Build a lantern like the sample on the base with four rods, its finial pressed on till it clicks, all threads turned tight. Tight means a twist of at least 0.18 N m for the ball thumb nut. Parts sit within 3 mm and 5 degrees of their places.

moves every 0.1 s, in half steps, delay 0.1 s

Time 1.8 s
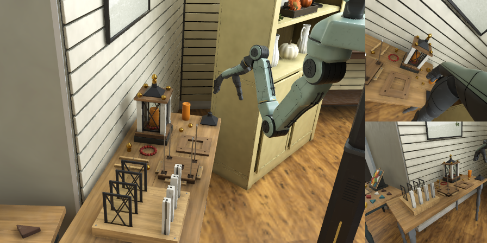C528 R565683676500600500414500551115t519487648i527625649m505626650r484626645e612692612

hold
Rm500498500
Ri497500500m500477498r500488501
Ri495500500m501448482r500451492
Ri493500499m502435455r502429465
Rm502451449r503438437
Rm502478463r503470443
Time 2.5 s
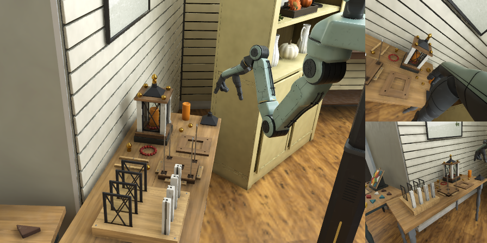C528 R565683676500600500414500551084t519487648i521622650m507558610r485555612e612692612

hold
Rm501498492r500500491
Rm500500494r500500498
B503500497
B511500490
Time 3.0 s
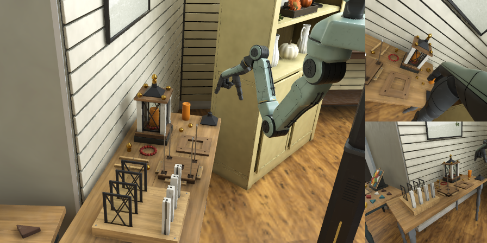C528 R566683676500600500414500552081t520487647i520621650m508553590r486548580e612692612

B522500479
B532499469
R497504506 B541499460
B548498455
B552498450
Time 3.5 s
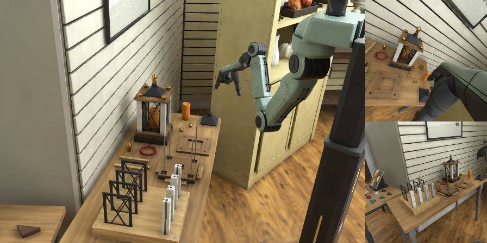C528 R566683696500600500422500562081t520487647i520621650m508553590r486548580e604692627

B555497447
B557497446
B556497448
B552498452
B547498456
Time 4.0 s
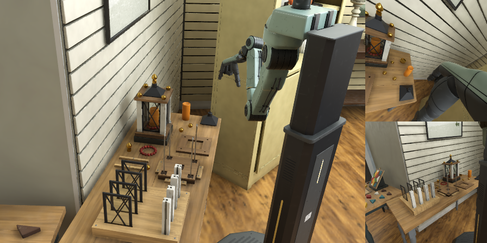C528 R573684728500600500436500577081t520487647i520621650m508553590r486548580e596692652

B540498462
B531499470
B521499481
B511499490
R499498496
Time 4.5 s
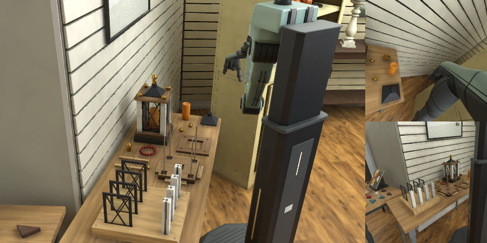C528 R578684743500600500444500583081t520487647i520621650m508553590r486548580e594691665

hold
R500498497
hold
hold
hold
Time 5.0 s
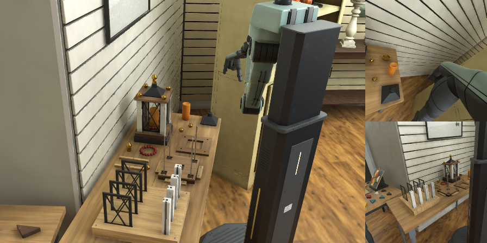C528 R578683743500600500444500583081t520487647i520621650m508553590r486548580e593692665

hold
R487502498500498500500t500502500i500499500
R468508498500494500500t500505501i500495500
R438522499501488499500t500508501i500493500
R414536500501484499500t500510501i500494499
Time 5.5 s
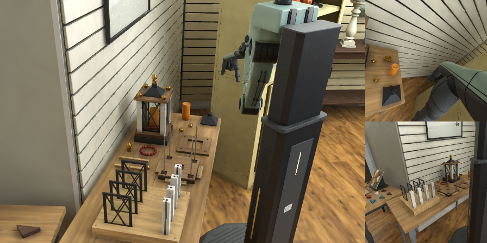C528 R571686742500600500440500580072t520492648i520613652m508553590r486548580e590692664

R398546498501480499500t500511500
R390550495501478499500t500511500i500495499
R386552496503478500500t500511500i500493500
R387554498503478500500t500505500i500496500
R388554499503478500500t500505500i500496500
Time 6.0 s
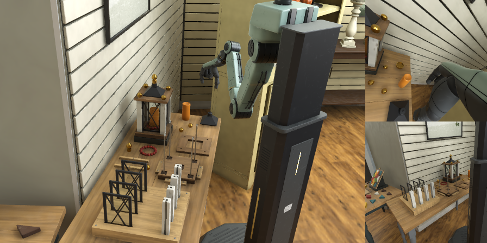C528 R541700742502600501425501566052t520508649i520604650m508553590r486548580e579695658

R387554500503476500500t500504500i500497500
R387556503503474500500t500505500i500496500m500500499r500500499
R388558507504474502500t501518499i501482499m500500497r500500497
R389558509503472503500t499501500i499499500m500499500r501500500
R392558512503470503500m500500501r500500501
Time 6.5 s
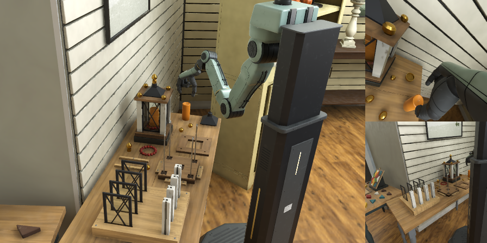C528 R509716743503600503411501545033t520520648i521592650m508553588r487548578e568693659

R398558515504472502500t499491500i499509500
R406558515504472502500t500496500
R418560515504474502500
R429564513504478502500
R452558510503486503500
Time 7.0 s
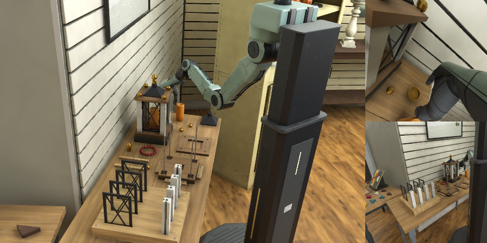C528 R485733746503600506402501521046t519512649i519601650m508553590r486548580e556684667

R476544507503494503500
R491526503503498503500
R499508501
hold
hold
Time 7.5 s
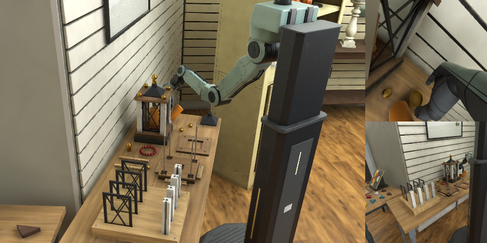C528 R481740747501600507402500518046t519512649i519601650m508553590r486548580e555683669

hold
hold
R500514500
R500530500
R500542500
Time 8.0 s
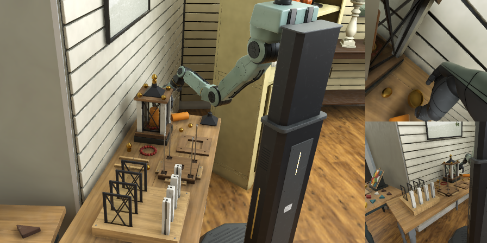C528 R481743747501600507402500518046t519512649i519601650m508553590r486548580e555683669

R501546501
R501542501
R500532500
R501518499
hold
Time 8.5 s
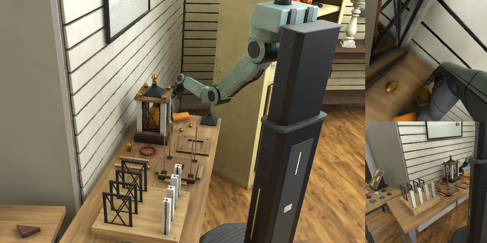C528 R481753747501600507402500518046t519512649i519601650m508553590r486548580e554682670

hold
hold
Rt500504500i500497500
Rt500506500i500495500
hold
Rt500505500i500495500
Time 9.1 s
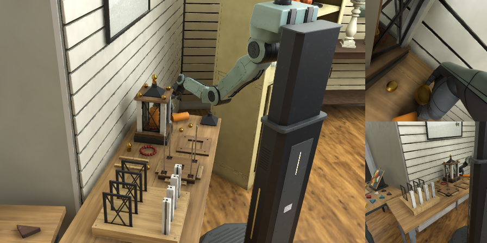C528 R481753747501600507402500518039t519517649i520596650m508553590r486548580e554682669

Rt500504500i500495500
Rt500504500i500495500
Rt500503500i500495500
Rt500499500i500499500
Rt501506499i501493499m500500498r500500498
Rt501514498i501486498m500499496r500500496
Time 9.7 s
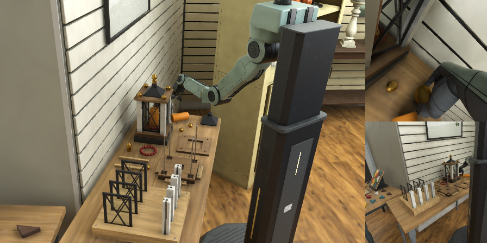C528 R481753747501600507402500518034t519520649i520592650m508553589r486548580e554682669

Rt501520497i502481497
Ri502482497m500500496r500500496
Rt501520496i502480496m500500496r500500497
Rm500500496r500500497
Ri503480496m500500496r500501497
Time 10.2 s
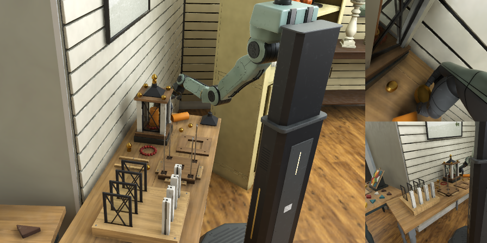C528 R481753747501600507402500518030t520522648i519590650m508552583r486548574e554682669

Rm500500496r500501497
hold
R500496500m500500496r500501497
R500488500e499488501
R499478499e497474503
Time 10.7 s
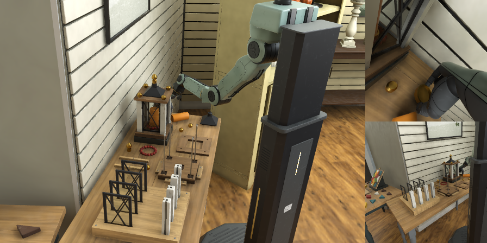C528 R481752747501600507402500518030t520522648i520590650m508552577r486550569e554681669

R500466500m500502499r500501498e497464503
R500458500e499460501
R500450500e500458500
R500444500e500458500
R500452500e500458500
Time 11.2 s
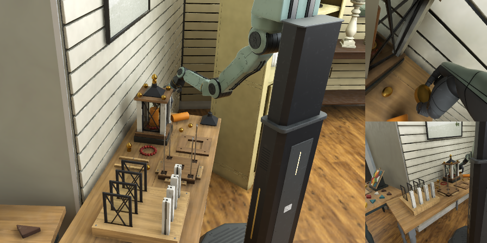C528 R481739747501600507402500518031t520522648i520590650m508554576r486551567e554670669

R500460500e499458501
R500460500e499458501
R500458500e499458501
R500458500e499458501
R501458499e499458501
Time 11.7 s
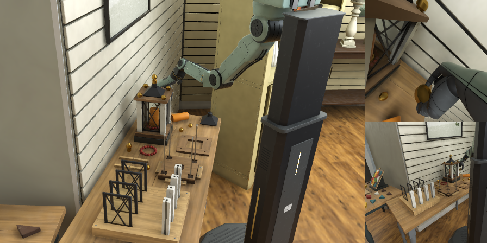C528 R481728747501600507402500518031t520522648i520590650m508554576r486551567e554658669

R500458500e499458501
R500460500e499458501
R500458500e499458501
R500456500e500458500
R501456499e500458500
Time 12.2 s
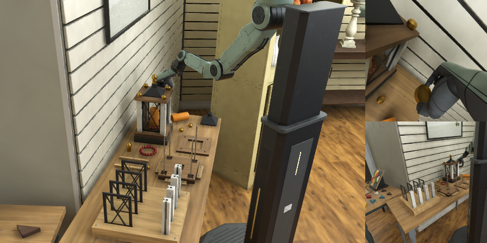C528 R481716748501600507402500518031t520522648i520590650m508554576r486551567e554647669

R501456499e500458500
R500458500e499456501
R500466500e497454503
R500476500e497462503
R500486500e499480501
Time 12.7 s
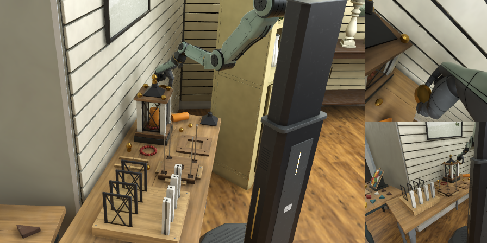C528 R481706747501600507402500518031t520522648i520590650m508554576r486551567e554635670

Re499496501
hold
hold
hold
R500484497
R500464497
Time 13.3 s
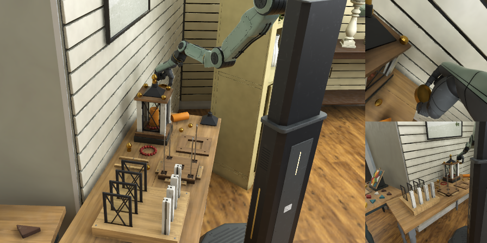C528 R481705747501600507402500518031t520522648i520590650m508554576r486551567e554635669

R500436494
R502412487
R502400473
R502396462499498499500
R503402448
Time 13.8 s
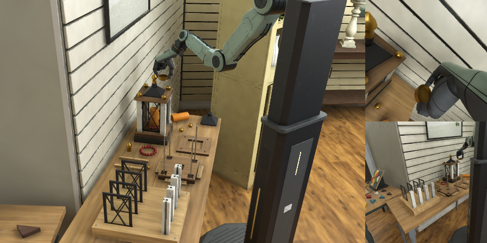C528 R482683743500600508402499518031t520522648i520590650m508554576r486551567e556638665

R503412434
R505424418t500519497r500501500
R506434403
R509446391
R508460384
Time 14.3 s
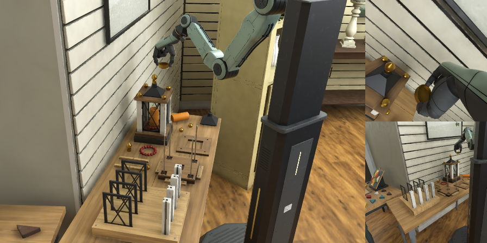C528 R483662721501600508402499517031t519522649i520590650m508554576r486552567e558646653

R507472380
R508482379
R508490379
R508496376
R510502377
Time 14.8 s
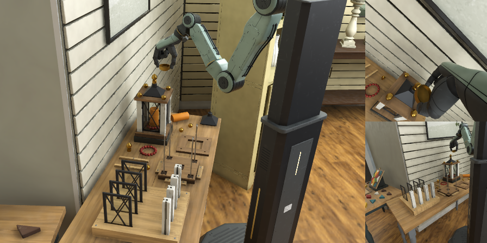C528 R485656688501600508402499517031t519522649i520590650m508554576r486552567e563654635

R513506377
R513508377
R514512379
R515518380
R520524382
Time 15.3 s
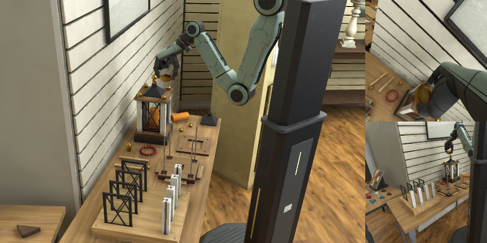C528 R489658654501600508402500517031t519522649i520590650m508554576r486552567e576659617

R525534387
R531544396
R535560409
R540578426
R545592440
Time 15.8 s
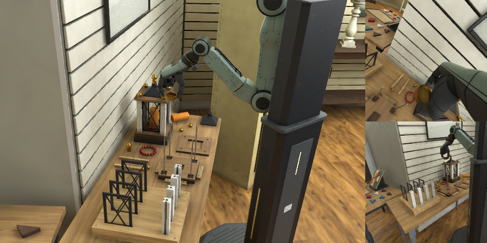C528 R497671625501600508402500517031t519522649i520590650m508554576r486552567e602658610

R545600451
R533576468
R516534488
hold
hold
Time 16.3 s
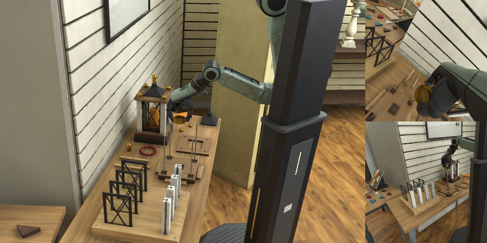C528 R506689616501600507401500517031t519522649i520590650m508554576r486552567e618655611

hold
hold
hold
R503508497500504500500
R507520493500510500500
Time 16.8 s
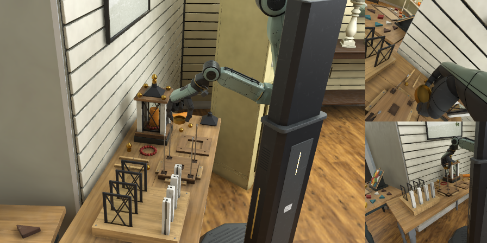C528 R505689616501600507402500518031t519522649i520590650m508554576r486552567e618655612

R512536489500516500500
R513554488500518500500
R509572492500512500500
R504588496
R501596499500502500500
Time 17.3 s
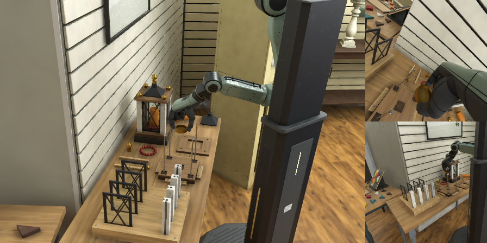C528 R508704614502600507404500529031t519522649i520590650m508554576r486552567e622653616

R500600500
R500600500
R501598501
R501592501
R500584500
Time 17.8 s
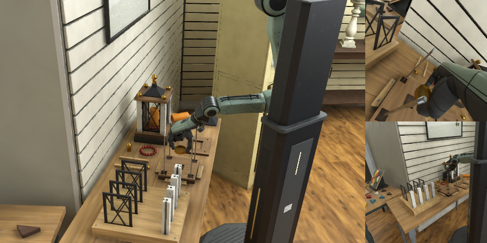C528 R508732614503600507405501530031t519522649i520590650m508554576r486552567e619654615

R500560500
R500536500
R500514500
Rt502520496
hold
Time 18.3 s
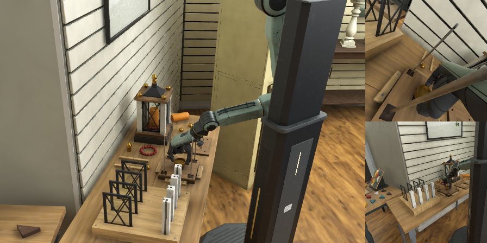C528 R508743614502600507405500530031t519522649i520590650m508554576r486552567e617655615

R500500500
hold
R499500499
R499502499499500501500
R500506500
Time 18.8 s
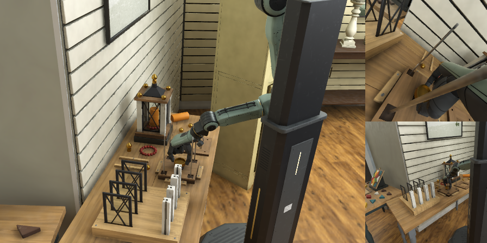C528 R508744614502600506405500530031t520522648i520590650m508554576r486552567e617655615

R501510501
R500510500
R500508500
R500508500
R500508500
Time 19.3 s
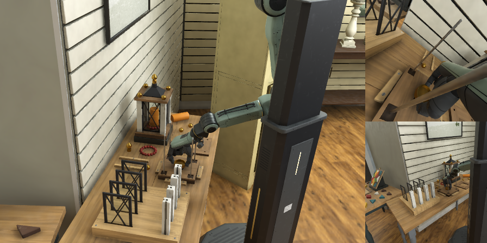C528 R508746614502600506405500530031t520522648i520590650m508554576r486552567e616655615

R500508500
R500508500
R500508500
R500500500
hold
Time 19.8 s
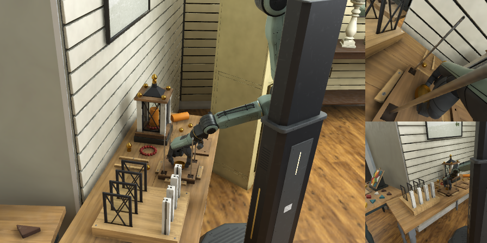C528 R508747614502600506405500530031t519522648i520590650m508554576r486552567e615655615

hold
hold
hold
hold
hold
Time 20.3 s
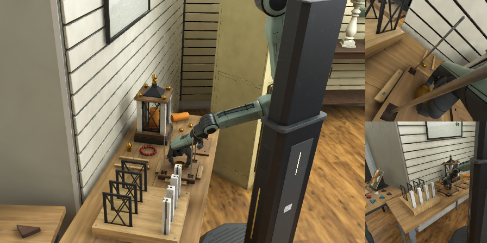C528 R508747614502600506405500530031t519522648i520590650m508554576r486552567e615655615

R501502499
R503504500
R503506500
R503508500
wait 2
R501504501
R503504503
R504504504
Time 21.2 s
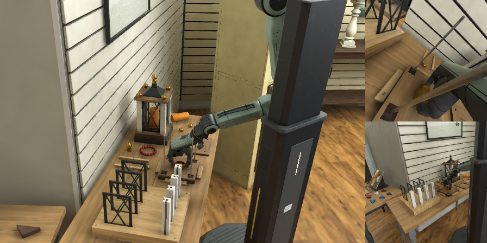C528 R508747614501600506405500530031t520522648i520590650m508554576r486552567e616655615

hold
hold
R501506501
hold
R501506499
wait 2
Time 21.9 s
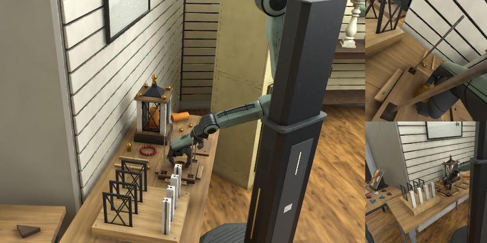C528 R508747614501600506405500530031t519522648i520590650m508554576r486552567e616655615

R501504501
R503502503
R503502506
hold
hold
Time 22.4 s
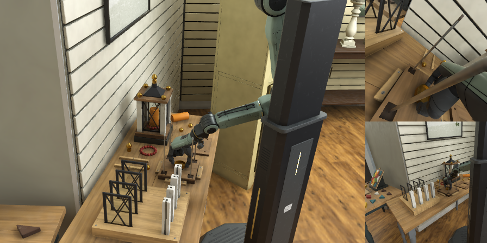C528 R508747615502600506405500530031t521522648i520590650m508554576r486552567e616655614

hold
R501502501t499519497
R501504501
R501504501
R501504501
hold
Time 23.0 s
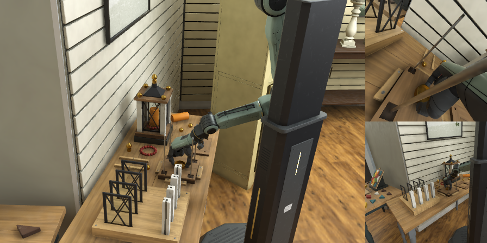C528 R508748615502600506405500530031t520522649i520590650m508554576r486552567e616655614

hold
R501500501
Rt499515498i501485498
R501500501t500505499i501495499
Rt500499500i500501500
hold
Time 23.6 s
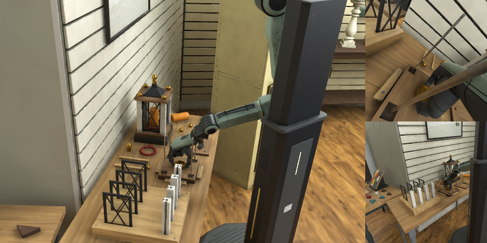C528 R508748615502600506405500530032t520521649i520591650m508554576r486552567e616655614

Rt500499500
Rt500499500i500501500
Rt500497500i500502500
Rt500493500i500507500m500499504r500498503
Rt500493500i500508500m500500507r500497507
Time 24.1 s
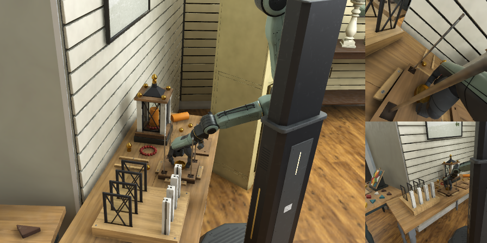C528 R509748615502600506405500530036t520519649i520593650m508554576r486552567e616655614

Rt499495500i499505500m500500507r500497508
Rm500500507r500498508
Rm500499506r500500505
Rm500499505r500500504
Rm500499503
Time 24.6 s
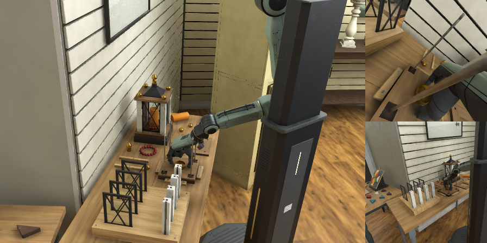C528 R509748615502600506405500530045t519512649i519600650m508553587r486548578e616655614

hold
Rm500500501
hold
R500496500
R500484500
R500468500
R500440500
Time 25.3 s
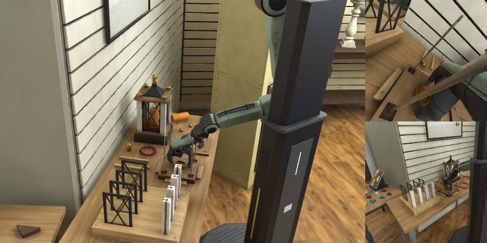C528 R508745615502600506405500530045t519512649i519600650m508553589r486548580e617655615

R500410500
R500392500
R500384500
R500380500
R497384500
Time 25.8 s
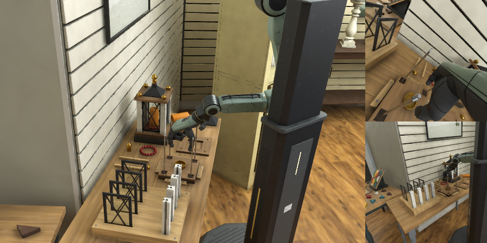C528 R509718615501600506405499530045t519512649i519600650m508553589r486548580e624653615

R490404504500504500500
R480428511501512499500
R459454520501526499500
R439482531501538499500t500499500i500502500
R421514545503548497500t500495500i500505500
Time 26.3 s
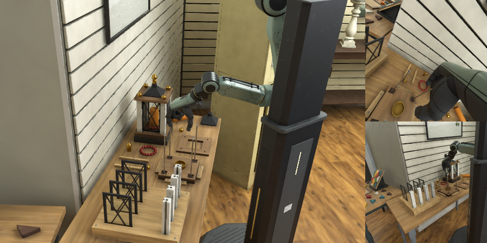C528 R502698618502600506410499543045t519512649i519600650m508553589r486548580e612656614

R413538556504554496500t500492500i500508500
R419556561503552497500t500489500i500510500
R432570562503546497500t500489500i500511500
R445580561504538499500t500491500i500509500
R453582558504532499500t500494500
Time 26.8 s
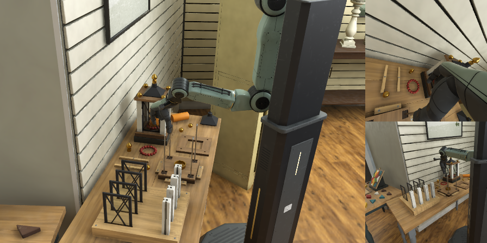C528 R482712634508600505439501579064t519500649i519613650m508553589r486548580e583659612

R461580554503528500500
R464578552503524500500
R468576547503522500500
R472570540501520501500
R475566535500516500500
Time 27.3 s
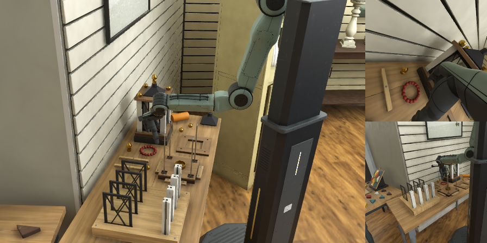C528 R471733648511599504460501592070t519495649i519617650m508553589r486548580e563656614

R482556528501512499500
R490542515501508501500
R496524507
R500508503501502501500
hold
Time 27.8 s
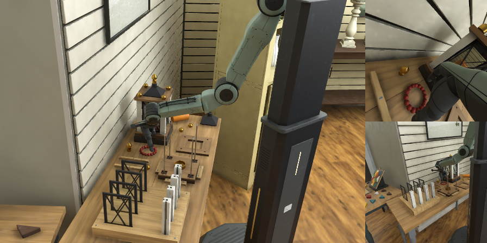C528 R468744653512599504468500595070t519495649i519617650m508553589r486548580e554653615

hold
R500502500
R500512500
R500522500
R500530500500498500500
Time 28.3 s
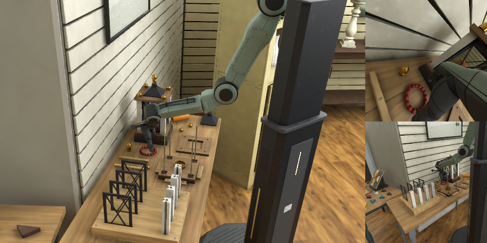C528 R468746653512599504469500595070t519495649i519617650m508553589r486548580e552653615

R499536501
R499532501
R500524500
R500512500
hold
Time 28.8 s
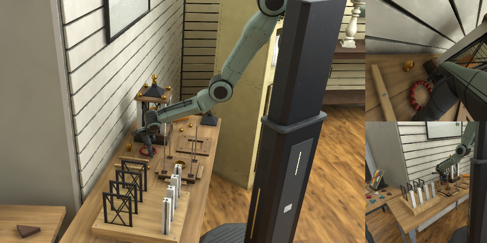C528 R468754653512599504468500595070t519495649i519617650m508553589r486548580e547651616

hold
Rt500501500i500498500
Rt500505500i500495500
hold
Rt500504500i500496500
Rt500504500i501496500
Rt500504500i501496500
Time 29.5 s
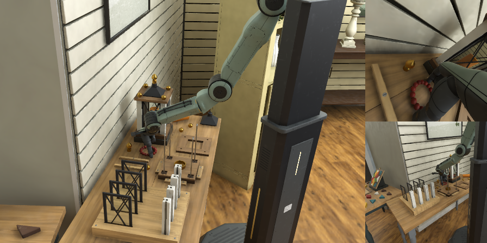C528 R468754653511599504468500595061t520502649i519610650m508553589r486548580e547651616

Rt500504500i500495500
hold
Rt500510501i500490501m500500497r500500497
R500500500t500517501i501483501m500500496r500500496
Rt501519501i502482501
Rt501519500i502481500m500500496r500500497
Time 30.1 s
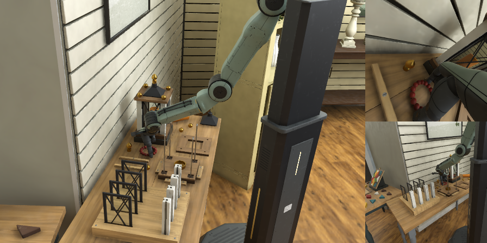C528 R468754653511599504468500595058t520503649i519608650m508553586r486549577e547651616

Rm500500496r500500497
Rm500500496r500500497
Rm500500496r500501497
R500498500t500519500m500500496r500501497
R500486500
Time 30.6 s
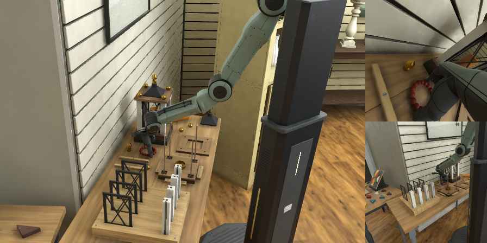C528 R468754653511599504468500595058t520503649i520607650m508553581r486549572e547651616

R501468499i501482500m500500497r500501497
R503448494500496500500
R503434489500494500500m500501498r500501498
R503428483500492500500
R505426473500484500500m500501499r500501499
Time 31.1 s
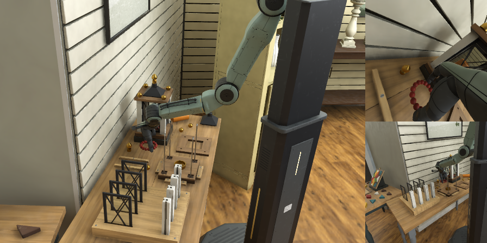C528 R468741652511599504465500594058t520503649i520607650m508553577r486551569e558655614

R508426465500478500500
R512424458499474499500
R515418447499468499500
R518414438500464500500
R520410431500460500500
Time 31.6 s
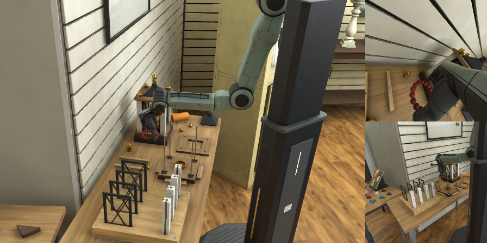C528 R471720640509599507443500582058t520503649i520607650m508554576r486551568e575658612

R526406426499454499500
R536408424499450499500
R548416426499450499500
R565434438499452499500
R582454452499454499500
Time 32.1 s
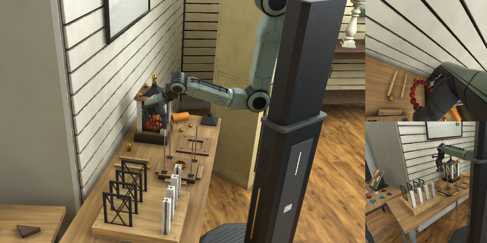C528 R482695620505599511413499550058t520503649i520607650m508554576r486551568e592659612

R595482470499460499500
R601510484499466499500
R584536492499474499500
R561558494499482499500
R533584496
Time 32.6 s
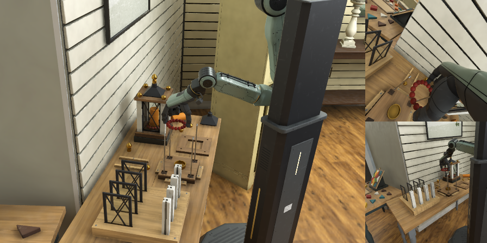C528 R506696614502599512402500519058t520503649i520607650m508554576r486551568e621654615

R510606499
R500618500
R500622500
R500616500
R500604500
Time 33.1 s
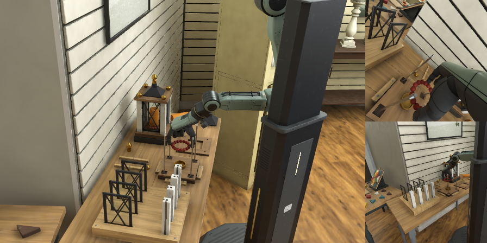C528 R508727614503599512402501518058t520503649i520607650m508554576r486551568e621654615

R500576500
R500548500
R500522500
R500506500
R500500500500498500500
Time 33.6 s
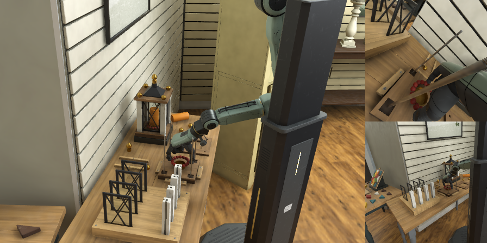C528 R508742614503599512402500518058t520503649i520607650m508554576r486551568e618655615

hold
hold
hold
R499500501501500501500
R497502503
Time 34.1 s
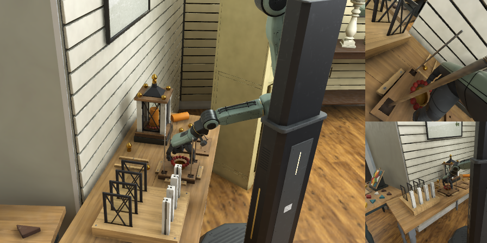C528 R508742614502599512401500517058t520503649i520607650m508554576r486551568e618655615

R497504503
hold
R500506500
R500508500
R500508500
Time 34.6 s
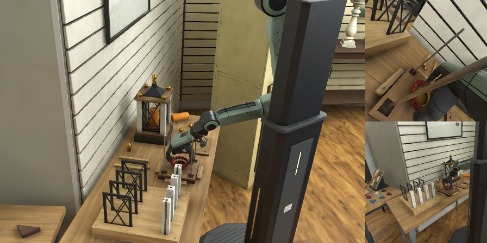C528 R508744614502599513401500517058t520503649i520607650m508554576r486551568e617655614

R500508500
R500510500
R500510500
R500510500
R500510500
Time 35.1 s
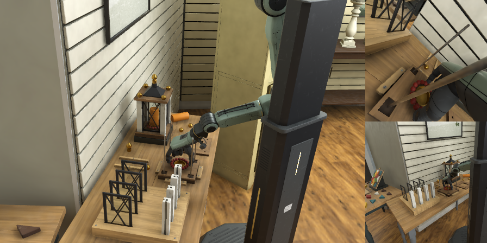C528 R508746614502599513401500517058t520503649i520607650m508554576r486551568e616655614

R501510499
R501508499
R500504500
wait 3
R500500500t501514500i500486500
Rt500505500i500495500
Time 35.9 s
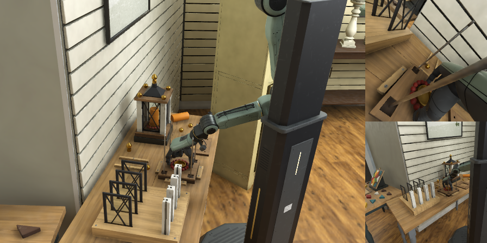C528 R508748614502599513401500517058t520503649i520607650m508554576r486551568e615655614

Rt500499500i500501500
hold
Rt500499500i501501500
hold
Rt500497500i500503500
Rt500495500i500506500m500499504r500499503
Rm500500507r500498507
Rt500498500i500503500m500500507r500497508
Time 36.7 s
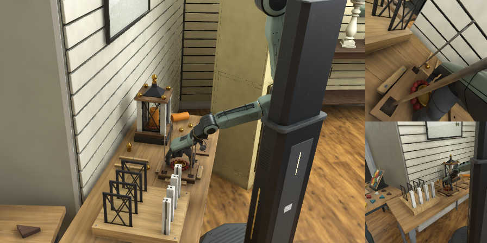C528 R508748614502599513401500517067t519498649i520614650m508553578r486551569e615655614

Rm500500507r500498508
Rm500499506
Rm500499505r500500503
Rm500499503r500500502
Rm500500502
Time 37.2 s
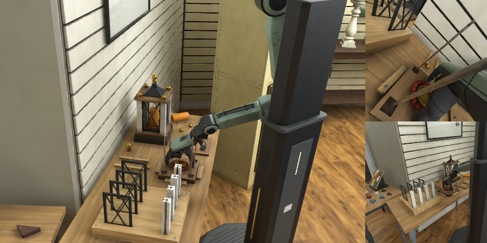C528 R508748614502599513401500517068t519497649i520616650m508552588r486548579e615655614

R500496500
R500484500
R500468500
R501438501
R500408500t500502500i500498500
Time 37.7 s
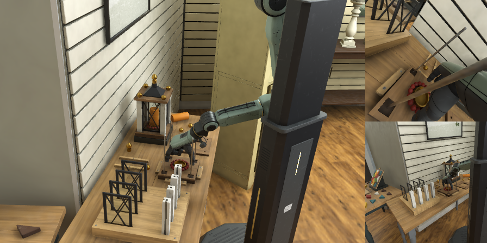C528 R508740614502599513401500517069t519497649i520616650m508553589r486548580e618654615

R500390500t500505500i500495500
R500382500t500508500i500492500
R500382500t500510500i500490500
R497388500t500511500i500489500
R486398500t500511500i500489500
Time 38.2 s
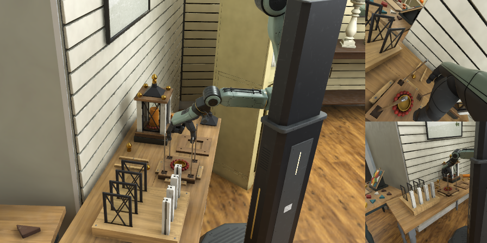C528 R508708614501599512401499517052t520508649i520604650m508553589r486548580e623653615

R475408499t500501500i500498500
R466420499t500506500i500493500m500500498r500501498
R463430505t500499500i500498500m500500501r500501500
R471442530t500504500i500496500m500500501
R483452558t500503500i500497500m500500501r500500501
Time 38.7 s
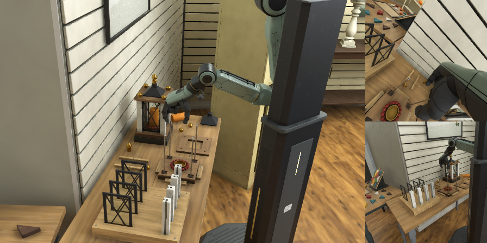C528 R500687617502599512401500517042t520513649i520596650m508552590r486549579e611657612

R494464578t500510499i500490499m500500497r500500498
R502476584t500502500i500501500m500500499r500499500
R505482586500502500500i500503500
R508486586m500500502
R508490586
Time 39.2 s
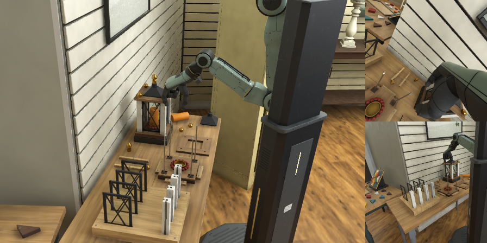C528 R500680640502599511401500517037t520517649i520595650m508552589r486548579e603658606

R509490588
R511492592
R512492596
R515494605
R516494612
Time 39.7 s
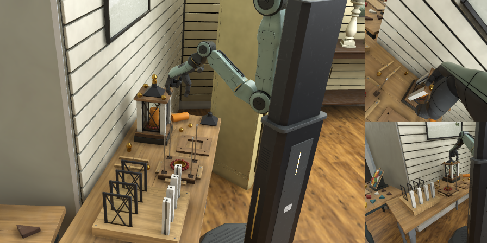C528 R504678666502599511401500517038t520517649i520595650m508552590r486548579e591659609

R517496616
R519498621
R519500621
R519506621
R520514619
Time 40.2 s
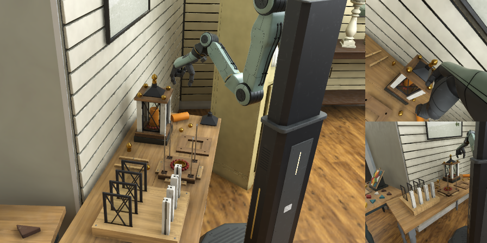C528 R509678700502599511401500517038t520517649i520595650m508552590r486548579e578658627

R519520618
R519530615
R517542611
R515558602
R512570591
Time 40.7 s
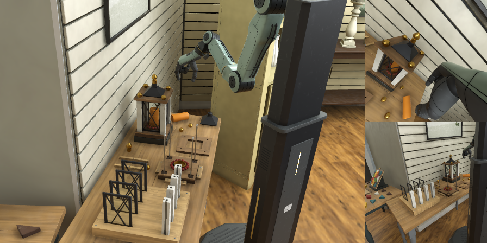C528 R514688732502599511401500517038t520517649i520595650m508552590r486548579e574652648

R510580574
R507588557
R506596541
R504600527
R501588513
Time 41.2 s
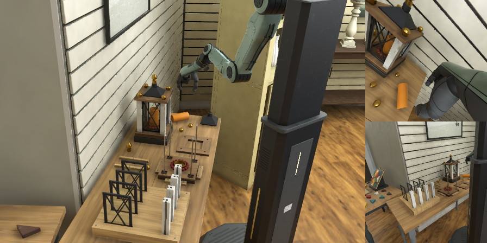C528 R516713747502599511402500517038t520517649i520595650m508552590r486548579e572646659

R500562503
R497534497
R496514496
hold
hold
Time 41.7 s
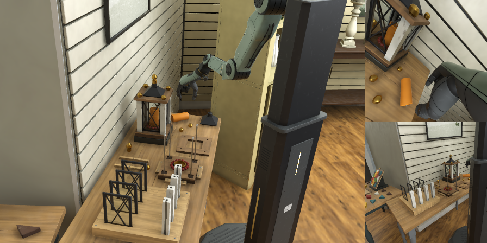C528 R516722748502599512402500517038t520517649i520595650m508552590r486548579e572645661

R501502499
R500504500
R500516500e500514500
R500532500e500532500
R500544500e500542500
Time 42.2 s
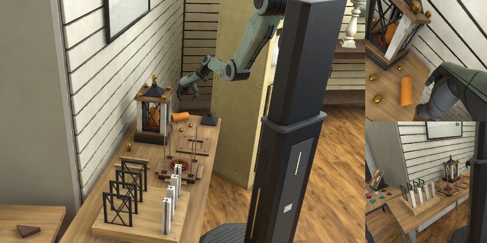C528 R516726748502599512402500517038t520517649i520595650m508552590r486548579e572648661

R500548500e500542503
R500548500e499540501
R500542500e500540500
R500530500e500542497
R500514500e502532496
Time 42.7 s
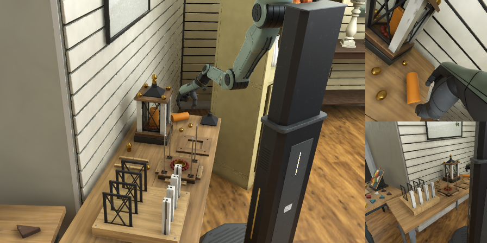C528 R516738748502599512402500517038t520517649i520595650m508552590r486548579e572660661

hold
hold
hold
hold
R496498498499506501500t500501500i500499500
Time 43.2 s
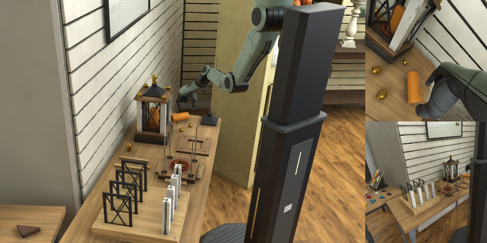C528 R516738748502599512402500517038t520517649i520595650m508552590r486548579e572662661

R490494496494514503500
R483494491491528505500
R475496488489540508500
R469500485487550512500
R468502484485554517500
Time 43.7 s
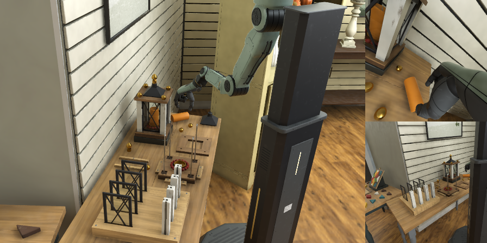C528 R511737745498600503412497547037t520518649i520595650m508552590r486548579e571665655

R471500484487554518500
R471498484490552518500
R472498482494550517500
R475498482495546515500
R482500487495534513500
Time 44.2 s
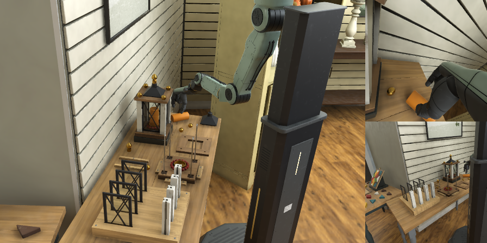C528 R502737740481598498445491583037t520518649i520595650m508552590r486548579e572669643

R490506493498520510500
R496506496500510506500
hold
hold
hold
R499514501
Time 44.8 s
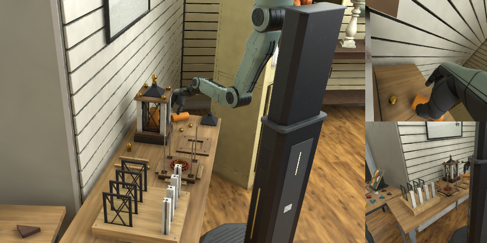C528 R501738739476597500454489588037t520518649i520595650m508552590r486548579e572670640

R500528503499500499500
R500534503
R499534501501500499500
R500534500
R501532499
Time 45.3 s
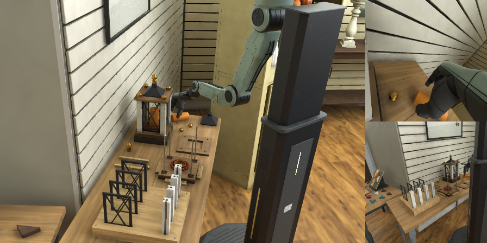C528 R500746739477597500454490588037t520518649i520595650m508552590r486548579e571669643

R500528500
R500524500
R500514500
hold
hold
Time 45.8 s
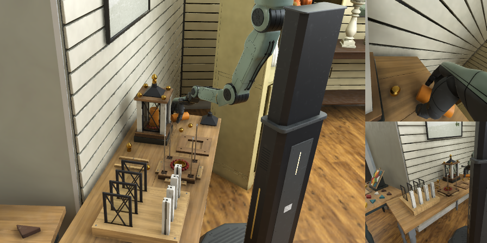C528 R500752739477597500454490588037t520518649i520595650m508552590r486548579e570668645

Rt500502500i500498500
Rt500505500i500495500
hold
Rt500505500i500495500
Rt500504500i500495500
Rt500504500i500495500
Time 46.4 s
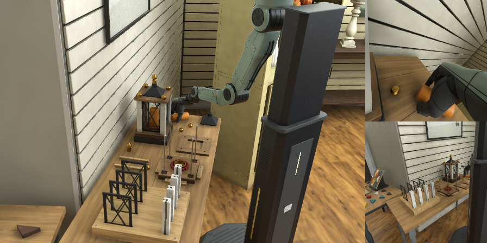C528 R500752739477597500454490588028t520524649i520589650m508552590r486548579e570668645

Rt500504500i500495500
Rt500500499i500499500
Rt500504499i500495499m500500498r500500499
Rt500506499i500493499m500499496r500500496
hold
Rt500507499m500500496r500500496
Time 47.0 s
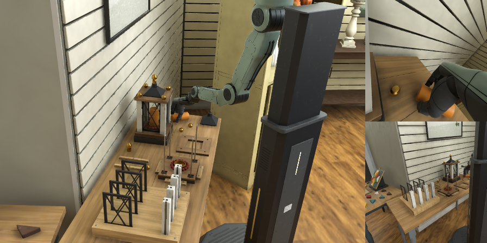C528 R500752739477597500454490588025t520525649i520586650m508552587r486548577e570668645

Ri501494499m500500496r500500497
Rm500500496r500500497
Rm500500496r500501497
R500498500
R500488500m500501497r500501498
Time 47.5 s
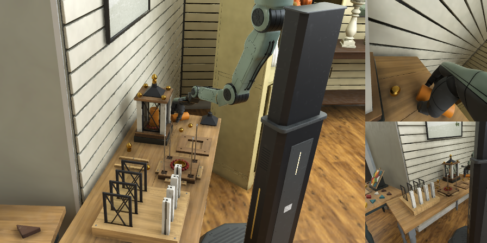C528 R500752739477597500454490588025t519525649i520586650m508552581r486549572e570668645

R500476500
R500464500m500501498r500501498
R500456500
R500454500
R500456500
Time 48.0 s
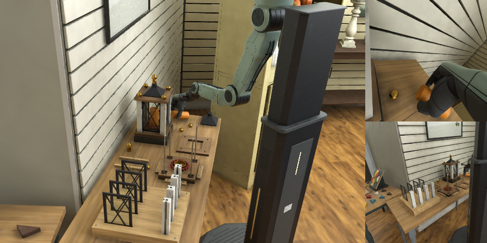C528 R500743739477597500454489588026t519525649i520586650m508553578r486550570e571670641

R500456500
R499454501
R499454501
R500456500
R500456500
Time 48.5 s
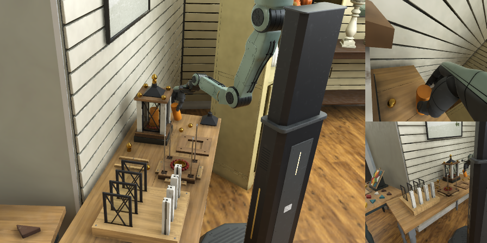C528 R500731739477597500454489588025t519525649i520586650m508553578r486550570e572671640

R500456500
R500462500
R500472500
R500484500
hold
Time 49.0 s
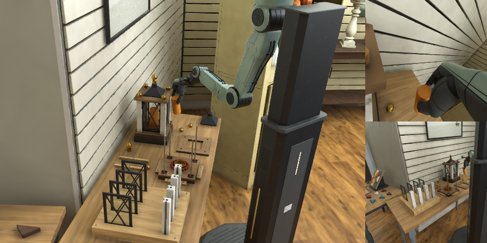C528 R500721739477597500454490588025t519525649i520586650m508553578r486550570e572671639

hold
Rt501508499i501492499r500501500
R500498500t501515497i502485497
Rt502521496i503480495
Rm500501499r500501499
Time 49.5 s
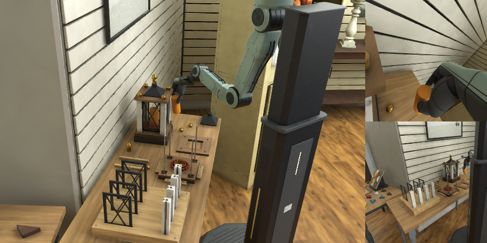C528 R500721739477597500454490588025t519526648i520586650m508553578r486551570e572671639

Rt502522495i503479495m500501498r500501498
hold
R500496500
R500484500
R500472500
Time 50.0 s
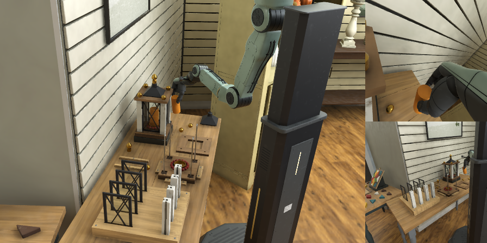C528 R500720739477597500454490588025t520526649i520585650m508554576r486552568e572671639

R503468500499496501500
R504474502494492503500
R510498507486480505500
R515526513479470509500
R517548515480470511500
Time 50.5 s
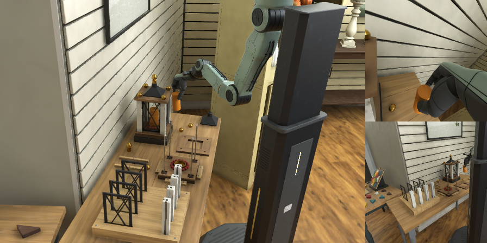C528 R502718740474596487442496581025t520526649i520585650m508554576r486552568e572668647

R514558512483474508500
R508552506490484504500
R504538502
R501520499500500500500
R501506499
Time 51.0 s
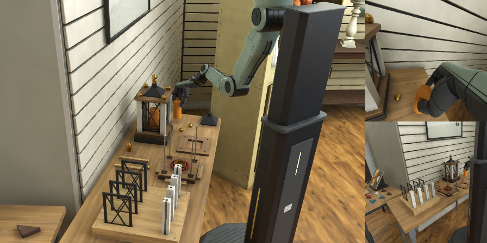C528 R504730741473593475432500573025t520526649i520585650m508554576r486552568e572664656

hold
hold
R500506500499500501500
R500512500
R500508500
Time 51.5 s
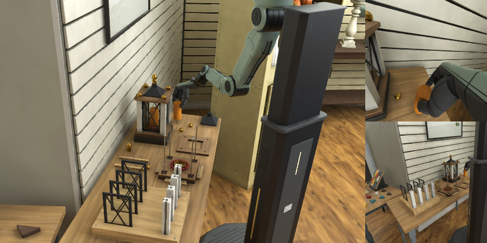C528 R504731741472593475432500574025t520526649i520585650m508554576r486552568e572664657

hold
hold
hold
R500502500
R500504500
R500504500
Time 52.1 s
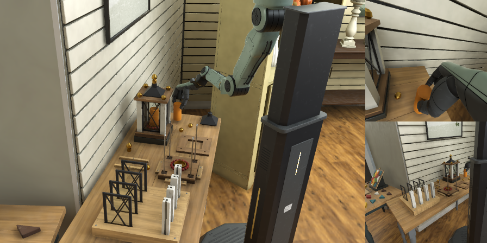C528 R504732741472593475432500574025t520526649i520585650m508554576r486552568e572664657

R500506500
R500508500
R500508500
R501508501
R500508500
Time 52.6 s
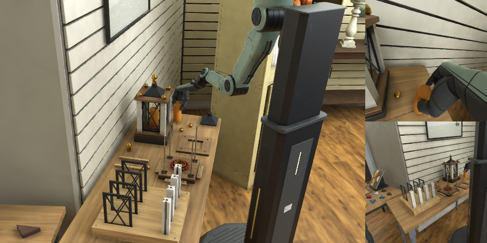C528 R504735741472593475432500574025t520526649i520585650m508554576r486552568e572663657

R500506500
hold
R500504500
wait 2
R500500500
hold
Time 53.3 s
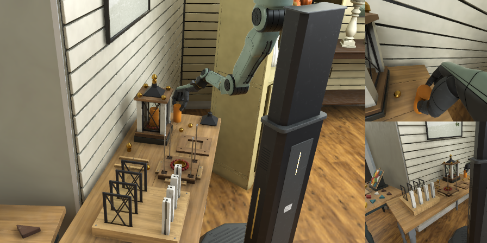C528 R504735741472593475432500574025t520526649i520585650m508554576r486552568e571663658

hold
hold
R500498500
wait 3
Rt501520495i503480495
R500500500t500510498i501490498
Rt500499500i500500501
Ri500501500
Ri500501500
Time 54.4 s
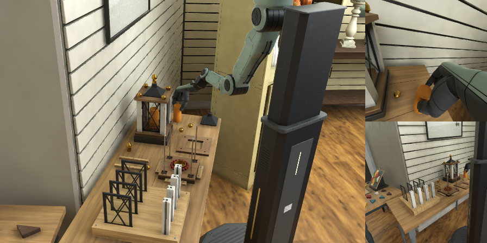C528 R504735742472593475432499574027t519524649i519587651m508554576r486552568e571663658

Rt501500500i500501499
Rt500499500i500501500
Rt500495500i500505500m500500501r500499501
Rt500491500i500508500m500499506r500498505
Rt500491500m500500507r500499506
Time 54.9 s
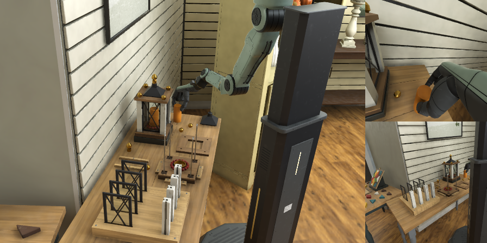C528 R504735741472593475432500574034t520520649i519592650m508554578r486551569e571663658

Rt500496500m500500507r500499506
Rm500500507r500499506
Rt500502500m500499506r500499505
Rr500499504
Rt500501500m500499502r500499503
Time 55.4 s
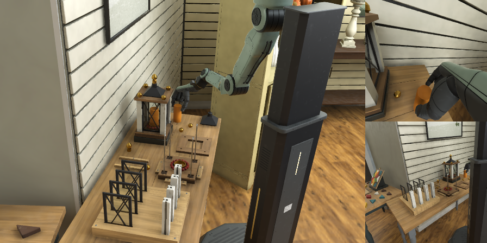C528 R504735741472593475432500574039t520517649i519596650m508553589r486549578e571663658

hold
hold
R500486500
R500468497
R500450497
R499440499501498499500
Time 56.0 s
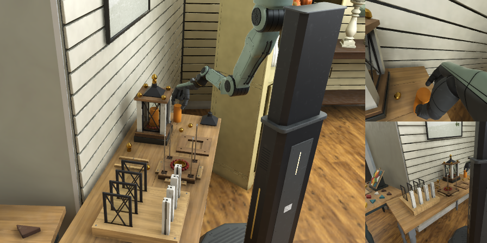C528 R504729741472593475432499574038t520517649i519596650m508552589r486548580e572664656

R497450497512494489500
R496472493522490476500
R492486491532488467500
R492492491539486463500
R493502493530488471500
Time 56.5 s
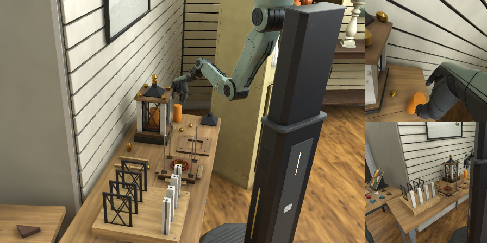C528 R504721740497600497426499567038t520517649i519596650m508552589r486548580e570667648

R494508497517492483500
R499508499507496493500
R501504501503500497500
hold
hold
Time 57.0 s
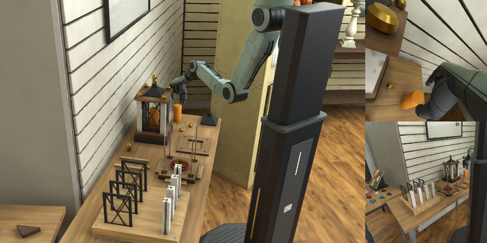C528 R504722741505600506424500565038t520517649i519596650m508552589r486548580e569668646

R499512499
R500528500
R500540500
R500544500
R500540500
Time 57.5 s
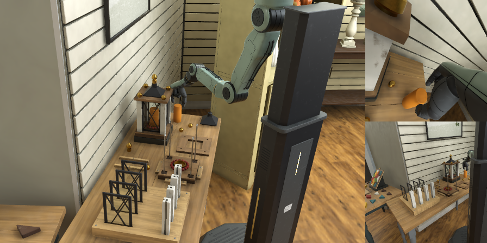C528 R504730741505600505424500564038t520517649i519596650m508552589r486548580e569668646

R500530500
R500516500
R501506499
hold
hold
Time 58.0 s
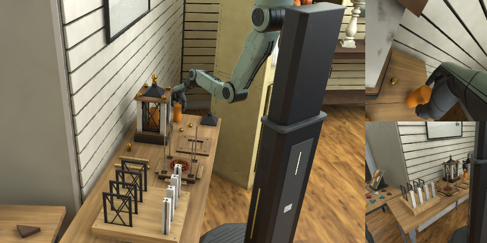C528 R504735740505600506424500565038t520517649i519596650m508552589r486548580e568668647

Rt500501500i500498500
Rt500505500i500495500
hold
Ri500495500
Rt500504500i500495500
Rt500504500i500495500
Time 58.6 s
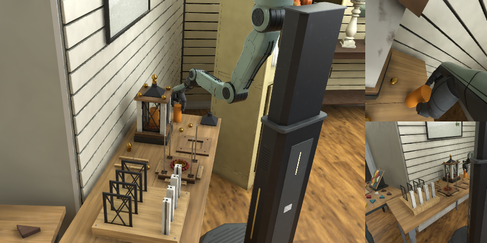C528 R504735740505600506424500565030t520522649i519590650m508552589r486548580e569668647

Rt500504500i500495500
Rt500504500i500501500
Rt500499500i500499500
Rt500506499i501493499m500500499r500500499
Rt501512497i502485497m500500496r500500496
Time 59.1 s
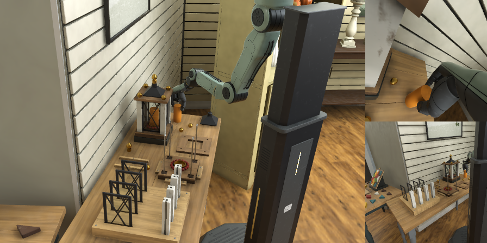C528 R504735740505600506424500565026t519524649i520588650m508552589r486548580e569668647

Rt501518496i502481496
Rm500500496r500500496
Rt501518496m500500496r500500497
Rm500500496r500500497
Rm500500496r500500497
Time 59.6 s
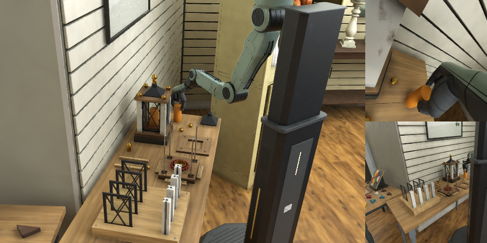C528 R504735740505600505424500565024t519526648i520586650m508552582r486548574e569668647

Rm500500496r500501497
R500496500
R500484500t502517497m500500497r500501497
R500468500
R504442496499502501500m500501498r500501497
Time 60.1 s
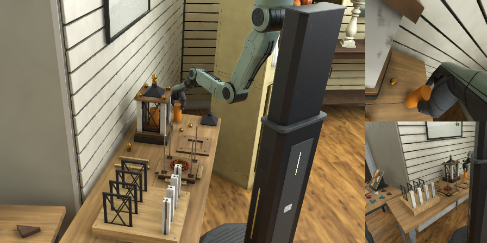C528 R504731740505600506424500565024t519526648i519586650m508552578r486550570e569668646

R513416490499506501500
R529404481500514500500
R543404473499520499500m500501499r500502499
R553404466499524499500
R559406463499526499500
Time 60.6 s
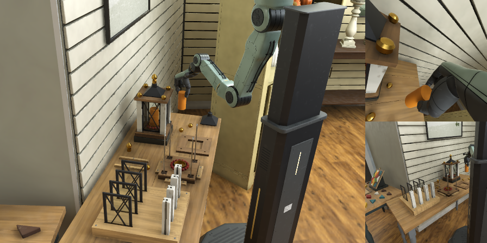C528 R513706735505600505434499575025t520526648i519586650m508554576r486552567e573671639

R562406460499526499500
R560402462499526499500
R560400465499522499500
R557400467497518497500
R550410471496514498500
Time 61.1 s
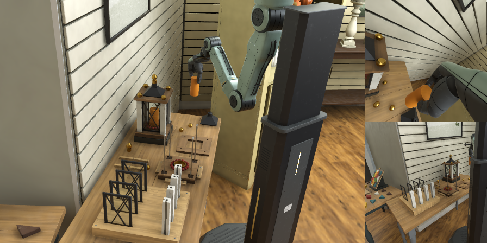C528 R529679724505600504452499588025t520526648i519586650m508554576r486552567e576672635

R540422478497510500500
R527446485499508499500
R517472489
R509490495
hold
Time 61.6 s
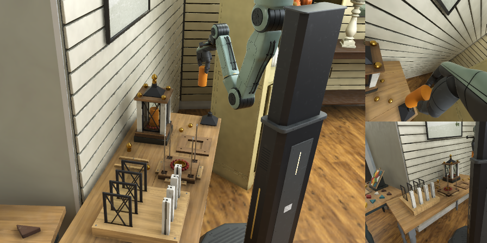C528 R536667720506600503457499590025t519526648i519586650m508554576r486552567e575671639

hold
R500498500
R500490500e497492503
R500476500e499476501
R500462500e499462501
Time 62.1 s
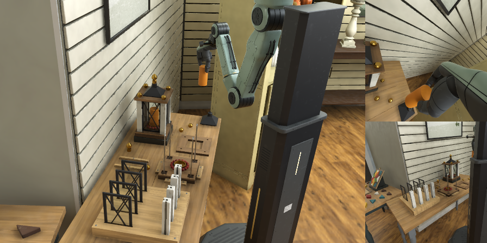C528 R536664720506600503457500590025t520526648i519586650m508554576r486552567e575669639

R500452500e497456506
R500448500e496456510
R500454500e497458506
R500464500e500462497
R500476497e504464490
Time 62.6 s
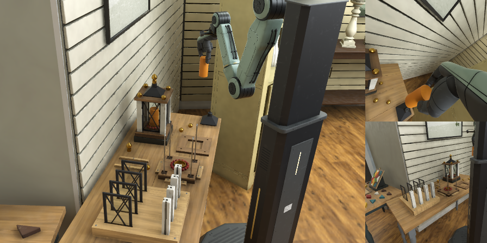C528 R536652720506600503457500590025t520526648i519586650m508554576r486552567e574657640

Re503480492
R500498500
hold
hold
hold
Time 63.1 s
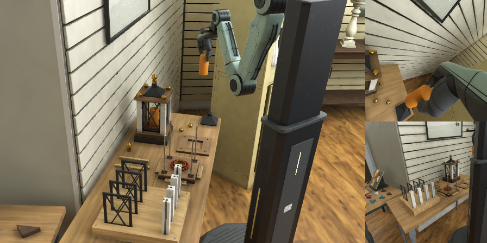C528 R536651720506600503457500590025t520526648i519586650m508554576r486552567e575655639

hold
B500500504
B500500510
B500500516
B500500522
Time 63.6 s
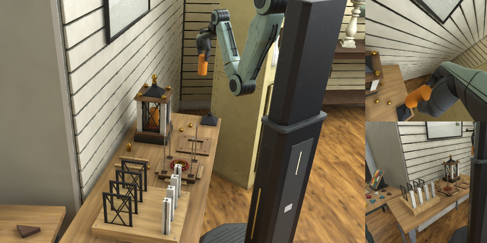C528 R533651719506600503454500589025t519526648i519586650m508554576r486552567e574655638

R499498499 B500500527
B500500533
B500500537
B500500542
R499498499 B501500547
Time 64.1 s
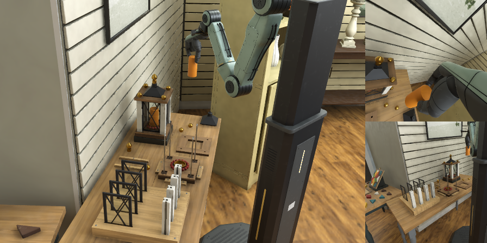C528 R517651708505600504443500582025t519526648i519586650m508554576r486552567e568655635

B501500551
B501500555
B500500558
B501500561
B501500563
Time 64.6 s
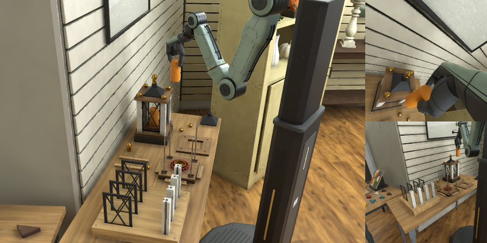C528 R494651688505600505427500568025t520526648i519586650m508554576r486552567e560655627

B501500566
R499500499 B501500567
B501500567
B501500568
B501500568
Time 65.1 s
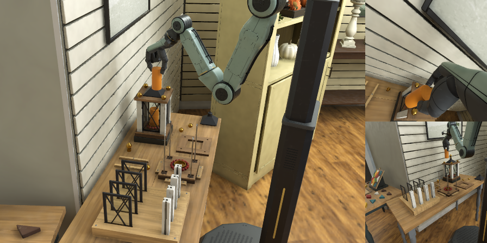C528 R474651657503600506412500547025t520526648i519586650m508554576r486552567e554655616

B501500567
B501500566
B501500564
B501499562
B501499559
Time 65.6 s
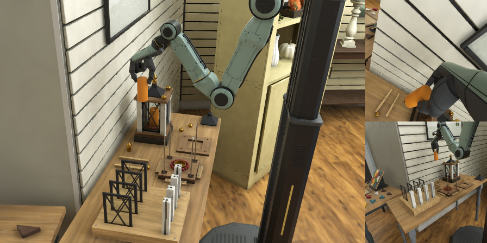C528 R462651624502600507403500523025t520526648i519586650m508554576r486552567e550655604

B501499557
B501499553
B500499549
R501498501 B500499545
R501498501 B501499539
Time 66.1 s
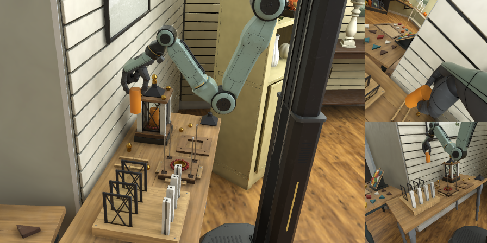C528 R459651596500600507400500503025t520526648i519586650m508554576r486552567e549655594

B501499534
R499500501 B501499531
B501499525
B501499519
R501498501 B500499513
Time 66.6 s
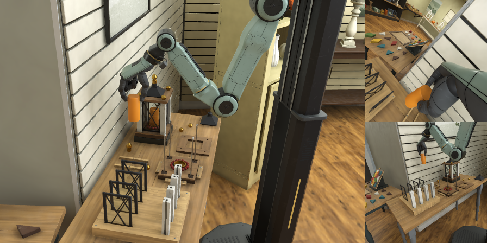C528 R459651581499600507400500492025t520526648i519586650m508554576r486552567e549655588

R501498504 B500499507
B498499501
B490499499
B479499498
B468500492
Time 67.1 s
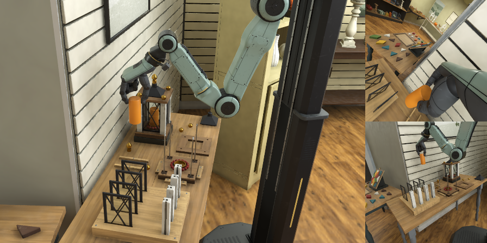C528 R463651578500600507401500489025t520526648i519586650m508554576r486552567e554655588

B458500487
B451501489
B447501489
B445501491
B446502492
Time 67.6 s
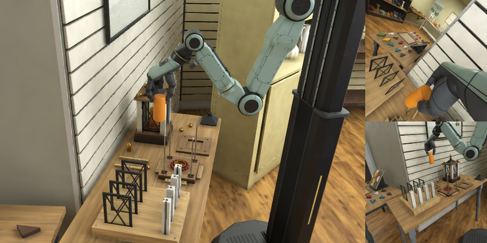C528 R491651586499600507401500490025t520526648i519586650m508554576r486552567e580655595

B450502493
B456502496
B464502497
B474502498
B486502500
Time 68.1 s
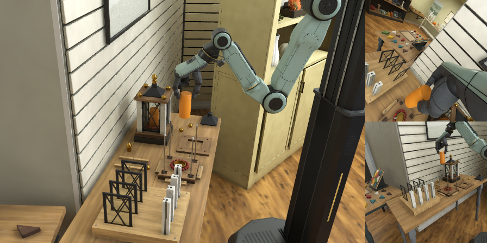C528 R513650594499600507400499491025t520526648i519586650m508554576r486552567e602655602

hold
hold
hold
hold
hold
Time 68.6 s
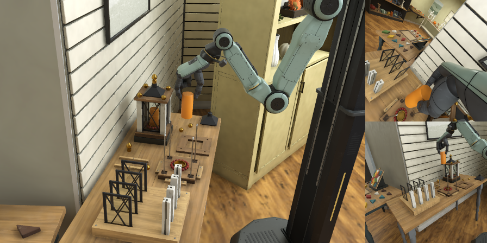C528 R513651594499600507400500491025t520526648i519586650m508554576r486552567e603655602

hold
hold
hold
R499500499t501517496i503482496
hold
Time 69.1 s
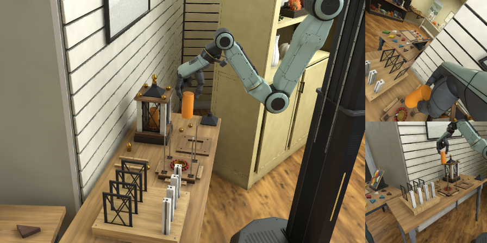C528 R513651594499600507400500491025t520526648i520586650m508554576r486552567e603655602

R503500503 B500500500
R500506508
R497522514
R492546524
R492570535
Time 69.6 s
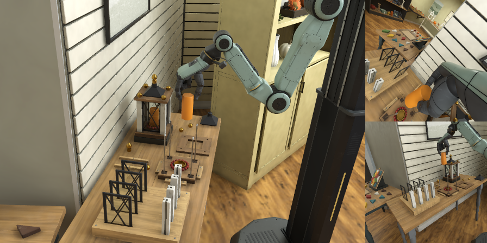C528 R512656597500600507400500491025t519526648i520586650m508554576r486552567e606656603

R492588544
R490598551
R489602555
R489602552
R491606542
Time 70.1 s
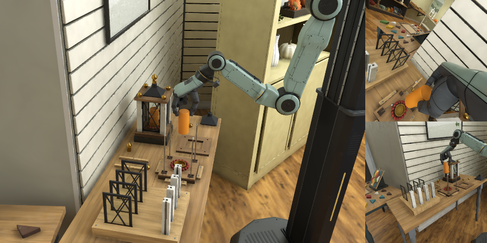C528 R509683610500600506400501491025t519526648i520586650m508554576r486552567e618658606

R495610527
R498612510
R501610501
R500600500
R500580500
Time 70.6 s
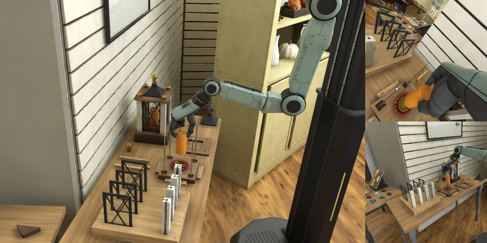C528 R508714614500600506400501491025t519526648i520586650m508554576r486552567e623659605

R501554499
R501528499
R501510499
hold
hold
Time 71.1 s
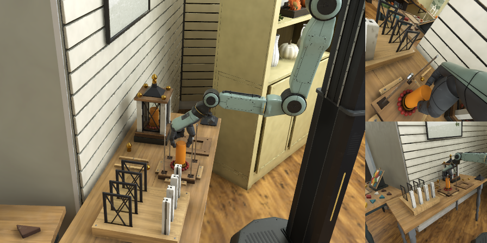C528 R509722614499600507400500491025t519526648i520586650m508554576r486552567e624659605

hold
R499500501
R500500503501500501500
R500502503
R500502500501500501500
R500502500
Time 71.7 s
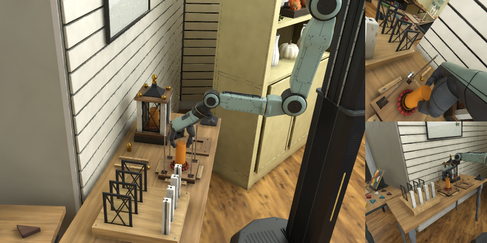C528 R508722614498600508400499491025t519526648i520586650m508554576r486552567e624659605

R500506500
R500508500
R500508500
R500508500
R500506500
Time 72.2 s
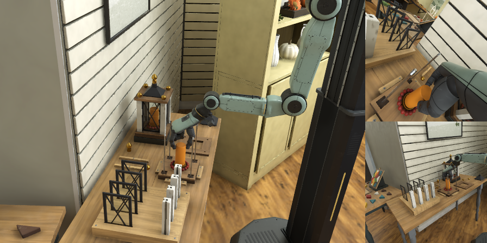C528 R508725614498600508400499491025t519526648i520586650m508554576r486552567e624659605

R500508500
R500508500
R500508500
R500508500t503517496
R501506499
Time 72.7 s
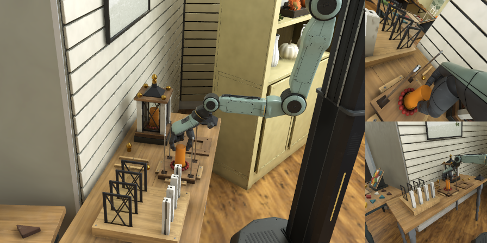C528 R508727614498600508400499491025t519526648i520586650m508554576r486552567e623659605

hold
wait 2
R500500500
Rt501513498i501487498
Rt500504499i500495499
Rt500499500i500501500
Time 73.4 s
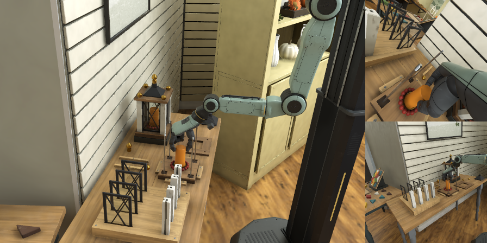C528 R508727614498600508400499491025t520526648i520586650m508554576r486552567e623659605

hold
Rt500499500
Ri501500500
Rt500497500i500503500
Rt500493500i500507500m500499504r500498503
Ri500507500m500499507r500497507
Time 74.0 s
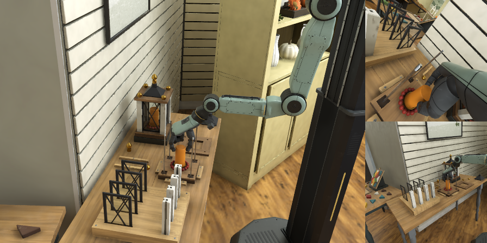C528 R508727614498600508400499491032t520522648i520591650m508554576r486552568e623659605

Rt500496500i500504500m500500507r500497508
Rm500500507r500498508
Rm500500507r500499506
Rm500499506r500500504
hold
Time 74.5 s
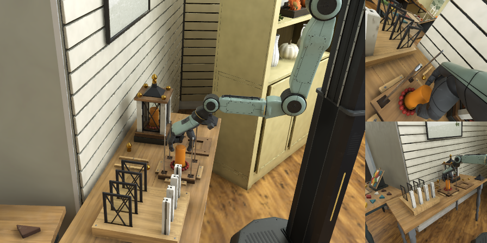C528 R508727614498600508400499491037t520518648i520595650m508553588r486548579e623659605

hold
R500486500
R500468500
R500438500
R500414500t500501500i500499500
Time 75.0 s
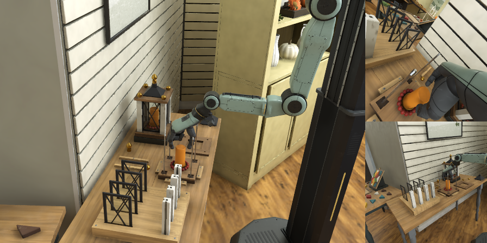C528 R508720614498600508400499491037t520518648i520595650m508552589r486549579e624659605

R499406499t500505500i500495500
R499410493499502499500t500508500i500492500
R495424474496504498500t500504500i500495500
R493440449492508497500t500503500i500495500
R488458421487512498500t500502500i500496500
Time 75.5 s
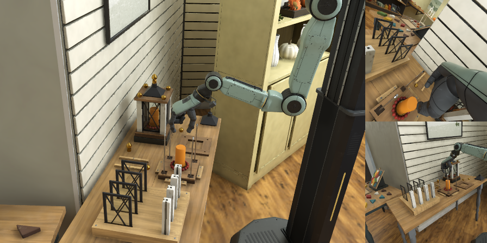C528 R508698608499600504400499495028t520523648i520588650m508552589r486549579e622659605

R484474396484516498500t500503500
R487488385483516500500t500503500
R491498384483516500500i500497500
R495508385484514501500t500507499i500491498m500500498r500500498
R500516387487512501500t500501500i499500500m499500500r500500501
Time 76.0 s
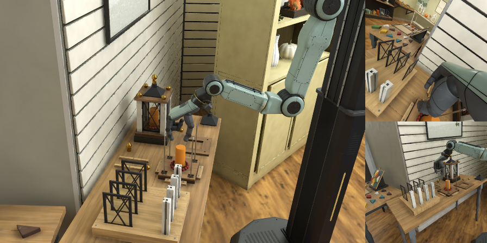C528 R505695577499600490400500510021t520528648i520582650m508552589r486549579e618658601

R504524397487510501500m500500501r500500501
R502526412490508501500i499505501
R503522439493504501500
R501516466496502501500
R502508487
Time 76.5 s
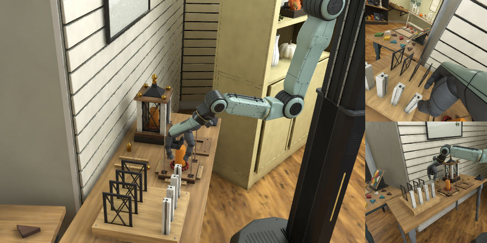C528 R505701556497599484401500516022t520528648i520584650m508552590r486549580e616658597

R500502497
R500500500
hold
R500502500
R500510500
R500520500500502500500
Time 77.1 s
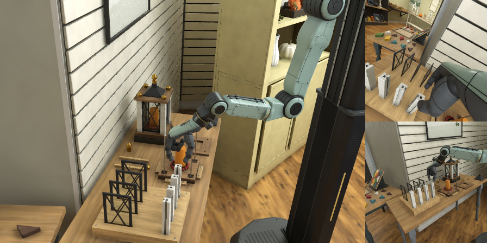C528 R505702555497599483401500516022t520528648i520584650m508552590r486549580e616658597

R500532500
R501538499
R501534499
R500524500
R501512501
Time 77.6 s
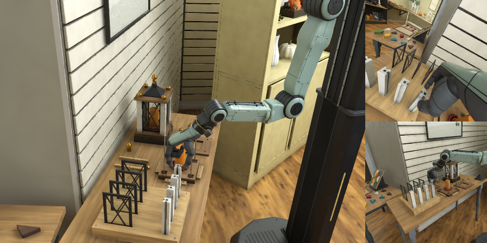C528 R505710555497599483402500517022t520528648i520584650m508552590r486549580e617658597

R501504501
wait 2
Rt500503500i501496500
Rt500505500i501495500
Ri501495500
Rt500504500i500495500
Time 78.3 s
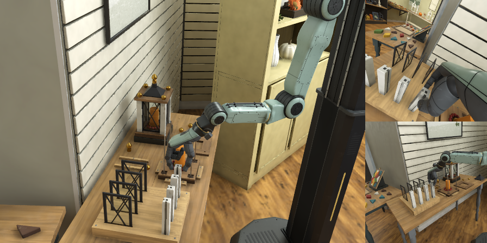C528 R506711555497599483402500517017t520531648i521581650m508552590r486549580e617658597

Rt500503500i500495500
Rt499503500i500495500
Rt500503500i501495500
Rt500503499i501495498m500500499r500500499
Rt501513497i502486496m500500497r500500497
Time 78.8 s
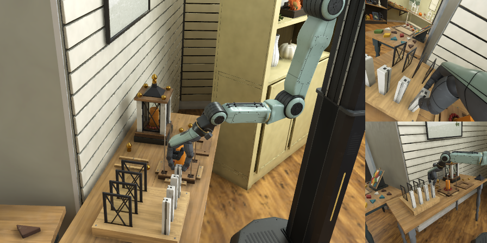C528 R506711555497599483402500517011t519534649i521575651m508552590r486549580e617658597

Rt502522493i503479492m500499496r500500496
Rt503525492i504477491m500500496
Rt503525492i504477491m500500496r500500497
Rm500500496r500500497
Rm500500496r500500497
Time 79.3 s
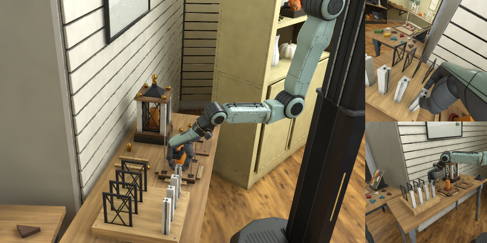C528 R506711555497599483402500517009t519535648i521573650m508552584r486549575e617658597

Rm500500496r500501497
R500492500m500500496r500501497
R500478500
R499454501m500500497r500501497
R499424501
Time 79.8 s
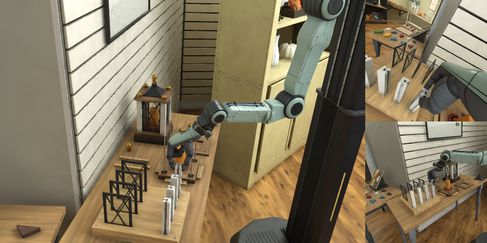C528 R506708555497599483402500517009t519535648i521573650m509552579r486550571e617658597

R498408516m500501498r500501497
R496404540499500499500
R497410566
R495422588
R495434602
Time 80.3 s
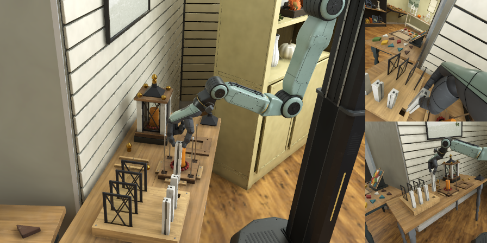C528 R505683566497598482402500517009t519535648i521573650m509553577r486551568e614658599

R492440607
R491442609
R488440606
R486436604
R486432602
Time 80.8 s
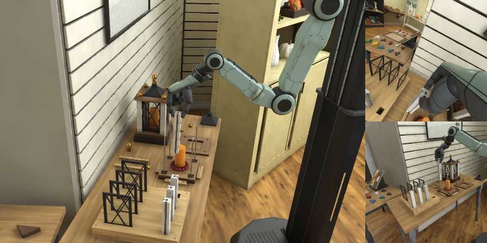C528 R502666595497598482402500517009t519535648i521573650m509553577r486551568e606656605

R484432599
R481430599
R482436594
R484448590
R486474575t504525492i504477492m500501499r500501500
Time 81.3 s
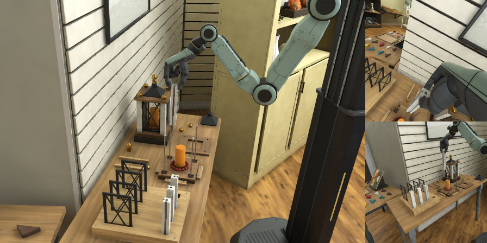C528 R498648622497598482401500517009t519535648i521573650m509553577r486551568e590649617

R490506551
R494526528
R498532510
R500526500
hold
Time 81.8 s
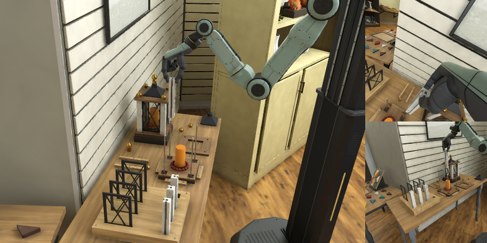C528 R496651633498598482402501517009t520536648i521574650m509554576r486552568e591649619

R500502500
hold
hold
R499500499501502501500
R497502500
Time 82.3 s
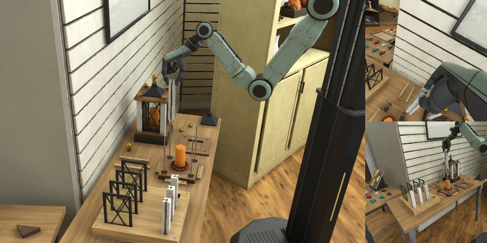C528 R496652633497598483402500518009t520536648i521574650m509554576r486552568e592650619

R499504501503502500500
hold
R500504500500500500500
R500508500
R500510500
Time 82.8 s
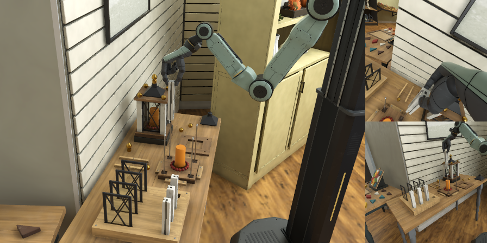C528 R495653633497599484402500519009t520536648i521574650m509554576r486552568e592650618

R500510500
R500510500
R500508500
R500504500
hold
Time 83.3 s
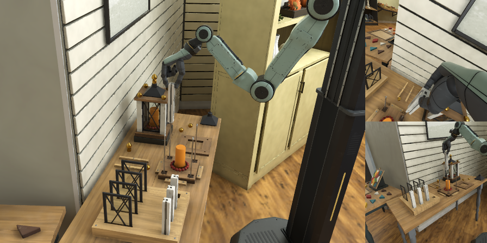C528 R495656633497599484402500519009t520536648i521574650m509554576r486552568e594651618

hold
R501512499
R501530499
R500554500
R500576500
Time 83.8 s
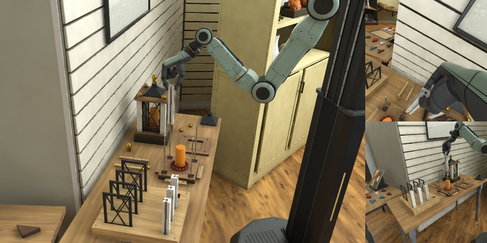C528 R495661633497599484402500519009t520536648i521574650m509554576r486552568e597652617

R500588500
R500594500
R501594499
R501594499
R500592500
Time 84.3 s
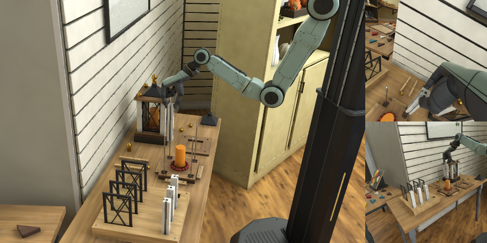C528 R495686633497599484402500518009t520536648i521574650m509554576r486552568e606655613

R501584501
R501564501
R500544500
R500530500
R501522499
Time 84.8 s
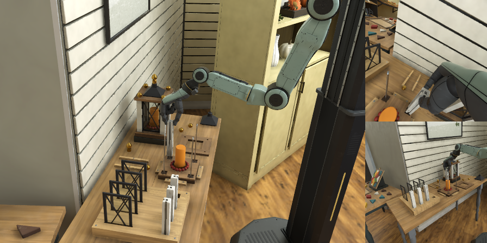C528 R495704633497599484402500519009t520536648i521574650m509554576r486552568e609656612

R501516499
R500512500
R500508500
hold
hold
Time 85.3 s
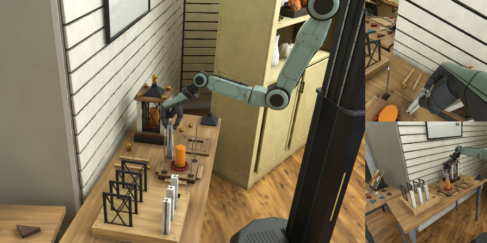C528 R495708633497599484402500519009t520536648i521574650m509554576r486552568e609656612

R500500500
Rt503518495i503482494
Rt501506498i501494498
Rt500499500i500501500
hold
Ri500501500
Rt500499500
Rt500497500i499502500
Rt500493500i499508500m500499504r500499503
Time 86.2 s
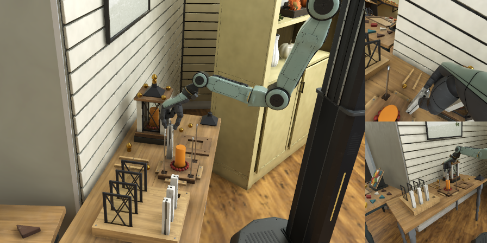C528 R495708633497599484402500519013t520533648i521576650m509554576r486552568e609656612

Rt500492500i499509499m500497505r500499506
Rt499496500m499499509r500499506
Ri499502500m499499509r500499507
Rt500501500m500500508r500499506
Rt500501500m500499504r500498505
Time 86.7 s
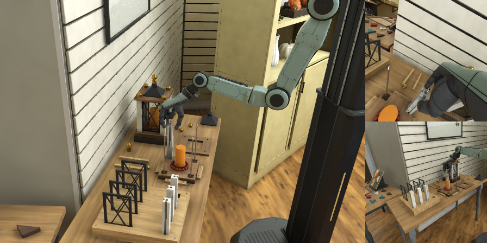C528 R495708633497599484402500519023t519527648i520586650m508552586r486550575e609656612

Ri500499500m500501502
Rm500501501
Rm500501501r500500501
hold
R500496500
R500484500
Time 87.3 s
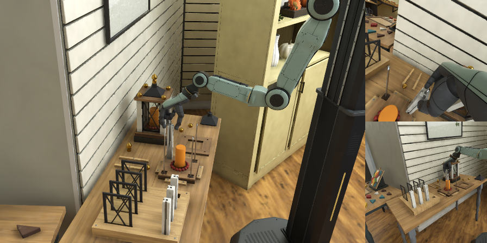C528 R495708633497599484402500519022t520527648i520585650m508552589r486549580e609656612

R500470500
R500448500
R500432500
R501444499500494500500
R502464493501484499500
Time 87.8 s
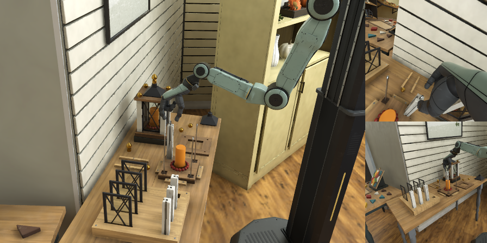C528 R496694632496599484401499517022t520527648i520585650m508552589r486549580e608656613

R502488487504470499500
R505508482507454499500t500498500i500502500
R509522478508444500500t500495500i500505500
R509528475510438502500t500491500i500509500
R513532471508436503500t500491500i500509500
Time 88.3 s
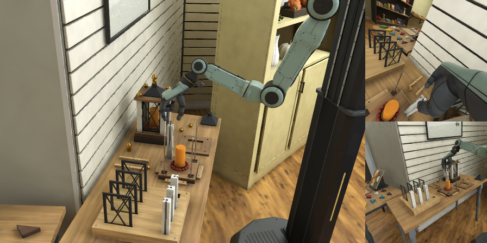C528 R497696627502600492404500472029t519523648i520590650m508552589r486549580e603654615

R518534472508436503500
R520536472507438504500
R525536471507438507500
R528536471507436507500
R528536471507436507500
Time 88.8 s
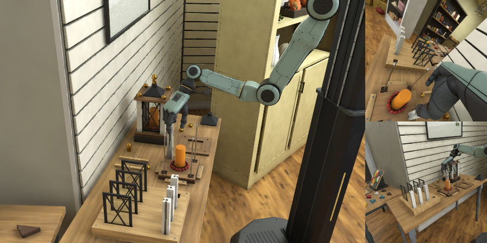C528 R504707620499600500438500422038t519517648i520596650m508552589r486549580e599653616

R526534472504442507500
R522532476503452506500
R514526486501466504500
R509518492501480501500
R504508496500492500500
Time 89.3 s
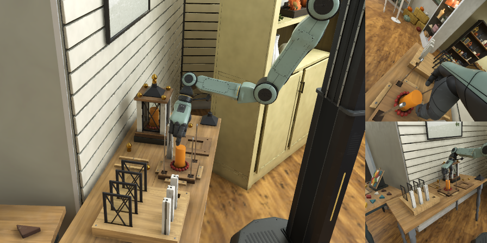C528 R508714614493600502473500404038t519517648i520596650m508552589r486549580e597652616

R501502499
hold
hold
R501514501
R501528501
R501538501
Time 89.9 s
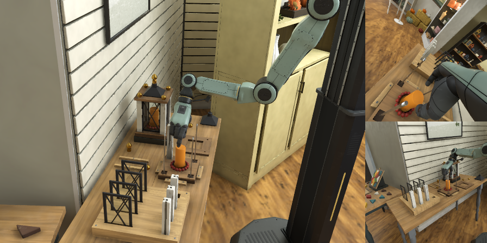C528 R509717614493600501474500403038t519517648i520596650m508552589r486549580e596652617

R500544500
R500540500
R500530500
R500516500
hold
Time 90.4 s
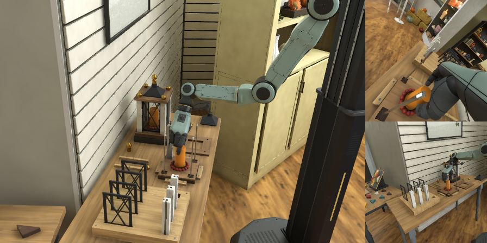C528 R509727614494600501474500404038t519517648i520596650m508552589r486549580e595651617

R500500500
hold
Rt500503500i500498500
Rt500506500i500495500
hold
Rt500504500i500495500
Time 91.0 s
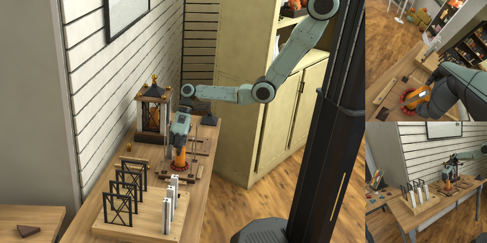C528 R509727614493600501474500404032t519521648i520592650m508552589r486549580e595651617

Rt500503500i500495500
Rt500503500i500495500
Rt500503500i500495500
Rt500503500i499499500
Ri500496499
Rt501509499i501489498m500500497r500500497
Rt501515497i502482496m500500496r500500496
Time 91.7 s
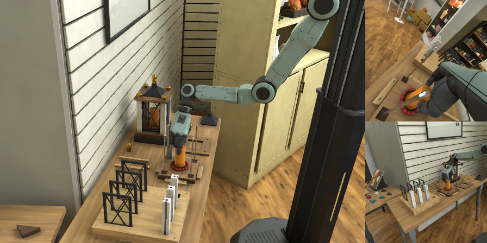C528 R509727614493600501474500404026t519525649i519587650m508552589r486549580e595651617

Rt502517496i503482496
Rt502519496i503482496m500500496r500500496
Rm500500496
Rm500500496r500500497
Rm500500496r500501497
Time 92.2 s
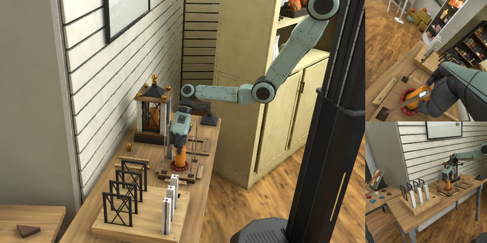C528 R509727614493600501474500404024t519526648i520585650m508553583r487549574e595651617

hold
R500498500m500500496r500501497
R500484500
R501466499m500501497r500501497
R500436494
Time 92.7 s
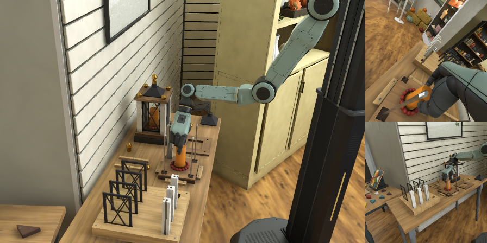C528 R509725614493600502474500404024t519526648i520585650m508553577r486550570e596652617

R499408484500502500500
R498396466500506500500r500501499
R498396446500510500500
R496400429499512499500
R496404421499514499500
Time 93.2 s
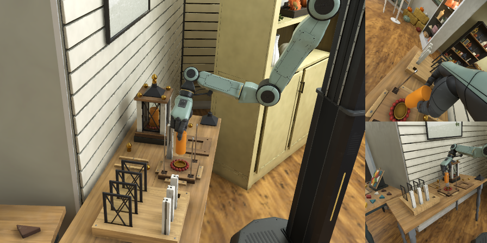C528 R508699605492600502468500405025t519526648i520585650m508554576r486551568e600654612

R496408418499516499500
R496406421499516499500
R496404424500514500500
R496404429500514500500
R497412439499512499500
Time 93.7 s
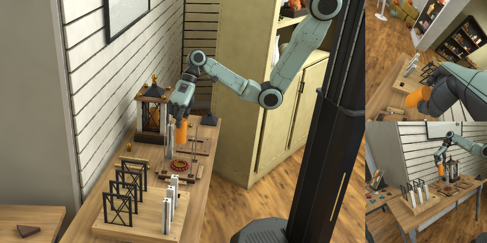C528 R507673583493600504455501411025t519526648i520585650m508554576r486551568e596653605

R495424449497510500500
R497452465497508500500
R499476482
R502492493
hold
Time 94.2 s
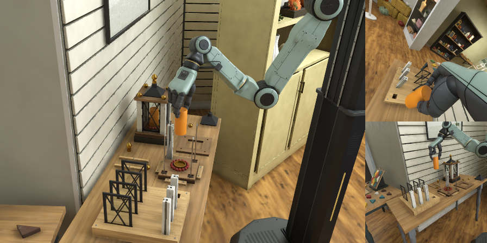C528 R507658573494600503448500414025t519526648i520585650m508554576r486551568e591651602

hold
hold
B503500500
R500498500 B510500500
B521500500
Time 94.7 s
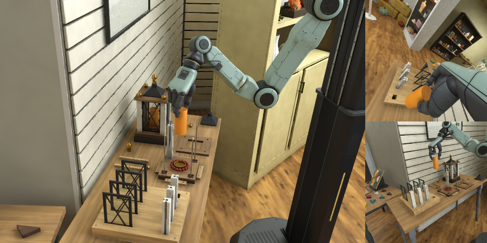C528 R506658572494600503448499414025t519526648i520585650m508554576r486551568e590651602

R493502498 B532500500
B541500500
B548500500
B552500500
B555500500
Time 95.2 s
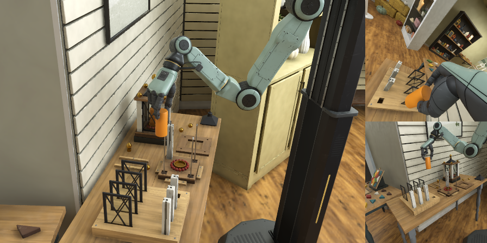C528 R482658567494600503448500414025t519526648i520585650m508554576r486551568e567651596

B556500500
B554500500
B550500500
B544500500
B536500500
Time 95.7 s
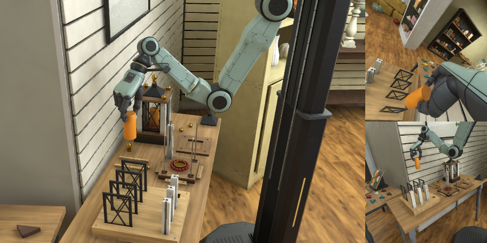C528 R453659560494600503448500414025t519526648i520585650m508554576r486551568e539651589

B526500500
B515500500
hold
hold
hold
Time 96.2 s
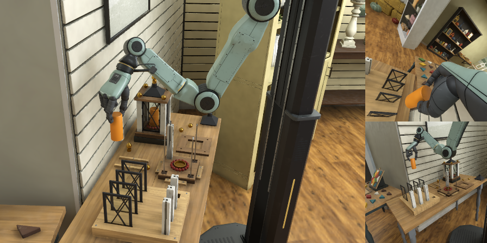C528 R447658558494600503448500414025t519526648i520585650m508554576r486551568e531651588

hold
hold
R496508507500498500500
R498520516500494500500
R499544531500490500500
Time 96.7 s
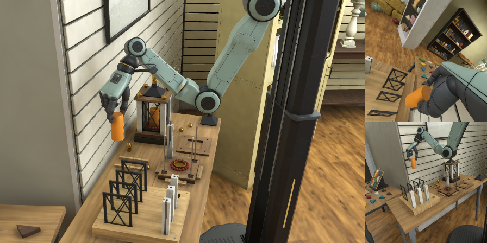C528 R446661560494600503450500413025t519526648i520585650m508554576r486551568e532651588

R498570547500486500500
R493592559500484500500
R492604563500482500500
R493610562501484501500
R494610561501486501500
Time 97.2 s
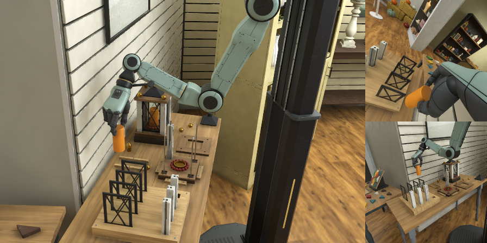C528 R445687575494600502464500407025t519526648i520585650m508554576r486551568e536653594

R497608561501488501500
R497608561501490501500
R497608558501492501500
R497602555501494501500
R498590547
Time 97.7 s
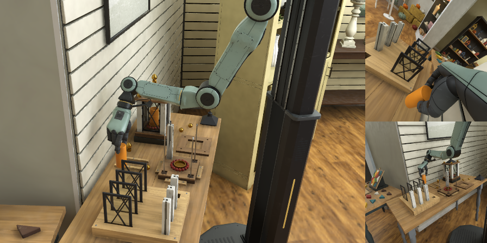C528 R444717592493600501473499404025t519526648i520585650m508554576r486551568e533651600

R501576535503498500500
R500554520
R498534507
R499516501
R501504499
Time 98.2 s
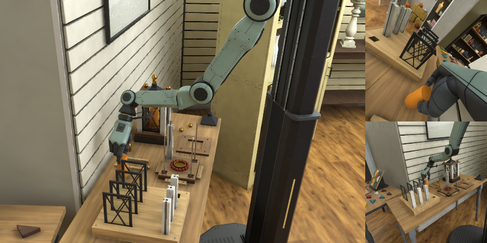C528 R444732597494600502474500403025t519526648i520585650m508554576r486551568e529648603

hold
hold
R500504500
R500512500t502515497i502485497
R500514500t501513498i501487498
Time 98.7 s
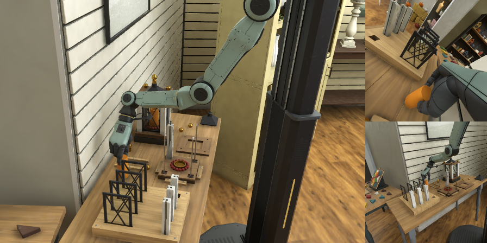C528 R444733597493600502474500403025t519526648i520585650m508554576r486551568e528648603

R501512499t502512498i501489498
Rt501510498i501490498
hold
Rt501509499i501491499
R500500500
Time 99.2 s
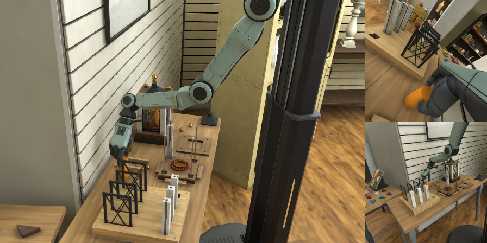C528 R444735597493600502474500403026t520525648i520586650m508554576r486551568e528648603

Rt501509499i501492499
hold
hold
R504500499t500508499
R509498497
R516498496
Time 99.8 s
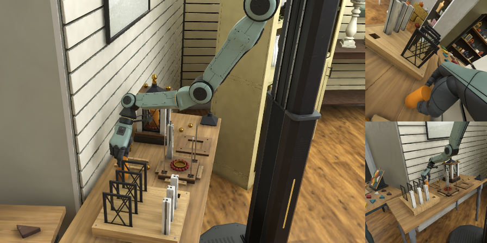C528 R444734597493600502474500403026t520525649i520586650m508554576r486551568e529649603

R521498493
R526498492
R528500492
R530502494
R530504494
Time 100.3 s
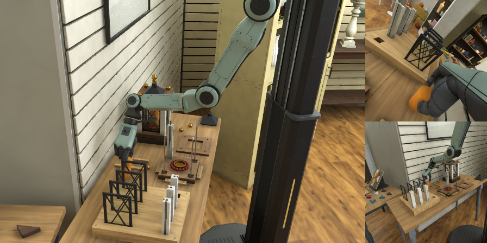C528 R451734595493600502474500403026t519525649i520586650m508554576r486551568e537652600

R528506492
R524508493
R513506496
R503504500
hold
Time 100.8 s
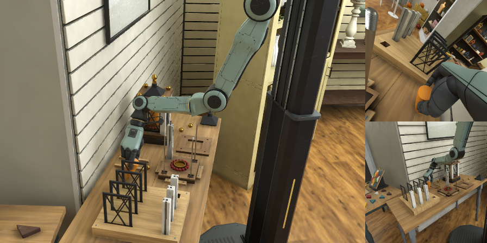C528 R457735593493600502474500403026t519525649i520586650m508554576r486551568e543654599

R500502500
hold
R509502497
R517502495
R523506495
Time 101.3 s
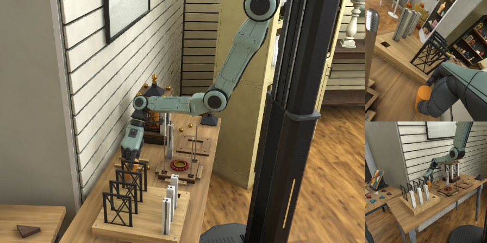C528 R458735593493600502474500403026t519525649i520585650m508554576r486551568e545655598

R527512494
R528516492
R528520492
R527524494
R524526493
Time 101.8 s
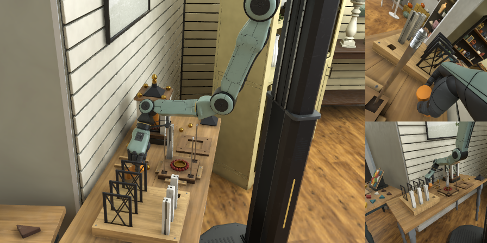C528 R466739591493600502474500403026t519525649i520585650m508554576r486551568e551657596

R520528495
R517530495
R511528497
R507526499
R504522499
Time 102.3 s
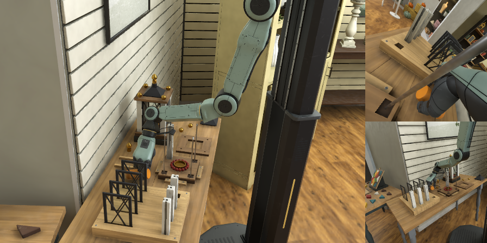C528 R470747590493600502474500403026t519525649i520585650m508554576r486551568e553657596

R504518499
R501512499
R500508500
R500504500
hold
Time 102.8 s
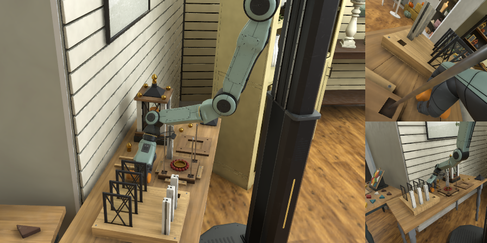C528 R471751590493600502474500403026t519525649i520585650m508554576r486551568e552657596

hold
Rt501507499i501495499
Rt500502500i500498500
Rt500499500i500501500
hold
Rt500499500i500501500
Rt500499500
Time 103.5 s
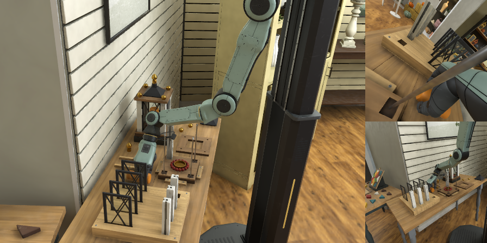C528 R471751589493600502474500403028t519523649i520587650m508554576r486551568e552657596

Rt500497500i500503500
Rt500494500i500507500m500499504r500499503
Rt500494500i500507500m500499508r500498507
Rt500497500m500498509r500497508
Rm500500507r500498508
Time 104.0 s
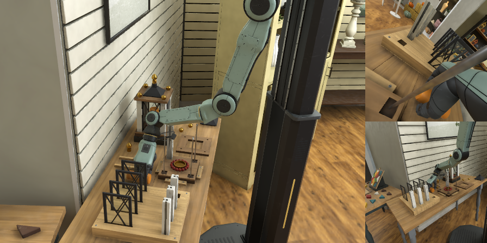C528 R471751589493600502474500403037t519517649i520594650m508552583r486549574e552657596

Rm500500506r500499505
Rr500500503
Rr500500502
hold
hold
R487500504
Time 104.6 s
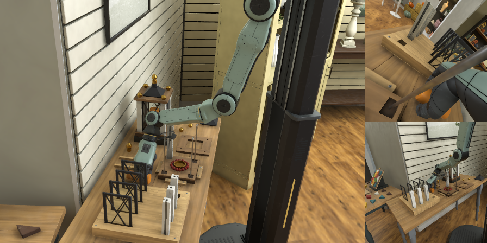C528 R471751589493600502474500403037t519518649i520595650m508552589r487548580e552657596

R473500506
R457500510
R449500513
R447498514
R449498513
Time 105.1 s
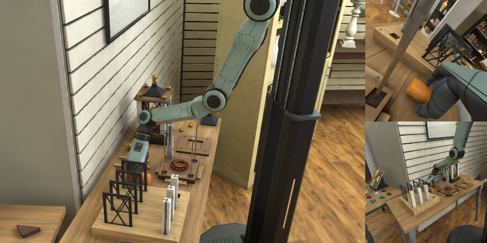C528 R460751593494600502474500403037t519518649i520595650m508552589r487548580e539653600

R457500510
R469500508
R484498504
R496498501
hold
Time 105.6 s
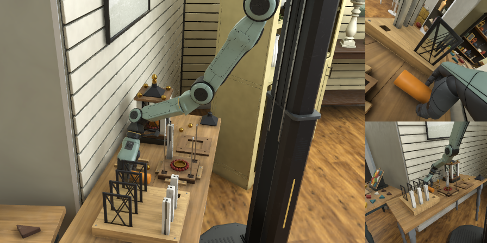C528 R452751594494600502474500403037t519518649i520595650m508552589r487548580e529649603

hold
R503500497t501502500i500498500
R506502497t500504499i500496499r500500499
R504502499499498501500t500501500i500498500r500501500
Rt500504500i500496500r500500501
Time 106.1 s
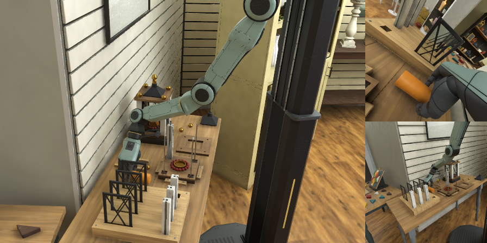C528 R453752594493600502474500403033t519520648i520592650m508552589r486548579e530649602

R500498500t500504500i500495500r500500501
Ri500494500
Rt500504500i500494500
Rt500504500i500494500
Rt500501500i500498499
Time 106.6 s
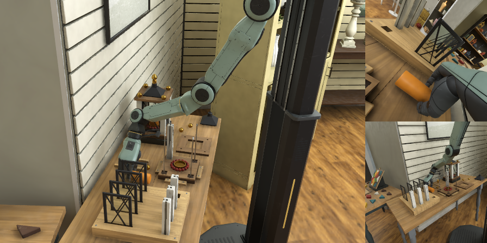C528 R453751594493600502475500403026t519524649i520586650m508552589r487548580e530649602

Rt500504499i500495498m500500498r500500498
Rt501506499i501494499m500500496r500500496
Ri501493499
Rm500500496r500500496
Rt500506499m500500496r500500497
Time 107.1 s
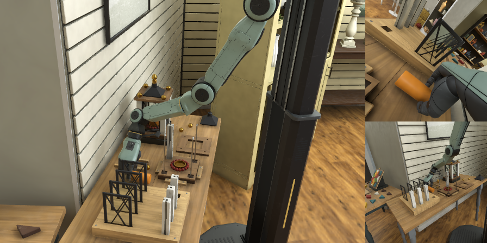C528 R453751594493600502475500403026t520524648i520585650m508552585r487548576e530649602

Rm500500496r500500497
Rm500500496r500500497
hold
R500494500m500501497r500501497
R500488500
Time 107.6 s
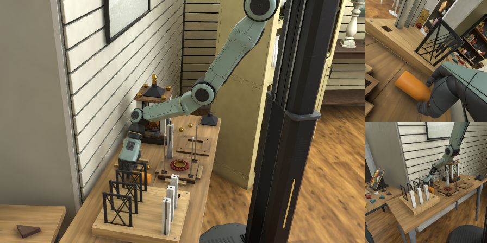C528 R453751594493600502475500403026t519524648i520585650m508552579r487549572e531649602

R500478500
R501470499r500502499
R501466499
R500462500
R501464499
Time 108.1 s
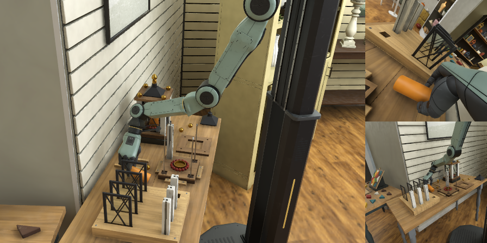C528 R454743594493600502475500403026t519524648i520585650m508553578r487551570e536652601

R501466499
R504472499
R507478499
R514484497
R523488495
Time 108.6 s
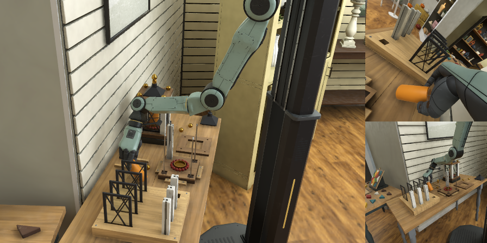C528 R455736593493600502475500403026t519524648i520585650m508553578r487551570e541654599

R528490492
R530492491
R533494491
R536498491
R531500492
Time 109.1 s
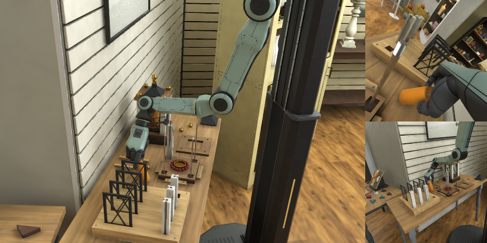C528 R464734591493600502475500403026t519524648i520585650m508553578r487551570e551657596

R527500494
R524500493
R519502493
R513502496
R507500499
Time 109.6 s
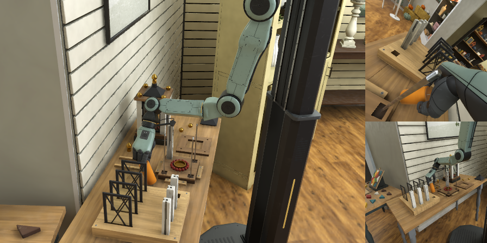C528 R470734589493600502475500403026t519524648i520585650m508553578r487551570e557658594

R504500499
hold
hold
R489498503
R479496507
R472494508
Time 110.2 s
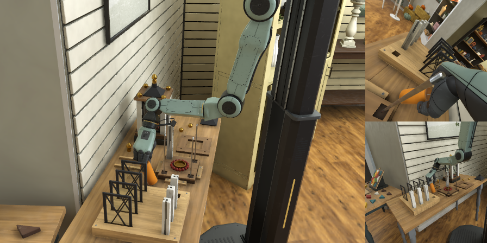C528 R469734590493600502475500403026t519524648i520585650m508553578r487551570e555658595

R474494508
R484496504
R497498500
hold
hold
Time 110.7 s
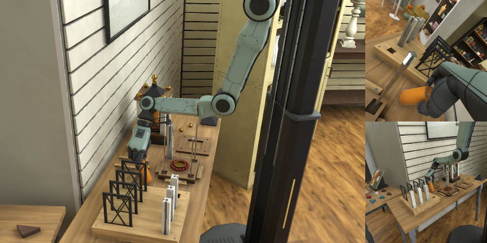C528 R465734591493600502475500403026t519524648i520585650m508553578r487551570e552657596

R500504500
R500508500
R500506500
hold
R507500499
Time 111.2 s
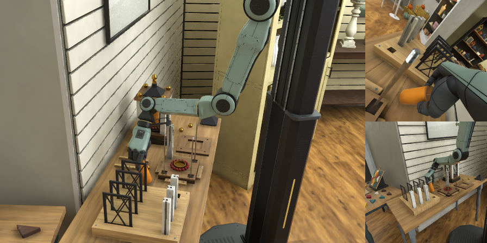C528 R465735591493600502475500403026t519524648i520585650m508553578r487551570e551657596

R511500497
R516500496
R520502495
R521502493
R521502493
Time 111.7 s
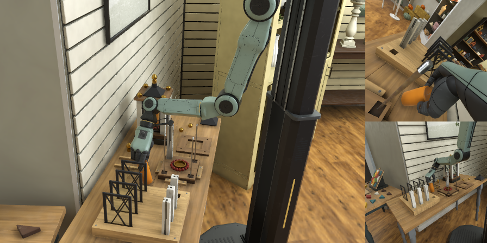C528 R469735590493600502475500403026t519524648i520585650m508553578r487551570e556658594

R520502495
R518504496
R514504497
R509502497
hold
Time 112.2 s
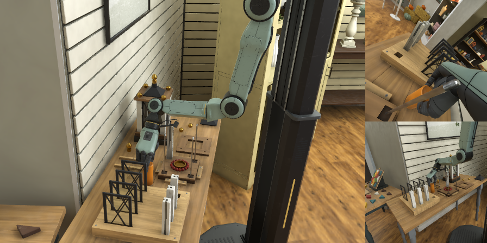C528 R474735589493600502475500403026t519524648i520585650m508553578r487551570e560659593

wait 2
Rt502511498i501490498
Rt502518497i502484497
Rt502519497m500501499r500500499
Ri502483497m500501498r500500498
hold
Ri503482496
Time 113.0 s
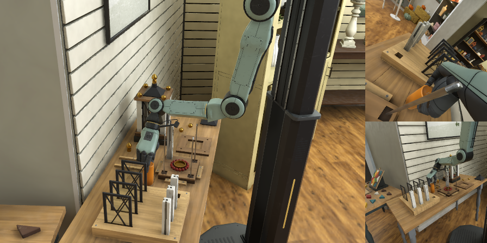C528 R474735588493600502475500403025t519525648i520585650m508554577r487551568e560659593

R501500499
R501488499
R501472499
R503444497500504500500
R509422492500508500500
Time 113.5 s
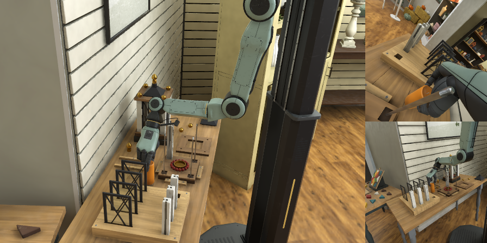C528 R474731588493600502474500403025t519525649i520584650m508554576r487551568e563659592

R520412481500512500500
R532410470499518499500
R536406463499522499500
R541404458500522500500
R543402456499520499500
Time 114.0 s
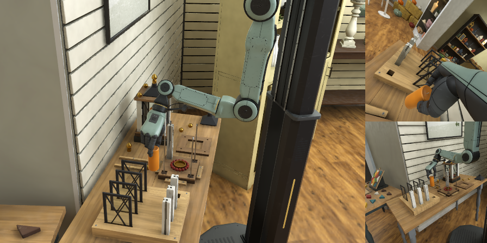C528 R481705581493600503459500409025t519525649i520584650m508554576r487551568e578659588

R543404458499516499500
R538416464499510499500
R530430468499506499500
R520454475
R512478486499502499500
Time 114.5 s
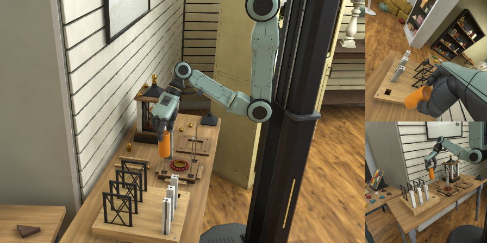C528 R492682571493600504449500414025t519525649i520584650m508554576r487551568e585659588

R506492494
hold
hold
hold
B496500499
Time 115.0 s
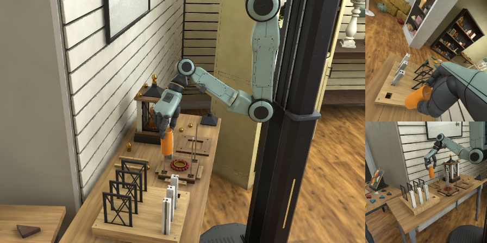C528 R493681569494600503448500414025t519525649i520584650m508554576r487551568e586659588

B486500498
B475500497
B466500496
B457500494
B450500493
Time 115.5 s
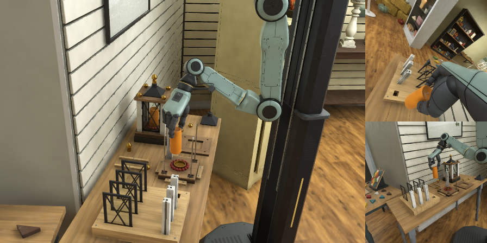C528 R507681574494600503447500415025t519525649i520584650m508554576r487551568e600659591

B446500493
B445500493
B445501492
B447501493
B451500495
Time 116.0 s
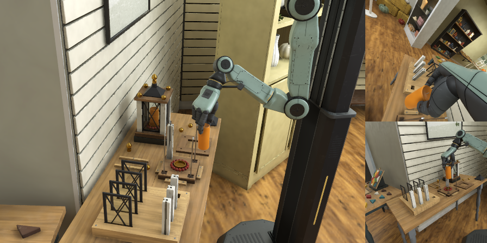C528 R537681584494600503445499417025t519525649i520584650m508554576r487551568e630659598

B458500496
B466500495
Rt503518496i502483496m500500499r500501500 B476500497
B487500499
hold
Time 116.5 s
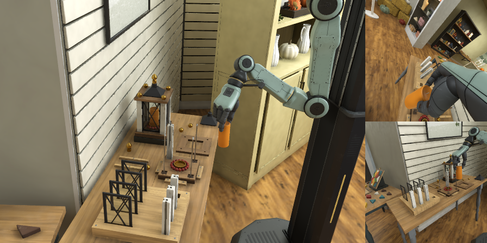C528 R553681588494600503444499417025t521525649i520585650m508554576r487552568e646659601

hold
hold
hold
hold
hold
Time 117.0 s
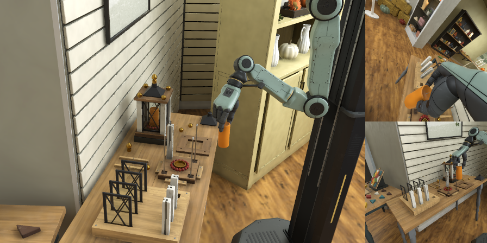C528 R552681588494600503444500417025t521525649i520585650m508554575r487552568e646659601

hold
Rt500518496
hold
hold
R493496510500498500500
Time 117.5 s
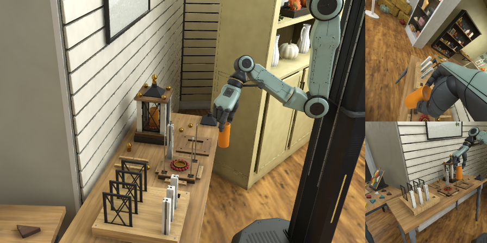C528 R552681588494600503444500417025t520525649i520585650m508554575r487552568e646659601

R480494519500496500500
R457498536500492500500
R438506554500488500500
R421512565500486500500
R411516566501484499500
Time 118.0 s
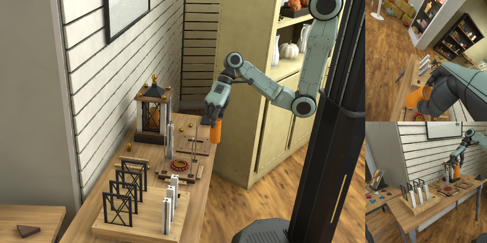C528 R539682599494600502452499412025t520525649i520585650m508554575r487552568e628659605

R404518559503484500500
R400522549501486501500
R403528540501488501500
R412534532501490501500
R442542520501492501500
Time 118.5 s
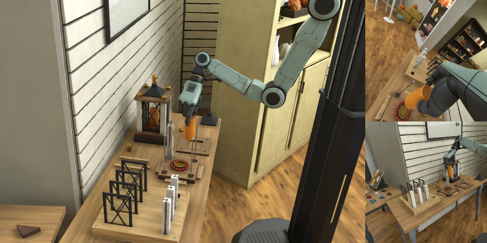C528 R512690613495600502464500407025t520525649i520585650m508554575r487552568e601653615

R471554511
R491574503
R501592499
R503598497
R501592499
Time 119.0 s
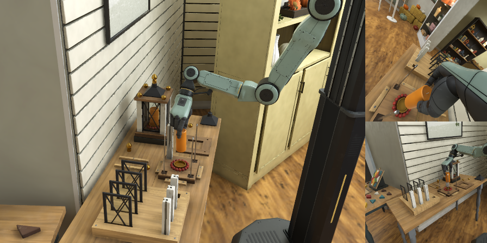C528 R508711614494600502466500406025t520525649i520585650m508554575r487552568e598652616

R501568499
R504540499
R504516499
hold
hold
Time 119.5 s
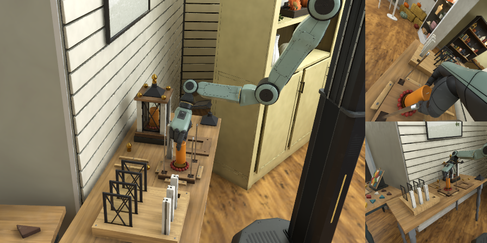C528 R509722614494600502466500406025t520525649i520585650m508554575r487552568e598653616

hold
R500500500499500501500
R501500499494500508500
R501502499491500514500
R501502499494500511500
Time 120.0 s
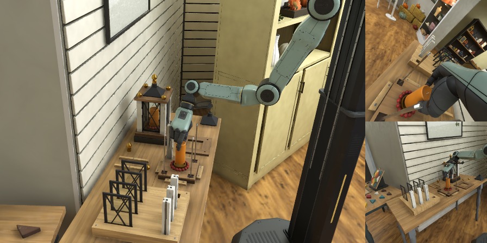C528 R508722614488599499466494406025t520525649i520585650m508554575r487552568e601653616

R501504499
R500506500
R500508500t500518496
R500508500
R500508500
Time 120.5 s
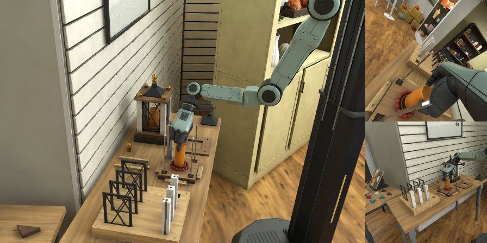C528 R508724614486599498466493406025t519525649i520585650m508554575r487552568e601653616

R500508500
R500510500
R500512500
R500500500
R500498500
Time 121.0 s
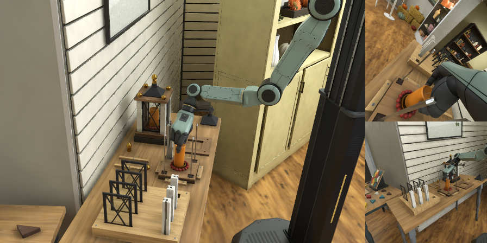C528 R508725614486599498466493406025t519525648i520584650m508554575r487552568e601653616

hold
hold
hold
hold
hold
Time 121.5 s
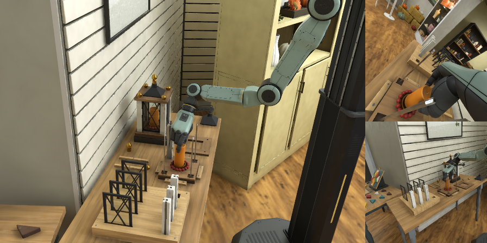C528 R508725614486599498466493406025t519525648i520584650m508554575r487552568e601653616

R500502500
R501506499
R501508499
R501512499
R500516500
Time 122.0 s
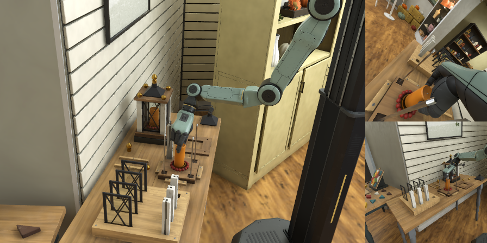C528 R508725614486599498466493406025t519525648i520584650m508554575r487552568e601653616

R499500499
hold
hold
hold
hold
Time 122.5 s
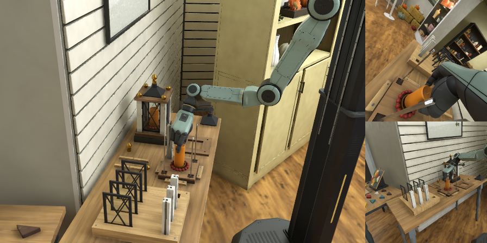C528 R508725614486599498466493406025t519525648i520584650m508554575r487552568e601653616

hold
R500492500500500497500
R501482501
hold
hold
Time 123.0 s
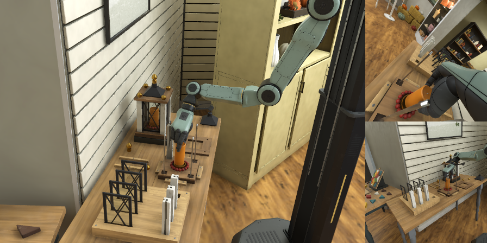C528 R508723614487599498466494406025t519525648i520584650m508554575r487552568e601653616

R500498500
hold
hold
hold
hold
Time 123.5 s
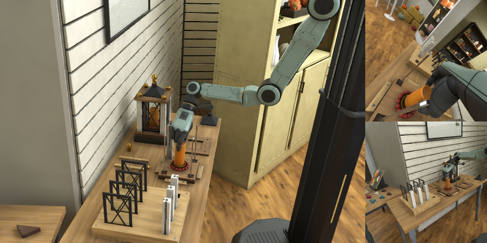C528 R508723614487599498466494406025t519525648i520584650m508554575r487552568e601653616

R500500497t502518496
R500504497
R500508500
R500510500
R500510500
R500508500
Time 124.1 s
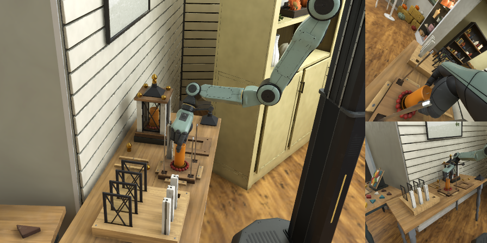C528 R508725613487599498466494406025t519525648i520584650m508554575r487552568e600653616

R500510500
R500498500
hold
hold
hold
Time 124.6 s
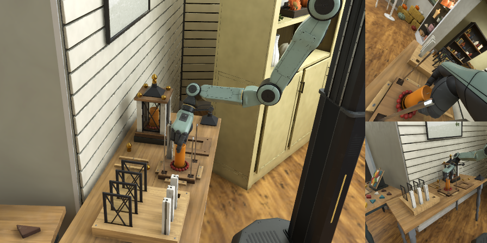C528 R508725614487599498466494406025t519525648i520584650m508554575r487552568e600653616

hold
hold
R500500500
R500502500
R500506500
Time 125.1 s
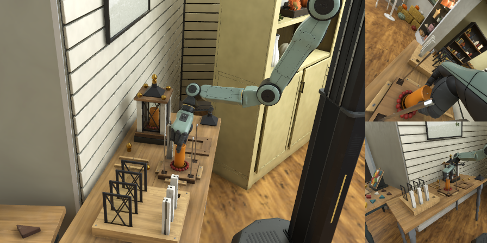C528 R508725614487599498466494406025t519525648i520584650m508554575r487552568e600653616

R500508500
R501512499503500500500
R499516499
R499500499500500500500
hold
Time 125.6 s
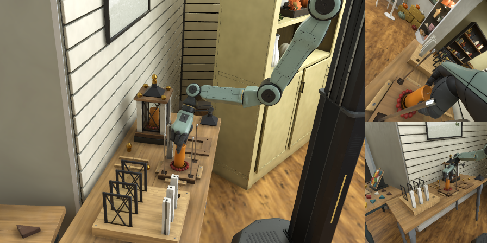C528 R508725614487599499466494406025t519524648i520584650m508554575r487552568e601653616

hold
hold
hold
hold
R499510501501500499500
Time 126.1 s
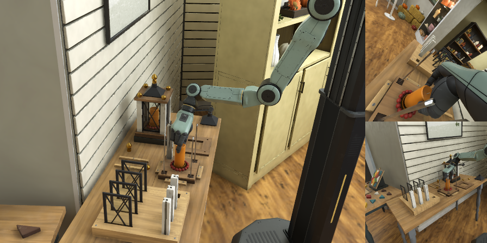C528 R508725614487599498466494406025t519525648i520584650m508554575r487552568e601653616

R499520501500500497500
R500520497
R500516494
R499500496
R504500499
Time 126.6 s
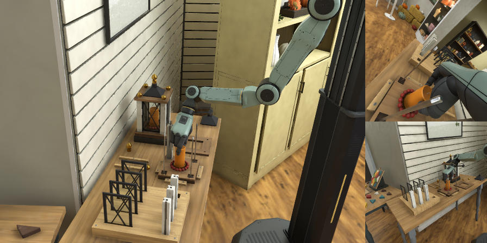C528 R508728613488599499466495406025t519525648i520584650m508554575r487552568e600653616

R504498502
R501500504t503519497
R497500503
R494500500
R497502497
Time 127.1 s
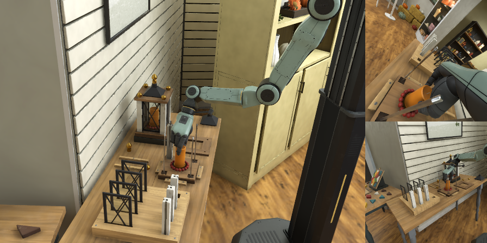C528 R508728614488599499466494406025t520525648i520584650m508554575r487552568e599653616

hold
R503502497
hold
hold
hold
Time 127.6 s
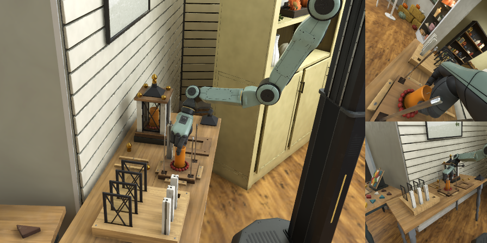C528 R508728614488599499466495406025t520525648i520584650m508554575r487552568e600653616

hold
Rt502513497i502487497
Rt500505499i500496499
R500502500t500499500i500501500
hold
Rt500499500
Rt500499500i500501500
Rt500497500i500502500
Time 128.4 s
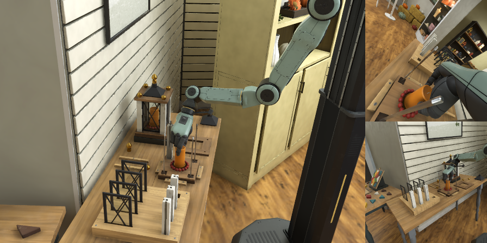C528 R508728613488599498466494406028t519523648i520587650m508554575r487552568e599653616

Rt501493500i500508499m500499504r500498503
Rt500493500i500508499m500498508r500497507
Rt500496500i500506500m500499510r500497508
Rt500500501m500499509r500498508
Rm499500506
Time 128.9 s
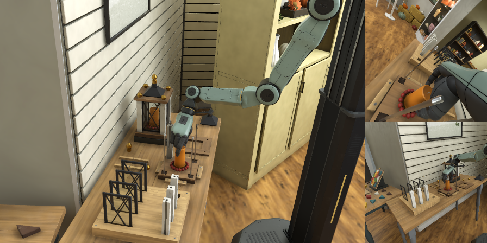C528 R508728614488599498466494406038t519517648i519595650m508552584r487549575e599653616

Rt500501500i500499500r500500503
Rm500500502r500500502
hold
hold
R500486500
R500468500
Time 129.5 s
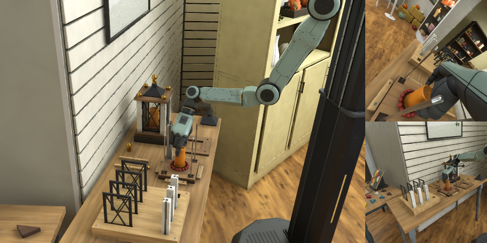C528 R508728614488599498466494406037t520518648i519595650m508552589r487548580e600653616

R500442500
R500420500t500501500i500498500
R501414499t500505500i500495500
R502420496t500508500
R496436484499508499500t500504500i500495500
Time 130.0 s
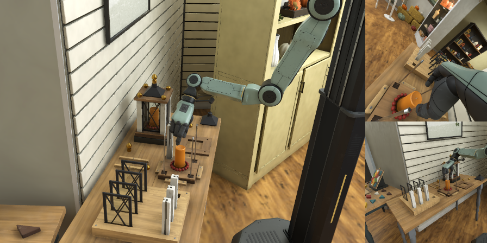C528 R509709613487599499466494406033t520520648i519592650m508552589r487548580e602654615

R492454466499518496500t500503500i500495500
R489472439497532491500t500503500i500495500
R486484416496542490500
R486494408496548490500t500499500i500499500
R485498406495550491500t500504499i500495499m500500499r500500499
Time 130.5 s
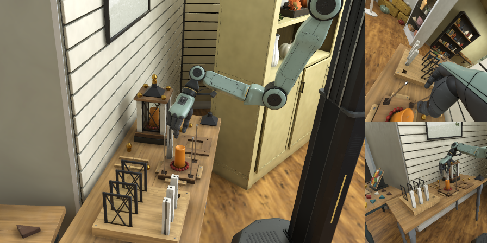C528 R506699598494600499441496419024t520526648i520586650m508552589r487548580e607656608

R488500409494548494500t500500501i500499500m500501500r500501500
R491502412494546494500t500502500i500497500
R492502414493546496500t500499500i500501500r500500501
R495502416492544497500t500501500i500501500
R496502418492544497500
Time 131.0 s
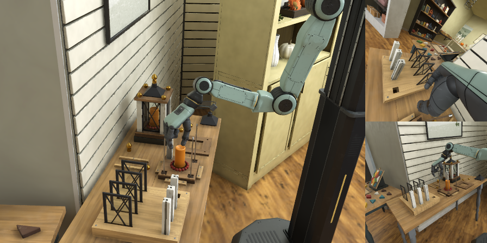C528 R503699573500600496411498454022t520527648i520584650m508553589r487549580e613657601

R496502421492544497500
R496502421492542497500
R497502419490542498500
R500502422490542498500
R502506426492540497500
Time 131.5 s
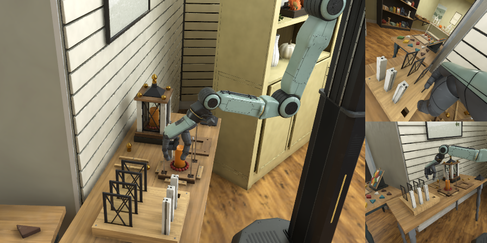C528 R502700551500599488400499494022t520527649i520585650m508553589r487548580e612657594

R500506436493534498500
R500506456494524500500
R499506476494514500500
hold
hold
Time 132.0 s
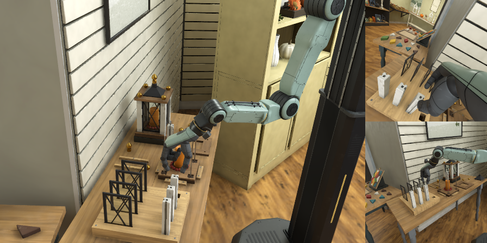C528 R502702538497598482402500518022t520527649i520585650m508553589r487548580e609655589

hold
R500500500
R501504499
R501512499
R500522500501500501500
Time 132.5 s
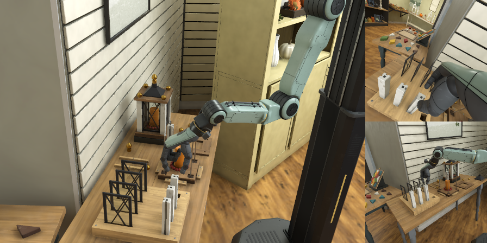C528 R502702538497598482402501518022t520527649i520585650m508553589r487548580e609656589

R500532500
R500538500
R500532500
R500522500
hold
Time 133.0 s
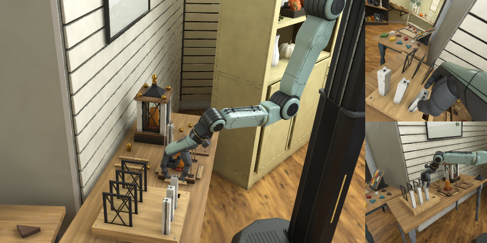C528 R502711538497598483402500518022t520527649i520585650m508553589r487548580e609656590

hold
Rt500501500
Rt500505500i500497500
Ri500496500
Rt500505500i500496500
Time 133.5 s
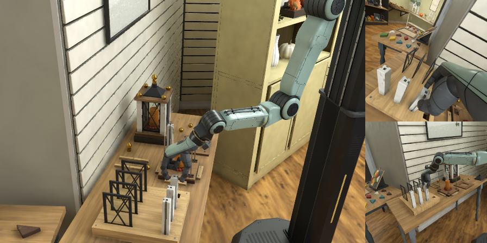C528 R502711538497598483402500518018t520531649i520583650m508553589r487548580e610656590

Rt500505500i501496500
Rt500504500i501496500
Rt499504500i500496500
Rt500504500i500496500
Rt500502499i500499499
Rt501511497i501490497m500499498r500500497
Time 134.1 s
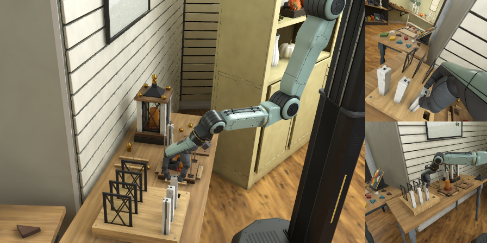C528 R502711538497598483402500518010t519536649i520578650m508553589r487548580e610656590

Rt502520494i503481494m500499496r500500496
Rt503524492i504476492
R500500500m500500496r500500496
Rt502524491i504477492m500500496
Rt502524492m500500496r500500497
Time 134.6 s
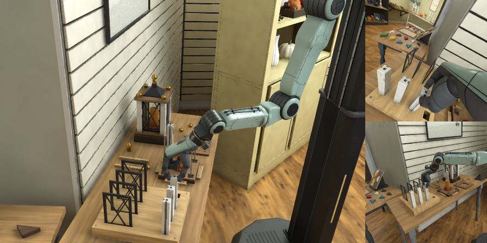C528 R502711538497598483402500518007t520538648i521576649m508552585r487548575e610656590

Rm500500496r500501497
hold
Rm500500496r500501497
R500488500
R500472500m500501497r500501497
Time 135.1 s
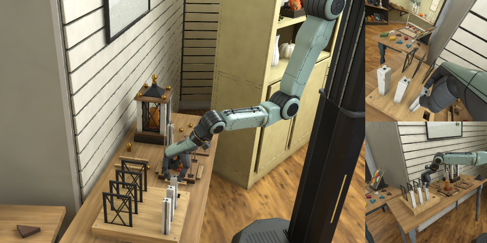C528 R502711538497598483402500518007t520538648i521576649m508552579r487550571e610656590

R500446500
R500420503
R497404523m500501499r500501498
R490400548
R486408575
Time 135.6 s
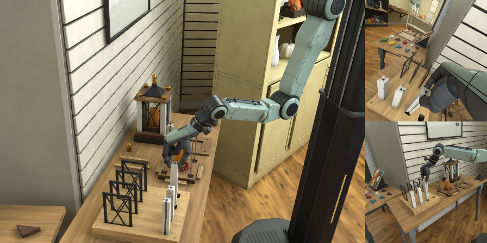C528 R502691541496598483402499518008t519538648i521576649m508554576r487551568e608655590

R482420592501498499500
R481428601
R479430603
R479428603
R479426600
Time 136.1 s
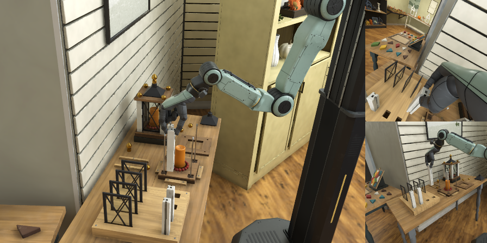C528 R497670567497598483401500517008t519538648i521576649m508554576r487551567e602654596

R482424597
R484422596
R484428590
R485438583
R489468566
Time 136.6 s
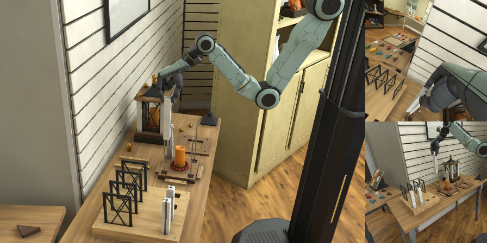C528 R492649593497598483401500517008t519538648i521576649m508554576r487551567e589649604

R492502544
R495524521
R498532507
R500524500t504524492
hold
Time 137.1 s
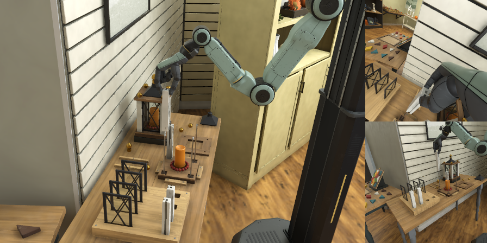C528 R491652602497599483401500517008t519538648i521576649m508554576r487551567e590650607

hold
R500500500
R499502499
R500506497501502501500
R501510499
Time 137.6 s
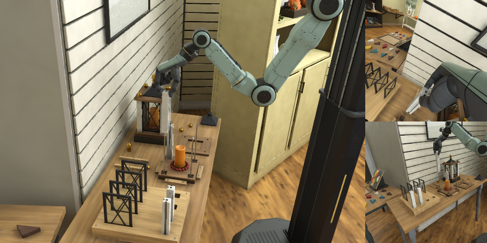C528 R490653602497599483401500517008t520538648i521576649m508554576r487551567e591650606

R500510500500500500500
R499510501
R500510500
R500510500
hold
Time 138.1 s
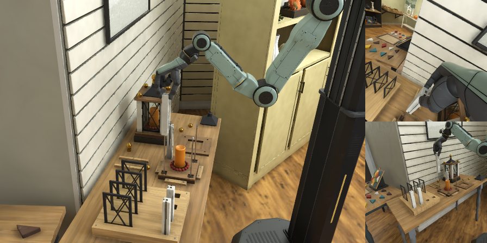C528 R490656602496599484402499517008t520538648i521576649m508554576r487551567e593651606

hold
hold
R500512500
R500530500
R501556499
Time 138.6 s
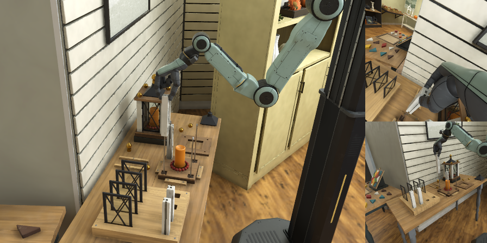C528 R490658602497599484402499517008t520538648i521576649m508554576r487551567e594652606

R501576499
R500588500
R500592500
R501594501
R501594501
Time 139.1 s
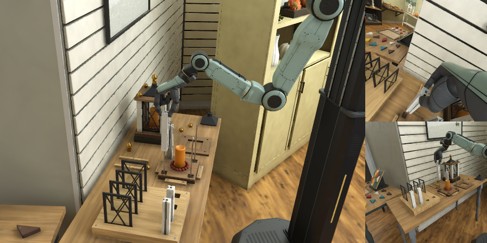C528 R490681602497599484401500517008t520538648i521576649m508554576r487551567e604655605

R500590500
R501584499
R500564500
R500544500
R501530501
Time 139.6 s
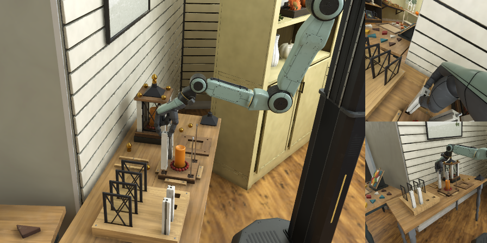C528 R490703602497599484402500517008t520538648i521576649m508554576r487551567e608656605

R501522501
R500516500
R500512500
R500508500
R500502500
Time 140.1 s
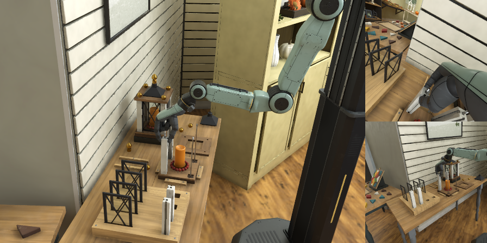C528 R491708602496599484402499517008t520538648i521576649m508554576r487551567e609656605

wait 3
R500500500t502518494i503482494
Rt501506499i501494499
Rt500499500i500501500
hold
Rt500499500i500501500
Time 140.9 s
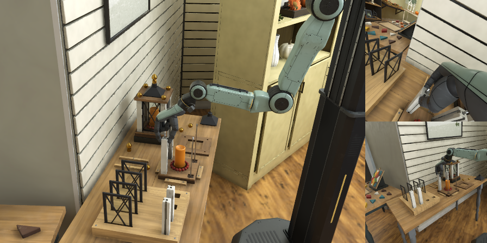C528 R491708602496599484402499517011t520536649i521579650m508554576r487551567e609657605

hold
Rt500497500i499502500
Rt500491500i499507500m500499504r500499504
Rt499491500i498508500m500500507r500498506
Rt499494500i499505500m500500507r500499506
Ri500501500m499500507r500499507
Ri500498500m499499506r500499506
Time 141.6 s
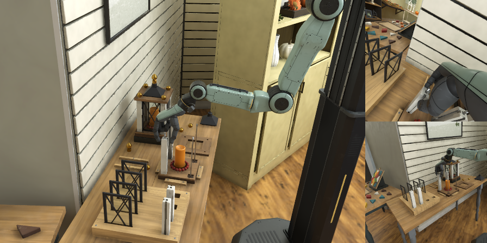C528 R491708602497599484402499517024t519527649i520586650m508554583r487550573e609657605

Rr500499506
Rm500499504
Rm500500502
hold
hold
R500486500
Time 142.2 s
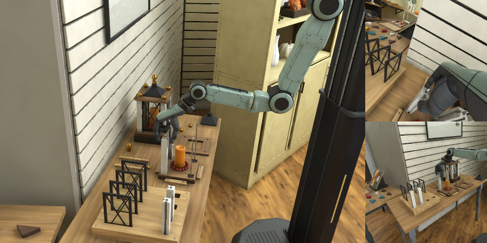C528 R491708602496599484402499517023t519527649i520585650m508552589r487549580e609656605

R500468500
R500444500
R500430497
R497436486
R495454469497500500500
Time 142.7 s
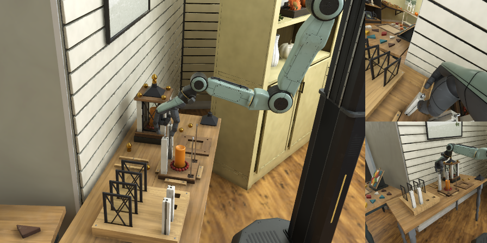C528 R490695601496599484402499518022t519527649i520585650m508552589r487549580e607656605

R489474439492500500500
R484490411489498500500
R487502394490498501500m500500501
R495510385490500501500
R507514383490500501500
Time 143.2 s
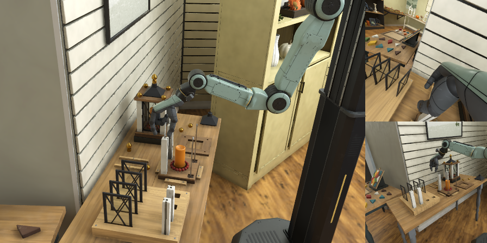C528 R487691579496597476401500517022t519527649i520585650m508552589r487549580e604655600

R514516384491500503500
R519518384491500503500
R527520386493498501500
R529520386494498500500
R529520389494500500500
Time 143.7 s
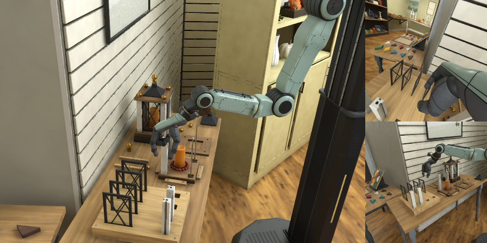C528 R493696546495595470401500517022t519527649i520585650m508552590r487549580e606655592

R528520396496500501500
R526520409496500501500
R517518437
R511514465497500500500
R505506485
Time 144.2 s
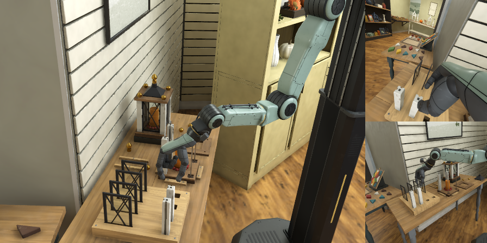C528 R499701522494594467401500517022t519527649i520585650m508552590r487549580e606654586

hold
hold
hold
R500510500
R501522501
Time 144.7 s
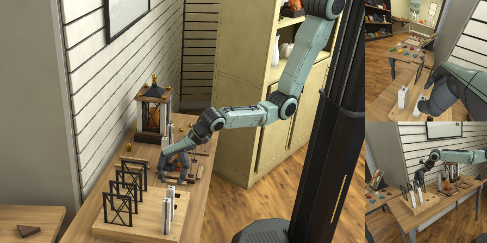C528 R499702521494594466401500517022t519527649i520585650m508552590r487549580e606654586

R501532501
R500536500500502500500
R500532500
R500524500
R500514500
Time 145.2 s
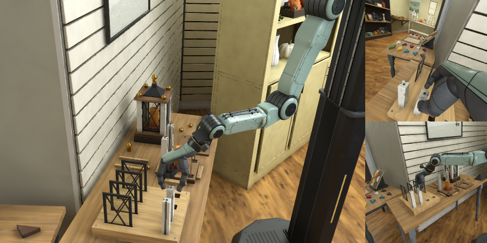C528 R499710521494594467402500518022t519527649i520585650m508552590r487549580e606654585

hold
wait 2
Rt500502500i500498500
Rt500505500i500495500
Rt500505500
Rt500505500i500495500
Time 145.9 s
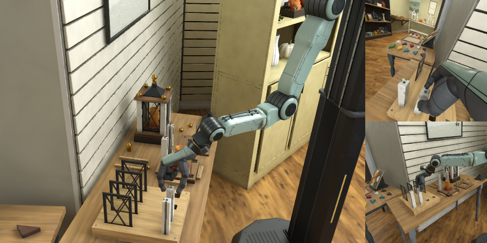C528 R500711521494594467402500518018t519530649i520582650m508552590r487549580e606654585

Rt500504500i501495500
Rt500504500i501495500
Rt500504500i501495500
Rt500501500i500498500
Rt501508498i501492498m500500498r500500499
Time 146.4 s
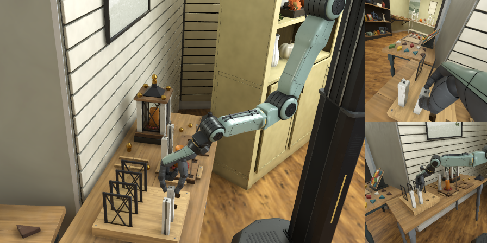C528 R499711521494594467402500518011t519535649i521577650m508552590r487549580e606654585

Rt501516495i502484495m500499496r500500496
Rt502522493i503478492
Rm500500496r500500496
Rt503522493i504477492m500500496r500500497
Rm500500496r500500497
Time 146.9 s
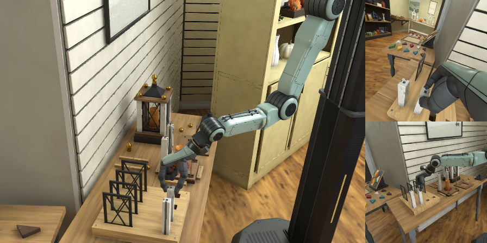C528 R500711521494594467402500518008t519537648i521575650m508552585r487549575e606654585

Rm500500496r500500497
R500496500m500500496r500501497
R500484500
R500468500m500500496r500501497
R500442503
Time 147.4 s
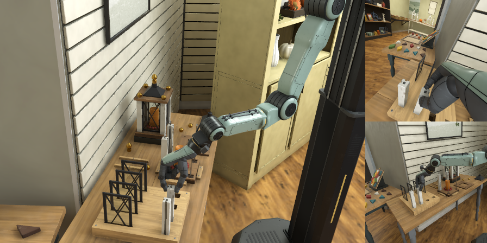C528 R499709521494594467402500518008t519537648i521575650m508552579r487550571e606654586

R501418507m500501498r500501497
R508408528t503523492i504477491m500502499
R517410553t503524492i504476491m500502499r500502499
R524420577
R528428593
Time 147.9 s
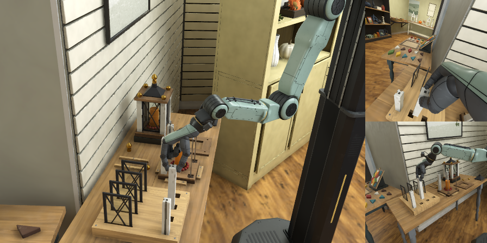C528 R502686529493594466402500518008t519537648i521575650m508554576r487551568e609656590

R529434600
R529436600
R529436600
R529436600
R529434600501498499500
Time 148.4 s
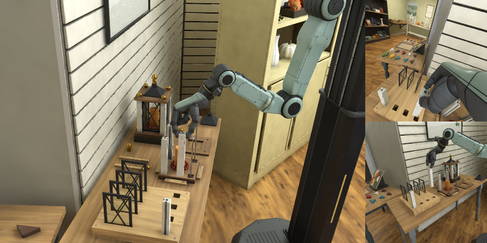C528 R510668556493594466402499518008t519537648i521575650m508554576r487552568e616658598

R528432601
R526432600
R526434597
R525444595
R524462588
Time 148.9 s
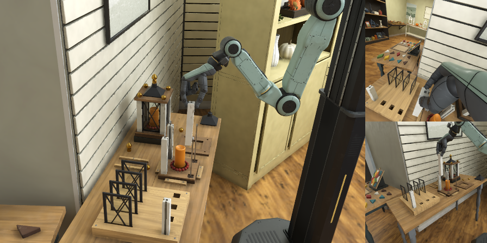C528 R517649584493594466402499517008t519537648i521575650m508554576r487552568e613657604

R517492567
R512518544
R507530521
R501530504
R500520500
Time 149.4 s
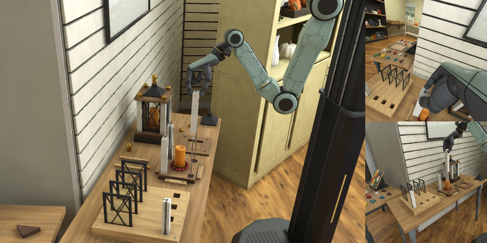C528 R521651597494594466401500517008t519537648i521575650m508554576r487552568e617658606

hold
hold
R500500500
R500500500500502500500
R500502500500508500500
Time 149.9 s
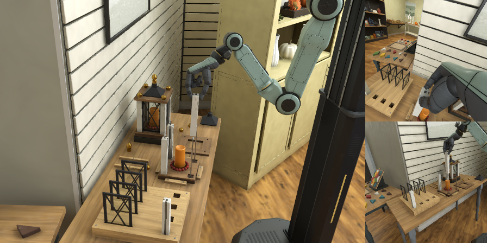C528 R521652597494594467402500517008t519537648i521575650m508554576r487552568e617658606

R501502499499514499500
R501502499499512499500
R500504500
R499506501
R500506500
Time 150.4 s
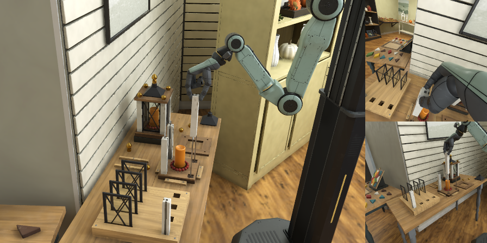C528 R521653597492594467403501525008t519537648i521575650m508554576r487552568e619658605

R500508500
R500510500
R500510500
R500508500t504524492
R501506501
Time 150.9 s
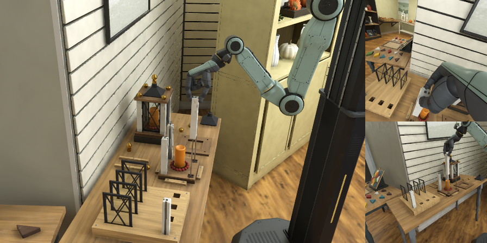C528 R521656597492594467403501525008t519537648i521575650m508554576r487552568e621659605

hold
hold
hold
R499512499
R499530499
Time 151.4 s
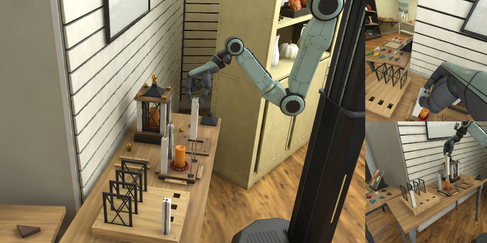C528 R521658597492594467403501525008t520537648i521575650m508554576r487552568e622659605

R501554499
R503576500
R501588501
R500592500
R500594500
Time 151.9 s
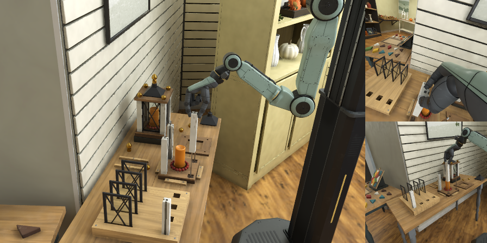C528 R521678597493594466403501525008t520537648i521575650m508554576r487552568e634659603

R500596500
R500592500
R501584501
R501564501
R501544499
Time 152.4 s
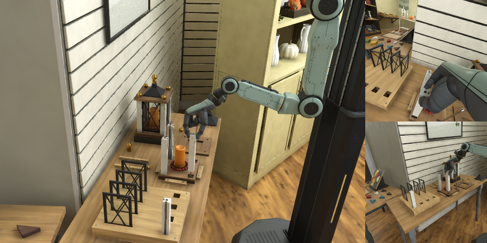C528 R521702597493594466403501525008t520537648i521575650m508554576r487552568e640659603

R500530500
R500522500
R500516500
R500512500
R500508500
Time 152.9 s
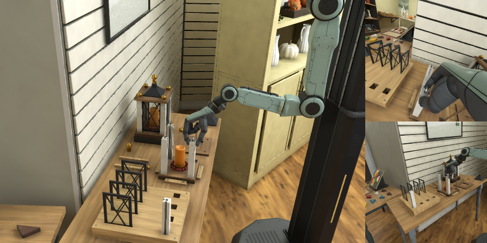C528 R521708597492594467403501525008t520537648i521575650m508554576r487552568e641659602

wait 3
Rt503519494i503482494
Rt501506498i501494498
R500498500t500499500i500501500
hold
R500500500t500499500
Ri500501500
Rt500498500i499502500
Rt500493500i499507500m500499503r500498503
Rt500493500i499508500m500499504r500499506
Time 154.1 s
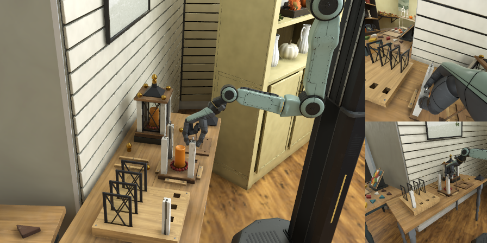C528 R521708597492594467403501525013t520534648i521578650m508554576r487552568e641659602

Ri499505500m500499509r500499506
Rm500499509r500499507
Rm500498506r500498505
Rm500499504r500498505
Rm500500503
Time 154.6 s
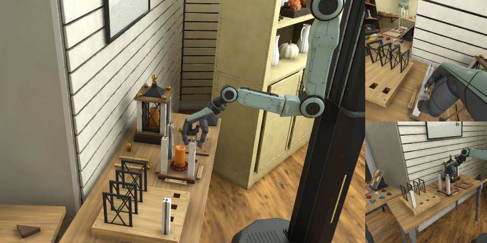C528 R521708597492594467403501525022t519527648i520585650m508551586r487549577e641659602

hold
hold
R500486500m500501501
R500468500
R500446500
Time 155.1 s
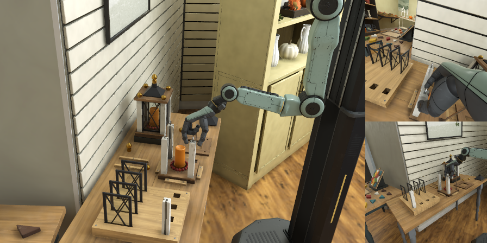C528 R521705597492594467403501525022t519527648i520585650m508552589r487548579e641659602

R499432499
R497440489
R494458473501498499500
R483478442
R475492410500498500500
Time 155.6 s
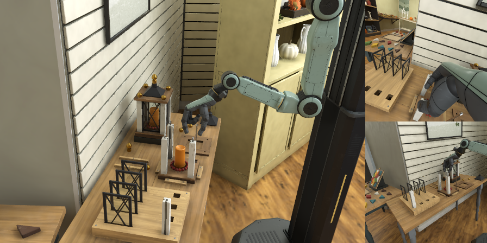C528 R519691590492594467403501524022t519527648i520585650m508552589r487548579e637659603

R471504392499496501500
R470510388499496501500
R470514385500496500500
R469514383499496501500
R469514383497496500500
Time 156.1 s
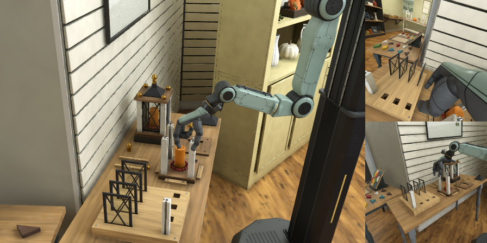C528 R511694559493594467402500521022t519527648i520585650m508552589r487548579e625659601

R470514385
R467514385499496501500
R469514383
R470512385499498501500
R469512386499498501500
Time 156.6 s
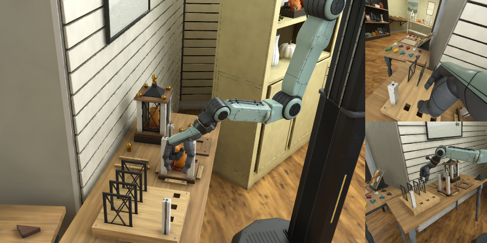C528 R502698526494594467402500519022t519527648i520585650m508552589r487548579e609655589

R470514393500498500500
R474514406500498500500
R482512435499498501500
R488510464
R496506487
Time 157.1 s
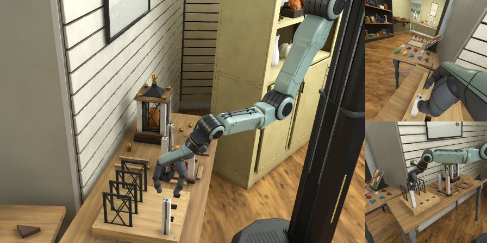C528 R496701504494594467401500517022t519527648i520585650m508552589r487548579e598649575

hold
hold
hold
R500512500
R500522500
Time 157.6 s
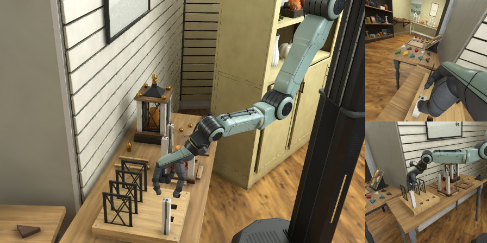C528 R496702504494594466401500517022t519527648i520585650m508552589r487548579e598649575

R500532500500502500500
R499536501
R501534501
R501526501
R501514501
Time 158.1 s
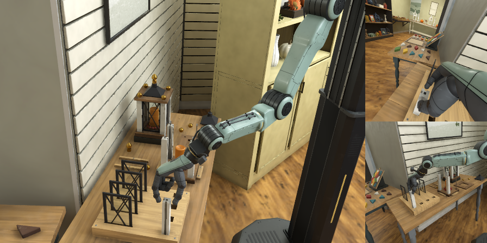C528 R496711504494594467402500518022t519527648i520585650m508552589r487548579e598649575

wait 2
R500500500t500501500i500498500
Rt500504500i501495500
Ri501495500
Rt500504500i501494500
Rt500504500i500495500
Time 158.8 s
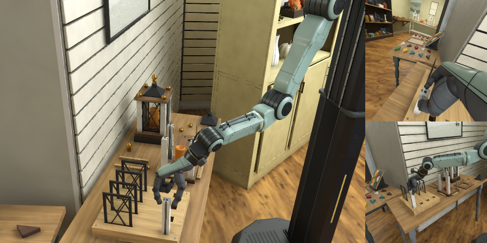C528 R496711504494594466402500518017t520531648i521580650m508552589r487548579e597649575

Ri500495500
Rt500503500i501495500
Rt500504500i501494500
Rt500504499i501495498
Rt501512497i502488496m500500497r500500497
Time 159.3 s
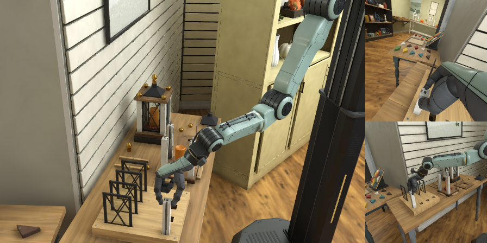C528 R496711504494594466402500518011t520533649i521575651m508552590r487548579e597649575

Rt502520494i503481493m500499496r500500496
Rt502522493i503479492
Rt502523493i503478492m500500496r500500497
Rm500500496r500500497
Rt503522493m500500496r500500497
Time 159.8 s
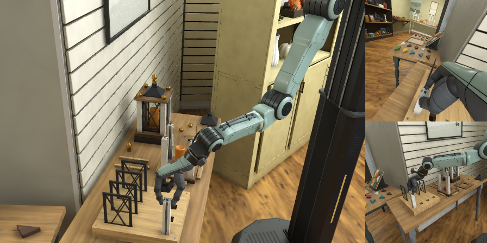C528 R496712504494594466402500518008t519535648i521573650m508552585r487548575e597649575

Rm500500496r500501497
Rm500500496r500501497
R500496500
R500484500m500500497r500501497
R500468500
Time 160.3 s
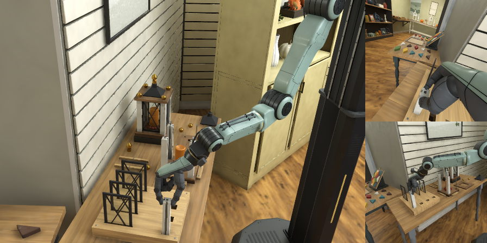C528 R496711504494594467402500518008t519536648i521574650m509552579r487549570e598649575

R501442501m500501498r500501498
R501420507
R505410528t504523493i504477492m500502499r500502499
R512412555t504524492i504476491m500501499
R517418581
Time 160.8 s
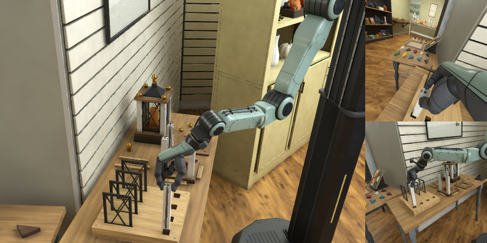C528 R497692508493594466402499518009t520536648i521574650m509554576r487551568e600651579

R521426597
R522434604
R523440605
R523444608
R523448611
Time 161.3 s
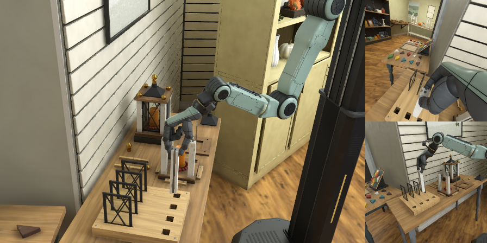C528 R503672535493594466402499518009t520536648i521574650m509554576r487552568e608656591

R524450612
R526452614
R526454614
R527454612
R529456614
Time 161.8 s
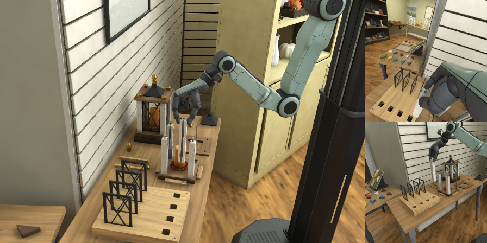C528 R510659566493594466402499518009t520536648i521574650m509554576r487552568e613657600

R527458615
R527460615
R530462615
R530466615
R529472614501498499500
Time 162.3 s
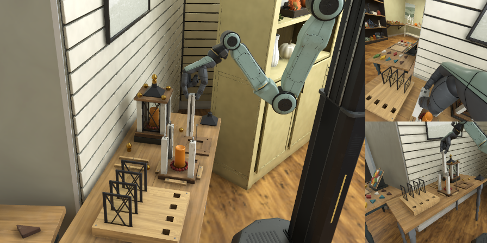C528 R518648598493594466402499518009t520536648i521574650m509554576r487552568e612657608

R530480612
R529492611
R524512588
R516532560
R509538530
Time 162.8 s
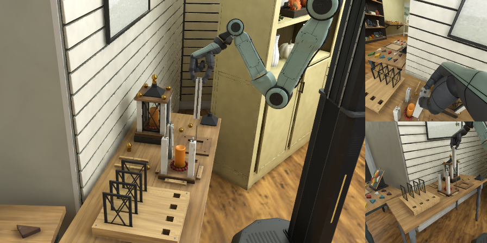C528 R526646625494594466401499517009t520536648i521574650m509554576r487552568e613657615

R503534509
R500522500
hold
hold
hold
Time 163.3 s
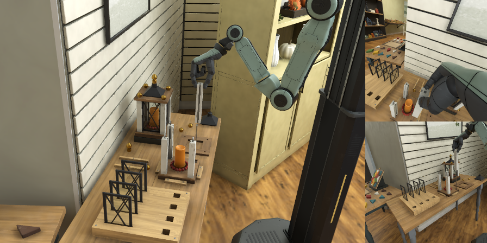C528 R526653627494594466401500517009t520536648i521574650m509554576r487552568e616657614

R499500501500508500500
R499502501500512500500
R500502500500508500500
R500504500
R500506500
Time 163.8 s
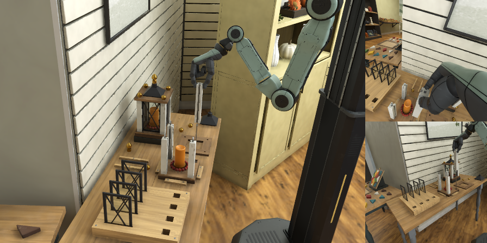C528 R526653628492594467403500523009t520536648i521574650m509554576r487552568e617658613

R500508500
R500508500
R500510500
R500510500
R500510500
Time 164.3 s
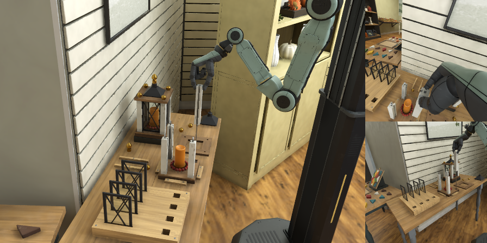C528 R526655628492594467403500523009t520536648i521574650m509554576r487552568e619658612

hold
hold
hold
R500512500
R500530500
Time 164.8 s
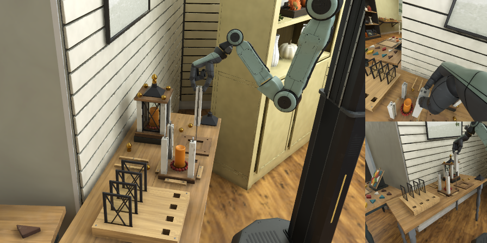C528 R526657628492594467403500523009t520536648i521574650m509554576r487552568e620658611

R500554500
R500576500
R501588499
R501592499
R500594500
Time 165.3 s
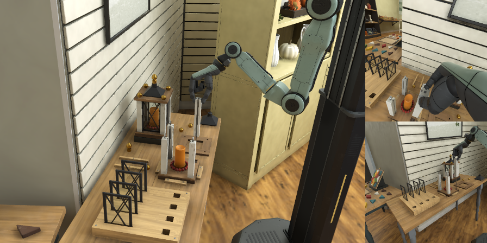C528 R526676628492594466403500522009t520536648i521574650m509554576r487552568e630659606

R501594501
R501592501
R500586500
R500564500
R500542500
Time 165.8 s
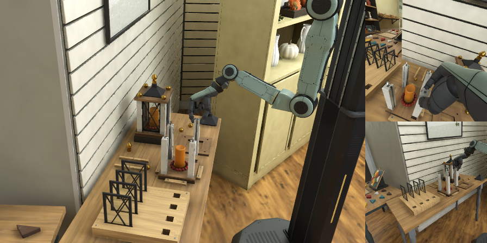C528 R526701628493594466403500522009t520536648i521574650m509554576r487552568e635659603

R500528500
R500522500
R500518500
R500514500
R500506500
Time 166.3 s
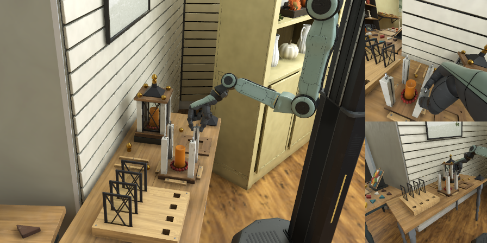C528 R526708628492594467403500523009t520536648i521574650m509554576r487552568e636659602

hold
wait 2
Rt503518495i503482494
Rt501506499i501494499
Rt500499500i500501500
hold
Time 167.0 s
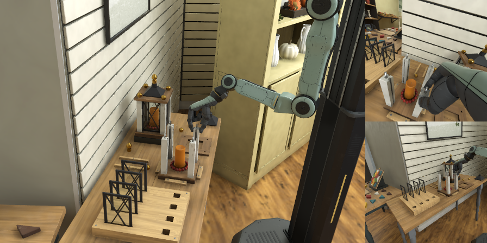C528 R526708628492594467403500523010t520535648i521574650m509554576r487552568e636659602

hold
Rt500499500i500501500
Rt500498500i499502500
Rt500493500i499508500m500499503r500498503
Rt500493500i499509499m500500505r500497507
Rt500495500i499507500m499499509r500497508
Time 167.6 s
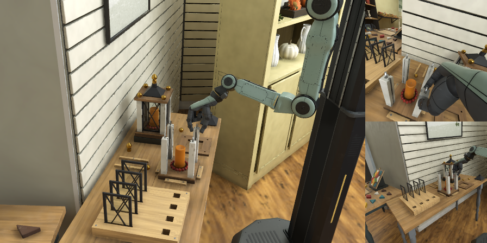C528 R526708628492594467403500523020t520528648i520582650m509553578r487550570e636659602

Rt500499500m499499509r500498508
Rm499499508r500499505
Ri500499500m500499504r500500504
Rm500500503
Rm500501502
hold
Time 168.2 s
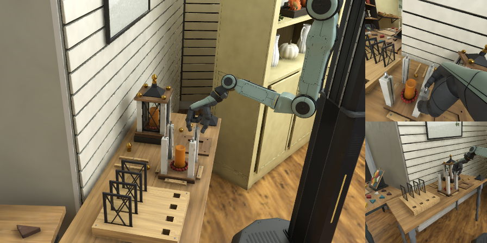C528 R526708628492594467403500523023t520527648i520585650m508552589r487549580e636659602

hold
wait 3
R500486500
R500470500
R500450500
R500436500
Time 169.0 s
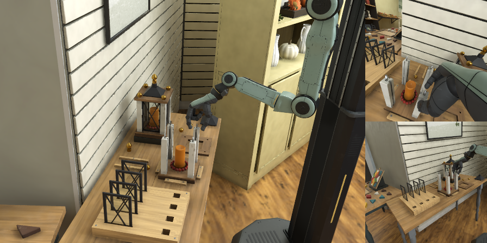C528 R526702628492594467403500523023t520527648i520585650m508552590r487549580e636659602

R500446500
R500464500
R500482500
hold
hold
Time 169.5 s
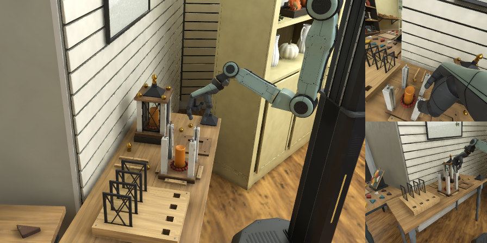C528 R526693628492594467403500523023t520527648i520585650m508552590r487549580e634659603

hold
Rt500496501i500505501m500500505r500499501
Rt499484503i500516502m499502523r500498516
Rt500470501i503530501m498526549r498510544
Rt500466498i504529499m497564553r496554563
Rt501475497i506523497m498562536r496574549
Ri505512497m500544511r499566521
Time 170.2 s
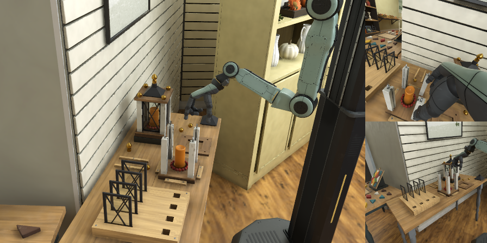C528 R526693628492594467403500523090t519495649i523617651m505591646r484574638e634659603

Rm500522501r501530502
Rm500511500r501513498
hold
Rr500504499
hold
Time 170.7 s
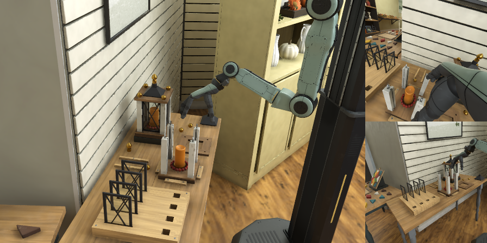C528 R526693628492594467403500523115t520488648i527623650m505625650r484626646e634659603

Rt499505501i501500500r500499500
R497498497t499509501i500496500m500496499r500496500
R494496494503496500500t500512501i500493500m500493500r500492500
R489494488506492500500t500511500i500492499m500490500r500490500
R482494481507488499500t500511500m500489500r500489500
R474496475509482497500t500511500i500494499m500489500r500489500
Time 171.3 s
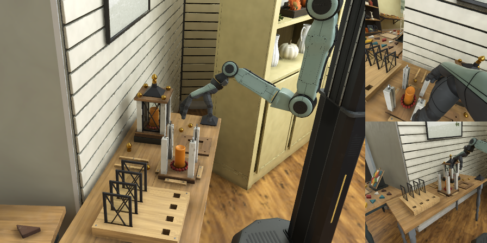C528 R524692626494595469402499519095t520501649i527613650m505617650r484617646e632659604

R467496468510478499500t500511500i500493500m500489500r500489500
R461496462514474500500t500511500i500490500m500489500r500489500
R457496455517470500500t500511500i500489500m500489500r500489500
R453496451518466502500t500510500i500489500m500489500r500489500
R450496448518464502500t500509500i500489500m500489500r500489500
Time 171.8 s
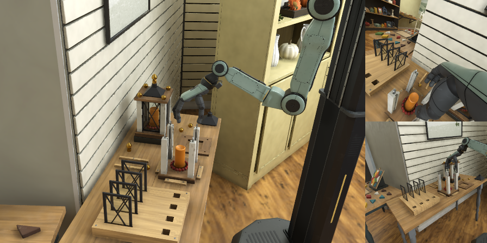C528 R514691616501598482400500494063t520518649i527600650m505600650r484599646e621659607

R450498448520464503500t500508500i500489500m500488500r500489500
R452498449518464505500t500508500i500489500m500488500r500489500
R453498448517464506500t500509500i500489500m500488500r500489500
R454500450517466509500t500509500i500489500m500495500r500495500
R454502450517466512500t500503500i500495500m500495500r500495500
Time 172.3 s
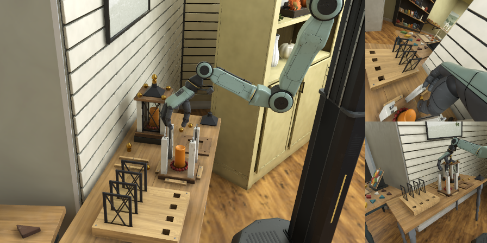C528 R500691602500600501409501459033t519530649i527583650m505581650r484582646e607656607

R454504450517464512500t500503500i500496500m500497500r500496500
R456506451514464512500t500504499i500497499m500497499
R456506451512464513500t500500499i500499500m500499500r500499500
R457508452514464514500t500502500i500498500m500499500r500499500
R457508452512466516500t501508498i500495499m500497499
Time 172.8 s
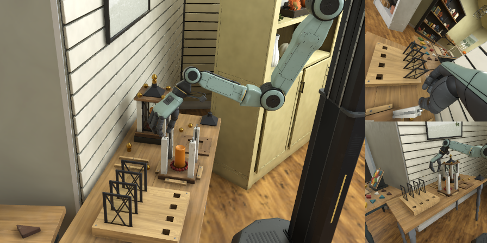C528 R487693589487598514428500430023t520535648i527577650m505578650r484578646e596653604

R459510451511466517500t501516496i500491497m500495498
R460514452511464517500t500498500i500501500m500501500
R460514455511464517500t499493502m500502501
R458516457508464517500
R461518457507464519500
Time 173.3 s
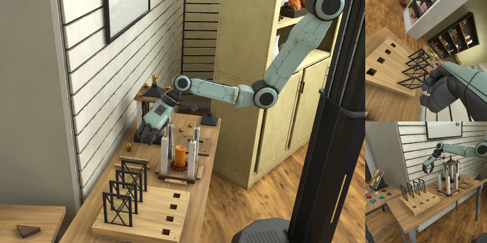C528 R474696576466592517456501410020t520537648i527576649m505577650r484577646e587648600

R463516458504466518500
R465516464502470517500i500501500
R471514470503474514500
R476512475501480513500
R482512481500484508500
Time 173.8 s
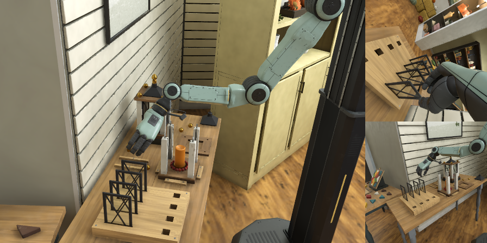C528 R464700565449585509484500401023t519535649i527577650m505577650r484577646e579644599

R489510488500488506500
R493506493
R497504497500498503500
hold
hold
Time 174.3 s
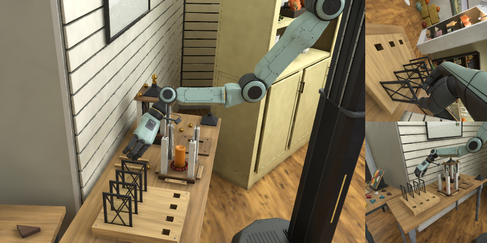C528 R461702562444583505491500400023t519535649i527577650m505577650r484577646e577642598

hold
R500510500
R503524500
R503534500
R501540501
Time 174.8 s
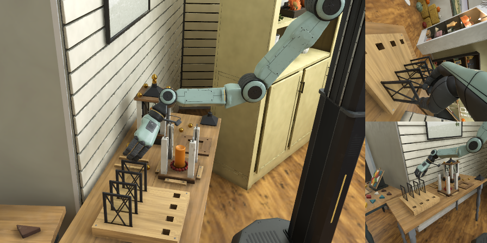C528 R462706562444583505491500400023t519535649i527577650m505577650r484577646e576642598

R500542500
R500542500
R500534500
R501526501
R503514500
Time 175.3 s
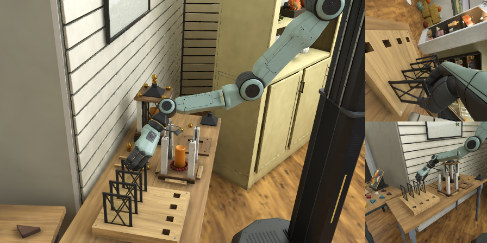C528 R462716563444583505491500400023t519535649i527577650m505577650r484577646e573640598

hold
R500500500
hold
hold
Rt500502500i500499500m500498500r500498500
Rt500505500i500496500m500495500r500495500
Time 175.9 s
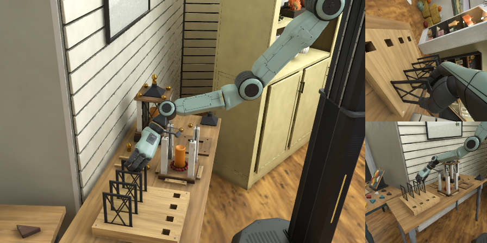C528 R462718563444583505491500400023t519535649i527577650m505577650r484577646e573640598

Rt500505500r500495500
Rt500505500i500496500m500495500r500494500
Rt500505500i500496500m500495500r500494500
Rt500504500i500496500m500495500r500494500
Rt500505500i500496500m500495500r500494500
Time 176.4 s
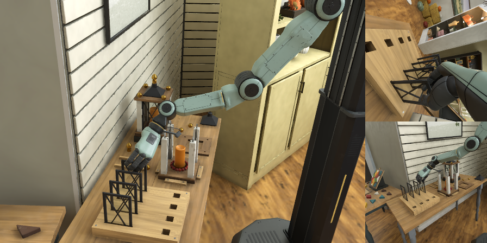C528 R462718563444583505491500400008t519543649i527571650m505569650r484568646e573640598

Rt500505500i500495500m500495500r500494500
Rt500505500m500495500
Rt500500499i500495500m500500499r500499499
Rt500506498i500498499m500498499r500498499
Rt501515495i500494498m500497498r500497499
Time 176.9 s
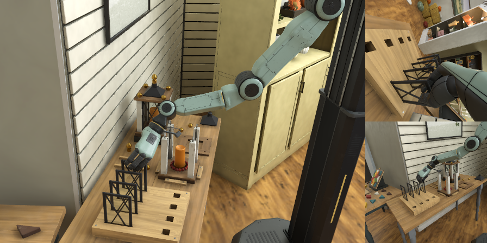C528 R462718563444583505491500400003t519544649i527566650m505566650r484564645e573640598

Rt503524492i500491496m501494498
Rt503524491i500489496m501493497r501496499
Ri499488495r501495498
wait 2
R500484500499500499500
R500464500
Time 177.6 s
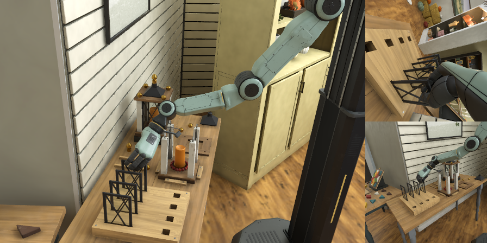C528 R462718563444583505491500400000t520546649i526566650m506565650r484563646e574640598

R500438500
R504416502
R514408512
R526414522500500500500
R535418530
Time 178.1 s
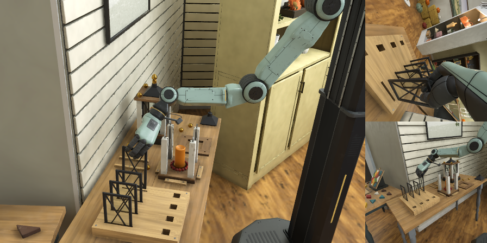C528 R464698564444583505492500400000t520547649i526568650m506564650r484561645e581645600

R543416542
R551414548500498500500
R560414554
R565414559500498497500
R568416565500498497500
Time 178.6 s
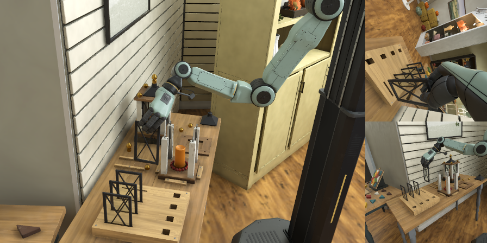C528 R478674577444583504493500400000t520547649i526568650m506564650r484561645e591650605

R569422569
R568430576501498499500
R566436583
R563450595t501522492r500498499
R560466603
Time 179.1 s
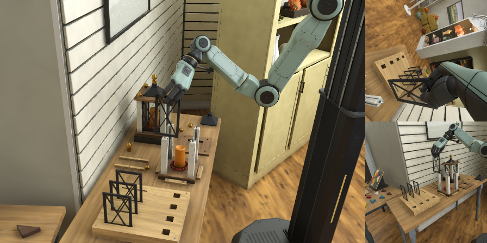C528 R497654597444583503494500400000t520547649i526568650m506564650r484561645e597652613

R553486610
R544504613
R536520598
R528530576
R516534543
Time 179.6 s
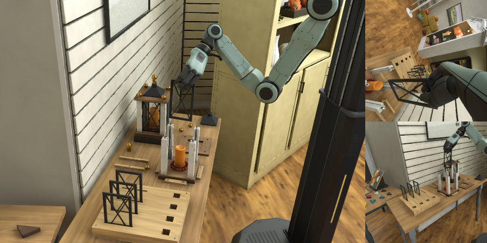C528 R510654626444583503495500400000t520547649i526568650m506564650r484561645e602653621

R505530514
R501516501
R501504499500500500500
hold
Rt500522492i500486495m500493497
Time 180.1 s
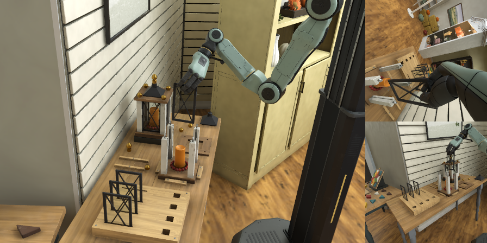C528 R511660629444583503495500400000t520547649i526568650m506564650r484561645e604654621

R500500500501498499500
R500500500509492497500
R501500501513486496500
R501502501509490497500
R500504500
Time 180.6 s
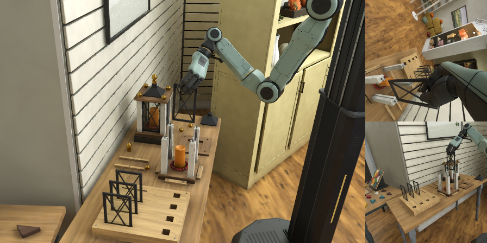C528 R512660629446584504502506400000t520547649i527568650m505564650r484561645e601653622

R501508499
R501510499
R500516500
R500520500
R500518500
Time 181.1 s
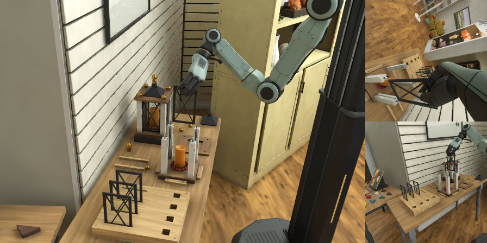C528 R512663629446584504502506400000t520547649i527568650m505564650r484561645e603653621

R501514501
R503512500
R501510499
R500508500t499522491r500499500
R500506500
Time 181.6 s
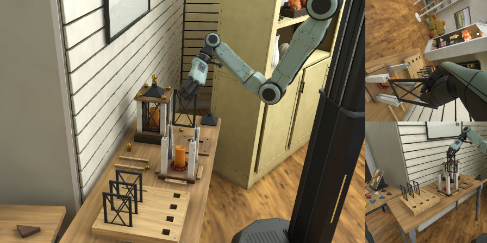C528 R512667629446584504502506400000t520547649i527568650m505564650r484561645e604654620

R500504500
hold
Rr501497499
hold
R500500500
R500512500
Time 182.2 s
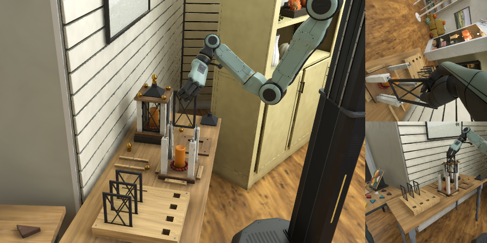C528 R512668629446584504502506400000t520547649i527568650m505564650r484561646e605654620

R500532500
R501558499
R501580499
R501592499
R501598501
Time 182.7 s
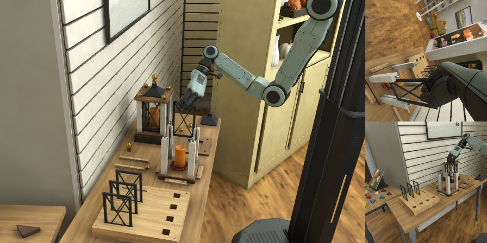C528 R511686629446584504502506400000t520547649i527568650m505564650r484561646e610656617

R501598501
R501590499
R501570499
R503550500
R503532500
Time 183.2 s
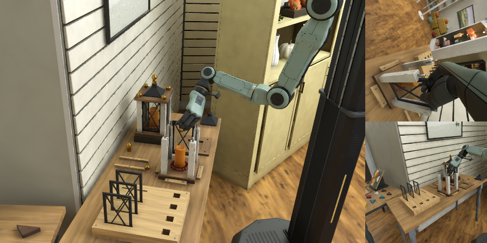C528 R512708629446584504502506400000t520547649i527568650m505564650r484561646e613657615

R500522500
R500516500
R500514500
R500508500
hold
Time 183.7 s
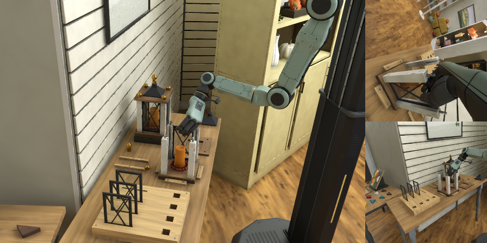C528 R512713629446584504502506400000t520547649i527568650m505564650r484561646e613657615

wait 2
R500500500
Rt499516494i500489496m500495497r500499499
Rt499505498i500496499m500498499r500499500
Rt500499500i500501500m500501500r500501500
hold
Ri500501500m500501500r500502500
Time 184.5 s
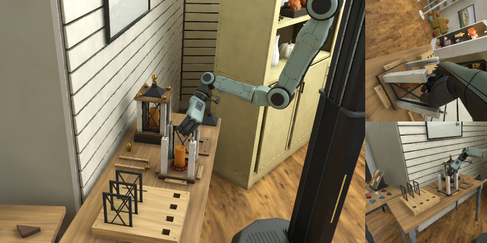C528 R512713629446584504502506400004t520545649i527569650m505565650r484562646e613657615

Rt500500499i500501500m500501500
Rt500498500i500503500m500503500r500503500
Rt500493500i500507500m500509500r500508500
Rt500491500i500509500m500510500r500510499
Rt500493500i500505500m500507500r500511500
Rt500497500i500501500
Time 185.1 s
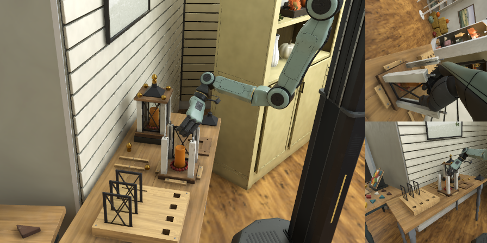C528 R512713629446584504502506400021t520537649i527578650m505575650r484572645e613657615

Ri500498500
hold
hold
R500486500
R500468500
R500442500
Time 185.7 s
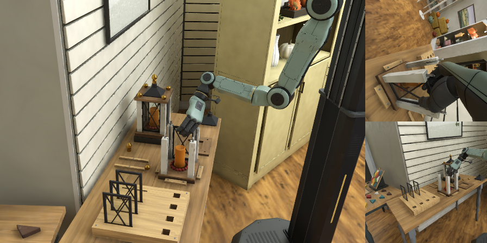C528 R512710629446584504502506400021t520536649i527576650m505576650r484576645e613657615

R500424500
R499426499
R496438493
R482456473
R466472450499502501500t500499500i500501500m500501500r500501500
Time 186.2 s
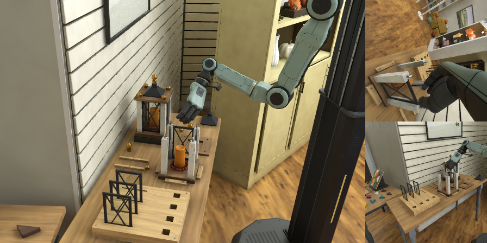C528 R511692628446584505502507400021t520536649i527576650m505576650r484576645e611656615

R452486427497504500500r500502500
R443496408497504500500
R438502401497504503500m500501500
R438506401497504503500
R438510401496504501500
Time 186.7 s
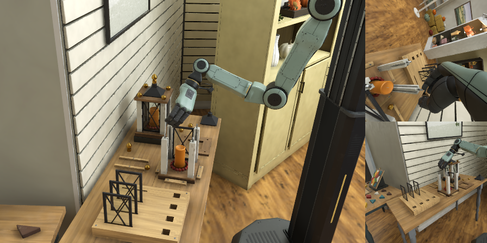C528 R496690605446584505498505400022t520535649i527577650m505577650r484578645e604655611

R437512400496504501500
R437514400497504503500
R438516401497502503500
R438516401497502503500
R437518402497504503500
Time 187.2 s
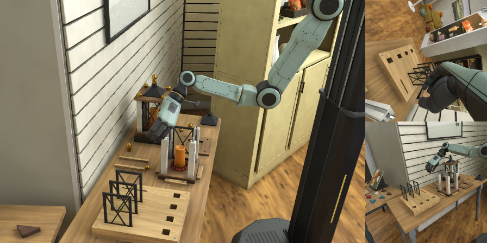C528 R479694577446584505494503400023t520535649i527577650m505577650r484578645e591650603

R438520401
R441522404497502503500
R445520411497502503500
R451520423497502503500
R466518447
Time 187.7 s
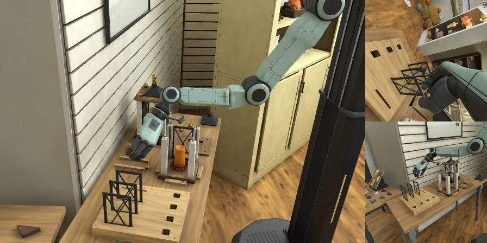C528 R462700551445583506491501400023t520535649i527577650m505577650r484578645e575640593

R482514470
R492506489499500501500
hold
hold
R500500500
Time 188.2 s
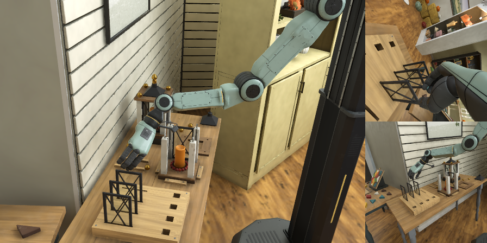C528 R458702545444583505491500400023t520535649i527577650m505577650r484578645e572638590

hold
R500508500
R501518501
R504528502
R503536500
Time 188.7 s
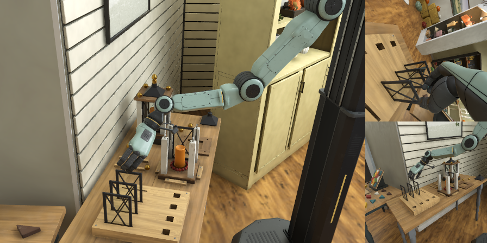C528 R459706545444583505491500400023t520535649i527577650m505577650r484578645e571637590

R500542500
R500542500
R501540501
R500532500
R500520500
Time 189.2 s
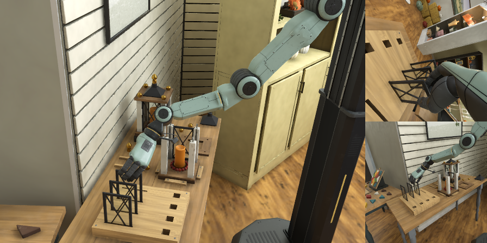C528 R459717545444583505491500400023t520535649i527577650m505577650r484578645e567633589

hold
hold
hold
hold
R500500500t500505500i500495500m500496500r500496500
Rt500506500i500493500m500495500r500495500
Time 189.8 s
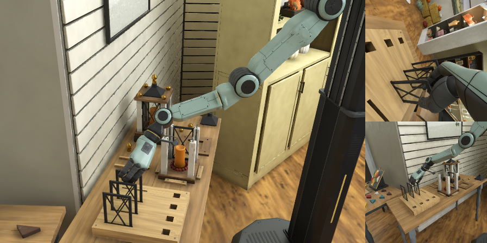C528 R459718545444583505491500400021t520536649i527576650m505577650r484577645e566633589

Rm500495500r500495500
Rt499505500i500493500m500495500r500495500
Rt499505500i500493500m500495500r500495500
Rt500505500i500493500m500495500r500495500
Rt500506500i500496499m500495500r500495500
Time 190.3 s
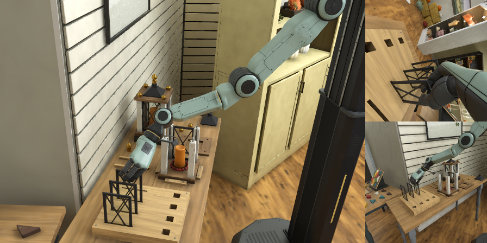C528 R459718545444583505491500400005t519543649i527566651m505568650r484569646e566633589

Rt500501500i500498499m500495500r500495500
Rt500503499i500496499m500497500r500494500
Rt501511496i500490497m500499498r500493500
Rt502520493i500486495m501497497
Rt503526490i499483494m501496497r500496498
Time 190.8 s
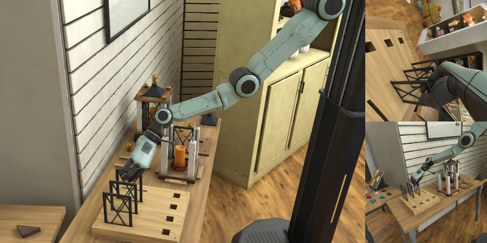C528 R459718545444583505491500400001t519544649i528565651m505565649r484562646e566633589

Rr501495498
hold
Ri499484493m500497499
hold
hold
R500484500
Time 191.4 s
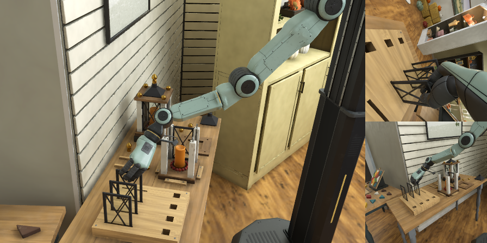C528 R459718545444583505491500400000t520545649i527564651m505564649r484561646e566633589

R500466500
R500442500
R504424502
R511422509
R524432519
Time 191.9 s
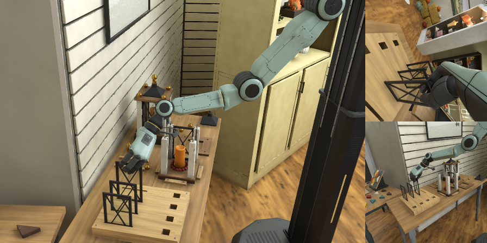C528 R459704546444583505491500400000t520545649i527565651m505564649r484561646e574639591

R532440525500498500500
R538442531t502524491r501495497
R549442539
R558442547
R568442554
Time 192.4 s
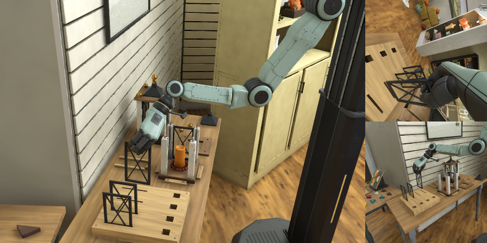C528 R470687554444583505492500400000t520545649i527565651m505564649r484560645e587648596

R577442560499498499500m500499500r500497498
R581442567
R582440571501498499500
R580440575501498499500
R576440579
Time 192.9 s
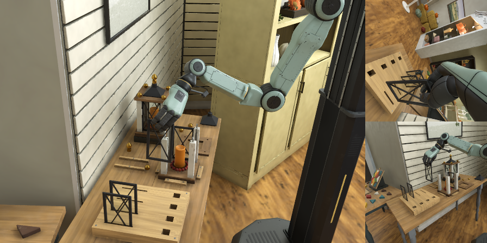C528 R492670572444582503494500400000t520545649i527565651m505564649r484561645e602655603

R562440588501498499500
R543442591
R529460583
R516484565
R508506540
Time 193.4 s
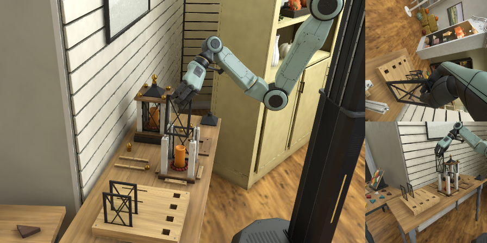C528 R506656595443582503495500400000t520545649i527565651m505564649r484561645e605655610

R502522517
R501522504
hold
hold
R500498500501500499500
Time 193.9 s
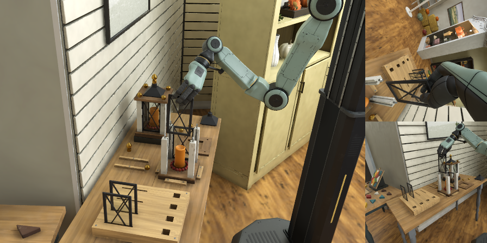C528 R507660599444583503495500400000t520545649i527565651m505564649r484561645e606656610

R499500499503500497500
R499502496504500496500
hold
R500502500501498499500
R500506500
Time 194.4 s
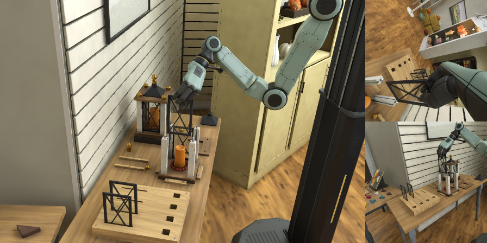C528 R506660598446584505495503400000t520545649i527565651m505564649r484561645e605655610

R500510500500500500500
R500514500
R501518499
R501518499
R500516500
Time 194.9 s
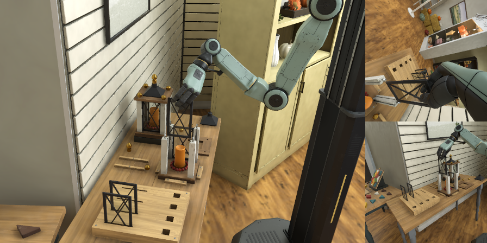C528 R506664598446584505495503400000t520545649i527565651m505564649r484561645e607656610

R500512500t501524491i499482493
R500510500
R500508500
R500506500
hold
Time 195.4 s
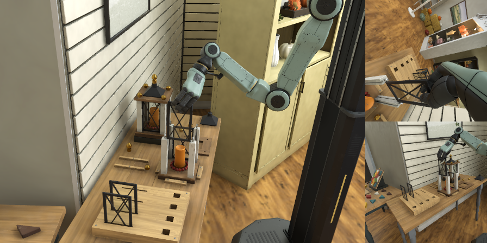C528 R506668598446584505495503400000t520545649i527565651m505564649r484561645e608656609

R503500500
hold
R500500500
R500502500
R500514500
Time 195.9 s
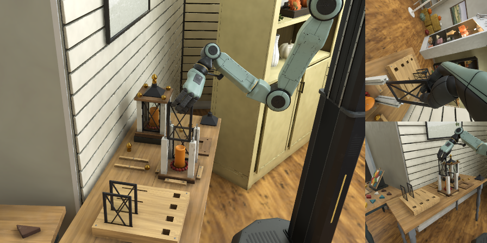C528 R506668598446584505495503400000t520545649i527565651m505564649r484561645e608656609

R500532500
R500558500
R500580500
R503592500
R503596500
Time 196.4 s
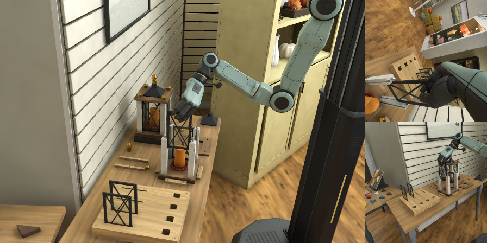C528 R506683598446584505495503400000t520545649i527565651m505564649r484561645e615658608

R500596500
R500592500
R501572499
R503550500
R503532500
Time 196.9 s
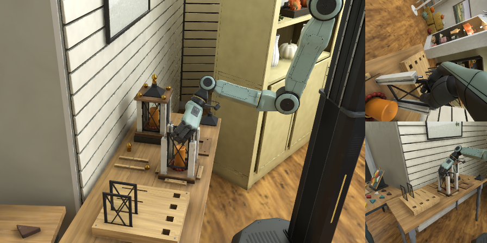C528 R506707598446584505495503400000t520545649i527565651m505564649r484561645e618658607

R500522500
R500518500
R500514500
hold
hold
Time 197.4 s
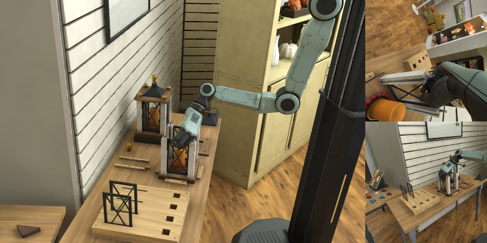C528 R506713598446584505495503400000t520545649i527565651m505564649r484561645e618658607

R503502500
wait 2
R500500500
Rt500518494i499486495m500499500
Rt500506498i500495498m500499500r500499499
Rt500499500i500501500m500501500r500501500
hold
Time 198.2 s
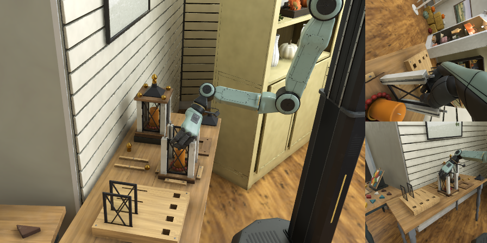C528 R506713598446584505495503400002t520544649i528566651m505564650r483562645e618658607

Ri500501500m500502500r500501500
Rt500500499i500501500r500501500
Rt500498500i500503500m500503500r500503500
Rt500494500i500508499m500507500r500509500
Rt500491499i500510498m500510500r500510500
Rt500495500i500507499m500507501r500511500
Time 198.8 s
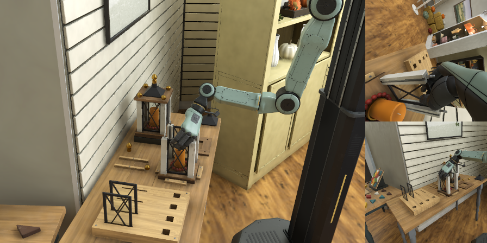C528 R506713598446584505495503400012t519540649i527571651m505570649r483568645e618658607

Ri500503500
Rt500501500m500501500
hold
Ri500499500
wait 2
R500486500
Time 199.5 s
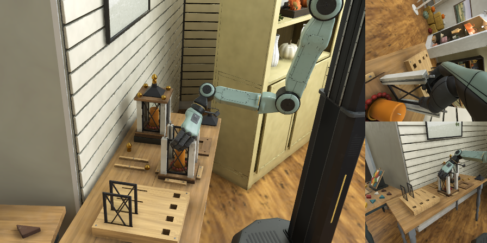C528 R506713598446584505495503400020t519537648i527576650m505576650r483577645e618658607

R500466500
R500438500
R500416500
R497420503
R493438510499504499500
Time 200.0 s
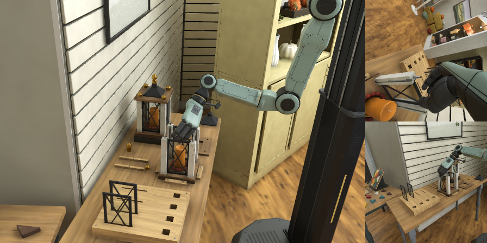C528 R506698598446584505495503400020t519537648i527576650m505576650r483577645e617658607

R475458532499512496500
R458476554497522494500
R443494577497530491500
R434504593497534491500
R433508600496536493500
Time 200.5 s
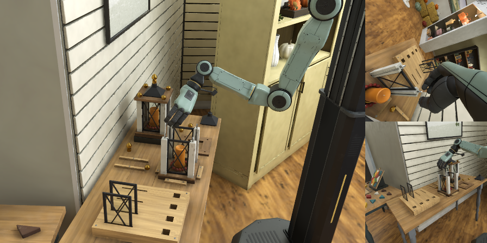C528 R496690613452587513477502403020t519537648i527576650m505576650r483577645e605655613

R436510600497534494500
R444510595497530494500
R453510581499526496500
R468514556500518497500
R484516532500510500500
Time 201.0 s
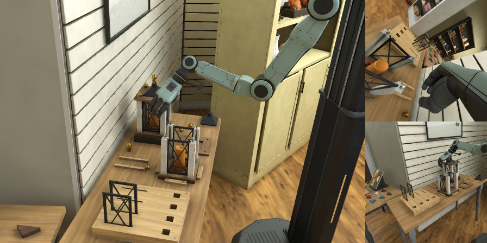C528 R481693639463590522450501413020t519537648i527576650m505576650r483577645e591649622

R494510511
hold
hold
hold
R500500500
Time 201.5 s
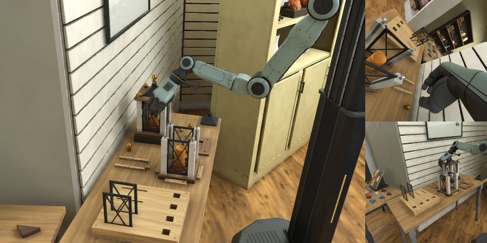C528 R480695641463590523448501415020t519537648i527576650m505576650r483577645e591648622

B501500505
B504500514
B507500524
R499502496 B510500533
B512500541
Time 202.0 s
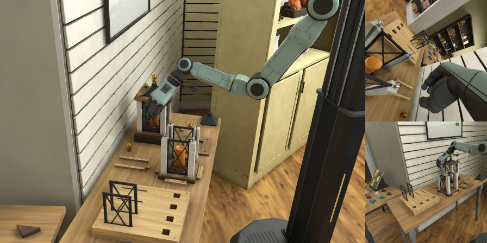C528 R475695629462590520454500411020t519537648i527576650m505576650r483577645e588648617

R497500497 B514501548
B515501554
B517501558
R501500499 B518501560
B518501562
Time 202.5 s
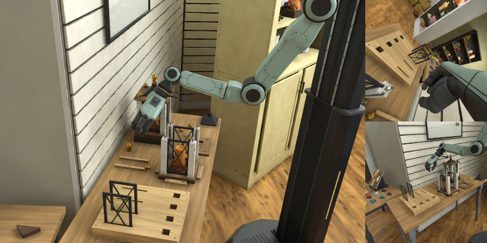C528 R466695588458590512474500404020t519537648i527576650m505576650r483577645e578648601

B518501563
R501500499 B518501561
B517501558
B515501554
B514501548
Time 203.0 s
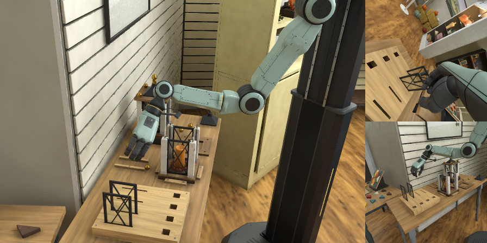C528 R466695542457590502497501400020t519537648i527576650m505576650r483577645e573648581

R500498503 B512501541
B510501533
B507501524
B504500515
R500498503 B502500506
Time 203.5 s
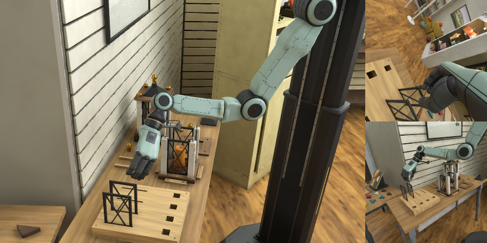C528 R470695520457590497508501400020t519537648i527576650m505576650r483577645e572648570

hold
R500500503
hold
hold
hold
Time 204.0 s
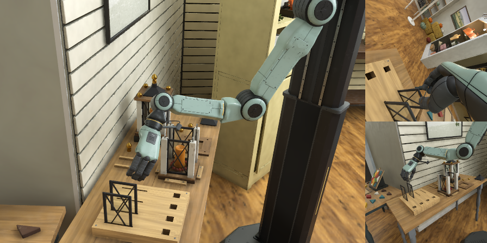C528 R470695520457590497508501400020t519537648i527576650m505576650r483577645e571648570

R494498503500502500500
R483498508500506497500t500498500i500502500m500501500r500501500
R467506515500512497500
R451516522500516497500
R446524527499518496500
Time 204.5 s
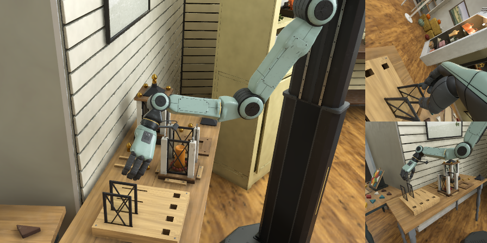C528 R464697523459591500500500400023t519535648i528577650m505577650r483577645e567646570

R447524526499516496500
R463522519500510497500
R481516512500506500500
R494508506
hold
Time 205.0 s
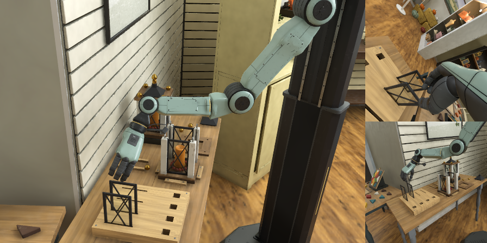C528 R455702528461592503491500400023t519535648i528577650m505577650r483577645e560642571

hold
hold
R501512499
R504524499
R504534499
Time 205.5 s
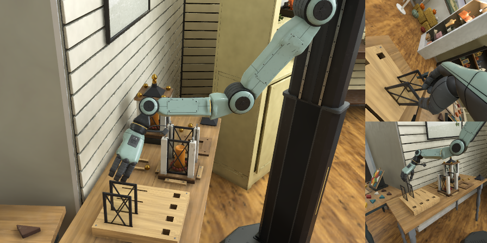C528 R455705528461592503491500400023t519535648i528577650m505577650r483577645e560642571

R503540500
R500542500
R499542501
R500534500
R500526500
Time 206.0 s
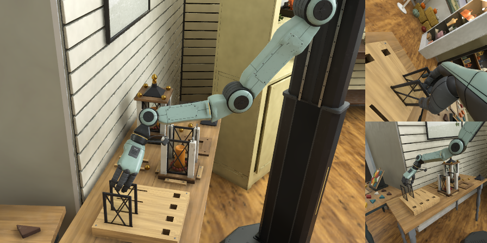C528 R455716528461592503491500400023t519535648i528577650m505577650r483577645e558640570

R503514500
hold
R500500500
hold
hold
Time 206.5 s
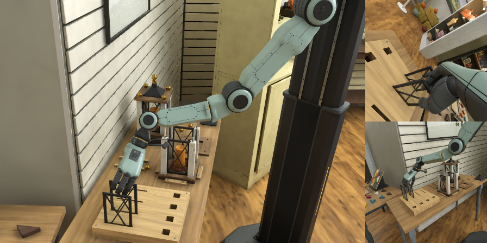C528 R455718528461592503491500400023t519535648i528577650m505577650r483577645e557640570

Rt500502500i500497500m500499500r500498500
Rt500505500i500494500m500495500r500495500
hold
Rt500504500i500494500m500495500r500495500
Rt500504500i500494500m500495500r500495500
Rt500504500i500494500m500495500r500495500
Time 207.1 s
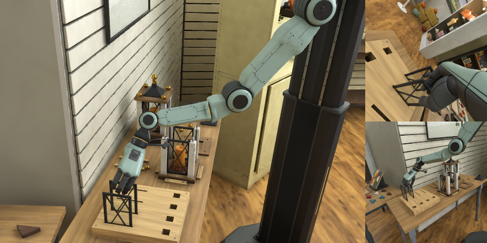C528 R455718528461592503491500400012t519540649i528571650m505571650r483572645e558640570

Rt500504500i500493499m500495500r500495500
Rt500504500i500494499m500495500r500495500
Rt500499500i500498499m500495500r500495500
Rt500504499i499497499m500500499r500495500
Rt501512496i499493497m500499498r500495500
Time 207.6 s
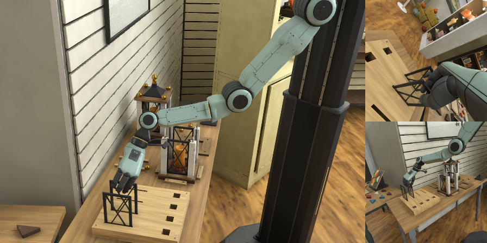C528 R455718528461592503491500400004t519542649i528565650m505564650r483564646e558640570

Rt502521493i499489496m500497498
Rt502522492i499487495m500495498r501496498
Ri499486495r501495498
Rt502521492
Rr501496498
Rr501496498
R500496500
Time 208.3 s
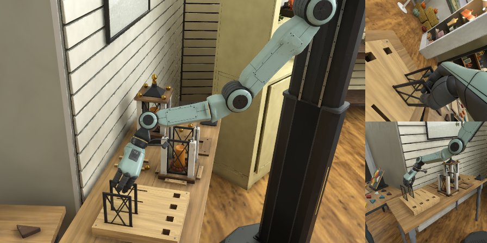C528 R455718528461592503491500400000t519544648i526564650m505564649r484561646e557640570

R500486500
R500468500
R500442500
R501420504500502500500
R508414517500508500500
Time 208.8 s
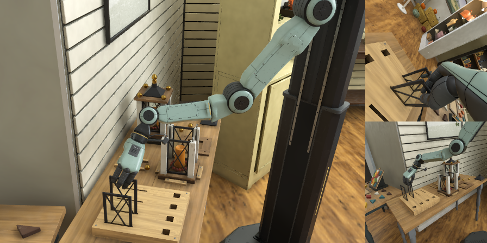C528 R455708528461592503491500400000t520544648i526564650m505563649r484561646e560642571

R513420531500516500500
R519426548500524500500
R527434566501532499500
R534442579501538499500
R538446589500544500500
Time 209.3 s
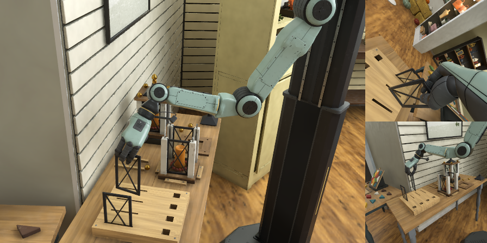C528 R461688541463592512470500405000t520545648i526565650m505563649r484560645e573649575

R538450597500548500500
R539454601501548499500
R539456601501548499500
R539456601501550499500t501521492r500498499
R540454600501552499500
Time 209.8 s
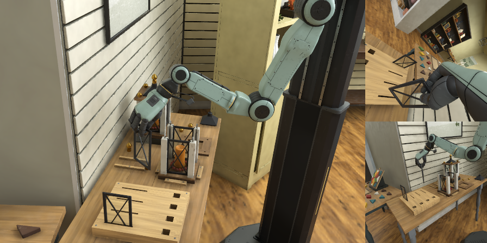C528 R472674569471592526432499427000t520545648i526565650m505563649r484560645e586655580

R540450600501550499500
R539446598501550499500
R539442596501550499500
R539440593503550497500
R538436589503548497500
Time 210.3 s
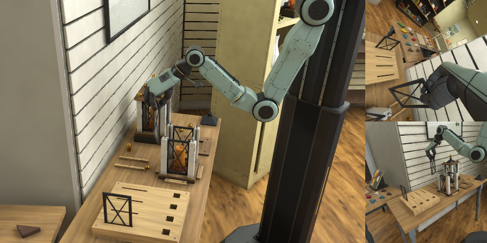C528 R484660596487592536406499466000t520545648i526565650m505563649r484560645e587655583

R532444580503544500500
R528466567503540500500
R523496553501532499500
R515528536501520499500
R509546521501512499500
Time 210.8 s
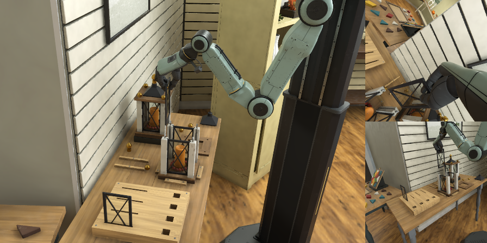C528 R492652615500592538400499502000t520545648i526565650m505563649r484560645e587655586

R505542509
R501526501
R500512500
hold
hold
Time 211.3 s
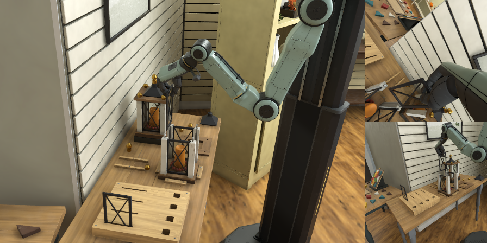C528 R493660617502592539400500505000t520545648i526565650m505563649r484560645e591656585

hold
R496500498499498501500
R494500497496496501500
R496502498
Rt500520493i500485494
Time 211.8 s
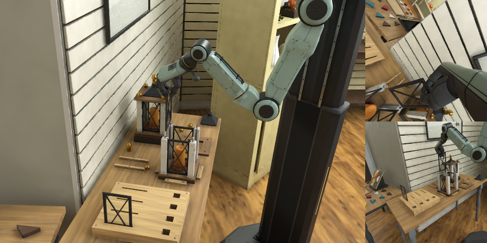C528 R492660616501593537400500504000t520545648i526565650m505563649r484560645e590656585

R500506500
R501510499
R501516499
R501520499
R500518500
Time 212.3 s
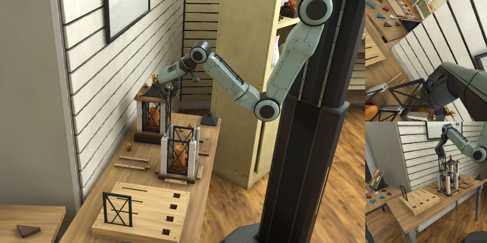C528 R492663616501593537400500503000t520544648i527565650m505563649r483561645e593657585

R500516500
R500512500
R500508500
R500506500
R501506499
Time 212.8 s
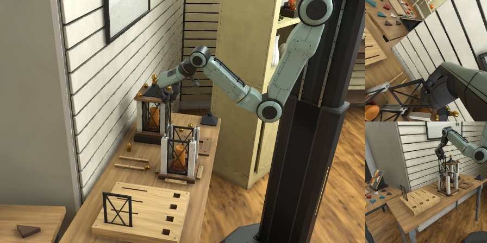C528 R492667616501593537400500503000t520544648i527565650m505563649r483561645e594657585

R501504499
R500502500
hold
hold
R500514500
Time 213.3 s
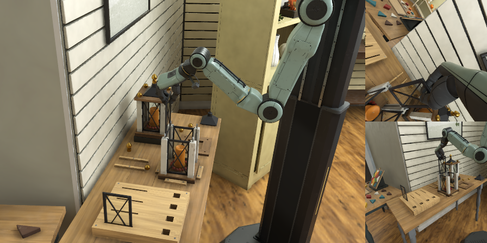C528 R492668616501593537400500503000t520544648i527565650m505563649r483561645e595657584

R501532499
R501558499
R500580500
R500594500
R500596500
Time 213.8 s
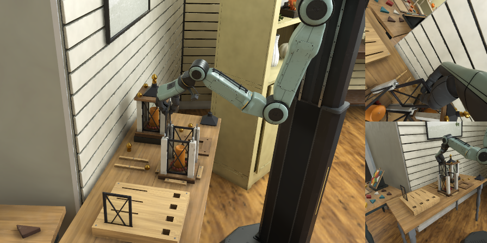C528 R492686616501593537400500504000t520544648i527565650m505563649r483561645e602658583

R501598499
R501592499
R501572499
R500550500
R500534500
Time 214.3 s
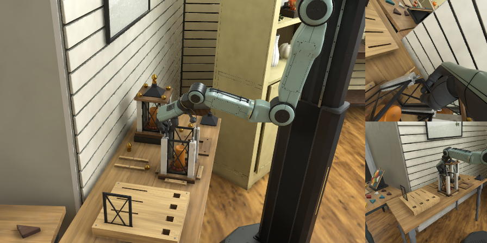C528 R492708616501593537400500504000t520544648i527565650m505563649r483561645e606659582

R501524499
R500518500
R500514500
R500506500
hold
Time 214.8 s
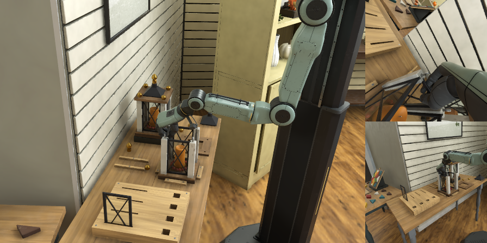C528 R492713616501593537400499503000t519544648i527565650m505563649r483561645e607659582

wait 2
Rt499515495i500489496m501497499r500499500
Rt500505499i500496499m500499500
Rt500499500i500501500m500501500r500501500
hold
Ri500501500m500501500r500501500
Rt500500499i500501500m500501500r500502500
Rt500497500i500503500m500503500r500503500
Rt500493500i499509499m500508500r500509500
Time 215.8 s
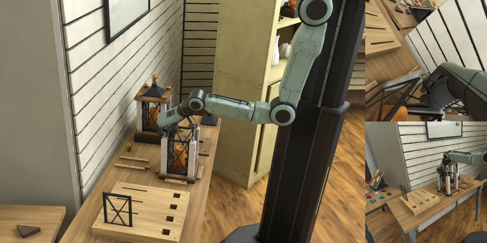C528 R492713616501593537400500503005t519542648i528567651m505565649r483563646e607659582

Rt500492500i500510499m500510501r501510499
Rt500496500i500507500r500511500
Rr500507500
Rt500501500
Rt500501500
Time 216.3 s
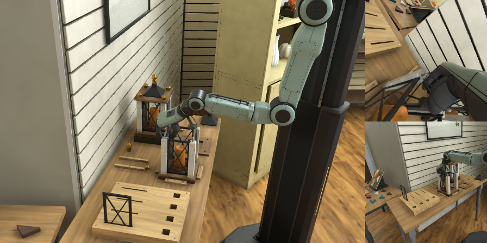C528 R492713616501593537400500503021t519535649i527576650m505575650r484576645e607659582

Rt500501500
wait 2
R500484500
R500466500
R500440500
R500420500
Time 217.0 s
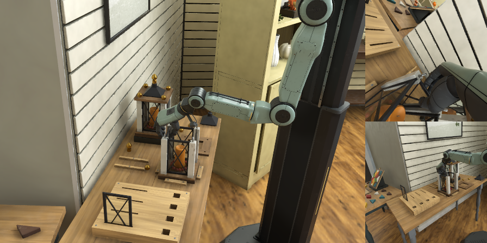C528 R492708616501593537400500503020t519536649i527576650m505575650r484576645e606659582

R499424499
R497440491499498499500
R489460471500488500500
R481476449503478500500
R473490423504468499500
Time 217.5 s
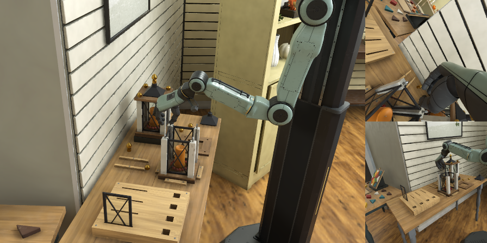C528 R491691612498593537400499497020t519536649i527576650m505575650r484576645e604659582

R464498402503458500500t500499500i500501499m500502500r500502500
R460506392504454502500
R460512389504452502500i500501500r500501500
R460516389503452503500
R460518389501452501500
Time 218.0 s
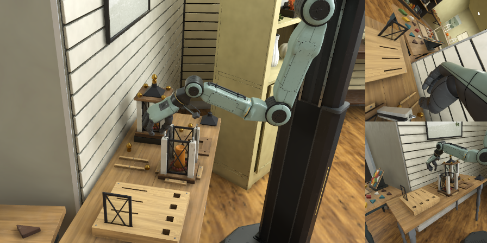C528 R480692584482591538410500457023t519535649i527577650m505577650r483578645e598658580

R460516389501452501500
R460516389501452504500
R460516389501452504500
R459514390501454504500
R459512390500454503500
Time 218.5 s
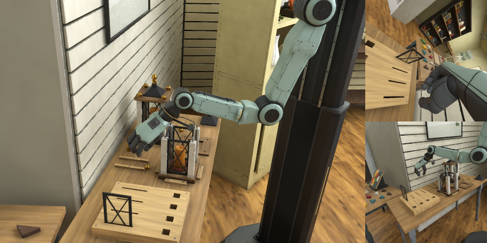C528 R468696552465589529438501422023t519535649i527577650m505577650r483578645e586655575

R459512390498454504500
R459512390498454504500
R460512394498454504500
R464512407498460504500
R469512422498468504500
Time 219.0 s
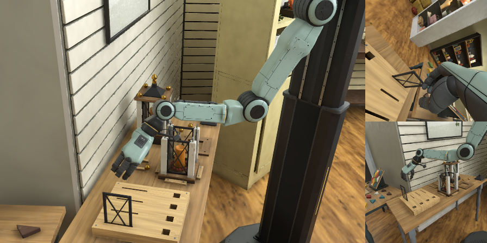C528 R456700522453587512476501403023t519535649i527577650m505577650r483578645e568646567

R480510447500478503500
R488508470499486501500
R495506489
R499502499
hold
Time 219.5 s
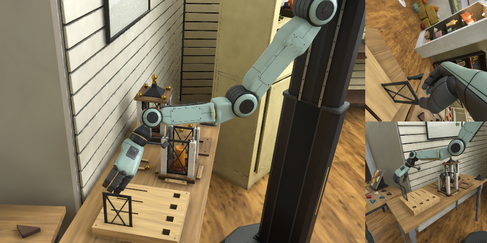C528 R452702511450587505491500400023t519535649i527577650m505577650r484578645e561641563

hold
R500512500
R503524500
R504534502
R501540501
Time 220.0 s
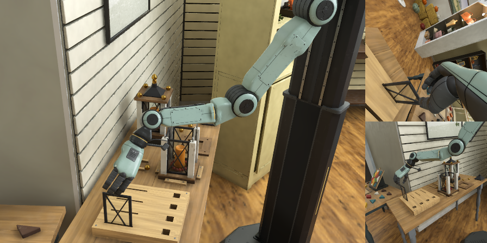C528 R452706511450587504491500400023t519535649i527577650m505577650r483578645e561641563

R500542500
R500540500
R501536499
R501528499
R500514500
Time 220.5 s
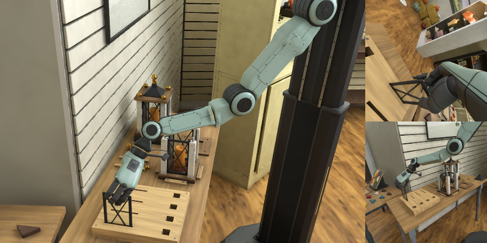C528 R453717511450587505491500400023t519535649i527577650m505577650r484578645e558639562

hold
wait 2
Rt500502500i500497500m500498500r500499500
Rt500505500i500494500m500495500r500495500
Ri500494500m500495500
Rt500505500i500494500m500495500r500495500
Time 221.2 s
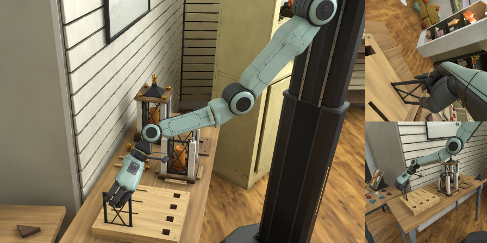C528 R453718511450587505491500400017t519538649i527574650m505574650r483575645e557639562

Rt500504500i500494500m500495500r500495500
Rt500504500i500494500m500495500r500495500
Rt500504500i500493500m500495500r500495500
Rt500504500i500494499m500495500r500495500
Rt500499500i500498499m500495500r500495500
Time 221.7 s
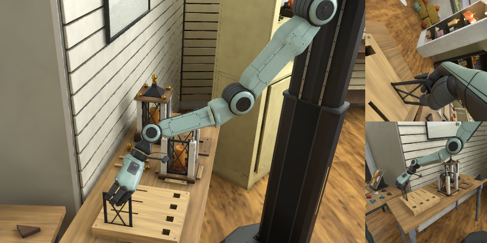C528 R453718511450587504491500400004t519543649i527566651m505567650r483568645e557639562

Rt501506498i500495498m500499499r500493500
Rt501515495i499491497m500499498
Rt502523491i499487495m501497497
Rt502523492i499486495r501496498
Ri499485494m500496498r501495498
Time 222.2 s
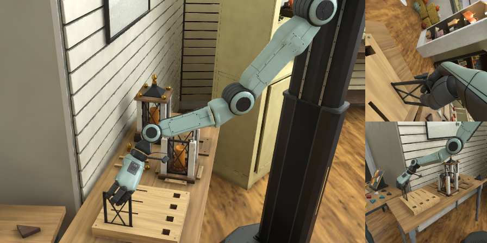C528 R453718511450587504491500400001t520545648i527565651m505564649r483562646e557639562

Rt502522492
Rr501496498
Rr501495498
R500498500
R500484500
R500466500
R501438501
R504420504
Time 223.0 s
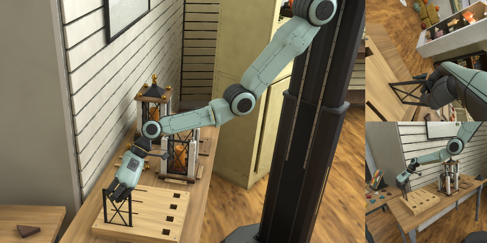C528 R453710511450587504491500400001t520545648i527564651m505564649r484561646e560641563

R511420517500508500500
R518430530500516500500m501498499
R526440539500520500500
R534444550500524500500
R540446562500530500500
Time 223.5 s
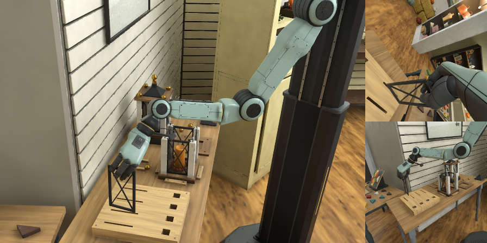C528 R458691520451586511477499403001t520545649i527565651m506564648r484560646e572648567

R547448572501534499500
R552448583501540499500
R556452590501544499500
R559454593501546499500
R560458597503548500500
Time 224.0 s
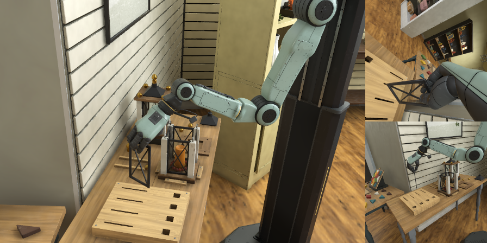C528 R473677544459587528442499418001t520545649i527565651m506564648r484560646e589655574

R560460600503548500500
R562460599501548499500
R562460599501548499500m500499500
R562462599503548500500
R560460597503546500500
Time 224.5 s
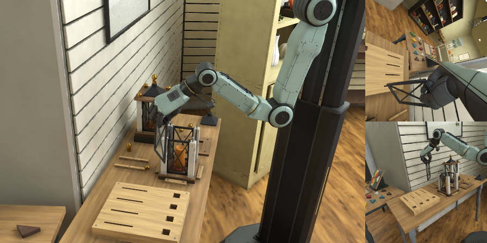C528 R491666572475587543413499452001t520545649i527565651m506564649r484560646e603658578

R563460598501546499500
R564458596503544497500
R566456595503542497500
R567456593501540499500
R568460582501534499500
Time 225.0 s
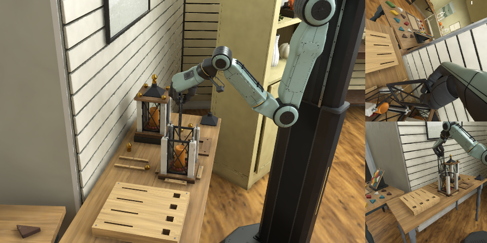C528 R510655598494587549401499490001t520545648i527565651m506564649r484560646e608659580

R566468567503526497500
R557492548503518497500
R539524532501510499500
R522542517501506499500
R510542507
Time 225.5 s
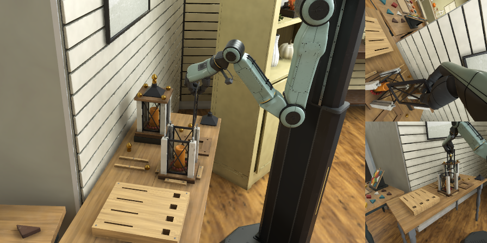C528 R523656610502587549400500505001t520545648i527565651m506564649r484560646e617660580

R503530503
R500512500
hold
Rm500499500r501495497
hold
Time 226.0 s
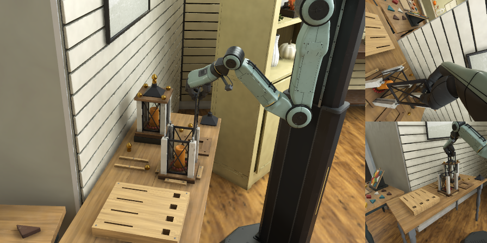C528 R524660611503587550400500505001t520545648i527565651m506564649r484560645e621659580

R497500500
R497500500497498497500
R497502500r501497498
hold
R500506500
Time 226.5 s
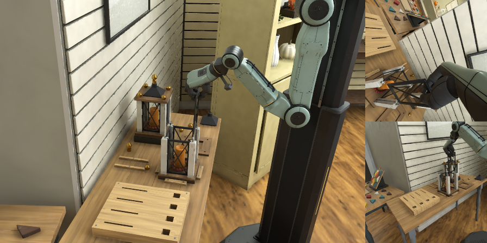C528 R523660611503587549400501504001t520545648i527565651m506564649r484560645e620659580

R501508499
R501512499
R500518500
R500520500
R500518500
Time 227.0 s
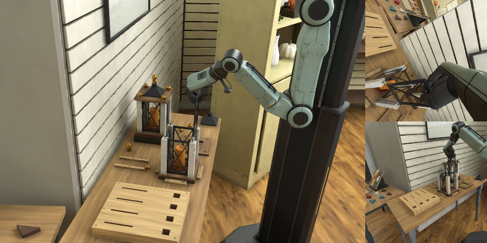C528 R523664611503587549400501504001t520545648i527565651m506564649r484561645e623659580

R500514500t501522492r500497499
R501510499
R500508500
R500508500
R500506500
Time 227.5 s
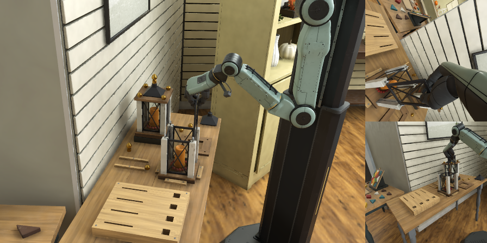C528 R523668611503587549400501504001t520545648i527565651m506564649r484561645e625659579

hold
hold
hold
R500514500
R500532500
R501558499
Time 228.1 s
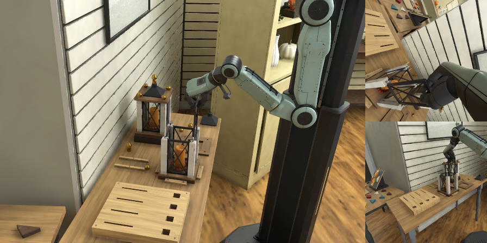C528 R523672611503587549400501504001t520545648i527565651m506564649r484561645e627659579

R501580499
R500594500500498500500
R500598500
R501598499500500500500
R501592499
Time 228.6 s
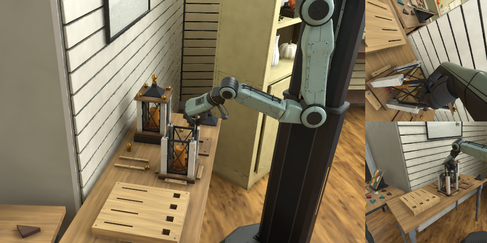C528 R523697611504587549400502504001t520545648i527565651m506564649r484561645e636658579

R501574499
R501552499
R500534500
R500524500
R500518500
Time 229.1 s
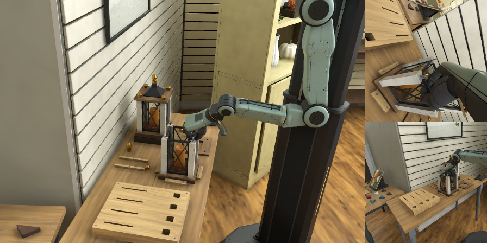C528 R523711611504587549400502504001t520545648i527565651m506564649r484561645e637657578

R500514500
hold
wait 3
Rt501517494i500488495m499500500
Rt500506498i500496499m499500500r500499499
Rt500499500i499500500m500501500r500501500
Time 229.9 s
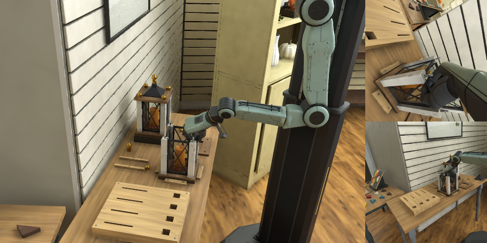C528 R523713611503587549400502504001t520545649i528565651m505565650r484561645e637657578

Ri499501500
Rt500499500m501501500r500501500
Ri500501500m500502500r500501500
Rt500498500i500503500m500503500r500503500
Rt500494499i500509499m500507500r500509500
Rt500492500i500510499m500509500r500510500
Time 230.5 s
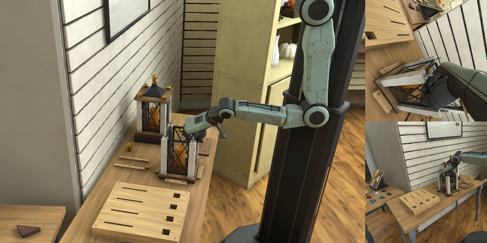C528 R523713611504587549400502504007t519542649i527568651m505567650r484564645e637657578

Rt500495500i500507499r500511500
Ri500502500
Rt500501500
hold
hold
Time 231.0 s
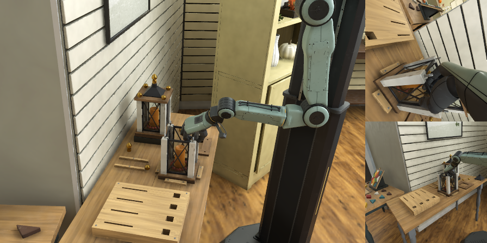C528 R523713611504587549400502504020t519536649i527576650m505576650r484576645e637657578

R500482500
R500462500
R500434500
R500416500
R500428500
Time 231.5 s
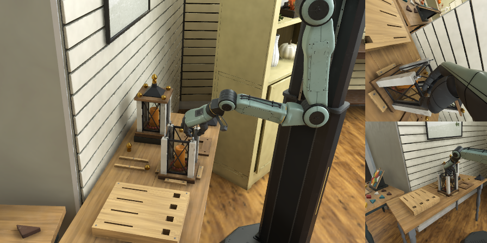C528 R523699611503587549400502504020t519537648i527576650m505576650r484576645e636658578

R500452500
R500476500
hold
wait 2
Rt500495502i500507502m500496497r500499500
Rt500480503i498523503m501483483r501487491
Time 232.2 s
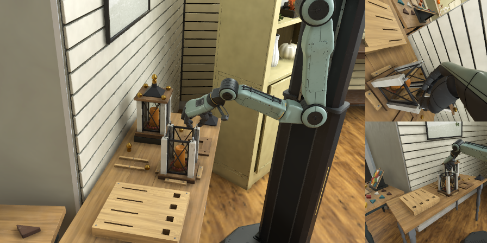C528 R523693611503587549400502504020t519537649i527576650m505576650r484576645e635658579

Rt500463502i495538501m502479463r502476471
Rt500459498i493540497m502482451r503472448
Rt501468496i495527495m502493459r502486448
Rt500483496m501500479r501497465
Rt500493498m500500491
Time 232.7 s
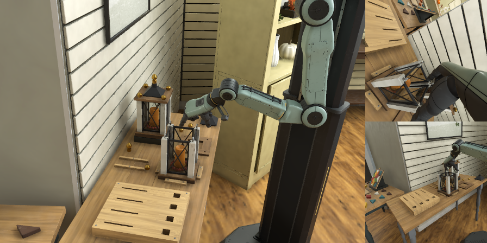C528 R523693611503587549400502504078t520491649i520623649m508552595r487547589e635658579

Rm500500497r500500495
Rr500500498
hold
hold
R501498507497500500500t500503501i499492501
R504496516494502500500t500507501i499488501
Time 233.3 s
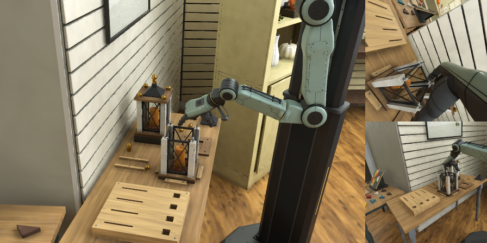C528 R523693611504587549400502504083t519487647i520624649m508553590r487548580e635658578

R506498527490504501500t500510501i500487501
R509504538486504503500t500511500i500489500
R513508548483504502500t500510500i500490500
R516510557480506502500t500510500i500489500
R517516561480506502500t500511500i500489500
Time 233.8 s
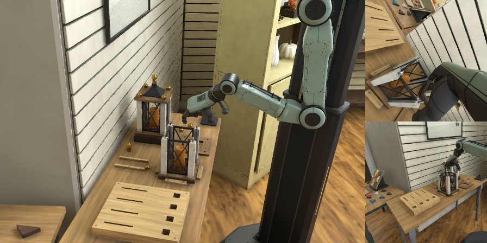C528 R526694620504593537400501507058t520501649i519605650m508553590r487548580e633658574

R518522563480506502500t500512500i500494500
R520528564480506502500t500511500i500495500
R520536567480506502500t500501500i500497500
R521544568483506502500t500507500i501488499m500500497r500500497
R523550567486506503500t500501500i500498500m500499500r500500499
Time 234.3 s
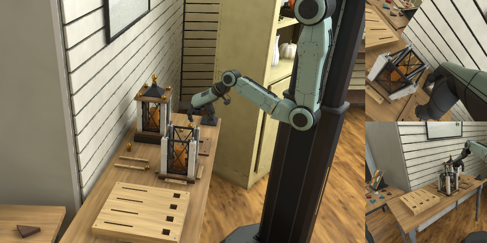C528 R531702638503599517401500512041t520514649i519595650m508553590r487548580e623659574

R523554564489504503500t500504500m500500501
R523558561492502500500r500500502
R524560557492502500500t500502500r500500501
R523562556493504501500t500501500
R521562554496504501500
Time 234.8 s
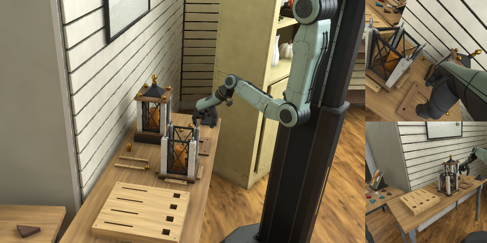C528 R537718655501600506401500515036t520518649i520593650m508553590r487548580e616659582

R520560553496502501500
R519558548496502501500
R516550540497502500500
R512540530497502500500
R508526517
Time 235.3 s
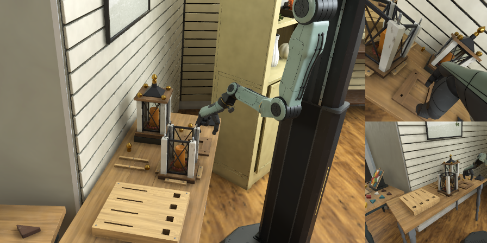C528 R542734668500600500401500517036t520518649i520593650m508553590r487548580e611659593

R505516509
hold
hold
hold
hold
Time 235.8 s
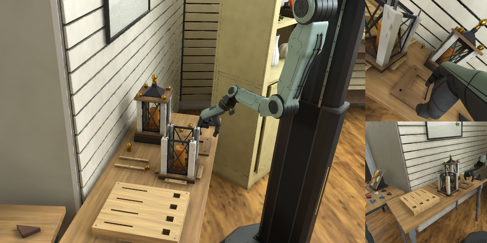C528 R543737669500600500402500518036t520518649i520593650m508553590r487548580e610658594

R500514500
R500528500
R500540500
R501550499
R501550499500500500500
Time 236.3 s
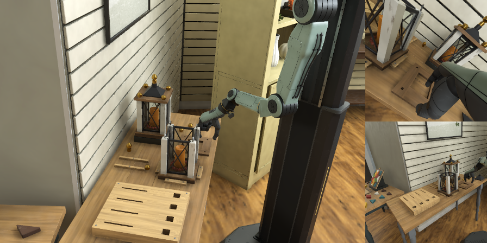C528 R543744669500600500402500518036t520518649i520593650m508553590r487548580e609658597

R500544500
R500536500
R500526500
R500512500
R501504499
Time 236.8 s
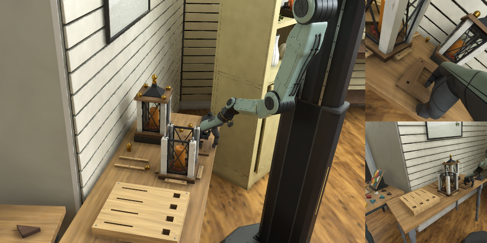C528 R543755669500600500402500517036t520518649i520593650m508553590r487548580e607657601

R501502499
hold
Rt500502500i500499500
Rt500505500i500495500
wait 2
Rt500504500i500495500
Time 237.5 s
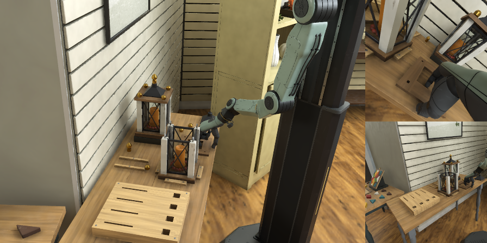C528 R543755669500600500402500517031t520522649i519590650m508553590r487548580e607657600

Rt500504500
Rt500504500i500495500
Rt500505500i500495500
Rt500505500i500495500
Rt500505500i501495500
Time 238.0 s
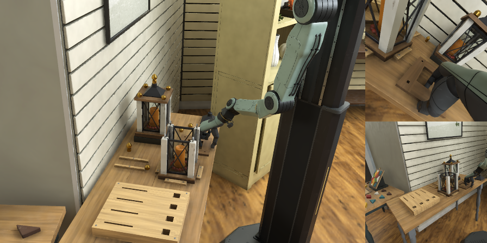C528 R543754669500600500402500517024t520526649i519586650m508553590r487548580e607657600

Rt500504499i501495499m500500499
Rt501514497i502486497m500500497r500500497
Rt502524494i504477494m500499496r500500496
Rt502527492i504474492m500500496
Rt502527492i504473492m500500496r500500496
Rm500500496
Rt502526493m500500496r500500497
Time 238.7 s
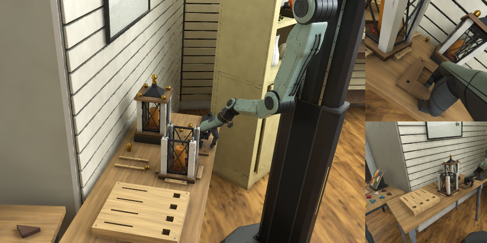C528 R543755669500600500402500518021t520529648i520584650m508553584r487549575e607657600

Rm500500496r500501497
hold
R501500499m500500496r500501497
R501488499
R500468500m500501497r500501497
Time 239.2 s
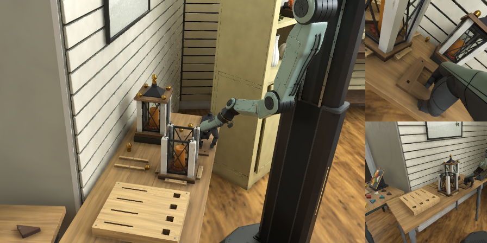C528 R543754669500600500402500517021t520529648i520584650m508553579r487550570e607657600

R497438500
R499412499
R497398494m500501499r500501499
R495392491
R490386484
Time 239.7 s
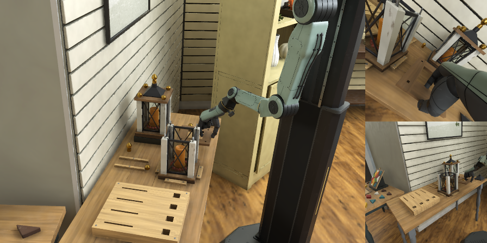C528 R543733668500600501402500518021t520529648i520584650m508554576r487551568e611659591

R486382477
R479384467
R476388454
R469396441
R463404430
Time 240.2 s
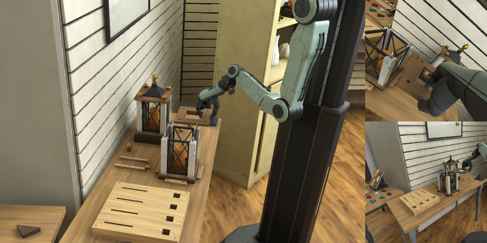C528 R538701659500600501402500518022t520529648i520584650m508554576r487551567e613659586

R461416419
R462426409
R465438397
R470454388
R474468389
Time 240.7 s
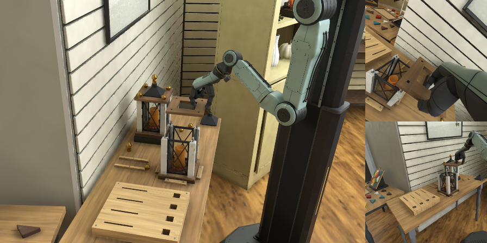C528 R528681634501600501402501518022t520529648i520584650m508554576r487551567e617659580

R480480395
R485490418
R490502446
R494514473
R497522491
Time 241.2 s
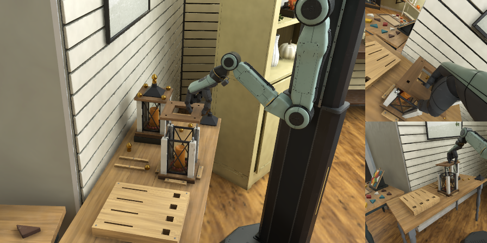C528 R524678612501600501402500518022t520529648i520584650m508554576r487551567e623659577

R499520499
hold
hold
R500502500
R501514501500500503500
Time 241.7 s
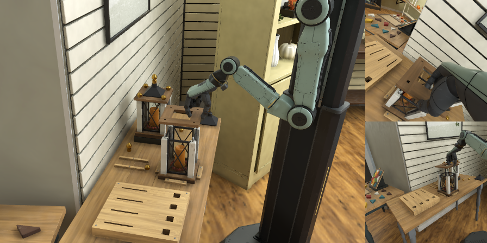C528 R524681611500600500402500517022t520529648i520584650m508554576r487551567e625659576

R503528500
R503542500500500503500
R501548499
R501544499
R500534500501500501500
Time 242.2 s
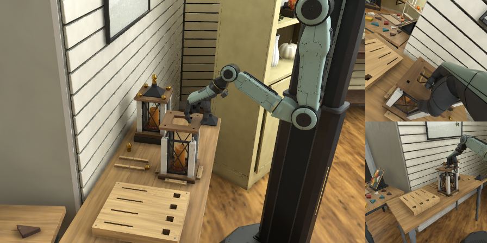C528 R524692611499600500402499517022t520529648i520584650m508554576r487551567e629659574

R500516500t504526493
R500504500
hold
hold
hold
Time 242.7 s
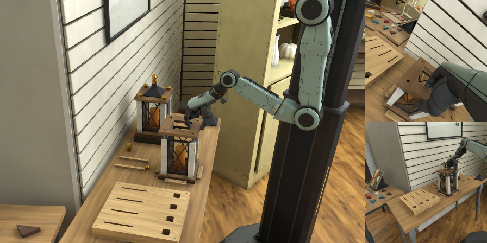C528 R524695611499600500402499517022t521528649i520584650m508554576r487551567e630658573

R500502500
R500508500
R501510499
R501510499
R500510500
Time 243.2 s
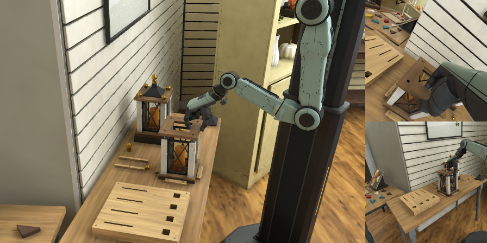C528 R524697611499600500402499517022t521528649i520584650m508554576r487551567e631658573

R500510500
R500510500
R500510500
R500510500
R500510500t501526493
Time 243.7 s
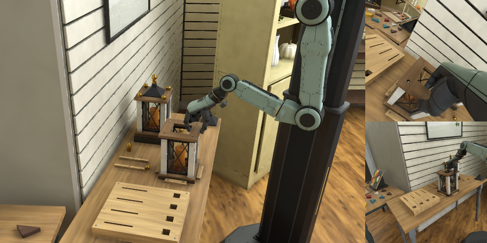C528 R524700611499600500402499517022t521528649i520584650m508554576r487551567e631658573

R500510500
R500510500
R500506500
R500502500
hold
hold
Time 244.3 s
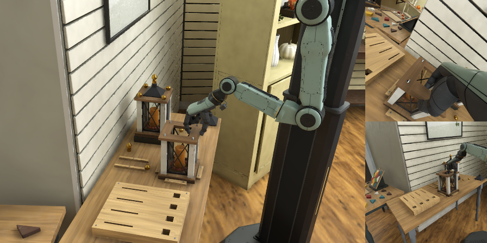C528 R524702611498600500402498517024t520527649i520586650m508554576r487551567e631658573

hold
Rt502520495i503480495
Rt501507499i501493499
Rt500499500i500501500
hold
Rt500499500
Ri500500499
Rt500497500i500502500
Rt500493500i500506500m500499504r500499503
Ri500507501m500498508r500497507
Rt500496500i500504500m500498509r500497508
Ri500501500m500499508r500498508
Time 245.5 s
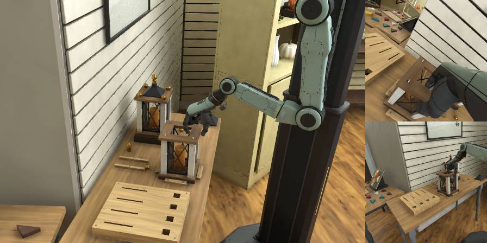C528 R524702611498600500402498517033t520520649i520592650m508553581r487549572e632658573

Rt500501500i500499500m500500506r500500505
Rr500500504
hold
Rm500500501
R500498500
R500488500
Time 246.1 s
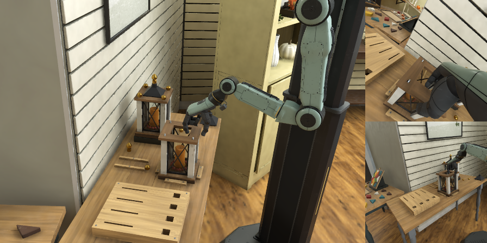C528 R524702611498600500402498517032t520521649i520592650m508552589r487548580e632658573

R500474500
R500458500
R496446501
R476446507
R454452513
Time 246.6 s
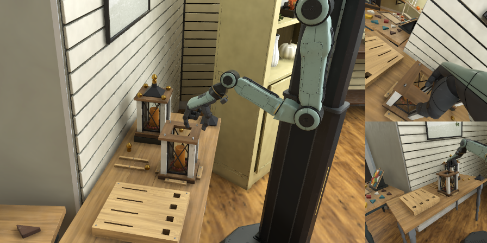C528 R523692612498600501402498518032t520521649i520592650m508552589r487548580e627659575

R439464520
R433478523
R449492519
R471504511
R490504504
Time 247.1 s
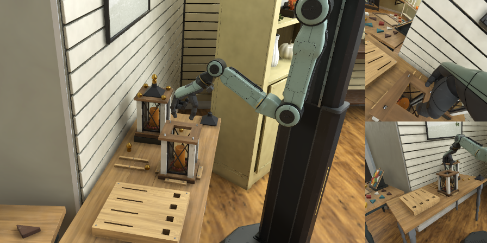C528 R508686617499600500402499517032t520521649i520592650m508552589r487548580e612659582

hold
hold
hold
hold
Rt500496501i501505501m499500505
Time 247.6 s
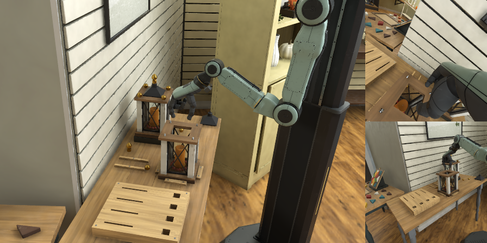C528 R507686617498600500402498517032t520521649i520592650m508552589r487548580e612659582

R500500500t499486502i503516502m498506526
Rt500475501i505525501m498532551
Rt500472498i508525498m500561553
Rt500479497i506516497m502565534
Ri506508498m501540510
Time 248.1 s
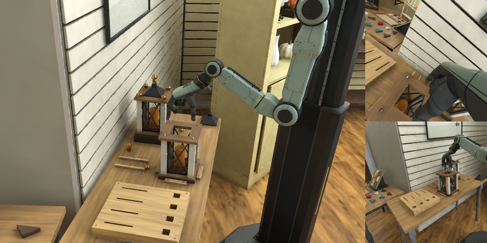C528 R507686617498600500402498517093t519494649i526619651m507593646r487548580e612659582

Rt500496499m501521500
hold
hold
B507500497
B518500491
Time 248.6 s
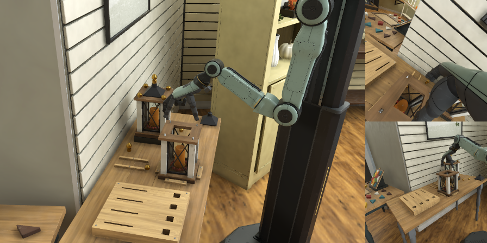C528 R507686617498600500402498518115t519487647i531625649m508626650r487548580e611659582

B530500485
B540499480
B547499475
B552499474
B553499474
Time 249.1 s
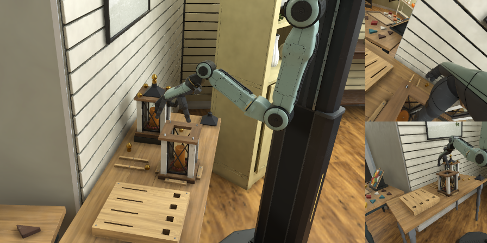C528 R494686611498600501403498525115t519487647i531625649m508626650r487548580e594659567

R501500501 B551499474
B546499477
R501500501 B539499480
B530499485
B518500492
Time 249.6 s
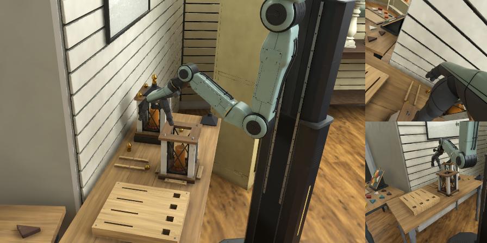C528 R478686605499600501406498533115t519487647i531625649m508626650r487548580e575659554

hold
hold
R503498503500502500500i500499500m500499500 B500500500
R497500503500504500500t500504501i500496501m500495500
R489504500500506500500t500507501i500493500m500492500
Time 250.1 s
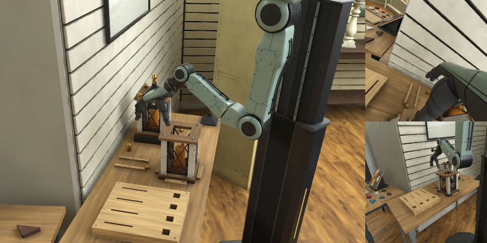C528 R477686605498600501406498535115t519487647i531624649m508625650r487548580e573659553

R486510503501510499500t500510501i500491500m500489500
R484516510501514499500t500511500i500490500m500489500
R483520511503518500500t500511500i500490500m500489500
R477526511503522500500t500511500i500489500m500489500
R470532509503524500500t500511500i500489500m500489500
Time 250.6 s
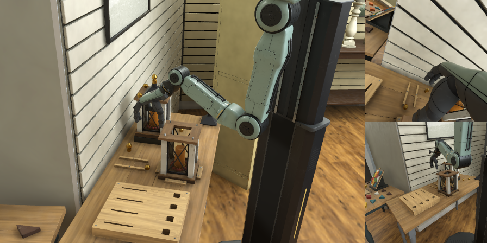C528 R472690607500600502412499547088t519503649i531609650m508609649r487548580e571659554

R466538513501528499500t500511500i500489500m500489500
R466544516503530497500t500511500i500489500m500489500
R470546515504532499500t500510500i500489500m500489500
R474548514504534499500t500510500i500489500m500489500
R481552512503534497500t500509500i500490500m500490500
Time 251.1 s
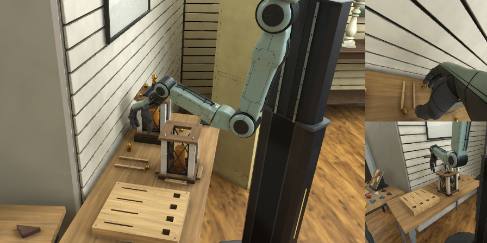C528 R463702611502600504429499570054t519519649i531592650m508592650r487548580e563658556

R490554510503534497500t500509500i500495500m500496500
R497556508501534499500t500502500i500496500m500497500
R503556509501534499500t500503500
R510556507503534497500t500504499i500496499m500497499r500500499
R514558506503534497500t500501500i500499500m500499500r500501500
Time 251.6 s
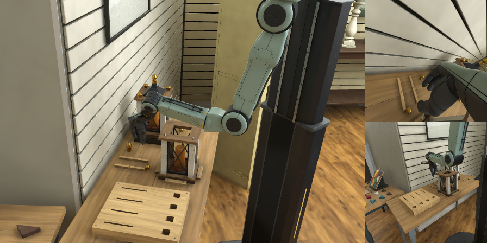C528 R462718614506600504456499590038t519527649i531583650m508584650r487548580e556657557

R518558505500532497500t500503500i500499500m500499500
R520556503500532497500t500499501i500502501m500500501r500500501
R521552502502530496500i500501500
R518546502500526497500t500499500
R516540502500520497500
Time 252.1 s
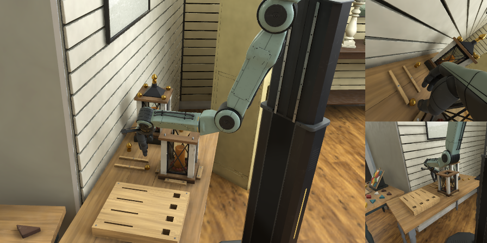C528 R467733615510599502485500599036t519528649i531583650m508583650r487548580e549655559

R513534505501518499500
R510528502500514500500
R508522500499510499500
R504514502500506500500
R501508501500504500500
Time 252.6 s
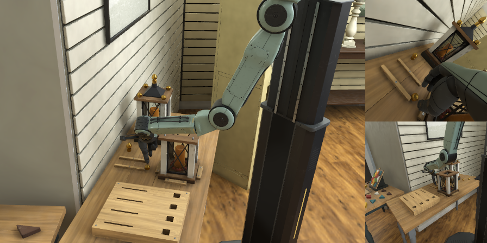C528 R470741615512599500499500600036t519528649i531583650m508583650r487548580e545653560

R501504499
hold
R500500500
hold
R500502500
R497512500
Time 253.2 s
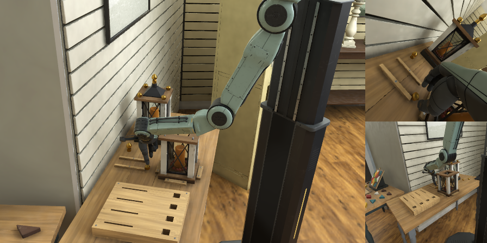C528 R470742615512599500500500600036t519528649i531583650m508583650r487548580e544653561

R497524500501498499500
R497534500
R497540500
R500536500
R500528500
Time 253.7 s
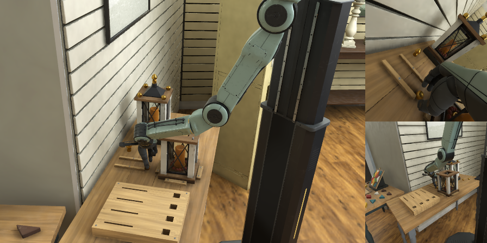C528 R470751616512599501499499600036t519528649i531583650m508583650r487548580e538650562

R500516500
hold
R501500499
hold
Rt500502500i500499500m500498500
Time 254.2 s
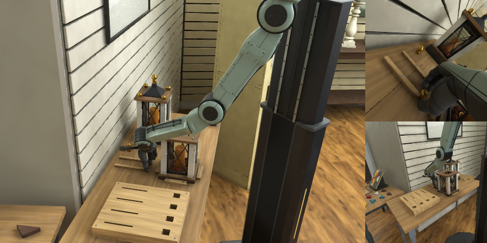C528 R470754615512599501499499600036t519528649i531583650m508583650r487548580e536650563

Rt500506500i500496500m500495500
Rm500495500
Rt500505500i500496500m500495500
Rt500505500i500496500m500495500
Rt500504500i500496500m500495500
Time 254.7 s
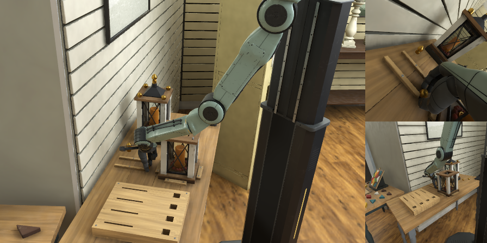C528 R470754615512599501499499600025t520535649i531579650m508578650r487548580e536650563

Rt500504500i500495500m500495500
Rt500499500i500495500m500499500
Rt500502499i500499500m500499499
Rt500508498i499498499m500496498r500500498
Rt501514496i499496498m500494497r500500496
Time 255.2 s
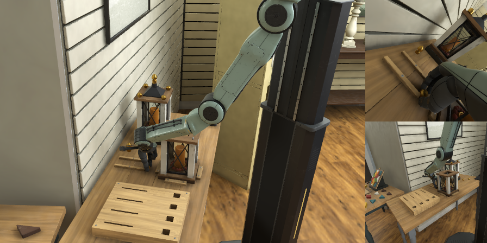C528 R470754616512599501499499600019t520536649i531575650m508574650r487548580e536650563

Rt501512497
Rr500500496
Rr500500497
Rr500500497
Rr500500497
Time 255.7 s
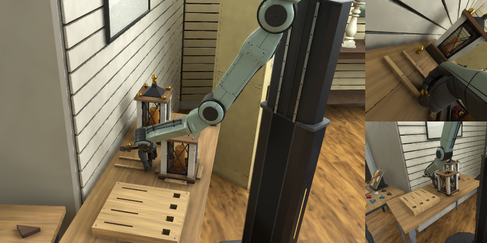C528 R470754615512599501499499600017t520539648i531575650m508574649r487548574e536650563

hold
R500496500r500501497
R500484500
R499470499r500501497
R496452493500496500500
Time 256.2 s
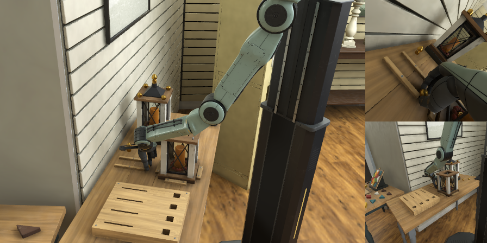C528 R470751615512599501499499600017t520538648i531575650m508574649r487549570e539651562

R495436486500492500500t500511497i499495499m500494498r500501498
R488430464499482499500t500513496i499494498r500502499
R477428442499470499500t501514496i499493498m500493498
R468432423500458500500r500501499
R462438409500450500500
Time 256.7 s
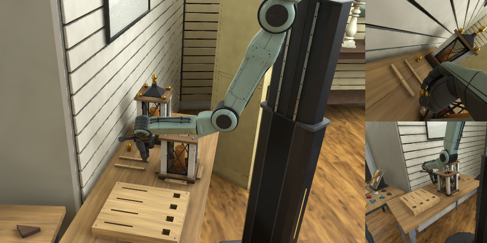C528 R466733606512599503481499598016t520539648i531575650m508574650r487551568e552656555

R461446399499446499500
R463450395499442499500
R471454392499438501500
R487456388499436501500
R502456387497434500500
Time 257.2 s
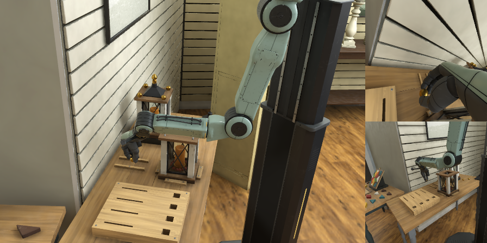C528 R457719577509599509433499574016t520539648i531575650m508573650r487551567e563658550

R515456389499432499500
R525458390499432501500
R535460392497434500500
R543462395497434500500
R549462395497434500500
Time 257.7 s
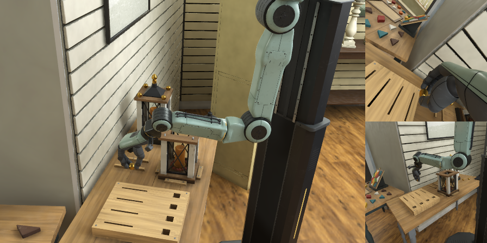C528 R463707547502599513402499520016t520539648i531575650m508573650r487551567e579659550

R556464397499434499500
R560464398499434499500
R563464401496434498500
R566466401497434497500
R567468402499434499500
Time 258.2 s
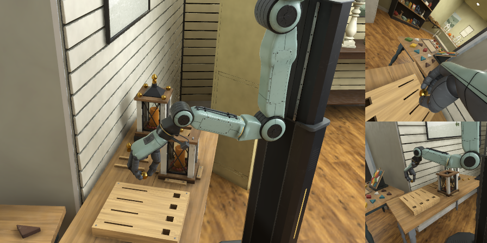C528 R479696519494599512409500458016t520539648i531575650m508573650r487551567e589659553

R567468402497436497500
R569468404497436497500
R567468402497434497500
R567470402497436497500
R566472404497438497500
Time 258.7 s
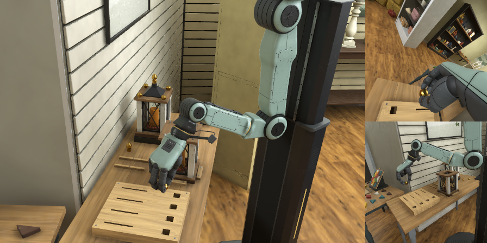C528 R498687493488599507450500413016t520539648i531575650m508573650r487551567e586659554

R561478414497442497500
R550484428499450499500
R537492446499464499500
R523502467497478497500
R513504482497488497500
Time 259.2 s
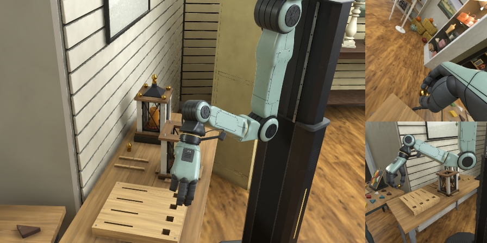C528 R511683473487599501493500400016t520539648i531575650m508573650r487551567e579659550

R504502493
hold
hold
hold
B500500502
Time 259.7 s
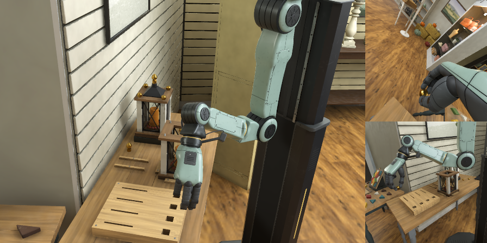C528 R512683471488599500496500400016t520539648i531575650m508573650r487551567e578659550

B500500510
B500500521
R501500499 B500500532
R501500499500498500500 B500500541
R501500499 B500500549
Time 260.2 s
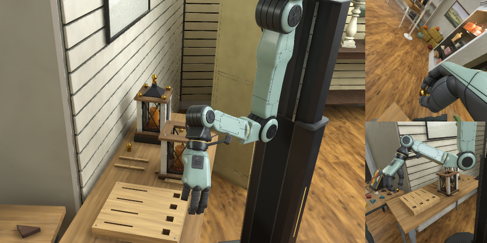C528 R521683464488599499506499400016t520539648i531575650m508573650r487551567e579659549

B500500555
B500500559
B500500560
B500500561
B500500559
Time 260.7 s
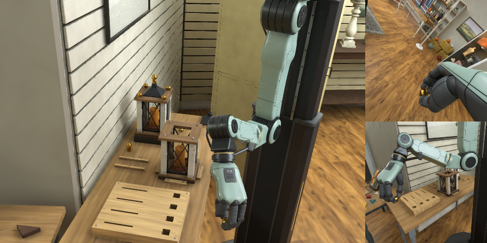C528 R545683450488599496529499404016t520539648i531575650m508573650r487551567e583659546

B500500555
B500500550
B500500543
B500500533
B500500523
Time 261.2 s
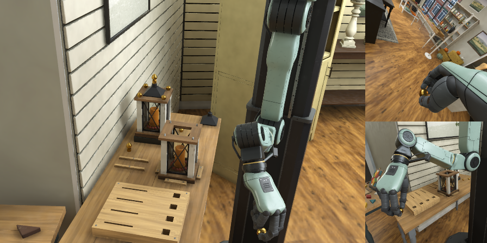C528 R566683443489599494545500411016t520539648i531575650m508573650r487551567e586659544

B500500513
R497500500 B499500504
B494500500
B488500499
B481500499
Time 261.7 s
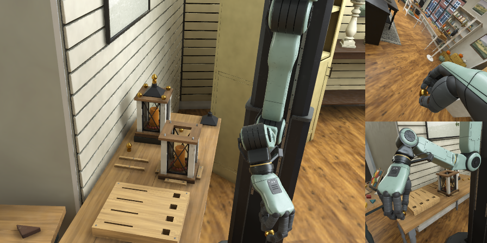C528 R569684444490599494547500412016t520539648i531575650m508573650r487551567e587659546

R503496506 B474500500
B467500500
B462500500
B457500500
Rt500513496m500492496 B452500500
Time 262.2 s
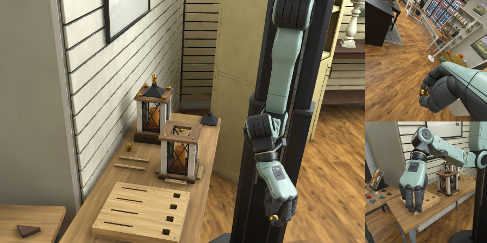C528 R577683462490599494547500412016t520539648i531575650m508573650r487551567e595659564

B448500500
B444500501
B441500501
B439500500
B438500500
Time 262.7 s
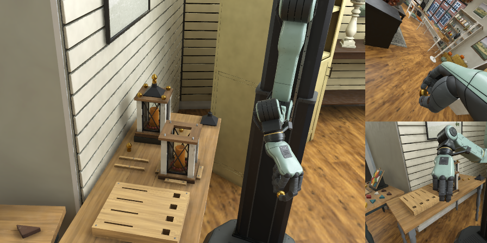C528 R589683492489599494547499412016t520539648i531575649m508573649r487551567e607659593

B437500501
B438500501
B439500500
B440500500
B442500500
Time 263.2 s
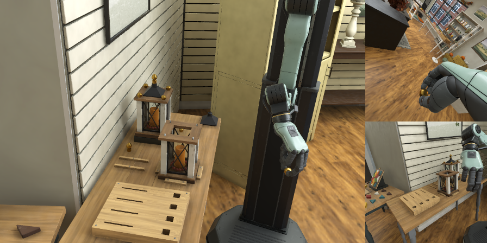C528 R603683524489599494548499412016t520539648i531575649m508573649r487551567e620659625

B446500500
B450500500
B454500501
B459500501
B465500500
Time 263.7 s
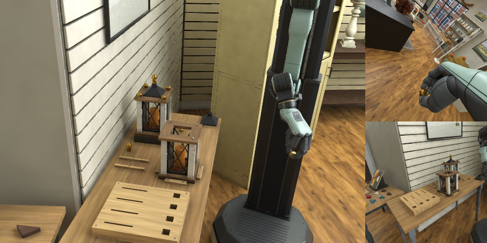C528 R614683549489599493548499412016t520539648i531575649m508573649r487551567e631659650

B471500500
Rm499493498 B477500500
B484500500
B491500500
hold
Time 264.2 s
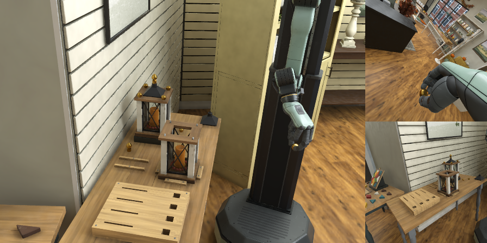C528 R618683560489599493548499412016t520539648i531575649m507573650r487551567e635659660

B500500496
B500500491
B500500485
B500500480
B500500475
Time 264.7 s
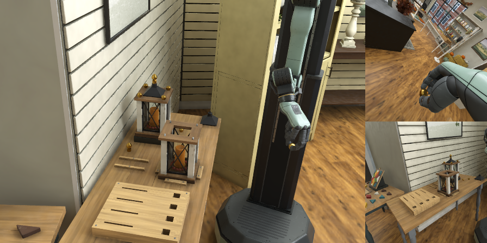C528 R613683560489599494544499410016t520539648i531575650m507573650r487551567e635659661

B500500470
R499500499500502500500 B500500465
B500500461
B500500457
B500500452
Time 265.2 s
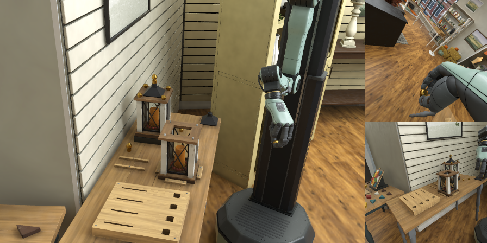C528 R597683566488599496530499405016t520539648i531575650m507573650r487551567e632659662

R499500501 B500500448
R499500501 B500500445
B500500442
B500500440
B500500437
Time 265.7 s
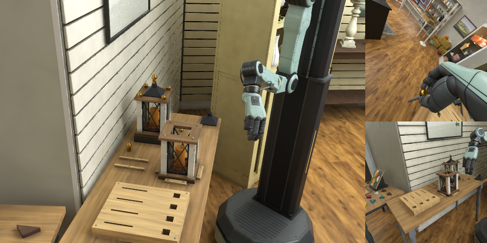C528 R573683579488599498509499400016t520539648i531575650m507573650r487551567e629659665

B500500435
B500500434
B500500433
B500500432
B500500431
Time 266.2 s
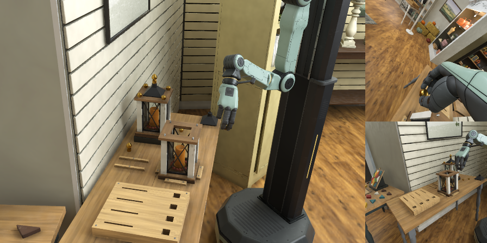C528 R550683600488599502483499401016t520539648i531575649m507573650r487551567e626659669

B500500431
B500500432
B500500434
B500500435
B500500437
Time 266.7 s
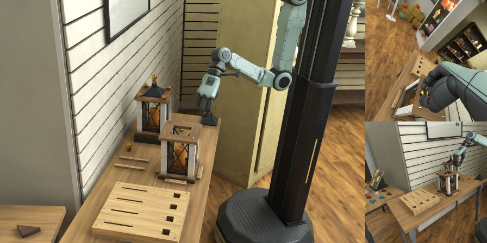C528 R533683627489599505458499409016t520539648i531575650m507573650r487551567e624659674

B500500438
B500500441
B500500444
B500500448
B500500452
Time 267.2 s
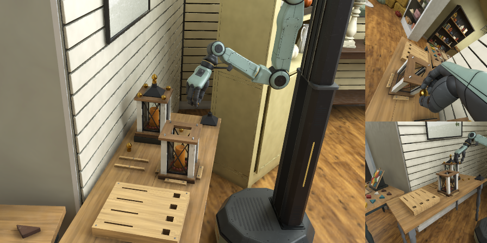C528 R524683653490599507439499421016t520539648i531575649m507573650r487551567e623659678

B500500456
B500500460
B500500464
B500500469
B500500474
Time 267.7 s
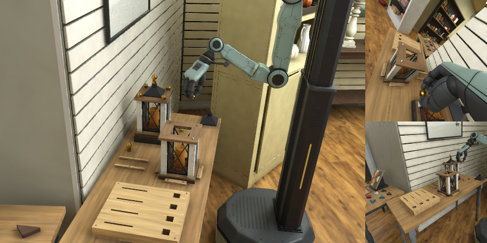C528 R521683671491599508428499431016t520539648i531575649m507573650r487551567e624659681

B500500480
R500500497 B500500485
B500500490
B500500495
hold
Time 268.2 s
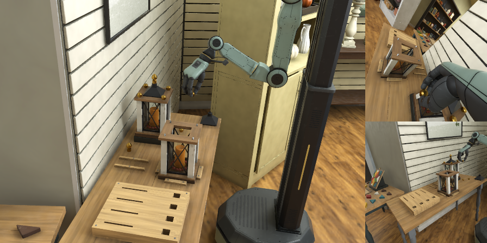C528 R521683677492599509424499435016t520539648i531575649m507573650r487551567e624659682

hold
R496496493500494500500
R490494481500486500500
R479496467500474500500
R470498451500462500500
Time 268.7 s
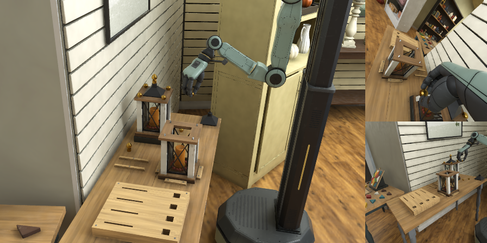C528 R519683673490599508432499427016t520539648i531575649m507573650r487551567e619659683

R462502434500448500500
R455504424499440499500
R452504421499436499500
R452504418500436500500
R454504420499436501500
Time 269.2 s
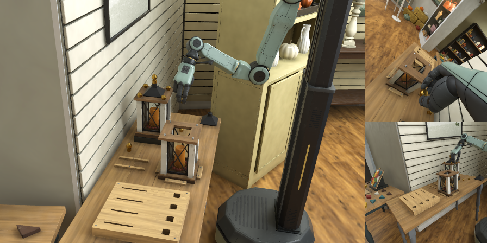C528 R507684652488599503482501402016t520539648i531575650m507573650r487551567e595655682

R454504423497438500500
R458504430497444500500
R465504440500452500500
R477510458500466500500
R486514474499480501500
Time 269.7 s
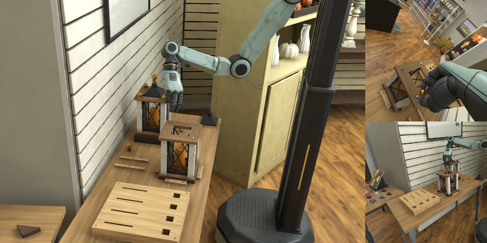C528 R496686634489599497530500405016t520539648i531575649m507573650r487551567e572645675

R495520489499490501500
R499522499
R500514503
hold
R500500500
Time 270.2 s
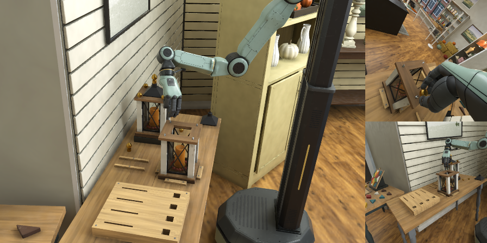C528 R495690632489599496535500406016t520539648i531575649m507573650r487551567e571645674

hold
R500500500
R499502501497500500500
R499502501496500501500
R499502501496500501500
R500502500
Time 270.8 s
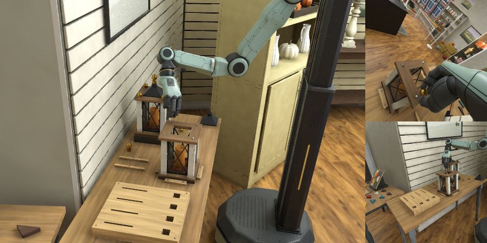C528 R495691633488599493535498406016t520539648i531575649m507573650r487551567e571645675

R503506500
R503510500
R500510500i498492498m501493497
R500508500
R500508500
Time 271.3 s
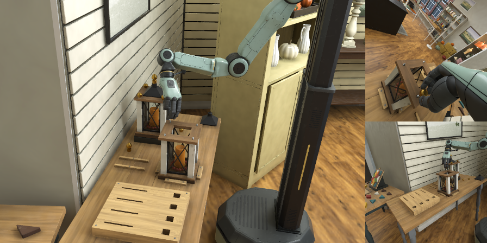C528 R495693633488599493535498406016t520539648i531574650m508573650r487551567e571645675

R500510500
R500510500
R500510500
R500510500
R500510500
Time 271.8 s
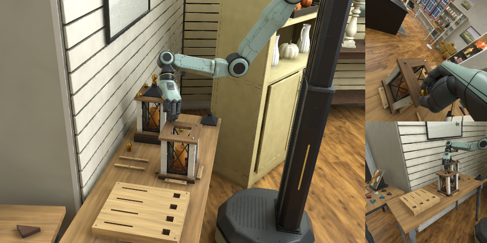C528 R495696632488599493535498406016t520538648i531574650m508573650r487551567e571645675

R501510499
R501508499
R500504500
hold
Rt500511497i499494498m499494497
Rt500509498i499496499m499495498
R500502500500504500500i499496498
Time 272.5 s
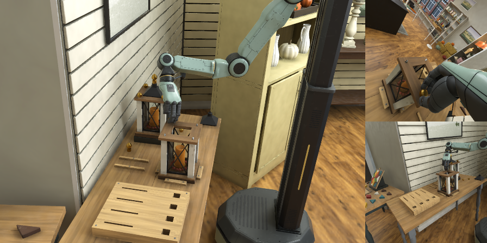C528 R495698632488599493535498406016t519538648i531574650m508573650r487551567e572645675

R501502501500520500500
R501500501500538500500t500510498
R500500500500558500500t501511497i499494498m500494497
R503502500500574500500t501513497m500493497
R503502500500578503500t501513496i499493498
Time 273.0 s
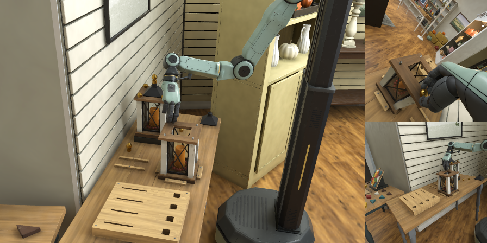C528 R496698633487599498500498400016t519538648i530575649m508573650r487551567e585652676

R501502501500574503500m500492497
R501502501500568500500
R501502501500566500500
R501502501501562501500
R501500501501558501500
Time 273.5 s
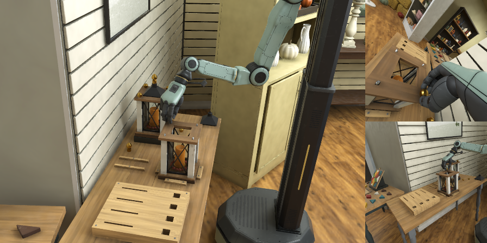C528 R496698633489599507437498422016t519539648i531575649m508573650r487551567e601657676

R501502501501558501500
R501502501501558501500
R501500501500558500500
R501502501500558500500
R501502501501558501500
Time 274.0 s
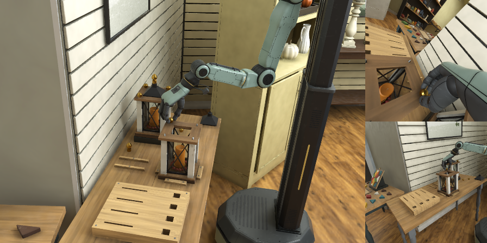C528 R496698632494599511406498467016t519540648i531575649m508573650r487551567e604657674

R501502501503562500500
R503502500501564499500
R503502500501566499500t501511497i498491498
R503502500501570499500
R503502500501572499500
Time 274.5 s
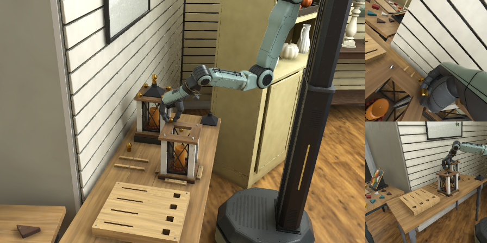C528 R496698632501599513404498527016t520540648i531576650m508573650r487551567e597655665

R503502500501576499500
R503502500501582499500
R503502500502582496500
R503502500502574496500
R503502500500560497500
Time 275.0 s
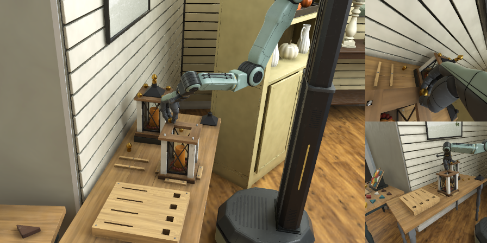C528 R496698632509599508447498585016t520539648i531576650m508573650r487551567e579644651

R506502500501532499500
R506500500
hold
R506502500500500497500
R501498501500500500500
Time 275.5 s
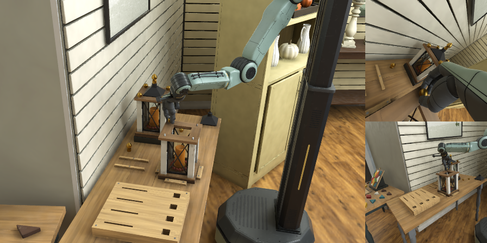C528 R496698632511599507466497594016t521539648i531575650m508573650r487551567e575641649

hold
hold
hold
R500498500500500500500
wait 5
Rt499513497i499492497m500493497
hold
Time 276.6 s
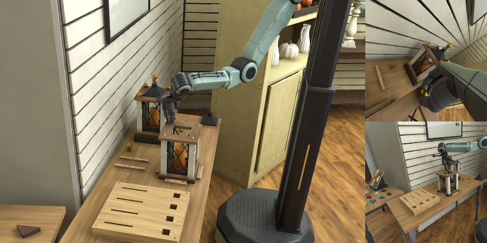C528 R496698632510599507466497594016t520539648i531575650m508572650r487551567e576642649

Rt499512496m500494497
R503500500t500506498i499497499m500497498
R506502500500496497500t501500500i499500500m499500500
R506502500500490497500t500499500i500501500m500501500
R506502500500486497500
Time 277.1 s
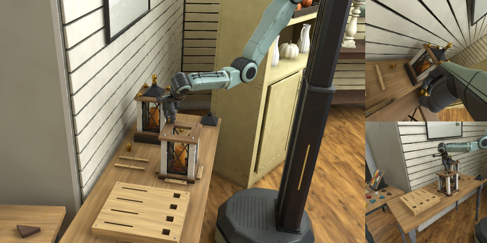C528 R496698632511599507464498593018t521538649i531576650m507573650r487551567e576642650

R506502500500470500500t500499500i500501500m500501500
R504502502499448501500t500498500m500502500
R504502502499432501500t500496500i499503500m500505500
R504500502497422503500i499503500
R503500503497420503500i499503500m500502500
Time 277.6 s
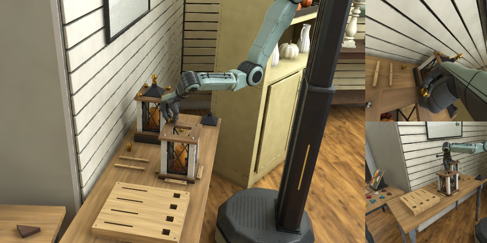C528 R497698632507599510427499568025t520535649i531580650m508577650r487551567e590651659

R501500504497422503500i500501500
R501500504496426501500
R501500501496430501500i501499500m500501500r500499502
R500500503496436501500i500498500r500499506
R500500503497440500500i500498500r500499506
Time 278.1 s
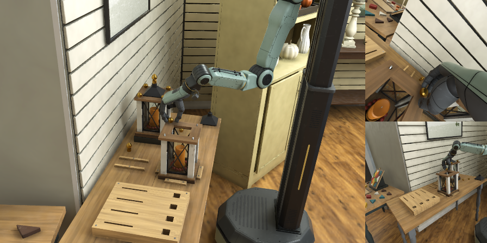C528 R497698632499600510400499504027t520533649i531581650m508579650r487551568e603657671

R500500503497440500500t499499500r500499507
R500500503497440500500r500499506
R498500504496442498500r500498504
R497500503496442498500r500499502
R499500501496442498500
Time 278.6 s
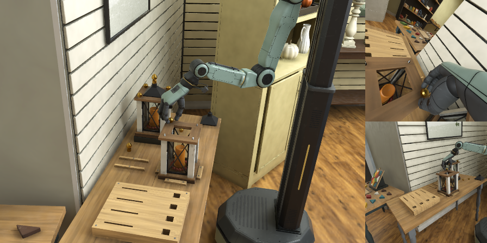C528 R497698633496600506414499449028t519533649i531580650m508579650r487549578e602657676

R499500501497440497500r500500501
R499500501500438497500
R497500503500436497500m501500500r500500501
R497500503499432496500r500500501
R499500501499426496500
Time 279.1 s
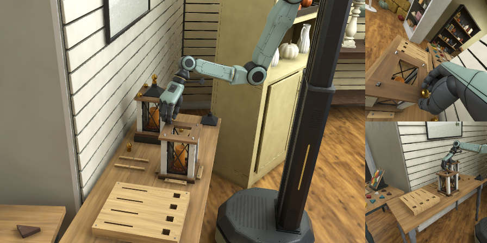C528 R496698633495600502458500409028t519533649i530579650m508579650r487548579e589653676

R497500500499422496500r500500501
R496500501500418494500
R497498500502416496500
R499498499502420496500
R499498499504424496500t500501500i500498500m500499500
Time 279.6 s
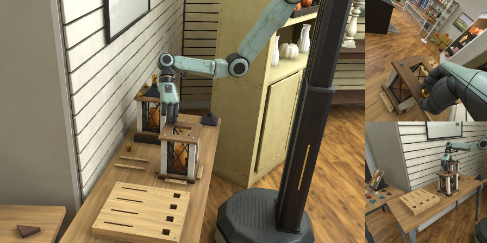C528 R495698633497600498534499406028t519533649i530579650m509579650r487548580e565640673

R499498499504428496500t500505500i500495500m500495500
R500498497503436497500i500495500
R500498500501464499500i500494500m500495500
Rt500504500i500499500m499500500
R501500501503502500500t501507498i499496498m499497498r500500499
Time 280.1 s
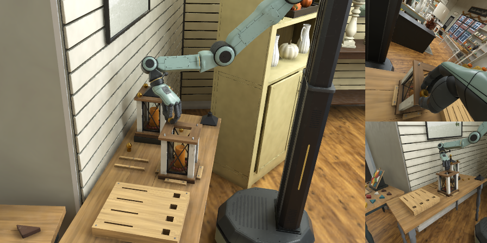C528 R495698632500600499576499435019t519536649i531575651m509575650r487548580e552629667

R501500501503506500500t502516495i499491497m499492497r500500496
R501500501500512500500t503524491i498487495m500488494
R500500500500522500500m500489495r500500496
R501498501500540500500t503523492i498487496m500489495r500500497
R503498503499560501500m499489496r500500497
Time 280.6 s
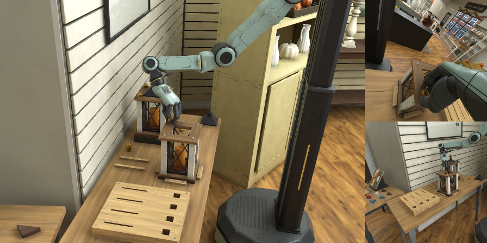C528 R495698632500600501566500425015t519539648i531574649m508573649r487549575e556634669

R503498503499574501500r500500497
R503498503500582500500r500501497
R503498503500584500500
R503500503499584501500r500501497
R504500502499582501500
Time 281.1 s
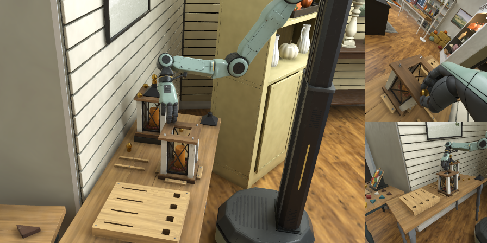C528 R496698633501600500498500400015t519539648i531574650m507573649r487549571e578649676

R504498502500578500500r500501497
R504498502501574501500
R504500502501570501500
R504498502501566501500r499501499
R504498502501562501500
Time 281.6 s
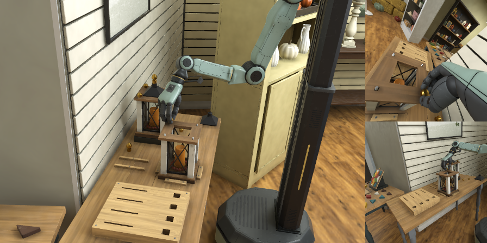C528 R496698633501600500433500426015t519540648i531574650m507574650r487551568e597656676

R504500502501560501500
R504500502501560501500
R504498502501560501500
R503498500501560501500
R503498500500560500500t504521493i497485495
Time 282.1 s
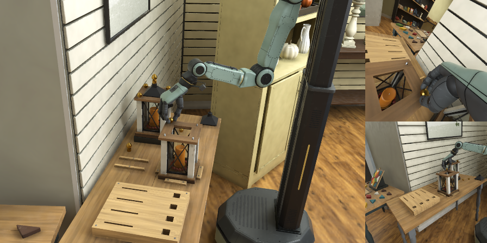C528 R496698632500600499403500475015t519540648i531574650m507574650r486551567e604657674

R503498500501560499500
R503500500503560500500
R504500499503562500500
R504498499501566499500
R504500499501570499500
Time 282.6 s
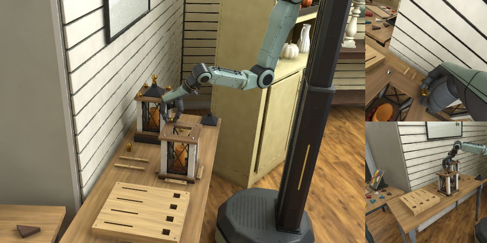C528 R496698632500600499406500533015t520540648i531574650m507573650r486551567e599656668

R501500499501576499500
R501498499503580497500
R503498497503578497500
R501498499501566499500t501521492
R501498499501548499500
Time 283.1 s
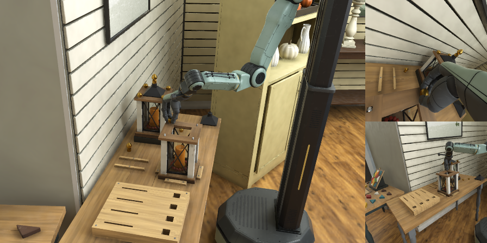C528 R496698632499600500451500587015t521540648i531574650m507573649r486551567e585648655

R503498500501524499500
hold
R503498500500500497500
hold
hold
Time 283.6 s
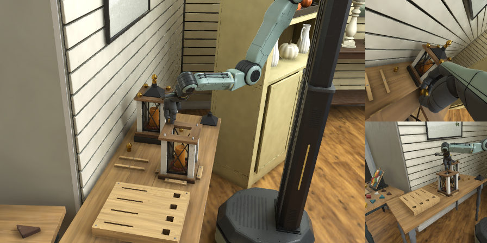C528 R496698632500600500466500594015t521540648i531574650m507573649r486551567e581646653

R501498501500500500500t500521493
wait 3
R503498500500496500500t500516495i498490496m500493497
R504498499499494499500t500505499i499497499m500498499
R504498499499488499500t500499500i500501500m500501500
R504498499500480500500
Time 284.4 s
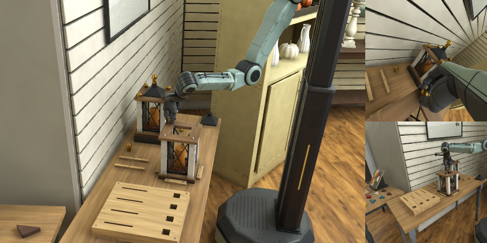C528 R496698632500600500464500593016t521539648i531575650m507573650r486551567e582647654

R504500499500460500500t499499500i500501500m500501500
R503500500500440500500
R501500501500428500500t500497500i500502500m500503500
R501498501500424500500t500496500i500503500m500505500
R501498501499424501500i499502499
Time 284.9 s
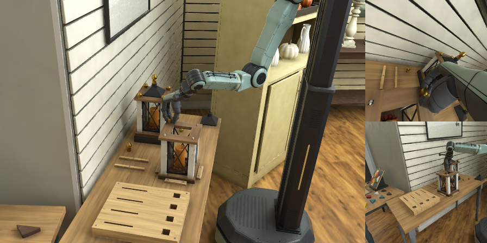C528 R497698632501600500424500565022t520536648i532579651m507576650r486551567e595654664

R501500501499430501500
R500500503499434501500m500500499
R500500503499436501500i500499500m500499500
R500500503499438501500i501500500r500499502
R500500503500440500500r500499503
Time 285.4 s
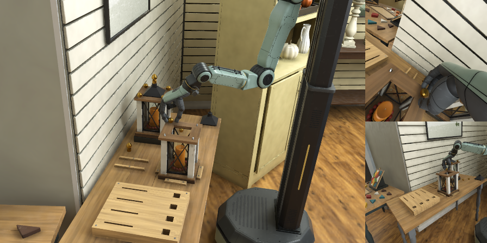C528 R497698632500600500400500504027t520534648i531580650m507579649r486551567e603657673

R500502503500442500500
R499500501499442501500
R499500501499442501500
R499500501500442500500m500500499
R499500501500442500500
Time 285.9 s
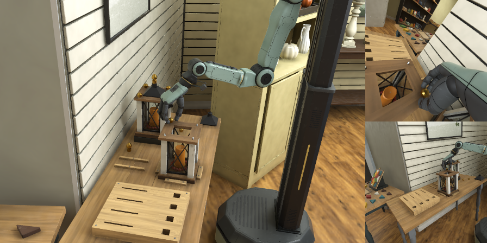C528 R497698633499600500414500450027t520534648i532580650m507578650r486550570e601657676

R499500501499438499500
R499500501499436499500
R499500501500434500500m500500501
R499500501501428499500i499500500r501499503
R499500501501424499500t499499500r501498506
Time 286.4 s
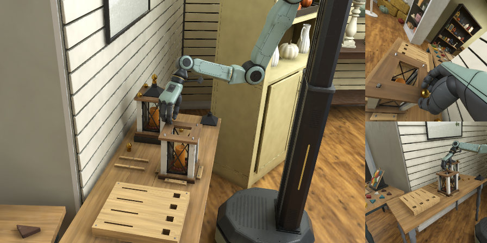C528 R496698633499600500459500409027t520534648i532580650m507579649r486550570e586652676

R497500500501420499500m501501500
R497500500500416497500r500499505
R497500500500416497500r500500504
R497500500501416499500
R499498499501420499500t500501500i500498500m500498500r500500502
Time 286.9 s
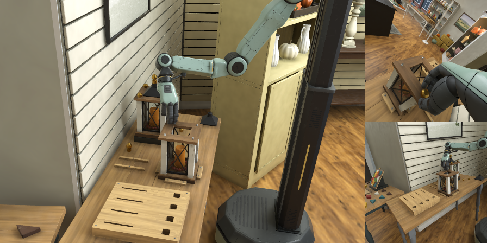C528 R496699633500600500536500407028t520533648i531580650m508580650r487548578e563639672

R499498499501428499500t500504500i500495500m500495500
R500498497501442499500i500492500
Rt500504500i500496500m500495500
Rt500503500i500495500m500495500
R501500501501504501500t500505499i499498499m500498499
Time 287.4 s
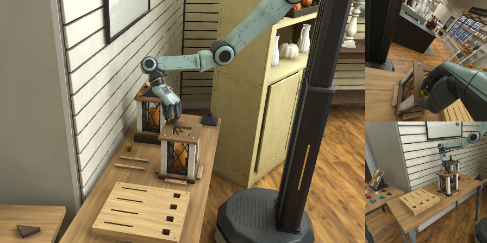C528 R495698632500600500576500434020t520536649i531575650m508575650r487548579e552629667

R500500503501508501500t501514496i499493498m500494497r500500497
R500500503500514500500t502517495i499493497m500493496r500500496
R501500501500526500500t502517495i499491497m499491496
R501500501500546500500r500500497
R501500501500564500500t503518494i498491497m499490496r500500497
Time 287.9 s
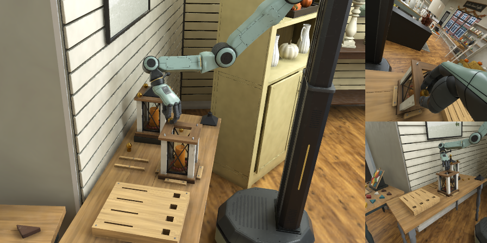C528 R495698632500600500563500423016t519538648i531573649m508574649r487548576e557635670

R503500503500576500500t503520494i498490497m500489496r500500497
R503500503499582501500t503523492i498488496m500488495r500501497
R503500503499584501500r500501497
R504500502500584500500t504522492m499487495r500501497
R504500502500580500500r500501497
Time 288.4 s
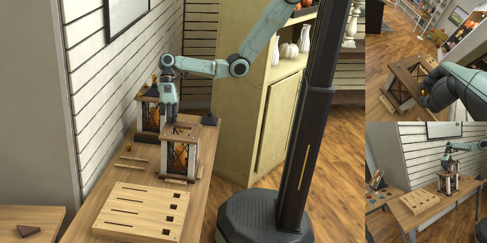C528 R496698633500600500493500400015t518539648i531573649m508574650r487549571e580650676

R504500502499574501500
R504500502501572501500
R504500502501568501500r500502499
R504500502501564501500
R504500499501562501500
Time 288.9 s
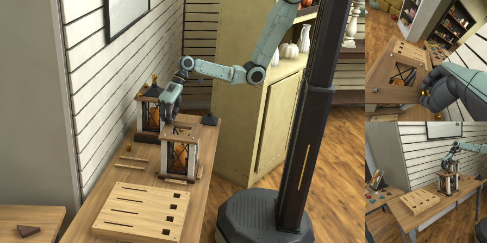C528 R496698633500600500430500428014t519540647i532573650m507574650r487551568e598656676

R504500499501560501500
R503500500500560500500
R503500500501558499500
R504498499503558500500
R504500499503560500500
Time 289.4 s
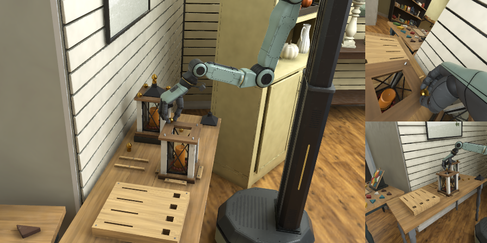C528 R496698632500600499402500478014t519540647i532573650m507574650r487552568e604657674

R504500499501560501500
R504498499503560500500t504520493i497486495
R501500499501564499500
R501500499501568499500
R503498497501570499500
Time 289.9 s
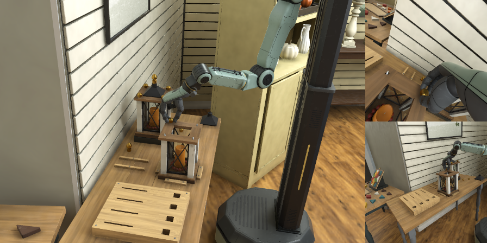C528 R496699632500600499407500538014t520540647i532574650m507573650r487552568e599655667

R501500499501576499500
R501500499501580499500
R501498499503574497500
R501498499503562497500
R501498499501542499500
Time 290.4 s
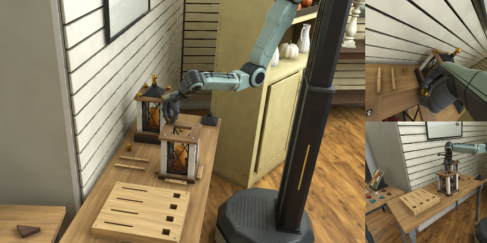C528 R496699632500600500454500589014t520540648i532574650m507572649r487552568e584647654

hold
hold
R503498500500500500500
hold
hold
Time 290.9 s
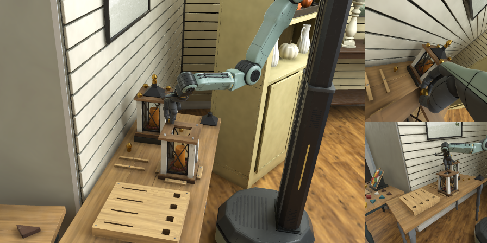C528 R496699632500600501467499594014t521540648i532574650m507572649r487552568e581646653

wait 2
R503498500500496500500t501512497i498492498m500494498
R503498500499494499500t500501500i500499500m500499500
R503498500499488499500t500499500i500501500m500501500
R503500500500480500500
R503500500500460500500t500500499i500500499m500501499
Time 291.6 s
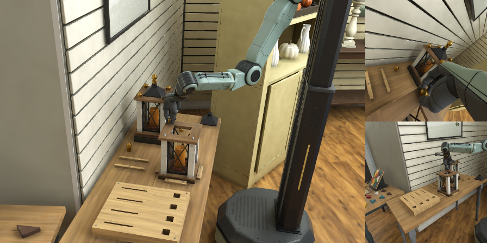C528 R496698632500600500461500592018t521538648i533576650m507574650r487552568e584647654

R501500501500440500500t500499500i500500499
R501500501499428501500t499496500i499502500m500504500
R501500501499424501500i499502500m500504500
R501500501499426501500t500498500i499502500
R501500501499430501500m500501500
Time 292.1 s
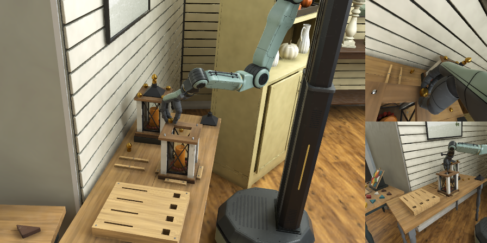C528 R497699632501600500415500553025t520535648i532579650m507578649r487552568e598655666

R499498501499434501500t500501500i500500499
R499498501499436501500i500499500m500499500
R500500503499438501500
R500500503499440501500
R500500503500442500500
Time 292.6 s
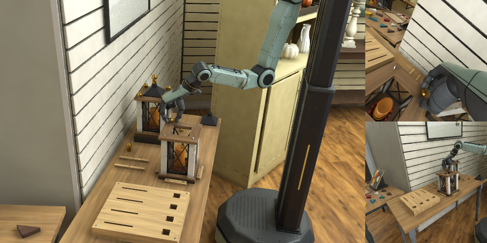C528 R497698632500600500400500492024t521535648i532579650m507578650r487552568e604657674

R499500501500442500500
R499500501500442500500m500499500
R499500501499442501500
R499500501499442499500
R499500501499440499500
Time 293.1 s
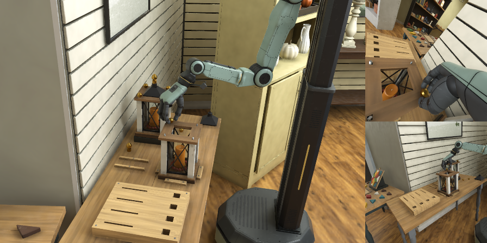C528 R497699633500600500420500440024t521535648i532579650m507577650r487552568e599656676

R499500501500436500500
R499500501500432500500
R499500501500428500500
R499500501501426499500
R497500500500420497500
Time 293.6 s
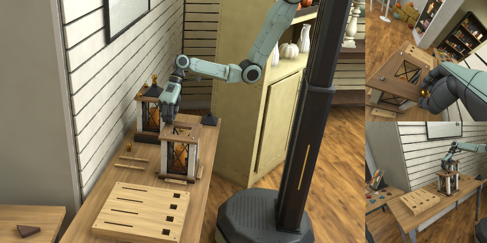C528 R496699633499600500473500404024t521535648i532579650m507577650r487552568e582651676

R497498500499416499500
R497498500500416500500
R499500499501416499500
R499500499501420499500t499500501i499497500m501500500r500496512
R497498497500428500500t499502501i499495500
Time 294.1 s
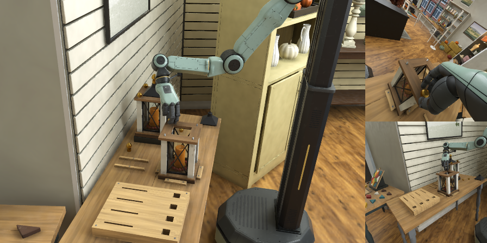C528 R496699633500600500550500414024t520535648i532579650m507577650r487552568e558635671

R500498497500444500500t499503501i499495500
R500498500503472500500t500504500i500495500r500500503
R500500500503496500500t500502500i500499500
R500500500500504500500t501510497i499495499m500496499r500501498
R500500500500508500500t501515496i498494498m500494498r500500496
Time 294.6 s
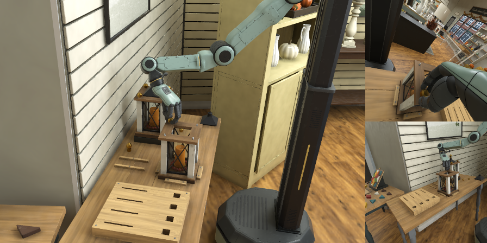C528 R495698632500600500575500434020t520537649i531574650m508577650r487548580e552629667

R500500500500514500500t501515495
R500500500500526500500t501516495i499492497m500493497r500500496
R500500500500546500500r500500497
R503498500499564501500t502517495i499491497m500492497r500500497
R501498501499576501500i498491497r500501497
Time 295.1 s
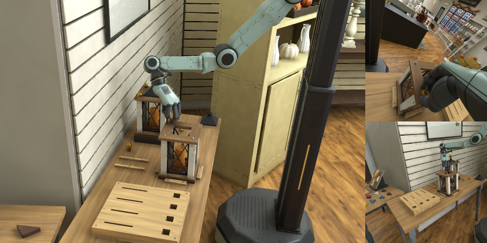C528 R495699633500600500554500416016t519539648i531573650m508575649r487548574e561638672

R501498501500584500500t503520493i498490497m499491497r500501497
R503498500500586500500t503523492i498488496m499489496r500501497
R503500500500582503500t503524492r500501497
R503498500500578503500
R503498500500574500500i497488496r500501498
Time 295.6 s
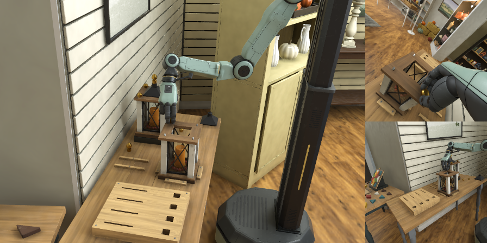C528 R496699633500600500477500403014t519540648i532573650m507575649r487550569e585652676

R503500500500572500500
R503498500500568500500m500488495r500502499
R503498500501564501500
R503498500501562501500
R501498501500560500500
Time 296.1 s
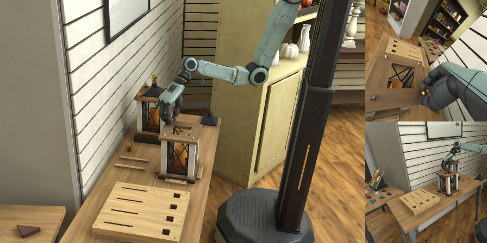C528 R496699633500600500422500437014t519541648i531573650m508575650r487552567e600657676

R501498501500560500500
R503498500501560501500
R503498500503558500500
R501498501501558499500
R501498501501560499500
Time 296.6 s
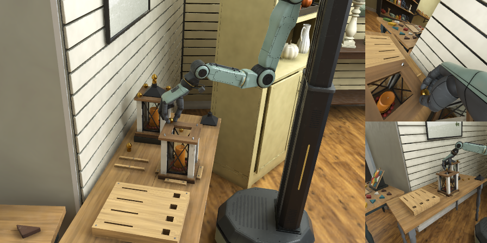C528 R497699632500600499401500490014t520541648i531574650m508575650r487552567e604657673

R503498500503560500500
R503500500501564499500
R501498501501568499500
R501498501501572499500
R503500500501576499500
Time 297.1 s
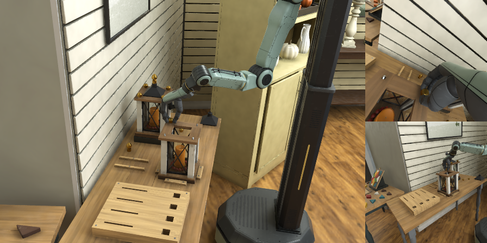C528 R496699632499600499413500549014t520541648i531574650m508575649r487552567e596654665

R503500500501580499500
R501498501500574497500
R503498500500564497500
R503498500501542499500
R504498502501516499500
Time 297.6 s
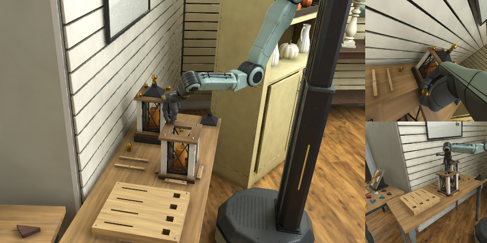C528 R496699631499600500463500593014t520541648i531574650m508575649r487552567e582646653

R504498502500504497500
R504498502500500497500
R501498501500500500500
hold
hold
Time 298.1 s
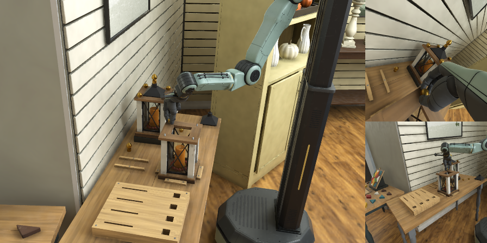C528 R496699631499600500467499594014t521541648i531573650m508574649r487552567e581646653

hold
hold
R501498501500500500500
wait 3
R503498500499496499500t501515495i498491497m500493497
R504498502499492496500t500503499i500498499m500498499
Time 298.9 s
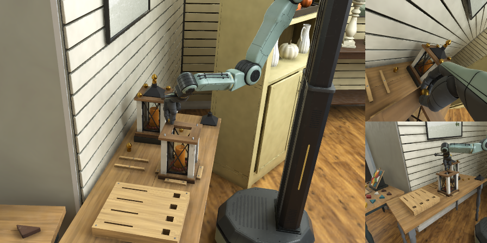C528 R496699631499600501467499594014t521541648i531574650m508574649r487552567e582646653

R504498502500488497500t500499500i500501500m500501500
R504498502499480499500
R504498502499460499500t499500500i499501500m500501500
R504500502500440500500t499500500m500501500
R503500503500428500500t499497500i500503500m500504500
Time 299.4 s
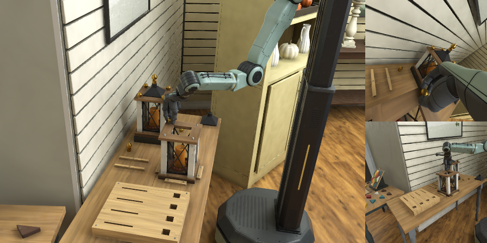C528 R496698632500600500445500584019t521538649i531577650m508576650r487552567e589651658

R501500501500422500500t499494500i500504500m500506500r500498504
R500500500499424501500t499494500i499503499m500504500r500497508
R501500501499428501500i499501499m500501500r500497508
R501500501499430501500t499499500m500498500r500498507
R501500501499434501500i500499500r500499505
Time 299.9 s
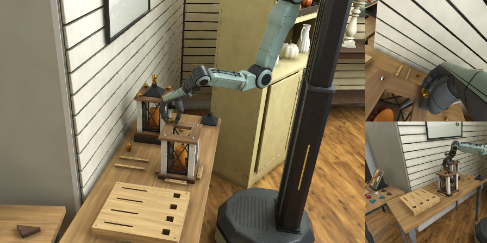C528 R497699632501600501404500529030t520532649i530580650m508581650r487549575e601656670

R500500503499438501500m500499500
R499500501499440501500
R499500501499440501500r500500501
R499498501499440501500
R499498501500442500500
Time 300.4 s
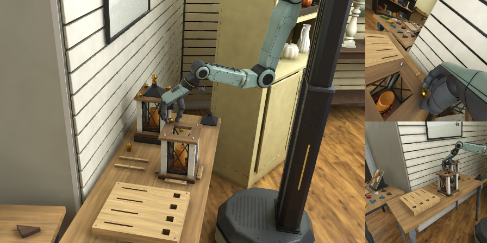C528 R497699633500600501404500471028t519532649i531580650m508580650r487548579e603657675

R499498501499442499500
R499500501499440499500
R499500501500438500500
R499500501500438500500
R499500501499434499500
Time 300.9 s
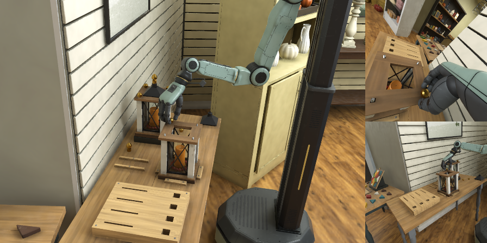C528 R496699633500600501436500423028t519532649i531580650m508580650r487548580e594655676

R497500500499428499500
R496500501499424499500
R496500501501420499500
R497500500501416499500
R499500499501416499500
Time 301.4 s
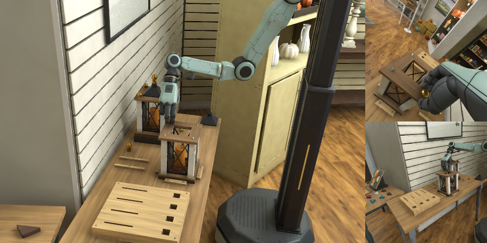C528 R496699633499600500504500400028t519532649i531580650m508580650r487548580e572646675

R499498499501416499500
R499498499501420499500t500503500i500498500m500498500
R499498499501428499500t500506500i500496500m500495500
R500500500501442499500
R500498500501470499500t500505500i500496500m500495500
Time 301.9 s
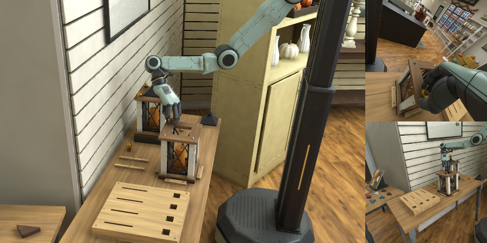C528 R495699633500600500571500429022t519536649i531577650m508577650r487548580e553630667

R500498500501496499500t500501500i500496500m501500500
R501500501500504500500t500503499i500499500m500499500
R501500501500508500500t501513496i499496498m500495497r500501498
R500500500500514500500t502520493i499493497m499491496r500500496
R500500500500526500500t502518494
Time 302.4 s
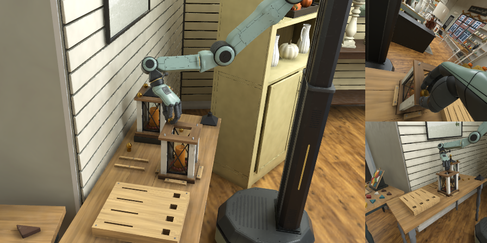C528 R495699633500600500573500431018t519538649i531575649m508575650r487549579e553630668

R501498501500546500500i499493498r500500496
R503498500500564500500r500500497
R503498500500576500500t502517495m500491497r500500497
R504498502499582501500t502520493i498491497m500490496r500501497
R504500502500584503500t503523492i498490497m500489495r500501497
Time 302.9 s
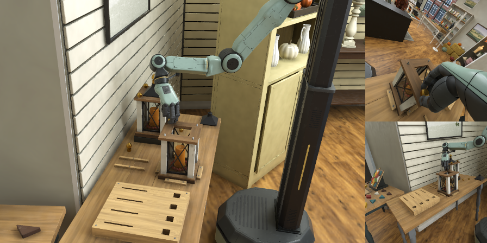C528 R495699633501600500525500403016t519539648i531575649m508575650r487548573e570644674

R503500500501584501500t503524492i498489497m500488495r500501497
R503498500500580500500r500501497
R503498500499576501500r500501497
R503500500500572503500
R503498500501568501500t503523492m499487495r500502499
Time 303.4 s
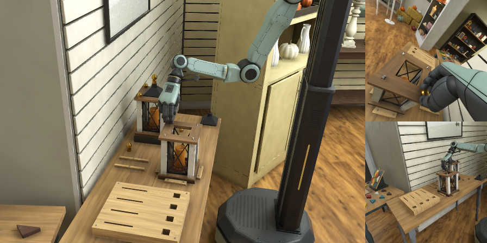C528 R496699633501600500451500413016t519540648i530575650m508575650r487550568e592654676

R503498500501564501500
R503500500501562501500
R503500500501560501500
R503500500501558501500
R503500500500558500500
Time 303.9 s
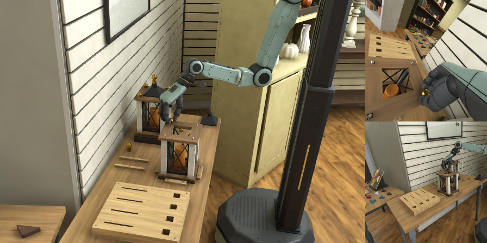C528 R496699632500600499410500457016t519540648i530575650m508575650r487552568e603657675

R503500500501558499500
R503500500503560500500
R503500500503560500500
R503500500503560500500
R501500499501564499500
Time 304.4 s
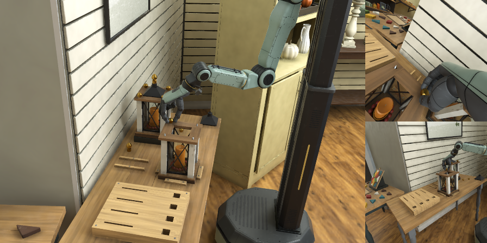C528 R497699632500600499401500513016t520540648i530575650m508575650r487552568e603657671

R501500499503568497500
R501500499503572497500
R501500499501576499500
R501500499501580499500
R501500499501574499500
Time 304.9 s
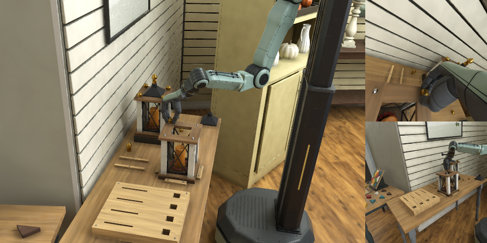C528 R496699632499600499432500573016t520540648i530575650m508575650r487552568e590651659

R500498500501562499500
R501498501501542499500
Rt501522492
Rt500518494i499490497m499490496
Rt500521493i499488496m499489495
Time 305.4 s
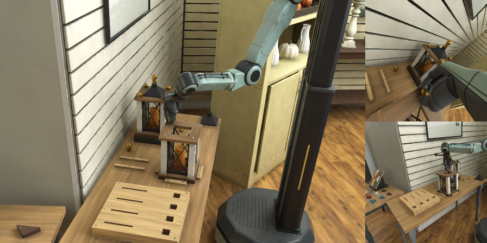C528 R496699631499600500466499594016t521540648i530575650m508574650r487552568e582646653

R501498501500500500500t500522492m500488495
Ri498488496
Rt500523492m500489495
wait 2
R501500501500500500500
hold
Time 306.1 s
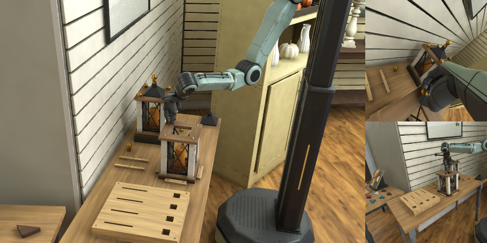C528 R496699632499600500467499594015t521540648i531575650m508574649r487552568e581646653

hold
hold
R501498501499496499500t500515495i498492497m500493497
R503498500499492499500t500504499i500498499m500498499
R503498500500488500500t500499500i500501500m500501500
R503498500500480500500
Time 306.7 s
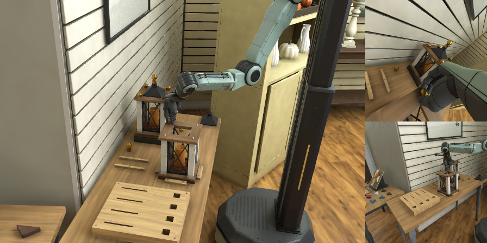C528 R496699632500600500463500593018t521539649i532576650m508575650r487552568e583647654

R503500500500458500500t499499500m500501500
R500500500500440500500i499500500m500501500
R501500501500430500500t500496500i500502500m500504500
R501500501499424501500t500496500i500503500m500504500
R501500501499424501500
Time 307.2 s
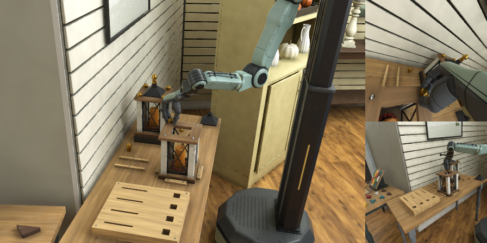C528 R497699632501600500419500559025t521535649i531580650m508578650r487552568e595654664

R500498503499428501500m500501500r500500501
R500498503499432501500t499499500i500499500r500498505
R499500501499436501500t499499500i499499500r500497508
R499500501499438501500r500497508
R499498501499440501500
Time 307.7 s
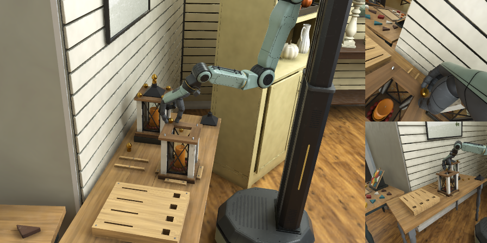C528 R497699632501600500400501498027t520533649i531580650m508580650r487549575e603657673

R499498501499442501500
R499498501499442501500
R499500501500442500500
R497500503500442500500
R497500503499440499500
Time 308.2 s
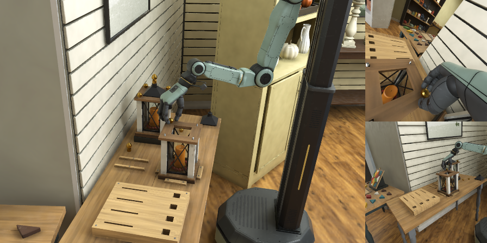C528 R497699633500600501416500445027t520533649i531580650m508580650r487549577e601657676

R499500501499438499500r500500501
R499500501500438500500r500500502
R499500501500434500500
R499500501499428499500r500500502
R497500503500424497500
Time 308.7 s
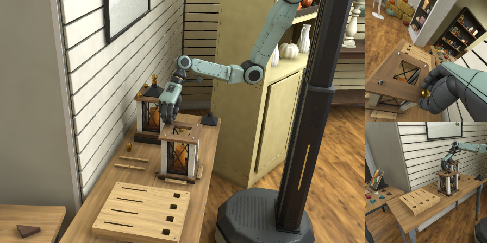C528 R496699633499600500466500406027t520533649i531580650m508580650r487549579e586652676

R496500501501420499500
R497500500500416500500
R499500499501416499500
R499498499501416499500
R499498499501420499500t500502500i500497500m500498500
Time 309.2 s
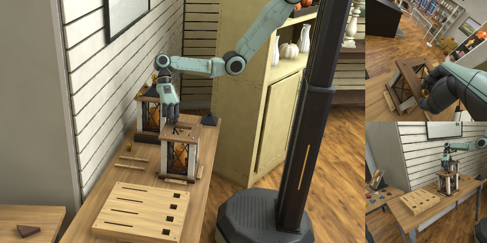C528 R495699633499600499543500410027t520533649i531580650m508580650r487549580e563639672

R499500499501428499500t500505500i500494500m500495500
R500498497501442499500
R500498500501470499500t500504500i500494500m500495500
R501498501503496500500t500501500i500498500m500499500
Rt500510497i499494498m500496498r500500498
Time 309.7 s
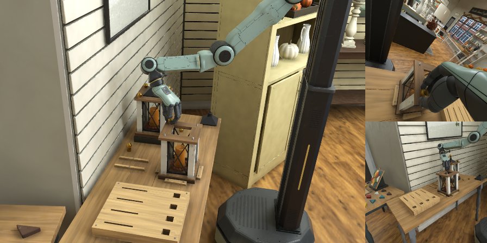C528 R495699632500600500575500434019t520537649i531575651m508575650r487549580e552629667

R501500501500508500500t501517494i499491496m500493496r500500496
R501500501500516500500t502518494m500492496
R501498501500526500500r500500496
R501498501500544500500r500500497
R501498501500564500500t503519494i498491497m499491497r500500497
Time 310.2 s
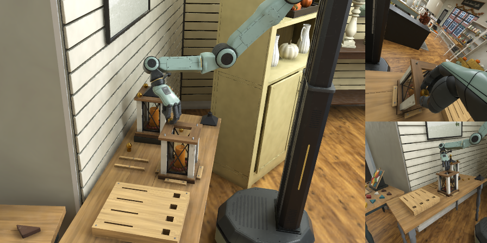C528 R495699633500600500559500419016t519539648i532573649m508574649r487549574e557635670

R503498503500578500500t503516495i498492498m499493497r500500497
R503498503499584501500t504519494i498491497m499491497r500501497
R504498502499584501500t504521493i497489497m500490496r500501497
R504498502500584500500t504522492i497488496r500501497
R503498500500580500500t504523492i498487496m500488495r500501497
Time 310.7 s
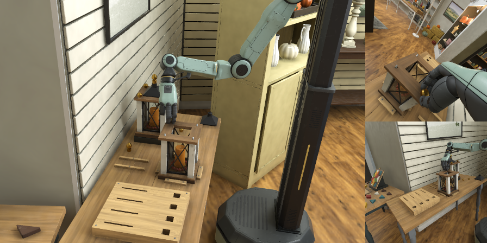C528 R496699633501600500485500401015t519540648i531574650m508574649r487550570e580650676

R503498500500576503500
R504498502500574503500
R503498500501568501500t505522492i497488496r500501499
R503498500501564501500
R503498500501562501500
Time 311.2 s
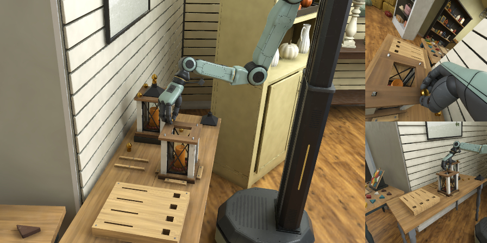C528 R496699633500600500426500433015t519540648i531573650m508574649r487551567e598656676

R503498500501560501500
R503498500501560501500
R503498500500560500500
R503498500500558500500
R503498500503558500500
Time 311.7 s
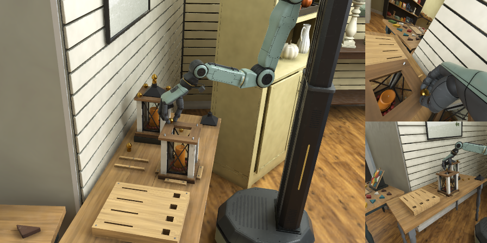C528 R496699632500600499401500484015t519540648i531573650m508575649r487551567e604657674

R503498500503560500500
R503498500503564500500t507522492i497487495
R503498500503566500500
R500498500501570499500
R500496500501574499500
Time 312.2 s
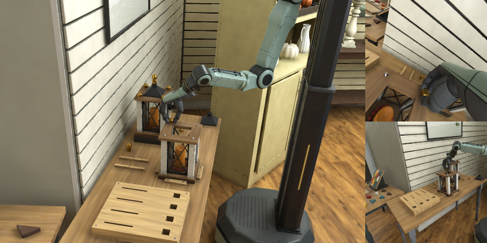C528 R496699632500600499410500544014t517540648i531573650m509575649r487551567e599655667

R503496500501574499500
R503498500501570499500t510522493
R501496501501564499500
R504496502501554499500t513522492i497489496m498486494
R506496503501540499500
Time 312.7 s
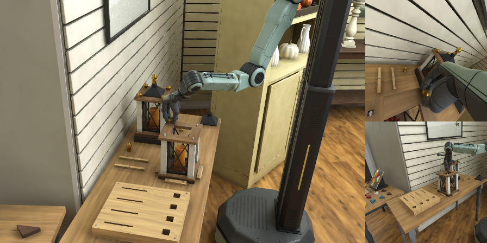C528 R496699631499600499452500588014t514541647i531571649m509576650r487551567e586649656

R506496503501522499500t516522492m499485494
hold
hold
R501498501500500500500
Rt516523492i497487496
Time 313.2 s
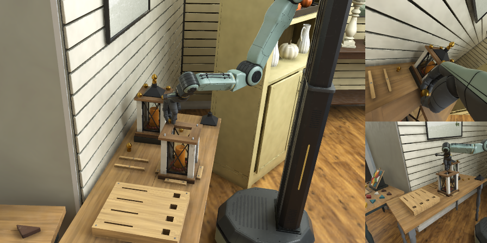C528 R496699632499600500460500591015t515540648i531573649m509575650r487551567e584647654

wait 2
Rt516524491
Rt509513496i498493497m499493497
R501498499t501501500i500499500m500499500
Rt500499500i500501500m500501500
hold
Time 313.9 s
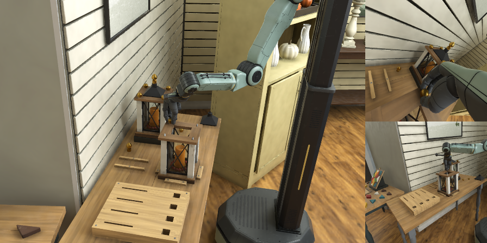C528 R496699632499600500459500591018t515539648i532574650m509576650r487551567e584647654

R501496499
R503490500500502497500
R503482500
R501476501
R501476501i499498499
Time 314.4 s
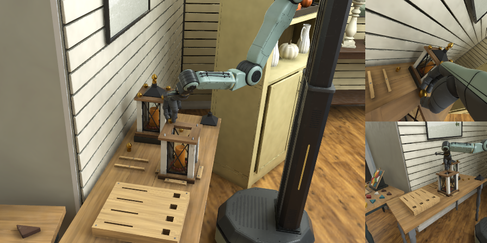C528 R496695632500600500460500592018t516538648i532575650m509576650r487551567e583647654

R500480500t501499500i499500500m500499500r500498504
R500486500t502499501r500499506
Rt503499501r500499508
Rr500499507
Rr500499506
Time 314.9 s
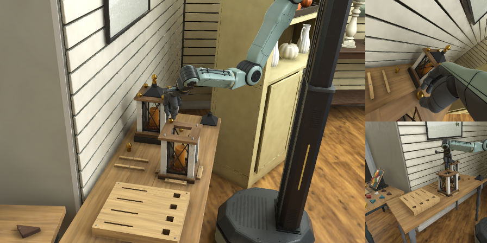C528 R496692632500600500460500592018t519538649i531575650m509575650r487550575e583647654

Rr500499504
Rt500497500i500503500m500503500
Rt500494500i500507500m500506500
Ri500506500
hold
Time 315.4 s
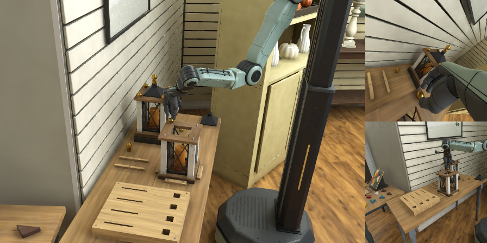C528 R496692632500600500460500592028t519533649i531580650m509580650r487549579e583647654

hold
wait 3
R500506500
R500516500
R500526500
R500530500
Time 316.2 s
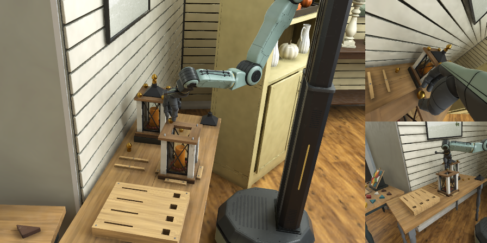C528 R496696632500600500460500592030t519532649i531581650m509581650r487549579e583647654

R500524500
hold
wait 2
R501500501
hold
R500500500500498500500
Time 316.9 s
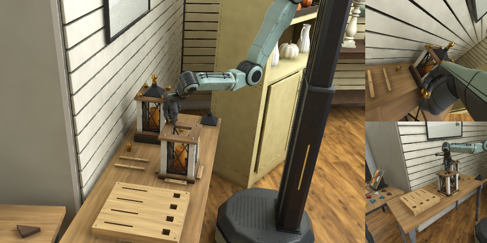C528 R497699632500600500460500592030t519532649i531581650m509581650r487549579e583647654

R500500500500494500500
R500500500500488500500
R500498500500472500500
R501498501500452500500
R503500503500436500500
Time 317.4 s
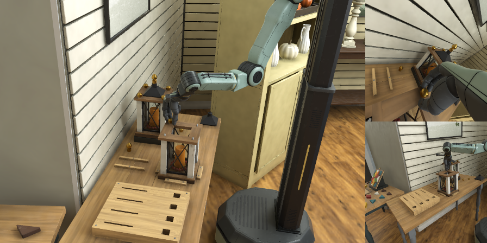C528 R496699631501600500445500584030t519532649i531581650m509581650r487549579e588650658

R503500503499428501500
R501500504499426501500
R500500503499430501500
R499500501499444501500
R500500500499470501500
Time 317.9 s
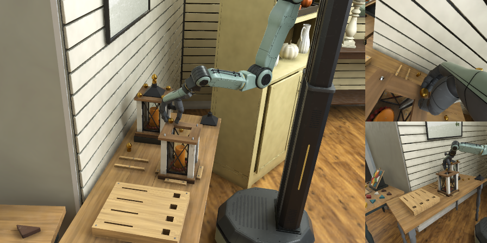C528 R497699632501600500405500532030t519532649i531581650m509581650r487549579e601656669

R500500500
hold
hold
Rt501501500i500499500m500499500
hold
R500500500t500504500i500497500m500498500
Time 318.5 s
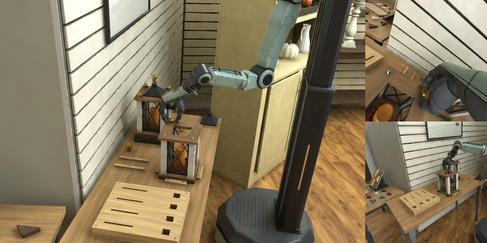C528 R497699632500600500403500524029t519532649i531580650m509580650r487549579e601656670

Rt500505500i500495500m500495500
Rt500505500i500495500
Rt500504500i500494500m500495500
Rt500504500i499500500m499500500
Rt500501500
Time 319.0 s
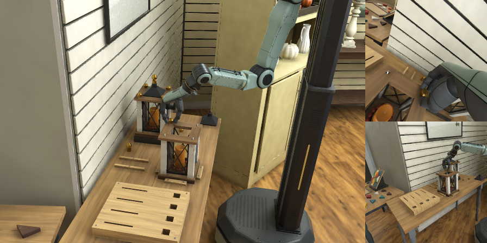C528 R497699632500600500403500525020t520538649i531577651m508577650r487549579e601656670

Rt501509497i499493498m499495498
Rt502522492i498485495m500487495r500500497
Rt504534486i497478493m499481492
Rt504534485i497479492r500500496
R501500499500504500500r500500497
R501500499500518500500r500500497
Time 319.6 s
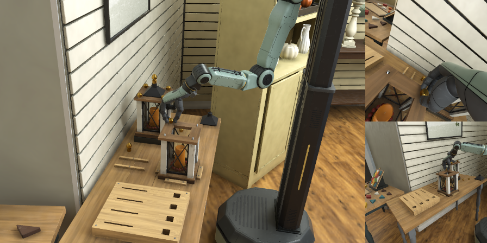C528 R497699632500600500403500525014t519541648i531575650m507574649r487549576e601656670

R501500499500530500500r500500497
R501500499501532499500i496481493r500501497
R500500500501534499500
R499500499500534500500t508528489i496483494m500486494r500501497
R500498500500534500500t509523492i497485495m501488495r500501497
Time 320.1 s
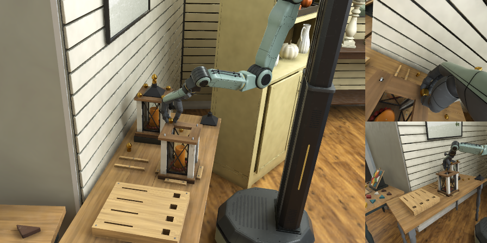C528 R497699632500600500414500551012t514542647i532574650m507574649r487550571e597655665

R500498500500534500500t512526490i497484494m501486494r500501497
R500500500501534499500t514530488i496482494m500484493
R500498500501536499500t515533486i496482493m499482491r499501498
R500498500500536500500
R501500501500534500500t516532486
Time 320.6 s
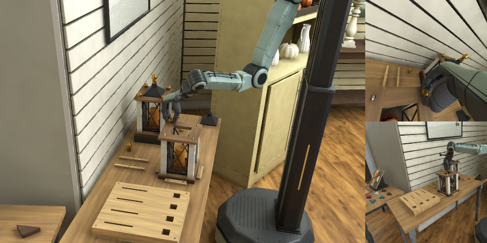C528 R496699631500600500435500576011t511543647i533571649m508575650r486551567e590651659

R503498500500530500500t519532486i495485494m499481491
R503498500500518500500
R503498503t521532486
hold
Rt523532486i495484494
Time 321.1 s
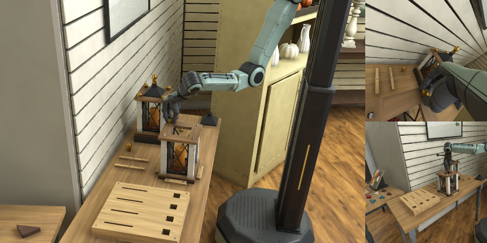C528 R496699631499600500448499585010t510543646i532570649m508575650r486551567e587649656

R501498501500500500500
Rt524533486i495483493
hold
Rt525533485
R500500500500500500500
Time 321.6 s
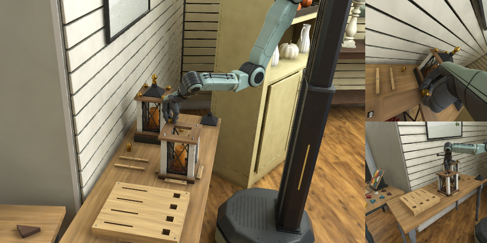C528 R496699631499600500447499585011t511543647i532571650m508575650r486551567e587649657

hold
hold
Rt498520491m500481491
Rt488513494i498489496m500487495
R506500494t488513493
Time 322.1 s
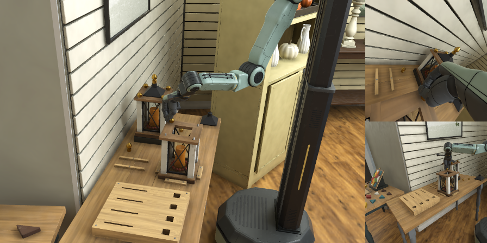C528 R495699632499600500447499585000t537560641i529566648m508568647r486551567e587649657

R507500493m499487494
Rt492510494i498490496m499488494r500500501
Rt491497500i499497499m500494497r501499505
Rt489481505i500506502m501502500r501499506
Rt490474507i502510504m501506502r501497509
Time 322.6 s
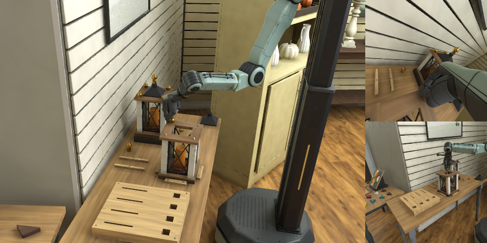C528 R495699632499600500447499585000t536559640i528567648m507568648r486551570e587649657

R506504494t489474507r500498508
Rt487473507i502508502m501504501r500499506
R507502499t485482505i501501500r500500503
R506492500499502499500t492496501i500493499m500497499
R501484501499504499500t497503500r500500499
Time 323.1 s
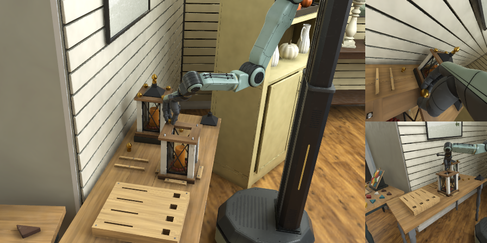C528 R496699631499600500447499585030t520529648i530578652m509577651r487549579e587649657

R500476500t501507499i500491498m499496499r500500497
R500474497
R502478496t501503500
R501486499t501502500i500503499r500500499
R499494501
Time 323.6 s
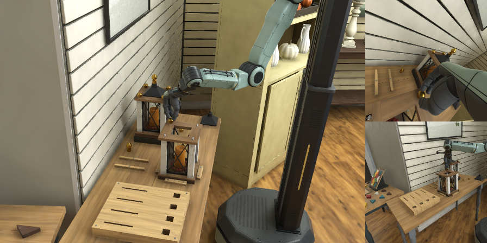C528 R497693631500600500449500586017t520535648i530569650m508573650r487548576e586649656

Rt500498501i500504500m500501500r500500504
Rt500502501r500500504
Rt500499501
R501492501t500502500i500499500m500499500r500500499
R501480501i501500500m501500500r499500500
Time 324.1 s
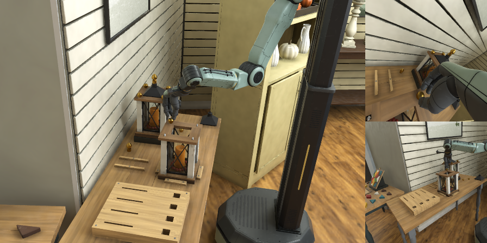C528 R496692631500600500449500586019t520536649i530573650m508574650r487548580e586649656

R503474509t500502500i500499500m500499500r499500500
R511478526500502500500t500503500r500500499
R520496547r500500497
R530522574501504499500i500501500m500501500r501500501
R535544591t499497500i500505500m500504500r500500502
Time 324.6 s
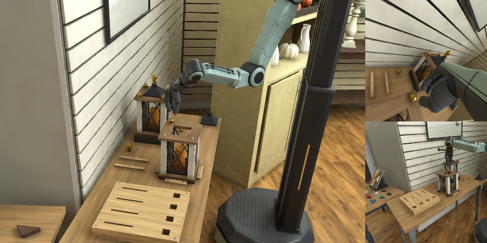C528 R500689639500600500449500586015t520539649i530572650m508573650r486548577e591652662

R539556596500504500500t499493500i500508500m500508500
R539564596500504500500t500490500i500510500m500510500
R538568594500504500500
R536570593500504500500
R532570594501506501500
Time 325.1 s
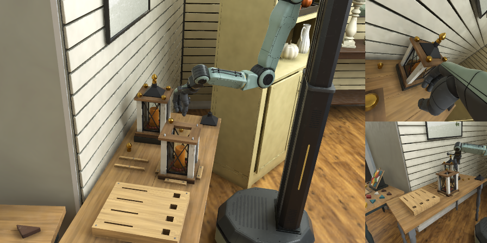C528 R510706666500600499453501588035t520530649i530583650m508583650r486548580e608658676

R526572594501506501500
R522574592501506501500
R512574594501508501500
R498576593503510500500
R485576586503510500500
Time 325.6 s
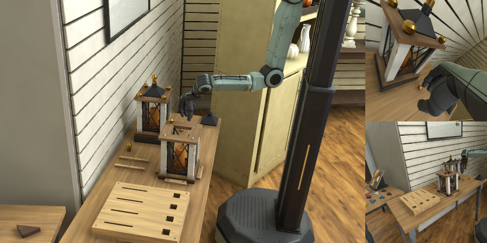C528 R516726692500600499459501591036t520529648i531584650m508584650r486548580e616659681

R474570574501510501500
R473558559501510501500
R481542538
R490524518501504501500
R494508506501502501500
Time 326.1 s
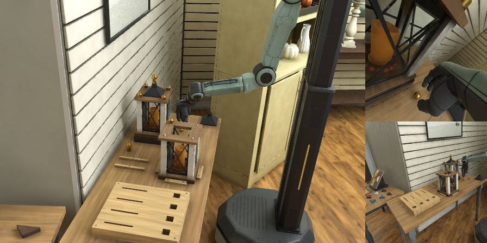C528 R511742708501600499466501594036t520529648i531584650m508584650r486548580e607658682

hold
hold
hold
hold
R500512500
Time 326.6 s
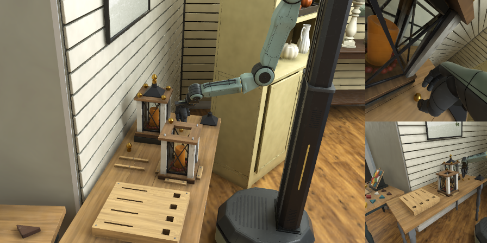C528 R510743709500600500466500594036t520529648i531584650m508584650r486548580e606658682

R500524500
R500534500
R499540501
R501538501
R500528500
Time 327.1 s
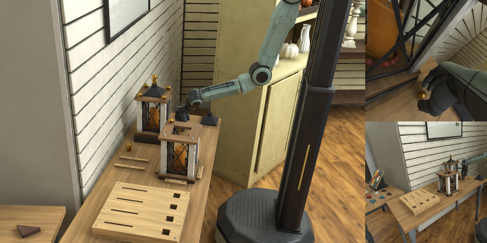C528 R510752709500600500466500594036t520529648i531584650m508584650r486548580e602657682

R500514500
hold
hold
hold
Rt500504500i500496500m500496500
Rt500505500i500495500m500495500
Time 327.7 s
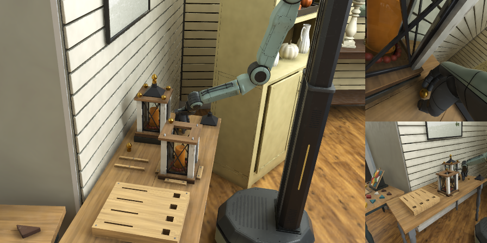C528 R510754709500600500466500594036t520529648i531584650m508584650r486548580e601657682

Rt500505500i500495500m500495500
Rt500504500i500495500m500495500
Rt500504500i500495500m500495500
Ri500495500m500495500
Rt499503500i500494500m500495500
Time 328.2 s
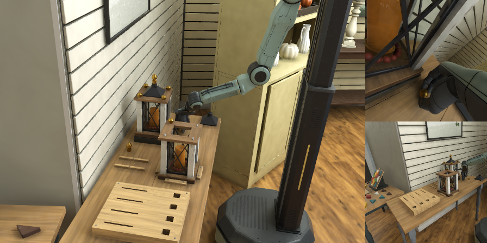C528 R510754709500600500466500594021t520536649i531576650m508576650r486548580e601657682

Rt499499500i500499500m500495500
Rt500502499i500498499m500499499
Rt501509497i499496498m500497498r500500497
Rt502515496i499494498m500496497r500500496
Rt501511498i499495499
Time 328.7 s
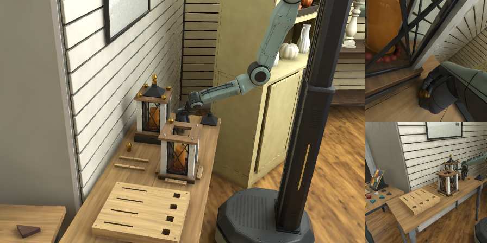C528 R510754709500600500466500594018t520536648i531574650m508573650r486549579e601657682

Rt501510498m500496499r500500496
hold
Rr500500497
Rm500496498r500501497
hold
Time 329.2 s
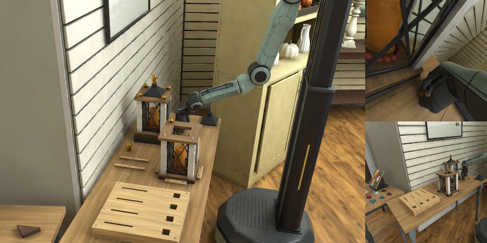C528 R510754709500600500466500594017t520537648i531574650m508573650r486549573e601657682

R500492500r500501497
R499478499
R503464500500496500500r500501497
R506456503500492500500
R511448506500484500500t501511497i499494498r500501498
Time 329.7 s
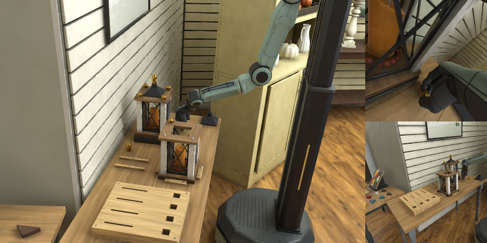C528 R510748709500600500464500593017t520537648i531574650m508573649r486550569e606658682

R517440509500472500500t501513496i499493497m500495498r500501499
R522434512501462501500t502514496i499492497m499494498
R522432512501458501500
R524432513500458500500
R524432510500458500500m500495498
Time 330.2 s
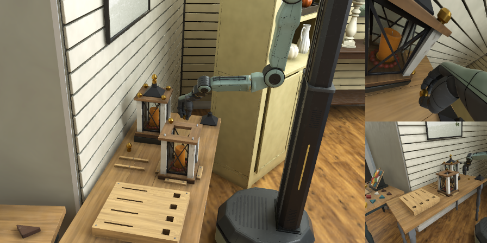C528 R516731712500600500437500577016t520538648i531574650m508572649r486551568e625659682

R521436496500454500500
R519440482500450500500
R516442468500446500500
R514444451500442500500
R511446437500438500500
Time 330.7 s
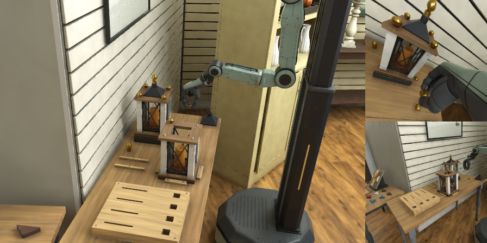C528 R521713707499600500408499540016t520538648i531574650m508572649r486551568e636659679

R509450422499436499500
R506454411499434499500
R502458401499432499500
R499460395499430499500
R500462390499430499500
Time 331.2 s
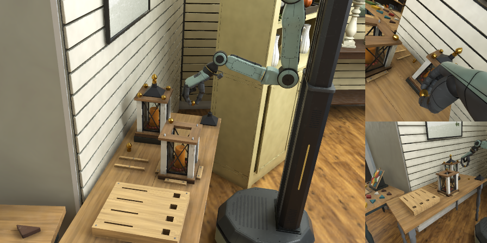C528 R523699683499600501403499478016t520538648i531574650m508572649r486551568e634659680

R497466384497432497500
R496468380497432497500
R496470377497430497500
R496472374497430497500
R496472374497432497500
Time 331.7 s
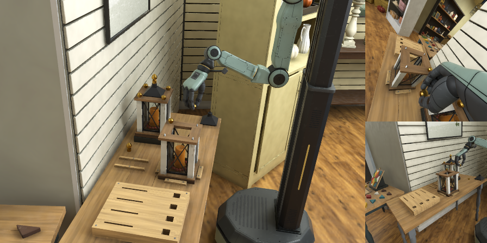C528 R522690651499600501437500422016t520538648i531574650m508572649r486551568e617659682

R496474374497432497500
R496478374499430499500
R496480374499432499500
R496484377497434497500
R495494388499440499500
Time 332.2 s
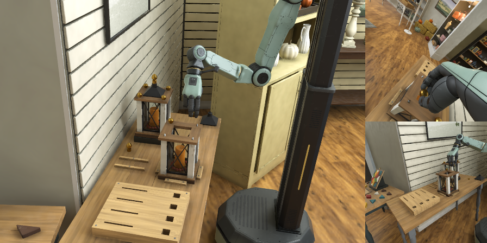C528 R521684616499600501498501400016t520538648i531574650m508572649r486551568e591654671

R496504407499450499500
R499518432499464499500
R499528459499478499500
R500532483
R502528496500498500500
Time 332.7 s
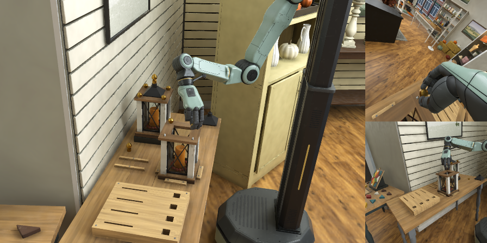C528 R521688597500600500534500406016t520538648i531574650m508572649r486551568e581648661

R501516501
hold
hold
hold
R497500497
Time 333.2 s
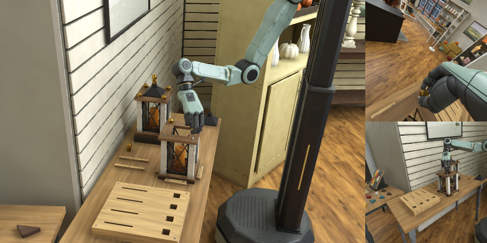C528 R521691597500600500534500406016t520538648i531574650m508572649r486551568e581648661

R496502493
R496502493
R497504497
R500504500
R501506501
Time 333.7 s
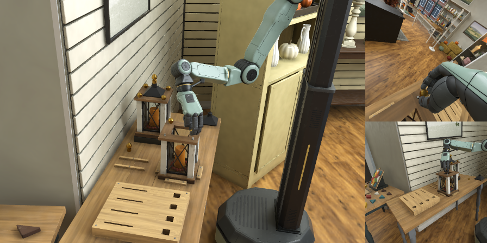C528 R520692596500600500534500406016t520538648i531574650m508572649r486551568e581648661

R501508501
R500510500
R500510500
R500510500
R500510500
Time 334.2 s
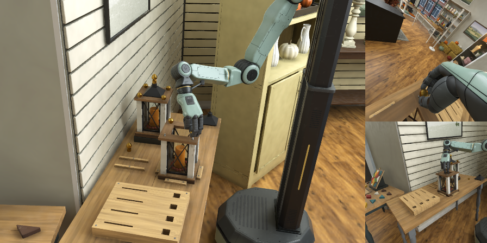C528 R520695596500600500534500406016t520538648i531574650m508572649r486551568e581648661

R500508500
R501508501
R501510501
R500510500
R500510500
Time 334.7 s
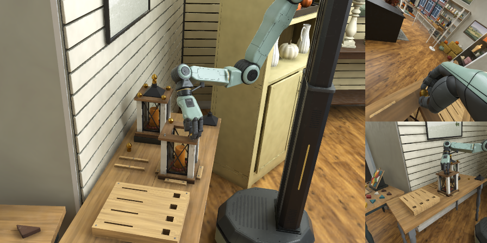C528 R520697596500600500534500406016t520538648i531574650m508572649r486551568e581648661

R500506500
hold
hold
R500500500500520500500
R501502501500542500500
R501500501500558500500
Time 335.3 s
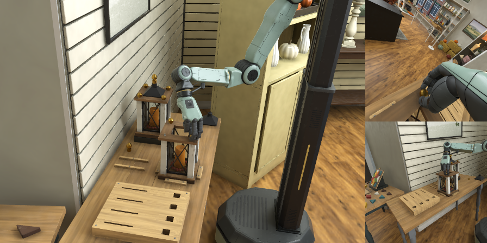C528 R520698596500600500524500403016t520538648i531574650m508572649r486551568e585650663

R501502501500572500500
R503502503499576501500
R503500503499570501500
R503502503500566500500
R503502503500564500500
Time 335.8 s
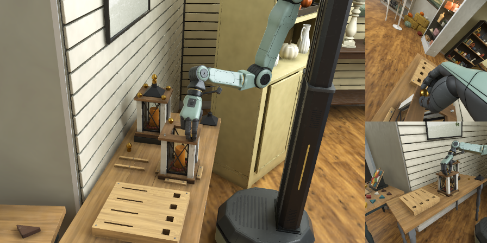C528 R520698596501600500460500408016t519538648i531574650m508573649r486551568e602656669

R503500503500562500500
R503500503501560501500
R504502502501560501500
R504502502500560500500
R504500502500560500500
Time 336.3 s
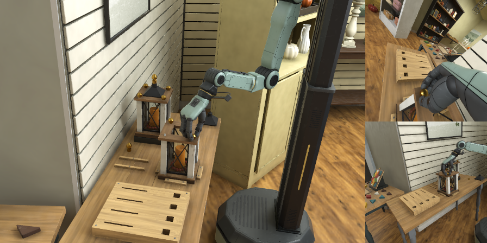C528 R521698596501600499416500446016t520539648i531574650m508573649r486551568e609658670

R504502502501560501500
R504502502501562501500
R504500502501562499500
R504502502501564499500
R503502500501570499500i498490497
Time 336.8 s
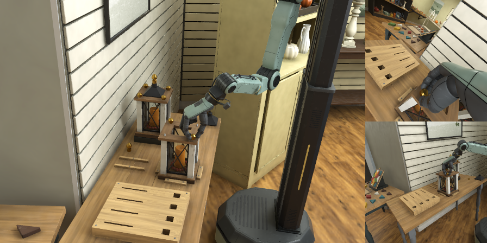C528 R521698596500600499400500502016t520539648i531575650m508573649r486551568e607656663

R504500499501576499500
R504500499501572499500
R504500499501564499500
R503500500501540499500
R504500502501514499500
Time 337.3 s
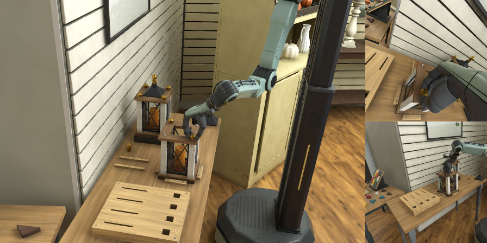C528 R521698596499600499422500562016t520539648i531575650m508573649r486551568e599651649

R504500502501502499500
hold
R501498501500500500500
hold
hold
hold
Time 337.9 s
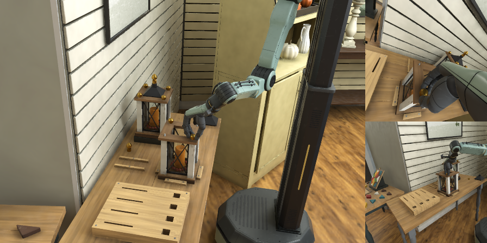C528 R521698596499600500424499565016t521539648i531575650m508572649r486551568e599651649

Rt500511497
R503500500500496500500t500505499i499495499m500498499
R503502500500494497500t501500500i500501500m500501500
R504500502500490497500t500499500
R503500503500480500500m500501500
R501502501500460500500t499499500i500500499
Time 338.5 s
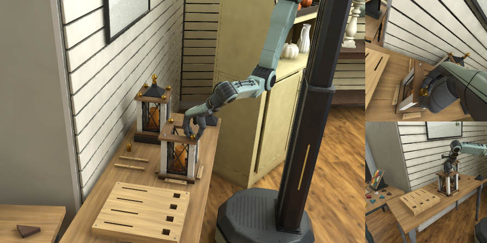C528 R522698596499600500419500558019t521538648i532577650m508574649r486551568e600652651

R500500500500440500500t500498500i500501500m500502500
R499500501500430500500t500497500i500502500m500503500
R500500500499426499500t500498500
R500498500497428500500
R497498500499432501500m500501500r500500501
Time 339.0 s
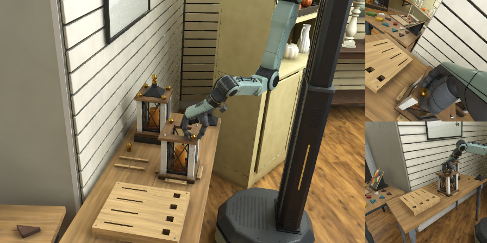C528 R522698596501600500400501499024t521535648i532580650m508577650r486551568e608657664

R497498500499434501500
R499498501499436501500m500501500r500499502
R499498501499440501500t499499500m500502500r500498505
R499500501497442500500i499500500r500498505
R497498500497442500500
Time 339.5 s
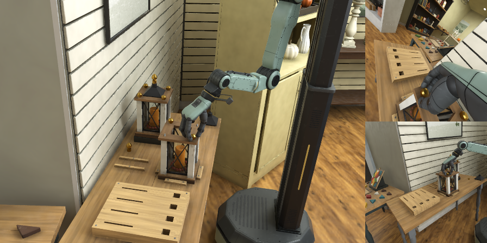C528 R521698597500600500418500442026t520535648i532580650m508579650r486549572e609658671

R497498500500440500500t500499500
R499500499500440500500r500500503
R500500500499440499500t500499500r500499504
R499498501499436499500r500499505
R497500500500434500500
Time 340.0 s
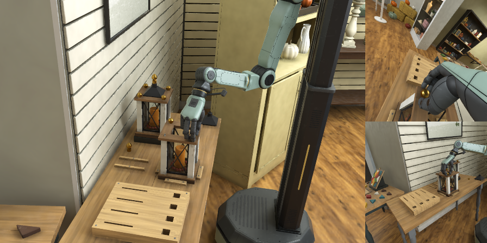C528 R521698596500600500465500406027t520534648i531580650m508579650r486548577e600656669

R497500500500432500500
R497500500500426500500r500500501
R497500500501420499500
R499500499501416499500
R497498500501416499500i500498499
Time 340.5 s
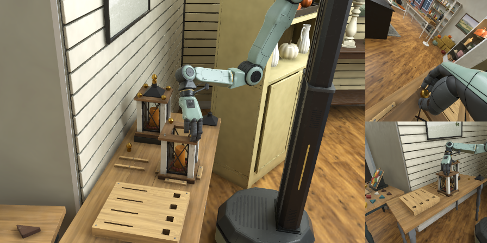C528 R521698596499600500537500407027t520533648i531580650m508579650r486548579e581648661

R497498500501422499500t500503500i500494499m500496500
R500498500501432499500t500506501i500494500
R501498499501460499500t500503500m500496500
Rt499503500i500496500m500495500
R501500501500502500500t499499500i500501500
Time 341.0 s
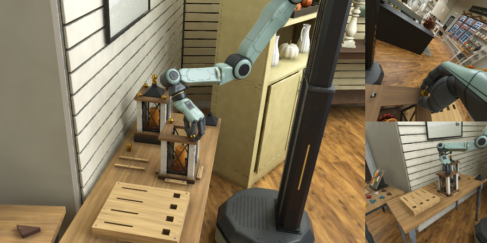C528 R520698596500600500576500435020t520536649i531575650m508575650r486548579e569639653

R501500501500506500500t500504499i499497499m500500499
R499500501500512500500t501514496i499493498m500496497r500501498
R499500501500520500500t502518495i499491498m500494497r500500496
R501500501500538500500
R501500501500556500500t502517495i498491497m500493497r500500497
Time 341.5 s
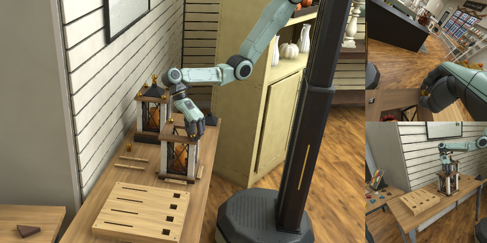C528 R520698596500600500562500422017t519538648i531573650m508574649r486548576e573643656

R503500503500572500500t503518495i498490497m499492497r500500497
R503500503500582500500t504520493i498489496m499490496r500500497
R501500501500582500500t504523492i498489496m499489496r500501497
R503500500500578503500i498488496m500489495r500501497
R504500502500574503500t504523492r500501497
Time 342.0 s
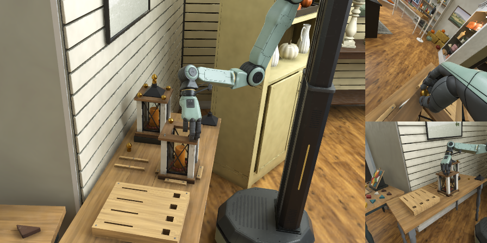C528 R521698596500600500493500400015t519539648i531573650m508574649r486549572e593654666

R504500502500568500500r500501497
R501500501500564500500
R504500502501562501500
R504500502501560501500m499488495r500501498
R504500502501560501500
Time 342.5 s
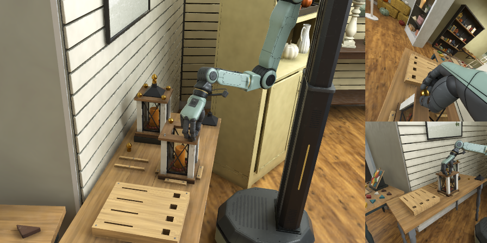C528 R521698596501600499436500423015t519540648i531573650m508575649r486550569e606657671

R504500502501560501500
R504500502501558501500
R503500500503558500500t505521492i497487495r500501500
R503500500503558500500
R504500502503560500500
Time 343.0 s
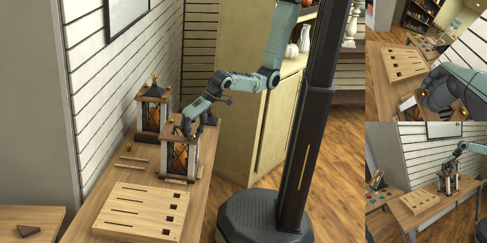C528 R521698596500600499405500470015t520540648i531573650m508575649r486552567e610658669

R504500502501564499500
R503500500501566499500
R504500499503570500500
R504500499503574500500
R504500499503572497500
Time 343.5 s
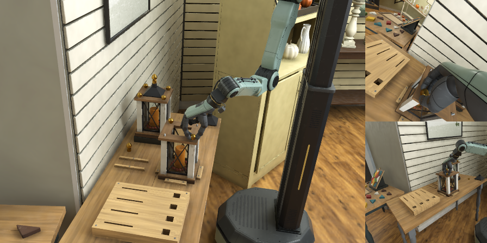C528 R521698596499600499406499534015t521540648i531574650m507575649r486552567e604655657

R503498500503564497500
R503498500503546497500t502520493i497485495
R503498500503522497500
R504498502501506499500
hold
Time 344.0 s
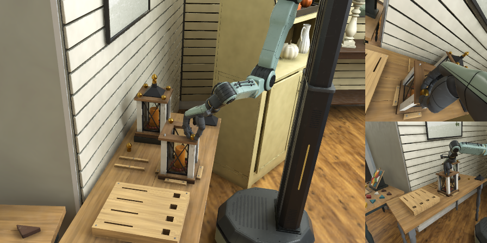C528 R521698595499600500424500565015t521540648i531574650m507574649r486552567e598651648

hold
R501498501500500500500
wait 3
R500500500500500500500t501521493i498486495m500490496
hold
hold
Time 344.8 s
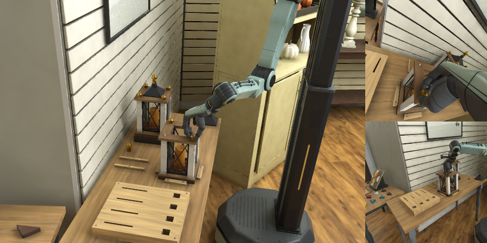C528 R521698595499600499424500565015t521539648i531573650m507574649r486552567e599651648

hold
R503498500501498499500t500516495i498490497m500492497
R506498500503494497500t500506499i499497499m500497499
R506500500501488499500t500499500i500501500m500501500
R506500500500480500500
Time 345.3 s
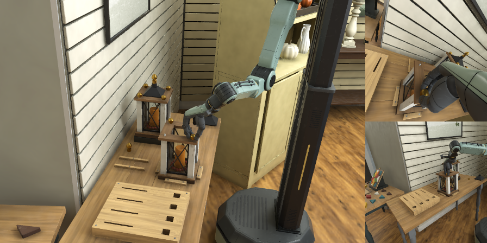C528 R521698595500600500422500562016t521539648i531574650m508575649r486552567e599651649

R504500502500460500500t500499500
R503500503500440500500t500499500i500499500m500500499
R501500501500432500500t500497500i499501500m500503500
R501500501500428500500t500497500i499501499m500504500
R501500501500428500500i499501499
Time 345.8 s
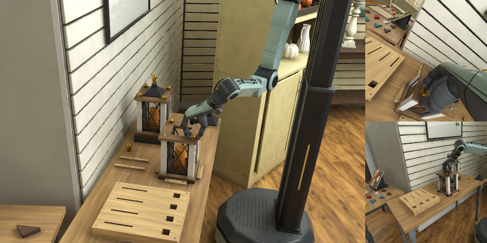C528 R522698596500600501402500519022t522536648i531578651m508577649r486552567e606656661

R501500501499432501500i500501499m500501500
R500500503497436500500i500500499m500499500
R498500504497438500500r500500501
R499500501499438501500t499499500i500501500r500499502
R499500501500440500500
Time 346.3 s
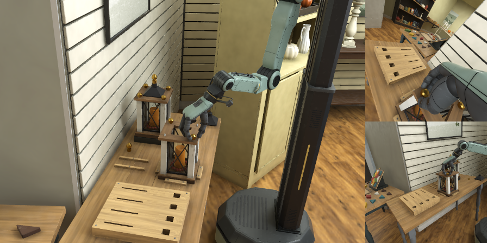C528 R522698596500600500410500457025t522535648i531579649m508579649r486552568e610658670

R499500501500442500500i500500501
R499500501497442500500
R499500501499442499500
R499500501500440500500
R499498501500438500500
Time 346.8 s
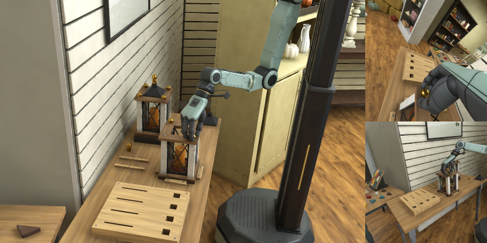C528 R521698596500600500447500415026t521534648i531579650m508579649r486551569e603657670

R499500501500436500500
R497500500500432500500
R497500500501426499500
R497500500501424499500r500499503
R497500500501420499500r500499504
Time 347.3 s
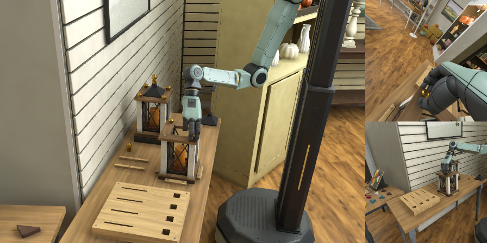C528 R521698596499600500511500401026t521534648i531579650m508578649r486551569e587651664

R497500500501416499500t499499501i500499500m501501501r500498509
R497498497501420499500t499502501i500496500m501497501r500498508
R499498499501430499500t499504500i500494500m500496500
R500500500501454499500t499506500i500494500m500494500
R500500500t500506500i500495500m500499500
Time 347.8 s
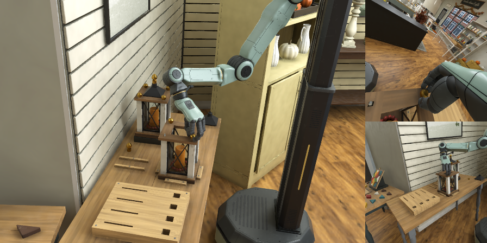C528 R520698596500600500574500432020t520536649i531575650m508576650r486548579e569639653

R501498501500502500500t500501500i499498500m500499500
R501500501500506500500t501510497i499494498m500495498r500500498
R500500500500510500500t502519493i498490496m499490495r500500496
R500500500500518500500t502516495i499492497m500492497
R501500501500534500500t502517495i498492497m500492497r500500496
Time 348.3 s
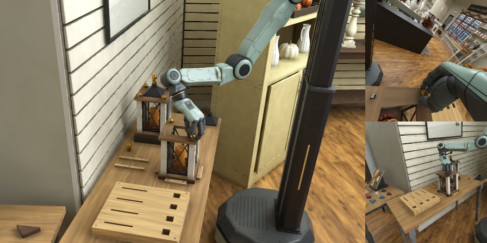C528 R520698596500600500572500430016t519539649i531573650m508574649r486548577e571641655

R501498501500552500500i498492497r500500497
R503498503500568500500t502517494i498491497m499492496r500500497
R503498503500580500500t503520493i498490497m499490496r500501497
R503498503500584500500t504524492i498488496m499489495r500501497
R503498503499580501500r500501497
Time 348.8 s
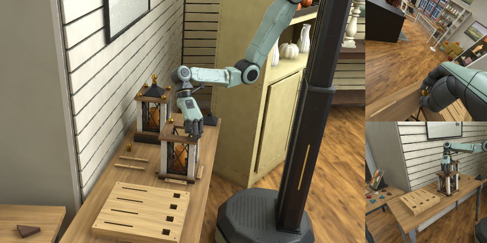C528 R521698596501600500519500402015t518539648i531573650m508574649r486549572e588652664

R504498502500576503500t504522492r500501497
R503498500501570501500
R503498500500566500500
R503498500499562501500t505522492r500502499
R504498502500560503500
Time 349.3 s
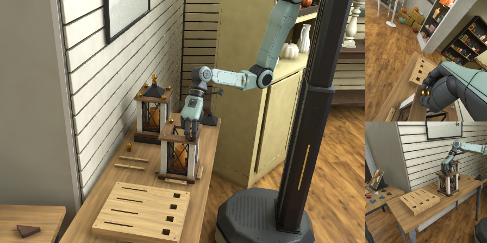C528 R521698596501600500452500412014t518540648i531573650m507574649r486550568e604657670

R503498500501560501500
R503498500501560501500
R503498500501558501500
R503498500501558501500
R503498500500560500500
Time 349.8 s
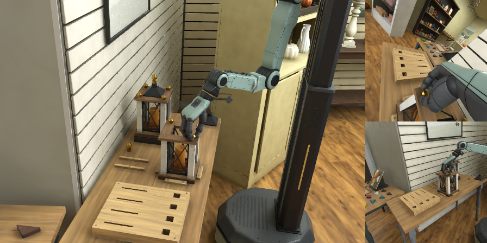C528 R521699596500600499412500452014t519540648i531573650m507574649r486552568e610658670

R503498500501560499500
R503498500503562500500
R504498499503564500500
R504498499501570499500
R501498499501574499500i497486495
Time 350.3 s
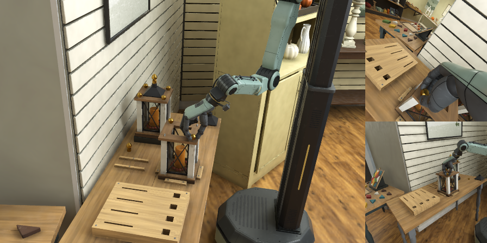C528 R521699596500600499401500510014t520541648i531574650m507574649r486552568e606656661

R501498499503574500500
R501496499503566500500
R503496500501550499500
R503496500501526499500
R503496500501508499500
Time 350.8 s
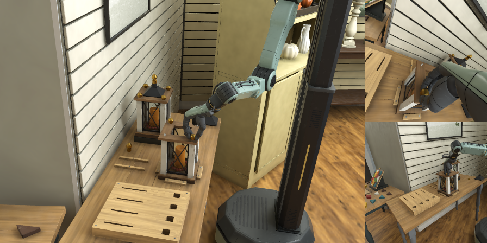C528 R521699595499600500423500563014t520540648i531574650m507574649r486552568e599651648

hold
hold
R501498501500500500500
hold
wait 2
R503498500500496500500t502516495i498489496m500492497
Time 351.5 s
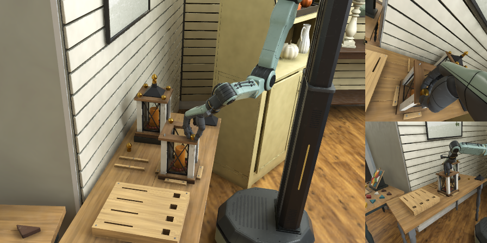C528 R521699595499600500424499565014t520540648i531574650m507574649r486552568e598650648

R503498500501494499500t501505499i499496499m500497499
R503496500500488497500t500499500i500501500m500501500
R503498500499480499500
R503498500500460500500t499499500m500501500
R503498503500440500500i500500499
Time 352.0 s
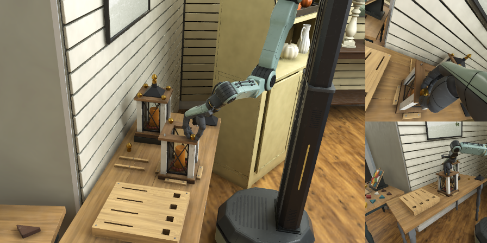C528 R522698595500600500416500554018t521539648i532576651m507576650r486552568e601653652

R503500503500430500500t500497500i499502500m500502500
R501500501499428501500t500496499i499503499m500504499
R500500500499430501500m500504499
R500500503499432501500t500498500
R500500503500436500500m500499500r500499501
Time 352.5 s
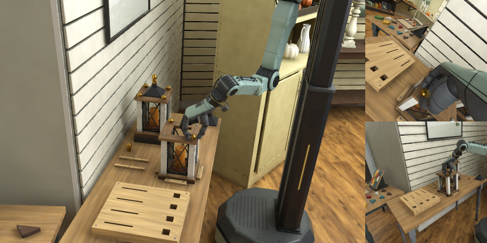C528 R522698596500600501400500492026t520535647i531580650m507580649r486552568e609657666

R500500503500438500500t500499501m500499501r500498505
R499500501497440500500r500497507
R499500501497442500500r500499506
R497500503500442500500t500499500m501500500r500499504
R497500503500442500500r500500504
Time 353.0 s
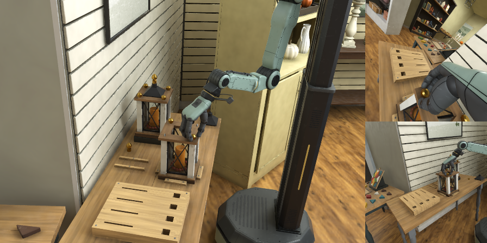C528 R522698596500600500422500438027t520534648i531580650m507579650r486549575e608658671

R499500501499442499500r500499503
R499500501499440499500r500500503
R497500500500438500500
R497500500500436500500r500500501
R497500500500432500500
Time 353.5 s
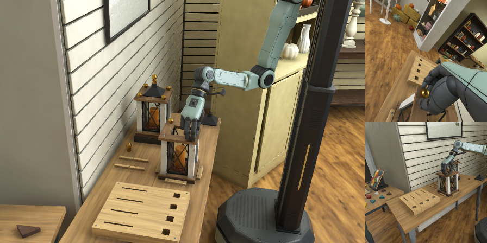C528 R521698596499600500469500405028t520533648i531580650m508580650r486549579e598655668

R497500500501426499500r500500501
R497500500501424499500
R497500500500420497500
R497500500501416499500t500499500i500501500
R497498500501420499500t500503500i500498500m500496500
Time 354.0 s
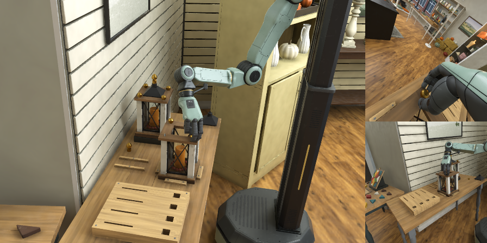C528 R521698596500600499541500409028t520533648i531580650m508580650r486549580e578646659

R499498499501430499500t500504500i500494500m500495500
R501498499501454499500i500490500m500495500
R501500499t500503500i500496500m500495500
R501500501500500500500t499500500i500502500m500499500
R500500503500506500500t500508498i499498499m500496498r500500499
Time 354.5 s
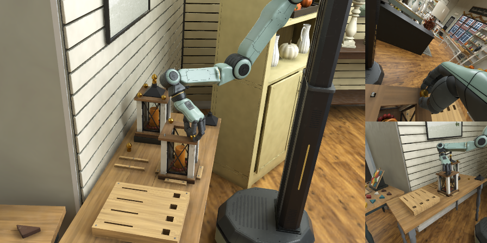C528 R520698596500600500576499435019t520536649i531574650m508574650r486549580e569639653

R499500501500510500500t502517495i499492498m499493497r500500496
R500500500501518501500t502513496i499493498m499494497
R501500501501534501500t502510498i499495499r500500496
R503500503500554500500t502512497i499494498m500494497r500500497
R503500503500570500500t502514496i499493498m500493497r500500497
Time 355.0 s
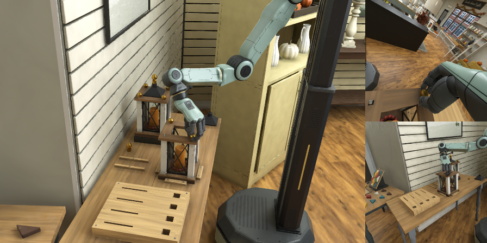C528 R520698596500600500560500420017t519538648i531574650m507574649r486549575e576645658

R503500503500580500500t502517494i499491497m500492496r500501497
R503500503499582501500t503520493i498490497m500490496r500501497
R504500502499578501500t503521492i498489496m500489495r500501497
R504498502499576501500t503520493r500501497
R504498502499572501500r500501497
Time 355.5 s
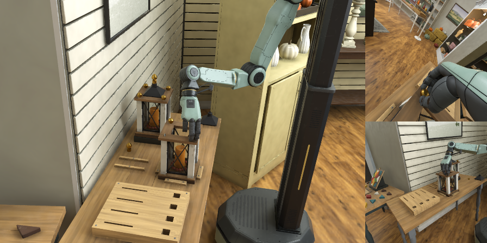C528 R521698596500600500490500401015t519540647i531574649m508574649r486550571e596655667

R504498502500566500500
R506498500501562501500
R506498500501560501500
R506498500500560503500
R504498499500560503500
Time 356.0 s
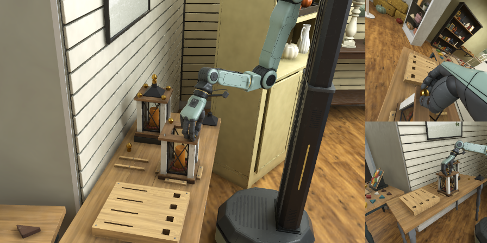C528 R521699596501600500434500425015t519540647i531574649m508574649r486551568e608658671

R504498499500558500500
R504498499500558500500
R504498499501558501500
R504498499501560501500
R504498499501564499500
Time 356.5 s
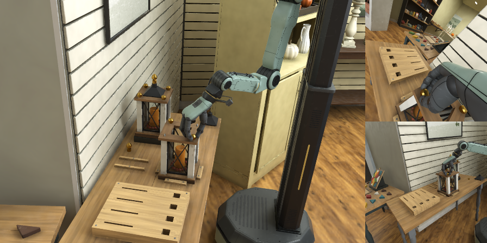C528 R521699596500600499404500473015t519540647i531574649m508574649r486551568e609658668

R504498499501566499500
R503498497503568500500
R503498497503574500500
R503498497503574500500
R503498497503566500500
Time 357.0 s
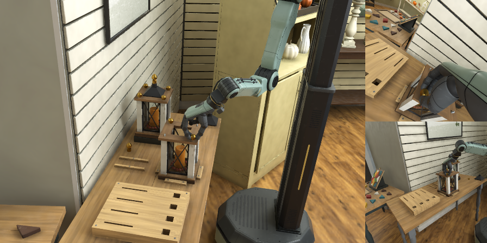C528 R521699596500600499408500538015t520540647i531574649m508574649r486551568e602653654

R503498497501552499500
R501496499501528499500
hold
Rt503518494r500501499
R503498500
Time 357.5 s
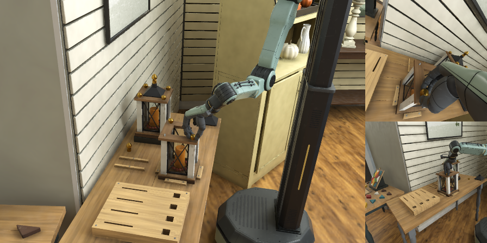C528 R521699595500600500424500565015t520540647i531574649m508574649r486551568e598650648

Rt502512497i498492498m499493498
R503498500500498500500t500503499i500498499m500498499r500499501
R503498500500494500500t499500500i500501500m500501500
R503498500500488500500t499499500
R503498500501476499500m500501500
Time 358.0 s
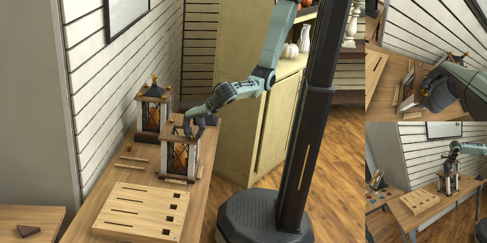C528 R522698596500600500422500562018t520539648i532576650m508575650r486551568e599651649

R501500501500456500500t500499500i499500500
R501500501500438500500t500497500i500501500m500502500
R501500501500430500500m500502499
R501500501499428501500t500498500i500501499m500502499
R500500503499432501500
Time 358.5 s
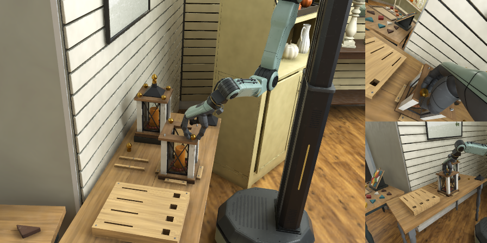C528 R522698596500600501401500515023t520536648i531579650m508578649r486551568e607656662

R499500501500436500500
R499500501499438499500
R500500503497438500500i500499500
R500500503499440501500
R500500503500442500500
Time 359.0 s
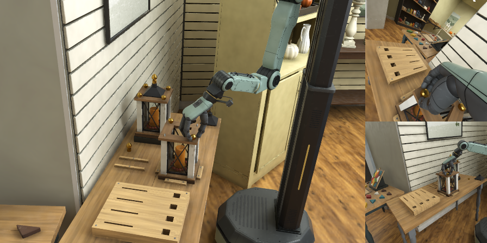C528 R522698596500600500411500455024t520536648i531579649m508579649r486551568e610658670

R499500501499442499500
R497500500499442499500
R499500501500442500500
R499502501500440500500r500500501
R499500501500436500500t500499500r500499503
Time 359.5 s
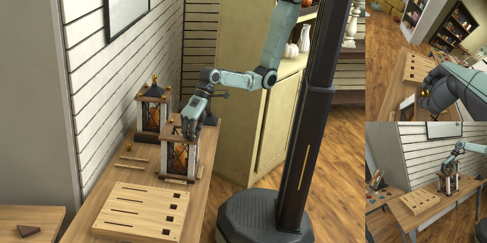C528 R521698596499600500449500414024t520536648i531578649m508579649r486551568e603657670

R499500501500434500500
R497500500501432499500r500499503
R497500500501426499500
R497500500501422499500t500499501i500501501m500501501r500499504
R497500500501420499500t500498501r500499506
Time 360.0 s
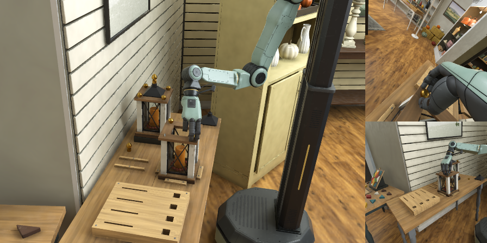C528 R521698596499600500514500401025t520535648i531578649m508579649r486549572e586651663

R497500500501418499500r500499507
R499500499501422499500t500503500i500497500m500496500
R499498499501432499500t500505500i500494500m500495500
R500498500501460499500m500495500
Rt500504500i500494500m500495500
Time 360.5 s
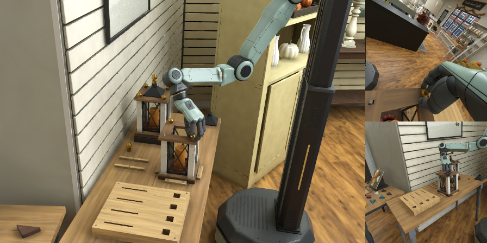C528 R520698596500600499575500433021t520536649i531576650m508576650r486548580e569639653

R501500501500502500500t500502499i499497499m500499499
R501500501500506500500t501512497i498494498m500495498r500500498
R500500500500512500500t502518494i498492497m500492496r500500496
R500500500500520500500
R501498501500538500500t502517495i499491497r500500496
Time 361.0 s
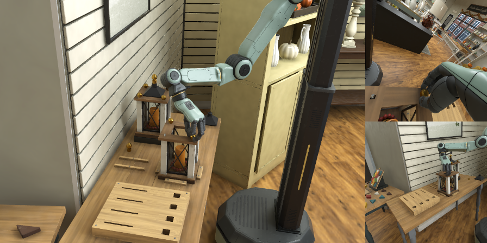C528 R520699596500600500571500430016t519539648i531574650m508574650r486548577e571641655

R501498501500556500500m499492497r500500497
R503498503500572500500t502518495i498490497m499491497r500500497
R503498503500582500500t503520494i498489497m499490496r500501497
R504500502499582501500t504523492i498488496m500489495r500501497
R503500500499578501500t504523492i498487496m500488495r500501497
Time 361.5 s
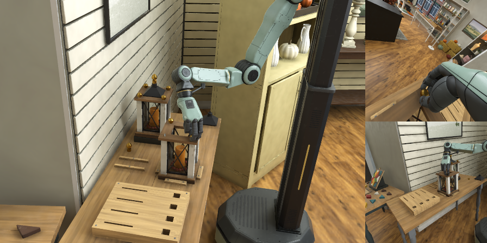C528 R521699596501600500516500401015t519539648i531573650m507574650r486549572e589652665

R504498502500574500500r500501497
R504498502501570501500
R503500500501564501500
R503498500500562503500r500502498
R504498502500562503500
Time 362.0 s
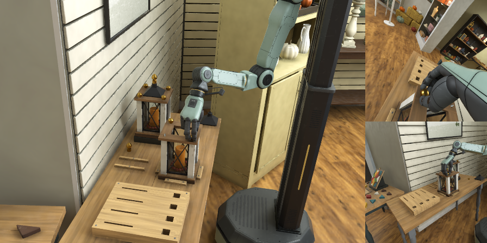C528 R521699596501600500451500413015t519540648i532573650m508574650r486550569e604657670

R503498500500560500500
R504498499500558500500
R504498499501558501500
R504498499501558501500
R504498499501558501500
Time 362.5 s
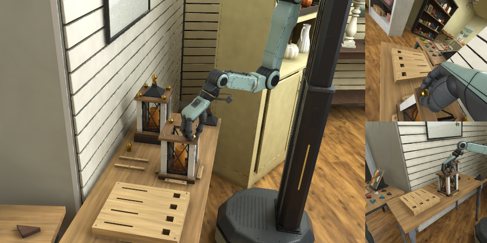C528 R521699596500600499411500454015t519540648i532573650m508574650r486552567e610658670

R504498499503560500500
R504498499503564500500
R503500497503566500500
R501500499501570499500
R501498499501574499500
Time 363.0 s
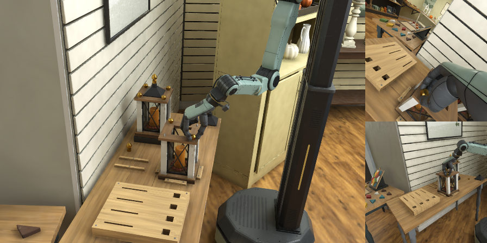C528 R521699596500600499401500513014t519540648i532573650m508574650r486552567e606656661

R503498497503572500500
R503498497503564500500
R501498499501546499500
R503498500501522499500
Rt504520493m500489495
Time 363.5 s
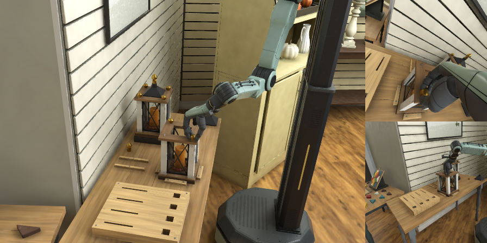C528 R521699595499600499423500564014t519540648i532573650m508574650r486552567e599651649

Rt503516495i497489496m500491496
Rt503519494i497488496m499490496
Rt501511497i498493498m499494498
R501498499501498499500t500501500i500499500m500499500
R503498500501492499500t499500500i501500500m501501500
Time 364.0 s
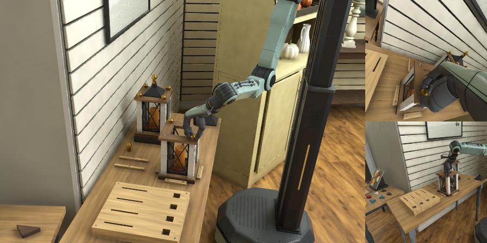C528 R521699595499600500423500564015t520540648i532574651m507574650r486552567e599651648

R503498500500486500500t500499500
R503500500500474500500i500500499m500501499
R500500500500452500500t500499499i499500499
R500500500500436500500t500496499i499504499m500504499
R501500501500430500500t499495500i499505500m500505500r500498505
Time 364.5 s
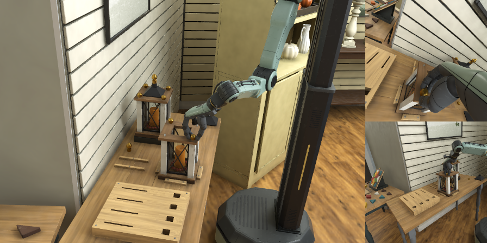C528 R522699596500600500408500539019t520538648i532577650m508576650r486552567e604654657

R501498501500428500500i498505500m500505500r500496508
R500500503499432501500i499501500m500502500r500497509
R498500504497436500500m500499500r500499507
R498500504499438499500t500499500i500498500r500500505
R499500501500438500500
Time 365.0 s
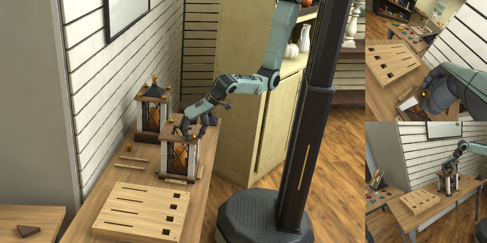C528 R522698596500600500403500475028t519533648i531581650m508581650r486548577e609658669

R499502501500440500500
R500502503497442500500r500500501
R500500503497442500500
R497500503500442500500
R496500501500442500500
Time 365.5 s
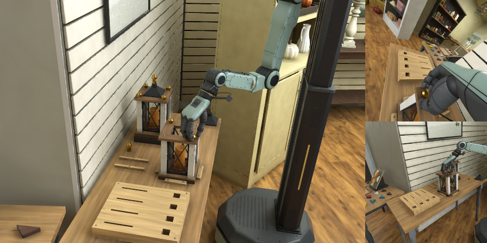C528 R522698596499600500433499426028t519533648i531580650m508580650r486548580e607658671

R499502501501440499500
R497500500501436499500
R497500500500434500500
R499500501499430499500
R499500501500426497500
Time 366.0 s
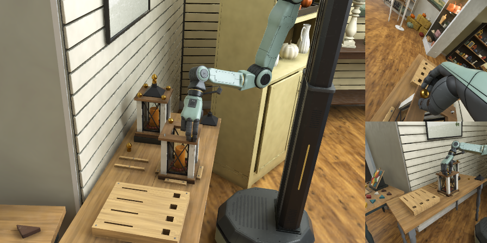C528 R521699596499600500488500401028t519533648i531580650m508580650r486548580e593654667

R497500500501422499500
R497500500501418499500
R499500499501418499500i500498500m500499500
R499500499501424499500t500504500i500494500m500495500
R499498499501436499500t500507500
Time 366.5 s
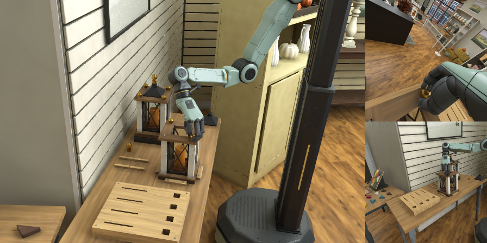C528 R520699596500600499560499420027t519533648i531579650m508579650r486548580e573642656

R500498500501466499500t500506501i500494500m500495500
Ri500499499m500495500
R501500501501504501500t500503499i499496499m500499499
R500500500501506501500t501513495i499492497m500495497r500500497
R500500500500512500500t502517494i498489497m500493496r500500496
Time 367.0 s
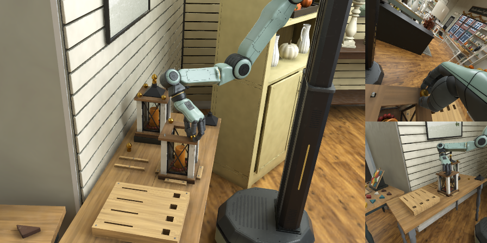C528 R520699596500600500575500434019t519537649i531575650m508575650r486548580e570640653

R500498500500524500500i499490497
R501498501500542500500t502516495m499492497r500500496
R501498501500560500500t503517495i498490497
R501498501500574500500r500500497
R503498503499582501500t503521493i497489497m500491497r500501497
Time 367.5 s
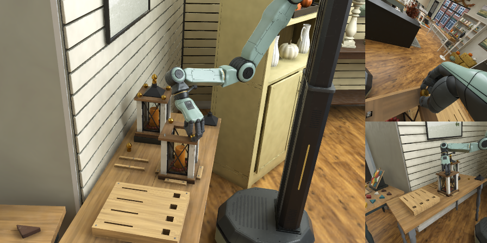C528 R521699596501600500544500410016t519538648i531573650m507573649r486548574e581648661

R503498503499582501500t504524492i498488496m500490496r500501497
R503498503500578500500i498487496r500501497
R503498500501572501500r500501497
R503498500500568503500m500489495
R504498502500564503500
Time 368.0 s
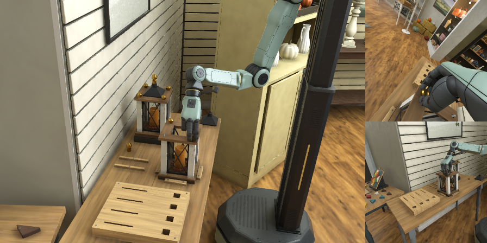C528 R521699596501600500471500404015t519539648i532573650m508574649r486550569e600656669

R503498500501562501500r500502499
R503498500501560501500
R503498500501558501500
R503498500500558500500
R503498500500558500500
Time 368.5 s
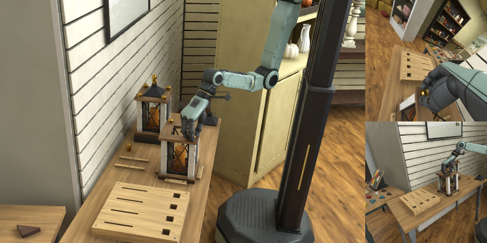C528 R521699596500600499422500437015t519540648i532573650m508574649r486552568e609658671

R503498500503558500500
R504498499503558500500
R504498499503562500500
R503498500503564500500
R503498500503566500500
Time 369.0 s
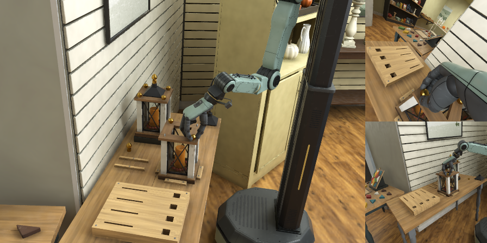C528 R521699596500600499400500490015t520540648i532573650m508574649r486552568e608657665

R503498497503570500500
R503498497501574499500
R501498499501572499500
R501498499501562499500
R501498499501542499500
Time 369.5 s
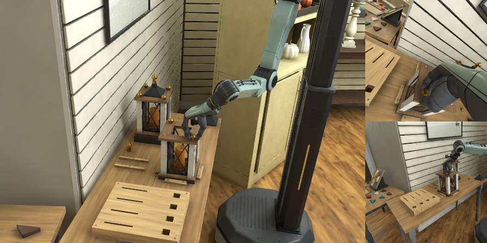C528 R521699595499600499416500554015t520540648i532573650m508574649r486552568e600652651

R503498500
R503498500501502499500
hold
Rt503521492m499489496
R503498500501498499500t501510497i498494498m500495498
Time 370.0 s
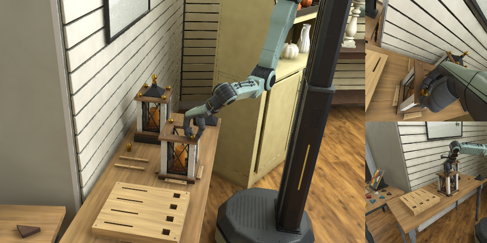C528 R521699595499600500424499565015t520540648i532573650m508574649r486552568e599651648

R503498500501496499500t500499500i500500501m501500500
R503498500500492497500i500501500m500501500
R503498500499486499500t500499500
R503500500500468500500i500500499m500500499
R501500501500446500500t500498500i500500499m500501499
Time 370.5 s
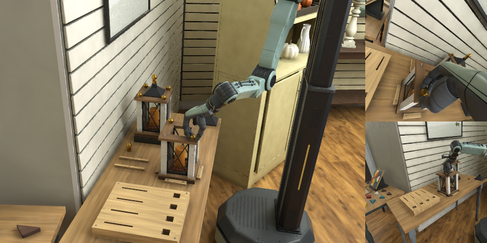C528 R522699596500600500415500553019t520538648i532577651m508576650r486552568e601652651

R501500501500434500500t500495500i499504499m500504499r500499501
R501500501500430500500i499505499m500505500r500498505
R500500503500428500500i498504499m500505500r500497508
R500500503499432501500i499501500m500503501r500497508
R500500503497436500500i499499500m500499500r500499506
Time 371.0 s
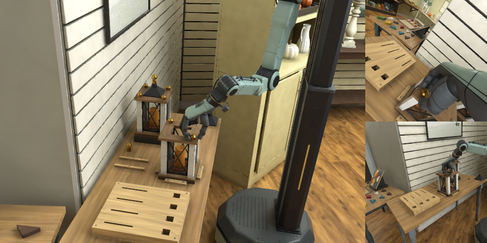C528 R522699596500600501401500490029t520533648i531581649m508582649r486549575e608657666

R500500503497438500500r500500504
R497500503499440501500i500499500m500498500
R497502503500442500500r500500502
R499500501500442500500
R499500501500442500500
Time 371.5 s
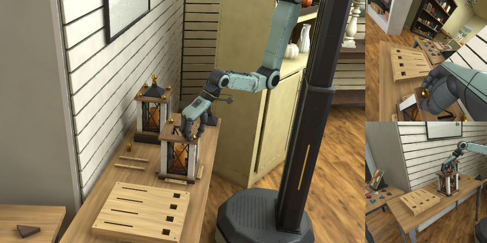C528 R522699596499600500423500437028t520533648i531580650m508580650r486549580e609658671

R499500501499442499500
R499500501499442499500
R499500501500440500500
R497500500500436500500
R497500500501432499500
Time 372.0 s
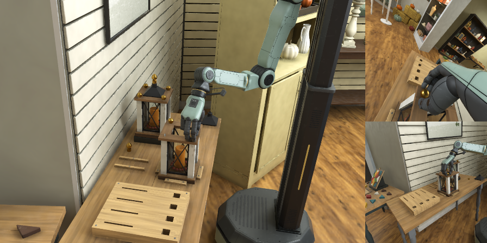C528 R521699596499600500471499404028t520533648i531580650m508580650r486549580e600656669

R496500501501428499500
R497500500501426499500
R497502500501422499500
R497500500501418499500
R499498499501418499500i500499500m500498500
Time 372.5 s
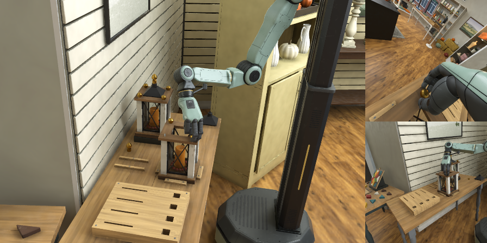C528 R520699596499600500542500409028t520533648i531580650m508580650r486549580e580647660

R500500500501426499500t500504500i500495500m500495500
R500500500501442499500t500507500i500492500
R500498500501470499500t500503500i500496500m500495500
R500498500501496499500t499503500i500501500m500495500
Rt499500500i500498500m500499500
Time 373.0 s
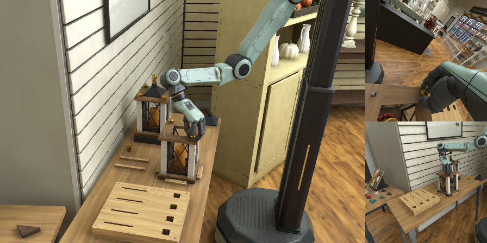C528 R520699596500600500576500435020t520536649i531576650m508574650r486549580e569639653

R501500501500508500500t501510497i499493498m500497498r500500498
R501500501500516500500t502516496i499490498m500494497r500500496
R501500501500526500500t501511497i499494498m500496498
R501500501500544500500t502513496i499494498m500494497r500500496
R501500501500564500500t503515495i499493497m499493497r500500497
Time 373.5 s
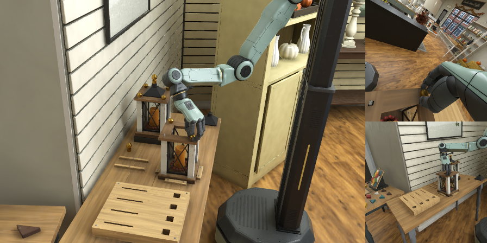C528 R520699596500600500559500419017t519538648i531574650m508574649r486549576e574644657

R503500503500576500500t503517495i498492498m499492497r500500497
R503500503500582500500t503520494i498490497m499491496r500501497
R501500501499580501500t503522493i498489497m500490496r500501497
R504500502500576503500i498487496m500489496r500501497
R504500502501572501500r500501497
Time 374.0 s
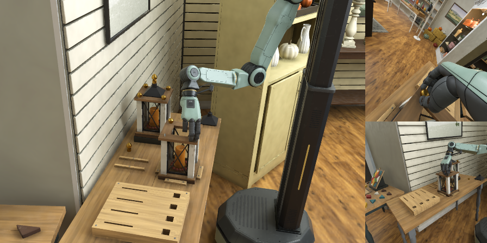C528 R521699596500600500488500401016t519539648i531574650m508575649r486550571e594654667

R503500500500568500500t504522492m499489495r500501497
R503500500499562501500
R503500500501560501500
R503500500501560501500
R503500500501560501500
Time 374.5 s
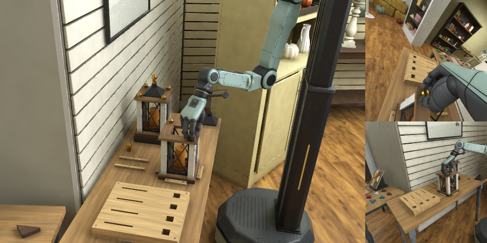C528 R521699596500600499433500425016t519540648i531574650m508575649r486551568e607658671

R503498500501558501500
R503500500501558501500
R503500500501560501500
R503498500501560499500
R501500501501560499500t506520493m500487495r500501499
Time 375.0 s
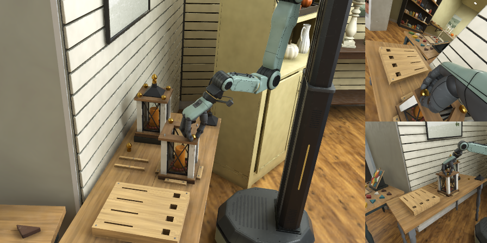C528 R522699596500600499404500473015t518540647i531573650m508576650r486551568e610658668

R501500501503564500500
R503498500503568500500
R501500499501570499500
R501500499501568499500t508520493
R503498500503564500500
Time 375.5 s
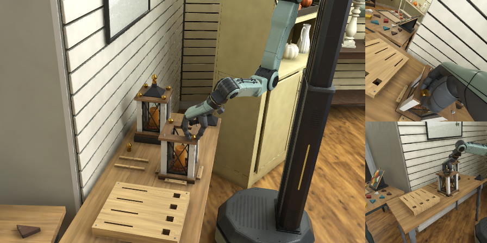C528 R522699595500600499407500536015t517541647i531573650m508575650r486552567e604654657

R503498500501554499500
R501498501501544499500
R501498501501528499500t510520493m499486494
hold
R503498503
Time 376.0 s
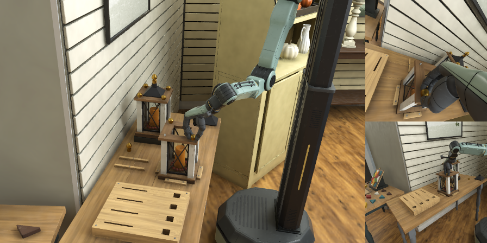C528 R521699595500600500423500564014t516541647i532573650m508575650r486552567e598650648

Rt512520493
R501498501500500500500
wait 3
Rt506518494i497490496m500488495
Rt502508498i499495499m500495498
Rt499500500i500501500m499500500
Rt500499500m500501500
Ri500501500
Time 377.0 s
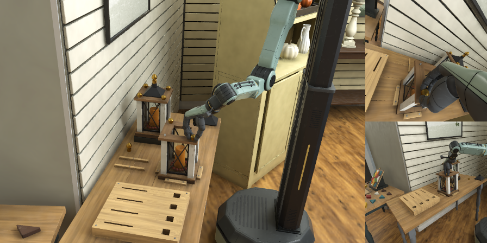C528 R521699595500600500423499564016t520539648i532573650m507576650r486552567e598650648

R501500501t501499500i499500500m500501500
Rt500498500i499501500m500501500
Rt500496499i499503499m500503499
Rt500497500i500503499
Rt500499500m500501500
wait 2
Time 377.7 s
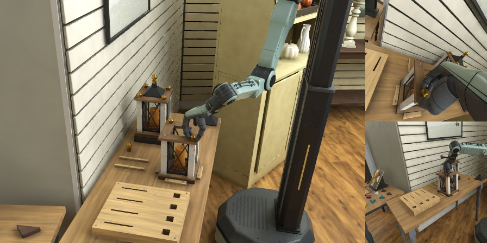C528 R522699595500600500423500564024t521536648i532578649m508579650r486552567e598650648

Rt500499500i500501500r500498505
Rt499498501r500497508
Rt499497501i499501501r500497508
Rm501500500r500499507
Ri499500500r500500505
R501498501500498500500
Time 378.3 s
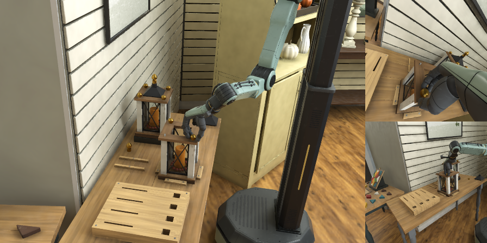C528 R522699595500600500423500564027t520533649i531580650m508579650r486548577e598650648

R501498501500492500500r500500502
R501500501500484500500
R501500501500466500500
R500500503500446500500
R501500504500434500500
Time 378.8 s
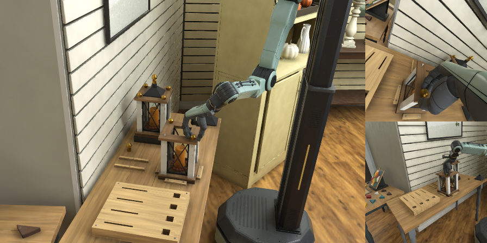C528 R522699595500600501412500547027t520533649i531579650m508579650r486548579e603654654

R501500504499430501500
R500500503497430500500
R499500501499434499500
R499500501499440501500
R500500500499462501500
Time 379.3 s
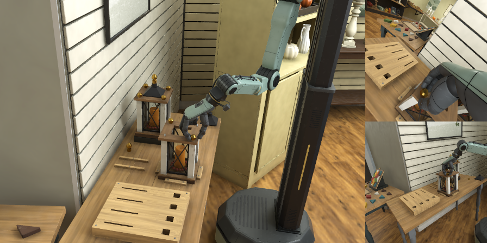C528 R522699596500600501401500484027t520533649i531580650m508579650r486548580e609657667

R501500501499486501500
hold
hold
hold
R499500499t499502500i500499500m500498500
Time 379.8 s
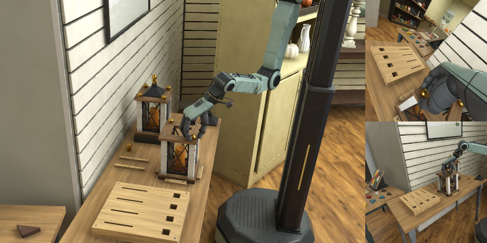C528 R522699596499600500404499472027t520533649i531579650m508579650r486548580e610658669

Rt499505500i500496500m500495500
R501500499
Rt500505500i500496500m499500500
Rt500504500i500498500m500501499
Rt500504500i500501500
Rt501511496i499494498m500491497r500500499
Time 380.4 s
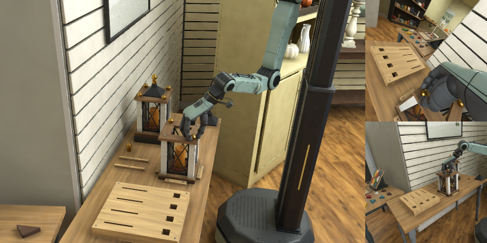C528 R522699596499600500404499473019t519539649i531577650m508579650r486548579e610658668

Rt503521492i498488496m499485495r500500496
R500500500500502500500t503523491i498486496m499484495
R500500500500514500500t503524490i498486495m499485494r500500496
R501498499500528500500t503525490r500500497
R501498499500534500500t503526490r500500497
R500498500500534500500t505527489i498486495m500485493r500501497
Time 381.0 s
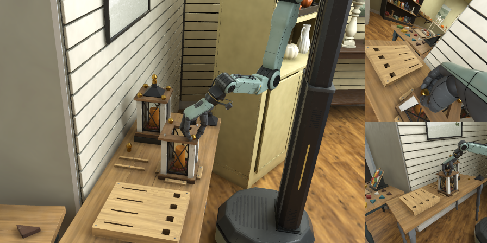C528 R522699596499600500401499487014t518541647i531574649m508576650r486549574e609657666

R500498500500534500500t507531487i497485495m499483492r500501497
R501498501500534500500t509532486i497485495m499481492r500501497
R501498501500534500500r500501497
R500498503501534499500t511531487r500501497
R500498503501536499500
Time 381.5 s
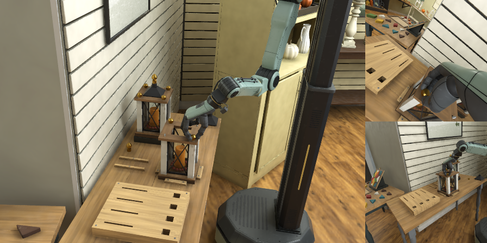C528 R522699595499600500402499518013t513543647i531573649m507576650r486550569e606655660

R500498503501536499500t514531486i497485494r500502498
R500498503501534499500
R503498503500532500500
R503498503500522500500t516532487m499480491
hold
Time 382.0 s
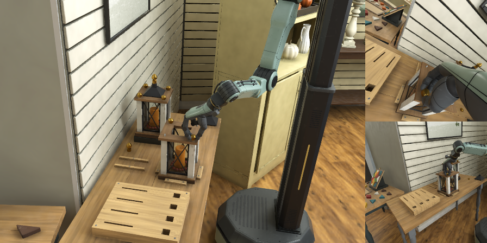C528 R522699595499600500412500547012t513543646i532572649m508577650r486552567e602653653

R501498504
Rt517531486i496485494
R501498501500500500500
hold
Rt518532486
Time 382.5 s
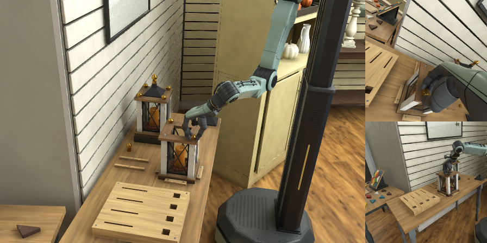C528 R522699595499600500412499547012t513543647i532572649m507576650r486552567e602653653

hold
R500500500500500500500
hold
R501498501
Rt516532486i496484494
Rt516530487m500481491
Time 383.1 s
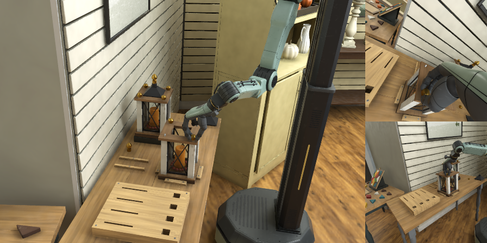C528 R522699595499600500411499546012t516543647i532572649m507576650r486552567e602653653

Rt508515495i498493497m500490496
Rt499500500i500500499m500499500
Ri500501500m500501500
Rt501500500
R501496501t501501499
R501488504500504500500
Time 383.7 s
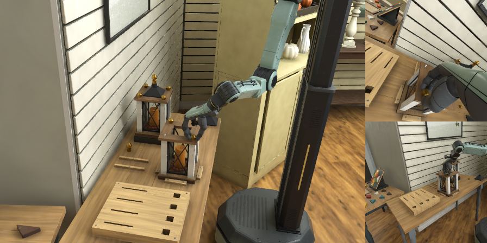C528 R522699595499600500412499547017t515541648i533574649m507579650r486552567e602653653

R500480506501504499500i499498500m500498500
R500474503t504500501i498500500m502498499r500496512
R501476501r500496510
R500480500r500498508
R499488499r500500501
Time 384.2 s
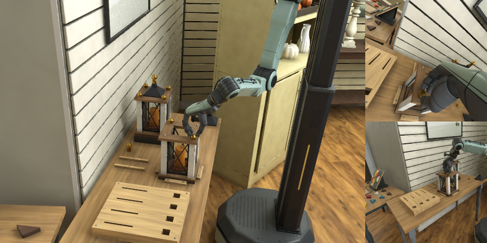C528 R522694596500600501412500548016t519541648i531575649m508577650r486548576e601652652

Rt500498500i500501500r500500503
Rt500497500i500499500m500498500
R501500501
hold
R501492501
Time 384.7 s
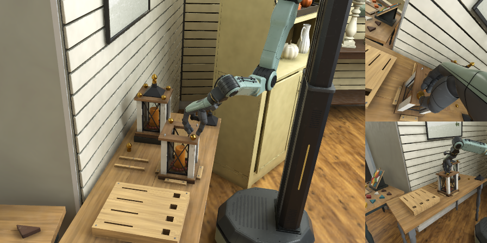C528 R522692595500600501412500548018t519538648i531574649m509575650r487548580e601652652

R500480500
R500472517
R499472545497500500500
R500476581497498500500
R501480608499496501500t500498500i500502500m500501500
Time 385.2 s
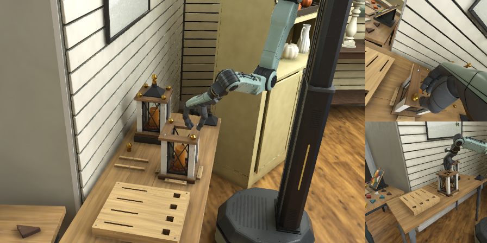C528 R522687602500600499412500548018t520538648i531574649m509575649r486548580e603655658

R500486624499496501500t500495500i500506500m500505500
R500490627499498501500t500492500i500509500m500508500
R499492626499498501500t500493500m500508500
R500496627499496501500
R500498624
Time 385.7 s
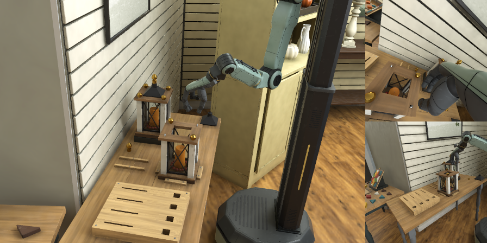C528 R521683637499600497411501545034t519530648i531583649m509583649r486548580e617659678

R500498619500498503500
R499498612500498503500
R499500603500498503500
R499502598499498501500
R498504596499498501500
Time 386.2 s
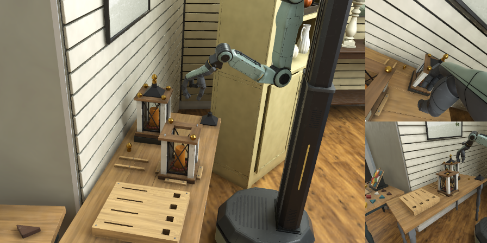C528 R522683668498600494409500542036t519529648i531583649m509584650r486548580e629659683

R497504595
R495506593501498501500
R491508595501498501500
R489512596499498501500
R487518599499498501500
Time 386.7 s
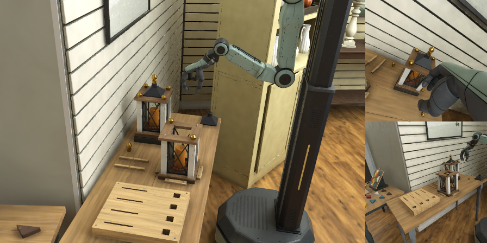C528 R520684695497600492408500540036t519529648i531583649m509584650r486548580e630659681

R481524601500498503500
R475532601499496501500
R464548598
R451566585501498501500
R441582554500498503500
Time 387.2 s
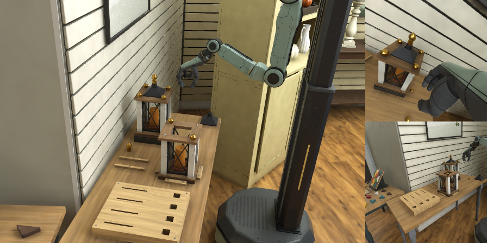C528 R513694722496599490407500537036t519529648i531583649m509584650r486548580e618659685

R433592523499498501500
R431596500
R432594487
R437588483
R444582485501498501500
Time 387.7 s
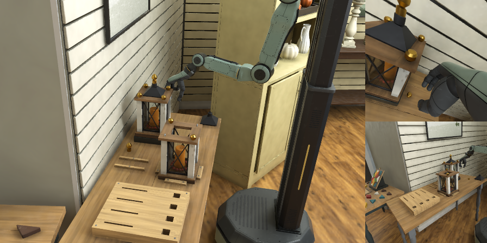C528 R495720727497599488406501535036t519529648i531583649m509584650r486548580e603657691

R459564486
R473542490
R486522491500500503500
hold
hold
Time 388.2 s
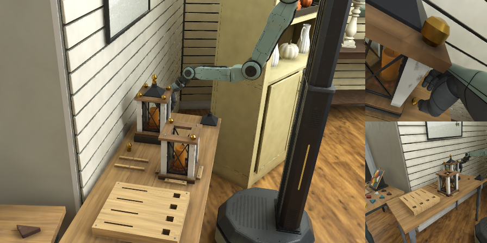C528 R487733725496599488406500534036t519529648i531583649m509584650r486548580e596655693

hold
R499516499
R499536499
R500552500
R500562500
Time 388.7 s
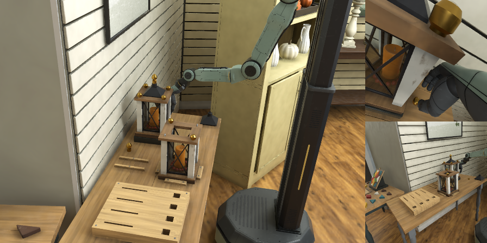C528 R486738724496599488406500534036t519529648i531583649m509584650r486548580e594654694

R500560500
R500550500
R500542500
R500532500
R500518500
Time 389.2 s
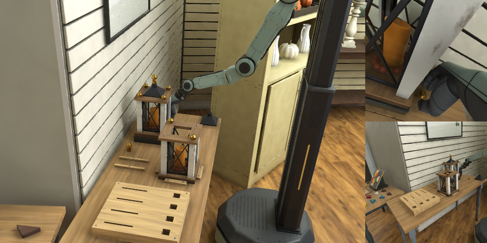C528 R486752724496599488406500534036t519529648i531583649m509584650r486548580e586651697

hold
hold
hold
Rt500502500i500498500m500497500
Rt500504500i500497500m500496500
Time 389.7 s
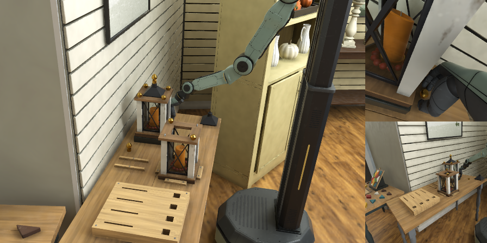C528 R486754724496599488406500534035t519529648i531583649m509584650r486548580e586651698

Rm500496500
Ri500497500m500496500
Rt500503500i500497500m500496500
Ri500497500m500496500
Rt500503500i500497500m500495500
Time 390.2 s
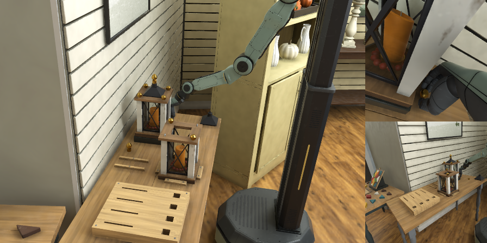C528 R486754724496599488406500534025t520534648i531578649m509577650r486548580e586651698

Rt500503500i500497500m500495500
Ri500497500m500495500
Rt500498500i500497500m499500500
Ri500497501m500501500
Ri500496500
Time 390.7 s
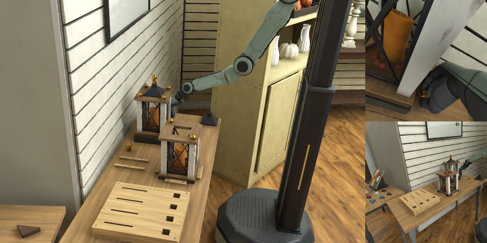C528 R486754724496599488406500534021t520534648i531574650m508574650r486548580e586651698

Ri500495500
Ri500499500m500499500
Rt500505499i499498499m500497499r500500499
Rt501508499i499498499m499496499r500500496
Ri499497499
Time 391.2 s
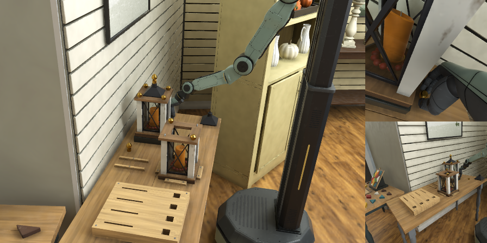C528 R486754724496599488406500534019t519534648i531572650m508573650r487548578e586651698

Rt501507499i500496499r500500496
Rt501508498i499495498m500497498r500500497
Rt501509498i499494498m500496498r500500497
Rr500501497
R500492500t501510498m500496499r500501497
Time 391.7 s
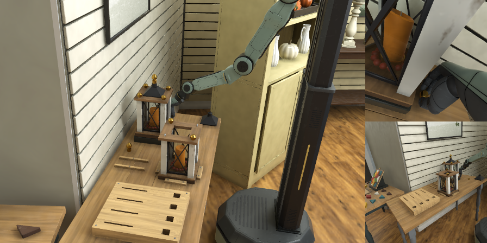C528 R486754724496599488406500534017t519536648i531572650m508572649r487549573e586651698

R500478500r500501497
R506468500r500501497
R511460500500498500500
R530458499500496500500t501511497i499493498m500495498r500501498
R550454500500492500500t501513497i499492498r500501498
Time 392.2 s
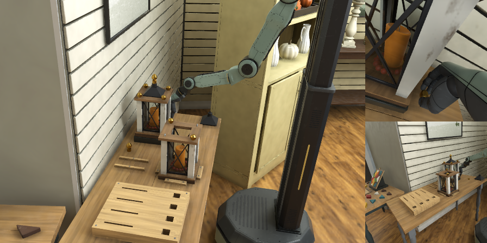C528 R490745724496599489406500533017t520536648i531572650m508572649r486550569e595655694

R566454500500490500500t501514496m500494498r500501498
R581450500500488500500r500501499
R591448499500484500500m500494497
R589444484499478499500i498492497
R583442465499472499500
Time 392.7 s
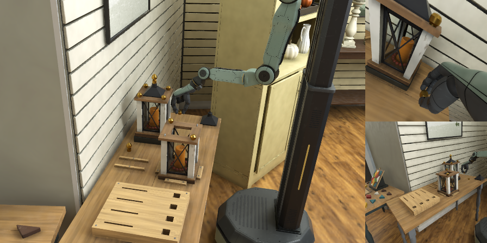C528 R512730723497599489402499520016t520536648i531572650m508572649r486552567e617659686

R569440442499462499500
R554440421499454499500
R539442405499450499500
R526446397499448499500
R516450393497448497500
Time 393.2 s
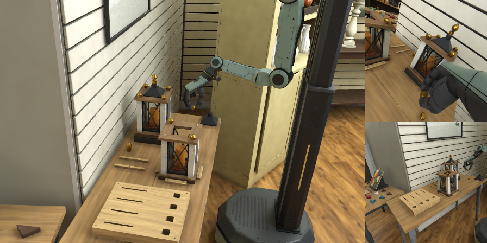C528 R526714701502599489403499478016t520536648i531571650m508572649r486552567e629659679

R509452388497448497500
R502454387497446500500
R498456385497446500500
R497458384496448498500
R495458385496448498500
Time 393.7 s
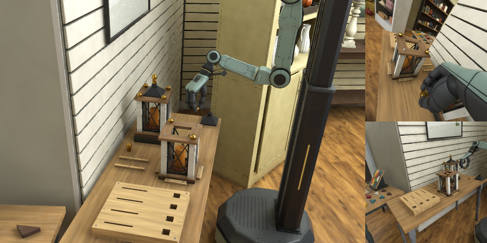C528 R528701670508599492425500434016t520536648i531571650m508572649r486552567e625659682

R495458385497448500500
R494458384497448500500
R495460385499450499500
R495462388497452497500
R496468404496458498500
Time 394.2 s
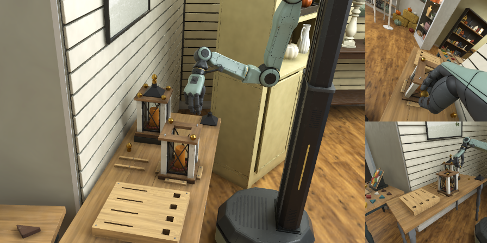C528 R527690639511599497464501407016t520536648i531571650m508572649r486552567e608658680

R497476425497466500500
R497488450497478500500
R498498472497488500500
R500512489t500512497i499494498m499496499
R500520497t499510497m500497499
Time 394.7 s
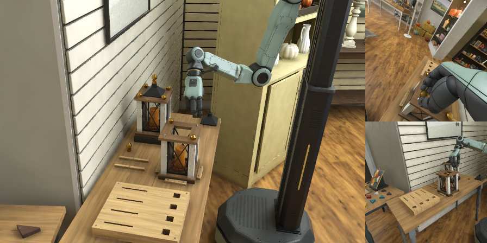C528 R527688627512599498482500402016t519536648i531571650m508572649r486552567e600657677

R500516500
hold
Rt501510498i499495499
R500500500
hold
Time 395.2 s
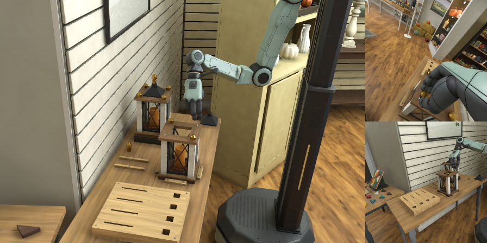C528 R526690627512599498482500402017t518536648i531572650m509573649r486552567e601657677

R497502497499500493500
R496502496499500487500
R496502496
R499504499500500497500
R500506500
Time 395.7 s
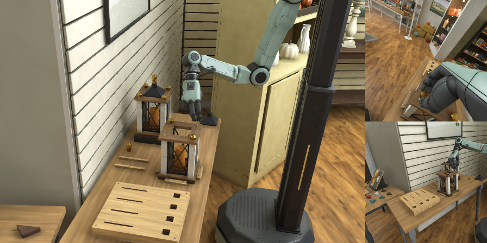C528 R526691626518598497482501402017t518536648i531572650m509573650r486552567e598656677

R500506500
R500508500
R500510500
R500510500
R501510501t502510498i499494498
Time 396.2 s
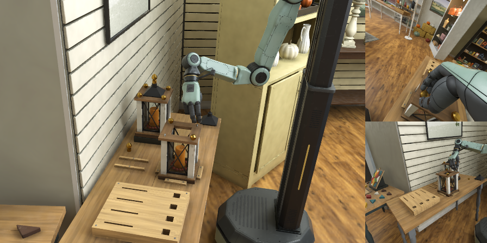C528 R526694626518598497482501402017t518536648i531572650m509573650r486552567e598656677

R501510501
R500508500
R500508500
R500510500
R500510500
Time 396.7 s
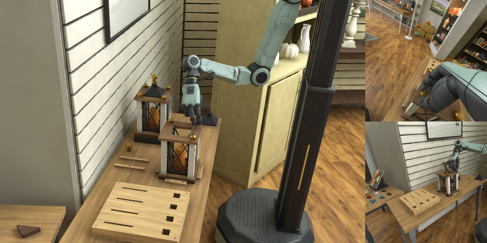C528 R526697626518598497482501402017t519536649i531572650m509573649r486552567e599656677

R500510500
hold
Rt502511497
Rt502512496i499493497m499495498
Rt502514496m499494498
R500502500500502500500i499492498
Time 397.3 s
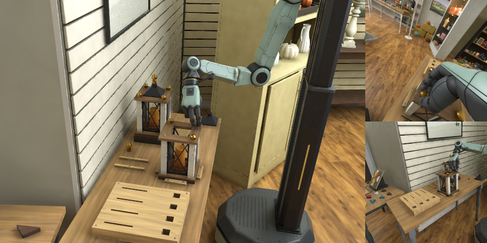C528 R526698626518598497482501402016t519537648i531571650m508572649r486552567e599656677

R500502500500518500500
R501502501500538500500
R503502503500556500500
R503502503500572500500
R503502503499574501500
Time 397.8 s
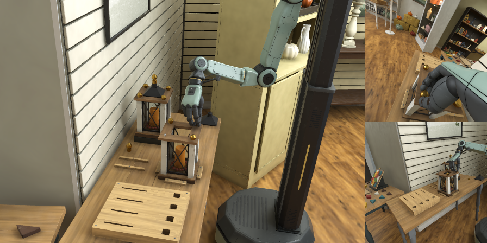C528 R526698626516598490444501417016t519537648i532571650m508572650r486552567e612659679

R503502503500568503500
R503502503501566501500
R504502502500562500500
R504502502500556500500
R504502502500554500500
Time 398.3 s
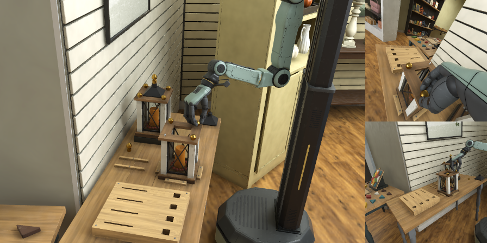C528 R526698627507598483407501463016t519537648i532571650m508572650r486552567e627659683

R504502502501554501500
R504502502501554501500
R504502502500556500500
R504502502500556500500
R504502502501556499500
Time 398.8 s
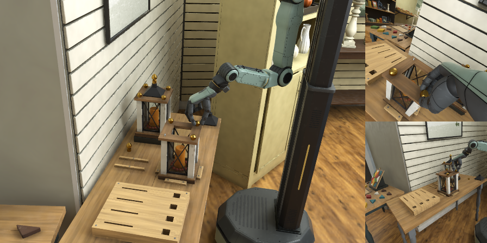C528 R526698627497598481401500515016t519537648i532571650m508573650r486552567e628659685

R506502500501558499500t503513496i497491496
R506502500501560499500
R506502500501560499500
R504502499501546499500
hold
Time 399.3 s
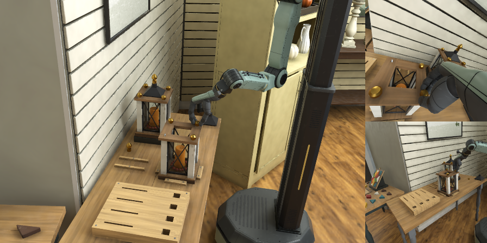C528 R527698627488598486423500563016t521538648i531573650m508572649r486552567e620659679

Rt499513496i498490497
hold
R500500500500500500500
hold
hold
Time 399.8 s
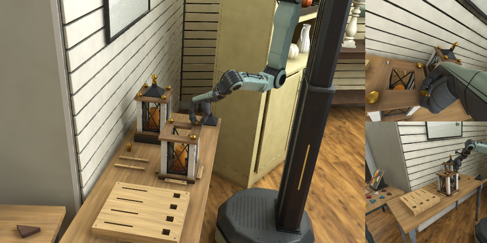C528 R527698627488598486424499565016t521537648i531572650m508572649r486552567e619659678

R501500501
hold
R500500500500500500500
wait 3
R501500501499498499500t499508498i499494498m500497499
R504502502500494497500t500502500i500499500m500499500
R504502502501488499500t500499500i500501500m500501500
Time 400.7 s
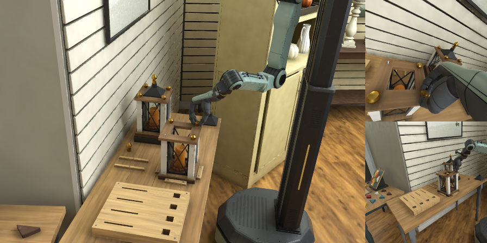C528 R527698627489598486423500563017t521537648i531573650m508572650r486552567e619659678

R501502501501480499500
R500502500501460499500t499499500i499500500m500501500
R500502500503442497500t500499500i499500500m500501500
R499500501503438500500t500496500i500502499m500504500
R497498500503440500500t500497500i500502499m500505500
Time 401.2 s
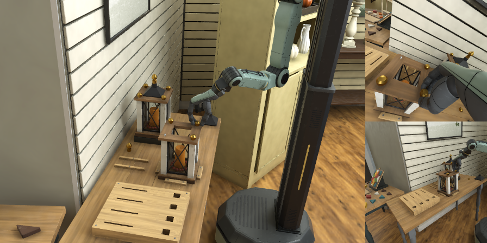C528 R527698627496599486404500528022t521535648i531576651m508574650r486552567e625659684

R499498499503442500500t500499500m500505500
R499498499501442501500m500501500
R499500499501444501500i500501500m500501500r500499502
R497500500503446500500
R497498500504444502500t499500500i500502500r500498505
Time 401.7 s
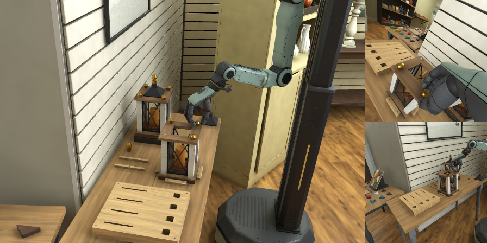C528 R527698627504599489404501473026t521534648i531578650m508579650r486551569e627659684

R499498499503444503500t499499500r500498507
R500500500503444503500i500501500m500501500r500498508
R500500500503442503500r500499506
R497500500503438503500r500500504
R499500501503434503500
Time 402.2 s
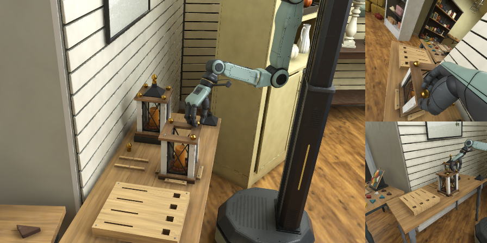C528 R527698627505600495433500425028t520533648i531580650m508580650r487548578e620659681

R497500500503432503500r500500502
R499500499503428503500
R500500500503422503500
R500500500501416504500
R500500500501412504500i500499500
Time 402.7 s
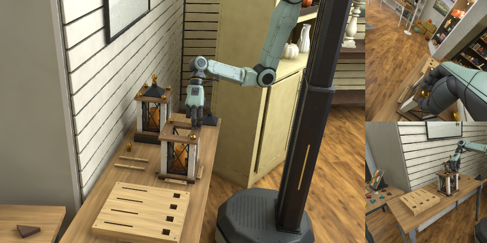C528 R526698627502600500500500400028t520533648i531580650m508580650r487548580e602657677

R499500501500420503500t500503500i500496500m501496500
R499500499499432501500t500506500i500495500
R500500500500456500500t500504500i500495500m500495500
Rt499503500i500495500m500495500
R500500500501502501500t499499500i500497500m500499500
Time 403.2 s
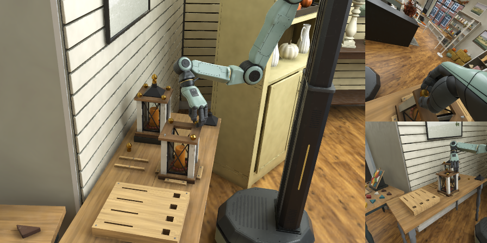C528 R526698627500600499549499413020t520537648i531575650m508575650r487548580e589653673

R500500500501506501500t500509497i499495498m500496498r500500498
R501500501500510500500t502519494i498492497m499492496r500500496
R499500501500518500500t503525492i498489496m499489495
R501500501500536500500t503523492r500500496
R501498501500556500500i498489496m500489495r500500497
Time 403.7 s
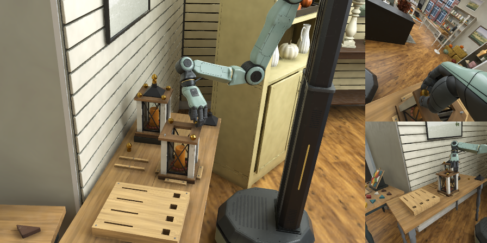C528 R526698627500600500534500406016t520539648i531573650m508574649r487548576e593655675

R503500500500570500500r500500497
R503500500500580500500i498488496r500501497
R504498502500582500500r500501497
R504500502499576501500
R504500502500572503500m499488495r500501497
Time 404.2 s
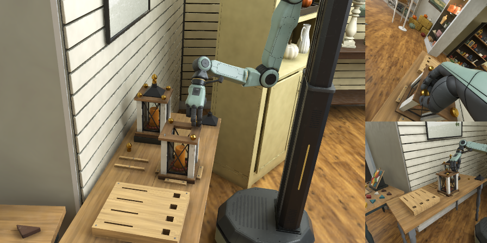C528 R527698627501600500463500407015t520540648i531573650m508575649r487550571e614659680

R504498502501566501500
R503500500500560500500
R503500500500558500500r500501498
R503498500501558501500
R503498500501556501500
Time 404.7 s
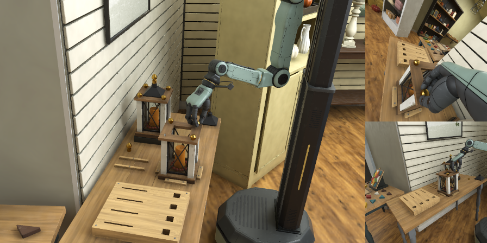C528 R527698627500600500417500444015t520540647i531573650m508575649r486551568e625659683

R503500500500556500500
R503500500500556500500
R504498499501556501500
R504498499503556500500
R503500500501558499500
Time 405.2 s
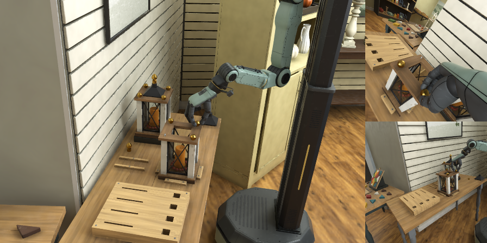C528 R527698626500600500400500495015t520540647i531574650m508575649r486551567e625659683

R504500499500562500500
R504498499501568499500
R503498500501568499500
R503498500501562499500
R504498499501552499500
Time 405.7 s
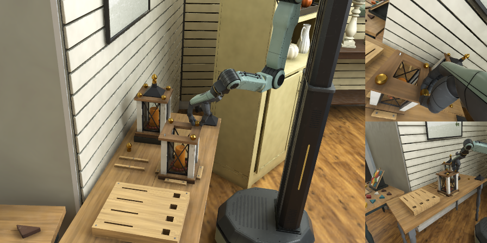C528 R527698626499600499416500554015t520540647i531574650m508575649r486551567e615659674

R504498499501530499500
hold
hold
R503498500500500500500
Rt502520493i497486495r500501500
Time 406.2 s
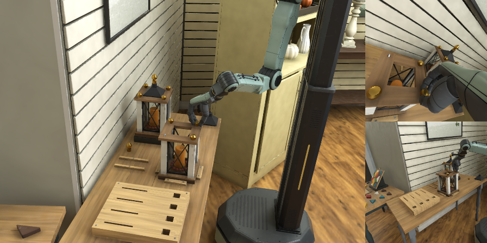C528 R527698626499600500424499565015t520540647i531574650m508575649r486551567e612658670

hold
hold
R503498500501496499500t501516495i498489496m500490496
R506498500500492497500t500506499i499496499m500496499
R506498500500488497500t500499500i500501500m500501500
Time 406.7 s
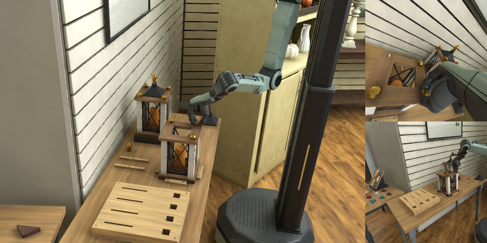C528 R527698626499600500422500563016t521540648i531574650m508575649r486552567e612658671

R504498502500480500500
R504500502500460500500
R504500502500440500500t499499500i500500499m500501500
R501500501500432500500t499498500i500501500m500502500
R501500501500432500500t500497500m500503500
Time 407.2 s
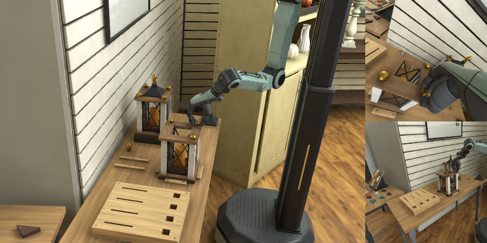C528 R527698626500600500404500527021t520538648i532578650m508578650r486552567e620659679

R501500501500434500500t500498500i499500500
R501500501500438500500i499500499m500500499
R500500500499440501500m500499500
R499500501499442501500i500499499
R500500503499444501500m500499500
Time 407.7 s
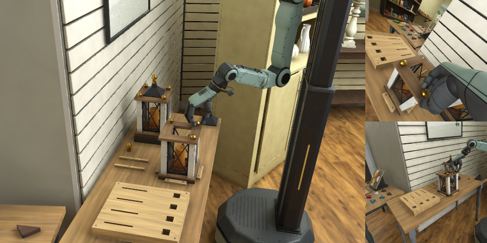C528 R527698627500600500405500469024t520536648i531579649m508579649r486552567e626659684

R499500501500444500500
R499500501500444500500i500500501
R499500501499444499500
R499500501499442499500
R499500501500440500500
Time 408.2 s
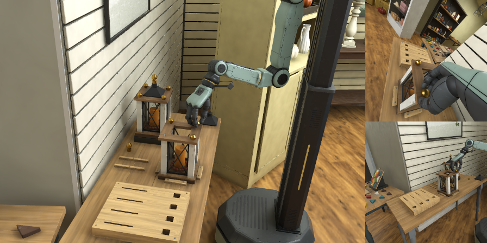C528 R527698627500600500436500424024t520536648i531579650m508579649r486552567e622659681

R499500501500438500500
R497500500500432500500
R497500500500426500500
R497500500501420499500i500501499r500499502
R497500500501414499500t499497501i500498500m500501501r500497509
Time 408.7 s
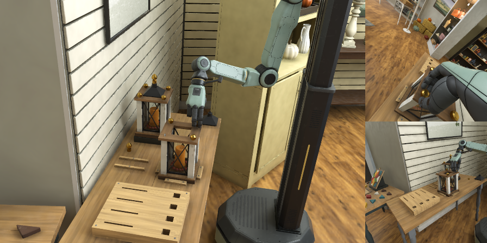C528 R527698627499600500499500400024t520536648i531579650m508579649r486552568e604658677

R497498500500418497500t499500501i500495500m500497501r500496512
R497498500500430497500t499502501m500496500r500498510
R499500499501454499500t500504501i500494500m500495500
Rt500505500i500499500m500495500
R501500501500500500500t500502499i500497499m500499500
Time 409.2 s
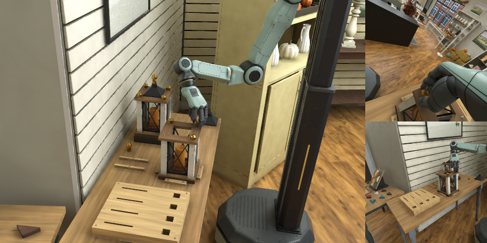C528 R526698627500600500549500413019t519536649i531574651m508574650r487549580e589653673

R501500501500506500500t501511497i499493498m500496498r500500498
R500500500501510499500t502520493i498489496m500492495r500500496
R500500500500518500500t502518494i498491497m500493496
R501500501500534500500t503518495i498490497m500492497r500500496
R501498501501554501500r500500497
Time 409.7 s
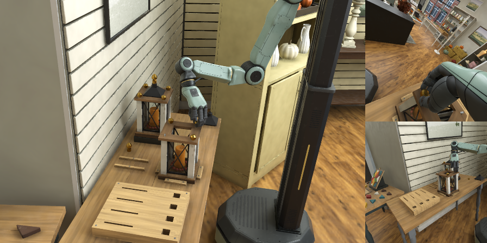C528 R526698627501600500534500406016t519539648i531573650m508574649r487549576e593655675

R503498500501570501500r500500497
R503500500500580500500t503518494i498489496m500491496r500501497
R504500502499582501500t503522493i498488496m499489496r500501497
R504500502500576503500t504525491i497487495m499488495r500501497
R504500502501572501500r500501497
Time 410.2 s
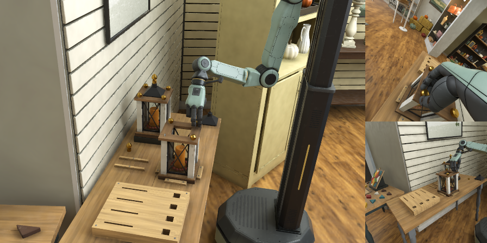C528 R527698627500600500463500407015t519540648i531572650m507574650r487550571e614659679

R503498500500566500500r500501497
R503498500499560501500i498486496
R503498500500558503500
R503498500501556501500
R503500500501556501500
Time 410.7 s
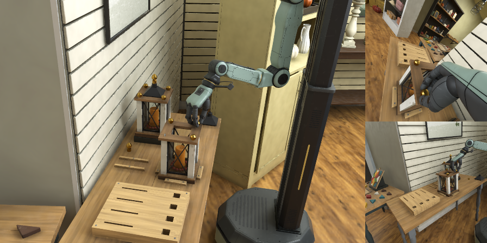C528 R527698627500600500418500443014t520540648i532573650m507574650r486551568e625659683

R503500500501556501500t503522492r500501499
R503498500500556500500
R503498500501556499500
R504500499501556499500t502521493i497487495m500489495
R504500499501558499500
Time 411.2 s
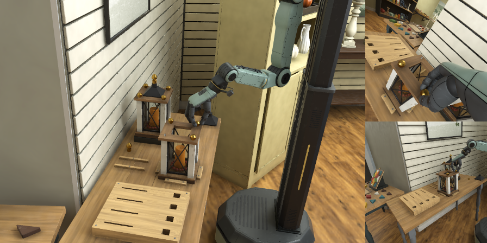C528 R527698626500600499400500494014t520540648i532573650m507574650r486552567e625659683

R504500499501562499500
R504500499503566500500
R504498499501568499500
R503498500501564499500
R503498500503554497500
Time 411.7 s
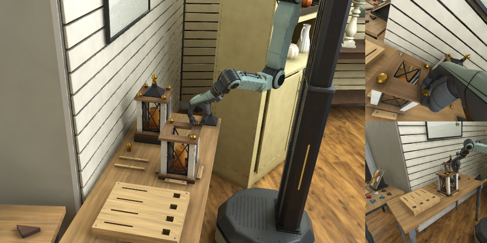C528 R527698626499600499415500553014t520540648i532573650m507574650r486552567e615659674

R504498499503532497500t502522492i496486495m500488495
R504498499501510499500
R504498502
hold
R503498500500500500500
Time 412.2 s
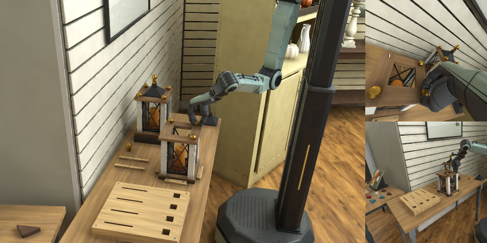C528 R527698626499600500423499564014t520540648i531573650m507574650r486552567e612658670

hold
R503498500
hold
R500500500500500500500
hold
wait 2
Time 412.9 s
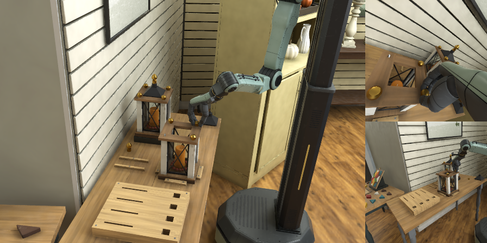C528 R527699626498600499424499565014t519540648i531573650m507574650r486552567e612658671

R503498500i498486495
R503498500501498499500t501510497i499493498m500494498
R504498502500494497500t500499500i499500500m500499500
R506498500500488497500i499501500m500501500
R504498502501480499500t499499500
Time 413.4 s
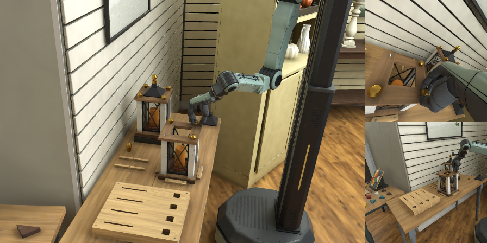C528 R527698626500600500421500561018t520539648i531575651m507575650r486552567e613658671

R504500502500462500500i500500499m500501500
R503500503500442500500t499498500
R503500503500434500500t500495500i499504499m500505499r500499501
R501500501500434500500t500495500i499504499m501506499r500498506
R500500500499434501500m501506499r500499507
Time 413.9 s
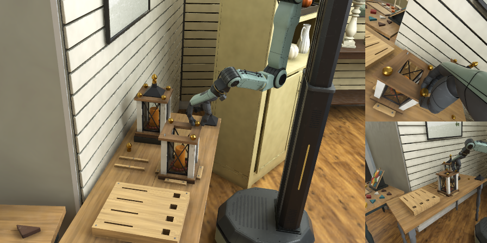C528 R527698626501600501401500514026t520535648i531580650m507580649r487551569e622659681

R500500500499438501500t500498500m501501500r500500508
R500498503499442501500i500499500m500498500r500499506
R500498503499444501500r500498505
R500500503500444500500
R499500501500444500500r500499502
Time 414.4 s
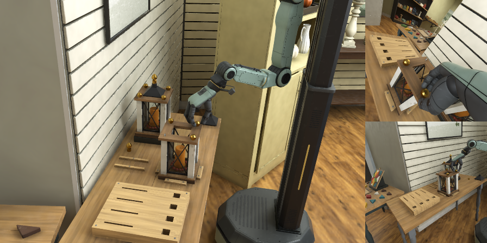C528 R527698627500600501409500458028t519533648i530580650m508580649r487548579e627659684

R497500500497446500500r500500501
R499500501499444499500
R499500501500442500500
R499500501500440500500
R499500501500438500500
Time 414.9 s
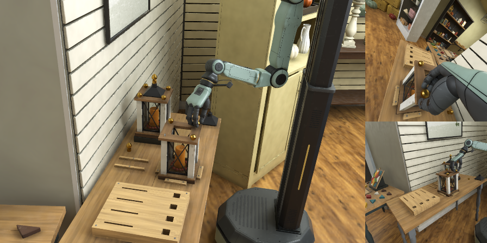C528 R527698627500600500445500417028t519533648i530580650m508580649r487548580e620659681

R497500500500432500500
R497500500501426499500
R496500501501420499500
R497500500501414499500t500499500i500501500m500501500
R497500500501418499500t500503500i500498500m500497500
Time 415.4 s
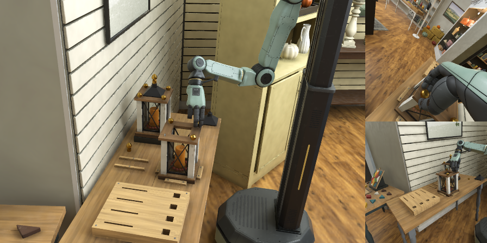C528 R526698627499600500515500401028t519533648i530580650m508580649r487548580e599657676

R499500499500428497500t500505500i500494500m500494500
R499500499500454497500t500506500i500491500m500491500
Ri500496500m500496500
R501500501503500500500t500499500i500501500m500501500
R501500501503504500500t501509497i499497498m500497498r500500498
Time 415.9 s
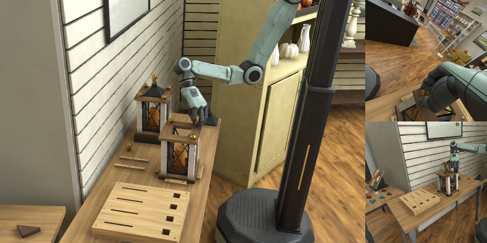C528 R526698627500600500549500413020t520536649i531575650m508575650r487548580e589653673

R501500501500510500500t502518494i499492497m500492496r500500496
R500500500500518500500t502516495
R501498501500534500500r500500496
R503498500500554500500r500500497
R504498502500570500500r500500497
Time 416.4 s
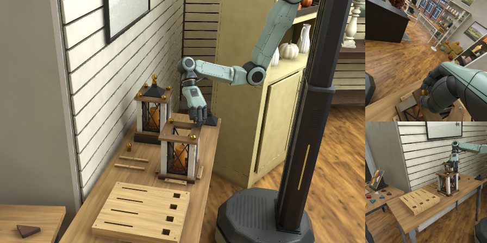C528 R526698627500600500523500403016t520538648i531573649m508574649r487548574e596656675

R504498502500580500500t502517495i498493498m499491497r500501497
R504500502500582500500t503521493i498491497m499489496r500501497
R504498502500576503500t503522493i498490497r500501497
R504498502500572503500r500501497
R506498500500568500500t503520493m500488495
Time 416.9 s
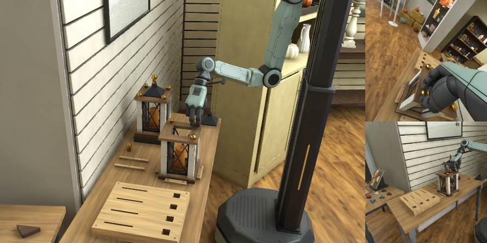C528 R527698627500600500451500413016t519540648i530574649m508575649r487550570e617659680

R504498499500562500500
R504500499501558501500r500502499
R504498499501556501500
R504498499499556501500
R504500499500556500500
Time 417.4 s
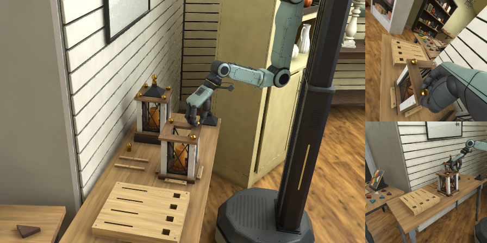C528 R527698627500600499412500453016t520540648i531574649m508575649r486552568e626659684

R504498499501556501500
R504498499501556501500
R504500499500558500500
R504500499501558499500
R503498497501560499500
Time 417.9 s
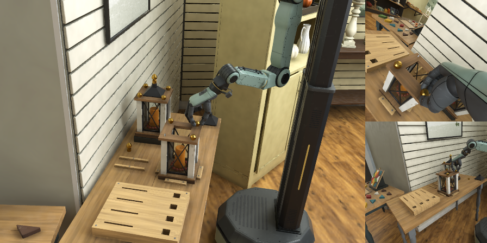C528 R527699627500600500400500505015t520540648i531575650m508575649r486552568e624659682

R503500497501566499500
R503498497501570499500
R503498497501564499500
R503498497501554499500
R503498497501532499500
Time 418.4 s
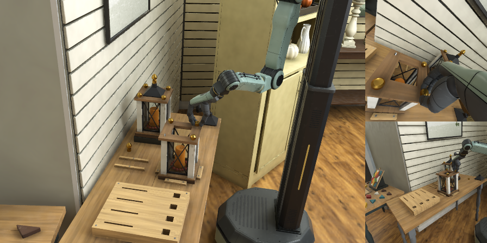C528 R527699626500600500421500561015t520540648i531575650m508575649r486552568e613658672

hold
hold
R501498501500500500500
hold
hold
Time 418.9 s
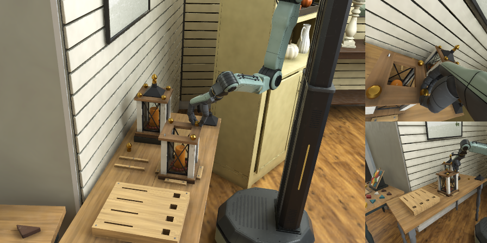C528 R527699626499600500423500564016t521540648i531575650m508575649r486552568e612658671

Rt501519493i498488496
R501500501
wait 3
Rt500519494i498489497
R503498500500498500500t500509498i499495499m500495498
R504498499500496500500t501500500i500501500m500500501
R504500499500490500500t500499500m500501500
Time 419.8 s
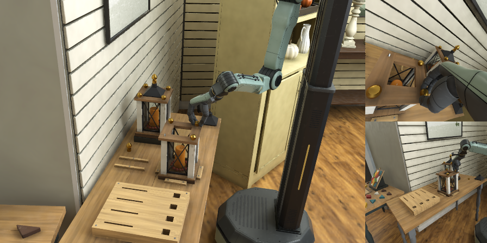C528 R527698626499600500422499563017t521539648i531575650m508575650r486552568e612658671

R504500499500480500500
R503500500499460499500t499499500i500500499m500500499
R501500501499442499500t499498500i500500499m500501500
R501500501500434500500i500501500m500502500
R500500500499432501500t500498500i499500500
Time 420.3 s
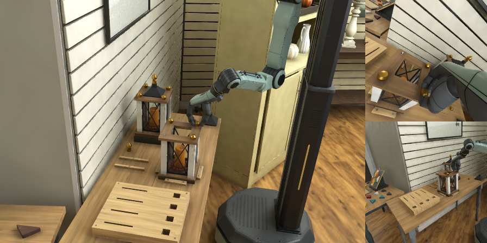C528 R527699626501600500404500526022t520537648i532579650m508577650r486552568e620659679

R500500500499434501500
R501498501499438501500
R501498501499442501500m500500499
R499500501499446501500i500499500m500499499
R499500501500446500500
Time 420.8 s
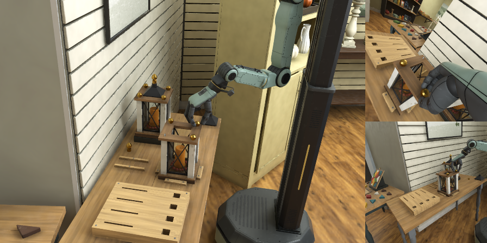C528 R527698627500600500405500469024t520536648i531579650m508579649r486552568e626659684

R499500501500444500500
R499500501499444501500
R500500503500444500500m500499500
R499500501500442500500
R499500499499440499500
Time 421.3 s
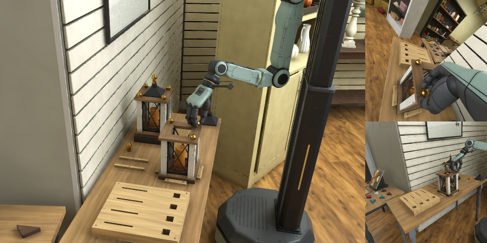C528 R527698627500600500435500424023t520536648i531578650m508578649r486552568e622659682

R500500500500438500500
R499500501500432500500
R497500500501426499500
R496500501501420499500
R497500500501414499500t499498500m500501500r500499503
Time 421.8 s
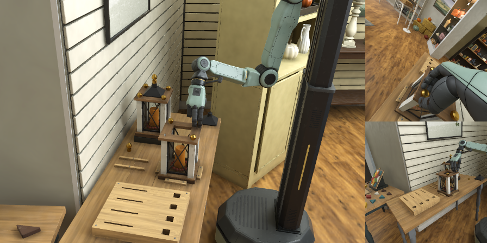C528 R527699627499600500498500400023t520536648i531578650m508578649r486552568e604658677

R497498500500418497500t499501501i500497500m500497501r500496512
R499498499500428497500t499502501i500496500
R499500499501454499500i500496500m500496500r500498508
Rt500505500i500495500m500495500
R501500501500500500500t500505498i500498499m500497499
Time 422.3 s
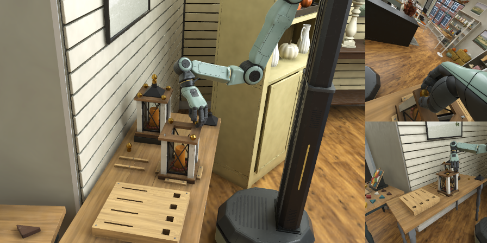C528 R526698627500600500549500413019t520537649i531575650m508575650r487548579e589653673

R501500501500504500500t501513496i499494498m500494498r500501497
R500500500500510500500t502518494i498493497m499492496r500500496
R500500500500518500500
R501498501500534500500t502517495i499493498r500500497
R501498501500554500500r500500497
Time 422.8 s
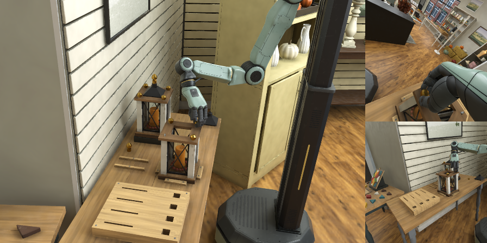C528 R526699627500600500535500406016t520539648i530574649m507574649r487548575e593655675

R501498501501570501500i499492498r500500497
R503498500501580501500t502517495m500492497r500501497
R503498500500582500500t502521493i498489497m500489496r500501497
R504498502499576501500t502523492i498488496m500488495r500501497
R503498500500572503500r500501497
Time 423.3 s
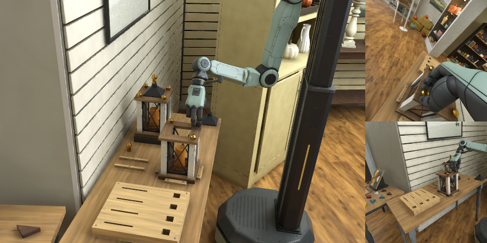C528 R527699627501600500464500407015t519540648i531574650m508574650r487549571e614659679

R503498500501566501500
R503498500501560501500r500501498
R503498500501558501500
R503498500499558501500
R503498500499556501500
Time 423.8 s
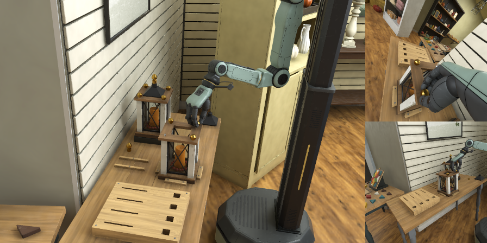C528 R527699627500600499418500443015t519540648i531573650m508574650r487551568e626659683

R503498500501556501500
R503498500503556500500
R503498500501556499500
R503498500500558500500
R504498499501558501500
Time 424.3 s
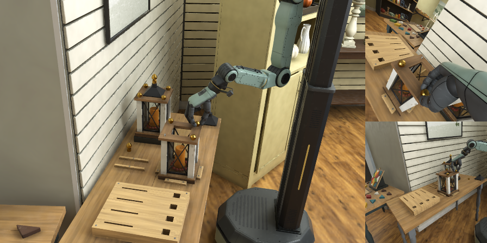C528 R527699626500600499400500494015t519540648i531573650m508574650r487551568e625659683

R504498499503562500500
R503498500501566499500
R503498500501568499500
R504498499501564499500
R504498499501554499500
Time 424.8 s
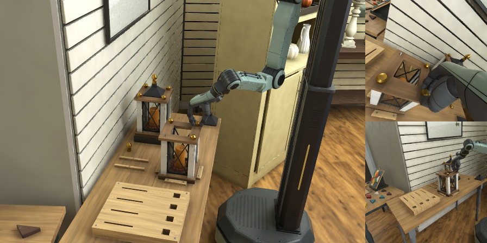C528 R527699626499600499415499553014t520540648i531574650m508574650r487551568e615659674

R504498499501532499500
hold
hold
R503498500500500500500
hold
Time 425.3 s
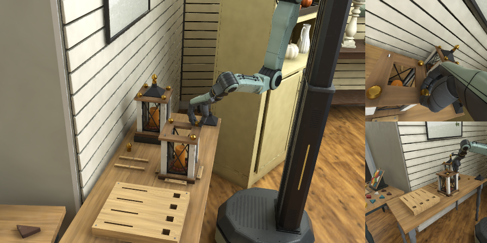C528 R527699626498600500424499565014t519540648i531574650m508574650r487551568e612658671

hold
hold
R503498500500496497500t503518494i498489497m499489496r500501500
R506498500502494496500t501508498i499496499m500495499
R506498500501488499500t499500500i500501500m501500500r500499500
R506498500501480499500t499499500m500501500r500499500
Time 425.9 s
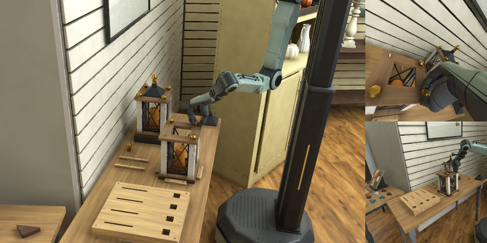C528 R527699626499600500422499563016t520540648i531575650m508575650r486551568e613658671

R504498502500460497500
R501500501499440499500t499499499i500499499m500500499
R501500501500434500500t500498499i500500499m500502499
R503500500500432500500t500495500i499503499m500504499
R503500500499434501500t500496500m500505499
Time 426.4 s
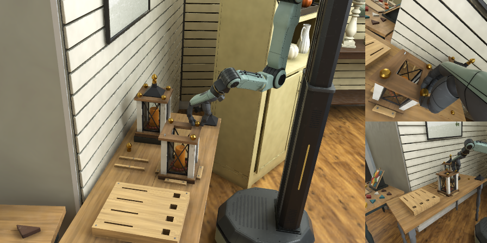C528 R527699626501600501402500521021t520538648i532578650m508577650r487550568e622659681

R501500501499438501500m500503500
R500500503500442500500m500501500r500500501
R499500501499444501500i500499500m500499500r500500502
R499500501499444501500m500499500r500499503
R500500503500444500500t500499501r500499506
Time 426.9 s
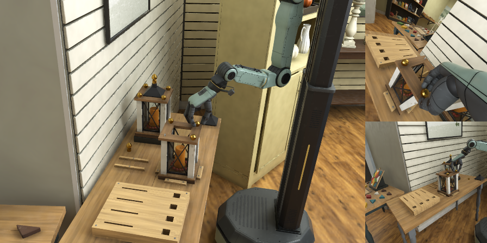C528 R527699627500600500407500464027t520534648i531580649m508581649r487550569e627659684

R499500501500444500500r500499506
R499502501500444500500r500499506
R499500501500442500500r500499504
R497498500499440499500r500499503
R499500501499438499500t500499500r500500503
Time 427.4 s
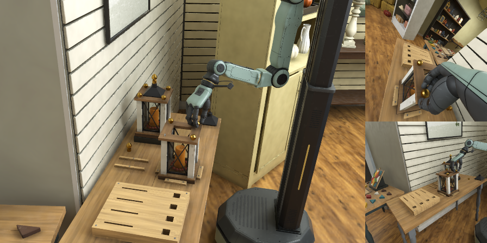C528 R527698627500600500440500420027t519533649i531579649m508580649r487548577e620659681

R499502501500432500500
R497500500501426499500
R496500501501420499500
R496500501501414499500i500502501
R497500500501418499500t500504500i500498501m500497501
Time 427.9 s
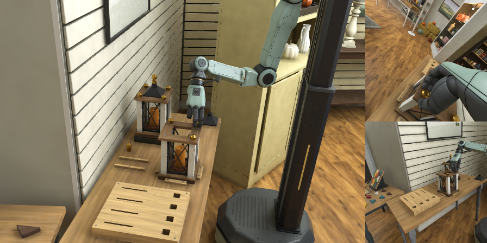C528 R527699627499600500507500400028t519532649i531579649m508580649r487548579e599656676

R499498499501428499500t500505500i500494500m500494500
R499498499501454499500t500505500i500494500m500495500
Rt500504500i500494500m500495500
R503500500501500499500t500504500i500500499m501500500
R501500501500504500500t500506499i499497499m500498499
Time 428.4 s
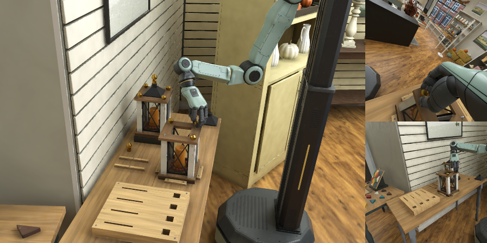C528 R526698627500600500549500413019t519537649i531574651m508575650r487548580e589653673

R501502501500510500500t502515495i499493497m500494497r500500497
R501502501501518499500t503523492i498488497m499488495r500500496
R503500500500534500500t503523491i498488496
R503500500500554500500t504523492i498488496m499488495r500500497
R503500500500570500500r500500497
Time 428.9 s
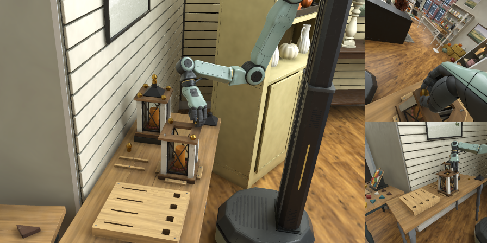C528 R526699627500600500529500404015t519539648i531573649m508574649r487549576e596656676

R503500500500580500500r500500497
R504498502499582501500r500501497
R504498502500576503500r500501497
R503500500501572501500
R503498500500568500500r500501497
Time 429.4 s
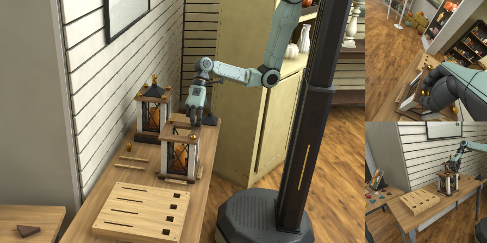C528 R527699627500600500458500409015t518540648i531573649m507574649r487550571e617659680

R504498502499562501500
R506498500500558503500
R504498499501556501500i498488496m500488495r500501498
R504498499500556500500
R504498499500556500500
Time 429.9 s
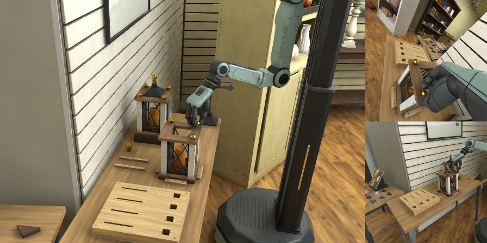C528 R527699627500600500415500447015t518540648i531573650m507574649r487551568e626659683

R504500499501556501500
R504498499501558501500
R504498499500558500500
R504500499500558500500
R504498499501562499500
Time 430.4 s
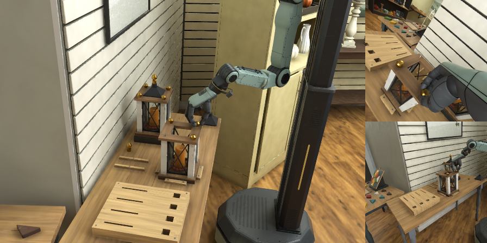C528 R527699626500600499400500500015t519540648i531574650m508574649r487551567e624659682

R504498499501566499500
R503500497501568499500
R503498497501564499500
R503498497503554500500
R503498497501532499500
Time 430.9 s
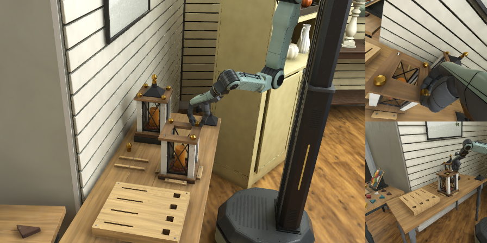C528 R527699626499600499418500557015t519540648i531574650m508574649r487551567e613658672

hold
hold
R501498501500500500500
hold
hold
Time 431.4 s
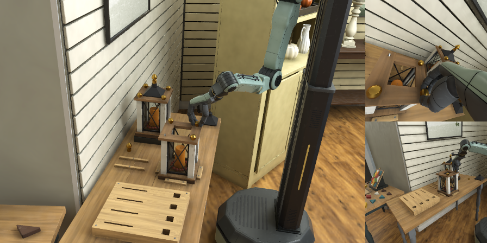C528 R527699626499600500423500564015t520540648i531574650m508574649r487551567e612658671

hold
R501500501
hold
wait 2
Rt504521493
R503498500500498500500t502510497i499494498m500494498
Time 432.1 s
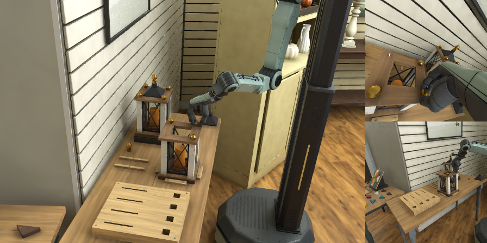C528 R527699626500600500423500564015t520540648i531574650m508574649r487551567e612658671

R504498499501496499500t499500500i500501500m500500501
R504498499501490499500t499499500m500501500
R503498500500480500500
R503500500500460500500t499499500i500499500m500500499
R501500501500442500500t500498500i500500499m500501500
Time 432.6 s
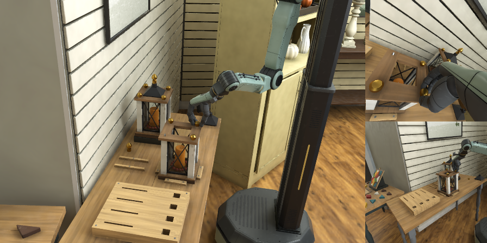C528 R527699626500600501413500549019t520538648i532577650m508576650r487551567e615659674

R501500501497434500500t500496499i499502499m500504499
R500500500497434500500t500496500i499502499
R500500500499434501500t500498500i499502500m500504500
R500498500499438501500i500501500m500501500
R499498501499442501500m500499500
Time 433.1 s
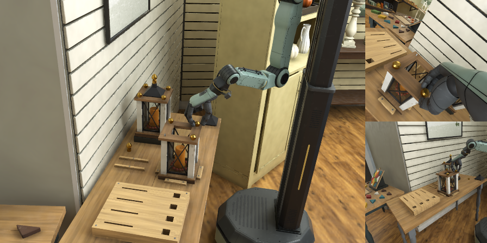C528 R528699626501600500401501490027t519535648i531580650m508580649r487551567e625659683

R499498501499444501500t500499500i500499500m500499500r500499504
R500500503499446501500
R500500503499446501500r500499504
R499500501500444500500
R497500500500444500500
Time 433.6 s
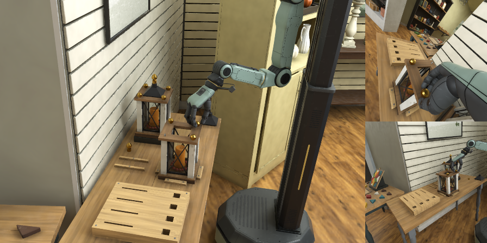C528 R527699627500600500420500440027t519534648i531579650m508580649r487550571e625659683

R497500500500442500500
R499500501500440500500
R499500501500438500500t500499500r500499504
R499500501499432499500r500499506
R496500501500426497500r500499506
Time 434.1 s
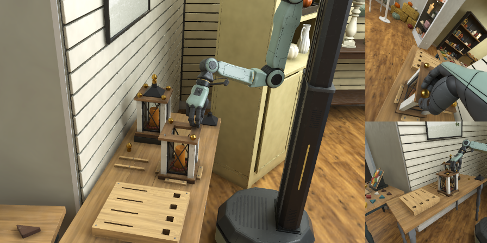C528 R527699627499600499468499405027t519533648i531579650m508580649r487549575e613659679

R496500501501420499500r500499504
R497500500501414499500t500499500i500501500m500501500r500500503
R497500500501418499500t500502500i500497500m500497500
R497498497501428499500t500506500i500496500m500496500r500500501
R499498499501452499500t500509500
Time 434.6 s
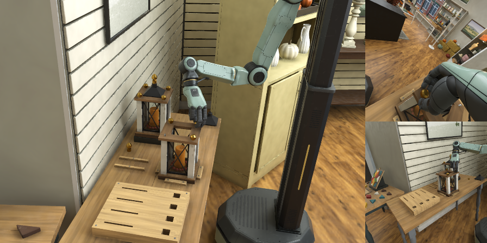C528 R526699627499600499542500409024t519535648i531577650m508577649r487549580e591654674

Rt500503500i500496500m500496500
R503500500501500499500t500497500i500496500m501496500
R503500500500506500500t501500500i499500500m500501500
R500502500500512500500t501511498i499497499m500497499r500500498
R500502503500518500500t502521494i499493497m499493496r500500496
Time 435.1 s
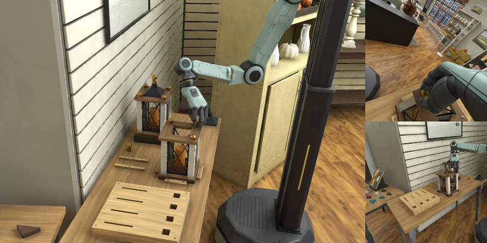C528 R526699627500600500545500411019t520537649i530575650m508575650r487548580e590654673

R501500501500534500500t501518495m500493497
R503500500500554500500t501513496i499494498r500500496
R503500500500568500500t502515495i498493498m500493497r500500497
R503500500500580500500t503517495m500492497r500500497
R503500500500582500500t503520493i498491497m499490496r500500497
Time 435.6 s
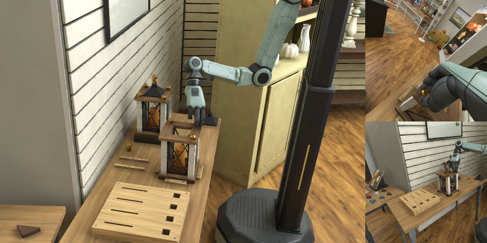C528 R526699627501600500493500400016t519539648i530574649m508575649r487548574e605658678

R503500500500576503500t504523492i499489496m499489495r500501497
R503500500500572503500r500501497
R503498500500566500500t503522492r500501497
R503498500500560500500i498490497r500501497
R503500500501558501500
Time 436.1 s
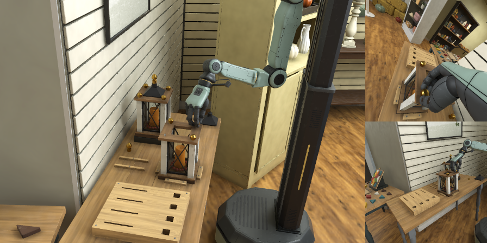C528 R527699627501600500432500426015t519540648i531574649m507575649r487550569e622660682

R503498500501558501500
R503498500500556503500t504521493r500502499
R501500499501556501500
R501500499500556500500
R501498499500556500500
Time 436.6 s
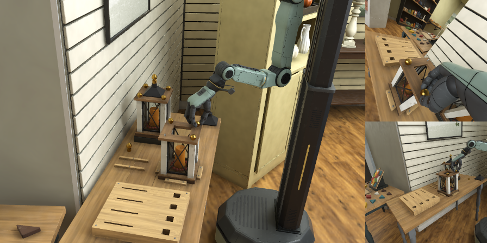C528 R527699627500600499404500473015t519540648i531574649m507575649r487552567e626659684

R503498500500556500500
R501500499500558500500
R501500499501562499500i498488496m500488496
R501498499501566499500
R501500499501568499500
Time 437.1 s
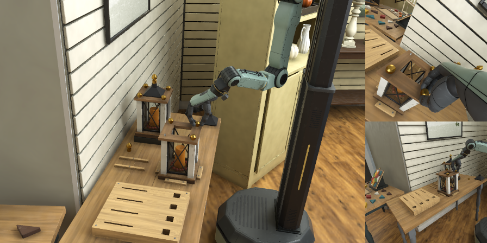C528 R527699626500600499405500531015t520541648i531575650m508575649r487552567e620659679

R501500499501562499500
R501498499501552499500
R501498499500532500500
hold
hold
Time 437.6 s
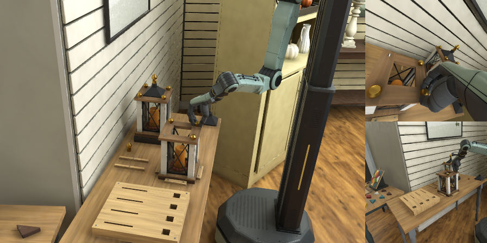C528 R527699626499600500424499565015t520541648i532574650m508575649r487552567e612658671

R503500500500496497500t502516495i498491497m500491496
R503500500500494497500t500505499i499497499m500497499
R503498500500488500500t500499500i500501500m500501500
R503500500500480500500
R501500501500460500500t500499500
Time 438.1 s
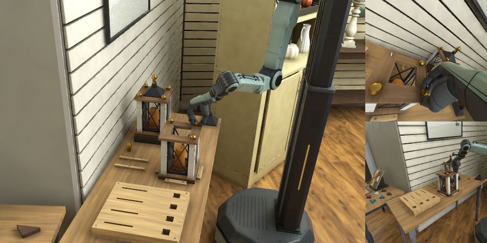C528 R527699626500600501418500558019t520539648i532577650m508577650r487552567e614659672

R501500501499440499500i500500499m500501500
R501500501497432500500t500497500i500502500m500503500
R501500501499432501500m500504500
R501498501499434501500i499502500
R500498503499438501500i500501500m500500499r500500501
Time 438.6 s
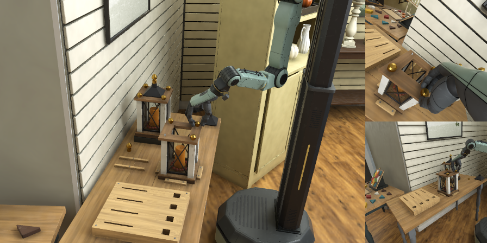C528 R528699626501600501400501502025t520536648i532579650m508580650r487552567e623659682

R499498501499442501500t500499500m500499500r500499501
R499498501499442501500t500498500i500499500r500499502
R499500501499444501500
R499500501499446501500t500499500m500499500
R499500501499444501500r500499502
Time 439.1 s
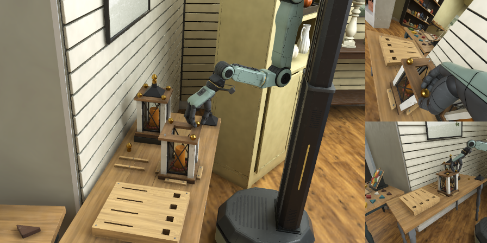C528 R527699627500600500414500449026t520534648i531579650m508579650r487551569e626659684

R499500501500444500500t500499500r500498506
R499500501499442499500
R499500501499440499500
R497500503500438500500
R497500500500432500500r500500501
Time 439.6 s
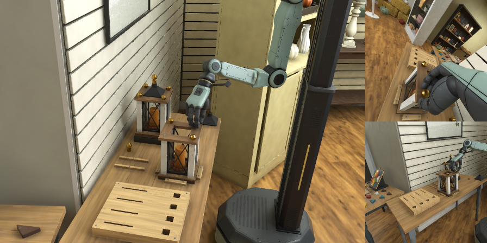C528 R527699627500600500455500411027t520533648i531579650m508579650r487549575e617659680

R497500500501426499500m501501500r500500503
R496500501501420499500i499501500r500499503
R496500498501414499500t500499500i499500500m501500500r500499504
R496498498501418499500t500502500i499497500m500496500
R499498499501428499500t500503500i500496500m500495500
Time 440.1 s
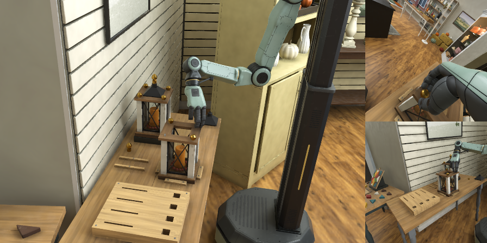C528 R526699627499600500530500405027t520533648i531579650m509579650r487548579e595655675

R500500500501452499500i500496500m500495500
R500500500501484499500t500503500i500496500m500495500
Rt500503500i500501500m500498500
R501500501500506500500i500501500m500501500
R501500501500512500500t500504499i500497499m499497499r500500499
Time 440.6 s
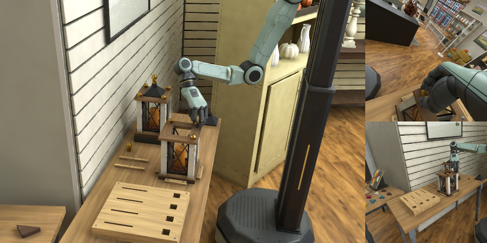C528 R526699627500600500548500412020t520537648i531576650m509575650r487548580e589653673

R501500501500518500500t501513496i499491498m499492497r500500497
R501500501500532500500t502515495i499490497m499490496r500500496
R501500501500552500500t502515495
R501500501500570500500t502516495i499492497m500490496r500500496
R504500502500580500500i498492498
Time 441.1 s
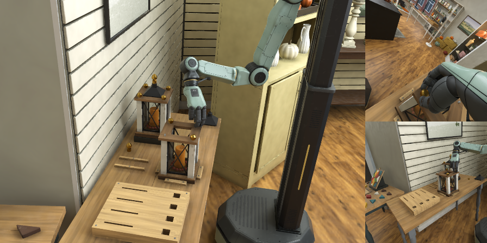C528 R526699627500600500509500400016t519539648i531573649m508573650r487548576e600657677

R504498502500582500500t503519494i498490497m500489495r500500497
R504498502499576501500t503522493i498489497m499487495r500501497
R504500502500572503500r500501497
R504498502501568501500r500501497
R504498502500562500500i498488496r500501497
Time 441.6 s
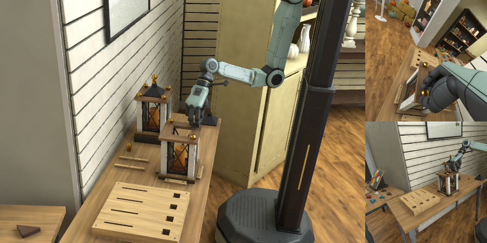C528 R527699627500600500441500419015t520540648i531574650m508574650r487549571e620659681

R503500500500558500500
R504500499501556501500
R504500499501556501500m500486494r500502499
R504500499501556501500
R504500499501554501500
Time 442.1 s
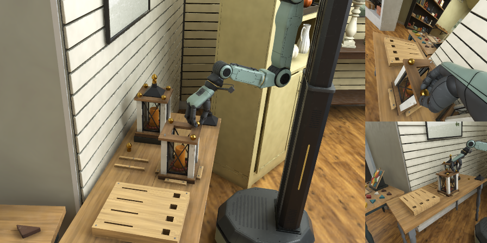C528 R527699627500600500407500462015t519540648i532574650m508574650r487551568e626659684

R504500499500554500500
R504500499500558500500
R504500499501562499500
R504500499501562499500
R504500499501562499500
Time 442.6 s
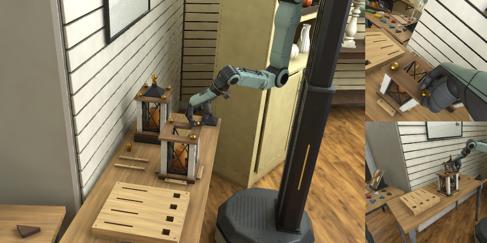C528 R527699626500600499401500517015t518540648i532573650m509574650r487552568e622659681

R504500499501564499500t506520493i497488496m499485493
R504500499501558499500
R504498499501548499500
R506498500501530499500t510520493m498483492
hold
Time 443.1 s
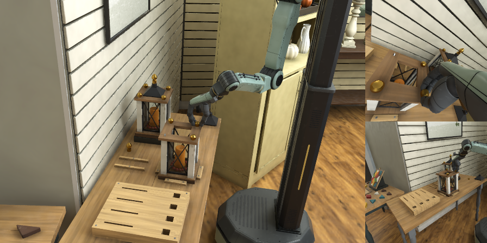C528 R527699626499600499419500559015t515540647i532572650m509576651r487552568e614659672

R506500500501504499500
Rt511521493
R503498500500500500500
Rt512521493
hold
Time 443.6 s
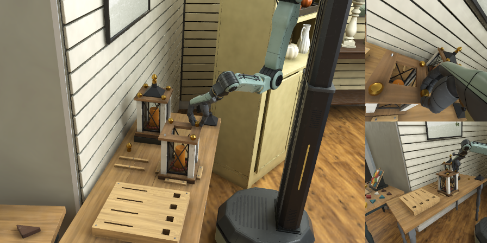C528 R527699626498600499420499560015t516540648i532572650m509575650r487552568e614659672

hold
hold
R500500500500500500500t513522493
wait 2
R503498500
R500500500500500500500
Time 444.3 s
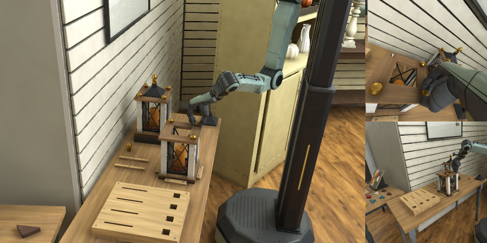C528 R526699626498600499419499559015t522539648i531572649m509575650r487552568e614659672

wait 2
Rt506522492
hold
Rt503511497i499495499m499492497
Rt501500500i500501500m500499500
Rt500499500m500501500
hold
Rt500499500i500501500m500500499
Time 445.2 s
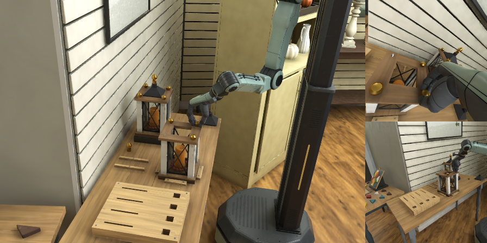C528 R526699626498600499419499559019t522537649i531573650m508576650r487552568e614659672

Rm500501500
Rt501496500i500504500m500504500
Ri500505500m500504500
hold
Rt499499500m500501500r500498504
Rt498500500i499501500r500499506
Rt497500500m500499500r500499506
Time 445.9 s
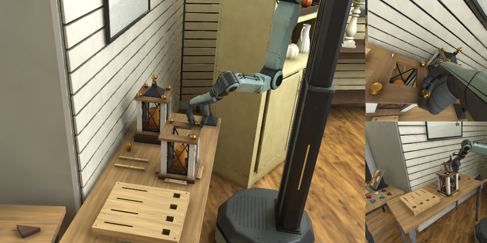C528 R526699626498600499419499559027t522533649i532578650m508580650r487551570e614659672

Rr500499507
Rt499499500i500501500
Rr500498505
R503500500
R506498500503500497500
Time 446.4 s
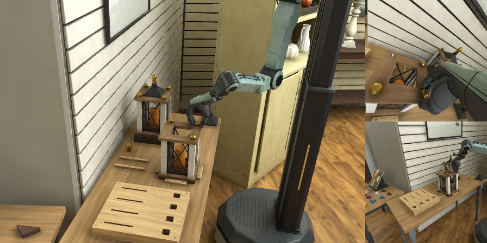C528 R526699626498600499419499559028t520532649i531580650m508580650r487549579e614659672

R506498500502496496500
R503500500500488497500
R501500501500472500500
R500500503500450500500
R500500503500438500500
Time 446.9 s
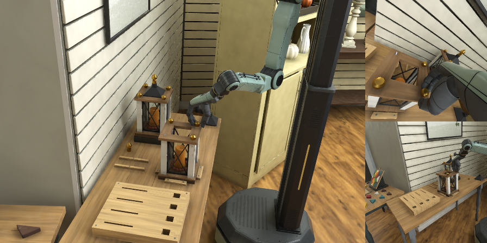C528 R527699626500600500411500545028t520532649i531580650m508580650r487548580e617659676

R501498504499436501500
R500498503499436501500
R499500501499438501500
R499500501499440501500
R501500501499458501500
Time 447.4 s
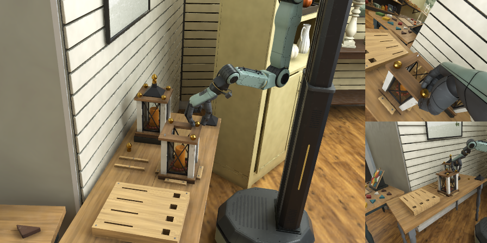C528 R527699627500600501401500485028t520532649i531580650m508580650r487548580e626659684

R501500501499484501500
R500500500
R500500500500500500500
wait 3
R499500499i500501500m500499500
Rt500504500i500497500m500496500
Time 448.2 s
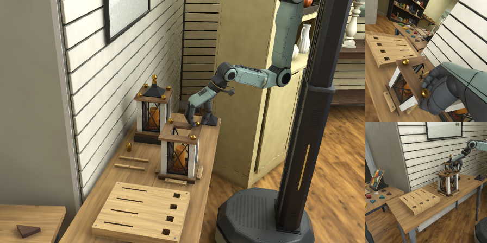C528 R527699627499600500404500472028t520532649i531580650m508580650r487548580e627659684

Rt500505500i500496500m500494500
Rm500494500
Rt499504500i500496500m500500499
R501500501t499504500i500496500
Ri500496500
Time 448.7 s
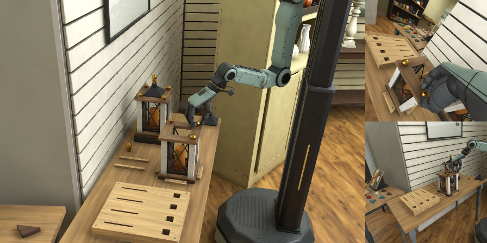C528 R527699626499600500404499472020t520537649i531576650m508577650r487548580e626659684

Rt501507498i499497499m499493498r500500499
Rt502519494i498491497m499486496r500500497
Rt503524490i498488495m499484494r500500496
Rt502523491
R501500501500508500500t502524490i498488495r500500496
R501500501500524500500t502526490i498487496m499485494
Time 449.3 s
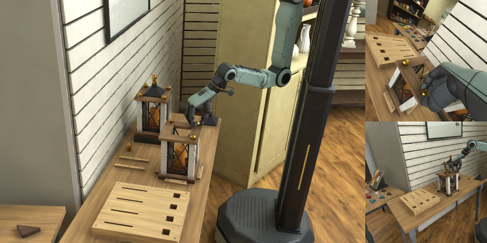C528 R527699626499600500404499473015t520540648i531574649m508575650r487548576e626659684

R500500500500532500500t503529488i497485495m499483493r500500497
R501500501500534500500t504532486i497484495m499481492r500501497
R501500501500534500500t506533486r500501497
R501500501501534499500r500501497
R501500501500536497500m499480491r500501497
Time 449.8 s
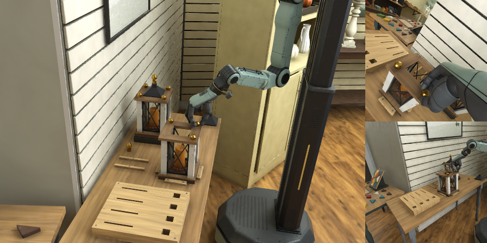C528 R527699626499600500400499502014t516541647i531572649m508576650r487549571e623659682

R501500501499536499500
R501500501500536500500
R500498503501536499500t512531487i497486494r500502499
R501498504501534499500
R501498504501534499500t515531487
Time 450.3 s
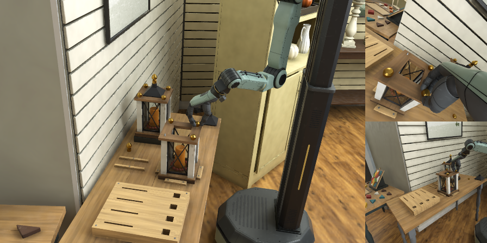C528 R527699625500600500406500535012t512542647i531570649m507576650r487551568e618659677

R503498503500528500500
hold
hold
Rt516531486m500479490
R501498501500500500500
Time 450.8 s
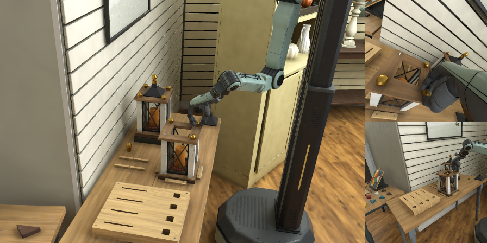C528 R527699625499600500412499547012t514542647i531570648m506576650r487552567e616659675

hold
hold
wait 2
R501500501500500500500
Rt515532486i496487495
hold
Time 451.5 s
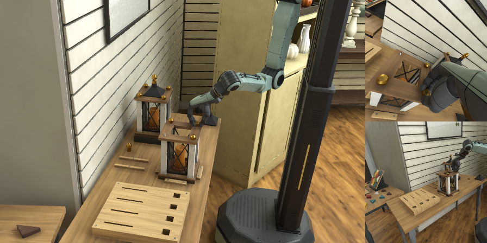C528 R527699625499600501411499546012t516542647i531570648m506576650r487552567e616659675

hold
Rt511521492i498491496m501486494
Rt503505499i500498499m500496499
Rt500499500i501500500m499500500
Rm499500500
R501498501i499500500m500499500
R503490503499504499500i499500500
R503482506500506497500t502500500i499503501m501499499r500499503
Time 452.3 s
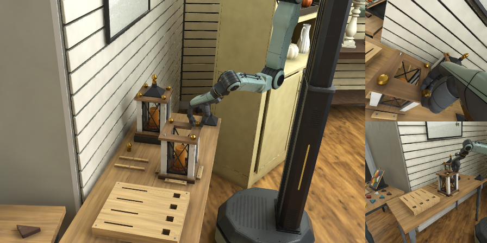C528 R527699625499600500412499547016t515540647i532572649m506578651r487552567e616659675

R503476506t504499501i499501500m502497498r500497511
R503474503i499499500m502498499r500497509
R501478499t503500501r500499505
R499484499
R499492499t500499500i500501500m500499500r500500503
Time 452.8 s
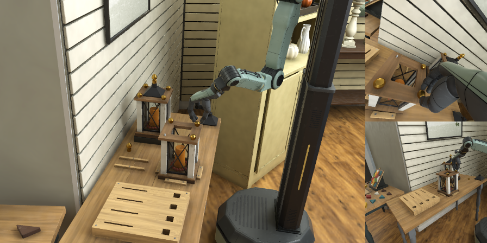C528 R527693626500600500413500549017t519539648i531574650m508576650r487549576e615659673

Rm500498500
hold
Rm500499500
R500496500
R500484500
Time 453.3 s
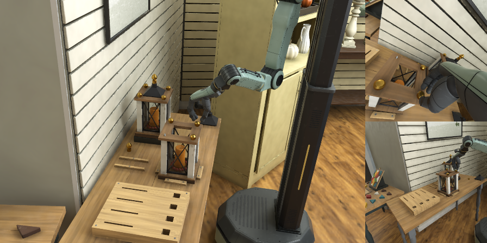C528 R527692626500600501413500549018t519538648i531575650m508574650r487549580e614659673

R498476507500498500500
R494480525500494500500
R488490551500488500500t500496500i500503500m500503500
R480508577500482500500t500493500i500507500m500507500
R475524596500478500500t500491500i500508500m500509500
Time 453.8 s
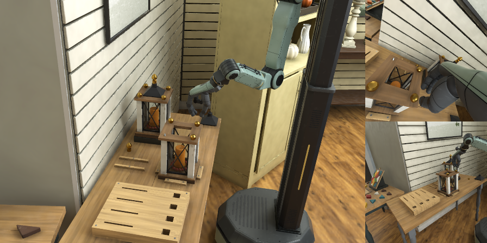C528 R525688634500600500409500542021t519536648i531576650m508576650r487549580e618659678

R477536600499478501500
R480540597499480501500
R485546597501484501500
R489552596501486501500i500501500
R494556597500490503500
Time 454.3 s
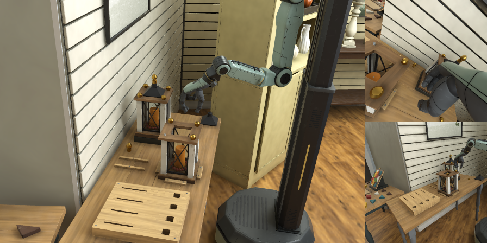C528 R520699661501600500403501524036t519529648i531583650m508584650r487549580e631659684

R499558600500492503500
R503564602501494501500
R506566602
R508568601501498501500
R511570601
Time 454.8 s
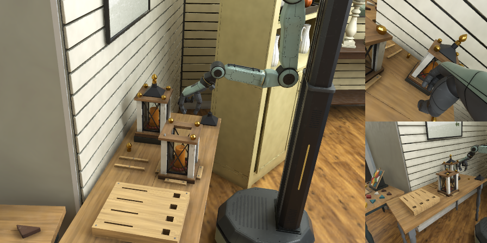C528 R520716689500600499402501518036t519528648i531584650m508584650r487549580e636659680

R512572602
R512574602
R511570595
R509566585503500500500
R507554565
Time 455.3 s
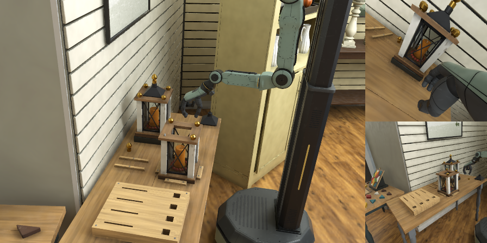C528 R523736716500600499402500517036t519528648i531584650m508584650r487549580e628659680

R505538540
R502520520
hold
hold
hold
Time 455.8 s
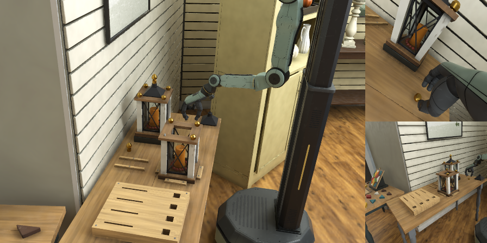C528 R524743724500600500402500517036t519528648i531584650m508584650r487549580e625659681

R500502500
R500512500
R500524500
R500534500
R500540500
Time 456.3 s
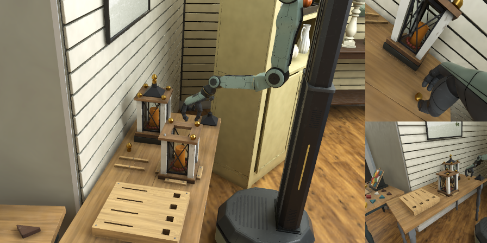C528 R524747724500600500402500517036t519528648i531584650m508584650r487549580e623659682

R501538499
R500530500
R500516500
hold
hold
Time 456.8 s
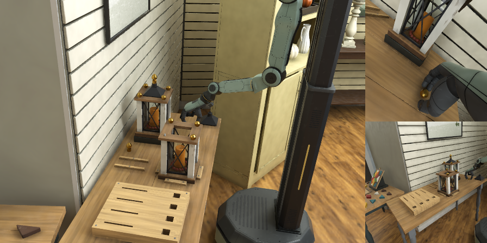C528 R524754724500600500402500517036t519528648i531584650m508584650r487549580e621659683

hold
Rt500501500i500499500m500498500
Rt500504500i500496500m500495500
hold
Rt500504500i500496500m500495500
Rt500503500i500496500m500495500
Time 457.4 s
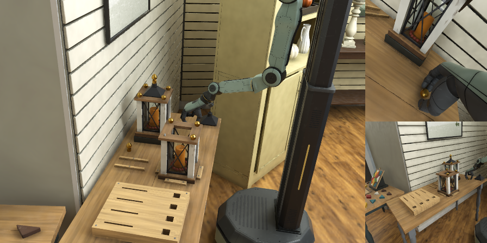C528 R524754724500600500402500517029t519532648i531580650m508579650r487549580e621659683

Rt500503500i500496500m500495500
Rt500503500i500496500m500495500
Rt500503500i500496500m500495500
Rt500503500i500496500m500498500
Rt500499500i500496500m500500499
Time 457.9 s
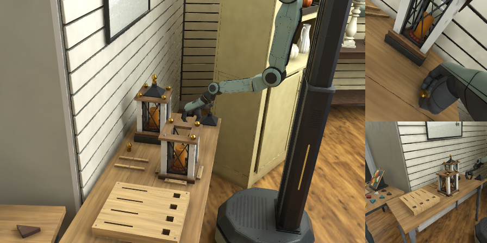C528 R524754724500600500402500517020t519535648i531575650m508573650r487549580e621659683

Ri500495500
Rt500504499i499499500m500497499
Rt501511498i499498499m500494499r500500497
Rr500500496
Rt501508498m500496499
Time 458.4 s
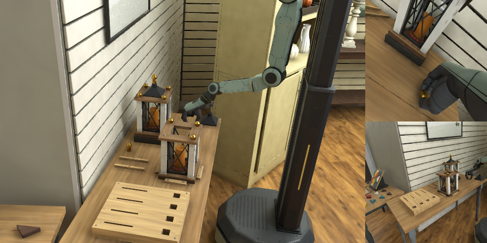C528 R524754724500600500402500517018t519536648i530573650m508572650r487549578e621659683

Rt501508498i499496499m500495498r500500497
Rt501510497m500494497r500500497
Rr500500497
Ri500495498r500500497
R500496500t500511497r500501497
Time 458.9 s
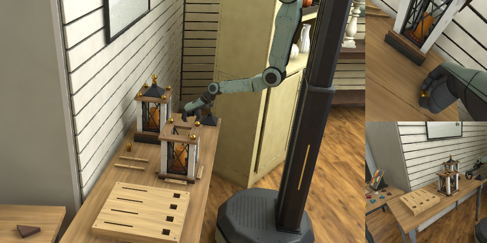C528 R524754723500600500402500517017t520536648i530573650m508572650r487549573e621659683

R500484500r500501497
R499468499m499494498r500501497
R497444491500494500500t500512497i499496499r500501497
R498424477500486500500m499493497
R494416450500472500500t501513497i499495499r499502499
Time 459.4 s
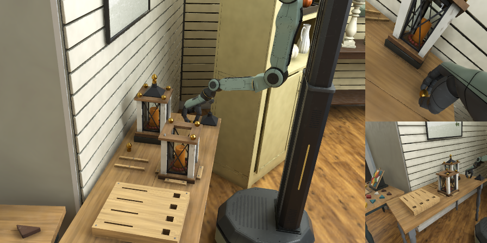C528 R524745722500600500401500514017t519537648i531572649m508572650r487550568e625659681

R489414428500456500500t501514496i499494498m500492496
R486418411500446500500m500492497
R485424401499440499500
R485430395497438500500
R485434392497436500500
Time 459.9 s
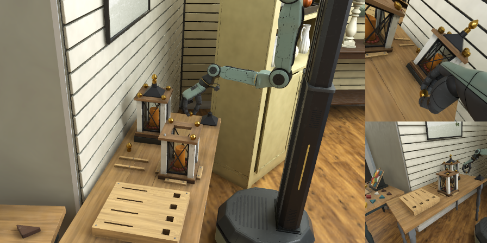C528 R521722700500600502405500469016t519537648i531572649m508572650r486552568e627659681

R484438391496434498500
R484440391496434498500
R483442389497434500500
R480444386499436499500
R478446385497436497500
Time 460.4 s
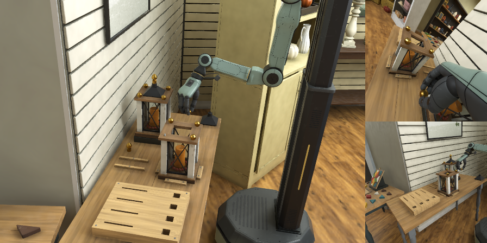C528 R517706669499600501441501419016t519537648i531572649m508572650r486552568e613659683

R477448386496438498500
R473450385497440500500
R470452385497442500500
R463456386496446498500
R457462386497450497500
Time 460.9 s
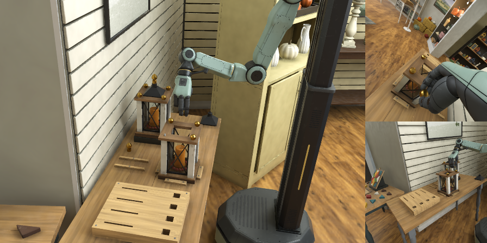C528 R510692638499600501494501400016t519537648i531572649m508572650r486552568e587653677

R450472390499460499500
R446482397497468500500
R447488410497474500500
R451492420499480501500
R459498434499484501500
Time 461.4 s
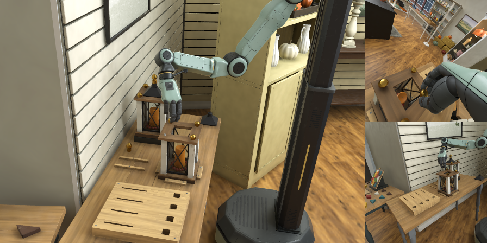C528 R496687611501600501527501404016t519537648i531572649m508572650r486552568e562636662

R471504456499490501500
R484512474497494503500
R495522491
R497520500499500501500
Rm500491496
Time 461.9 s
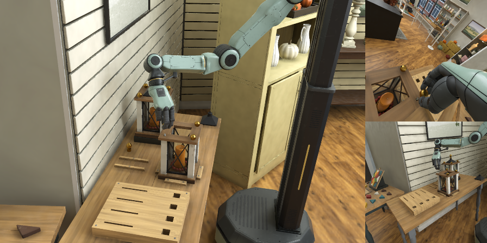C528 R490690602500600500535500406016t519537648i531572649m508572650r486552568e556630658

R500500500
hold
hold
R500500500497500503500
R501502501493500510500
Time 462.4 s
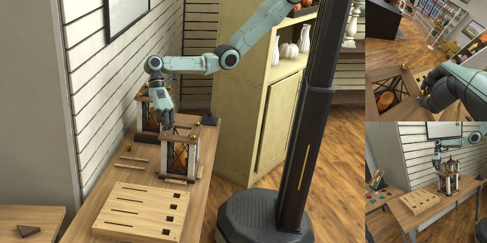C528 R490691602500600500534500406016t519537648i531572649m509572650r486552568e556631658

R501502501493500513500
R501504501496500507500
R500504500
R500508500
R500510500
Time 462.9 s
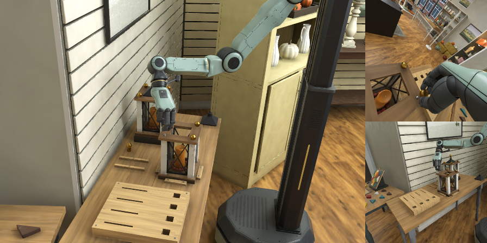C528 R490692602493600495534498406016t519537648i531572649m509572650r486552568e560634660

R500510500
R500508500
R500508500
R500510500
R500510500
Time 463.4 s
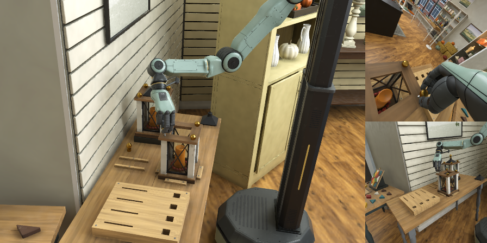C528 R490695602494600495535498406016t519537648i531572649m509572650r486552568e559634660

R500510500
R501510501
R501508501
R500508500
R500506500
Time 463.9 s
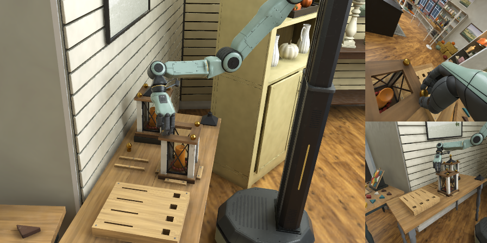C528 R490698602494600495535498406016t519537648i531572649m509572650r486552568e559634660

hold
hold
R500500500500520500500
R501502501500540500500t502513497i499495499
R501500501500556500500
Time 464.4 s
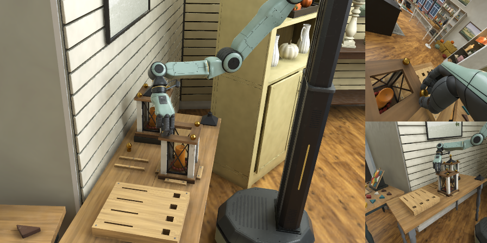C528 R490698602493600496524498403016t519537648i531572649m509572650r486552568e564638661

R501500501500568500500m499490495
R501502501500570500500
R503502500499568501500
R504502502500566503500
R503502503501564501500
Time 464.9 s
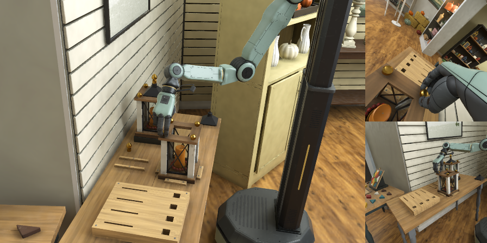C528 R490698602492600501463498407016t519537648i531572650m508572649r486552568e582649664

R501502501500560500500
R503502500500558500500
R504500502501558501500
R504502502501558501500
R504502502501558501500
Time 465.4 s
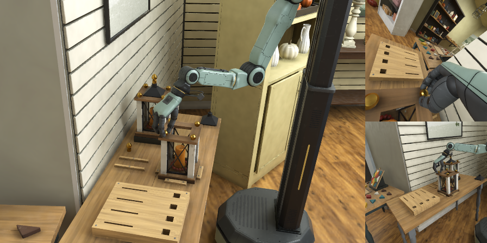C528 R490698602494600505419498442015t520538648i532573650m508572649r486552568e590652663

R504502502501558501500
R504502502500558500500
R504502502501562499500
R503502500503564500500t501511497i498493498
R503502500503566500500
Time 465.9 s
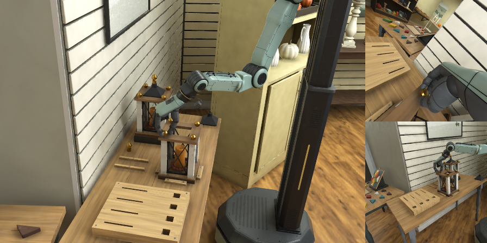C528 R491698602498600507400498496015t520538648i532573650m508572649r486552568e589650655

R504502502501570499500
R504502502501574499500
R503502500503572500500
R504502502503566500500
R504500502501562499500
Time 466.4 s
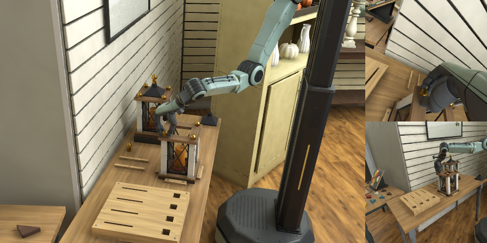C528 R491698602502600507419498558015t521538648i531574650m508571649r486552568e579640641

R503502500500560497500
R503502500501554499500
R504502502501546499500
R503502500500542497500
R504500502500528497500t499511496i498492497m499492496
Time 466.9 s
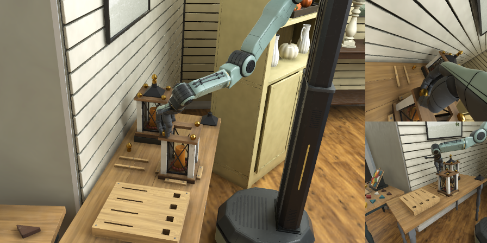C528 R491698602505600505458498591015t521538648i531573650m508571649r486552568e566623629

hold
R506500500501502499500
R506500500
hold
R501498501500500500500
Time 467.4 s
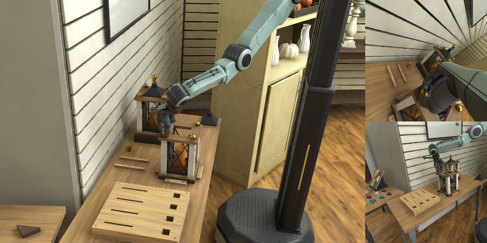C528 R491698602506600505466498594015t521537648i531573650m507570648r486552568e564620628

hold
R503498500t498512497i499493498m500493497
hold
R501498501500500500500
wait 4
R503500500501496499500t499507499i499496499m500496499
R506500500500492497500t500501500i500499500m500499500
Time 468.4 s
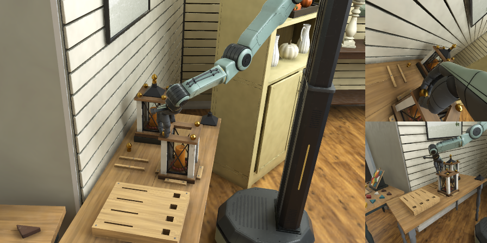C528 R491698602506600505466497594016t520537648i531573650m507570648r486552568e564620628

R506502500499488499500t500499500i500501500m500501500
R506502500499482499500
R503502500500468500500t500499500i500501500m500501500
R503500500500456500500t500499500m500502500
R503500500499448501500t500497500i500502500m500504500
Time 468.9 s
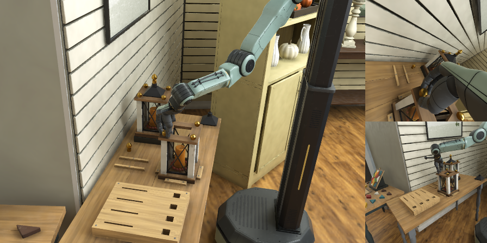C528 R491699602505600506445498583020t520535648i532576650m507572649r486552568e571631634

R500500500499442501500i499502499
R500498500499436501500t500499500m500502500
R500498500499434501500
R501500501497430503500i500499499
R500500503496428501500
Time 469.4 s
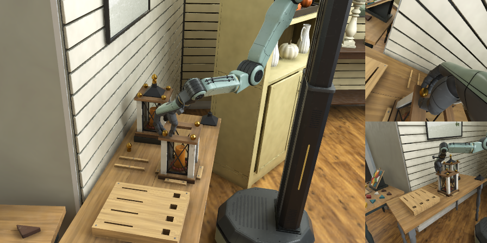C528 R491698602501600506407499536024t520534648i531579649m507575649r486552568e585646648

R500500503497432500500i500499500
R500498500497436500500
R500500500497438500500
R500500500497440500500i500498500
R501500501497442500500i500498500
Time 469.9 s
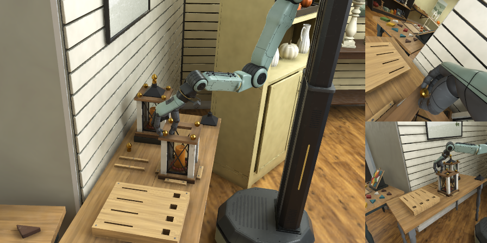C528 R491698602498600504403499475024t520534648i531578650m507575649r486552568e591652660

R500500503497444500500i500499500
R499498501497444500500m500499499
R500500500499442499500
R500500500499442499500
R500500500499442499500
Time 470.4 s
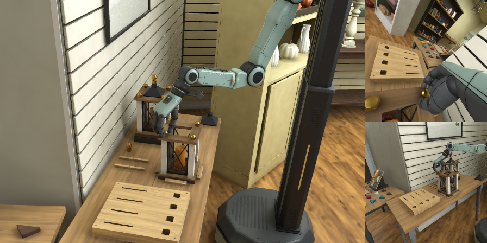C528 R491698602497600502431499428024t520534648i531578650m507575648r486552568e587651664

R501500501499440499500
R501498501500436497500m500499500
R500500500500434497500
R500500500500434497500m500498500
R500498500500434497500
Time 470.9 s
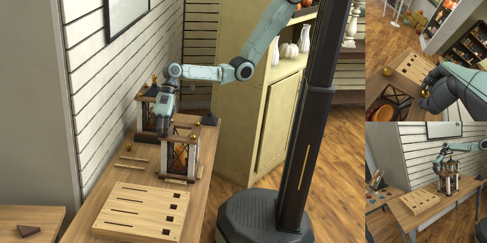C528 R491698602498600500485500401024t520534648i531577650m507575649r486552568e572644663

R499498501500432497500t499500500m501502501r501497509
R499498501500438497500t499504500i499497500m501503501r501496512
R499498501501446499500i499496500
R499498501501458499500t500504500
R500498500500480500500t500504500i500501500
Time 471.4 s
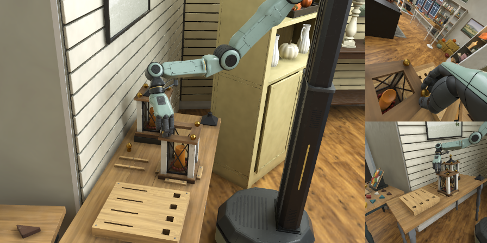C528 R490698602500600500539500408021t519537648i531575650m508578650r487548579e554628657

R500498500500498500500t501505499i500498499m500497499
R500500500500504500500t501513496i499493498m500493498r500500497
R500500500500508500500i499493498m500494498r500500496
R500500500500516500500t501514495i499493498m500494497
R500500500500528500500t502515495i499493498m500494497r500500496
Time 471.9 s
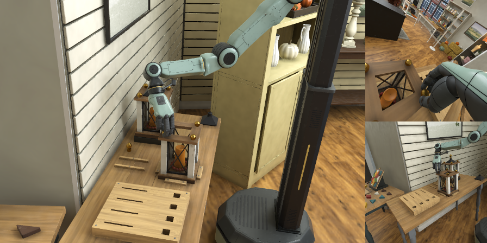C528 R490698602500600500535500406016t519539648i531574649m508576649r487548576e555630658

R501498501500544500500t502516495i499492498m500493498
R501498501500558500500r500500497
R503500500500566500500t502517494i498491497m499492497r500501497
R503500500500570503500t502519494i498489497m499490496r500501497
R503500500501570501500t502522492i498489496m499489495r500501497
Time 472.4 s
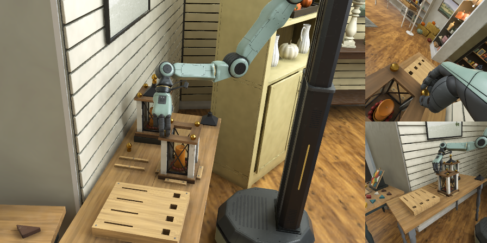C528 R491698602500600500480500402015t520540648i531574650m507576649r487549571e572644663

R503498500500566500500i498488496m500489496r500501497
R501500501499562501500t502521493
R501498501501562501500
R503498500501560501500r500502499
R503500500500560500500
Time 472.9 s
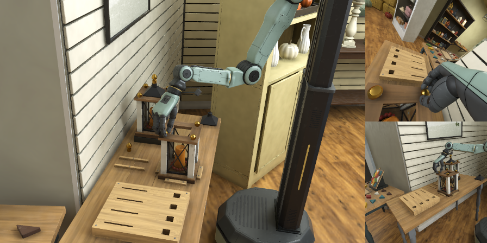C528 R491698602500600500427500432015t519541648i531574650m508576649r487550568e587651664

R501498501500558500500
R501498501501558501500
R503500500503558500500
R503500500501560499500
R503500503501562499500
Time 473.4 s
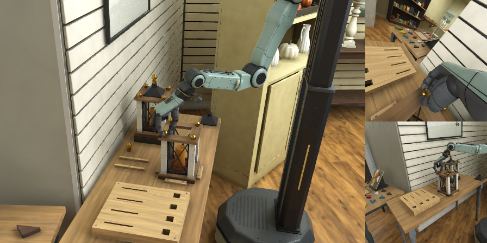C528 R491698602500600499402500482015t520541648i531574650m508576649r487552568e591652660

R503500503503562500500
R503500500503564500500
R503500500501568499500
R504500502501570499500
R504500502503572497500
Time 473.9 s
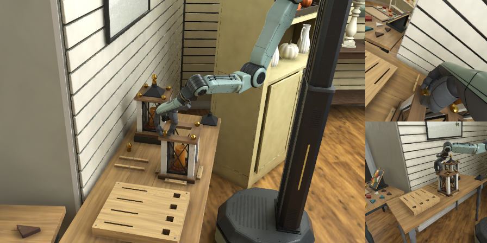C528 R491698601499600499410500544015t520541648i531574650m508576649r487552568e586647649

R503500503503572497500
R504500502503570497500
R504498502503568497500
R504500502500562497500
R504500502500550497500
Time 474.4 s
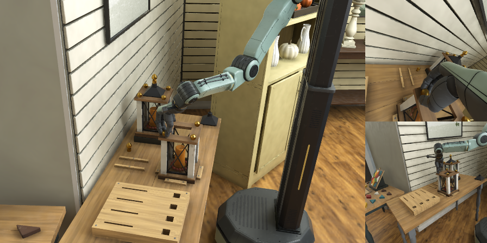C528 R490698601499600499455500589015t520541648i531574650m508575649r487552568e572632634

R504498502503526497500
R506498503503508497500
hold
hold
R501498501500500500500
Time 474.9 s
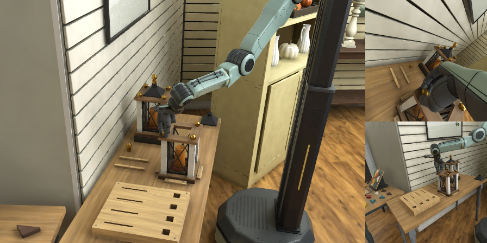C528 R490698601499600500466500594015t521541648i531574650m508575649r487552568e568627631

hold
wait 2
R500500500500500500500
hold
hold
Rt500520493i498487496
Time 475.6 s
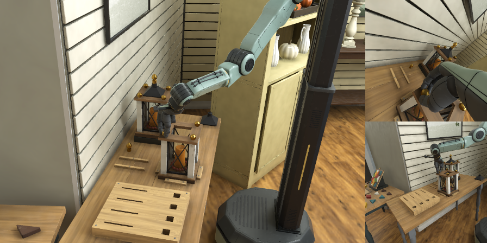C528 R490698601498600500466499594015t520541648i531574650m508575649r487552568e568626631

Rt500517494i498489496m500491496
R504498502500498497500t500507498i499495499m500496499
R507498502500496497500t501500500i500501500m500501500
R507500502500490497500t500499500
R507500502501484499500i500501500m500501500
R506500503500468500500t499499500m500501500
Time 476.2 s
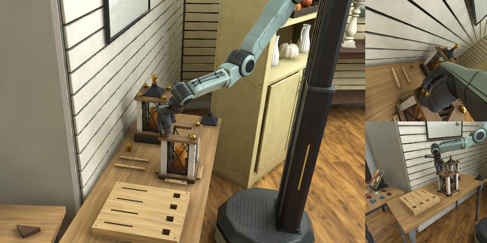C528 R491698601500600500460500591019t521539648i531576650m508577649r487552568e570629632

R504500502500448500500t499498500i499501500m500502500
R504500502500434500500t499497500i499502500m500503500
R503500503500426500500i499502499
R501500504499424501500
R501500501499426501500m500499500
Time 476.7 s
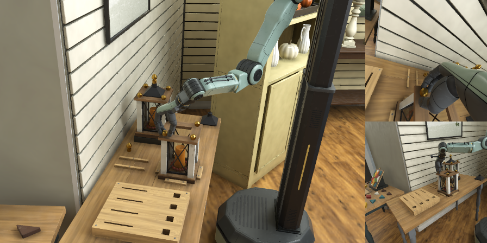C528 R491698602501600500414500551025t520536648i530580650m508580650r487552568e584645647

R501500501499430501500
R500500503499432501500
R501500501499434501500i500498500
R500500503499438501500
R499500501500440500500
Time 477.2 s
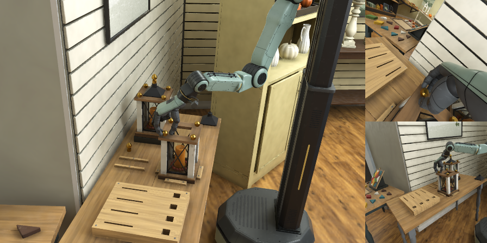C528 R491698602500600500401500489025t520536648i530580650m508579650r487552568e591651659

R500502500500440500500
R500500500497442500500
R500500503499442499500m500500499
R500500503500442500500
R499500501500442500500
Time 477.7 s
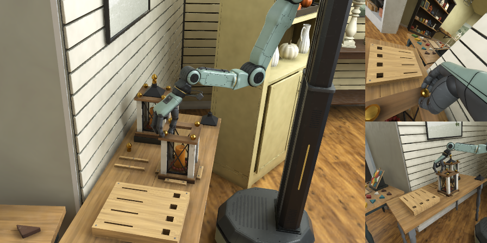C528 R491698602500600501422500437024t520536648i530579650m508579649r487552568e588651664

R499500501499442499500m500499500
R499500501499440499500
R499500501500436500500
R499500501500434500500
R499500501499432499500
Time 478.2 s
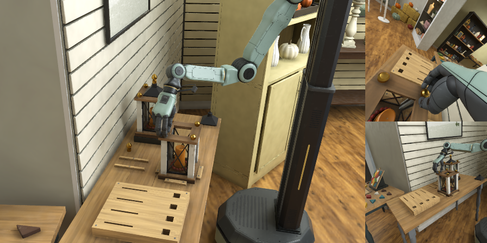C528 R491698602499600500472500404024t520536648i530578650m508579649r487552568e575646664

R497498500500430497500
R497498500501428499500m500501501r500497512
R497498500500434500500t499503501i500496501
R497500500500442500500i500496500
R500500500500462500500t500503500i500495500
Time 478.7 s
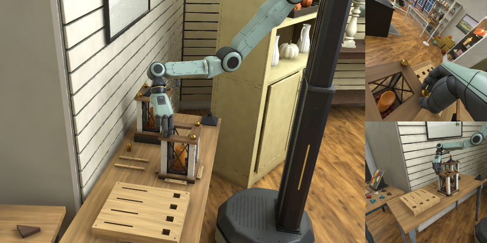C528 R490698602500600500535500406022t519537649i530576650m508579650r487549579e555630658

Ri500498500m500499500
Rt501510497i500495499m500495498r500500499
R501498501500504500500t502518495i499492497m500491497r500500496
R500500500500512500500t502519494i499491497m500492497
R500498500500518500500i498491497r500500496
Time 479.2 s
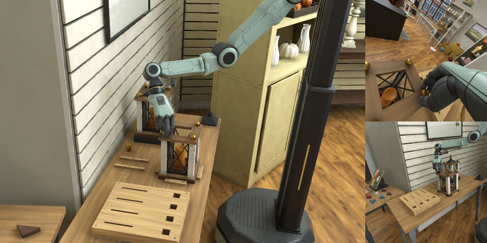C528 R490699602500600500537500407015t519540648i531573650m508576649r487549576e554629658

R500498500500532500500t502518494m500493497r500500497
R501498499500550500500t502516495m500494498r500500497
R503498500500562500500r500500497
R503498500500568500500t502519494i499490497m500493498r500501497
R503498500501570501500t503522492i498488496m499491496r500501497
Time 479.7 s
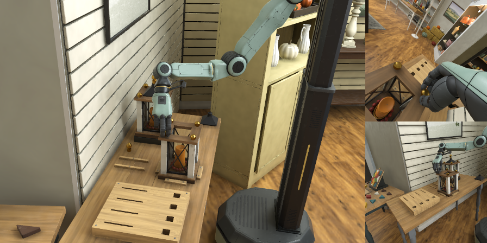C528 R491698602501600500489500401015t519540648i531573650m508576649r487549572e569642663

R503498500501568501500t504523492m499490496r500501497
R503498500499564501500r500501497
R501498501499562501500i498488496
R501498501500562500500r500501498
R500498500500560500500
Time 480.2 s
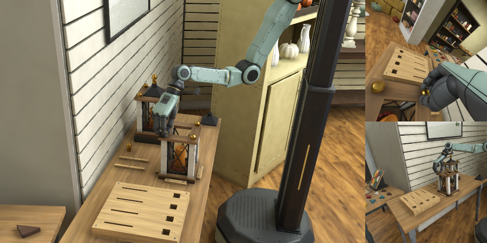C528 R491699602500600499433500426014t519542648i531573650m507576649r487551568e585651664

R501498501501558501500
R503498500501558501500
R503498500500560500500
R501498501501560499500
R501498501501558499500
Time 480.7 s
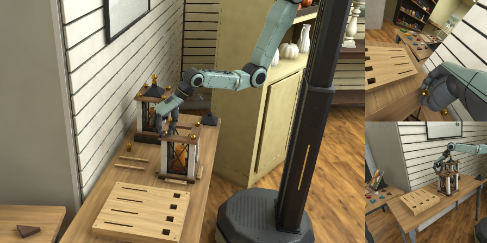C528 R491699602500600499403500474014t520542648i531574650m507576649r487551567e591652661

R501498501503560500500
R501498501503564500500
R501498501501566499500
R501498501501568499500
R503498500501570499500
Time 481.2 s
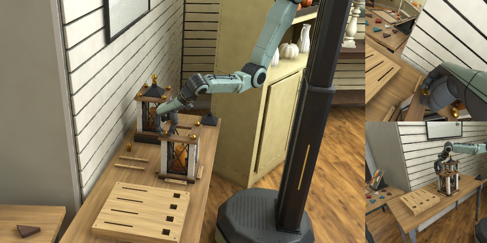C528 R491699601500600500406500535014t520541648i531574650m507575649r487551567e587648651

R503498500500572500500t501521492i497486495r499501500
R503498503501572499500
R503498503501570499500
R504498502500566497500
R504498502500560497500
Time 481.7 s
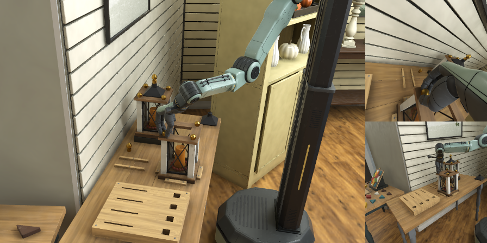C528 R491699601499600500448500586014t520541648i531574650m507575649r486552567e574634636

R504498502500542497500
R506498503500518497500
hold
hold
R506498503
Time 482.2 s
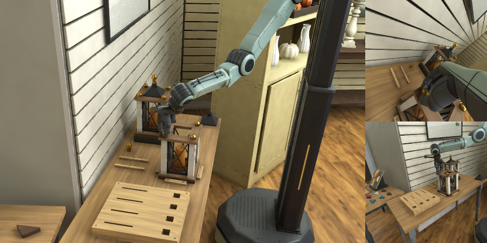C528 R491699601499600500466500594014t520541648i531573650m507575649r486552567e568627631

R501498501500500500500
hold
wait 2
R501498501500500500500
hold
hold
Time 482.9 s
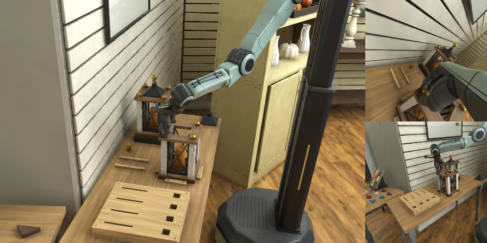C528 R490699601498600501466499594014t520541648i531573650m507575649r486552567e568626631

hold
R504498502500498497500t500515495i499490497m500494498
R507498502499496496500t500504499i500497499m500498499
R507498502499490496500t500499500i500501500m500501500
R506498503499480499500
R506498503500464500500t499499500i499500500m500501500
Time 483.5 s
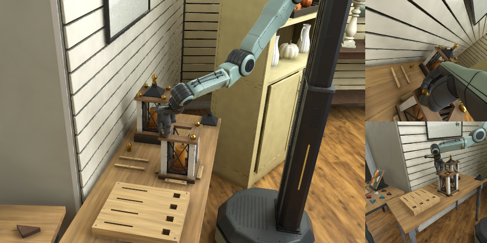C528 R491698601500600500461500592017t521539648i531575650m507576649r486552567e570630633

R506500503500448500500i499500500m500501500
R504500502499434499500t499498500i499502500m500504500
R503500503499426499500t499497499i499502499m500504500
R503502503500424500500m500502500
R503502503499426501500i500501499
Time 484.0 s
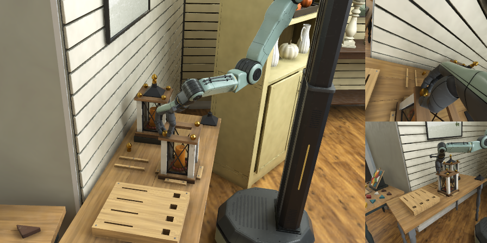C528 R491698602501600500418500557024t520536648i530579650m507580649r486552567e584645647

R501500501499428501500i500500499m500498500
R501500501499430501500m500497500
R501502501499434501500i500499500m500498500
R501502501500438500500
R500500500499438499500
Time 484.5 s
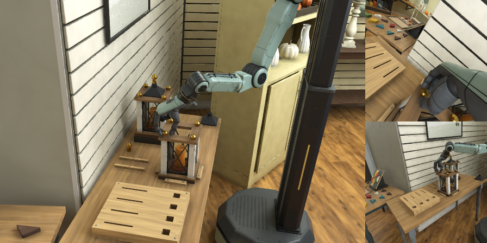C528 R491698602500600501400500494024t520535648i530580649m507578649r486552567e591651659

R499500501497440500500i500498500
R499500501497442500500
R500500503499442499500
R500500503500440500500
R500500500499440501500
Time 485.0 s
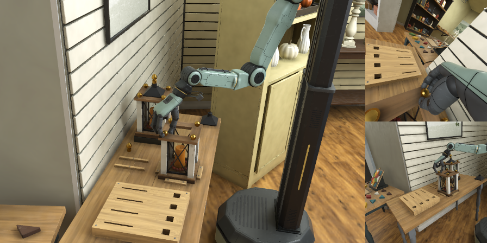C528 R491698602500600501420500440024t520535648i530579650m507578649r486552567e588651664

R500500500499442499500
R499500501499440499500m500499499
R499498501500436500500
R499498501500434500500
R497500500500432500500
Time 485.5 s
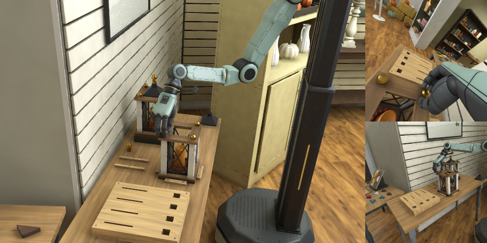C528 R491698602499600500467500406024t520535648i530578650m507578649r486552567e575645664

R497500500501430499500m500499500
R499498501500430497500t500498501m501502501r501496513
R499498501499436499500t500502501i500496500m501503501
R497498500500444500500m501503501
R500498500500464500500t500504500
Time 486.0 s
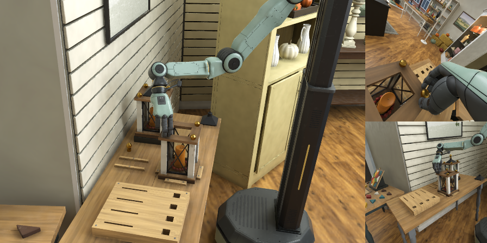C528 R490699602500600500531500405024t520535648i530576650m508579649r487548578e555629658

R500498500t500504500i500501500
R500500500500502500500t500501500i500499500
R500500500500506500500t500508498i500496499m500496499r500501498
R500500500500510500500t501511497i499494499m500495499r500500496
R500500500500518500500
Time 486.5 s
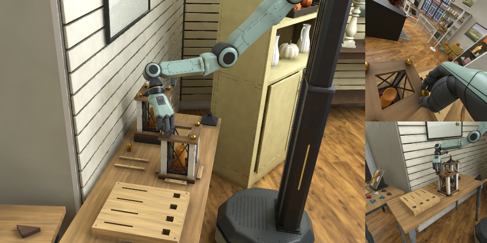C528 R490698602500600499538499407019t519538648i531575650m508579649r487549579e554629658

R500500500500534500500t501511497i499494498m500496499r500500496
R503500500500550500500t502513496i499493497m500496498r500500497
R503500500501562501500t502516495i499491497m500494498r500500497
R503500500501568501500t503518494i499490497m499493497r500500497
R503498500500570500500t504521493i498489497m499491497r500501497
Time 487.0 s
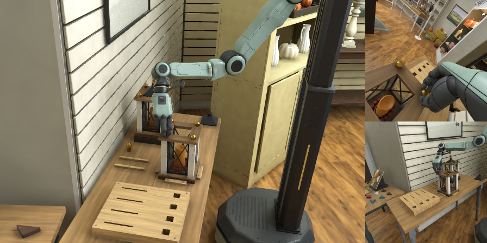C528 R491699602500600500495500400016t519540648i531574649m508577649r487548573e570642663

R503498500500568500500t504522492i498488496r500501497
R501498499499566501500m500490496r500501497
R500498500499564501500t504522492i498487496r500501497
R501498499501560501500
R501498499501558501500
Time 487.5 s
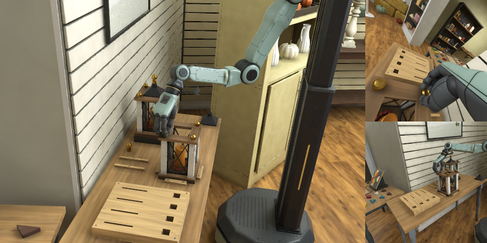C528 R491699602500600500436500423014t519541648i532573650m508576649r487550569e585651664

R501498501500558500500r500502499
R501498501500560500500
R503498500500560500500
R503498500500558500500
R501498501503558500500
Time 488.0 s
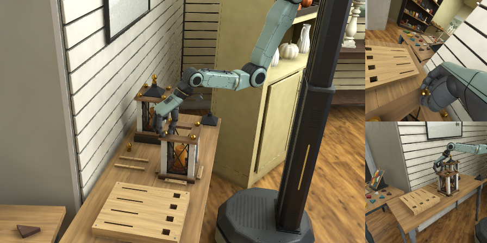C528 R491699602500600499405500470014t520542648i532573650m508576649r487552567e591652661

R501498501503562500500
R503498500500564500500
R501498501500566500500
R501498501501568499500
R501498501501570499500
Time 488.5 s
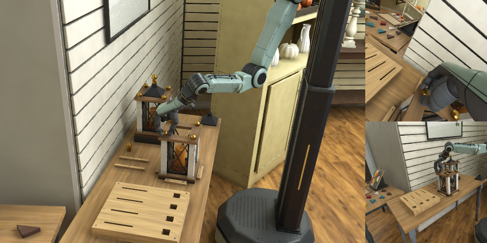C528 R491699601499600499405500530014t520542648i532573650m508576649r487552567e587648651

R501500501501572499500
R501498501501572499500
R501498501501570499500
R501498501500564497500i496486495
R503498503500558497500
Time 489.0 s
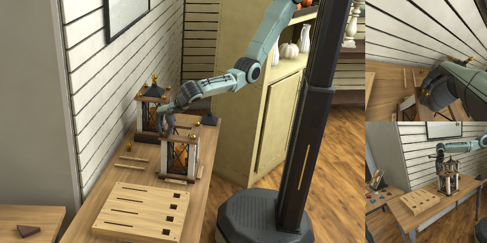C528 R491699601499600500444499583014t520541648i532573650m508576649r487552567e573633635

R504498502500542497500
R506498503500518497500
R506498503
hold
R501498501500500500500
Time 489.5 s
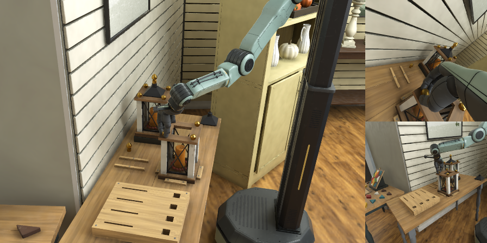C528 R490699601500600500466500594014t521541648i531574650m508576648r487552567e568626631

R501498501
hold
hold
hold
R501498501500500500500
hold
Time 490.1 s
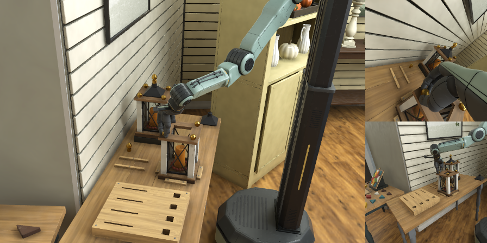C528 R490699601499600501467499594014t520541648i530574650m508576648r487552567e568626630

hold
Rt502521493m500491497
Rt501514496i499491497m500494498
R504498502499496499500t500503499i500498499m500499499
R507498502497492497500t500500499i500501500m500501500
R506498503499488499500t500499500
R506500503501478499500i499500500m500501500
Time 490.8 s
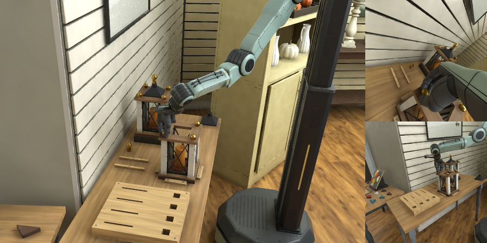C528 R491699601500600500463500593018t521539648i531576650m508577649r487552567e569628632

R504500502501460499500t499500500i499500500
R504500502499446499500t499498500i499502500m500503500
R504500502497434500500i499502499
R503500503499424501500
R503502503500422500500
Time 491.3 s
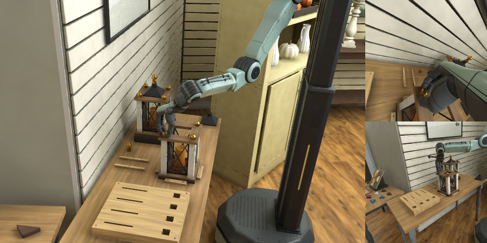C528 R491698601500600500425500566024t520537648i530579650m508580649r487552567e582643644

R501502501500426500500m500499500
R500500500499428501500m500498500
R501500501499432501500m500497500
R501500501499436501500i501499500
R500500503497438500500
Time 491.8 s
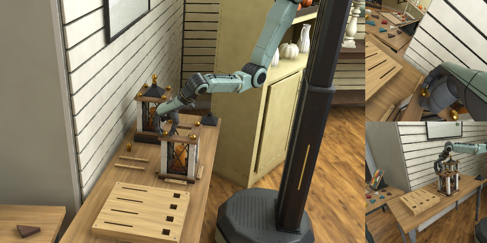C528 R492698602500600501400500503024t520536648i530580650m508578649r487552567e590651658

R500500503497440500500i500498500
R500500500499440501500i500498500m500499499
R500500500500440500500
R500500503499442499500m500499499
R499500501499442499500
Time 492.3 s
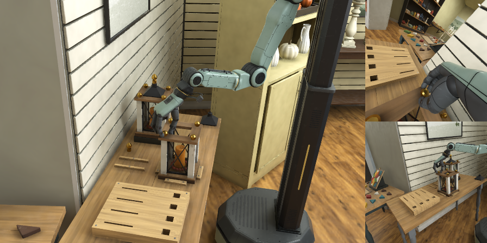C528 R491699602500600501415500448023t520536648i531579650m508578648r487552567e589652664

R500500500500442500500
R500500500500442500500
R500500500499438499500m500498500
R499498501499434499500
R497498503500434500500
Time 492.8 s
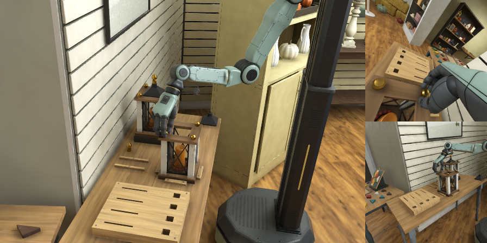C528 R491699602500600500458500409022t520536648i531578650m508577649r487552567e577647664

R499500501500434500500
R500500500499432499500
R500498500499432499500t499500500i500498500m501502501r500496513
R499498501500438500500t499503500i500495500
R497498500500444500500
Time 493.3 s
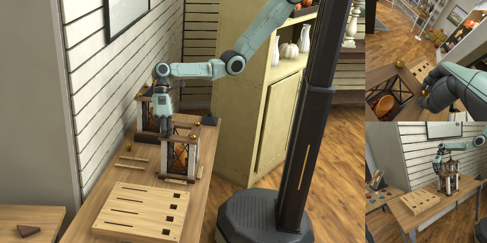C528 R491699602500600499521499402022t520536648i531577650m508577649r487549573e558633659

R499498499501466499500t500504500i500495500
R500498500t500505498i499498499m499497499r500501500
R500500500501502501500t501514495i499493497m499493497r500500497
R500500500500506500500t502523492i498489496m499489496r500500496
R500498500500512500500t502521493
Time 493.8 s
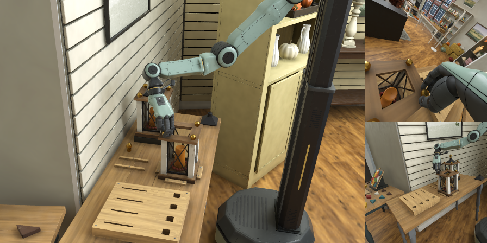C528 R490699602500600500540500408016t520539648i531573649m508576648r487548578e553627657

R500498500500520500500t502515496i499493498m500495499r500500496
R500496500499536501500
R503498500499552501500r500500497
R503498500500562500500r500501497
R503498500500568500500t502517494i498491497m500493497r500501497
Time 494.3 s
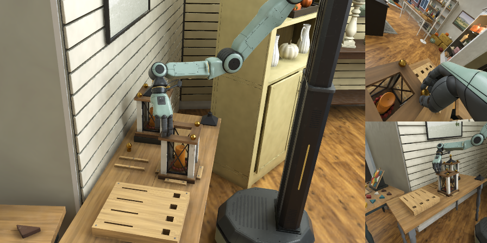C528 R491699602500600500507500400015t519540648i531573650m508576649r487548573e566640662

R503498500500570500500t503520493i498490496m500491496r500501497
R503498500500568500500t503521492i498489496r500501497
R503498500501564501500
R503498500501562501500r500501498
R503498500499562501500
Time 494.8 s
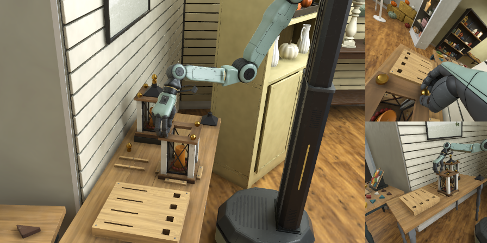C528 R491699602500600500445500416014t520541647i531573649m508576649r487550569e583650664

R503498500500560500500t503520493m499490496r500502499
R503498500501558501500
R501498499501558501500
R501498501501558501500
R501498501501558499500
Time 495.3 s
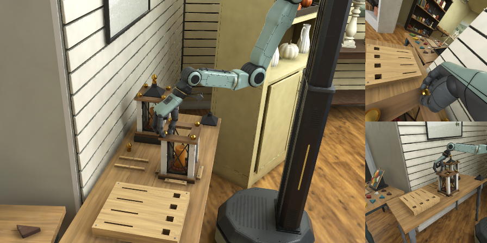C528 R491699602500600499408500460014t520542647i531574649m507576649r487552568e591652662

R501498501501560499500
R501498501503562500500
R503498500501562501500
R503498500500564500500
R501498501501566499500
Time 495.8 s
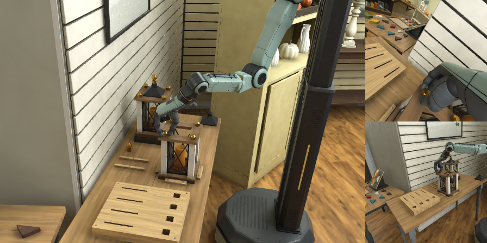C528 R491699601499600499402499517014t521542647i532574650m507576649r487552568e589649654

R501498501501570499500t501519493i497487496
R501498501501572499500
R501498501501570499500
R501498501501568499500
R501498501500564497500
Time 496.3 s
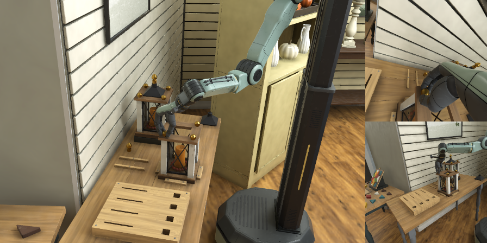C528 R491699601499600500434499575014t521541647i531574650m507575649r487552568e577637638

R504498502500558497500
R504498502500542497500
R504496502500520497500
R506496503
Rt500519493
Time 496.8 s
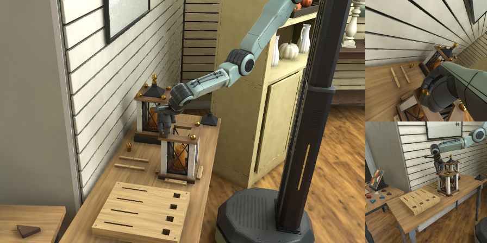C528 R490699601500600500466500594014t521541648i531574650m507575649r487552568e568626631

hold
R501498501500500500500
hold
hold
hold
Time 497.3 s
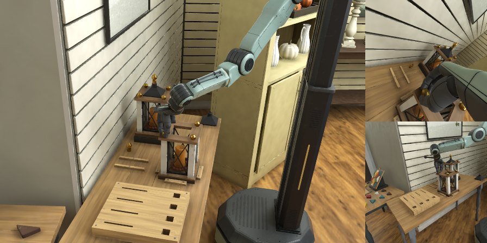C528 R490699601499600500466499594014t521541648i531574650m507575649r487552568e568626630

R501498501500500500500
hold
hold
hold
R501498501500500500500t499519493
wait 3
R504498502499496499500t500516495i498490497m500493497
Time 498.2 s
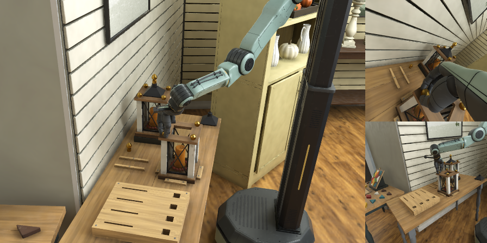C528 R490699601498600501467499594014t520541647i531573650m507575649r487552568e568626630

R506496503499492496500t500506498i499496499m500497499
R506496503499488496500t500499500i500501500m500501500
R506498503499480499500
R507498502500464500500t499500500m500501500
R506498503500448500500t499500500i500500499m500501500
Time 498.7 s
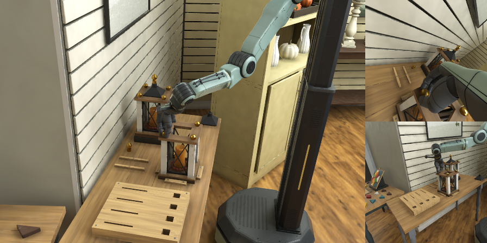C528 R491699601500600500451500587019t521538648i531576650m507576649r487552568e573632635

R503500503500434500500t499498500i500501500m500503500
R503500503500424500500i499501499m500503500
R503502503500422500500t499498499m500502500
R501502501500426500500m500499500
R503500500499428499500
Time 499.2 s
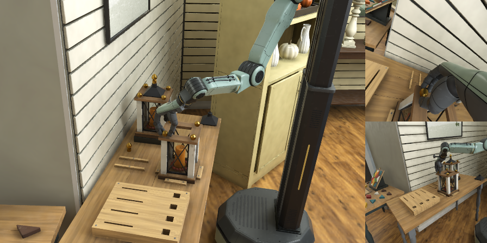C528 R491699602500600501408500538024t520536647i531579650m507579649r487552568e586647650

R501500501497430500500m500498500
R501500501499434501500i500498500
R501500501499436501500
R500500503497438500500
R500500503497440500500
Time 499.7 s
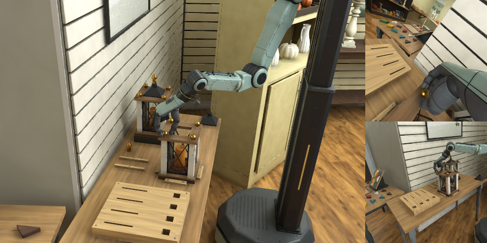C528 R491699602500600501403500476023t519536647i531579650m507578649r487552568e591652661

R500500500499440501500i500497499
R500500500500440500500
R499500501499442499500m500499499
R499498501499442499500
R501500501500442500500
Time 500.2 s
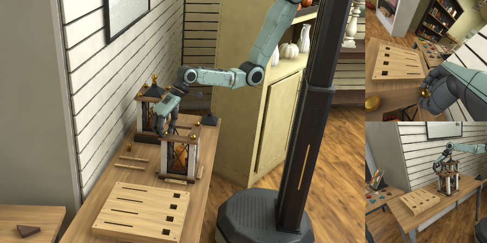C528 R491699602500600501431500428022t519536647i531577649m507577649r487552568e586651664

R501500501500440500500
R499500501499436499500i500499500
R499498501499434499500
R499498501499432499500i500500501m500499500
R497500500500430500500i500501500
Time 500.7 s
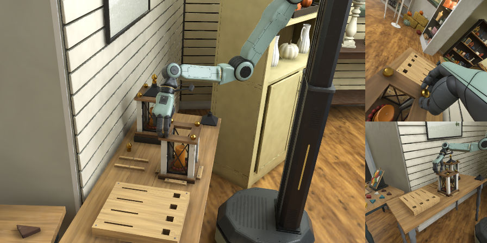C528 R491699602500600500486500401022t519536647i531577649m507577648r487552568e571643663

R497500500500432500500t500497501i500501500m501502501r500496512
R499498501500438500500t500500501i500497500m501503501
R499498501500442500500t500504501m501503501
R500498500500460500500t500503501
Rt500503500i500495500
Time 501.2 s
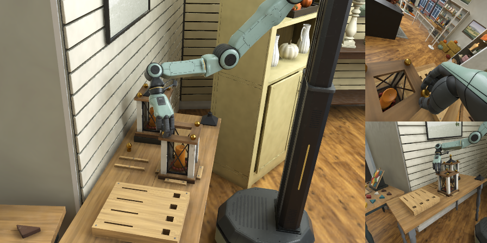C528 R490699602500600499540500409021t519537648i531575650m508580650r487548579e553628657

R500500500501502499500t500499500i499499500
R500500500501506499500t501507498i499496499m500496499r500501498
R500500500500510500500t501511497i499496498m500495498r500500496
R499500501500518500500t501510497
R500498500500532500500i499495498m500497499r500500496
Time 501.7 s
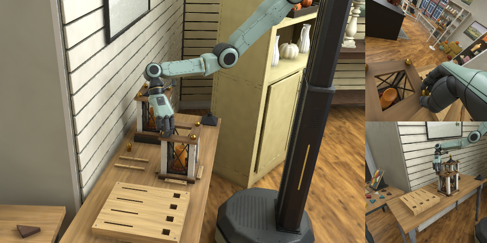C528 R490699602500600500533500406017t519539648i531573650m508577649r487548576e555630658

R500498500500550500500t502511497i499493498m500496499r500500497
R501498501499562501500t502515496i498491498m499494499r500500497
R503498500500568503500t502516495i498491497m499493498r500501497
R503500500501570501500t502518494i498489496m499492497r500501497
R500500500500568500500t503520493i498487495m500490496r500501497
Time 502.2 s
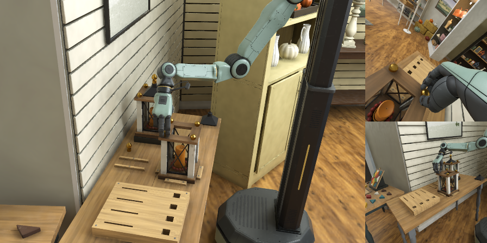C528 R491699602500600500476500403015t519541648i531573650m507577649r487549571e574645663

R500498500499564501500t503520493r500501497
R501498501499562501500t503521493
R501498501500562500500r500501498
R501498501500560500500
R501498501501558501500i497487496m500490496r500502499
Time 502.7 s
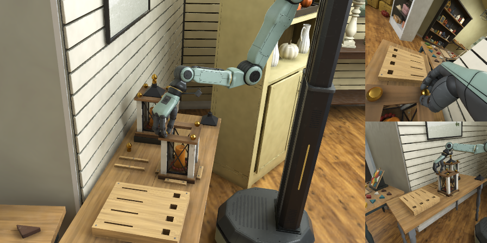C528 R491699602500600500425500434014t519541648i532573649m508576649r487550568e587651664

R501498501501558501500
R501498501500560500500
R501498501500560500500
R501498501501558499500
R501498501501560499500
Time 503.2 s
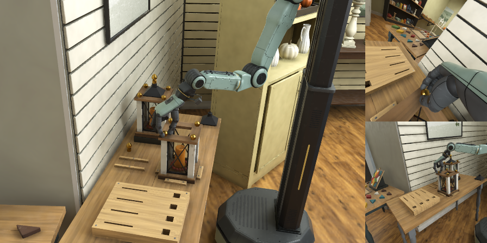C528 R491699602500600499401500485014t520541648i532573650m508576649r487552567e591652660

R501500501501562499500
R501500501501564499500
R503498503503566500500
R503498503503570500500
R503500500501572499500
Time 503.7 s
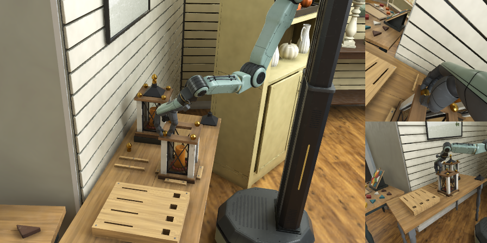C528 R491699601499600500411499546014t520541648i532573650m508576649r487552567e585646648

R503500500500570497500
R503498503501568499500
R503498503501566499500
R504500502500560497500
R504498502500546497500
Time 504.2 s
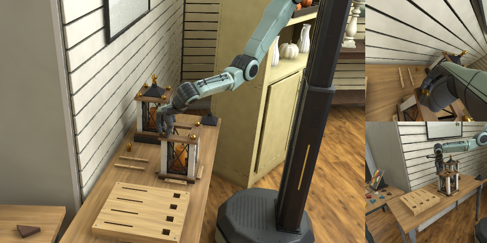C528 R490699601499600500456500590014t520541648i532573650m508576649r487552567e571631634

R506498503500524497500
hold
hold
R501498501500500500500
R501498501
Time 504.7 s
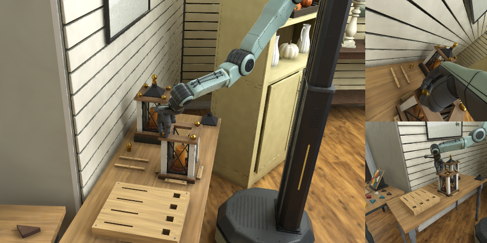C528 R490699601499600500466499594014t520541648i532572650m508576649r487552567e568626631

hold
hold
R501498501500500500500
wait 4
R504498502500498497500t501512496i498493497m500494498
R506498503500496497500t500501500i500499500m500499500
R506498503500490497500t500499500i500501500m500501500
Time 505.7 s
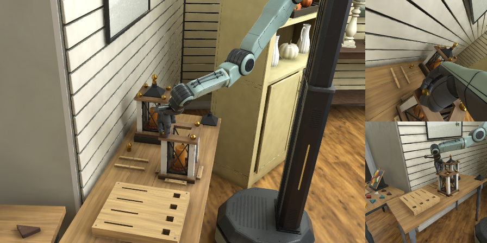C528 R490699601499600500465500594015t520541648i532573650m508576649r487552567e568627631

R507498502500482497500
R507500502500464500500t499500500m500501500
R506500503500448500500t499499500i499500500m500501500
R504500504500436500500t499497500i499502500m500504500
R503500503499426501500t500496499i499502499
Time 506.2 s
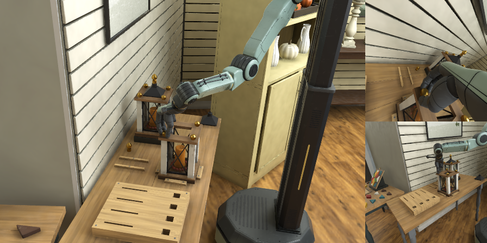C528 R491699601501600500437500578020t520538648i532577651m508578649r487552567e578639640

R503502503499424501500t500498500m500502500
R501502501500426500500t500499500m500499500
R501500501500428500500i500499499m500498500
R501500501499430501500m500497500
R501500501499434501500
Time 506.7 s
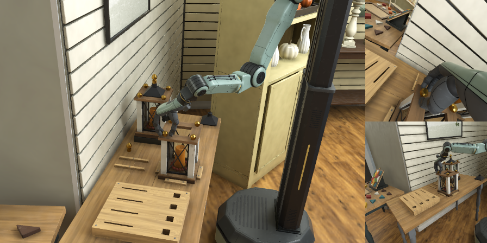C528 R491699602501600501402500518025t520535648i531579649m508580649r487552567e589650655

R501500501499438501500i500498500
R501500501497440500500
R500500503497440500500
R499500501497440500500m500499499
R500500500500442500500i500498500
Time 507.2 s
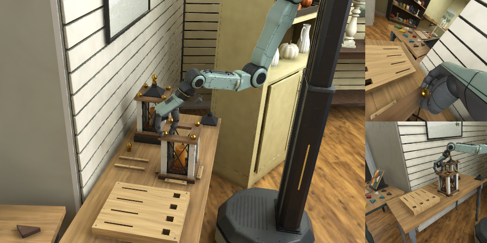C528 R491699602500600500408500460024t520535648i532578650m508578649r487552567e590652663

R500500500500442500500i500498500m500499499
R500500500499442499500i500498500
R499500501499440499500i500499500
R499500501499438499500i500501500
R499498501500436500500m500498500
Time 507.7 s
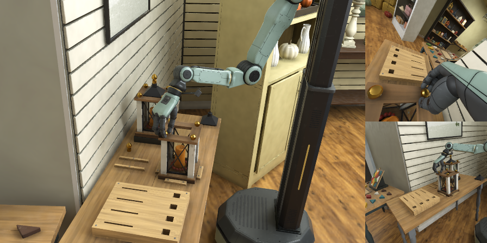C528 R491699602500600500445500417023t520535648i532577650m508578648r487552567e581649664

R499498501500434500500
R499498501499434499500
R499500501499432499500
R499500501500432500500i499499500m500501501r500496512
R499498501500438500500t500503500i499495500m500502501
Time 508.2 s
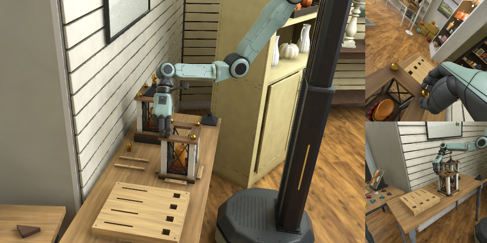C528 R491699602500600500506500400023t520535648i532578650m508577649r487552568e563637661

R499498499500444500500
R499498499500460500500i500495500
Rt500498500i500499500
R500500500501500499500t500507498i499496499m500496499r500500499
R501500501500506500500t501513497i499494498m500493498r500500496
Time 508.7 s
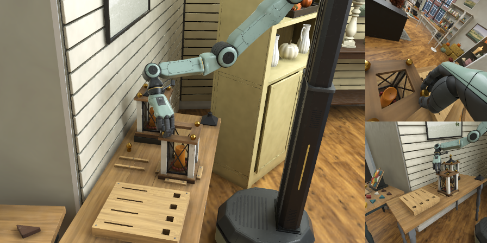C528 R490699602500600499541499409021t520536648i531574650m508579650r487548579e553627657

R499498501500510500500t501510497i499495498m500495498
R500500500500516500500t501510498i499494498m500496499r500500496
R500500500500530500500t501512497i499493498m499495498r500500497
R501498501500548500500t502515496i498492498m499494498r500500497
R501498501501560501500r500501497
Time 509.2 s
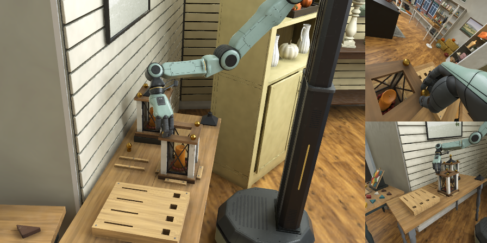C528 R490699602500600500522500402016t520539648i531573650m508576649r487548574e561635660

R503500500501568501500t502516495i498490497m500492498r500501497
R503500500499572501500t502518494i498487496m500490497r500501497
R501500501499568501500t503521492i498486495m500489496r500501497
R501500501500564500500t503522492
R501498501500564500500r500501498
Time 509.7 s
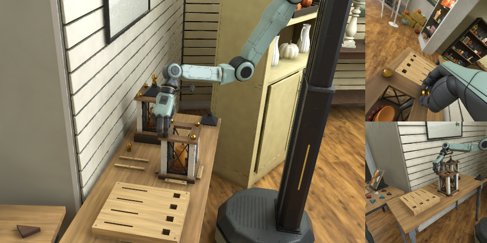C528 R491699602500600500459500409014t519541648i531573650m508576649r487550569e580648664

R503498500501562501500r500502499
R501498501501560501500
R501498501500558500500
R501498501500558500500
R501498501501558501500
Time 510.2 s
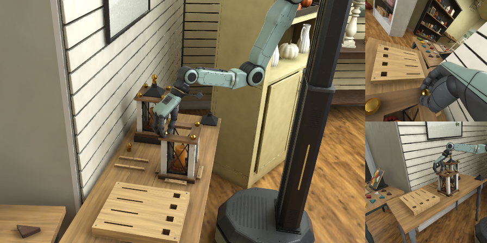C528 R491699602500600499415500447014t519541648i531573650m508576649r487552568e590652663

R501498501503560500500
R501498501501560499500
R501500501501562499500
R503498503503560500500t506521493m499488495
R503498503503552500500
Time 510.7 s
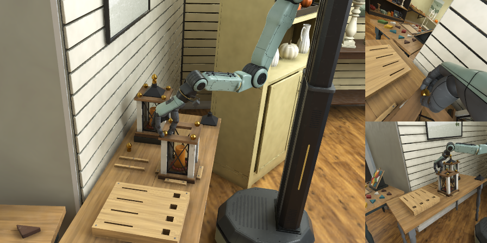C528 R491699601500600499400500502014t516541647i531572650m508577650r487552568e590651657

R503500503501538499500
R503500503501520499500t509521493
R503498506
Rt511521493m500486494
hold
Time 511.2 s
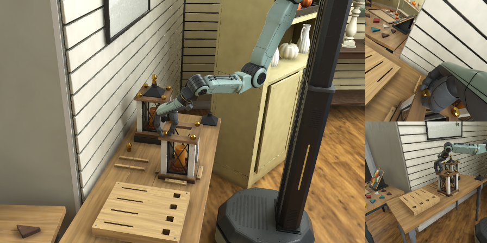C528 R491699601499600500403499524014t515541647i531571650m508577650r487552568e588649653

hold
R501498501500500500500
Rt512521493
hold
hold
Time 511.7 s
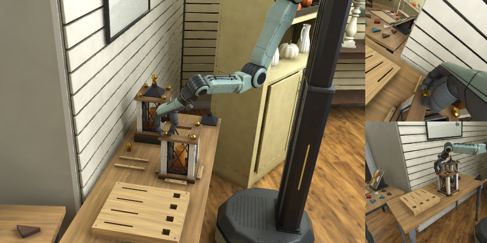C528 R491699601499600499403499523014t517541648i532571650m509577650r487552568e589649653

Rt508515495i498491497m499490496
Rt502504499i499497499m500497499
Rt499500500i500501500m500501500
Rt500499500
hold
R501492504
R503486506503502497500t501501500
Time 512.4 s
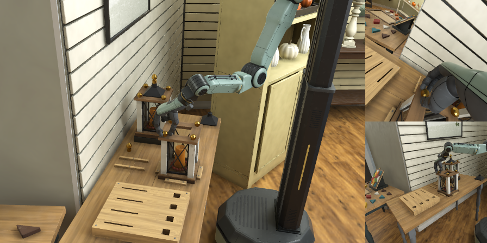C528 R491698601499600499403499524019t516539648i532574650m509579650r487552568e589649653

R504480504m500498499
R503476500i499497499
R503480500t500499500i499499499m500499500r500499501
R500484500t501498500i499502500m500498500r500498505
Rt502498501r500499506
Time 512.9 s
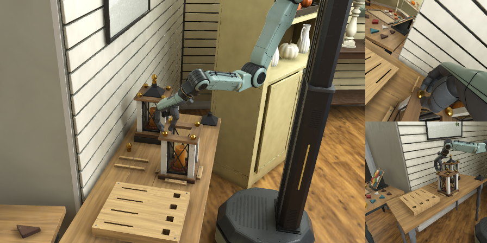C528 R492693602500600500403500525017t516539648i531573649m509577650r487551569e588649653

Rr500499506
R500500500t502499501r500499506
Rr500499505
Rt501497500i500503500m499502500r500499504
Rt501494500i500506500m499505500
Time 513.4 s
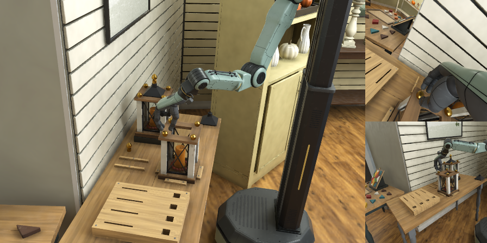C528 R492692602500600500403500525019t519537649i531575650m509576649r487549578e588648652

Ri500506500
Rt500496500r500500501
hold
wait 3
R500502500
R500514500
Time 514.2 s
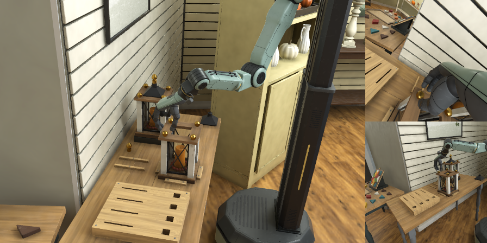C528 R492692602500600500403500525030t519531649i531581650m508581649r487549580e588648652

R500524500
R501528501
R500526500
R500516500
hold
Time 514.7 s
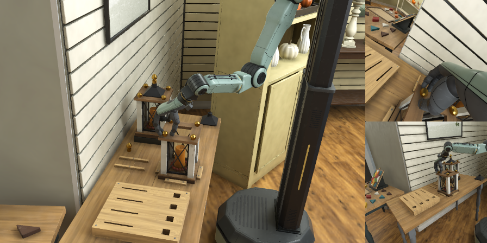C528 R492699602500600501403500525030t519531649i531581650m508581649r487549580e588649653

hold
Rt500501500i500499500m500499500
R497500500t500506499
R496500498t501517496i499493499m500494498r500500497
Rt500503500i500498500m500498500r500499500
Rt500501501i500497501m500497501
Rt500502500i500499500m500499500r500500501
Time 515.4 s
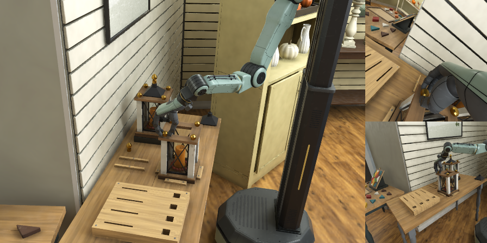C528 R491699601500600500403500525021t519537648i531578650m508578649r487548579e588649653

Rt502516495i499492498m500493497r500501497
R500500500500502500500t502519493i499491497m500492496r500500496
R500498500500514500500t501514496i499494498m500494498r500500496
R500498500500528500500t502516494i499492497m500493497r500500497
R500498500500532500500t502519493i498490497m500491497r500500497
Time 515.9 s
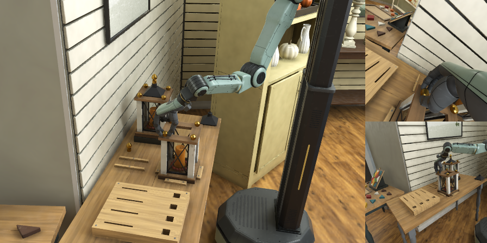C528 R491699601500600500406500535017t519541647i531576649m508577649r487548575e586647650

R500498500500534500500t503520493m499490496r500500497
R500498500500534500500t504523492i498488497m499486495r500501497
R501498501500534500500t506527490i498487496m499485494r500501497
R501498501500534500500t507530488i498486495m500483493r500501497
R500498500500534500500t508531487i497485494r500501497
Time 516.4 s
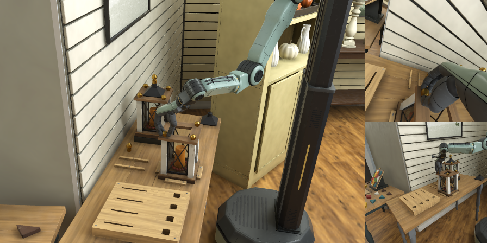C528 R491699601500600500422500563014t516542647i531574649m508576649r487549570e581642643

R501498501501534499500t510530487m499483493
R501498501501534499500r500501498
R501498501500536500500
R501496504500534500500t514530487i497487495r500501499
R501496504501520499500
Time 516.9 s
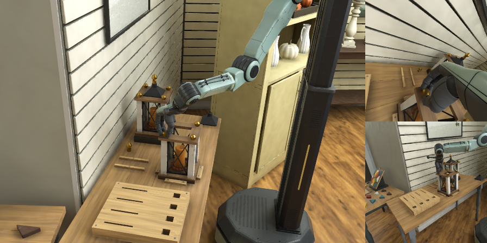C528 R491699600499600500446500584012t513543646i531572649m507576649r487551567e574634636

hold
Rt516530487m500482492
hold
R501498501500500500500
Rt517530487i496486495
hold
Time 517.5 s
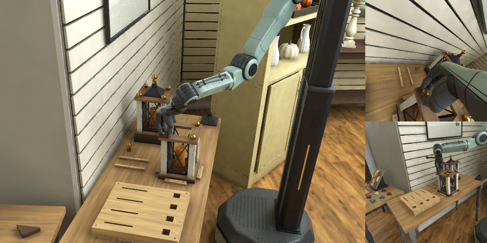C528 R491699600500600501447499585012t513543646i532572649m508576649r487551567e573633635

hold
R501500501500500500500t518530487
hold
Rt519531486
hold
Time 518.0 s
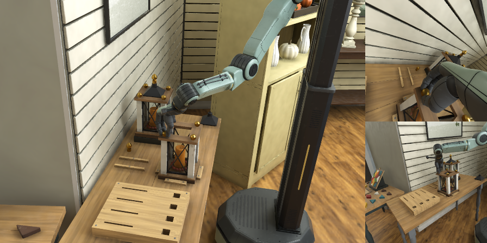C528 R491699600499600501446499584012t515543647i532573649m508576649r487551567e573633635

Rt516529487m499483492
Rt509515496i498493498m499491497
Rt499500500i500499500m500499500
Rt500499500i500501500m500501500
R500500500
R501494501
R501486501499504499500
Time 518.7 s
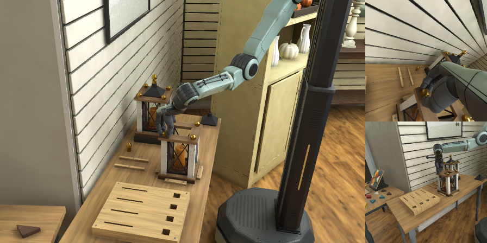C528 R491699601500600501447499585017t514541647i532575649m508578649r487551567e573633635

R501480501
R501474501t501502499
R501476501t505499501i498500500r500497512
R500480500r500497510
R500488500r500499507
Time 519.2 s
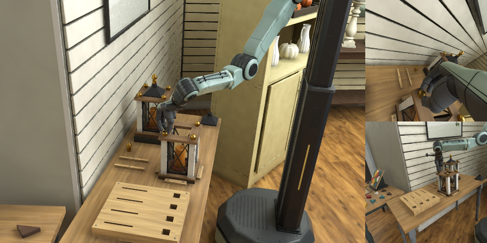C528 R491694601500600500448500586016t517541647i531575649m508577649r487549573e573633635

Rt501496501i500502501m500501501r500500504
Rt501499500i500501500m500500501r500500502
Rr500500501
R500498500t500498501i500499500m500498500r500500501
R500490500t500498501
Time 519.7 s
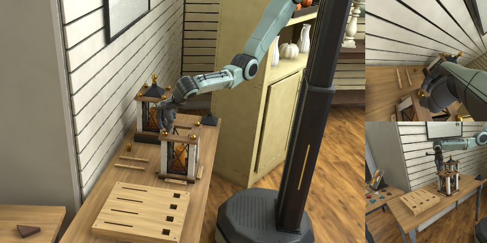C528 R491693601500600500448500586019t520539648i531576649m508578650r487549578e573633635

R499480501
R504472516500498500500
R509468536500494500500
R517476558500488500500
R522486575500484500500
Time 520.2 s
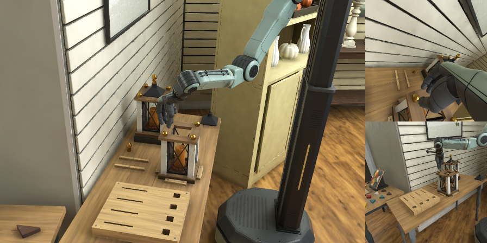C528 R492686606500600500446500584020t520536649i531575650m508576650r487548579e577639642

R528496587500484500500t500499500i500502500m500501500
R529502600500482500500t500495500i500505500m500505500
R532506611501478499500t500492500i500509500m500508500
R533510615501476499500t500491500i500508500m500508500
R534514617500478500500
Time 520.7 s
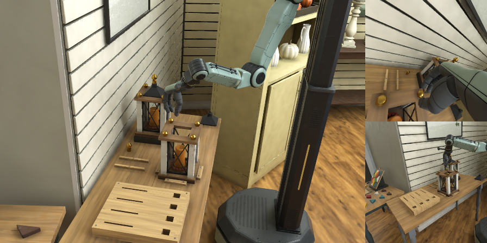C528 R500686633500600500431500572032t519531649i531582650m508582650r487548579e594653663

R534514617501478501500
R533516615501478501500i500501500
R533518612501478501500
R533518612503478500500
R533518607501480499500
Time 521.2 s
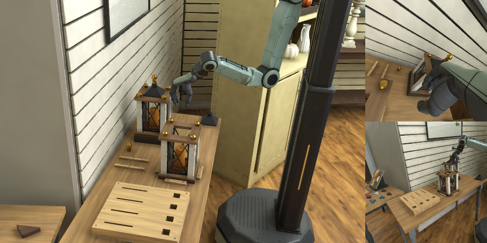C528 R509690665500600500416500555040t519526649i531585650m508585650r487548579e617659680

R533520601500482500500
R530520595501482501500
R531520590501484501500
R531520587501484501500
R532522586503484500500
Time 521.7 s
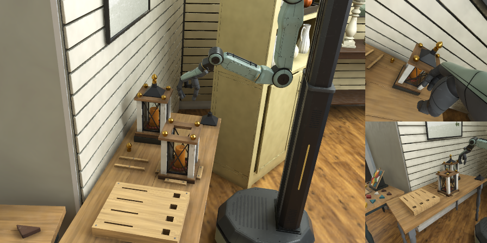C528 R518695692500600499408500539040t519526649i531586650m508585650r487548579e632659681

R532524583503486500500
R535528580503486500500
R536530579501488501500
R539534579500488500500
R546542577501488499500
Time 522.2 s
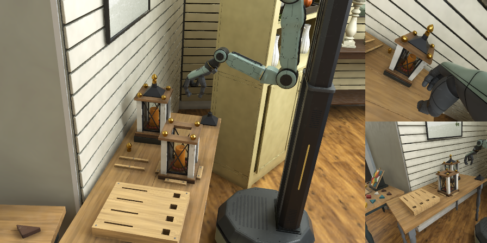C528 R528703715499600499403500526040t519526649i531586650m508585650r487548579e635659676

R551550576503490500500
R561562569
R568572559501498499500
R567574547
R559570541
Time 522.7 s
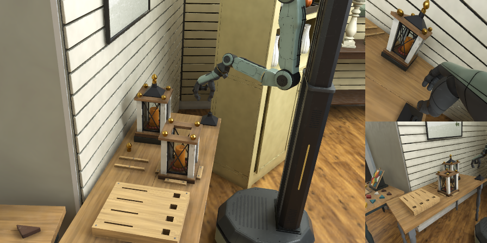C528 R544719734499600499402499520040t519526649i531586650m508585650r487548579e633658670

R542556529
R525536518
R513518507
hold
hold
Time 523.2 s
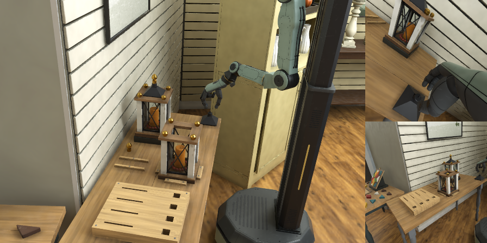C528 R553730740500600500402500520040t519526649i531586650m508585650r487548579e632658670

R499500499
hold
R500506500
R500518500
R500530500
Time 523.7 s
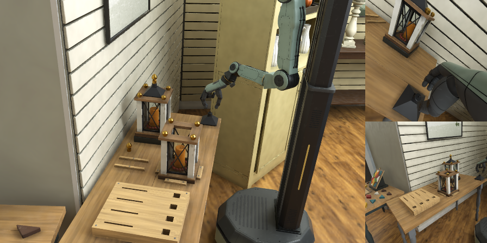C528 R552732740500600500402500520040t519526649i531586650m508585650r487548579e632658670

R500540500
R500542500
R500538500
R500528500
R501514499
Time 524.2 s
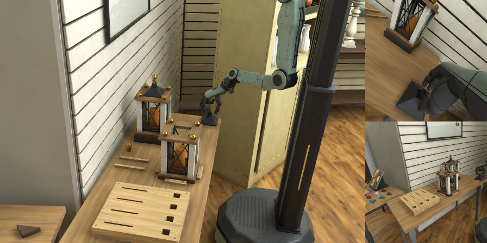C528 R552742740500600500402500520040t519526649i531586650m508585650r487548579e630659672

hold
hold
hold
Rt500504500i500498500m500497500
Rt500506500i500495500m500495500
Rt500506500m500495500
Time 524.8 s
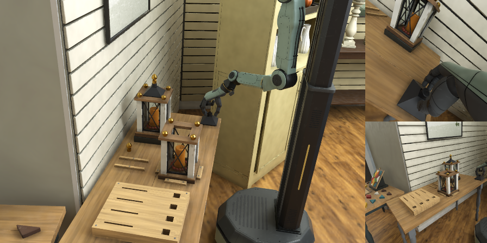C528 R553743740500600500402500520037t519528649i531585650m508584650r487548579e630659672

Rt500505500i500495500m500495500
Rt500505500i500495500m500495500
Rt500505500m500495500
Rt500505500i500495500m500498500
Rt500505500i500495500m500501500
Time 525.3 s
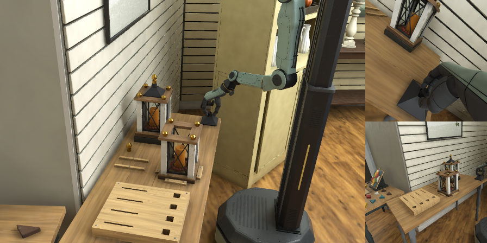C528 R552743740500600500402500520022t520536649i531577650m508577650r487548579e630659672

Rt500500499i500495500
Rt500505498i500498499m500497499
Rt501512496i499496498m500493498r500500497
Rt502516496i499495498m500492497r500500496
Rt501513497m500494498
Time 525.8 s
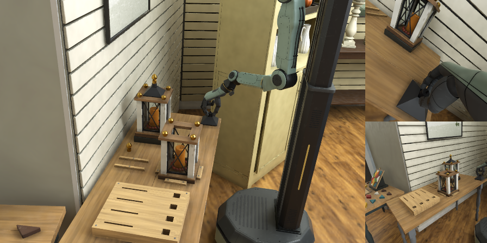C528 R553743740500600500402500520018t519538648i531575650m508575650r487548578e630659672

Rr500500497
Rt501511497r500500497
Rr500500497
Rr500501497
R500494500r500501497
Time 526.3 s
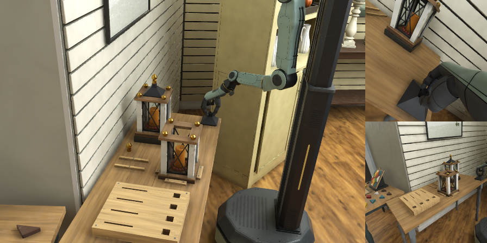C528 R553743740500600500402500520017t520539648i531575650m508576650r487549573e630659672

R500480500
R496462498r500501497
R490438493
R478420483t501513496i499493498m500493497r500501498
R455414465500498500500t501515496r500501498
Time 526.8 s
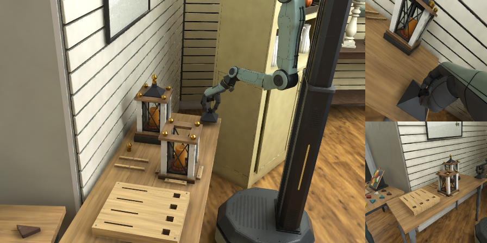C528 R551732739500600500402500520017t520539648i531575650m508576650r487550569e633658670

R439418448t502517495i498492498m499492497
R429426440i498492497
R428432433t502516495r500501500
R434436425499498501500i499491497
R442440417
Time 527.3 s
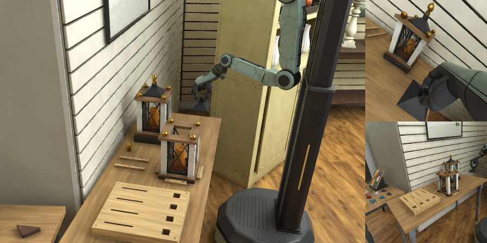C528 R533711723500600501402500519017t520539648i531575650m507575650r487552567e635658675

R452444410499498501500
R460446406
R467450402
R471454400
R475456399497498500500
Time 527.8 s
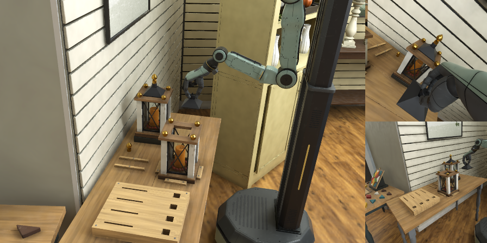C528 R522696697500600501402500518017t520539648i531575650m507575650r487552567e634659680

R477456398
R481458396
R482458395
R485458392
R485460389
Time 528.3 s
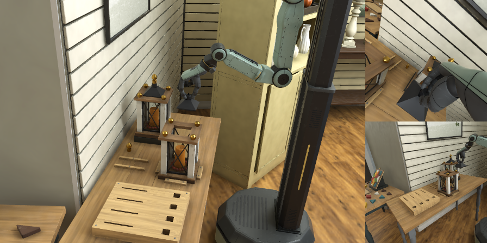C528 R516684668500600501402500518017t520540648i531575650m507575650r487552567e623659682

R485462387
R485462387
R485464387
R485468387
R487478391t500515495
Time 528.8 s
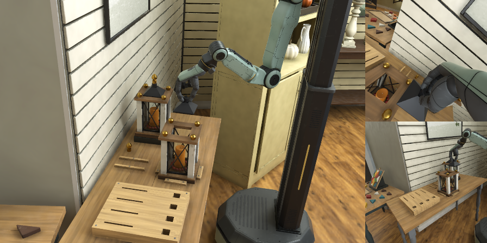C528 R512674636500600501402500518016t520540648i531575650m507575650r487552567e606658671

R487488396
R492506422
R495522452
R498532480
R499530499
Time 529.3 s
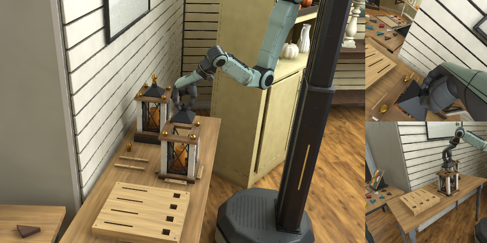C528 R510676614500600501402500517016t520539648i531575649m507575650r487552567e600655663

R500518503
hold
hold
hold
R499500499501498501500
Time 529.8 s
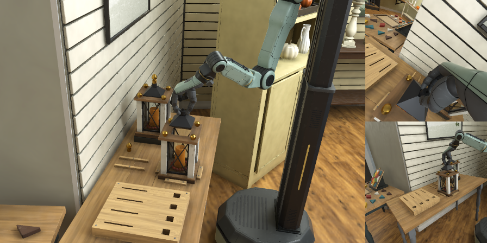C528 R509679614500600500401500517016t520539648i531575649m507575650r487552567e601655664

R496502498501496501500
R496502498500496503500m500491496
R499502499
R500504500500500500500
R501508501
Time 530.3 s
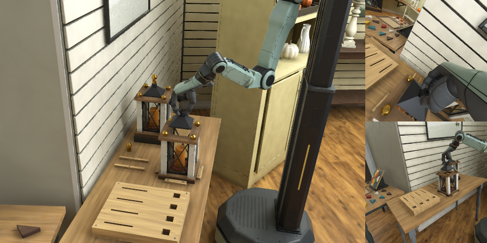C528 R509680614499600500401499515016t520539648i531574649m508575649r487552567e602656664

R500508500
R500510500
R500510500
R500508500
R500508500
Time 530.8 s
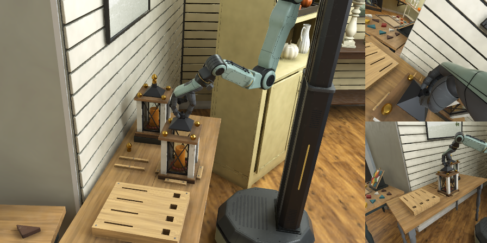C528 R509683614499600501401499515016t520539648i531574649m508575649r487552567e602656665

R501508501
R501508501
R500508500
R500510500
R500510500
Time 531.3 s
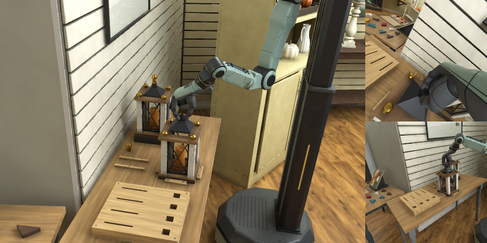C528 R509686614499600501401499515016t520539648i531574649m508575649r487552567e603656665

R500510500
R500508500
R501508501
R501508501
R500510500
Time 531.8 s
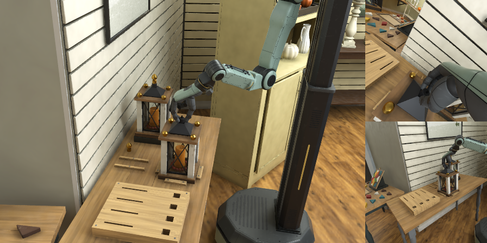C528 R509689614499600501401499515016t520539648i531574649m508575649r487552567e604656666

R500508500
R500506500
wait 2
R501502501
Rt501512497i498494498m500494498
Rt500504499i499498499m500498499
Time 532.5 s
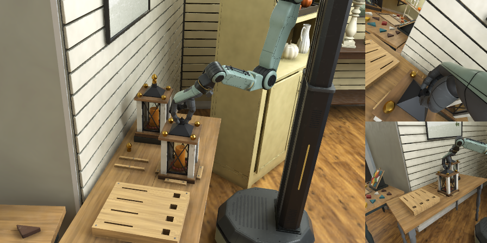C528 R509690614499600500401499515018t520538648i531575649m507576649r487552567e604656666

R500502500t500499500i500501500m500501500
hold
Rt500499500i500501500m500501500
Ri500501500m500501500
Rt500497500i500503500m500503500
Rt500492500i500507500m500507500r500498503
Rt500491500i500507500m500507500r500497507
Rt500494500i500504500m500504500r500497508
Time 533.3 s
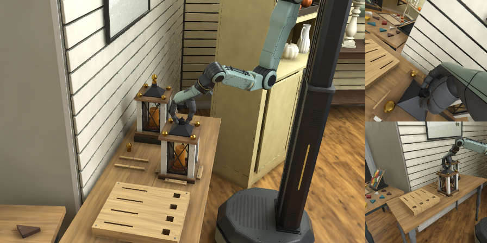C528 R509690614499600501401499515033t519531648i531582649m508583650r487550570e604656666

Rr500498508
Rm501500500r500500506
Rr500500504
hold
hold
R500484500
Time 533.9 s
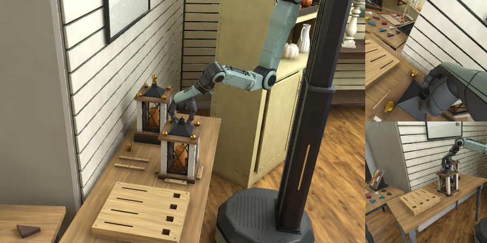C528 R509690614499600501401499515036t519528648i531583649m508584650r487548579e604656666

R500468500
R499446501
R494434503
R476444512
R454468524501500501500
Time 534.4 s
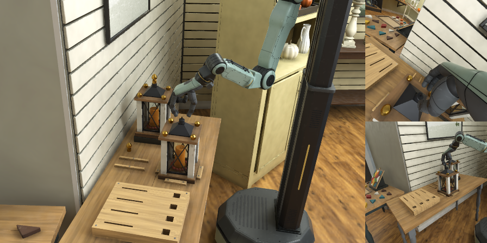C528 R508678614498600500401498515036t519528648i531583649m508584650r487548579e599655663

R430496540501500504500
R408518552500502506500
R401530556500502506500
R401538559501502507500
R404542562501502507500
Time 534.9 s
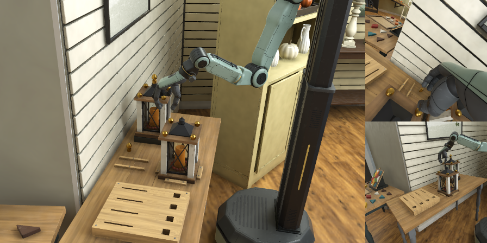C528 R485680627496600501401495516036t519528648i531583649m508584650r487548580e589652665

R408544560501500507500
R415546559
R430544554500502506500
R451536539
R474526522
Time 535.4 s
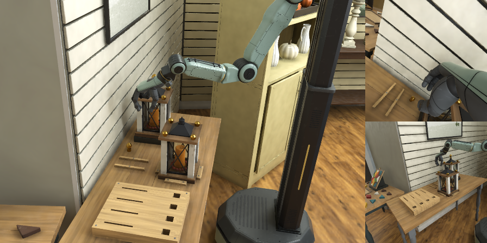C528 R462692643492600502402492517036t519528648i531583649m508584650r487548580e578648668

R491512508
R499502501500500503500
hold
hold
hold
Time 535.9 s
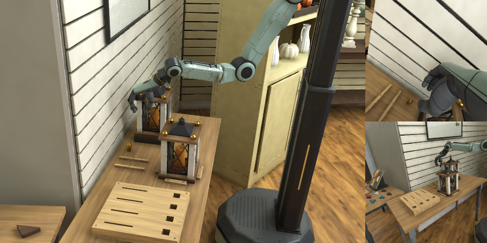C528 R460694644491600502402491517036t519528648i531583649m508584650r487548580e578648668

R501508499e500508500
R501520499e500520500
R500534500e500534500
R499544501e500540500
R500550500e500542500
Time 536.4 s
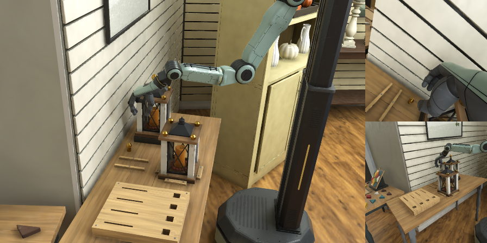C528 R460700644491600502402491517036t519528648i531583649m508584650r487548580e578654668

R500548500e500540500
R500542500e500540500
R500538500e500540500
R500538500e500540500
R500538500e500540500
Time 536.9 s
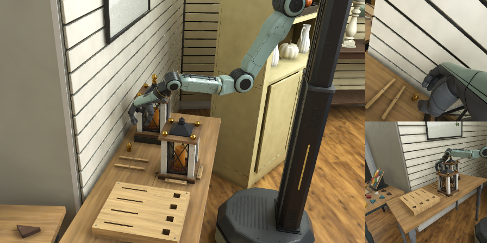C528 R460713644491600502402491517036t519528648i531583649m508584650r487548580e578665668

R500538500e500540500
R500540500e500540500
R500538500e500540500
R500536500e500540500
R500528500e500540500
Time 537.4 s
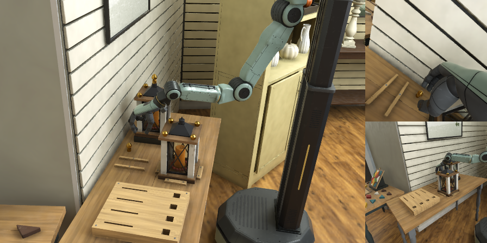C528 R460724644491600502402491517036t519528648i531583649m508584650r487548580e578677668

R500516500e500528500
hold
hold
hold
hold
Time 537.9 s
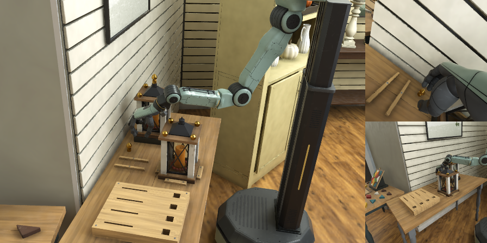C528 R460727644491600502402490517036t519528648i531583649m508584650r487548580e578680668

R493502504
R481504510t500498500i500503500m500502500
R463518519t500497500m500503500
R448534527500500503500
R443540536
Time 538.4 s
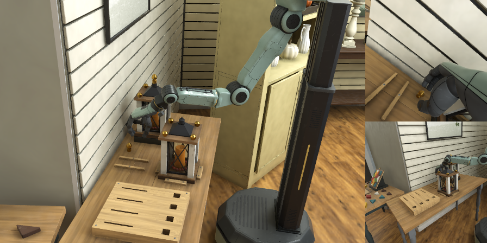C528 R454730647491600502402490517040t519526648i531586650m509586650r487548580e571677668

R447540537501500504500
R464532529
R483522517
R494510508
hold
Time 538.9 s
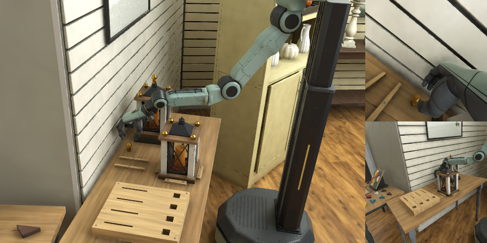C528 R444738654489599502402489517042t519526648i531586650m509587650r487548580e564672670

hold
hold
R501512499
R501524499
R501534499499502501500
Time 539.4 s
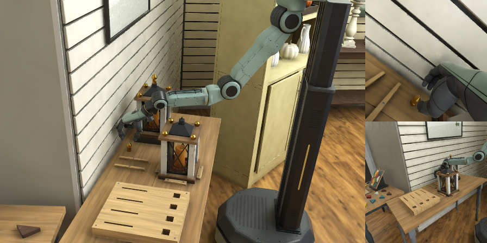C528 R444740654489599502402488517042t519526648i531586650m509587650r487548580e564672670

R500538500
R500540500
R500538500
R500534500
R500526500
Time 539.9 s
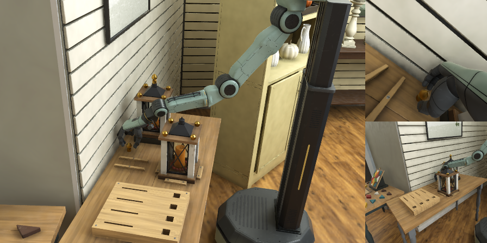C528 R444751654488599502402488518042t519526648i531586650m509587650r487548580e560669669

R500512500
hold
hold
Rt500502500m500499500
Rt500505500i500496500m500495500
hold
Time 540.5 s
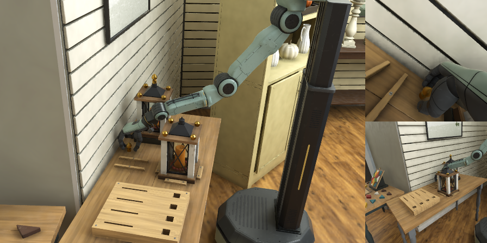C528 R444753654488599502402488518041t519526648i531586650m509586650r487548580e560669669

Rt500504500m500495500
Rt500504500i500496500m500495500
Rm500495500
Rt500503500i500496500m500495500
Rt500504500i500496500m500495500
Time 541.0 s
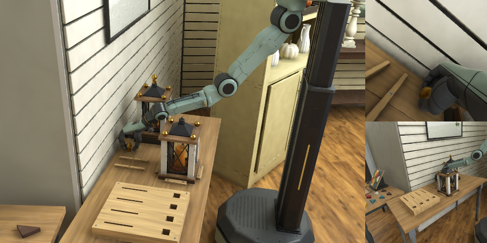C528 R444753654488599502402488518027t519533649i531580650m508578650r487548580e560669669

Rt500504500i500496500m500495500
Rt500504500i500496500m500495500
Rt500504500i500496500m500495500
Rt500504500i500496500m500495500
Rt500499500i500496500m499500500
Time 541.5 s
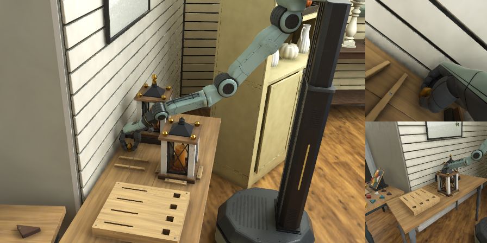C528 R444753654488599502402488518016t520537649i531574650m509572650r487548580e560669669

Ri500496500
R500502500t500505499i499499500m500497499
Rt501514497i499497499m500493498r500500497
Rr500500496
Rt501510497i499496498
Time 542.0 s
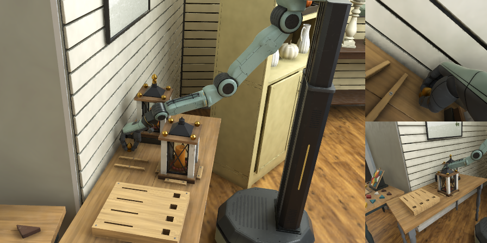C528 R444753654488599502402488518013t520539649i531572650m508570650r487548578e560669669

Rt500510497i499494498m499493497r500500497
Rt500512496m499492496r500500497
Ri499494498r500500497
R500496500t501513496m500492497r500500497
R500482500i499494498r500501497
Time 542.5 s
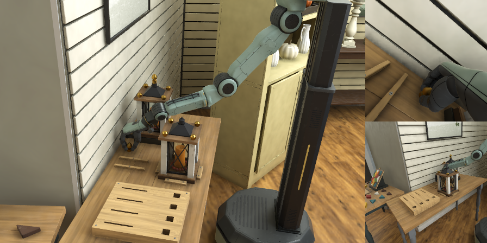C528 R444753654488599502402488518011t520540648i531571649m507569650r487548573e560669669

R501466499
R507448496500498500500r500501497
R514434492501496499500
R520430486500494500500t500514496i499494498m500491496r500501498
R530428479500490500500t500517495i499493498r500502498
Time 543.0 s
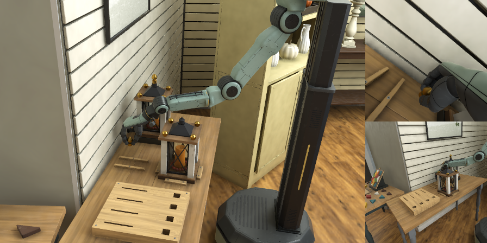C528 R446740653488599502402488516011t520540648i531571649m508569650r487550569e568675670

R539426474501486499500t501519494i498492497m499489495
R545422468500484500500
R553416463499484499500
R560412459500482497500
R565410455501478499500
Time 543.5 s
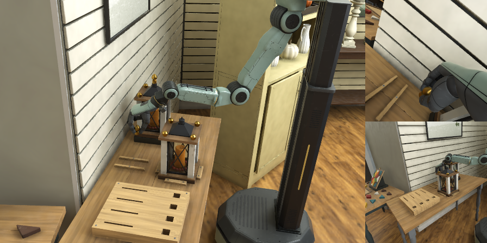C528 R459718645487599500401487502010t520540648i530571649m507569650r487552567e579681670

R570410452500478500500
R573410452499478499500
R576412449500478497500
R579414449500480497500
R582420449500482497500
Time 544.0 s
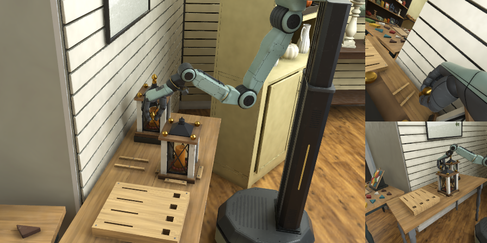C528 R479693631486599498403486482010t520540648i530571649m507569650r487552567e586684668

R586426448500484497500
R589432448500486497500
R587442450500488497500t500518494
R577456456500490497500
R554478470500494497500
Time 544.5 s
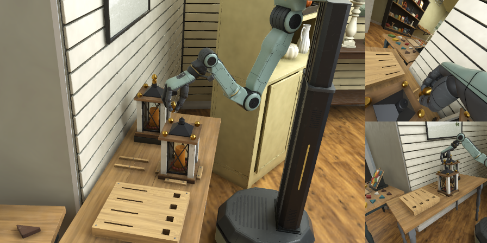C528 R503675617487599496406487469010t520540648i530571649m507569650r487552567e589684662

R530498482500496497500
R511516492
R501522499
R500516500499500499500
Rt499514495i500495498m500491495
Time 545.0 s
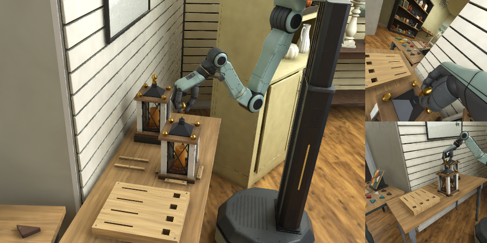C528 R509677614488599496407488466010t520540648i530570649m507569650r487552567e593686663

Rt499512496i500496499m500492496
hold
R499498499503500500500
R497500497510500499500t499513496
R499502496514500497500
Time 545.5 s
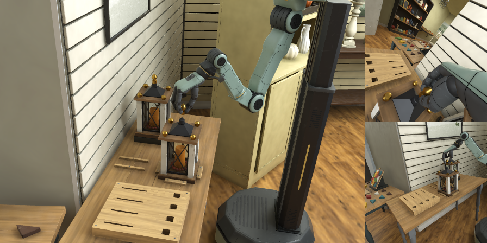C528 R509677614489599498407489466011t519540648i531571649m508569650r487552567e592685662

R500504497510500499500t499514496i499495499m500491496
R500504500
R501506501t500515496
R501508501i499495498m499490495
R500508500t500516495
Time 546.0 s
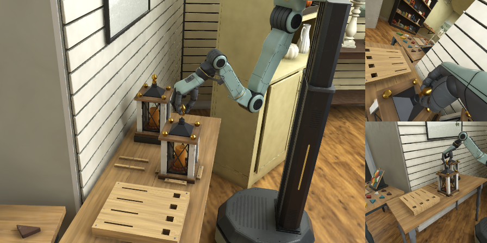C528 R509678614489599504407491466011t519540648i531570650m508569650r487552567e592685661

R499508499
R500510500t500517495
R501510501i499494498
R501508501m500489495
R500508500t501517494
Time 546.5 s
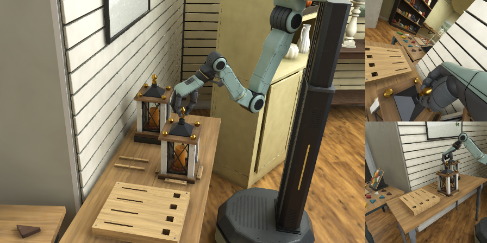C528 R509681614489599504407491465010t519540648i531570649m507569650r487552567e593685662

R499508499t501518494
R500508500
R500508500m499488494
R500508500
hold
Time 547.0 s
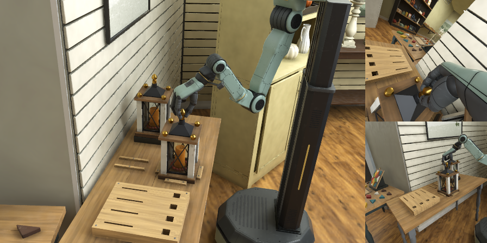C528 R509683614489599504407491465010t519541648i531570649m508569650r487552567e594686663

hold
R500506500t501522492i498491497m500486493
R500508500t503531488i497487495m499482491
R500512500t503532487
R500516500
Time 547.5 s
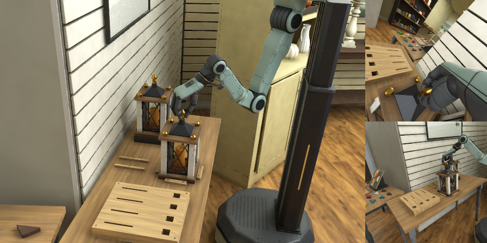C528 R509684614489599503407491465009t519541648i531570649m507569650r487552567e595686663

R500518500i498487495
R499522501
R499526501
R500526500t505532486i497486494m501484492
hold
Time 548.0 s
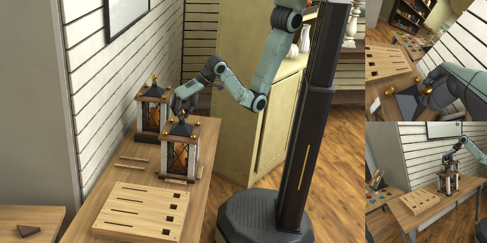C528 R509684614488599503407490466008t519542648i531570649m506569649r487552567e596686663

hold
R499524499
hold
Rt504534485i497484494m498482491
R499526499t504535484i497483494m498481491
R499528499
R499530499
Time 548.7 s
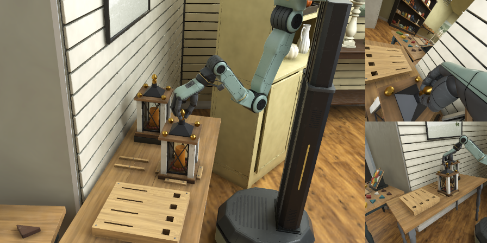C528 R509684614488599503407490466008t520543647i532570649m509570649r487552567e596687664

R499534499
R499536499
hold
R499534496
hold
hold
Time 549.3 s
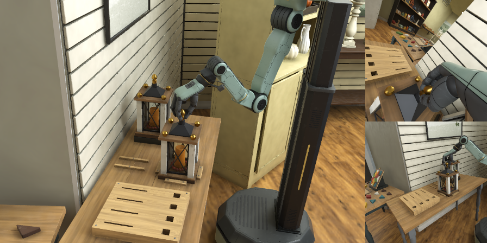C528 R509685614488599503407489466008t520542647i532570649m509570649r487552567e596687664

R499524496
R499514496
R499506496
R500498497
hold
R499500499
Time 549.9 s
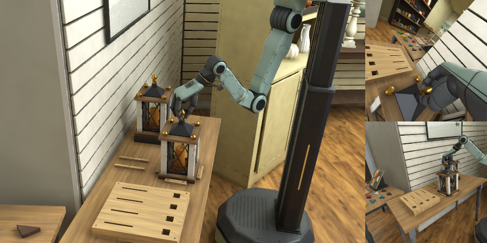C528 R509684614489599504407491466009t520542648i532570649m509570650r487552567e595686663

hold
hold
Rt502519494i497491497m499490496
Rt500501500i500499500m500499500
Rt500499500i500501500m500501500
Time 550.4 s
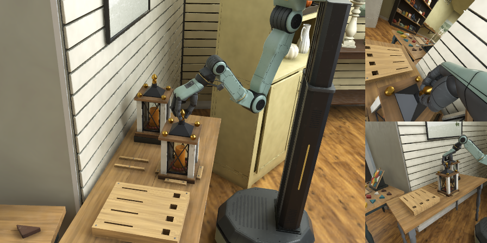C528 R509684614489599504407491465010t520541648i532571650m509570650r487552567e595686663

hold
Rt500500499i500501499m500501499
Ri500501500m500501500
Rt500496500i500505500m500506500r500500501
Rt500492500i500510500m500511500r500498506
Rt500487500i499512500m500516499r500497508
Rt500490501i498510501m500511500r500497508
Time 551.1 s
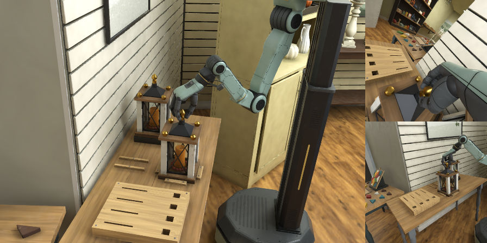C528 R509684614489599504407491465026t520534648i533579649m509579650r487550570e595686663

Ri498505501m500505500r500499506
Ri499501500m499500500r500500504
Rr500500503
Rt500501500
Rm500499500
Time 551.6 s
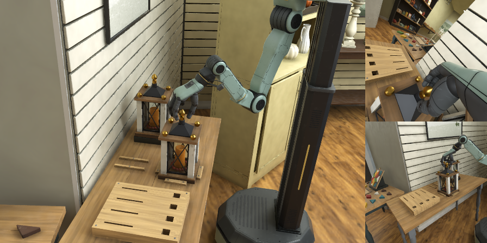C528 R509684614489599504407491465040t520527649i531585650m508586650r487548579e595686663

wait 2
R500484500
R500462500
R500430500
R500404500499500501500
R501390501496500510500
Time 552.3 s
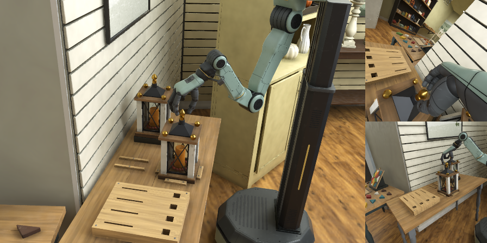C528 R509673614489599503407491465040t520527649i531585650m508586650r487548579e587682658

R503388503490500518500t500498500i500502500m500502500
R507398504485500522500t500495500i500505500m500505500
R507418504487500524500t500491500i500509500m500509500
R504450502490500518500t500489500i500510500m500510500
R500476500494500511500t500489500i500511500m500510500
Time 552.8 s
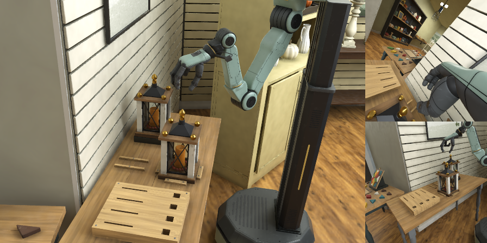C528 R509646614471595493410470468052t520521649i531592650m508592650r487548579e581678653

R499494499497500506500i500507500m500507500
hold
R500500500
hold
hold
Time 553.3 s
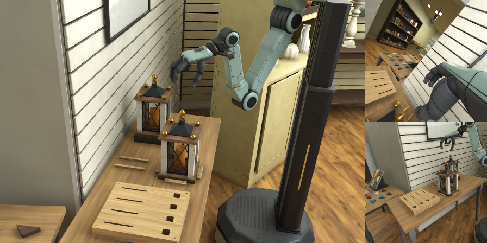C528 R509644614467594491411466468070t520512649i531600650m508601650r487548579e582679654

hold
hold
hold
hold
hold
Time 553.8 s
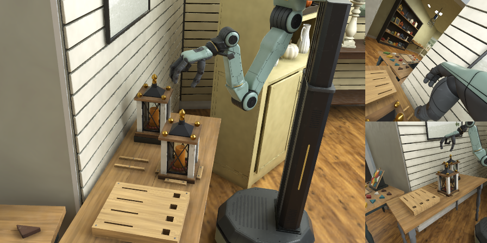C528 R509644614467594491411466468070t520512649i531600650m508601650r487548579e582679654

done
